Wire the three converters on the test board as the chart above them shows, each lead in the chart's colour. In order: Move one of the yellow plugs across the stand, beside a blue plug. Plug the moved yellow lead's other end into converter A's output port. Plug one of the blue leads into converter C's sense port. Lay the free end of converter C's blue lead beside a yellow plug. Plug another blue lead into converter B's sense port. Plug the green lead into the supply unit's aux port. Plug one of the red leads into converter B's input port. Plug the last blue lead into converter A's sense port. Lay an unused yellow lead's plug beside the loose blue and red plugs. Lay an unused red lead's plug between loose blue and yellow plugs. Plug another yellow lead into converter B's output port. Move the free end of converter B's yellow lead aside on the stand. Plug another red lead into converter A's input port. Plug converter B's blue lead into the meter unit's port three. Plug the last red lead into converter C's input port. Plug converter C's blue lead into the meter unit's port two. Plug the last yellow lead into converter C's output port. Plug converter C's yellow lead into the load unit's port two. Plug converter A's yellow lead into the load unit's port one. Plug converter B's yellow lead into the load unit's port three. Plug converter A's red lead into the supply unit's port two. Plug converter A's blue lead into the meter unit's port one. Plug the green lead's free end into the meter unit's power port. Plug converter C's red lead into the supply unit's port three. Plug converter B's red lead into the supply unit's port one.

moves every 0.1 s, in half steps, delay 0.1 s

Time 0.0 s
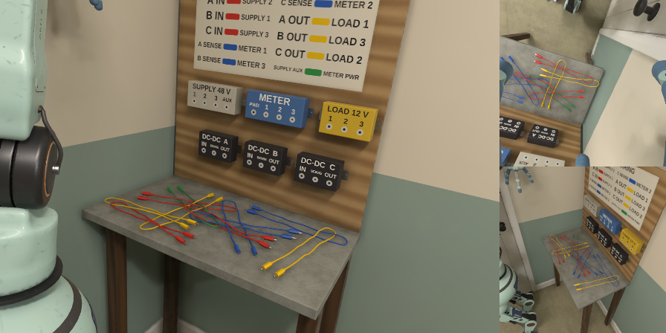C519 R404486454500600500425500566142t500418647i571541647m429541647e424456377

hold
B504497504
B513491516
B525483530
B535477541
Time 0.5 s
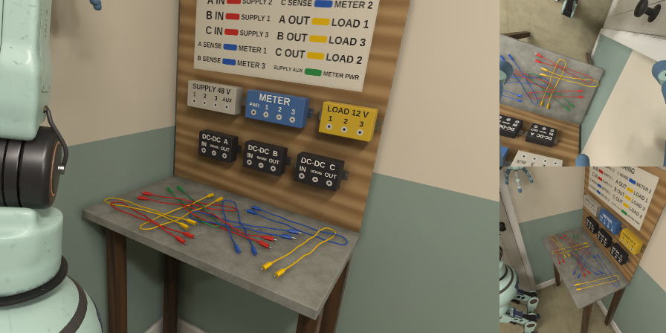C519 R404486455500600500423500564142t500418647i571541647m429541647e427456378

B541473547
B540474547
B535477541
B525483530
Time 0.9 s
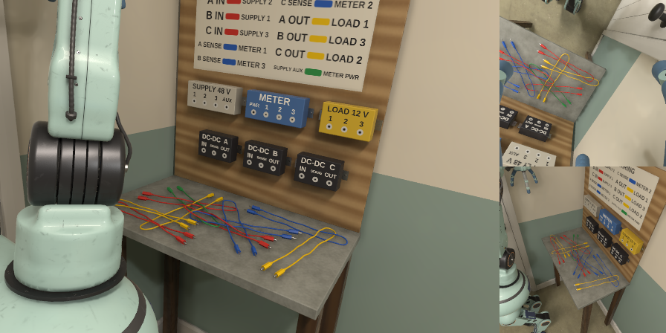C519 R414486458500600500415500552142t500418647i571541647m429541647e445456384

B514491517
hold
hold
hold
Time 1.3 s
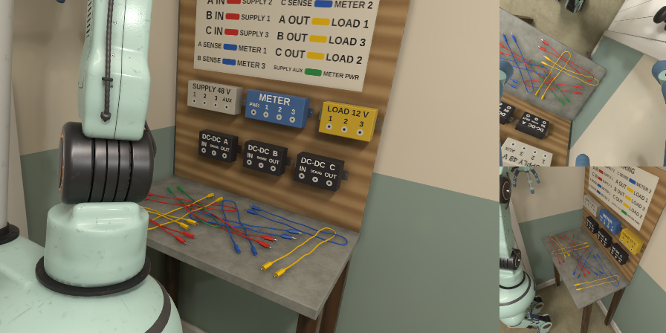C519 R416486459500600500413500549142t500418647i571541647m429541647e452456388

hold
hold
hold
hold
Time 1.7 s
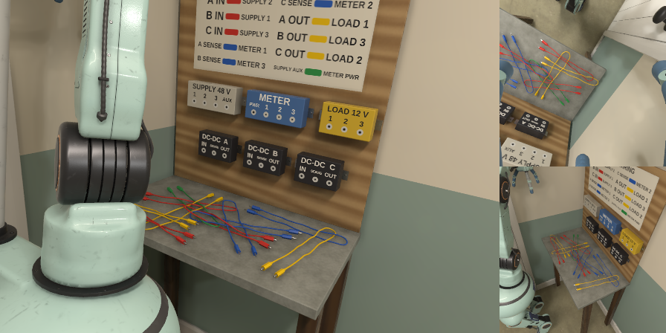C519 R416486459500600500413500549142t500418647i571541647m429541647e452456388

Rt500501499i498499499m502499499
Rt500509503i489493504m511493504
Rt500528507i481489505m519489505
Rt500528506i481489504m519489504
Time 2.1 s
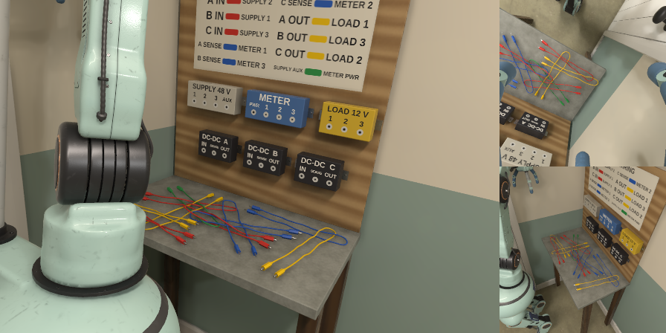C519 R415486459500600500413500549125t500430650i561535650m439535650e452456388

Rt500530504i481489503m519489503
Rt500534497i481489501m519489501
Rt500535493i481489499m519489499
Rt500534488i481489498m519489498
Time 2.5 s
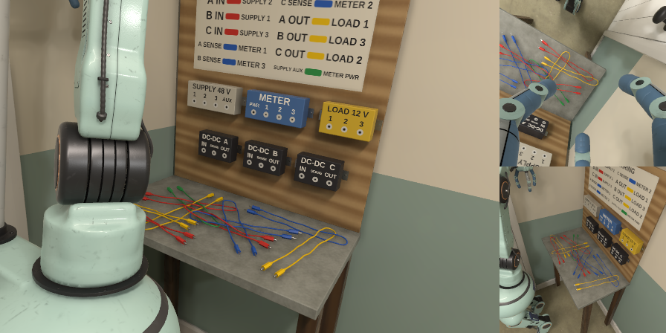C519 R415486459500600500413500549068t500468652i540523652m460523652e452456388

Rt500531483i481490496m519490496
Rt500528480i483491496m517491496
Rt500524477
Rt500519480
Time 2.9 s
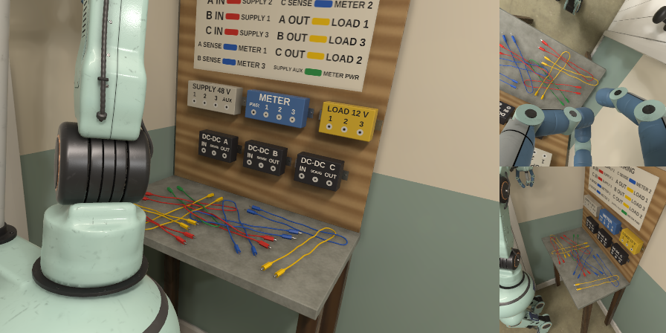C519 R415486459500600500413500549018t500508631i518511648m482511648e452456388

R501502502t500515483
R510512508t500510482i499499499m501499499
R519526519500498500500t500506489
R529546529499492498500t500502494
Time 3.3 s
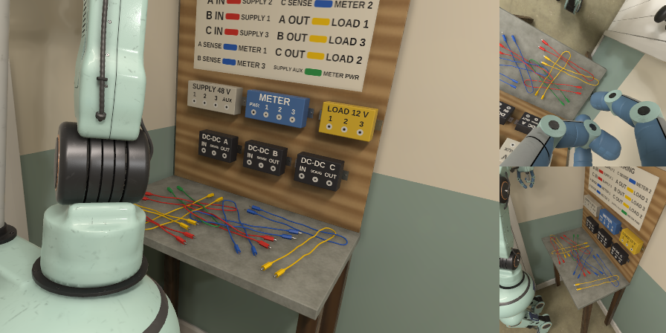C519 R417487460500600500413500549025t500527607i515509647m485509647e452456388

R536564537501488497500t500500496
R541574541500482496500t500499496
R541576541500478496500t500499496
R541576541500476496500
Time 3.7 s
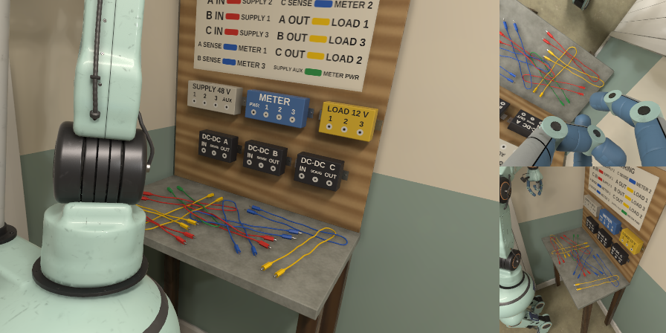C519 R425502468502600499408502539025t500527601i515509646m485508646e452456389

R544578541500474496500t500500499
R542578543500474496500
R541576541501472497500
R541576541501472497500t500500501
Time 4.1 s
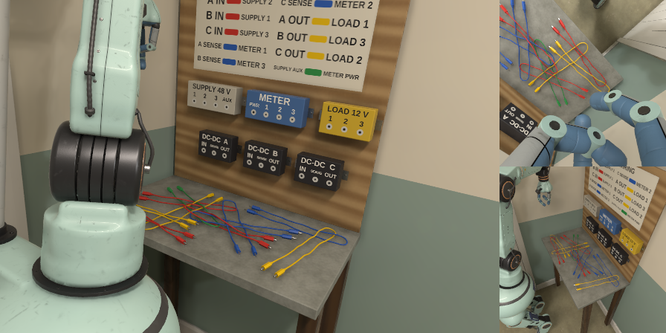C519 R434519478504600498402505520025t500527599i515509646m485508646e451457394

R541578541501472497500t500501501
R541576541501470497500t500501502
R541576541501470497500t500501502
R542578543502470496500t500500502
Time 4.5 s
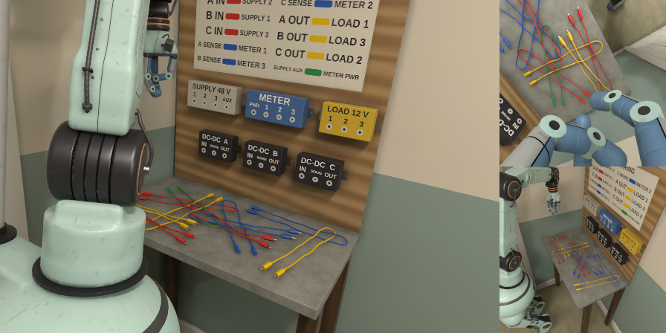C519 R443536487506600499400506498025t500528601i515509646m485508646e451459402

R542578543502470496500t500500501
R541576541503468498500
R542578543503468498500
R541576541502468496500
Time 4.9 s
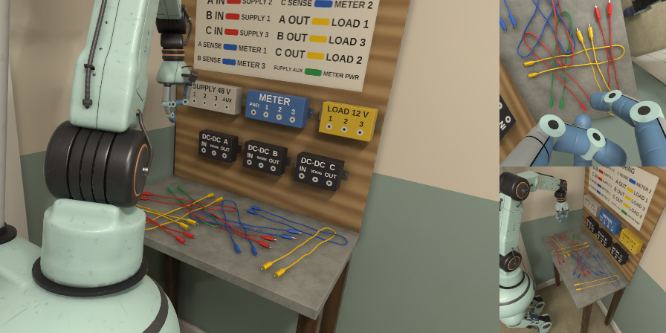C519 R453555497508600502404508472025t500528602i515509646m485508646e452464415

R539576542502468496500
R538576540505468497500
R541576541505466497500
R541576541505466497500
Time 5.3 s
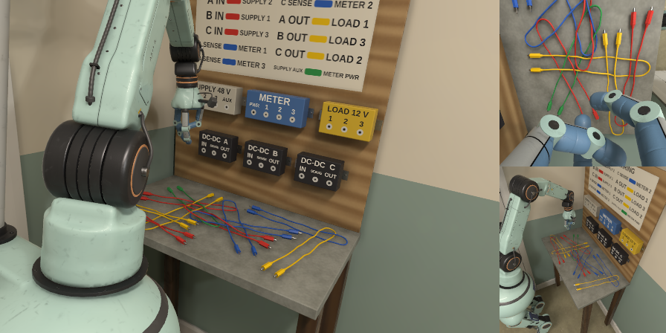C519 R461570505509600505413510453025t500528602i515509646m485508646e454468423

R541576541507466496500
R539574542506466494500
R539576542506466494500
R537576538508466493500
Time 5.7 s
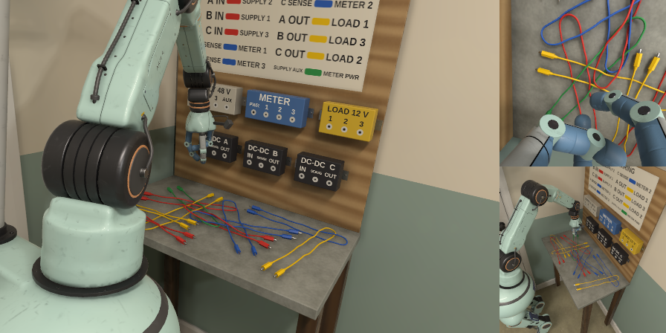C519 R470586514510599510428514432025t500528602i515509646m485508646e458476434

R536576537508466493500
R530574531506470494500
R523568523505478497500
R514554515503484498500
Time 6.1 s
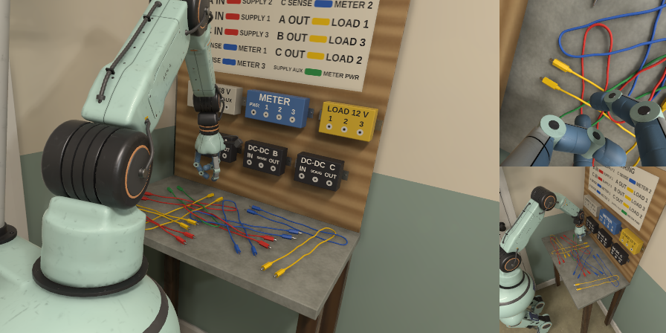C519 R477603522510598516446519418025t500528602i515509646m485508646e462486444

R504540507503490498500
R499520503
hold
R500500500500500500500
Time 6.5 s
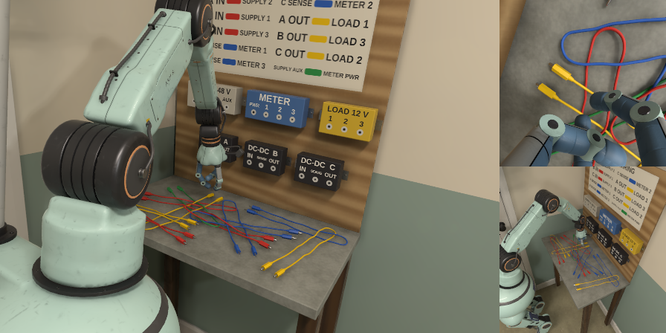C519 R478610524510598518452521415025t500528602i515509646m485508646e463491448

hold
hold
R503510505
R507520512
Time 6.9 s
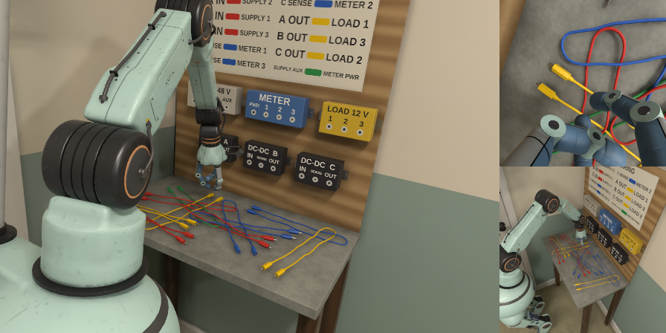C519 R478610524510598518452521415025t500528602i515509646m485508646e463491448

R510528517
R511532519
R510528517
R507520512
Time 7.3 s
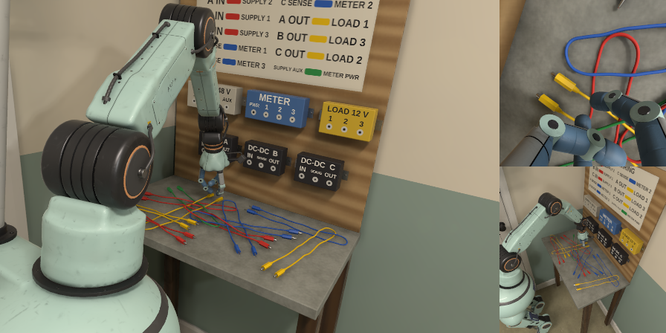C519 R481616527510598518452520415025t500528602i515509646m485508646e464497452

R504510507
hold
hold
hold
R500506504500502500500
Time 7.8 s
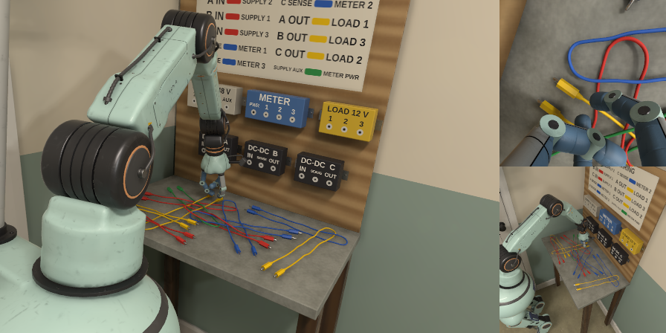C519 R481618529510598518452521415025t500528602i515509646m485508646e465499453

R502514511500504500500
R502522515500506500500
R504524514500506500500
R502522511500504500500
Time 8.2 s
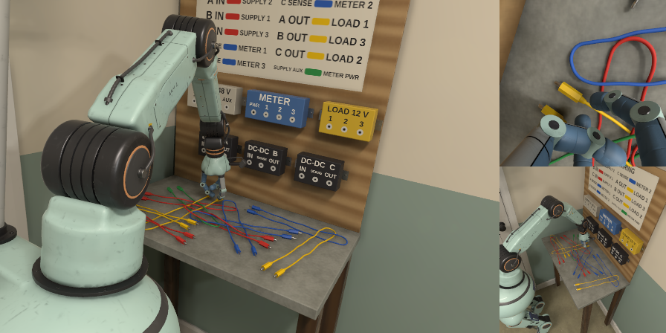C519 R482621530511598518449521416025t500528602i515509646m485508646e465502455

R501520506500504500500
R499516503
R500512500
R500506500
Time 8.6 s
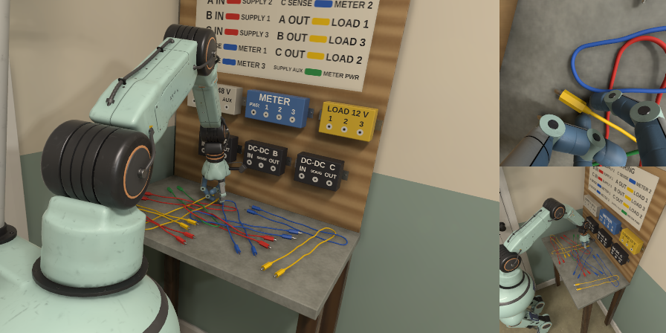C519 R482625532511598517447520418025t500528602i515509646m485508646e465507458

R500506500
Ri501501501m499501501
Ri502502502m498502502
Rm497503502
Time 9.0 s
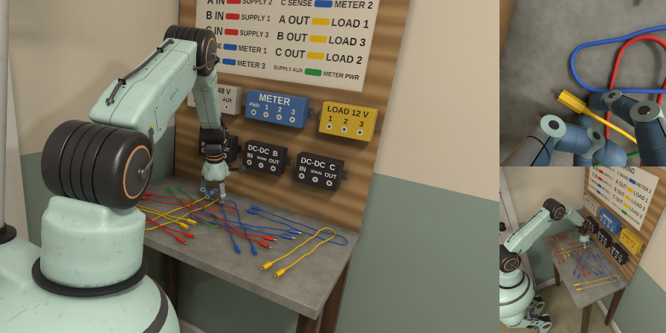C519 R482626532511598517447520418025t500528602i514508646m486508646e465507458

Ri503503502
Rm496503502
hold
hold
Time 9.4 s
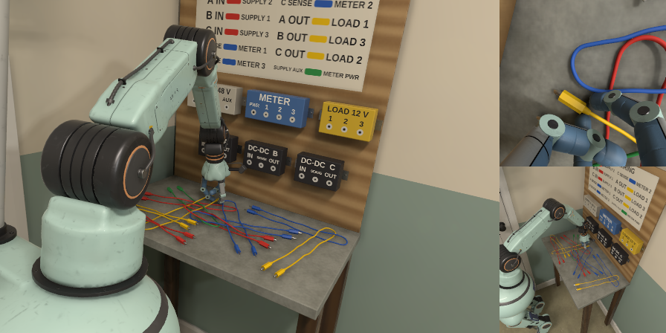C519 R482626532511598517447521418025t500528602i514508646m486508646e465507458

hold
hold
Ri499499500m501499500
Ri484491490m516491490
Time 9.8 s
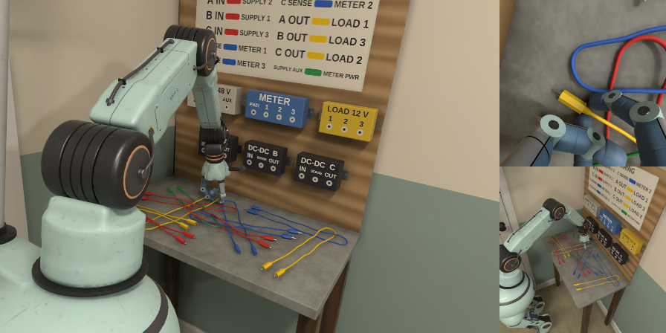C519 R482626532511598517447521418025t500528602i514508646m486508646e465507458

Ri484491491m516491491
hold
Ri490498495m509498495
Rm509500496
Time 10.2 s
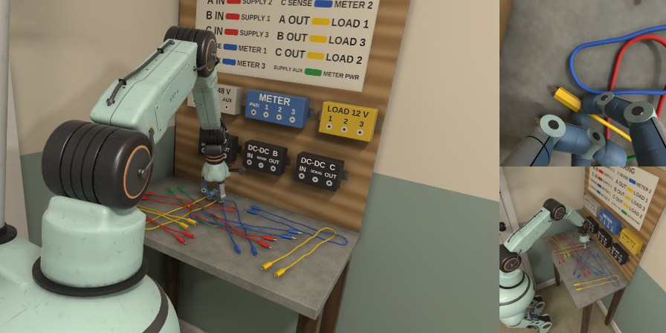C519 R482626532511598517447520418014t500528602i508502643m492502643e465507458

hold
hold
Rt500500499i491499496
Rt500500498
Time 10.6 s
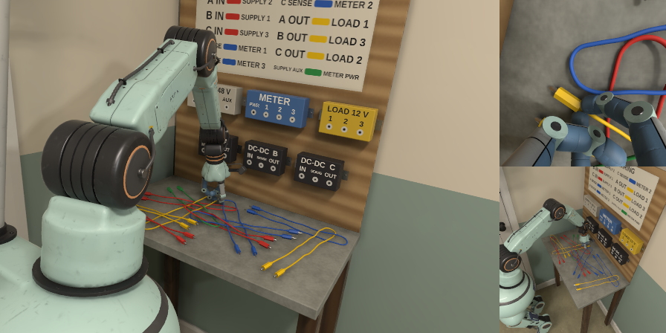C519 R482626532511598517447520418014t500528602i508502643m491502643e465507458

hold
hold
hold
Rt500500501i488496494m512496494
Rt500500502i484494489m516494489
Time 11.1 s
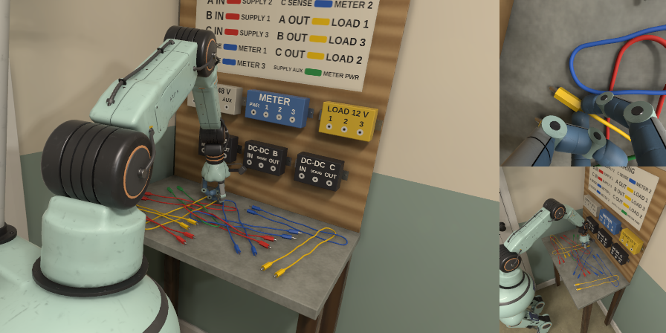C519 R482626532511598517447520418014t500528600i509502643m492502643e465507458

hold
hold
Ri485498491m515498491
Rt500500498
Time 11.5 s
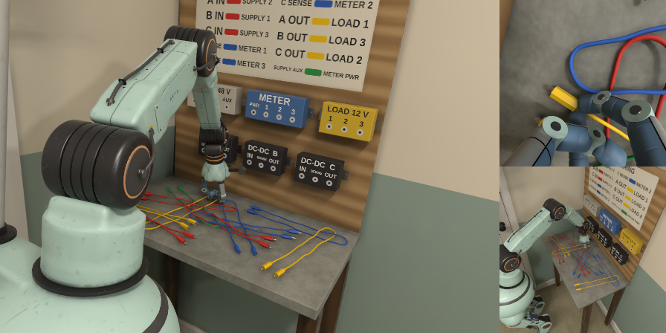C519 R482626532511598517447520418014t500528602i508498641m492498641e465507458

hold
hold
hold
R503486498502506499500
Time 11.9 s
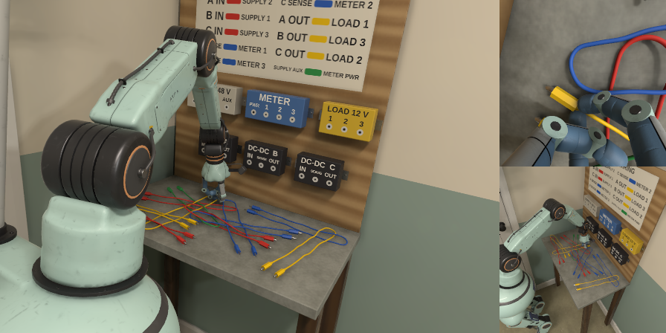C519 R482626532511598517447520418014t500528600i508498641m492498641e465507458

R508470493503514501500
R514460485505526504500
R521462476504538507500
R526470470501546506500
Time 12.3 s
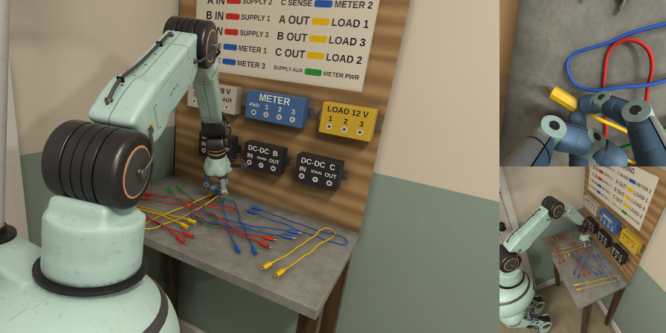C519 R484620530512598518435522427014t500528600i508498641m492498641e466502455

R531478465501548506500
R533486462501550506500
R534494459501550506500
R530498456500550507500
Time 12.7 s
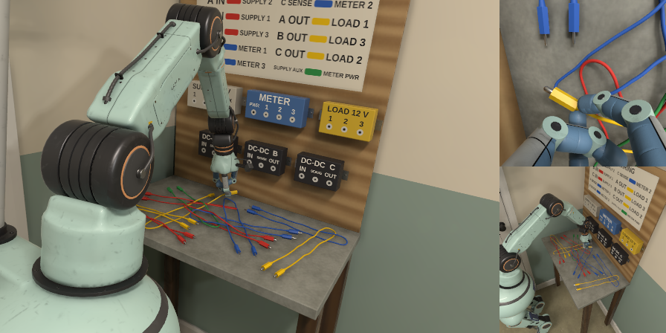C519 R491616522513598515412519456014t500528600i508498641m492498641e468496451

R522498452499550505500
R514498450497550507500
R505498446497550507500
R498498445496548505500
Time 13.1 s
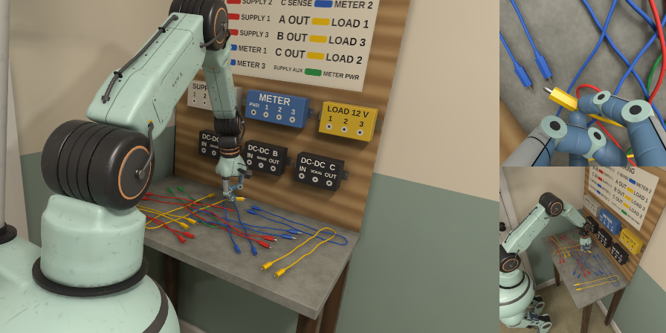C519 R495615511513599509401514493014t500528600i508498641m492498641e471492447

R492498444496550505500
R487500443496550505500
R485500444495548503500
R484500442495548503500
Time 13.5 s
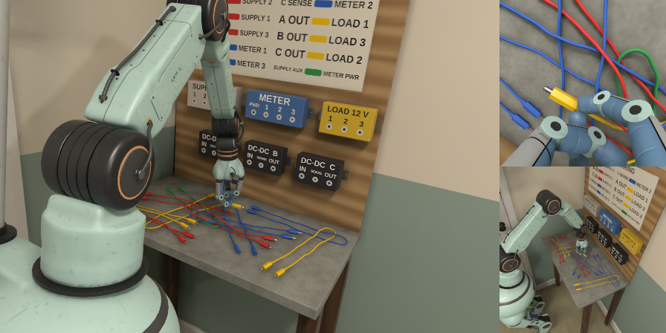C519 R493615498512599502405511529014t500528600i508498641m492498641e471488443

R485500444495548503500
R485500444494550501500
R486500445496550500500
R485502444496548500500
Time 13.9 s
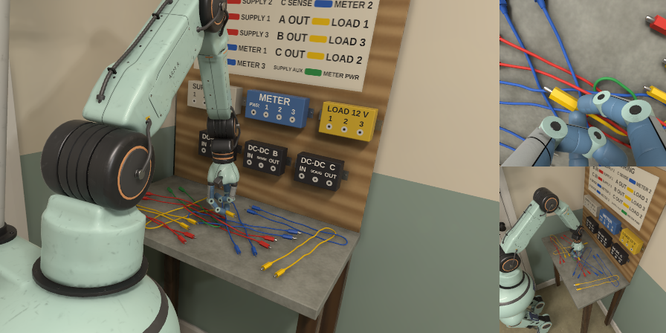C519 R490615486510599495422511561014t500528600i508498641m492498641e470484440

R485502444493548500500
R486510445492548498500
R488520449492548498500
R491530459492544498500
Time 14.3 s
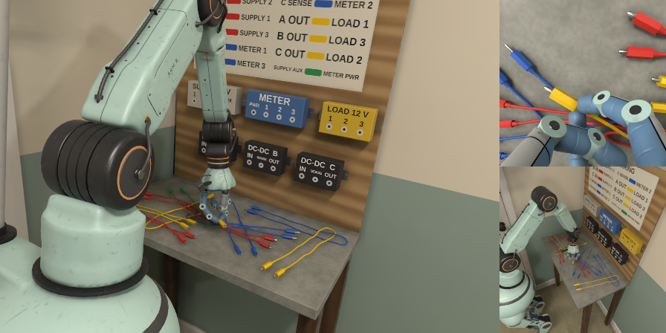C519 R487617473508599487449515585014t500528600i508498641m492499641e469482437

R496536470491538496500
R500534481492526498500
R500526488496516500500
R499514494
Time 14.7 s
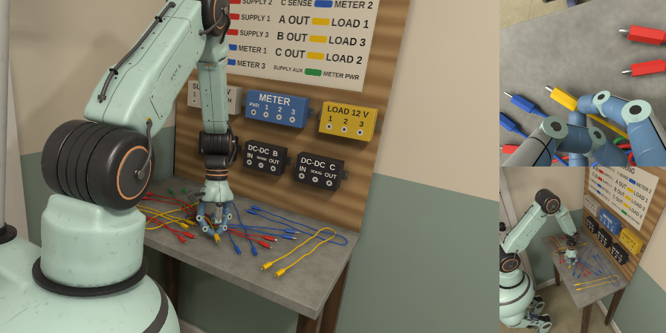C519 R486624467506598480472521594014t500528600i508498641m492499641e471486441

hold
hold
hold
hold
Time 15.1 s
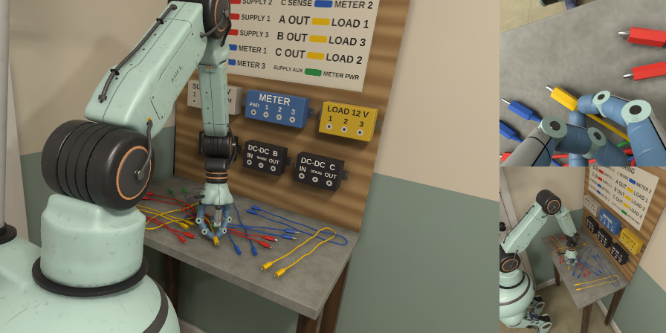C519 R486625467505598480473521594014t500528600i508498641m492499641e472487442

hold
Rt500500502i508505502m492505502
Ri508505500m492505500
Rt500500499i508504499m492504499
Ri509506502m491506502
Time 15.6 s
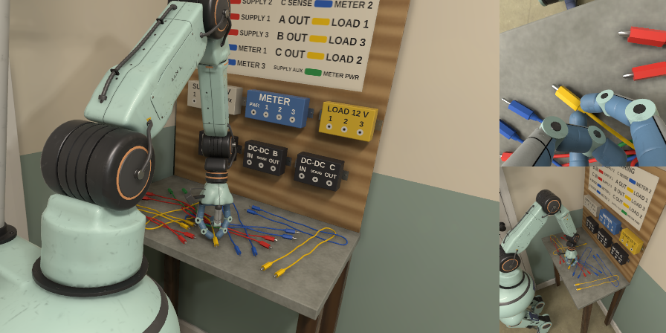C519 R486625467505598480473521594019t500528602i512501642m488502642e472487442

Ri503505504m497505504
Ri499504504m501504504
Rt500500501i497502503m503502503
hold
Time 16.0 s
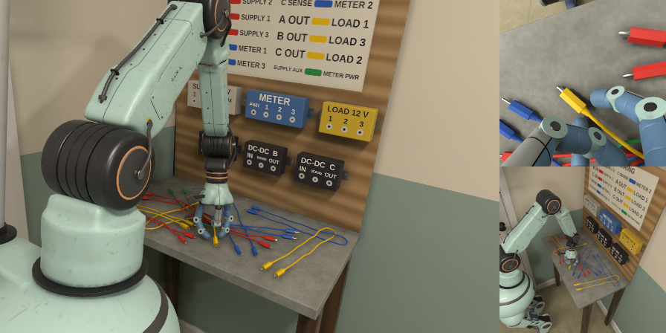C519 R486625467505598480473521594029t500528600i518507645m482508645e472487442

Rt500500502i498501501
hold
Rm501500500
hold
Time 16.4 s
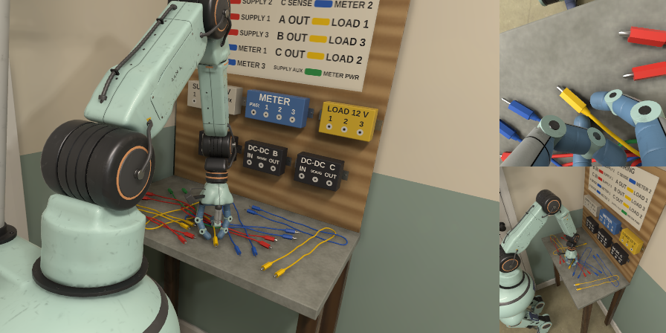C519 R486625467505598480473521594027t500528602i515509647m484508646e472487442

R500498500
R501482502
R500462504502498499500
R497452514503482501500
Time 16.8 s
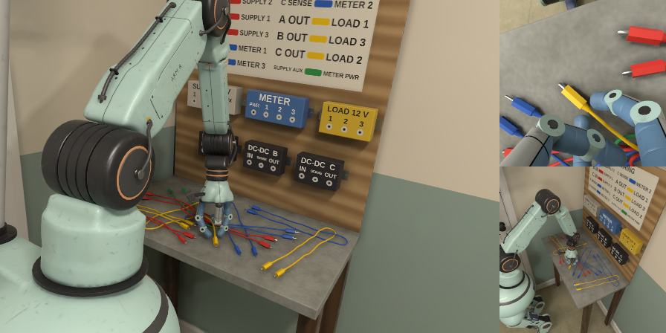C519 R486622467505598480473521594026t500528602i515509647m485508646e471486441

R492450526505466504500
R490458534505456504500
R490470538505450504500
R490480541505448504500
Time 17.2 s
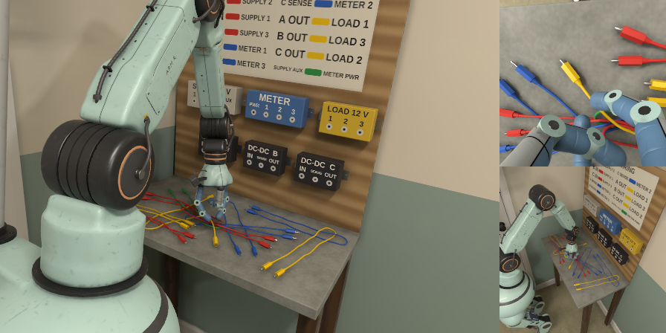C519 R484613473508599485449517584026t500528602i515509647m485508646e468480436

R489484544505446504500
R489486544505448504500
R488488547505448504500
R488490547504446502500
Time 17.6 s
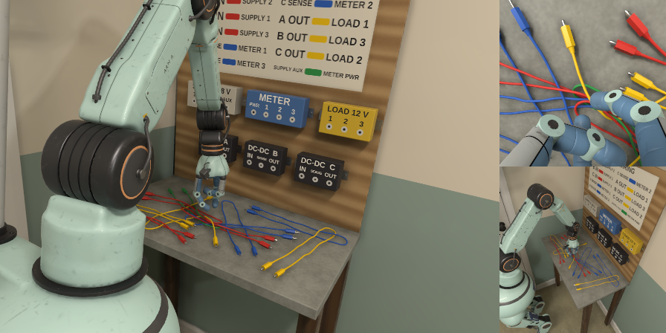C519 R482609483509599492419512558026t500528602i515509647m485508646e466479435

R488490547504446502500
R488490547503446501500
R487490545504448500500
R487490545504448500500
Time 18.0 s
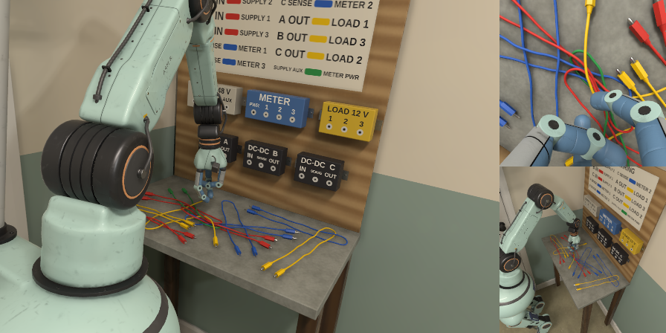C519 R479607493510599498403510521026t500528602i515509647m485508646e464480437

R488490547503446498500
R488490547503446498500
R488490547505448497500
R488490547504448495500
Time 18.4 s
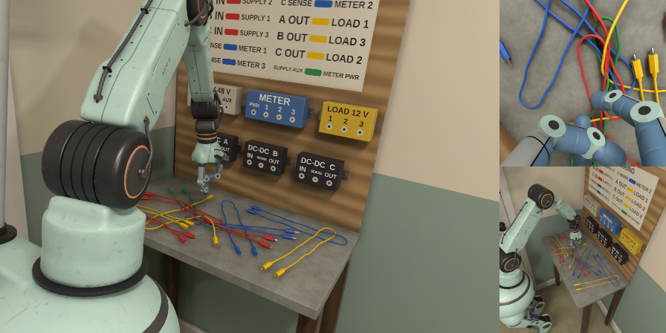C519 R477605504510599505402511481026t500528602i515509647m485508646e462481439

R488490547504446495500
R487490548504448495500
R488490549503448493500
R489494548503448493500
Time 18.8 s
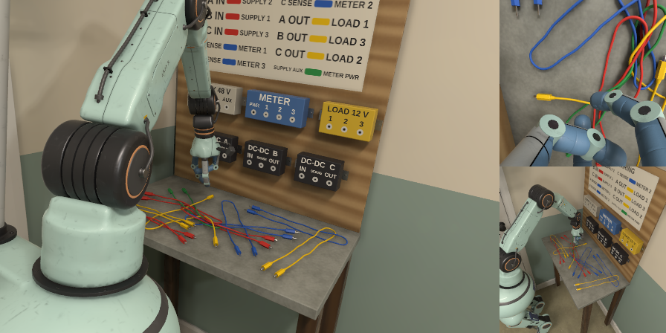C519 R474602514511599512418516445026t500528602i515509647m485508646e461483442

R488498547503448493500
R487504545503452493500
R489514539503462493500
R493524527501476495500
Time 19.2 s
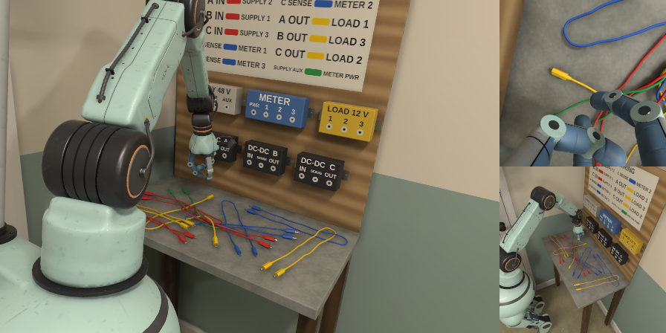C519 R471602525510598517444520419026t500528602i515509647m485508646e459487445

R498528515499488498500
R500518504500496500500
hold
hold
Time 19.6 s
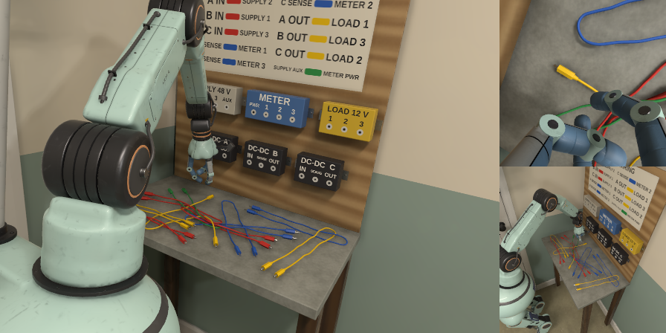C519 R471607528510598518452521415026t500528602i515509647m485508646e459491449

hold
R504516511
R509534523500498500500
R511550531
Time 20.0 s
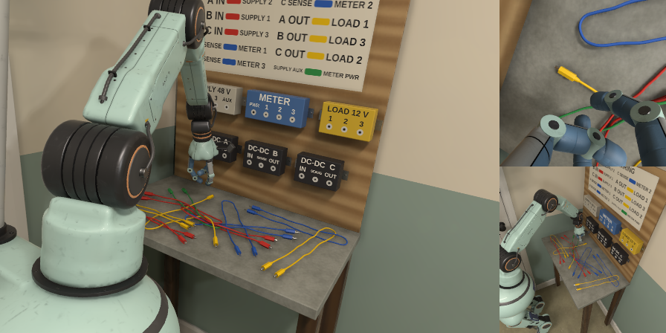C519 R471609529510598518452521415026t500528602i515509647m485508646e459492450

R513558534500496500500
R510558524
R507550515
R501538506
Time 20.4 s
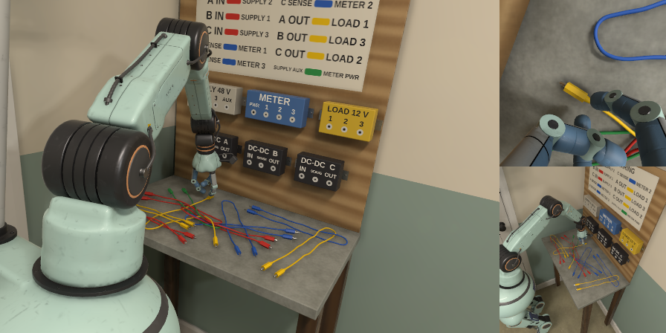C519 R474621535510598517454520414026t500528602i515509647m485508646e461504457

R501526502
R500516500
R500510500
R499508498m500501501
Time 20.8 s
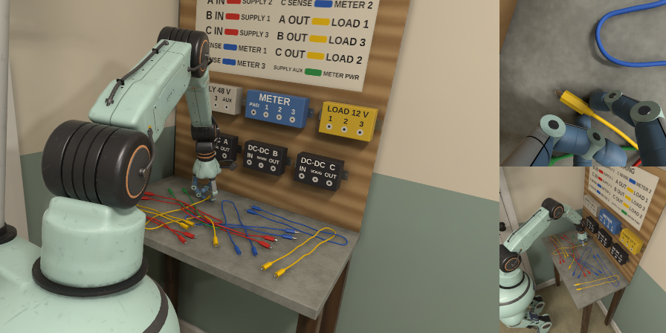C519 R474626536510598518454521414025t500528602i515508646m485508646e461508459

R500508500i501501501
Rm500503502
Ri501502502m499504502
Ri491497500m509497500
Ri484492492m516491490
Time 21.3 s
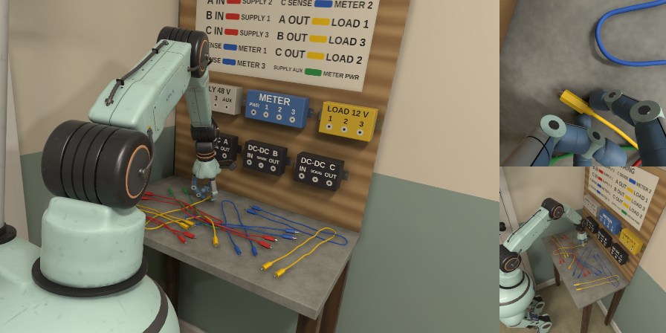C519 R474626536510598518454521414025t500528602i515508646m486508646e461508459

Ri486493492m515492490
Ri494498495m509496493
Ri494502497m510499495
Ri494502498
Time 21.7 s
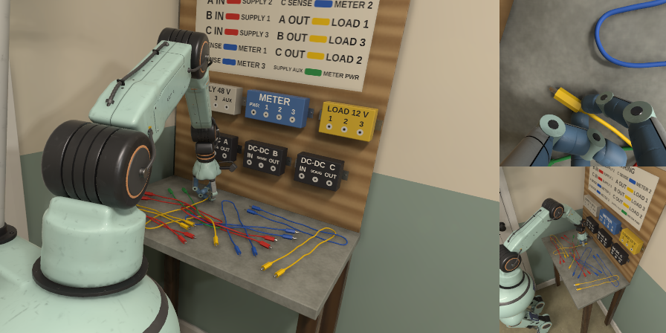C519 R474627536510598518454521414015t500528602i509502643m491502643e461509459

Rt500500499
Rt500500498
hold
hold
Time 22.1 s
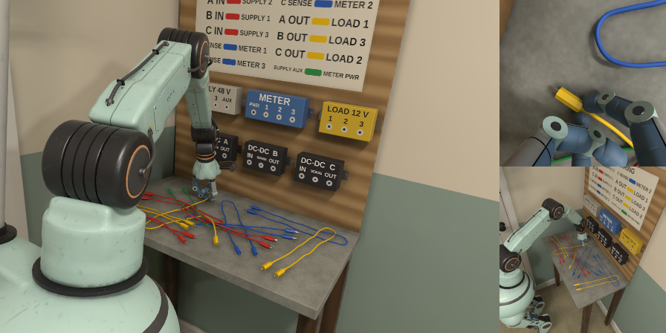C519 R474627536510598518454521414015t500528601i510503644m492502643e461509459

hold
hold
Rt500500502i488496495m511496494
Ri483494489m516493489
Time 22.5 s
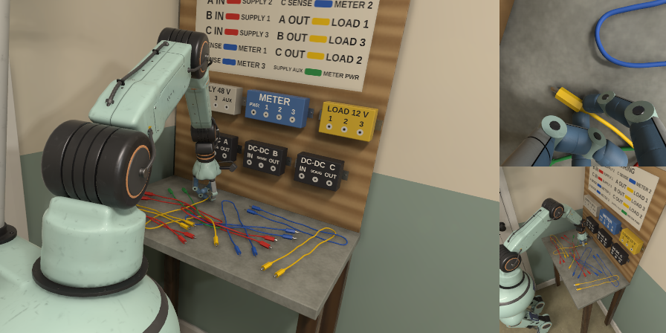C519 R474627536510598518454521414015t500528600i510503644m492502643e461508459

hold
Ri485496490m516496489
Rt500500498i485499491m516498490
hold
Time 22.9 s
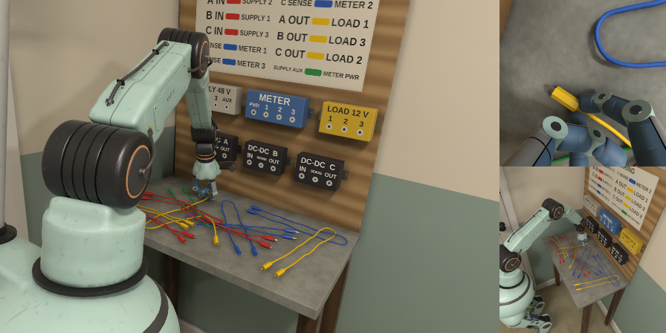C519 R474627536510598518454521414014t500528602i509499642m492499642e461509459

Rm516499491
hold
hold
R499484498
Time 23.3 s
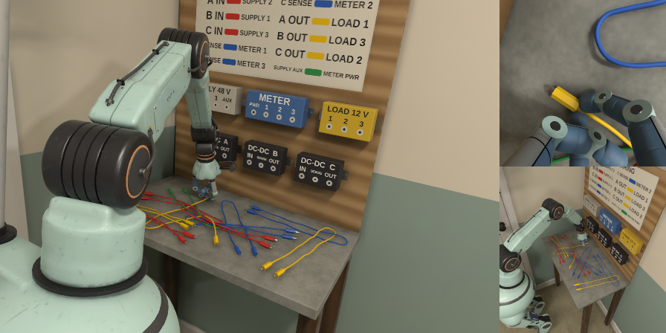C519 R474627536510598518454521414014t500528600i509499642m492499641e461509459

R498466497
R498448492503500498500
R496434489507500496500
R495426480509500495500
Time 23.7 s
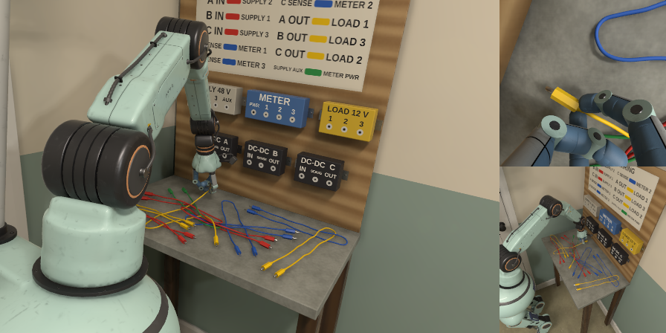C519 R474618534511597520454523414014t500528600i509499642m492499641e461503457

R493424474509502492500
R495424468509502492500
R498428469510502494500
R505438485510502497500
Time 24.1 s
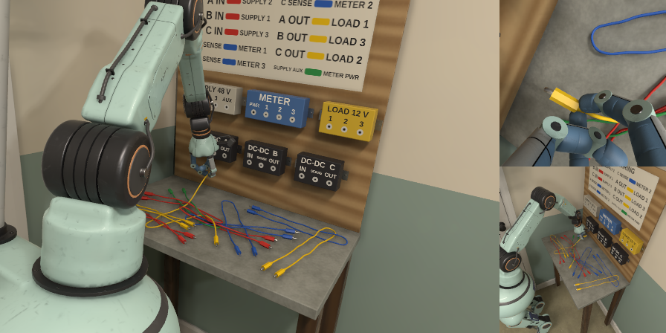C519 R473601529517595528455532417014t500528600i509499642m492499641e458488447

R513450506510502497500
R518472517
R515490521
R508500514
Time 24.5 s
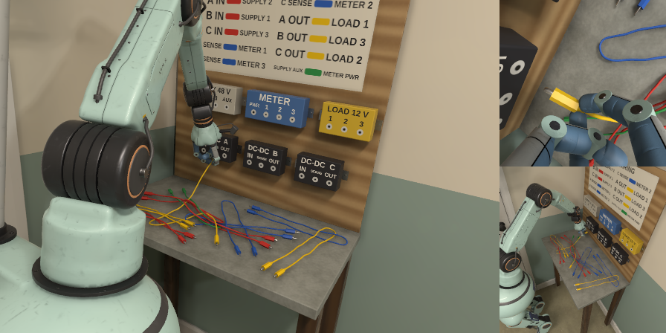C519 R475592530519593533455538419014t500528600i509499642m492499641e458482440

hold
hold
hold
R505506516497496502500
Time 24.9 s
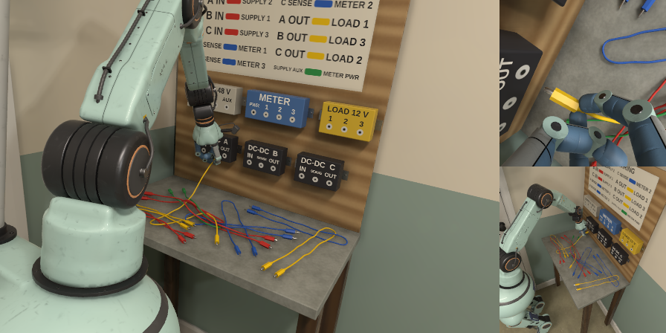C519 R476593531519593532455537419014t500528600i509499642m492499641e459483442

R510512529491490505500
R515510533
R515504528
R510500520
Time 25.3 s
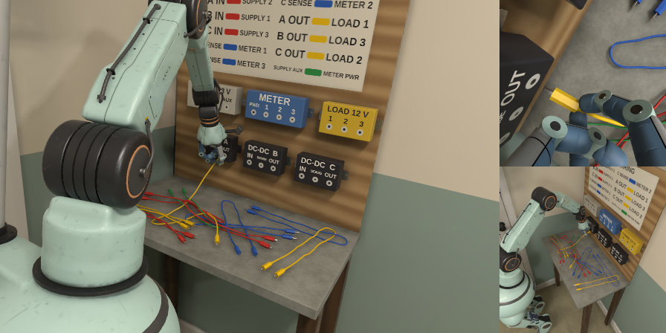C519 R478594537515594529458533416014t500528600i509499642m492499641e460487445

R507500512
R506498510
R505498509
hold
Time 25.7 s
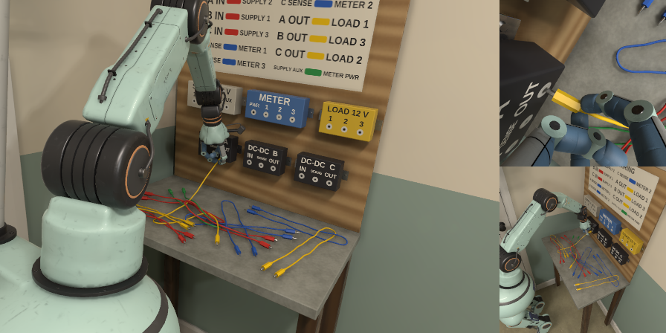C519 R479594539515594529458533416014t500528600i509501642m493501642e461490447

hold
R502496503
R502490503
R502488503
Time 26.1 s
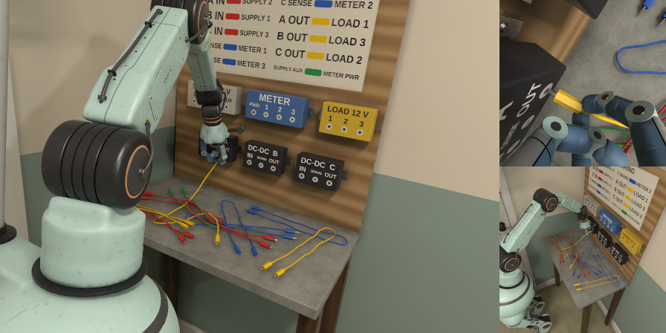C519 R480594539515594529458533416015t500528600i509502643m493502642e461490447

R500486504
R501488506
R504490507
R504494507
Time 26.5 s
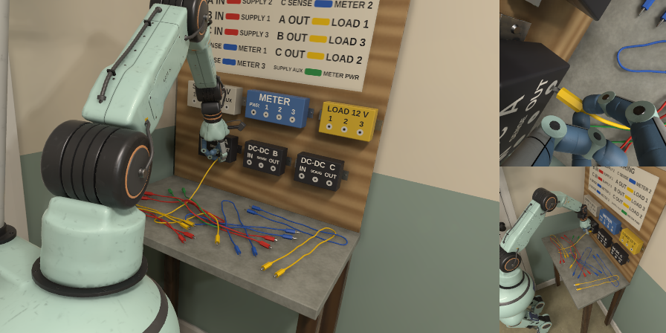C519 R479591539515594529458533416015t500528600i510503643m493502642e461489447

R503498505
hold
hold
hold
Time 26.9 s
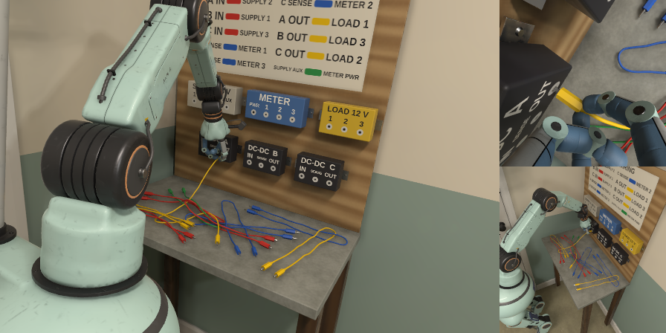C519 R480591540515594529457533416015t500528600i510503643m493502642e461489447

hold
hold
R504498511
R508498516
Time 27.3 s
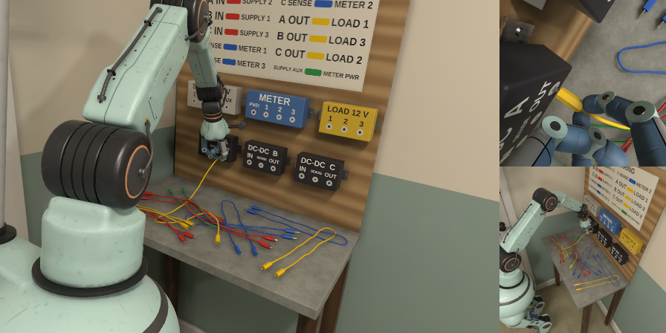C519 R480591540515594529457533416015t500528600i510503643m493503642e461489447

R508498516
R509498515
hold
hold
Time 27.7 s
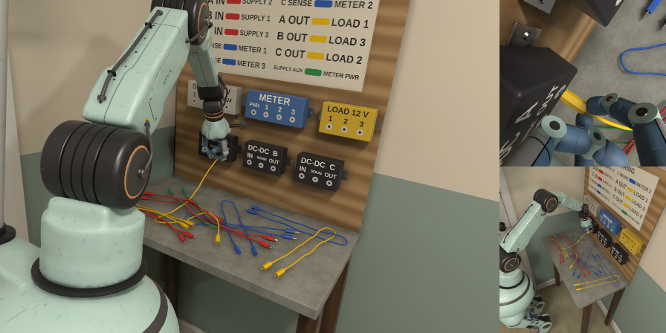C519 R481591541515595529457533416018t500528600i509507643m492507643e462491448

R501500506
R501500502
hold
hold
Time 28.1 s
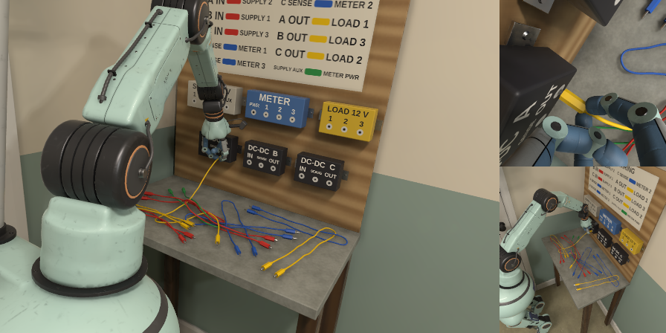C519 R480591541515594529457533416017t500528600i509506643m492505643e461490448

hold
R502496508
R503496510
R506496510
R507498512
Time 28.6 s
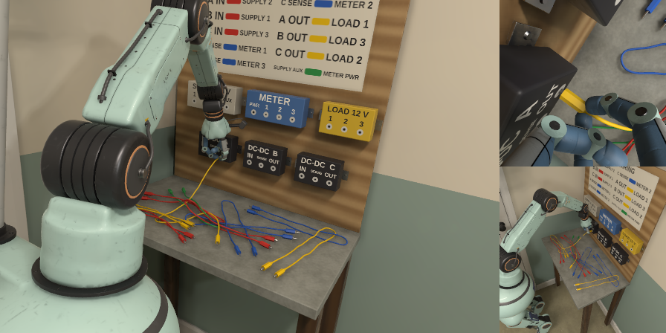C519 R480590541515594529457533416017t500528600i509506643m492505643e461490448

R509500515
R510500517
R509500515
hold
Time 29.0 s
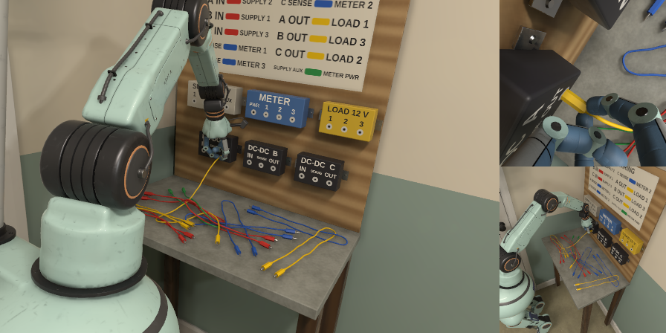C519 R481590542515595529457532416018t500528600i509507643m492507643e462491448

R504500507
R502500503t500500501
R502500503
Rt500500501
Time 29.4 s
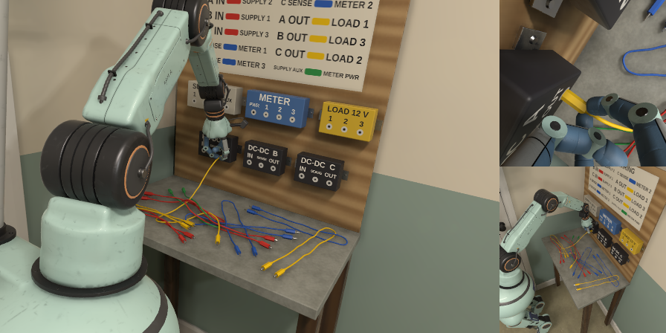C519 R481590542515595529457533416017t500528600i509507643m492506643e462491448

R503500505t500500501
Rt500500501
hold
Rt500500499i501501498m500500498
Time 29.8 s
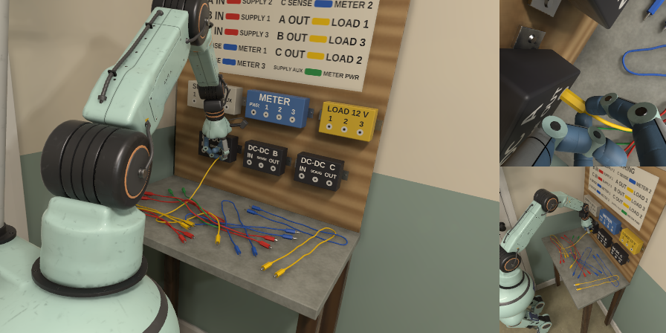C519 R481590542515594529457533416017t500528602i509506643m492505643e462491448

Rt500499498i508504499m492504499
Ri508504499m492504499
Ri508503498m492504498
Ri504502501m494503501
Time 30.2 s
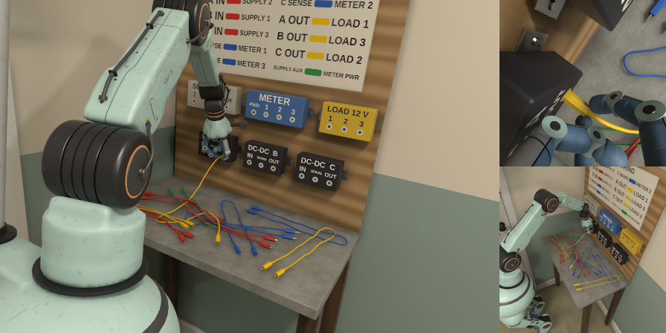C519 R481590543515594530457533416024t500528600i515509642m487508642e462491448

Rt500501501i499499503m499500503
Ri495497502m504497502
Rt500501502i496497502m504497502
Ri498499502m502499502
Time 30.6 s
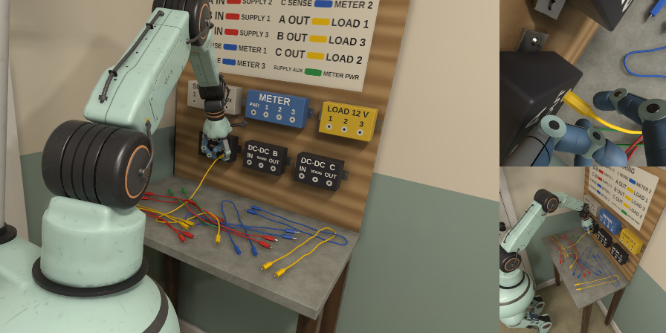C519 R481590543515594530457533416029t500528601i517510644m483510644e462491448

Rt500500501
Rm500500502
Ri500500501
hold
R499498498
R493488488
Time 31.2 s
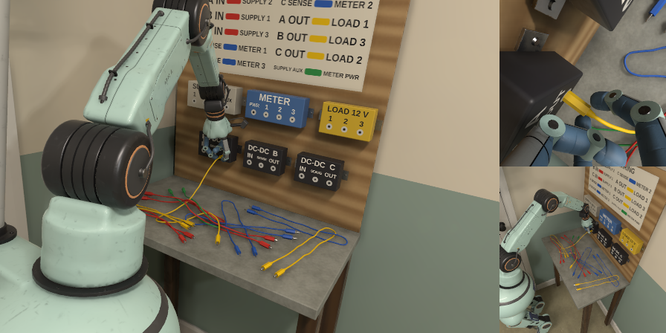C519 R481590543515594530457533416026t500528602i515509647m485509647e462491448

R486480473
R481480453499502494500
R480488440499504487500
R485502437499506482500
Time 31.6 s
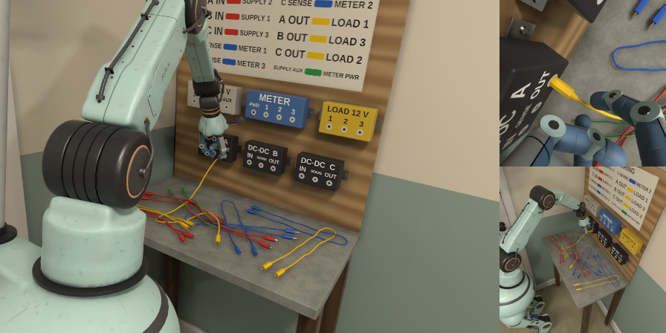C519 R478587535519594529458535416026t500529602i515509647m485509647e460485444

R496516439499506482500
R510526443500508481500
R523528449503508482500
R534528456505508485500
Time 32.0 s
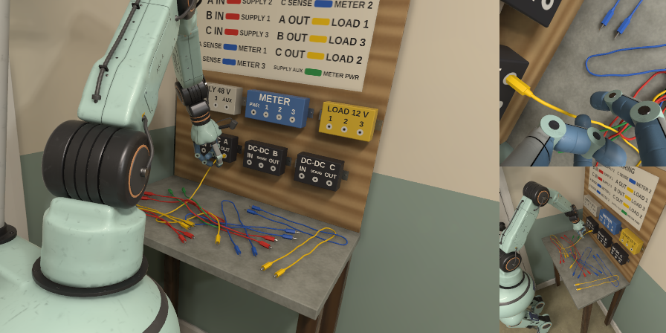C519 R479590522533590529459541419026t500528602i515509647m485509647e456479438

R543526458507510489500
R547526465509510492500
R550526467510510494500
R551526469511510496500
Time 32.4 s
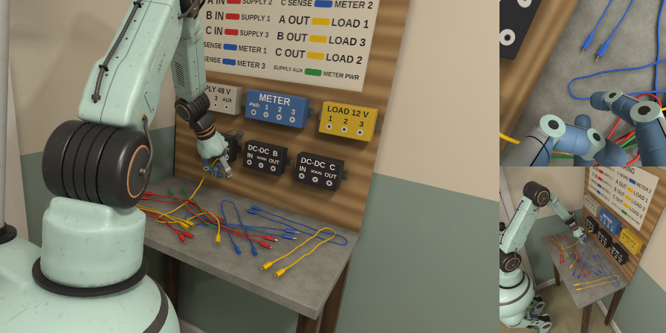C519 R491597513543584532456551426026t500529602i515509647m485509647e459478436

R551526469512510497500
R552528471513510502500
R553530475512510504500
R552532482510510505500
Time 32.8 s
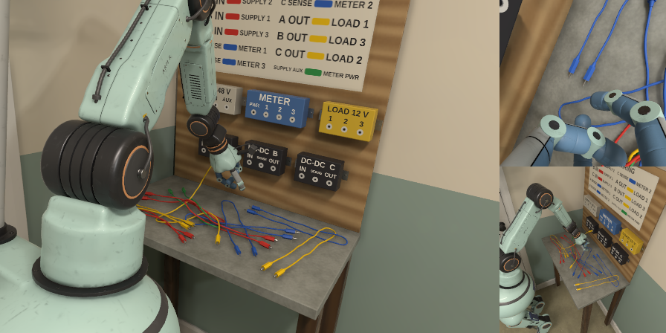C519 R501602508545582537452556433026t500528602i515509647m485509647e464479436

R550536493510510508500
R544538511511508510500
R538538524511504507500
R527528526507502503500
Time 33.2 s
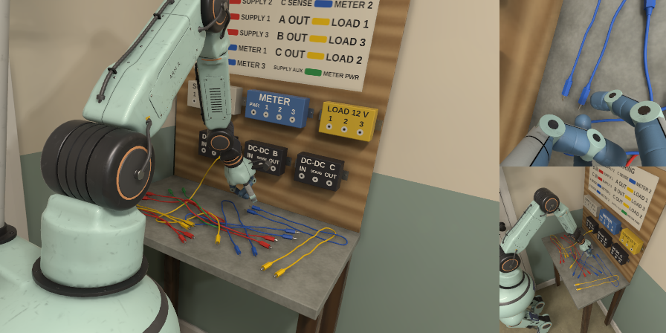C519 R511610508542581540444558441026t500529602i515509647m485509647e471484439

R518520522
R508510516
hold
hold
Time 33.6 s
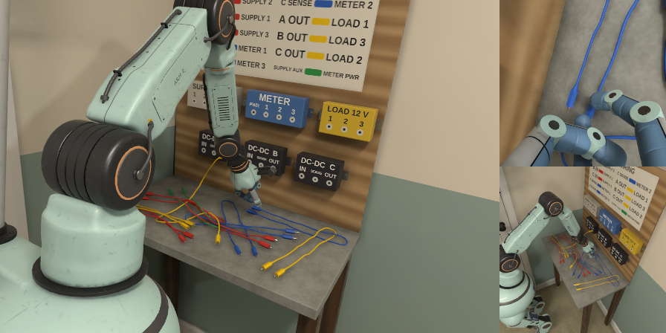C519 R515614512542581541443559442026t500529602i515509647m485509647e474489443

hold
hold
R508516514
R516532527
R519542531
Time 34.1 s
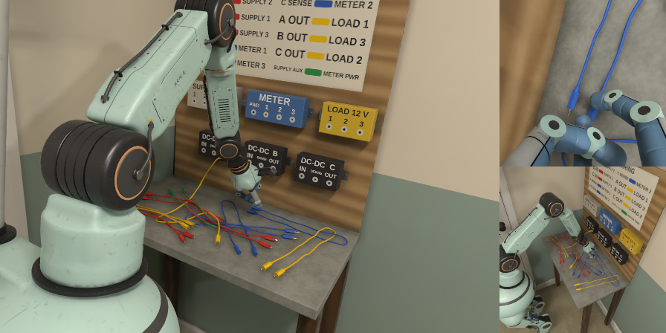C519 R516616514542581541443559442026t500528602i515509647m485509647e475491444

R515542526
R509534515
R503522505
R496510493
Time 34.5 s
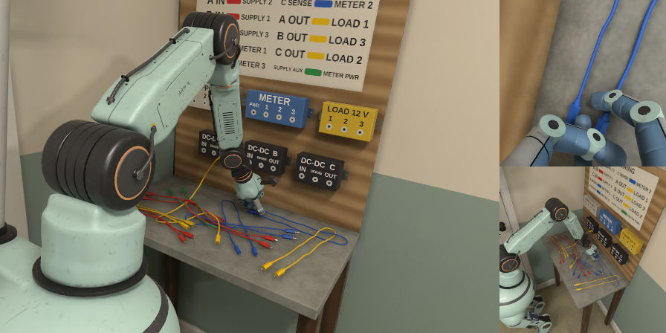C519 R518624519542581541444559442026t500529602i515509647m485508647e477500450

R491504485
R486502476m500504500
R481502469m500507500
R480502463m500509501
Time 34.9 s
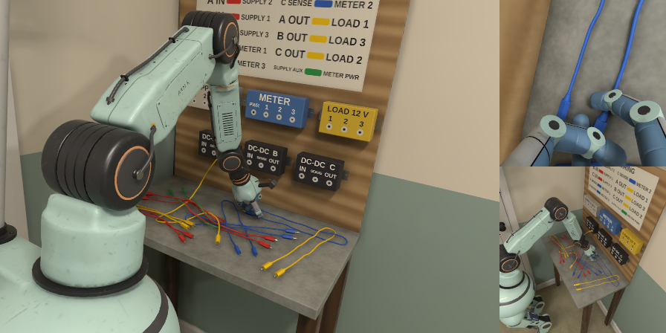C519 R516624515542581542443559442025t500528602i515508647m485507646e477499449

R481502465m500509501
R484502473m499505501
R489500481m498503502
R495490491m496500503
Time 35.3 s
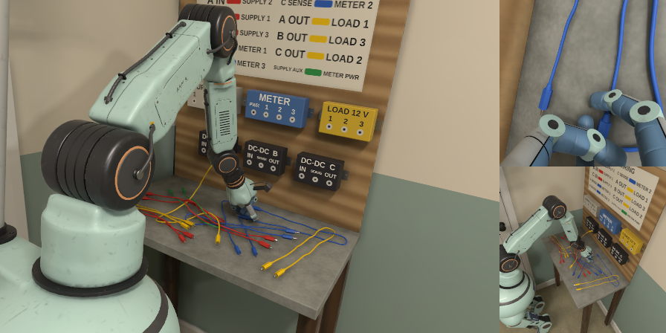C519 R512624509542581542444559442026t500529602i515508647m486511646e476496448

R500480500m495497503
R502472499501504502500m498496500
R501470495505514504500m502497498
R500478493513534511500m503499498
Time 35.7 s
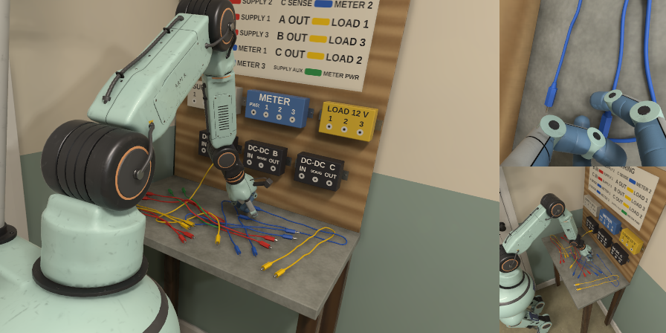C519 R512620508542581541442559444028t500529602i515508647m482509648e475493446

R501490497521554515500
R500498500523566519500
R500498500525570518500
R498496501526574517500
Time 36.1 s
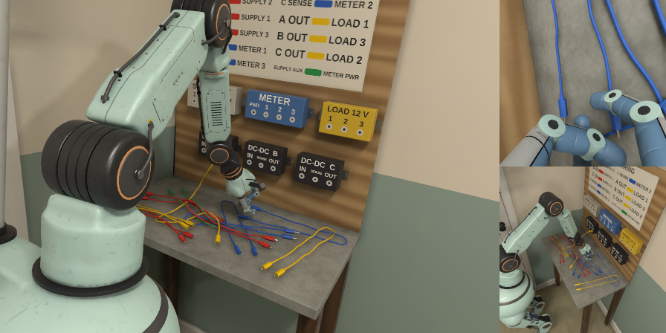C519 R513618507548580535419556483026t500528602i515508647m484508647e472491445

R498496501526572517500
R501498502526572517500
R501498502526572517500
R501496502528572516500
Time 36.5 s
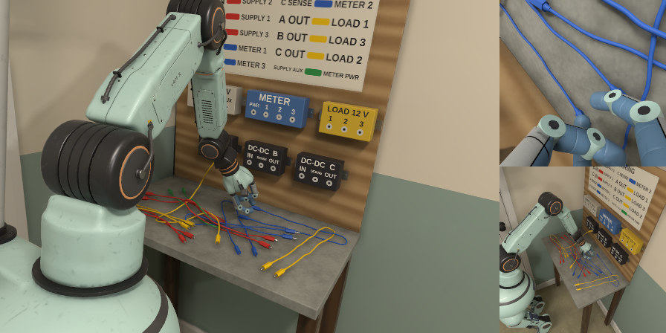C519 R513617507554581524419542540026t500529602i515508647m484508647e470492447

R500496500528572516500
R500498500526572517500
R503498501526572517500
R503496501526572517500
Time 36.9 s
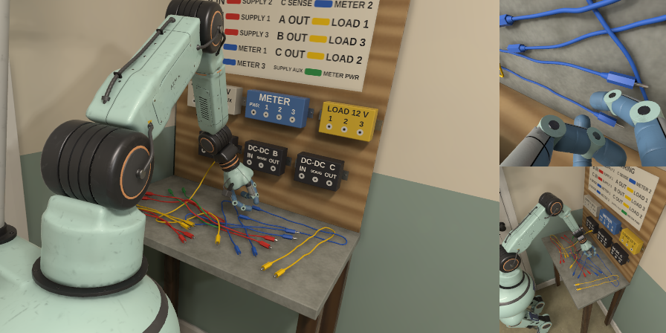C519 R513616506552585510455517588026t500528602i515508647m484508647e469494449

R503496501525572518500
R503496501523572519500
R503498501523572519500
R503498501522574517500
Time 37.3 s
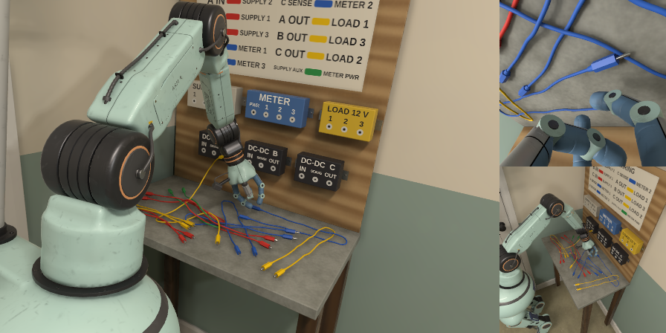C519 R513616506544590501500499600026t500529602i515508647m484508647e470495449

R503496501520574518500
R504496500520574521500
R506496499518574522500
R505498497516572523500
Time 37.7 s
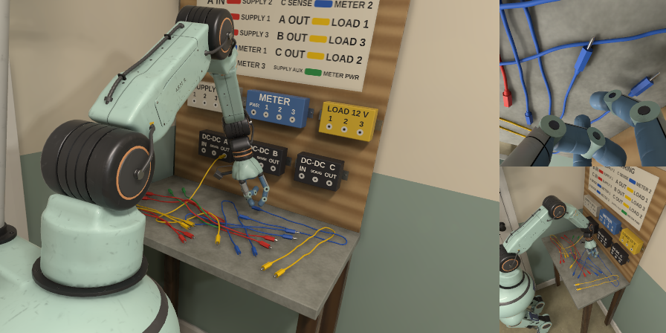C519 R513615506529596494555488583026t500528602i515509647m484508647e474497449

R503498498516572523500
R503498498514574524500
R503498498511572526500
R505498497510572529500
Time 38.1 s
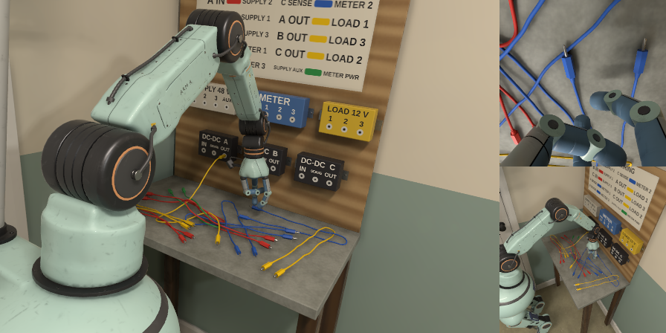C519 R513615505508600495592494540026t500529602i515509647m484508647e480498447

R507498496509572530500
R507498496507566526500
R505498497504556523500
R505502492503538517500
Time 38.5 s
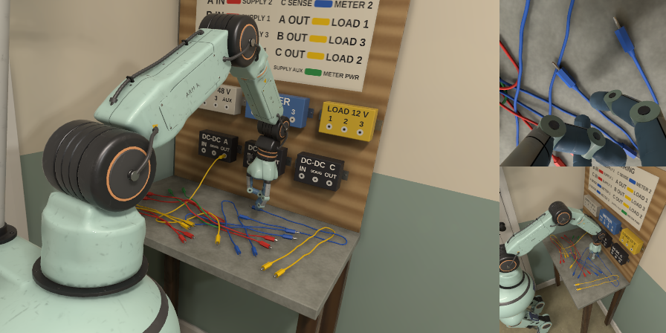C519 R513614505485599503598516485026t500529602i515509647m484508647e488499444

R510506489502520511500
hold
R503502498
R499502498500500500500
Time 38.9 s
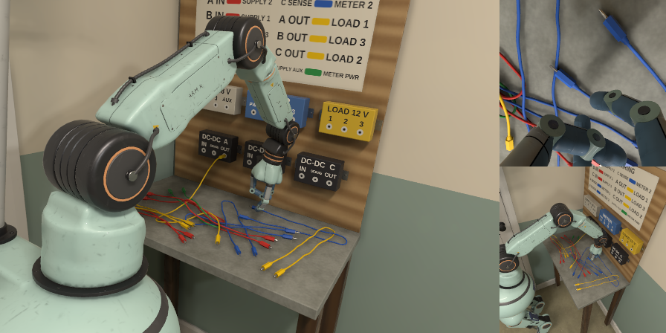C519 R514615504480598505595520476026t500528602i515509647m484508647e490500443

hold
R498500501
R492508502500504500500
R483518503500510500500
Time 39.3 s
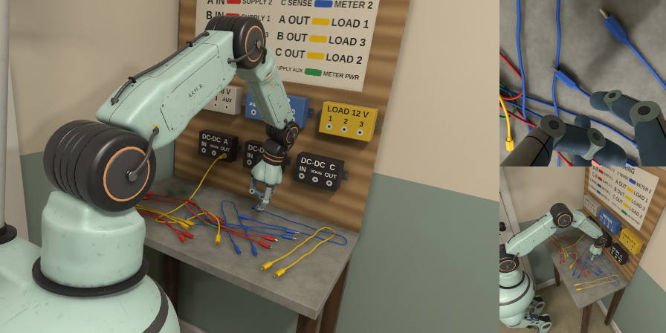C519 R514615504480598505595520476026t500529602i515509647m484508647e490500443

R476528503500514500500
R473534502500516500500
R480532502500512500500
R487528501500508500500
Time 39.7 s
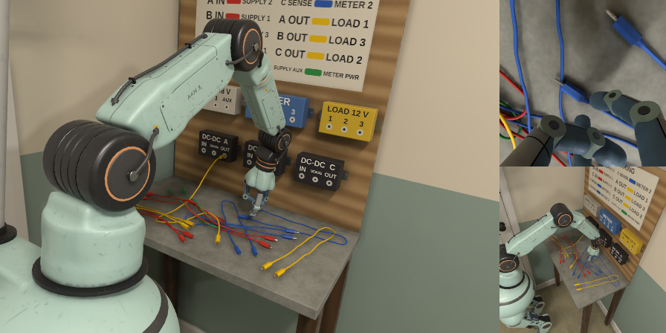C519 R509622504481598507592520466026t500528602i515509647m484508647e489501445

R494522501
R498516501
R500510500
R500508500m501501500
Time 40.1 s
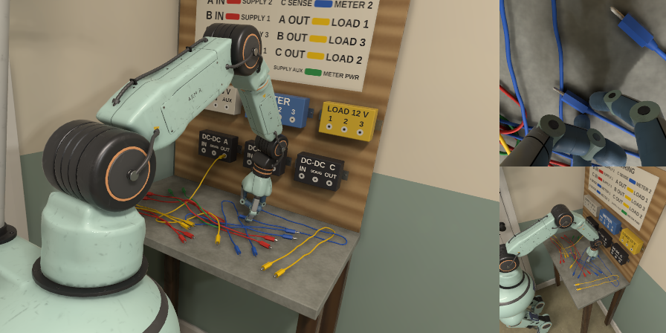C519 R508626505481598508591520464026t500529602i515508646m485508646e489504447

R500508500m501502500
Ri501502501m501503501
Ri502503501m501505501
Ri502504502m501506502
Ri492497500m510499500
Ri485492492m516493492
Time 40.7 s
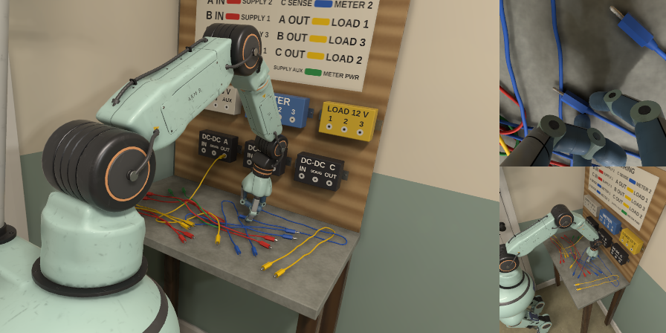C519 R508626505481598508591520464025t500529602i515508646m486508646e489504447

Rm513493492
Ri492497495m506496496
Ri493501497m505500498
Ri493502498
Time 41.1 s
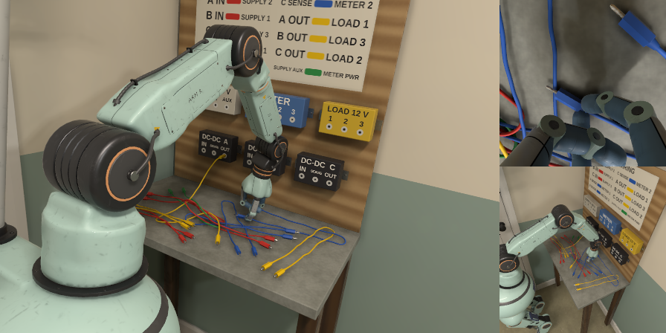C519 R508627505481598507591520464015t500528602i509502643m492503643e489504447

hold
hold
hold
hold
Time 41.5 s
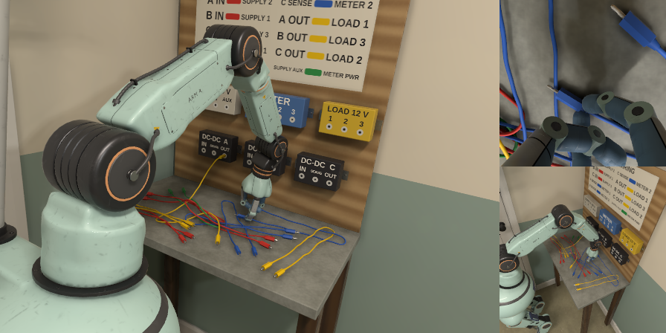C519 R508627505481598508591520464015t500528603i509503644m492503644e489504447

hold
Rt500499498i484493489m515493489
Rt500500499m516492489
hold
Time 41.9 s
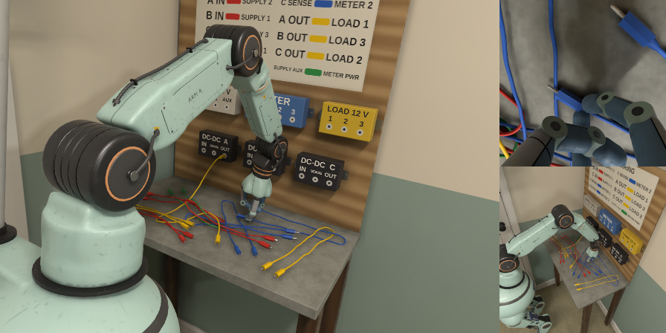C519 R508627505481598508591520464015t500528602i509502643m492503644e489504447

Rt500500501i485499492m515497491
Rt500500501m515499492
hold
hold
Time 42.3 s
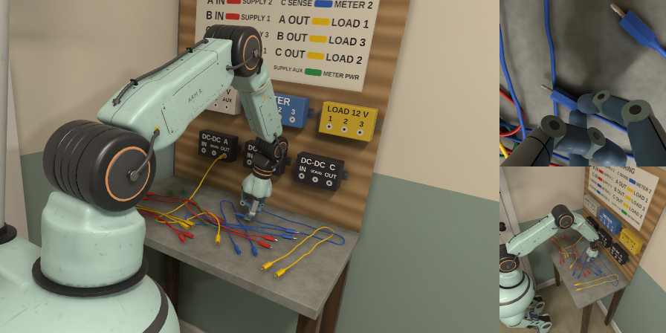C519 R508627505481598508591520464014t500528602i508498642m492499642e489504447

hold
hold
hold
hold
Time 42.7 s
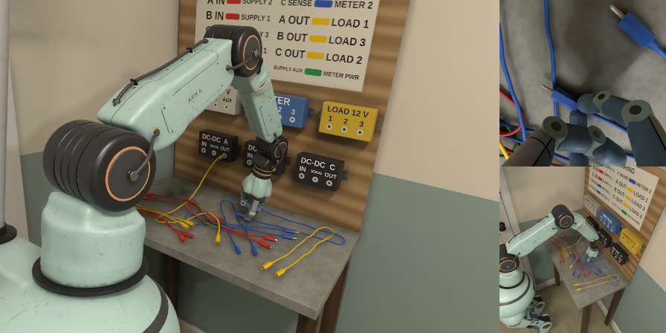C519 R508627505481598508591520464014t500528602i508499642m492499642e489504447

R499492498
R498482497
R497474495
R496468493
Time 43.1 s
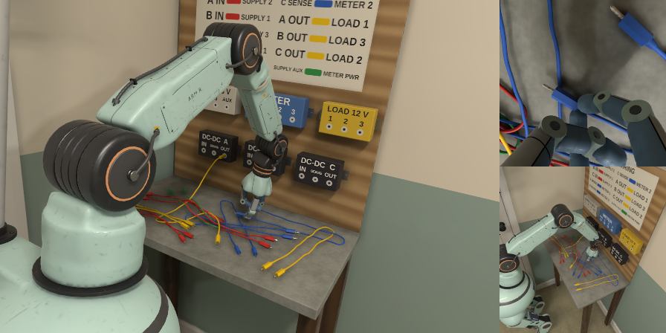C519 R508625504481598508591520464014t500528602i508499642m492499642e489503446

R496468493
R497476495
R498486497
hold
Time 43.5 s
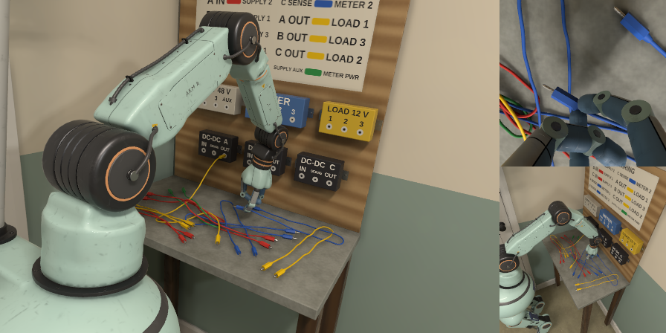C519 R507618503481598508591520464014t500528602i508499642m492499642e487497443

hold
hold
R502480499500502500500
R502460496500504500500
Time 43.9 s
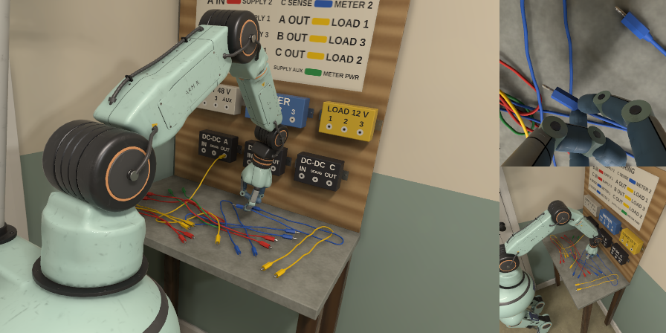C519 R507618503481598507591520464014t500528602i508499642m492499642e487496443

R508450493502518499500
R514450489502536496500
R525454483502546496500
R531462481502550496500
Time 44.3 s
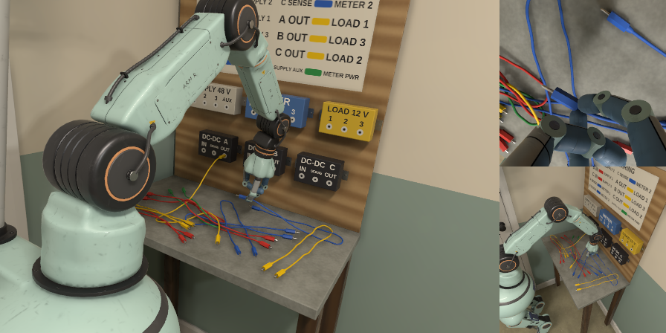C519 R509608501484598511585520451014t500528602i508499642m492499642e485490438

R537472480503552498500
R539478479502552499500
R541482480502552499500
R543484479503552498500
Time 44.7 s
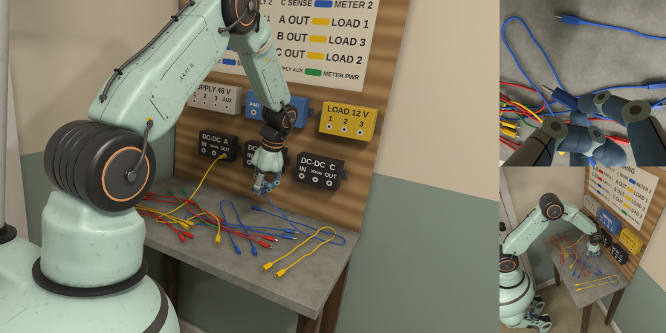C519 R518601497492598519557520420014t500528602i508499642m492499642e485483431

R543486479504552500500
R541486480505552501500
R543486479507552500500
R543486479507552500500
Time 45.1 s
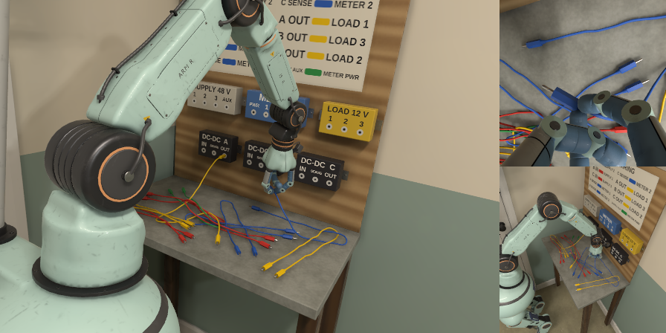C519 R526598493499597523526523406014t500528602i508499642m493499642e486481427

R543488479507552500500
R543488481509552499500
R545486485512550500500
R547488488512548500500
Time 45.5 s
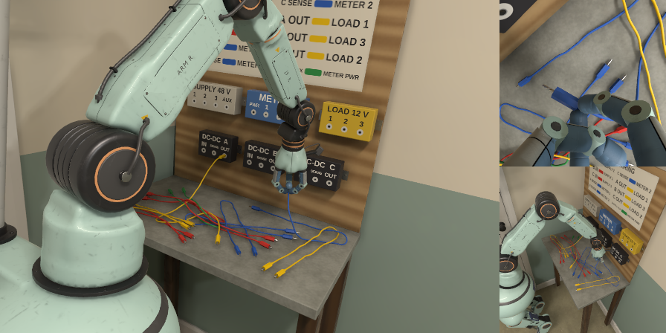C519 R536595488509596528488529405013t500528602i508499642m493499642e487478423

R547490500510544501500
R544492511510536501500
R533496520507522500500
R522498522504510500500
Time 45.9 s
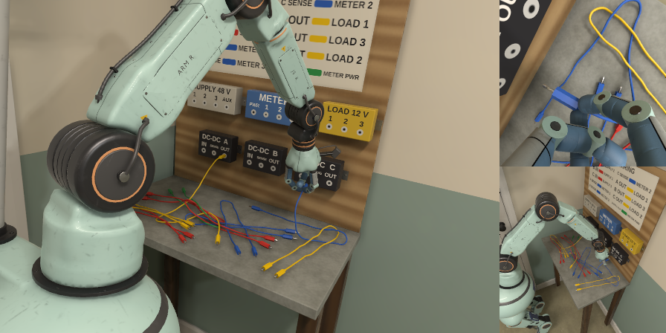C519 R546593488517593532458536417013t500528602i508499642m493499642e489478422

R512498516
hold
hold
hold
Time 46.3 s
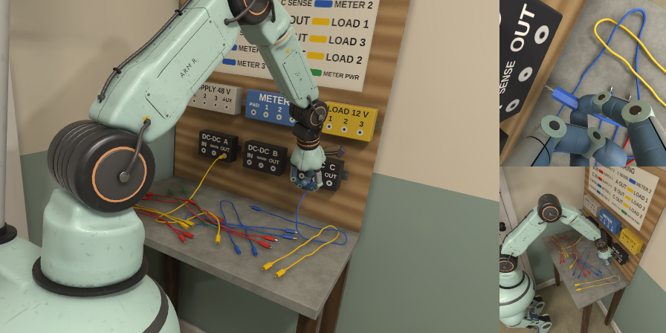C519 R549592492519593532454537419013t500528602i508499642m493500642e490480423

R501500513495498503500
R504500523491498505500
R509500523493500504500
R511500519
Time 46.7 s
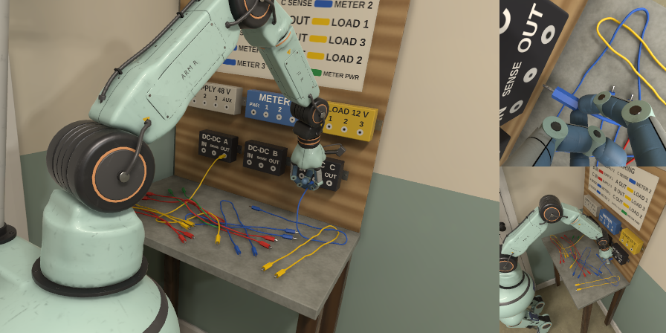C519 R550592494517594530454534418013t500528602i508499642m493500642e491482425

R508498514
R506500510
R505500509
R505500509
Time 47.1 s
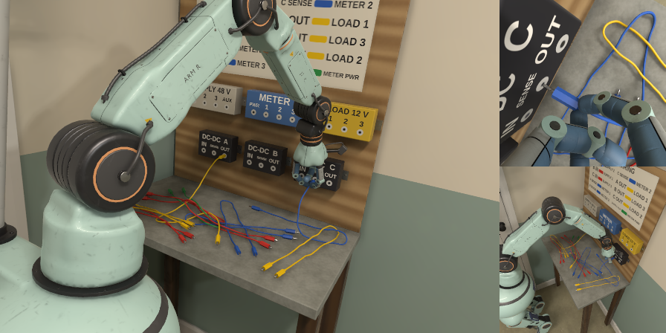C519 R552592497516595528454532417013t500528602i508499642m493500642e492485428

hold
hold
Rt500500498
hold
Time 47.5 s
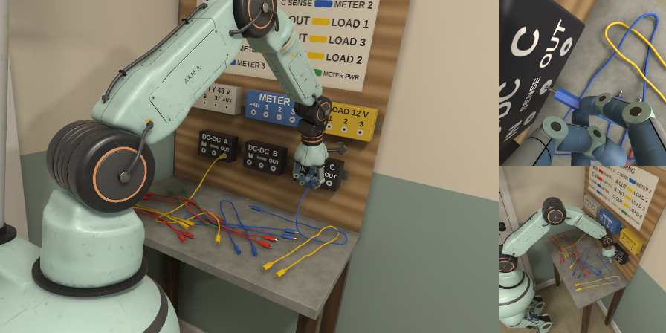C519 R552592498516595528454533417012t500528602i507501642m494501642e493485428

hold
R501496502
R501490502
R502486503t500500501
R503488505
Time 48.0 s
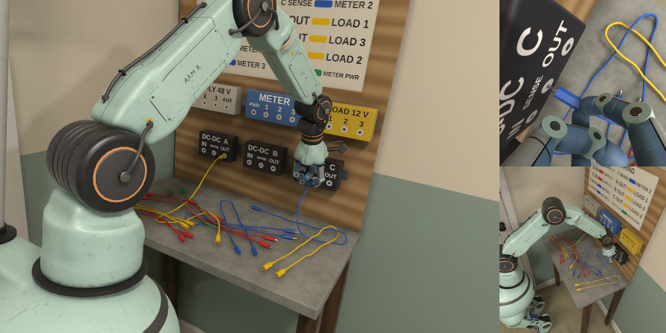C519 R552591498516595528454533417012t500528600i507501642m494501642e492485427

R505492509
R508494514
R510494517
R510496517
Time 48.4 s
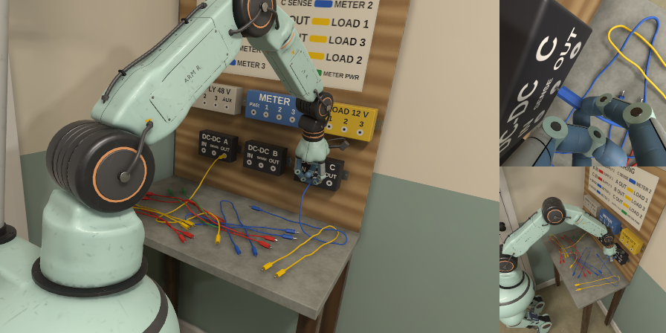C519 R553589499516595528454532417013t500528601i507503643m494503643e492485428

R511496519
R512496521
R512498523t500499499
R512498523m514490490
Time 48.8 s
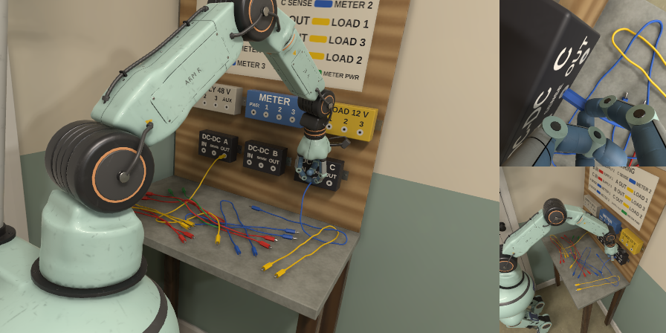C519 R554588502516595528454532417016t500528601i507507644m493507644e493487429

R511496519t500500501
hold
R504504507
R499506498
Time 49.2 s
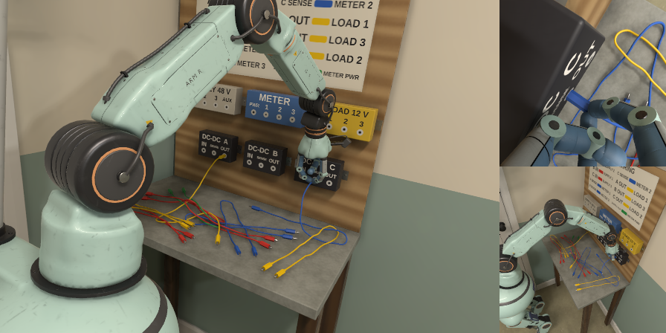C519 R555588502515595528454532417020t500528602i507511644m493511645e494488430

R497508495
R496506493
R498504497
hold
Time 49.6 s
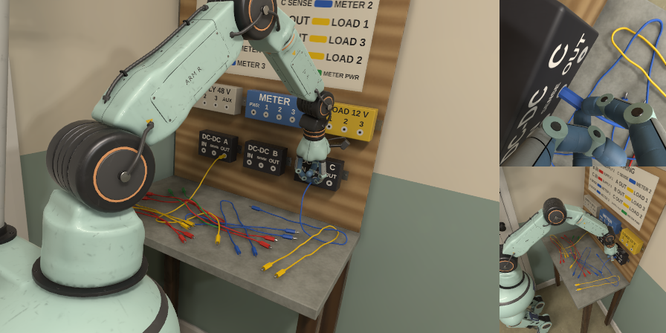C519 R553589501516595528454533417013t500528602i507503643m493503643e493486429

hold
R501502502t500500499i504503500m496503500
Ri508505499m492505499
Rt500500501
Ri510506501m491505500
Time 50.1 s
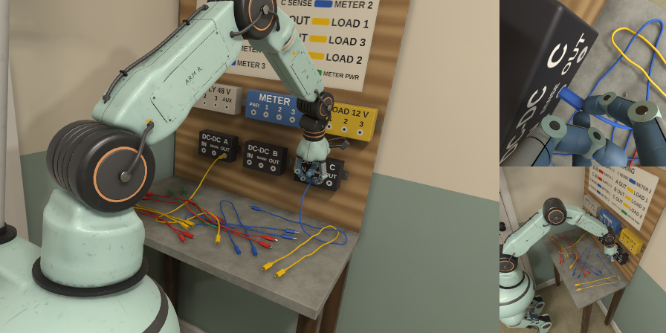C519 R554590501516594529454533418019t500528601i511505642m489505642e493486428

Ri505503503m495504503
Ri500501504m499502504
Rt500500498m502500503
Rm502499502
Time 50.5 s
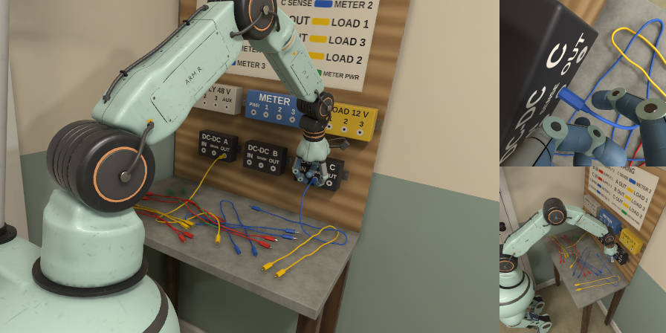C519 R554590501516594529454533418028t500528603i517509645m483509645e493486428

Ri499500501
Rm500500501
hold
Rt500500501i499500500
R499498498
R492488486499498498500t500500502
R485478474498492497500t500500501
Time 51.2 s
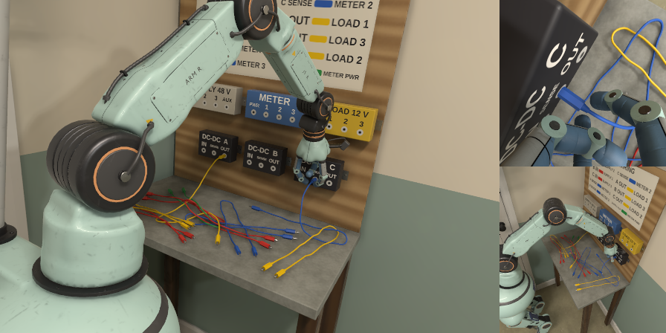C519 R553590501516594529454533418026t500528601i515508646m485509647e493486428

R476478468491472489500
R472486468483450480500
R471496475477438477500
R474502480474430476500
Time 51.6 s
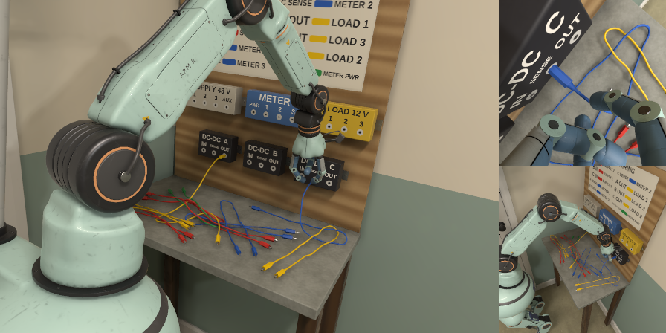C519 R549586494519595526475530408026t500529602i515508646m485509647e488480424

R476506484474428476500
R476510487473428479500
R475512489473428479500
R474514492473428479500
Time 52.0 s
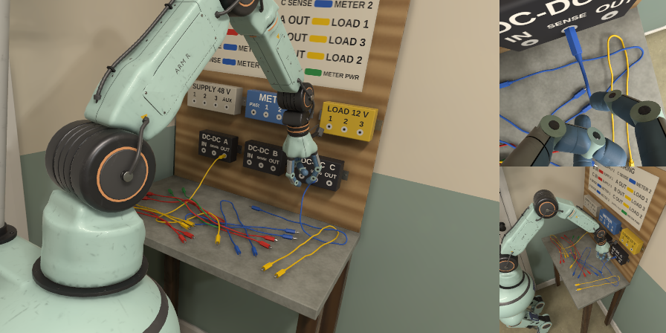C519 R544587490524595519530511405026t500528602i515508646m485509647e484477424

R475512497474428480500
R475512501473428481500
R474514504473428481500
R474514504474428483500
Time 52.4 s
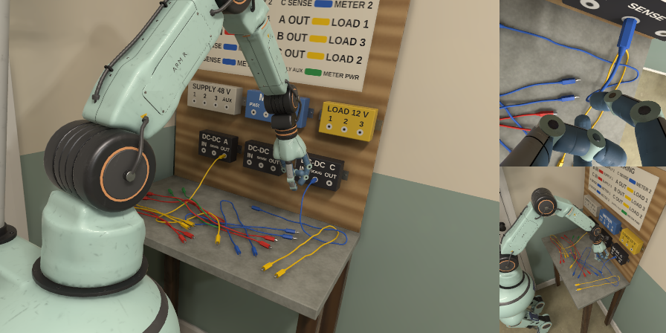C519 R538590489530594515575486436026t500529602i515508646m485509647e481476425

R475512506474428483500
R476512507474428483500
R475514508472426484500
R475514508472428484500
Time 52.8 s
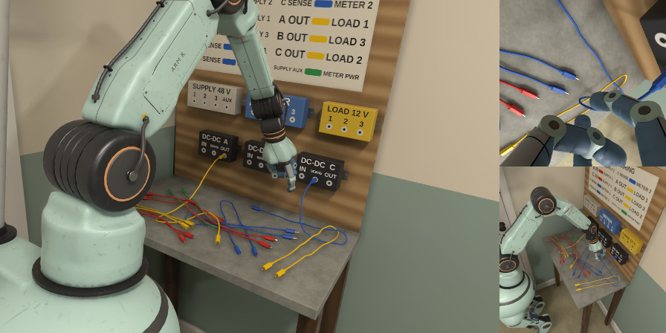C519 R533593490535593513594465496026t500529602i515508646m485509647e478477427

R476512510474426483500
R477510512474428483500
R477512512474428483500
R477512512472428484500
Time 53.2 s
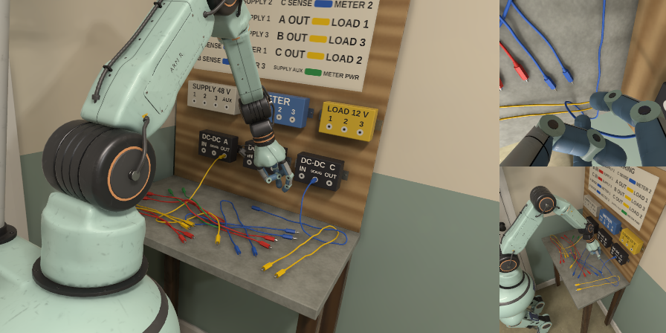C519 R528595492539591514579459546026t500529602i515508646m485509647e476477429

R477512512471428483500
R478512513473428481500
R478512513474428483500
R478512513474428483500
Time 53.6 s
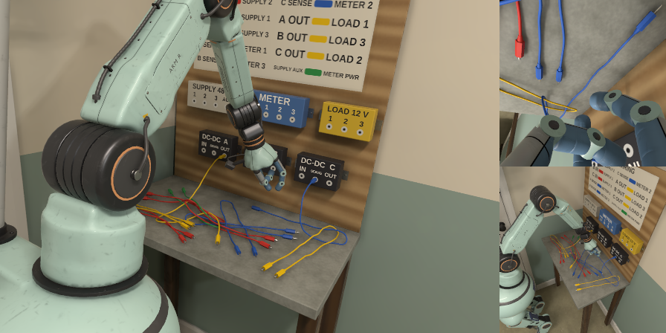C519 R523598495542589517535466587026t500529602i515508646m485509647e473478431

R479514515473428481500
R481514516473428481500
R483512518472430480500
R483512518472430480500
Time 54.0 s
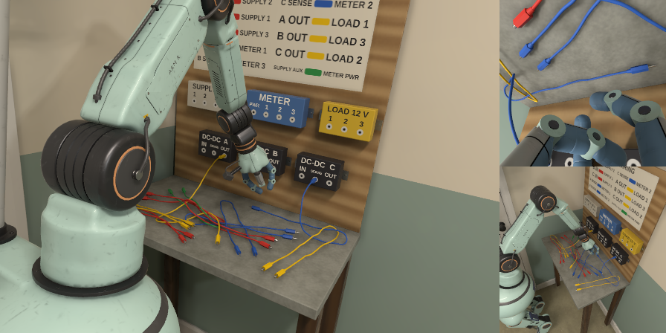C519 R519601499543587522479486597026t500528602i515508646m485509647e472479433

R484514519473430479500
R486514520473428479500
R490514522473428479500
R494512525474430476500
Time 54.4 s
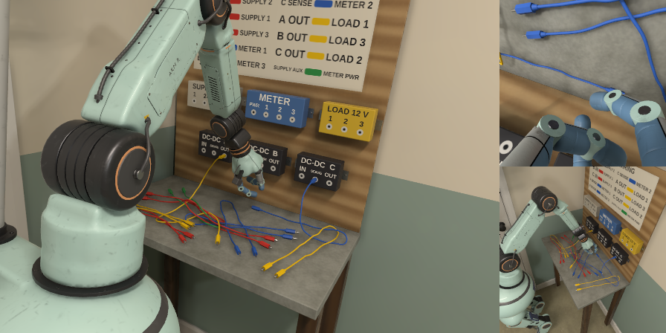C519 R515603503544585528432512572026t500529602i515508646m485509647e471481436

R498514527473428474500
R501514525474430476500
R504512526475430473500
R504514526474430472500
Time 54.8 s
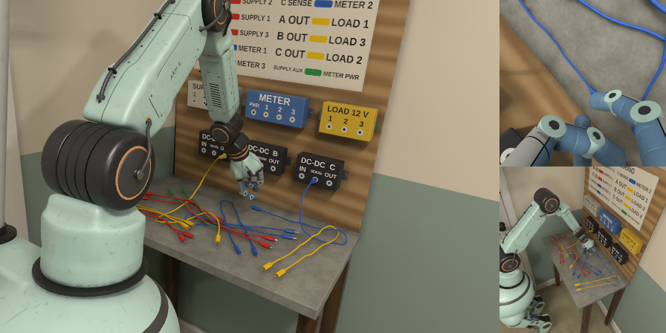C519 R515606509543584533410537523026t500528602i515508646m485509647e472484439

R505514527474432472500
R508514525474432472500
R511516526477438474500
R512518528481448476500
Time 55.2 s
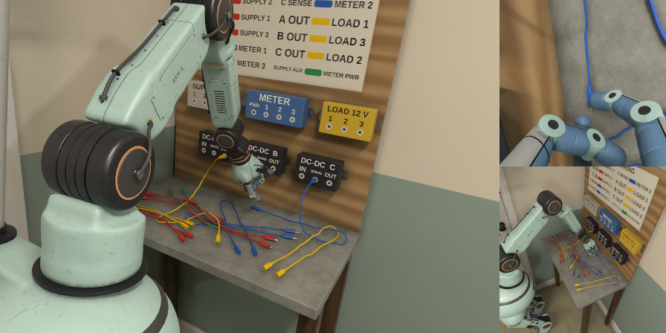C519 R516609515542582539423555468026t500529602i515508646m485509647e473488442

R511518526488466484500
R512516523495480491500
R508510514498492497500
R503502505
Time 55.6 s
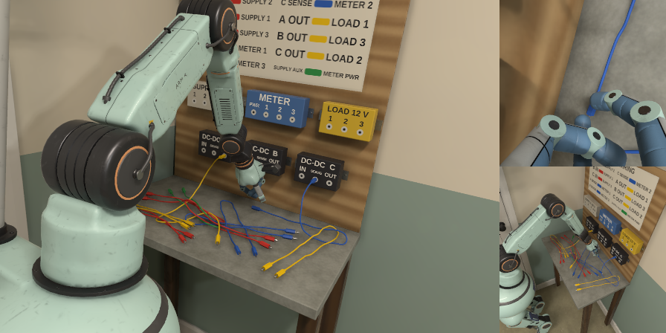C519 R518613520541581542443559443026t500528602i515508646m485509647e476493446

hold
hold
R509516515
R519532531
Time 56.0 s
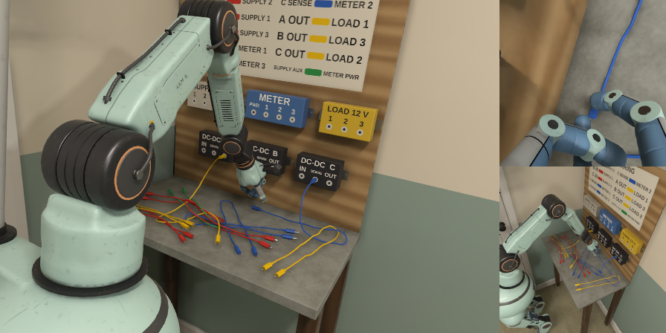C519 R519613521541581542444559442026t500529602i515508646m485509647e476494446

R522542533
R518540526
R509534515
R501522506
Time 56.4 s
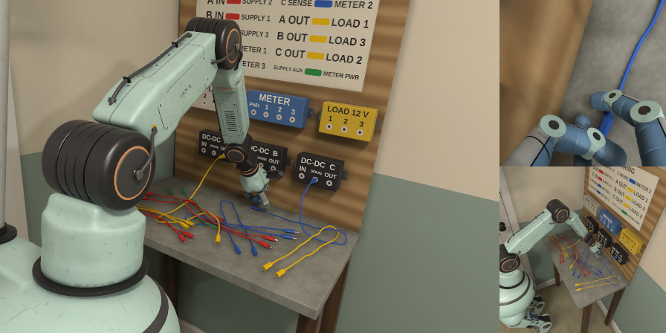C519 R523622527541581542443559442026t500529602i515508646m485509647e479503451

R495512496
R491502485
R484500470
R478500460m501502500
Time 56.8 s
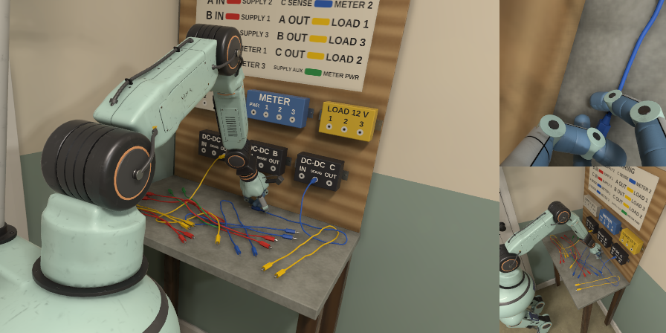C519 R522625526541581542444559442026t500528602i515508646m485508647e479504452

R474500453
R473500451m500501500
R473502451
R476502456498500501500
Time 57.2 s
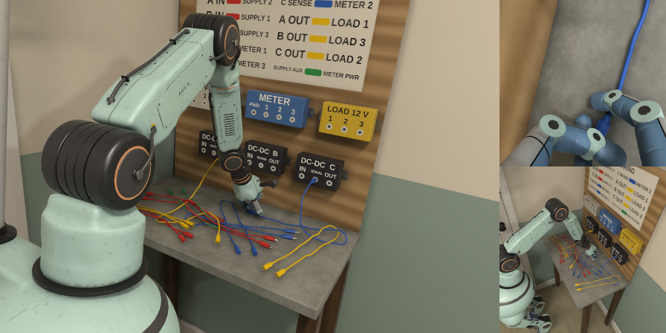C519 R517625517541580543444559442026t500529602i515508646m485509647e477499450

R482502466
R488500477m500505501
R497492490m500506501
R501480502m499507501
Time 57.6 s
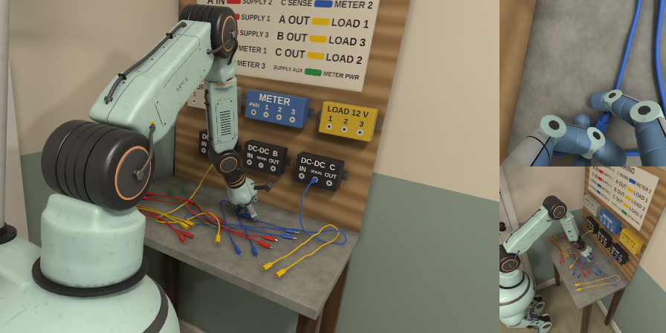C519 R513624510541581542444559442025t500528602i515508646m485508646e476496448

R502472499501506502500m499502501
R503470493505516504500m500497500
R501480495512536509500
R500490500521558515500
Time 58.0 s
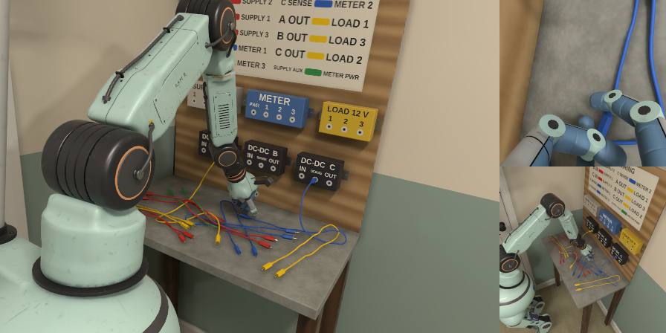C519 R513619509542581541440559446027t500529602i515508646m485512647e475492445

R498496501526570517500m500498499
R500498500527574519500
R500498500527576519500
R501496502528576516500
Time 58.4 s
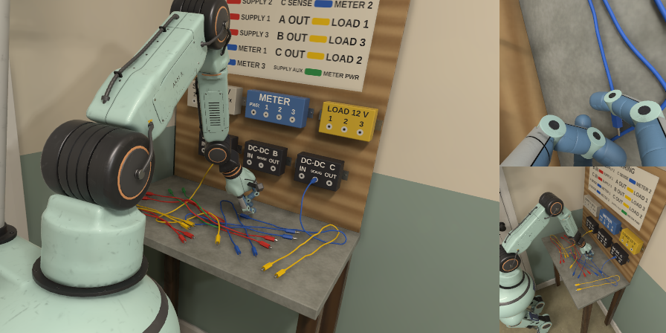C519 R513618508550580534417555493026t500528602i515508646m485509646e471492446

R499496503528574516500
R498498501528574516500
R501498502529576517500
R501496502527576519500
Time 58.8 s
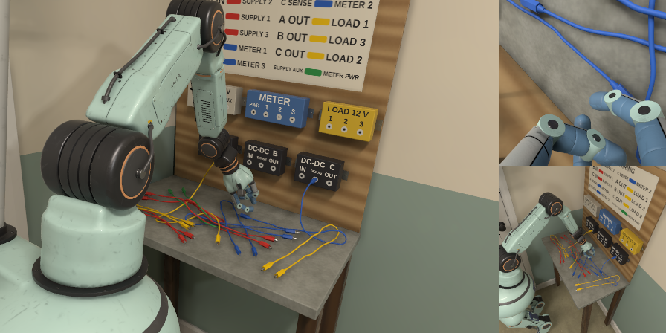C519 R513617508555581521423539551026t500529602i515508646m485508646e469494449

R503496501526574517500
R503496501526576517500
R503496501526576517500
R503498501525574518500
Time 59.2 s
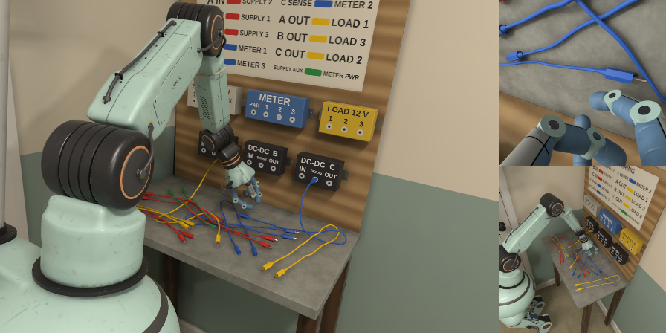C519 R513616508552585507463515592026t500529602i515508646m485508646e469496450

R503498501523576519500
R504496500523576519500
R504496500521576520500
R504496500521576523500
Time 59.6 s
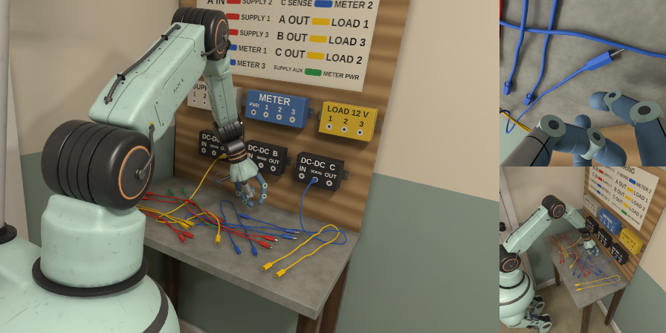C519 R513616507541591496518496598026t500528602i515508646m485508646e472498450

R504496500519578524500
R504496500517578525500
R504498500515576526500
R505498497514576527500
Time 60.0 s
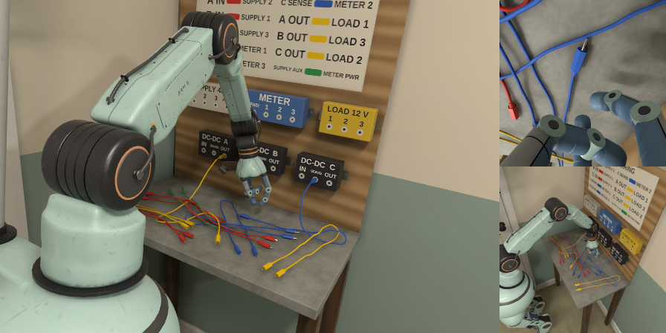C519 R513615507520598492571491570026t500529602i515508646m485508646e477499449

R505498497510576529500
R505498497510576532500
R505498497509568530500
R506498494504558526500
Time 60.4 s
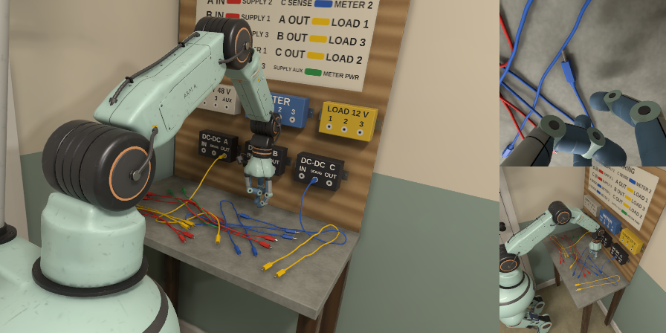C519 R514615507495600496598506519026t500528602i515508646m485508646e485501447

R509502492502540520500
R511506491503522512500
R506506494500510504500
hold
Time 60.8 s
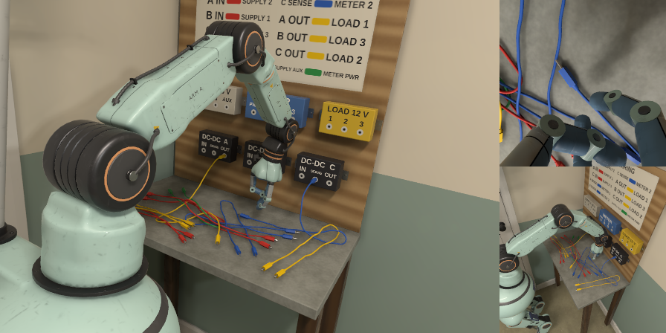C519 R515615506480598503597520489026t500529602i515508646m485508646e490502445

R500500500
hold
R501498497
R496490489
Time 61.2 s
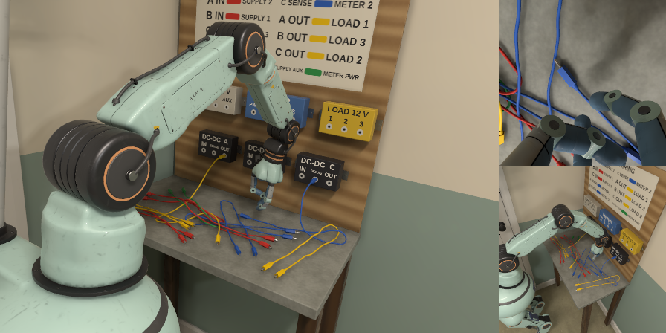C519 R515615505480598502597520487026t500528602i515508646m485508646e491503445

R490478480
R485468463498506501500
R481460453497514502500
R493452469497522502500
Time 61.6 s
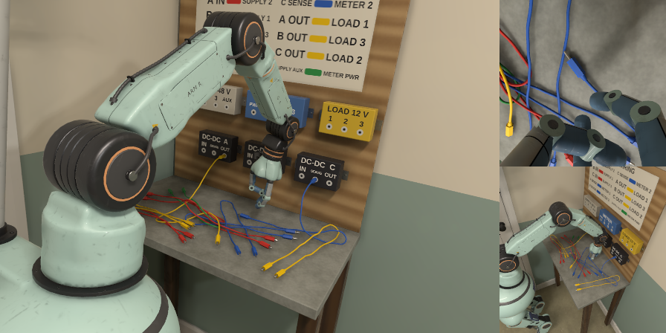C519 R513611501480598503597520485026t500529602i515508646m485508646e489497441

R508450490500526500500
R521476515502524499500
R526504531502518499500
R520522525502510499500
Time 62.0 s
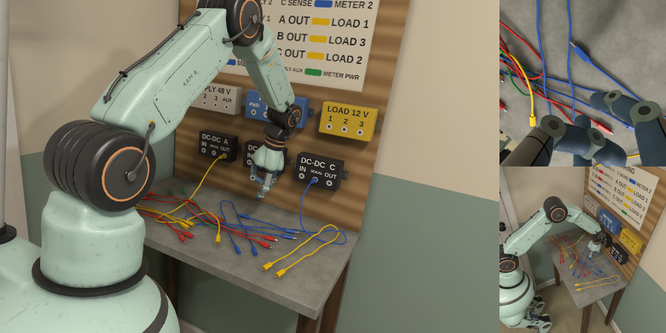C519 R514602498481598506593520469026t500529602i515508646m485508646e488490437

R508526509
R501516502500500500500
hold
R500500500
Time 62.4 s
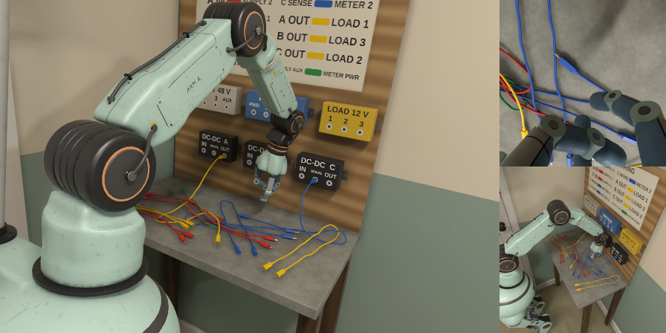C519 R517607501481598507591520465026t500528602i515508646m485508646e490494439

hold
R498502501
R490516506
R478532511500502500500
R472548515500504500500
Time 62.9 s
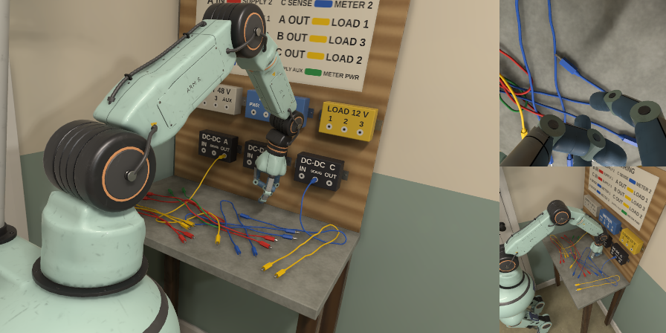C519 R516608502481598507591520465026t500529602i515508646m485508646e489495440

R468558517
R475558513
R485550507
R492538502
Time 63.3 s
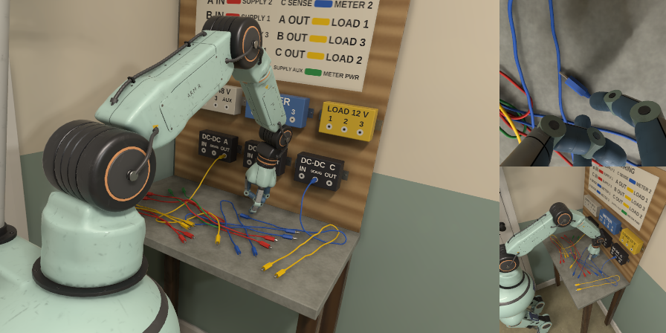C519 R509621505481598507591520463026t500529602i515508646m485508646e489503446

R498524501
R500516500500502500500
R500510500
R499508498i501501501m500501501
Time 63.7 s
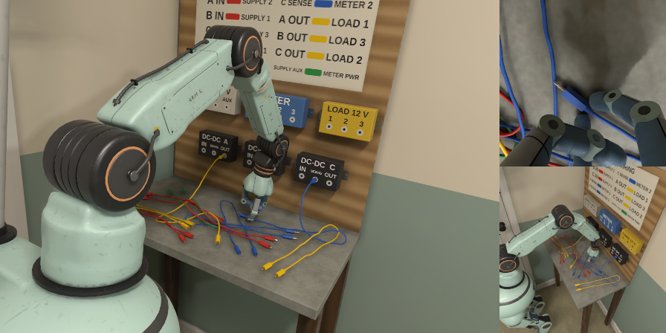C519 R509626506481598508590520463025t500529602i514508646m485508646e489505447

Rm500502502
Ri502503502m500503502
Ri502504503m499504503
Ri491497500m509497500
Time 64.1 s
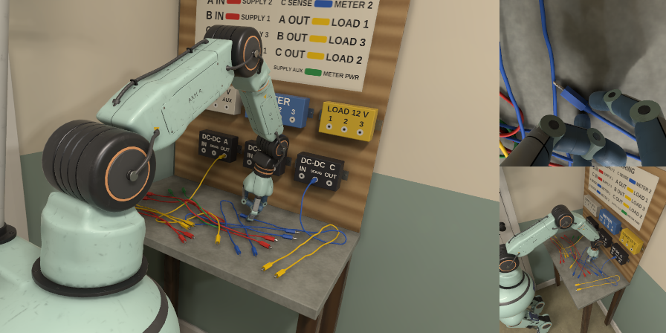C519 R509626505481598508590520462025t500529602i515508646m486508646e489504447

Ri484493492m517491490
Ri486493492m515492490
Ri494498496m508497494
Ri496502499m509499496
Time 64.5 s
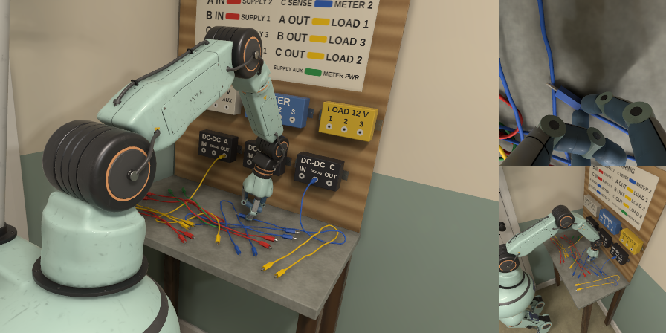C519 R509627506481598508590520462014t500528602i509502643m492501643e489505447

Rm510499495
Rm510497495
Rt500500498
hold
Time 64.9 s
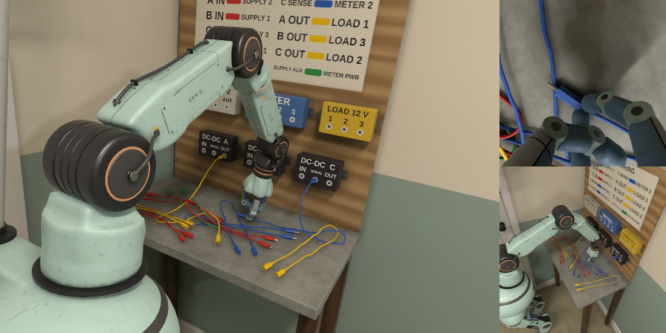C519 R509627505481598508590520462014t500528602i510502644m493501643e489505447

hold
hold
Ri488497494m510497494
Rt500500501i483494489m515494489
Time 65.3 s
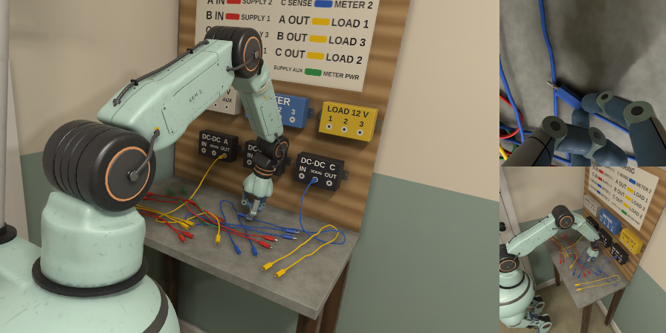C519 R509626505481598508590520462014t500528600i510502644m493501643e489505447

hold
Rt500500502m515496491
Ri485498492m514499492
Ri487500494
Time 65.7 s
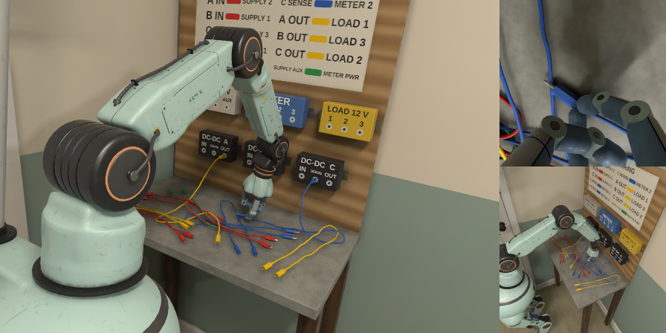C519 R509627505481598508590520462012t500528602i507498641m494497641e489505447

Rt500500498i488500494
hold
hold
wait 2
R502484499502494499500
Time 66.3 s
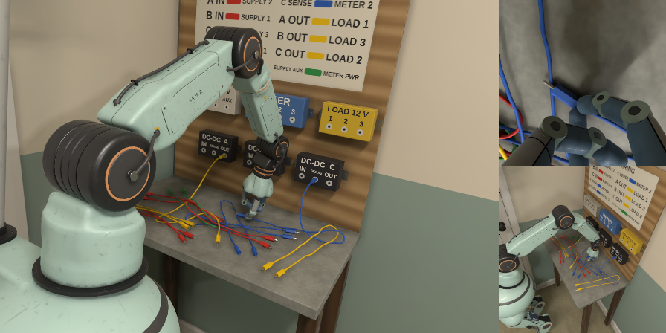C519 R509627505481598508590520462012t500528600i507498641m494498641e489505447

R502466496503488498500
R504452488504478495500
R508446479505468492500
R512442469505460490500
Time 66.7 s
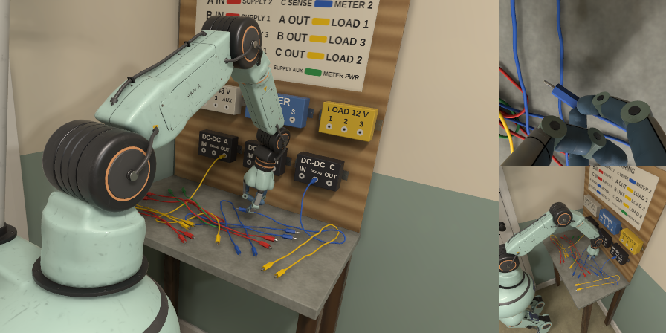C519 R510619504483598508595519475012t500528601i507499641m494498641e488500445

R517448462503458489500
R522458452501458490500
R526470442499460494500
R529482436497458495500
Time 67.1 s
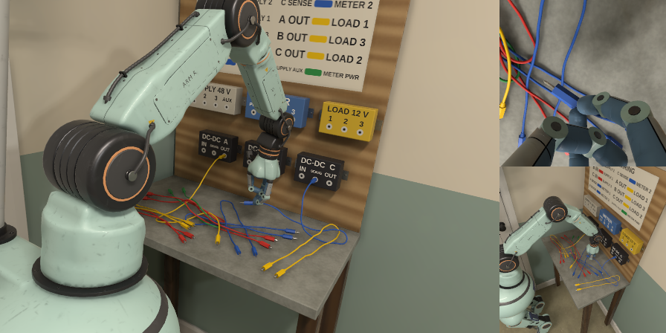C519 R514609494488599507599511506012t500528600i507499641m494498641e486490437

R532492432494458494500
R532496432494460494500
R530498433493460497500
R531500435492460498500
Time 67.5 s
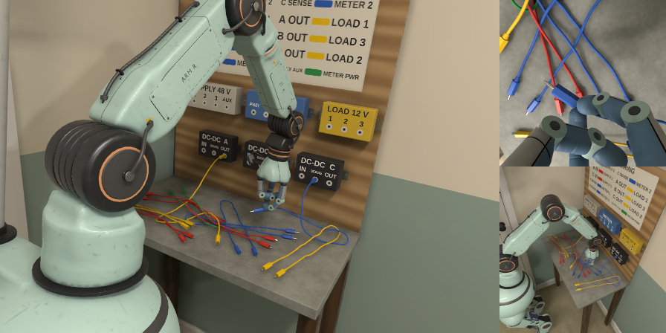C519 R521607479491600501593508536012t500528600i507499641m494498641e488485431

R534502435492460498500
R538506435493462500500
R543510439495462499500
R546514444493460500500
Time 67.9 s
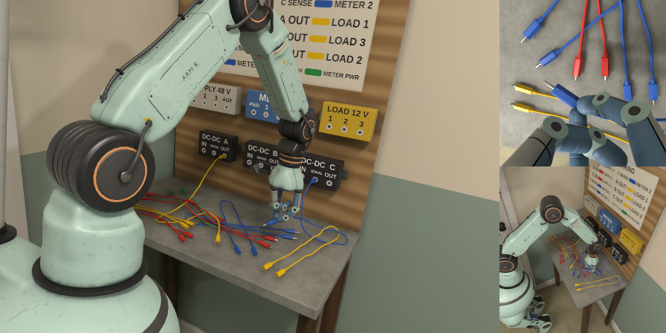C519 R529608465493600493578510561012t500528601i507499642m494498641e491483426

R551518449494460501500
R554522454494462501500
R554524454494462501500
R550530456494460501500
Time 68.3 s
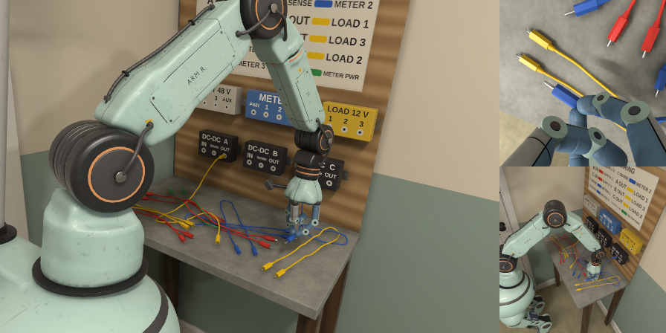C519 R540612454495599488557513581012t500528600i507499642m494498641e497486424

R546536461493460504500
R536542467493464504500
R524544474494470506500
R516538484496478505500
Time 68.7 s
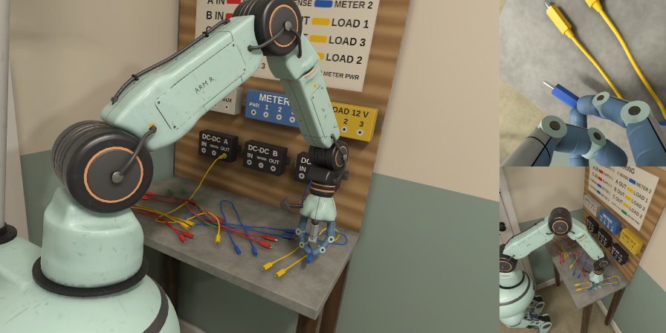C519 R549620445496598482531519593012t500528601i507499642m494498641e505492424

R510530489498486501500
R504516495
R499506498500498500500
hold
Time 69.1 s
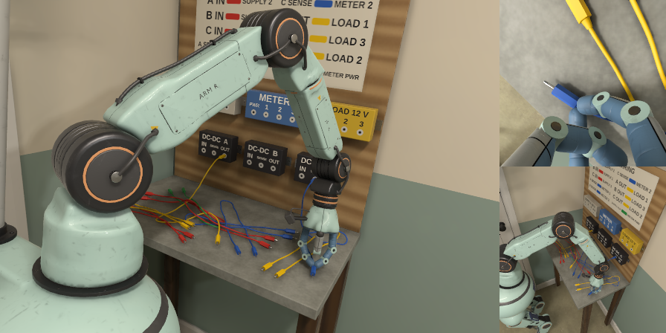C519 R551625443496598480522520595012t500528600i507499642m494498641e508497425

R500500500
Rt500500501i508505502m492504502
Ri508505501m491505501
Rt500500501i508504499m492504499
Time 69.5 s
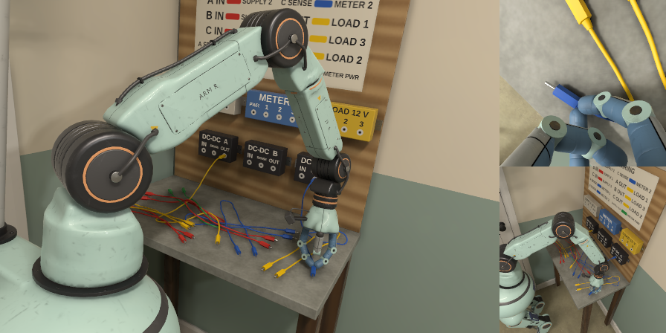C519 R551625443495598480522520595014t500529601i509501642m492500642e508497425

Rt500500501i509506502m490507502
Ri504505504m496506504
Rt500499499i500504504m500504504
Rt500499498m502502503
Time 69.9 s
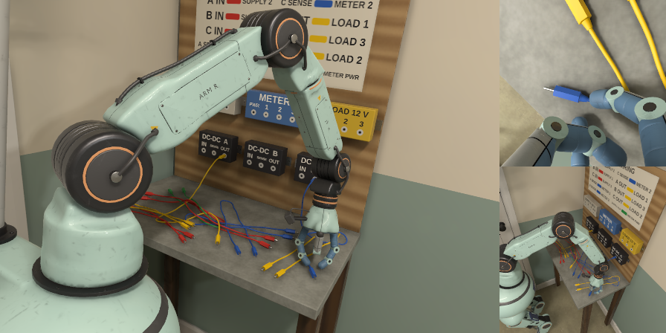C519 R551625443495598480522520595028t500528602i518508645m483507645e508497425

Ri498501501
Ri499501501
hold
Rt500500501
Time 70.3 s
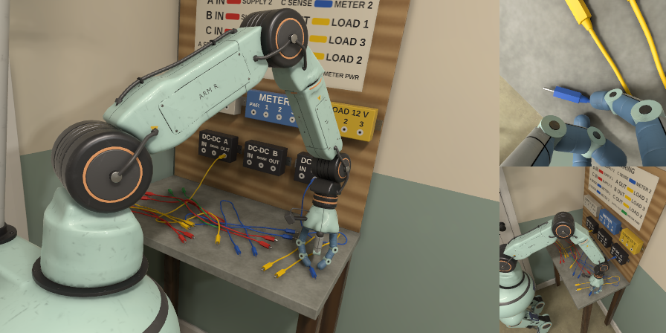C519 R551625443495598480522520595026t500528600i516508646m484508647e508497425

Rt500501502i499500500m501501500
hold
R500496500
R500480500
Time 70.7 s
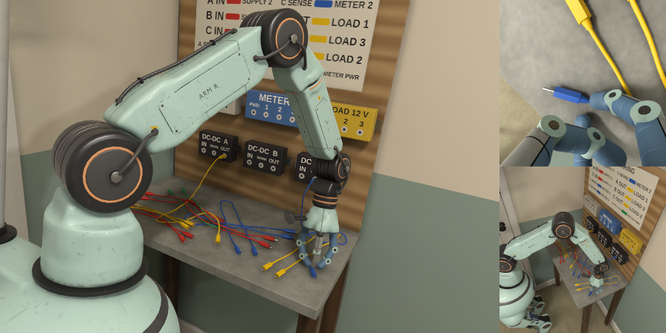C519 R551625443495598480522520595026t500528602i515508646m485509647e508497425

R498462504500498500500
R491450512502484499500
R485450521502468499500
R481456530502456499500
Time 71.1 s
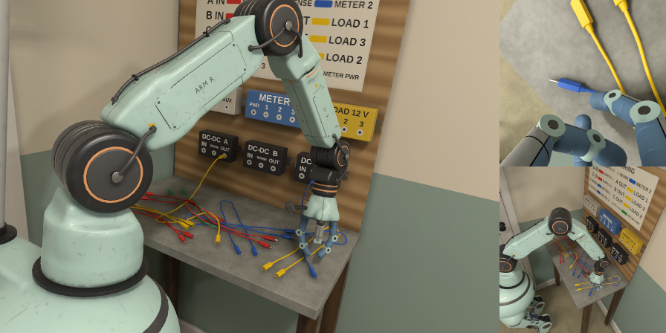C519 R550617445498598481514519597026t500529602i515508646m485509647e505492424

R478466534503450501500
R475474536503448501500
R473480537503448501500
R473484540500448500500
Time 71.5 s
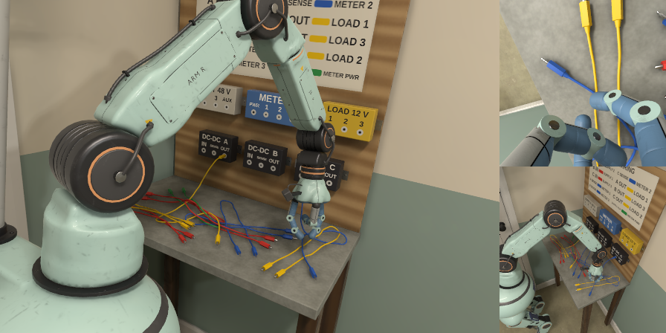C519 R545610452505598483477518596026t500529602i515508646m485509647e497486424

R473484540500446500500
R473486540500448500500
R473486540500448500500
R473486540502448499500
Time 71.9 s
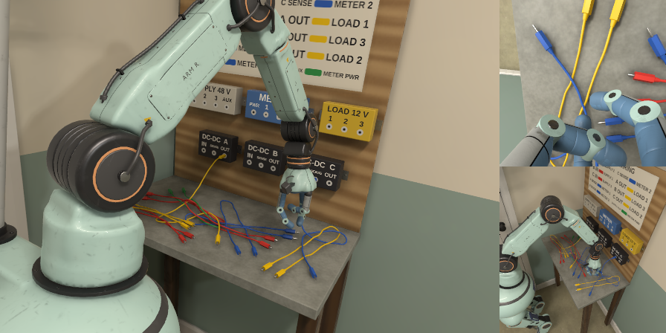C519 R539606461511598486442518579026t500529602i515508646m485509647e491483426

R473486540502448499500
R473486540499448498500
R473486540499446498500
R473490540499446498500
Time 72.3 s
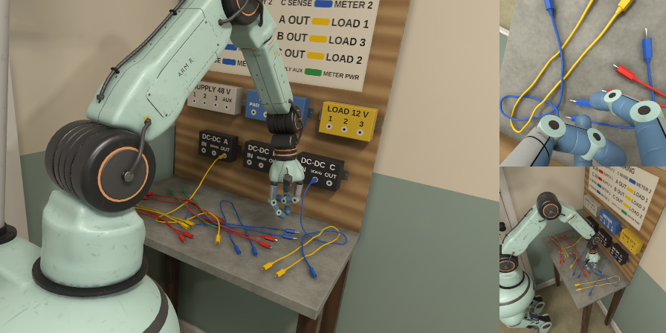C519 R533603470517598492416519550026t500529602i515508646m485509647e486480427

R473494540499450498500
R473500540498454497500
R477508535498462497500
R484522524497476499500
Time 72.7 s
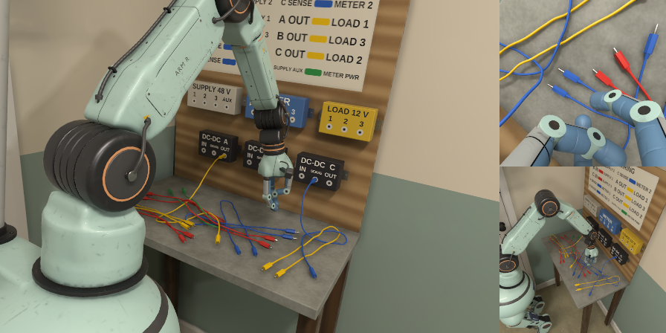C519 R527602479521598497404521516026t500529602i515508646m485509647e482480429

R493528511498490501500
R498520504
hold
R500500500
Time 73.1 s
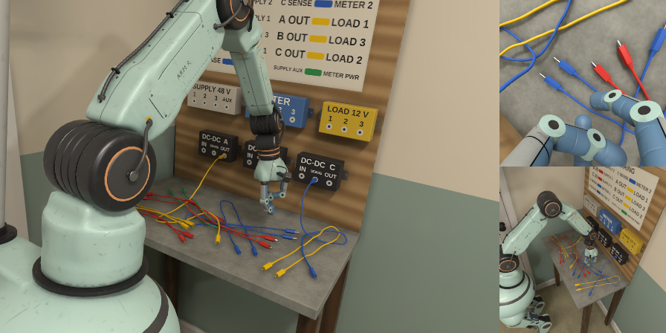C519 R526607481521598498403521509026t500529602i515508646m485509647e482482432

hold
R503502501
R513516499500504500500
R527532498500508500500
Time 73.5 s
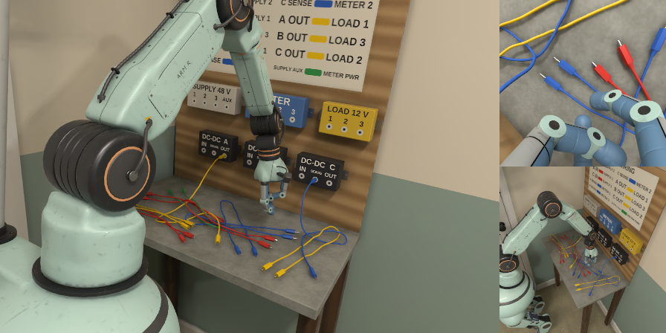C519 R526607481521598498403521509026t500529602i515508646m485509647e482483432

R536548497500512500500
R538558498500512500500
R531558498502510499500
R518550499502506499500
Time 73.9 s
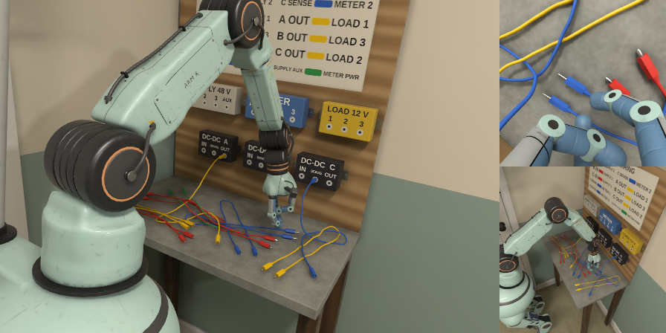C519 R534618481520598496404521517026t500529602i515508646m485509647e488490436

R506536499
R503526501
R501516502
R500510500
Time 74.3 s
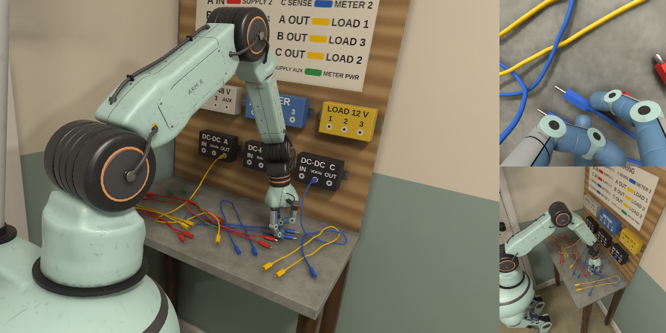C519 R536626481521598496404521519026t500529602i515508646m485509646e491496440

R499506498
Ri500502501m498500501
Ri501503502m498501502
Ri501505502m497502502
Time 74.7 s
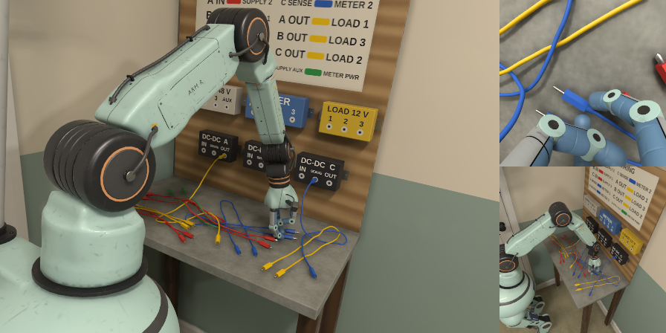C519 R535626481521598496404521519025t500529602i514507646m485508646e492497440

Ri492498500m508496500
Ri483492490m516491490
Ri485492490m515492490
Ri491495494m509496494
Ri494500497m507500497
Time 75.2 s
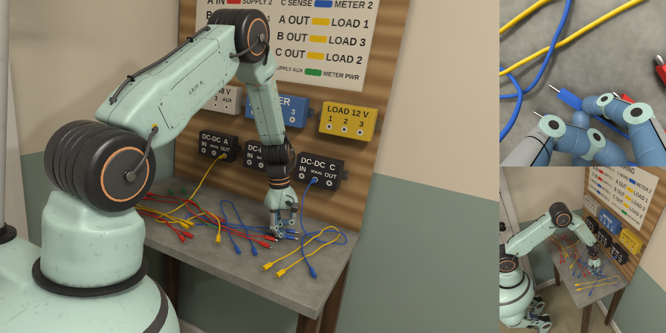C519 R535627480521598496404521519014t500529602i508502643m492501643e492497440

hold
Rt500500499m507499496
Rt500499498i494498497m507498496
Ri493497496m507497496
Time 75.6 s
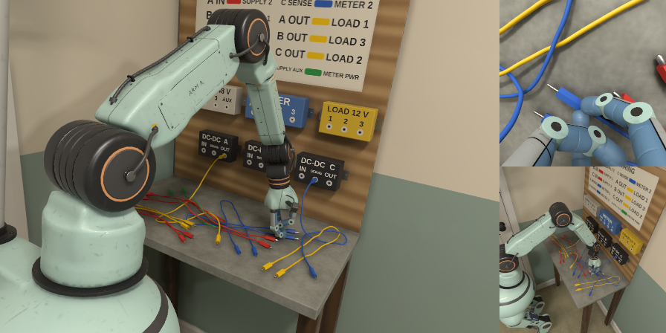C519 R535626481521598496404521519013t500529602i507502643m493501642e492497440

Rm508496495
hold
hold
Rt500501502i484495489m516495489
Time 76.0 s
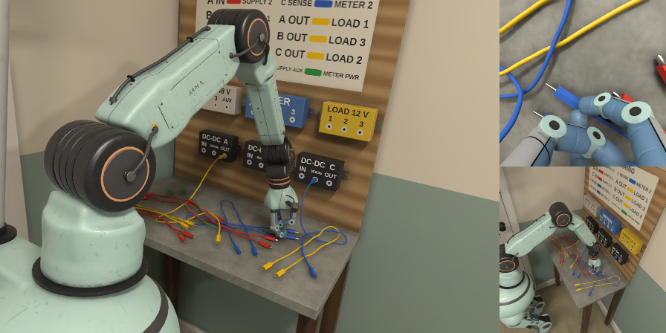C519 R535627481521598496404521519012t500528600i507500642m493500642e492497440

Rm517495488
Rm517496489
hold
Rt500499498i484498490m517498489
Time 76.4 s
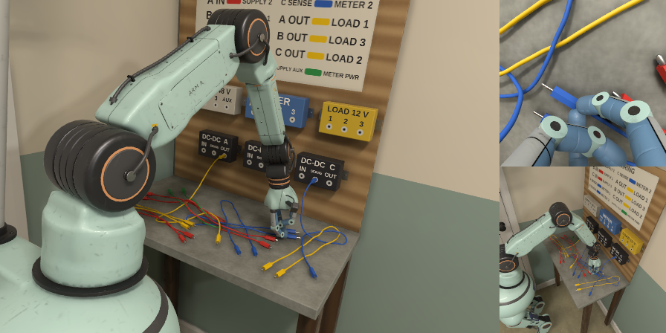C519 R535627481521598496404521519012t500528602i506498641m493497641e492497440

hold
hold
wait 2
R500480500
R496458500500496500500
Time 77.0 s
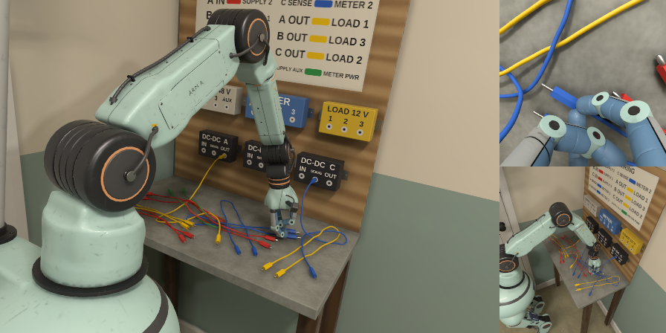C519 R535627481521598496404521519012t500528600i507498641m493497641e492497440

R487442505502482499500
R478438513501468497500
R469442523500456496500
R460450531500450496500
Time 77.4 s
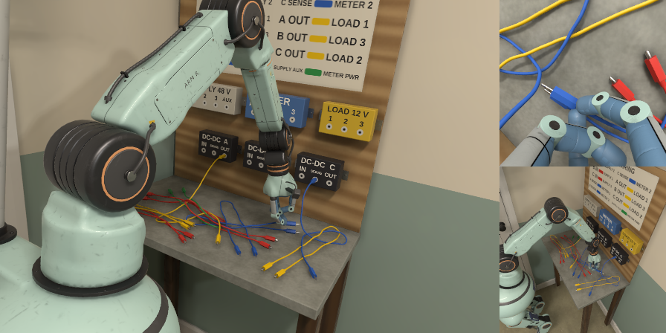C519 R533615482522598500403522507012t500527600i507498641m493497641e487489436

R456458536500450496500
R455464541501450495500
R453468542501450495500
R454470539501448495500
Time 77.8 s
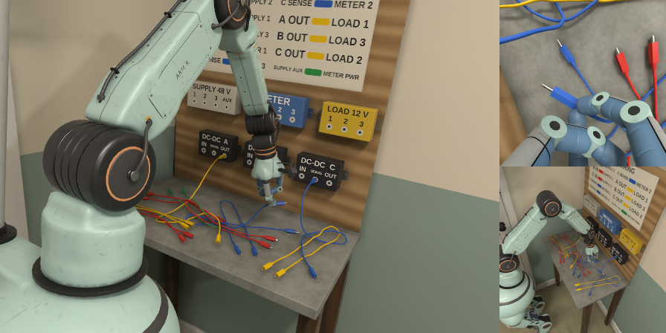C519 R524605490525596509408526470012t500528600i507498641m493497641e480482433

R453470542500448493500
R453472542500450493500
R457470545502450492500
R462470549503452489500
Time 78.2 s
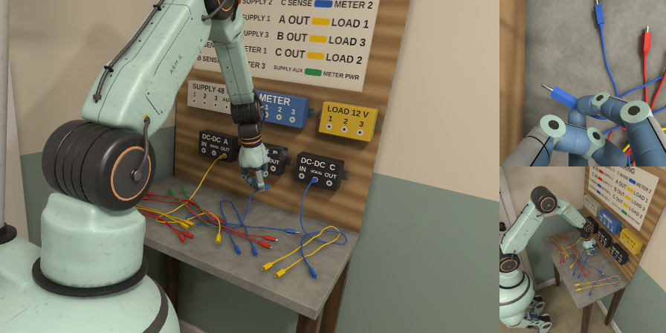C519 R512598501524595520431531434012t500528600i507498641m493497641e472477431

R471476552503458489500
R484482554504466491500
R499490545502480496500
R509494534502492499500
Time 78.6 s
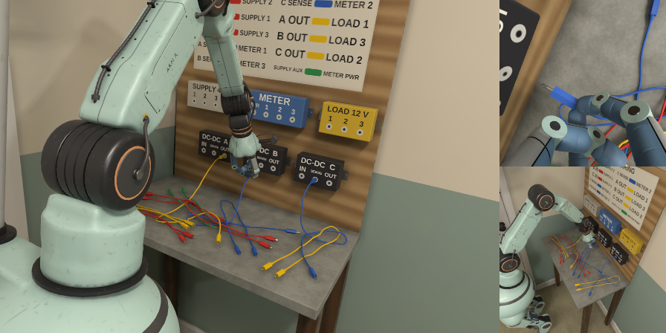C519 R507593511525593528454537419012t500527600i507498641m493497641e470478432

R509498518
hold
R500500500
hold
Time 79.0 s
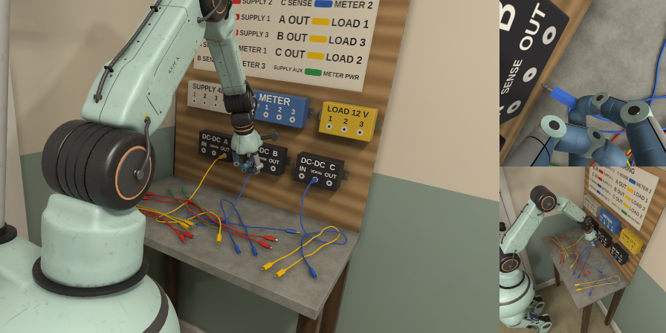C519 R508593516524592529457537418012t500528600i507498641m493497641e471479434

R501500502
R506502506495496503500
R508504514490494503500
R509502515493496504500
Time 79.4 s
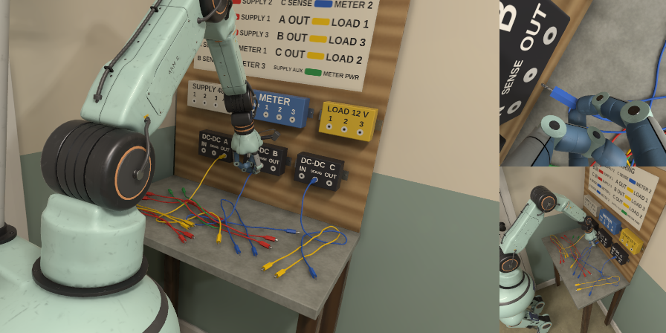C519 R509593516523593529458536417012t500527600i507498641m493497641e471480435

R505500513
R506500510
R505500509
R505500509
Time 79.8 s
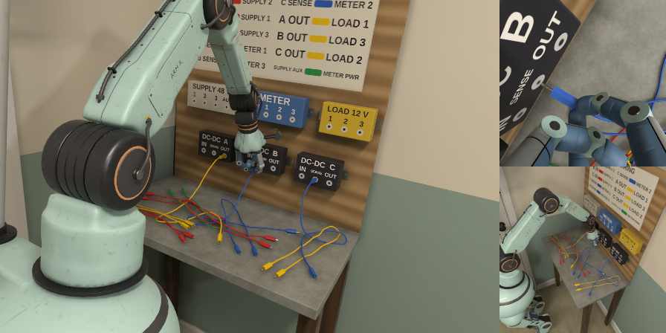C519 R510593519521594526459533415012t500528600i507498641m493497641e473483437

R505498509
R505498509
hold
hold
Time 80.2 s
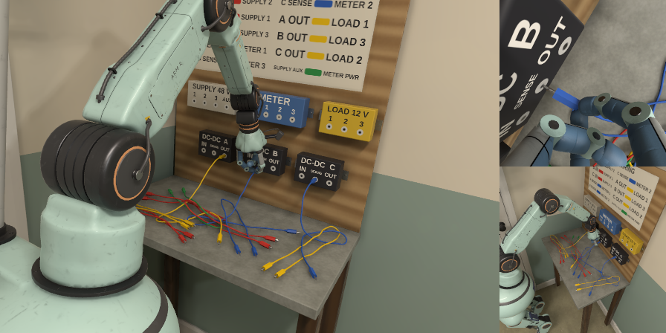C519 R511593520521594526459532415011t500528600i506501642m493500642e473484438

hold
R499500498
R496498493
R496498493
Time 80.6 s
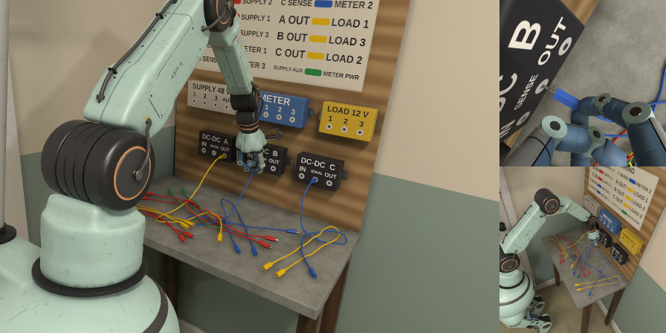C519 R511593520521594526459533415011t500527600i506500641m493500641e473483438

R499496494
R501496497
hold
R502500503
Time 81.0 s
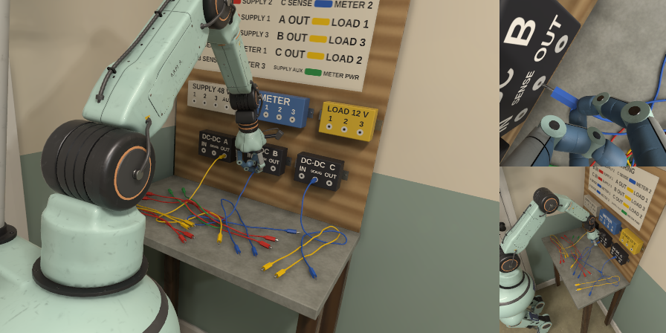C519 R510592519521594526459533415011t500528600i506499641m493498641e473482437

R504500507
R505500509
R504500507
R503500505
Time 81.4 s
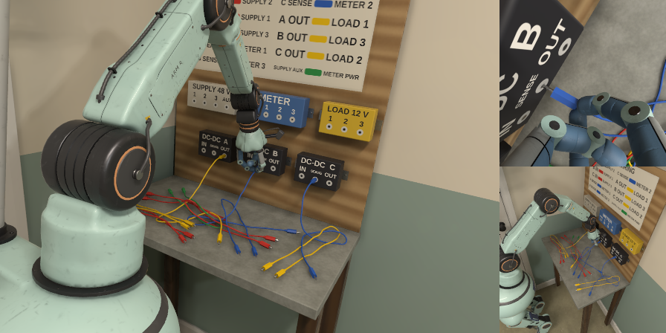C519 R511592520521594526459533415011t500527600i507499641m493498641e473483438

hold
hold
R500494504
R500490504
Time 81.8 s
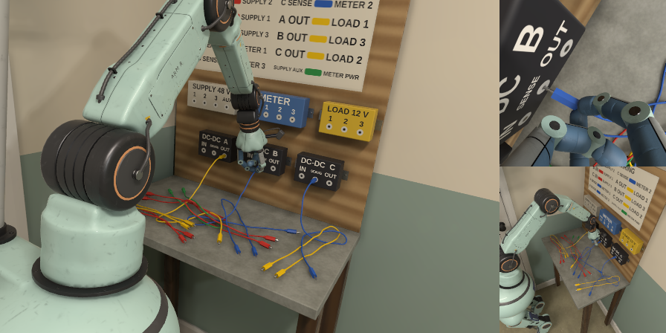C519 R511593520521594526459532415011t500528600i506499641m493499641e473483438

R500486504
R501486506
R503490510
R507492515
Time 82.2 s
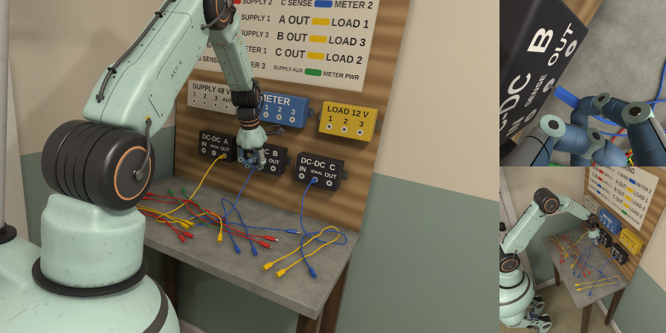C519 R511590520520594526459532415011t500528600i507500642m493500642e473483437

R509494518t500501502
R509496518t500500499
R511496522
R512496523t500500499i484491488m517491487
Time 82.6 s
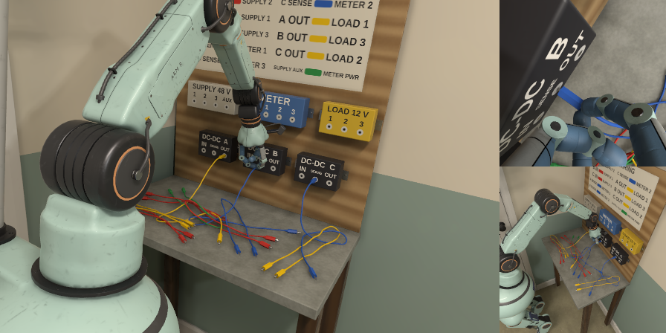C519 R512589523520595525458532415013t500528600i506504642m493504643e473484438

R513496525
R513496522t500500501
R512496521
hold
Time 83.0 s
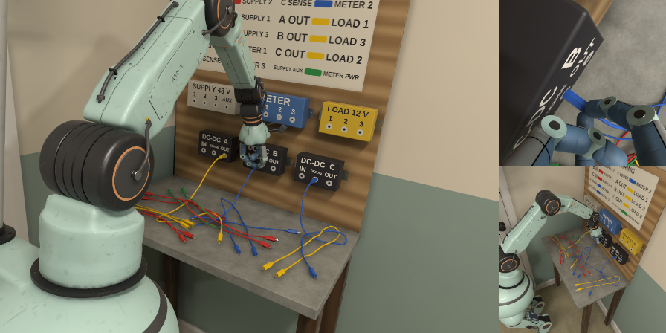C519 R513589525520595525458531415017t500528600i506509643m492508644e474486440

R506502510
R501506502
R498508497
R497506495
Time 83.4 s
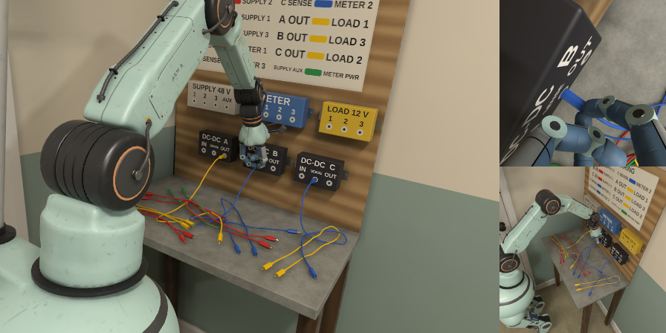C519 R512589524520595525458532415014t500528601i506505642m492504643e474485439

R499502498t500500499i484491488
R501500502i484494489m518495488
hold
Rt500500501i484495489
Ri503502501m499501499
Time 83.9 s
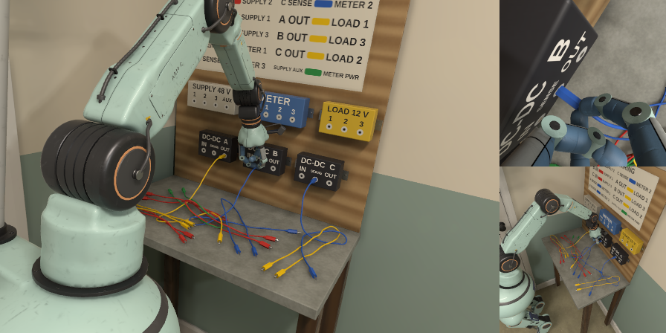C519 R512590523521594526459532415012t500528600i506501642m492500642e473484438

Rt500501502i509505500m492504499
Ri508504499m492504499
Ri509505500m491505500
Rt500500501i506505504m495505504
Rt500499499i501503504m500503504
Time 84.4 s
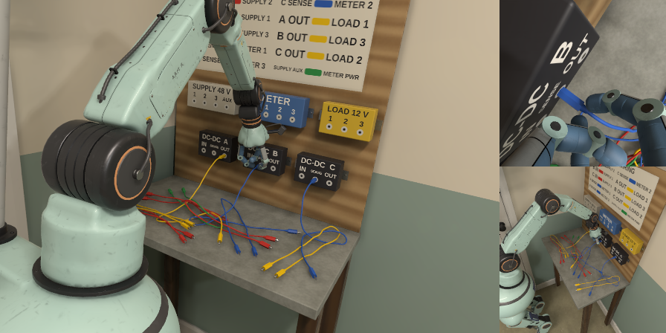C519 R512590523521594526459533415023t500529602i514505641m485504641e474484439

Rt500499498m503501503
Ri498500502m502501502
Rm501501502
hold
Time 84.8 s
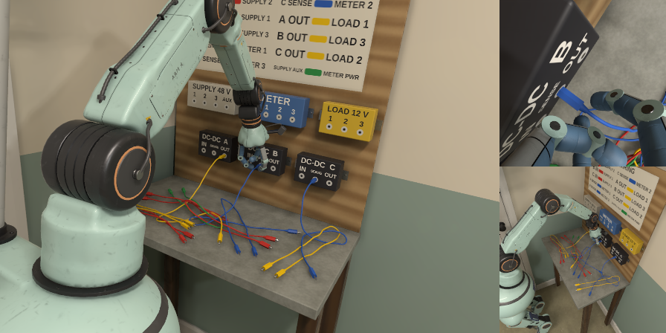C519 R512590523521594526459533415026t500528600i516509646m485508645e473484438

Rt500500501
Rt500501502
hold
R499498498
R493490488
R483480475
R461476463498498501500
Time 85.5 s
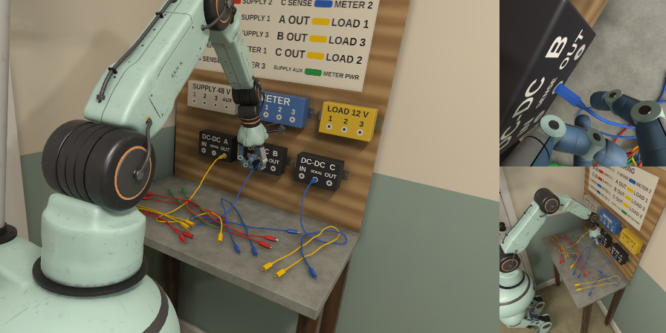C519 R511588521521594526459533415026t500529602i515508646m485509647e473483437

R441484456495494503500
R425500468493488504500
R413514487491484505500
R407516512494484506500
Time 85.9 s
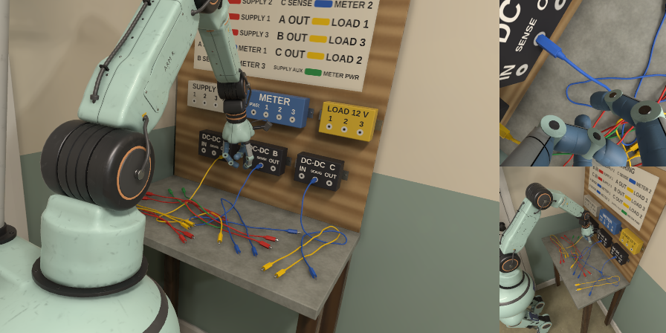C519 R497586514517595524464529412026t500529602i515509646m485509647e468476431

R408514530499482505500
R411512542500482504500
R414510547502482503500
R415512549503482505500
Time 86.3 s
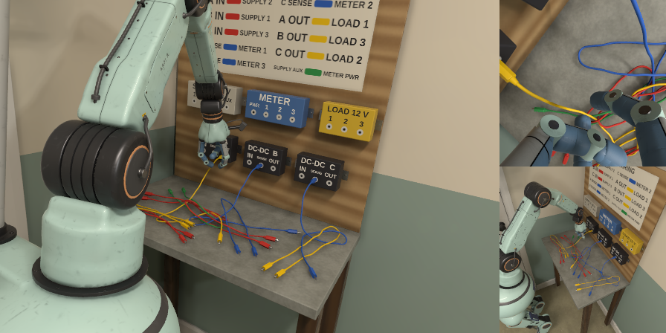C519 R477589521511596525475527407026t500529602i515509646m485509647e462478435

R417516548505484504500
R421526552505486504500
R429536552502486503500
R450550542499490503500
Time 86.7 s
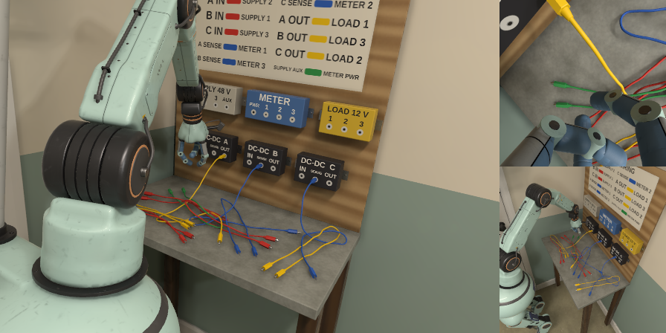C519 R459594532506596528485529405026t500529602i515508646m485509647e456483442

R471560529499494503500
R488552514
R496538505
R500520500
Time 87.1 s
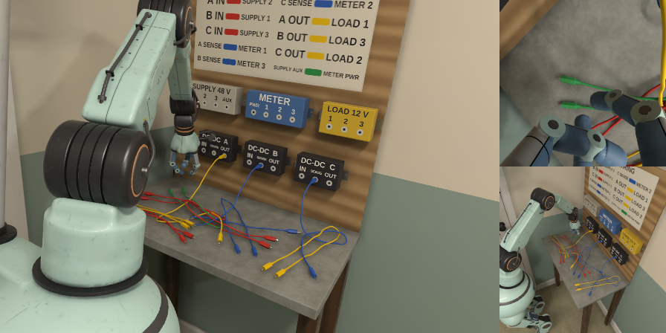C519 R454605537504596527488528405026t500529602i515508646m485509647e453492451

hold
R500500500
hold
R499502503
R499516510496502500500
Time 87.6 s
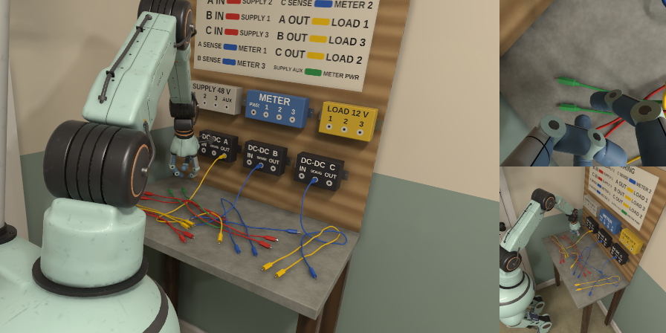C519 R453607537504596528488528405026t500529602i515508646m485509647e453494451

R496532521494502501500
R494550529493502500500
R494558532493504500500
R495558526494504501500
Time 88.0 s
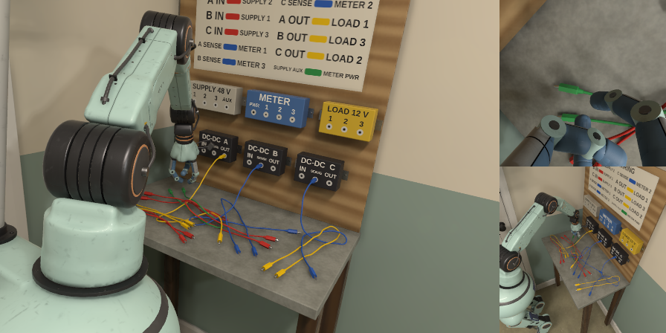C519 R453615542504597523487523404026t500529602i515508646m485509647e452501457

R496550516
R499538505
R500526500500500500500
R500516500
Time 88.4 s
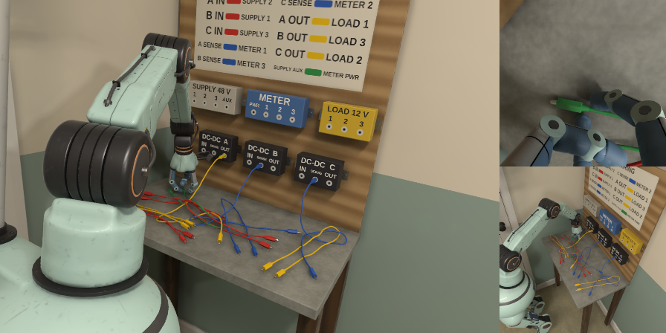C519 R452625545503598521485521403026t500529602i515508646m485509647e452512462

R500510500
R501510502
Ri499502501m499502501
Ri499502502m498503502
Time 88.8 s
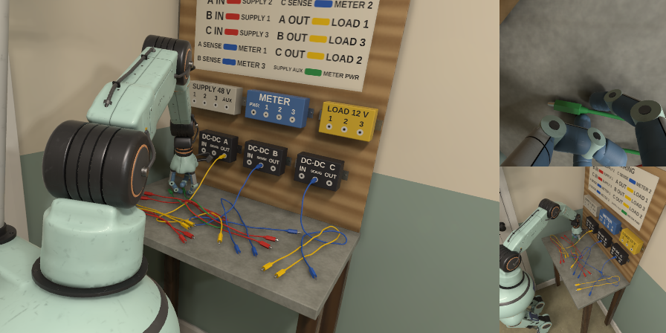C519 R452626545503598521485521403025t500529602i515508646m486508646e452513463

Ri500503503m497503503
R500510500i491497500m508496500
Ri484491490m516491490
Ri485492490m515492490
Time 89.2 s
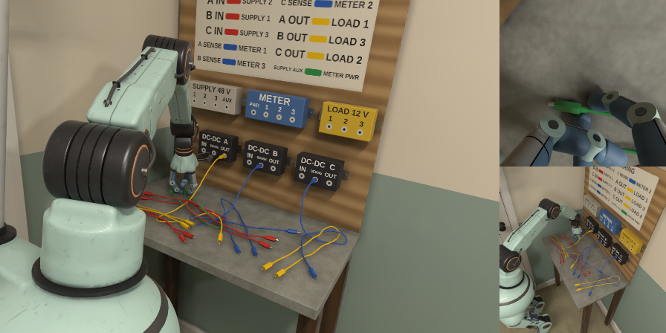C519 R452626545503598520485521403020t500529602i511507647m488506646e452513463

Ri494496495m507497495
Ri494499497m509499496
Ri493498496m510498495
Ri492497496m510497494
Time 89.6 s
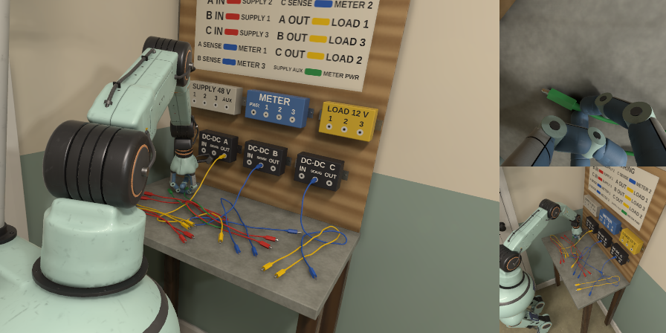C519 R452627545503598520485521403014t500529602i507501643m492501643e452514463

Rt500499499m510496494
Rt500499498i491496495m511496493
Rm511496493
hold
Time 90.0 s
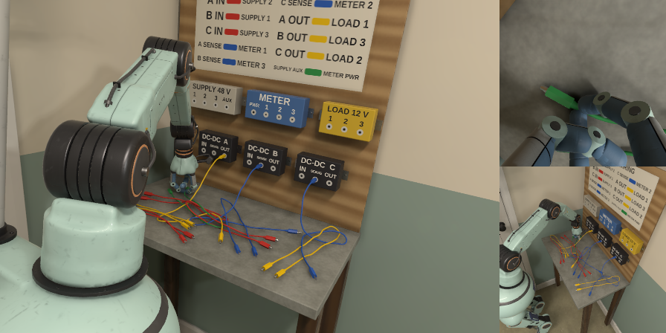C519 R452627545503598520485521403012t500528600i507499642m493498641e452514463

hold
hold
Rt500501502i492501498m509501498
Ri482496488m517497488
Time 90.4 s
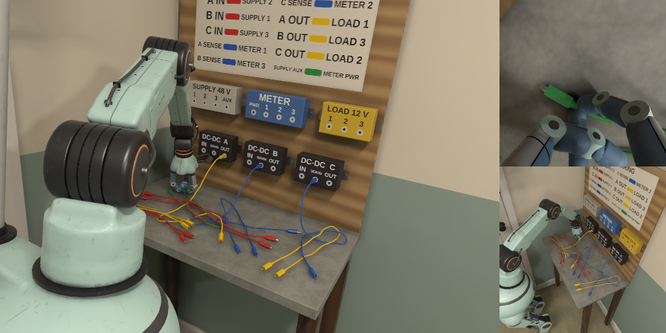C519 R452627545503598521485521403012t500528600i507498642m493498641e452514463

hold
Rt500500501
Rt500499498i485498490m515498490
Ri486498491m514498491
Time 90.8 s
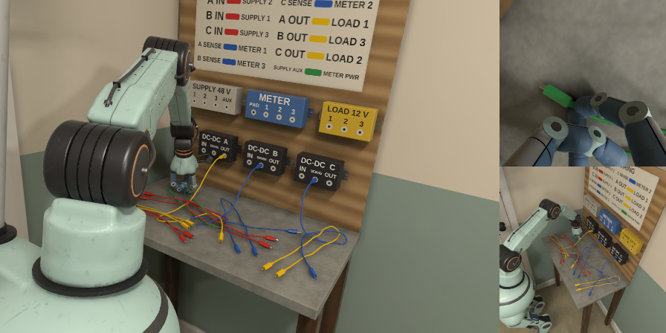C519 R452627545503598521485521403011t500528602i505497640m495496639e452514463

hold
hold
hold
Rt500500501
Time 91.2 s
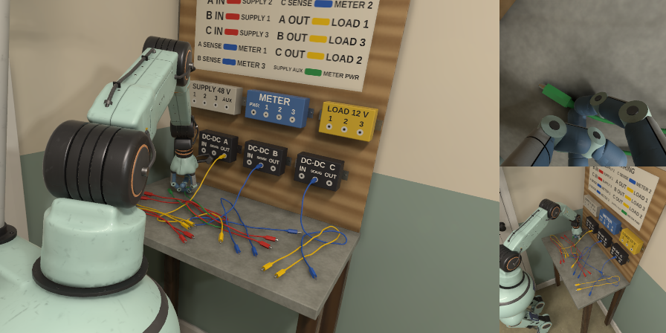C519 R452627545503598521485521403011t500528600i506496640m495496639e452514463

R500498500t500501502
R500494500
R500492500
hold
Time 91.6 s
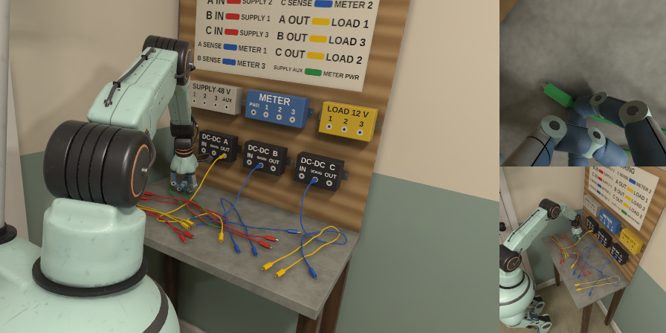C519 R452626545503598521485521403012t500528602i506496640m495496639e452514463

Rt500499498
hold
hold
hold
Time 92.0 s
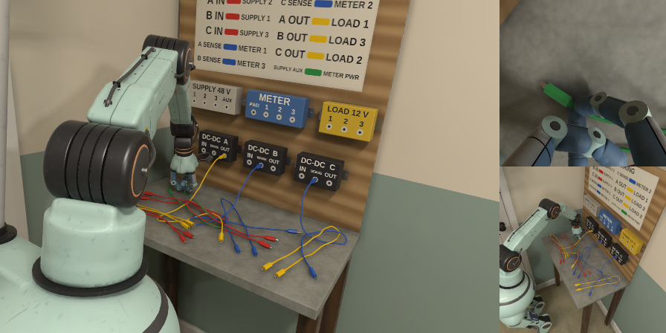C519 R452626545503598521485521403011t500528600i506496640m495496639e452513462

Ri492502499m507502499
Rt500501501i509512506m490512507
Rt500501502i511515507m488517509
Ri510517505m488519507
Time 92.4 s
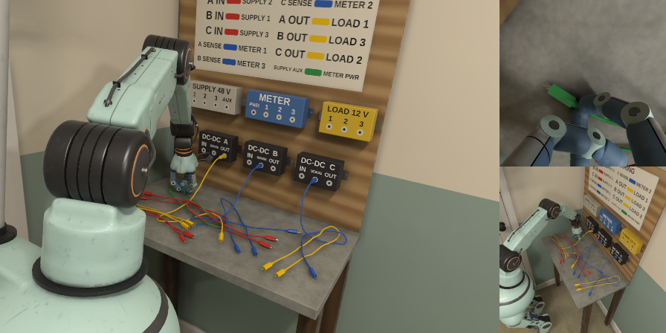C519 R452626545503598521485521403016t500528601i510503644m491503644e452513462

Ri507508502m492509503
Ri505503501m493504502
Rt500499498i505497500m493499501
Ri503493500m494495501
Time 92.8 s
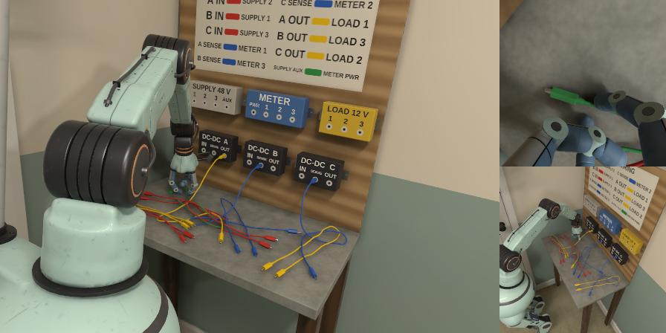C519 R452625545503598521485521403030t500528602i516513647m484512647e452513462

Ri500490500m495492501
Ri497495500m499492501
Ri496501500m503495500
Rt500501501i497504499m507500499
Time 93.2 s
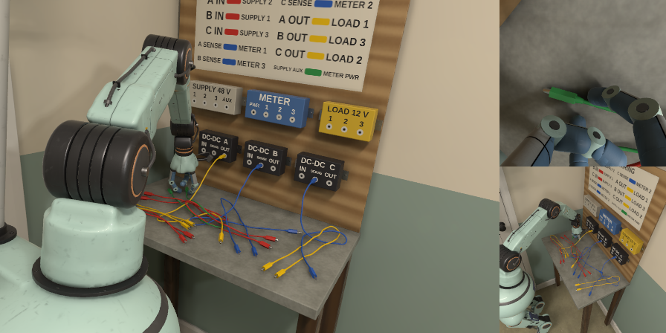C519 R452625545503598521485521403027t500528600i517504647m481504647e452513462

Rm510506498
Rt500501502i499505499m509511497
Ri499506500m505513497
Rt500500501i500506501m497504500
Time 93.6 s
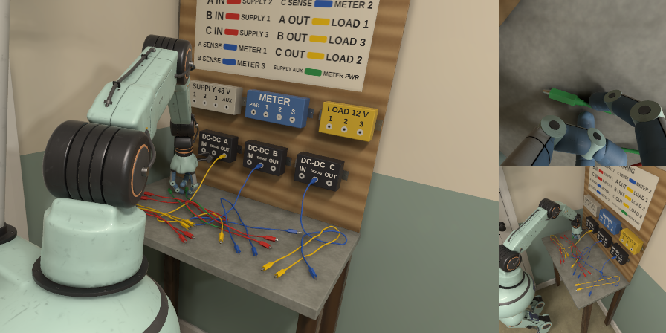C519 R452626545503598521485521403025t500529602i514510646m493513644e452513462

Ri501504502m494497502
Ri503501503m494494502
Rt500500499i505498504
Rt500500498i506496503
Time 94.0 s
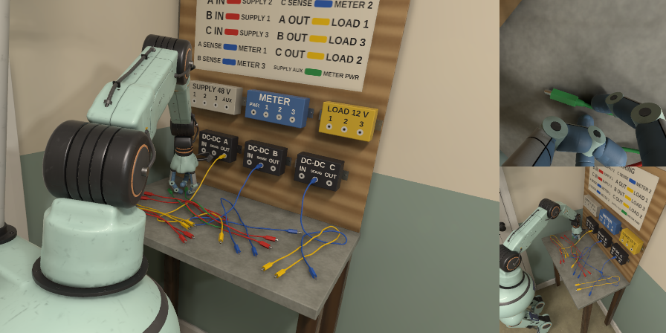C519 R452625545504598521485521403026t500528602i513511647m486510646e452513462

Ri508494503m499499501
Rt500499500i509494501
Rt500500501i507497499
Rt500500502i504503498
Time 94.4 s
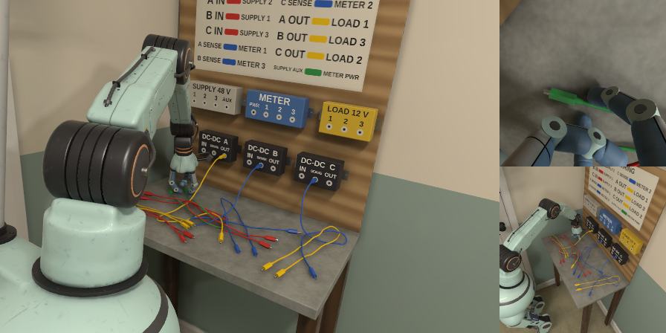C519 R452625545504598520485521403027t500528601i518503648m485509647e452513462

R502500503504498500500i499508498
R504494507509496499500i495505499m499499500
R503492510513496499500i495502500
R504496511515496498500
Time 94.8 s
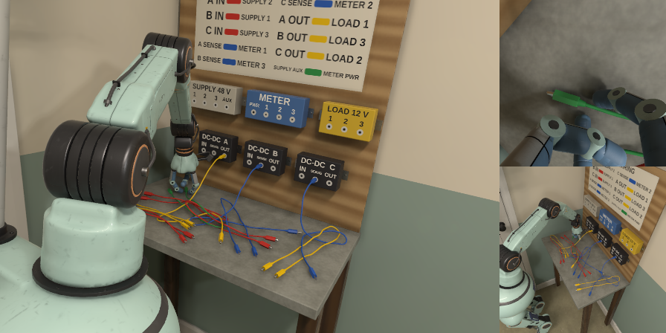C519 R452625546503597525487525404028t500528603i518510646m485508647e452512462

R503504510512496497500
R503512505m501501500
R500514500
R500510500
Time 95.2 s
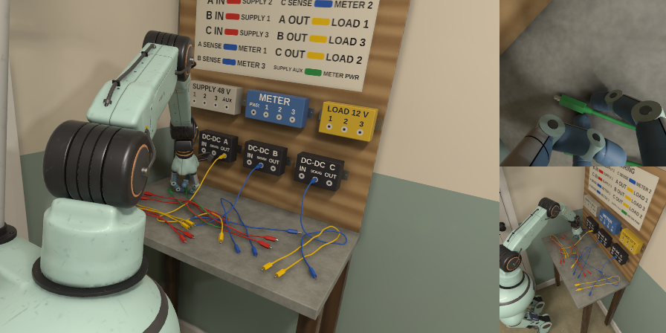C519 R453625548504595531489532406025t500528603i515509646m485507646e452511461

R500512500i500500502m500503501
Rm499505502
Ri500502503m498506502
Ri501504503m498508503
Ri503506503m498509503
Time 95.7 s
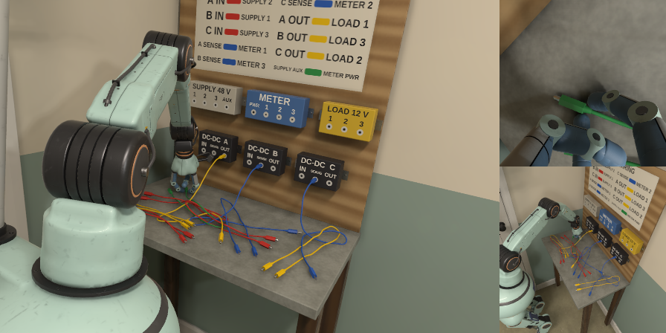C519 R453625548504595532489532406024t500528603i513507646m485507646e452511462

R500512500i484492491m516494493
Ri483491490m517492490
Ri487492492m514494492
Ri491499495m506500497
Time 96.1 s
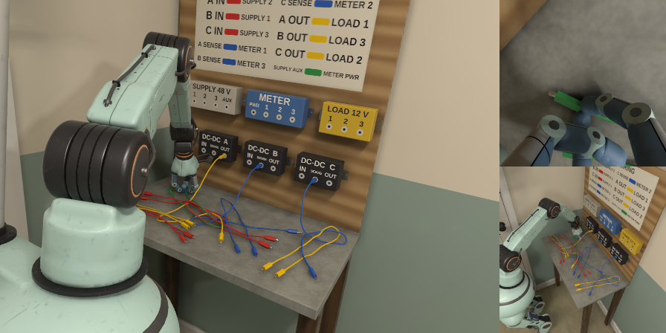C519 R453627548504595531489532406014t500528603i507502643m492503643e452512462

Ri490499495
hold
Rt500500498i490498494m505501498
Rm505500498
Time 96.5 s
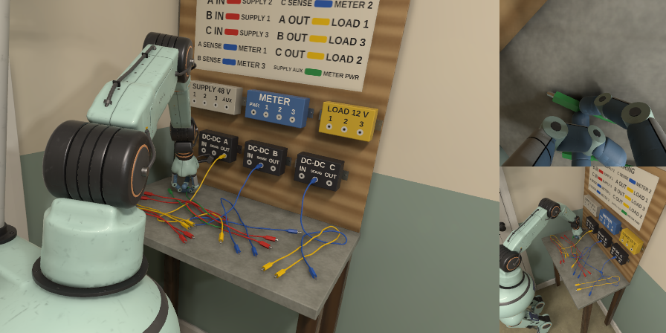C519 R453627548504595531489532406014t500528603i507501643m491503643e452512462

Ri490497494
hold
hold
Rt500500501i485495489m516494489
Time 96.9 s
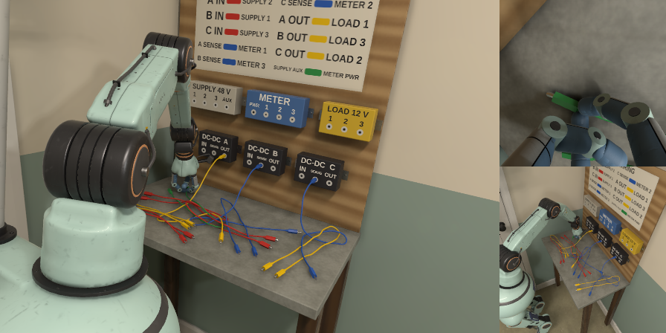C519 R453627548504595531489532406013t500528601i506500642m491502643e452512462

Ri484494488
Rt500500502
Rt500500501i485498490m514497492
Rm514499492
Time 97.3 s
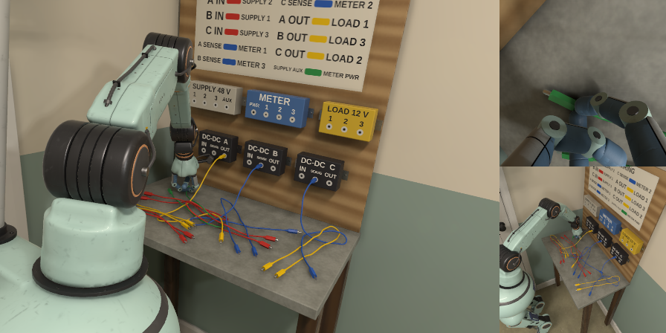C519 R453627548504595531489532406013t500528602i506497640m492499641e452512462

Rt500500498
hold
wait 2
R499480498
R497458495503502501500
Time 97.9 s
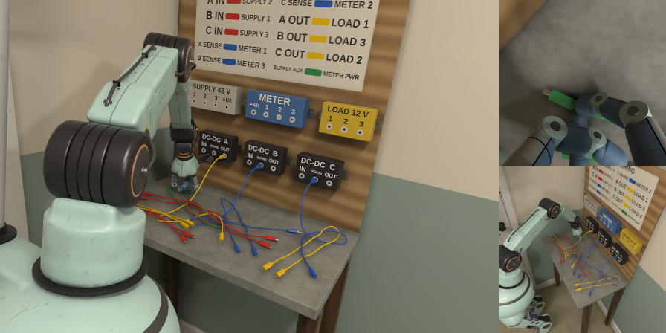C519 R453627548504595531489532406013t500528601i506497640m492499641e452512462

R492436486
R486424476502502499500
R477418462
R470420450498500501500
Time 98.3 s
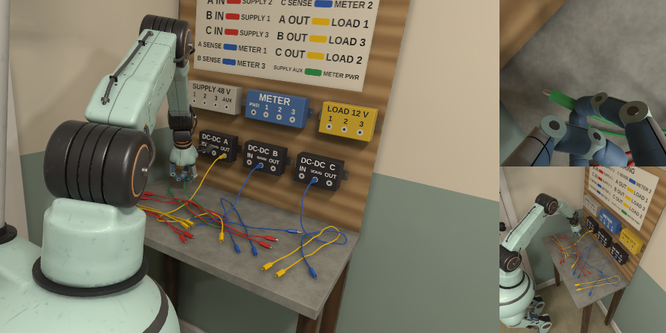C519 R451614545505594533488533407012t500528601i506497641m492499641e451501457

R468424442497498502500
R467428438496498500500
R466430436496500500500
R474428437494504501500
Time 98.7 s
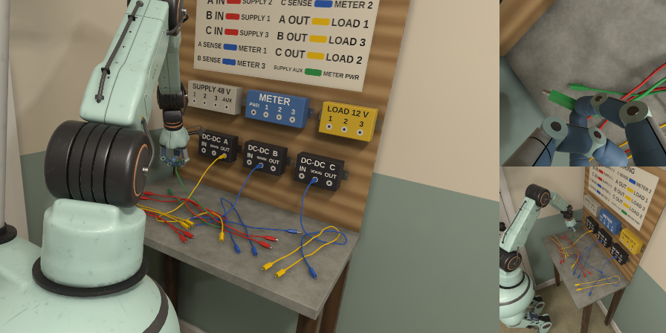C519 R445597533504595532489533406012t500528601i506497641m493499640e449485445

R491424438493508500500
R513424441493512500500
R536426448496518500500
R555430460497522499500
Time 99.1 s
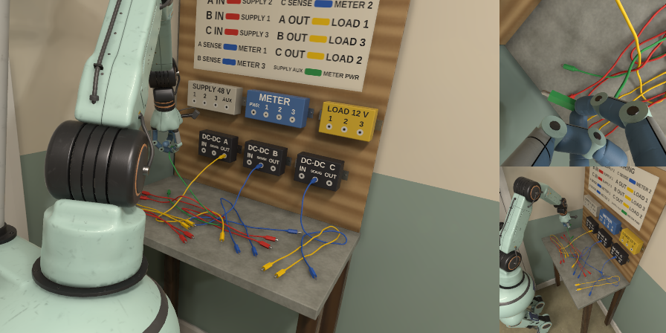C519 R443581519506595529483530406012t500528601i506497641m493499640e449472430

R565430477500526500500
R569430494502528499500
R567434518504526500500
R561438540506524499500
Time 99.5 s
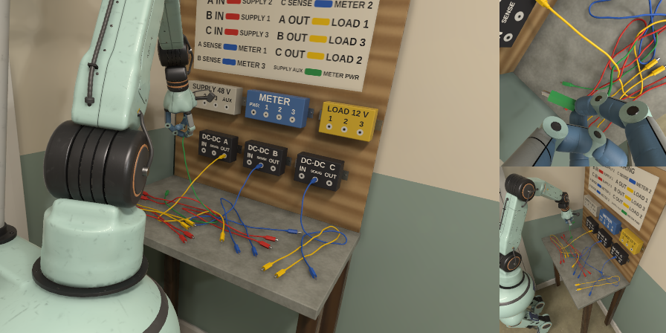C519 R456566513511595528466530411012t500528601i506497641m493499640e452466419

R556442555508524498500
R551452562509522499500
R547462563507518500500
R539474558504514500500
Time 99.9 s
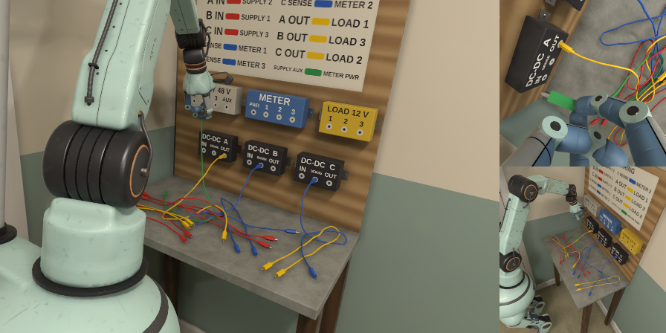C519 R469553524516594531451535420012t500528601i506497641m493499640e455468422

R529486548504508500500
R520496533503504498500
R509498515
hold
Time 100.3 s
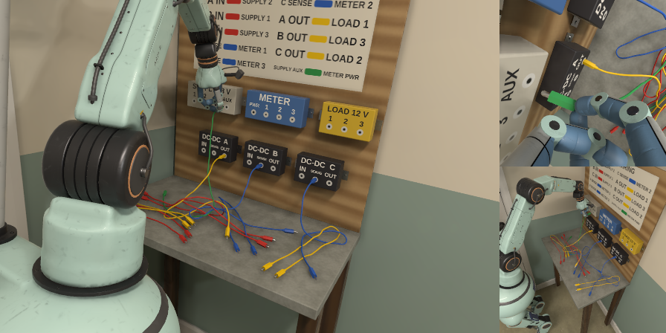C519 R475550534518593532446537425012t500528601i506497641m493499640e457473430

hold
hold
hold
hold
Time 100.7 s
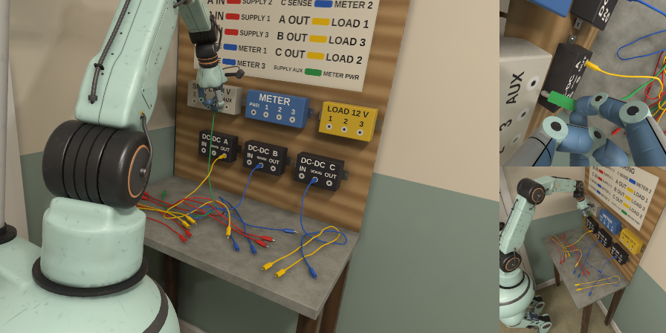C519 R476550535519593533446538425012t500528601i506497641m493499640e457473430

hold
R504502507495502503500
R507506512490502506500
R507506515
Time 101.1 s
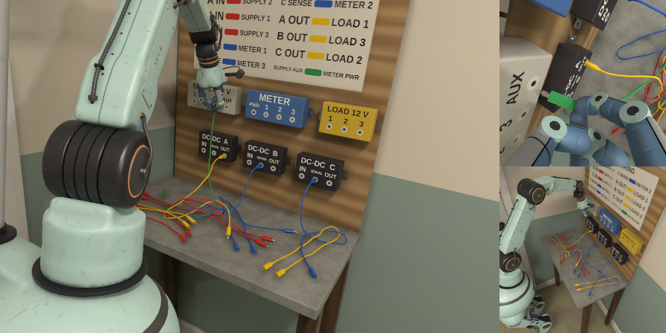C519 R476550535518593531445536425012t500528601i506497641m493499640e457474431

R507502512
R505500509
R505498509
R505500509
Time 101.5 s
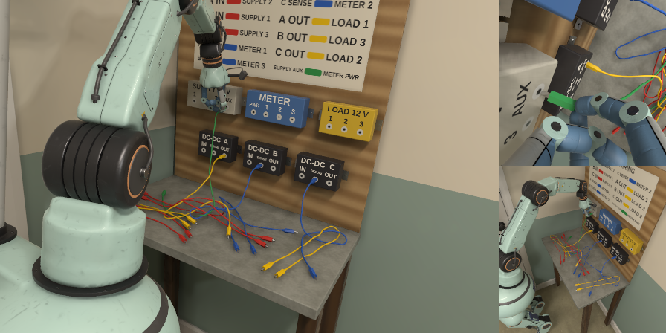C519 R477550538517594528444533424012t500528601i506497641m493499640e458477435

R504500507
R502496503
R501492502
R501488502
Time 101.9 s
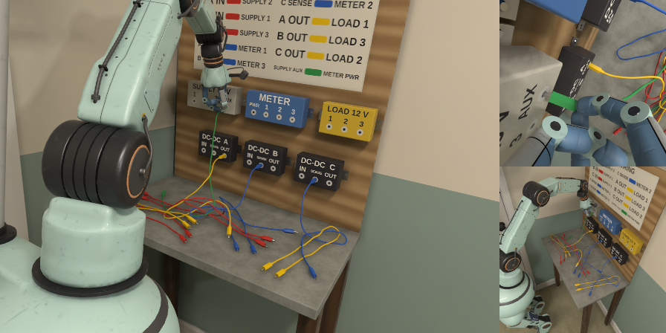C519 R478550539516594528444533424012t500528601i506499641m493501641e458478436

R501486502
R504488507
R508490514
R510494517
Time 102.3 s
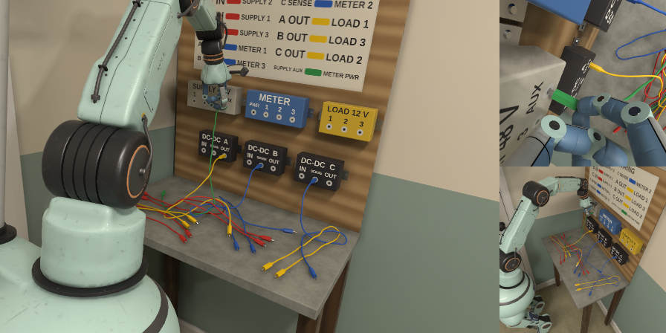C519 R478548539516595528444532424012t500528601i506500641m493502641e458478436

R511496519
R512496521t500499499i484492488m512492491
R513496522m512490490
R511498519i484489487m512488490
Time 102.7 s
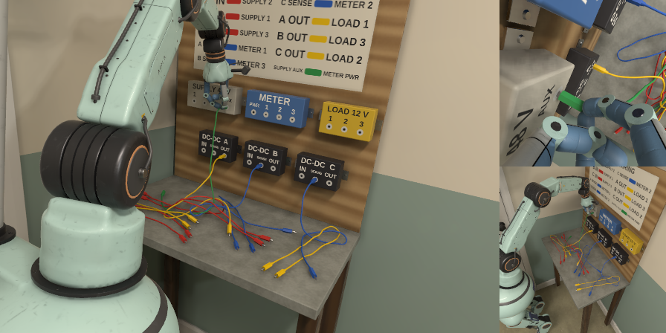C519 R479547541516595528444532423015t500528600i507505643m494508642e459480439

Rt500500501i484491488m513490491
R504502507
R500506500
R498508492
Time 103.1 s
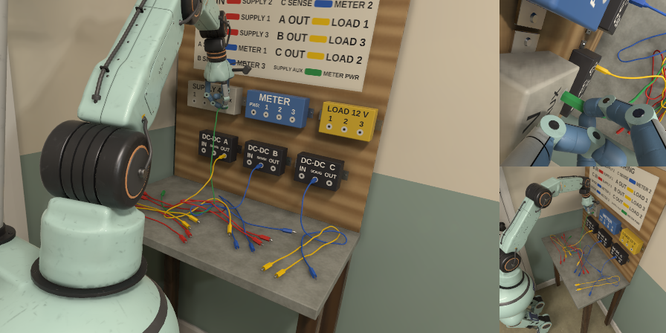C519 R479546542516595528444532423016t500528600i507505643m493509642e459481439

R497506490
R499504494
hold
hold
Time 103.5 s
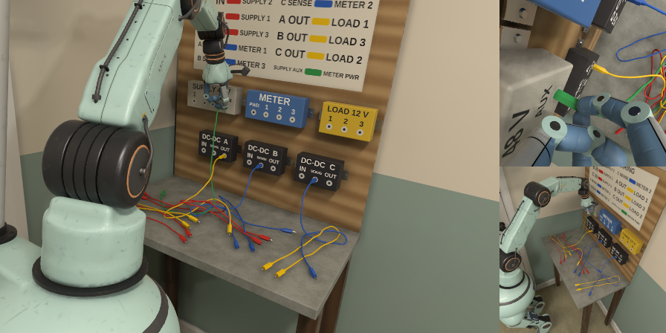C519 R479548541516594529444533424012t500527601i506499641m493502641e459479437

hold
Ri509505501m491505501
Ri508505499m492505499
hold
Rt500501501i509506503m491506503
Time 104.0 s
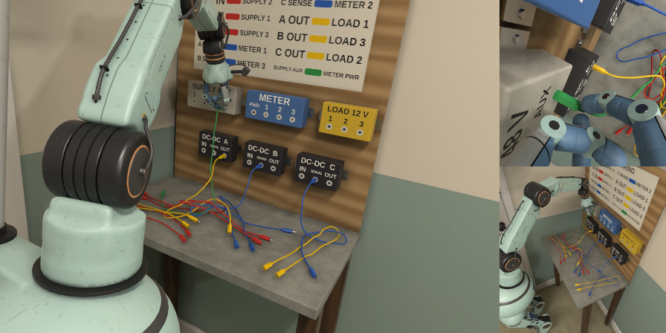C519 R479548540517594529444533424020t500528601i512502641m487505640e459479437

Rt500501502i504505505m497503505
Ri500503504m501501503
Ri498502503m503499503
Rt500499498
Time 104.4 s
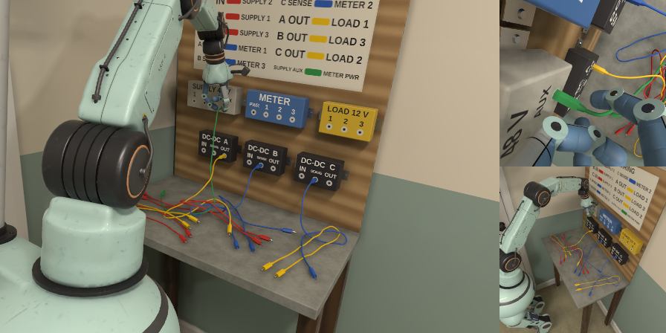C519 R479548540517594529444533424027t500529603i516507645m484509644e459479437

Ri499501501m501500502
hold
hold
R492490486501504502500
R482480471502510503500
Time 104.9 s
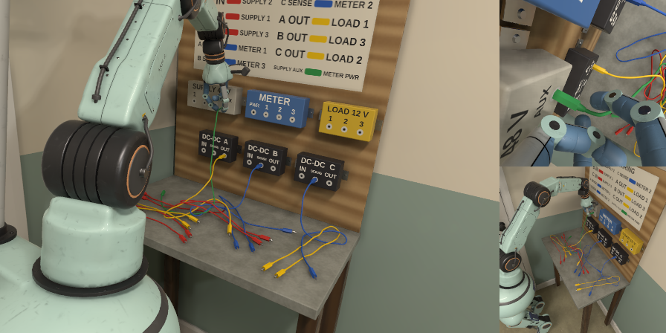C519 R479548540516594528444533424025t500528601i515509646m485509647e459479437

R472482456503526510500t500501501
R465492453504546519500t500501502
R464502456506560525500
R469510460507568526500
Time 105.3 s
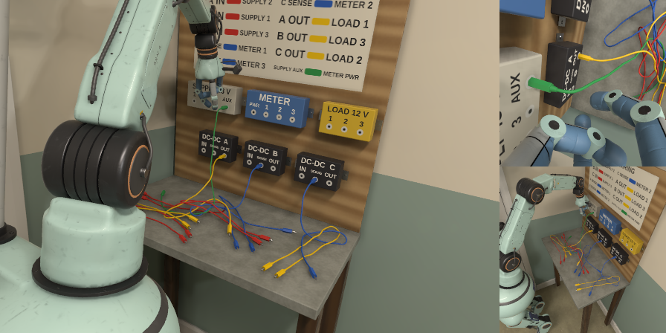C519 R472545531514595528424529442026t500528602i515509646m485509647e457472429

R473516463507572526500
R471518464505574527500
R470520466502574527500
R472520468503572524500
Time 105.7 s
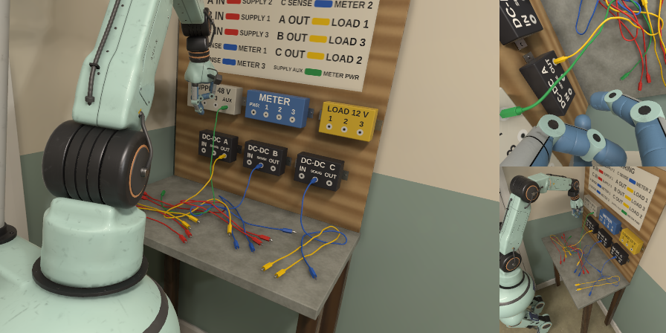C519 R466548523510596526401512493026t500529602i515509646m485509647e455468423

R472522468503572524500
R470524469501574525500
R469526476501574525500
R468528482498572524500
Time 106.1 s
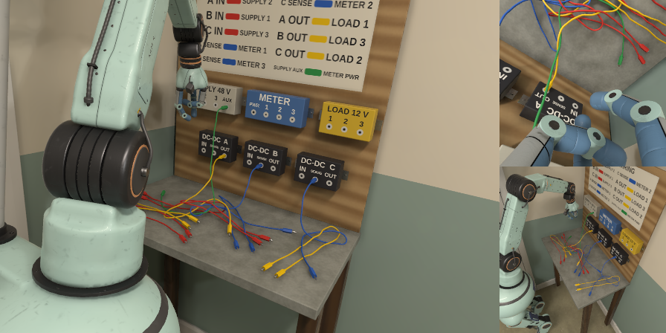C519 R459553516506597523412494546026t500529602i515509646m485509647e454466420

R466532486497574523500
R465536493497574523500
R467536499499576522500
R467536503499576522500
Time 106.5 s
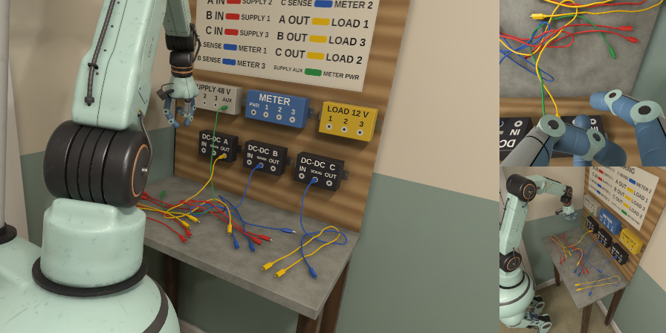C519 R452561514501598520452483586026t500529603i515509646m485509647e453466421

R468536510498574520500
R471536513496574521500
R472534515496574521500
R470536516498576520500
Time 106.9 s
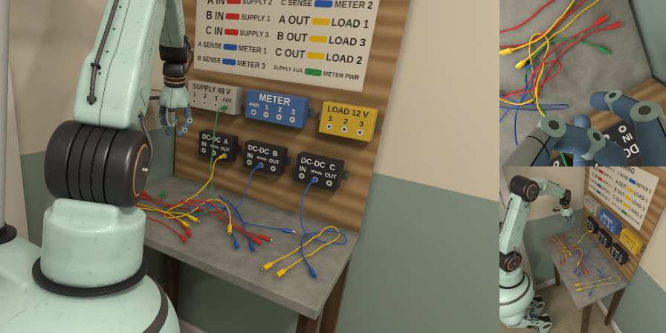C519 R445569516497598518509482598026t500529602i515509646m485509647e451469426

R471536518497574518500
R473534516495574519500
R473536516495576519500
R472538515494576517500
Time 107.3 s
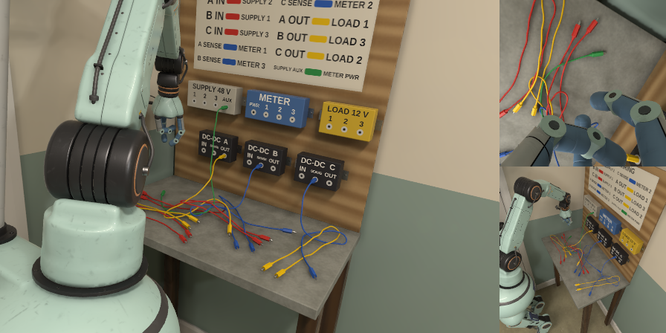C519 R438576519493598517562490578026t500529603i515509646m485509647e450473432

R473536514494576517500
R476536514494576517500
R478538513494574517500
R478540513491574517500
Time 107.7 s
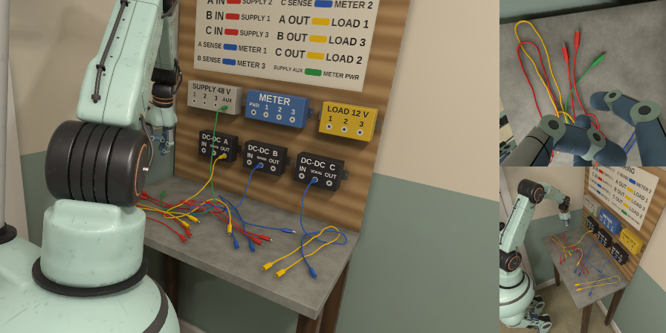C519 R432584522490598517595504532026t500529602i515509646m485509647e448478437

R479542512491576517500
R481542511491576517500
R485544509490576515500
R489546509490576515500
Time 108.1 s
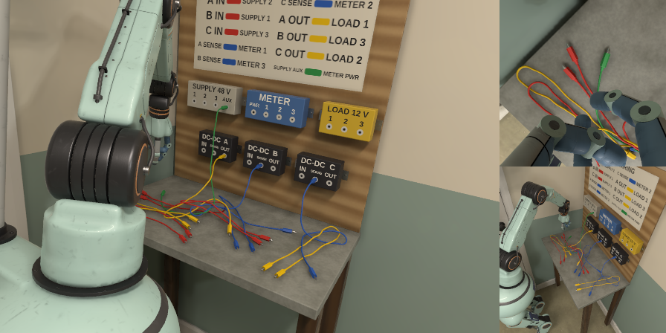C519 R428594525488598516595516475026t500529603i515509646m485509647e446483443

R491546508491566512500
R494544506493556511500
R497542502493540509500
R500534500496522505500
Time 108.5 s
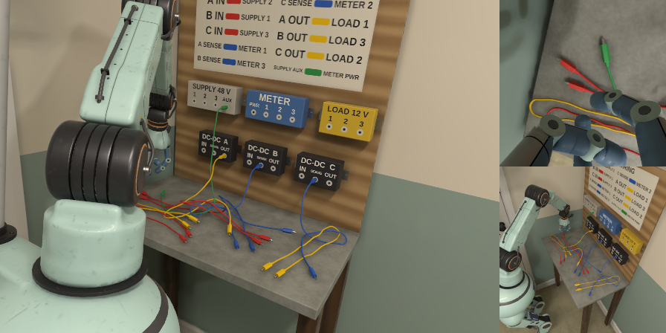C519 R426603527486598515572521433026t500529602i515509646m485509647e445489448

R500518500498510501500
R499506498
hold
hold
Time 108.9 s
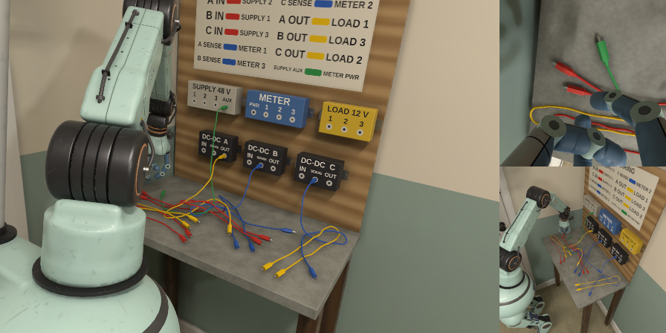C519 R426607527486598515567520428026t500529602i515509646m485509647e445492450

R492514510500498500500
R484530519500496500500
R476548526500494500500
R475556529500494500500
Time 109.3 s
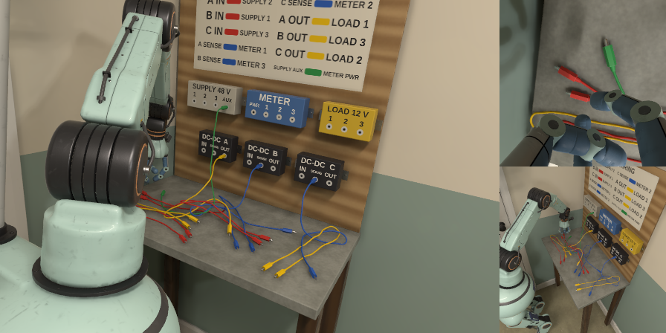C519 R424612529486598514568520430026t500529603i515509646m485509647e444495453

R481556523503494501500
R489548513503496501500
R496534505
R498524501
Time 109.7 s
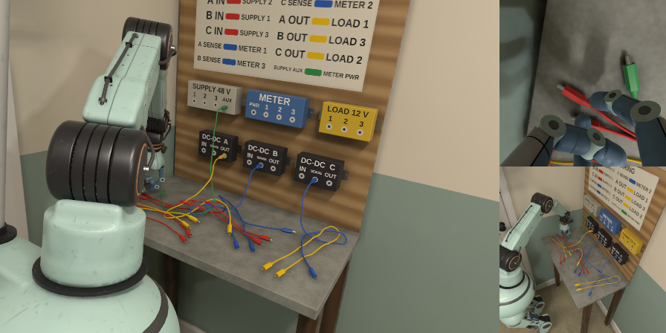C519 R420623533485598514571520432026t500529602i515509646m485509647e441505459

R499516498
R499512498
R499508498m498501501
R498506497m495503502
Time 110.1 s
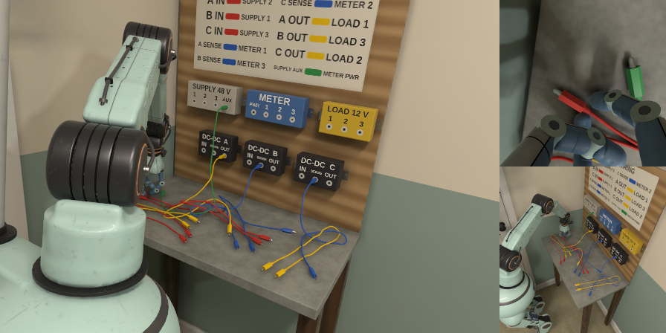C519 R420626534485598515571521432024t500529603i515508646m488507645e441508460

R496508498m492505503
R496510498i500501501m489507504
Rm486509504
Rm483510505
Ri501502502m484509505
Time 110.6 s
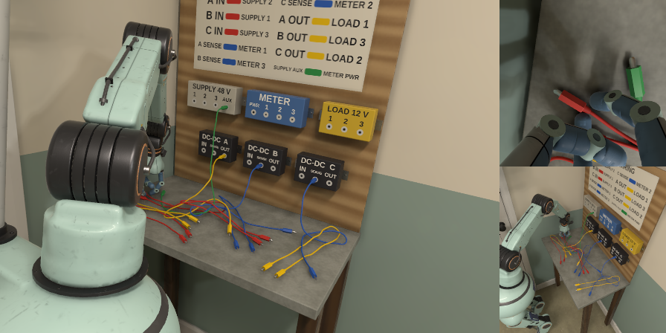C519 R420626533485598515571521432026t500529603i515508646m485509646e441508460

Rm487508505
Ri502502502m490506505
Ri492496500m504498502
Ri484491491m513492495
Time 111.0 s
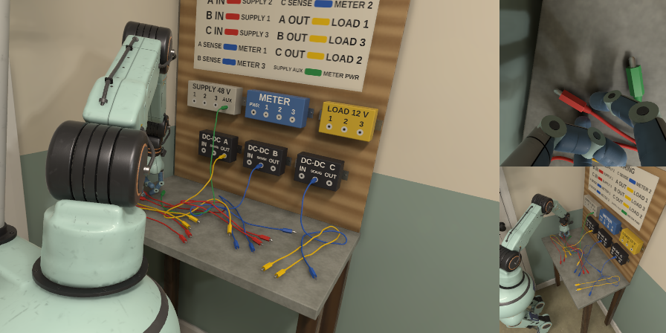C519 R420625533485598515571521432027t500529602i514508647m483510647e441508460

Rm512493495
R499510503i490494492m509495495
Ri493498496m505500499
Ri494500497m504501499
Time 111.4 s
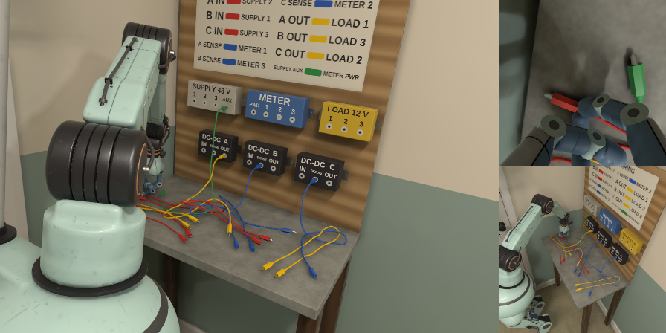C519 R420626533485598514571521432013t500529603i505500642m490503644e441508460

Rt500500498
Rt500499498m503501500
hold
Ri493499496
Ri492498495m502501500
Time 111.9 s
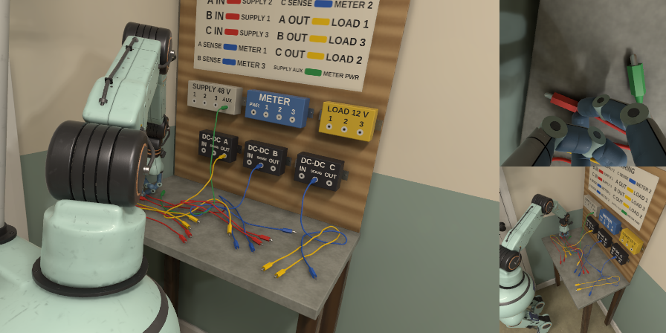C519 R420626533485598515571521432013t500528601i505500642m490503644e441508460

Rt500500501
Rt500501501
Rt500501502i491497494m509498497
Ri486494489m517494489
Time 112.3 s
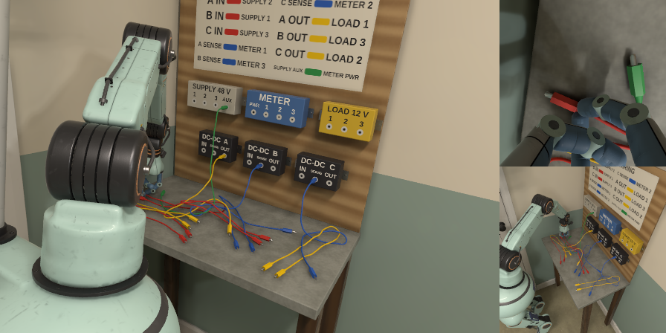C519 R420626533485598515571521432013t500528601i505500642m490503644e441508460

hold
Rt500499498i485496489m515496491
Ri484499490
hold
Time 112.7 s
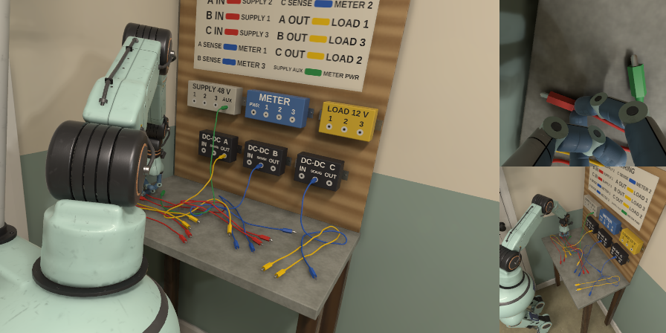C519 R420627533485598515571521432013t500528602i505497641m492499642e441508460

Rm513497492
hold
hold
hold
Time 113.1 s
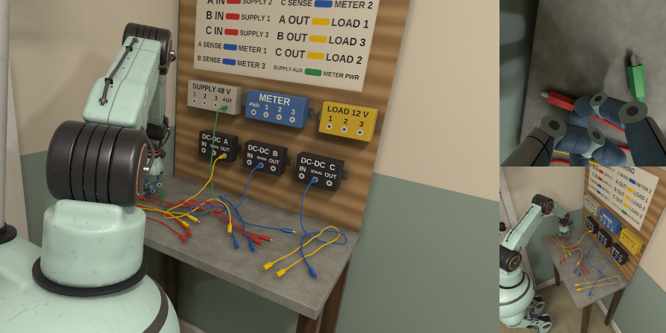C519 R420627533485598515571521432012t500528601i505497640m492499642e441508460

hold
hold
R499482498
R497460495503502501500
R491436485
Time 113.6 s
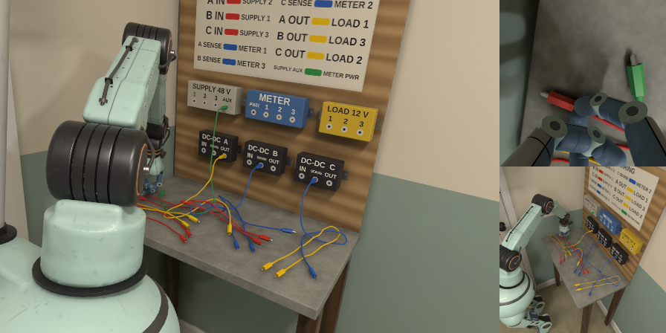C519 R420626533485598515571521432012t500527601i505497640m492499642e441507460

R485428472
R482436450497502502500
R488450433493506504500
R516462430490518506500
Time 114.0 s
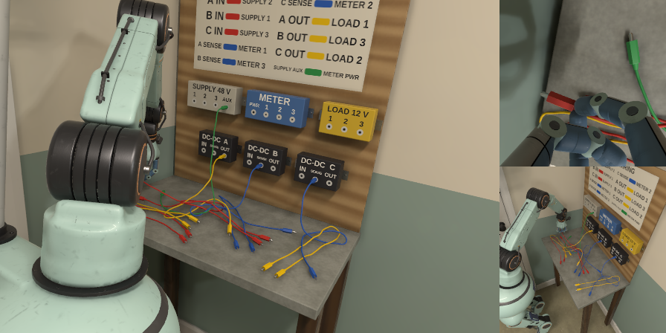C519 R417612526485598516569522431012t500528601i505497640m492499642e441495452

R548472436489528509500
R566480446490534511500
R573484454491538512500
R576484459493540511500
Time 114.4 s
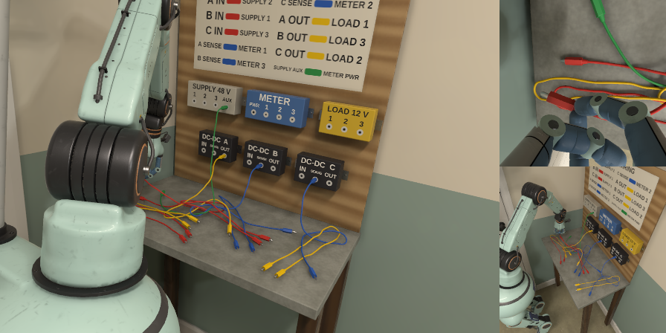C519 R425605512481597513554521419012t500528601i505497640m492499642e446484443

R574484460493540509500
R571486459493538509500
R573486458493540509500
R571486459495540508500
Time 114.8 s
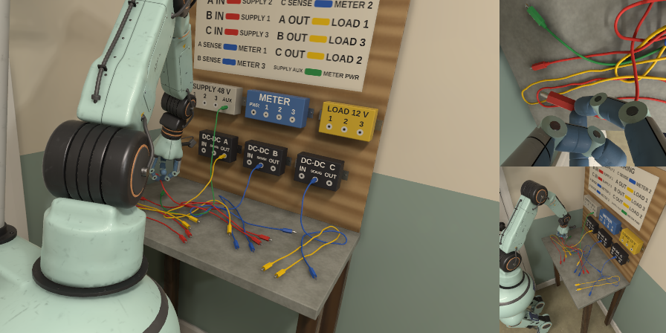C519 R441601504477596515525521406012t500528601i505497640m492499642e455477436

R572484461496542509500
R573484463498542508500
R574486467499542505500
R575484481501542506500
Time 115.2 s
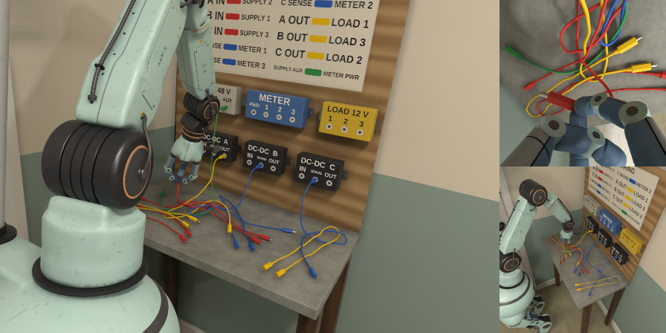C519 R456598495476595520494519402012t500528601i505497640m492499642e462472428

R577482496503540505500
R578484514508540505500
R576484529509540504500
R572486543512536504500
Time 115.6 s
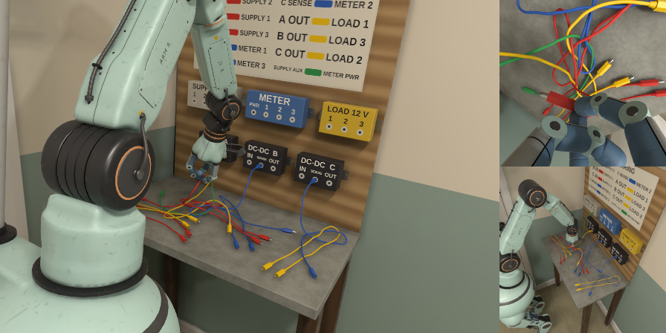C519 R473594495479593530463521410012t500527601i505497640m492499642e467470423

R568488555512532504500
R564492564512532504500
R559496567512530504500
R552502567512522504500
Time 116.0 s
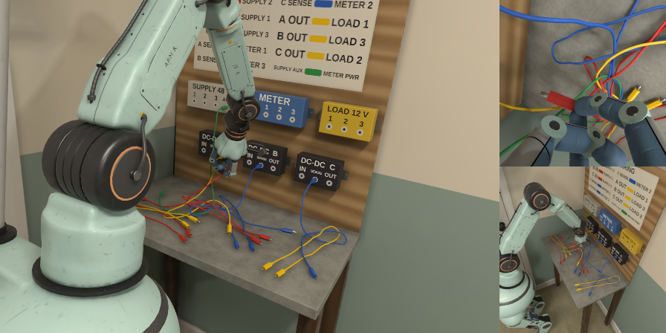C519 R488591506485589542440526424012t500528601i505497640m492499642e472473425

R542506561508514502500
R530506550
R518504534503502501500
R508502516
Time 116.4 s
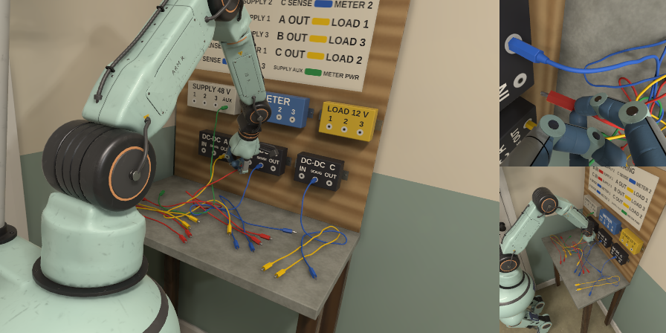C519 R498592519488587549431528433012t500528601i505497640m492499642e477480432

hold
hold
hold
R499496510497500502500
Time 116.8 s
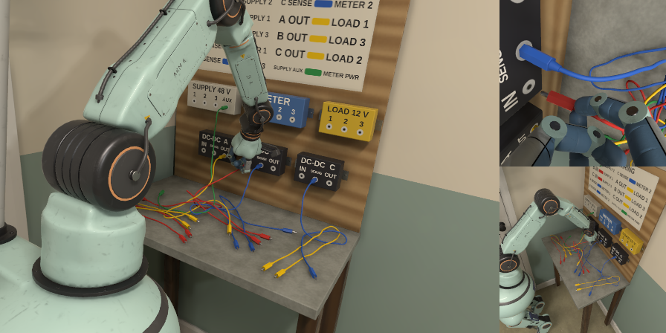C519 R499592522488586550431528433012t500528601i505497640m492499641e477481433

R501496518491500505500
R505498516
R507500512
R506500510
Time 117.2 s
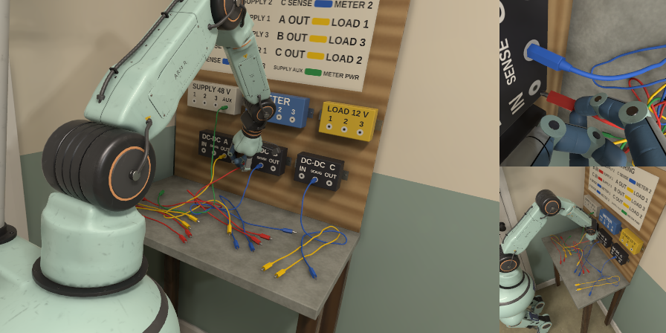C519 R499592524486588546430524432012t500528601i505497640m492499641e478483435

R506500510
R505500509
R504500507
R502498503t500500499
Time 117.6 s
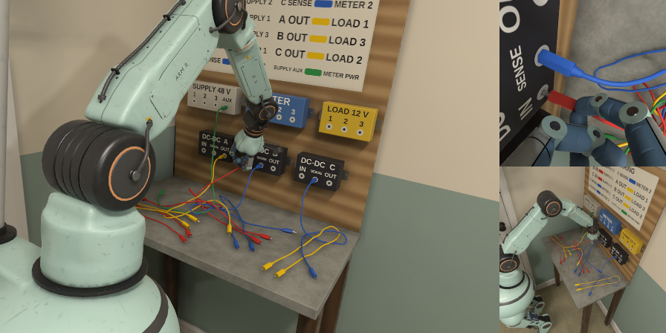C519 R500592526486588546430524432011t500527601i505498641m492500641e479484436

R504494502500500500500
R505492501m513496492
R505490501t500500501m514495491
R509492507i484497489
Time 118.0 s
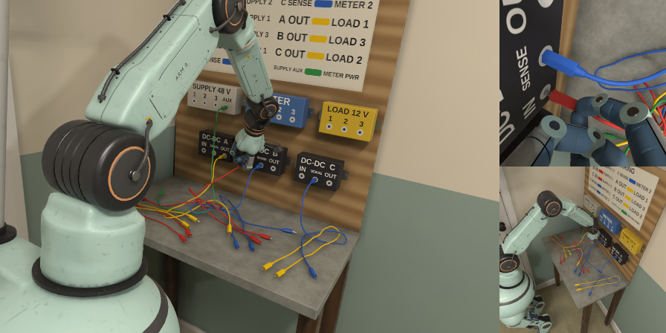C519 R501591526485588546431524432011t500528600i505499641m492500642e479484436

R510494513t500501502
R513496518
R514496520
R515494521
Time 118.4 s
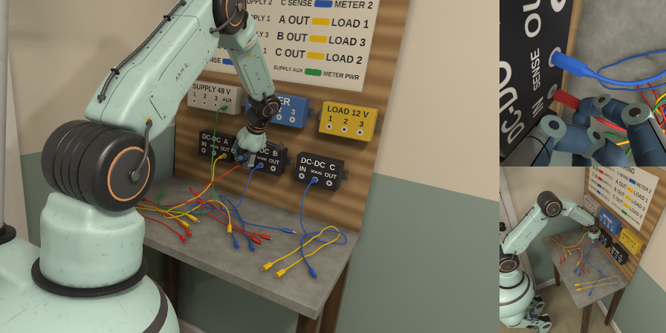C519 R502590527485588545431523432012t500528602i506502642m493503642e479485436

R516496523t500499499m513489490
R513498518t500499498i483491487
Ri483490487m513488490
R505502509
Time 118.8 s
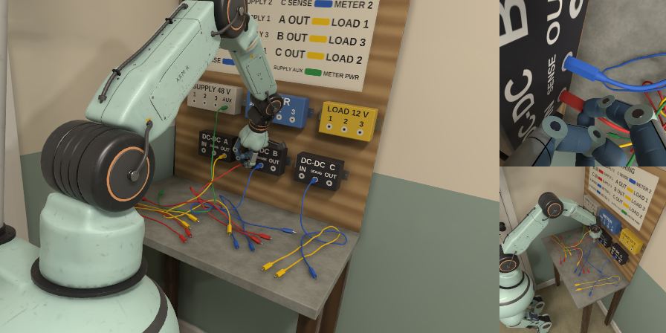C519 R503589529485588545431523431015t500528601i506506643m493508643e480486437

R499506503
R496506498t500501501i483490487m513488490
R496506493
R498504497
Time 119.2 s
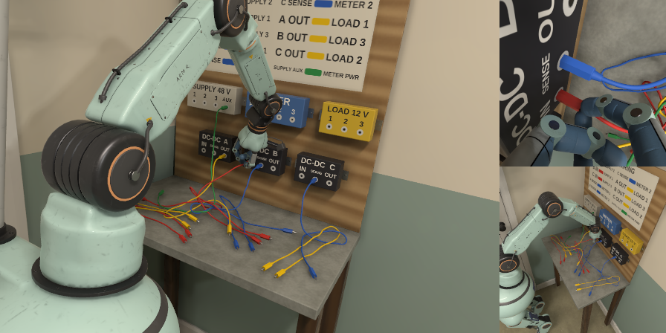C519 R503590528485588546431524432012t500528600i506502642m493504642e480485437

hold
hold
hold
Rt500499499i504503501m495503501
Ri509505501m492505500
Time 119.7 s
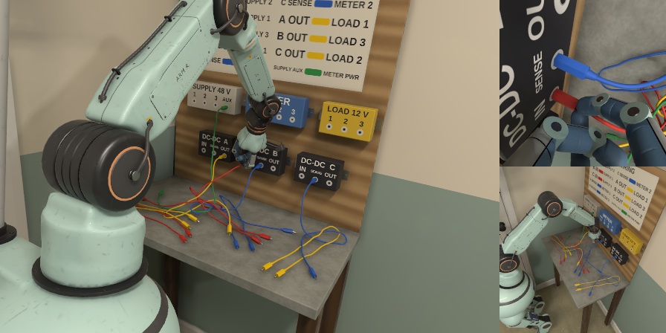C519 R502590528485588546431524432012t500529601i506499642m493501642e479485436

Ri508505499m492504499
Ri510506502m490506502
Rt500500501i506505504m495505504
Rt500501502i502504505m500503504
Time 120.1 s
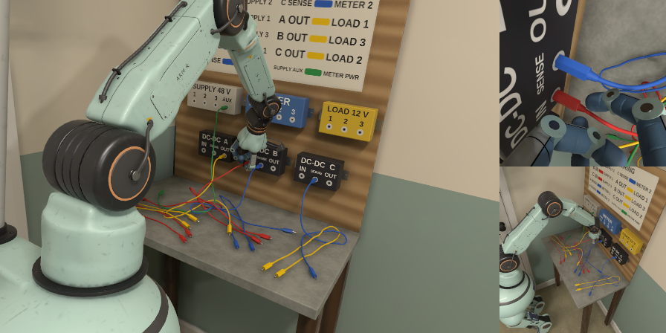C519 R502590528486588546430524432025t500528600i515505642m483506642e479485436

Rm503501503
Ri498501501
hold
hold
R492488486499498498500
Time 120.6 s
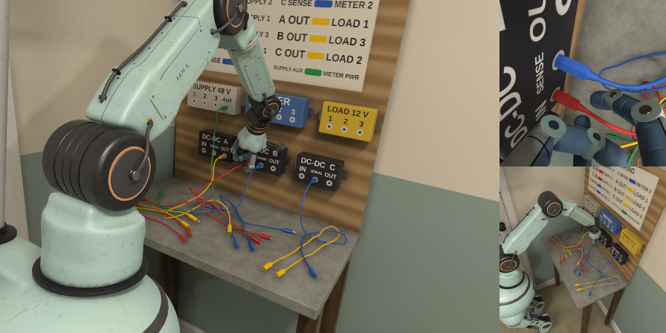C519 R502590528486588546430524432027t500529602i516508646m485508646e479485436

R485476472500494496500
R484476461500474488500
R486482457501452478500
R490492460499438471500
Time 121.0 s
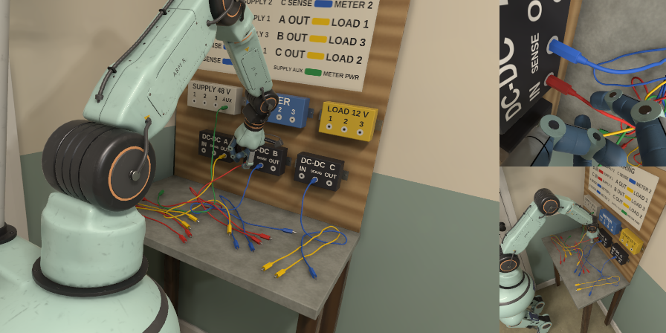C519 R500586523486588545438527426026t500529602i516508646m485508646e477480432

R493502465498430469500
R497508467498426469500
R500508469499426471500
R502510468499426471500
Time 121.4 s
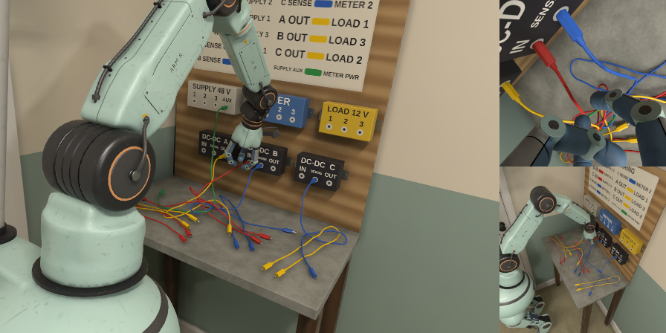C519 R498586514486592537489536407026t500529602i516508646m485508646e476477429

R504510467498426473500
R505510469496426474500
R506510468497426476500
R508510467496424477500
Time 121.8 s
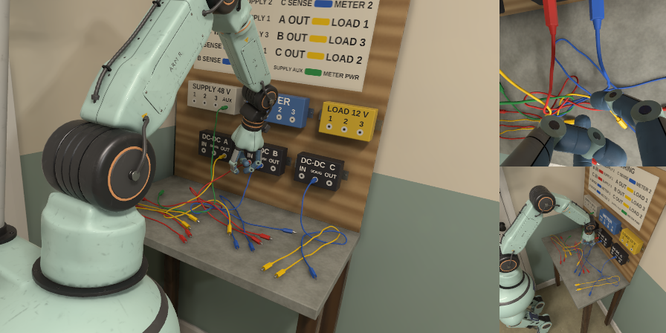C519 R499589506487595527554530421026t500529602i516508646m485508646e475476428

R509510469497424479500
R509512469495422480500
R509510469493422481500
R509510469494422483500
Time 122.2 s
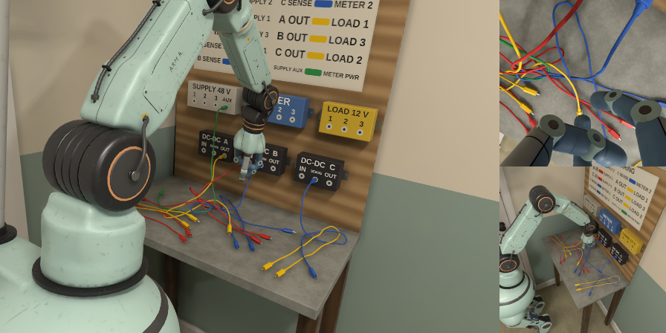C519 R501591500489598519589518458026t500529602i516508646m485508646e476476428

R510510470493424485500
R510510470493422488500
R510510470491420489500
R509510469491422489500
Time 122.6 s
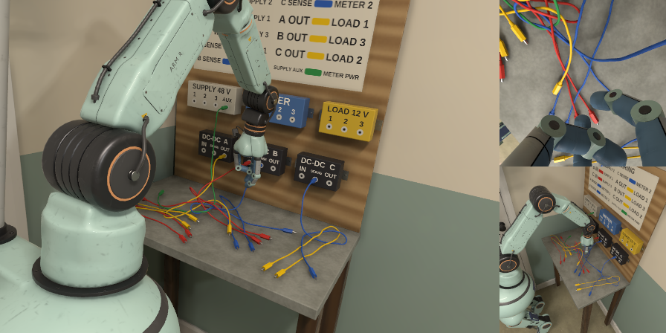C519 R503593493492599509599506514026t500529602i516508646m485508646e476476428

R509510469490420492500
R510510470490422495500
R510512470488422496500
R509514472486422497500
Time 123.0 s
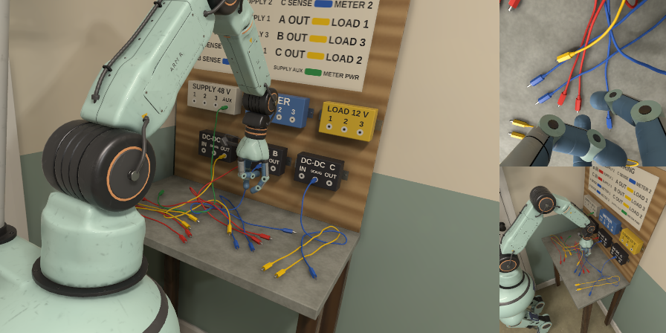C519 R506595486496600499574503568026t500529602i516508646m485508646e476477428

R509514472486422499500
R509516472487422501500
R509518472485424502500
R508522474484432505500
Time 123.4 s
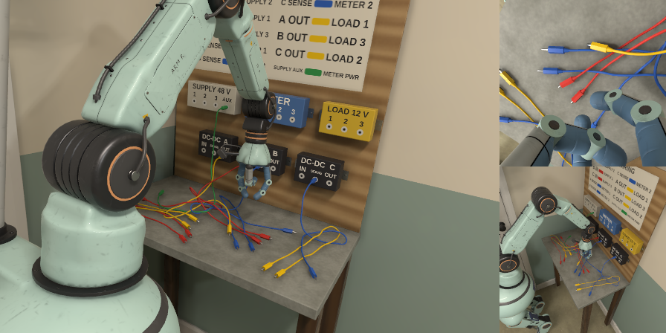C519 R508599479501599489523511597026t500529602i516508646m485508646e477478430

R505528478486440504500
R505530485490462503500
R503530493495482503500
R501520497498494501500
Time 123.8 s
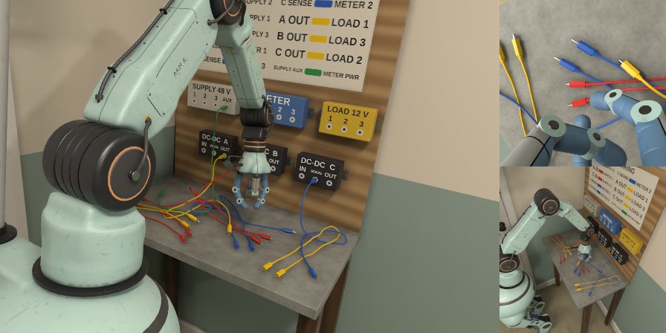C519 R509604474505598480481520596026t500529602i516508646m485508646e478481433

hold
hold
hold
R503516489
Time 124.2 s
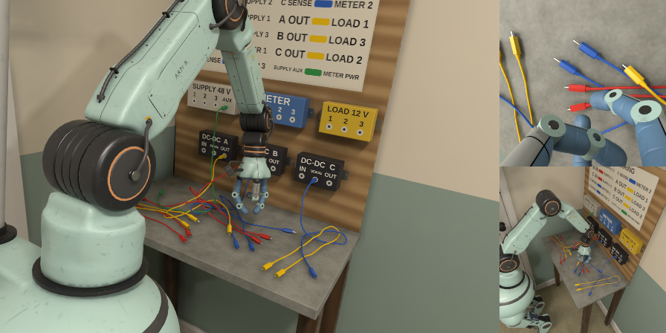C519 R509607473505598480478521595026t500529602i516508646m485508646e479482434

R504532476
R505548466500502500500
R504558465
R504558472
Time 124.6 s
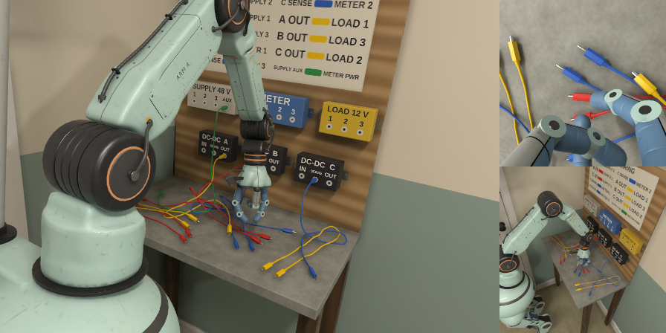C519 R510613469504598479479521595026t500529602i516508646m485508646e481484435

R502550485
R500538493
R501524497
R500516500
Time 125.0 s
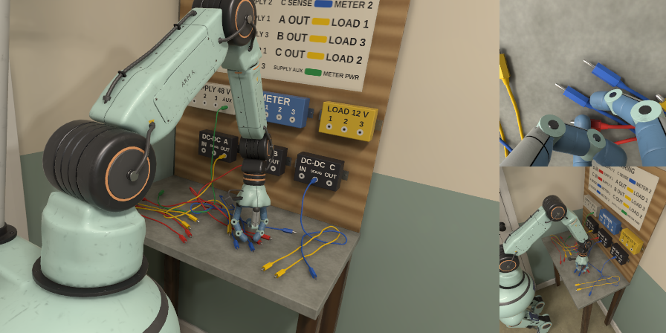C519 R511624465504598479479521595026t500529602i516508646m485508646e484490438

R500510500
R500506500m500500501
Ri499502501m500502501
R500504500500502500500i499503502m499503502
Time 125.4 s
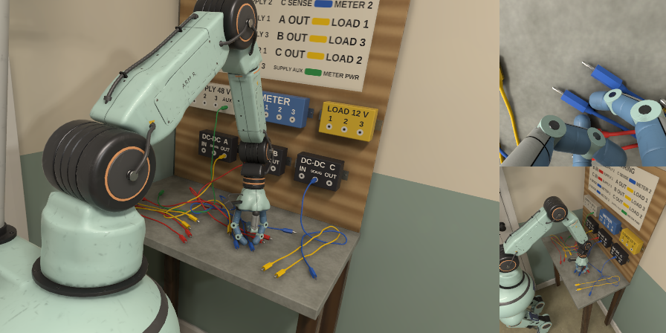C519 R511626465505598480479521596025t500529602i515508646m485507646e485491439

Ri499504503m499504503
Ri499505503m498505503
Ri499506502m498506502
Ri500507501m497507501
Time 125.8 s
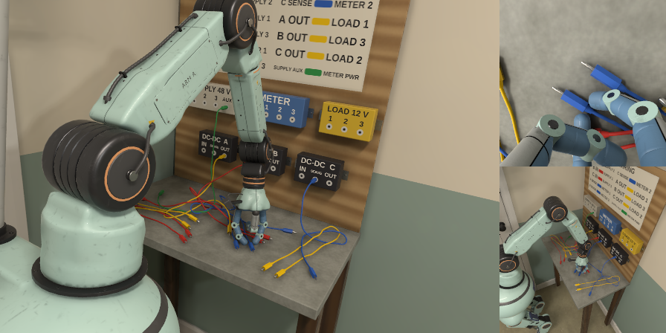C519 R511626465504598480480521596025t500529602i514508647m486508647e485491439

hold
hold
hold
Ri498498500m502497500
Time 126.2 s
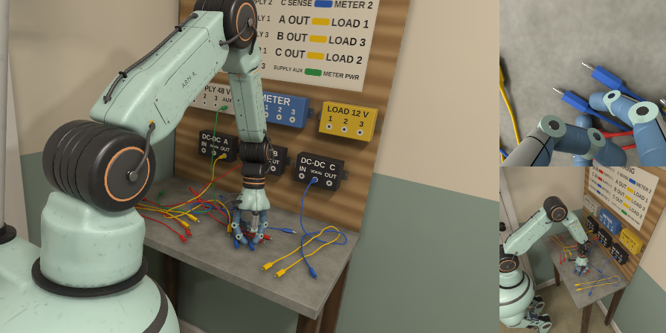C519 R511626465504598480480521596026t500529602i514508647m485510647e485491439

Ri484490490m515490492
Rm514491492
hold
Ri491498496m507498497
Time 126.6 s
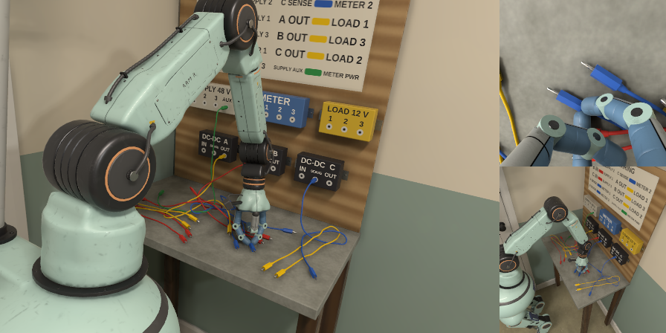C519 R511627465504598480480521596013t500529602i507502642m492503643e485491439

Ri490498495m507500498
Ri490497494
Rt500499499i489496493
Rt500499498
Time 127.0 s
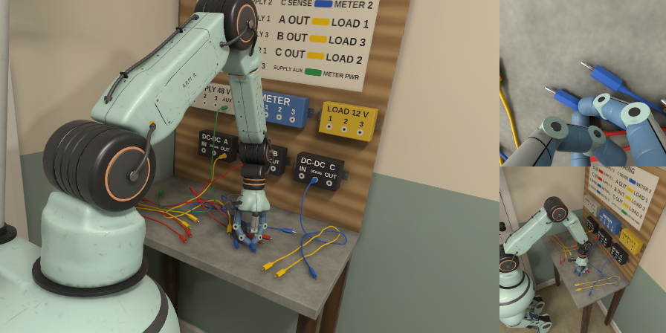C519 R511627465504598480480521596013t500528602i506500642m492502643e485491439

hold
hold
hold
Rt500500501i486495489m516494489
Rt500501502i484495489
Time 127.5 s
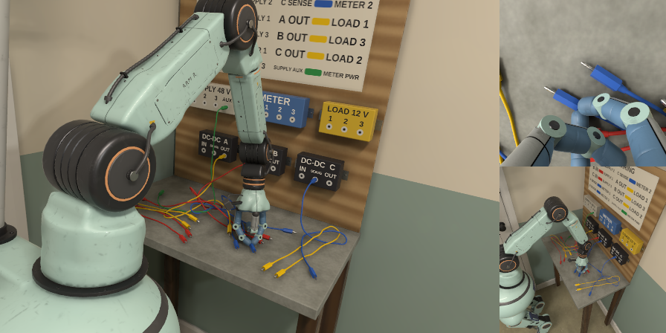C519 R511626465504598480480521596012t500528600i506500642m492501643e485491439

hold
Rm514498492
hold
Rt500499498
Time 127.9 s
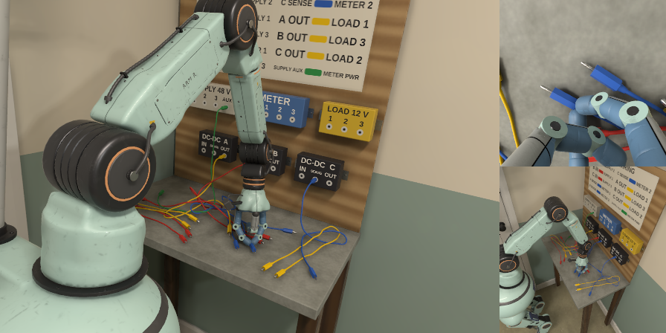C519 R511627465504598480480521596012t500528602i506497641m493498641e485491439

hold
hold
hold
hold
R499480498500496500500
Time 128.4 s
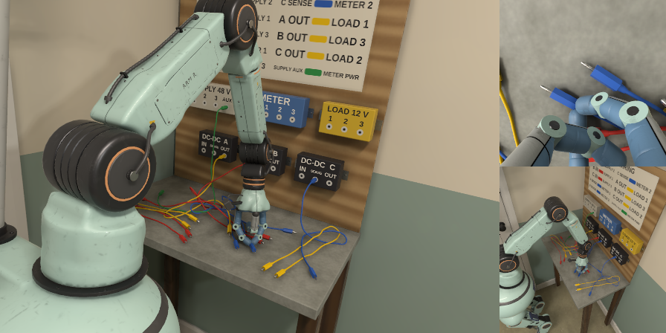C519 R511627465504598480480521596012t500528600i506497641m493498641e485491439

R496460498500492500500
R491444501497480499500
R483436503495466499500
R474442511495456499500
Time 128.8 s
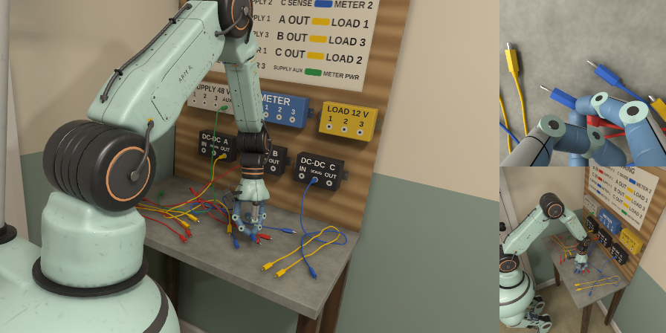C519 R509617465507598479469522593012t500527600i506497641m493498641e482486436

R465456519494450501500
R459470525491448501500
R456478528491448501500
R457484533491448501500
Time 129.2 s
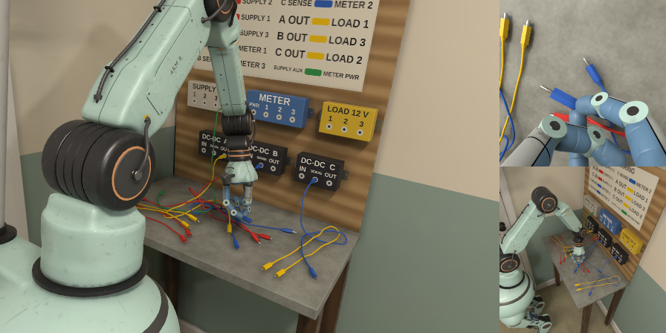C519 R502608469515596479437526573012t500528600i506497641m493498641e474479433

R458486535491448501500
R456488536488446500500
R455490534488448500500
R456490536490448499500
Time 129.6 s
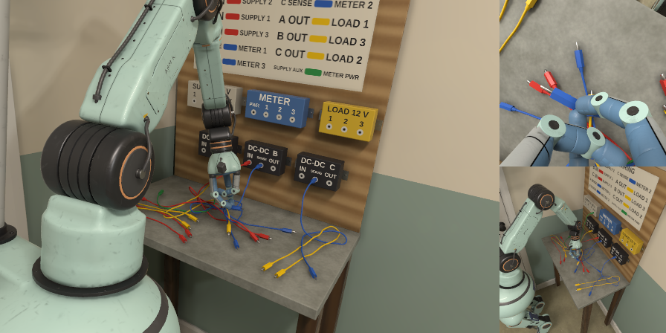C519 R493605476524595479414531541012t500528600i506497641m493498641e467479435

R457490537490448499500
R455490538489448497500
R454490537488448496500
R454492537488448496500
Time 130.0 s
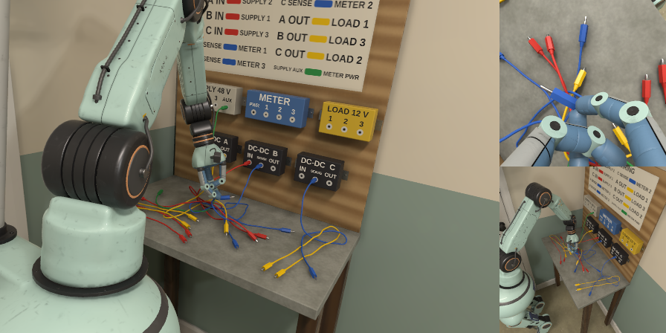C519 R483603485533593482406534502012t500527600i506497641m493498641e460480438

R455490538488450496500
R455490538488450496500
R454490537487450494500
R454490539486450492500
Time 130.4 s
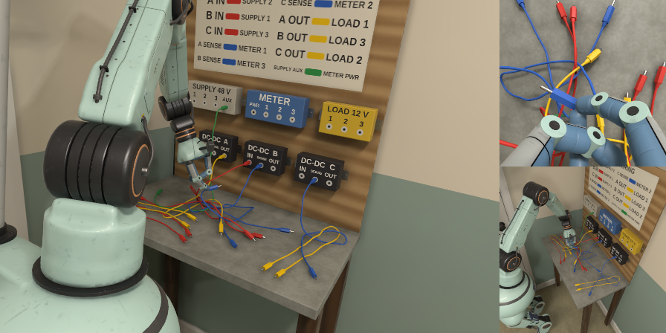C519 R474600493543590488414536463012t500528600i506497641m493498641e452481441

R452490540488452491500
R450490542487450489500
R454490539487452489500
R454488544487452489500
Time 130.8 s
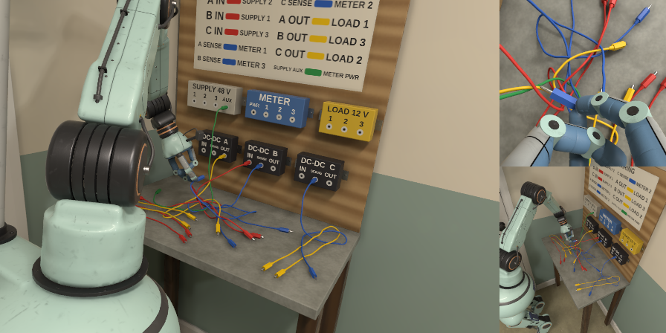C519 R463598502552585496437535431012t500527600i506497641m493498641e445484443

R460484550487454487500
R477478563489460486500
R496472575492466486500
R521478581495480491500
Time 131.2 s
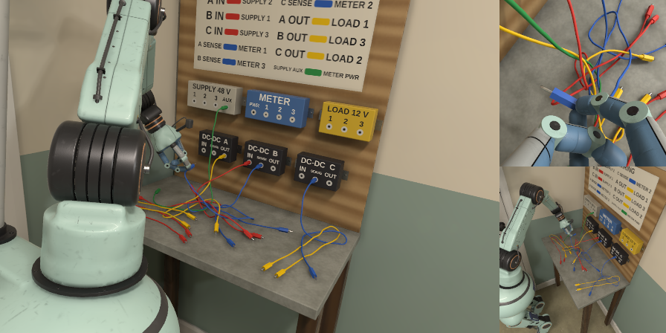C519 R457594515560580507466533412012t500528600i506497641m493498641e438487446

R539488584
R545498578
R538504568
R529506548502498499500
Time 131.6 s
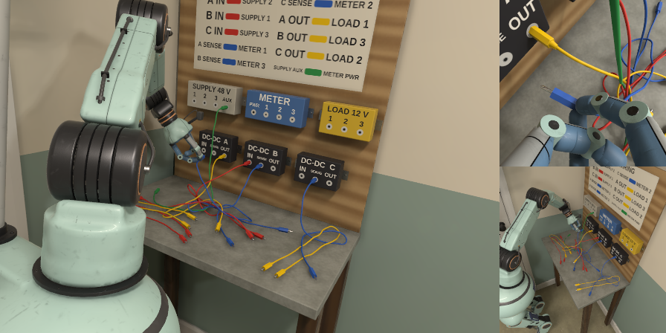C519 R465591532561579508471531409012t500528600i506498641m493498641e440496453

R519506531
R510502517
hold
hold
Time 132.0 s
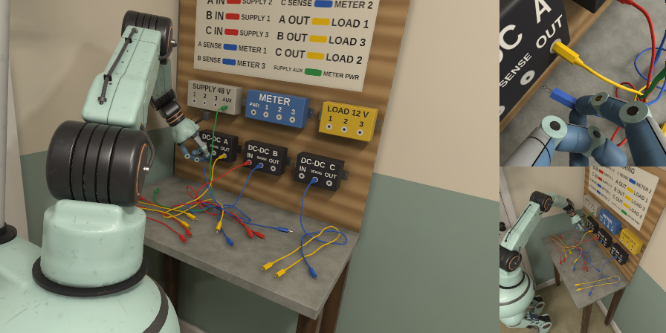C519 R468592538561579509472532409012t500527600i506498641m493498641e442502457

hold
R501500509498504501500
R503500517495508503500
R505502516495506503500
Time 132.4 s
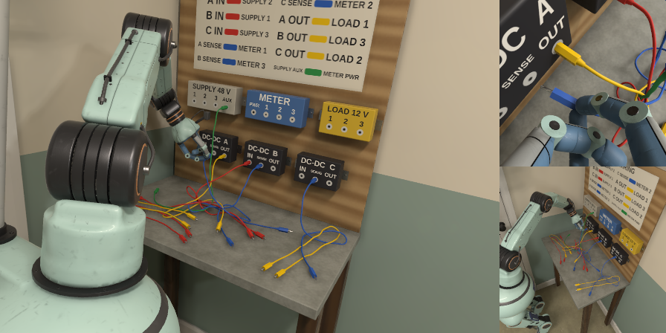C519 R468592539561579507470531410012t500528600i506498641m493498641e442503458

R505502513
R506500510
R505500509
R505500509
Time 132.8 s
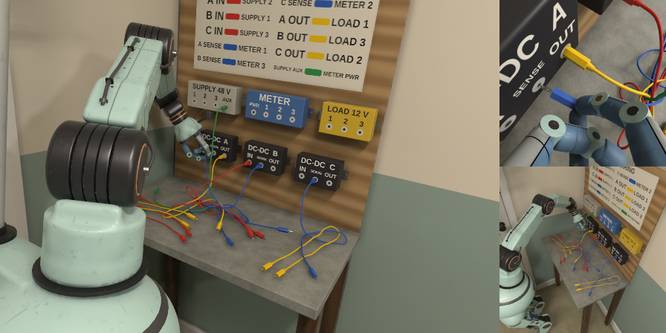C519 R469592542560580504469529410012t500527600i506498641m493498641e442508460

R505500509
hold
hold
hold
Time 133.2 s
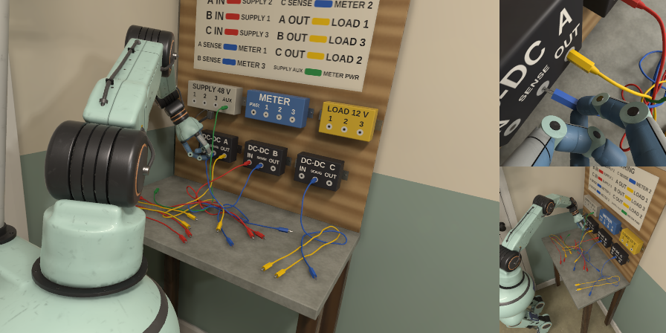C519 R470592543560580504468529410011t500528600i506499642m493500642e442509461

hold
hold
hold
R499496505
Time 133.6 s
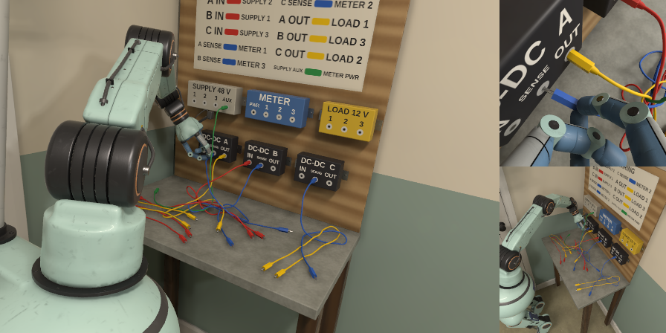C519 R470592543560580504468529410011t500528600i506499642m493500642e442509461

R497492507
R495490508
R498490508
R500492512
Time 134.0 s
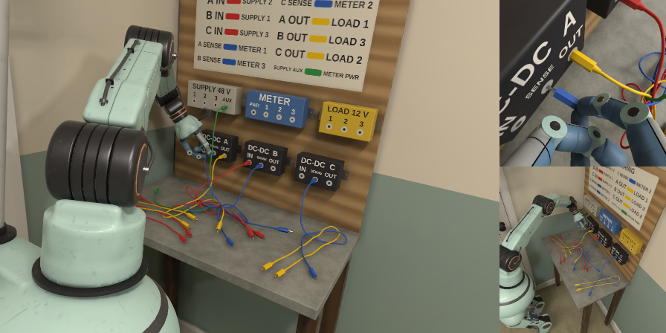C519 R469591544560580504468529410011t500527600i506500642m493500642e442510461

R505494516
R507496519
R509496518
R510498520t500501501i484492488m515493490
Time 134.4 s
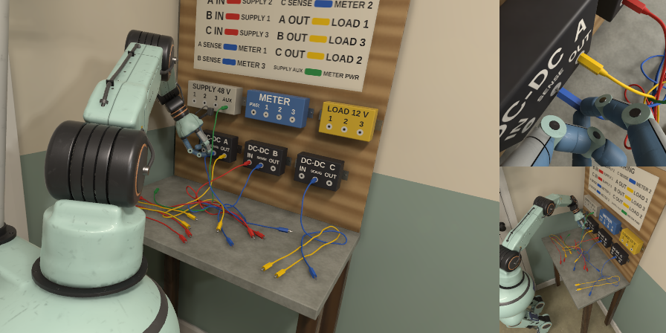C519 R469590546560580504468528409012t500528600i506503643m492504643e442512462

R511498522i484490488
R510496524t500501502i484488487m515489489
R512498523502500499500
R511498522
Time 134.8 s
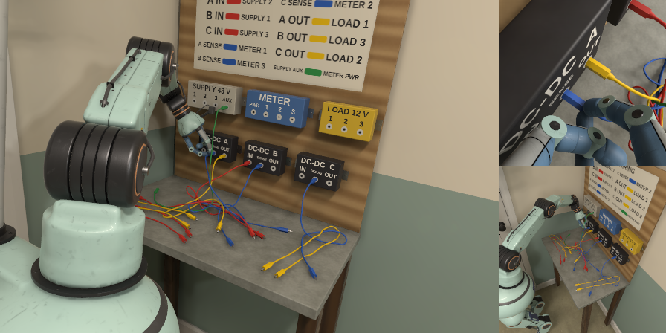C519 R470589548560580503468528409016t500529602i506507644m492508644e442515463

R510500517
R507504508
R503506498
R502508492
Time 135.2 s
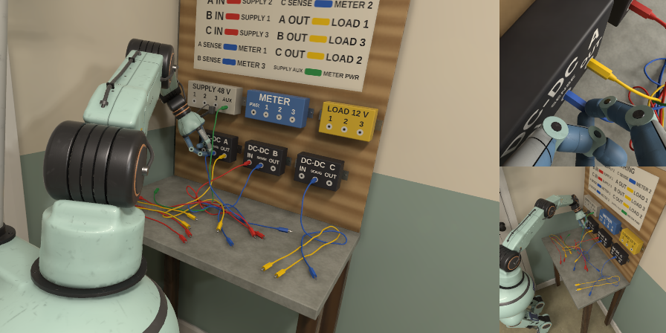C519 R470589548560580503468528410015t500529602i506505644m492506644e442515463

R500506493
R501504497
hold
hold
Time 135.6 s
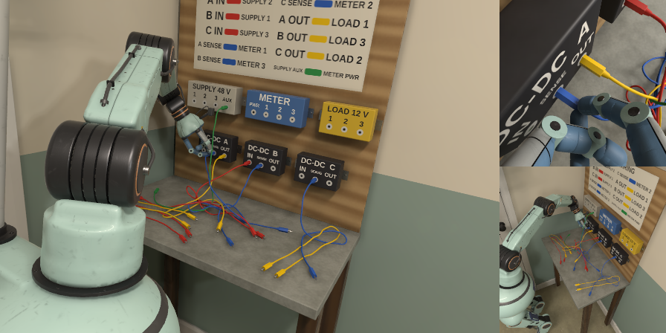C519 R470590546560580504468528410013t500529602i506499642m492500643e442513462

Ri503502500m497502500
Ri508505500m492505499
Rt500499498i508505499
Ri509505501m492504499
Ri506505504m495505503
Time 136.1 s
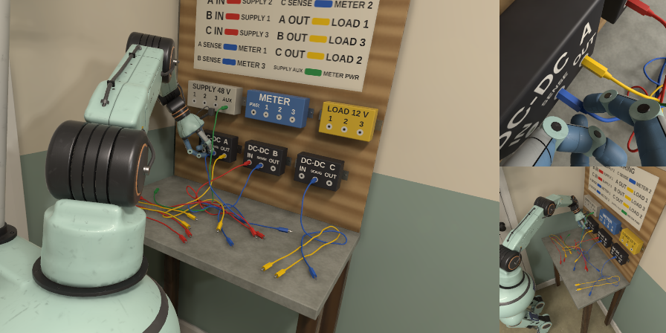C519 R470590547560580504468529410022t500528601i513503641m486504641e442513462

Ri502504504m499503504
Ri499503503m503502503
Rt500500501i498501502m502501503
hold
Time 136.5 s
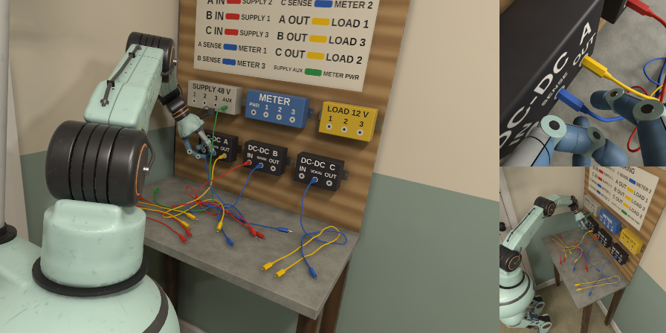C519 R470590547560580504468529410026t500528600i516508646m484508645e442513462

Rt500501502m501501501
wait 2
R495490487
R487480475
R479478457
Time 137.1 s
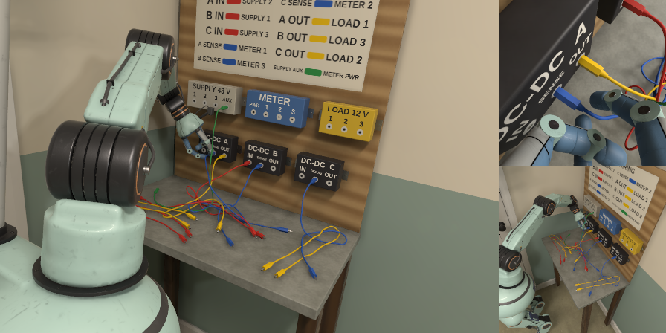C519 R469589545560580504468529410026t500529603i515508647m485509647e442511462

R471484440
R466494427
R467506422500502500500
R468512424503510505500
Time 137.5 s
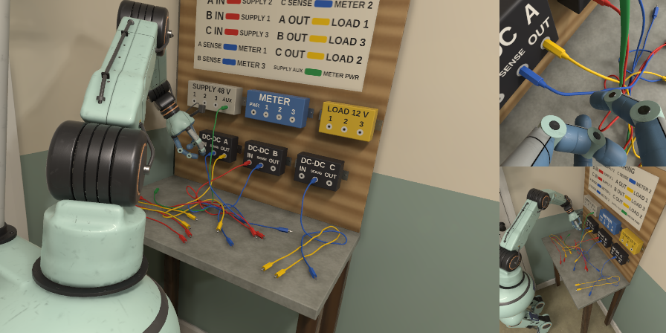C519 R463586531561579505469530410026t500529603i515508647m485509647e440498454

R472514430508520509500
R480512447514530512500
R486508462519540516500
R490508471520544518500
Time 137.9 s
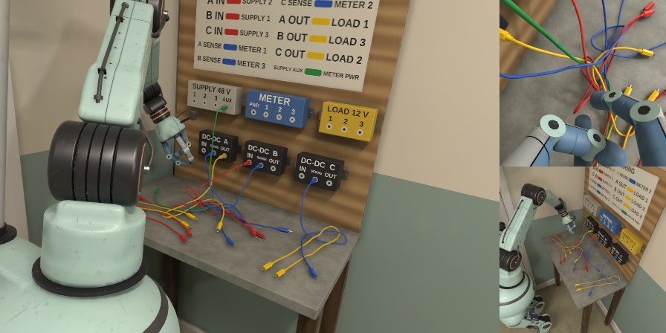C519 R457589518556583503452535419026t500529603i515508647m485509647e439489447

R491508473520546518500
R492508472519548516500
R495508473518548515500
R495510473516550516500
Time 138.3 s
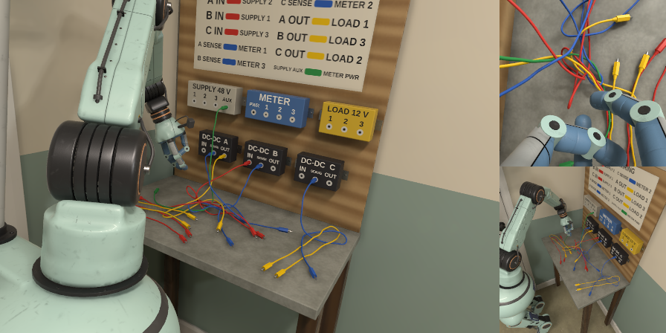C519 R455591512545589499424538447026t500529603i515508647m485509647e442485444

R496512474515550514500
R499512475514548512500
R502516476513548511500
R504518479512550512500
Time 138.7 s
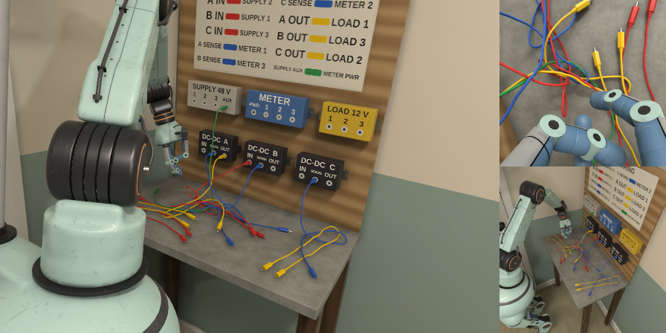C519 R454594506535594495407534484026t500529603i515508647m485509647e444482442

R507520484512552512500
R511522487511552510500
R509524488510550508500
R507528491507546508500
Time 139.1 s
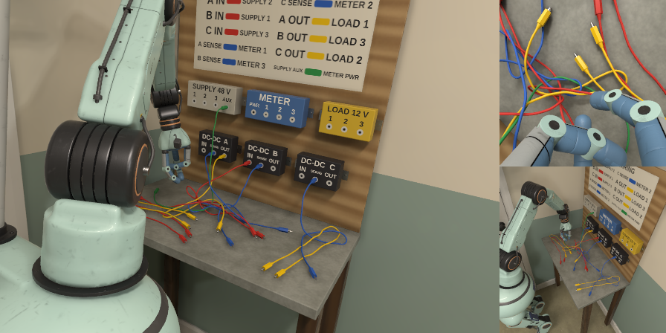C519 R456599502525597492406526523026t500529603i515508647m485509647e448482442

R503530493506538506500
R504532495505524504500
R503530498502512503500
R499518498
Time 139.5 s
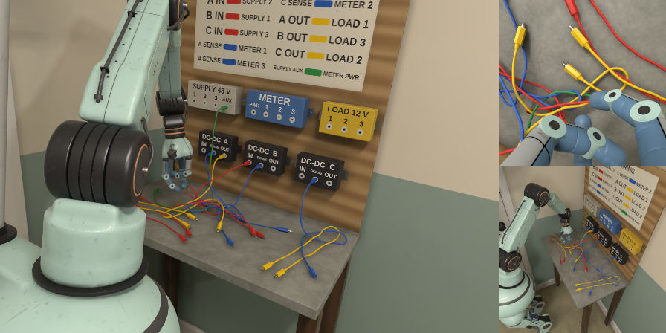C519 R457605501519598490414521546026t500529603i515508647m485509647e450484444

R498506501500502500500
hold
hold
R510516497500502500500
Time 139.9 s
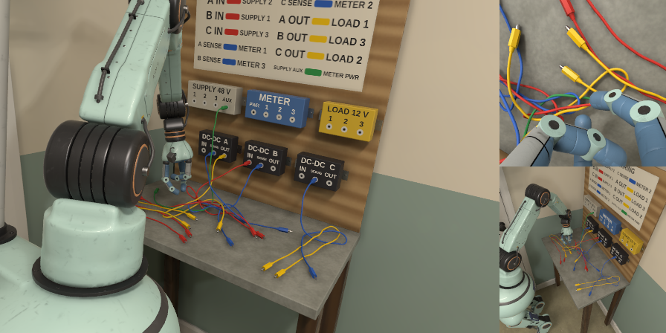C519 R456607501518598490415521548026t500529603i515508647m485509647e450486445

R516532492500506500500
R524548490500510500500
R527558491500512500500
R521558492500510500500
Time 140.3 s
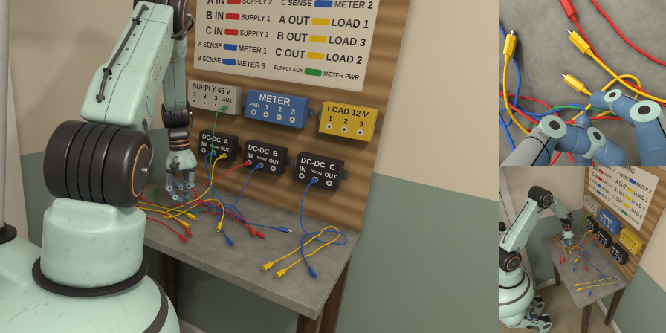C519 R460615499518598489418521552026t500529603i515508647m485509647e452489448

R511550496
R504536500
R502524499
R500518500
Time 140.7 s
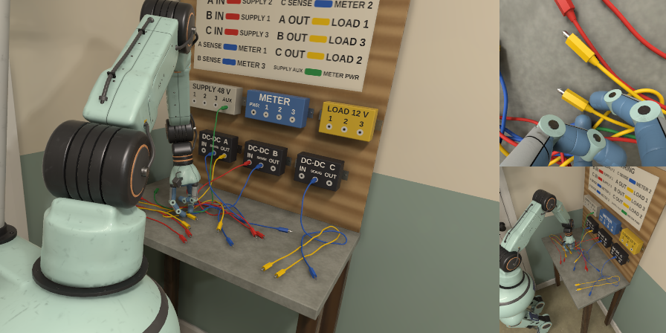C519 R463625499517598488419521555026t500529603i515508647m485509647e454495452

R500512500
Ri499502501m499500501
Ri499504501m499502502
Ri499506502m498503502
Ri499507502
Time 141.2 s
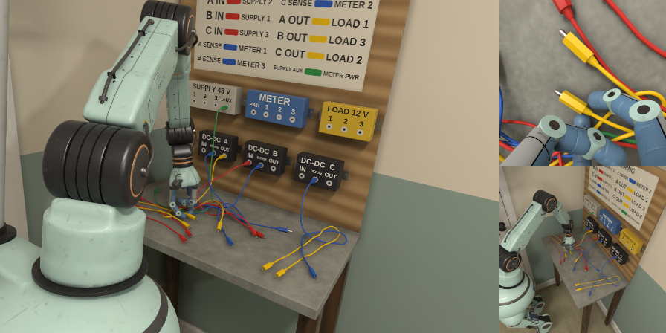C519 R463626499517598489419521555025t500529603i515507646m486508646e454496453

Ri490499500m508497501
Ri483492491m516492492
Ri486492491m515493492
Ri491495493m508498495
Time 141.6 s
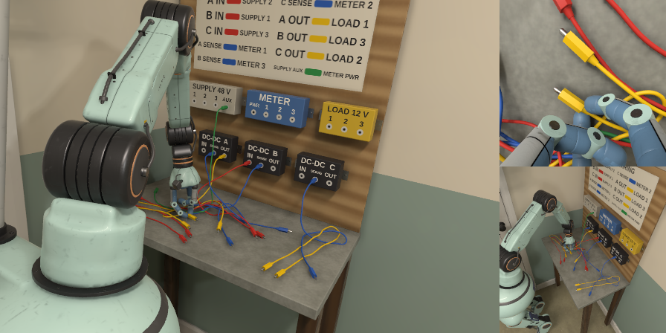C519 R463626499517598489419521555016t500529603i508504645m490503645e454496453

Ri490499494m507502497
hold
Rt500499498i489498494m507503497
Ri489497494
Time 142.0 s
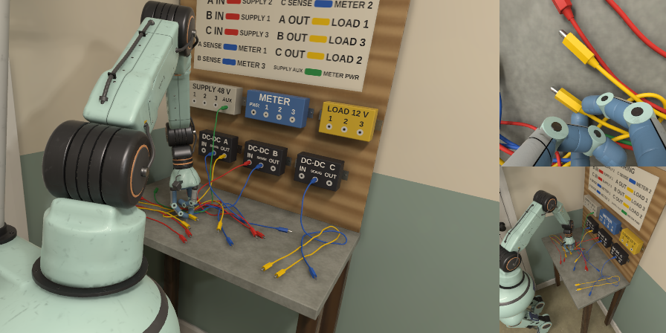C519 R463627499517598489419521555016t500529603i508503643m490502644e454497453

hold
Ri489496494m508503498
hold
hold
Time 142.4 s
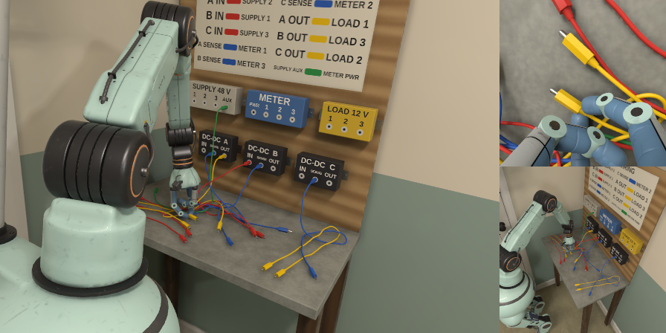C519 R463627499517598488419521555015t500528601i508503643m490503644e454497453

Rt500500501i484493489m517494489
Rt500501502
hold
Ri484497491m516498491
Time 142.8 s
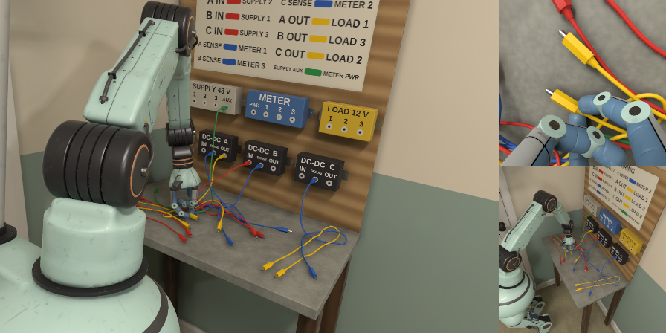C519 R463627499517598488419521555014t500528602i507499642m490499643e454497453

Rt500499498
hold
hold
hold
hold
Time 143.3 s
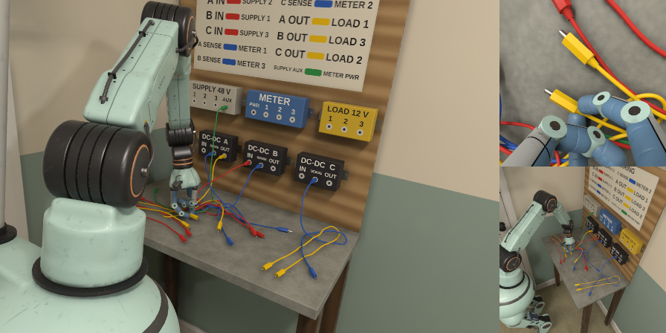C519 R463627499517598488419521555014t500528601i507499642m490499643e454497454

R502484496502502499500
R505466490503504501500
R515454470505510501500
R525454452505516501500
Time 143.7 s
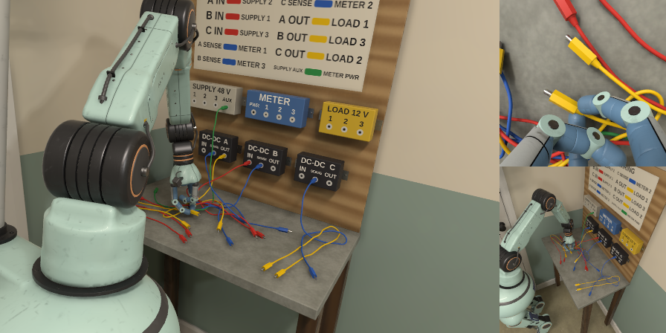C519 R464622497517598490420520557014t500528601i507499642m490499643e454494451

R535468437503520501500
R540486427500524500500
R543494420497526499500
R541496421497526499500
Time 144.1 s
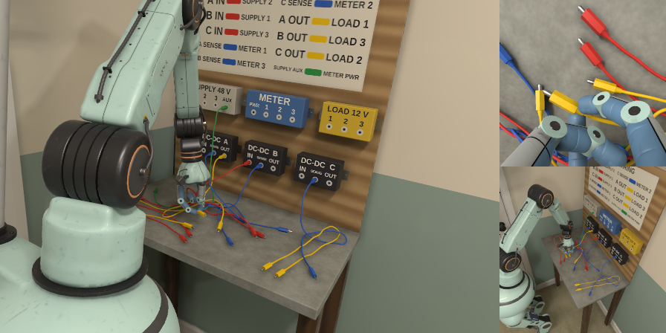C519 R471616482515598490431518570014t500528601i507499642m490499643e459483442

R541500421498528501500
R539506425498528501500
R533524438496524500500
R524538455493520500500
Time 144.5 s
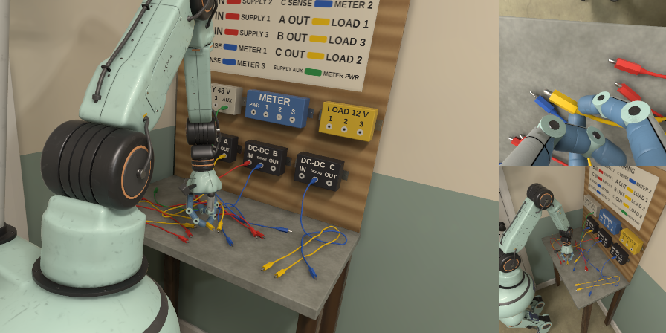C519 R480617466512598486446518582014t500528601i507499642m490499643e465479436

R515540475496512500500
R507532489498506501500
R501518495
hold
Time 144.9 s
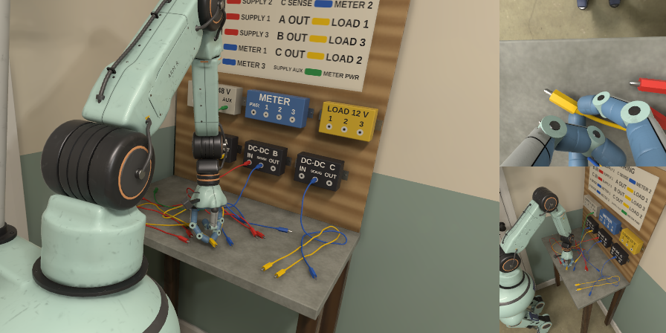C519 R483625461510598482453521586014t500527601i507499642m490499643e469483439

hold
hold
Ri509505501m492504499
Ri508504499
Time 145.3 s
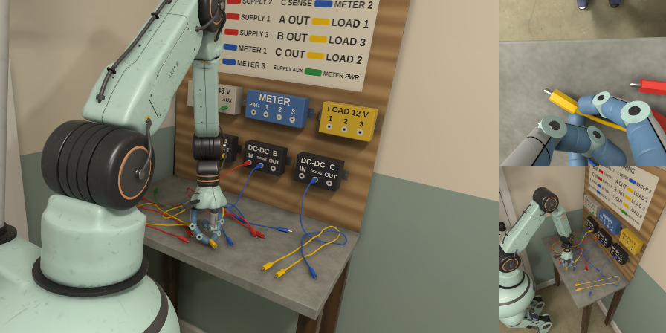C519 R483625461510598482453521586015t500528601i508499642m489500642e469484440

Ri508504499m492504499
Rt500501501i510507502m492506502
Rt500501502i504506505m498505504
Ri499503503m503503503
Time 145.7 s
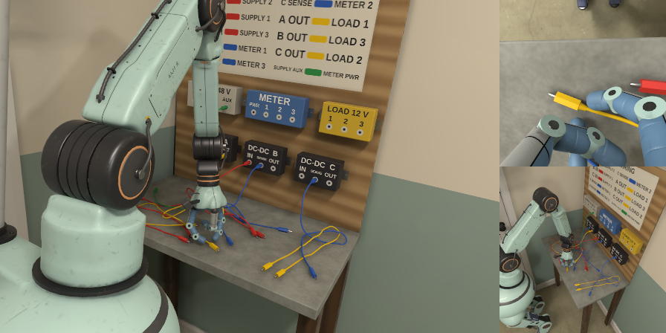C519 R483625461510598482453521586028t500528601i518506642m480505642e469484440

Ri497501503m505502503
Rt500500498
Ri499501501
Rt500499498
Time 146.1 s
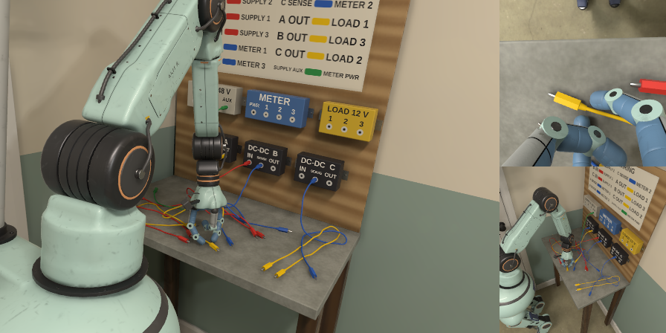C519 R483625461510598482453521586027t500528601i516508646m485508646e469484440

hold
Rt500500501i499500500
R500498500
R501482502
R505464504t500500501
R514446515499502498500t500500501
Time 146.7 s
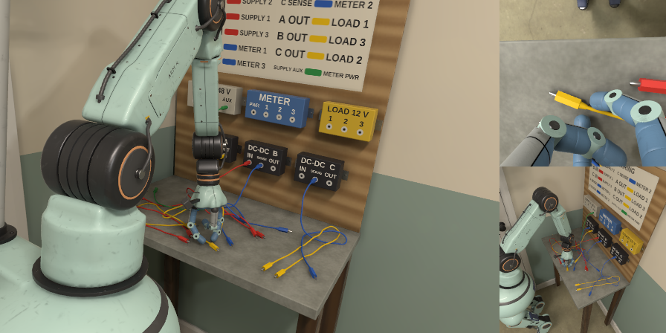C519 R483624461510598482453521586026t500528601i515508646m485508646e469483439

R523436531501504497500
R538442547501508497500
R549454562501510497500
R553466569499512498500
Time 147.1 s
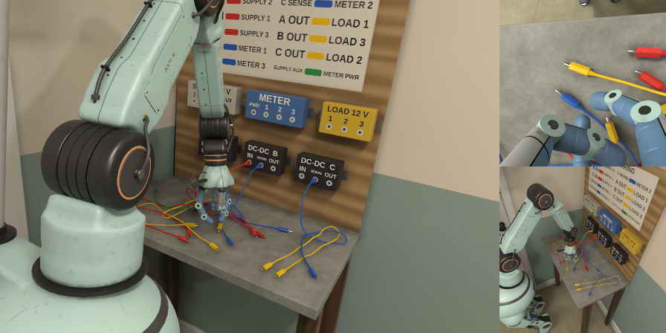C519 R488611467511598482456521587026t500528602i515508646m485508646e468477433

R555472568499512498500
R555474568500512500500
R555478568501510502500
R550490561501508502500
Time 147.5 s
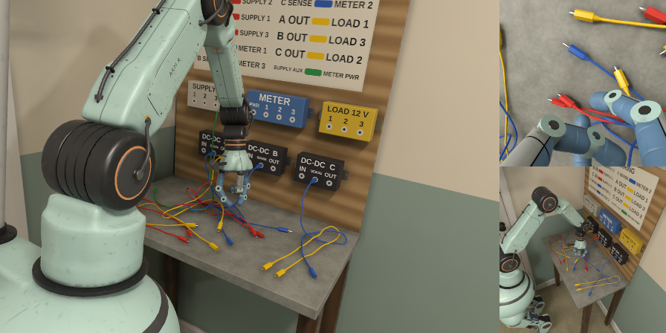C519 R501603484509598481465521591026t500528602i515508646m485508646e474484438

R541506552501506502500
R526520531500504500500
R510526513
R502518503
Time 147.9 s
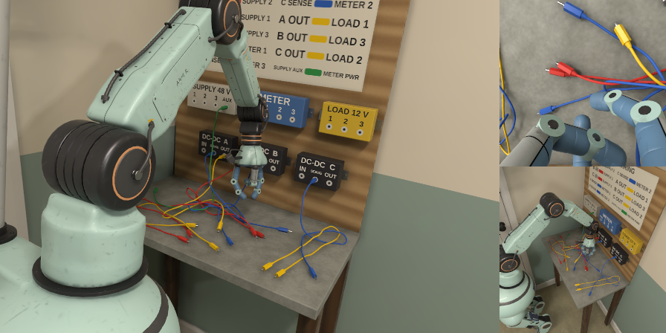C519 R508604493507598480468521592026t500528602i515508646m485508646e477490442

hold
hold
hold
R501508495
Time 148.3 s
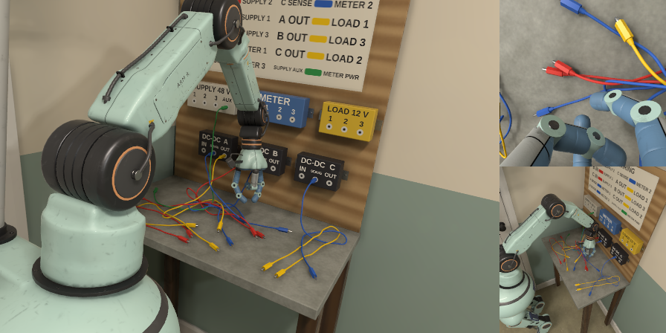C519 R508607493507598480468521593026t500528602i515508646m485508646e478491443

R503518486501498502500
R508528479504494502500
R510534473505494501500
R509540472505494501500
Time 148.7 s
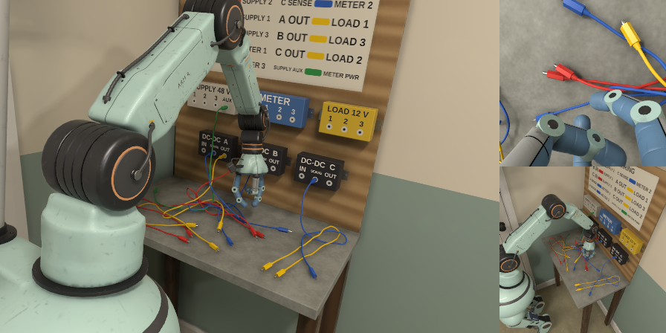C519 R509610490507598482466519592026t500528602i515508646m485508646e479491443

R509542472507492503500
R507542477505492501500
R505538485503496501500
R502532492503498501500
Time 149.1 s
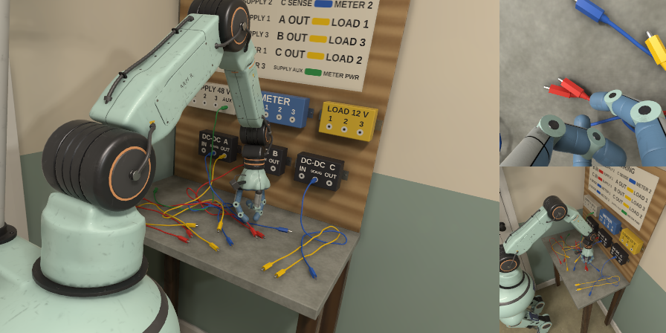C519 R511619485506599486461515591026t500528602i515508646m485508646e482493442

R502522496
R501510497
hold
hold
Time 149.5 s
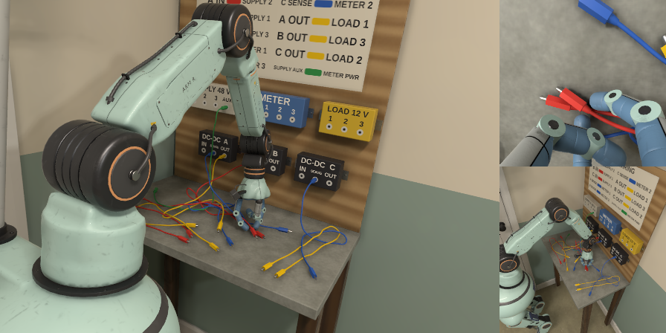C519 R512625484506599487460514591026t500528602i515508646m485508646e483495443

hold
Ri485492492m515492492
Ri484491490m516491490
Ri484491490m516491490
Ri485493488m516493488
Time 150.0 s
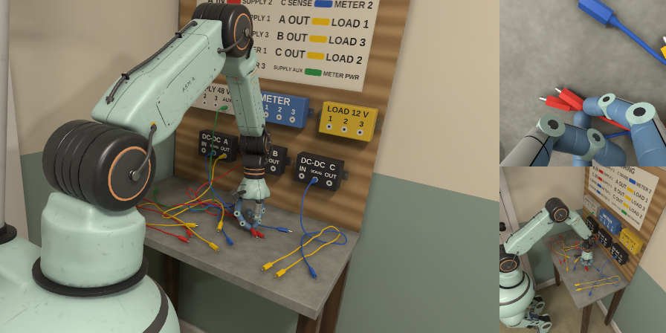C519 R512624484506599488460514591013t500528602i507503642m492503642e483495443

Ri484495488m517496488
Rt500500499i484497489m517498489
Rt500500498
hold
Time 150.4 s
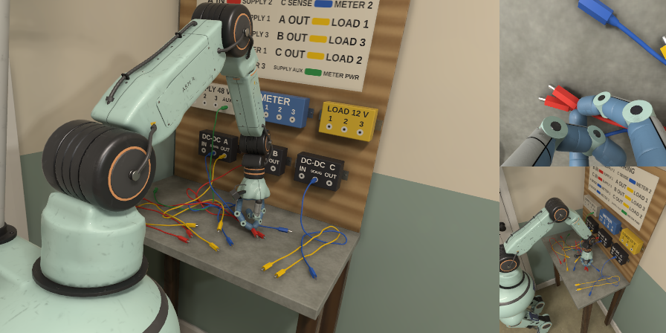C519 R512624484506599488460514591013t500528602i507499640m493499640e483495443

hold
hold
R501494497
R499486494
R498478489
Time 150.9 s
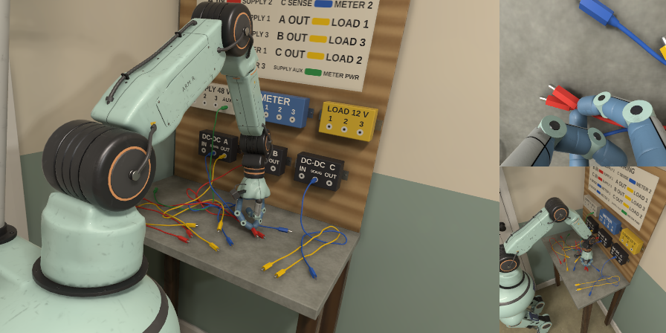C519 R512624483506599488460514591013t500528600i507499640m493499640e483494443

R497476488
R498480489
R498486492
R500492496498500501500
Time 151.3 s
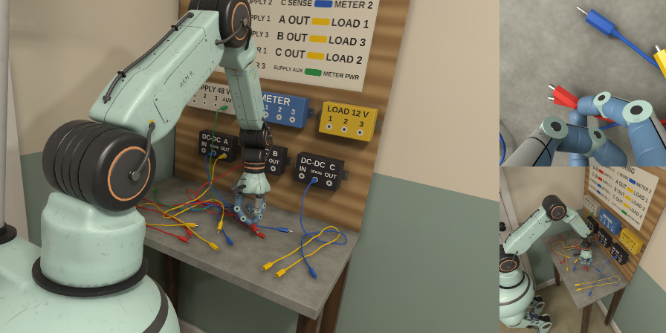C519 R511619481506599488460514591012t500528600i507499640m493499640e482490440

hold
hold
hold
hold
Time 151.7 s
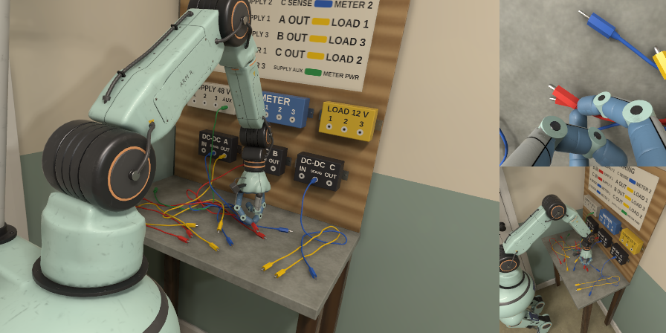C519 R511618480506599487460514591013t500528600i507499640m493499640e482490440

hold
hold
R499498498
R499498487
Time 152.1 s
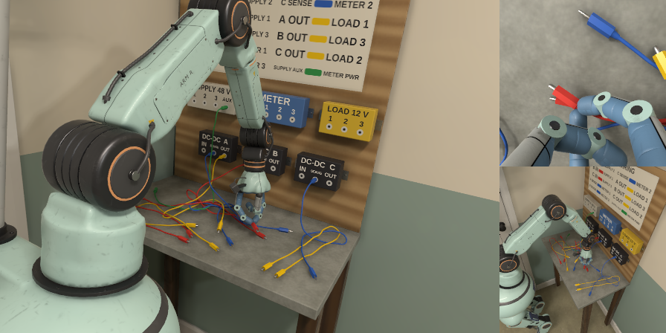C519 R511618480506599487460514591012t500528600i507499640m493499640e482490440

R497498472500504500500
R494498455499512498500
R493496441497518499500
R492494432497522499500
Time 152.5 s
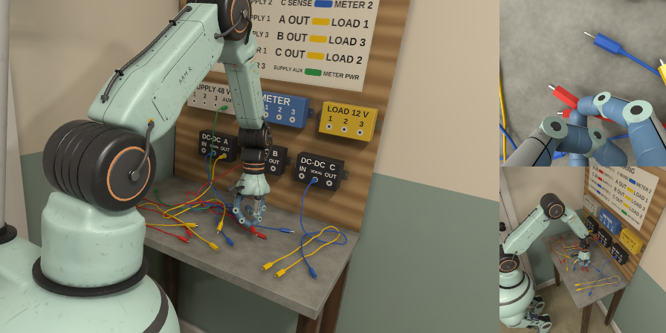C519 R510618473506599486466515593013t500528600i507499640m493499640e482487437

R491496431496524498500
R491500431495526499500
R491508435495526499500
R494522443494524501500
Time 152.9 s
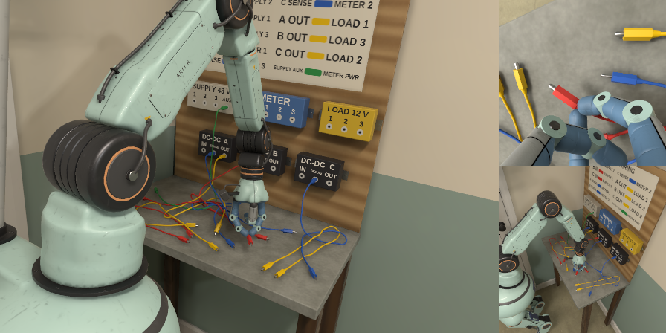C519 R508618458504598483484517597013t500528600i507499640m493499640e482482432

R497532460494518501500
R498532478496510500500
R498526489497504499500
R498516497
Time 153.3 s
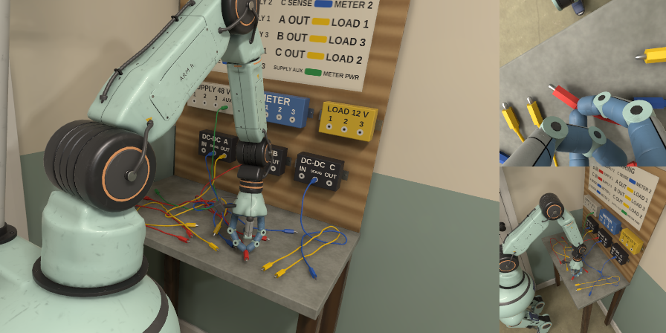C519 R507624450501598479495521598012t500528600i507499640m493499640e485484432

hold
hold
hold
hold
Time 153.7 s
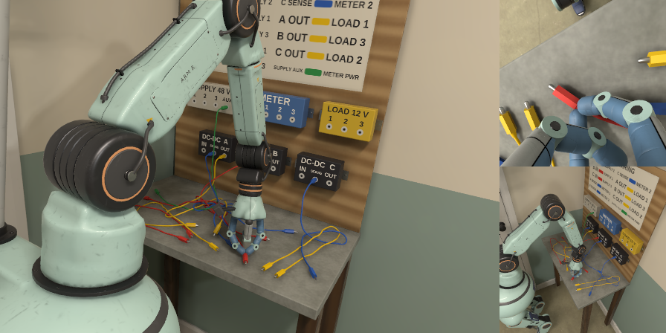C519 R507625450502598479495521598013t500528600i507499640m493499640e485486433

hold
Rt500500502i489499493m512499493
Ri509505501m491505501
Ri508504499m492504499
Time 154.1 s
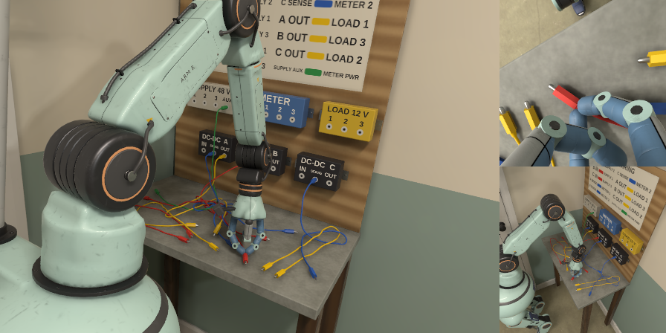C519 R507625450502598479495521598013t500528602i507499640m493499640e485485433

Rt500500498i508504499
Ri508506503m491506503
Ri502505505m497505505
Ri498502504m502503504
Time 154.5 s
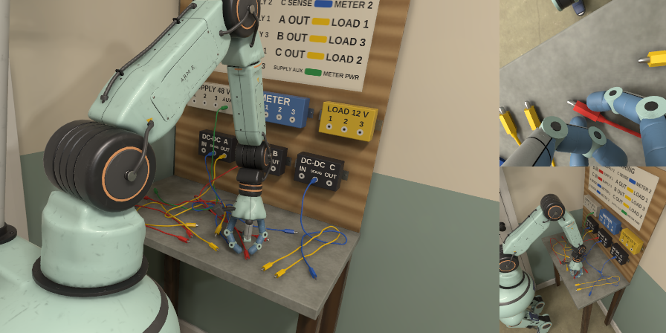C519 R507625450502598479495521598027t500528600i517506641m483505641e485485433

Rt500500501i497501503m503502503
Ri498501502m502501502
Rt500500502i500501502
hold
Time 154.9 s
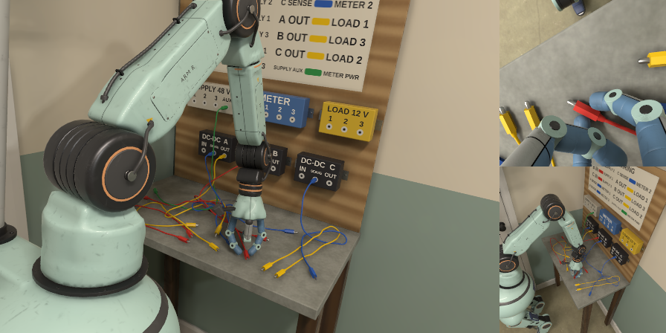C519 R507625450502598479495521598026t500528601i515508646m485508646e485485433

hold
hold
R500480500
R497460502500498500500
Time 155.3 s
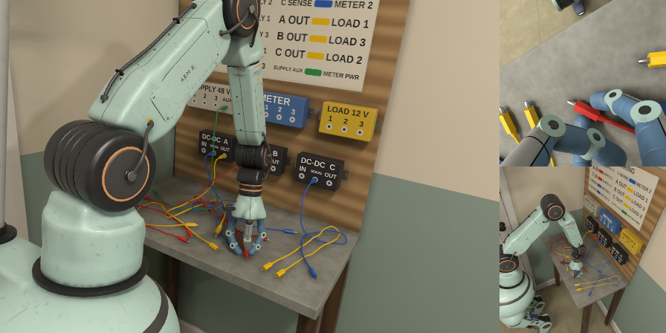C519 R507624450502598479495521598026t500528602i515508646m485508646e485484432

R483448510503486501500
R469444519503472501500
R457452526502460499500
R450466530502454499500
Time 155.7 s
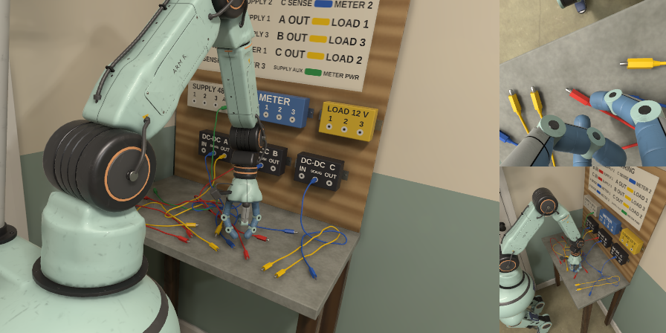C519 R503613453505598481481519596026t500528602i515508646m485508646e479478428

R445478533501450502500
R443484534499450503500
R445486533499450503500
R445486533501450502500
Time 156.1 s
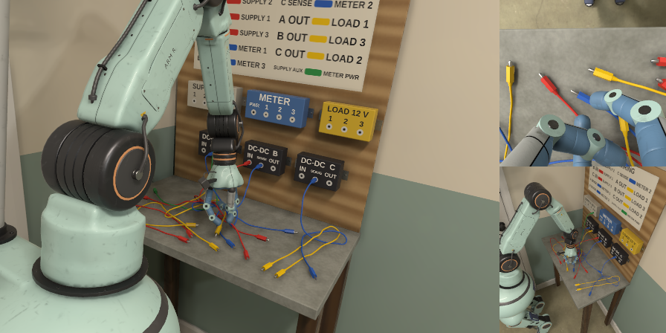C519 R491609460511598484447519583026t500528602i515508646m485508646e470474427

R443486534501450502500
R442486532500450500500
R442486532500452500500
R443486534500452500500
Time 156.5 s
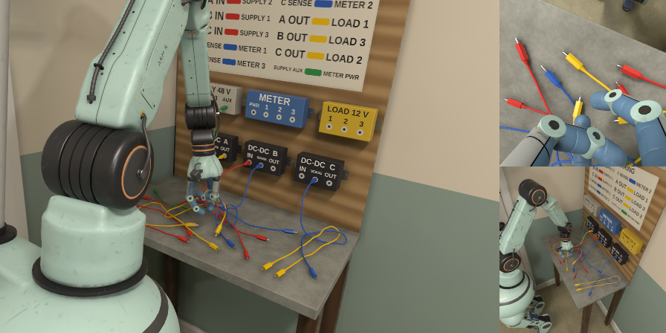C519 R479605467516598489420519557026t500528602i515508646m485508646e462472427

R443486534500452500500
R442488535502452499500
R440488536502450499500
R442492535500452500500
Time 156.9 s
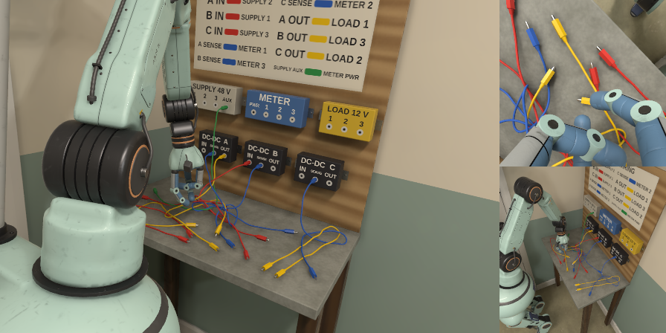C519 R466602475520598496405520524026t500528602i515508646m485508646e456471427

R446502530500458500500
R453512526499466498500
R471522518499480498500
R486528508500492500500
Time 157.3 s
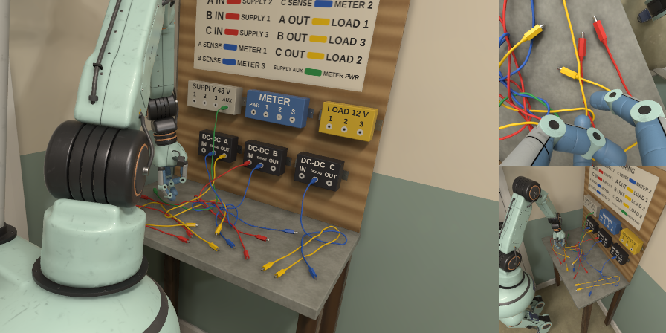C519 R455603482521598501402521495026t500528602i515508646m485508646e450472430

R497520502
hold
R500500500500500500500
R500500500
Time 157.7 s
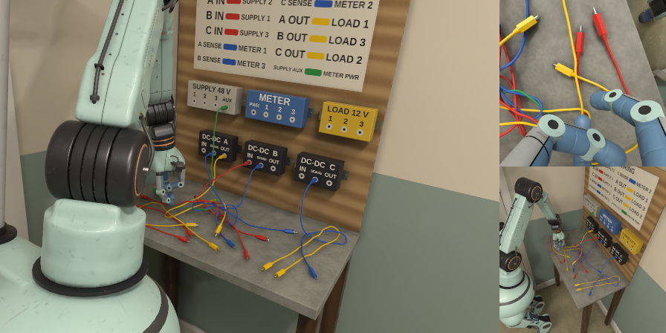C519 R454607482521598502402521494026t500528602i515508646m485508646e449474433

R502500499
R514492492
R526484482500502500500
R537484476500514500500
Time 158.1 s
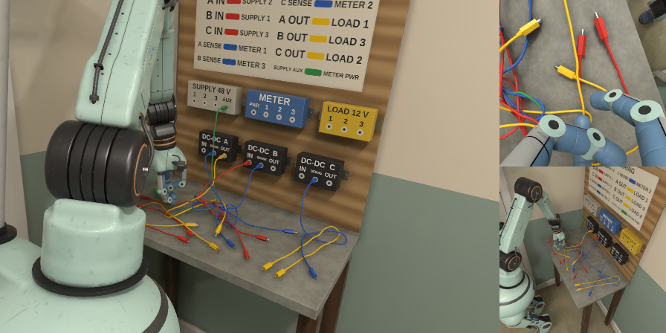C519 R456606481521598502403521494026t500528602i515508646m485508646e450474432

R543486474501530502500
R541488475501542502500
R538490477500548500500
R536492478500550500500
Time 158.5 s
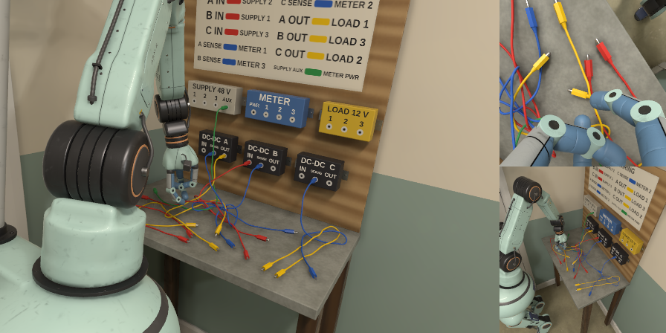C519 R466603475520598496405520522026t500528602i515508646m485508646e455471427

R534492479500552500500
R533494478500552500500
R534500479499550498500
R533508480497544499500
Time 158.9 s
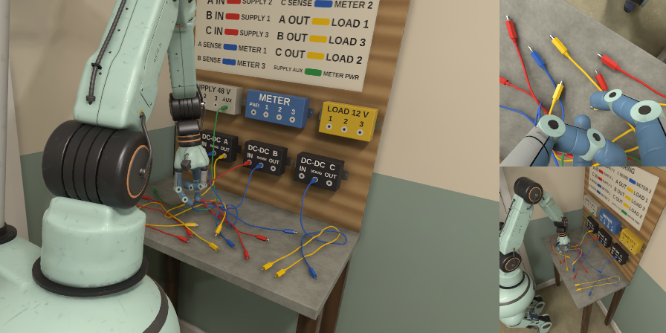C519 R472601471517598491417520553026t500528602i515508646m485508646e457470426

R529514482497536499500
R521522488497522499500
R510526494
R502518499
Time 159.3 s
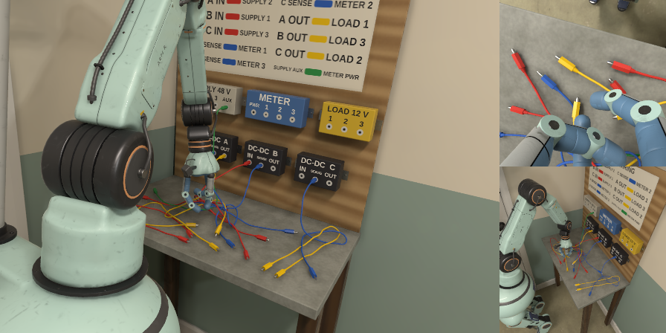C519 R478605467515598485431521569026t500528602i515508646m485508646e461472428

R499508498
hold
hold
R508514490500502500500
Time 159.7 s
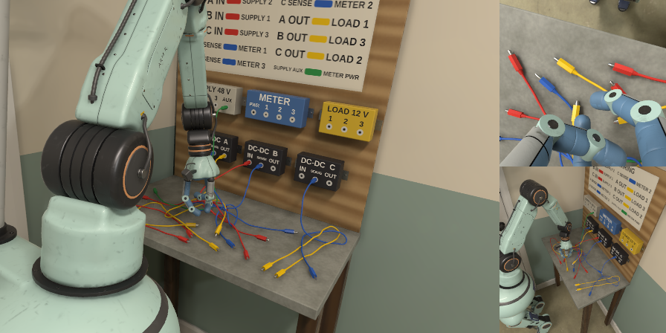C519 R478607467515598485431521569026t500528602i515508646m485508646e462473430

R518532480
R525548471500504500500
R525558468500506500500
R520558474
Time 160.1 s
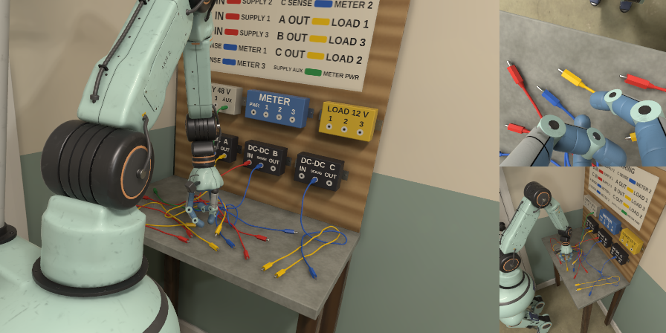C519 R482615462515598484433521571026t500528602i515508646m485508646e464476432

R512548486
R506536494
R501526497
R500516500
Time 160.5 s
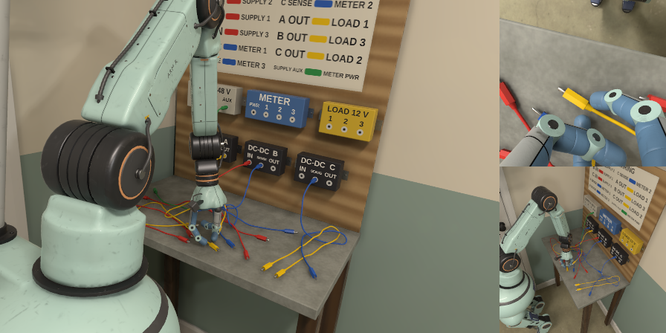C519 R484625459514598484434522572026t500528602i515508646m485508646e468482438

R500510500
hold
Ri499502501m500501501
R500504500500502500500i499503502m500502502
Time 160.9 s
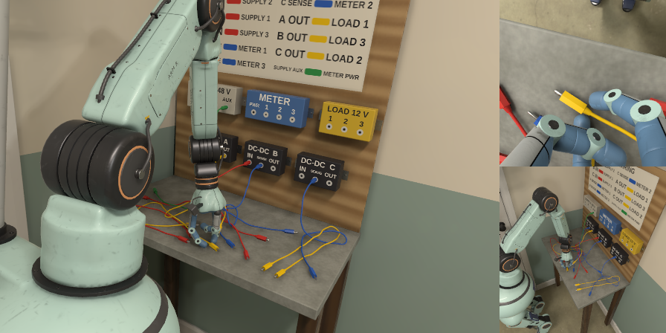C519 R484626459515598484434521572025t500528602i515507646m485508646e469484440

Ri499504502m500503502
R502504499500500500500i500506502m500505503
Ri490499500m509498500
R500506500i483492490m517492490
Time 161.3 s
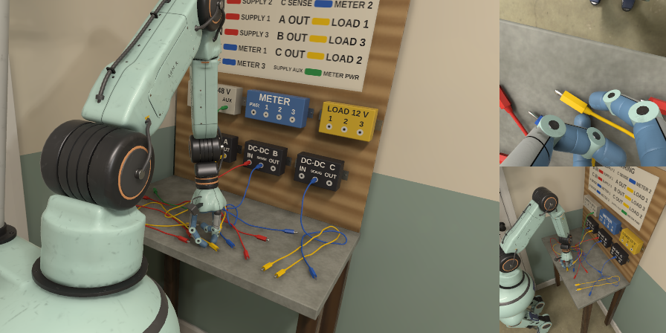C519 R484626459514598485434521572025t500528602i514508647m486508647e469484440

Ri486491490m515492490
Ri492495494m509496494
Ri496500498m506500497
Ri494501498m507500497
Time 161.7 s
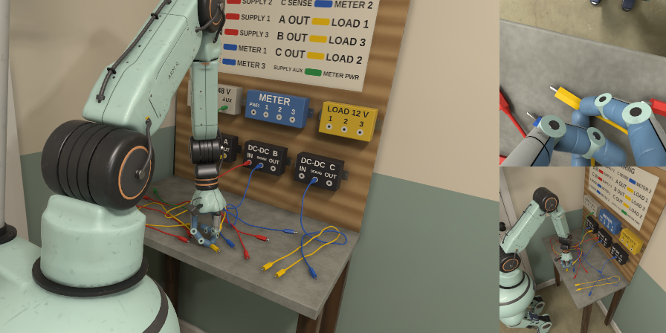C519 R484627459514598485434521572012t500528602i507502643m493502643e469484440

Rt500500499i495501499m507499497
Rt500500498i494500498m508498496
Ri494499497m509497495
Rm509496494
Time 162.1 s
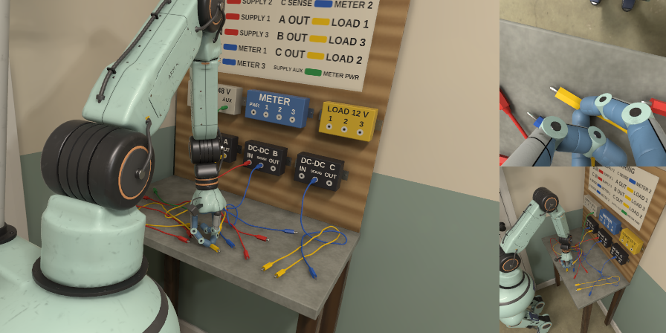C519 R484626459514598485434521572012t500528601i507502643m493502643e469484440

hold
hold
Rt500500501i485494489m515494489
Rt500500502
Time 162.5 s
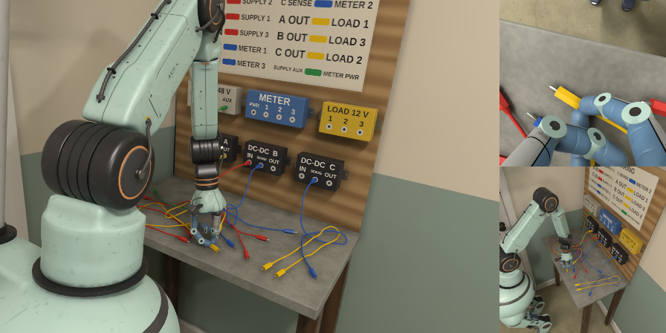C519 R484627459514598485434521572012t500528600i507501643m493501642e469484440

Rm515496490
Ri485498491
Rt500500498m515499491
hold
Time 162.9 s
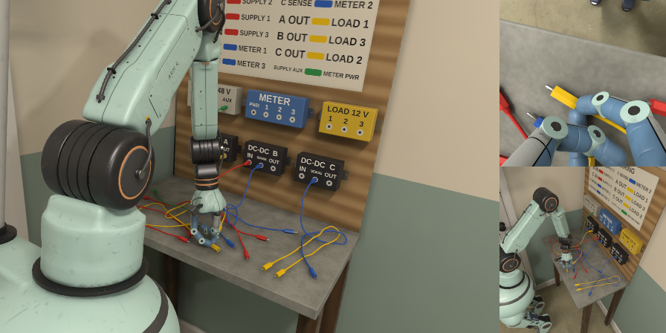C519 R484627459514598485434521572012t500528602i507498641m493498641e469484440

hold
hold
hold
R500482500500498500500
R500462500500494500500
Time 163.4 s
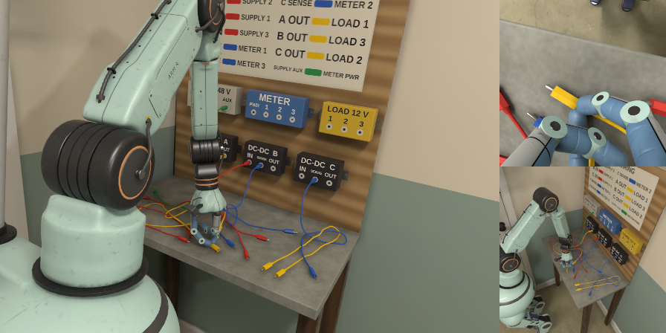C519 R484627459514598485434521572012t500528600i507498641m493498641e469484440

R505448504503482501500
R509444511504468502500
R514448520505460501500
R520454525505454501500
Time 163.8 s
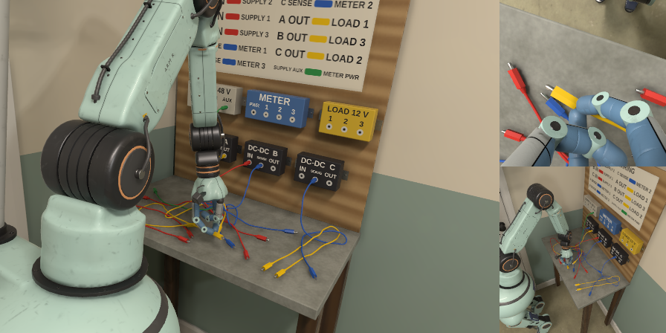C519 R485616461515598488425519563012t500528600i507498641m493498641e467477432

R524462532504450500500
R527466537505450497500
R529470541504450495500
R529474541501452495500
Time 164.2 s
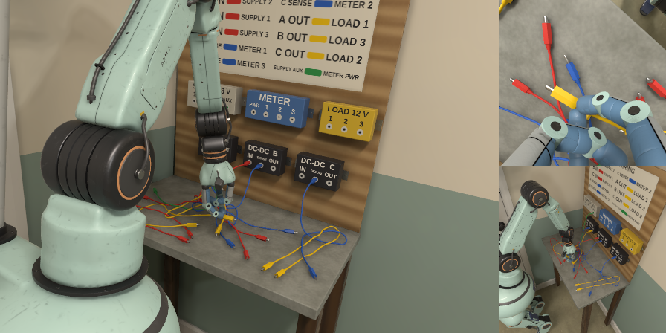C519 R490608468518598498407518532012t500528600i507498641m493498641e466472426

R529474541501452495500
R529474541502452492500
R529474541502450492500
R529476541501450490500
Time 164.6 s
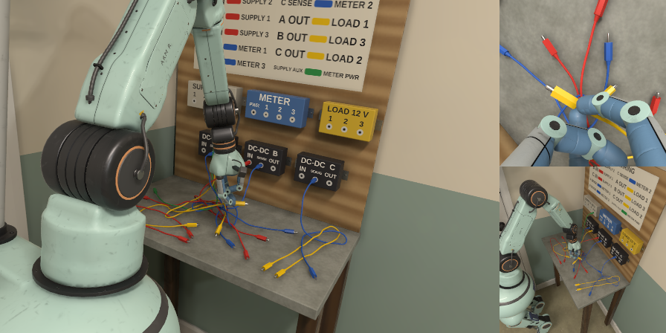C519 R496602477522597507402522497012t500528600i507498641m493498641e467471424

R529476541500452488500
R529476541498452489500
R529478541497452488500
R530480543498452485500
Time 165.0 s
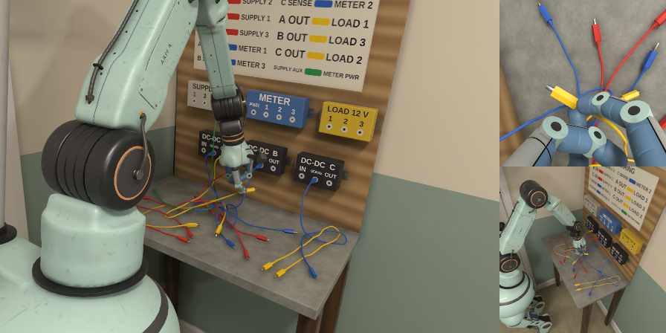C519 R503596486524596515412528462012t500528600i507498641m493498641e468471424

R528482544498452485500
R528486544496452486500
R530490545495454484500
R532494549495456484500
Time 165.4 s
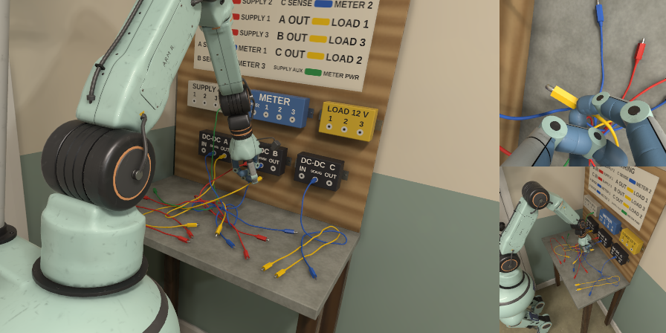C519 R509592496528594522435535432012t500528600i507498641m493498641e469472425

R532500553496466489500
R532502553498478492500
R526504543500488496500
R519504531
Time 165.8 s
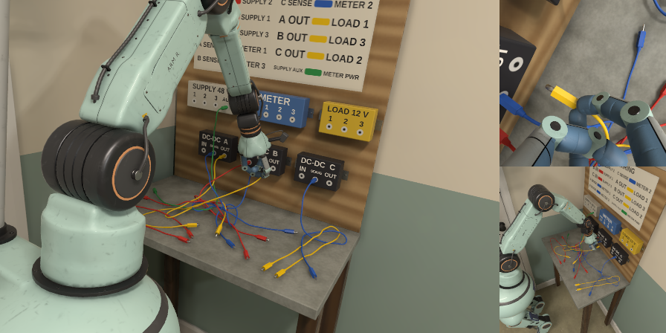C519 R516592507529592526458537417012t500528600i507498641m493498641e473477431

R509502518
hold
hold
hold
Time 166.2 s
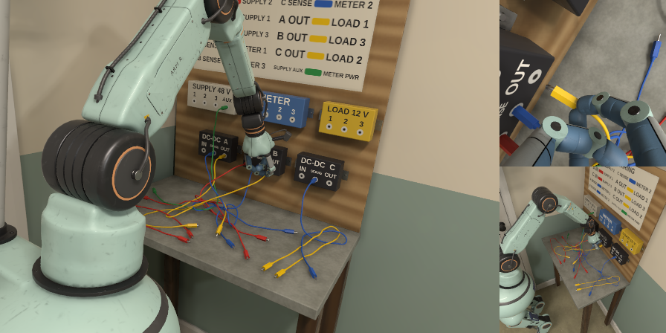C519 R519592512530592526460537416012t500528600i507498641m493498641e474480434

hold
hold
hold
R508500505494498501500
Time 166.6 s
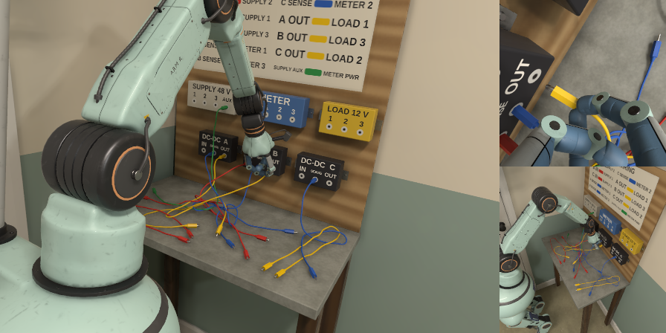C519 R518592511530592527460537416012t500528600i507498641m493498641e474480433

R511500510489494504500
R508502514
R507500515
R506500510
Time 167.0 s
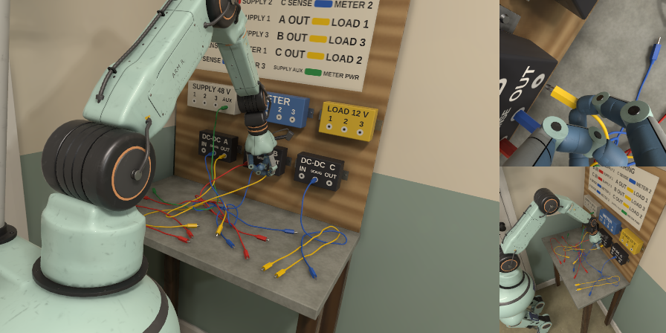C519 R520593513527594523461532414012t500528600i507498641m493498641e475482435

R505500509
R505500509
R504498507
R502496503
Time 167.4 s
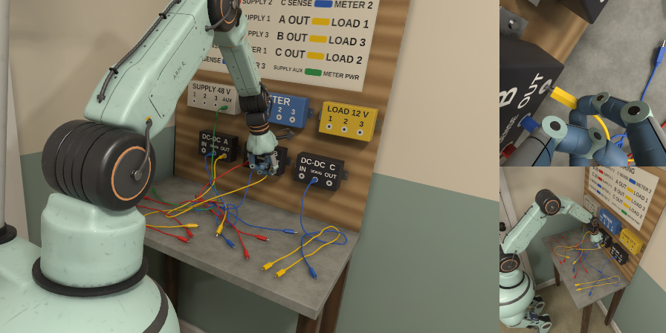C519 R521593515527594523461532414012t500528600i507499641m493498641e476484437

R501494502
R501490502
R501488502
R502490508
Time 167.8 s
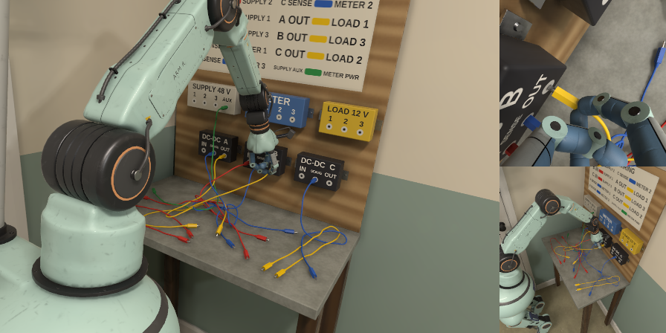C519 R521591515527594523461532414012t500528600i506500642m493499642e476483436

R505492513
R508492516
R510492520
R511494522t500500501i485492489m515493489
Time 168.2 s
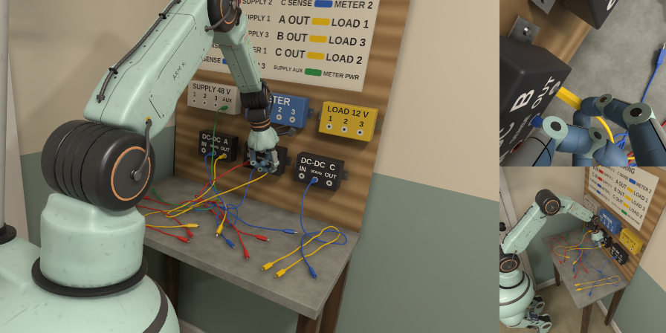C519 R521590517527594522461532414013t500528600i506503643m493503643e476484437

R511494522m515490489
R511496519t500500501i486488488m515488488
Rt500500502
R503502505i485490489m516490489
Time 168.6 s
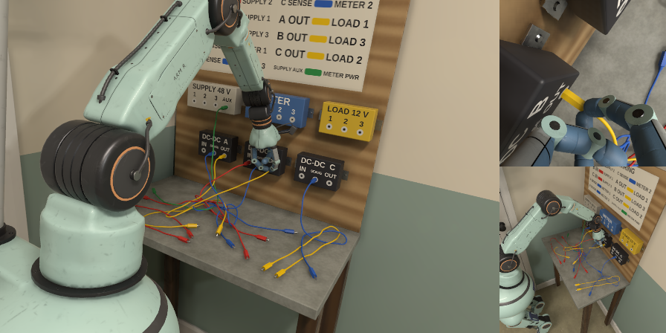C519 R522589519526594522461531413016t500528601i506506643m492506643e476485438

R501504497
R499506494
R497506490
hold
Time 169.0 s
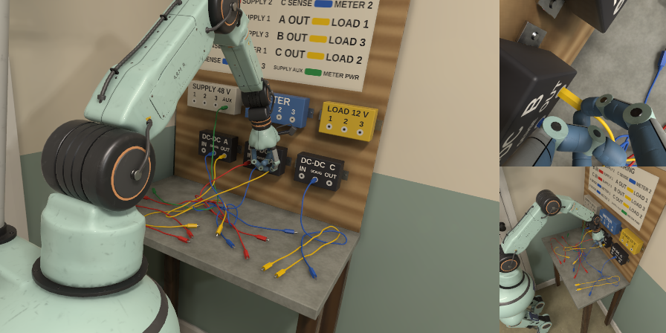C519 R522590518527594522461532414013t500528603i506502643m492502643e476484437

hold
hold
Rt500500499i509505501m491505501
Ri508505500m492505500
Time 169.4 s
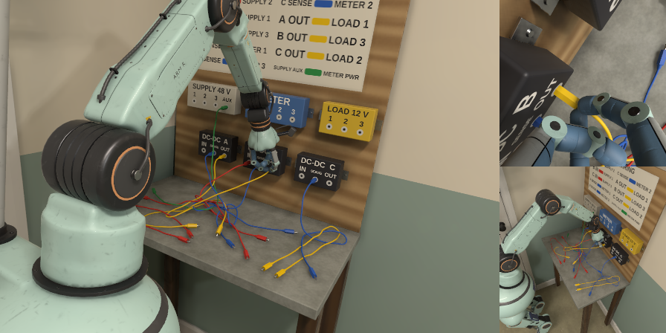C519 R522590517527594523461532414012t500529603i507499642m493499642e476484437

Ri508505499m492505499
Rt500500501i509506503m490507503
Ri504505504m496505504
Rt500499499i500503504m500503504
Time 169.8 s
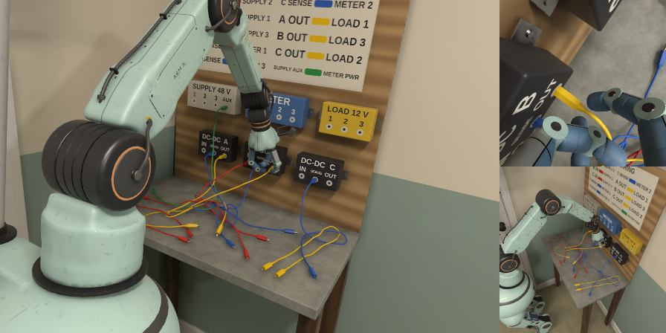C519 R522590517527594523461532414027t500529602i516506643m482506643e476484437

Rt500499497i498501502
Rt500499498i498500501m503500501
hold
hold
R492488486t500501501
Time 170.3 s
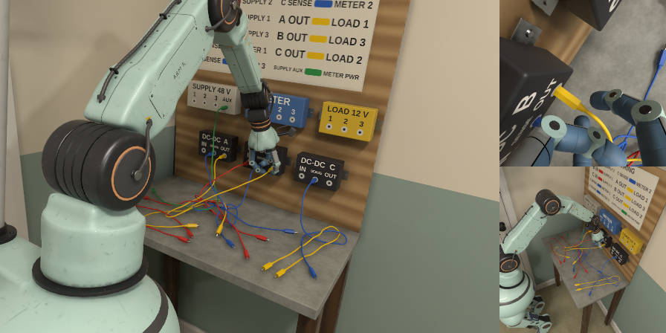C519 R522590517527594523461532414026t500528600i516508646m484508646e476484437

R480478470501502502500
R465476453500510504500t500501502
R453482442501520506500
R445494440501528509500t500500501
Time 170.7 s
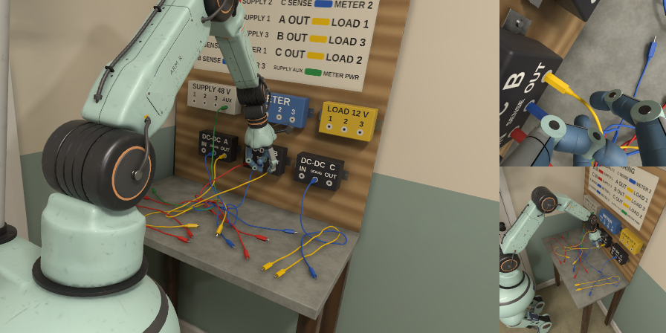C519 R517587511526594522458532415026t500528602i515508646m485508646e473478432

R438506439499534510500
R432516445499532510500
R426518451499532510500
R422518460499530510500
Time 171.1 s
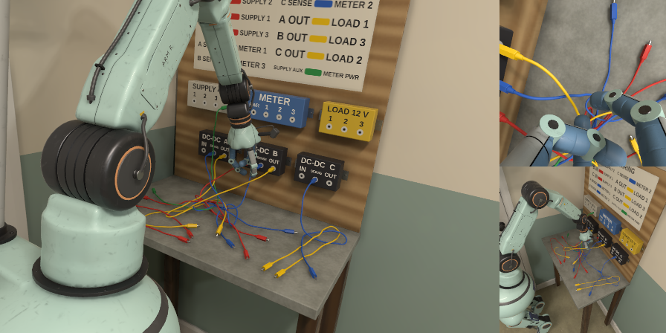C519 R504588498525595518438530427026t500529602i515508646m485508646e467471425

R421520466500528507500
R419520470500526507500
R417520471501524509500
R418520472501522506500
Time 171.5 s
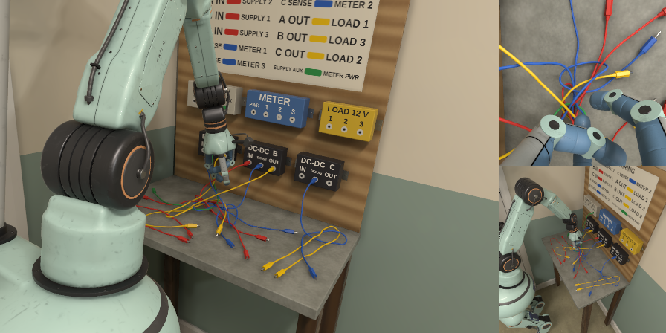C519 R487592490523596513422526443026t500529603i515508646m485508646e461469423

R418522472501522506500
R419524474501522506500
R422526475499522505500
R433532477499518505500
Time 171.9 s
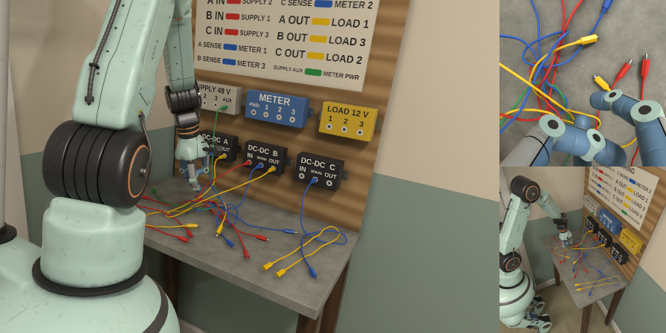C519 R469597483521597511413524457026t500529603i515508646m485508646e455468423

R445540482498514504500
R468540489499510503500
R486532497499506503500
R496520498
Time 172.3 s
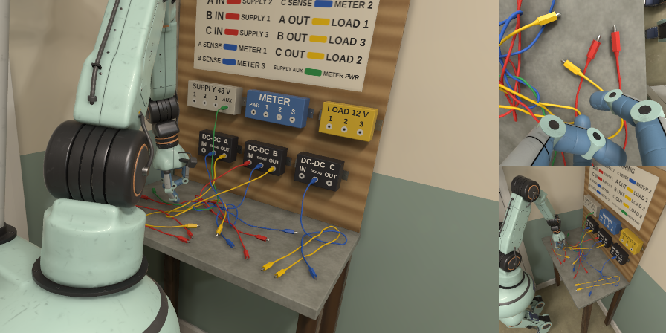C519 R457604480520598507408522467026t500529602i515508646m485508646e451471428

hold
R502500499500500500500
hold
R505502504
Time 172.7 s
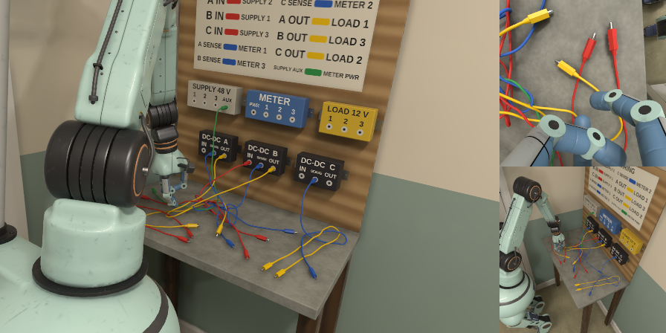C519 R457607479520598507408521468026t500528603i515508646m485508646e451472430

R525514515500502500500
R551530527500504500500
R574546537500506500500
R580556540500506500500
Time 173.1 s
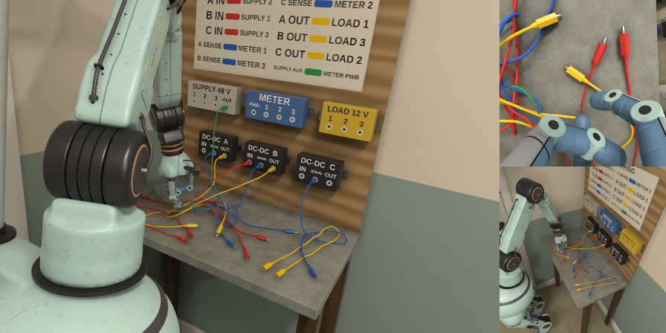C519 R462610482520598506407521470026t500529602i515508646m485508646e453475434

R565556531502504499500
R539548519502502499500
R516534507
R504524502
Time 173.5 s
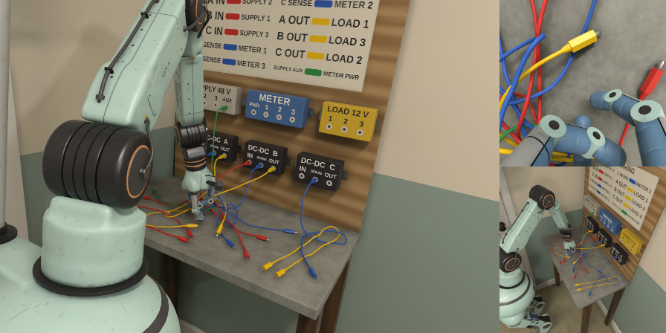C519 R476622489520598505406520473026t500528603i515508646m485508646e461485443

R500516500
R501510497
R500506484
R499502471
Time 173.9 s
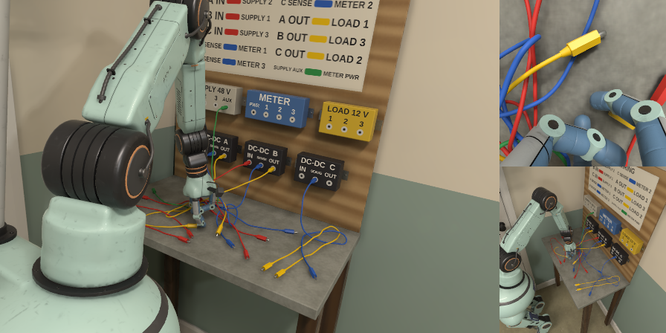C519 R477626489520598506406521473026t500529602i515508646m485508646e461488446

R486500473i500501501m501502501
R473500481i500502502
R462502488i500502501m501503502
R459502490
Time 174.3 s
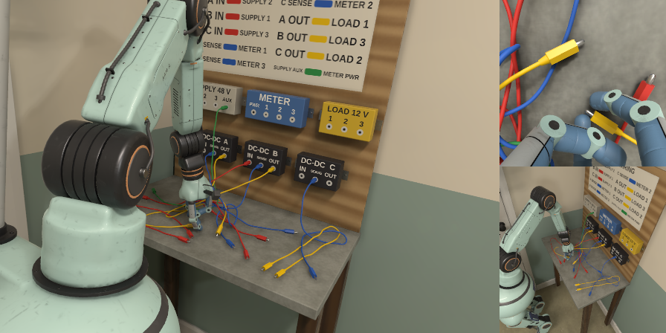C519 R474626484520598506406521473025t500529603i515508647m485508647e460486444

R462504490i502503501m499504502
R468506494m497504501
R482506497i503504501m494506501
R493506500i504505501m492506501
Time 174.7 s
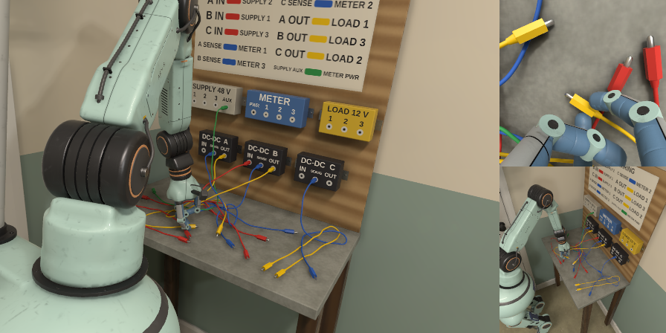C519 R466626482520598506406521473024t500529603i514508647m487508647e456485444

Ri504506501m491507501
hold
hold
hold
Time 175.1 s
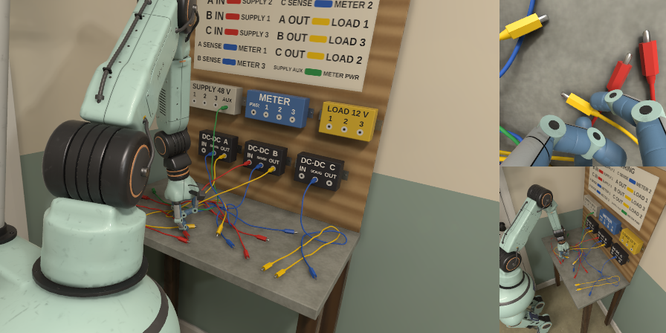C519 R465626482520598506406521473028t500529602i515509646m483511645e455485444

hold
R499502498
R496500498
R493500497
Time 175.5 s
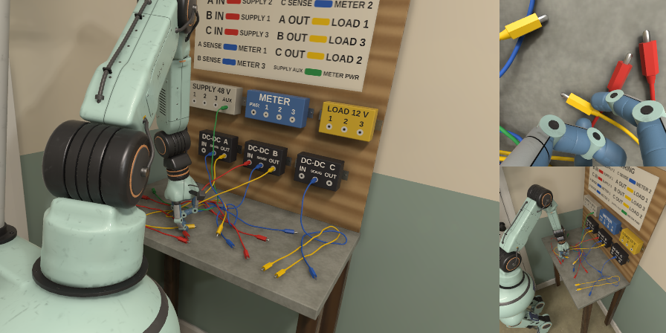C519 R465626482520598506406521473029t500528603i515510646m482511645e455485444

R491502496i498497501m507494501
R493506497i497494501m507494501
R497510499i495493501m507494501
R500510500i495495500m508496500
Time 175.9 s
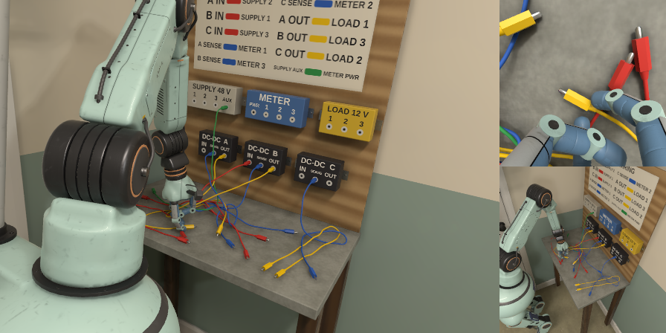C519 R463626481520598506406521473026t500529602i515508647m484508647e454485444

Ri498500501m506500501
Ri501506501m502505501
hold
hold
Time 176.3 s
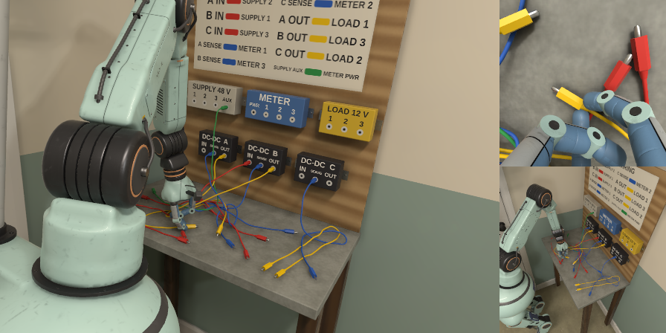C519 R463626481520598506406521473018t500528603i511503646m490503646e454485444

hold
hold
R502502499
R502498499
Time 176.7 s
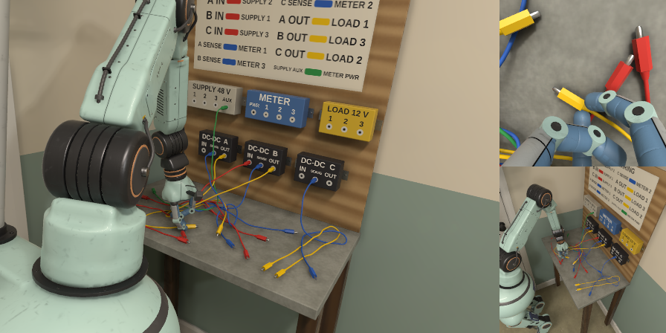C519 R463626481520598506406521473018t500528603i512504646m490505646e454485444

R504498500t500499498i505504500m493505500
R505500501t500500499i508505500m491503499
R505506501m491502499
R502508499t500500501i502501500m497500500
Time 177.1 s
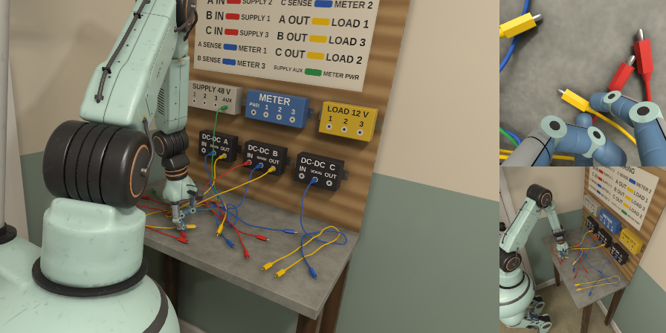C519 R464626481520598506406521473026t500528601i515509646m486509646e455485444

Ri500499502m500500502
R500506500i499497502m503499502
Ri497496502m506498502
R503508501m507499501
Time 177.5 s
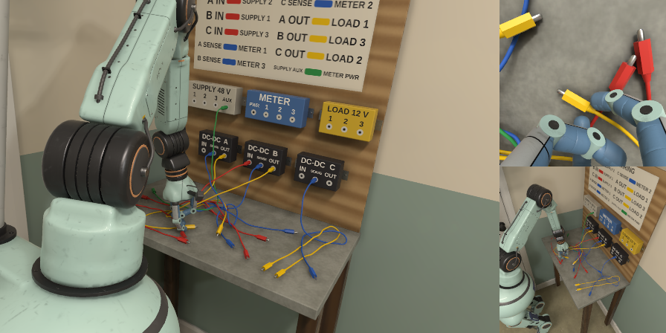C519 R464626481520598506406521473026t500528602i515508646m484508646e455485444

Ri498500502m506502501
Ri501504502m501506501
hold
hold
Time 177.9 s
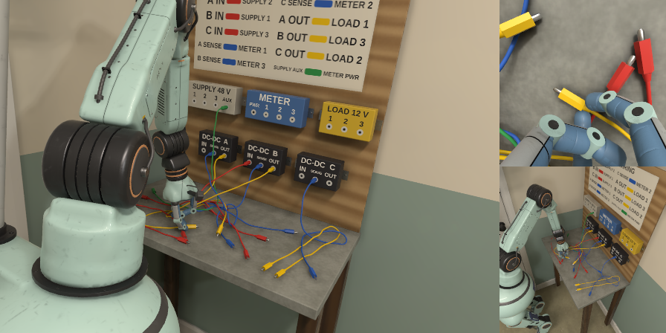C519 R464626481520598506406521473019t500528602i512505647m490506646e455485444

Ri485492490m515491490
Ri484492490m515490490
Rt500500498i486493491m513491491
Ri487499494m511498494
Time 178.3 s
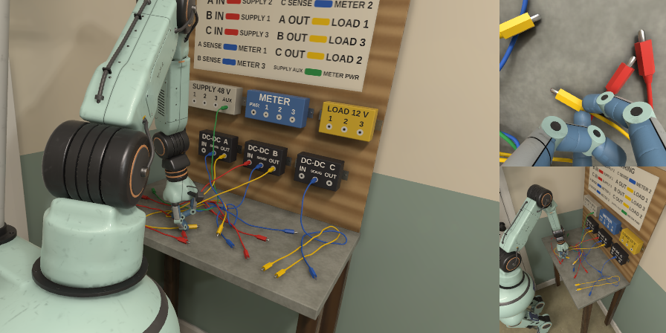C519 R464627481520598506406521473014t500528602i509501644m492502644e455486445

Ri488500494
Ri488499494
Ri487498493
hold
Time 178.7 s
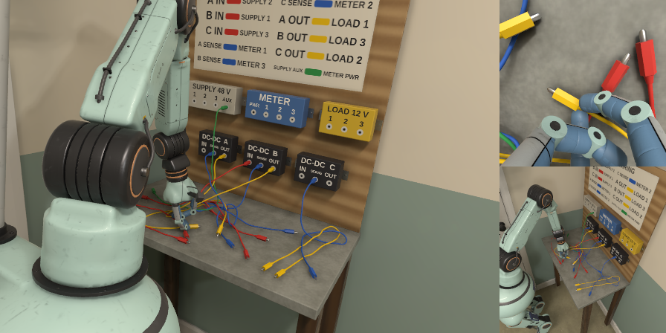C519 R464627481520598506406521473014t500528600i509500644m492501644e455486445

hold
hold
Rt500500502i487498492m513497492
Ri483496489m516495489
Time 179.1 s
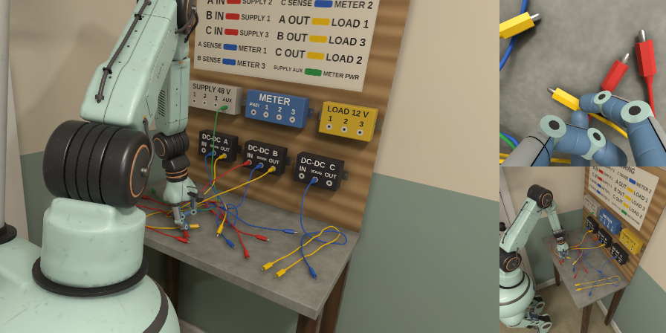C519 R464627481520598506406521473014t500528600i509499643m492501644e455486445

Rt500500499
Rm515496490
Ri484499491m515497491
Rm515498491
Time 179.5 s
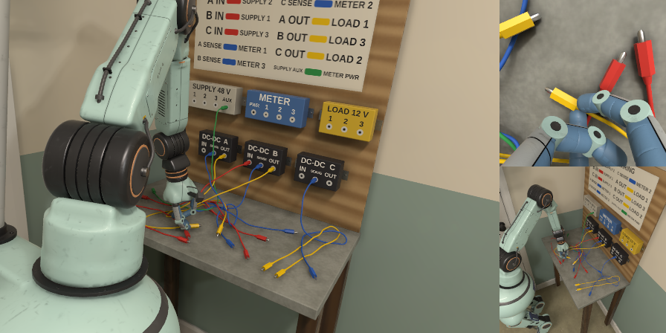C519 R464627481520598506406521473014t500528600i508497642m492499642e455486445

Rt500500501
hold
hold
hold
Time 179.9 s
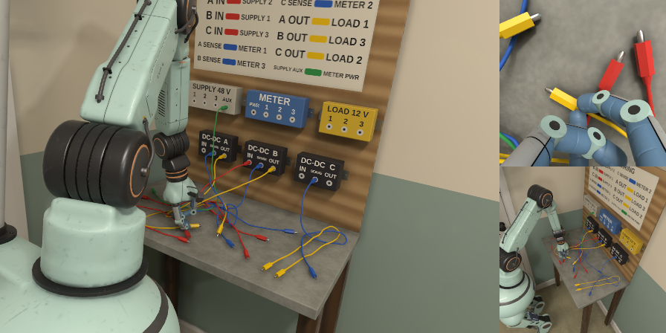C519 R464627481520598506406521473014t500528601i508498642m492499642e455486445

R497488499500502500500
R491474501500506500500
R474468504502516499500
R457472507504524500500
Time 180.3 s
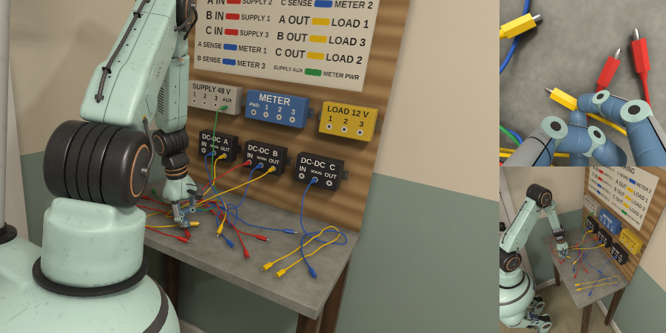C519 R463624481520598506406521475014t500528601i508498642m492499642e454484443

R442482509503528501500
R438494509500530500500
R444508508498528501500
R457520507497524502500
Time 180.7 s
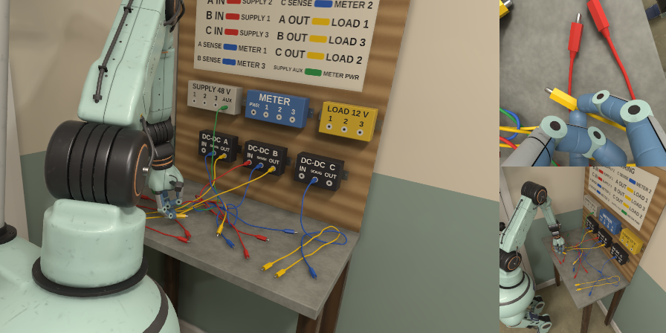C519 R452620483522598503403522495014t500528601i508498642m492499642e447482442

R474526504497516502500
R489524502498508501500
R497514499
hold
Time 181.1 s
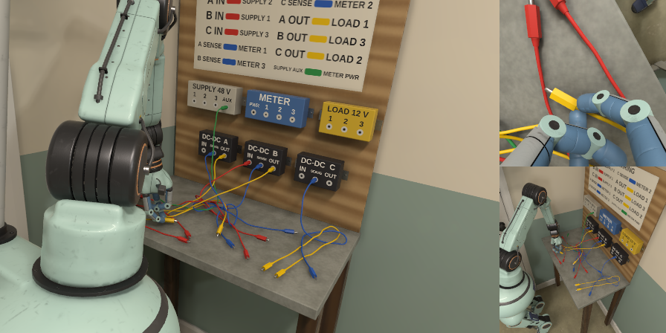C519 R446625484521598499402521507014t500528601i508498642m492499642e444487446

hold
hold
Rt500500499i509505501m492505500
Ri508504499
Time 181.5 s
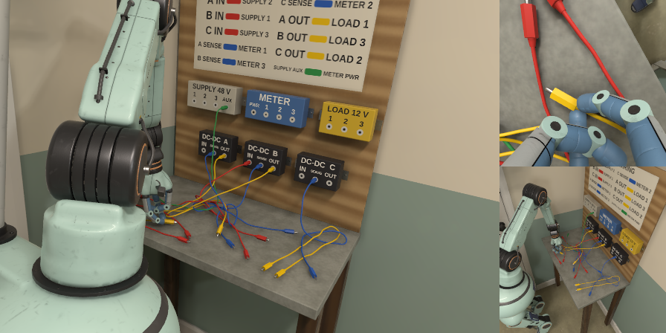C519 R446625484521598499402521507014t500528601i508498642m492499642e444487446

Rt500500501i508504499m492504499
Ri509507503m492506502
Ri503506505m497505504
Rt500500502i498505504m501504504
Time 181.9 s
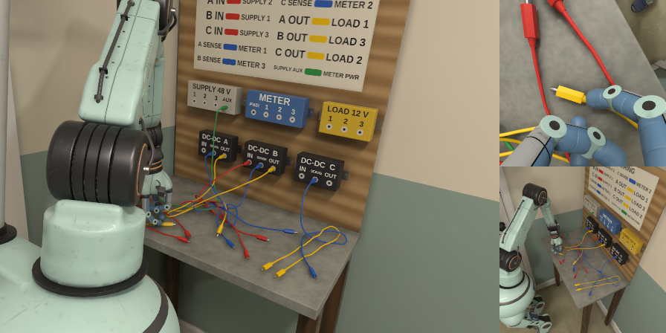C519 R446625483521598499402521507028t500528601i519504643m483505643e444487446

Rt500500501
Ri497501501
Rm501500501
hold
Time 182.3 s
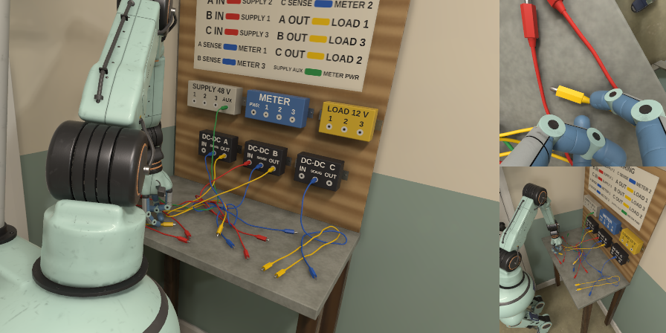C519 R446625483521598499402521507026t500528602i516508646m484508646e444487446

hold
hold
R500480500
R501460502500502500500
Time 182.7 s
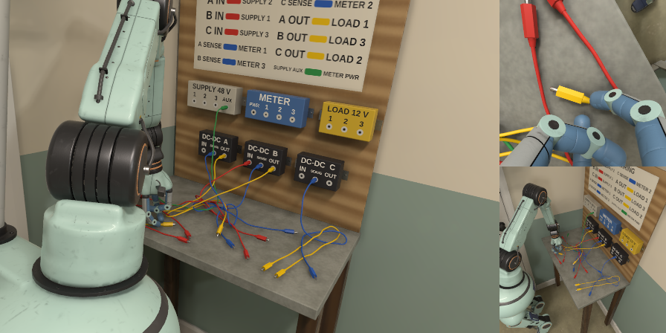C519 R446625483521598499402521507026t500528602i516508647m484508647e444487446

R507450500502518499500
R515448498502536499500
R521452499502548499500
R524458502502552499500
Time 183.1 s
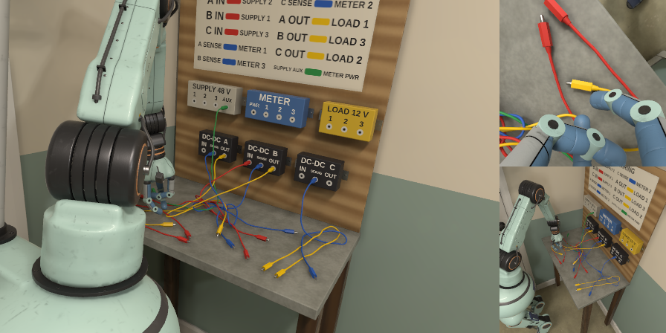C519 R448614483521598496405521525026t500528602i516508647m484508647e445481440

R529464501500556500500
R529468499500556500500
R532472499500556500500
R535476500498554501500
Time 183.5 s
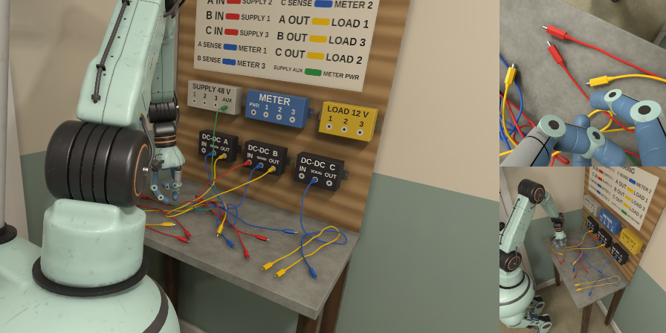C519 R454606483517598489424520561026t500528602i516508647m484508647e449477437

R538484498497550502500
R536494497498542501500
R525512499498524501500
R512526500498508501500
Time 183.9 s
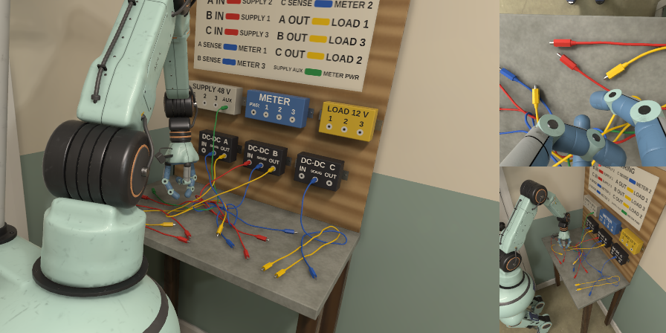C519 R461604482511598483449520583026t500528602i516508647m484508647e454477436

R504520500
hold
hold
hold
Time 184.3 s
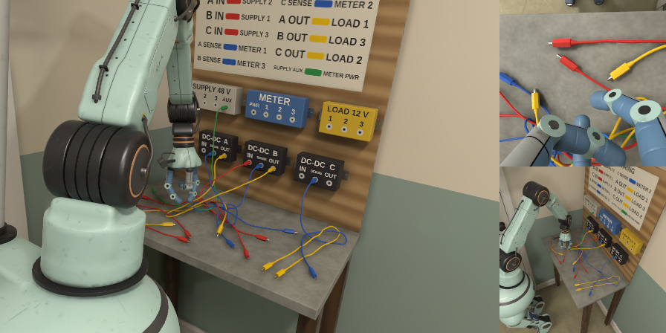C519 R462607482510598482450521584026t500528602i516508647m484508647e456479438

R503516489500502500500
R507534477500506500500
R511548468500510500500
R513556464500510500500
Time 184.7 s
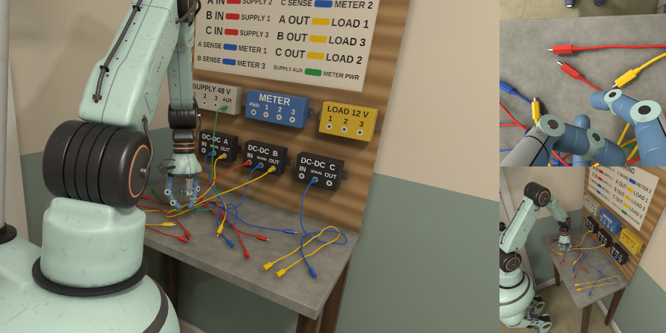C519 R463612479510598482452521585026t500528602i516508647m484508647e456480439

R510558470500506500500
R506550483500504500500
R502536492
R501526497
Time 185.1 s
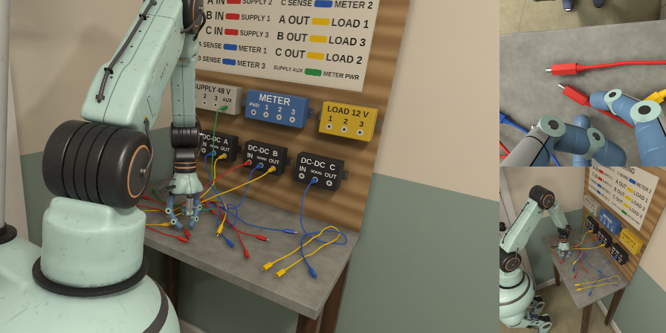C519 R465623474509598481457521588026t500528602i516508647m484508647e458485444

R500516500
R500510500
Ri499501500m501502500
Ri498503501m501503501
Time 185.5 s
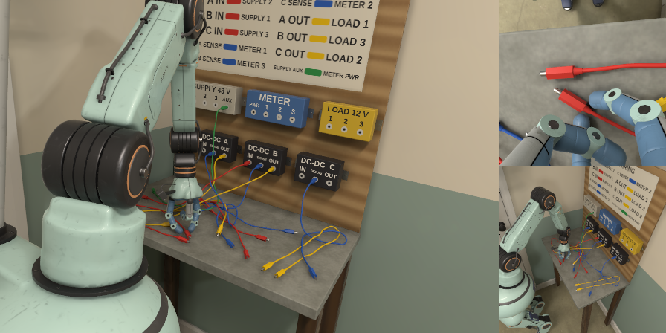C519 R465626474509598482456521588025t500528602i515507646m485507646e459488446

Ri498504501m501505501
Ri498506502m501506502
Ri490499500m510499500
Ri483492490m516493492
Ri486492491m513493492
Ri491495493m507497495
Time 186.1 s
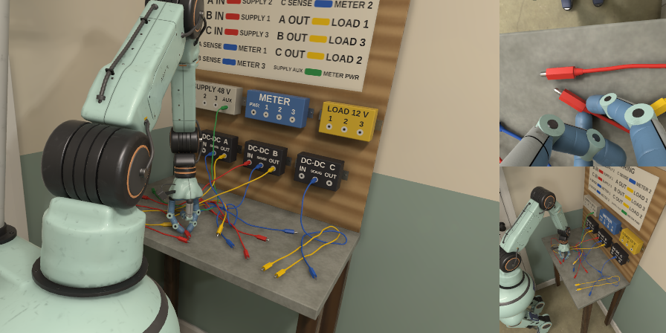C519 R465626474509598482456521588017t500528602i508506646m491506646e459488446

Ri492500496m506501497
hold
Ri491499496
Rt500500498i491497495
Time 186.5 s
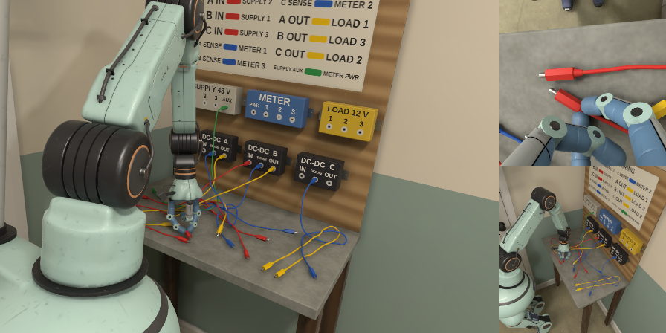C519 R465627474509598481456521588015t500528602i507503643m490503644e459488446

Rm507500497
Ri490496494
hold
hold
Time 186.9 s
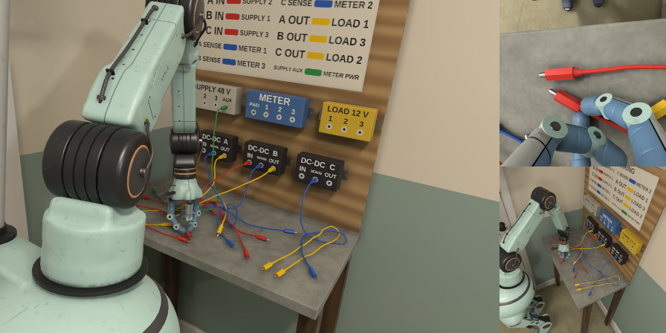C519 R465627474509598481456521588015t500528600i507502643m490503644e459488446

Rt500500501i485494489m516493489
hold
Rt500500502i486495490
Ri486498492m515498492
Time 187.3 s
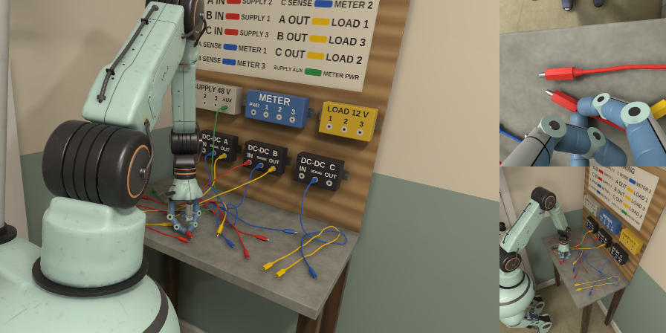C519 R465627474509598481456521588013t500528601i506499641m490500643e459488446

hold
Rt500500498
hold
hold
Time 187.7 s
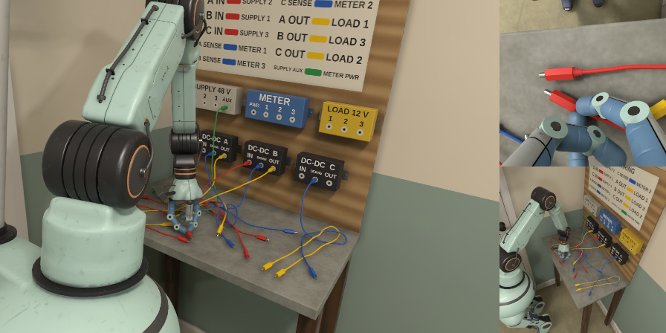C519 R465627474509598481456521588013t500528601i506498641m490500642e459488446

hold
hold
R500482500
R499458498
R499434498
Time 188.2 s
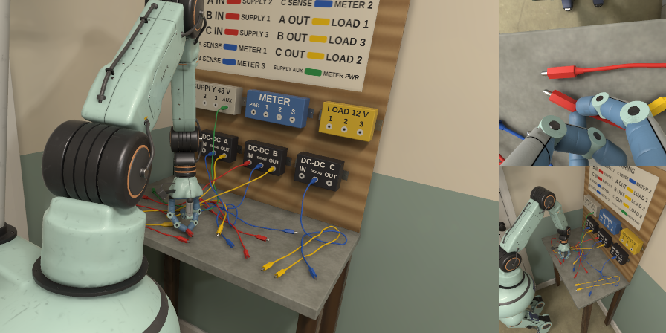C519 R465624474509598481457521588013t500528600i506498641m490500642e459487446

R498420504499494498500
R494420513500478500500
R491432524502462499500
R489448532502452499500t500500499
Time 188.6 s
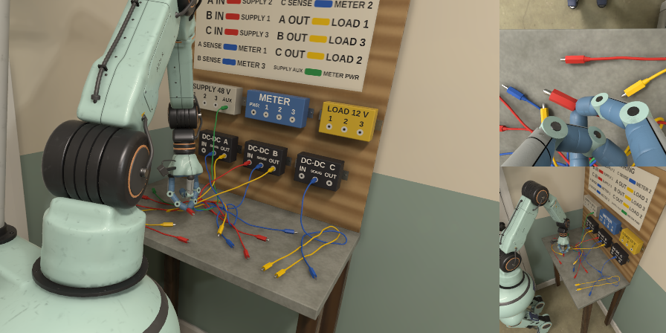C519 R464607475511598483447520582012t500528601i505498641m492500642e457477436

R489462537500448500500
R488474542499448498500
R488480547498448497500t500500501
R487486548498448497500
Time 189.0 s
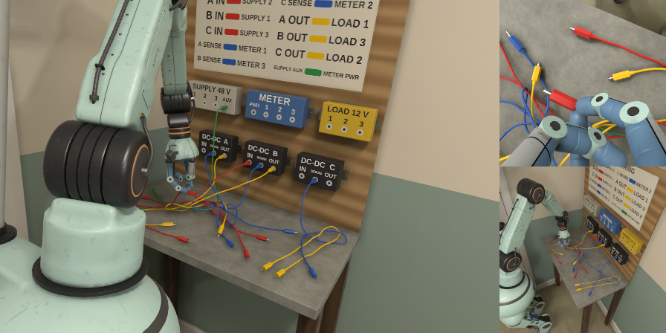C519 R462600484518598489420521556012t500528600i506498641m492500642e454474432

R486488550497448495500
R486490550494446494500
R486490550494448494500
R486490550496448493500
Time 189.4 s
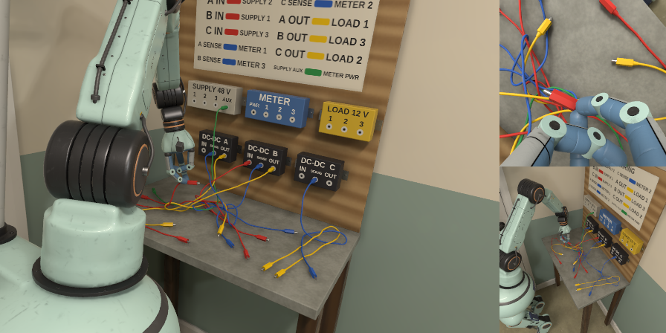C519 R459597495525597494405526519012t500528601i506498641m492500642e450477436

R486490550496450493500
R487488552493450492500
R487488552492448491500
R485490553494448490500
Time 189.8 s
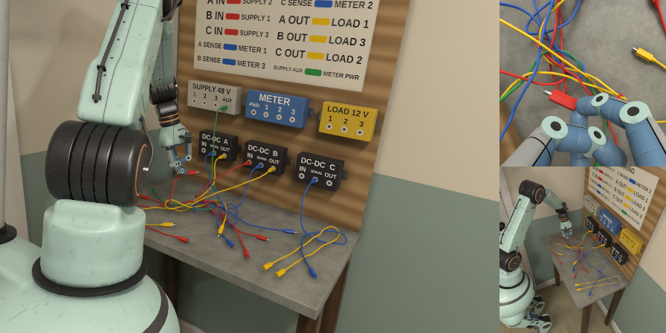C519 R456594506531595500407531481012t500528601i506498641m492500642e447480439

R485490553493450488500
R486488555491450489500
R489490556490452487500
R495492557491452485500
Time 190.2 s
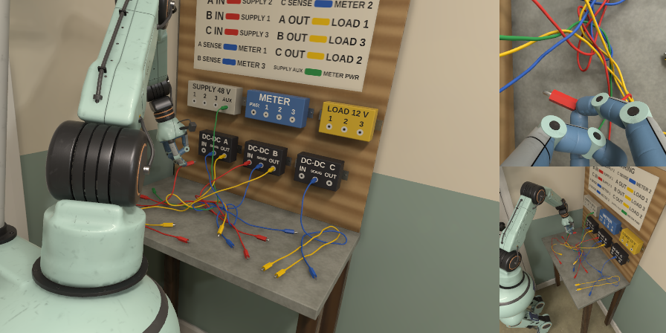C519 R453592518538592507424535446012t500528601i506498641m493500642e444484444

R498496559491452485500
R504498561488452484500
R509500562487456482500
R518502564491466485500
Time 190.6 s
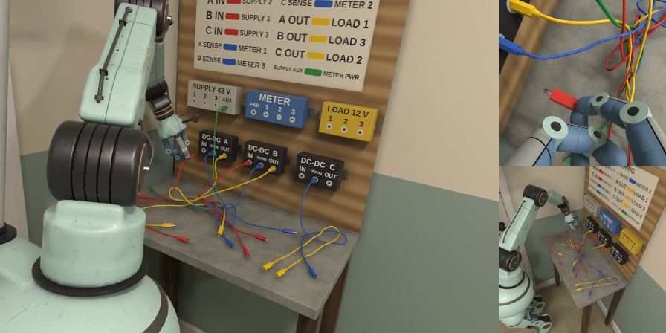C519 R454591532545588513453536420012t500528601i506498641m493500641e441491449

R523504561494478490500
R523506547497488495500
R517506532
R509502515
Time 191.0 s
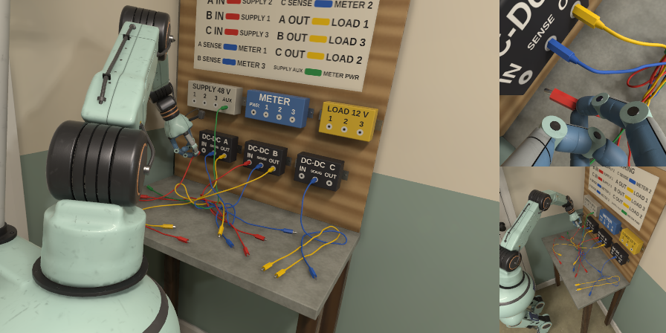C519 R458592543548586515467534412012t500528601i506498641m493500641e441500456

hold
R500500500
hold
hold
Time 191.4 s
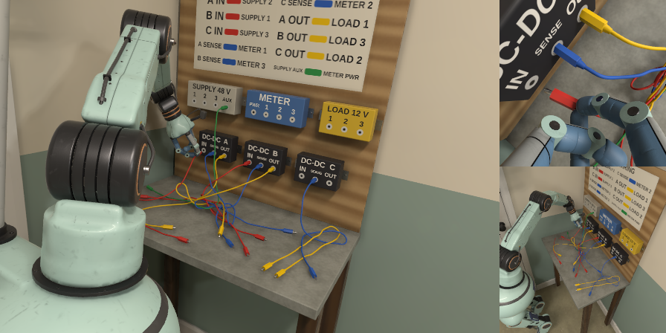C519 R459592544548586516467535412012t500528601i506498641m493500641e441502457

hold
R499498503500502500500
R499498510499512498500
R496500516497520499500
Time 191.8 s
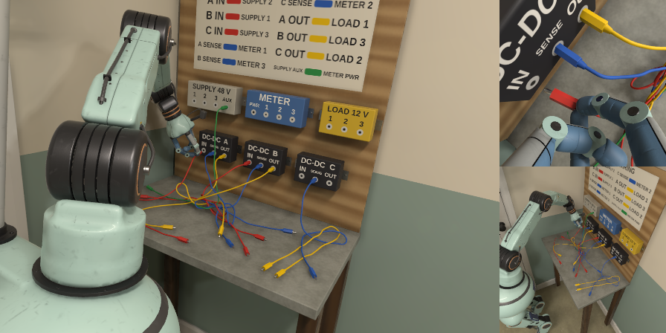C519 R459591545549586515466535413012t500528601i506498641m493500641e441502457

R499500517498516501500
R504500514
R508498509
R505500509
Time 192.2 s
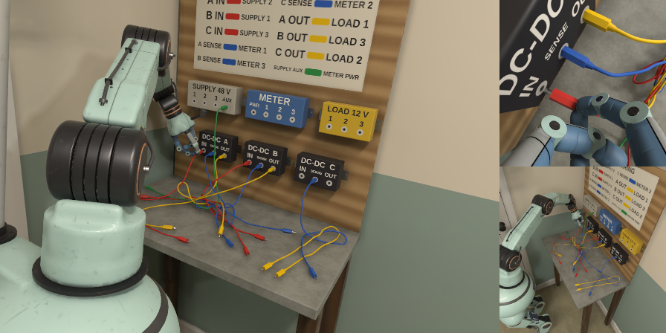C519 R459591548550586510458534416012t500528601i506498641m493500641e440509461

R504500507
R502500508
R501496506
R499492505
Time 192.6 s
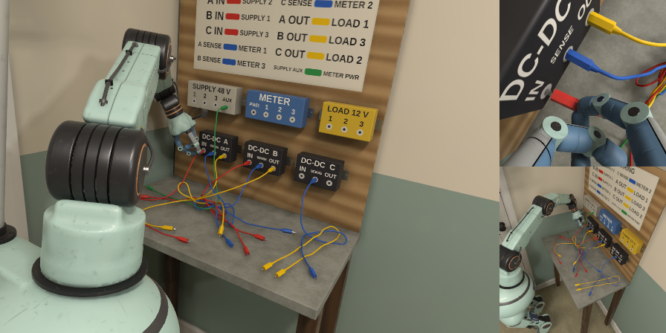C519 R460591549550586510458534416011t500528601i506500642m493501642e440511461

R500490512
R505492516
R509494518
R510494520t500500501
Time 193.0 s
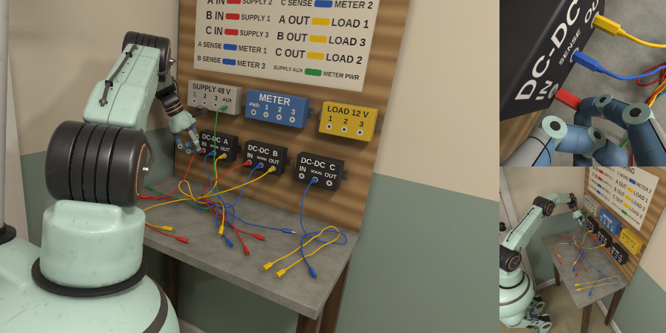C519 R460590551549586509458533416013t500528601i506503643m493505643e440513462

R511494522i486492489m512492491
R512496523t500500502i486490489m512490491
R511500519t500500501i486489489m512489491
hold
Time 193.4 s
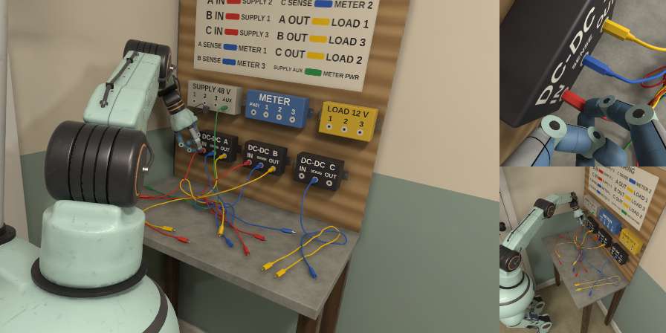C519 R460589553549587509457533416017t500528602i507507644m493508643e440517464

R506502506t500500498i485489489m512490491
R503506498
R500508493
R498506489
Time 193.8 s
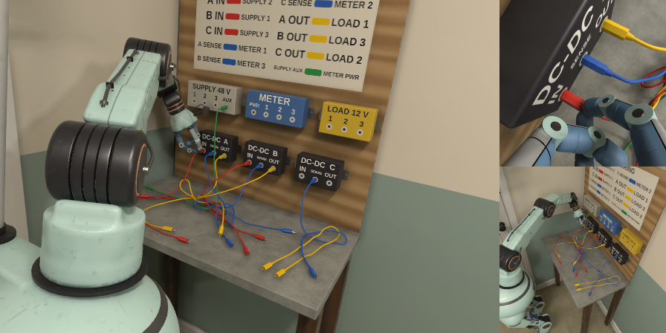C519 R460589552549586509458533416014t500528601i507504643m493505643e440516463

R500504493
hold
hold
hold
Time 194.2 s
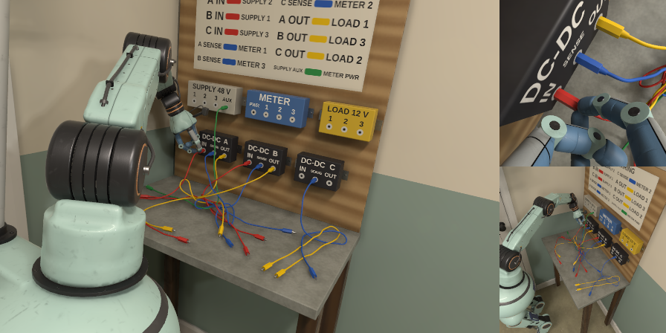C519 R460590551550586510458534416012t500528601i506500642m492501642e440513462

Rt500500502i506504502m495503501
Ri509505500m492505499
Rt500500499i508504499
Ri510506501m491505500
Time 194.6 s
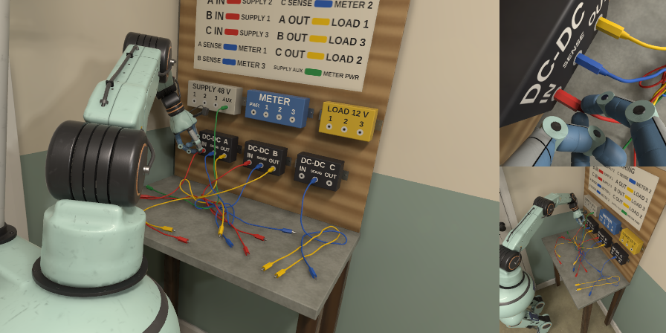C519 R460590551550586510458534416019t500528602i511503642m488504641e441513462

Ri505505504m496504504
Ri501504504m501502504
Rt500500501i499502503m504500503
Rm502500502
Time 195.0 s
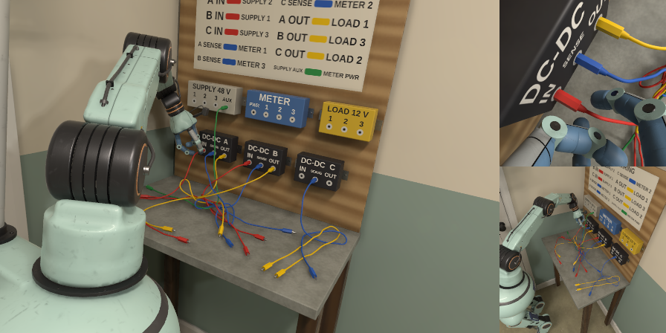C519 R460590551550586510458534416028t500528600i517508645m483508644e441513462

Rt500500502i499500501
hold
Rm501501501
Ri499500500
R499498498
R494490490
R488478477
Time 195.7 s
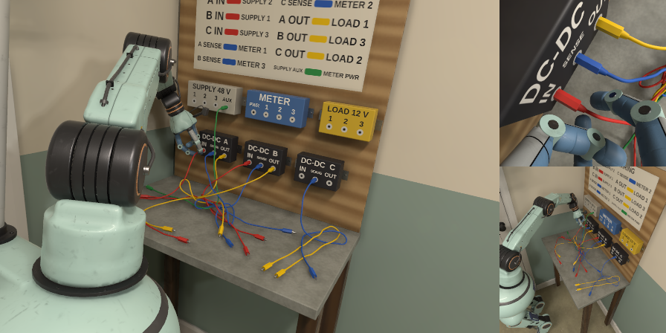C519 R460590551550586510458534416026t500528602i515509646m485509647e441513462

R488468456499502503500
R488464437499504505500
R492464425500506507500
R500468418498508508500
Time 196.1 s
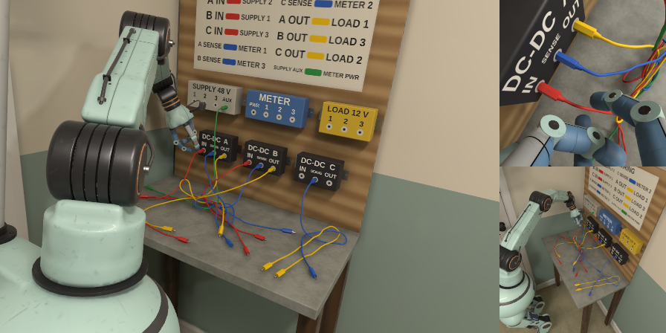C519 R458584542548587509456533416026t500528602i515509646m485509647e441500456

R512472416497512511500
R527476414499518510500
R546482421502524511500
R561488431502528511500
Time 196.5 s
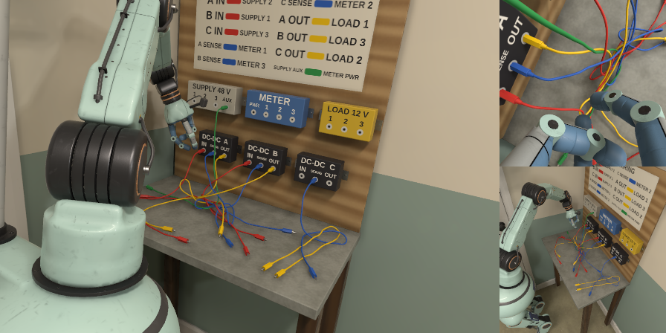C519 R460578524543590506447530421026t500528602i515509646m485509647e445484443

R574494441503530510500
R580496450505532509500
R583498455507534508500
R581498456509534507500
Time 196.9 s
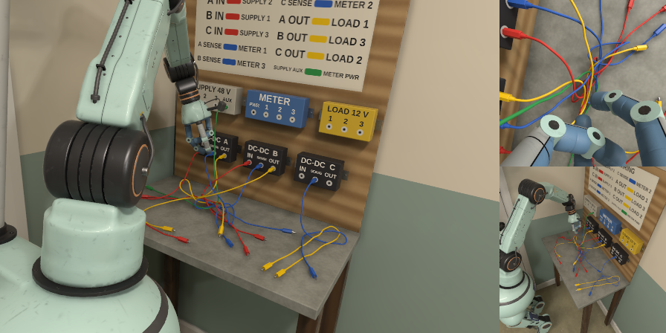C519 R475576511537593501429529435026t500528602i515509646m485509647e453476435

R579500457510534505500
R578500455510536505500
R579500457510536505500
R579502457510536505500
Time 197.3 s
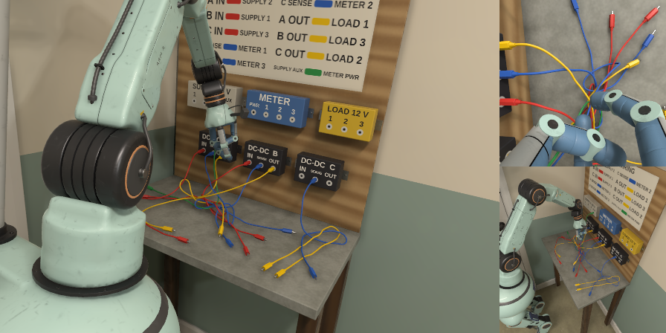C519 R492576501532595499414529458026t500528602i515509646m485509647e460472428

R580512462509536504500
R576524468508534502500
R574542479507534503500
R571556486508534505500
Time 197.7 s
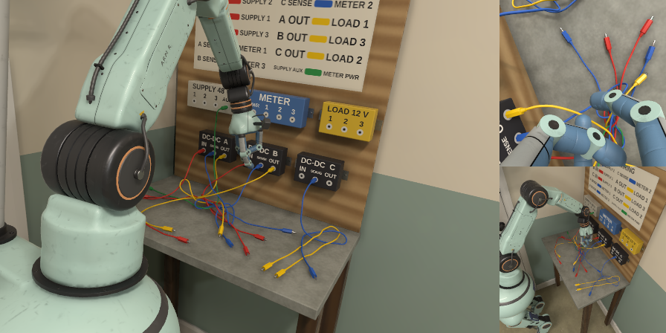C519 R509579493528596498405527485026t500528602i515509646m485509647e467472426

R562570495508530505500
R554578500506528506500
R542578503505524504500
R531572500504518502500
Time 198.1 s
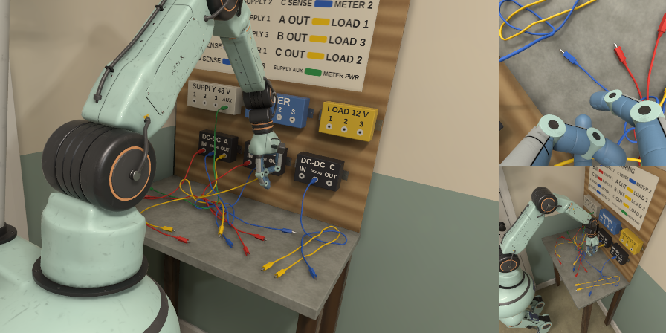C519 R523593491523597496403523509026t500528602i515509646m485509647e477480432

R516554500503510501500
R506538499501504502500
R501520502
hold
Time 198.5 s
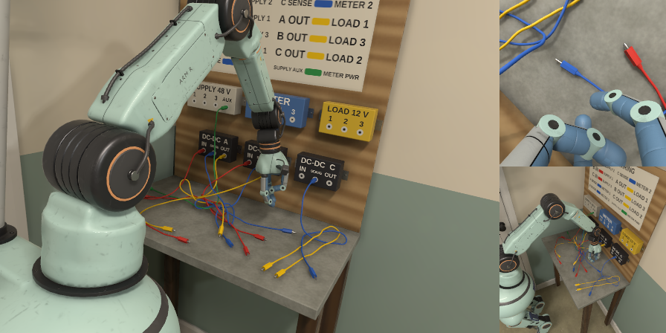C519 R527607491520598496404521518026t500528602i515509646m485509647e483488438

R500500500
hold
R502502499
R511514498500502500500
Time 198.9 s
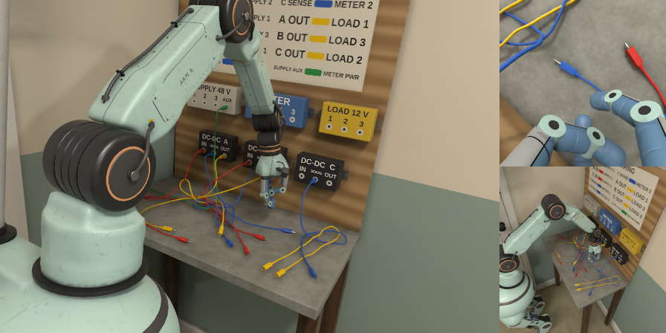C519 R527607491521598496404521518026t500528602i515509646m485509647e483488438

R523532496
R534550494
R536558494
R528556497502502499500
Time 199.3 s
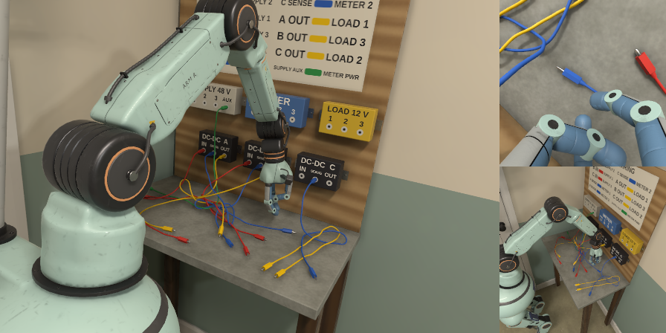C519 R533615490520598495404521519026t500528602i515509646m485509647e488495441

R517550497
R508538498
R502526499
R500516500
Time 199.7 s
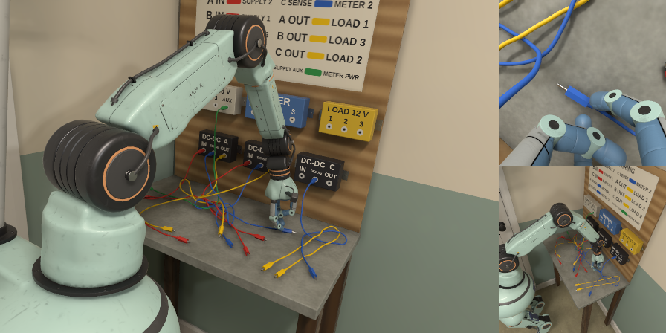C519 R536624490521598496404521520026t500528602i515509646m485509647e491500443

R500510500
R500508500m499500500
Ri500501501m498500501
Ri500502502m497500502
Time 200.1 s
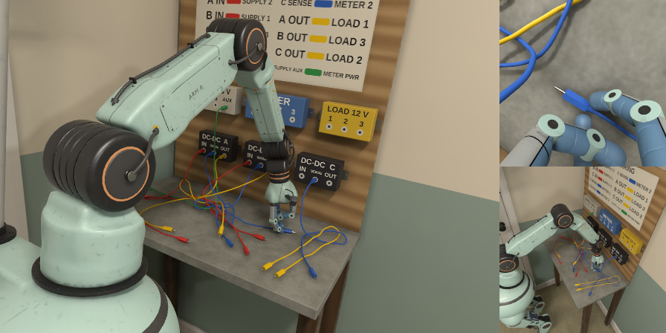C519 R536626490521598496404521520025t500528602i515508646m486508646e491501443

Ri501503502m496501502
Ri491497500m507495500
Ri483492490m516491490
Ri485492490m515492490
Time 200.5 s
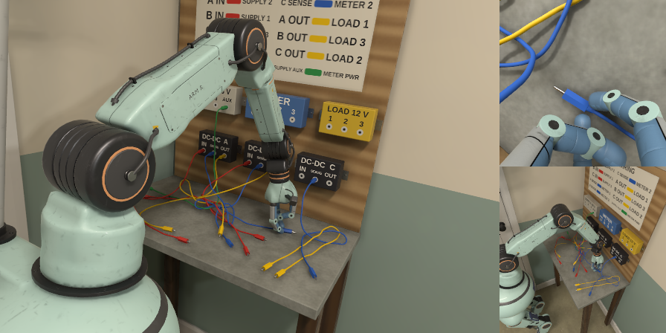C519 R536626490521598496404521520020t500528602i511506646m488506646e491501444

Ri492496494m510496493
Ri493499497m507500497
Ri493500497
Ri492498496m506501498
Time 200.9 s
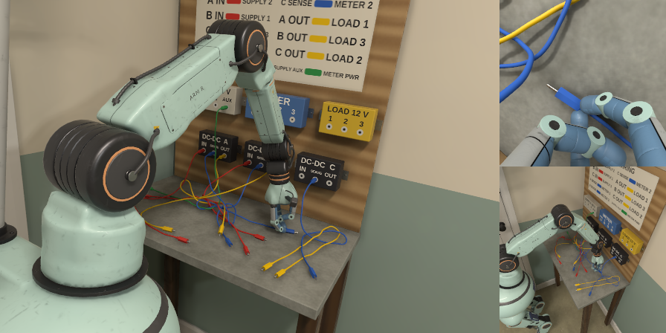C519 R536627490521598496404521520014t500528602i508501643m492501642e491502444

Ri492497495
Ri491496495
Rt500500498
hold
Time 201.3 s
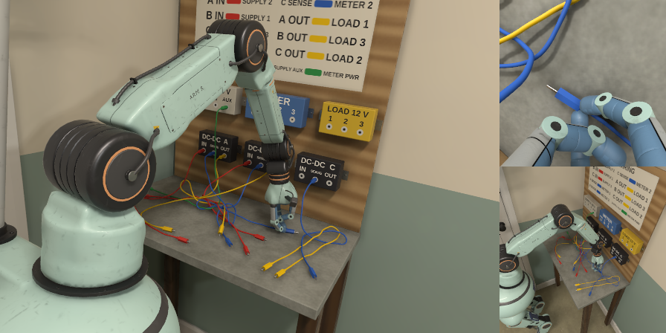C519 R536627490521598496404521520013t500528602i507501642m492501643e491502444

hold
hold
hold
Rt500500501i495500499m506500500
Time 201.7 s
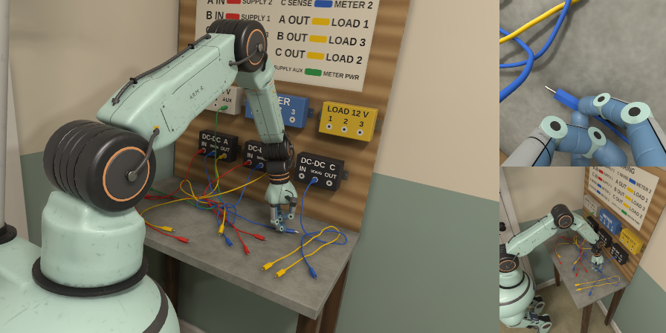C519 R536627490521598496404521520013t500528600i506500642m492501643e491501444

Ri484494488m516494488
Rt500500502m517494488
Rm515495489
Ri483498489m515499491
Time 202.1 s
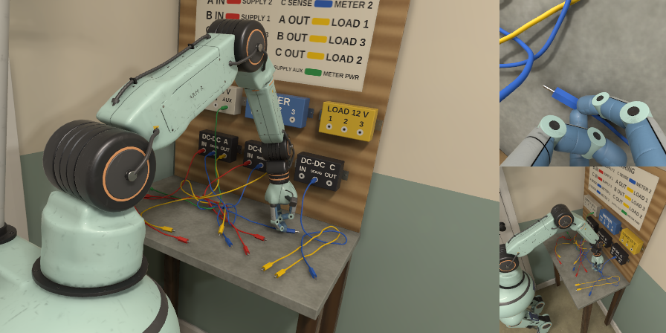C519 R536627490521598496404521520012t500528602i507498641m493498641e491502444

Rt500500498
hold
hold
hold
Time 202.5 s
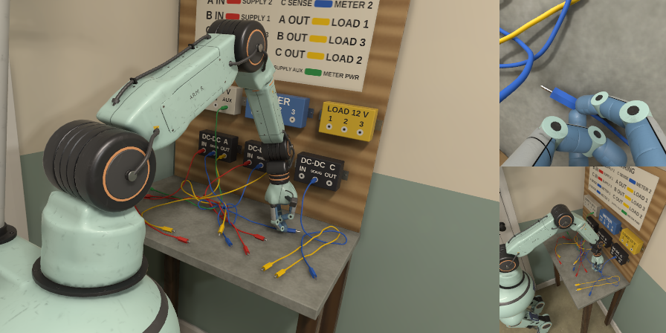C519 R536627490521598496404521520013t500528601i507497641m493498641e491502444

hold
R499480498500498500500
R498458497498496501500
R492438491497486499500
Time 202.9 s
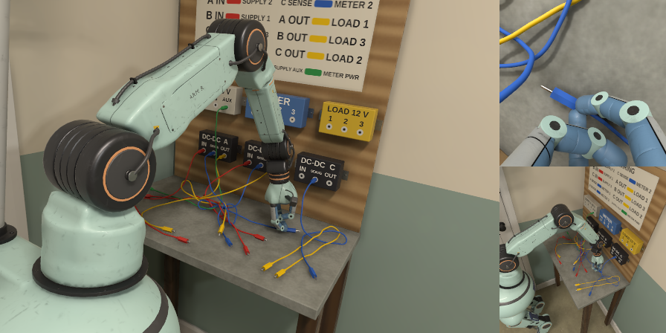C519 R536625490521598496404521520013t500528600i507497641m493498641e491500443

R489426486493476497500
R482420478491468496500
R476422475489462497500
R473422474489458497500
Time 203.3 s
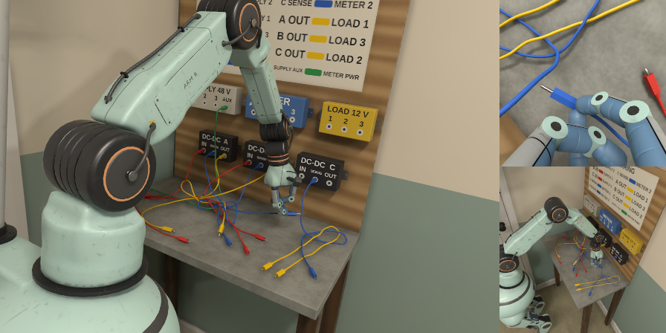C519 R534610487523597496403523503012t500528601i507497641m493498641e486489437

R473424479489458497500
R474424488491460496500
R473420498493458492500
R474420504495458491500
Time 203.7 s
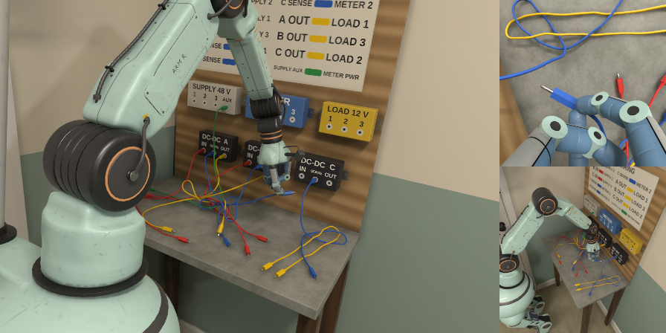C519 R528593482527596497408525471013t500528600i506497641m493498641e477476427

R477420509495458491500
R482422513495460491500
R485420518496460489500
R489420525497460488500
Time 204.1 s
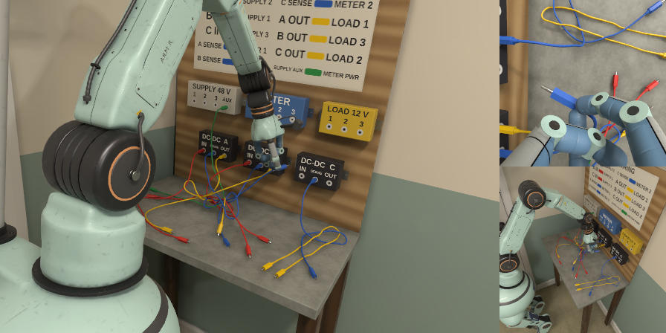C519 R523575484534594504424530443012t500528601i506497641m493498641e469468418

R495422531496460486500
R506426541495462484500
R515434549495464484500
R521448555495470487500
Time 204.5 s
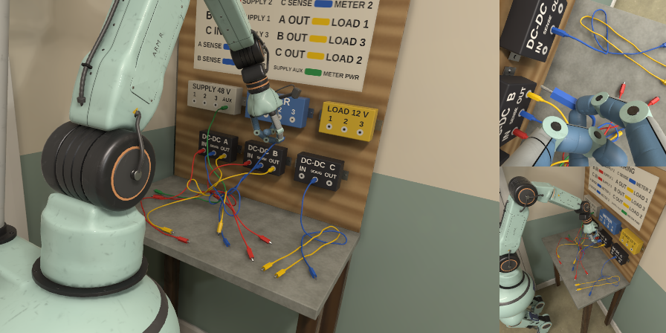C519 R522558491542590512448535422012t500528600i506498641m493498641e465464412

R526466555496476489500
R523482547498486492500
R518494534500494496500
R510498517
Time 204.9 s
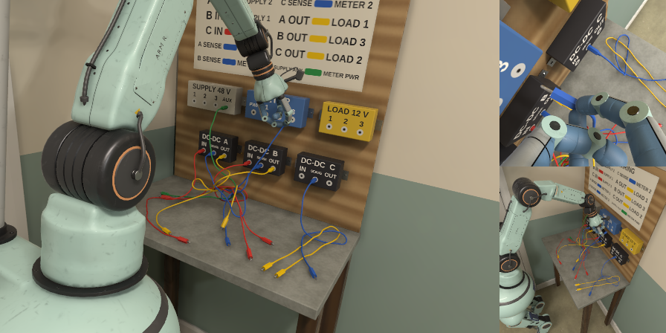C519 R527550502546587517465535413012t500528600i506498641m493498641e466466417

hold
R500500500
hold
hold
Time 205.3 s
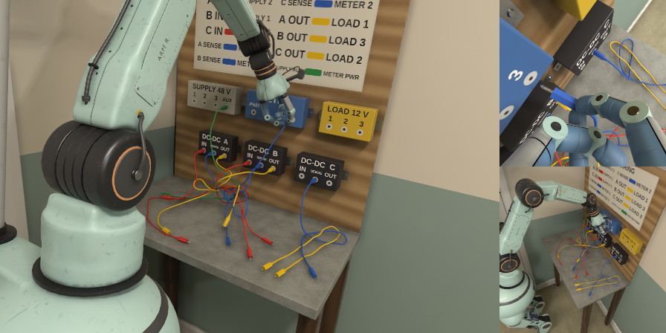C519 R528549505546587517466536413012t500528601i506498641m493498641e467468418

hold
hold
hold
hold
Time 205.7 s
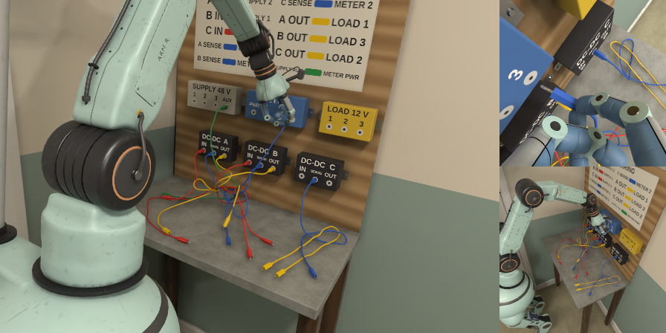C519 R528550505547587518466536413012t500528600i506498641m493498641e467468418

R501500506495502503500
R504502511490504506500
R507504515491502505500
R505502513
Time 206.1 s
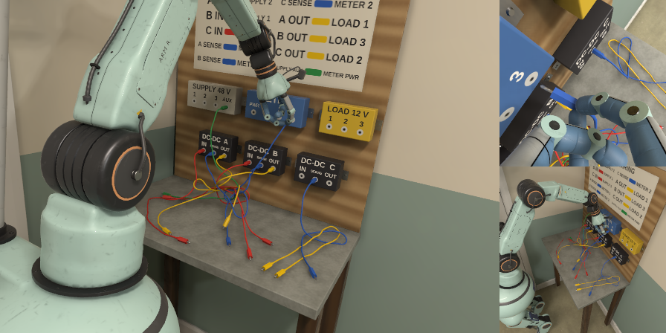C519 R529550506545588514464532412012t500528601i506498641m493498641e468469421

R506498510
R505498509
R505500509
R504500507
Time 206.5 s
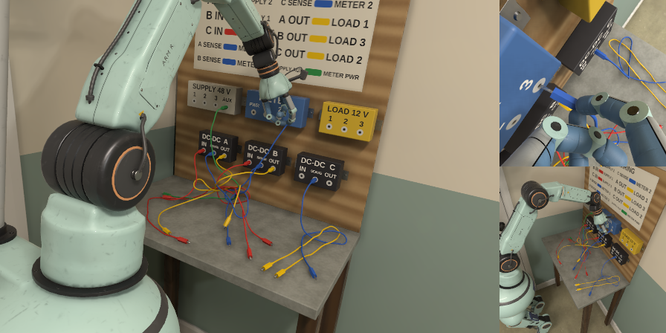C519 R530550508544589512464530412012t500528600i506498641m493498641e469471424

R503500505
hold
hold
hold
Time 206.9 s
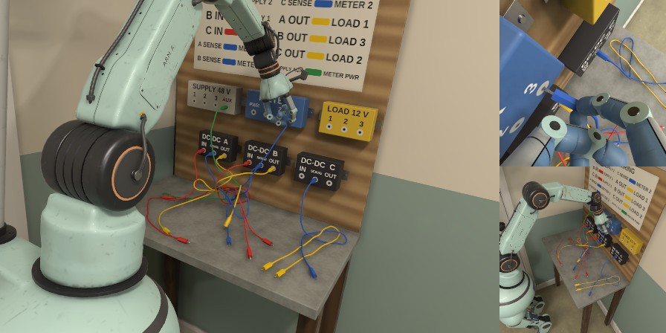C519 R530550509544589512464530412012t500528600i506499641m492499642e470472425

hold
hold
hold
R499494503
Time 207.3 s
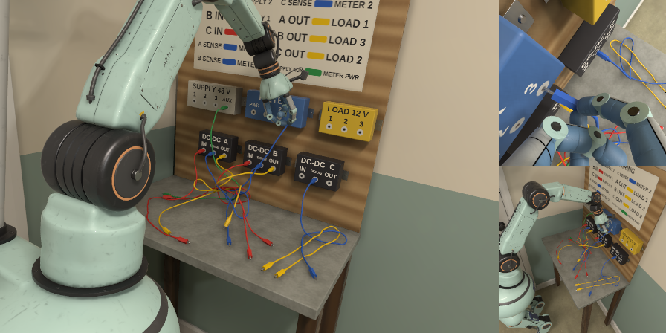C519 R530550509544589512464530412012t500528601i506499641m492499642e470472425

R498488504
R496486505
R499486505
R502488511
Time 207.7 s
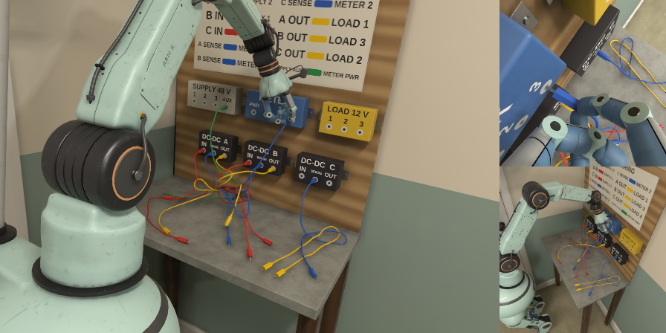C519 R530549509544589512464530412012t500528600i506500642m492500642e470472425

R505492513
R508494516
R509496518
R510496520
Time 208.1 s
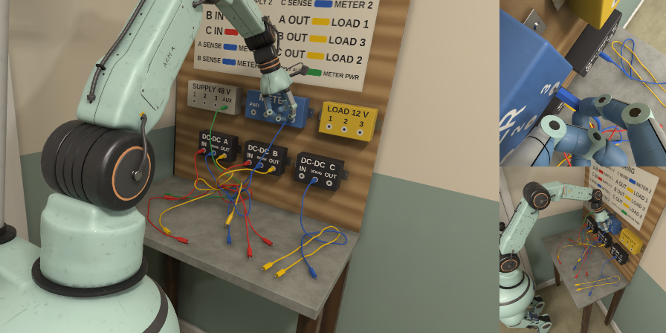C519 R530547511544589512464529412013t500528601i506502642m492503643e470473426

R511496522
R512496523
R512496523
R509496518
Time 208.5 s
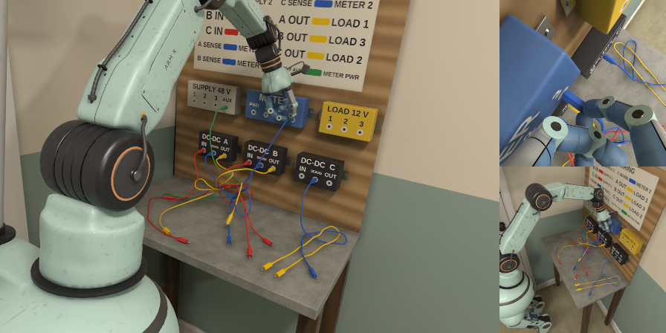C519 R531546514543589512464529412016t500528600i506507643m491507644e471475429

hold
R503502505t500500501
R500504496
R499506491t500500502
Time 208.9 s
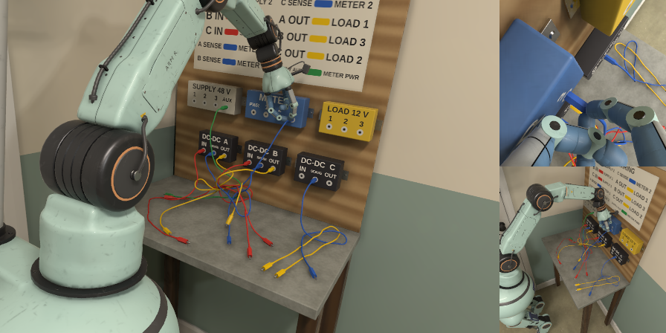C519 R532546514543589512464529412018t500528601i506509644m491509644e471475429

R498504492i483491487m517493489
R499502494i483494489m517496490
hold
hold
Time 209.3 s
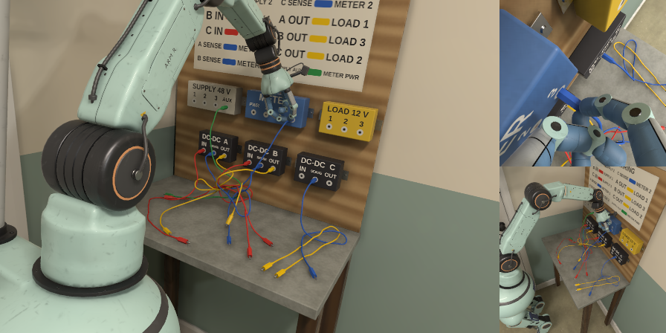C519 R531547512544589512464530412013t500528603i506502642m492502643e470474427

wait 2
Rt500500499i509505501m492505499
Ri508505499
hold
Rt500500501i510506503m491505502
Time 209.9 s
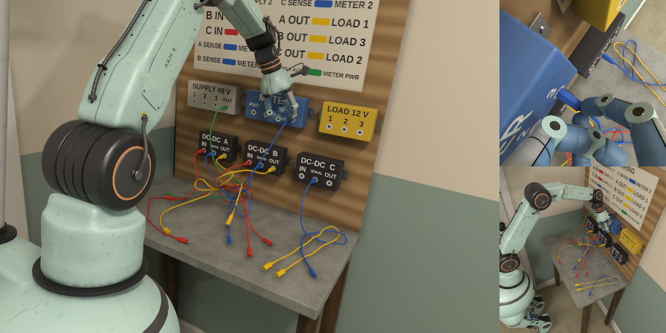C519 R531547512544589512464530412018t500529602i509504642m488505641e470473427

Rt500500501i505503505m497503504
Ri501502503m502501503
Rt500499498i498500502m504500502
Rm503499502
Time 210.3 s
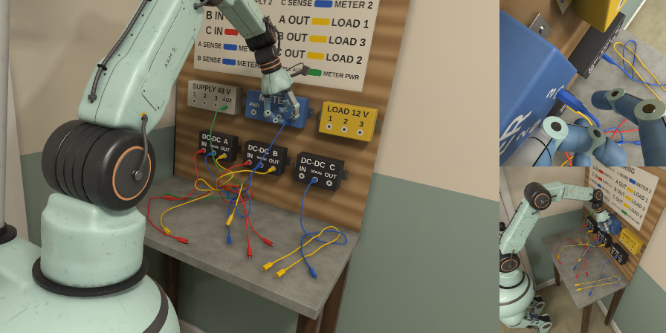C519 R531547512544589512464530412029t500528603i517509646m482509645e470473427

hold
hold
hold
R492490486t500501501
R482480471503504501500
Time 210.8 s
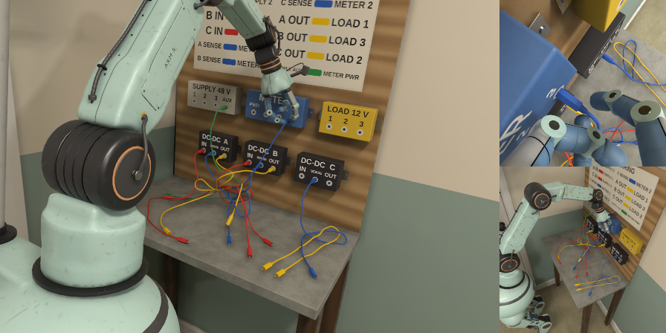C519 R531547512544589512464530412026t500528601i515509646m485508647e470473427

R473482451507514503500t500501502
R465496437510526508500t500500501
R462510437512536512500
R464520440513542513500
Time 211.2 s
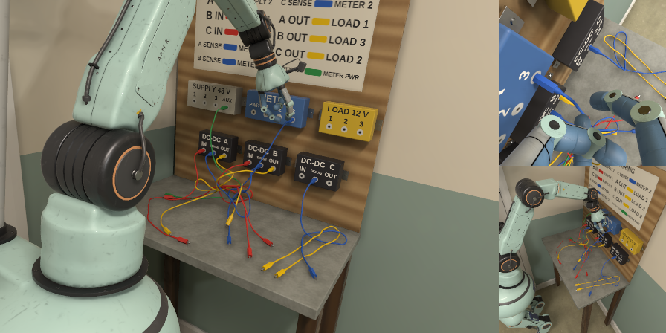C519 R525544502543589512454533418026t500529602i515509646m485508647e466467417

R467528441513544513500
R467534441512544512500
R465540446510546513500
R467546452508546514500
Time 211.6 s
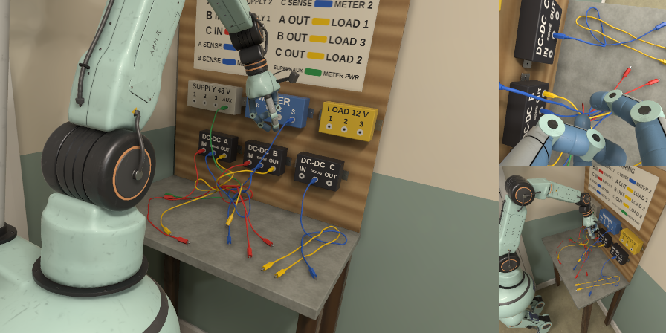C519 R518550489538592509428536440026t500528602i515509646m485508647e463462409

R473556463505546513500
R477562474504546511500
R482572485504548511500
R488574496503546510500
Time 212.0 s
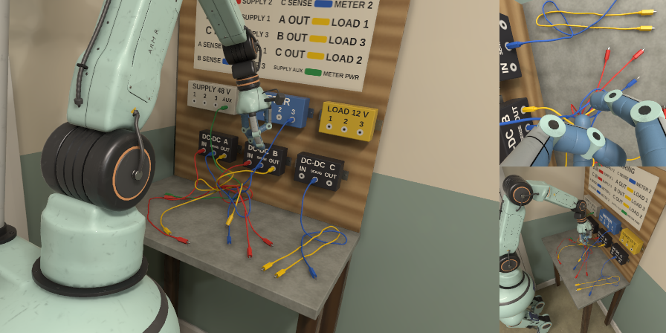C519 R511562480532595502409531471026t500528602i515509646m485508647e463462409

R492574502505546509500
R492572507504548507500
R493572509503548505500
R496574509505548504500
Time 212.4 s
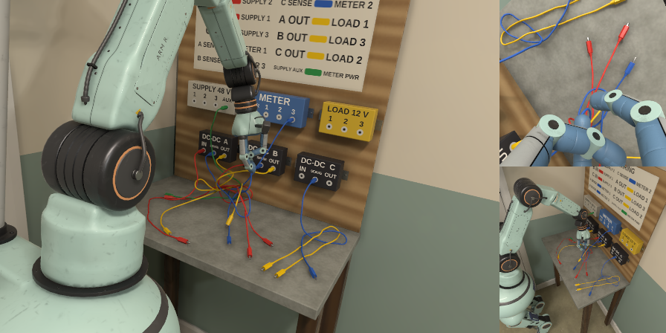C519 R509579480525597494403525507026t500528603i515509646m485508647e467468419

R500574512507548503500
R503570512505546501500
R502568511504542502500
R502562508503534501500
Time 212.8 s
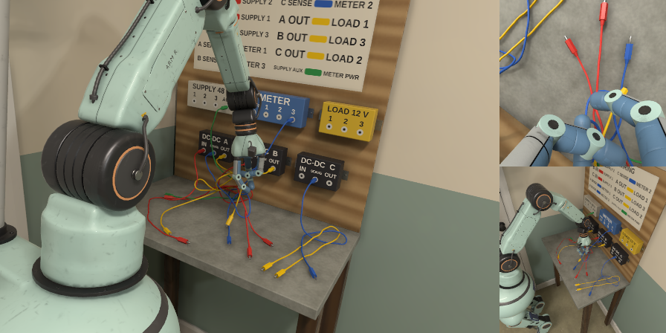C519 R508595483520597489412522541026t500528602i515509646m485508647e472476430

R502550503503522501500
R501538502503510501500
R500520500502504499500
hold
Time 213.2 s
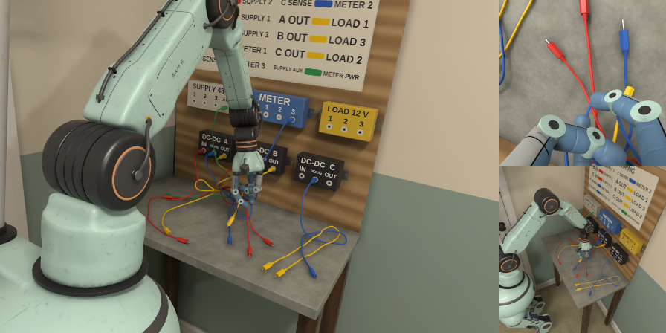C519 R509606484517598488421521557026t500528603i515509646m485508647e475483436

R497500499
hold
hold
hold
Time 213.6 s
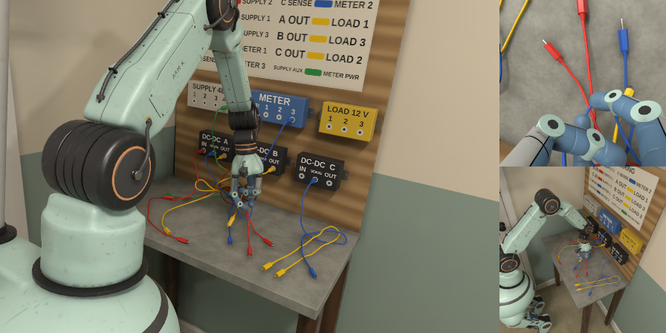C519 R508607484517598488421521558026t500528602i515509646m485508647e475483437

hold
R516514488500512500500
R532532476500524500500
R545550466500532500500
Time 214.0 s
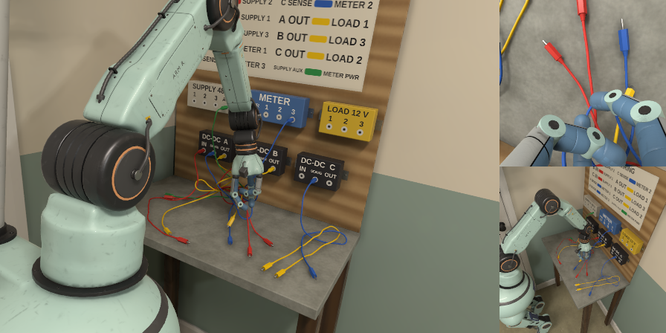C519 R510608483517598487423521560026t500528602i515509646m485508647e476483437

R547560462500536500500
R535558469500528500500
R519548481500516500500
R508536490500508500500
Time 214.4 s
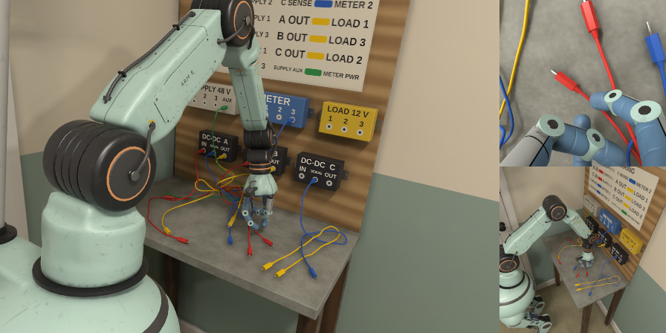C519 R519620476513598484439521576026t500528602i515509646m485508647e484491439

R503526498
R500516500
R500510500
Rm500501500
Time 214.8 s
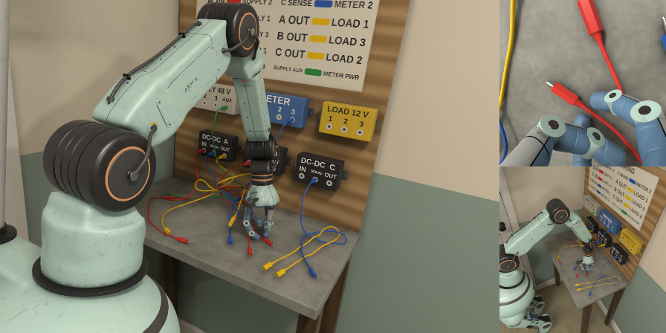C519 R520626475512598483442521579025t500528602i515508646m485508646e486494441

R499506498i500501501m499503501
Ri500502502m499504501
Rm499505501
Ri501503503m499506502
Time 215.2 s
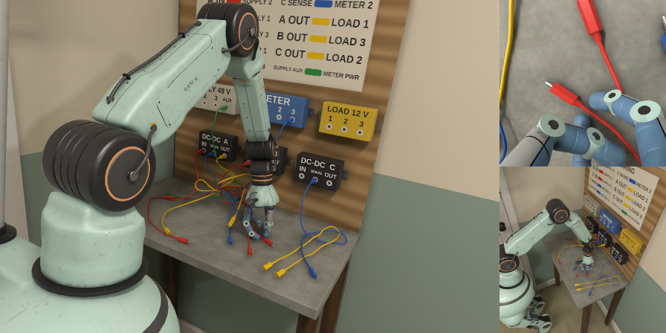C519 R520626475512598483442521579025t500528603i514508646m485508646e486495442

R503500498i503503503m500506502
R507496496i504504503
R511498491i502500499m500497500
R511502487i502497497m499493498
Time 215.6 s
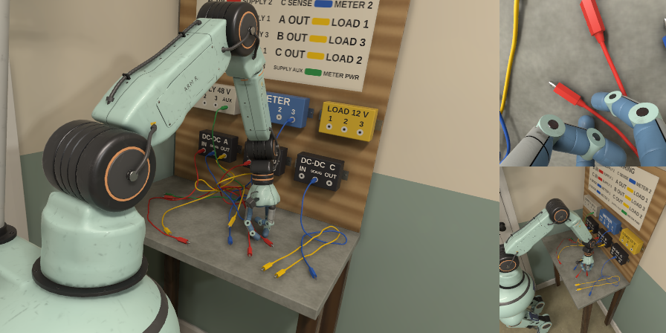C519 R520625474512598483442521579028t500528602i515511648m485513648e486494441

R507506491i502496497m500495499
R502510496i500499499m500499499
Ri499501501m500501500
R500500500m499504501
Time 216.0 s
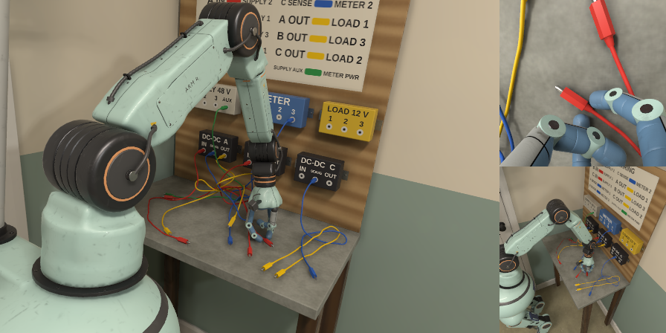C519 R522626473513598483442521579025t500528602i516507645m486507645e487494441

Ri498503503m499506503
Ri498504503m499506503
Ri498505502m498506503
Ri499506501m498505502
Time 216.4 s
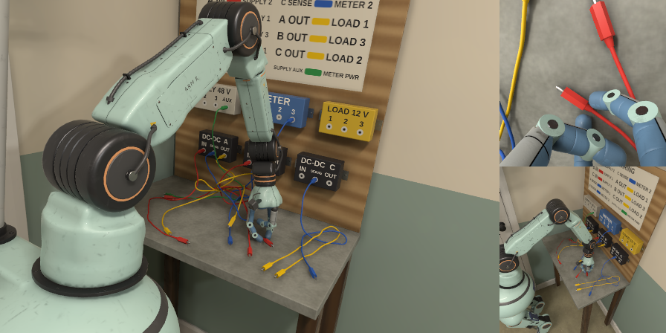C519 R522625473512598483442521579025t500528602i514508648m486510647e487494440

Ri499506500m497503502
Ri501505499m497502501
R498506501i504504498m496501500
R497510499i506501499m495500500
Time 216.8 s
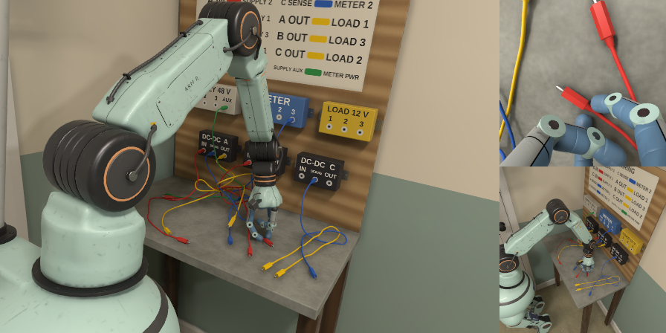C519 R522626473512598483442521579026t500528602i513512646m486509647e487494440

R499514498i507497499m494500500
R499514498i507494501
hold
hold
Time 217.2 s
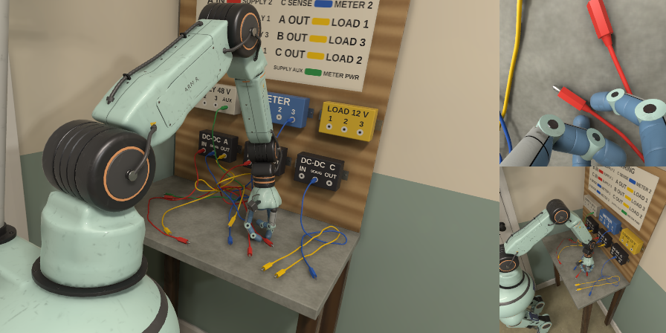C519 R521627473513598484442521579026t500528602i516507644m485507644e487495441

hold
Ri491499501m506498501
Ri485496494m514494494
hold
Ri496499498m506498497
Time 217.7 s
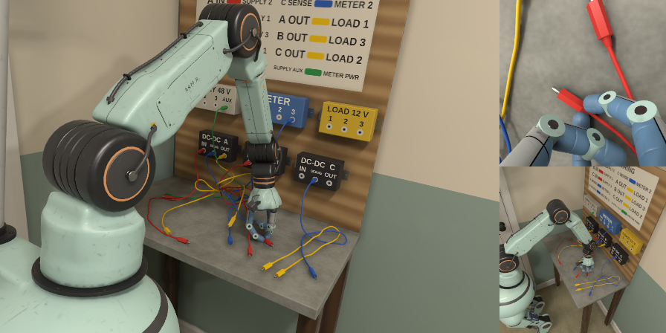C519 R521627473512598484442521579015t500528602i509503642m492503642e488495441

Ri498501500m504500499
hold
Ri499501501
hold
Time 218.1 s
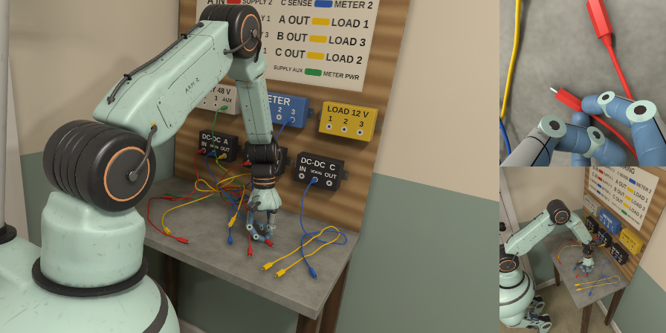C519 R521627473513598483442521579015t500528602i509502642m492503642e488495441

hold
Ri484494489m516493489
Rt500500498
Rm515494489
Ri486498492m514498491
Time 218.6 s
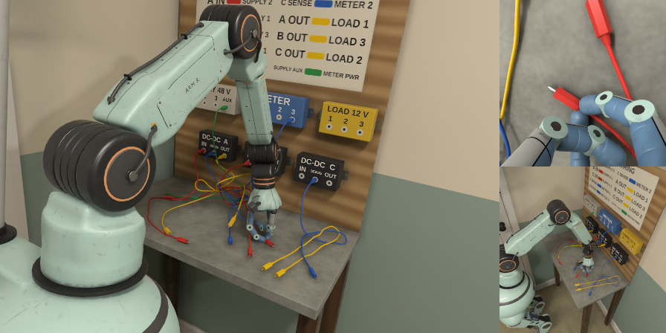C519 R521628473512598483442521579013t500528602i508499640m493499640e488495441

Rm512500493
hold
Rt500500501
hold
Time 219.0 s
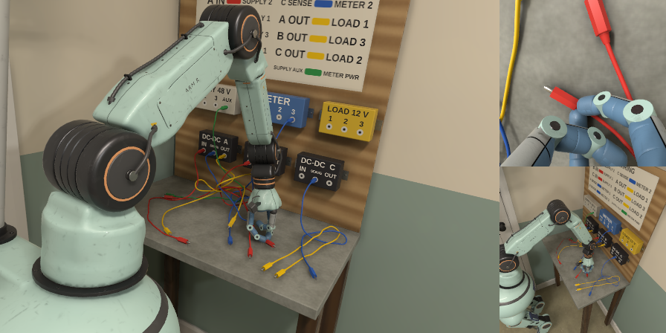C519 R521628473512598483442521579012t500528600i507498640m494498640e488495441

hold
R499482498500498500500
R499462498500494500500
R499452498502480499500
R502454499502464499500
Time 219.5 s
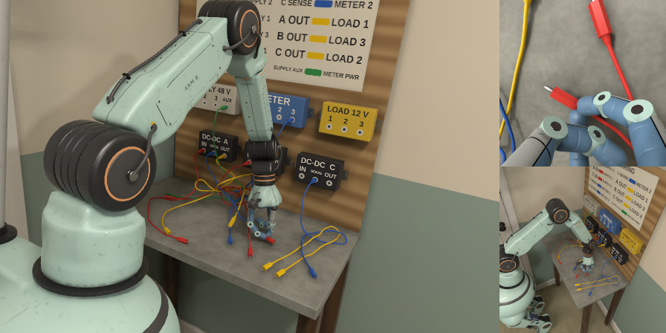C519 R521624472513598483440521577012t500528602i507499640m494498640e487492439

R503458501501454497500
R503462501500448496500
R502464503500448496500
R506464506500448496500
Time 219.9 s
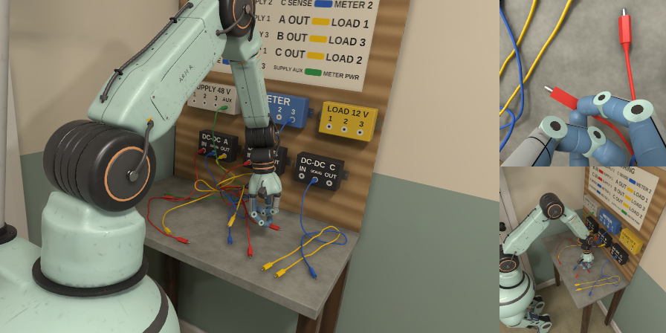C519 R522614472519598490419522555012t500528601i507499640m494498640e483484434

R510464508499448494500
R510466508498448492500
R512468512499448491500
R513470513499448491500
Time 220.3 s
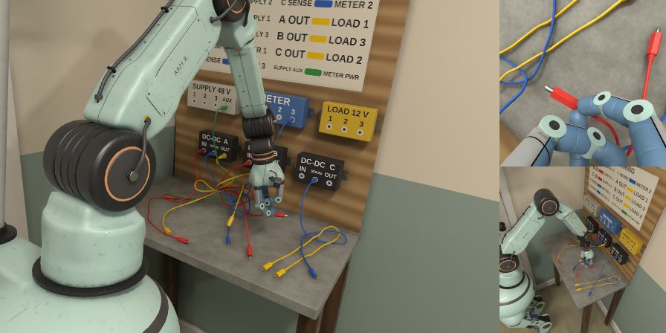C519 R524607474526596498405526519012t500528602i507499640m494498640e479479429

R514470515497450490500
R516470516496450489500
R516472516497450488500
R516472519496450486500
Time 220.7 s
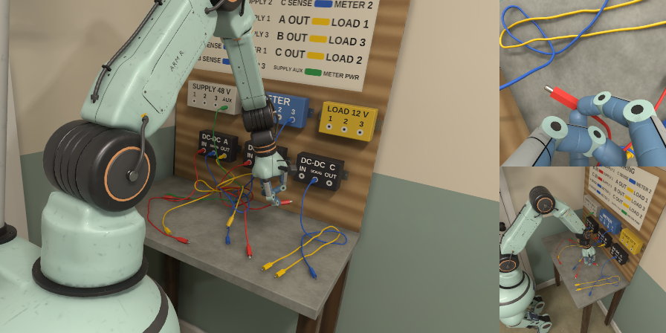C519 R527600478532594507408533481012t500528601i507499640m494498640e477475425

R518478522493450485500
R520482525493450485500
R519486528493450485500
R519490528493450485500
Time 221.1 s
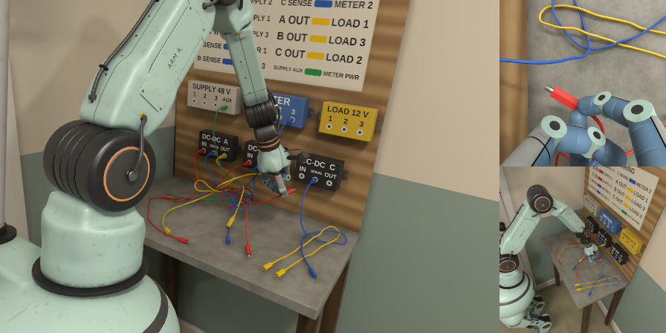C519 R531595483537591517425540447012t500528601i507499640m494498640e477473423

R520494533492450484500
R521498534491454485500
R525502541493466488500
R528504546497476490500
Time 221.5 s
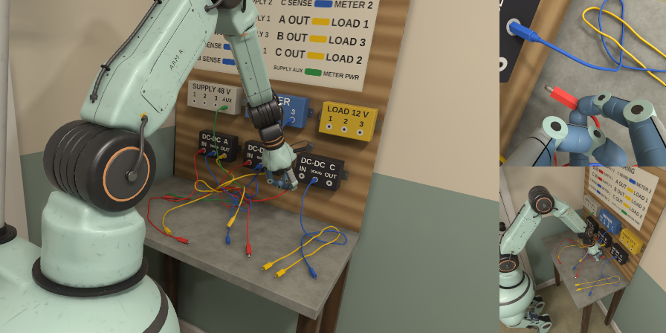C519 R536593490540588525455543422012t500528602i507499640m494498640e478475425

R525504541
R519504531
R509502515500500500500
R503500505
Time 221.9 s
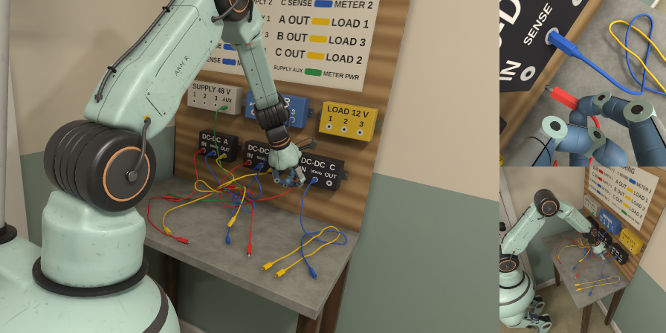C519 R541594498541587528465543417012t500528601i507499640m494498640e481479429

hold
hold
hold
hold
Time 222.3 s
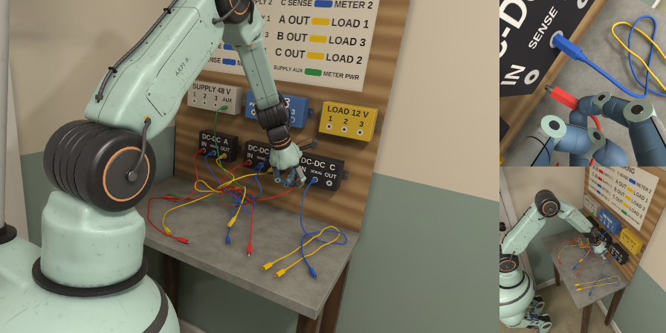C519 R541594499541587528465543416012t500528602i507499640m494498640e482480429

R504496507493500504500
R505492513486500508500
R507496515
R507498515497500502500
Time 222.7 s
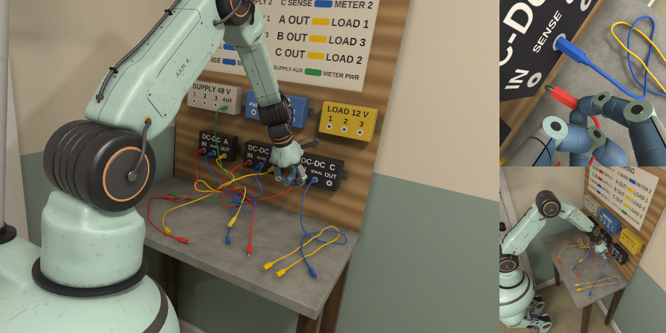C519 R542594500538590523464537414012t500528601i507499640m494498640e482481431

R506500510
R505500509
R505500509
R504498507
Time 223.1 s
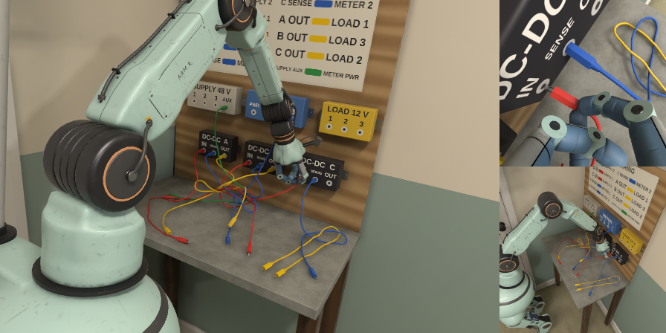C519 R543593503537590522464536414012t500528601i507499640m494499640e483483432

R500496504
R499492503
R499488503
R499484503
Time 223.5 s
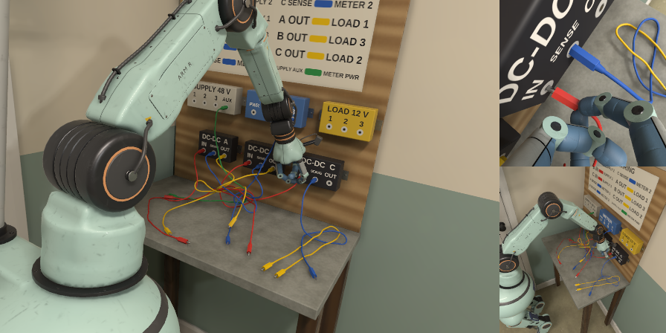C519 R543593503537590522464536414012t500528602i507500640m493500640e483483432

R502486508
R507490515
R509494518
R510496520
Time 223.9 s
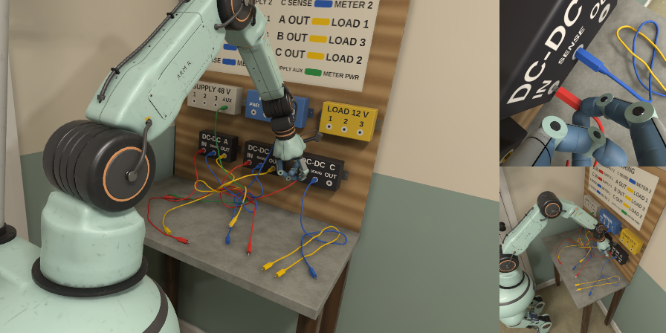C519 R543590504537590522464535414013t500528601i507503641m493503641e483483432

R511494522
R512494523
R511496522
hold
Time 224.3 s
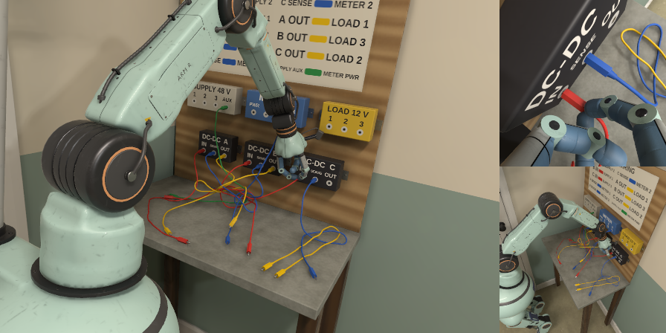C519 R544589507537591521464535414016t500528602i507507642m493507642e483484433

R506502506t500500499
R502506499t500500498
R500508493
R498508489i487492491m513493491
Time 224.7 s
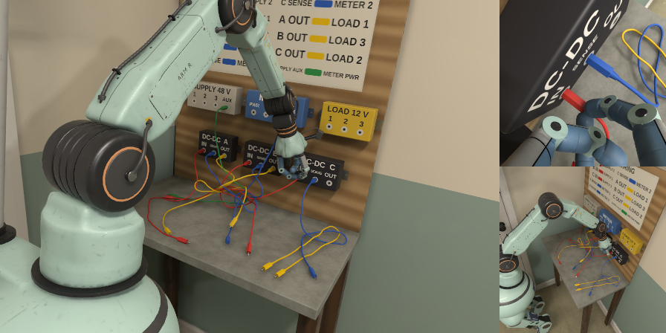C519 R544590507537591521464535414015t500528600i507506642m493506642e483484433

R499504494t500500501i487496492m513497492
hold
hold
hold
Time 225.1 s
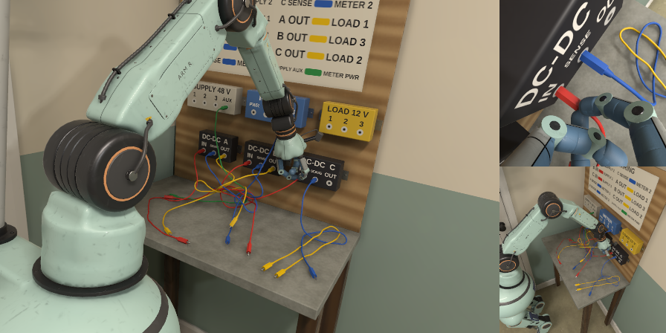C519 R543590505537590522464536414013t500528601i507501641m493501641e483483433

Rt500500502i509505501m491505501
Ri508505499m492504499
Rt500500499m492504499
Ri509506503m491506503
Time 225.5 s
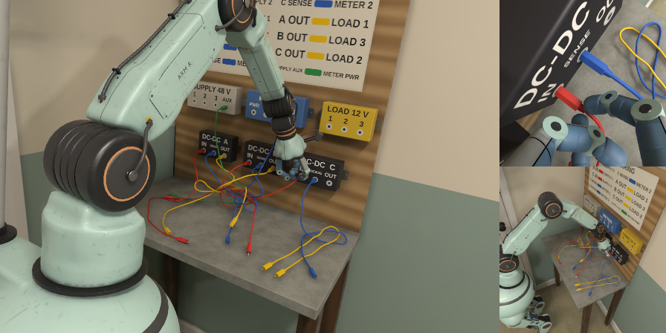C519 R544591505537590522464536414022t500528602i513505640m486504639e483483432

R500500500i503503504m498504504
Ri498501503m503501503
Ri496500503m504500503
Rt500500501i498500503m502500503
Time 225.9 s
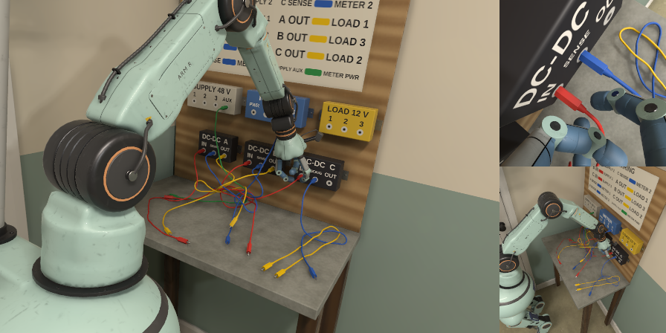C519 R544591505537590522464536414026t500528600i516508644m484508643e483483432

Rt500500502
Ri500501501
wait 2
R492488486
R484478470501504502500
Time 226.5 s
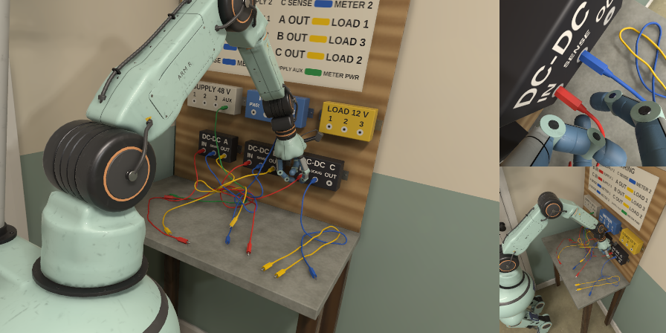C519 R544591505537590522464536414026t500528602i515509646m485508646e483483432

R478476455503518505500
R476482449506534510500
R477488451507544515500
R479494454508550516500
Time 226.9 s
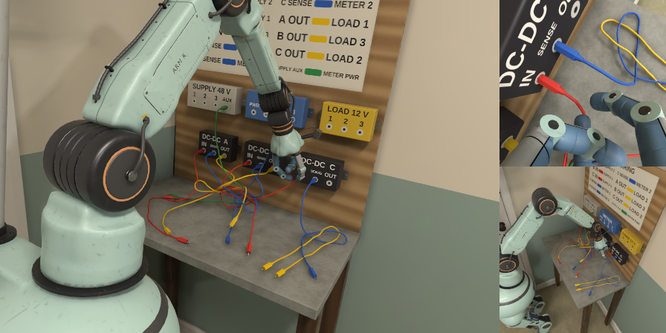C519 R539586496536591520451537421025t500528602i515509646m485508646e479477426

R479500454507554515500
R479502454507554515500
R480502456505554513500
R482504455504554514500
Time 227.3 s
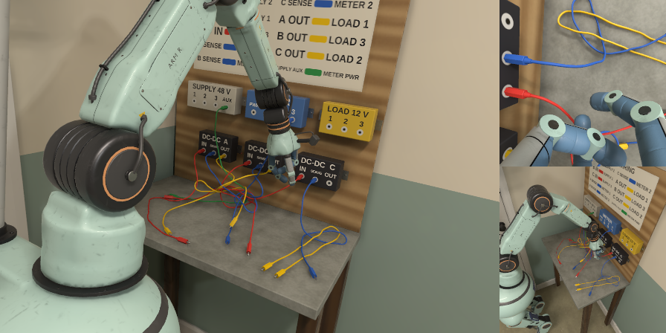C519 R534586486532594512421534448026t500528602i515509646m485508646e477473422

R482504455503554512500
R482504455502554511500
R482504455502556511500
R483506456502554511500
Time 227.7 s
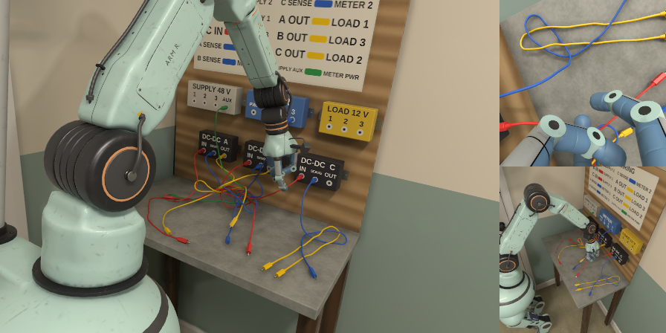C519 R530586476527596503405527486025t500528602i515509646m485508646e476471419

R487506454501556509500
R490506457500556507500
R498510457499556505500
R506512459498554504500
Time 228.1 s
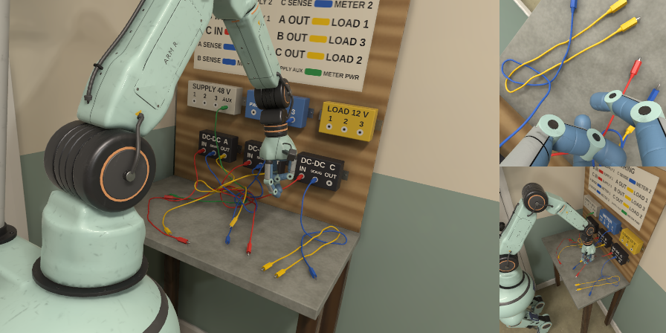C519 R527588466520598494406520527026t500528602i515509646m485508646e476470417

R514514461498556504500
R522516466499556503500
R528518474500556500500
R533518478497556499500
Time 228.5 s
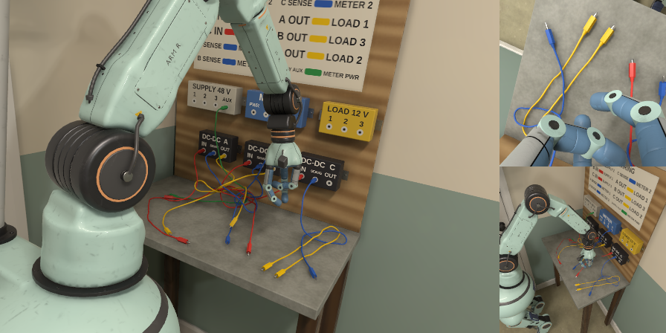C519 R529591457513598487425518563026t500528602i515509646m485508646e480471417

R538518482499556498500
R539520484499556498500
R540520485498556497500
R541524487500552496500
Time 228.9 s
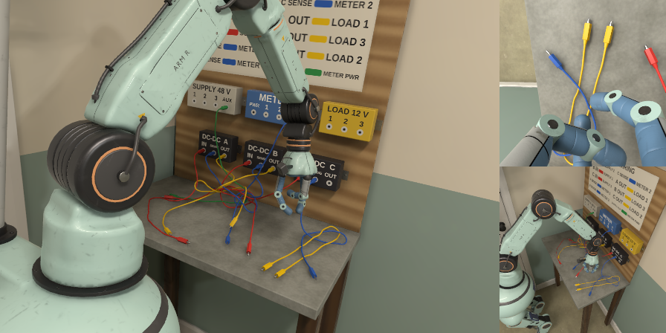C519 R537595453507598482458519589026t500528602i515509646m485508646e487476419

R543534486501540497500
R544544483501526497500
R531544489499512498500
R514538496500502500500
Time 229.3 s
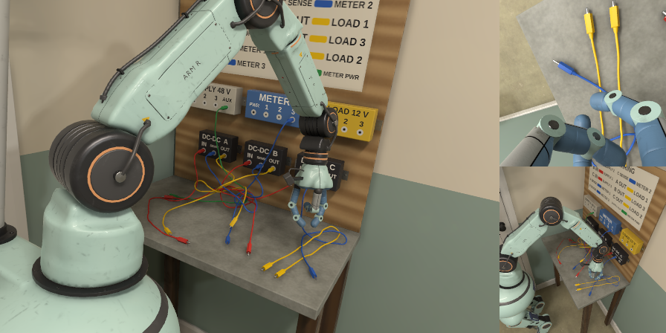C519 R546602450503598480488520597026t500528602i515509646m485508646e495483422

R503522501500498500500
R500506500
hold
hold
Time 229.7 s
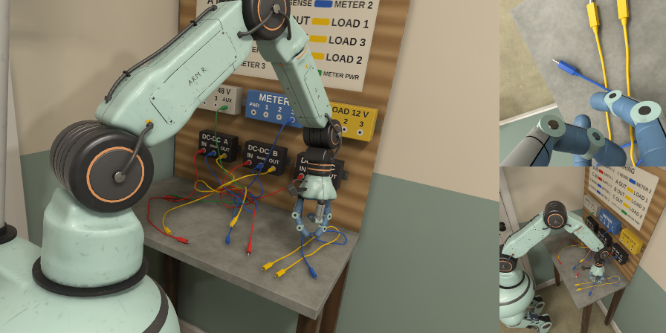C519 R548607449502598479488521597025t500528602i515509646m485508646e498486423

R500514488500498500500
R500532477
R502550468500498500500
R503558466500496500500
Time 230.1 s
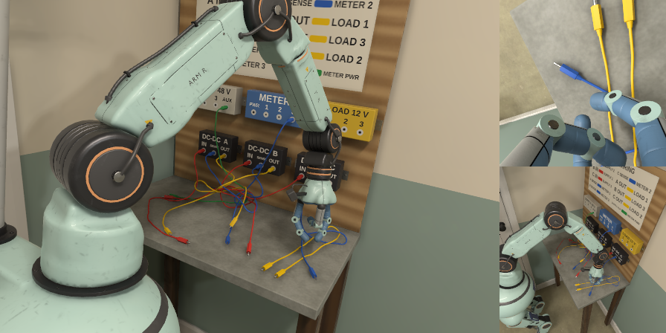C519 R548611447502598479487521597026t500528602i515509646m485508646e499487423

R500556472
R500550484
R500538493
R501526497
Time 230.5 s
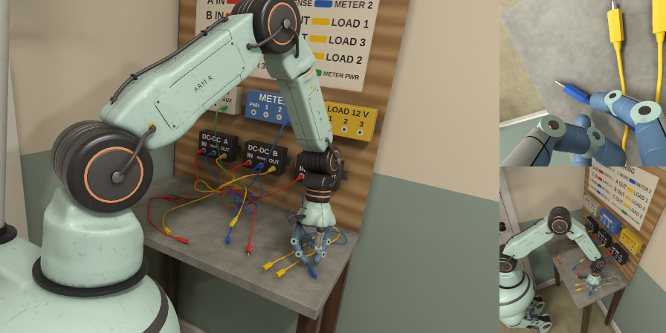C519 R549623441503598479486521597025t500528602i515509646m485508646e504492424

R500516500
R500510500
Ri501501501m499502501
R499508498i502502502m499503502
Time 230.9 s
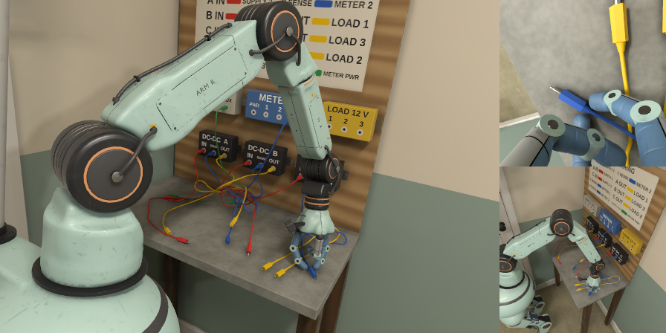C519 R549626441503598480486521597025t500528602i514508645m485507646e506495425

Ri502503503m498505503
Rm498506504
Ri491497500m510498500
Ri484491490m517492490
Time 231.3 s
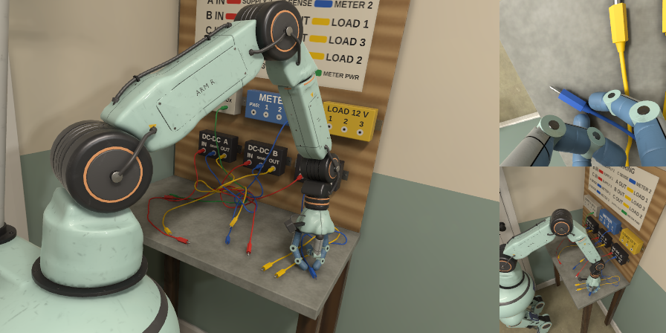C519 R549626441503598480486520597024t500528602i514508646m486507646e506494425

Ri485492490m516493490
Ri492497494m507497494
Ri491500496m508500496
Rm509499496
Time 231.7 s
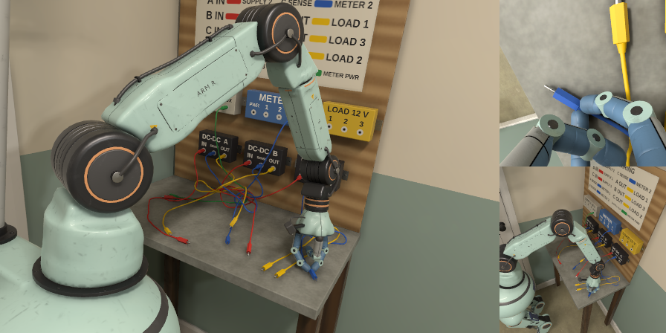C519 R549627441503598479486521597014t500528602i508501643m492501643e506495425

Rt500500499i490498495m510498495
Rt500500498m510497495
hold
hold
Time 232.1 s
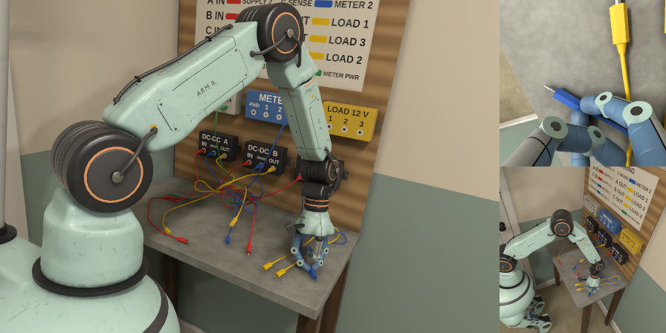C519 R549627441503598479486521597014t500528601i508501643m492501643e506495425

Ri484494489m516495489
Rt500500501
Ri484496489
Rt500500502i486499492m514498492
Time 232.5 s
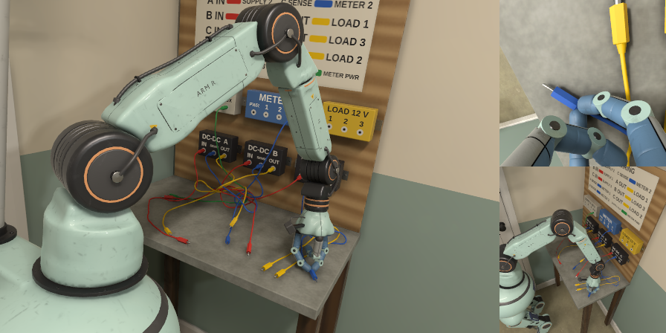C519 R549627441503598479486521597012t500528601i507498641m494498641e506495425

hold
hold
Rt500500498
hold
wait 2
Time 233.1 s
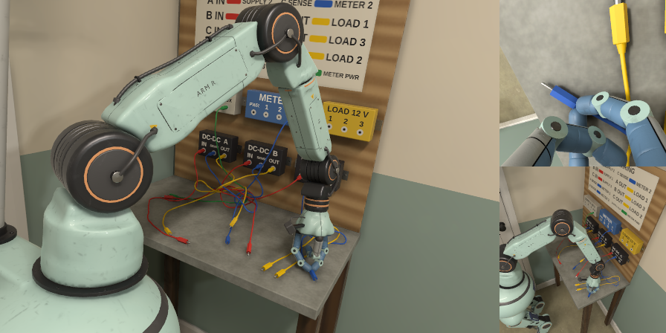C519 R549627441503598479486521597012t500528601i507498641m494498641e506495425

hold
R499480498500496500500
R499458498500492500500
R493436500500480500500
R487426501500468500500
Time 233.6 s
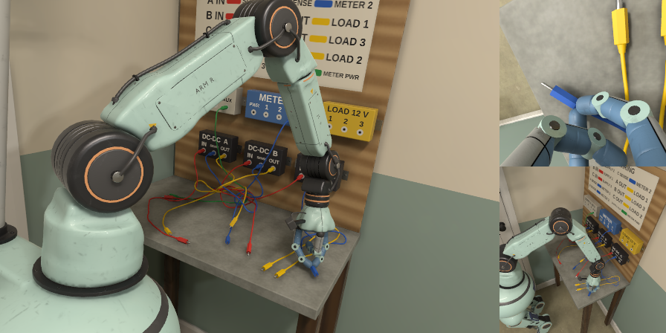C519 R549623441504598480483521596012t500528600i507498641m494498641e504492424

R481422507500460500500
R475426513498454501500
R469432519498450501500
R466440525498450501500
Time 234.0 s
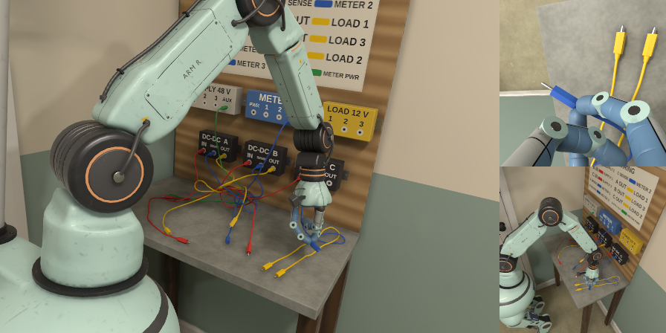C519 R545606442510598482456521587012t500528600i507498641m494498641e494480419

R465444531497450502500
R465448535496450500500
R463454539497450499500
R462456542497448499500
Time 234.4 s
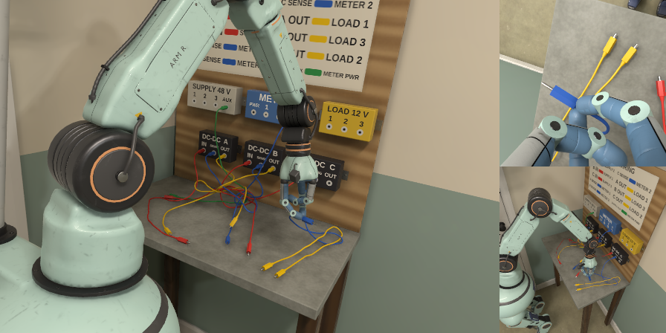C519 R537594448516598485426522564012t500528600i507498641m494498641e483472416

R462458542497448499500
R462460542497448499500
R463460543497450499500
R463458543496450498500
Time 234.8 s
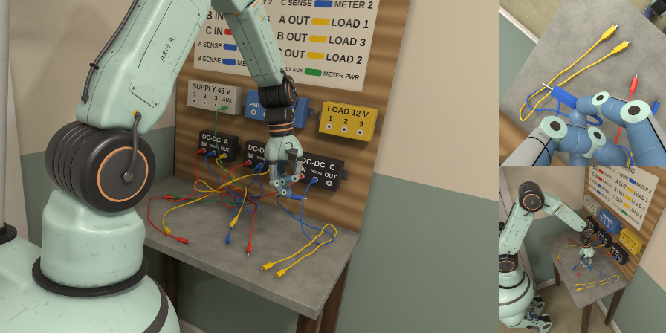C519 R529584458522597490408524530012t500528600i507498641m494498641e474467413

R463460543496450498500
R463460543496448498500
R465458542497450495500
R463456543496450493500
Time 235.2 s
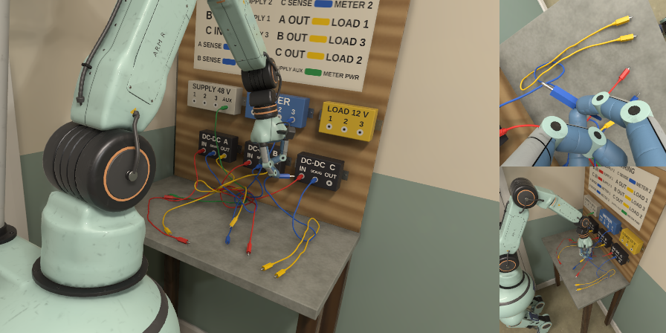C519 R521575467527596497404527492012t500528600i507498641m494498641e468464410

R464456545496450493500
R471454548498450492500
R474452550498450492500
R477450551497450490500
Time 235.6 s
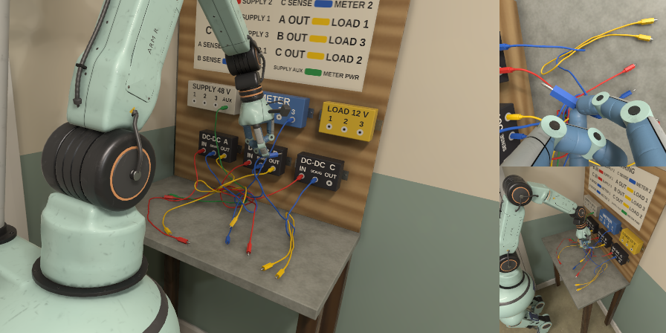C519 R513564479533594507418532452012t500528600i507498641m494498641e462461406

R486446555497452488500
R495448557497454488500
R505456567496456486500
R517470574493460485500
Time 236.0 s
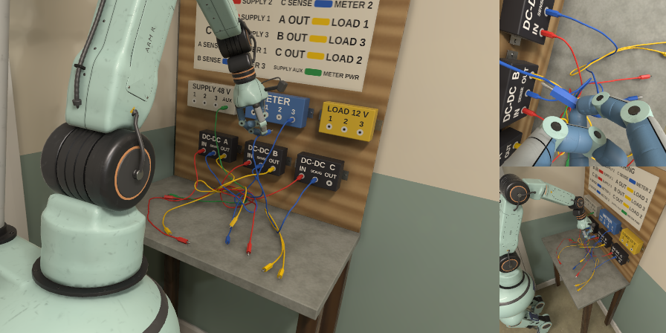C519 R510554489536592515440536428012t500528600i507498641m494498641e460461406

R525486573493468488500
R530496566495480491500
R527502553500490496500
R519504535501496497500
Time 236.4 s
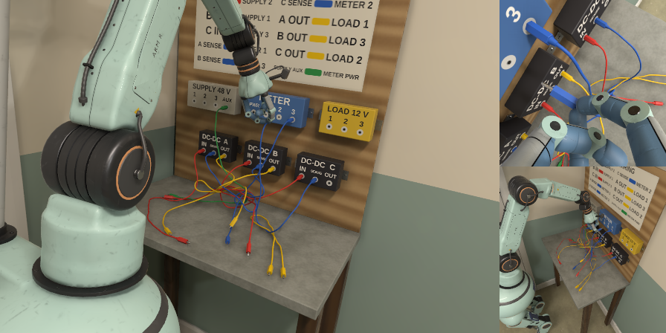C519 R515549505540590519462536415012t500528600i507498641m494498641e463465415

R510502517
hold
hold
hold
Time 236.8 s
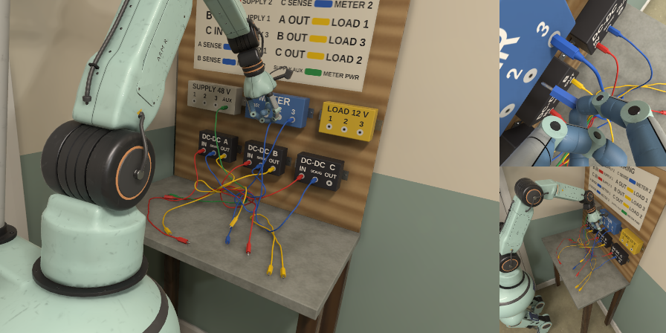C519 R518550510541589520464536414012t500528600i507498641m494498641e465468420

hold
hold
hold
R501500506495498503500
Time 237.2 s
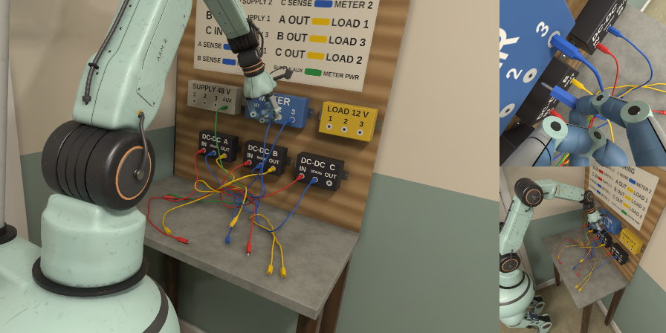C519 R518550510541589520464536414012t500528600i507498641m494498641e465468419

R505500513490498506500
R508500516491500505500
R505500513
R503498510
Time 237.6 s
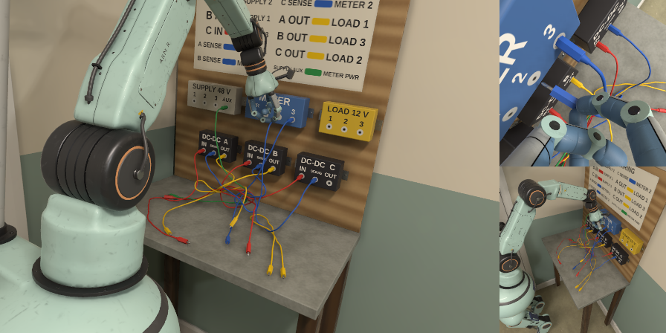C519 R519550512538591516464531412012t500528600i507498641m494498641e467470423

R505498509
R505500509
R505500509
hold
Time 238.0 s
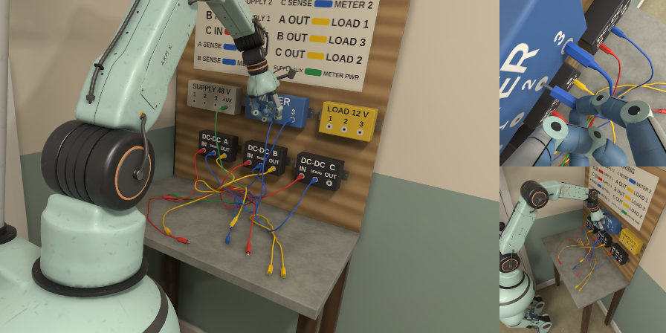C519 R520550514538591516464530412012t500528600i507498641m494498641e467472425

hold
hold
hold
hold
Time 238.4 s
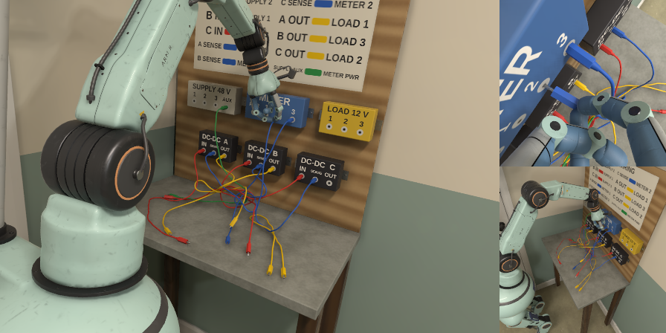C519 R520550514538591516464530412012t500528600i507499641m494499641e468472426

hold
R500492504
R500484507
R502486511
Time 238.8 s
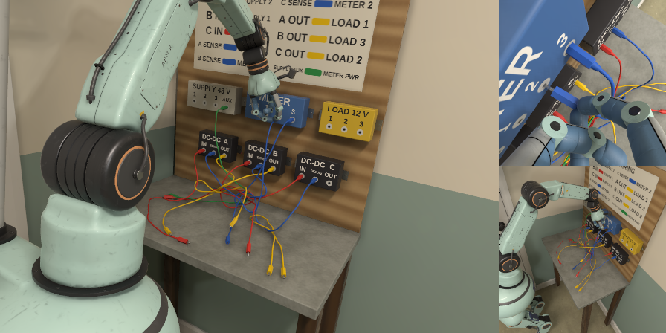C519 R520549514538591516463530412011t500528600i507499642m494499642e468472426

R505492516
R509496518
R510498520
R510498520
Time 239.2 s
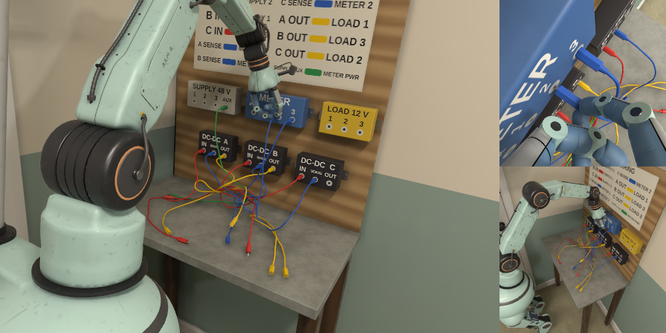C519 R520547517538591515463530412012t500528600i507502642m494502643e468473427

R511498522t500500501i486492490m514491490
R513498525m514489489
R514498524t500500502
R512498521i486490489m515490489
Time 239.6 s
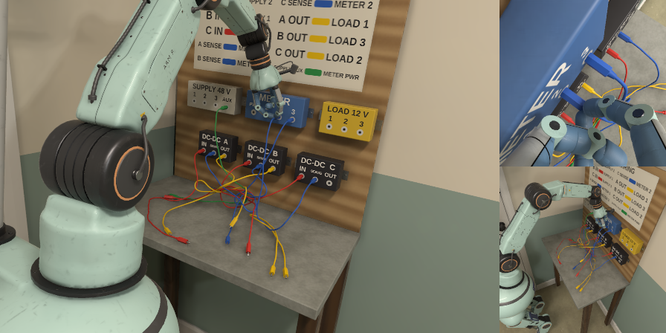C519 R521546519537592515463529412016t500528601i506508643m493507644e469476430

R510500517i486489489
R507504508
R501508497
R499508491
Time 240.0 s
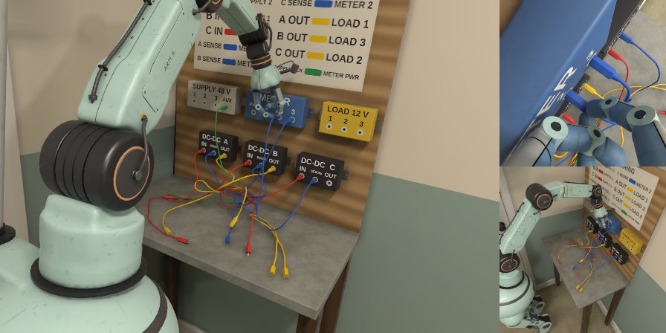C519 R522546520537592515463530412018t500528603i507509644m492509644e469476430

R498506492
R500504496
hold
hold
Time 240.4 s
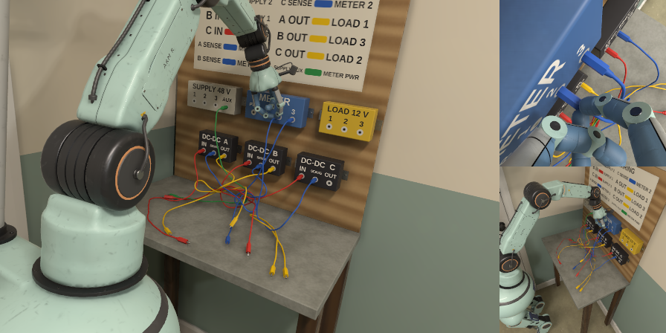C519 R521547518538591516464530412012t500528602i507501642m493501642e468474428

Rm515496491
Ri505504502m497503500
Ri508505500m492504499
Rt500500498i508504499m492504499
Ri509505501m491505500
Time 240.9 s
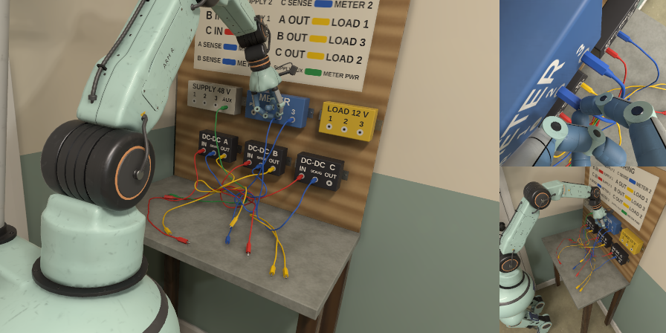C519 R521547518538591516464530412016t500528603i509503642m491502641e468474428

Ri506505503m495505503
Ri501503504m499503504
Rm503501503
Rt500500501i498500502m502500503
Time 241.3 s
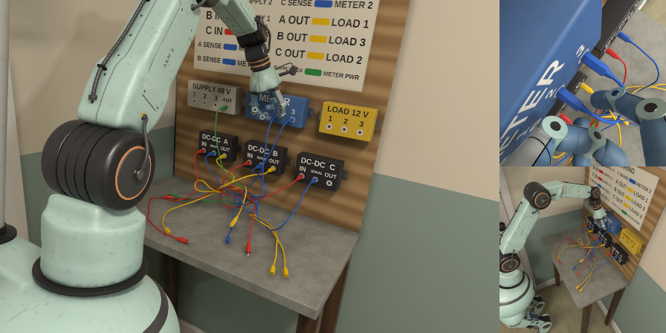C519 R521547518538591516464531412029t500528601i518508644m483508644e468474428

hold
Rt500500502
Rt500500501i499500500
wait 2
R492490486
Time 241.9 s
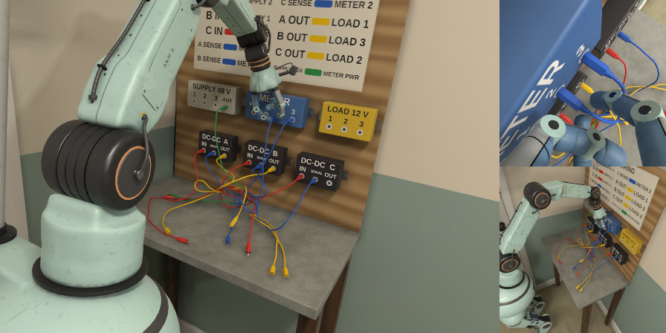C519 R521547518538591516464531412026t500529602i515508646m485508647e468474428

R483480468503504501500
R476482444506518506500
R471496429509534511500
R472512426512548516500
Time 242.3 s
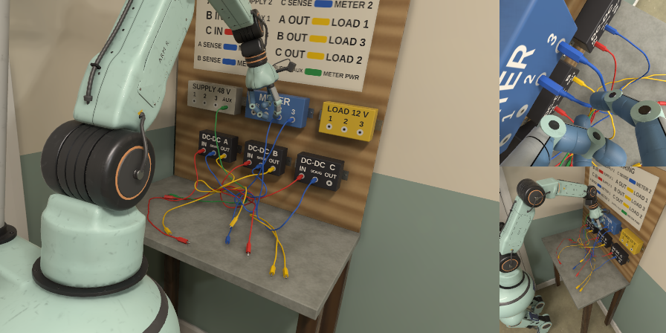C519 R517545509537592516455532417026t500528602i515508646m485508647e466469422

R476524428513556518500
R478530429511562519500
R479532431509564518500
R485536432508564516500
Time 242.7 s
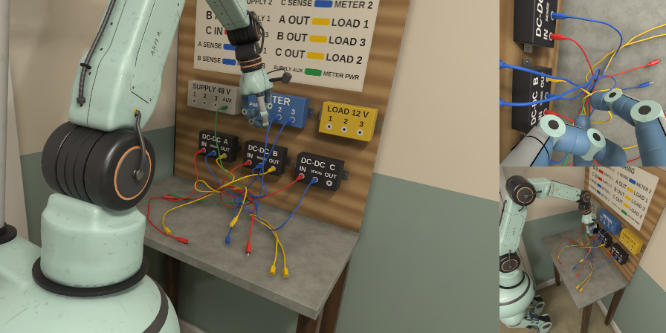C519 R512550493530595510421531448026t500529602i515508646m485508647e463463411

R491538435507564515500
R501542439505566513500
R507544442504568511500
R514546445503570510500
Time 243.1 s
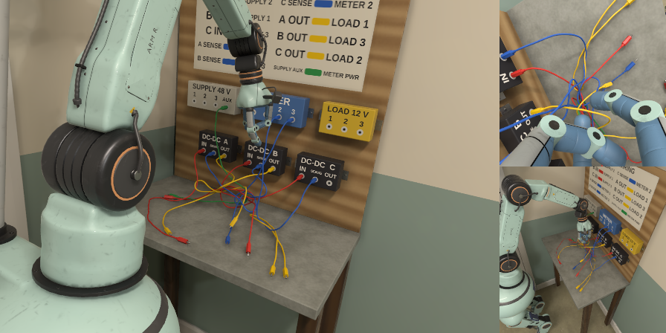C519 R510559479524597502403524494026t500528602i515508646m485508647e462461407

R520546448502570508500
R524548451502572508500
R526548454501570506500
R526548454500570504500
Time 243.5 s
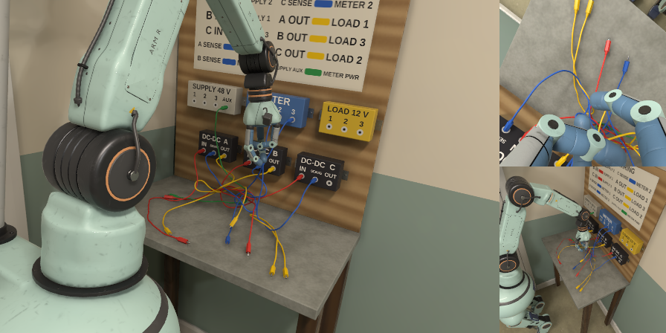C519 R514569468516598494413517545026t500529602i515508646m485508647e466462408

R526548454499570503500
R527548456499570503500
R526550458499572503500
R526554461498572501500
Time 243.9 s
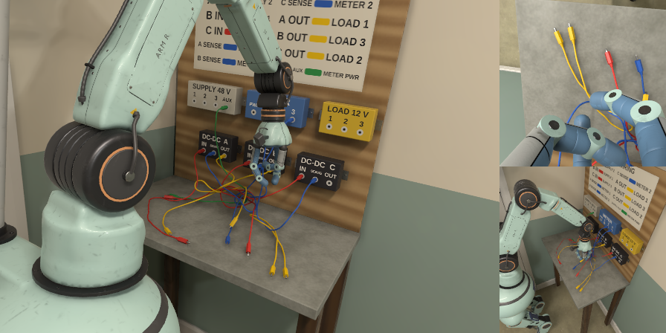C519 R520580458508599487447515584026t500529602i515508646m485508647e472465411

R526558466496570500500
R526562473496568500500
R525564480495566499500
R521566488495560499500
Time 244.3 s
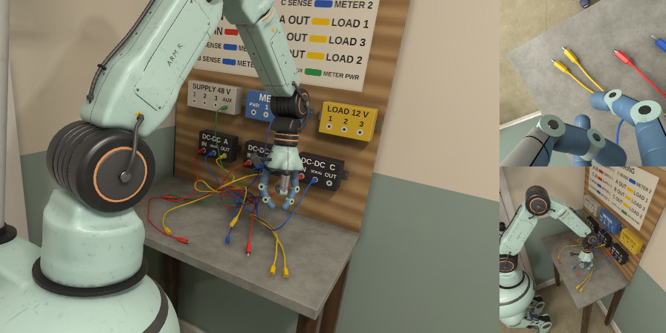C519 R525593451499598482497518598026t500528602i515508646m485508647e481471416

R514564492496548498500
R507552496499530498500
R502538499500516500500
R500520500
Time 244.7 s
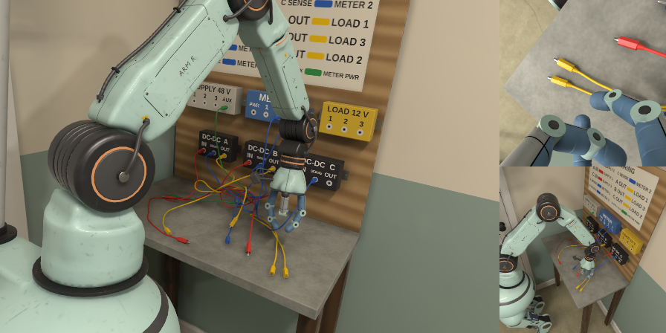C519 R528606449494598480527521594026t500529602i515508646m485508647e490479422

R500506500
hold
hold
R495514487500496500500
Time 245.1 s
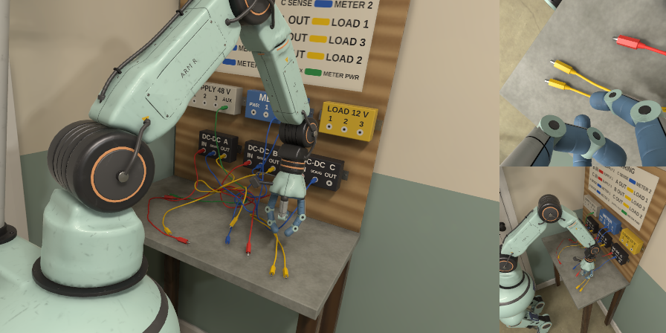C519 R528607449494598481529520594026t500528602i515508646m485508647e491480423

R491532473500492500500
R488548465500488500500
R487558463500488500500
R489558469500490500500
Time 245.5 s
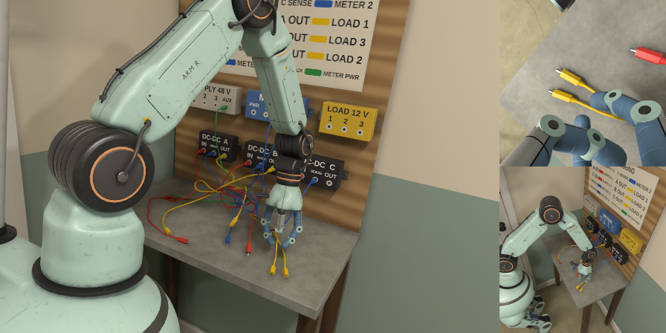C519 R526615443495598480522521595026t500529602i515508646m485508647e492482423

R493550481500494500500
R498538492
R499526498
R500516500
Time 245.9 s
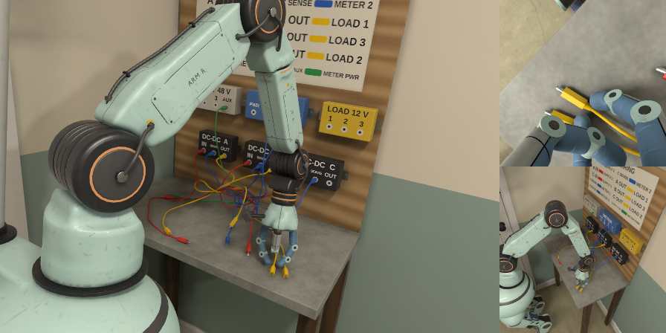C519 R525626440495598480519521596026t500529602i515508646m485508647e497488427

R500510500
Ri500502501m500502501
Ri500503502m500504502
Ri500505502m499506502
Ri499506503m499508503
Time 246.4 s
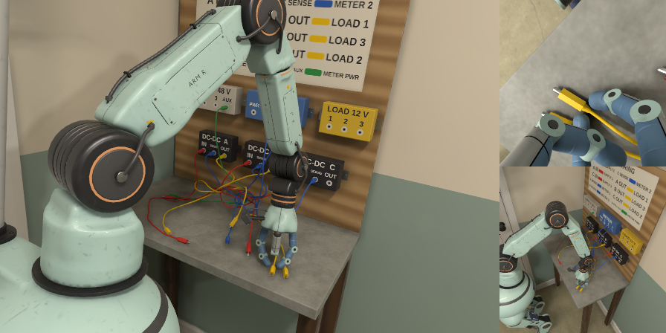C519 R525626440496598480519520596025t500529602i515507646m485507646e497488427

Ri490499500m510500500
Ri483492490m516493492
Ri485493490
Ri493496494m506497496
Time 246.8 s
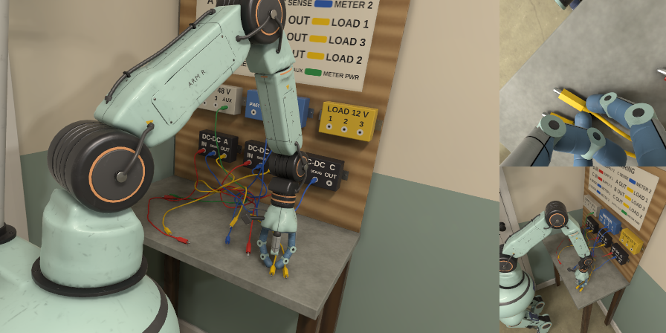C519 R525626440496598480519520596017t500529602i508506645m491506645e497488427

Ri493500497m504502499
Ri492500497
Rt500500499i492499497m503502500
hold
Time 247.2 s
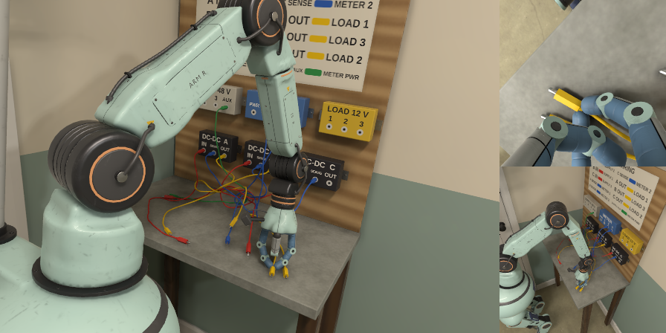C519 R525627440496598480519521596015t500528602i508503643m491503644e498489427

hold
hold
Ri485493489m516493489
Ri484493489
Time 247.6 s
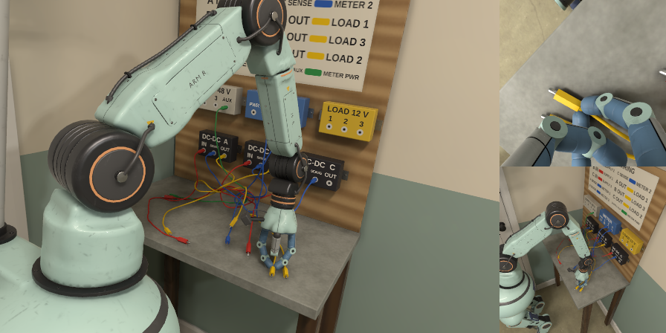C519 R525627440496598480519521596014t500529601i507502643m491503644e498489427

Rt500500501i485494490
Ri486498492m515498492
R500500500
hold
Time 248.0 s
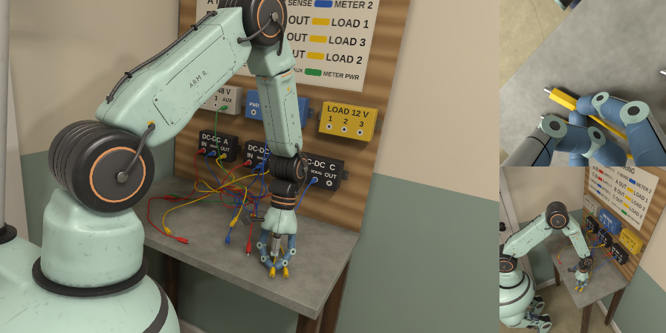C519 R525627440496598480519521596013t500528602i506498641m492499642e498489427

Rt500499498i487499493
hold
hold
hold
hold
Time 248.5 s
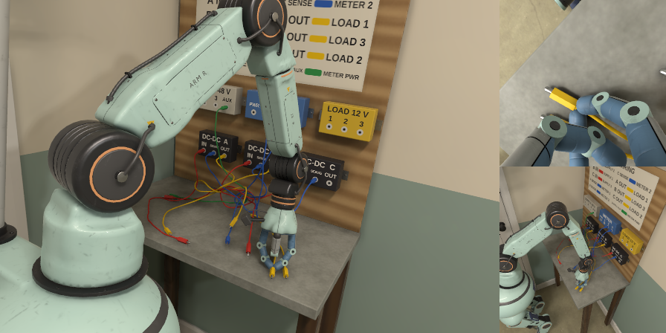C519 R525627440496598480519521596012t500528600i507498642m492499642e498489427

R500480500
R499458498
R499436498500498500500
R503422501500494500500
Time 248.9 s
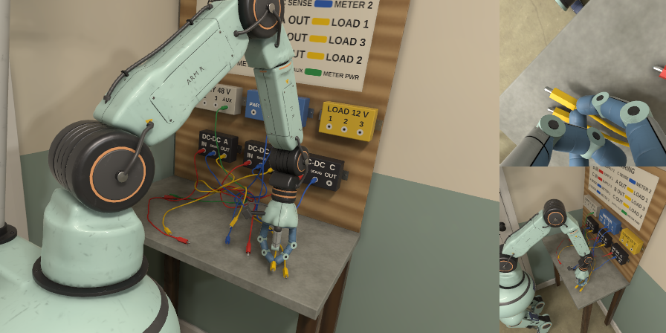C519 R525621440496598480519521596012t500528600i507498642m492499642e496486425

R508422509501474497500
R512432516504450495500
R517446520504434495500t500500499
R520460525503428493500
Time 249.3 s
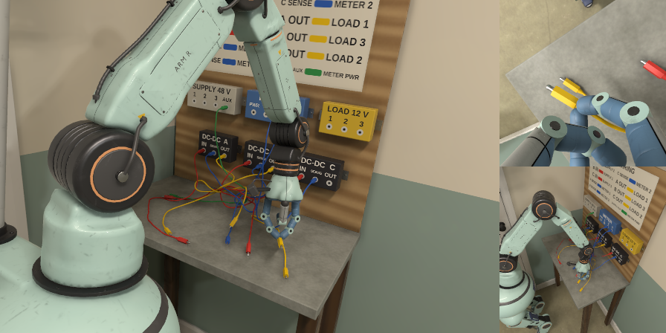C519 R527605442503598482494518598011t500527600i506498642m494499642e487475419

R523472531500426493500
R526476531498426492500t500500501
R527482533495426491500
R529484536495426491500
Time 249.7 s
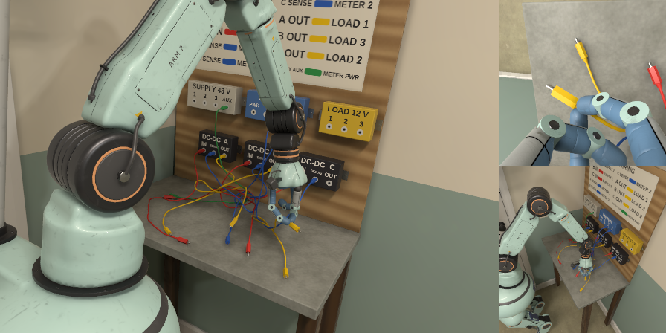C519 R533599448517598488443520580011t500528600i506498642m494499642e482472416

R529486536493428492500
R529486536492428491500
R529488536489428490500
R529488536488428488500
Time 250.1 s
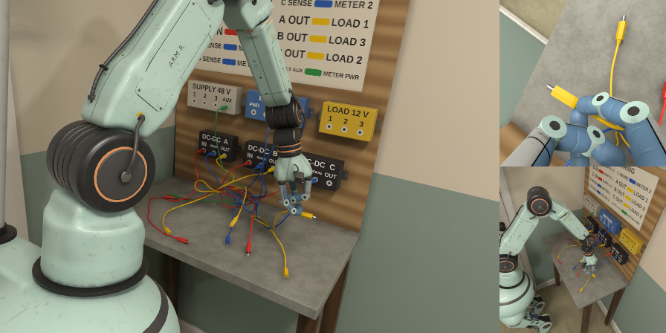C519 R539596457528596494412528537011t500527601i506498642m494499642e482472417

R529488536487430487500
R529488536485428486500
R530490538483430487500
R530490538482430485500
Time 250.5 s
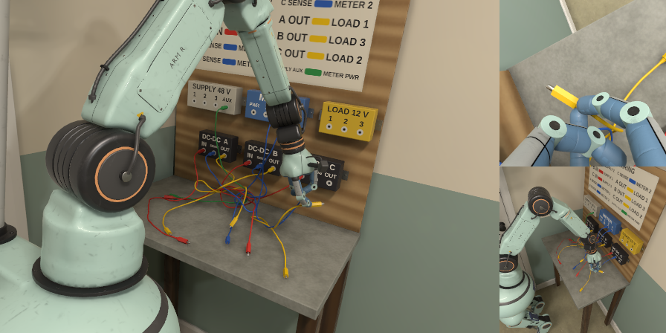C519 R546593465538592502409538483011t500528601i506499642m494499642e482473419

R528492539482430485500
R529494541479430485500
R529498541478432483500
R528500544479436485500
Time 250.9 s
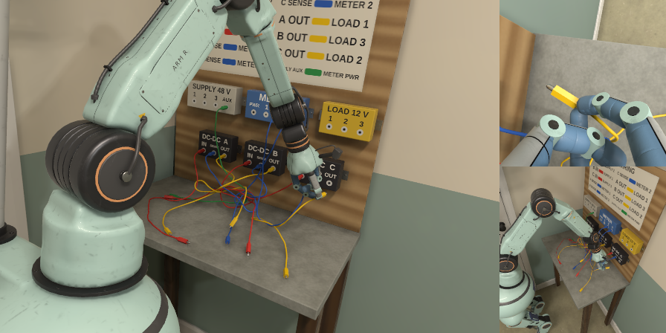C519 R553591474545589510435540435011t500528601i506499642m494499642e483475421

R529502548483448487500
R531504551488462488500
R527504545493478492500
R519504531
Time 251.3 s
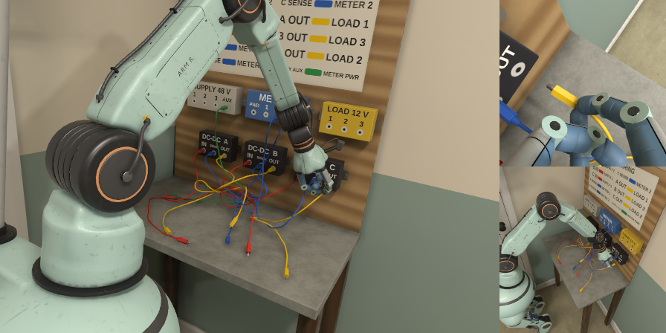C519 R559592485548586515466535413011t500528601i506499642m494499642e487480425

R509502515
R503500505
hold
hold
R502496508497502502500
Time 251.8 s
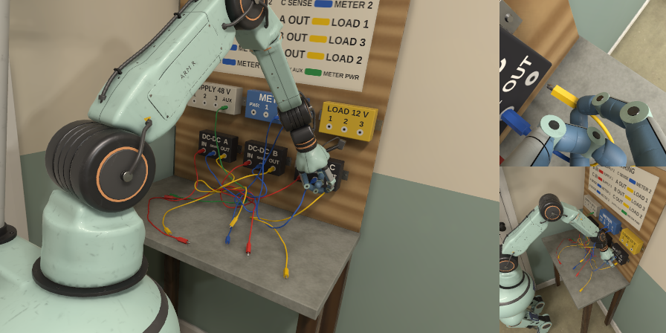C519 R561592488549586516467535412011t500528601i506499642m494499642e488482428

R502492515491504505500
R501496518
R504498514
R506500510
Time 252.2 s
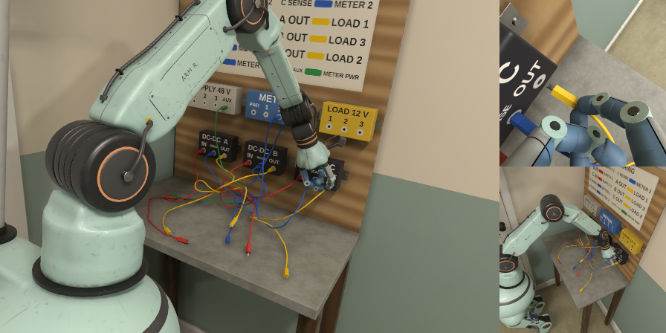C519 R561591490547588512465531411011t500527601i506499642m494499642e488484429

R506500510
R502500508
R501498506
R501496506
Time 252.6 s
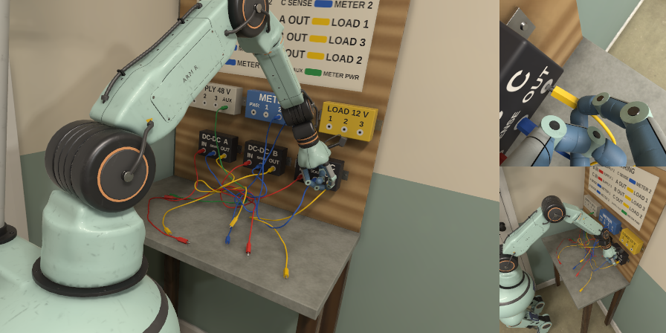C519 R562591492547588512465530411011t500528601i506499642m494500642e489485431

R501494506
R503492510
R505492516
R508494521
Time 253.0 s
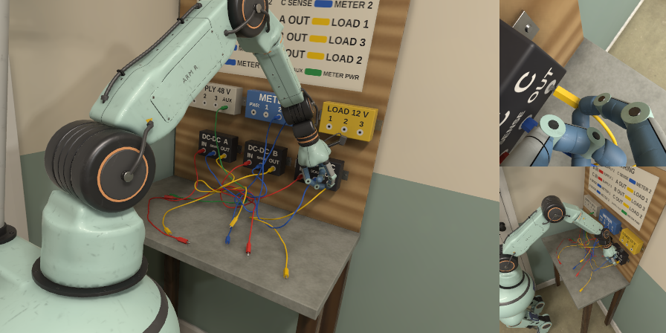C519 R562590493547588511465530411011t500527601i507501643m494502643e489485431

R509494523
R510494524t500500499
R510496524i487491490m512490491
R510498520m512488490
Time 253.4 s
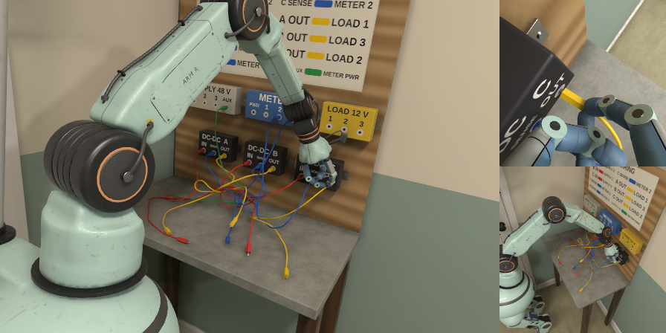C519 R563589495546588511465530411015t500528600i507506644m494508644e490487432

Rt500500501i487489490
R507502508i487490490m513490490
R504506500t500501502
R501506495
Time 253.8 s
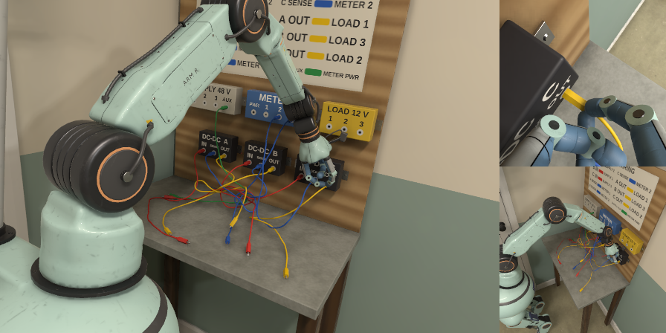C519 R563589496546588511465530411016t500528601i507507644m493508644e490487433

R499506491
R499504494
hold
hold
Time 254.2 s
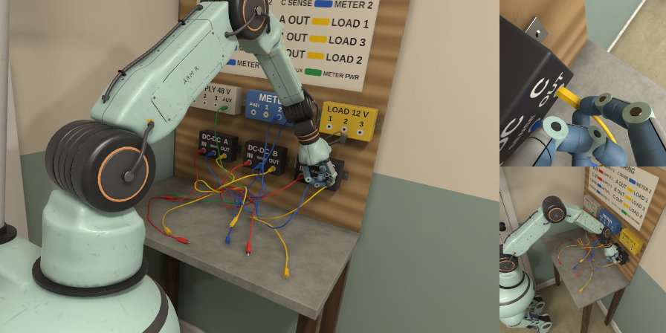C519 R563590495547588512465531411012t500528602i507501642m493501642e489486431

hold
Rt500499499i508505500m491505501
Ri508505499m492505499
hold
Rt500500501i508505503m491506503
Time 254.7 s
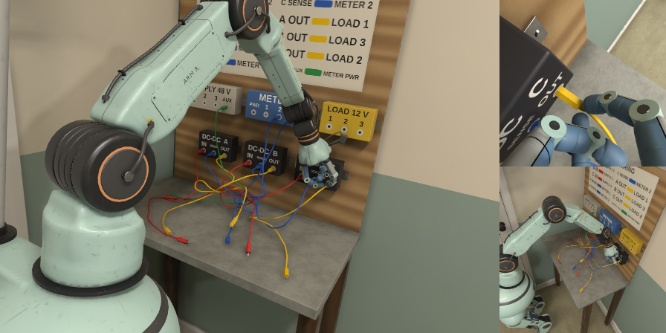C519 R563590495547588512465531411020t500528601i512504641m488504641e489486431

Ri503504504m496504504
Ri500502504m500502504
Ri498501503m502501503
Rt500500499
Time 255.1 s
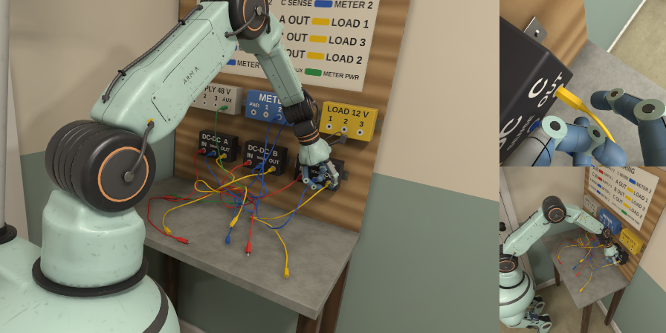C519 R563590495547588512465531411027t500528602i516508645m484508645e489486431

Rt500500498
hold
hold
R493488485
R485478472501504502500t500500501
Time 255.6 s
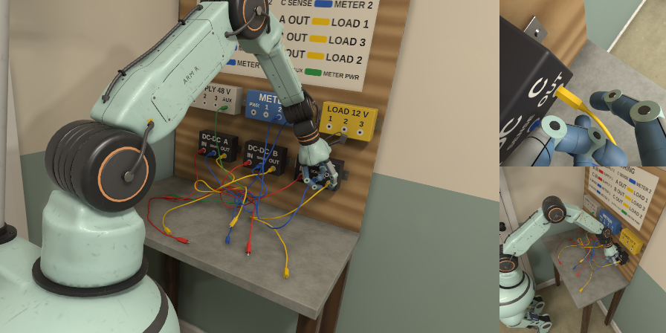C519 R563590494547588512465531411026t500528600i515508646m485509646e489486431

R476480461508518505500t500500502
R473490458511532507500
R476496463513544511500
R479502466515550514500
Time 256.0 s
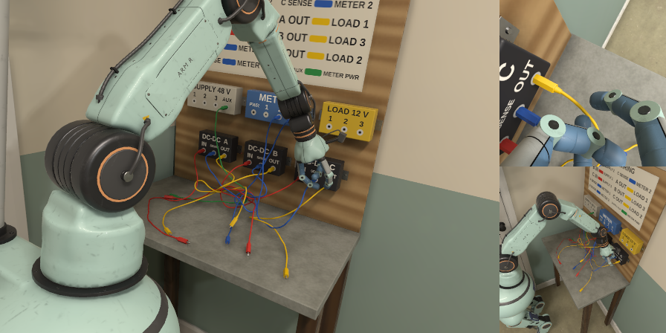C519 R558586486545589510449534421026t500528602i515508646m485509646e486480426

R481506469517552513500
R481506469516554511500
R481508472513554511500
R481510472513554511500
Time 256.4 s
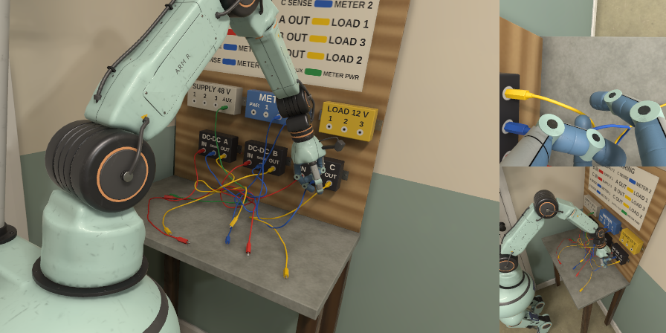C519 R553588479540592504420537452026t500528602i515508646m485509646e485477424

R481510472513554511500
R481510472511554510500
R481512472511554510500
R482512474510554508500
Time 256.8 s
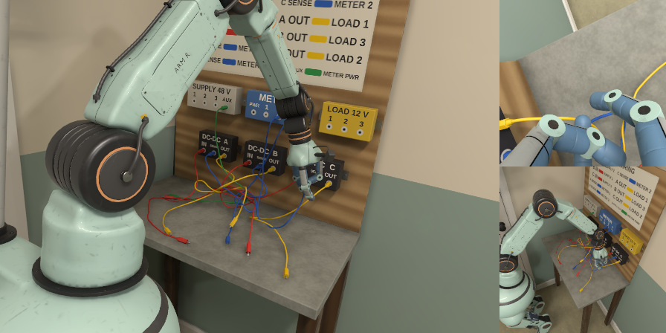C519 R549590472533594498406533492026t500528602i515508646m485509646e484477423

R484510473510554508500
R481512472510556508500
R481512472507556508500
R482512471506556506500
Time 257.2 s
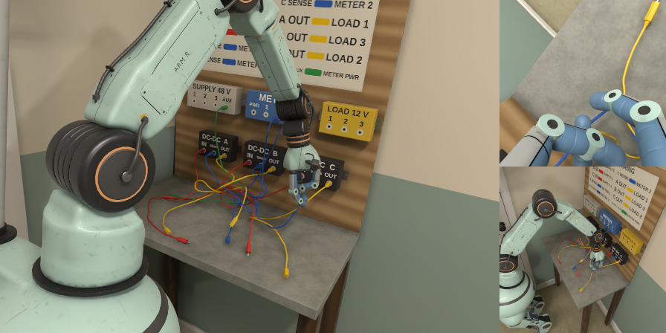C519 R544593466526596493410527534026t500528602i515508646m485509646e484476422

R482512471506556506500
R481510472506556506500
R481512472503556505500
R484512473502556503500
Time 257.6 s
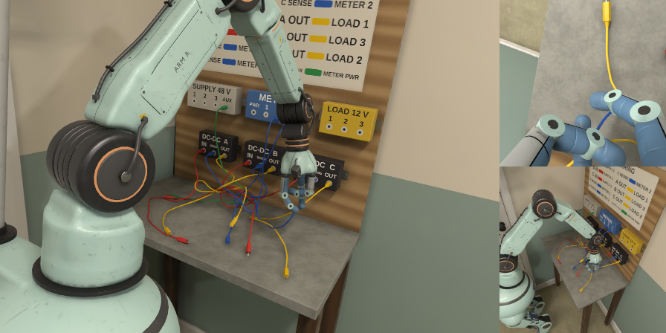C519 R540595460518598488431521569026t500528602i515508646m485509646e485476421

R484514473502556503500
R483514475500554504500
R483516475499556505500
R485518474498556504500
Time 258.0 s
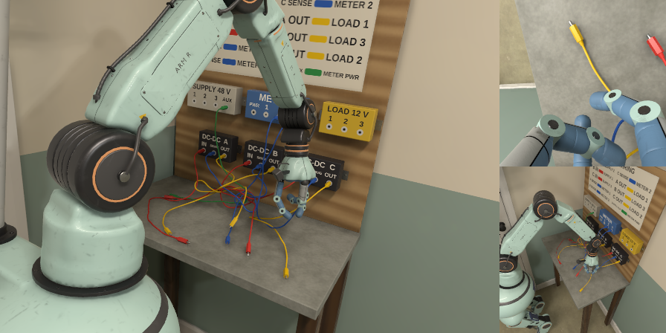C519 R536598454509598483465519592026t500528602i515508646m485509646e486476421

R487524478497550502500
R488528479497542502500
R492530486498526501500
R496530493500512500500
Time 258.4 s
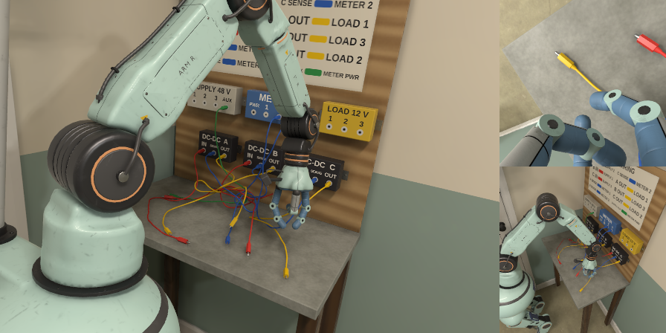C519 R533604449501598479498521598026t500528602i515508646m485509646e489479422

R496520498
hold
R500500500500500500500
hold
R501504497
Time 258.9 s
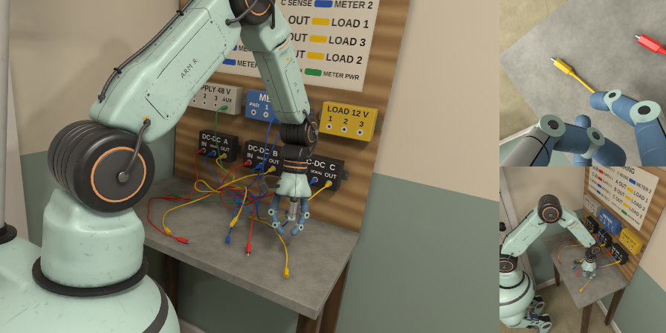C519 R532607449500598479502521598026t500528602i515508646m485509646e491481423

R501516486500504500500
R501530471500506500500
R502548461500508500500
R502558457500510500500
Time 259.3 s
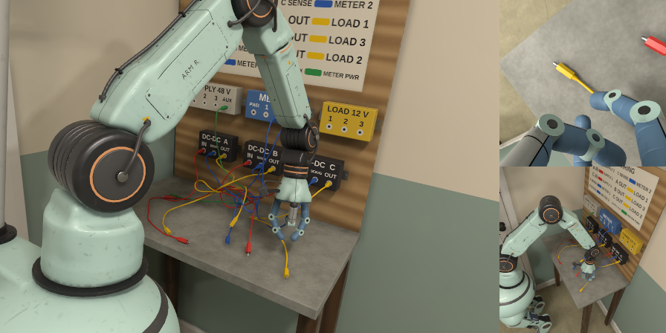C519 R533611446499598479504521598026t500528602i515508646m485509646e493482423

R501556467500508500500
R499550479500504500500
R499538491500502500500
R499526498
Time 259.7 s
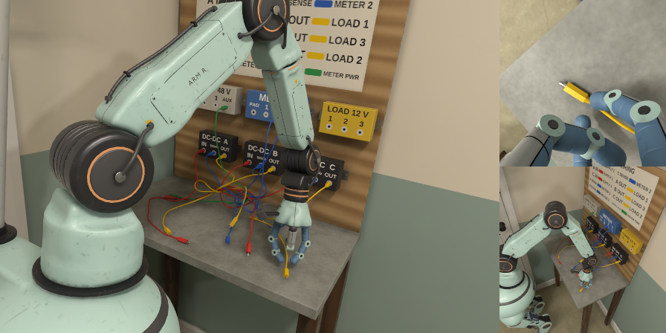C519 R533623439498598479509521597026t500528602i515508646m485509646e499487424

R500516500
R500510500
Ri500502501m500501501
Ri500503502m500502502
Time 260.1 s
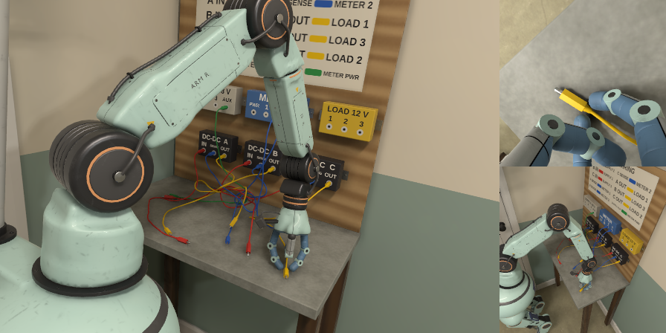C519 R533626438498598480510520597025t500528602i515507646m485508646e500490425

Ri500505502
R499508498i501507502m499504503
Ri491499500m509497500
Ri483493490m517491490
Ri485492491m515492491
Ri493496495m508497495
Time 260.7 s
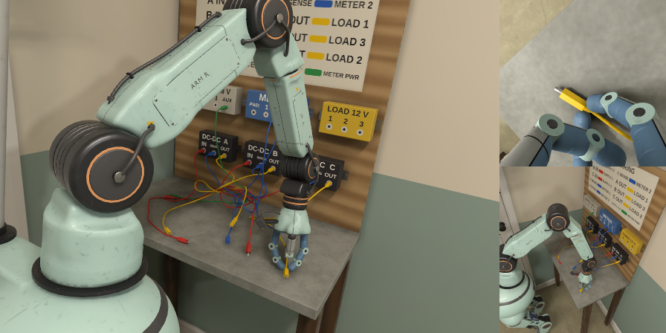C519 R533626438498598480510520597016t500528602i509506645m492504645e500490425

Ri494500497m508501496
Rm509500496
Ri493499497m509499495
hold
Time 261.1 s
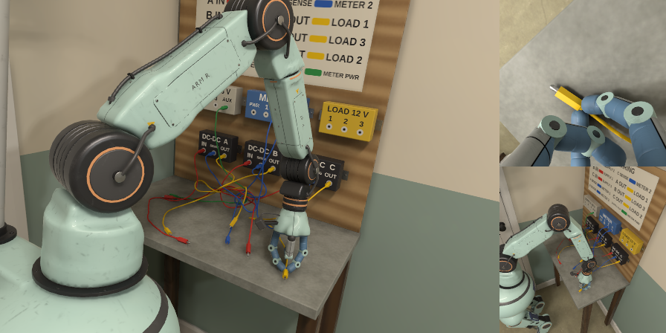C519 R533627438498598479510521597014t500528602i509503643m492501643e501490426

hold
hold
Rt500500499i484493489m515494489
Rm516494489
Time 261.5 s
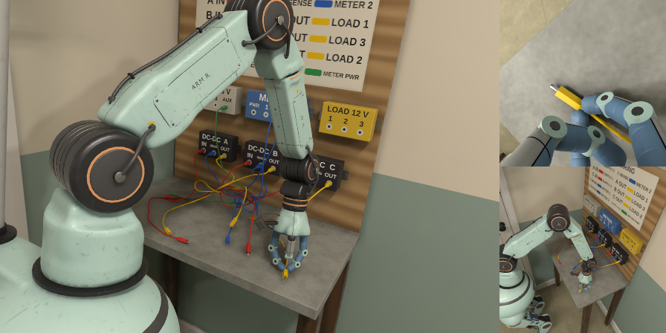C519 R533627438498598479510521597013t500528602i509502643m493501643e501490426

Rm514496491
Rt500500501i487499493m515498491
Rm515499491
hold
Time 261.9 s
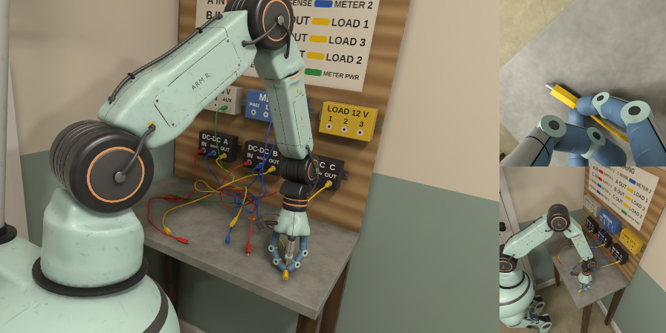C519 R533627438498598479510521597012t500528602i507498641m494497641e501490426

hold
hold
hold
R500480500
R499456498
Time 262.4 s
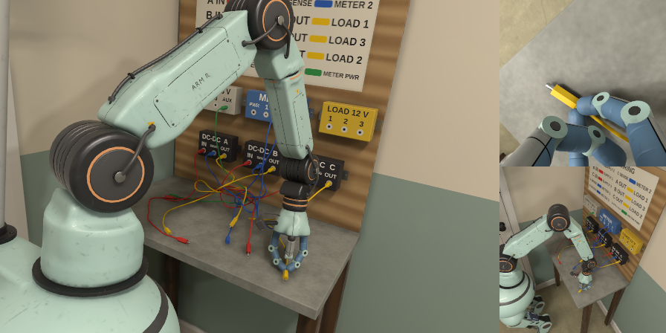C519 R533625438498598479510521597012t500528602i507499641m494498641e500489425

R499432498500498500500
R503416501500494500500
R504416507499478498500
R506428510499460498500
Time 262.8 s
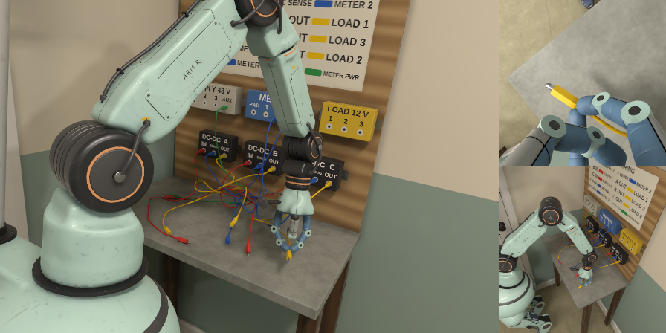C519 R533611438499598480506520598012t500528602i507498641m494498641e495481420

R508440514499448498500
R509450515500446496500
R512456521499446494500
R514458524497446495500
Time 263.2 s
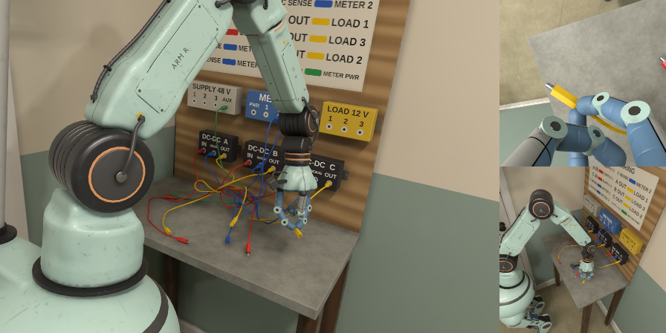C519 R535598441510598481469521593012t500528602i507499641m494498641e486473416

R515460526494446494500
R516462527494444494500
R516464527492446495500
R518462529491446493500
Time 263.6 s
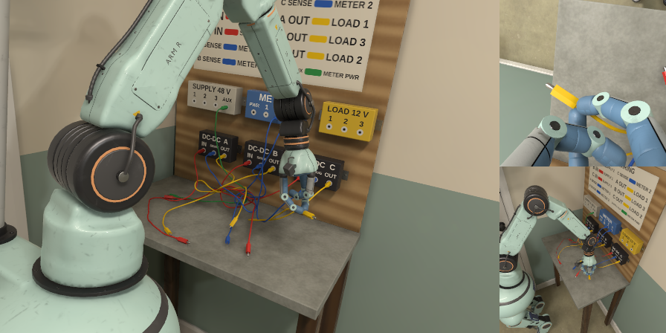C519 R539589448522596484432527568012t500528602i507499641m494498641e480470414

R519462531490448492500
R518464529490448492500
R518464529489448493500
R518462529488448491500
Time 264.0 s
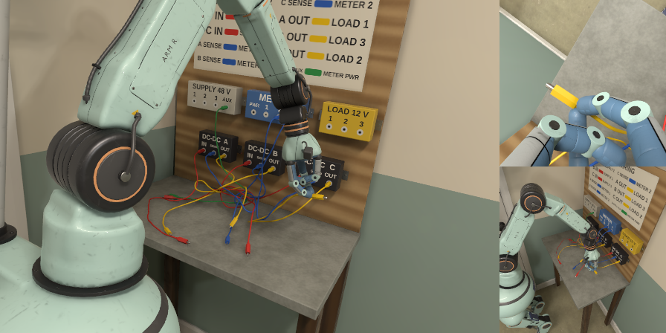C519 R543581454532594487414534539012t500528602i507499641m494498641e478468413

R519462531485448490500
R518464529485450490500
R519464531484450489500
R519462531482450490500
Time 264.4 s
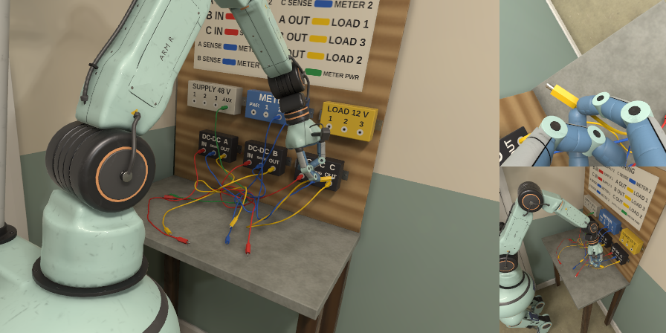C519 R547573460542590491409542500012t500528602i507499641m494498641e475467412

R519460531479450489500
R520462530481452488500
R520462530478450487500
R519462531477452486500
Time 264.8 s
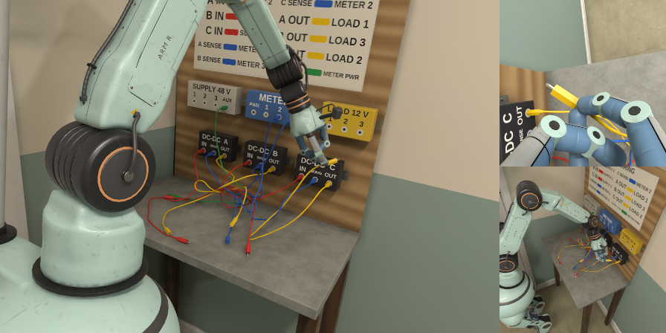C519 R552564467552585496421547460012t500528602i507499641m494498641e473466412

R520462533476454487500
R520464533476454487500
R521466534475454485500
R523468538473456486500
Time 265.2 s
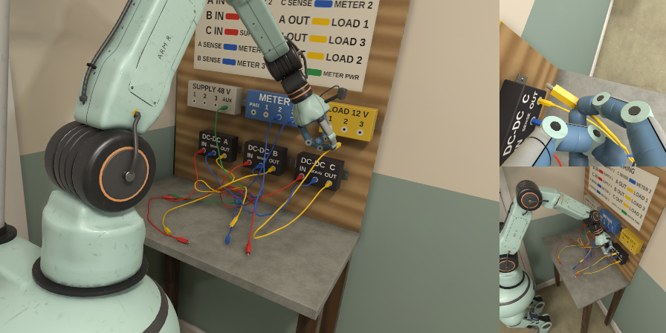C519 R557556474561579501446542427012t500528602i507499641m494498641e473466412

R524474539476462487500
R525478541478468487500
R522488536486478492500
R518496529492488495500
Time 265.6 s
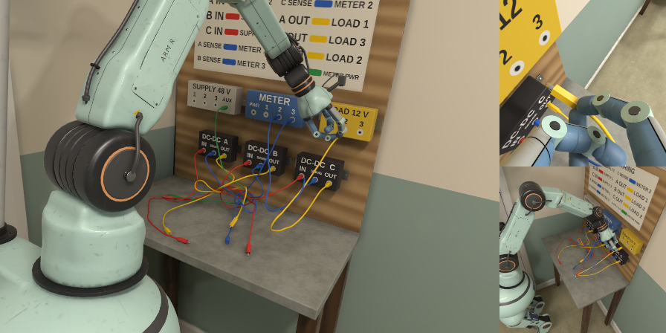C519 R562550483567574504472531409012t500528602i507499641m494498641e474468415

R510498517
hold
hold
hold
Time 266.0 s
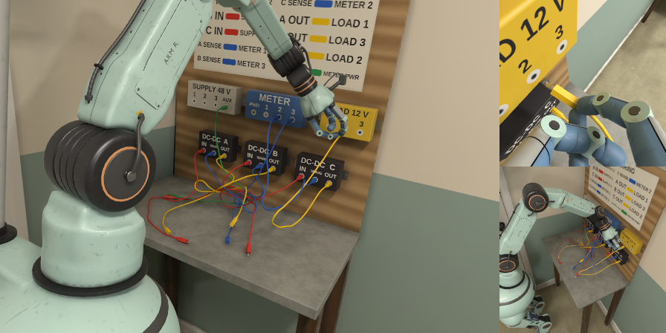C519 R564550486568573505475530408012t500528602i507499641m494498641e476470418

hold
hold
hold
R503500505495498503500
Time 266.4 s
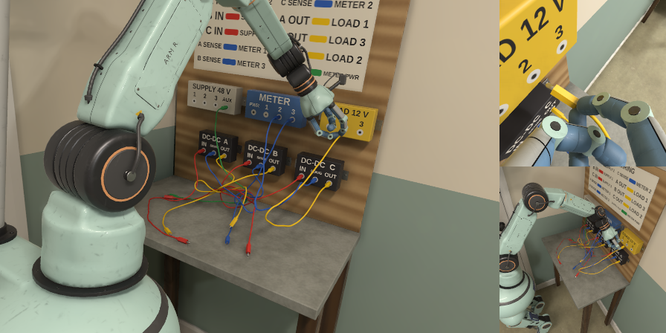C519 R564550486568573505475530408012t500528602i507499641m494498641e475470418

R507500512491496505500
R508502514493498504500
R507502515
R505500513
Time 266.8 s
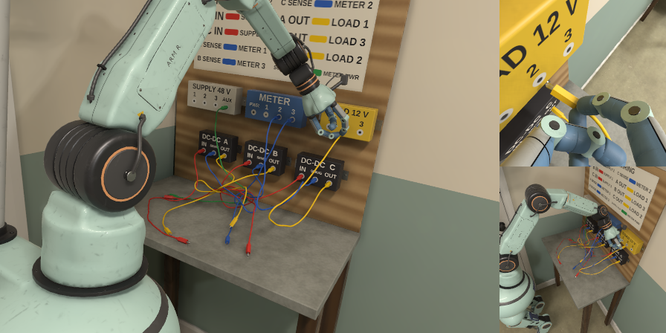C519 R565550488566575503476525406012t500528602i507499641m494498641e477472420

R505500509
R504500507
R504500507
R501498506
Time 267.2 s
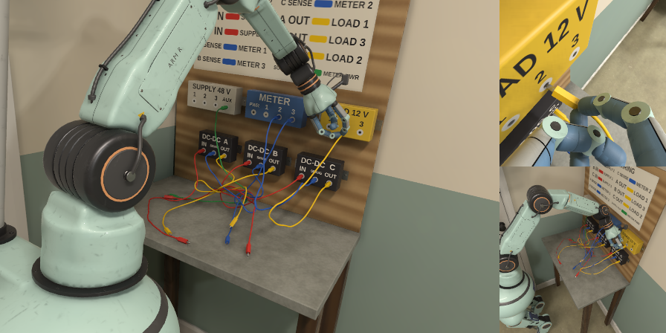C519 R566550490566575503475525406011t500528602i506500642m494499642e478473422

R499494505
R497490507
R498490508
R500492512
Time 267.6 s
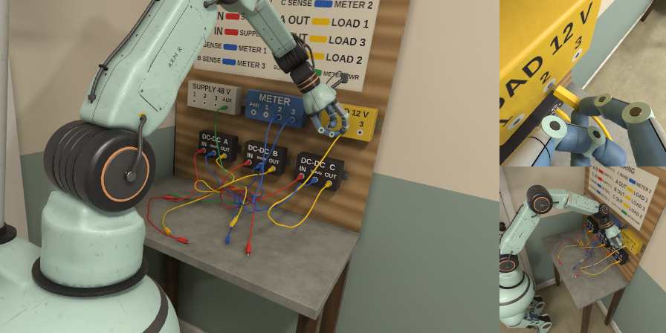C519 R565549491566575503475525406011t500528602i506501642m493500642e478473422

R504494514
R506496517
R508496521
R509496523i487493491m515492489
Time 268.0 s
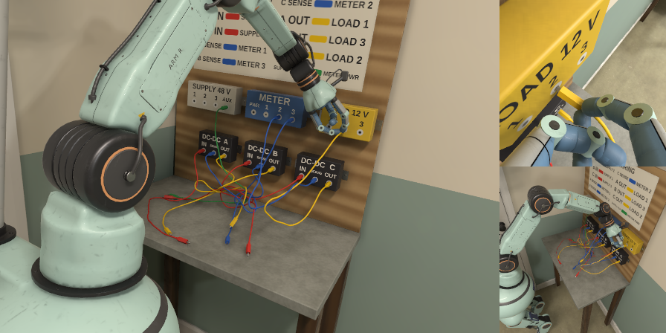C519 R565548492566575502475525406013t500528602i506505643m493504643e478474423

R510498524t500500498i487490490m515489488
R509498523i487488490
Ri487491491m516491489
R506504506
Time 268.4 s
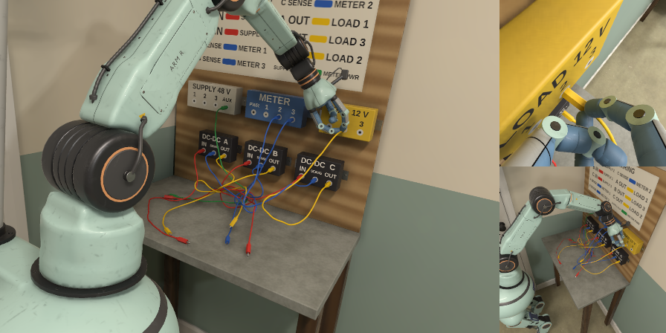C519 R566547494566575502475524406016t500528600i506507643m493506643e479475425

R505506497
R502508492
R501508490
R500506493
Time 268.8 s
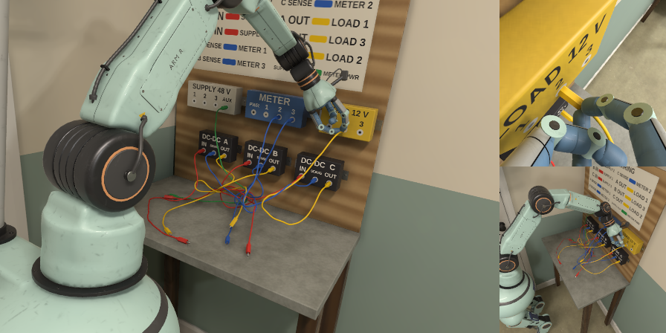C519 R566548493566575503475525406012t500528600i507503642m493502643e479474424

hold
hold
hold
Ri506504502m495504502
Ri508505500m492505500
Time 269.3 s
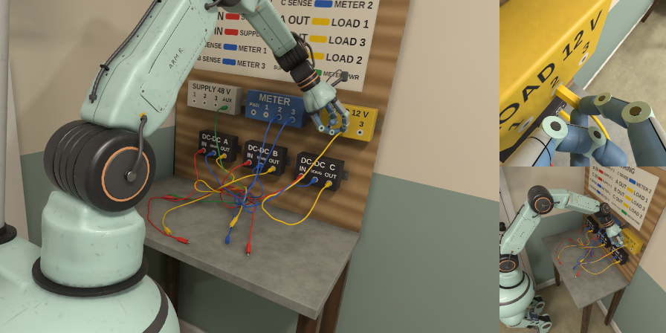C519 R566548492566575503476525406012t500528600i507500642m494499642e478474423

Ri508505499
Ri509506501m491505501
Rt500500501i505505503m494505503
Rt500500502i501503504m498504504
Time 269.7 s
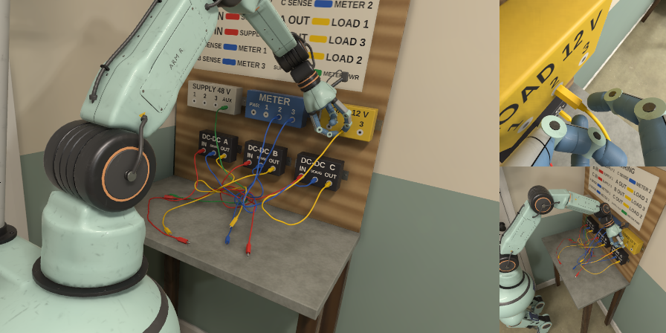C519 R566548492566575503476525406025t500528600i516506642m485505643e478474423

Ri498501503
Rm502501502
Ri498500501
hold
hold
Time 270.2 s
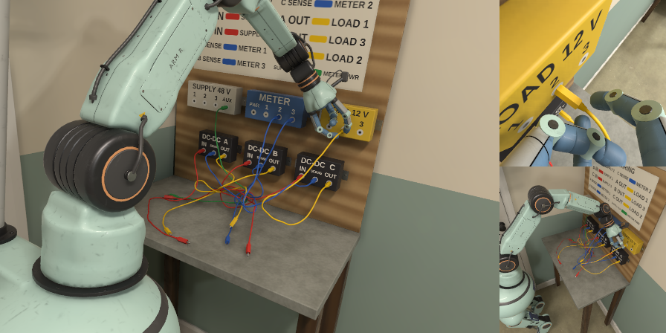C519 R566548492566575503476525406026t500528602i515509646m484509647e478474423

R492488486502502499500
R480480470506506499500
R465488458515516498500
R454504451527530498500
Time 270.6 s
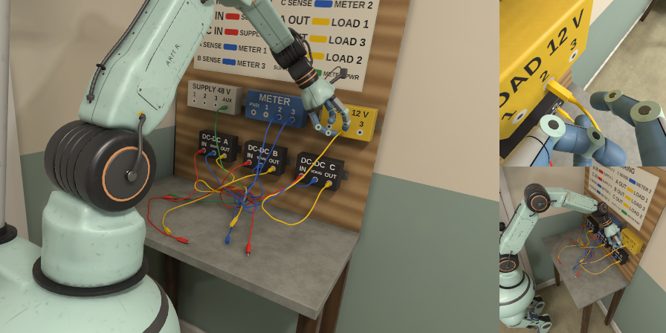C519 R563546488567574503473529408026t500528602i515509646m485509647e476471420

R454518455537540499500
R457528463544544499500
R458534469547546500500
R457536472548546502500
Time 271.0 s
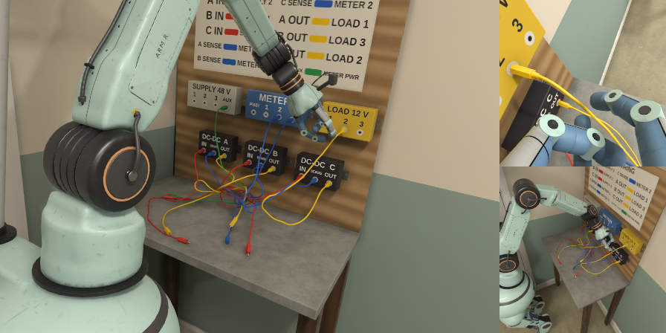C519 R553550479569572505449553432026t500528602i515509646m485509647e470465412

R457538475546544503500
R455538480549542503500
R455538483551542507500
R453538488552542509500
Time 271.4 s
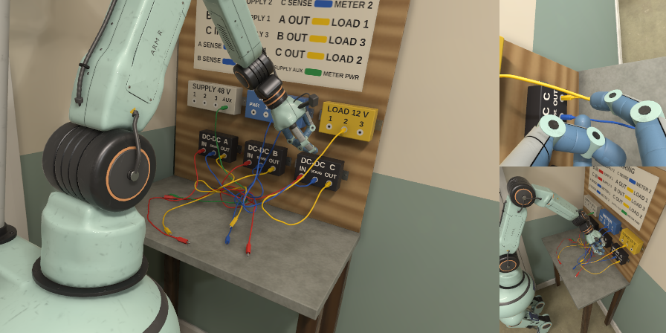C519 R544558474570571508433570474026t500528602i515509646m485509647e466463409

R452538494551540511500
R452538498549538512500
R452536501550538514500
R450536502552540517500
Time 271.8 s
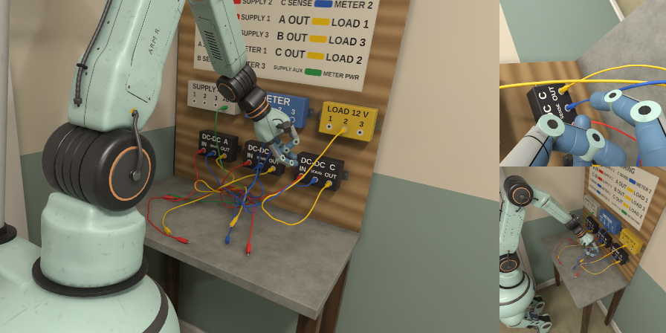C519 R533567473568571515427565521026t500528602i515509646m485509647e464462407

R451536504552540520500
R453536503548540522500
R454536504548540525500
R454536504547540528500
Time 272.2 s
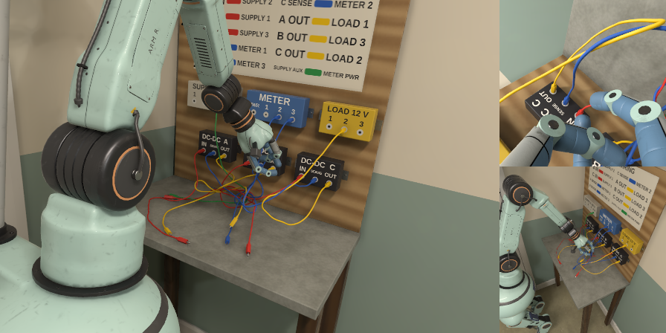C519 R523574474563574524432538563026t500528602i515509646m485509647e462462408

R451536504546542531500
R451536504545544532500
R454538504541544534500
R455538503539544535500
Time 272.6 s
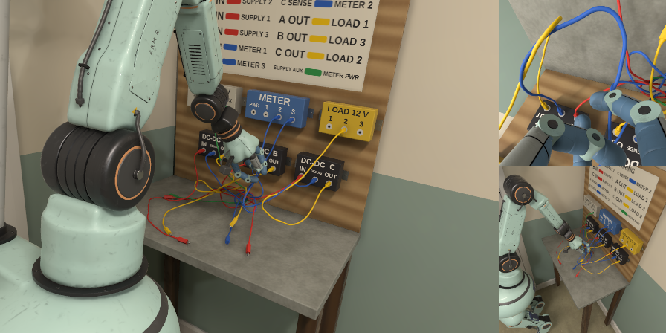C519 R512582476556577531453498588026t500528602i515509646m485509647e462462410

R456538505538548536500
R457540507534550538500
R461544509531550540500
R464544510528550539500
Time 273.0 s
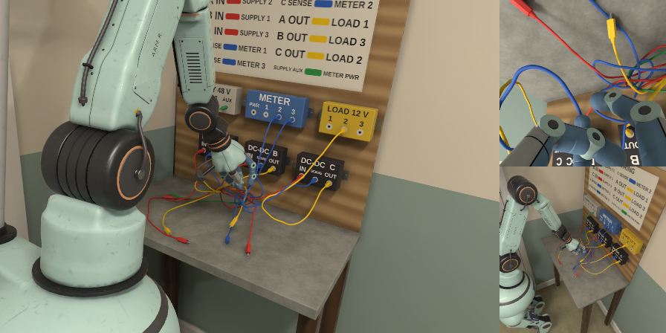C519 R502591477546582535491465593026t500528602i515509646m485509647e462464414

R469548511526554540500
R475550513525556538500
R481552519521552534500
R488548523515542528500
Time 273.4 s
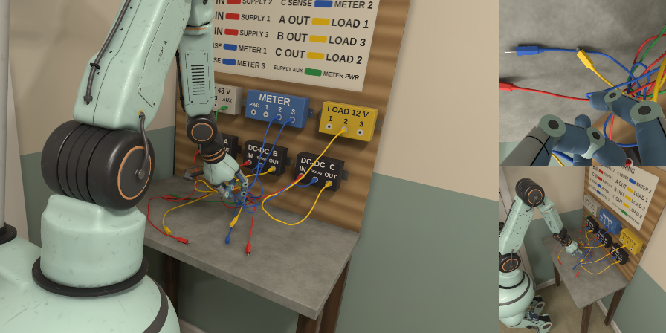C519 R496602480536587535539452578026t500528602i515509646m485509647e464469422

R499536526511528519500
R506524525506518510500
R505510516
hold
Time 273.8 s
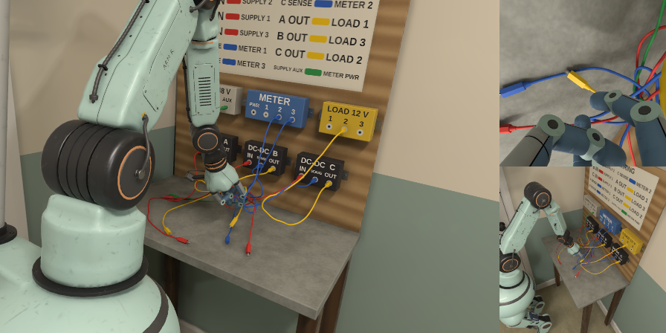C519 R495610486531588534559453566026t500528602i515509646m485509647e467475430

hold
hold
R503510505
R506522510
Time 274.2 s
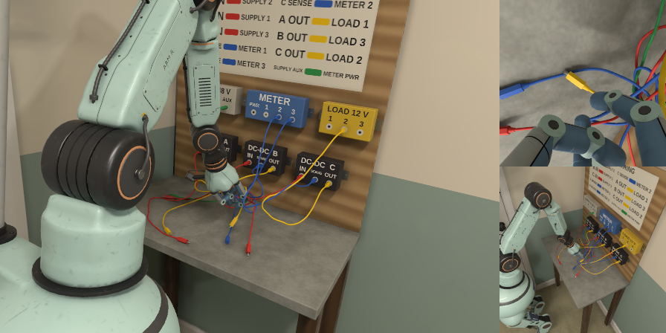C519 R495610486531588535559453566026t500528602i515509646m485509647e467475430

R512538516
R516546519
R514538515
R509524511
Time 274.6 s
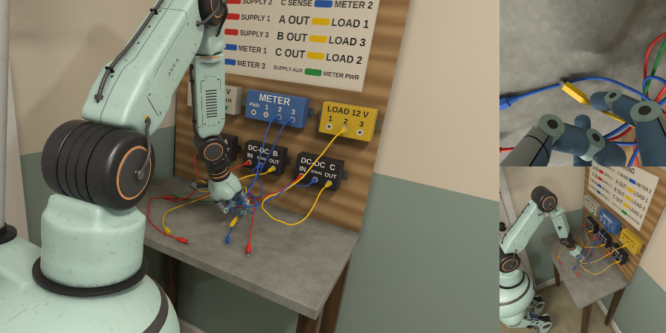C519 R499619490531588535559453566026t500528602i515509646m485509647e471483438

hold
R501502502
hold
hold
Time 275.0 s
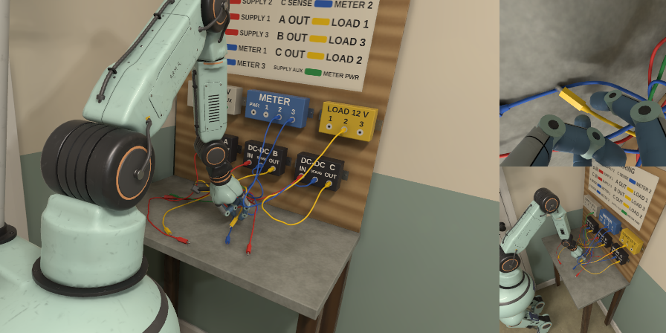C519 R499620490531588535559453566026t500528602i515509646m485509647e471484439

hold
hold
hold
hold
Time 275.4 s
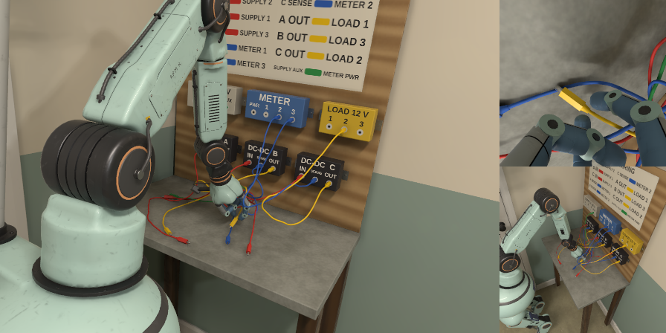C519 R499620490531588535559453566026t500528602i515509646m485509647e471484439

hold
R502502499
R503502501
R503502501
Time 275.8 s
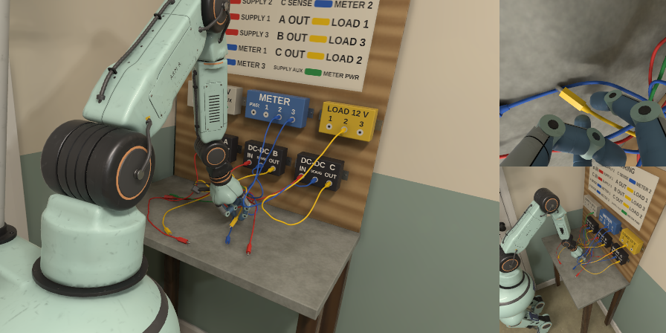C519 R499620490531588535559453566026t500528602i515509646m485509647e471484439

R503502501
hold
hold
hold
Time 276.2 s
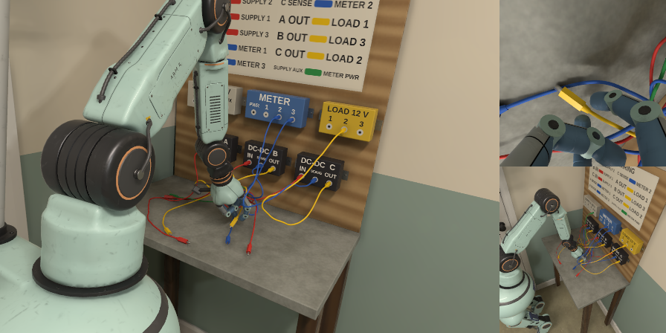C519 R500621491531588535559453566026t500528602i515509646m485509647e472484439

hold
hold
hold
hold
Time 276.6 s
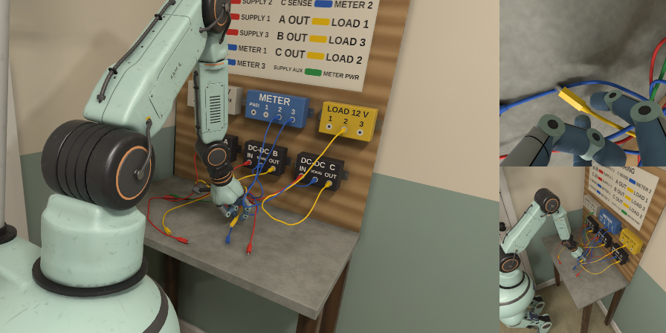C519 R500621491531588535559453566026t500528602i515509646m485509647e472484439

Ri490494498m510495499
Ri484491490m516491490
Ri484491490m516491490
Ri484492489m516492489
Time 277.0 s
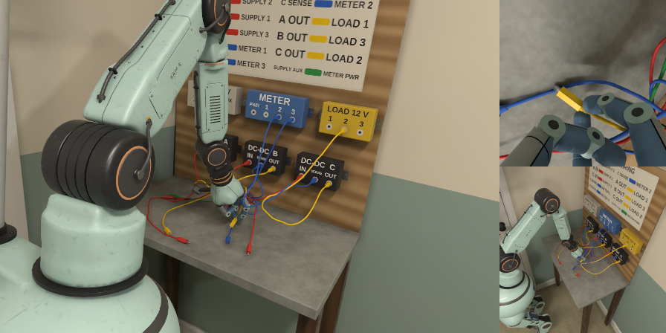C519 R500621491531588535559453566015t500528602i508502643m491503644e472484439

Ri483496489m518496489
Ri482498489m519498489
Rt500500498i482499489
hold
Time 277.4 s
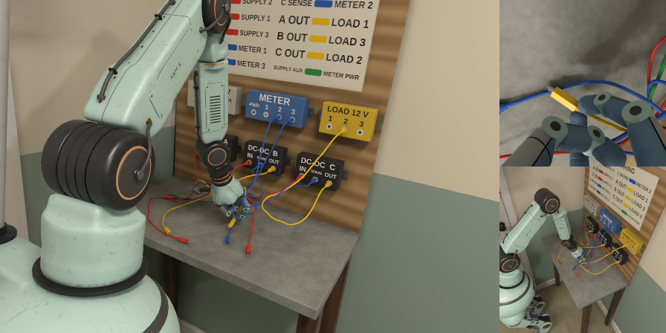C519 R500621491531588535559453566013t500528602i508500642m491500643e472484439

hold
hold
R492494491
R486486480
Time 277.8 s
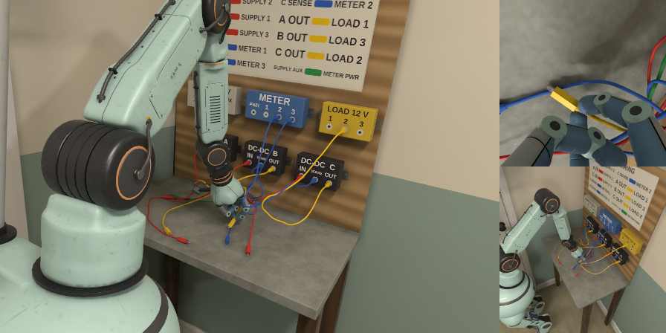C519 R499621490531588535559453566013t500528600i508500642m491500643e472484439

R479474468
R474466460498500501500
R470460457
R471458459500500500500
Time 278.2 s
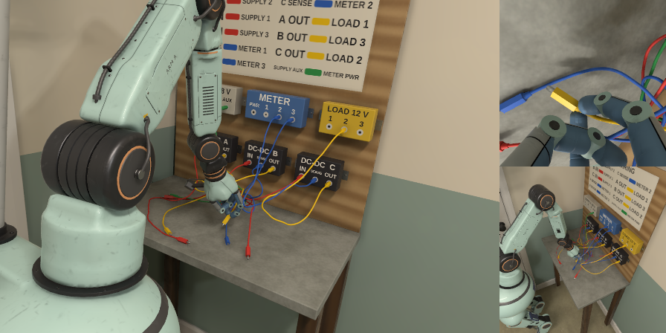C519 R494614483531588535559453566013t500528600i508500642m491500643e469479434

R474458464501504497500
R477458469497506495500
R480460475497506495500
R483464480497508495500
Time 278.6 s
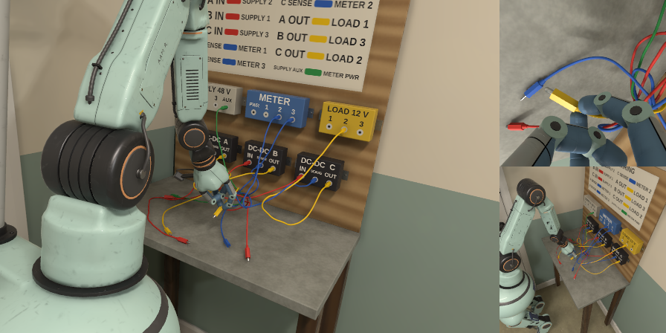C519 R489605476534588533560452565013t500528600i508500642m491500643e463470425

R484464481495510496500
R485464483493510497500
R485464483496512500500
R485462483497512502500
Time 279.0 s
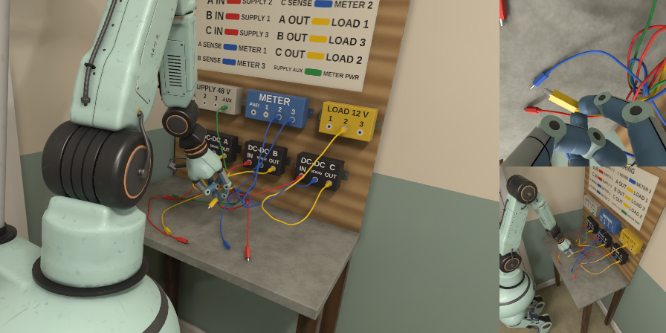C519 R486597471539588528563453562013t500528600i508500642m491500643e458465416

R487462482496512505500
R487462482497514507500
R487462482496516509500
R487462482498516513500
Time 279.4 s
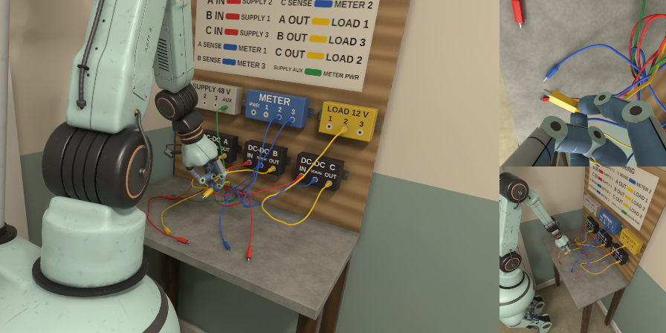C519 R483589467538590522570457556013t500528600i508500642m492500643e456461407

R488464484499514514500
R491470485500512512500
R490474487501508509500
R492480491499504505500
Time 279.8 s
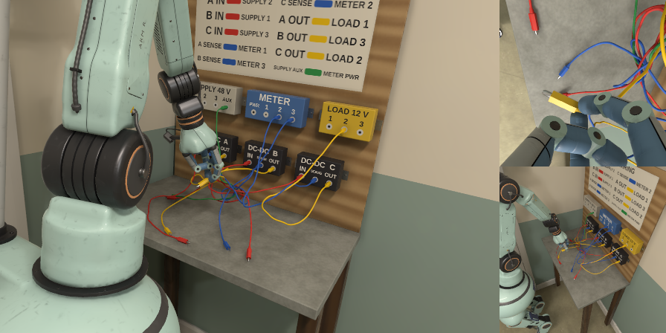C519 R480582464531593519579464549013t500528600i508500642m492500643e455458397

R496490493
R499498498
hold
hold
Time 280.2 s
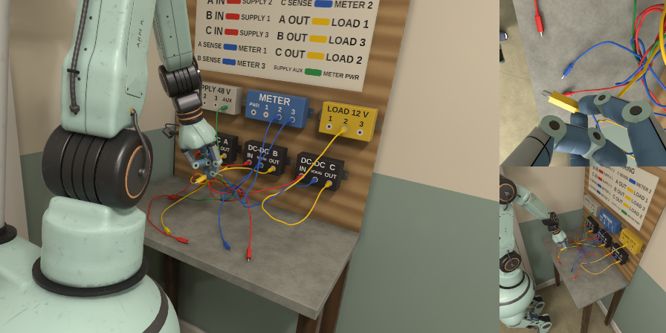C519 R479580462529594518580466549013t500528600i508500642m492500643e454457393

hold
R498486501
R496470505500502500500
R493452509503506501500
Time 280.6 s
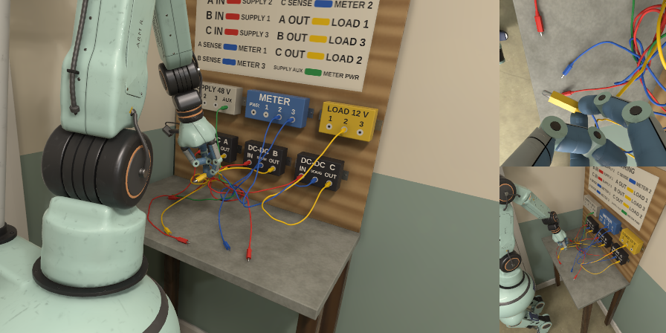C519 R479578463529594518580466549013t500528600i508500642m492500643e454457393

R492442510505512504500
R491436512507518508500
R491434512511524510500
R491434512512528512500
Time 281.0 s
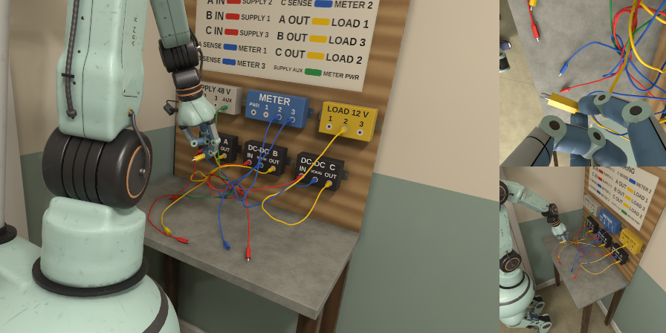C519 R477565465527594519586467538013t500528600i508500642m492501643e453455384

R491434512510530513500
R490432515509530515500
R492434514509528518500
R493434511509526518500
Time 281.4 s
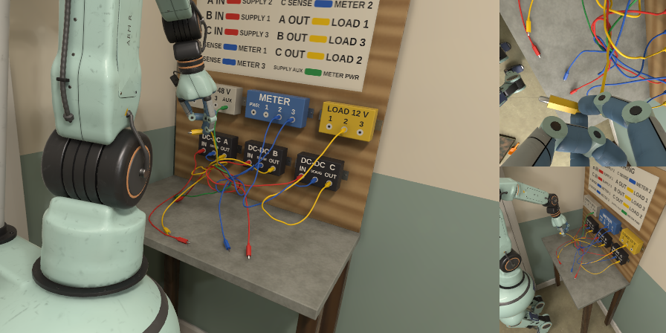C519 R474550468521595521596475516013t500528600i507500641m492500643e452455377

R491434512509526518500
R491434512507526519500
R493436511507524519500
R493442511507520519500
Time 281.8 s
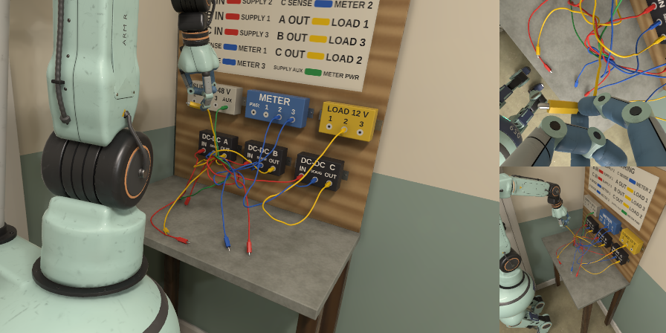C519 R472536471512597523599489495012t500528600i507500641m493501643e451455373

R493446509505516516500
R495458508502512511500
R496472505501506506500
R498486504
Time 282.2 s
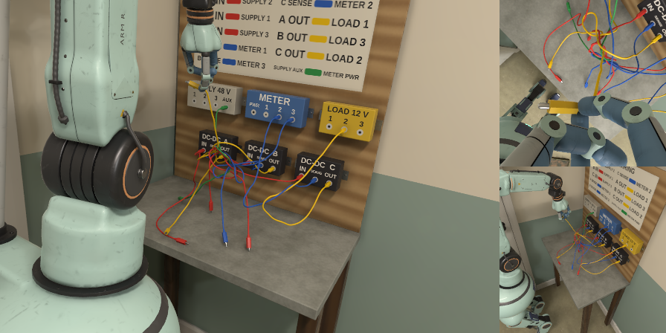C519 R470526472504597525599499484012t500528600i506500641m493501643e450455373

R500494500
hold
hold
hold
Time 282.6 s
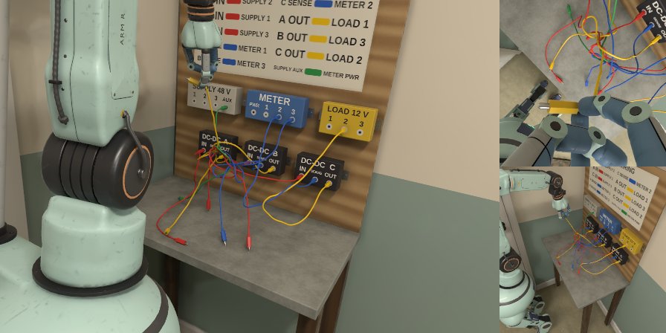C519 R470524473504597526599500484012t500528600i506500641m493501643e450455373

hold
hold
hold
hold
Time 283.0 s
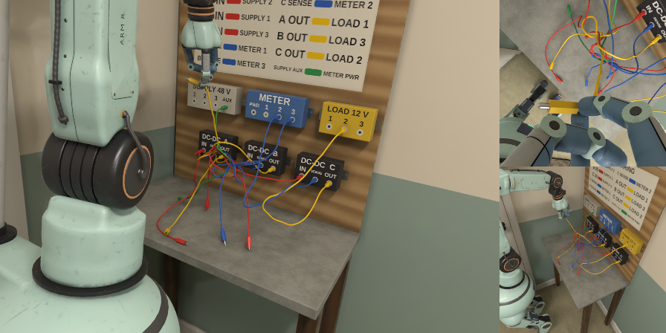C519 R470525473504597526599500484012t500528600i506500641m493501643e450455373

hold
hold
hold
R517500497500506500500
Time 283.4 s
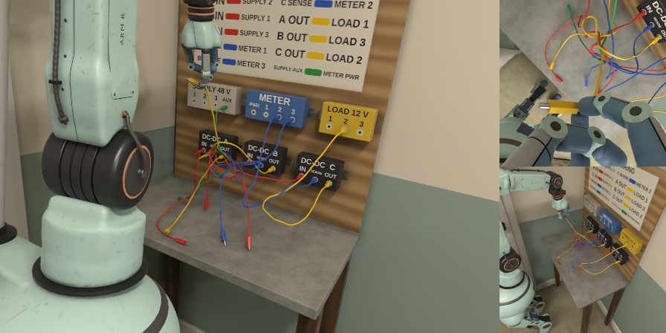C519 R470525473504597526599500484012t500528600i506500641m493501643e450455373

R535502493501514502500
R552502490500526504500
R560502487500538504500
R564504487501546506500
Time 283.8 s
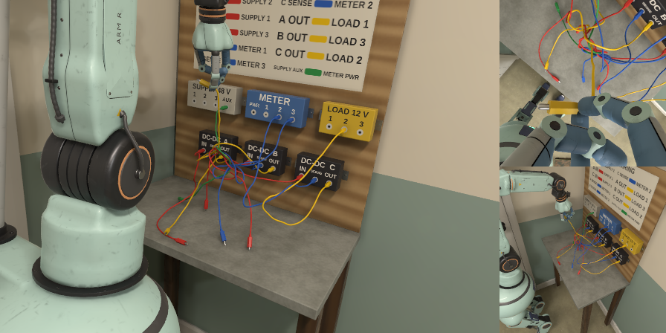C519 R479525471505597525595503470012t500528600i506500641m493501643e449455373

R567504488501550506500
R567504488501550506500
R566504489501550506500
R567506490501550506500
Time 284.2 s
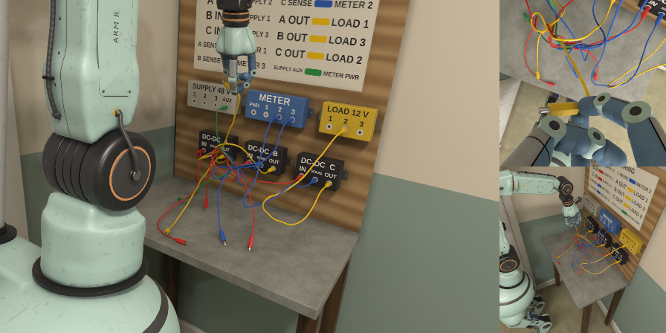C519 R494526469508597524578508438012t500528600i507500641m493501642e448455377

R568508492501550506500
R571514497501550506500
R571518502501548506500
R571522509501546506500
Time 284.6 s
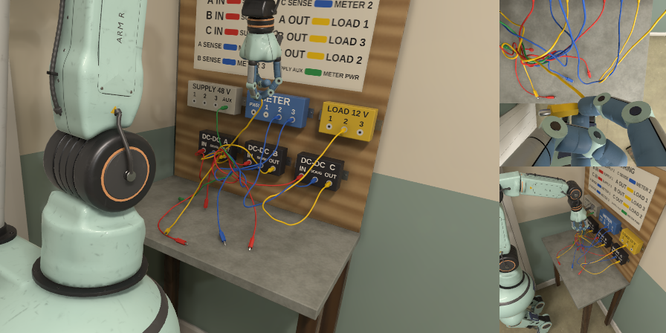C519 R508529468511597521549513414011t500528600i506499641m493501642e451455384

R571526513502546508500
R570532519501546509500
R567534523501546509500
R568536524502546508500
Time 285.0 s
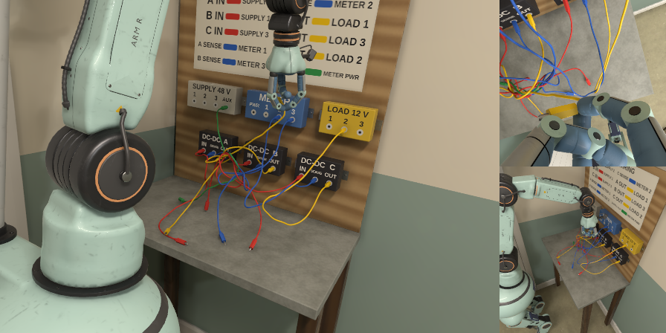C519 R524535471510598518515516402011t500528600i506499641m495502642e460458394

R568536524504544507500t500500502
R568536524504542507500
R568536527504542507500t500500499
R567538534506544506500
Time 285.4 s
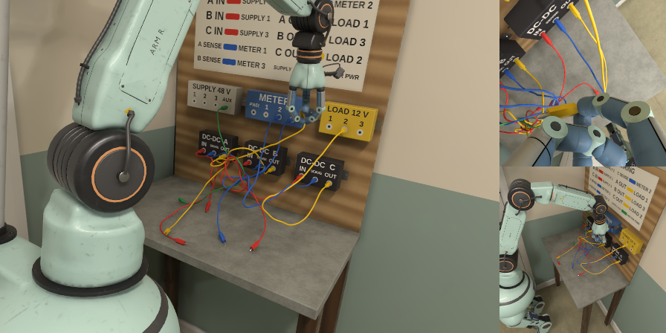C519 R540544477509598516477518404011t500528602i506499641m495503642e475465407

R561538540508540505500i483499489
R553538545507532503500
R544534546504522502500
R531526540503510501500
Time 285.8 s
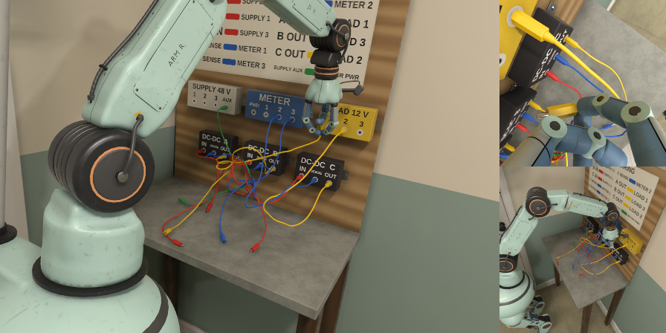C519 R551551486510598517455520413010t500528600i506499641m495503641e483471415

R520518530
R509508515
R502502503502500499500
R500498500
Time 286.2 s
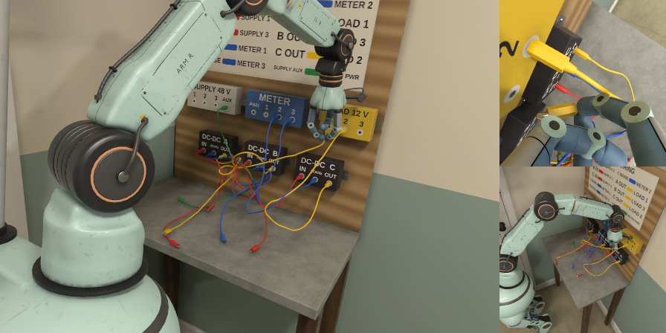C519 R555554491510598518453520414010t500528600i506499641m495503641e488477420

hold
hold
hold
hold
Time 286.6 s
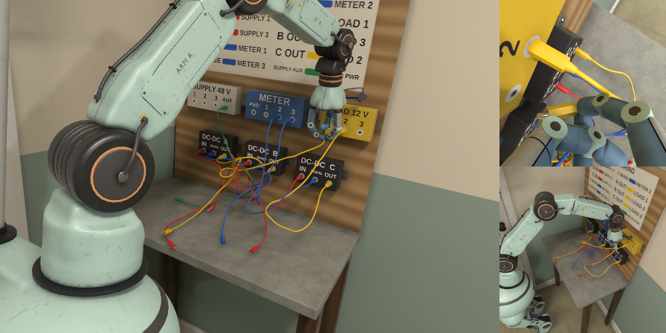C519 R555554491510598518453521414010t500528600i506499641m495503641e488477420

hold
R500500500
hold
Rt500500503i486500493m511497495
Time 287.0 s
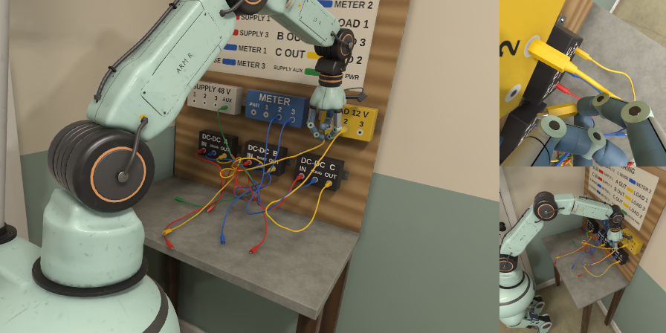C519 R555554491510598519453521414010t500528600i506499641m495503641e488477420

Ri483496488m515492488
hold
Rt500500498
Ri484499489m515495489
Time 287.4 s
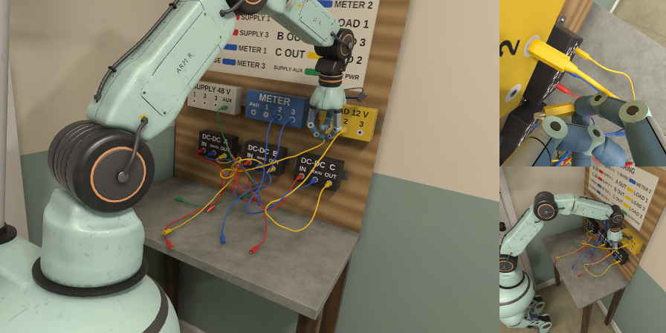C519 R555554491510598519453521414011t500528603i506496640m495500640e488477420

hold
hold
hold
hold
hold
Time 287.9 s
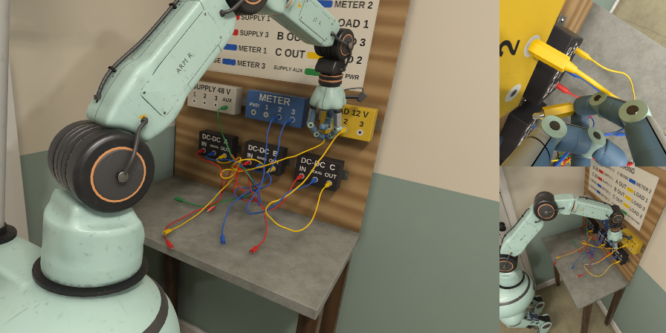C519 R555554491510598519453521414011t500528600i506496640m495500640e488477420

R501502506503506505500
R503504512506514510500
R505506516509518515500
R505506516510518517500
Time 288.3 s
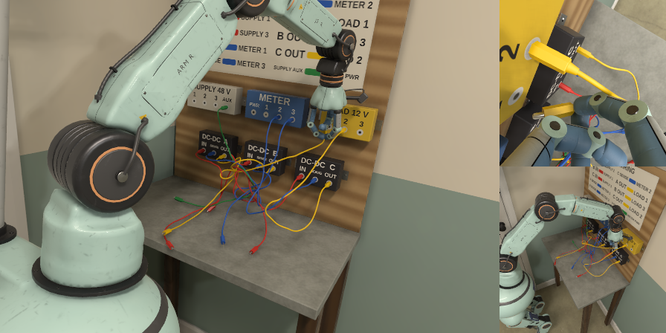C519 R555555493506598521446521418011t500528600i506495640m495500640e491479421

R505506513509518515500
R504506511508516514500
R502502508
R500500504502502503500
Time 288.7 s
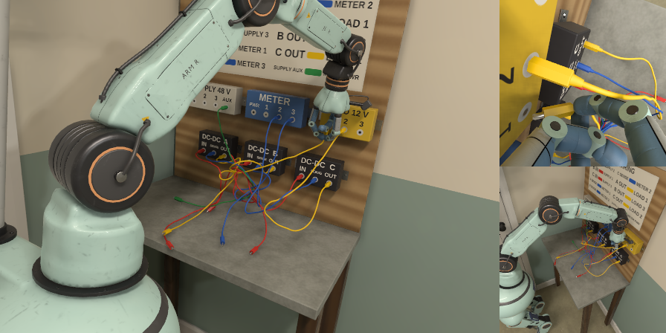C519 R556556496499596526435519426011t500528600i506495640m495500640e493481422

R500500500
hold
hold
hold
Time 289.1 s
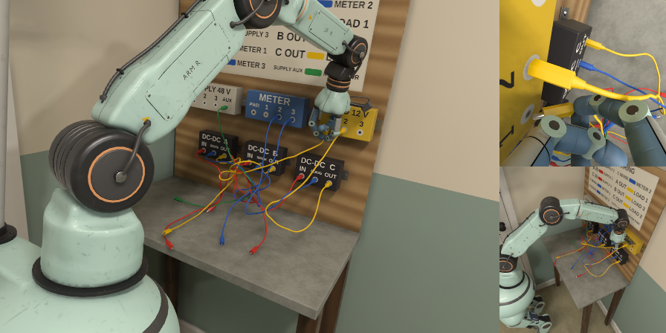C519 R556556496498596527434519427011t500528600i506495640m495500640e494482422

hold
hold
hold
hold
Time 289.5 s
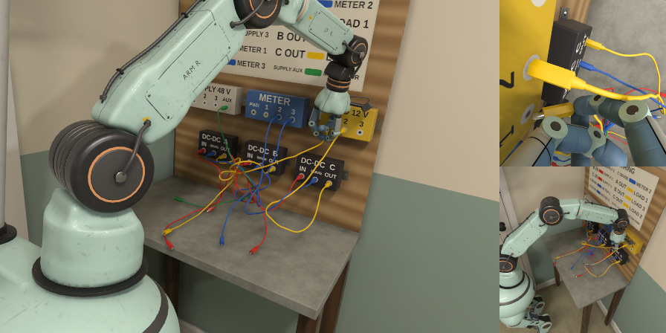C519 R556556496498596527434519427011t500528600i506495640m495500640e494482422

hold
R502500503
R504500507
R504502507
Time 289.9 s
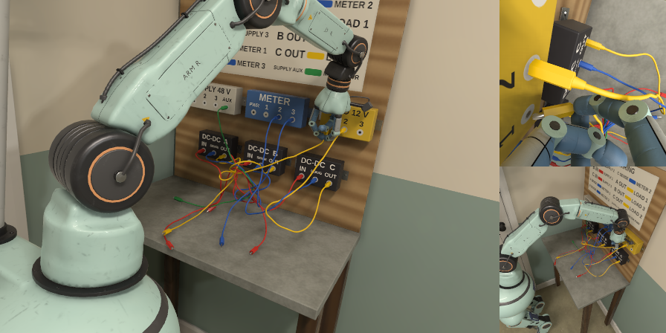C519 R556556496498596527434519427011t500528600i506495640m495500640e494482422

R503500505
R502498503
hold
R501500502
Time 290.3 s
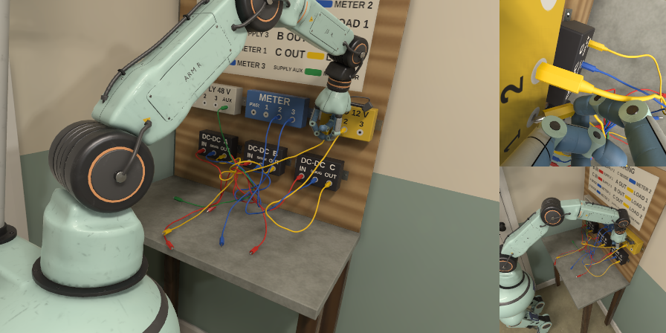C519 R556556497498596527434519427011t500528600i506495640m495500640e495483423

hold
hold
hold
hold
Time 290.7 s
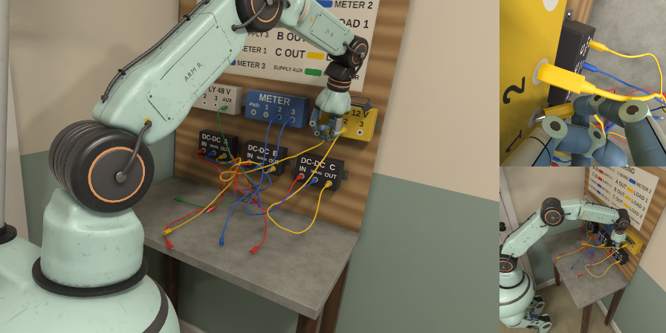C519 R556556498498596527434519427011t500528600i506495640m495500640e495483423

hold
hold
hold
hold
hold
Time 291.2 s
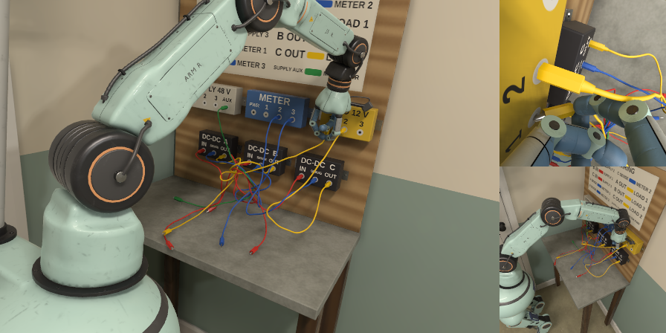C519 R556556498498596527434519427011t500528600i506495640m495500640e495483423

hold
hold
R499498498
R498496497
R497492495499500498500
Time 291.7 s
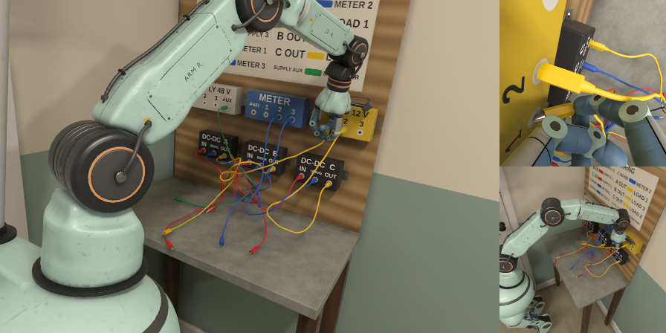C519 R556556497498596527434519427011t500528600i506495640m495500640e495483423

R497492495
R498492497501498497500
R498492497
R498494497501500497500
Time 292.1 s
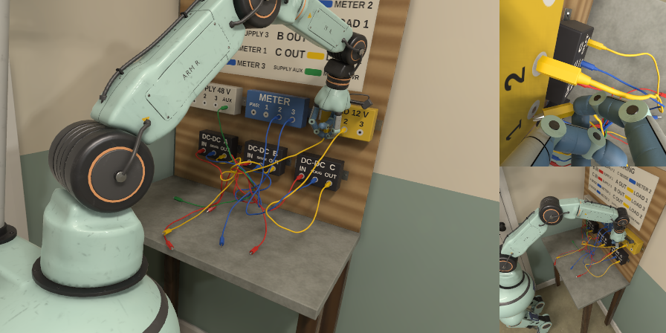C519 R556554497499596527435520427011t500528600i506495640m495500640e493481422

hold
hold
hold
hold
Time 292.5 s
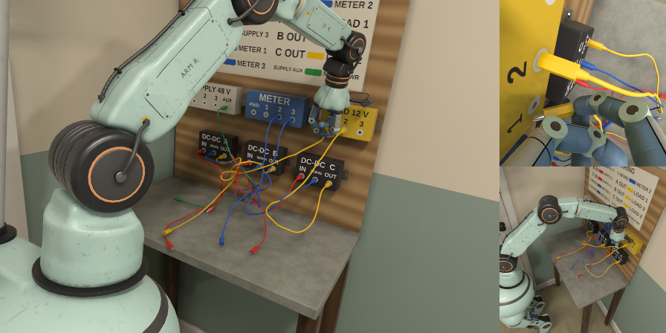C519 R555553496500596528435521427011t500528600i506495640m495500640e493480421

R496510500501500502500
R490522503501502502500
R489534504501502502500
R490540506
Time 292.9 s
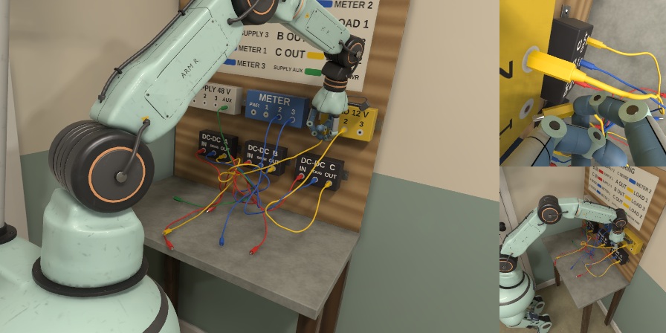C519 R554557497499596528434521428011t500528600i506495639m496500640e492480421

R494534506
R500524507
R504512511
R507506515
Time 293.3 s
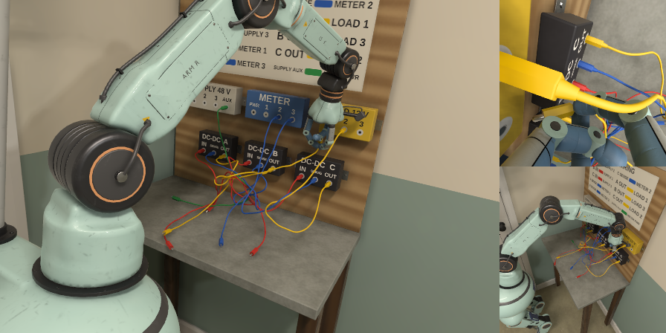C519 R553563498499596528434521428011t500528600i506495639m496500640e493482423

R505500509
R502496503
R501492502
R500490500502500499500
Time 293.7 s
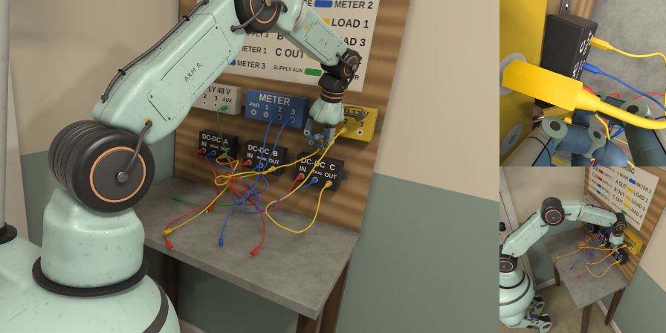C519 R554563500499596528434520428011t500528600i506495639m496500640e494483424

R499486498502500496500
R499484498502500496500
R499484498503498493500
R499484498505498492500t500500502
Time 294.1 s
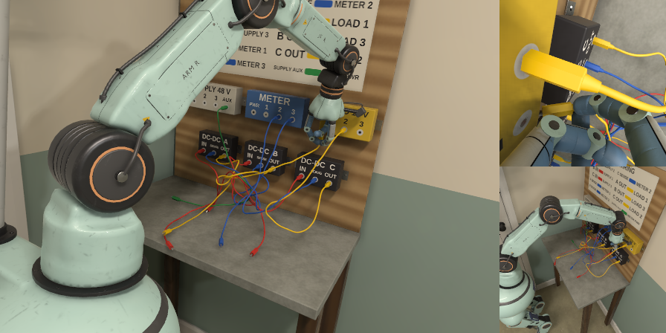C519 R554560500501595530435523428011t500528600i506495639m496500640e493482423

R497480499507498491500
R496480498507498489500t500500499
R499482498507498489500
R499484498507498489500
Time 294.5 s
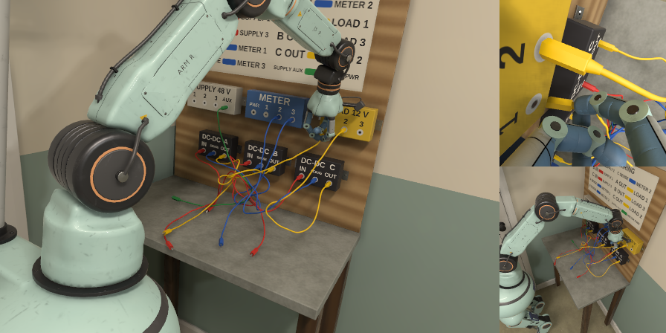C519 R554557500508594534438531428011t500528601i506496640m496501640e489478420

hold
hold
R500500500
hold
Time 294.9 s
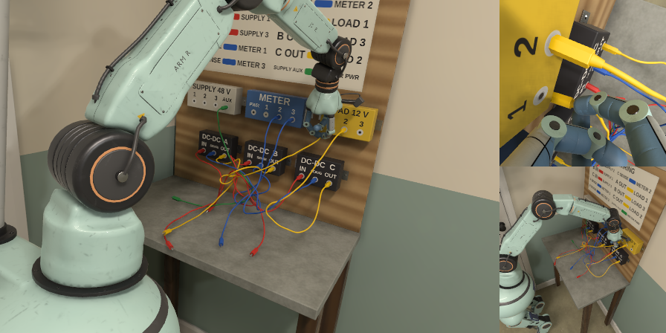C519 R554555499511593536440535428010t500528600i506496640m496500640e487475418

R499500498
R495500491
R492500484
R488500477
R487498475
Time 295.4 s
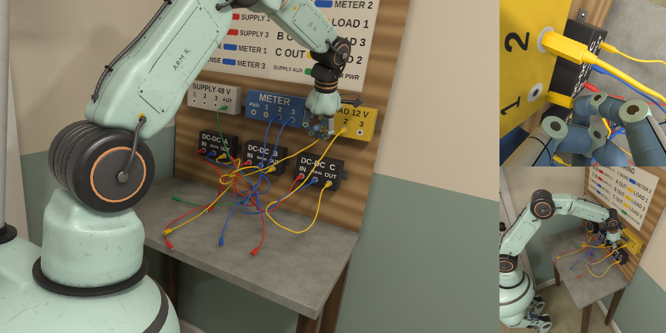C519 R553555498511593536440535429010t500528600i506495639m496500640e486474417

R498486478501504502500
R510474482503510505500
R517468485502512508500
R518468491501510506500
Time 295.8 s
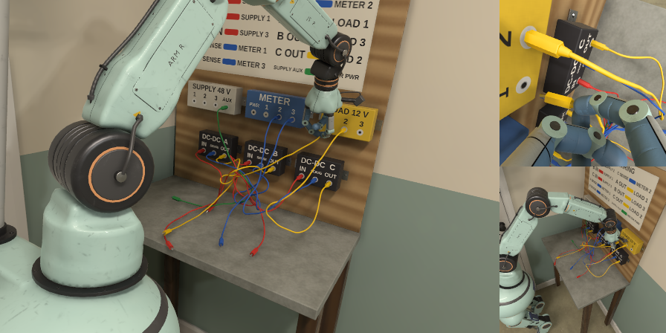C519 R552552493511592537436535431010t500528600i506495639m496500640e484471414

R513480495
hold
hold
hold
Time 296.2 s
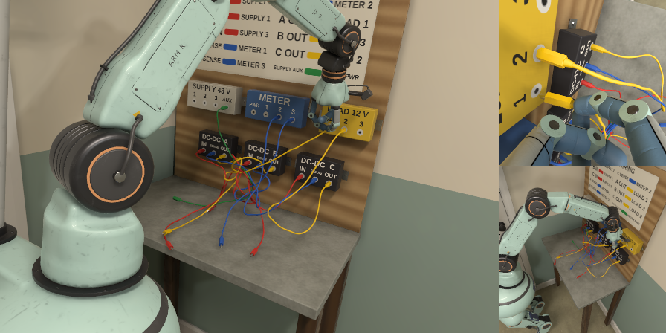C519 R555548492510592537432534434010t500528600i506495639m496500640e485471413

hold
R500504504
R502510508
R502508508
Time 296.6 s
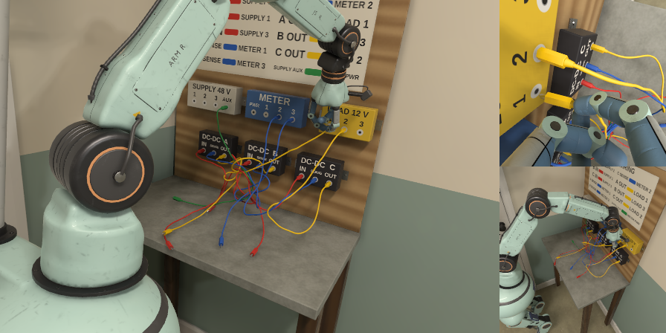C519 R555549492510592537433534434010t500528600i506495639m496500640e485471413

R503504505
R504500507
R505500509
R505500509
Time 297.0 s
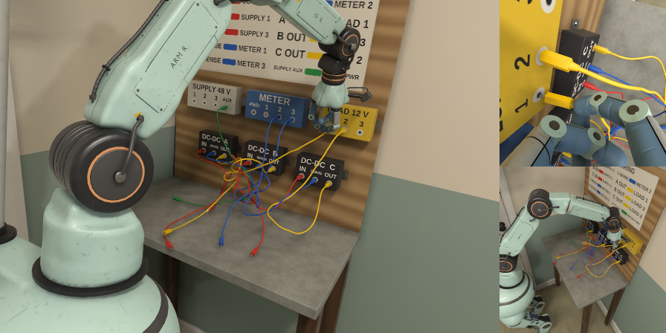C519 R555549494510592537433534434010t500528600i506496639m496500640e486473414

R505500509
hold
hold
hold
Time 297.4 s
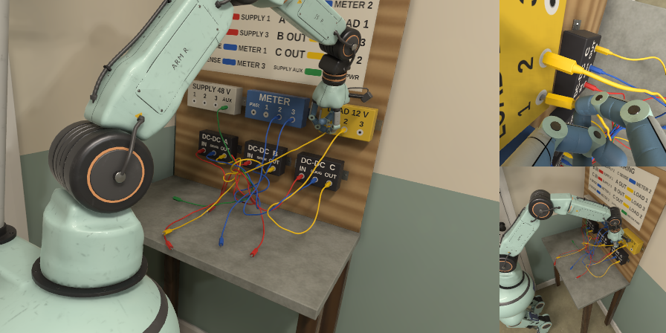C519 R556550495510592537432533434010t500528600i506497640m496502640e487474415

R499494505
R498490508
R496490509t500500501
R496490509
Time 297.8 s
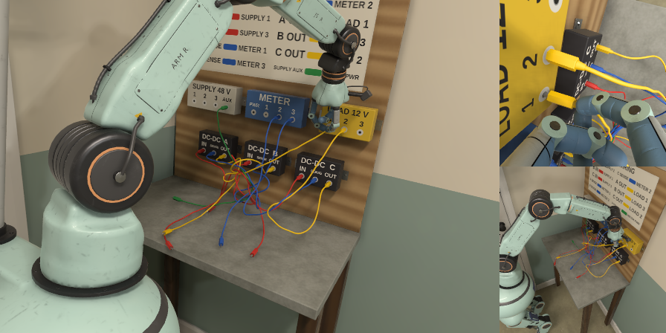C519 R555548495510592537432533434010t500528600i507498640m496502640e486473415

R501492513t500500502
R507494519m514492489
R511496522i483496488
R513496522i483494488m513489488
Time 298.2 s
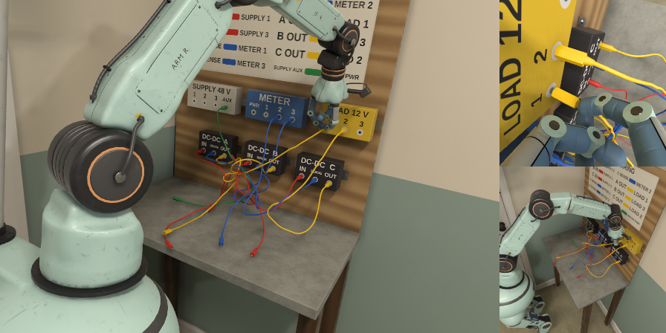C519 R555547497510593537432533434012t500528602i507501641m496505641e487474416

R515496526t500500498i483491487
R509498518
R504498507
R501498502
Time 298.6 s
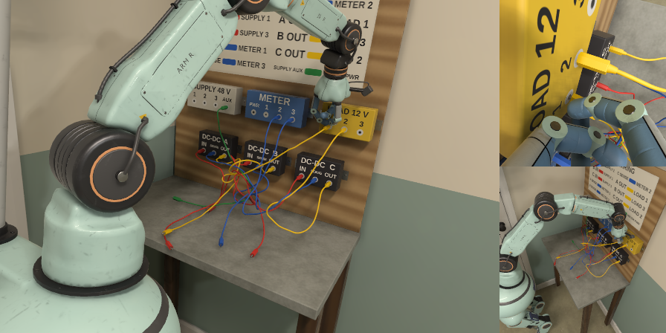C519 R558546501510592537433533434011t500528600i499489632m498501639e489476419

hold
Rt500500501
Rt500500502
hold
Ri502508506m498500504
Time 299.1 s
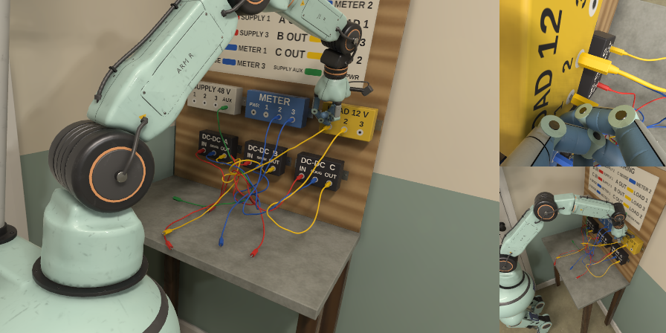C519 R558546501510592537433534434014t500528601i491488626m502500637e489477419

Ri511513513m484508509
Rt500500499i512512513
R500502500t500500498i513511512m486506506
Ri514511511m483505506
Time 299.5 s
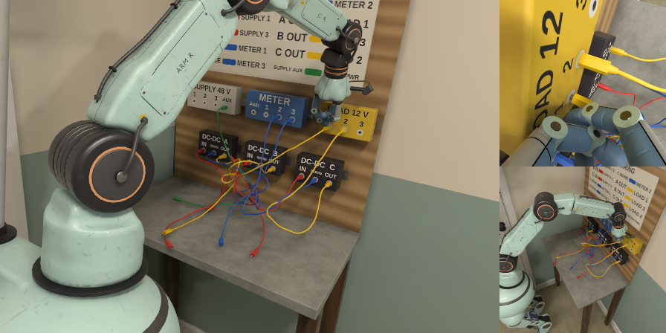C519 R558545501510592537433534434013t500528602i495494632m496505642e489477419

Ri514512510m480504507
Rt500500501i513510507m479504507
Ri515510506m494503501
Rt500500501i516512507m505501498
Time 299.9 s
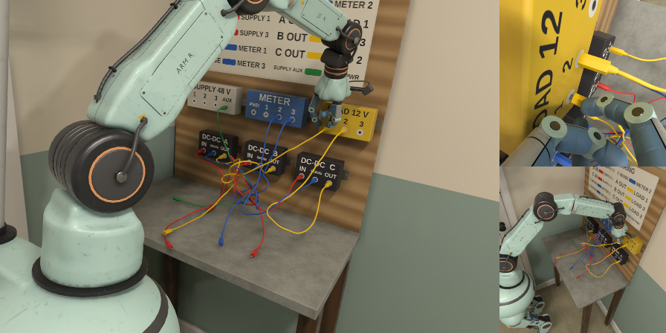C519 R558546501510592537433534434025t500528600i507503642m476509649e489477419

Rt500500502i515514507m508500498
Ri510509504m506499498
Ri499499500m504499499
Ri494494498
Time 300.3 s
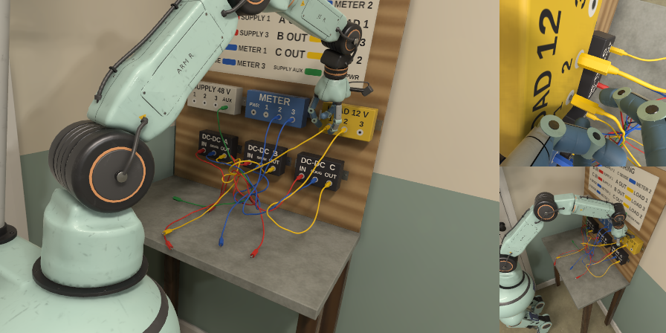C519 R558546501510592537433534434036t500528602i523516649m481510647e489477419

hold
Ri496496498
Ri498498499
hold
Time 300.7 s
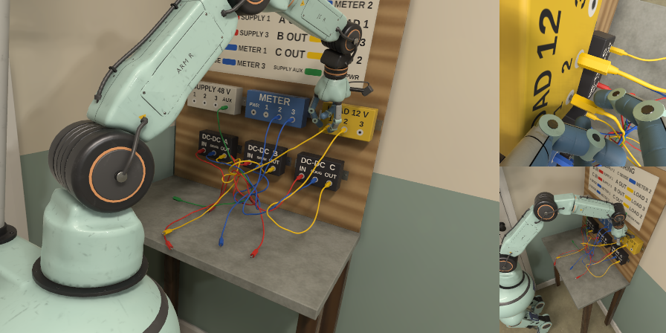C519 R558546501510592537433534434029t500528603i518510647m483510647e489477419

hold
R494504490
R490510480
R492510484
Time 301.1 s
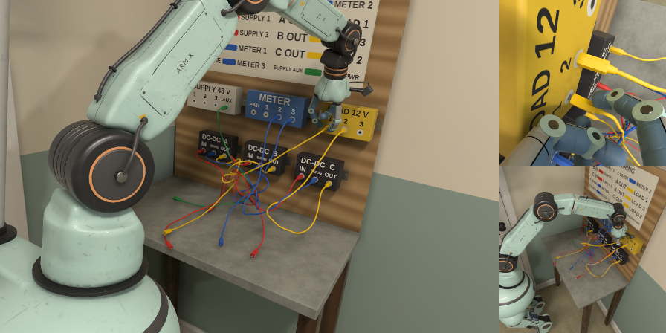C519 R557547500510592537433534434029t500528603i517510647m484510647e489476418

R496508493
R499504498
hold
hold
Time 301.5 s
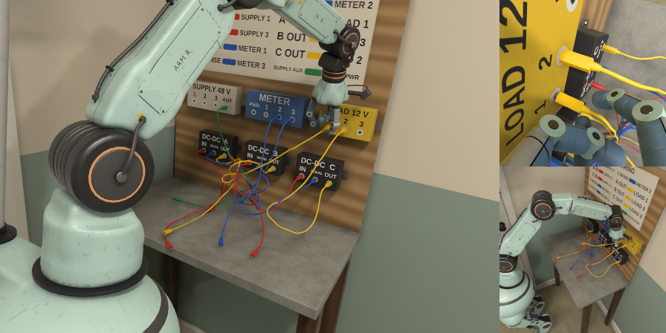C519 R556548498510592537433534434029t500528603i517510647m484510647e487475417

hold
Ri487493495m513492495
Ri484491491m516491491
Ri484491490m516491490
Ri484492489m515491489
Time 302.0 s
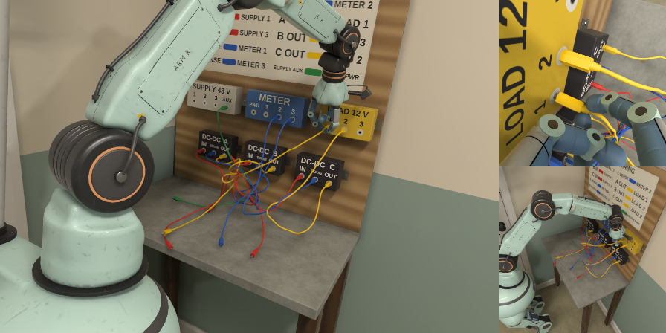C519 R556548498510592537433534434017t500528603i509505644m491505644e488475417

Ri484493489m516493489
Ri484495489m516494489
hold
hold
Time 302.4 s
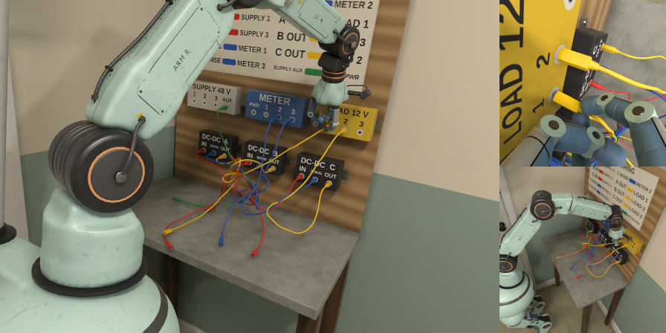C519 R556548498510592537433534434014t500528603i508502642m491502642e487475417

Rt500500498
hold
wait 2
R507500503
R509500504
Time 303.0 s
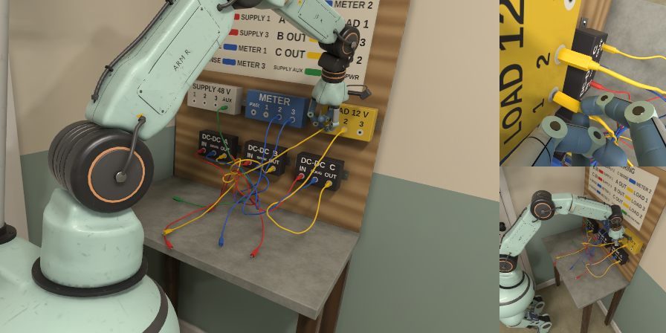C519 R556548498510592537433534434014t500528601i508502641m491502642e487475417

R511496510
R511494514
R511496519
R511498519
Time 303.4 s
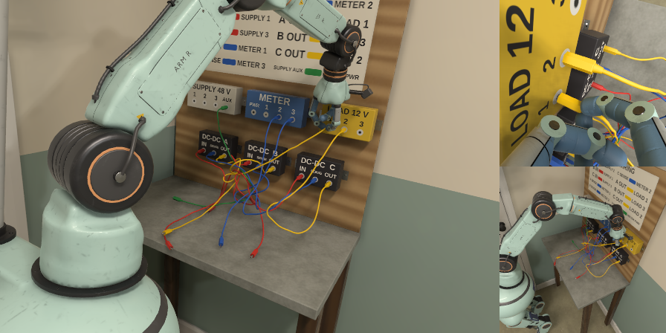C519 R557548498510592537433533434014t500528601i508502641m493506642e488476418

R512498521
R513498522
R512500521t500500499
hold
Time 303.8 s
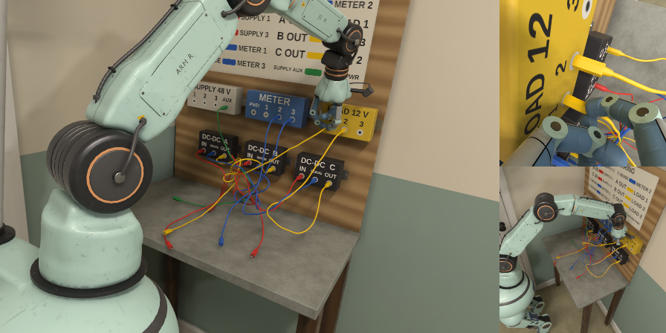C519 R558547500509593536433533434019t500528601i509508642m494511642e490478419

R506506510t500500501
R502508503
R499508498
R498508497t500500502i484492490m514488490
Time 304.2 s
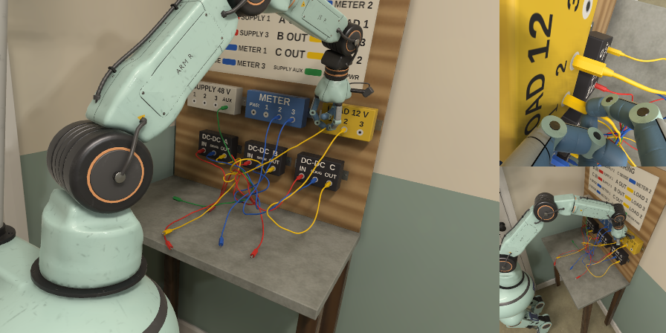C519 R558547500509593537433533434018t500528601i508506642m494510642e490477419

R499506498
hold
hold
hold
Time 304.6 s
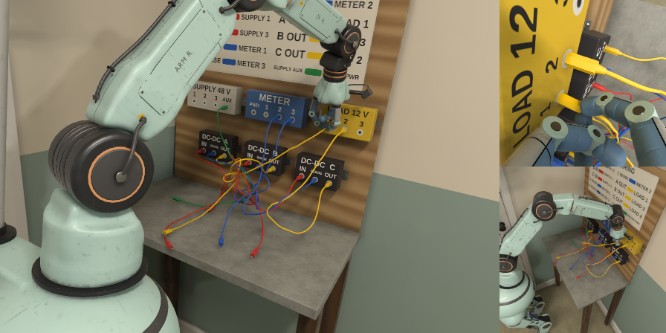C519 R557548499510592537433534434014t500528603i508501641m493505642e488476418

Rt500500497i509505501m492504499
Rt500500498i508504499
Ri508504499m492504499
Ri510506503m491505502
Rt500500501i504504505m497502504
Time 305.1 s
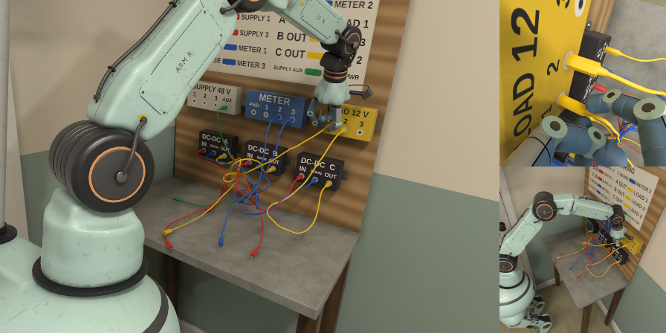C519 R557548499510592537433534434025t500528601i515505640m485509640e489476418

Ri498501503m502498503
Rt500500501i496500502m504497502
Ri497500503m502498503
Ri499501502
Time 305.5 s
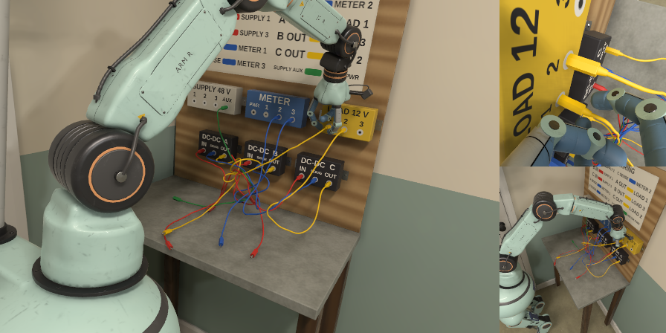C519 R557548499510592537433534434027t500529602i516508644m485509644e489476418

hold
Ri499500500
hold
R499498498
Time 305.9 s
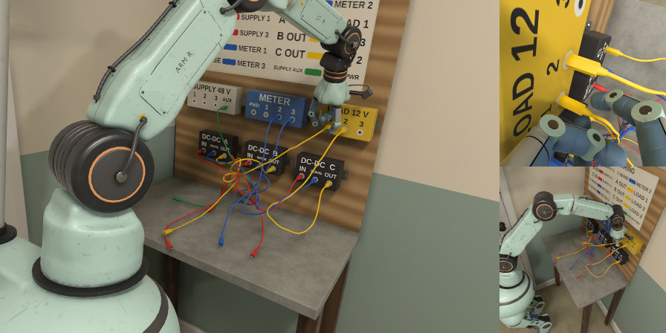C519 R557548499510592537433534434026t500528602i515509646m485509647e489476418

R492488486502500499500
R483480468503500498500
R469484444
R459498424
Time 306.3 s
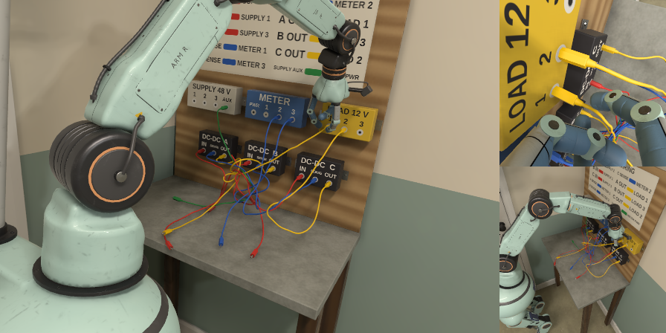C519 R555546495511592539433535435026t500529602i515509646m485509647e486473415

R455516417497498499500
R452532417496496500500
R448540421490484499500
R445540432485468495500
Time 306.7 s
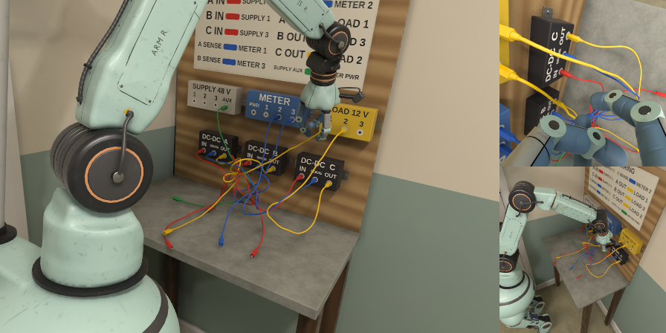C519 R543551475510592537437534430026t500528602i515509646m485509647e473463402

R439540448483452491500
R435538466483440491500
R431536486483434491500
R430532500486430492500
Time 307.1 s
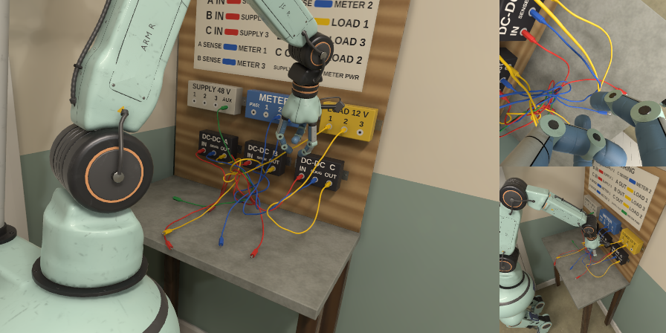C519 R531559466504595530468529410026t500529602i515509646m485509647e469460399

R431530509489430493500
R433528512490430492500
R433528512491428493500
R433528512492428495500
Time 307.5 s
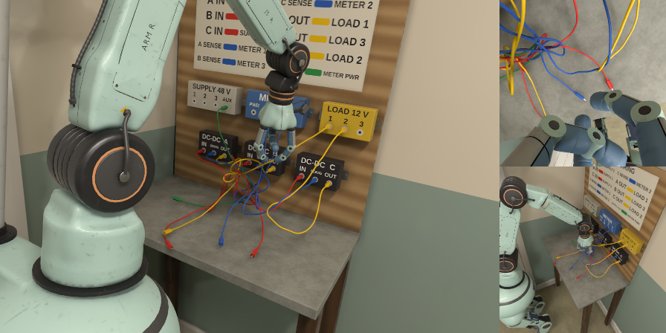C519 R516565468497598522521522405026t500528602i515509646m485509647e466460400

R433528512492428495500
R433528512495428496500
R431528513495426496500
R434528514496426498500
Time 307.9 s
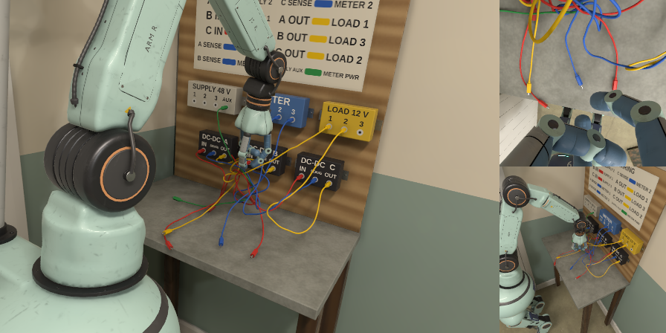C519 R501572470492599514569516429026t500529602i515509646m485509647e465461403

R434528514497428499500
R436528513497428499500
R434528511497426499500
R434528511497426502500
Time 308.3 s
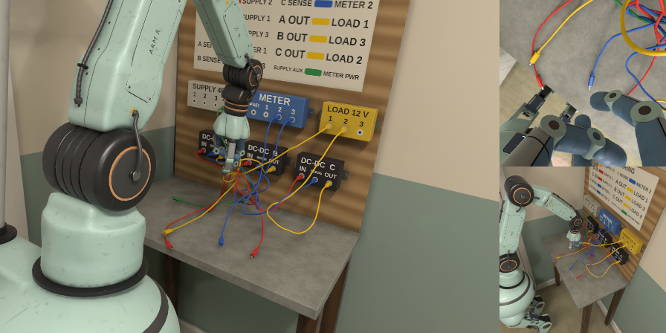C519 R486578473488599505596512476026t500529602i515509646m485509647e464462408

R436530513497426502500
R439532515498428501500
R440538517498428504500
R443544518496428505500
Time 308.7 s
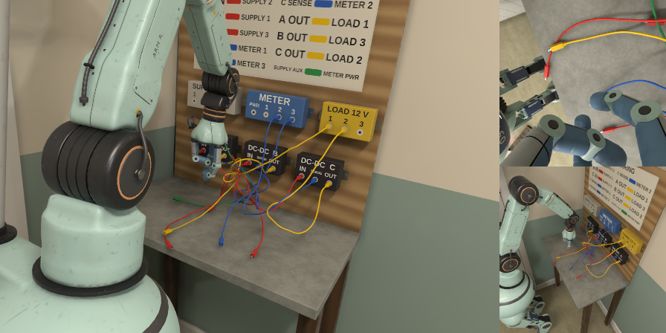C519 R470586476488599494592514538026t500528602i515509646m485509647e462466418

R450550521496428505500
R455556522497430507500
R465562519497440507500
R474562515496452505500
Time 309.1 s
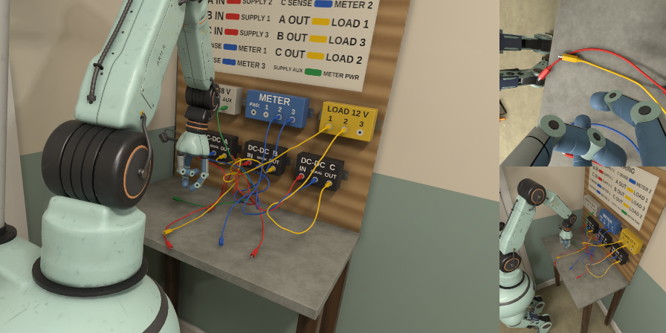C519 R461597480489598486564518574026t500529602i515509646m485509647e461472427

R486552508498468504500
R493540504499484503500
R498522501
R500506500500498500500
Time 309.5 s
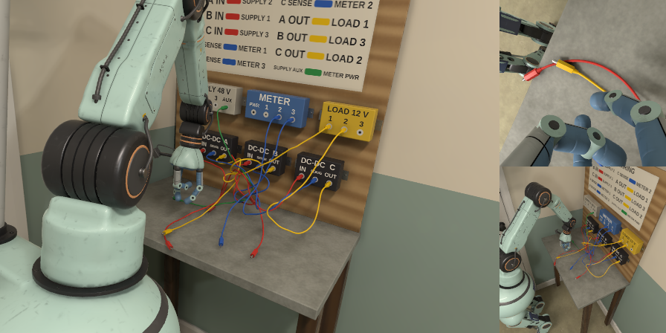C519 R459607482490598482548521585026t500528602i515509646m485509647e460479437

hold
hold
R497514490500498500500
R491532482500494500500
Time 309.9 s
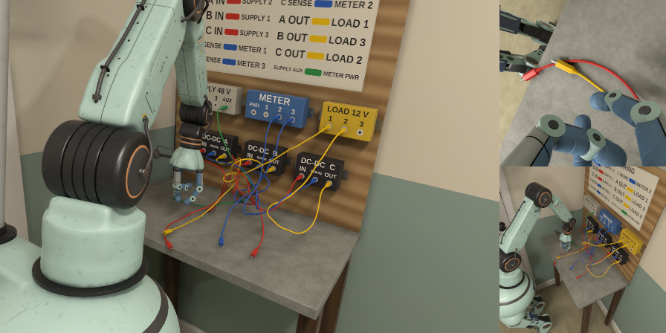C519 R458608481490598481546521586026t500529602i515509646m485509647e460480438

R488546477500490500500
R488554477500488500500
R491554482500492500500
R495548487500496500500
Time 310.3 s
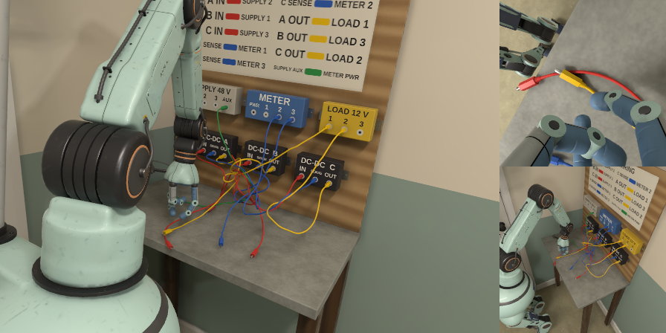C519 R456619476492598481540521589026t500529602i515509646m485509647e459484443

R498536492
R499524498
R501514502
R500510500
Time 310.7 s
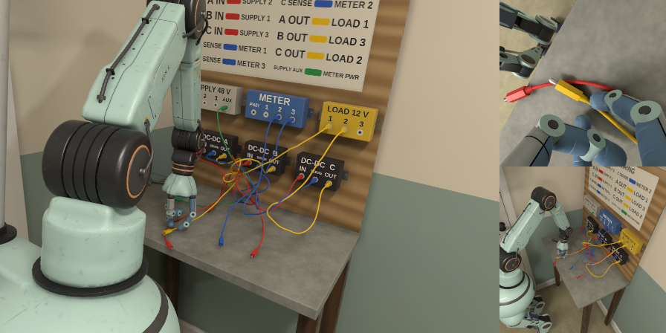C519 R456625475492598480540521589026t500529602i515509646m485509647e460488446

R496506498
R491504496
R489506493
R491506489i501500501
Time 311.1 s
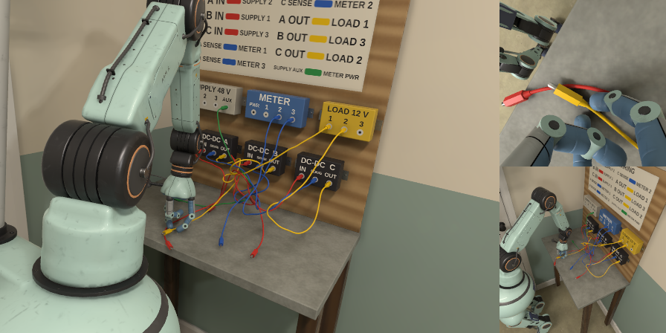C519 R455626475492598481540521589025t500529602i514509646m485508646e459488446

R494506490i503500502m499502501
Ri505500503m498502502
R498506497i506500503
Ri508501504m496501503
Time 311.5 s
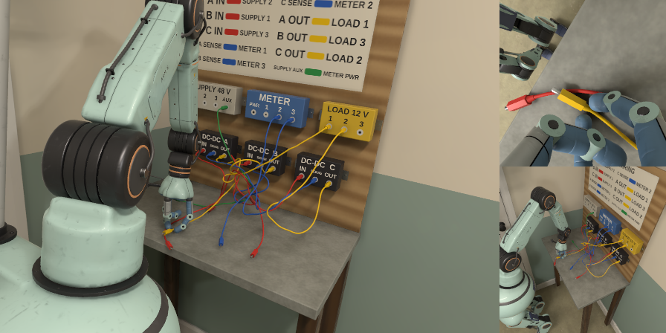C519 R454626474492598481540520589024t500528602i513508646m486509646e459488446

hold
R499504498
R499500498
R498500497
R497502495500498500500i499502498m500499498
R497506495i498503497
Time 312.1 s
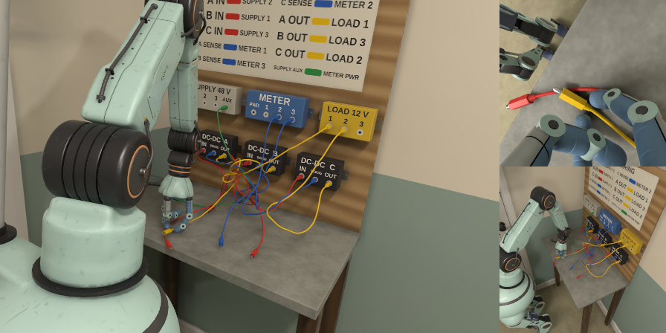C519 R454625474492598481540521589027t500529602i516508648m484509648e459487446

R498510497i498503497m501498497
Ri498502497m500500499
Ri500502500m499501501
Ri501501502m498503503
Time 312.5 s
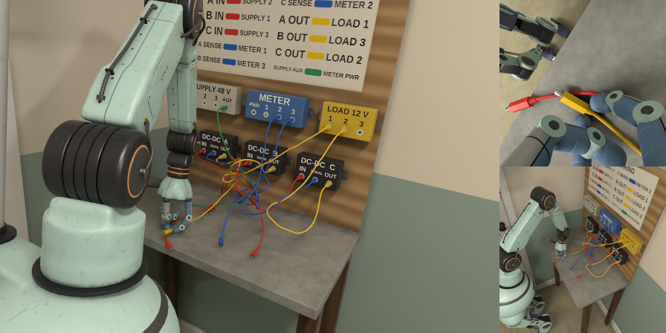C519 R453626473492598481539521590025t500528602i514510644m486507645e458488446

Ri502499503m499503503
Ri501496503m500503503
Ri502494502m499505503
R500508500i504493503m497506504
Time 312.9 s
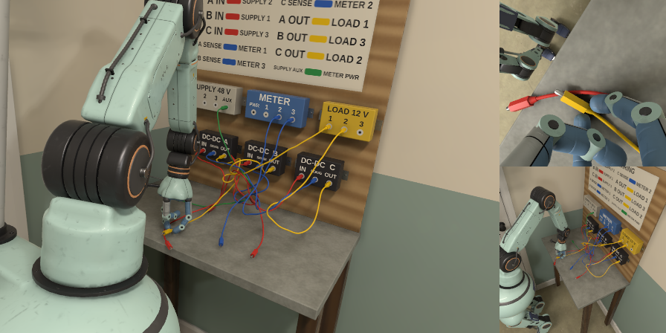C519 R454626473492598481539520590024t500529602i513509646m487507646e458488446

Ri506496503m495508504
R500510500i507502503m493510504
Ri508508502m490512503
hold
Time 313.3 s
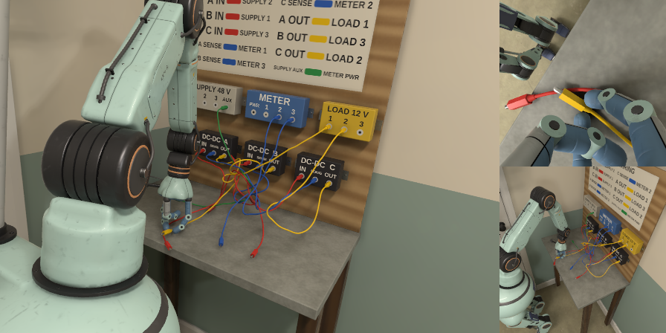C519 R454626473492598481539520590022t500529602i514503647m487507646e458488446

R498510501
hold
hold
hold
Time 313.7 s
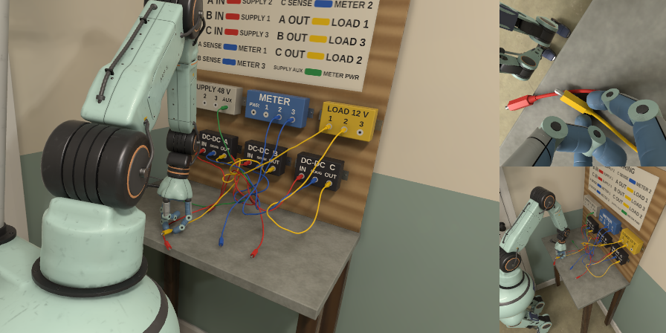C519 R453626473492598481539521590024t500528602i515505646m486508645e458488446

Rt500500499i485495494m512493496
Ri483493490m515491491
Rt500500501i485494491
Rt500500501m509496494
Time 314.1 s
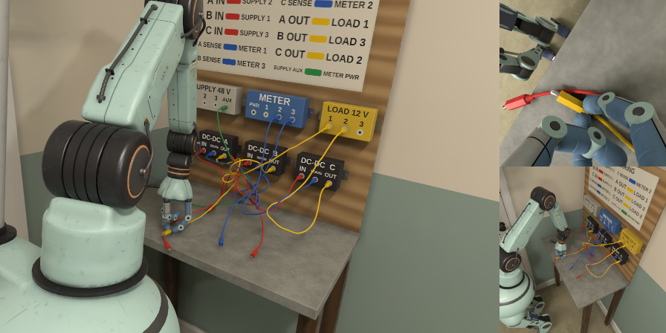C519 R454627473492598481539521590014t500529601i507502643m492504643e458488446

Ri492500496m508498496
hold
Rt500499498m508497496
hold
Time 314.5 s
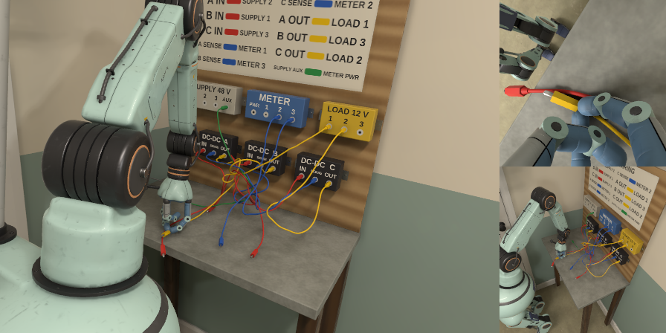C519 R453627473492598481539521590012t500529602i507500641m493501641e458488447

Ri491500496
hold
hold
Rt500500501i484495489m516494489
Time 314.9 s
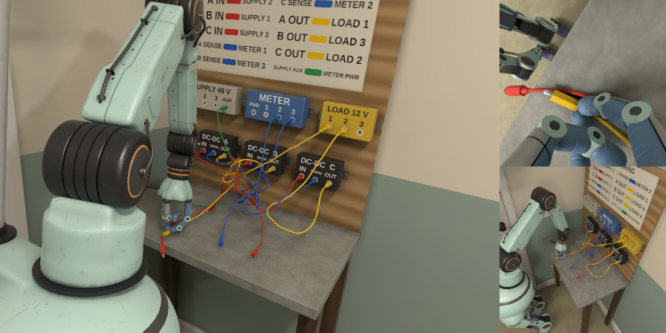C519 R453627473492598481539521590012t500528600i506500641m493501641e458488447

Ri484495488m516494488
Rt500501502m516495489
Ri483498489m515497490
Ri483499490m515498491
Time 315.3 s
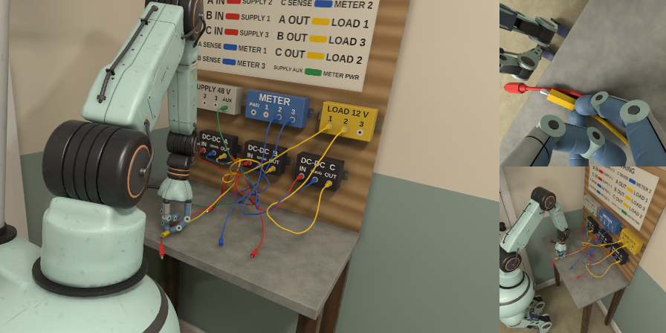C519 R453627473492598481539521590012t500528602i507497640m493498640e458488447

Rt500500498
hold
hold
hold
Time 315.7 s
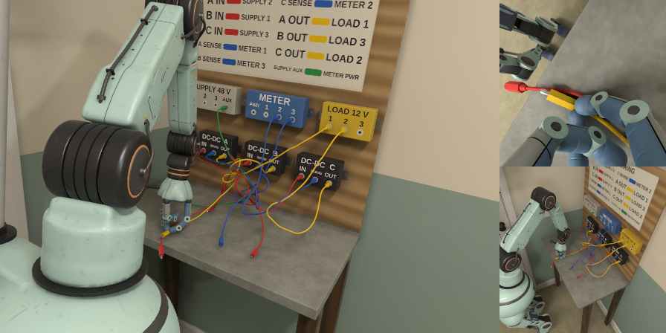C519 R453627473492598481539521590012t500528601i506497640m493498640e458488447

hold
R499480498
R499456498
R501432497500502500500
R501414495500508500500
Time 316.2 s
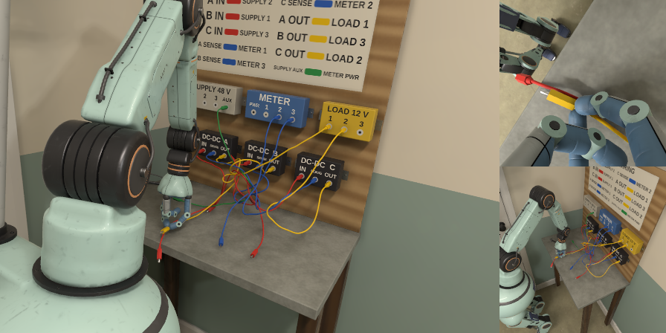C519 R453621473492598481539520590012t500528600i506497640m493498640e458482441

R510404489503522498500
R521408485505536497500
R536418478504548495500
R547430474504558495500
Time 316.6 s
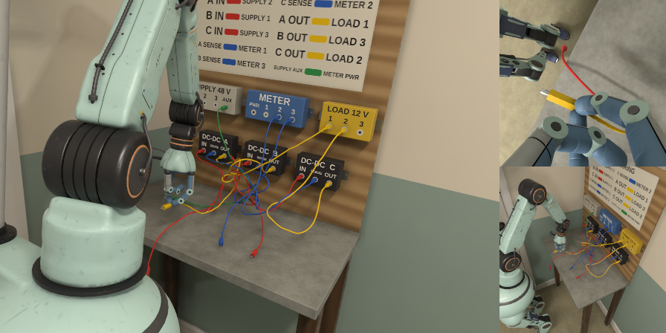C519 R456603471491598485553517583012t500528601i506497640m493498640e458472429

R557444475504562495500
R567452479503564493500
R571462483501564495500
R573466486501566495500
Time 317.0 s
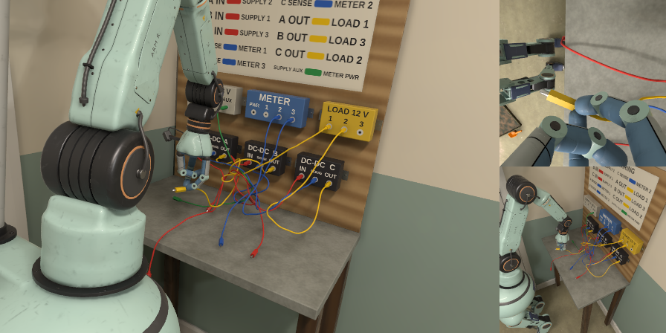C519 R468590466490599494585512551012t500528600i506497640m493498640e461464413

R578470490502566496500
R580472494502566496500
R580472494502566496500
R579472495502564496500
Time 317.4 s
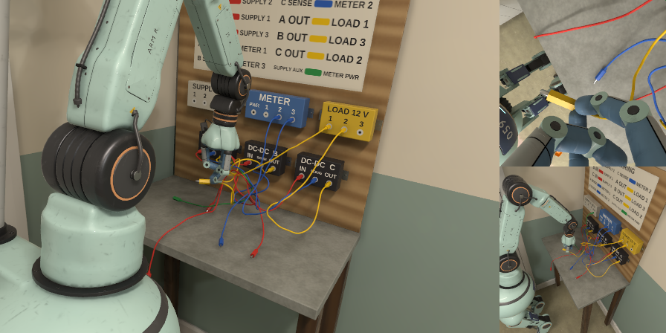C519 R485583464490600501599510504012t500528601i506497640m493498640e463462406

R580474494502564496500
R581474495505562497500
R583474494505562497500
R582474493505562497500
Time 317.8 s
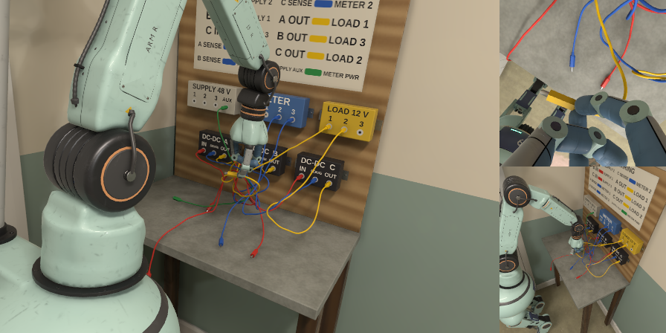C519 R502577463493600507590509457012t500528600i506497640m493498640e466461403

R582474493506562499500
R582472493506562499500
R583472494507562500500
R584472496507560500500
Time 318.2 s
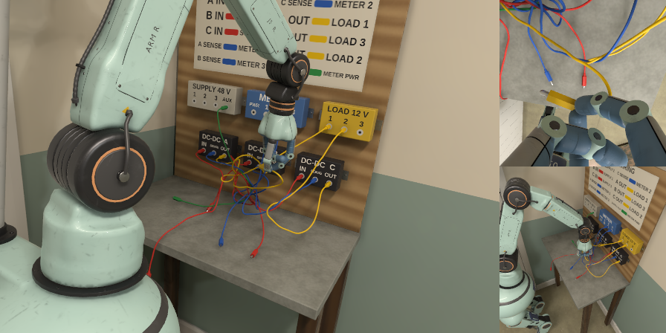C519 R521571461499599514560512421012t500528600i506497640m493498640e469462402

R586470495509560499500
R585468498511558498500
R584464501512556500500
R582462504514556501500
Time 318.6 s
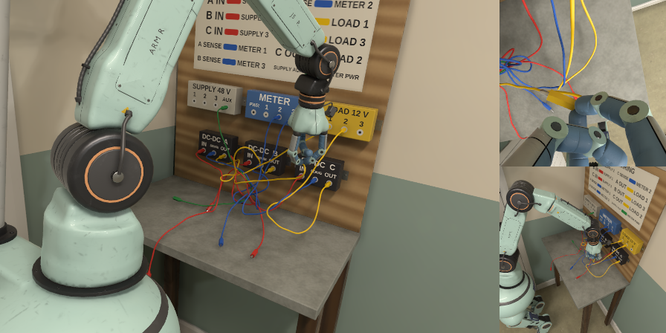C519 R539564461505598520519518404012t500528601i506497640m493498640e475463403

R582458512516554500500
R580456520516550500500
R576462534517546501500
R574472549517542501500
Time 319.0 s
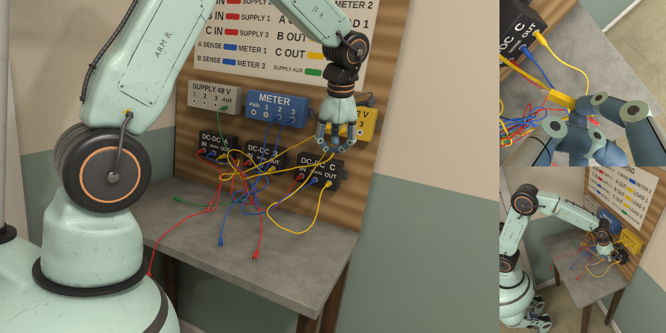C519 R557555464513595527480529406012t500528600i506497640m493498640e481466403

R564486560514532503500
R550498561509520504500
R535504551505512501500
R522504536
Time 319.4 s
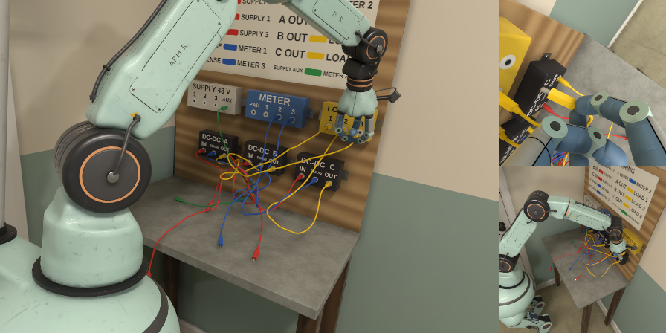C519 R572551477517593532456536418012t500528601i506497640m493498640e492474411

R509502518
R503500505
R500500500502500499500
hold
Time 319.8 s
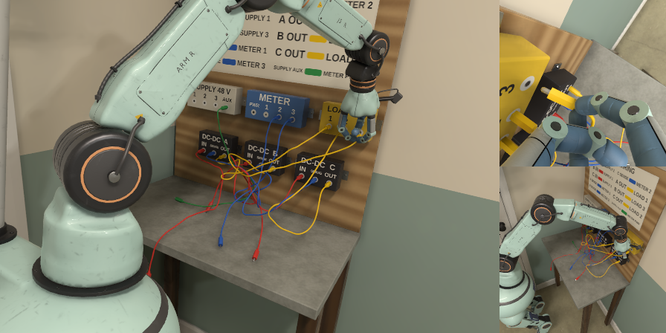C519 R574552481518593532455537419012t500528600i506497640m493498640e493476413

hold
hold
hold
R498498508495502503500
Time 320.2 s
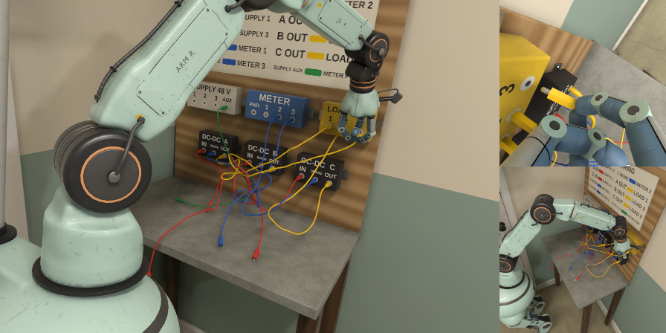C519 R574552481518593533455538419012t500528600i506497640m493498640e493475412

R498496515491506505500
R501498518
R504500514
R506500510
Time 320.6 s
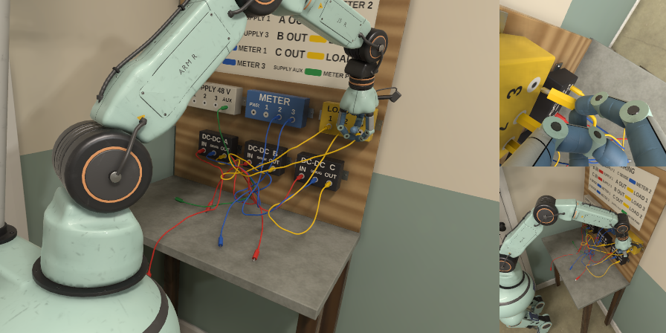C519 R574551483517594529452533419012t500528601i506497640m493498640e494478415

R507498508
R505500509
R505500509
Rt500500502
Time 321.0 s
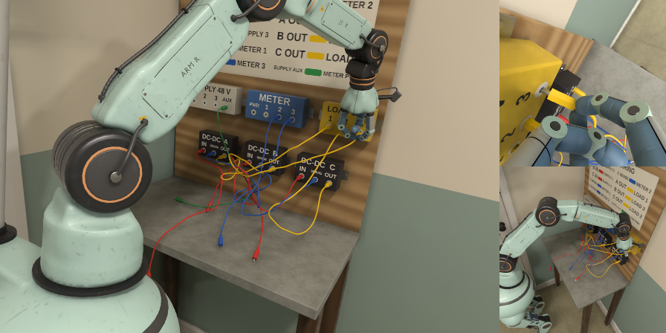C519 R575551485517594529452533419012t500528600i506498641m493499641e496480416

Rm515496490
Ri484497489
hold
Rt500500498
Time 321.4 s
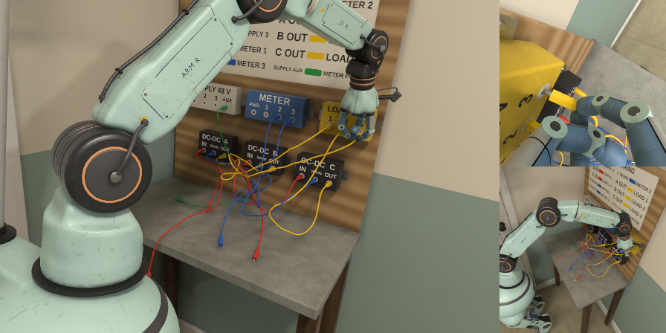C519 R575551485517594529452533419012t500528602i506498641m493500641e496480416

hold
hold
R501494502
R501486502
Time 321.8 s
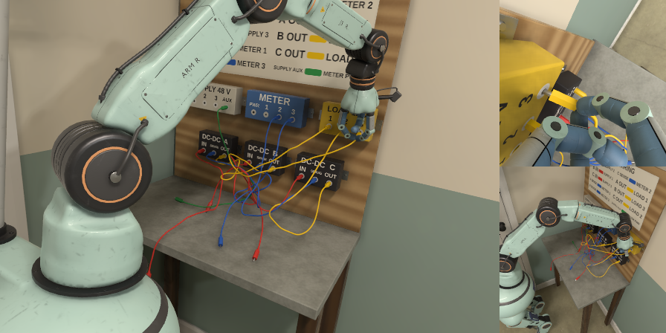C519 R575551485517594529452533419012t500528600i506498641m493500641e496480416

R502482503
R503482505
R506488510
R509494515
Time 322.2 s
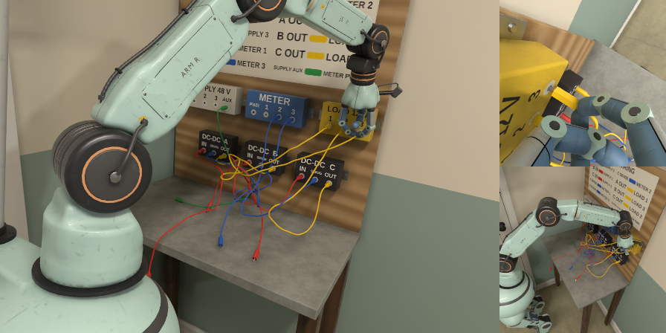C519 R575548485517594529452533419012t500528600i506500641m493501641e496479416

R512496521
R512494523
R513494525
R513498525500500500500
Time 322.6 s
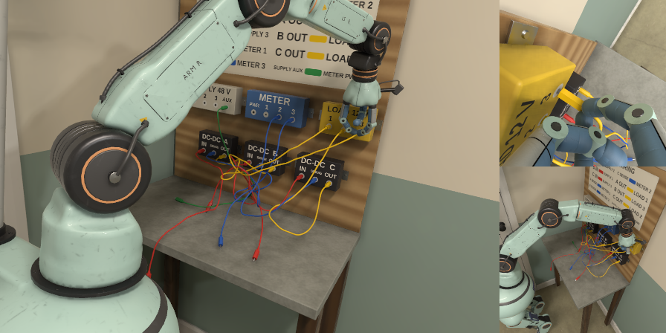C519 R576547487516594528452533419014t500528600i506504642m493505642e498482418

R511498522
hold
R504504511t500500501
R500508504
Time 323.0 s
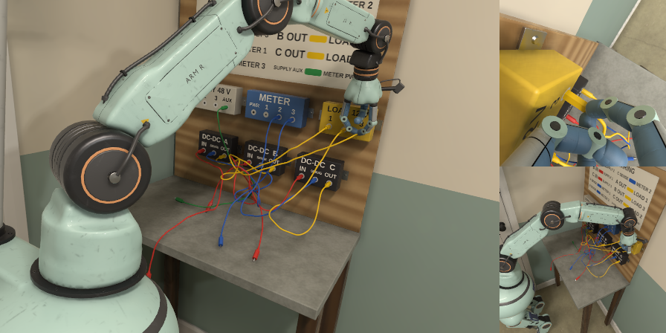C519 R577546489516595527452532418018t500528600i506509643m493510643e499484420

R498508497t500500502
R497508495i483490487m515488488
R499504498i483493488m515492489
R501502502
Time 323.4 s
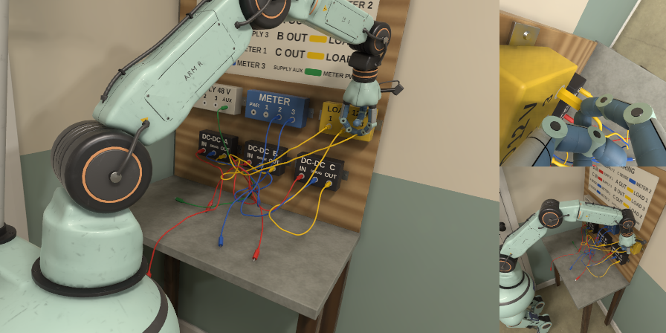C519 R576547487516595528452532419013t500528602i506502642m493503641e497482418

hold
hold
hold
Rt500500499i499501500m500501499
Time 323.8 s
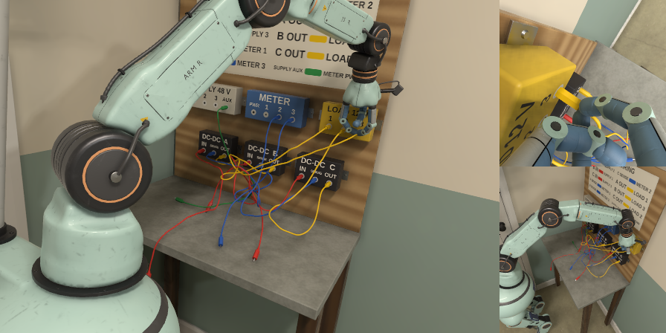C519 R576547487516595528452533419012t500529603i506501642m493503641e497481418

Ri509505500m492504499
Ri508504499
Rt500500501i508504499m492504499
Ri507505504m494504504
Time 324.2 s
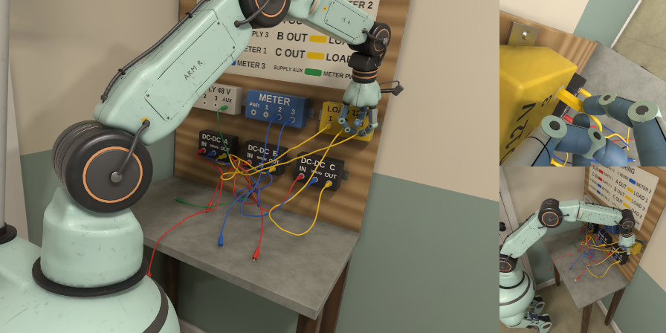C519 R576547488516594528452533419020t500529602i511504641m488505640e497481418

Ri502503505m500502504
Rt500499498i499501503m503500503
Ri498500502m502500502
Rm501500502
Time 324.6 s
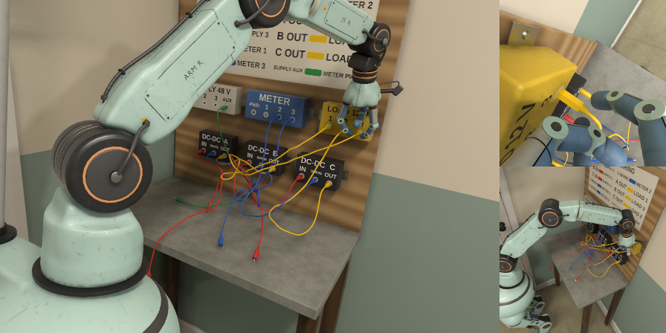C519 R576547488516594528452533419027t500528602i516508645m484508644e497481418

Rm500501502
hold
Rm500500501
Rt500501501
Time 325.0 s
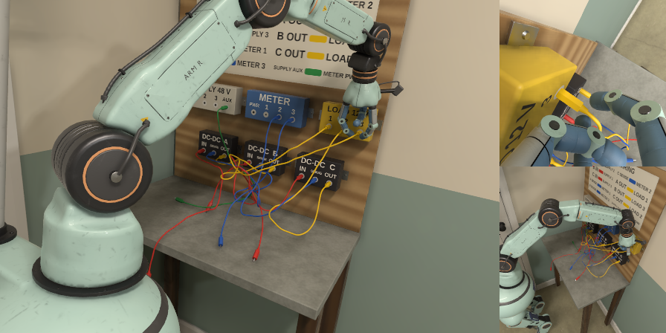C519 R576547488516594528452533419025t500528601i515508646m485509646e497481418

Rt500501502
hold
hold
R490490487499498498500
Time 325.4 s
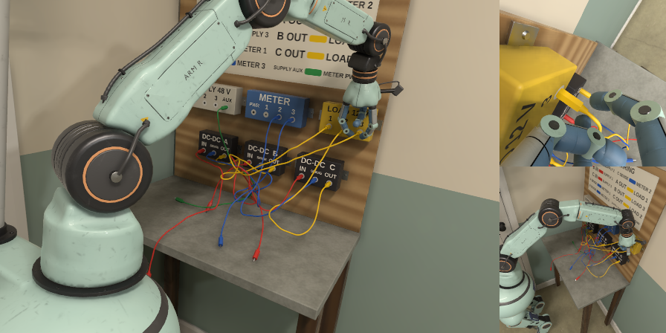C519 R576547488516594528452533419026t500529602i515508646m485509647e497481418

R478480471499494498500
R458484453496486498500
R441498440490476499500
R431516439486466499500
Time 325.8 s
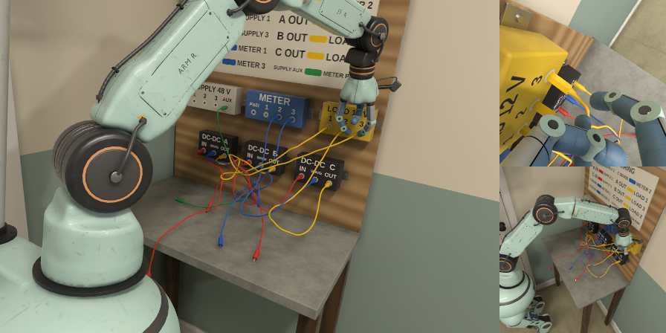C519 R571545482516595528457532416026t500529603i515508646m485509647e492475413

R428530443483460499500
R426538447483454499500
R425540452484452500500
R420540460485450502500
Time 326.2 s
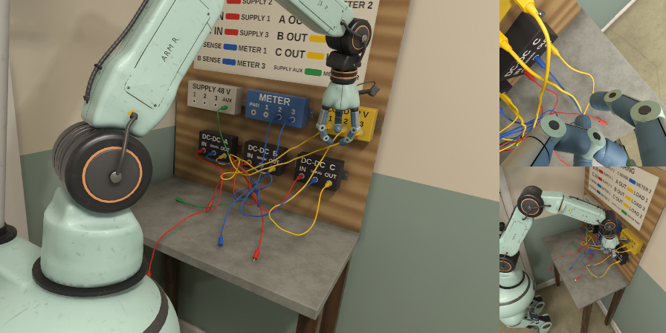C519 R556551469511597522484523404026t500529602i515508646m485509647e481467406

R417540471486448504500
R415540483488446503500
R417538494489444502500
R415536502492442502500
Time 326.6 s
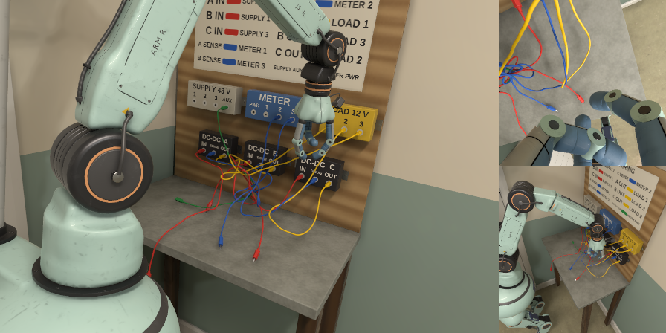C519 R538560462503599515522514403026t500529603i515508646m485509647e474463403

R415536507493440504500
R416536508495438503500
R417536510495438503500
R416534508495440503500
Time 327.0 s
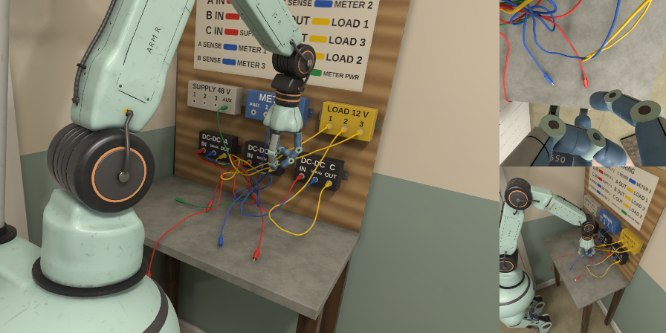C519 R519568463497600509563509423026t500529602i515508646m485509647e469462403

R416534508498440504500
R418534507498438504500
R418534507498436504500
R417536510499436505500
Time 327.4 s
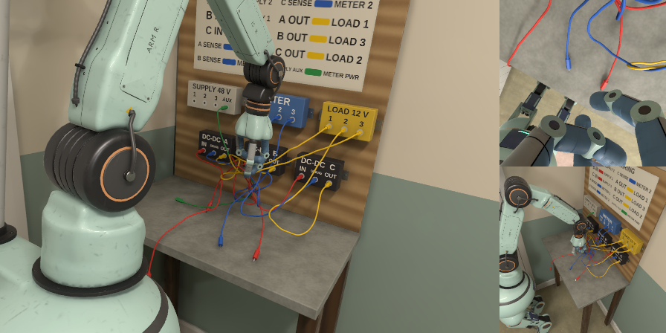C519 R501576464493600504591508459026t500529603i515508646m485509647e466461405

R419534509499436505500
R422536510499436505500
R423538511497436507500
R425546515498436508500
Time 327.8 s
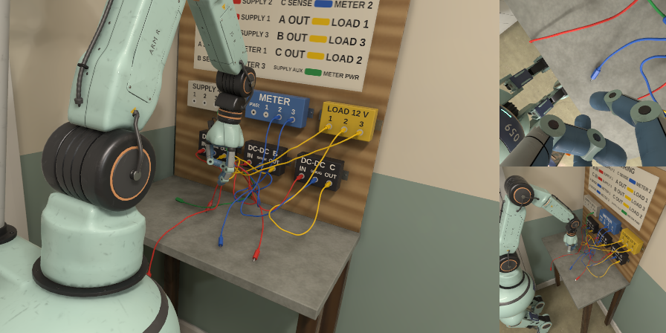C519 R483583466489599498599511506026t500529602i515508646m485509647e464463409

R430550519498438508500
R435556523498438508500
R441564526498440508500
R456568524500448507500
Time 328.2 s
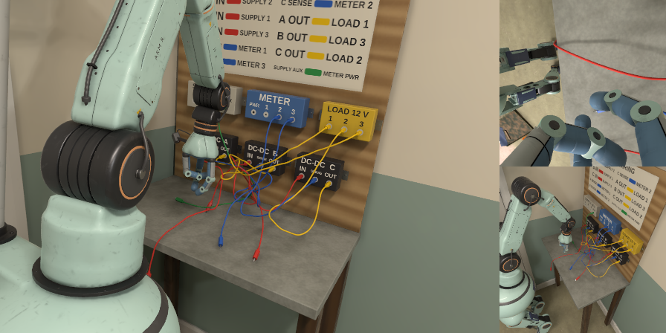C519 R467594470487599490584516551026t500529603i515508646m485509647e462468420

R467566520500458507500
R482554509499474505500
R493540504499486503500
R498522501
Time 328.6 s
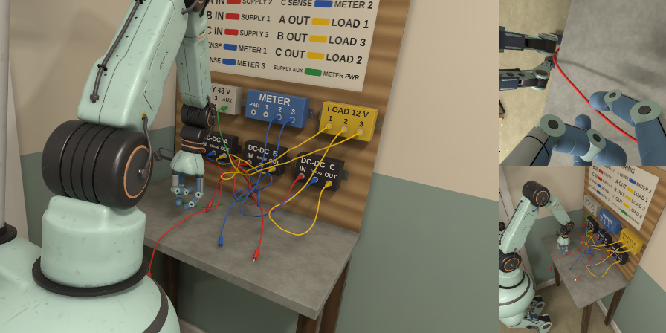C519 R460608474487598484563521575026t500529603i515508646m485509647e461476434

hold
hold
hold
R493508485503506498500
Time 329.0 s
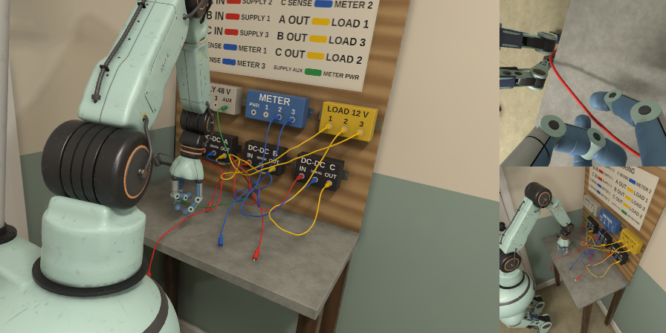C519 R459611474487598484561521576026t500529602i515508646m485509647e462478436

R485520472506510494500
R479530461509512492500
R478534460509514492500
R483534468508512493500
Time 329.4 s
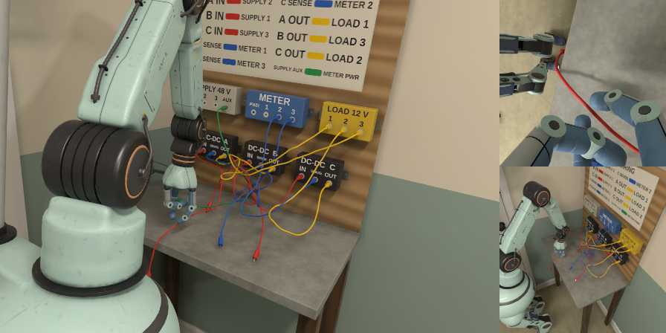C519 R456616468490599489568514572026t500529603i515508646m485509647e460477435

R490532480505508497500
R495526491
R499520498
hold
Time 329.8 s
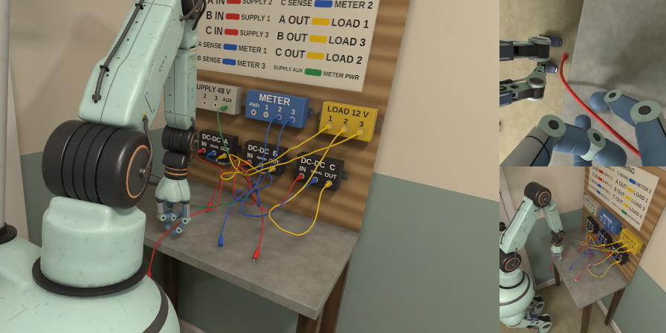C519 R454622464492599493572511569026t500529602i515508646m485509647e459479437

hold
R500500500
hold
Ri491495500m508495500
Ri484491491m516491491
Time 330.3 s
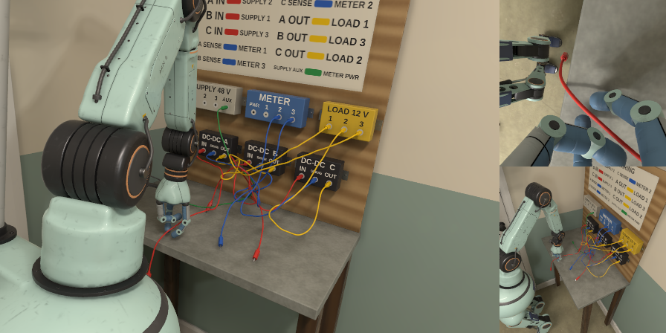C519 R454623464492599493572511569026t500529603i515508646m485509647e459480438

Ri484491490m516491490
Ri485492489m516491489
Ri485494489m515493489
Ri485495489m515495489
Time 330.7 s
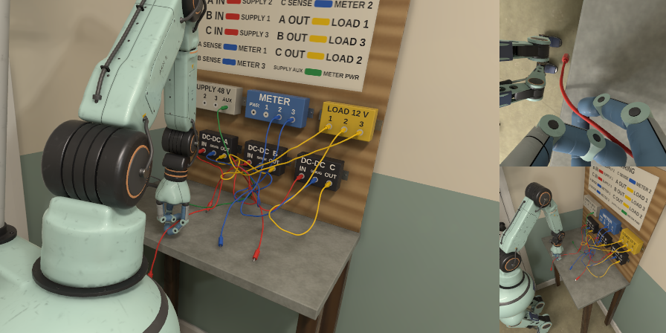C519 R454623464492599493572511569011t500529603i506500641m495500641e459480438

Rt500500499
Rt500499498i485498489m515497489
hold
Ri484498489
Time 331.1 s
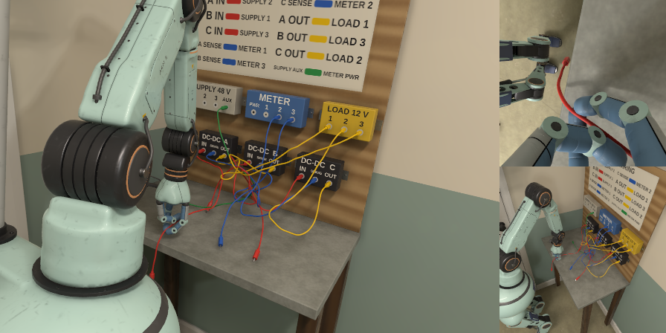C519 R454623464492599493572511569012t500528602i505496639m495497640e459480438

Ri484498489m515498489
Rt500500501i484498489
hold
Rt500501502i484499489m516498489
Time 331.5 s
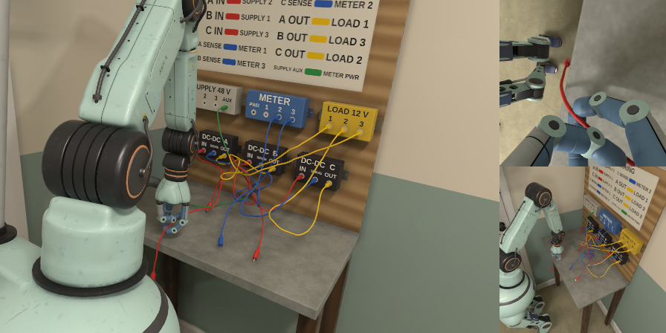C519 R454623464492599493572511569011t500528601i505495638m495496639e459480438

Rm516498488
Ri484499489
Rt500500498
Ri484499489
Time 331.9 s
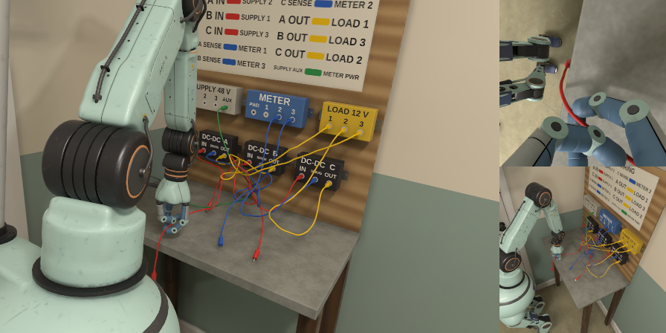C519 R454623464492599493572511569012t500529603i505495637m495496638e459480438

Rt500499498i484499488m517497488
hold
R496496505500496500500
R492492514500490500500t500500501i484499488
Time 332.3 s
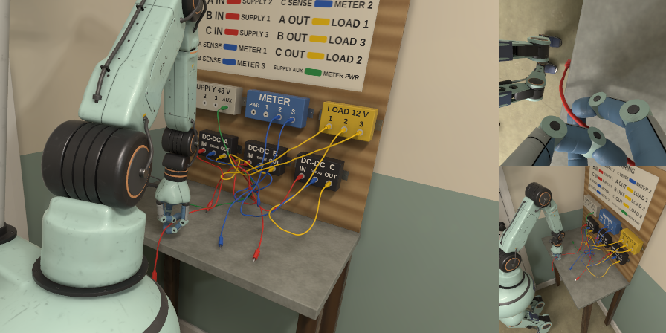C519 R454623464492599493572511569012t500528600i505495637m495496637e459480438

R489488528502484499500m517498488
R483486538501474502500t500501502
R477488547501468502500
R472492550500466500500i483499488m517498488
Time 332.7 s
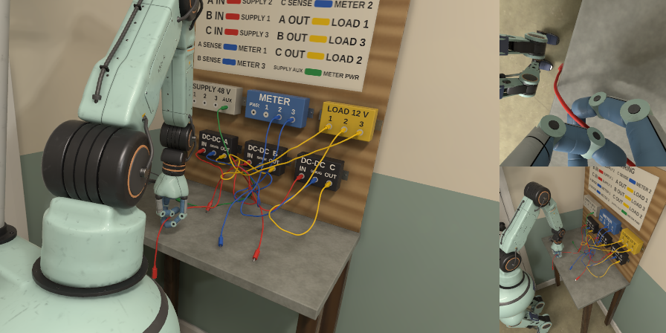C519 R452621469493599492562510578012t500528601i505495636m495496637e457480438

R471496552498464501500t500499499
R469498554498464501500t500499498
R468500552498464501500
R467502550498466501500
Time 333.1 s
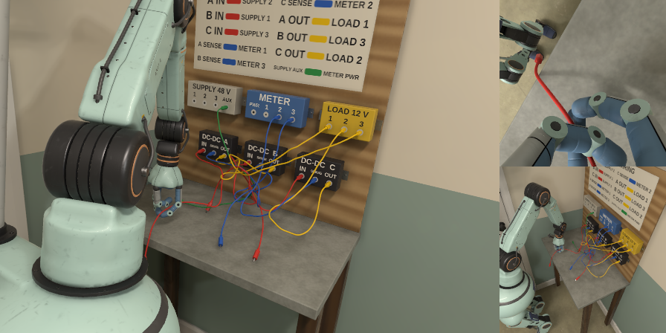C519 R445619481495599490539511591012t500528601i505495636m495496637e453483443

R474504542498472501500
R486502520t500500501
hold
R502500499t500501502
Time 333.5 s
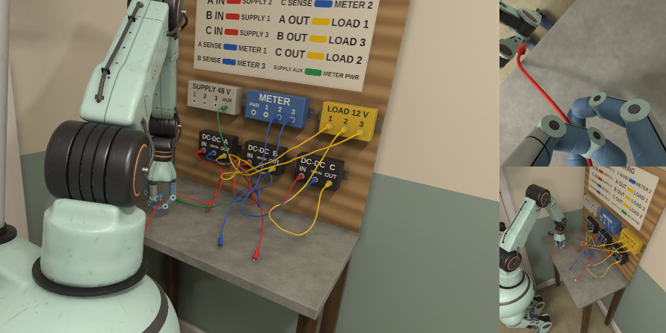C519 R440620489496599487520513597012t500528601i505495636m495496637e449487447

R500500500
hold
Rt500499498
R502500499
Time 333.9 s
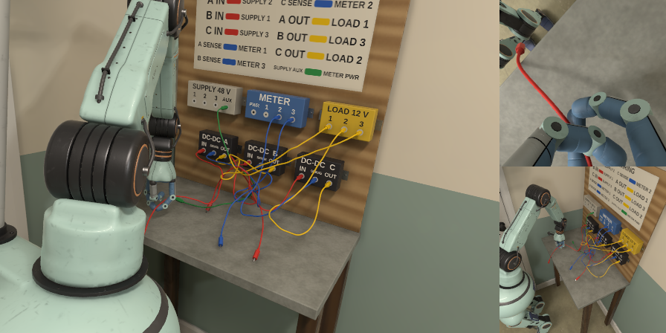C519 R440620489496599488521513597012t500529603i505495636m495496637e449487447

R496502505500494500500
R482506525497482499500
R470510544497470499500
R464514549496466500500t500501501
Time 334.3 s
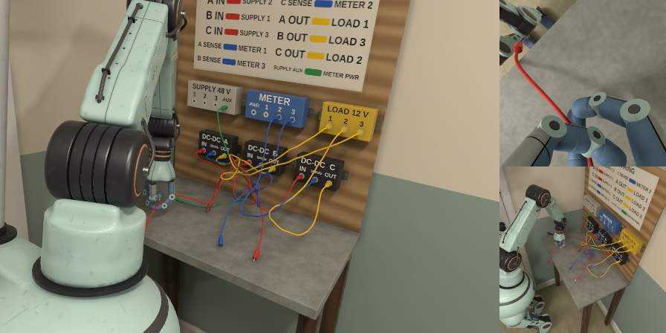C519 R438620491497599487515513598012t500528600i505495636m495496637e448489448

R463516548496466500500
R466514541497470499500t500501502
R471512534499476498500t500500501
R479508524499482498500
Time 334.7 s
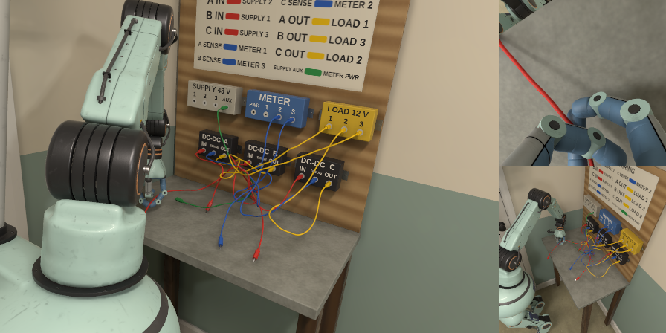C519 R431623501501599483490517598012t500529602i505495636m495496637e442498454

R489506516500488500500t500499498
R495502508
hold
R498500501500500500500
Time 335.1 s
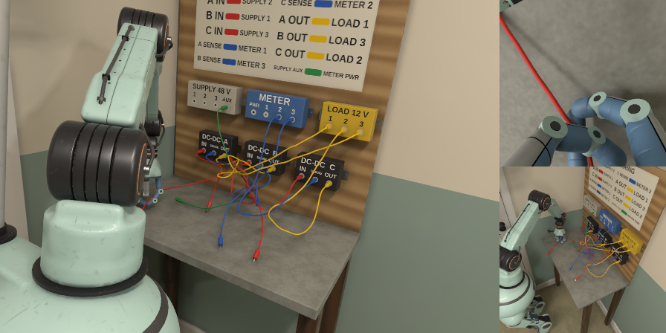C519 R428624505503599483481517597012t500528601i505495636m495496637e440501456

hold
Rt500500501
hold
Rt500501502
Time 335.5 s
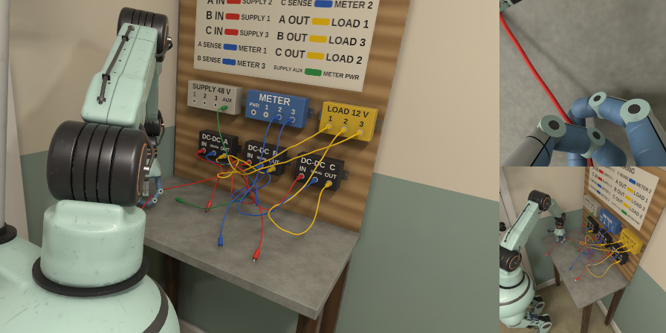C519 R428624505503599483481517597012t500528601i505495636m495496637e440501456

hold
hold
R501500509500502500500t500500498
R502500520502504499500
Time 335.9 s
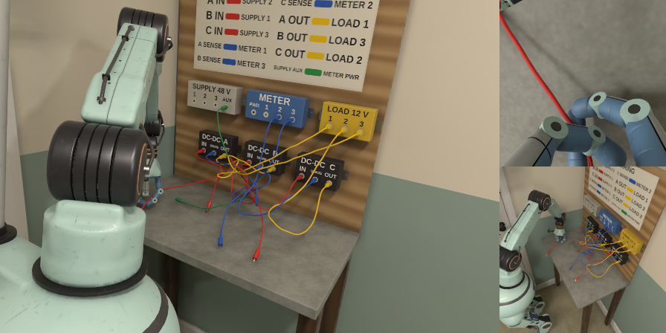C519 R428624505503599483481517597012t500528603i505495636m495496637e440501456

R503500533504506500500
R503500547505510501500
R503500556507512500500
R507502561507512500500t500500501m517498488
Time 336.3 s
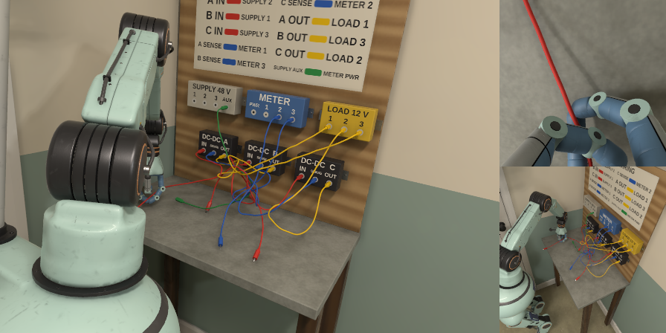C519 R428624512502599486486515598012t500528600i505494636m495495637e440504458

R506500557507512500500
R503500552508512502500t500500502
R500500539507508500500
R500500528504506500500
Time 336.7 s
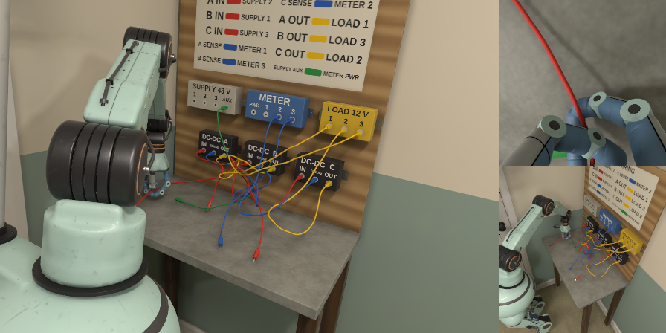C519 R429624524500600490495510599012t500528602i505494636m495495637e441511461

R500500516503504501500t500500498
hold
hold
hold
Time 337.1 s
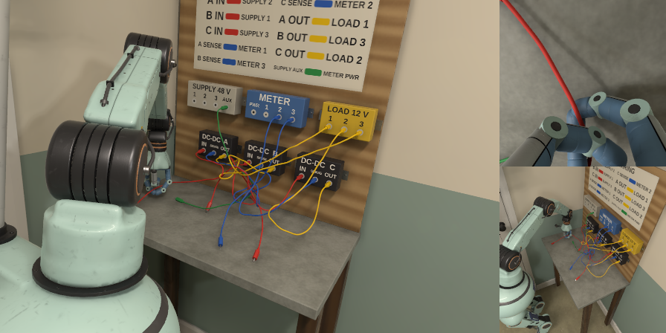C519 R429624528500600492499508600012t500528601i505494636m495495637e441513462

hold
Rt500500501i488502496m512501496
Ri512515510m488514509
Rt500500502i511514508m489514507
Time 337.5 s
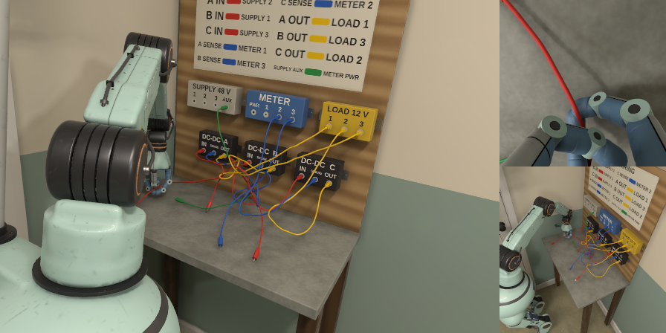C519 R429624528500600493499507600012t500528601i505495636m495496637e441513462

Ri511511505m489511504
Ri512508503m489508503
Rt500500498i512508502m488508502
Ri512508502m487508502
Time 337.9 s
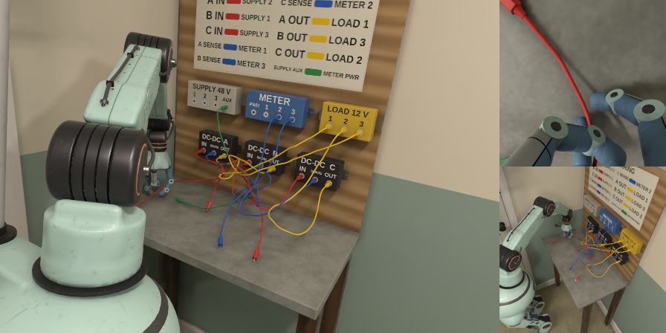C519 R429624528500600493499507600029t500528603i517509645m482510645e441513462

Ri510506501
hold
hold
Rt500500501
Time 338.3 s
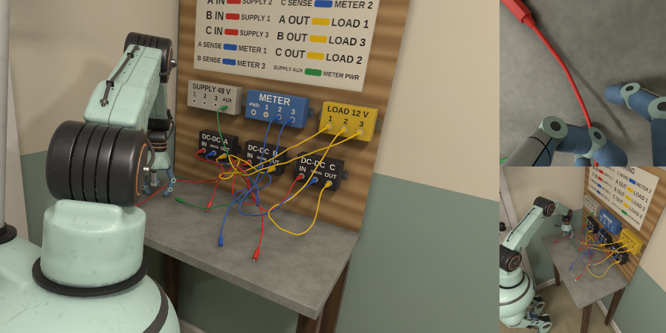C519 R429624528500600493498507600049t500528600i530517647m470517646e441513462

hold
R501500497t500500502
R503498489
R507494480
R508484470500502500500
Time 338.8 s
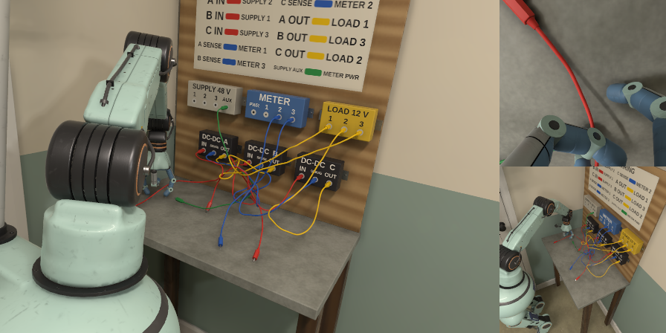C519 R430624527500600493498507600050t500529602i531518647m470518647e441512462

R508470463497506499500
R505460469493518500500
R499454479489528502500
R491454485488532503500
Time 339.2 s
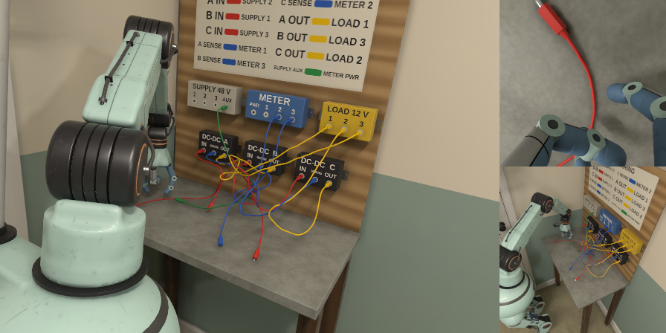C519 R431618520500600491505509599050t500529603i531518647m470518647e443504458

R481456488488530503500
R470466490488526503500
R465478493489520502500
R469486495494512501500
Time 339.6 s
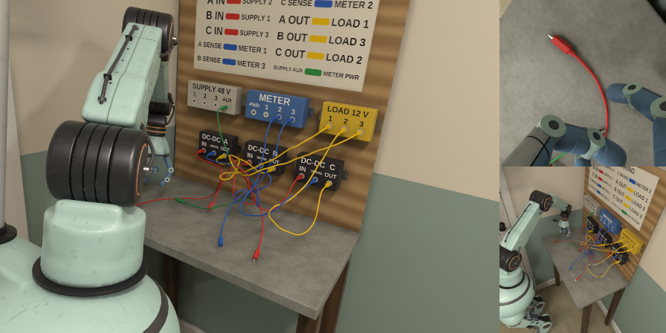C519 R427609517495598483527518595050t500529603i531518647m470518647e442501456

R477492497
R487496498
hold
hold
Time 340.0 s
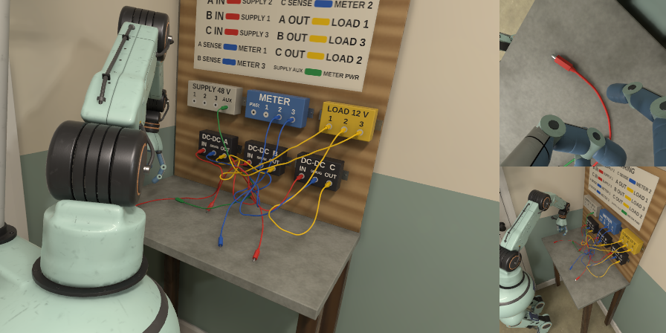C519 R422607516493598481531520593050t500528603i531518647m470518647e440500456

hold
Ri491495502m509495502
hold
Ri490494501m510494501
Ri489494498m510494498
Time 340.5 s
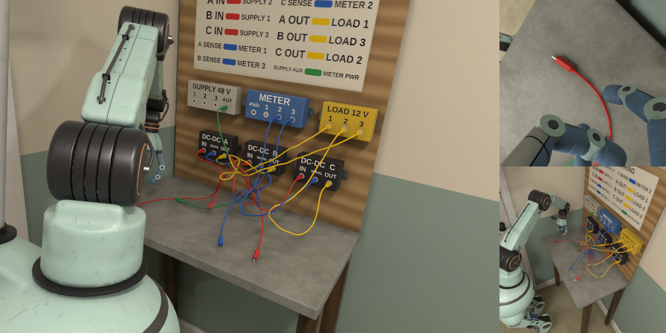C519 R422607516493598481531520593040t500529603i524514649m476514648e440501456

hold
hold
hold
hold
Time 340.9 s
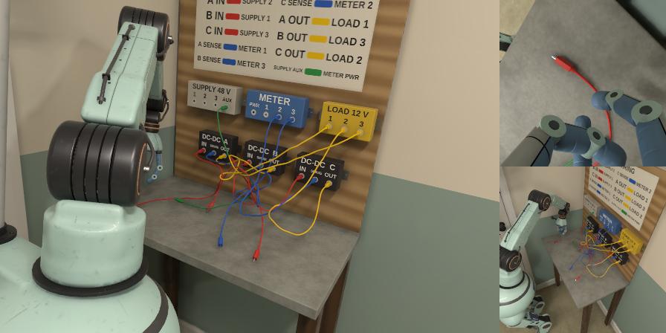C519 R422607516493598481531520593027t500529603i515509647m484509647e440501456

hold
R495516487499502498500
R488532472500504500500
R485548463500506500500
R484556461500506500500
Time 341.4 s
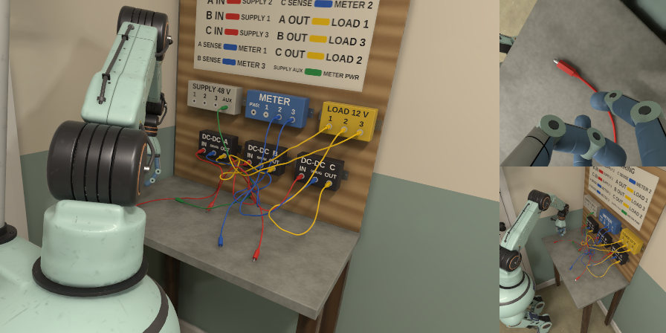C519 R421610514493598481533521592026t500528603i515509646m485509646e440500456

R486558469
R492552479500502500500
R497538490
R499524498
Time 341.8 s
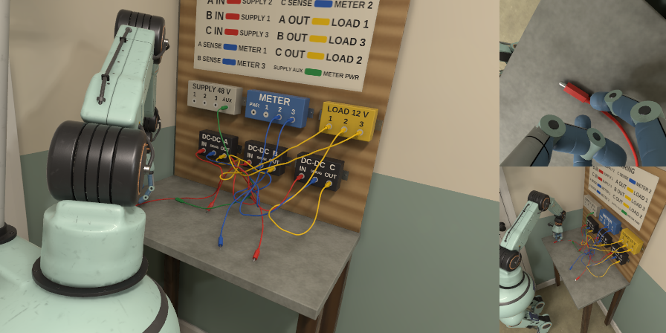C519 R418623507493598481536521591026t500529603i515509646m485509646e438503457

R500516500
R500510500
R502508499
Ri501502502m501502502
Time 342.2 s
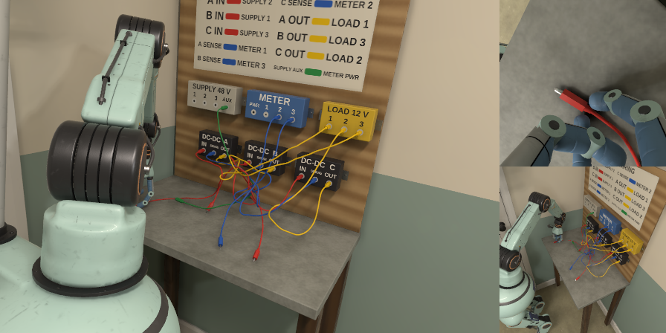C519 R418626507493598481536520591025t500529603i515508646m485508646e438505458

Ri501503503m500503503
Ri501504503m500504503
Ri502505503m499506503
R499510498i491498500m508499500
Ri483492491m517492491
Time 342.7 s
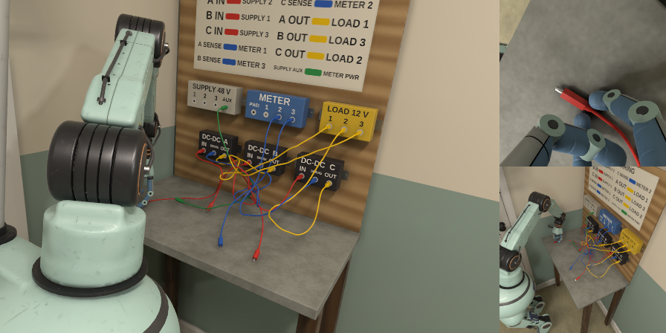C519 R418625507493598481536520591025t500529603i515508647m486508647e438505458

Rm516492490
Ri493497495m508496495
Ri494501497m507500497
hold
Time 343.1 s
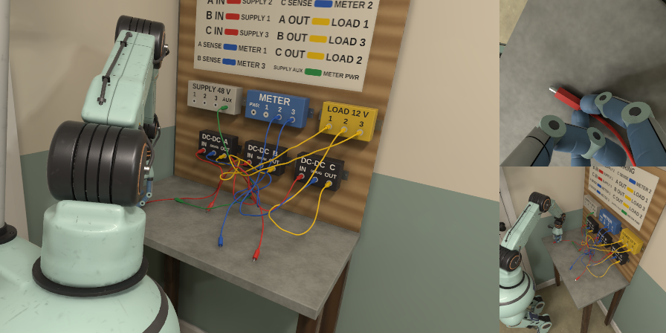C519 R418627507493598481536520591014t500528603i509501644m492502644e438505458

Rt500500498i494501497
Ri493499496m507498496
hold
hold
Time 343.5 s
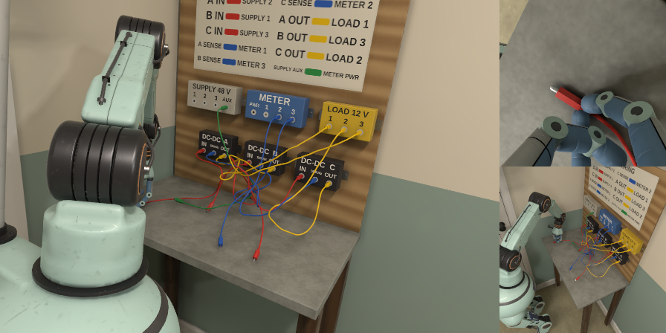C519 R418627507493598481536521591014t500528601i509502644m492502644e438505458

hold
hold
hold
Rt500500502i484494489m515494490
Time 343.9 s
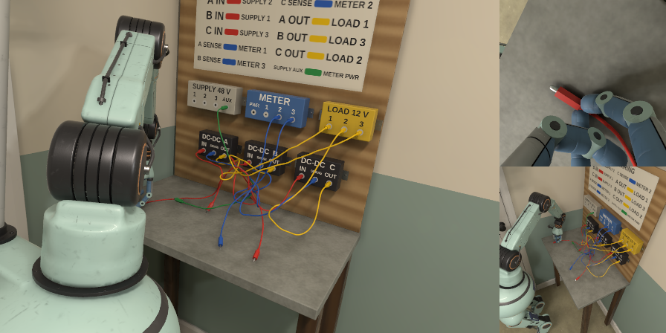C519 R418627507493598481536521591014t500528601i509501643m492501644e438505458

Ri483494489m515494489
Ri484495490m515495490
Rt500500498i486498492m513499492
hold
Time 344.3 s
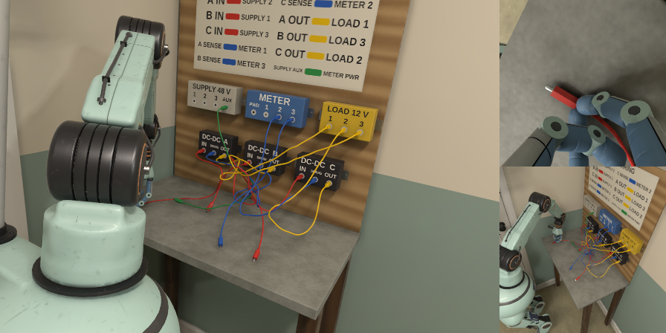C519 R418627507493598481536521591012t500528603i507498641m494498641e438505458

hold
hold
hold
hold
R500480500
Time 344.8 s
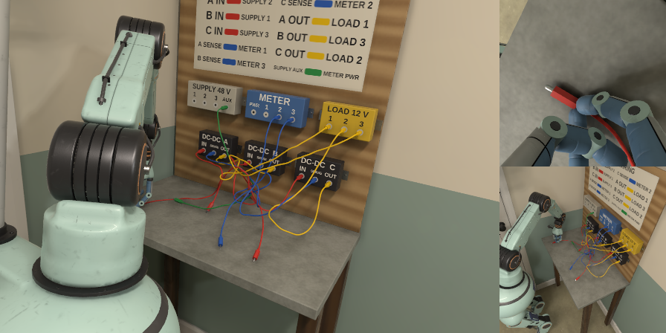C519 R418627507493598481536521591012t500528600i507498641m494498641e438505458

R500456500
R499430498500498500500
R502416499501490502500
R506414506505470504500
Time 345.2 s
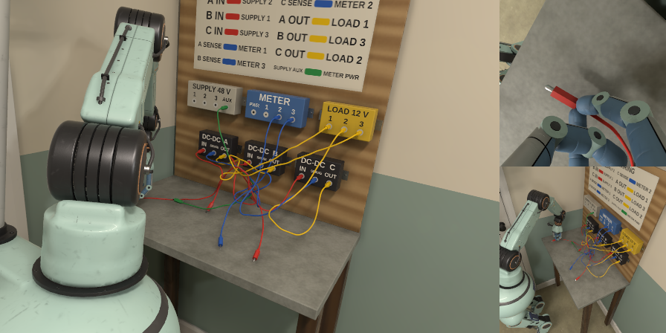C519 R418618507493598481535520591012t500528601i507498641m494498641e438500455

R511422510510448505500
R515430514515432505500
R519438516515426505500
R522444522514426503500
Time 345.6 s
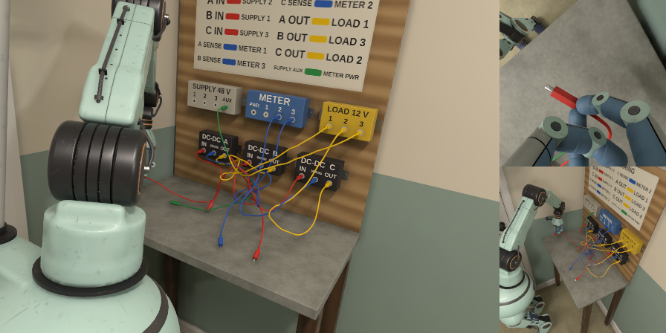C519 R420601508495599487501513599012t500528600i507498641m494498641e440489448

R528446527514426501500
R530450531515426498500
R531452528514428496500
R532450530513428495500
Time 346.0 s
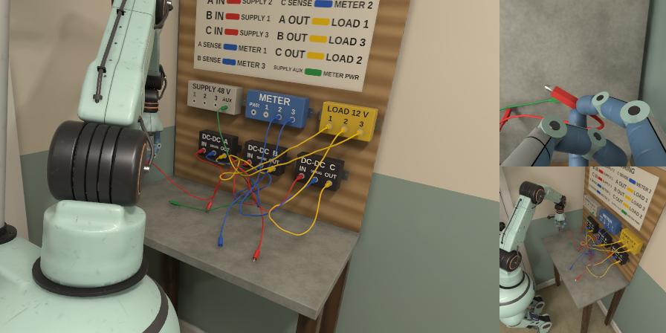C519 R426589514499600496448503585012t500528600i507498641m494498641e442483443

R532452530512428493500
R530452531511428491500
R530450531512426488500
R532450530511426487500
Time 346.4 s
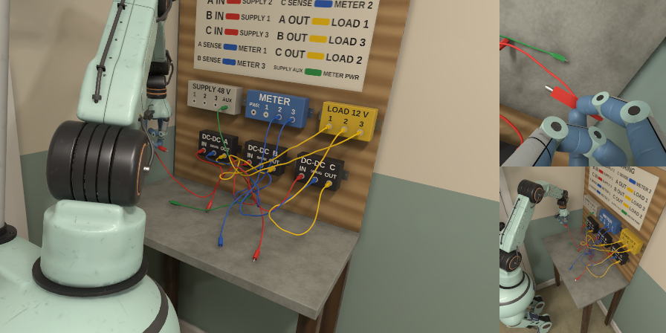C519 R433578521503600506411500545012t500528600i507498641m494498641e444480439

R532452530509428483500
R532454530508428481500
R530452531508430481500
R532450530507430480500
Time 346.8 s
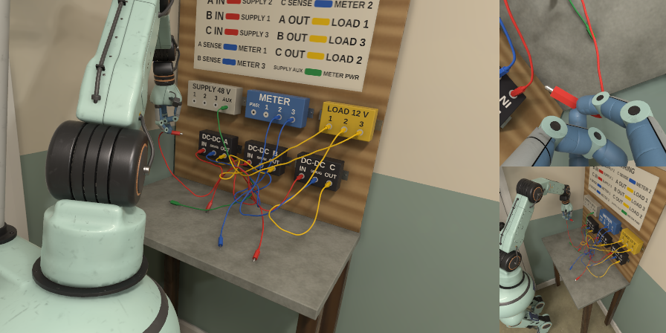C519 R440567528508598516401509492012t500528600i507498641m494498641e446477437

R533452532504430476500
R532456534505430474500
R532458537505432474500
R534464540502440473500
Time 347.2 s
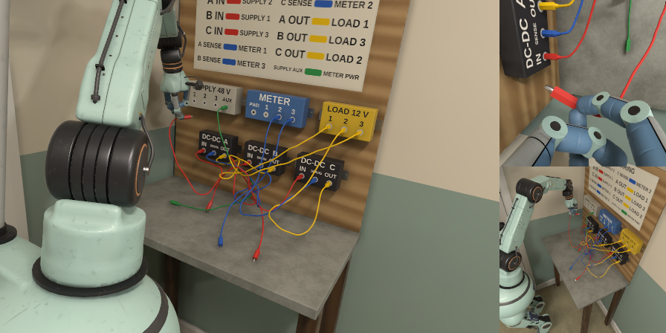C519 R447557535513596526421526444012t500528601i507498641m494498641e448476435

R532474541500452477500
R525486538501468486500
R520494533500482493500
R510498517
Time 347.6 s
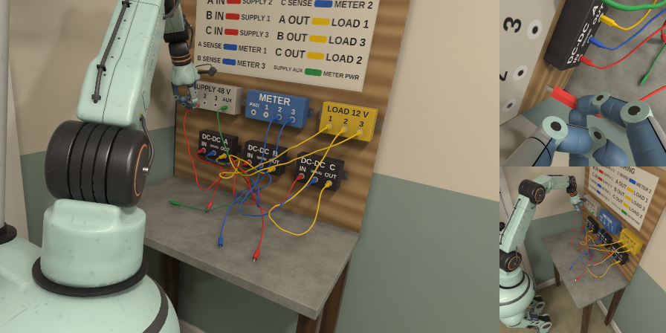C519 R454551544518593532452537420012t500528600i507498641m494498641e449479438

hold
R500500500502500499500
hold
hold
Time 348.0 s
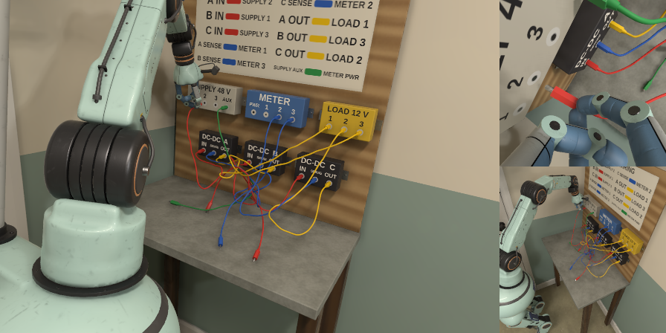C519 R456550546518593533455538419012t500528600i507498641m494498641e449480440

R503498505495498503500
R506496510490496506500
R507498512
R506500510
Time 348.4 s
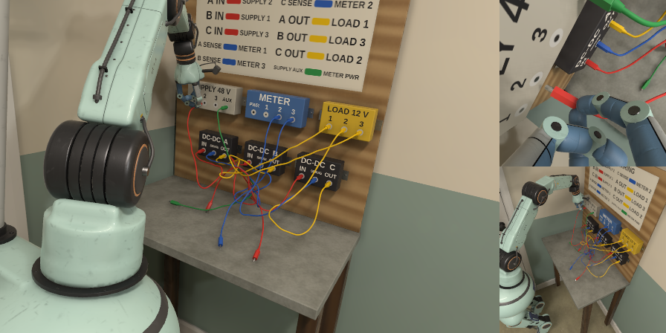C519 R456550547516594530456534417012t500528600i507498641m494498641e450483442

R505500509
R505500509
R505500509
R504500507
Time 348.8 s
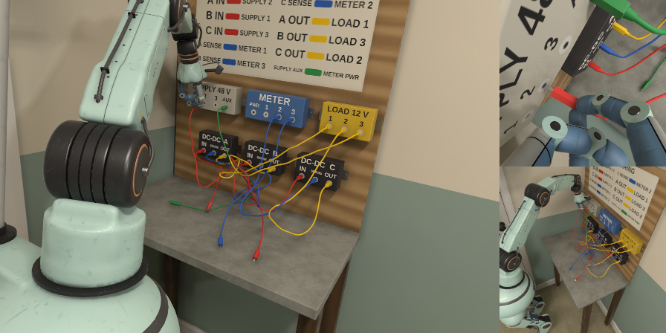C519 R457550549515595529456533416012t500528600i507498641m494498641e450485445

R502496503
R501494502
R501490502
R501486502
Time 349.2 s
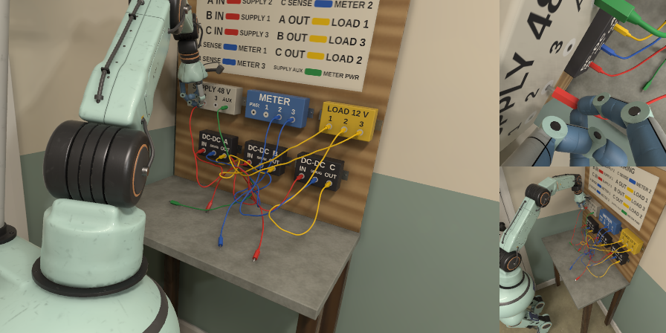C519 R458549550515595529456533416012t500528601i507499642m493499642e450486445

R504488507500500500500
R507492512
R508494516
R511494519
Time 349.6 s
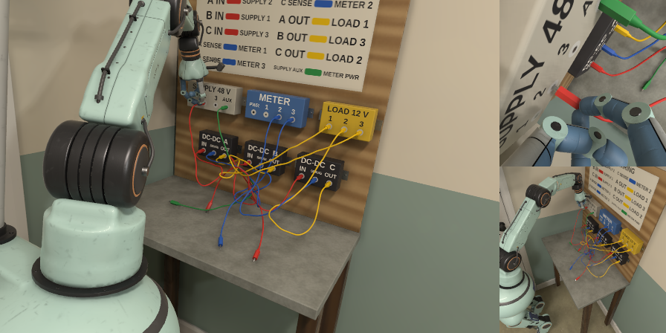C519 R458547551515595528456532416012t500528600i507502643m493502643e451487446

R512496521
R512496521
R511498519
hold
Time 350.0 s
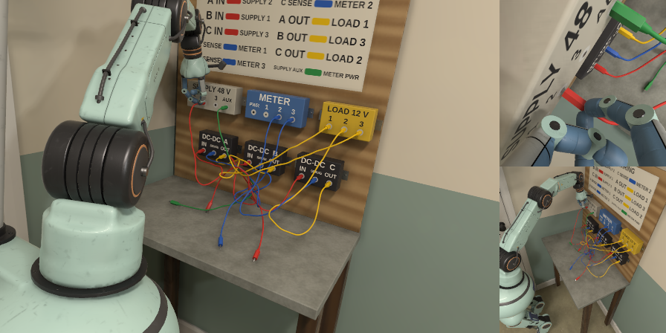C519 R459546553514595528456532416016t500529600i507507644m493507644e451491449

R504502502
R500506496
R498506492
R497506490
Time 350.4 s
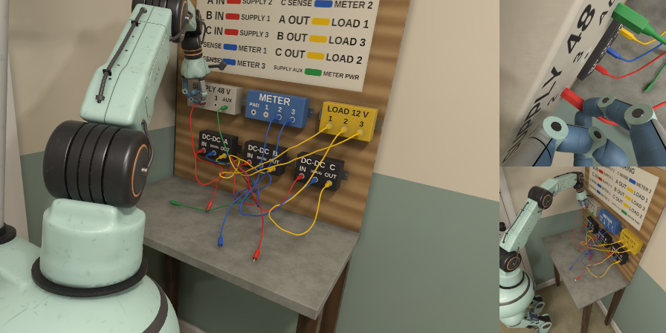C519 R459547553515595528456532416014t500528600i507504643m493504643e451490449

R498504492
hold
hold
hold
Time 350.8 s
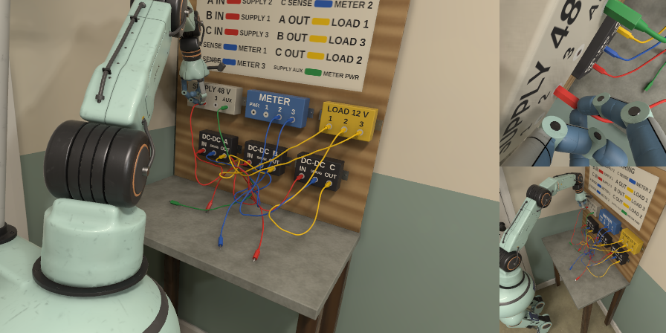C519 R459547551515595529456532416012t500528600i507499642m493499642e451487447

Rt500500502i509505501m491505501
Ri508505499m492505499
hold
Rt500499498i509507503m491507503
Ri504505505m496505505
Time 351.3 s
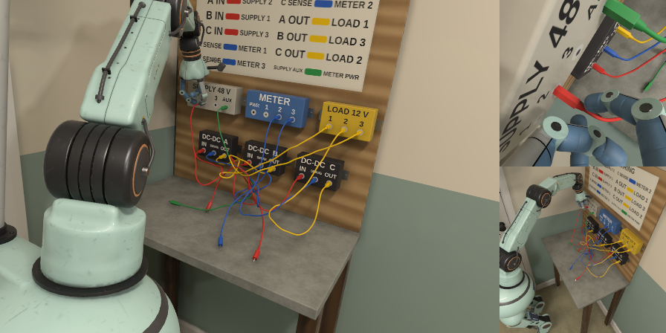C519 R459547551515595529456532416022t500528602i514504641m486504641e451487447

Ri500503504m501503504
Ri498501503m503501503
hold
Rt500501501
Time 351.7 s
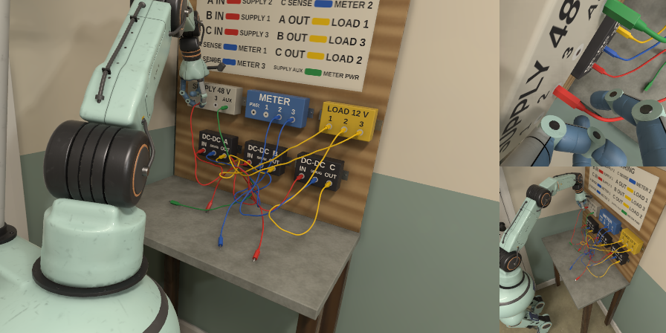C519 R459547551515595529456532416026t500527600i516508646m484508646e451487447

Rt500501502
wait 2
R492488486m500501500
R482480471502500499500
R472484449
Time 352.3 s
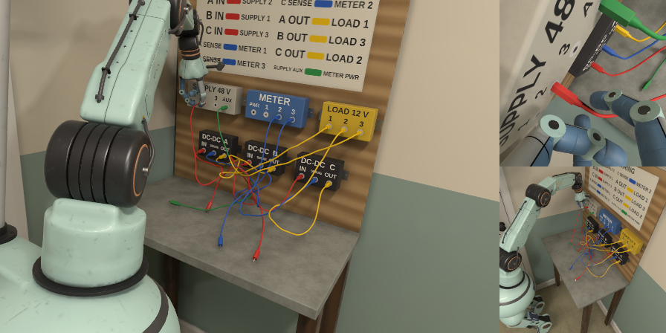C519 R458546549515594529456533416026t500529602i515508647m485508647e450486445

R461498430
R455514422
R456530419497504502500
R462540418495514508500
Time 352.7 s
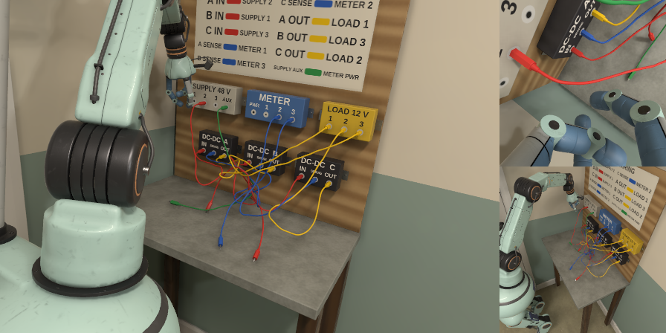C519 R449547534516594530456534417026t500528602i515508647m485509647e448474433

R473544420495528510500
R492544425492544514500
R512544430491554517500
R531542439493562516500
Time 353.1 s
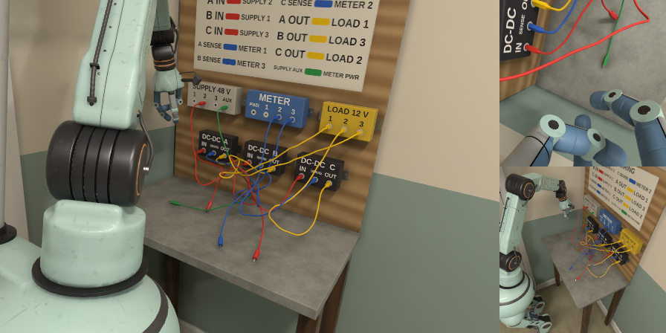C519 R445557517514596522433526430026t500529602i515508647m485509647e448468423

R544538445494564513500
R549538450495566510500
R551536453493568509500
R552536455495568508500
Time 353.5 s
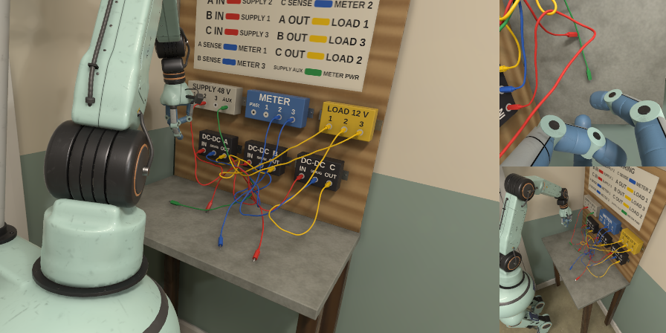C519 R455566505513598512406516470026t500528602i515508647m485509647e451466420

R552536455495566508500
R552534455496568505500
R552534455495568503500
R550536456495568503500
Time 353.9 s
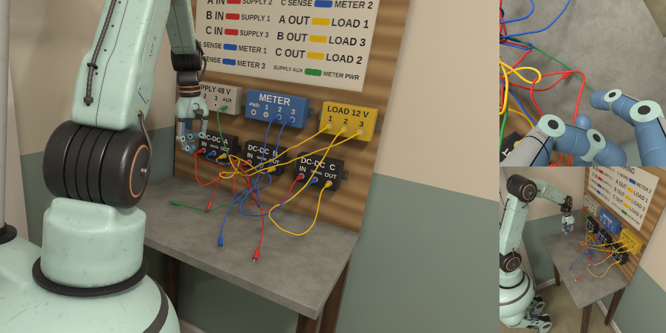C519 R466573495512599503403511520026t500529602i515508647m485509647e455466419

R550536456497568502500
R550536456496570500500
R550538458494568501500
R548544464493568500500
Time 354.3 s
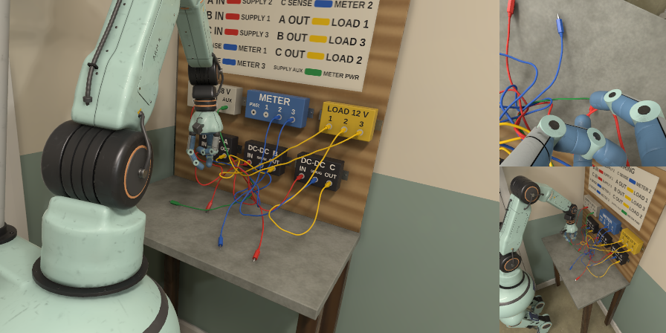C519 R477581485509599494425511566026t500529602i515508647m485509647e459467420

R545548466493568497500
R543556470493568497500
R539562476492566498500
R532564483492556498500
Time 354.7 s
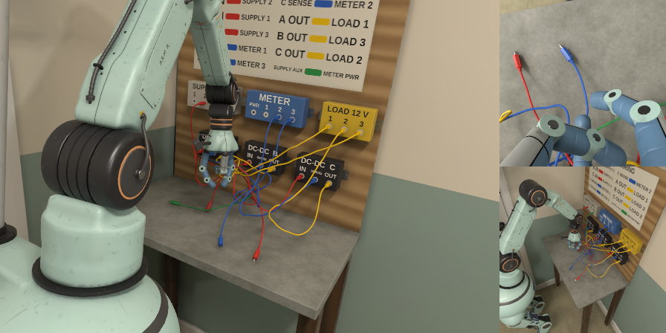C519 R486593478504599485467516593026t500528602i515508647m485509647e465471425

R523562488493546497500
R512552493496530498500
R503538498497516499500
R501522497
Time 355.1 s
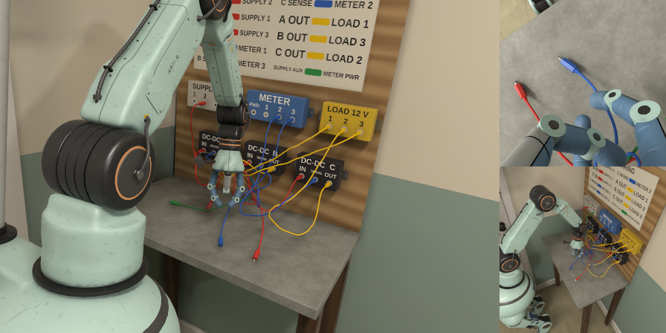C519 R491606475500598479497521598026t500529602i515508647m485509647e471480435

hold
R500500500
hold
hold
hold
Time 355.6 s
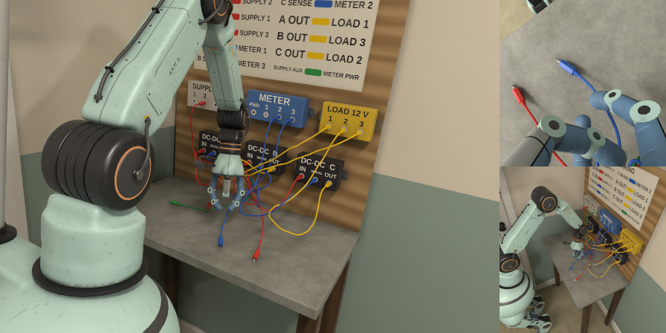C519 R491607475500598479498521598026t500528602i515508647m485509647e472480435

R503514470500502500500
R510530438500504500500
R515546416500504500500
R516554411500504500500
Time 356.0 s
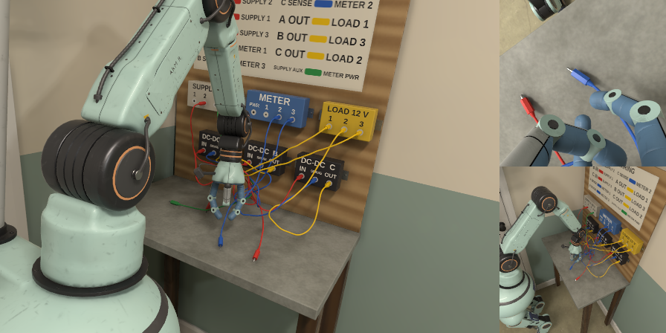C519 R492611467500598479500521598026t500529602i515508647m485509647e473480434

R510554431
R505546457499502498500
R502536480
R500524496
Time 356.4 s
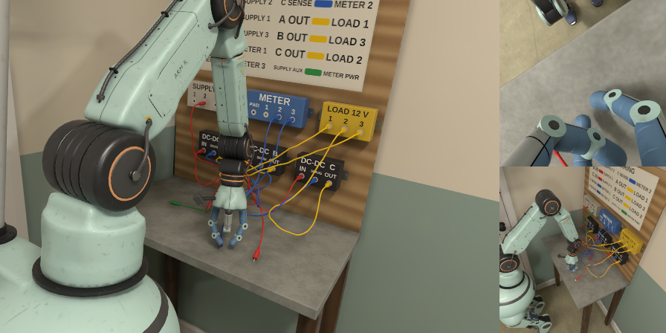C519 R494623454499598479502521598026t500529602i515508647m485509647e478482434

R500516500
R498510501
R483506503
R470502509
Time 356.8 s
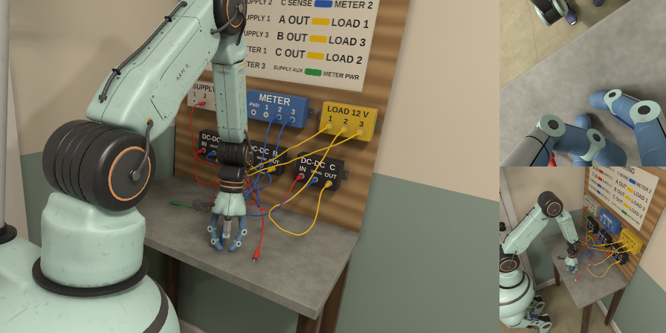C519 R494626454500598479502521598026t500528602i515508647m485509647e479485436

R476502522m501500500
R492502533i500501500m501501500
R500502539
R502502543i500503500m500503500
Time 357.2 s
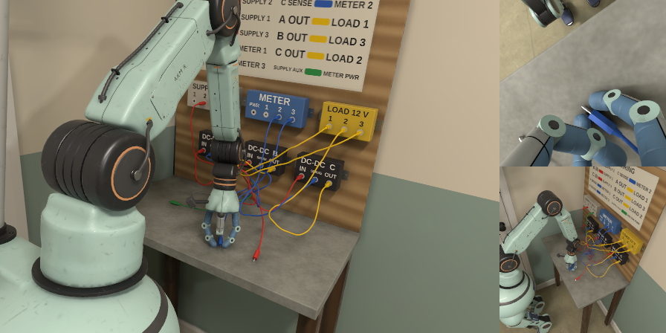C519 R490626459500598479502521598025t500529602i515508646m486508646e477486439

R503504540i501503501
R505506532i501504501m498504500
R504504519i502505502m496504502
Ri503506503m495504503
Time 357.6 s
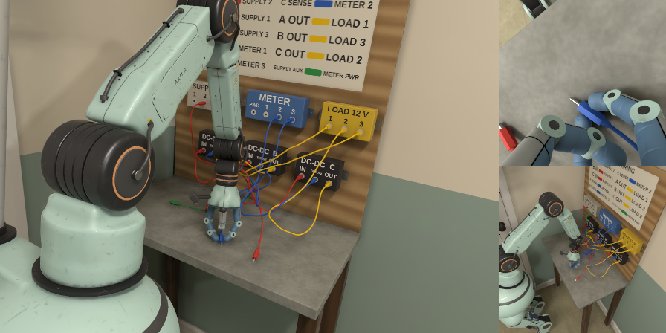C519 R490626466500598479502521598024t500528602i514507646m486509645e476488442

hold
hold
hold
hold
R501504506
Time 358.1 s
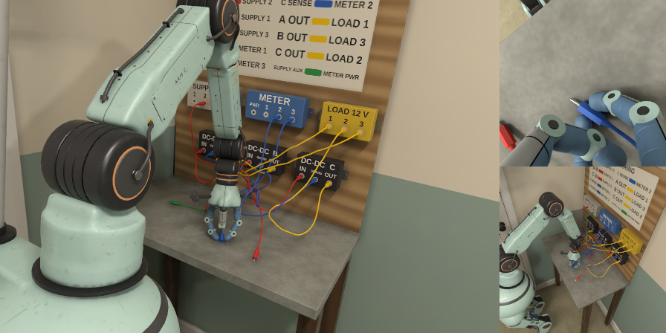C519 R490626467500598479502521598025t500529602i514508646m486509646e476489442

R501500513
R501500525
R502504531
R503508521i500498499m503498499
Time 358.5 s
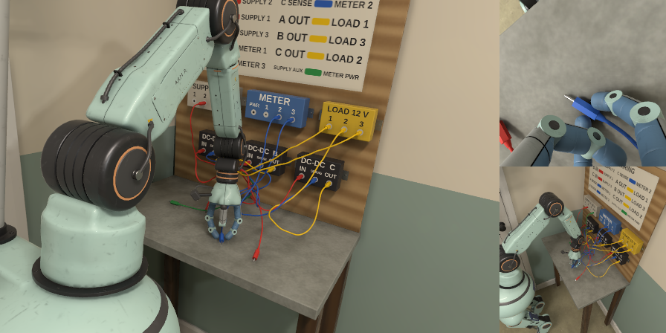C519 R491625470500598479502521598028t500529602i515510647m483510647e476489442

R502510508i500497498m504497498
R500510500i499498498m505498498
R499508498i499500499m505500499
Ri499503501m502503501
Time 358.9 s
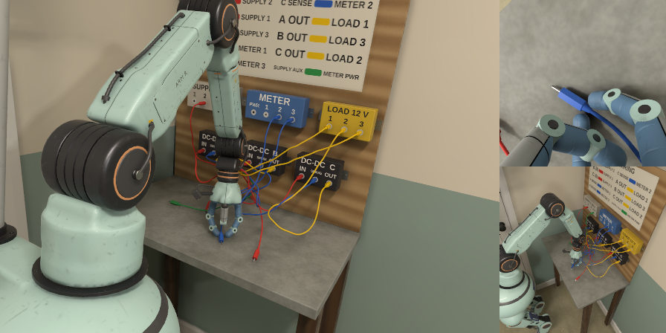C519 R491626473500598479502521598023t500529602i515506645m487506645e476491444

Ri500506503m499507503
hold
hold
R499500498t500500499i503503502m493503502
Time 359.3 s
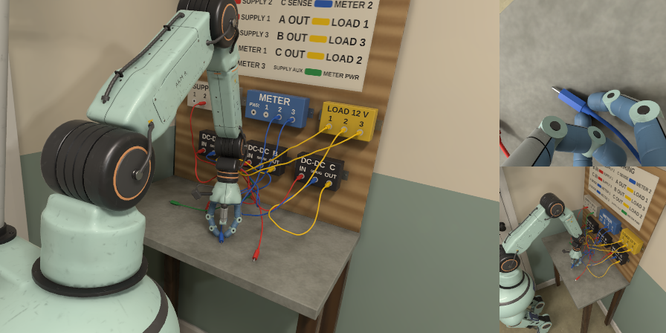C519 R491626472500598479502521598022t500528602i514507646m489507646e476491444

R496490498t500499498i504504502m489504502
R496488498i506504503m487504502
Ri502501501m496501501
Ri499499499m504499499
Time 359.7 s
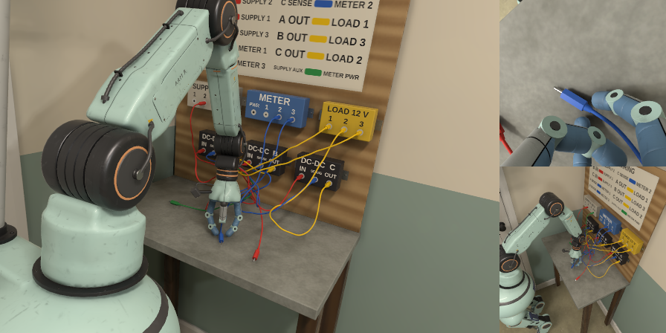C519 R490625472500598479502521598031t500528600i517511648m480511648e475489443

R500500500t500501501i497498498m507497499
Rt500501502
hold
Ri499499500
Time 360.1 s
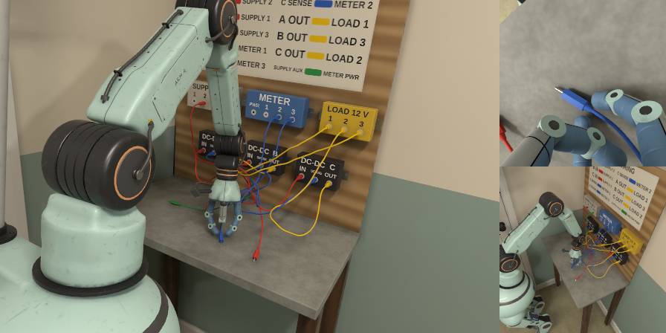C519 R490624472500598479502521598027t500528601i516510647m484509647e475489443

hold
hold
hold
hold
hold
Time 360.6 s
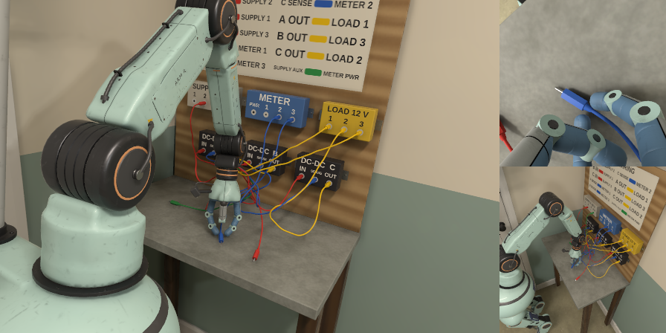C519 R490624472500598479502521598026t500529602i515509647m485508647e475489443

hold
Ri487492494m514492494
Ri484490490m516491490
Ri484491490m516491490
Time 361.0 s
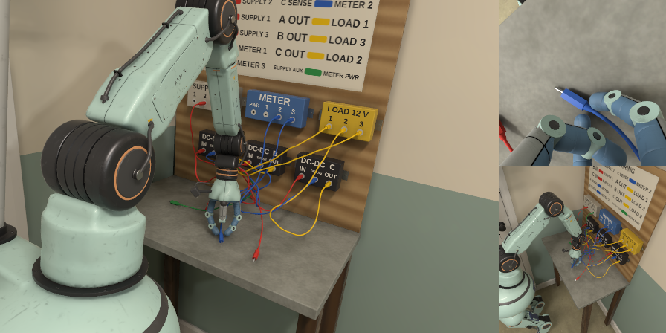C519 R490624472500598479502521598022t500529602i512507646m488507646e475489443

Ri484493489m517493489
Ri482496489m518497489
Rt500500499i482498489m519500489
Ri482499489
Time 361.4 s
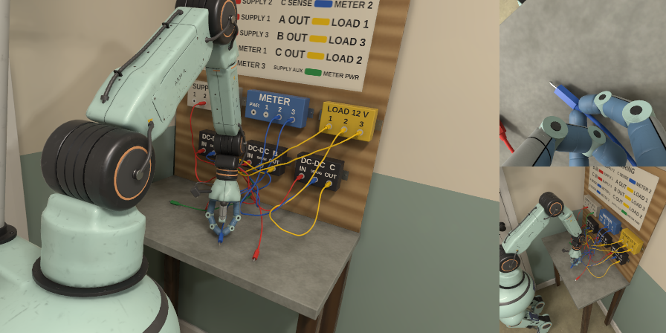C519 R490624472500598479502521598014t500528602i508500642m492499642e475489443

hold
hold
hold
R500480500
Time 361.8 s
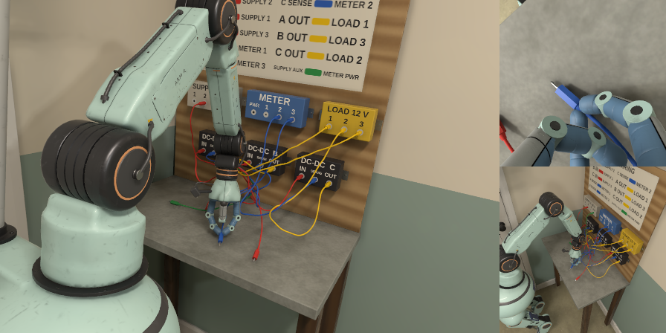C519 R490624472500598479502521598014t500529601i508500642m492500642e475489443

R500458500
R499434498500498500500
R500418500501494502500
R499416503504480502500
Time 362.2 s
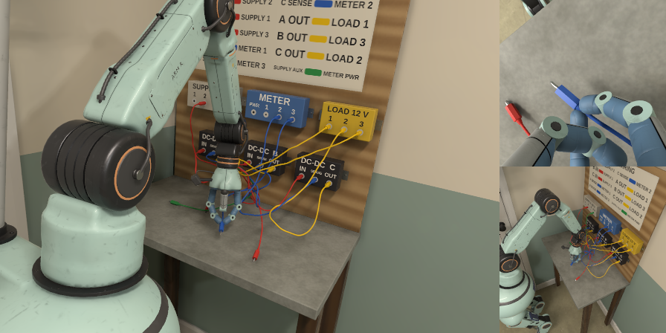C519 R490613472500598479501521598014t500528601i508500642m492500642e473484438

R501426506507462503500
R503438510507452503500
R504448511505450501500
R505452516505448501500
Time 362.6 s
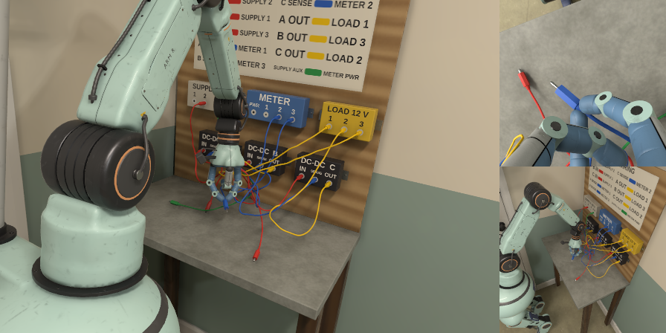C519 R490598473503599485472516595014t500529601i508500642m492500642e469474428

R503454517507448500500
R504456519506448499500
R505456520506448499500
R507456524505448497500
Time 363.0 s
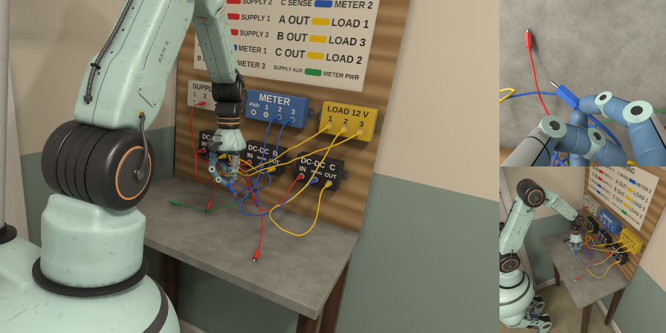C519 R491588477508599492437511577014t500529601i508500642m492500642e466469422

R507456524504446495500
R506458522504448495500
R507456524504448495500
R509456523503448493500
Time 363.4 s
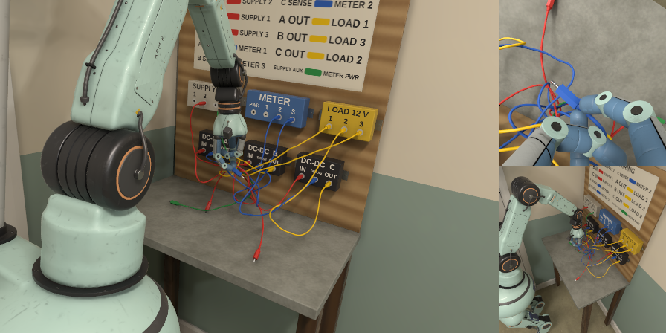C519 R493578482513599500413511547014t500529601i508501642m492500642e464466417

R509456523502448492500
R507458524502448492500
R506456525503448489500
R506456522503448489500
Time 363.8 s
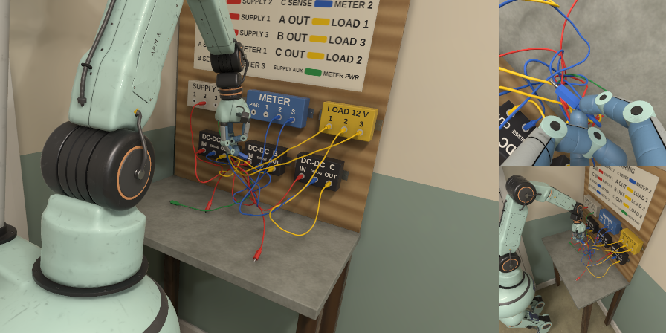C519 R495569488517598508402517509014t500529601i508501642m492500642e462464412

R506456522500448488500
R507456524499450487500
R508456525499450487500
R508456525499450487500
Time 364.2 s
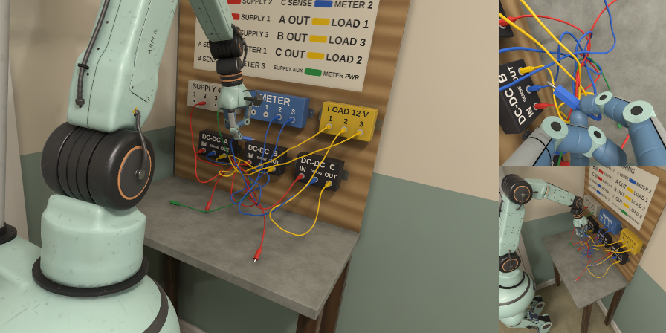C519 R497559493522596515408526472013t500528601i508501642m492500642e460462409

R509458527498450485500
R512462532497448483500
R514468536494450483500
R518474541494452483500
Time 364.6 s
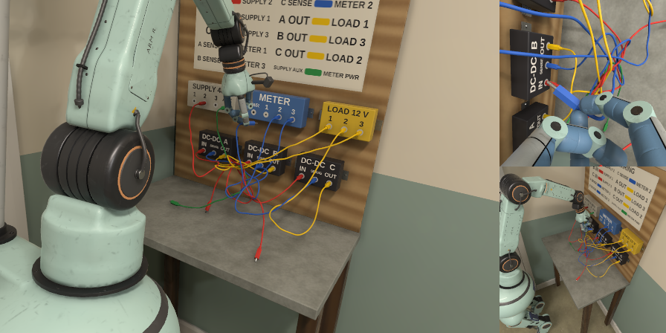C519 R499550500526594522429534439014t500529601i508501642m492500642e460461408

R522480545494454483500
R527488553493462485500
R530496557496472489500
R526502547499486494500
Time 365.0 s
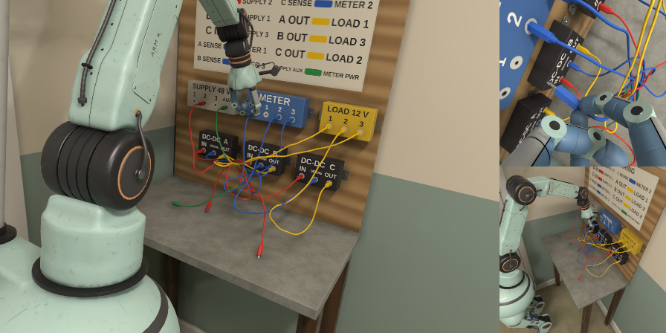C519 R504546510529592526455537418014t500529601i508501642m492500642e461464413

R519502531501496497500
R509502515
hold
R500500500500500500500
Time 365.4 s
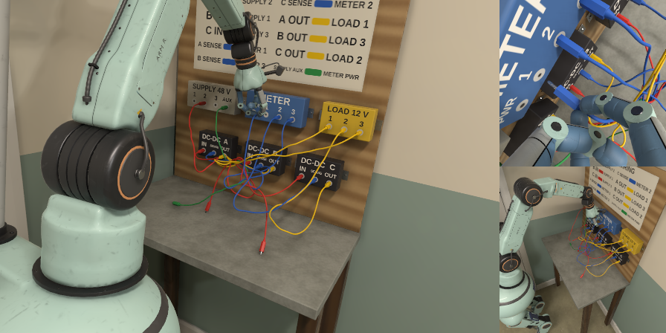C519 R508547516529592527460537417013t500529601i508501642m492500642e464467420

hold
hold
hold
R499500503500498500500
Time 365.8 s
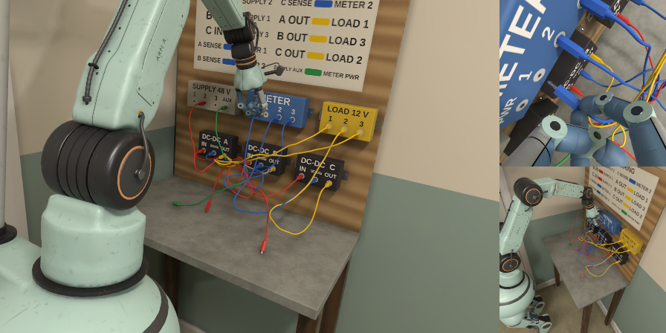C519 R508547516529592527460537416014t500529601i508501642m492500642e464468420

R501506506498494501500
R504512511498492501500
R505508513498494501500
R507502512
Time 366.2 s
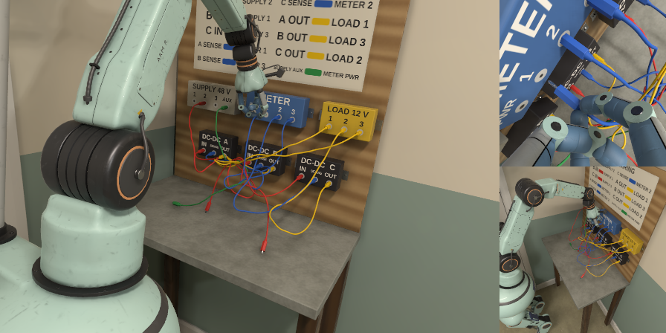C519 R508548518528592527463536414013t500528601i508501642m492500642e465468421

R506500510
R505500509
R505498509
R504500507
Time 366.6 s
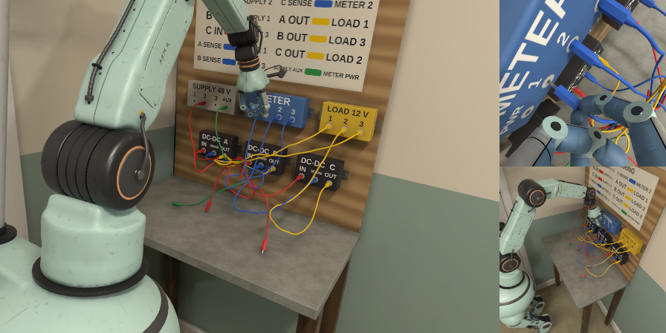C519 R509548520528592527463536414014t500529601i508501642m492500642e466470423

R503500505
hold
hold
hold
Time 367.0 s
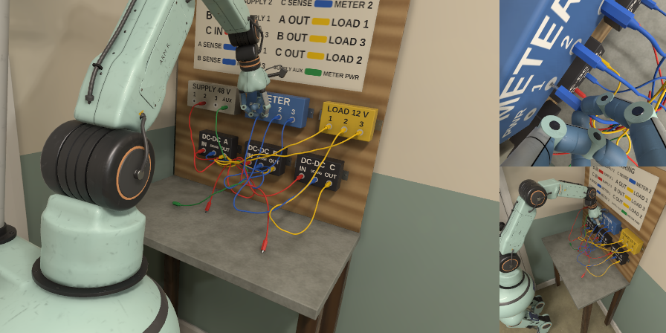C519 R510548521528592527463536414014t500529601i508502642m492501642e466471424

hold
hold
R505498509
R509498515
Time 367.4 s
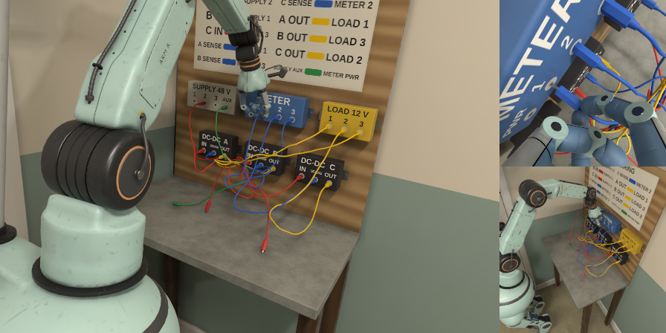C519 R510548521528592527463536414014t500529601i508503642m492502642e466471424

R510498520
R510498520
R511498519
R512498521
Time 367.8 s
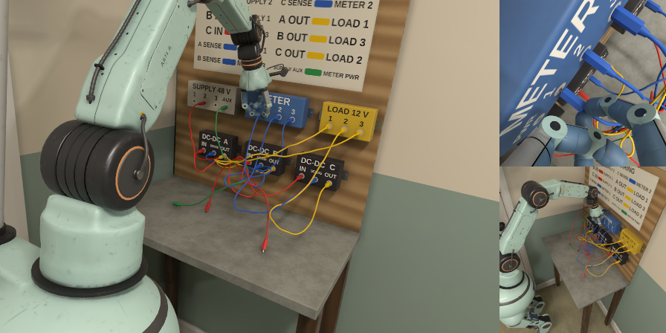C519 R511547523527592526463535414016t500529601i507507643m493506643e467472427

R513500522t500500501
R514500524i484489488m518490488
R513502522m518489488
R511504519t500499499
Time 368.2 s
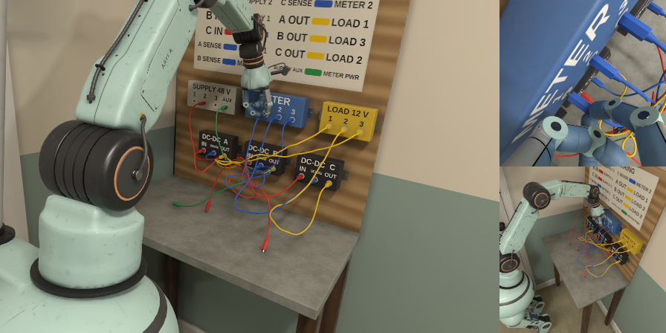C519 R512546525527593526463535414023t500528602i507513643m493513644e468474429

R506506510t500499498
R503510501
R500510496
R499510494
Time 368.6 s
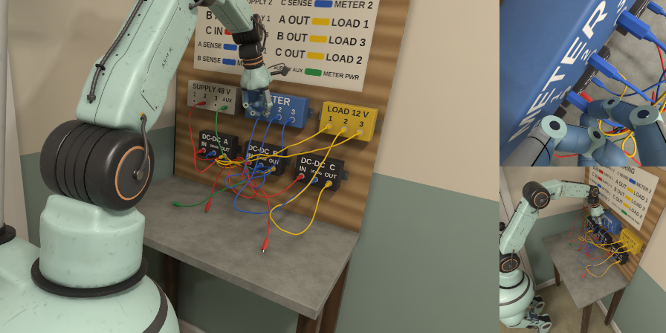C519 R512547524527593526463535414018t500528600i507509643m493509643e467474428

hold
hold
hold
R503500505
R504498507
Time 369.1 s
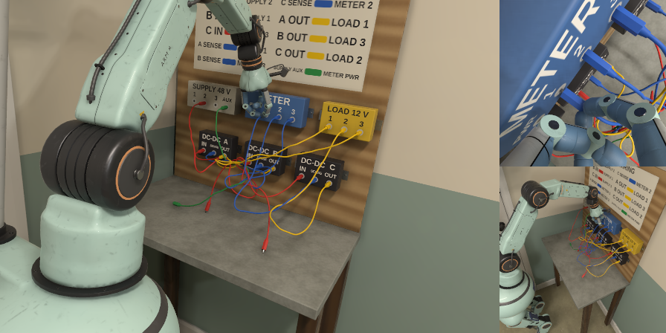C519 R511548523527592527463536414014t500527600i508505642m493505643e467472427

R507494512
R509490518
R512492523
R513494525
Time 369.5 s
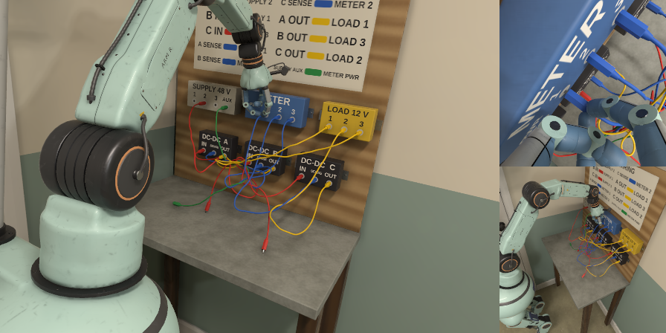C519 R512546524527593526463535414019t500528600i508510644m493510644e467473428

R514496527
R514496524
R513496522
R513496522t500500502
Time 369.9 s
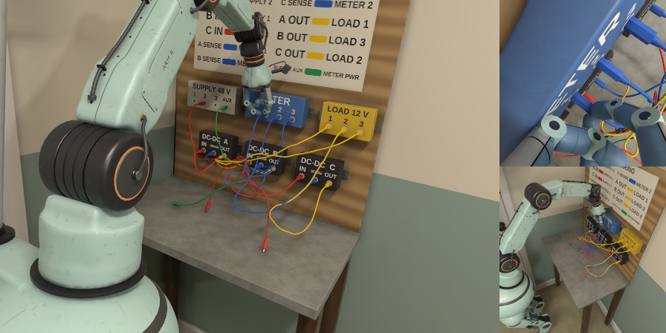C519 R512545527527593525463534414025t500528599i507515644m493515645e468476430

R512498521t500499503
R511502519t500497502
R513506518t500494502
R512508516t500492504
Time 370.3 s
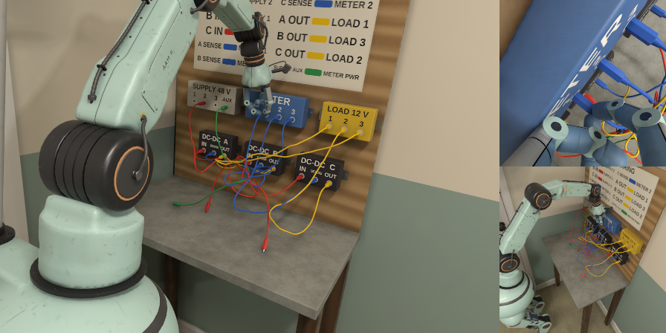C519 R512545527527593526463535414026t500528599i507516644m493516645e468476431

R508508509t500491505
R503506501
R501506497
R501506497t500508496
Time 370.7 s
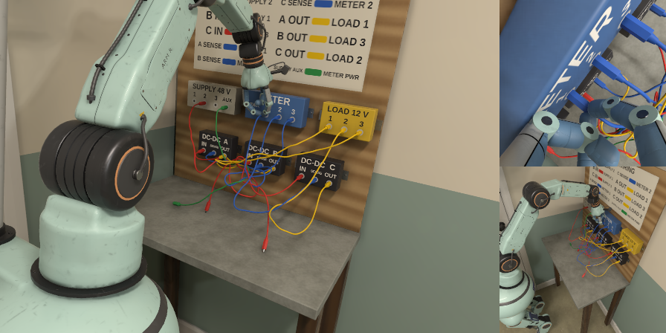C519 R512546525528592527463536414014t500521602i507510644m493509644e467474428

Rt500511492m518492488
Rt500510494i483492488m518495489
R502500503t500503502
Rt500499506
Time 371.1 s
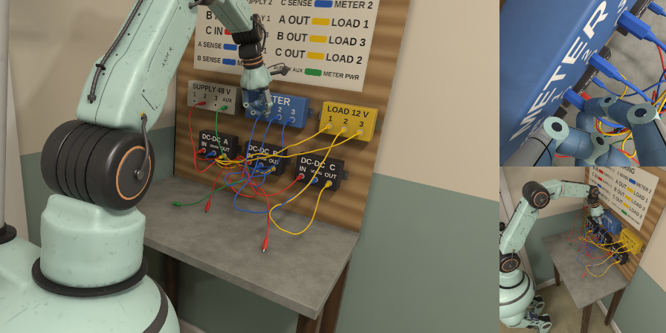C519 R512547525527592527463536414018t500531596i508507643m493507643e467473428

Rt500498505i499500497m501501497
Rt500498501i508505499m492504499
hold
Rt500499499i508504499m492504499
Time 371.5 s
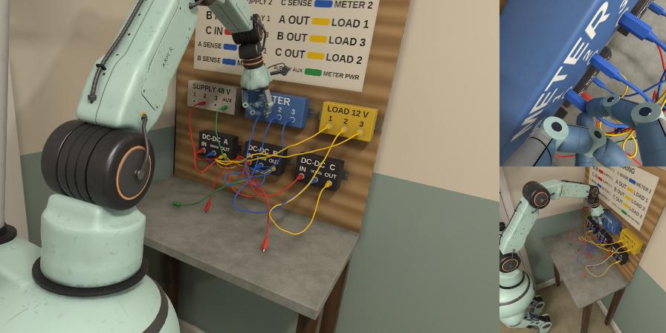C519 R512547525527592527463536414021t500529601i511509641m490508642e467473428

Ri505502502m494502502
Ri501499503m498500503
Rt500500501i497497503m502497503
Ri497497502m502498502
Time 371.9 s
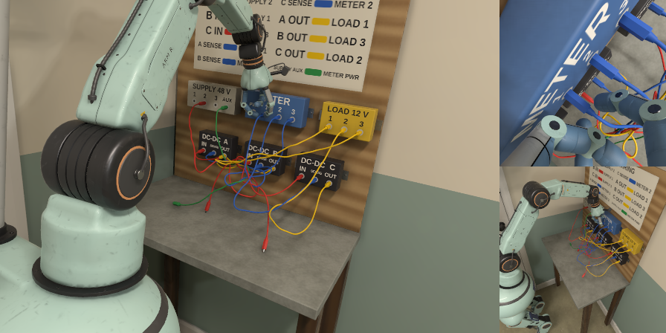C519 R512547525528592527463536414029t500528600i517511644m483511644e467473428

Rt500500502i499498502m501498502
hold
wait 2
R490496483
R477492465
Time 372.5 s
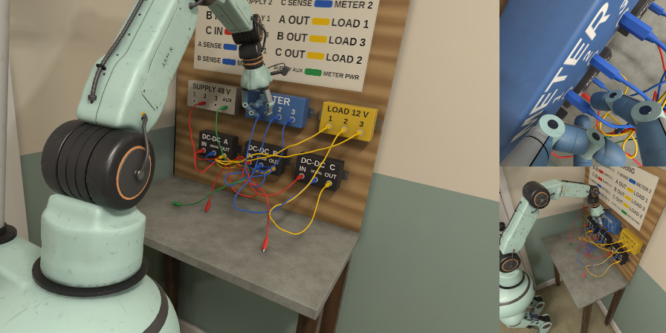C519 R512547525528592527463536414026t500528603i515509646m485509647e467473428

R461488442501506502500
R451490429503514505500
R449496426508530514500
R452502431513546522500
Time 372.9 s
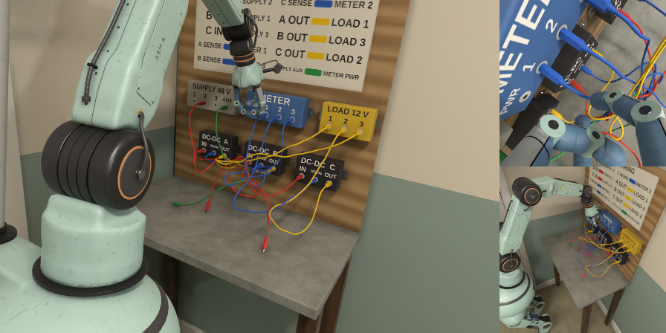C519 R504545514528592527459537417026t500528603i515509646m485508647e462466417

R455506436516560527500
R458510446515564528500
R459512448514568531500
R461512451513568529500
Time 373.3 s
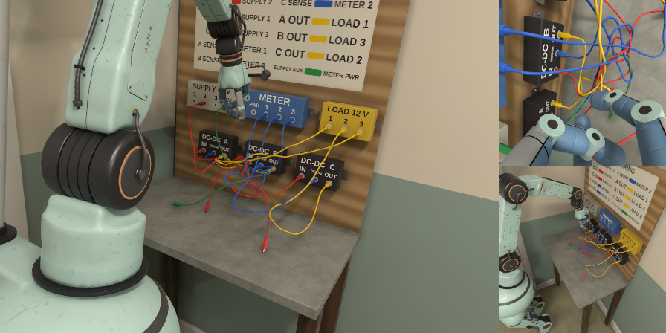C519 R494546500522593528423534446026t500528603i515509646m485508647e458460403

R461512451513568529500
R460512449513568529500
R461512451511566531500
R461516454509566530500
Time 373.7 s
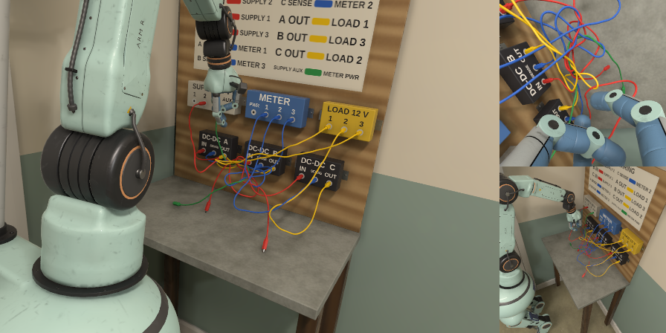C519 R485549489516594529402518496026t500528603i515509646m485508647e455457393

R456522459507568531500
R454526462505568532500
R453532468502566531500
R452538475500568531500
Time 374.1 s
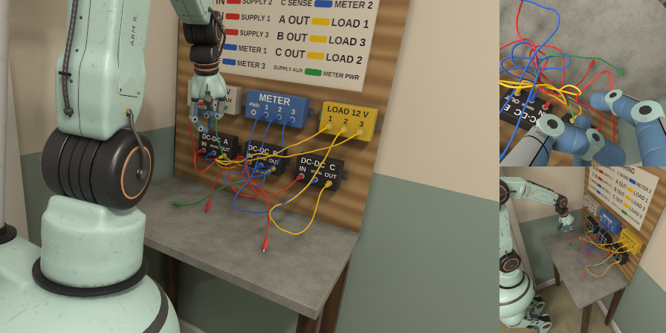C519 R476553479509595529411494545026t500528603i515509646m485508647e453456386

R453542484497568530500
R453546488495568531500
R454548493494568529500
R456548496493568527500
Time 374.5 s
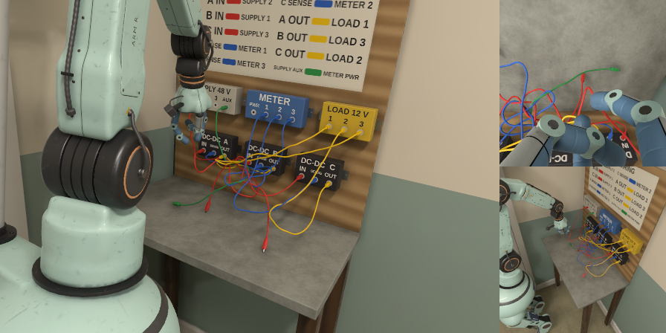C519 R465563475501597525448479583026t500528603i515509646m485508647e453456387

R454548497490568527500
R454548497488568526500
R454548497486570523500
R454548497486568520500
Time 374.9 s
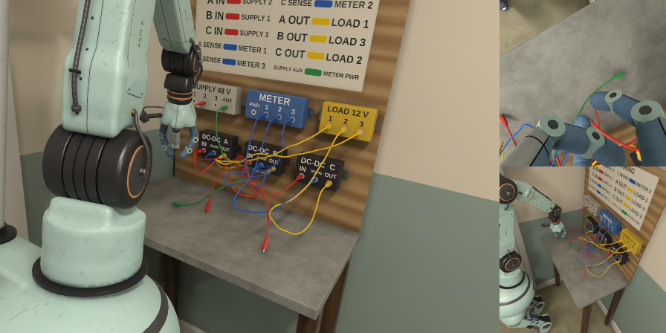C519 R455573474493598519501481598026t500528603i515509646m485508647e454457396

R455550499486568520500
R461552500484570519500
R468554505481570516500
R473556509482572513500
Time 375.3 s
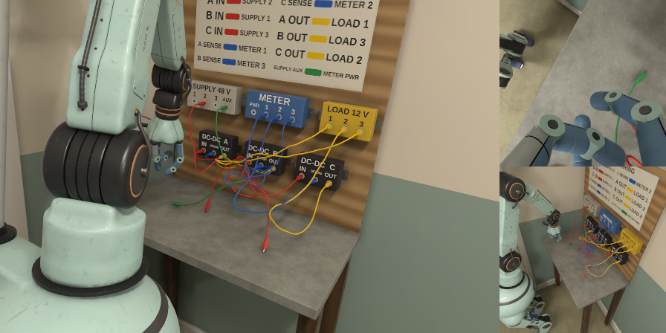C519 R445584474487598512552496585026t500528603i515509646m485508647e454460406

R480556514483574510500
R490556518483572510500
R499554522485574509500
R507550526487574505500
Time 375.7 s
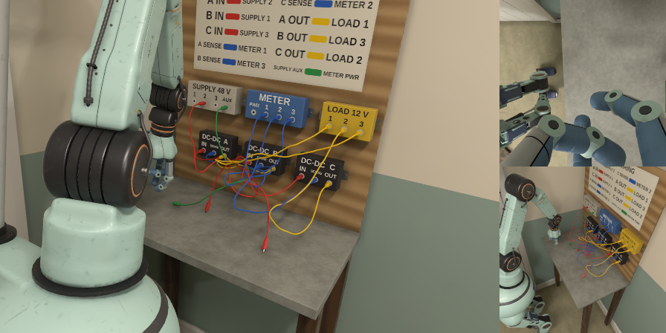C519 R440597477484599506589512545026t500528603i515509646m485508647e453466420

R512546532489576504500
R516540539490574506500
R523530547494574506500
R530522554496572505500
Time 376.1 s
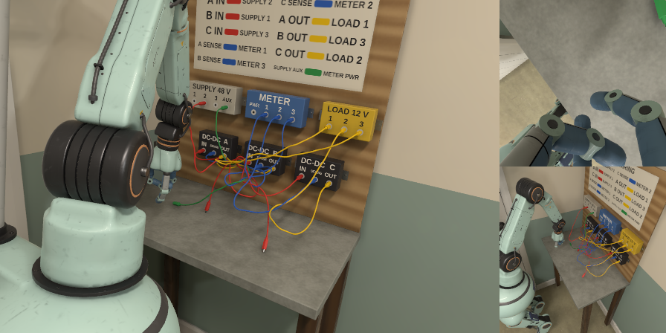C519 R443607484482598506598518489026t500528603i515509646m485508647e455474432

R537514566499558505500
R545508578500544504500
R546504580501524502500
R542502570500508500500
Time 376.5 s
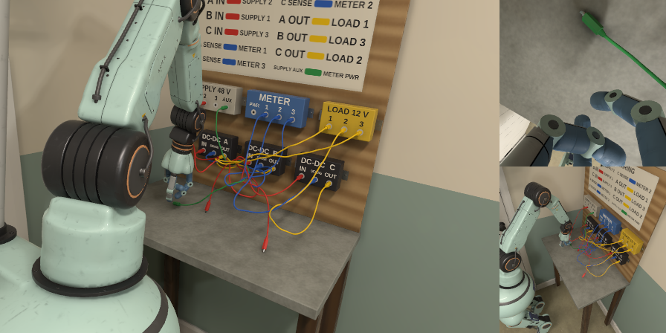C519 R451610498482598511582521447026t500528603i515509646m485508647e459480439

R532500553
R522500536502500499500
R511500519
hold
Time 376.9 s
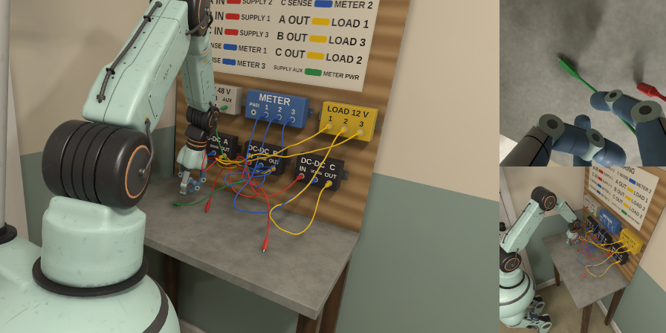C519 R458611511482598511580521444026t500528603i515509646m485508647e462486444

hold
hold
R490512506500508500500
R480526510500516500500
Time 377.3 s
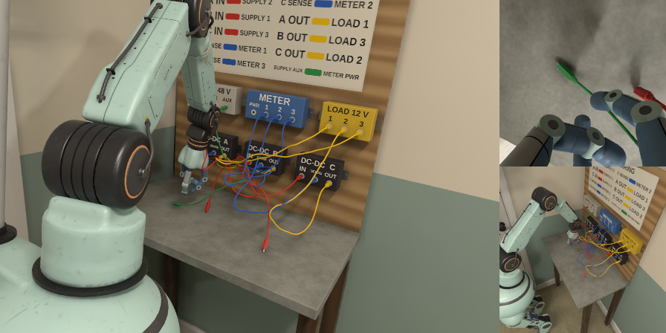C519 R458611511483598512580521444026t500528603i515509646m485508647e462487445

R473540514500522500500
R472548515502524499500
R477546512502518499500
R485540507500512500500
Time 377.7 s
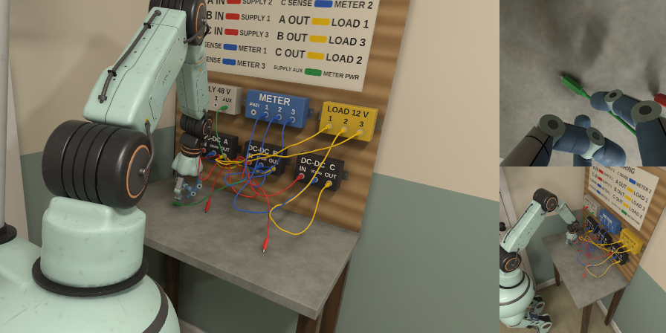C519 R453618514485598514571521433026t500528603i515509646m485508647e459491449

R495530503
R498522501
R500514500
R500508500
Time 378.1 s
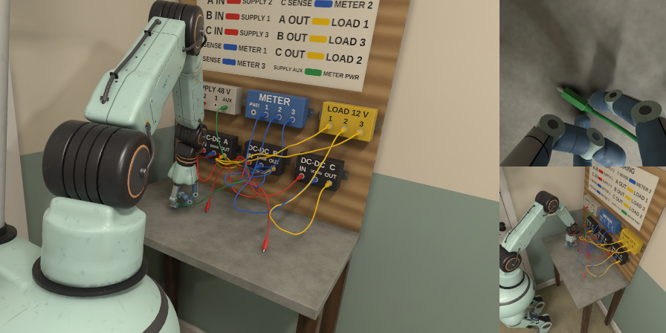C519 R451625515486598515567521429026t500528603i515509646m485508647e459496453

Ri500500501m500501501
Ri500501502m500502502
Rm500504502
Ri500502502m500505502
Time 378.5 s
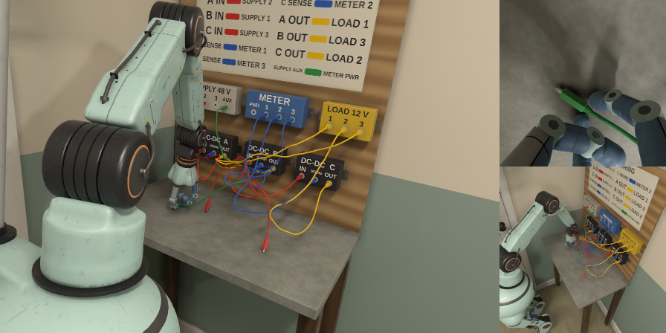C519 R452626515486598515567521429025t500528603i515508646m485507646e459496453

Ri501503502
R501504502m500506501
R503502501
R504502500
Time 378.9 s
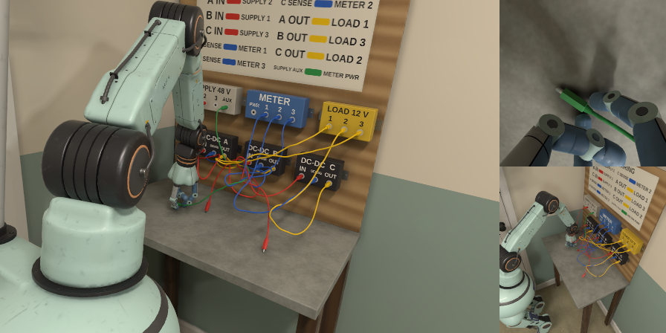C519 R452625515486598515567521429025t500528603i514509647m486509647e459496453

Ri502500499m499498499
Ri504500498m498496499
Ri506501498m497495498
Ri503501499m497496499
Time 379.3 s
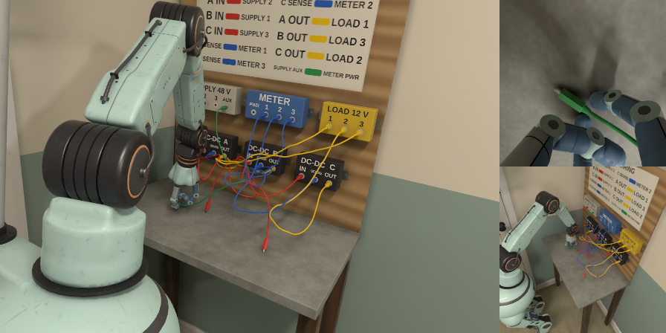C519 R452626515486598515567521429026t500528603i516508646m485507646e459496453

Ri491496500m509495499
Ri484492491m517494491
Ri484492491m518494490
Ri484492489m517494489
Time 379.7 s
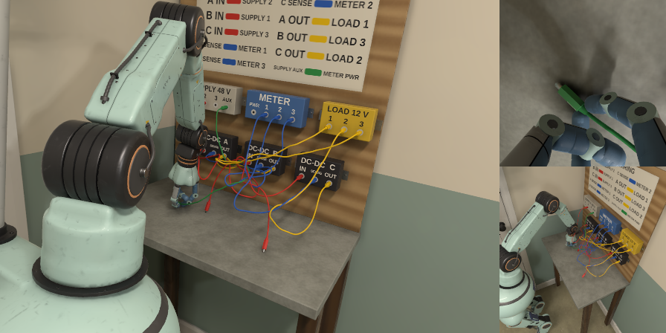C519 R452626515486598515567521429015t500528603i509504643m492501642e459496453

Ri484494489m518497489
Ri483496489m519500488
Rm519502489
Rt500500498
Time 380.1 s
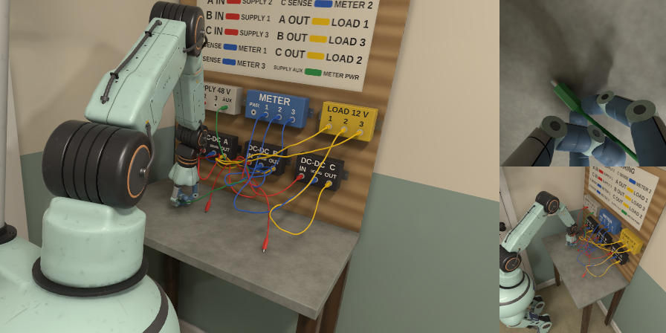C519 R452626515486598515567521429012t500528603i509501641m495498639e459496453

Rt500500497m516501490
Rt500500498
hold
hold
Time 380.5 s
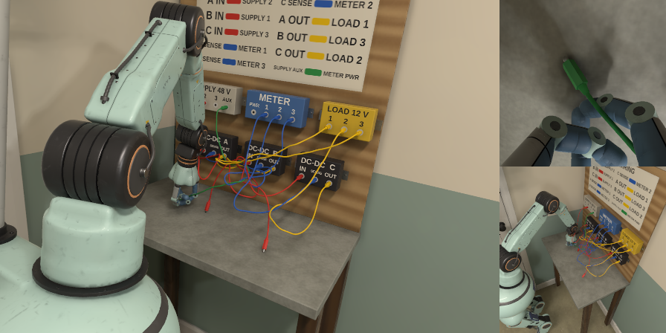C519 R452626515486598515567521429009t500528600i506502639m498499638e459496453

Rt500500501
Rt500500502
R500498500
R500490500
R500482500
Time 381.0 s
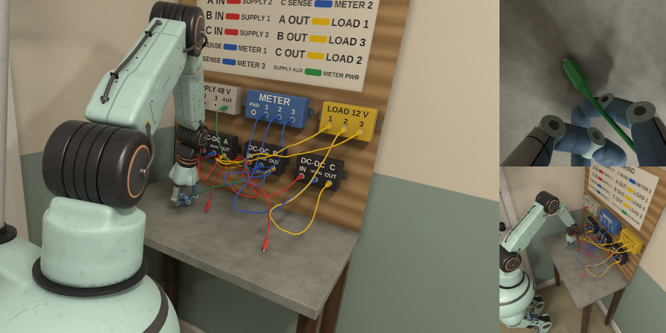C519 R452625515486598515567521429009t500528602i507502640m498499638e459496452

R500478500t500500498
R500482500
hold
hold
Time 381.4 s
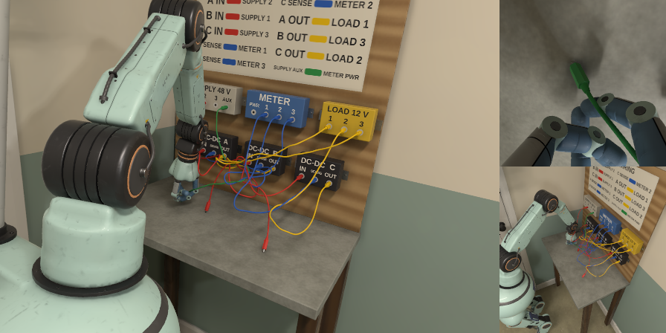C519 R452621515486598515567521429009t500528601i507502640m498499638e459494451

hold
Rt500500501
Rt500500502i504506504m497508505
Ri512509505m489510505
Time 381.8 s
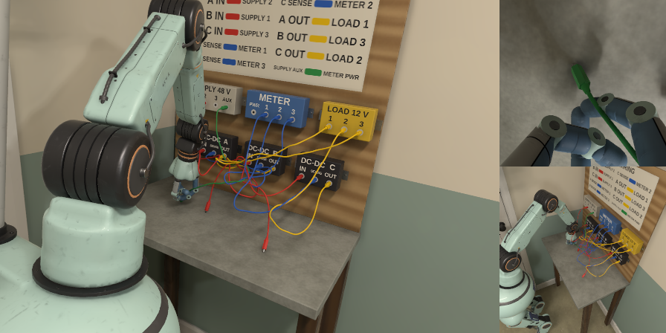C519 R452621515486598515567521429009t500528600i507502640m498499638e459493451

Ri513509504m489509505
Ri513507503m488506503
Rt500500498i513507502m487507503
Rm487507503
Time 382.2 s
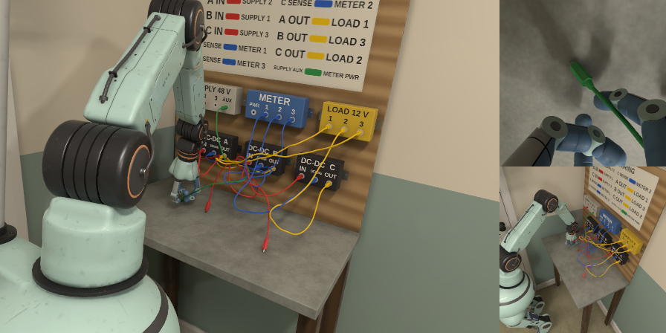C519 R452621515486598515567521429028t500528602i519512645m487508644e459493451

Rm487507502
hold
hold
Rt500500501
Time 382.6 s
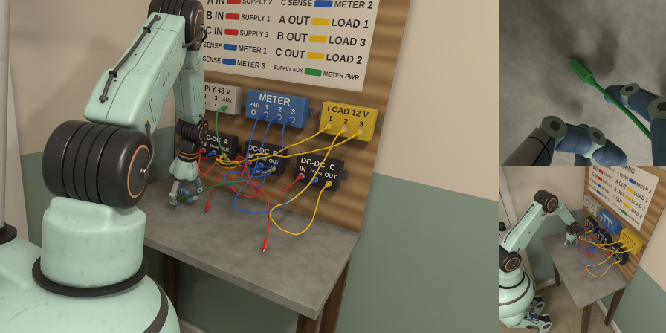C519 R452621515486598515567521429046t500528600i528517646m472516646e459493451

Rt500500502
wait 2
Ri514507501m487507500
hold
Ri511506500
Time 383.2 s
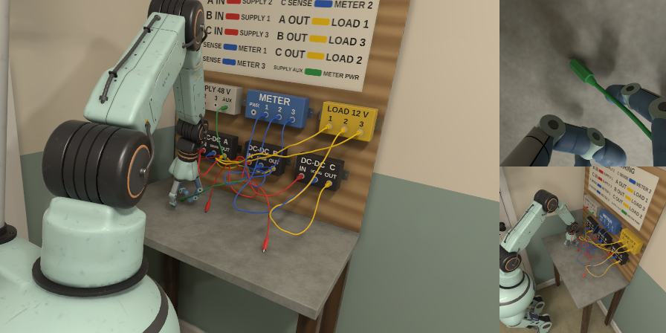C519 R452621515486598515567521429052t500528602i531518647m468518647e459493451

hold
hold
hold
hold
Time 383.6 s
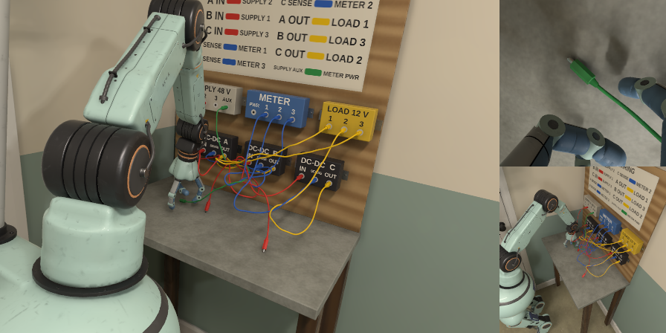C519 R452621515486598515567521429067t500528602i542524647m458524647e459493451

hold
hold
hold
hold
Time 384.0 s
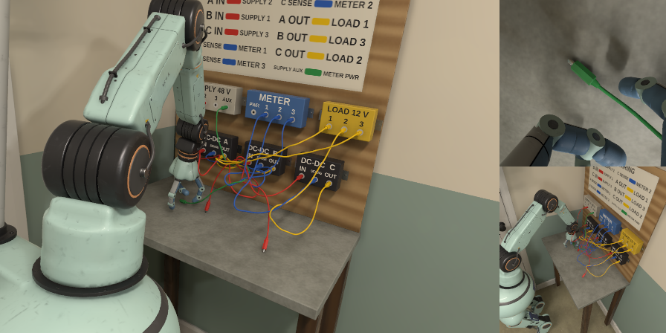C519 R452621515486598515567521429068t500528602i542524647m458524647e459493451

hold
hold
R503502505500502496500
R506504510501502490500
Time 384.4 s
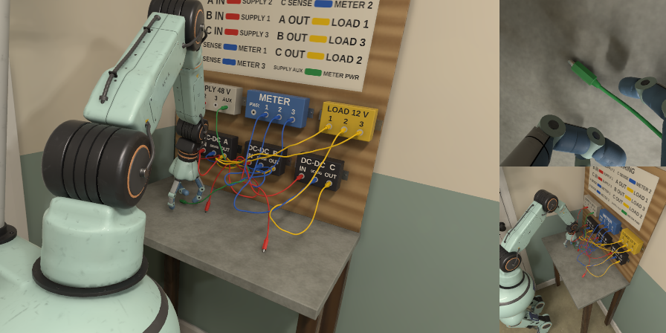C519 R452621515486598515567521429067t500528602i542524647m458524647e459493451

R509506515504502484500
R511508519504504479500
R510506517504504484500
R505504513504502491500
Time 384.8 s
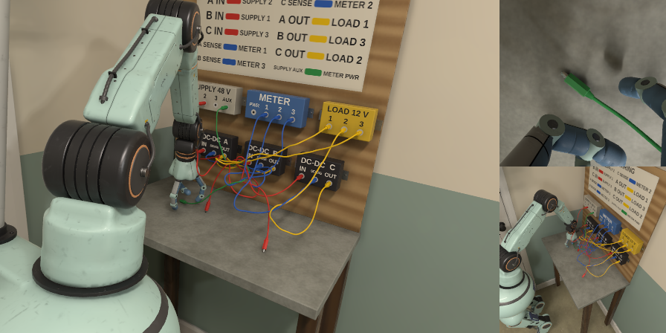C519 R455623518497599517568514428068t500528602i542524647m458524647e456495452

R503502505501500495500
R501502502501500497500
hold
hold
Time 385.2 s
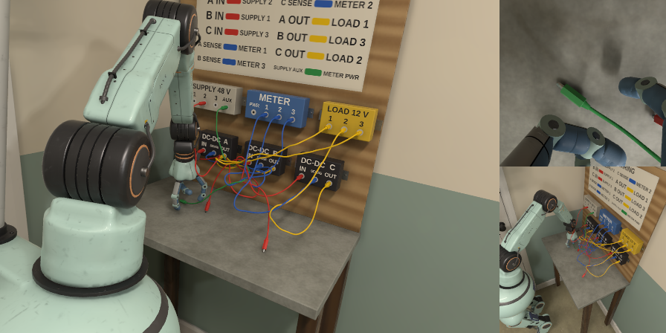C519 R456623520502598518568512428068t500528602i542524647m458524647e455496453

Ri492496500m510495500
Ri490495502m510495502
Ri490495502m510495502
Ri490494501m510494501
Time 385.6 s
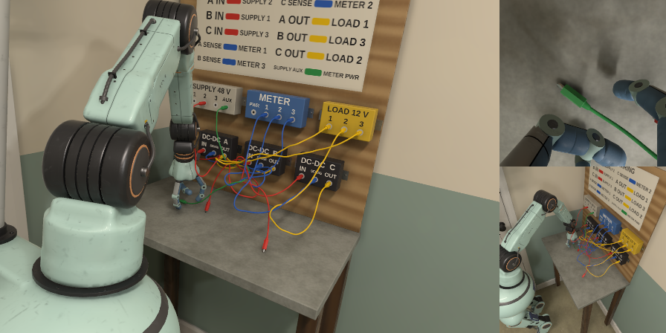C519 R456623520502598519568512428057t500528602i535521648m465520648e455496453

Ri488493500m511493500
Ri488493499m512493499
Ri488493498m512493498
Ri491495498
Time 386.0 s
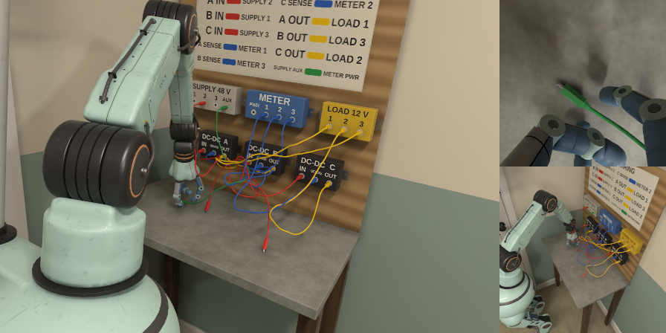C519 R456623520502598519568512428037t500528602i522513648m478513648e455496453

hold
hold
Ri499499500
hold
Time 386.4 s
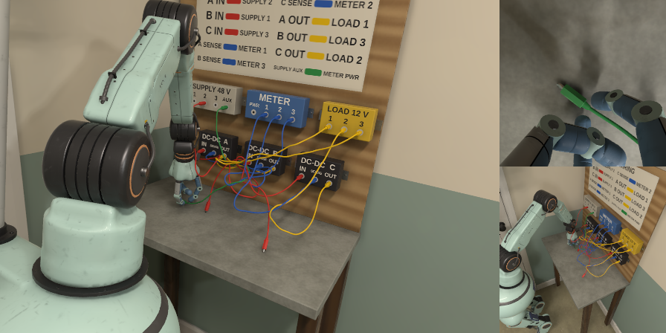C519 R456623520502598519568512428027t500528602i515509647m484509647e455496453

hold
R501506502
R501510502
hold
R500502500
hold
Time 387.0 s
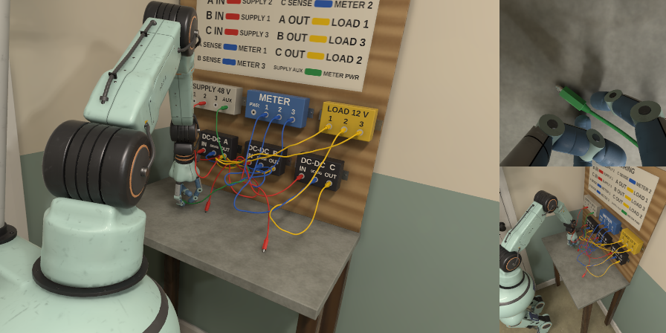C519 R456625520502598518568512428026t500528602i515509647m484509646e455497453

hold
hold
Ri492495500m508495500
Ri484491491m516491491
Ri484491490m516491490
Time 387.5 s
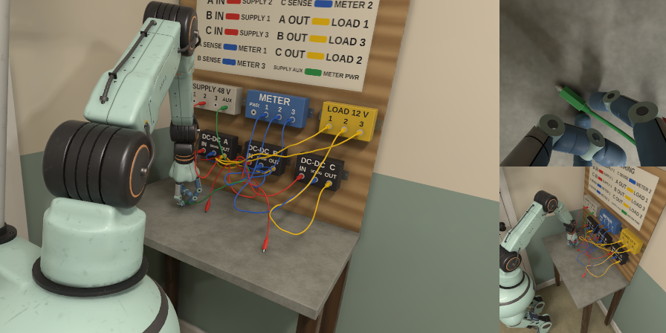C519 R456625520502598519568512428021t500528602i512507647m488507647e455497453

Ri484491489m516491489
Ri483495489m517495489
Ri481498489m519498489
Ri482500489m518500489
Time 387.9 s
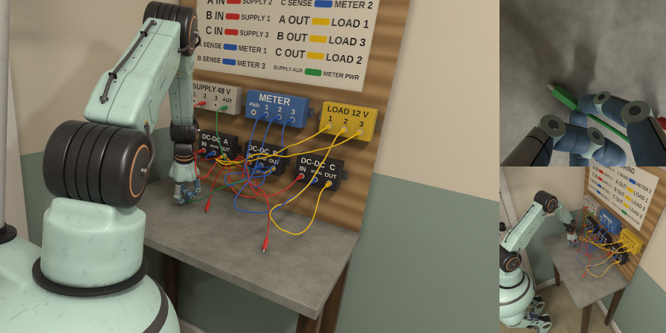C519 R456625520502598519568512428014t500528602i508499642m492499642e455497453

hold
Rt500500498
hold
hold
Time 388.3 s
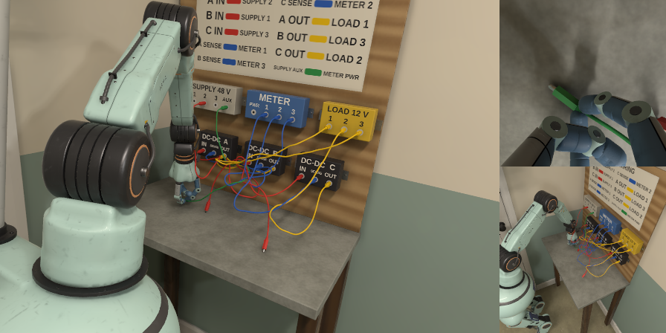C519 R456625520502598519568512428013t500528601i508500642m492500642e455497453

hold
R493488492
R483474480
R472464461499500503500
R465464442498500504500
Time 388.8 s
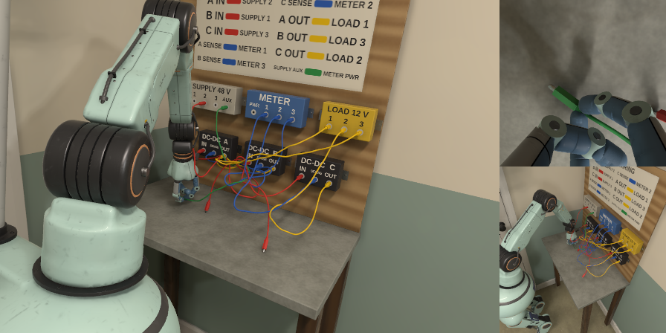C519 R454622518502598519568512428013t500528600i508500642m492500642e454494451

R464472428495502508500
R468478419495502510500
R476480417494504513500
R482478415494506513500
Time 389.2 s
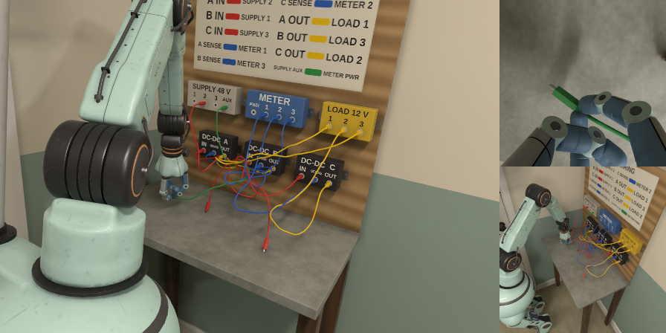C519 R447616504497599517566514427013t500528600i508500642m492500642e452483443

R489478420496508509500
R496480430497508507500
R500484446496506505500
R502488464498504504500
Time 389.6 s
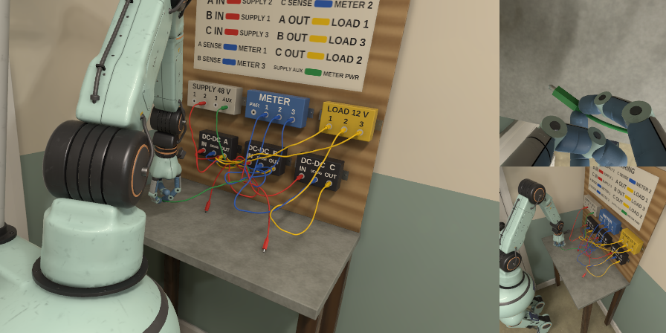C519 R444611487491598515561517423013t500528600i508500642m492500642e453475433

R501494483
hold
R500500500498500501500
hold
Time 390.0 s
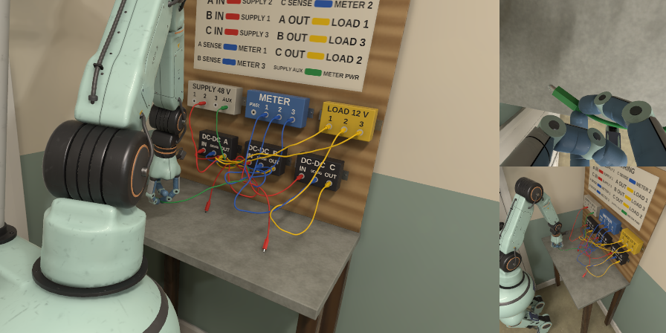C519 R444609482490598515560518422013t500528600i508500642m492500642e454472430

hold
hold
hold
hold
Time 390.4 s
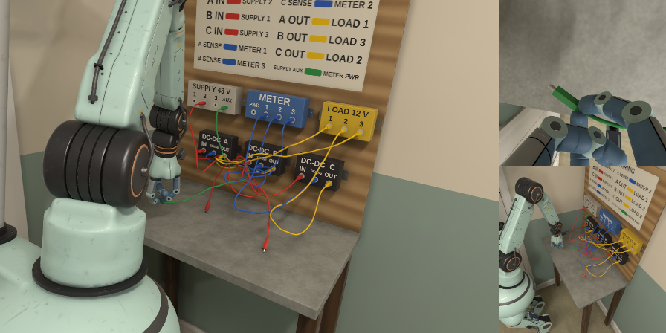C519 R444609482489598514560518422013t500528600i508500642m492500642e454473430

R504490484498504501500
R512480465497510502500
R522466452496518505500
R531456446496528505500
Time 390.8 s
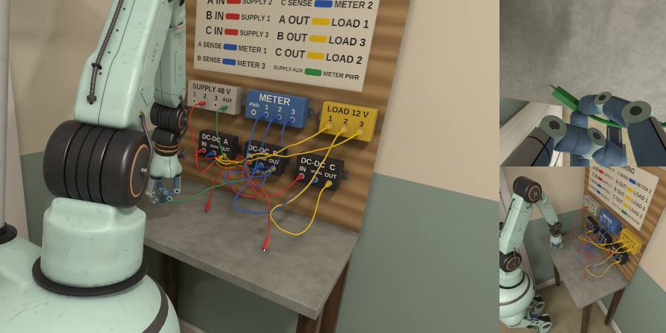C519 R446606477489598513555517418013t500528600i508500642m492500642e454470427

R542448449497536507500
R550444458498540508500
R554442470501540506500
R557442482504542507500
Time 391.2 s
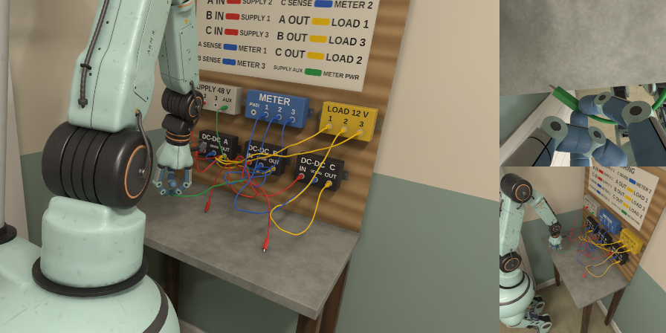C519 R455595467487598516530519406013t500528600i508500642m492500642e457462411

R556438497507542508500
R555436509510540505500
R549434524511536507500
R546434538512534509500
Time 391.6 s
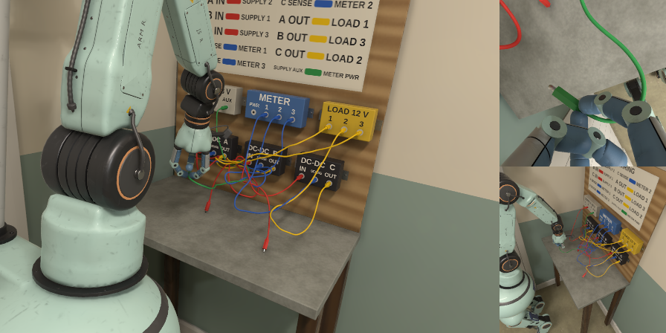C519 R467581467488596526499526404013t500528600i508500642m492500642e456457396

R543434551512530509500
R538434559513528511500
R534434564514526512500
R534438564513524513500
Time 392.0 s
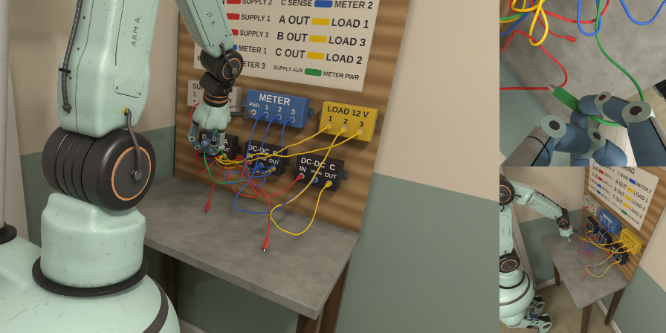C519 R476566479487592538475534409013t500528600i508500642m492500642e455457391

R536440567513522513500
R538442571514522515500
R541450576510520517500
R542462582509520518500
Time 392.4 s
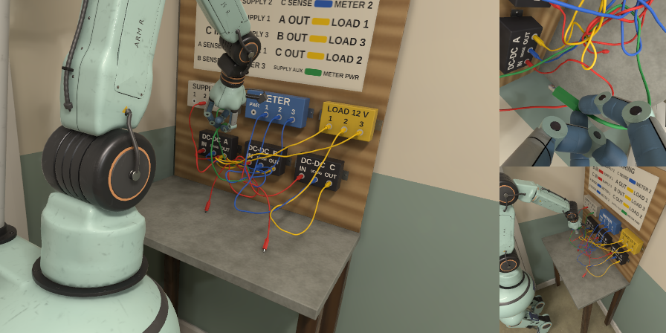C519 R484552494484586548456538419013t500528600i508500642m492500642e457457395

R544482585508518521500
R545494587505516520500
R541500580504512514500
R537502569505508509500
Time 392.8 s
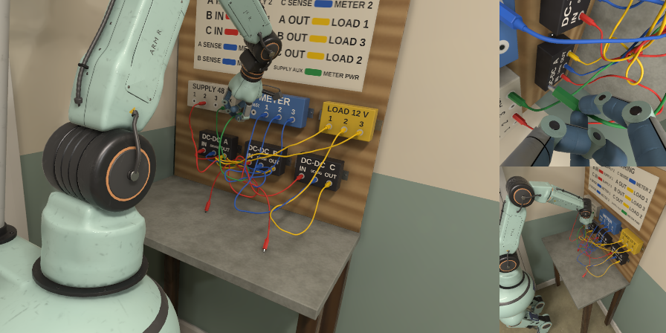C519 R494548515478582554440532426013t500528600i508500642m492500642e468464411

R527502549
R520500533
R509500515
R502500503500500500500
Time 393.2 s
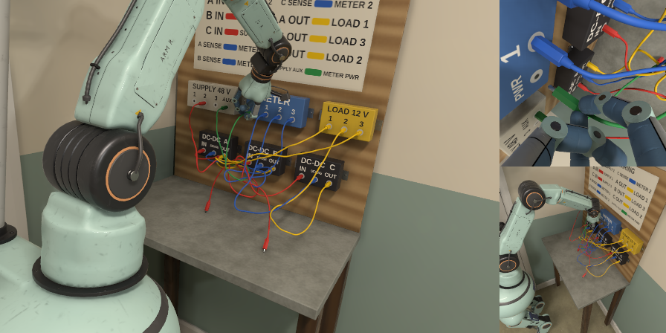C519 R498548522477580555439532428013t500528600i508500642m492500642e471468417

hold
R500500500
R499500503
R502500508497496502500
R505498513495492503500
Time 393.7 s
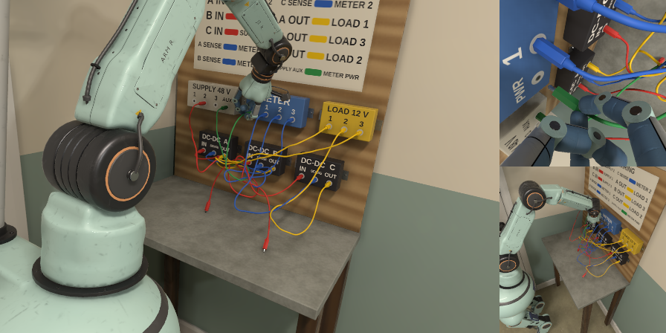C519 R498548523477580555439532428013t500528600i508500642m492500642e472469418

R508500514
R507500512498498501500
R505500509
R505500509
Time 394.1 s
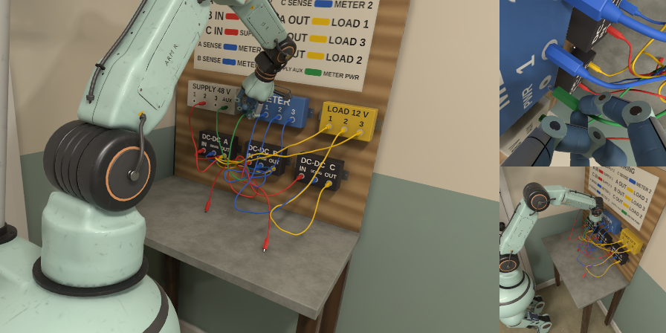C519 R500548525474582552441529425013t500528600i508500642m492500642e474471421

R505500509
R505500509
hold
hold
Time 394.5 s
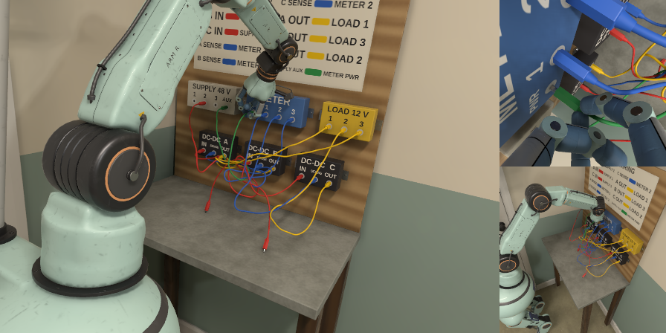C519 R501548527474582552441529425014t500528600i508502642m492502642e475473423

hold
R506500510
R510498517
R512498521
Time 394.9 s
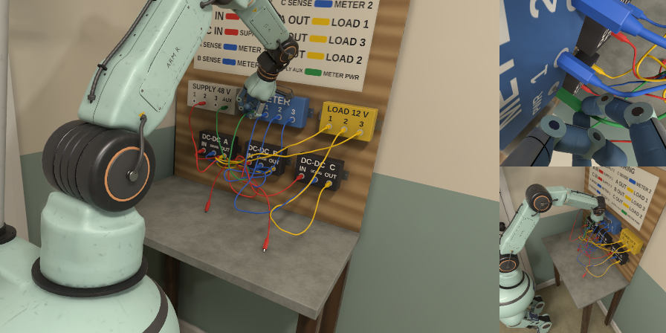C519 R501548528474582552441529424015t500528600i508504643m492505643e476474424

R512498521
R513498522
R513500522t500500499
R512500521
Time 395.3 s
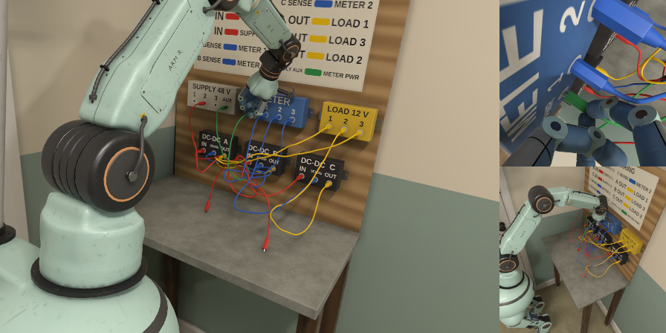C519 R503547530473582551441528424019t500528600i507511643m493510643e477475426

hold
R504504511t500500501
R500506504t500500502
R496508498
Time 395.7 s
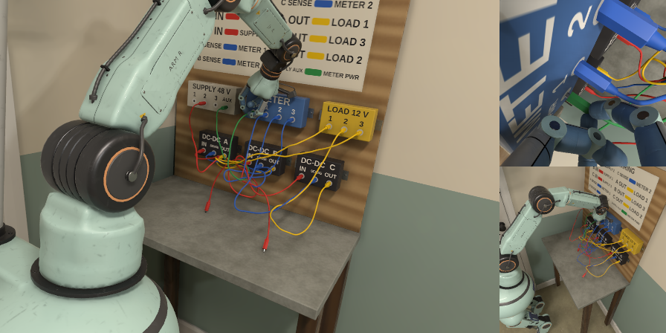C519 R503547530474582551441529424021t500528600i507512643m492511643e477476426

R495506496
R497504499
hold
hold
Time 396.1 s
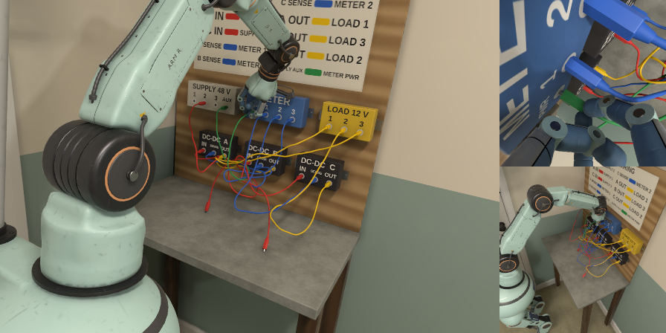C519 R502548529474582552441529424014t500528601i507505643m493505642e476474425

hold
R505498504
R508494505
R510492508
R513492513
R515496517
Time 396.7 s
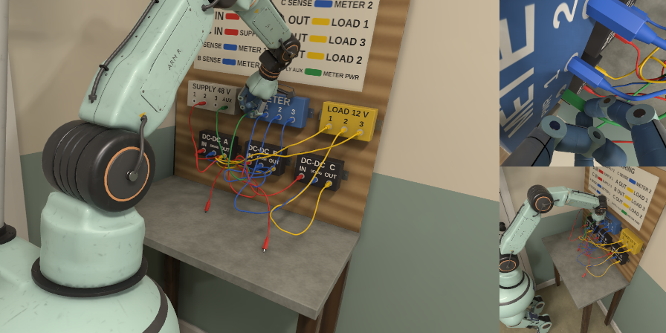C519 R502547529474582551441529424016t500528601i507507643m493507643e476474425

R514496520
R515496521
R514496520
R513496518
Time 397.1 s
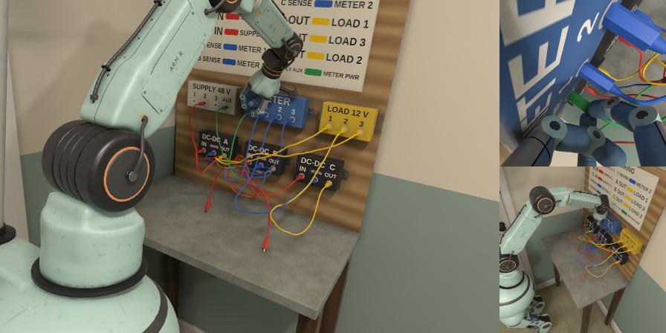C519 R504546531473582551442528424021t500528601i507512644m493512644e478476427

R513496518t500499497
R512498516t500496499
R510502517t500494503
R509504518t500492505
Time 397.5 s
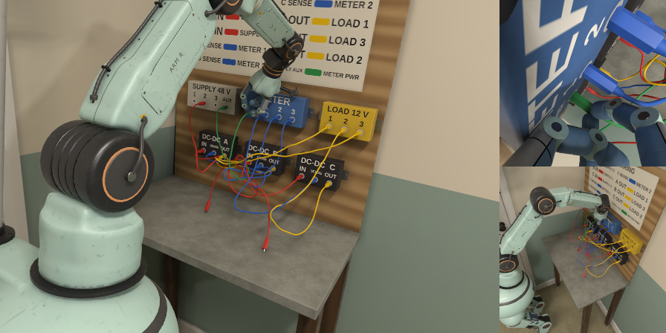C519 R504546531473582551442528424024t500528597i507514644m493514644e478477427

R507506519t500492505
R504504511t500492505
R501504506
R499504503498500501500
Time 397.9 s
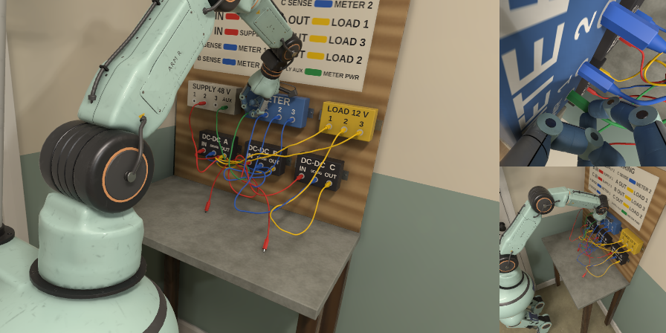C519 R504546530475581553441530425016t500524596i507510644m493510644e477475426

R498504501
R500504500t500511500
R501502502t500512497i483493488
Rt500509494m517494489
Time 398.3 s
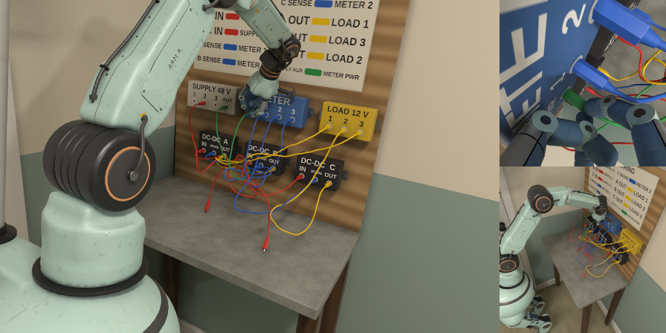C519 R503547530474581552441530425011t500522601i507506643m492506643e476474425

Rt500501500
Rt500498503i500501498m500501498
Ri508504499m492504499
Rt500498503i508504499
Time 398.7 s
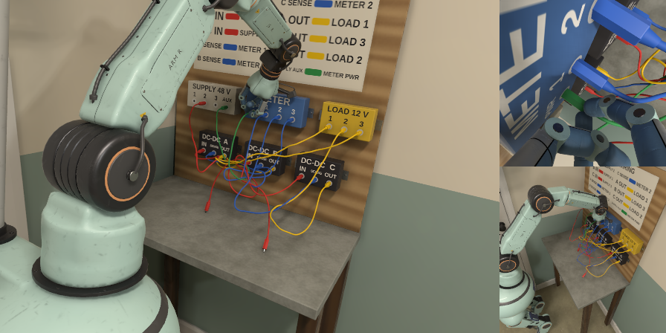C519 R503547530474581552441529425017t500530599i507506643m492506643e477474425

Rt500499502i508504499m492504499
Rt500500502i506503503m495502503
Ri502501504m499500504
Ri499499503m502498502
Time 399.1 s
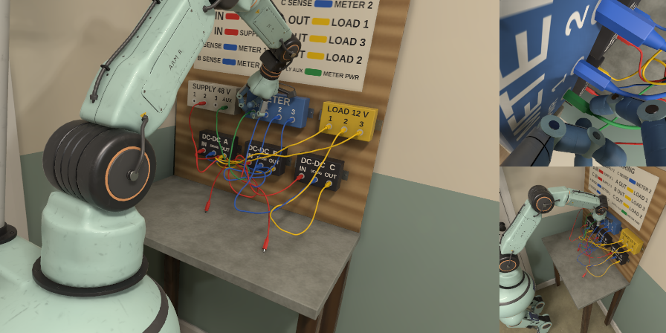C519 R503547530474582552441529425027t500528602i514509641m484510642e476475425

Rt500500498i500499503m502498502
hold
Rt500499498m500500502
Ri501499501
hold
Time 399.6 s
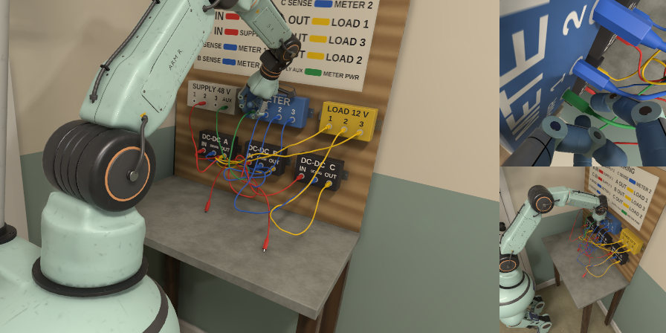C519 R503547530474582552441529425026t500528600i514510646m484509647e476475425

Rt500500501
R499498498
R499488487t500501502
R498478469
R491468442501498497500
R481464425501494495500
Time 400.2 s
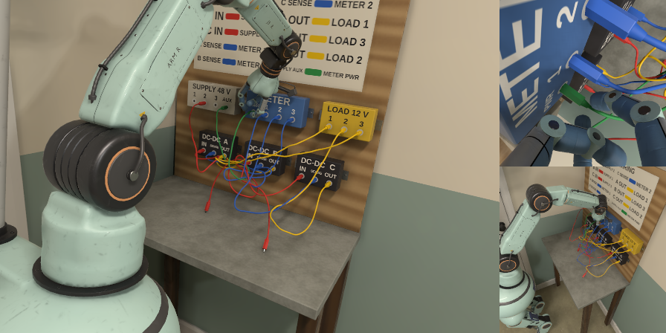C519 R503544526474581552441529425026t500528602i515509646m485509647e475472422

R472466419504480484500
R469474418505464474500
R471484421504454465500
R475494424504450460500
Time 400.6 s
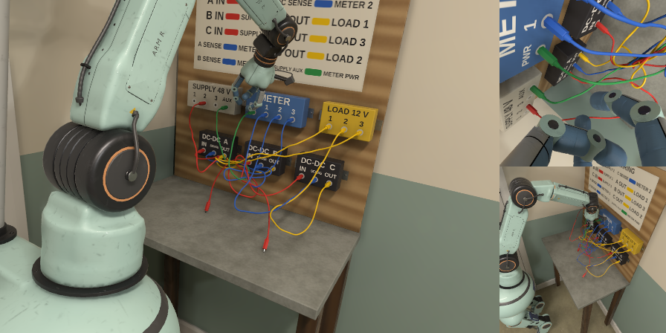C519 R498538510477582552456538419026t500529602i515508647m485509647e467463407

R481504425504448460500
R488512426501446460500
R498522427498446462500
R503532428496446463500
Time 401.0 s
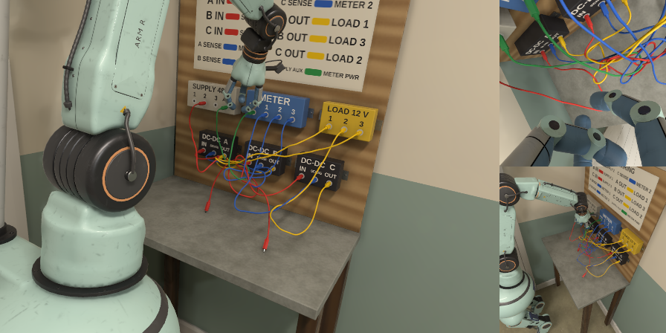C519 R494538493484587547502548413027t500529602i515508647m485509647e459457395

R509538429494446464500
R511542433493444465500
R514544433490444468500
R514544433490444471500
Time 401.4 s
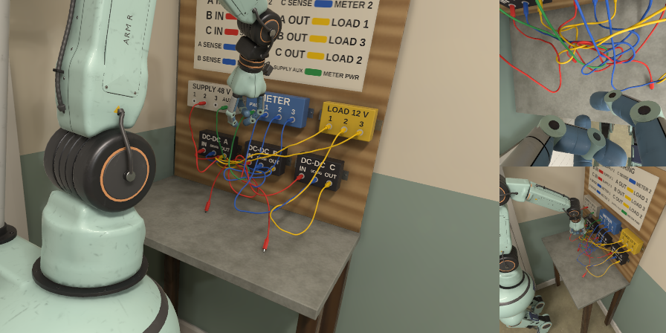C519 R495547477490591540549539422026t500529602i515508647m485509647e454456388

R514546433490444471500
R513544436488444472500
R514544433487442475500
R515546435485442479500
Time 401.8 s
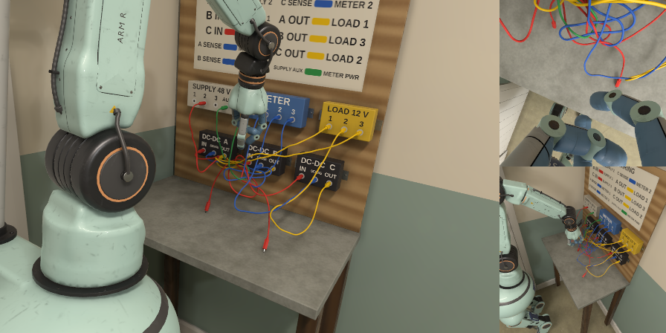C519 R499557462496595530584520449027t500529602i515508647m485509647e452455385

R518552440484440481500
R519554446484440484500
R522560454482438490500
R524564462481438492500
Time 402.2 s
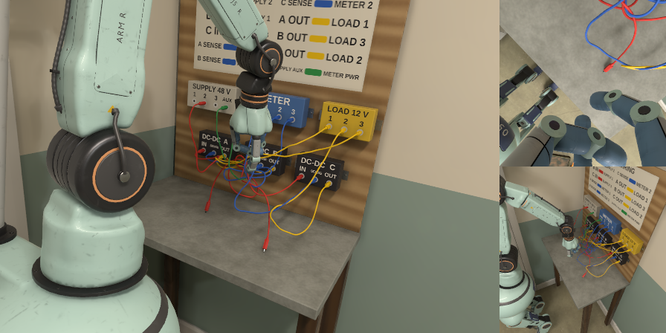C519 R502568449499598519599503490026t500529602i515508647m485509647e454456387

R527568472483436494500
R528568481485436498500
R528568488486436499500
R530570496488434500500
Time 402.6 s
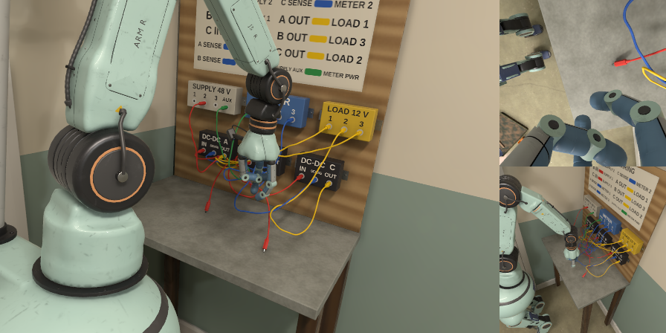C519 R508582442496600506593501537027t500529602i515508647m485509647e465459397

R532568506491432501500
R533566515492434502500
R533558527496446500500
R531548535497460499500
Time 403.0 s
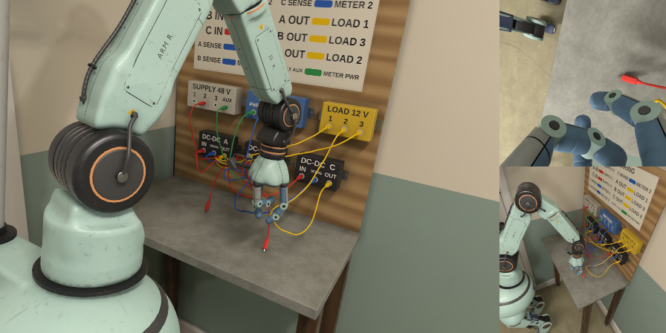C519 R515598443495600496563507577026t500529602i515508647m485509647e478467410

R523534535499474498500
R518520529501488497500
R509508515502496499500
hold
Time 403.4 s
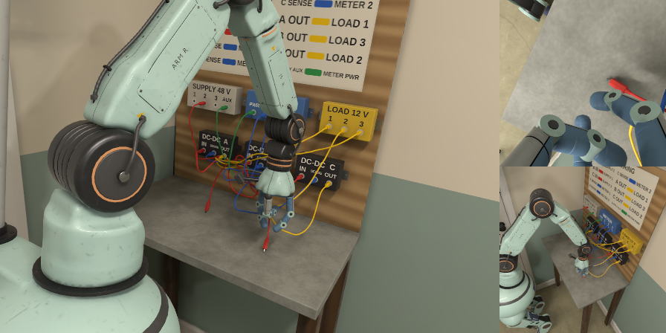C519 R521605450496600493545508589026t500529602i515508647m485509647e485474418

hold
R499504503505502501500
R500508507512502504500
R500512512520502507500
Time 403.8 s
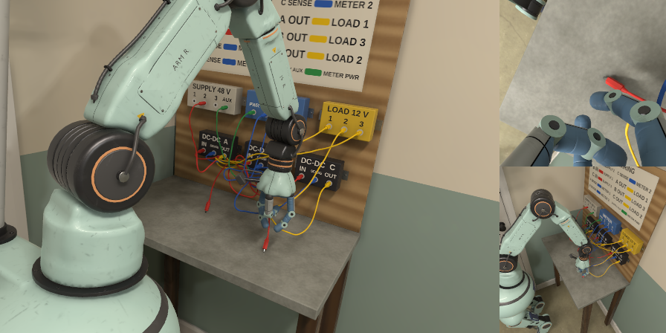C519 R521606451496600495545506589027t500529602i515508647m485509647e486474418

R501514513525500506500
R501514513525500503500
R499514514523500500500
R499514514521500497500
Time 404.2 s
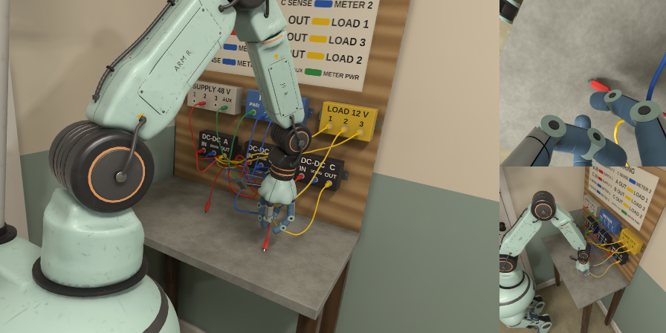C519 R521609454492599512546493589026t500529602i515508647m485509647e488475417

R499516514520498495500
R499516517516496492500
R498516515513496490500
R498516515511496487500
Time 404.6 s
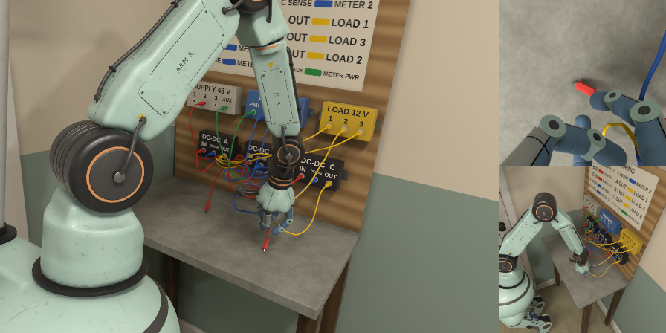C519 R521612458495596526544479587027t500529602i515508647m485509647e490476417

R499516514507494484500
R501518513502494485500
R500520512498494485500
R499520510497494488500
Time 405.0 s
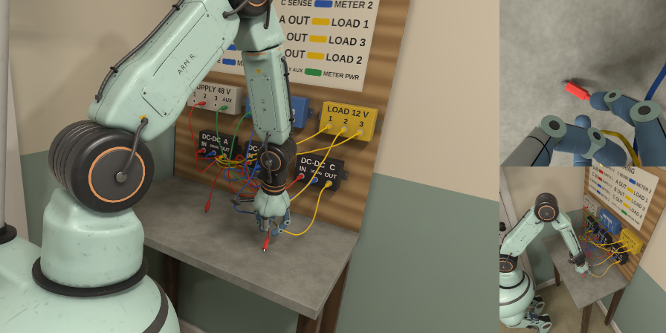C519 R521616462504595531538470588026t500529602i515508647m485509647e490478420

R501520509497494490500
R501518506
R501514506
R500506504
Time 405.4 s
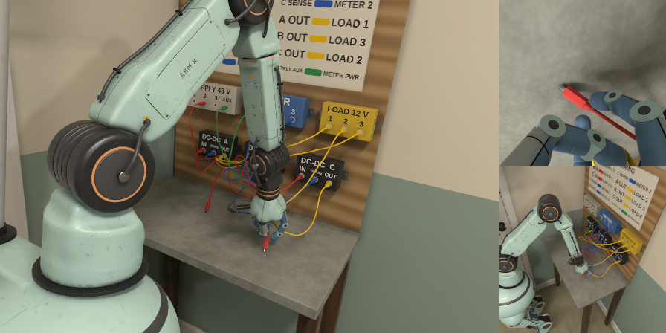C519 R521621463510595529532469590027t500529602i515508647m485509647e491481424

hold
R500500500
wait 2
R501502502
hold
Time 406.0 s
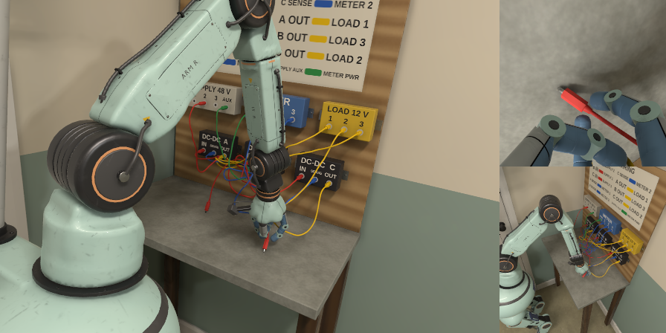C519 R521621464510595529532469589027t500529602i515508647m485509647e491482424

R501502502
R501500502
R501500502
hold
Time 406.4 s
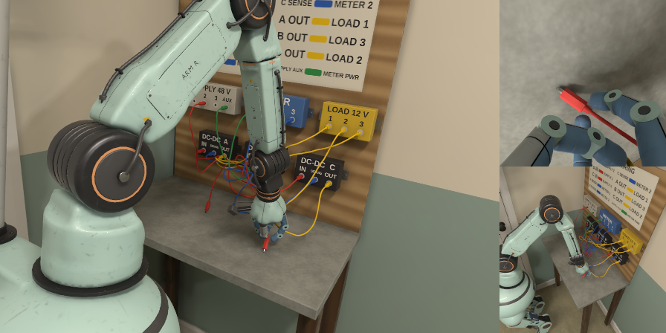C519 R522622464510595529532469589026t500529602i515508647m485509647e491482424

hold
Ri491495499m508495500
Ri484491490m516491490
Ri484491490m516491490
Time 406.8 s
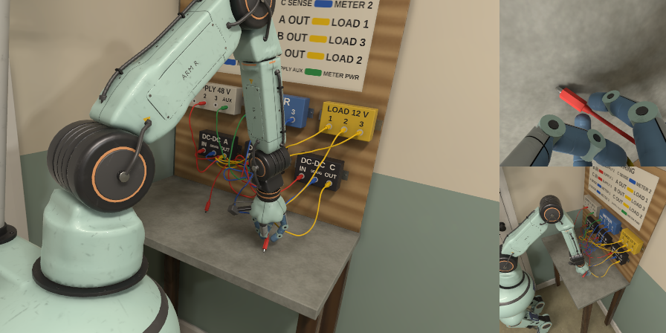C519 R522622465510595529532469589021t500529602i511506646m488507647e491482425

Ri484492489m516492489
Ri483496489m518495489
Ri481498489m519498489
Ri482500489
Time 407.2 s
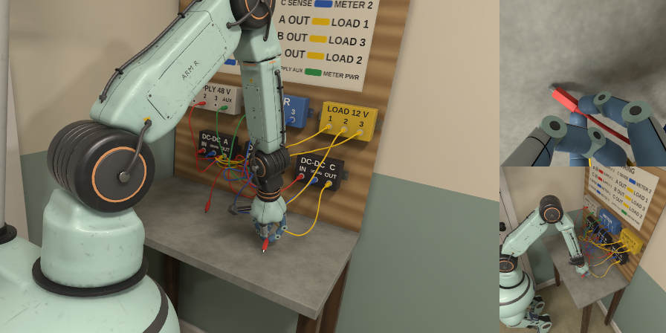C519 R522622465510595529532469589014t500529602i508499642m491500643e491482425

Rt500499498
Ri482499489
hold
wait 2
R491494489501504502500
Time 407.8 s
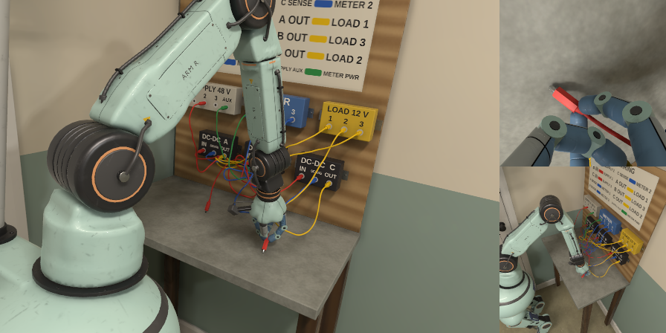C519 R522622465510595529532469589014t500528600i508500642m491500643e491482425

R479486477501508506500
R471482471503516512500
R465482469504524519500
R461484474504528523500
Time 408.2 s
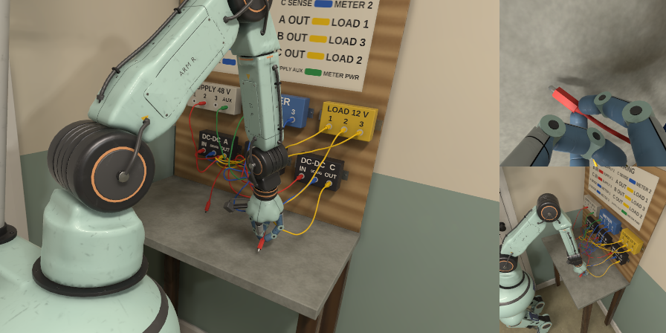C519 R517619460507595530542470586013t500528600i508500642m491500643e489478420

R458486476502528527500
R455488483500526528500
R452492487498524527500
R451496492493520527500
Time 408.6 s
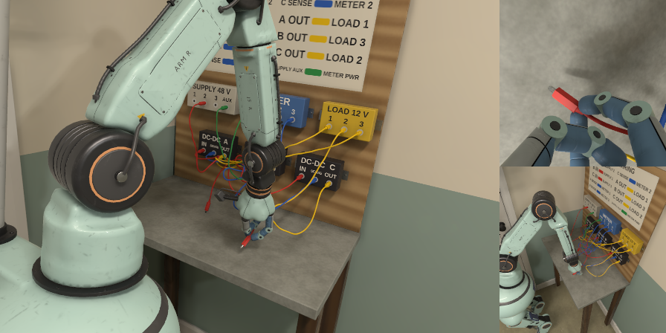C519 R508616456496595531562478576014t500528600i508500642m491500643e487475418

R450496498491518528500
R450496502489518528500
R449496505487516524500
R450496507484514524500
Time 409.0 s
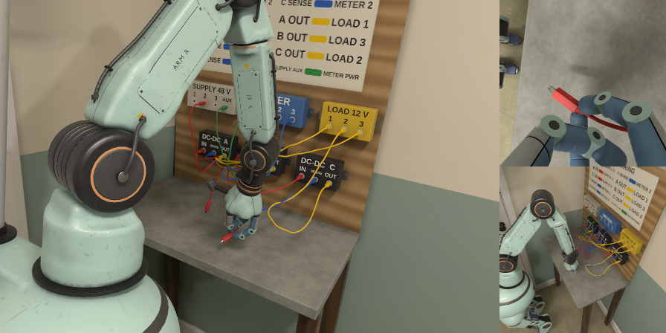C519 R497615455481594527575496566014t500528600i508500642m491500643e486474418

R451494511482512520500
R450494514480510517500
R451492515479508515500
R452492517477506512500
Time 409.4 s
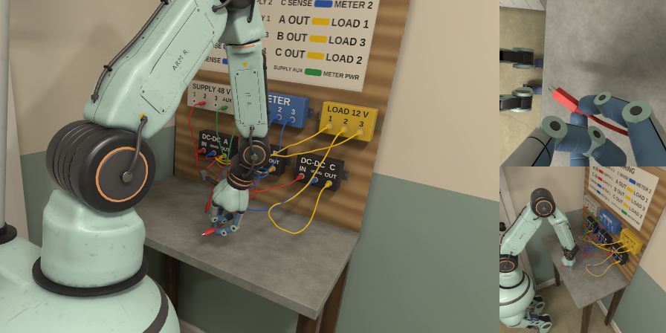C519 R486613456469594516579516559013t500528600i508500642m491500643e483475421

R452490522476504507500
R452490522476502503500
R453490523474502499500
R457492521476502496500
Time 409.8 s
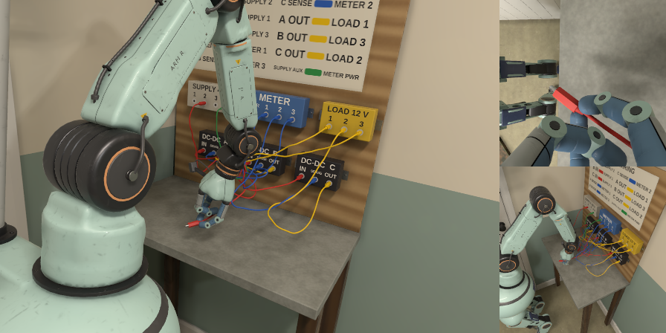C519 R475611460464593500580530552013t500528600i508500642m491500643e477476426

R462492518480500493500
R472494515484500493500
R480496510490500495500
R489498504
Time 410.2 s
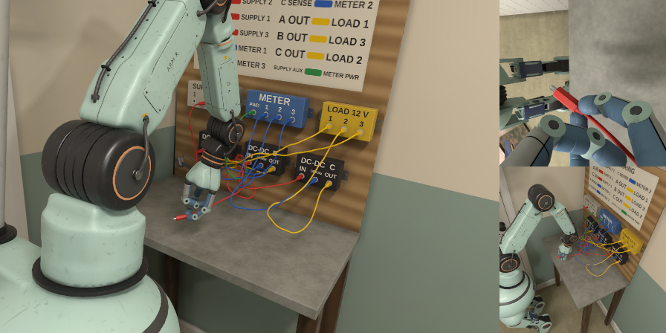C519 R467610463469594485582534546013t500528600i508500642m491500643e471477431

hold
hold
hold
R496484500499506503500
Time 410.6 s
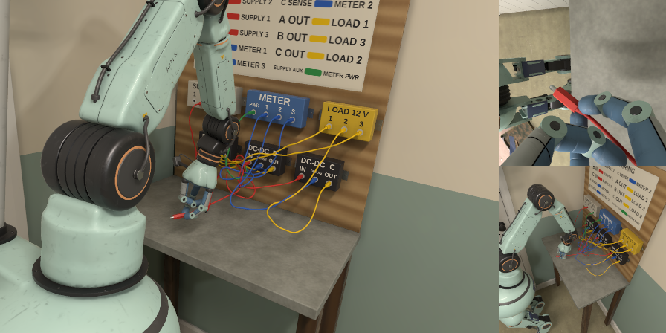C519 R465609464470594483582534546013t500528600i508500642m491500643e470477431

R491466501499512503500
R486448504499518505500
R481432504499522510500
R477424509500524512500
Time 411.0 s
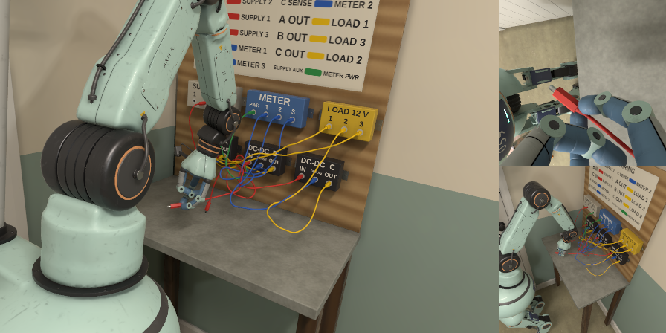C519 R463601464465593486585537537013t500528600i508500642m491500643e468473427

R472422512499526514500
R470424516500524516500
R468426521499522517500
R464428529497518518500
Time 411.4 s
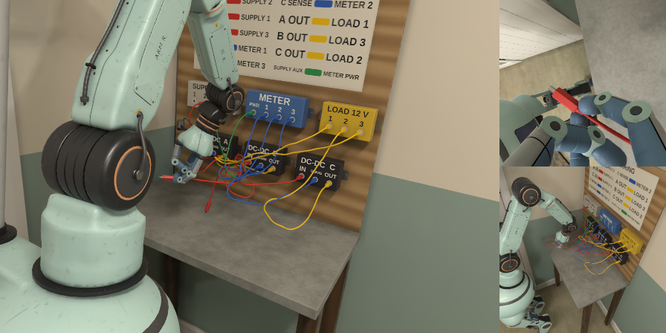C519 R457583468454589494586546521013t500528600i508500642m491500643e465466416

R461432533498516520500
R460436538499514522500
R457438542497512523500
R456440543496510524500
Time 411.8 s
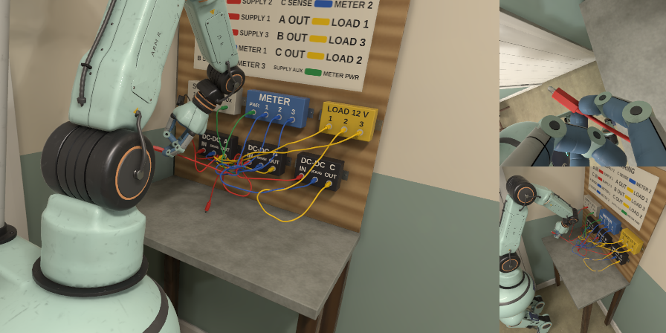C519 R447566476440580499580560510013t500528600i508500642m491501643e462464412

R454442544496508524500
R454442544496508524500
R454442544495506522500
R458446539495504519500
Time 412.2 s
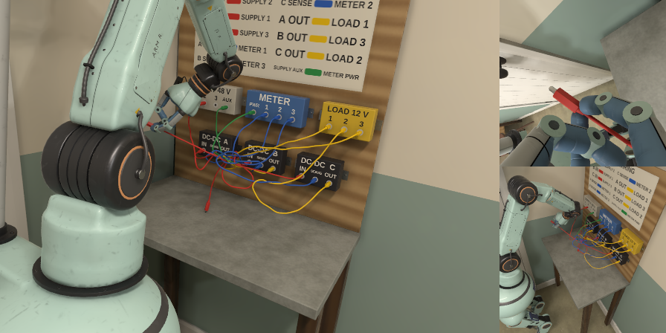C519 R438555485429570499570571504013t500528600i508501642m491501643e462464414

R463452536497502514500
R473464528
R481476519500500504500
R491488508
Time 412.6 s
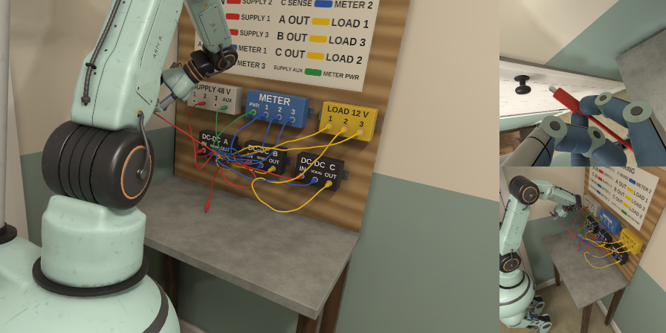C519 R430545492424565498565576501014t500528600i508501642m491501643e461466417

R497496502
hold
hold
R512500509499504498500
R526498517496510498500
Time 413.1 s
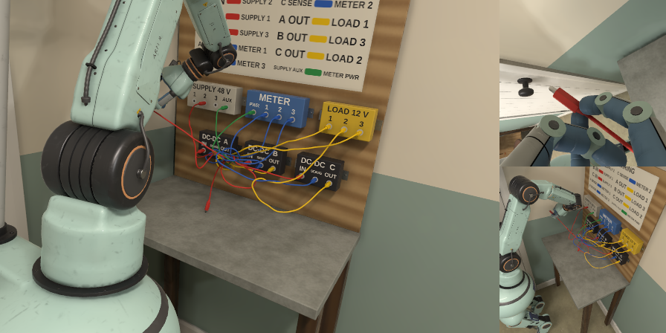C519 R430544492423564498564577501014t500528600i508501642m491501643e461466418

R534496522490524499500
R534494522485536498500
R534494522482544497500
R533496520480548498500
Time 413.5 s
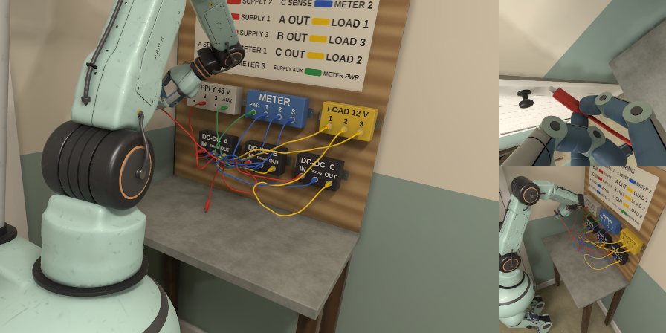C519 R436543497425565506564575485013t500528600i508501642m491501643e462466417

R532498523479550501500
R532498525480550502500
R530498526480550502500
R530498526480550505500
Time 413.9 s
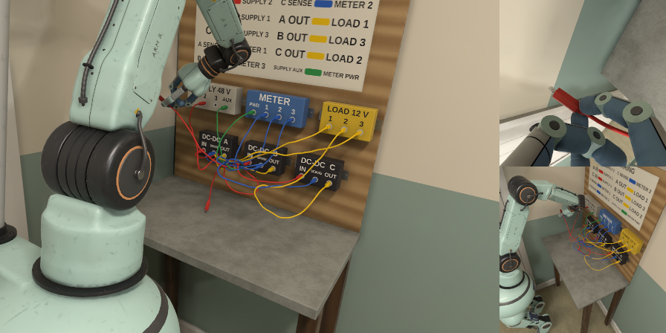C519 R444543502430567523552571452014t500528600i508501642m491501643e463464414

R529500529481548507500
R527502530482548509500
R525502534483548510500
R523504535483548510500
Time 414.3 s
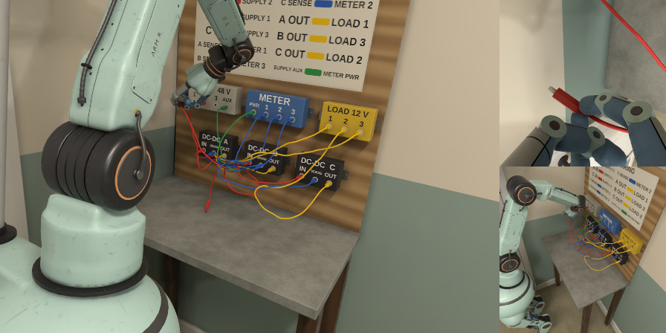C519 R450543509437568537526563427013t500528600i508501642m491501643e463464412

R520506537482548513500
R518506538483548515500
R516506539484548516500
R516506539485546518500
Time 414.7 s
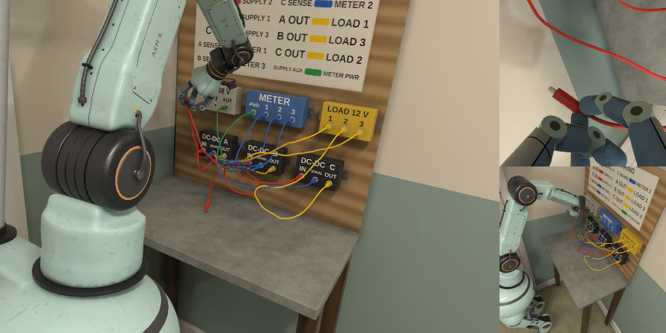C519 R455544518446568549491553416014t500528600i508501642m491501643e463464413

R516508539485546518500
R518510541486548520500
R518508541487546522500
R520508541489544521500
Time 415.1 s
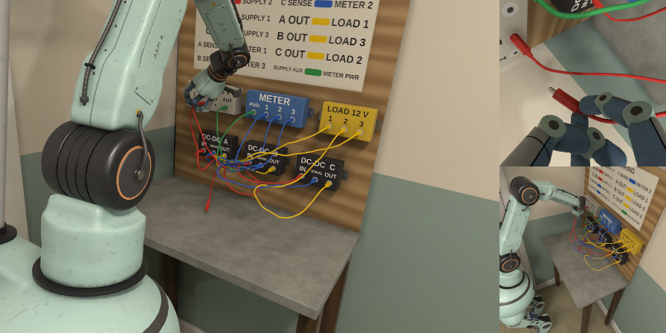C519 R459546527455567558455539420014t500528600i508501642m491501643e463466416

R523512547492532514500
R525514550495518508500
R521512543
R515506528
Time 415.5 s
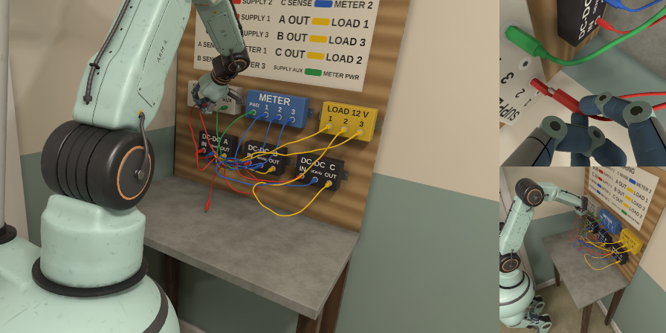C519 R464548537461567564433527431013t500528600i508500642m491501643e465469422

R508502514
hold
hold
hold
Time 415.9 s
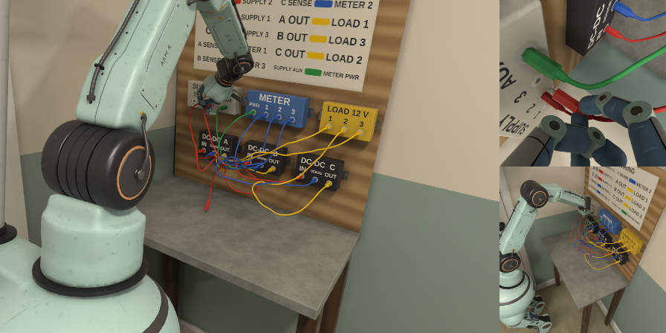C519 R466549541462567564433527431014t500528600i508500642m491501643e466472426

R502498503497506502500
R505496509493510504500
R507496512
R507498512498502501500
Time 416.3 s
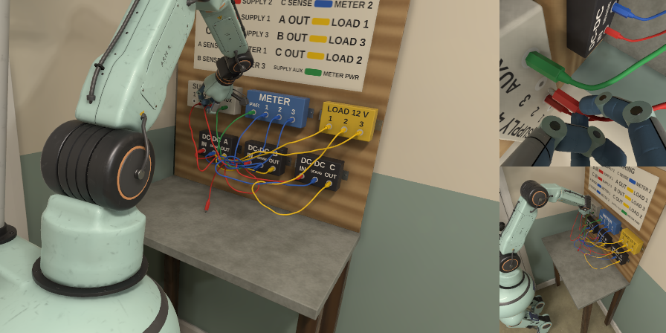C519 R467549542463568563429524433013t500528600i508500642m491501643e466472426

R505500509
R503500510
R503500510
R505500509
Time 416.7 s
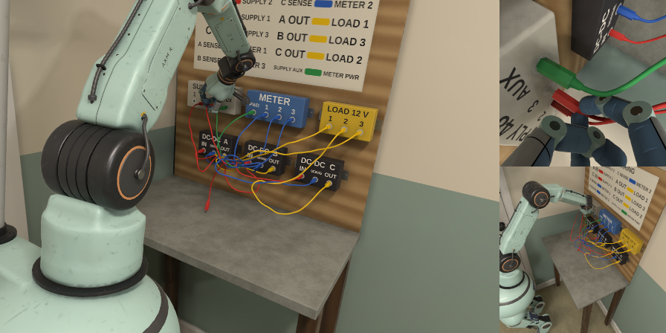C519 R468549544463568563429523434014t500528600i508500642m491501643e467473428

hold
hold
hold
hold
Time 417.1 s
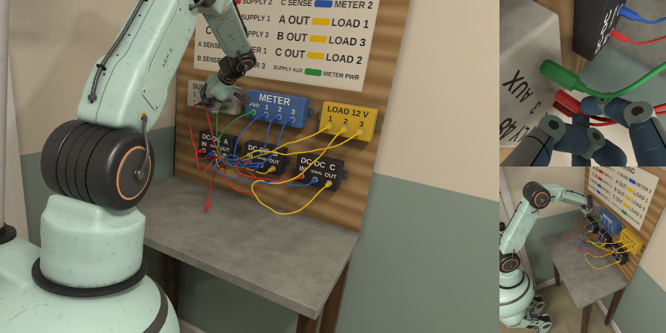C519 R468548544463568563429523433014t500528600i508502642m491503643e467474429

R498500497
R495500491
R490502495
R490502499
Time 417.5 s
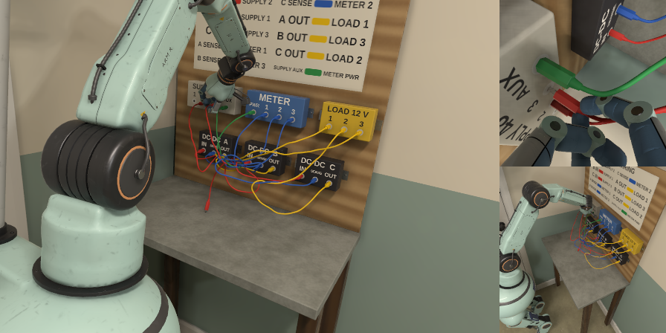C519 R468548544463568563429524434014t500528600i508501642m491502643e467473428

R494502501
R499500503
R503500505
R504500507
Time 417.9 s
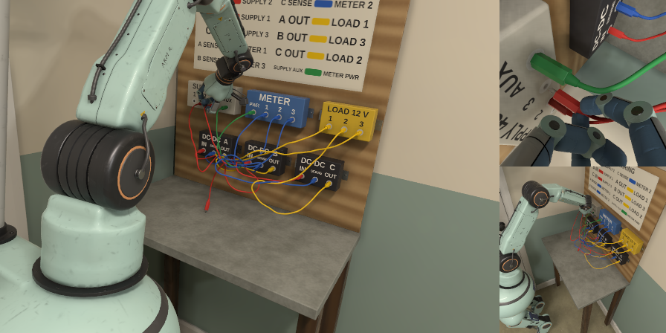C519 R467549544463568563429524434014t500528600i508501642m491502643e466473428

R504500507
R504500507
hold
hold
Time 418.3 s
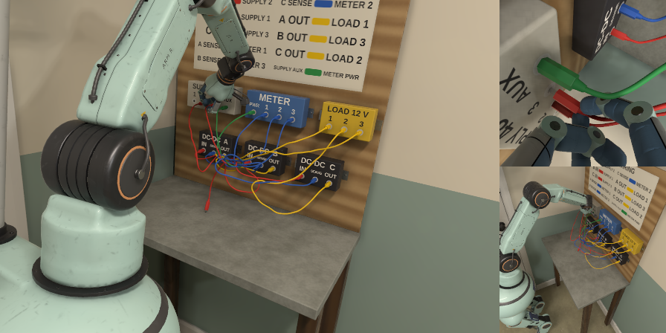C519 R468549545463568563429523433014t500528600i508501642m491502643e467474429

hold
hold
R498500497
R493500492
R491500493
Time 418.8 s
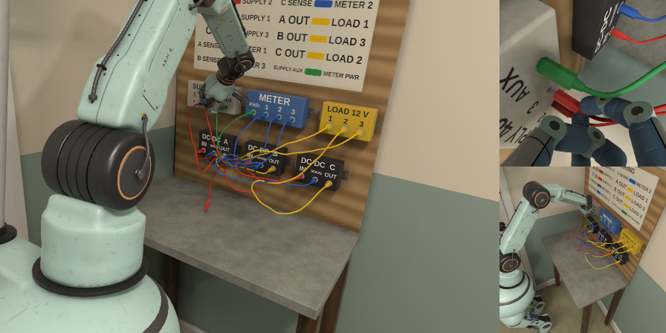C519 R467549545463568563429524434014t500528600i508501642m491502643e467474429

R493502497
hold
R499500503
R502500503
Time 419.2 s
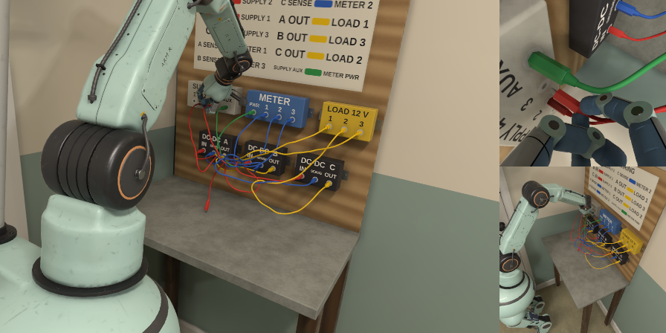C519 R466549544463568563429524434014t500528600i508501642m491502643e466473428

R504500507
R505500509
R504500507
hold
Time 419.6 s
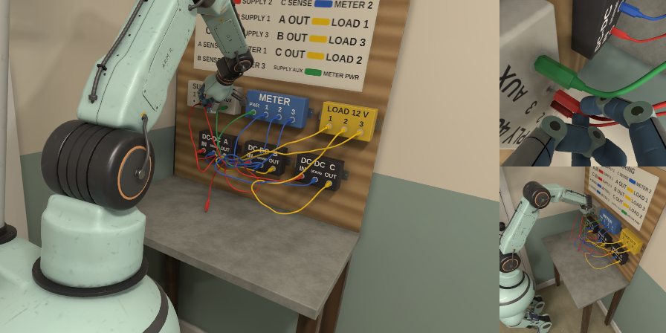C519 R467549545463568563429523433014t500528600i508501642m491503643e466474429

R502500503
hold
hold
R499500498
R496500493
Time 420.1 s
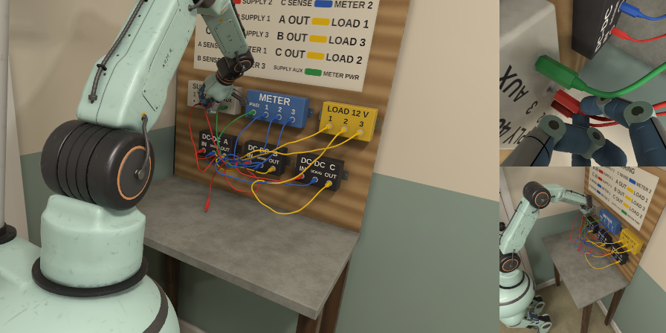C519 R467549545463568563429523433014t500528600i508502642m491503643e467474429

R497500490
R500498493
R502498496
R503500501
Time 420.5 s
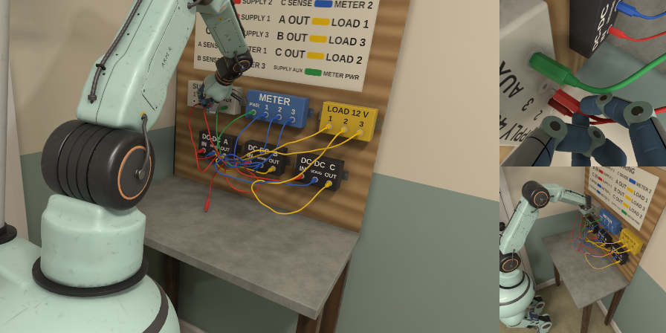C519 R467549544463568563429524434014t500528600i508501642m491502643e466473428

R503500505
R504500507
R504500507
R504500507
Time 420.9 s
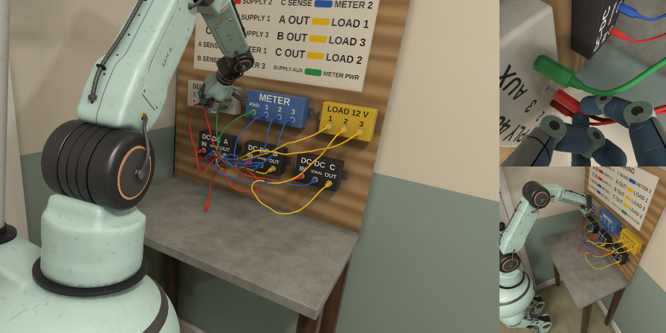C519 R467549545463568563429523434014t500528600i508501642m491502643e466474428

hold
hold
hold
hold
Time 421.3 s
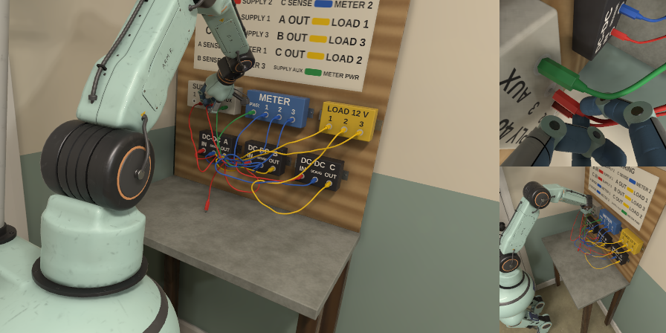C519 R468549545463568563429523433013t500528600i507501642m492503643e467474429

R504500502
R508500505
R508502509
R509502515
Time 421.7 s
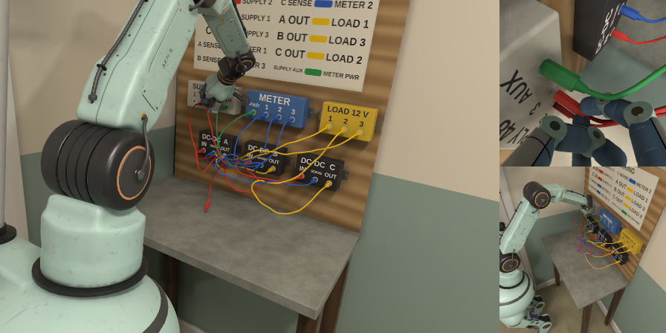C519 R468549545463568563429523433013t500528600i507502642m492503643e467474429

R511500519
R512498521
R513500522
R514500524
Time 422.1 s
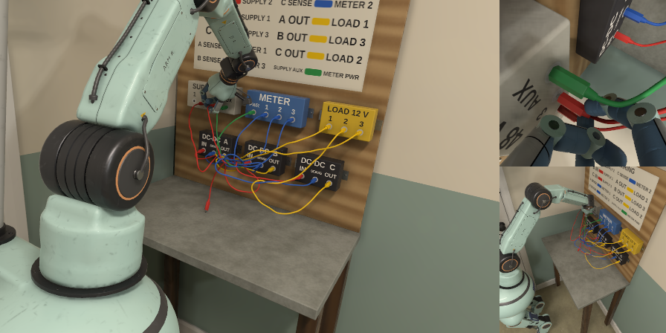C519 R469549547463568563429523433017t500528600i509506643m493508643e468476431

R512500521
hold
R505502509
R501502502
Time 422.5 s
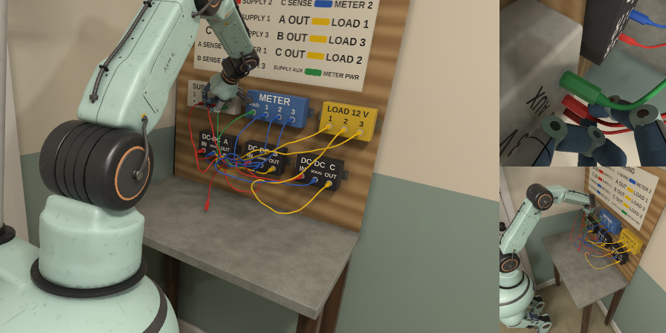C519 R470548549463568563429523433020t500528600i508510643m493511644e469477433

R500502496
R498502492
R497500495
hold
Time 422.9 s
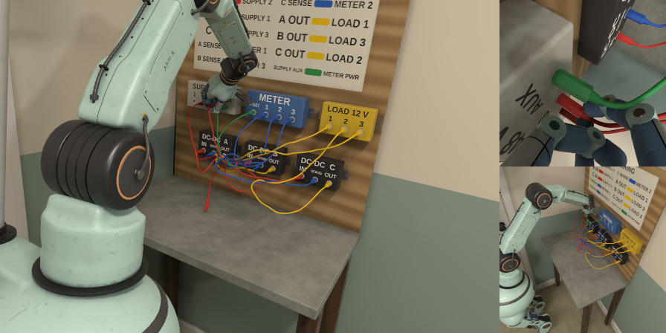C519 R469549547463568563429523434014t500528600i506504642m493507643e468476431

Rt500501502
R503498501
hold
Rt500500498
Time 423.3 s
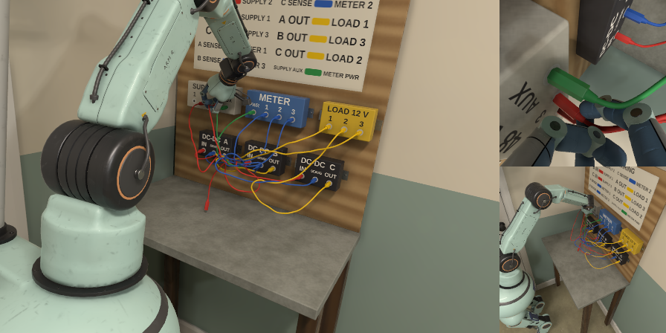C519 R469549547463568563429523434011t500528602i505502640m496505642e468476431

Rt500499498
R500500500
hold
hold
Rt500500501
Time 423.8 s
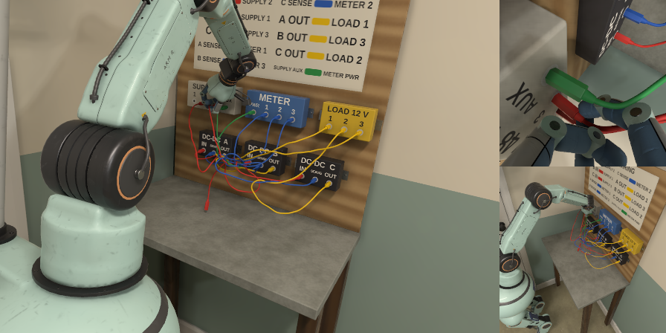C519 R469550547463568563429523434010t500528601i505501640m495505642e468475431

hold
Rt500501502i510508507m490504505
hold
Ri512508506m490503504
Rt500500498i506503502m494502502
Ri502501500
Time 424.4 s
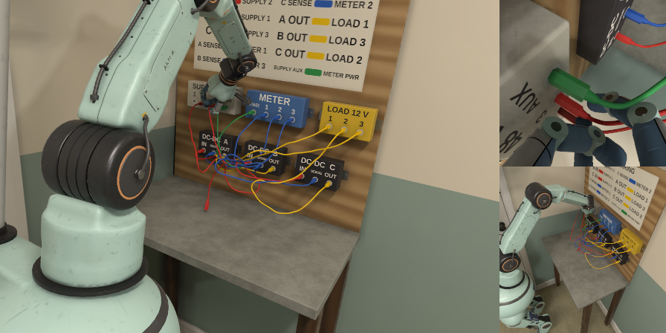C519 R469549547463568563429524434024t500529603i513508646m487508646e468475431

Rt500499498m499500500
hold
Rt500500501
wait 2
R502486487t500500501
R501470471502500499500t500500501
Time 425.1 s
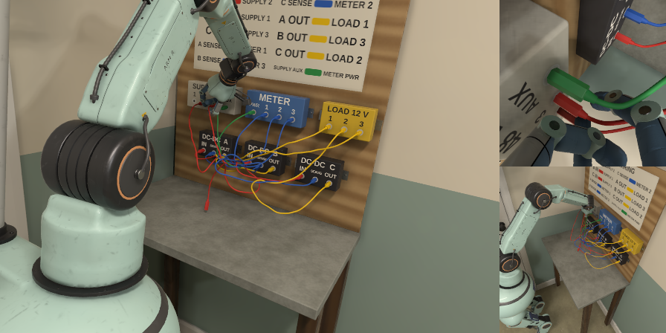C519 R469549547463568563429523434026t500528601i515509646m485509647e468475431

R495456449502498496500
R487454431500494493500
R479460419503484482500
R476472417508472470500
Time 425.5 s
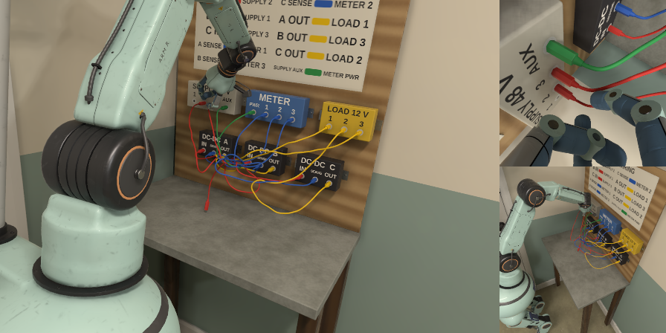C519 R468541537464568564431526433026t500528602i516509646m485509647e465468420

R472480419510464459500
R472486426510458454500
R473494428509454453500
R477504430509452453500
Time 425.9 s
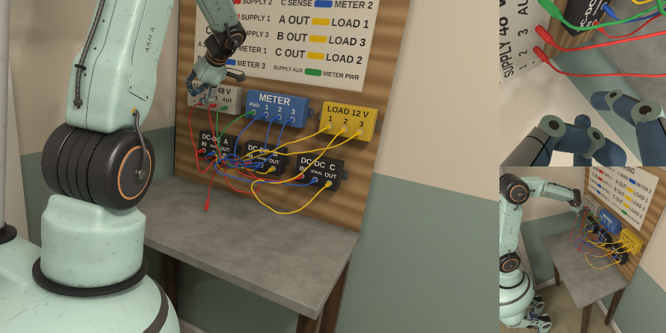C519 R462537519469573561460548422026t500528602i515509646m485508647e459460404

R477512430507450454500
R477518430504450453500
R480526432505450455500
R480534435502448457500
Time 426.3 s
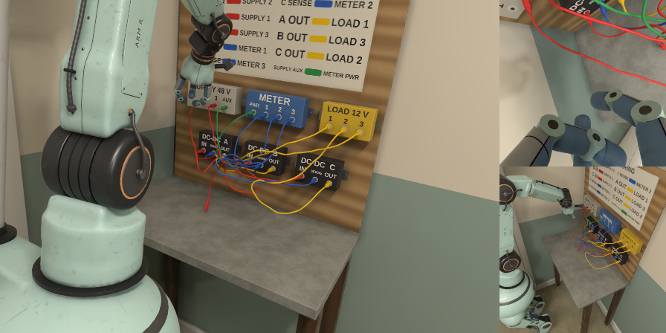C519 R458539504475579556508559420026t500528602i515509646m485508647e454456391

R484538438500446458500
R484540442500446461500
R484542442500446461500
R484544442499444463500
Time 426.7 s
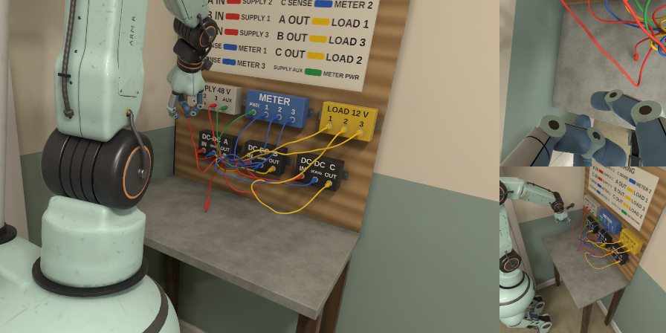C519 R454548490481585549556551435026t500528602i515509646m485508647e452455383

R488548444497442464500
R489550451496442465500
R493558457492442467500
R498564466490442468500
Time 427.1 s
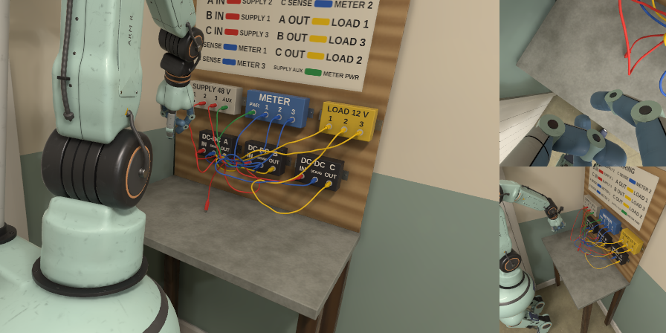C519 R451558478486590541590529467026t500528602i515509646m485508647e452455380

R502568476490440471500
R506570483489440474500
R510574489487440475500
R512572497487440475500
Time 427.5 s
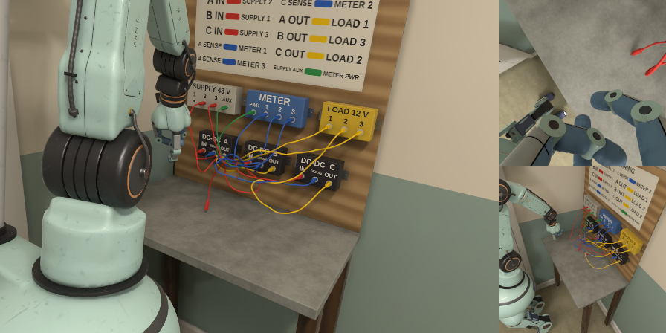C519 R452573471491595529599507510026t500528602i515509646m485508647e453456389

R514574503487438478500
R515574505489438481500
R517574509490438483500
R520572514490436483500
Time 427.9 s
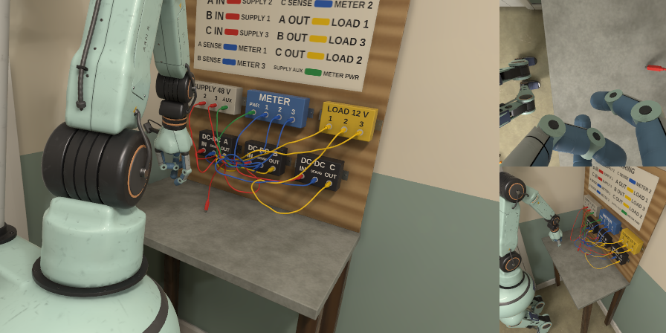C519 R455590471496599517584494554026t500528602i515509646m485508647e455460407

R526564528492438484500
R531556544496442486500
R537540562500452488500
R542526577503464489500
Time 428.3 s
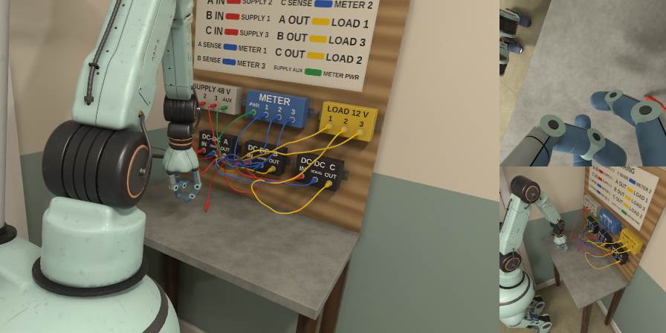C519 R461605479502599510546490588026t500528602i515509646m485508647e458471427

R544516588503478493500
R542510589502492496500
R539506581
R533506571503500501500
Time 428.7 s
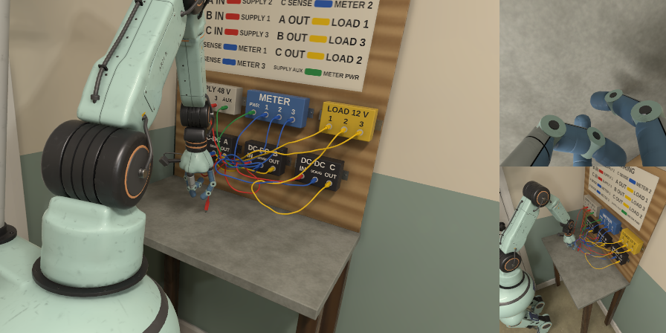C519 R470608496505599512532487594026t500528602i515509646m485508647e461478436

R526504555
R518502538
R509500518
R501500506502500499500
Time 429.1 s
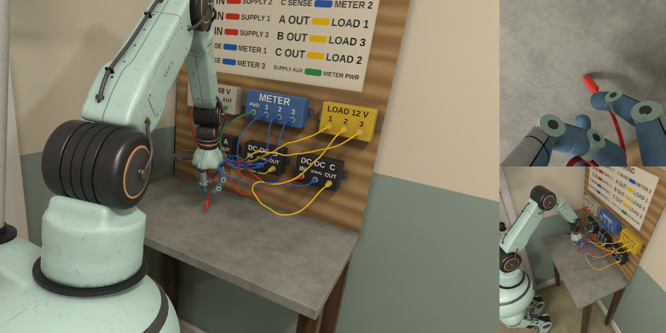C519 R476609508504599512532487594026t500528602i515509646m485508647e464484442

R500500500
hold
hold
hold
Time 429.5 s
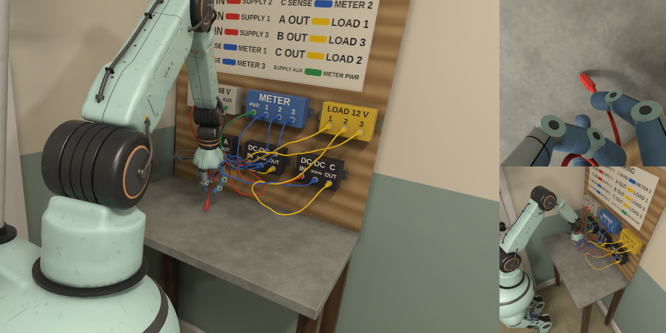C519 R476609509505599513532486594026t500528602i515509646m485508647e464484442

R497502499498502497500
R494504501498506492500
R492504502497510488500
R492504502497512483500
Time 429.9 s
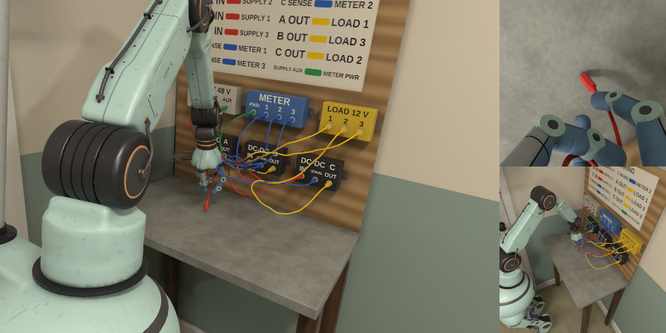C519 R475610509509599512534486593026t500528602i515509646m485508647e463484442

R491504501500512481500
R493504500501514478500
R493506500504514479500
R491506501508512479500
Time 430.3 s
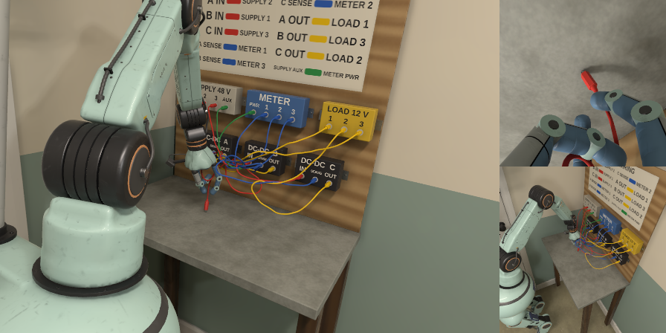C519 R474611509525596510541480589026t500528602i515509646m485508647e458486444

R491506501510512478500
R491504501513510478500
R492506498515510482500
R492506498517510482500
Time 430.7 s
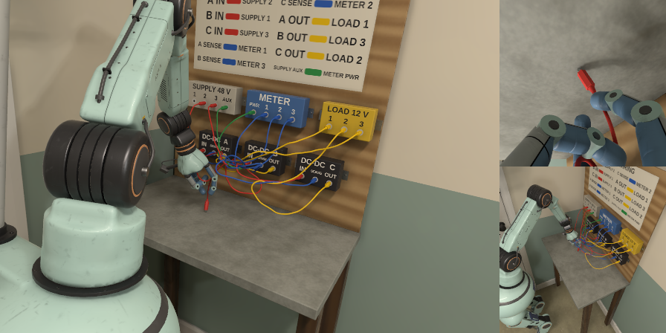C519 R473612509540590516544466583026t500528602i515509646m485508647e452487446

R493506500519508484500
R493506500521506488500
R493506497523506491500
R495506499524506493500
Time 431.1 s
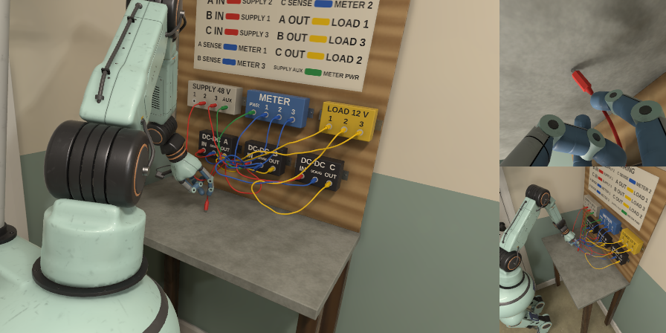C519 R472613509551582526544450574026t500528602i515509646m485508647e448488447

R493504500523504496500
R495504499522504498500
R496504498516502500500
R497504499510500501500
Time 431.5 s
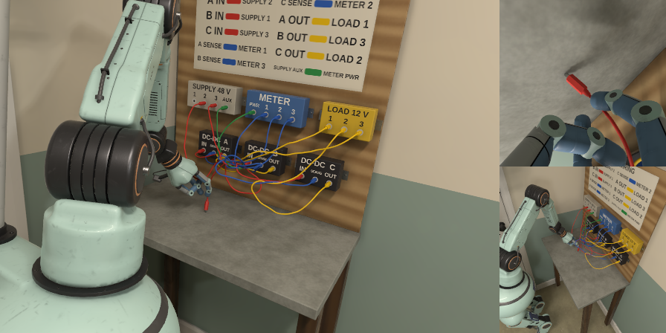C519 R471613509554576537545437563026t500528602i515509646m485508647e446489448

R497502499505500501500
hold
hold
hold
R503506505501500497500
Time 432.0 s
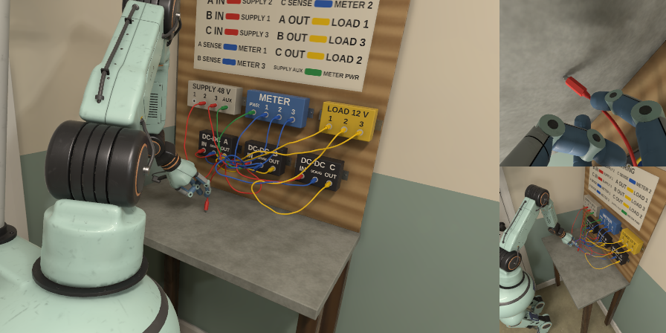C519 R470614509553574540545435561026t500528602i515509646m485508647e446489448

R507512508503500493500
R512520512505500492500
R515524514505498492500
R515522510
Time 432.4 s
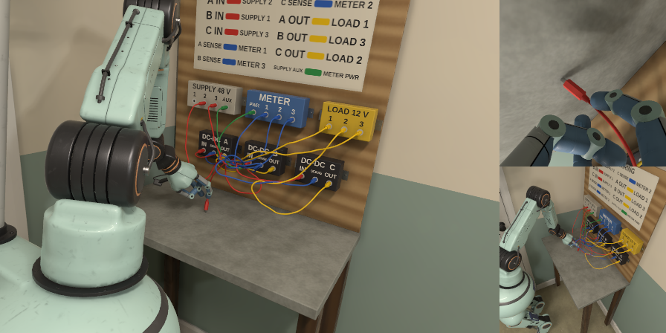C519 R472616511556572541543432560026t500528602i515509646m485508647e446492451

R510512505
hold
R501500502
hold
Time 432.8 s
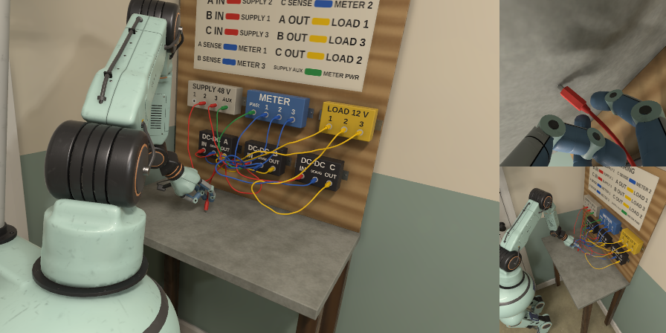C519 R474619512557570543541431559026t500528602i515509646m485508647e446496453

hold
Ri492495500m508496500
Ri484491490m516491490
Ri484491490m516491490
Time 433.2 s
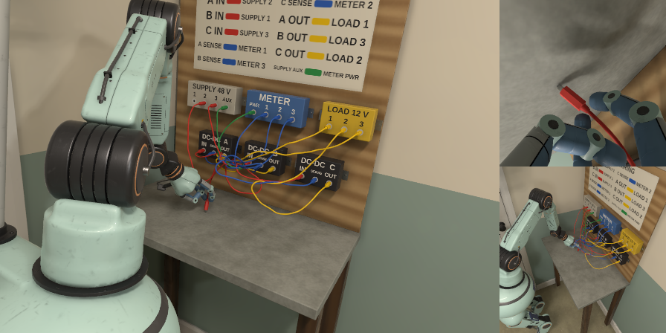C519 R474619513557570543541431559021t500528602i512507646m488507647e446495453

Ri484491489m516491489
Ri483494489m517494489
Ri482497489m518497489
hold
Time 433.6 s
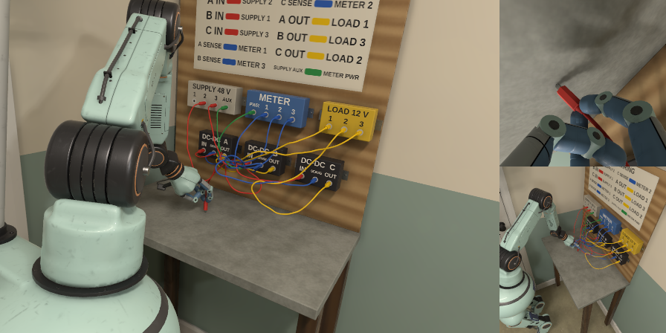C519 R474619513557570543541431559014t500528602i508501642m492501643e446495453

hold
Rt500500498
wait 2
R492494495497504499500
R483486491495506499500
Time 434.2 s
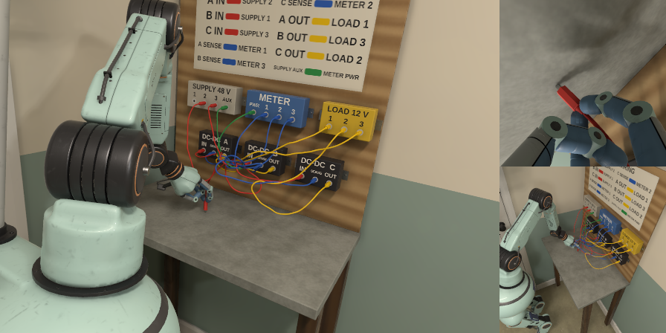C519 R474619512557570542541431559014t500528600i508501642m492501642e446495453

R478478490493512500500
R475476489489516502500
R472478489485520507500
R469480488483522510500
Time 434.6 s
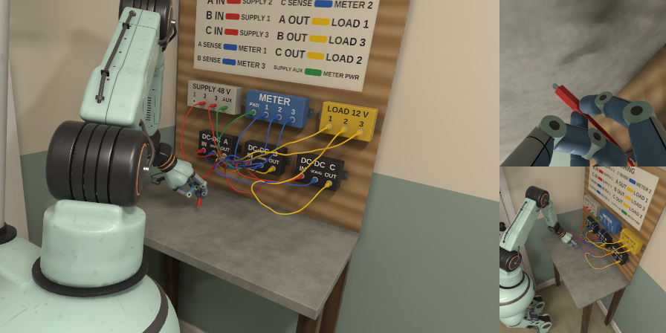C519 R469614510560573532547435560014t500528600i508501642m492501642e443493451

R468486486481524516500
R467488485482524520500
R467490485482522525500
R468492486481522530500
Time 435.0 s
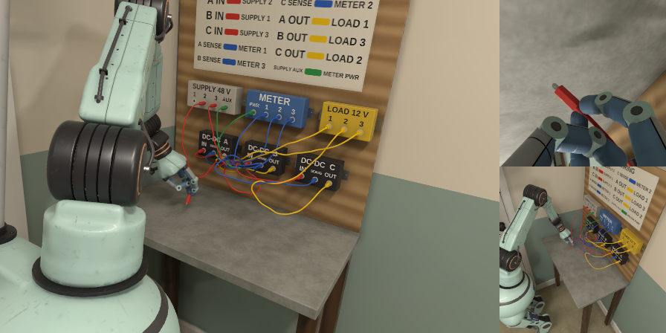C519 R462611506554584511565450558014t500528600i508501642m492501642e441490449

R468494486481522535500
R468496486482522536500
R470494485484522540500
R470492485486522543500
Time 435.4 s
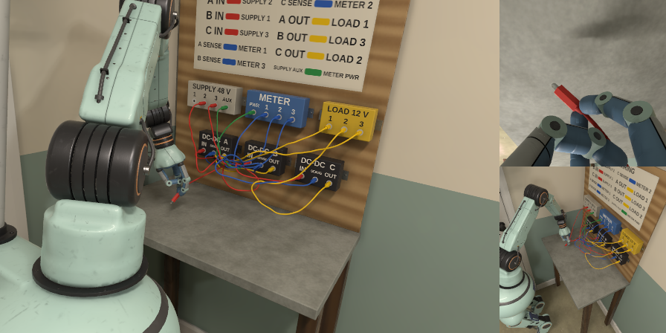C519 R454610502531595493583477551014t500528600i508501642m492501642e444489448

R471492487490522546500
R470492485491522547500
R472494484492520549500
R472494484495520550500
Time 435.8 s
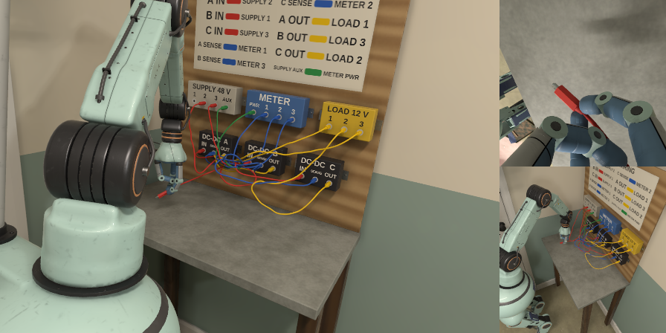C519 R445609499496599483592510537014t500528600i508501642m492501642e451487447

R472492484498522550500
R469492484500522547500
R465490484501520537500
R459488483501514525500
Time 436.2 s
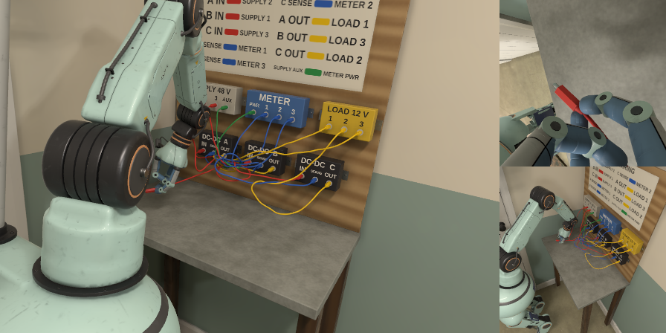C519 R437606495458590487587544522014t500528600i508501642m492501642e459486445

R460490484500508516500
R468492486
R484496493
hold
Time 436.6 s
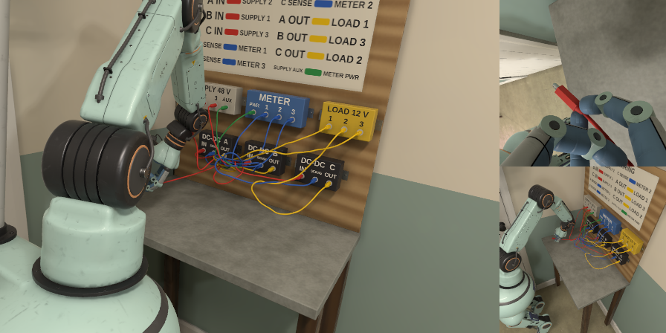C519 R430604493451587489584550519014t500528600i508501642m492501642e458485443

hold
hold
R488488500499500503500
R475474501497502507500
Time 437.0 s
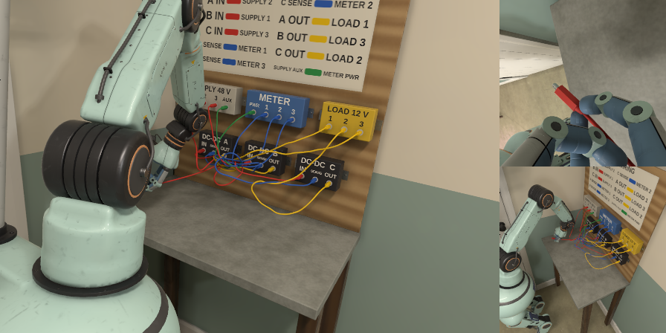C519 R430604492451586489584550519014t500528600i508501642m492501642e458484443

R462458502497506511500
R454448504496508516500
R451438504496508521500
R452432506496508521500
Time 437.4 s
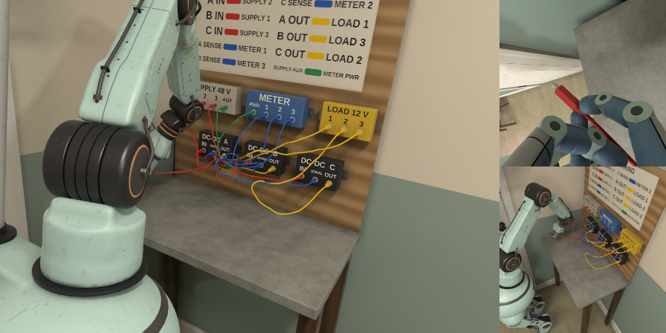C519 R419592493441580489579560514014t500528600i508501642m492501642e456480439

R455428506496508521500
R457428507497508523500
R461424509498510524500
R468424510497508523500
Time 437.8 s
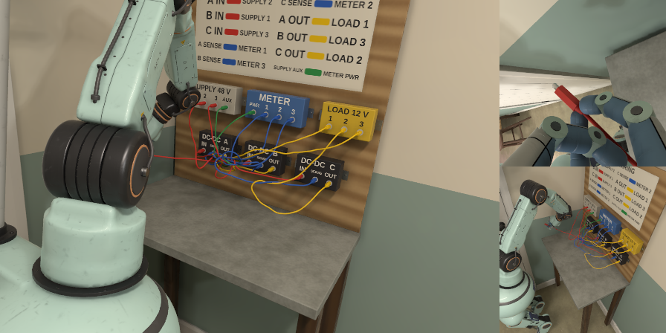C519 R411578495430571491570571509014t500528600i508501642m492501642e455477435

R473428509498506520500
R477438509499506517500
R482452509
R487466505
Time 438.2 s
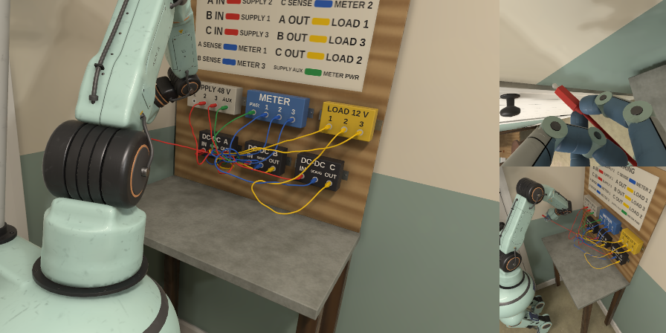C519 R405562496421561494561579504014t500528600i508501642m492501642e455473431

R492482502
hold
hold
hold
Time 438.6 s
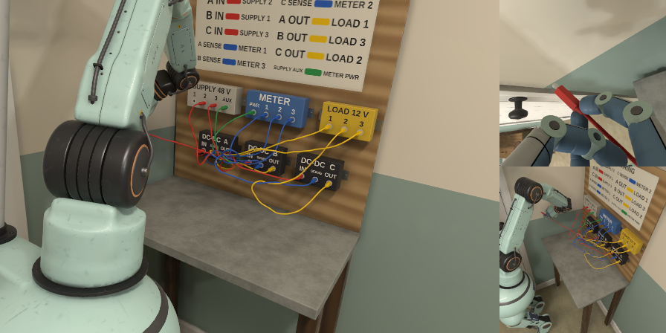C519 R404559497421560494560580504014t500528600i508501642m492501642e454472429

hold
R501500502
R510494508498504501500
R521486515497510499500
R528478520492522495500
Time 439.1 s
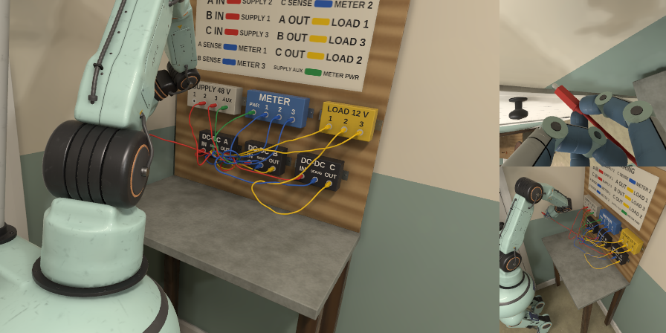C519 R405559498420560495560580503014t500528600i508501642m492501642e454472430

R531476521487536494500
R532476523485542495500
R533476524485546495500
R533476524486548497500
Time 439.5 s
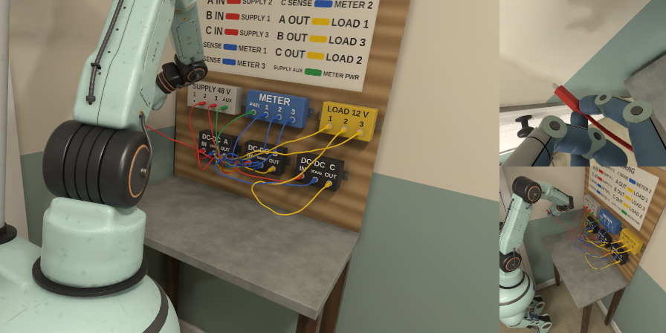C519 R411554503423563508561577482014t500528600i508501642m492501642e456469424

R532476523486548499500
R532476525487548501500
R533480527485546502500
R532482530486546504500
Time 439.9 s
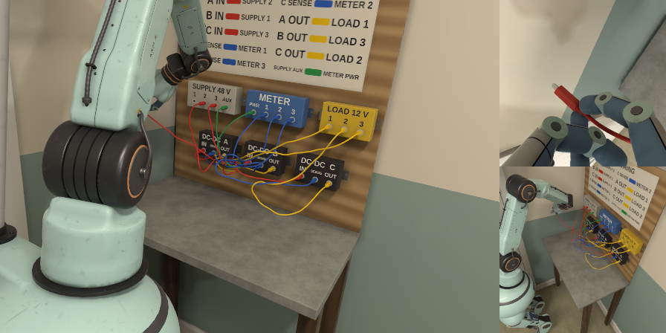C519 R419549509430565528550573453014t500528600i508501642m492501642e456465417

R531484533488548507500
R530486534487546510500
R528490535487546510500
R525494538487546510500
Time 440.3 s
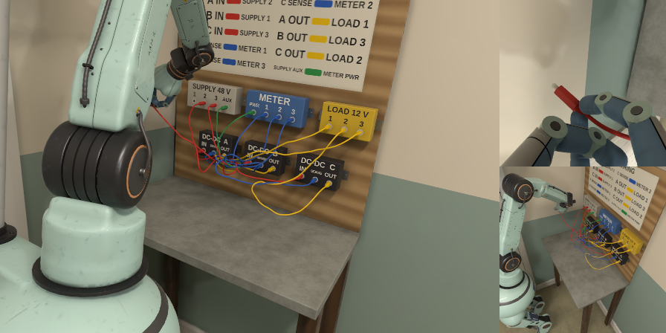C519 R426545516438566543525569432014t500528600i508500642m492501642e456463413

R525496541487546513500
R525500541488544514500
R523502542489546516500
R523504542490546518500
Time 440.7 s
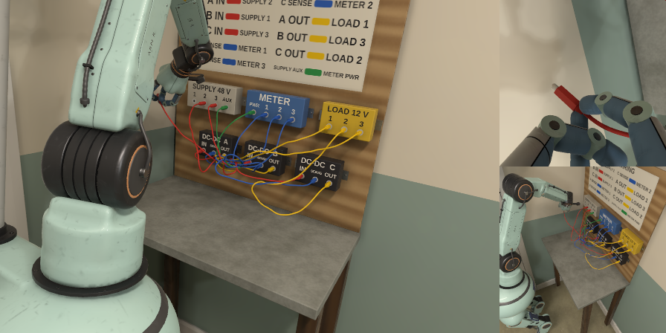C519 R432544525449565556494562422014t500528600i508500642m492501642e456464414

R521504543490544518500
R521506543491544520500
R521506543493544520500
R522508545493542520500
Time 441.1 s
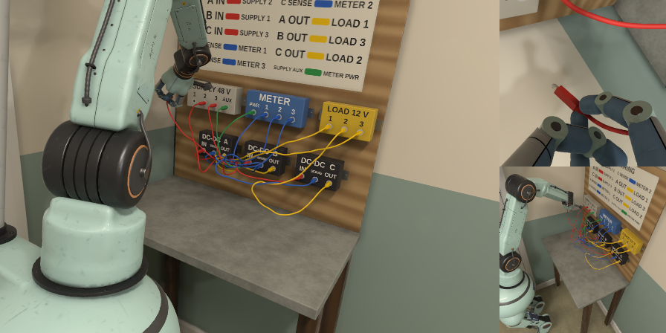C519 R437545535460564565459552425014t500528600i508500642m492501642e456465418

R523510547493540520500
R527512549497528514500
R527512549500516507500
R522510540499508503500
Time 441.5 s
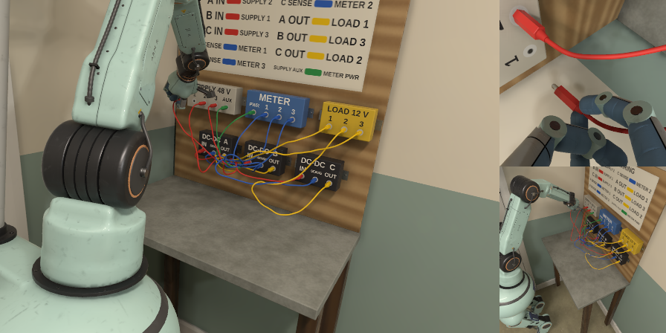C519 R442547546470563572434541437014t500528600i508500642m492501642e456469424

R515508528
R508504514
hold
hold
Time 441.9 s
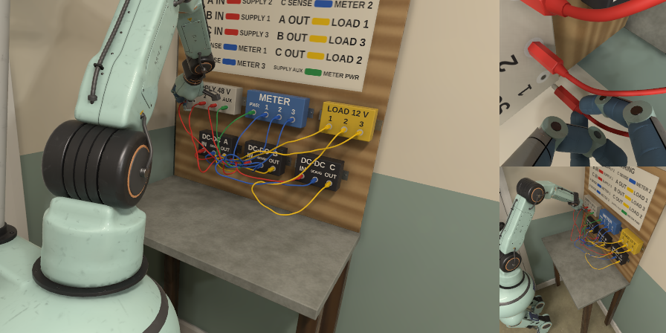C519 R446549552472563573431539439014t500528600i508500642m492501642e457472429

hold
R501498506498502501500
R503496512497504502500
R504498511
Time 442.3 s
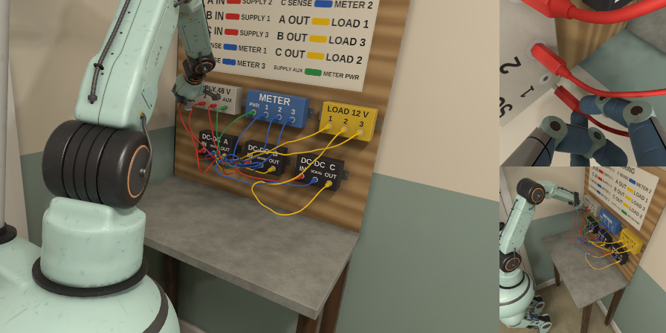C519 R446549553472563572430539440014t500528600i508500642m492501642e457472429

R505498509
R505498509
R505500509
R505502509
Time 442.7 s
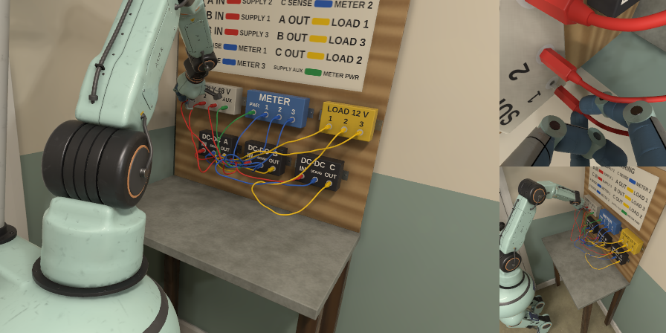C519 R447549555472563572430538440014t500528600i508500642m492501642e457474431

R505500509
hold
R503500505
hold
hold
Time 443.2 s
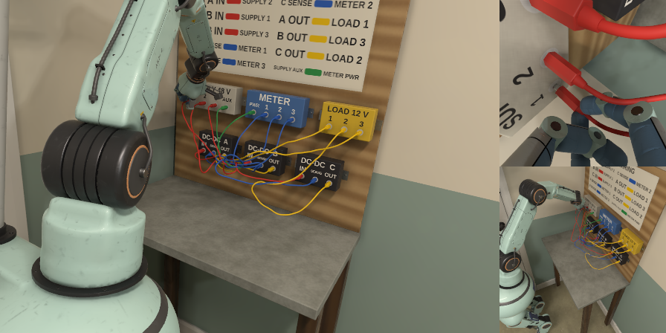C519 R448549556472563572430538440014t500528600i508501642m492502643e458474432

hold
R505500509
R508500514
R512500516
R512500516
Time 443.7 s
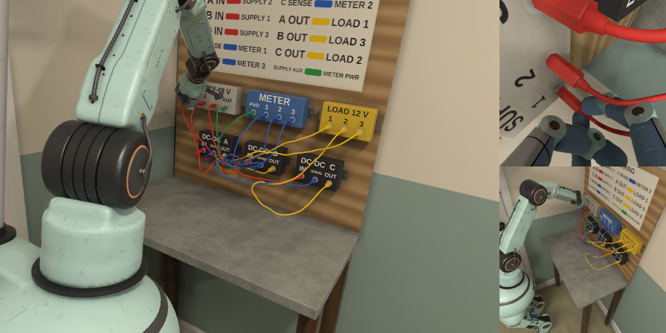C519 R448549557472564572430538440014t500528600i508503642m492503643e458475433

hold
hold
R504502507
R502502503
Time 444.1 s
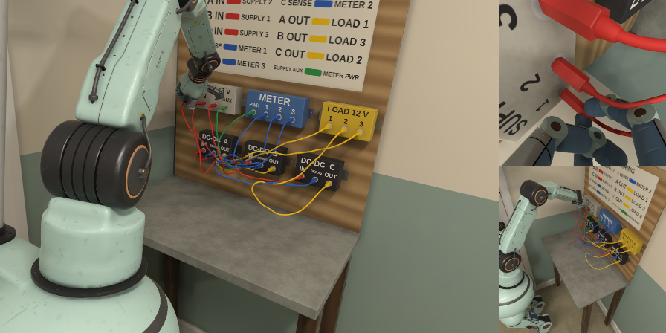C519 R449549558472564572430538439016t500528600i508506643m491506643e458476434

R502502503
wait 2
R505500504
hold
R508500505
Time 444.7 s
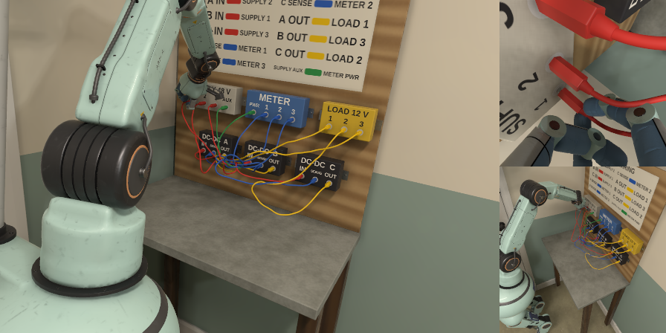C519 R448549557472564572430538440016t500528600i508505642m491505643e458475433

R509500507
R510498508
R510500513
R512502516
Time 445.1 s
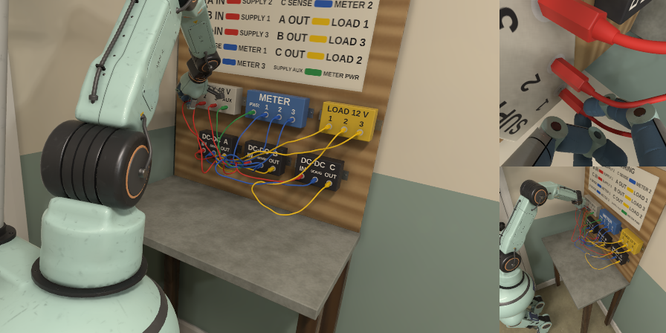C519 R449548557472564572430538440016t500528600i508505642m491505643e458475433

R512502521
hold
hold
R506500506
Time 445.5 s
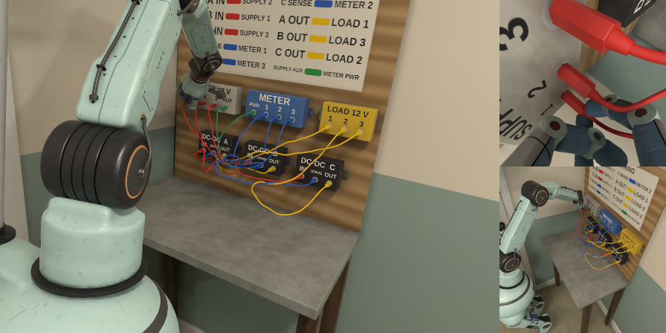C519 R450548559472564572430538439017t500528600i508507643m491507643e459476434

R504502502
hold
hold
hold
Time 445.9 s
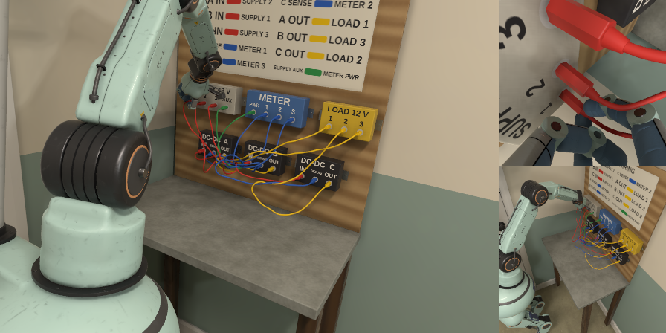C519 R450548558472564572430538440016t500528600i507506642m491506643e459476434

hold
Ri508504499m492504499
hold
R503500505t500500501i508504499m492504499
Rt500500502i508505500m491505499
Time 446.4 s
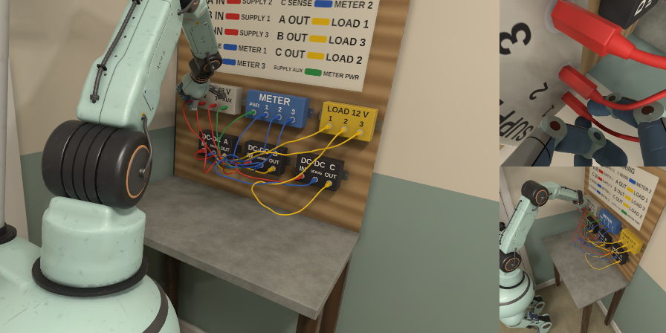C519 R450548559473564572430538440024t500528600i512508641m485509642e459476434

Ri503501503m498501502
Ri499498503m502499503
Ri497497502m506496502
Ri498498502m504498502
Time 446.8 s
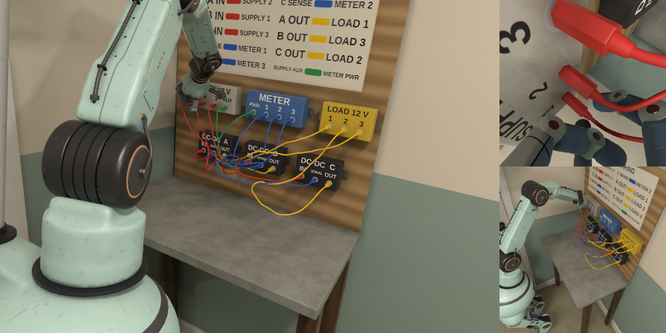C519 R450548559473564572430538440030t500528602i516510644m482510644e459476434

Ri499499502m502499502
Ri500499502
hold
hold
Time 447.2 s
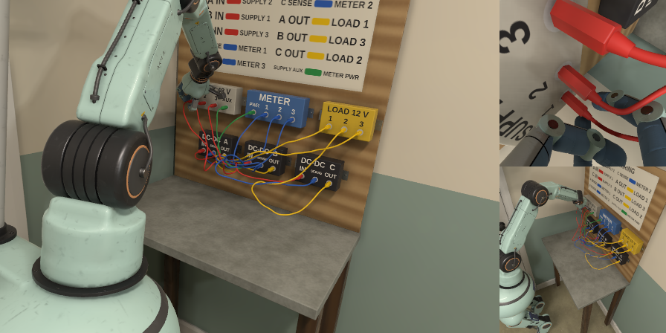C519 R450548559473563572430538440027t500528602i516510646m485509647e459476434

hold
R502488492
R501472478502498499500
R498458462502496496500
R491450450501496495500
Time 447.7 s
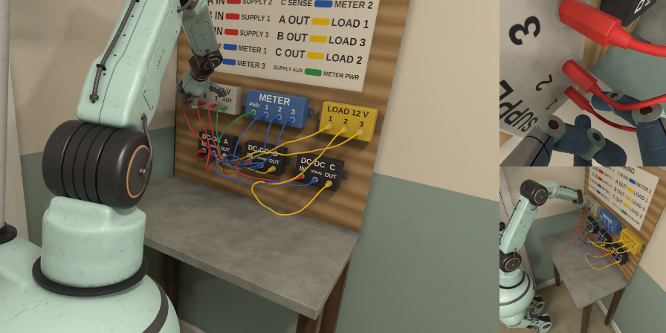C519 R450545557472563573430539440027t500528602i515510646m485509647e459474431

R485456448500500500500
R483466456498502504500
R491484477496502505500
hold
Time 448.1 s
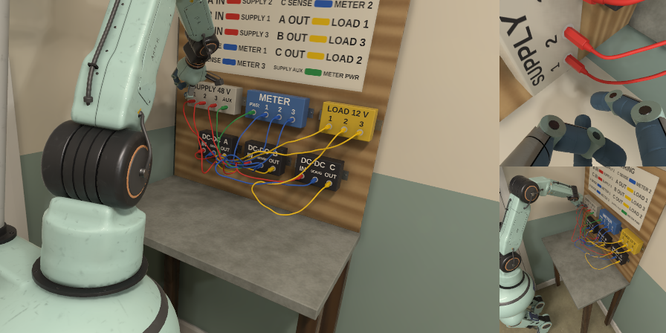C519 R448536546473563573430539440026t500528602i515509646m485509647e457467420

hold
R500500500
hold
hold
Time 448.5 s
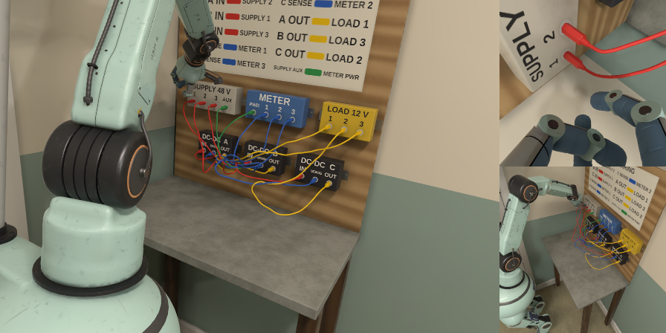C519 R448536546472563572430538440026t500528602i515509646m485509647e457466420

R497494472501496497500t500475532i506503500m494504500
R492486440500492496500t500444542i516509500m483510500
R491478415497488495500t500432536i526515500m474515500
R489478404492486495500t500444515i532518500m469518500
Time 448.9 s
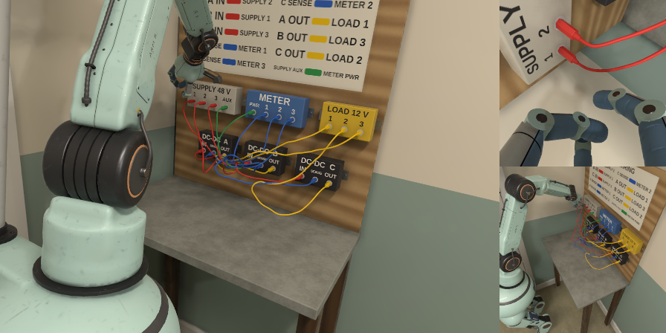C519 R447534539471564572432539438019t500505632i521512646m479512647e456463414

R489478400489486497500t500451504i534519500m467519500
R489478400489484497500t500458500i532518499m468518499
R487478401491484496500
R487478401491486496500
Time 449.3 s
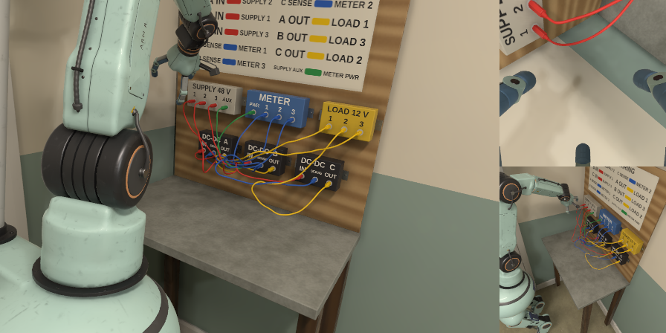C519 R444530518466568565440537429122t500432648i561535648m440535648e455457397

R490480410491488496500t500496499
R492482421493488497500i501501500
R492486440495490499500
R494490459495494499500
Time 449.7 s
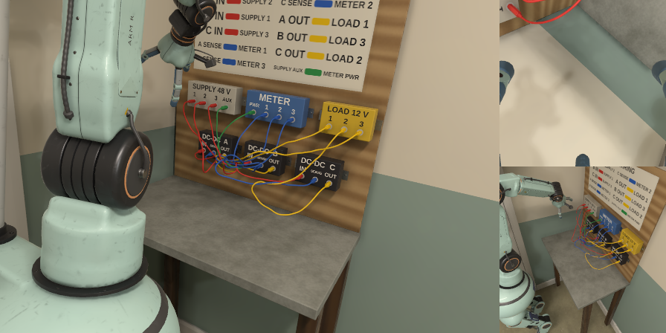C519 R442525498462572559448536423142t500419647i571541646m429541646e452455380

R498496480
hold
hold
hold
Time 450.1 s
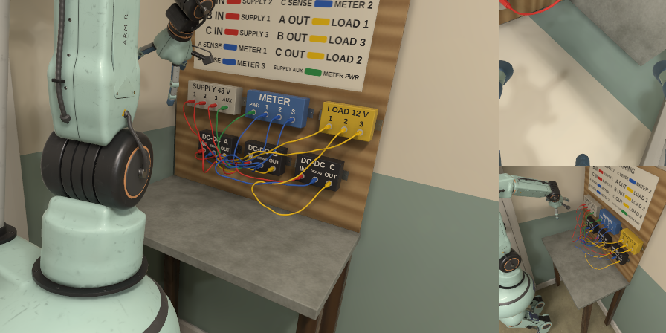C519 R441524492461573556450534421142t500418646i571541646m429541646e451455375

hold
hold
hold
hold
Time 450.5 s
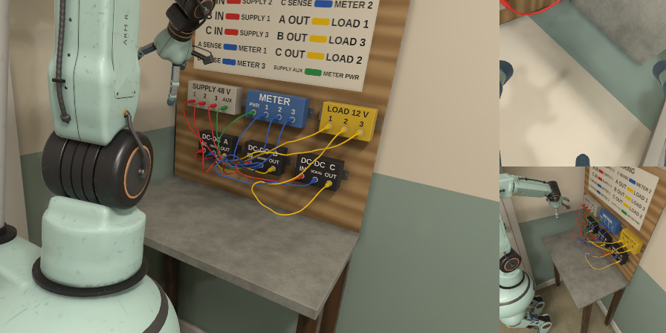C519 R441524492461573556450534420142t500418646i571541646m429541646e451455375

hold
hold
hold
hold
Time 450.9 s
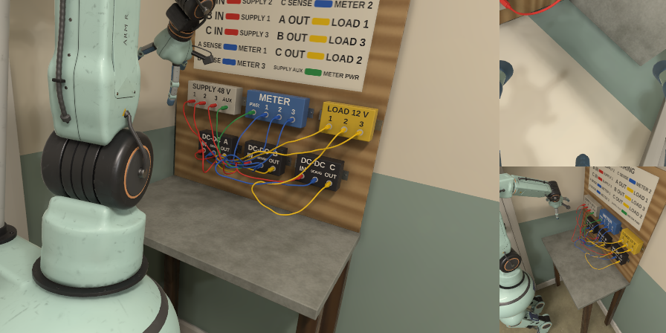C519 R441524492461573556450534420142t500418646i571541646m429541646e451455375

done
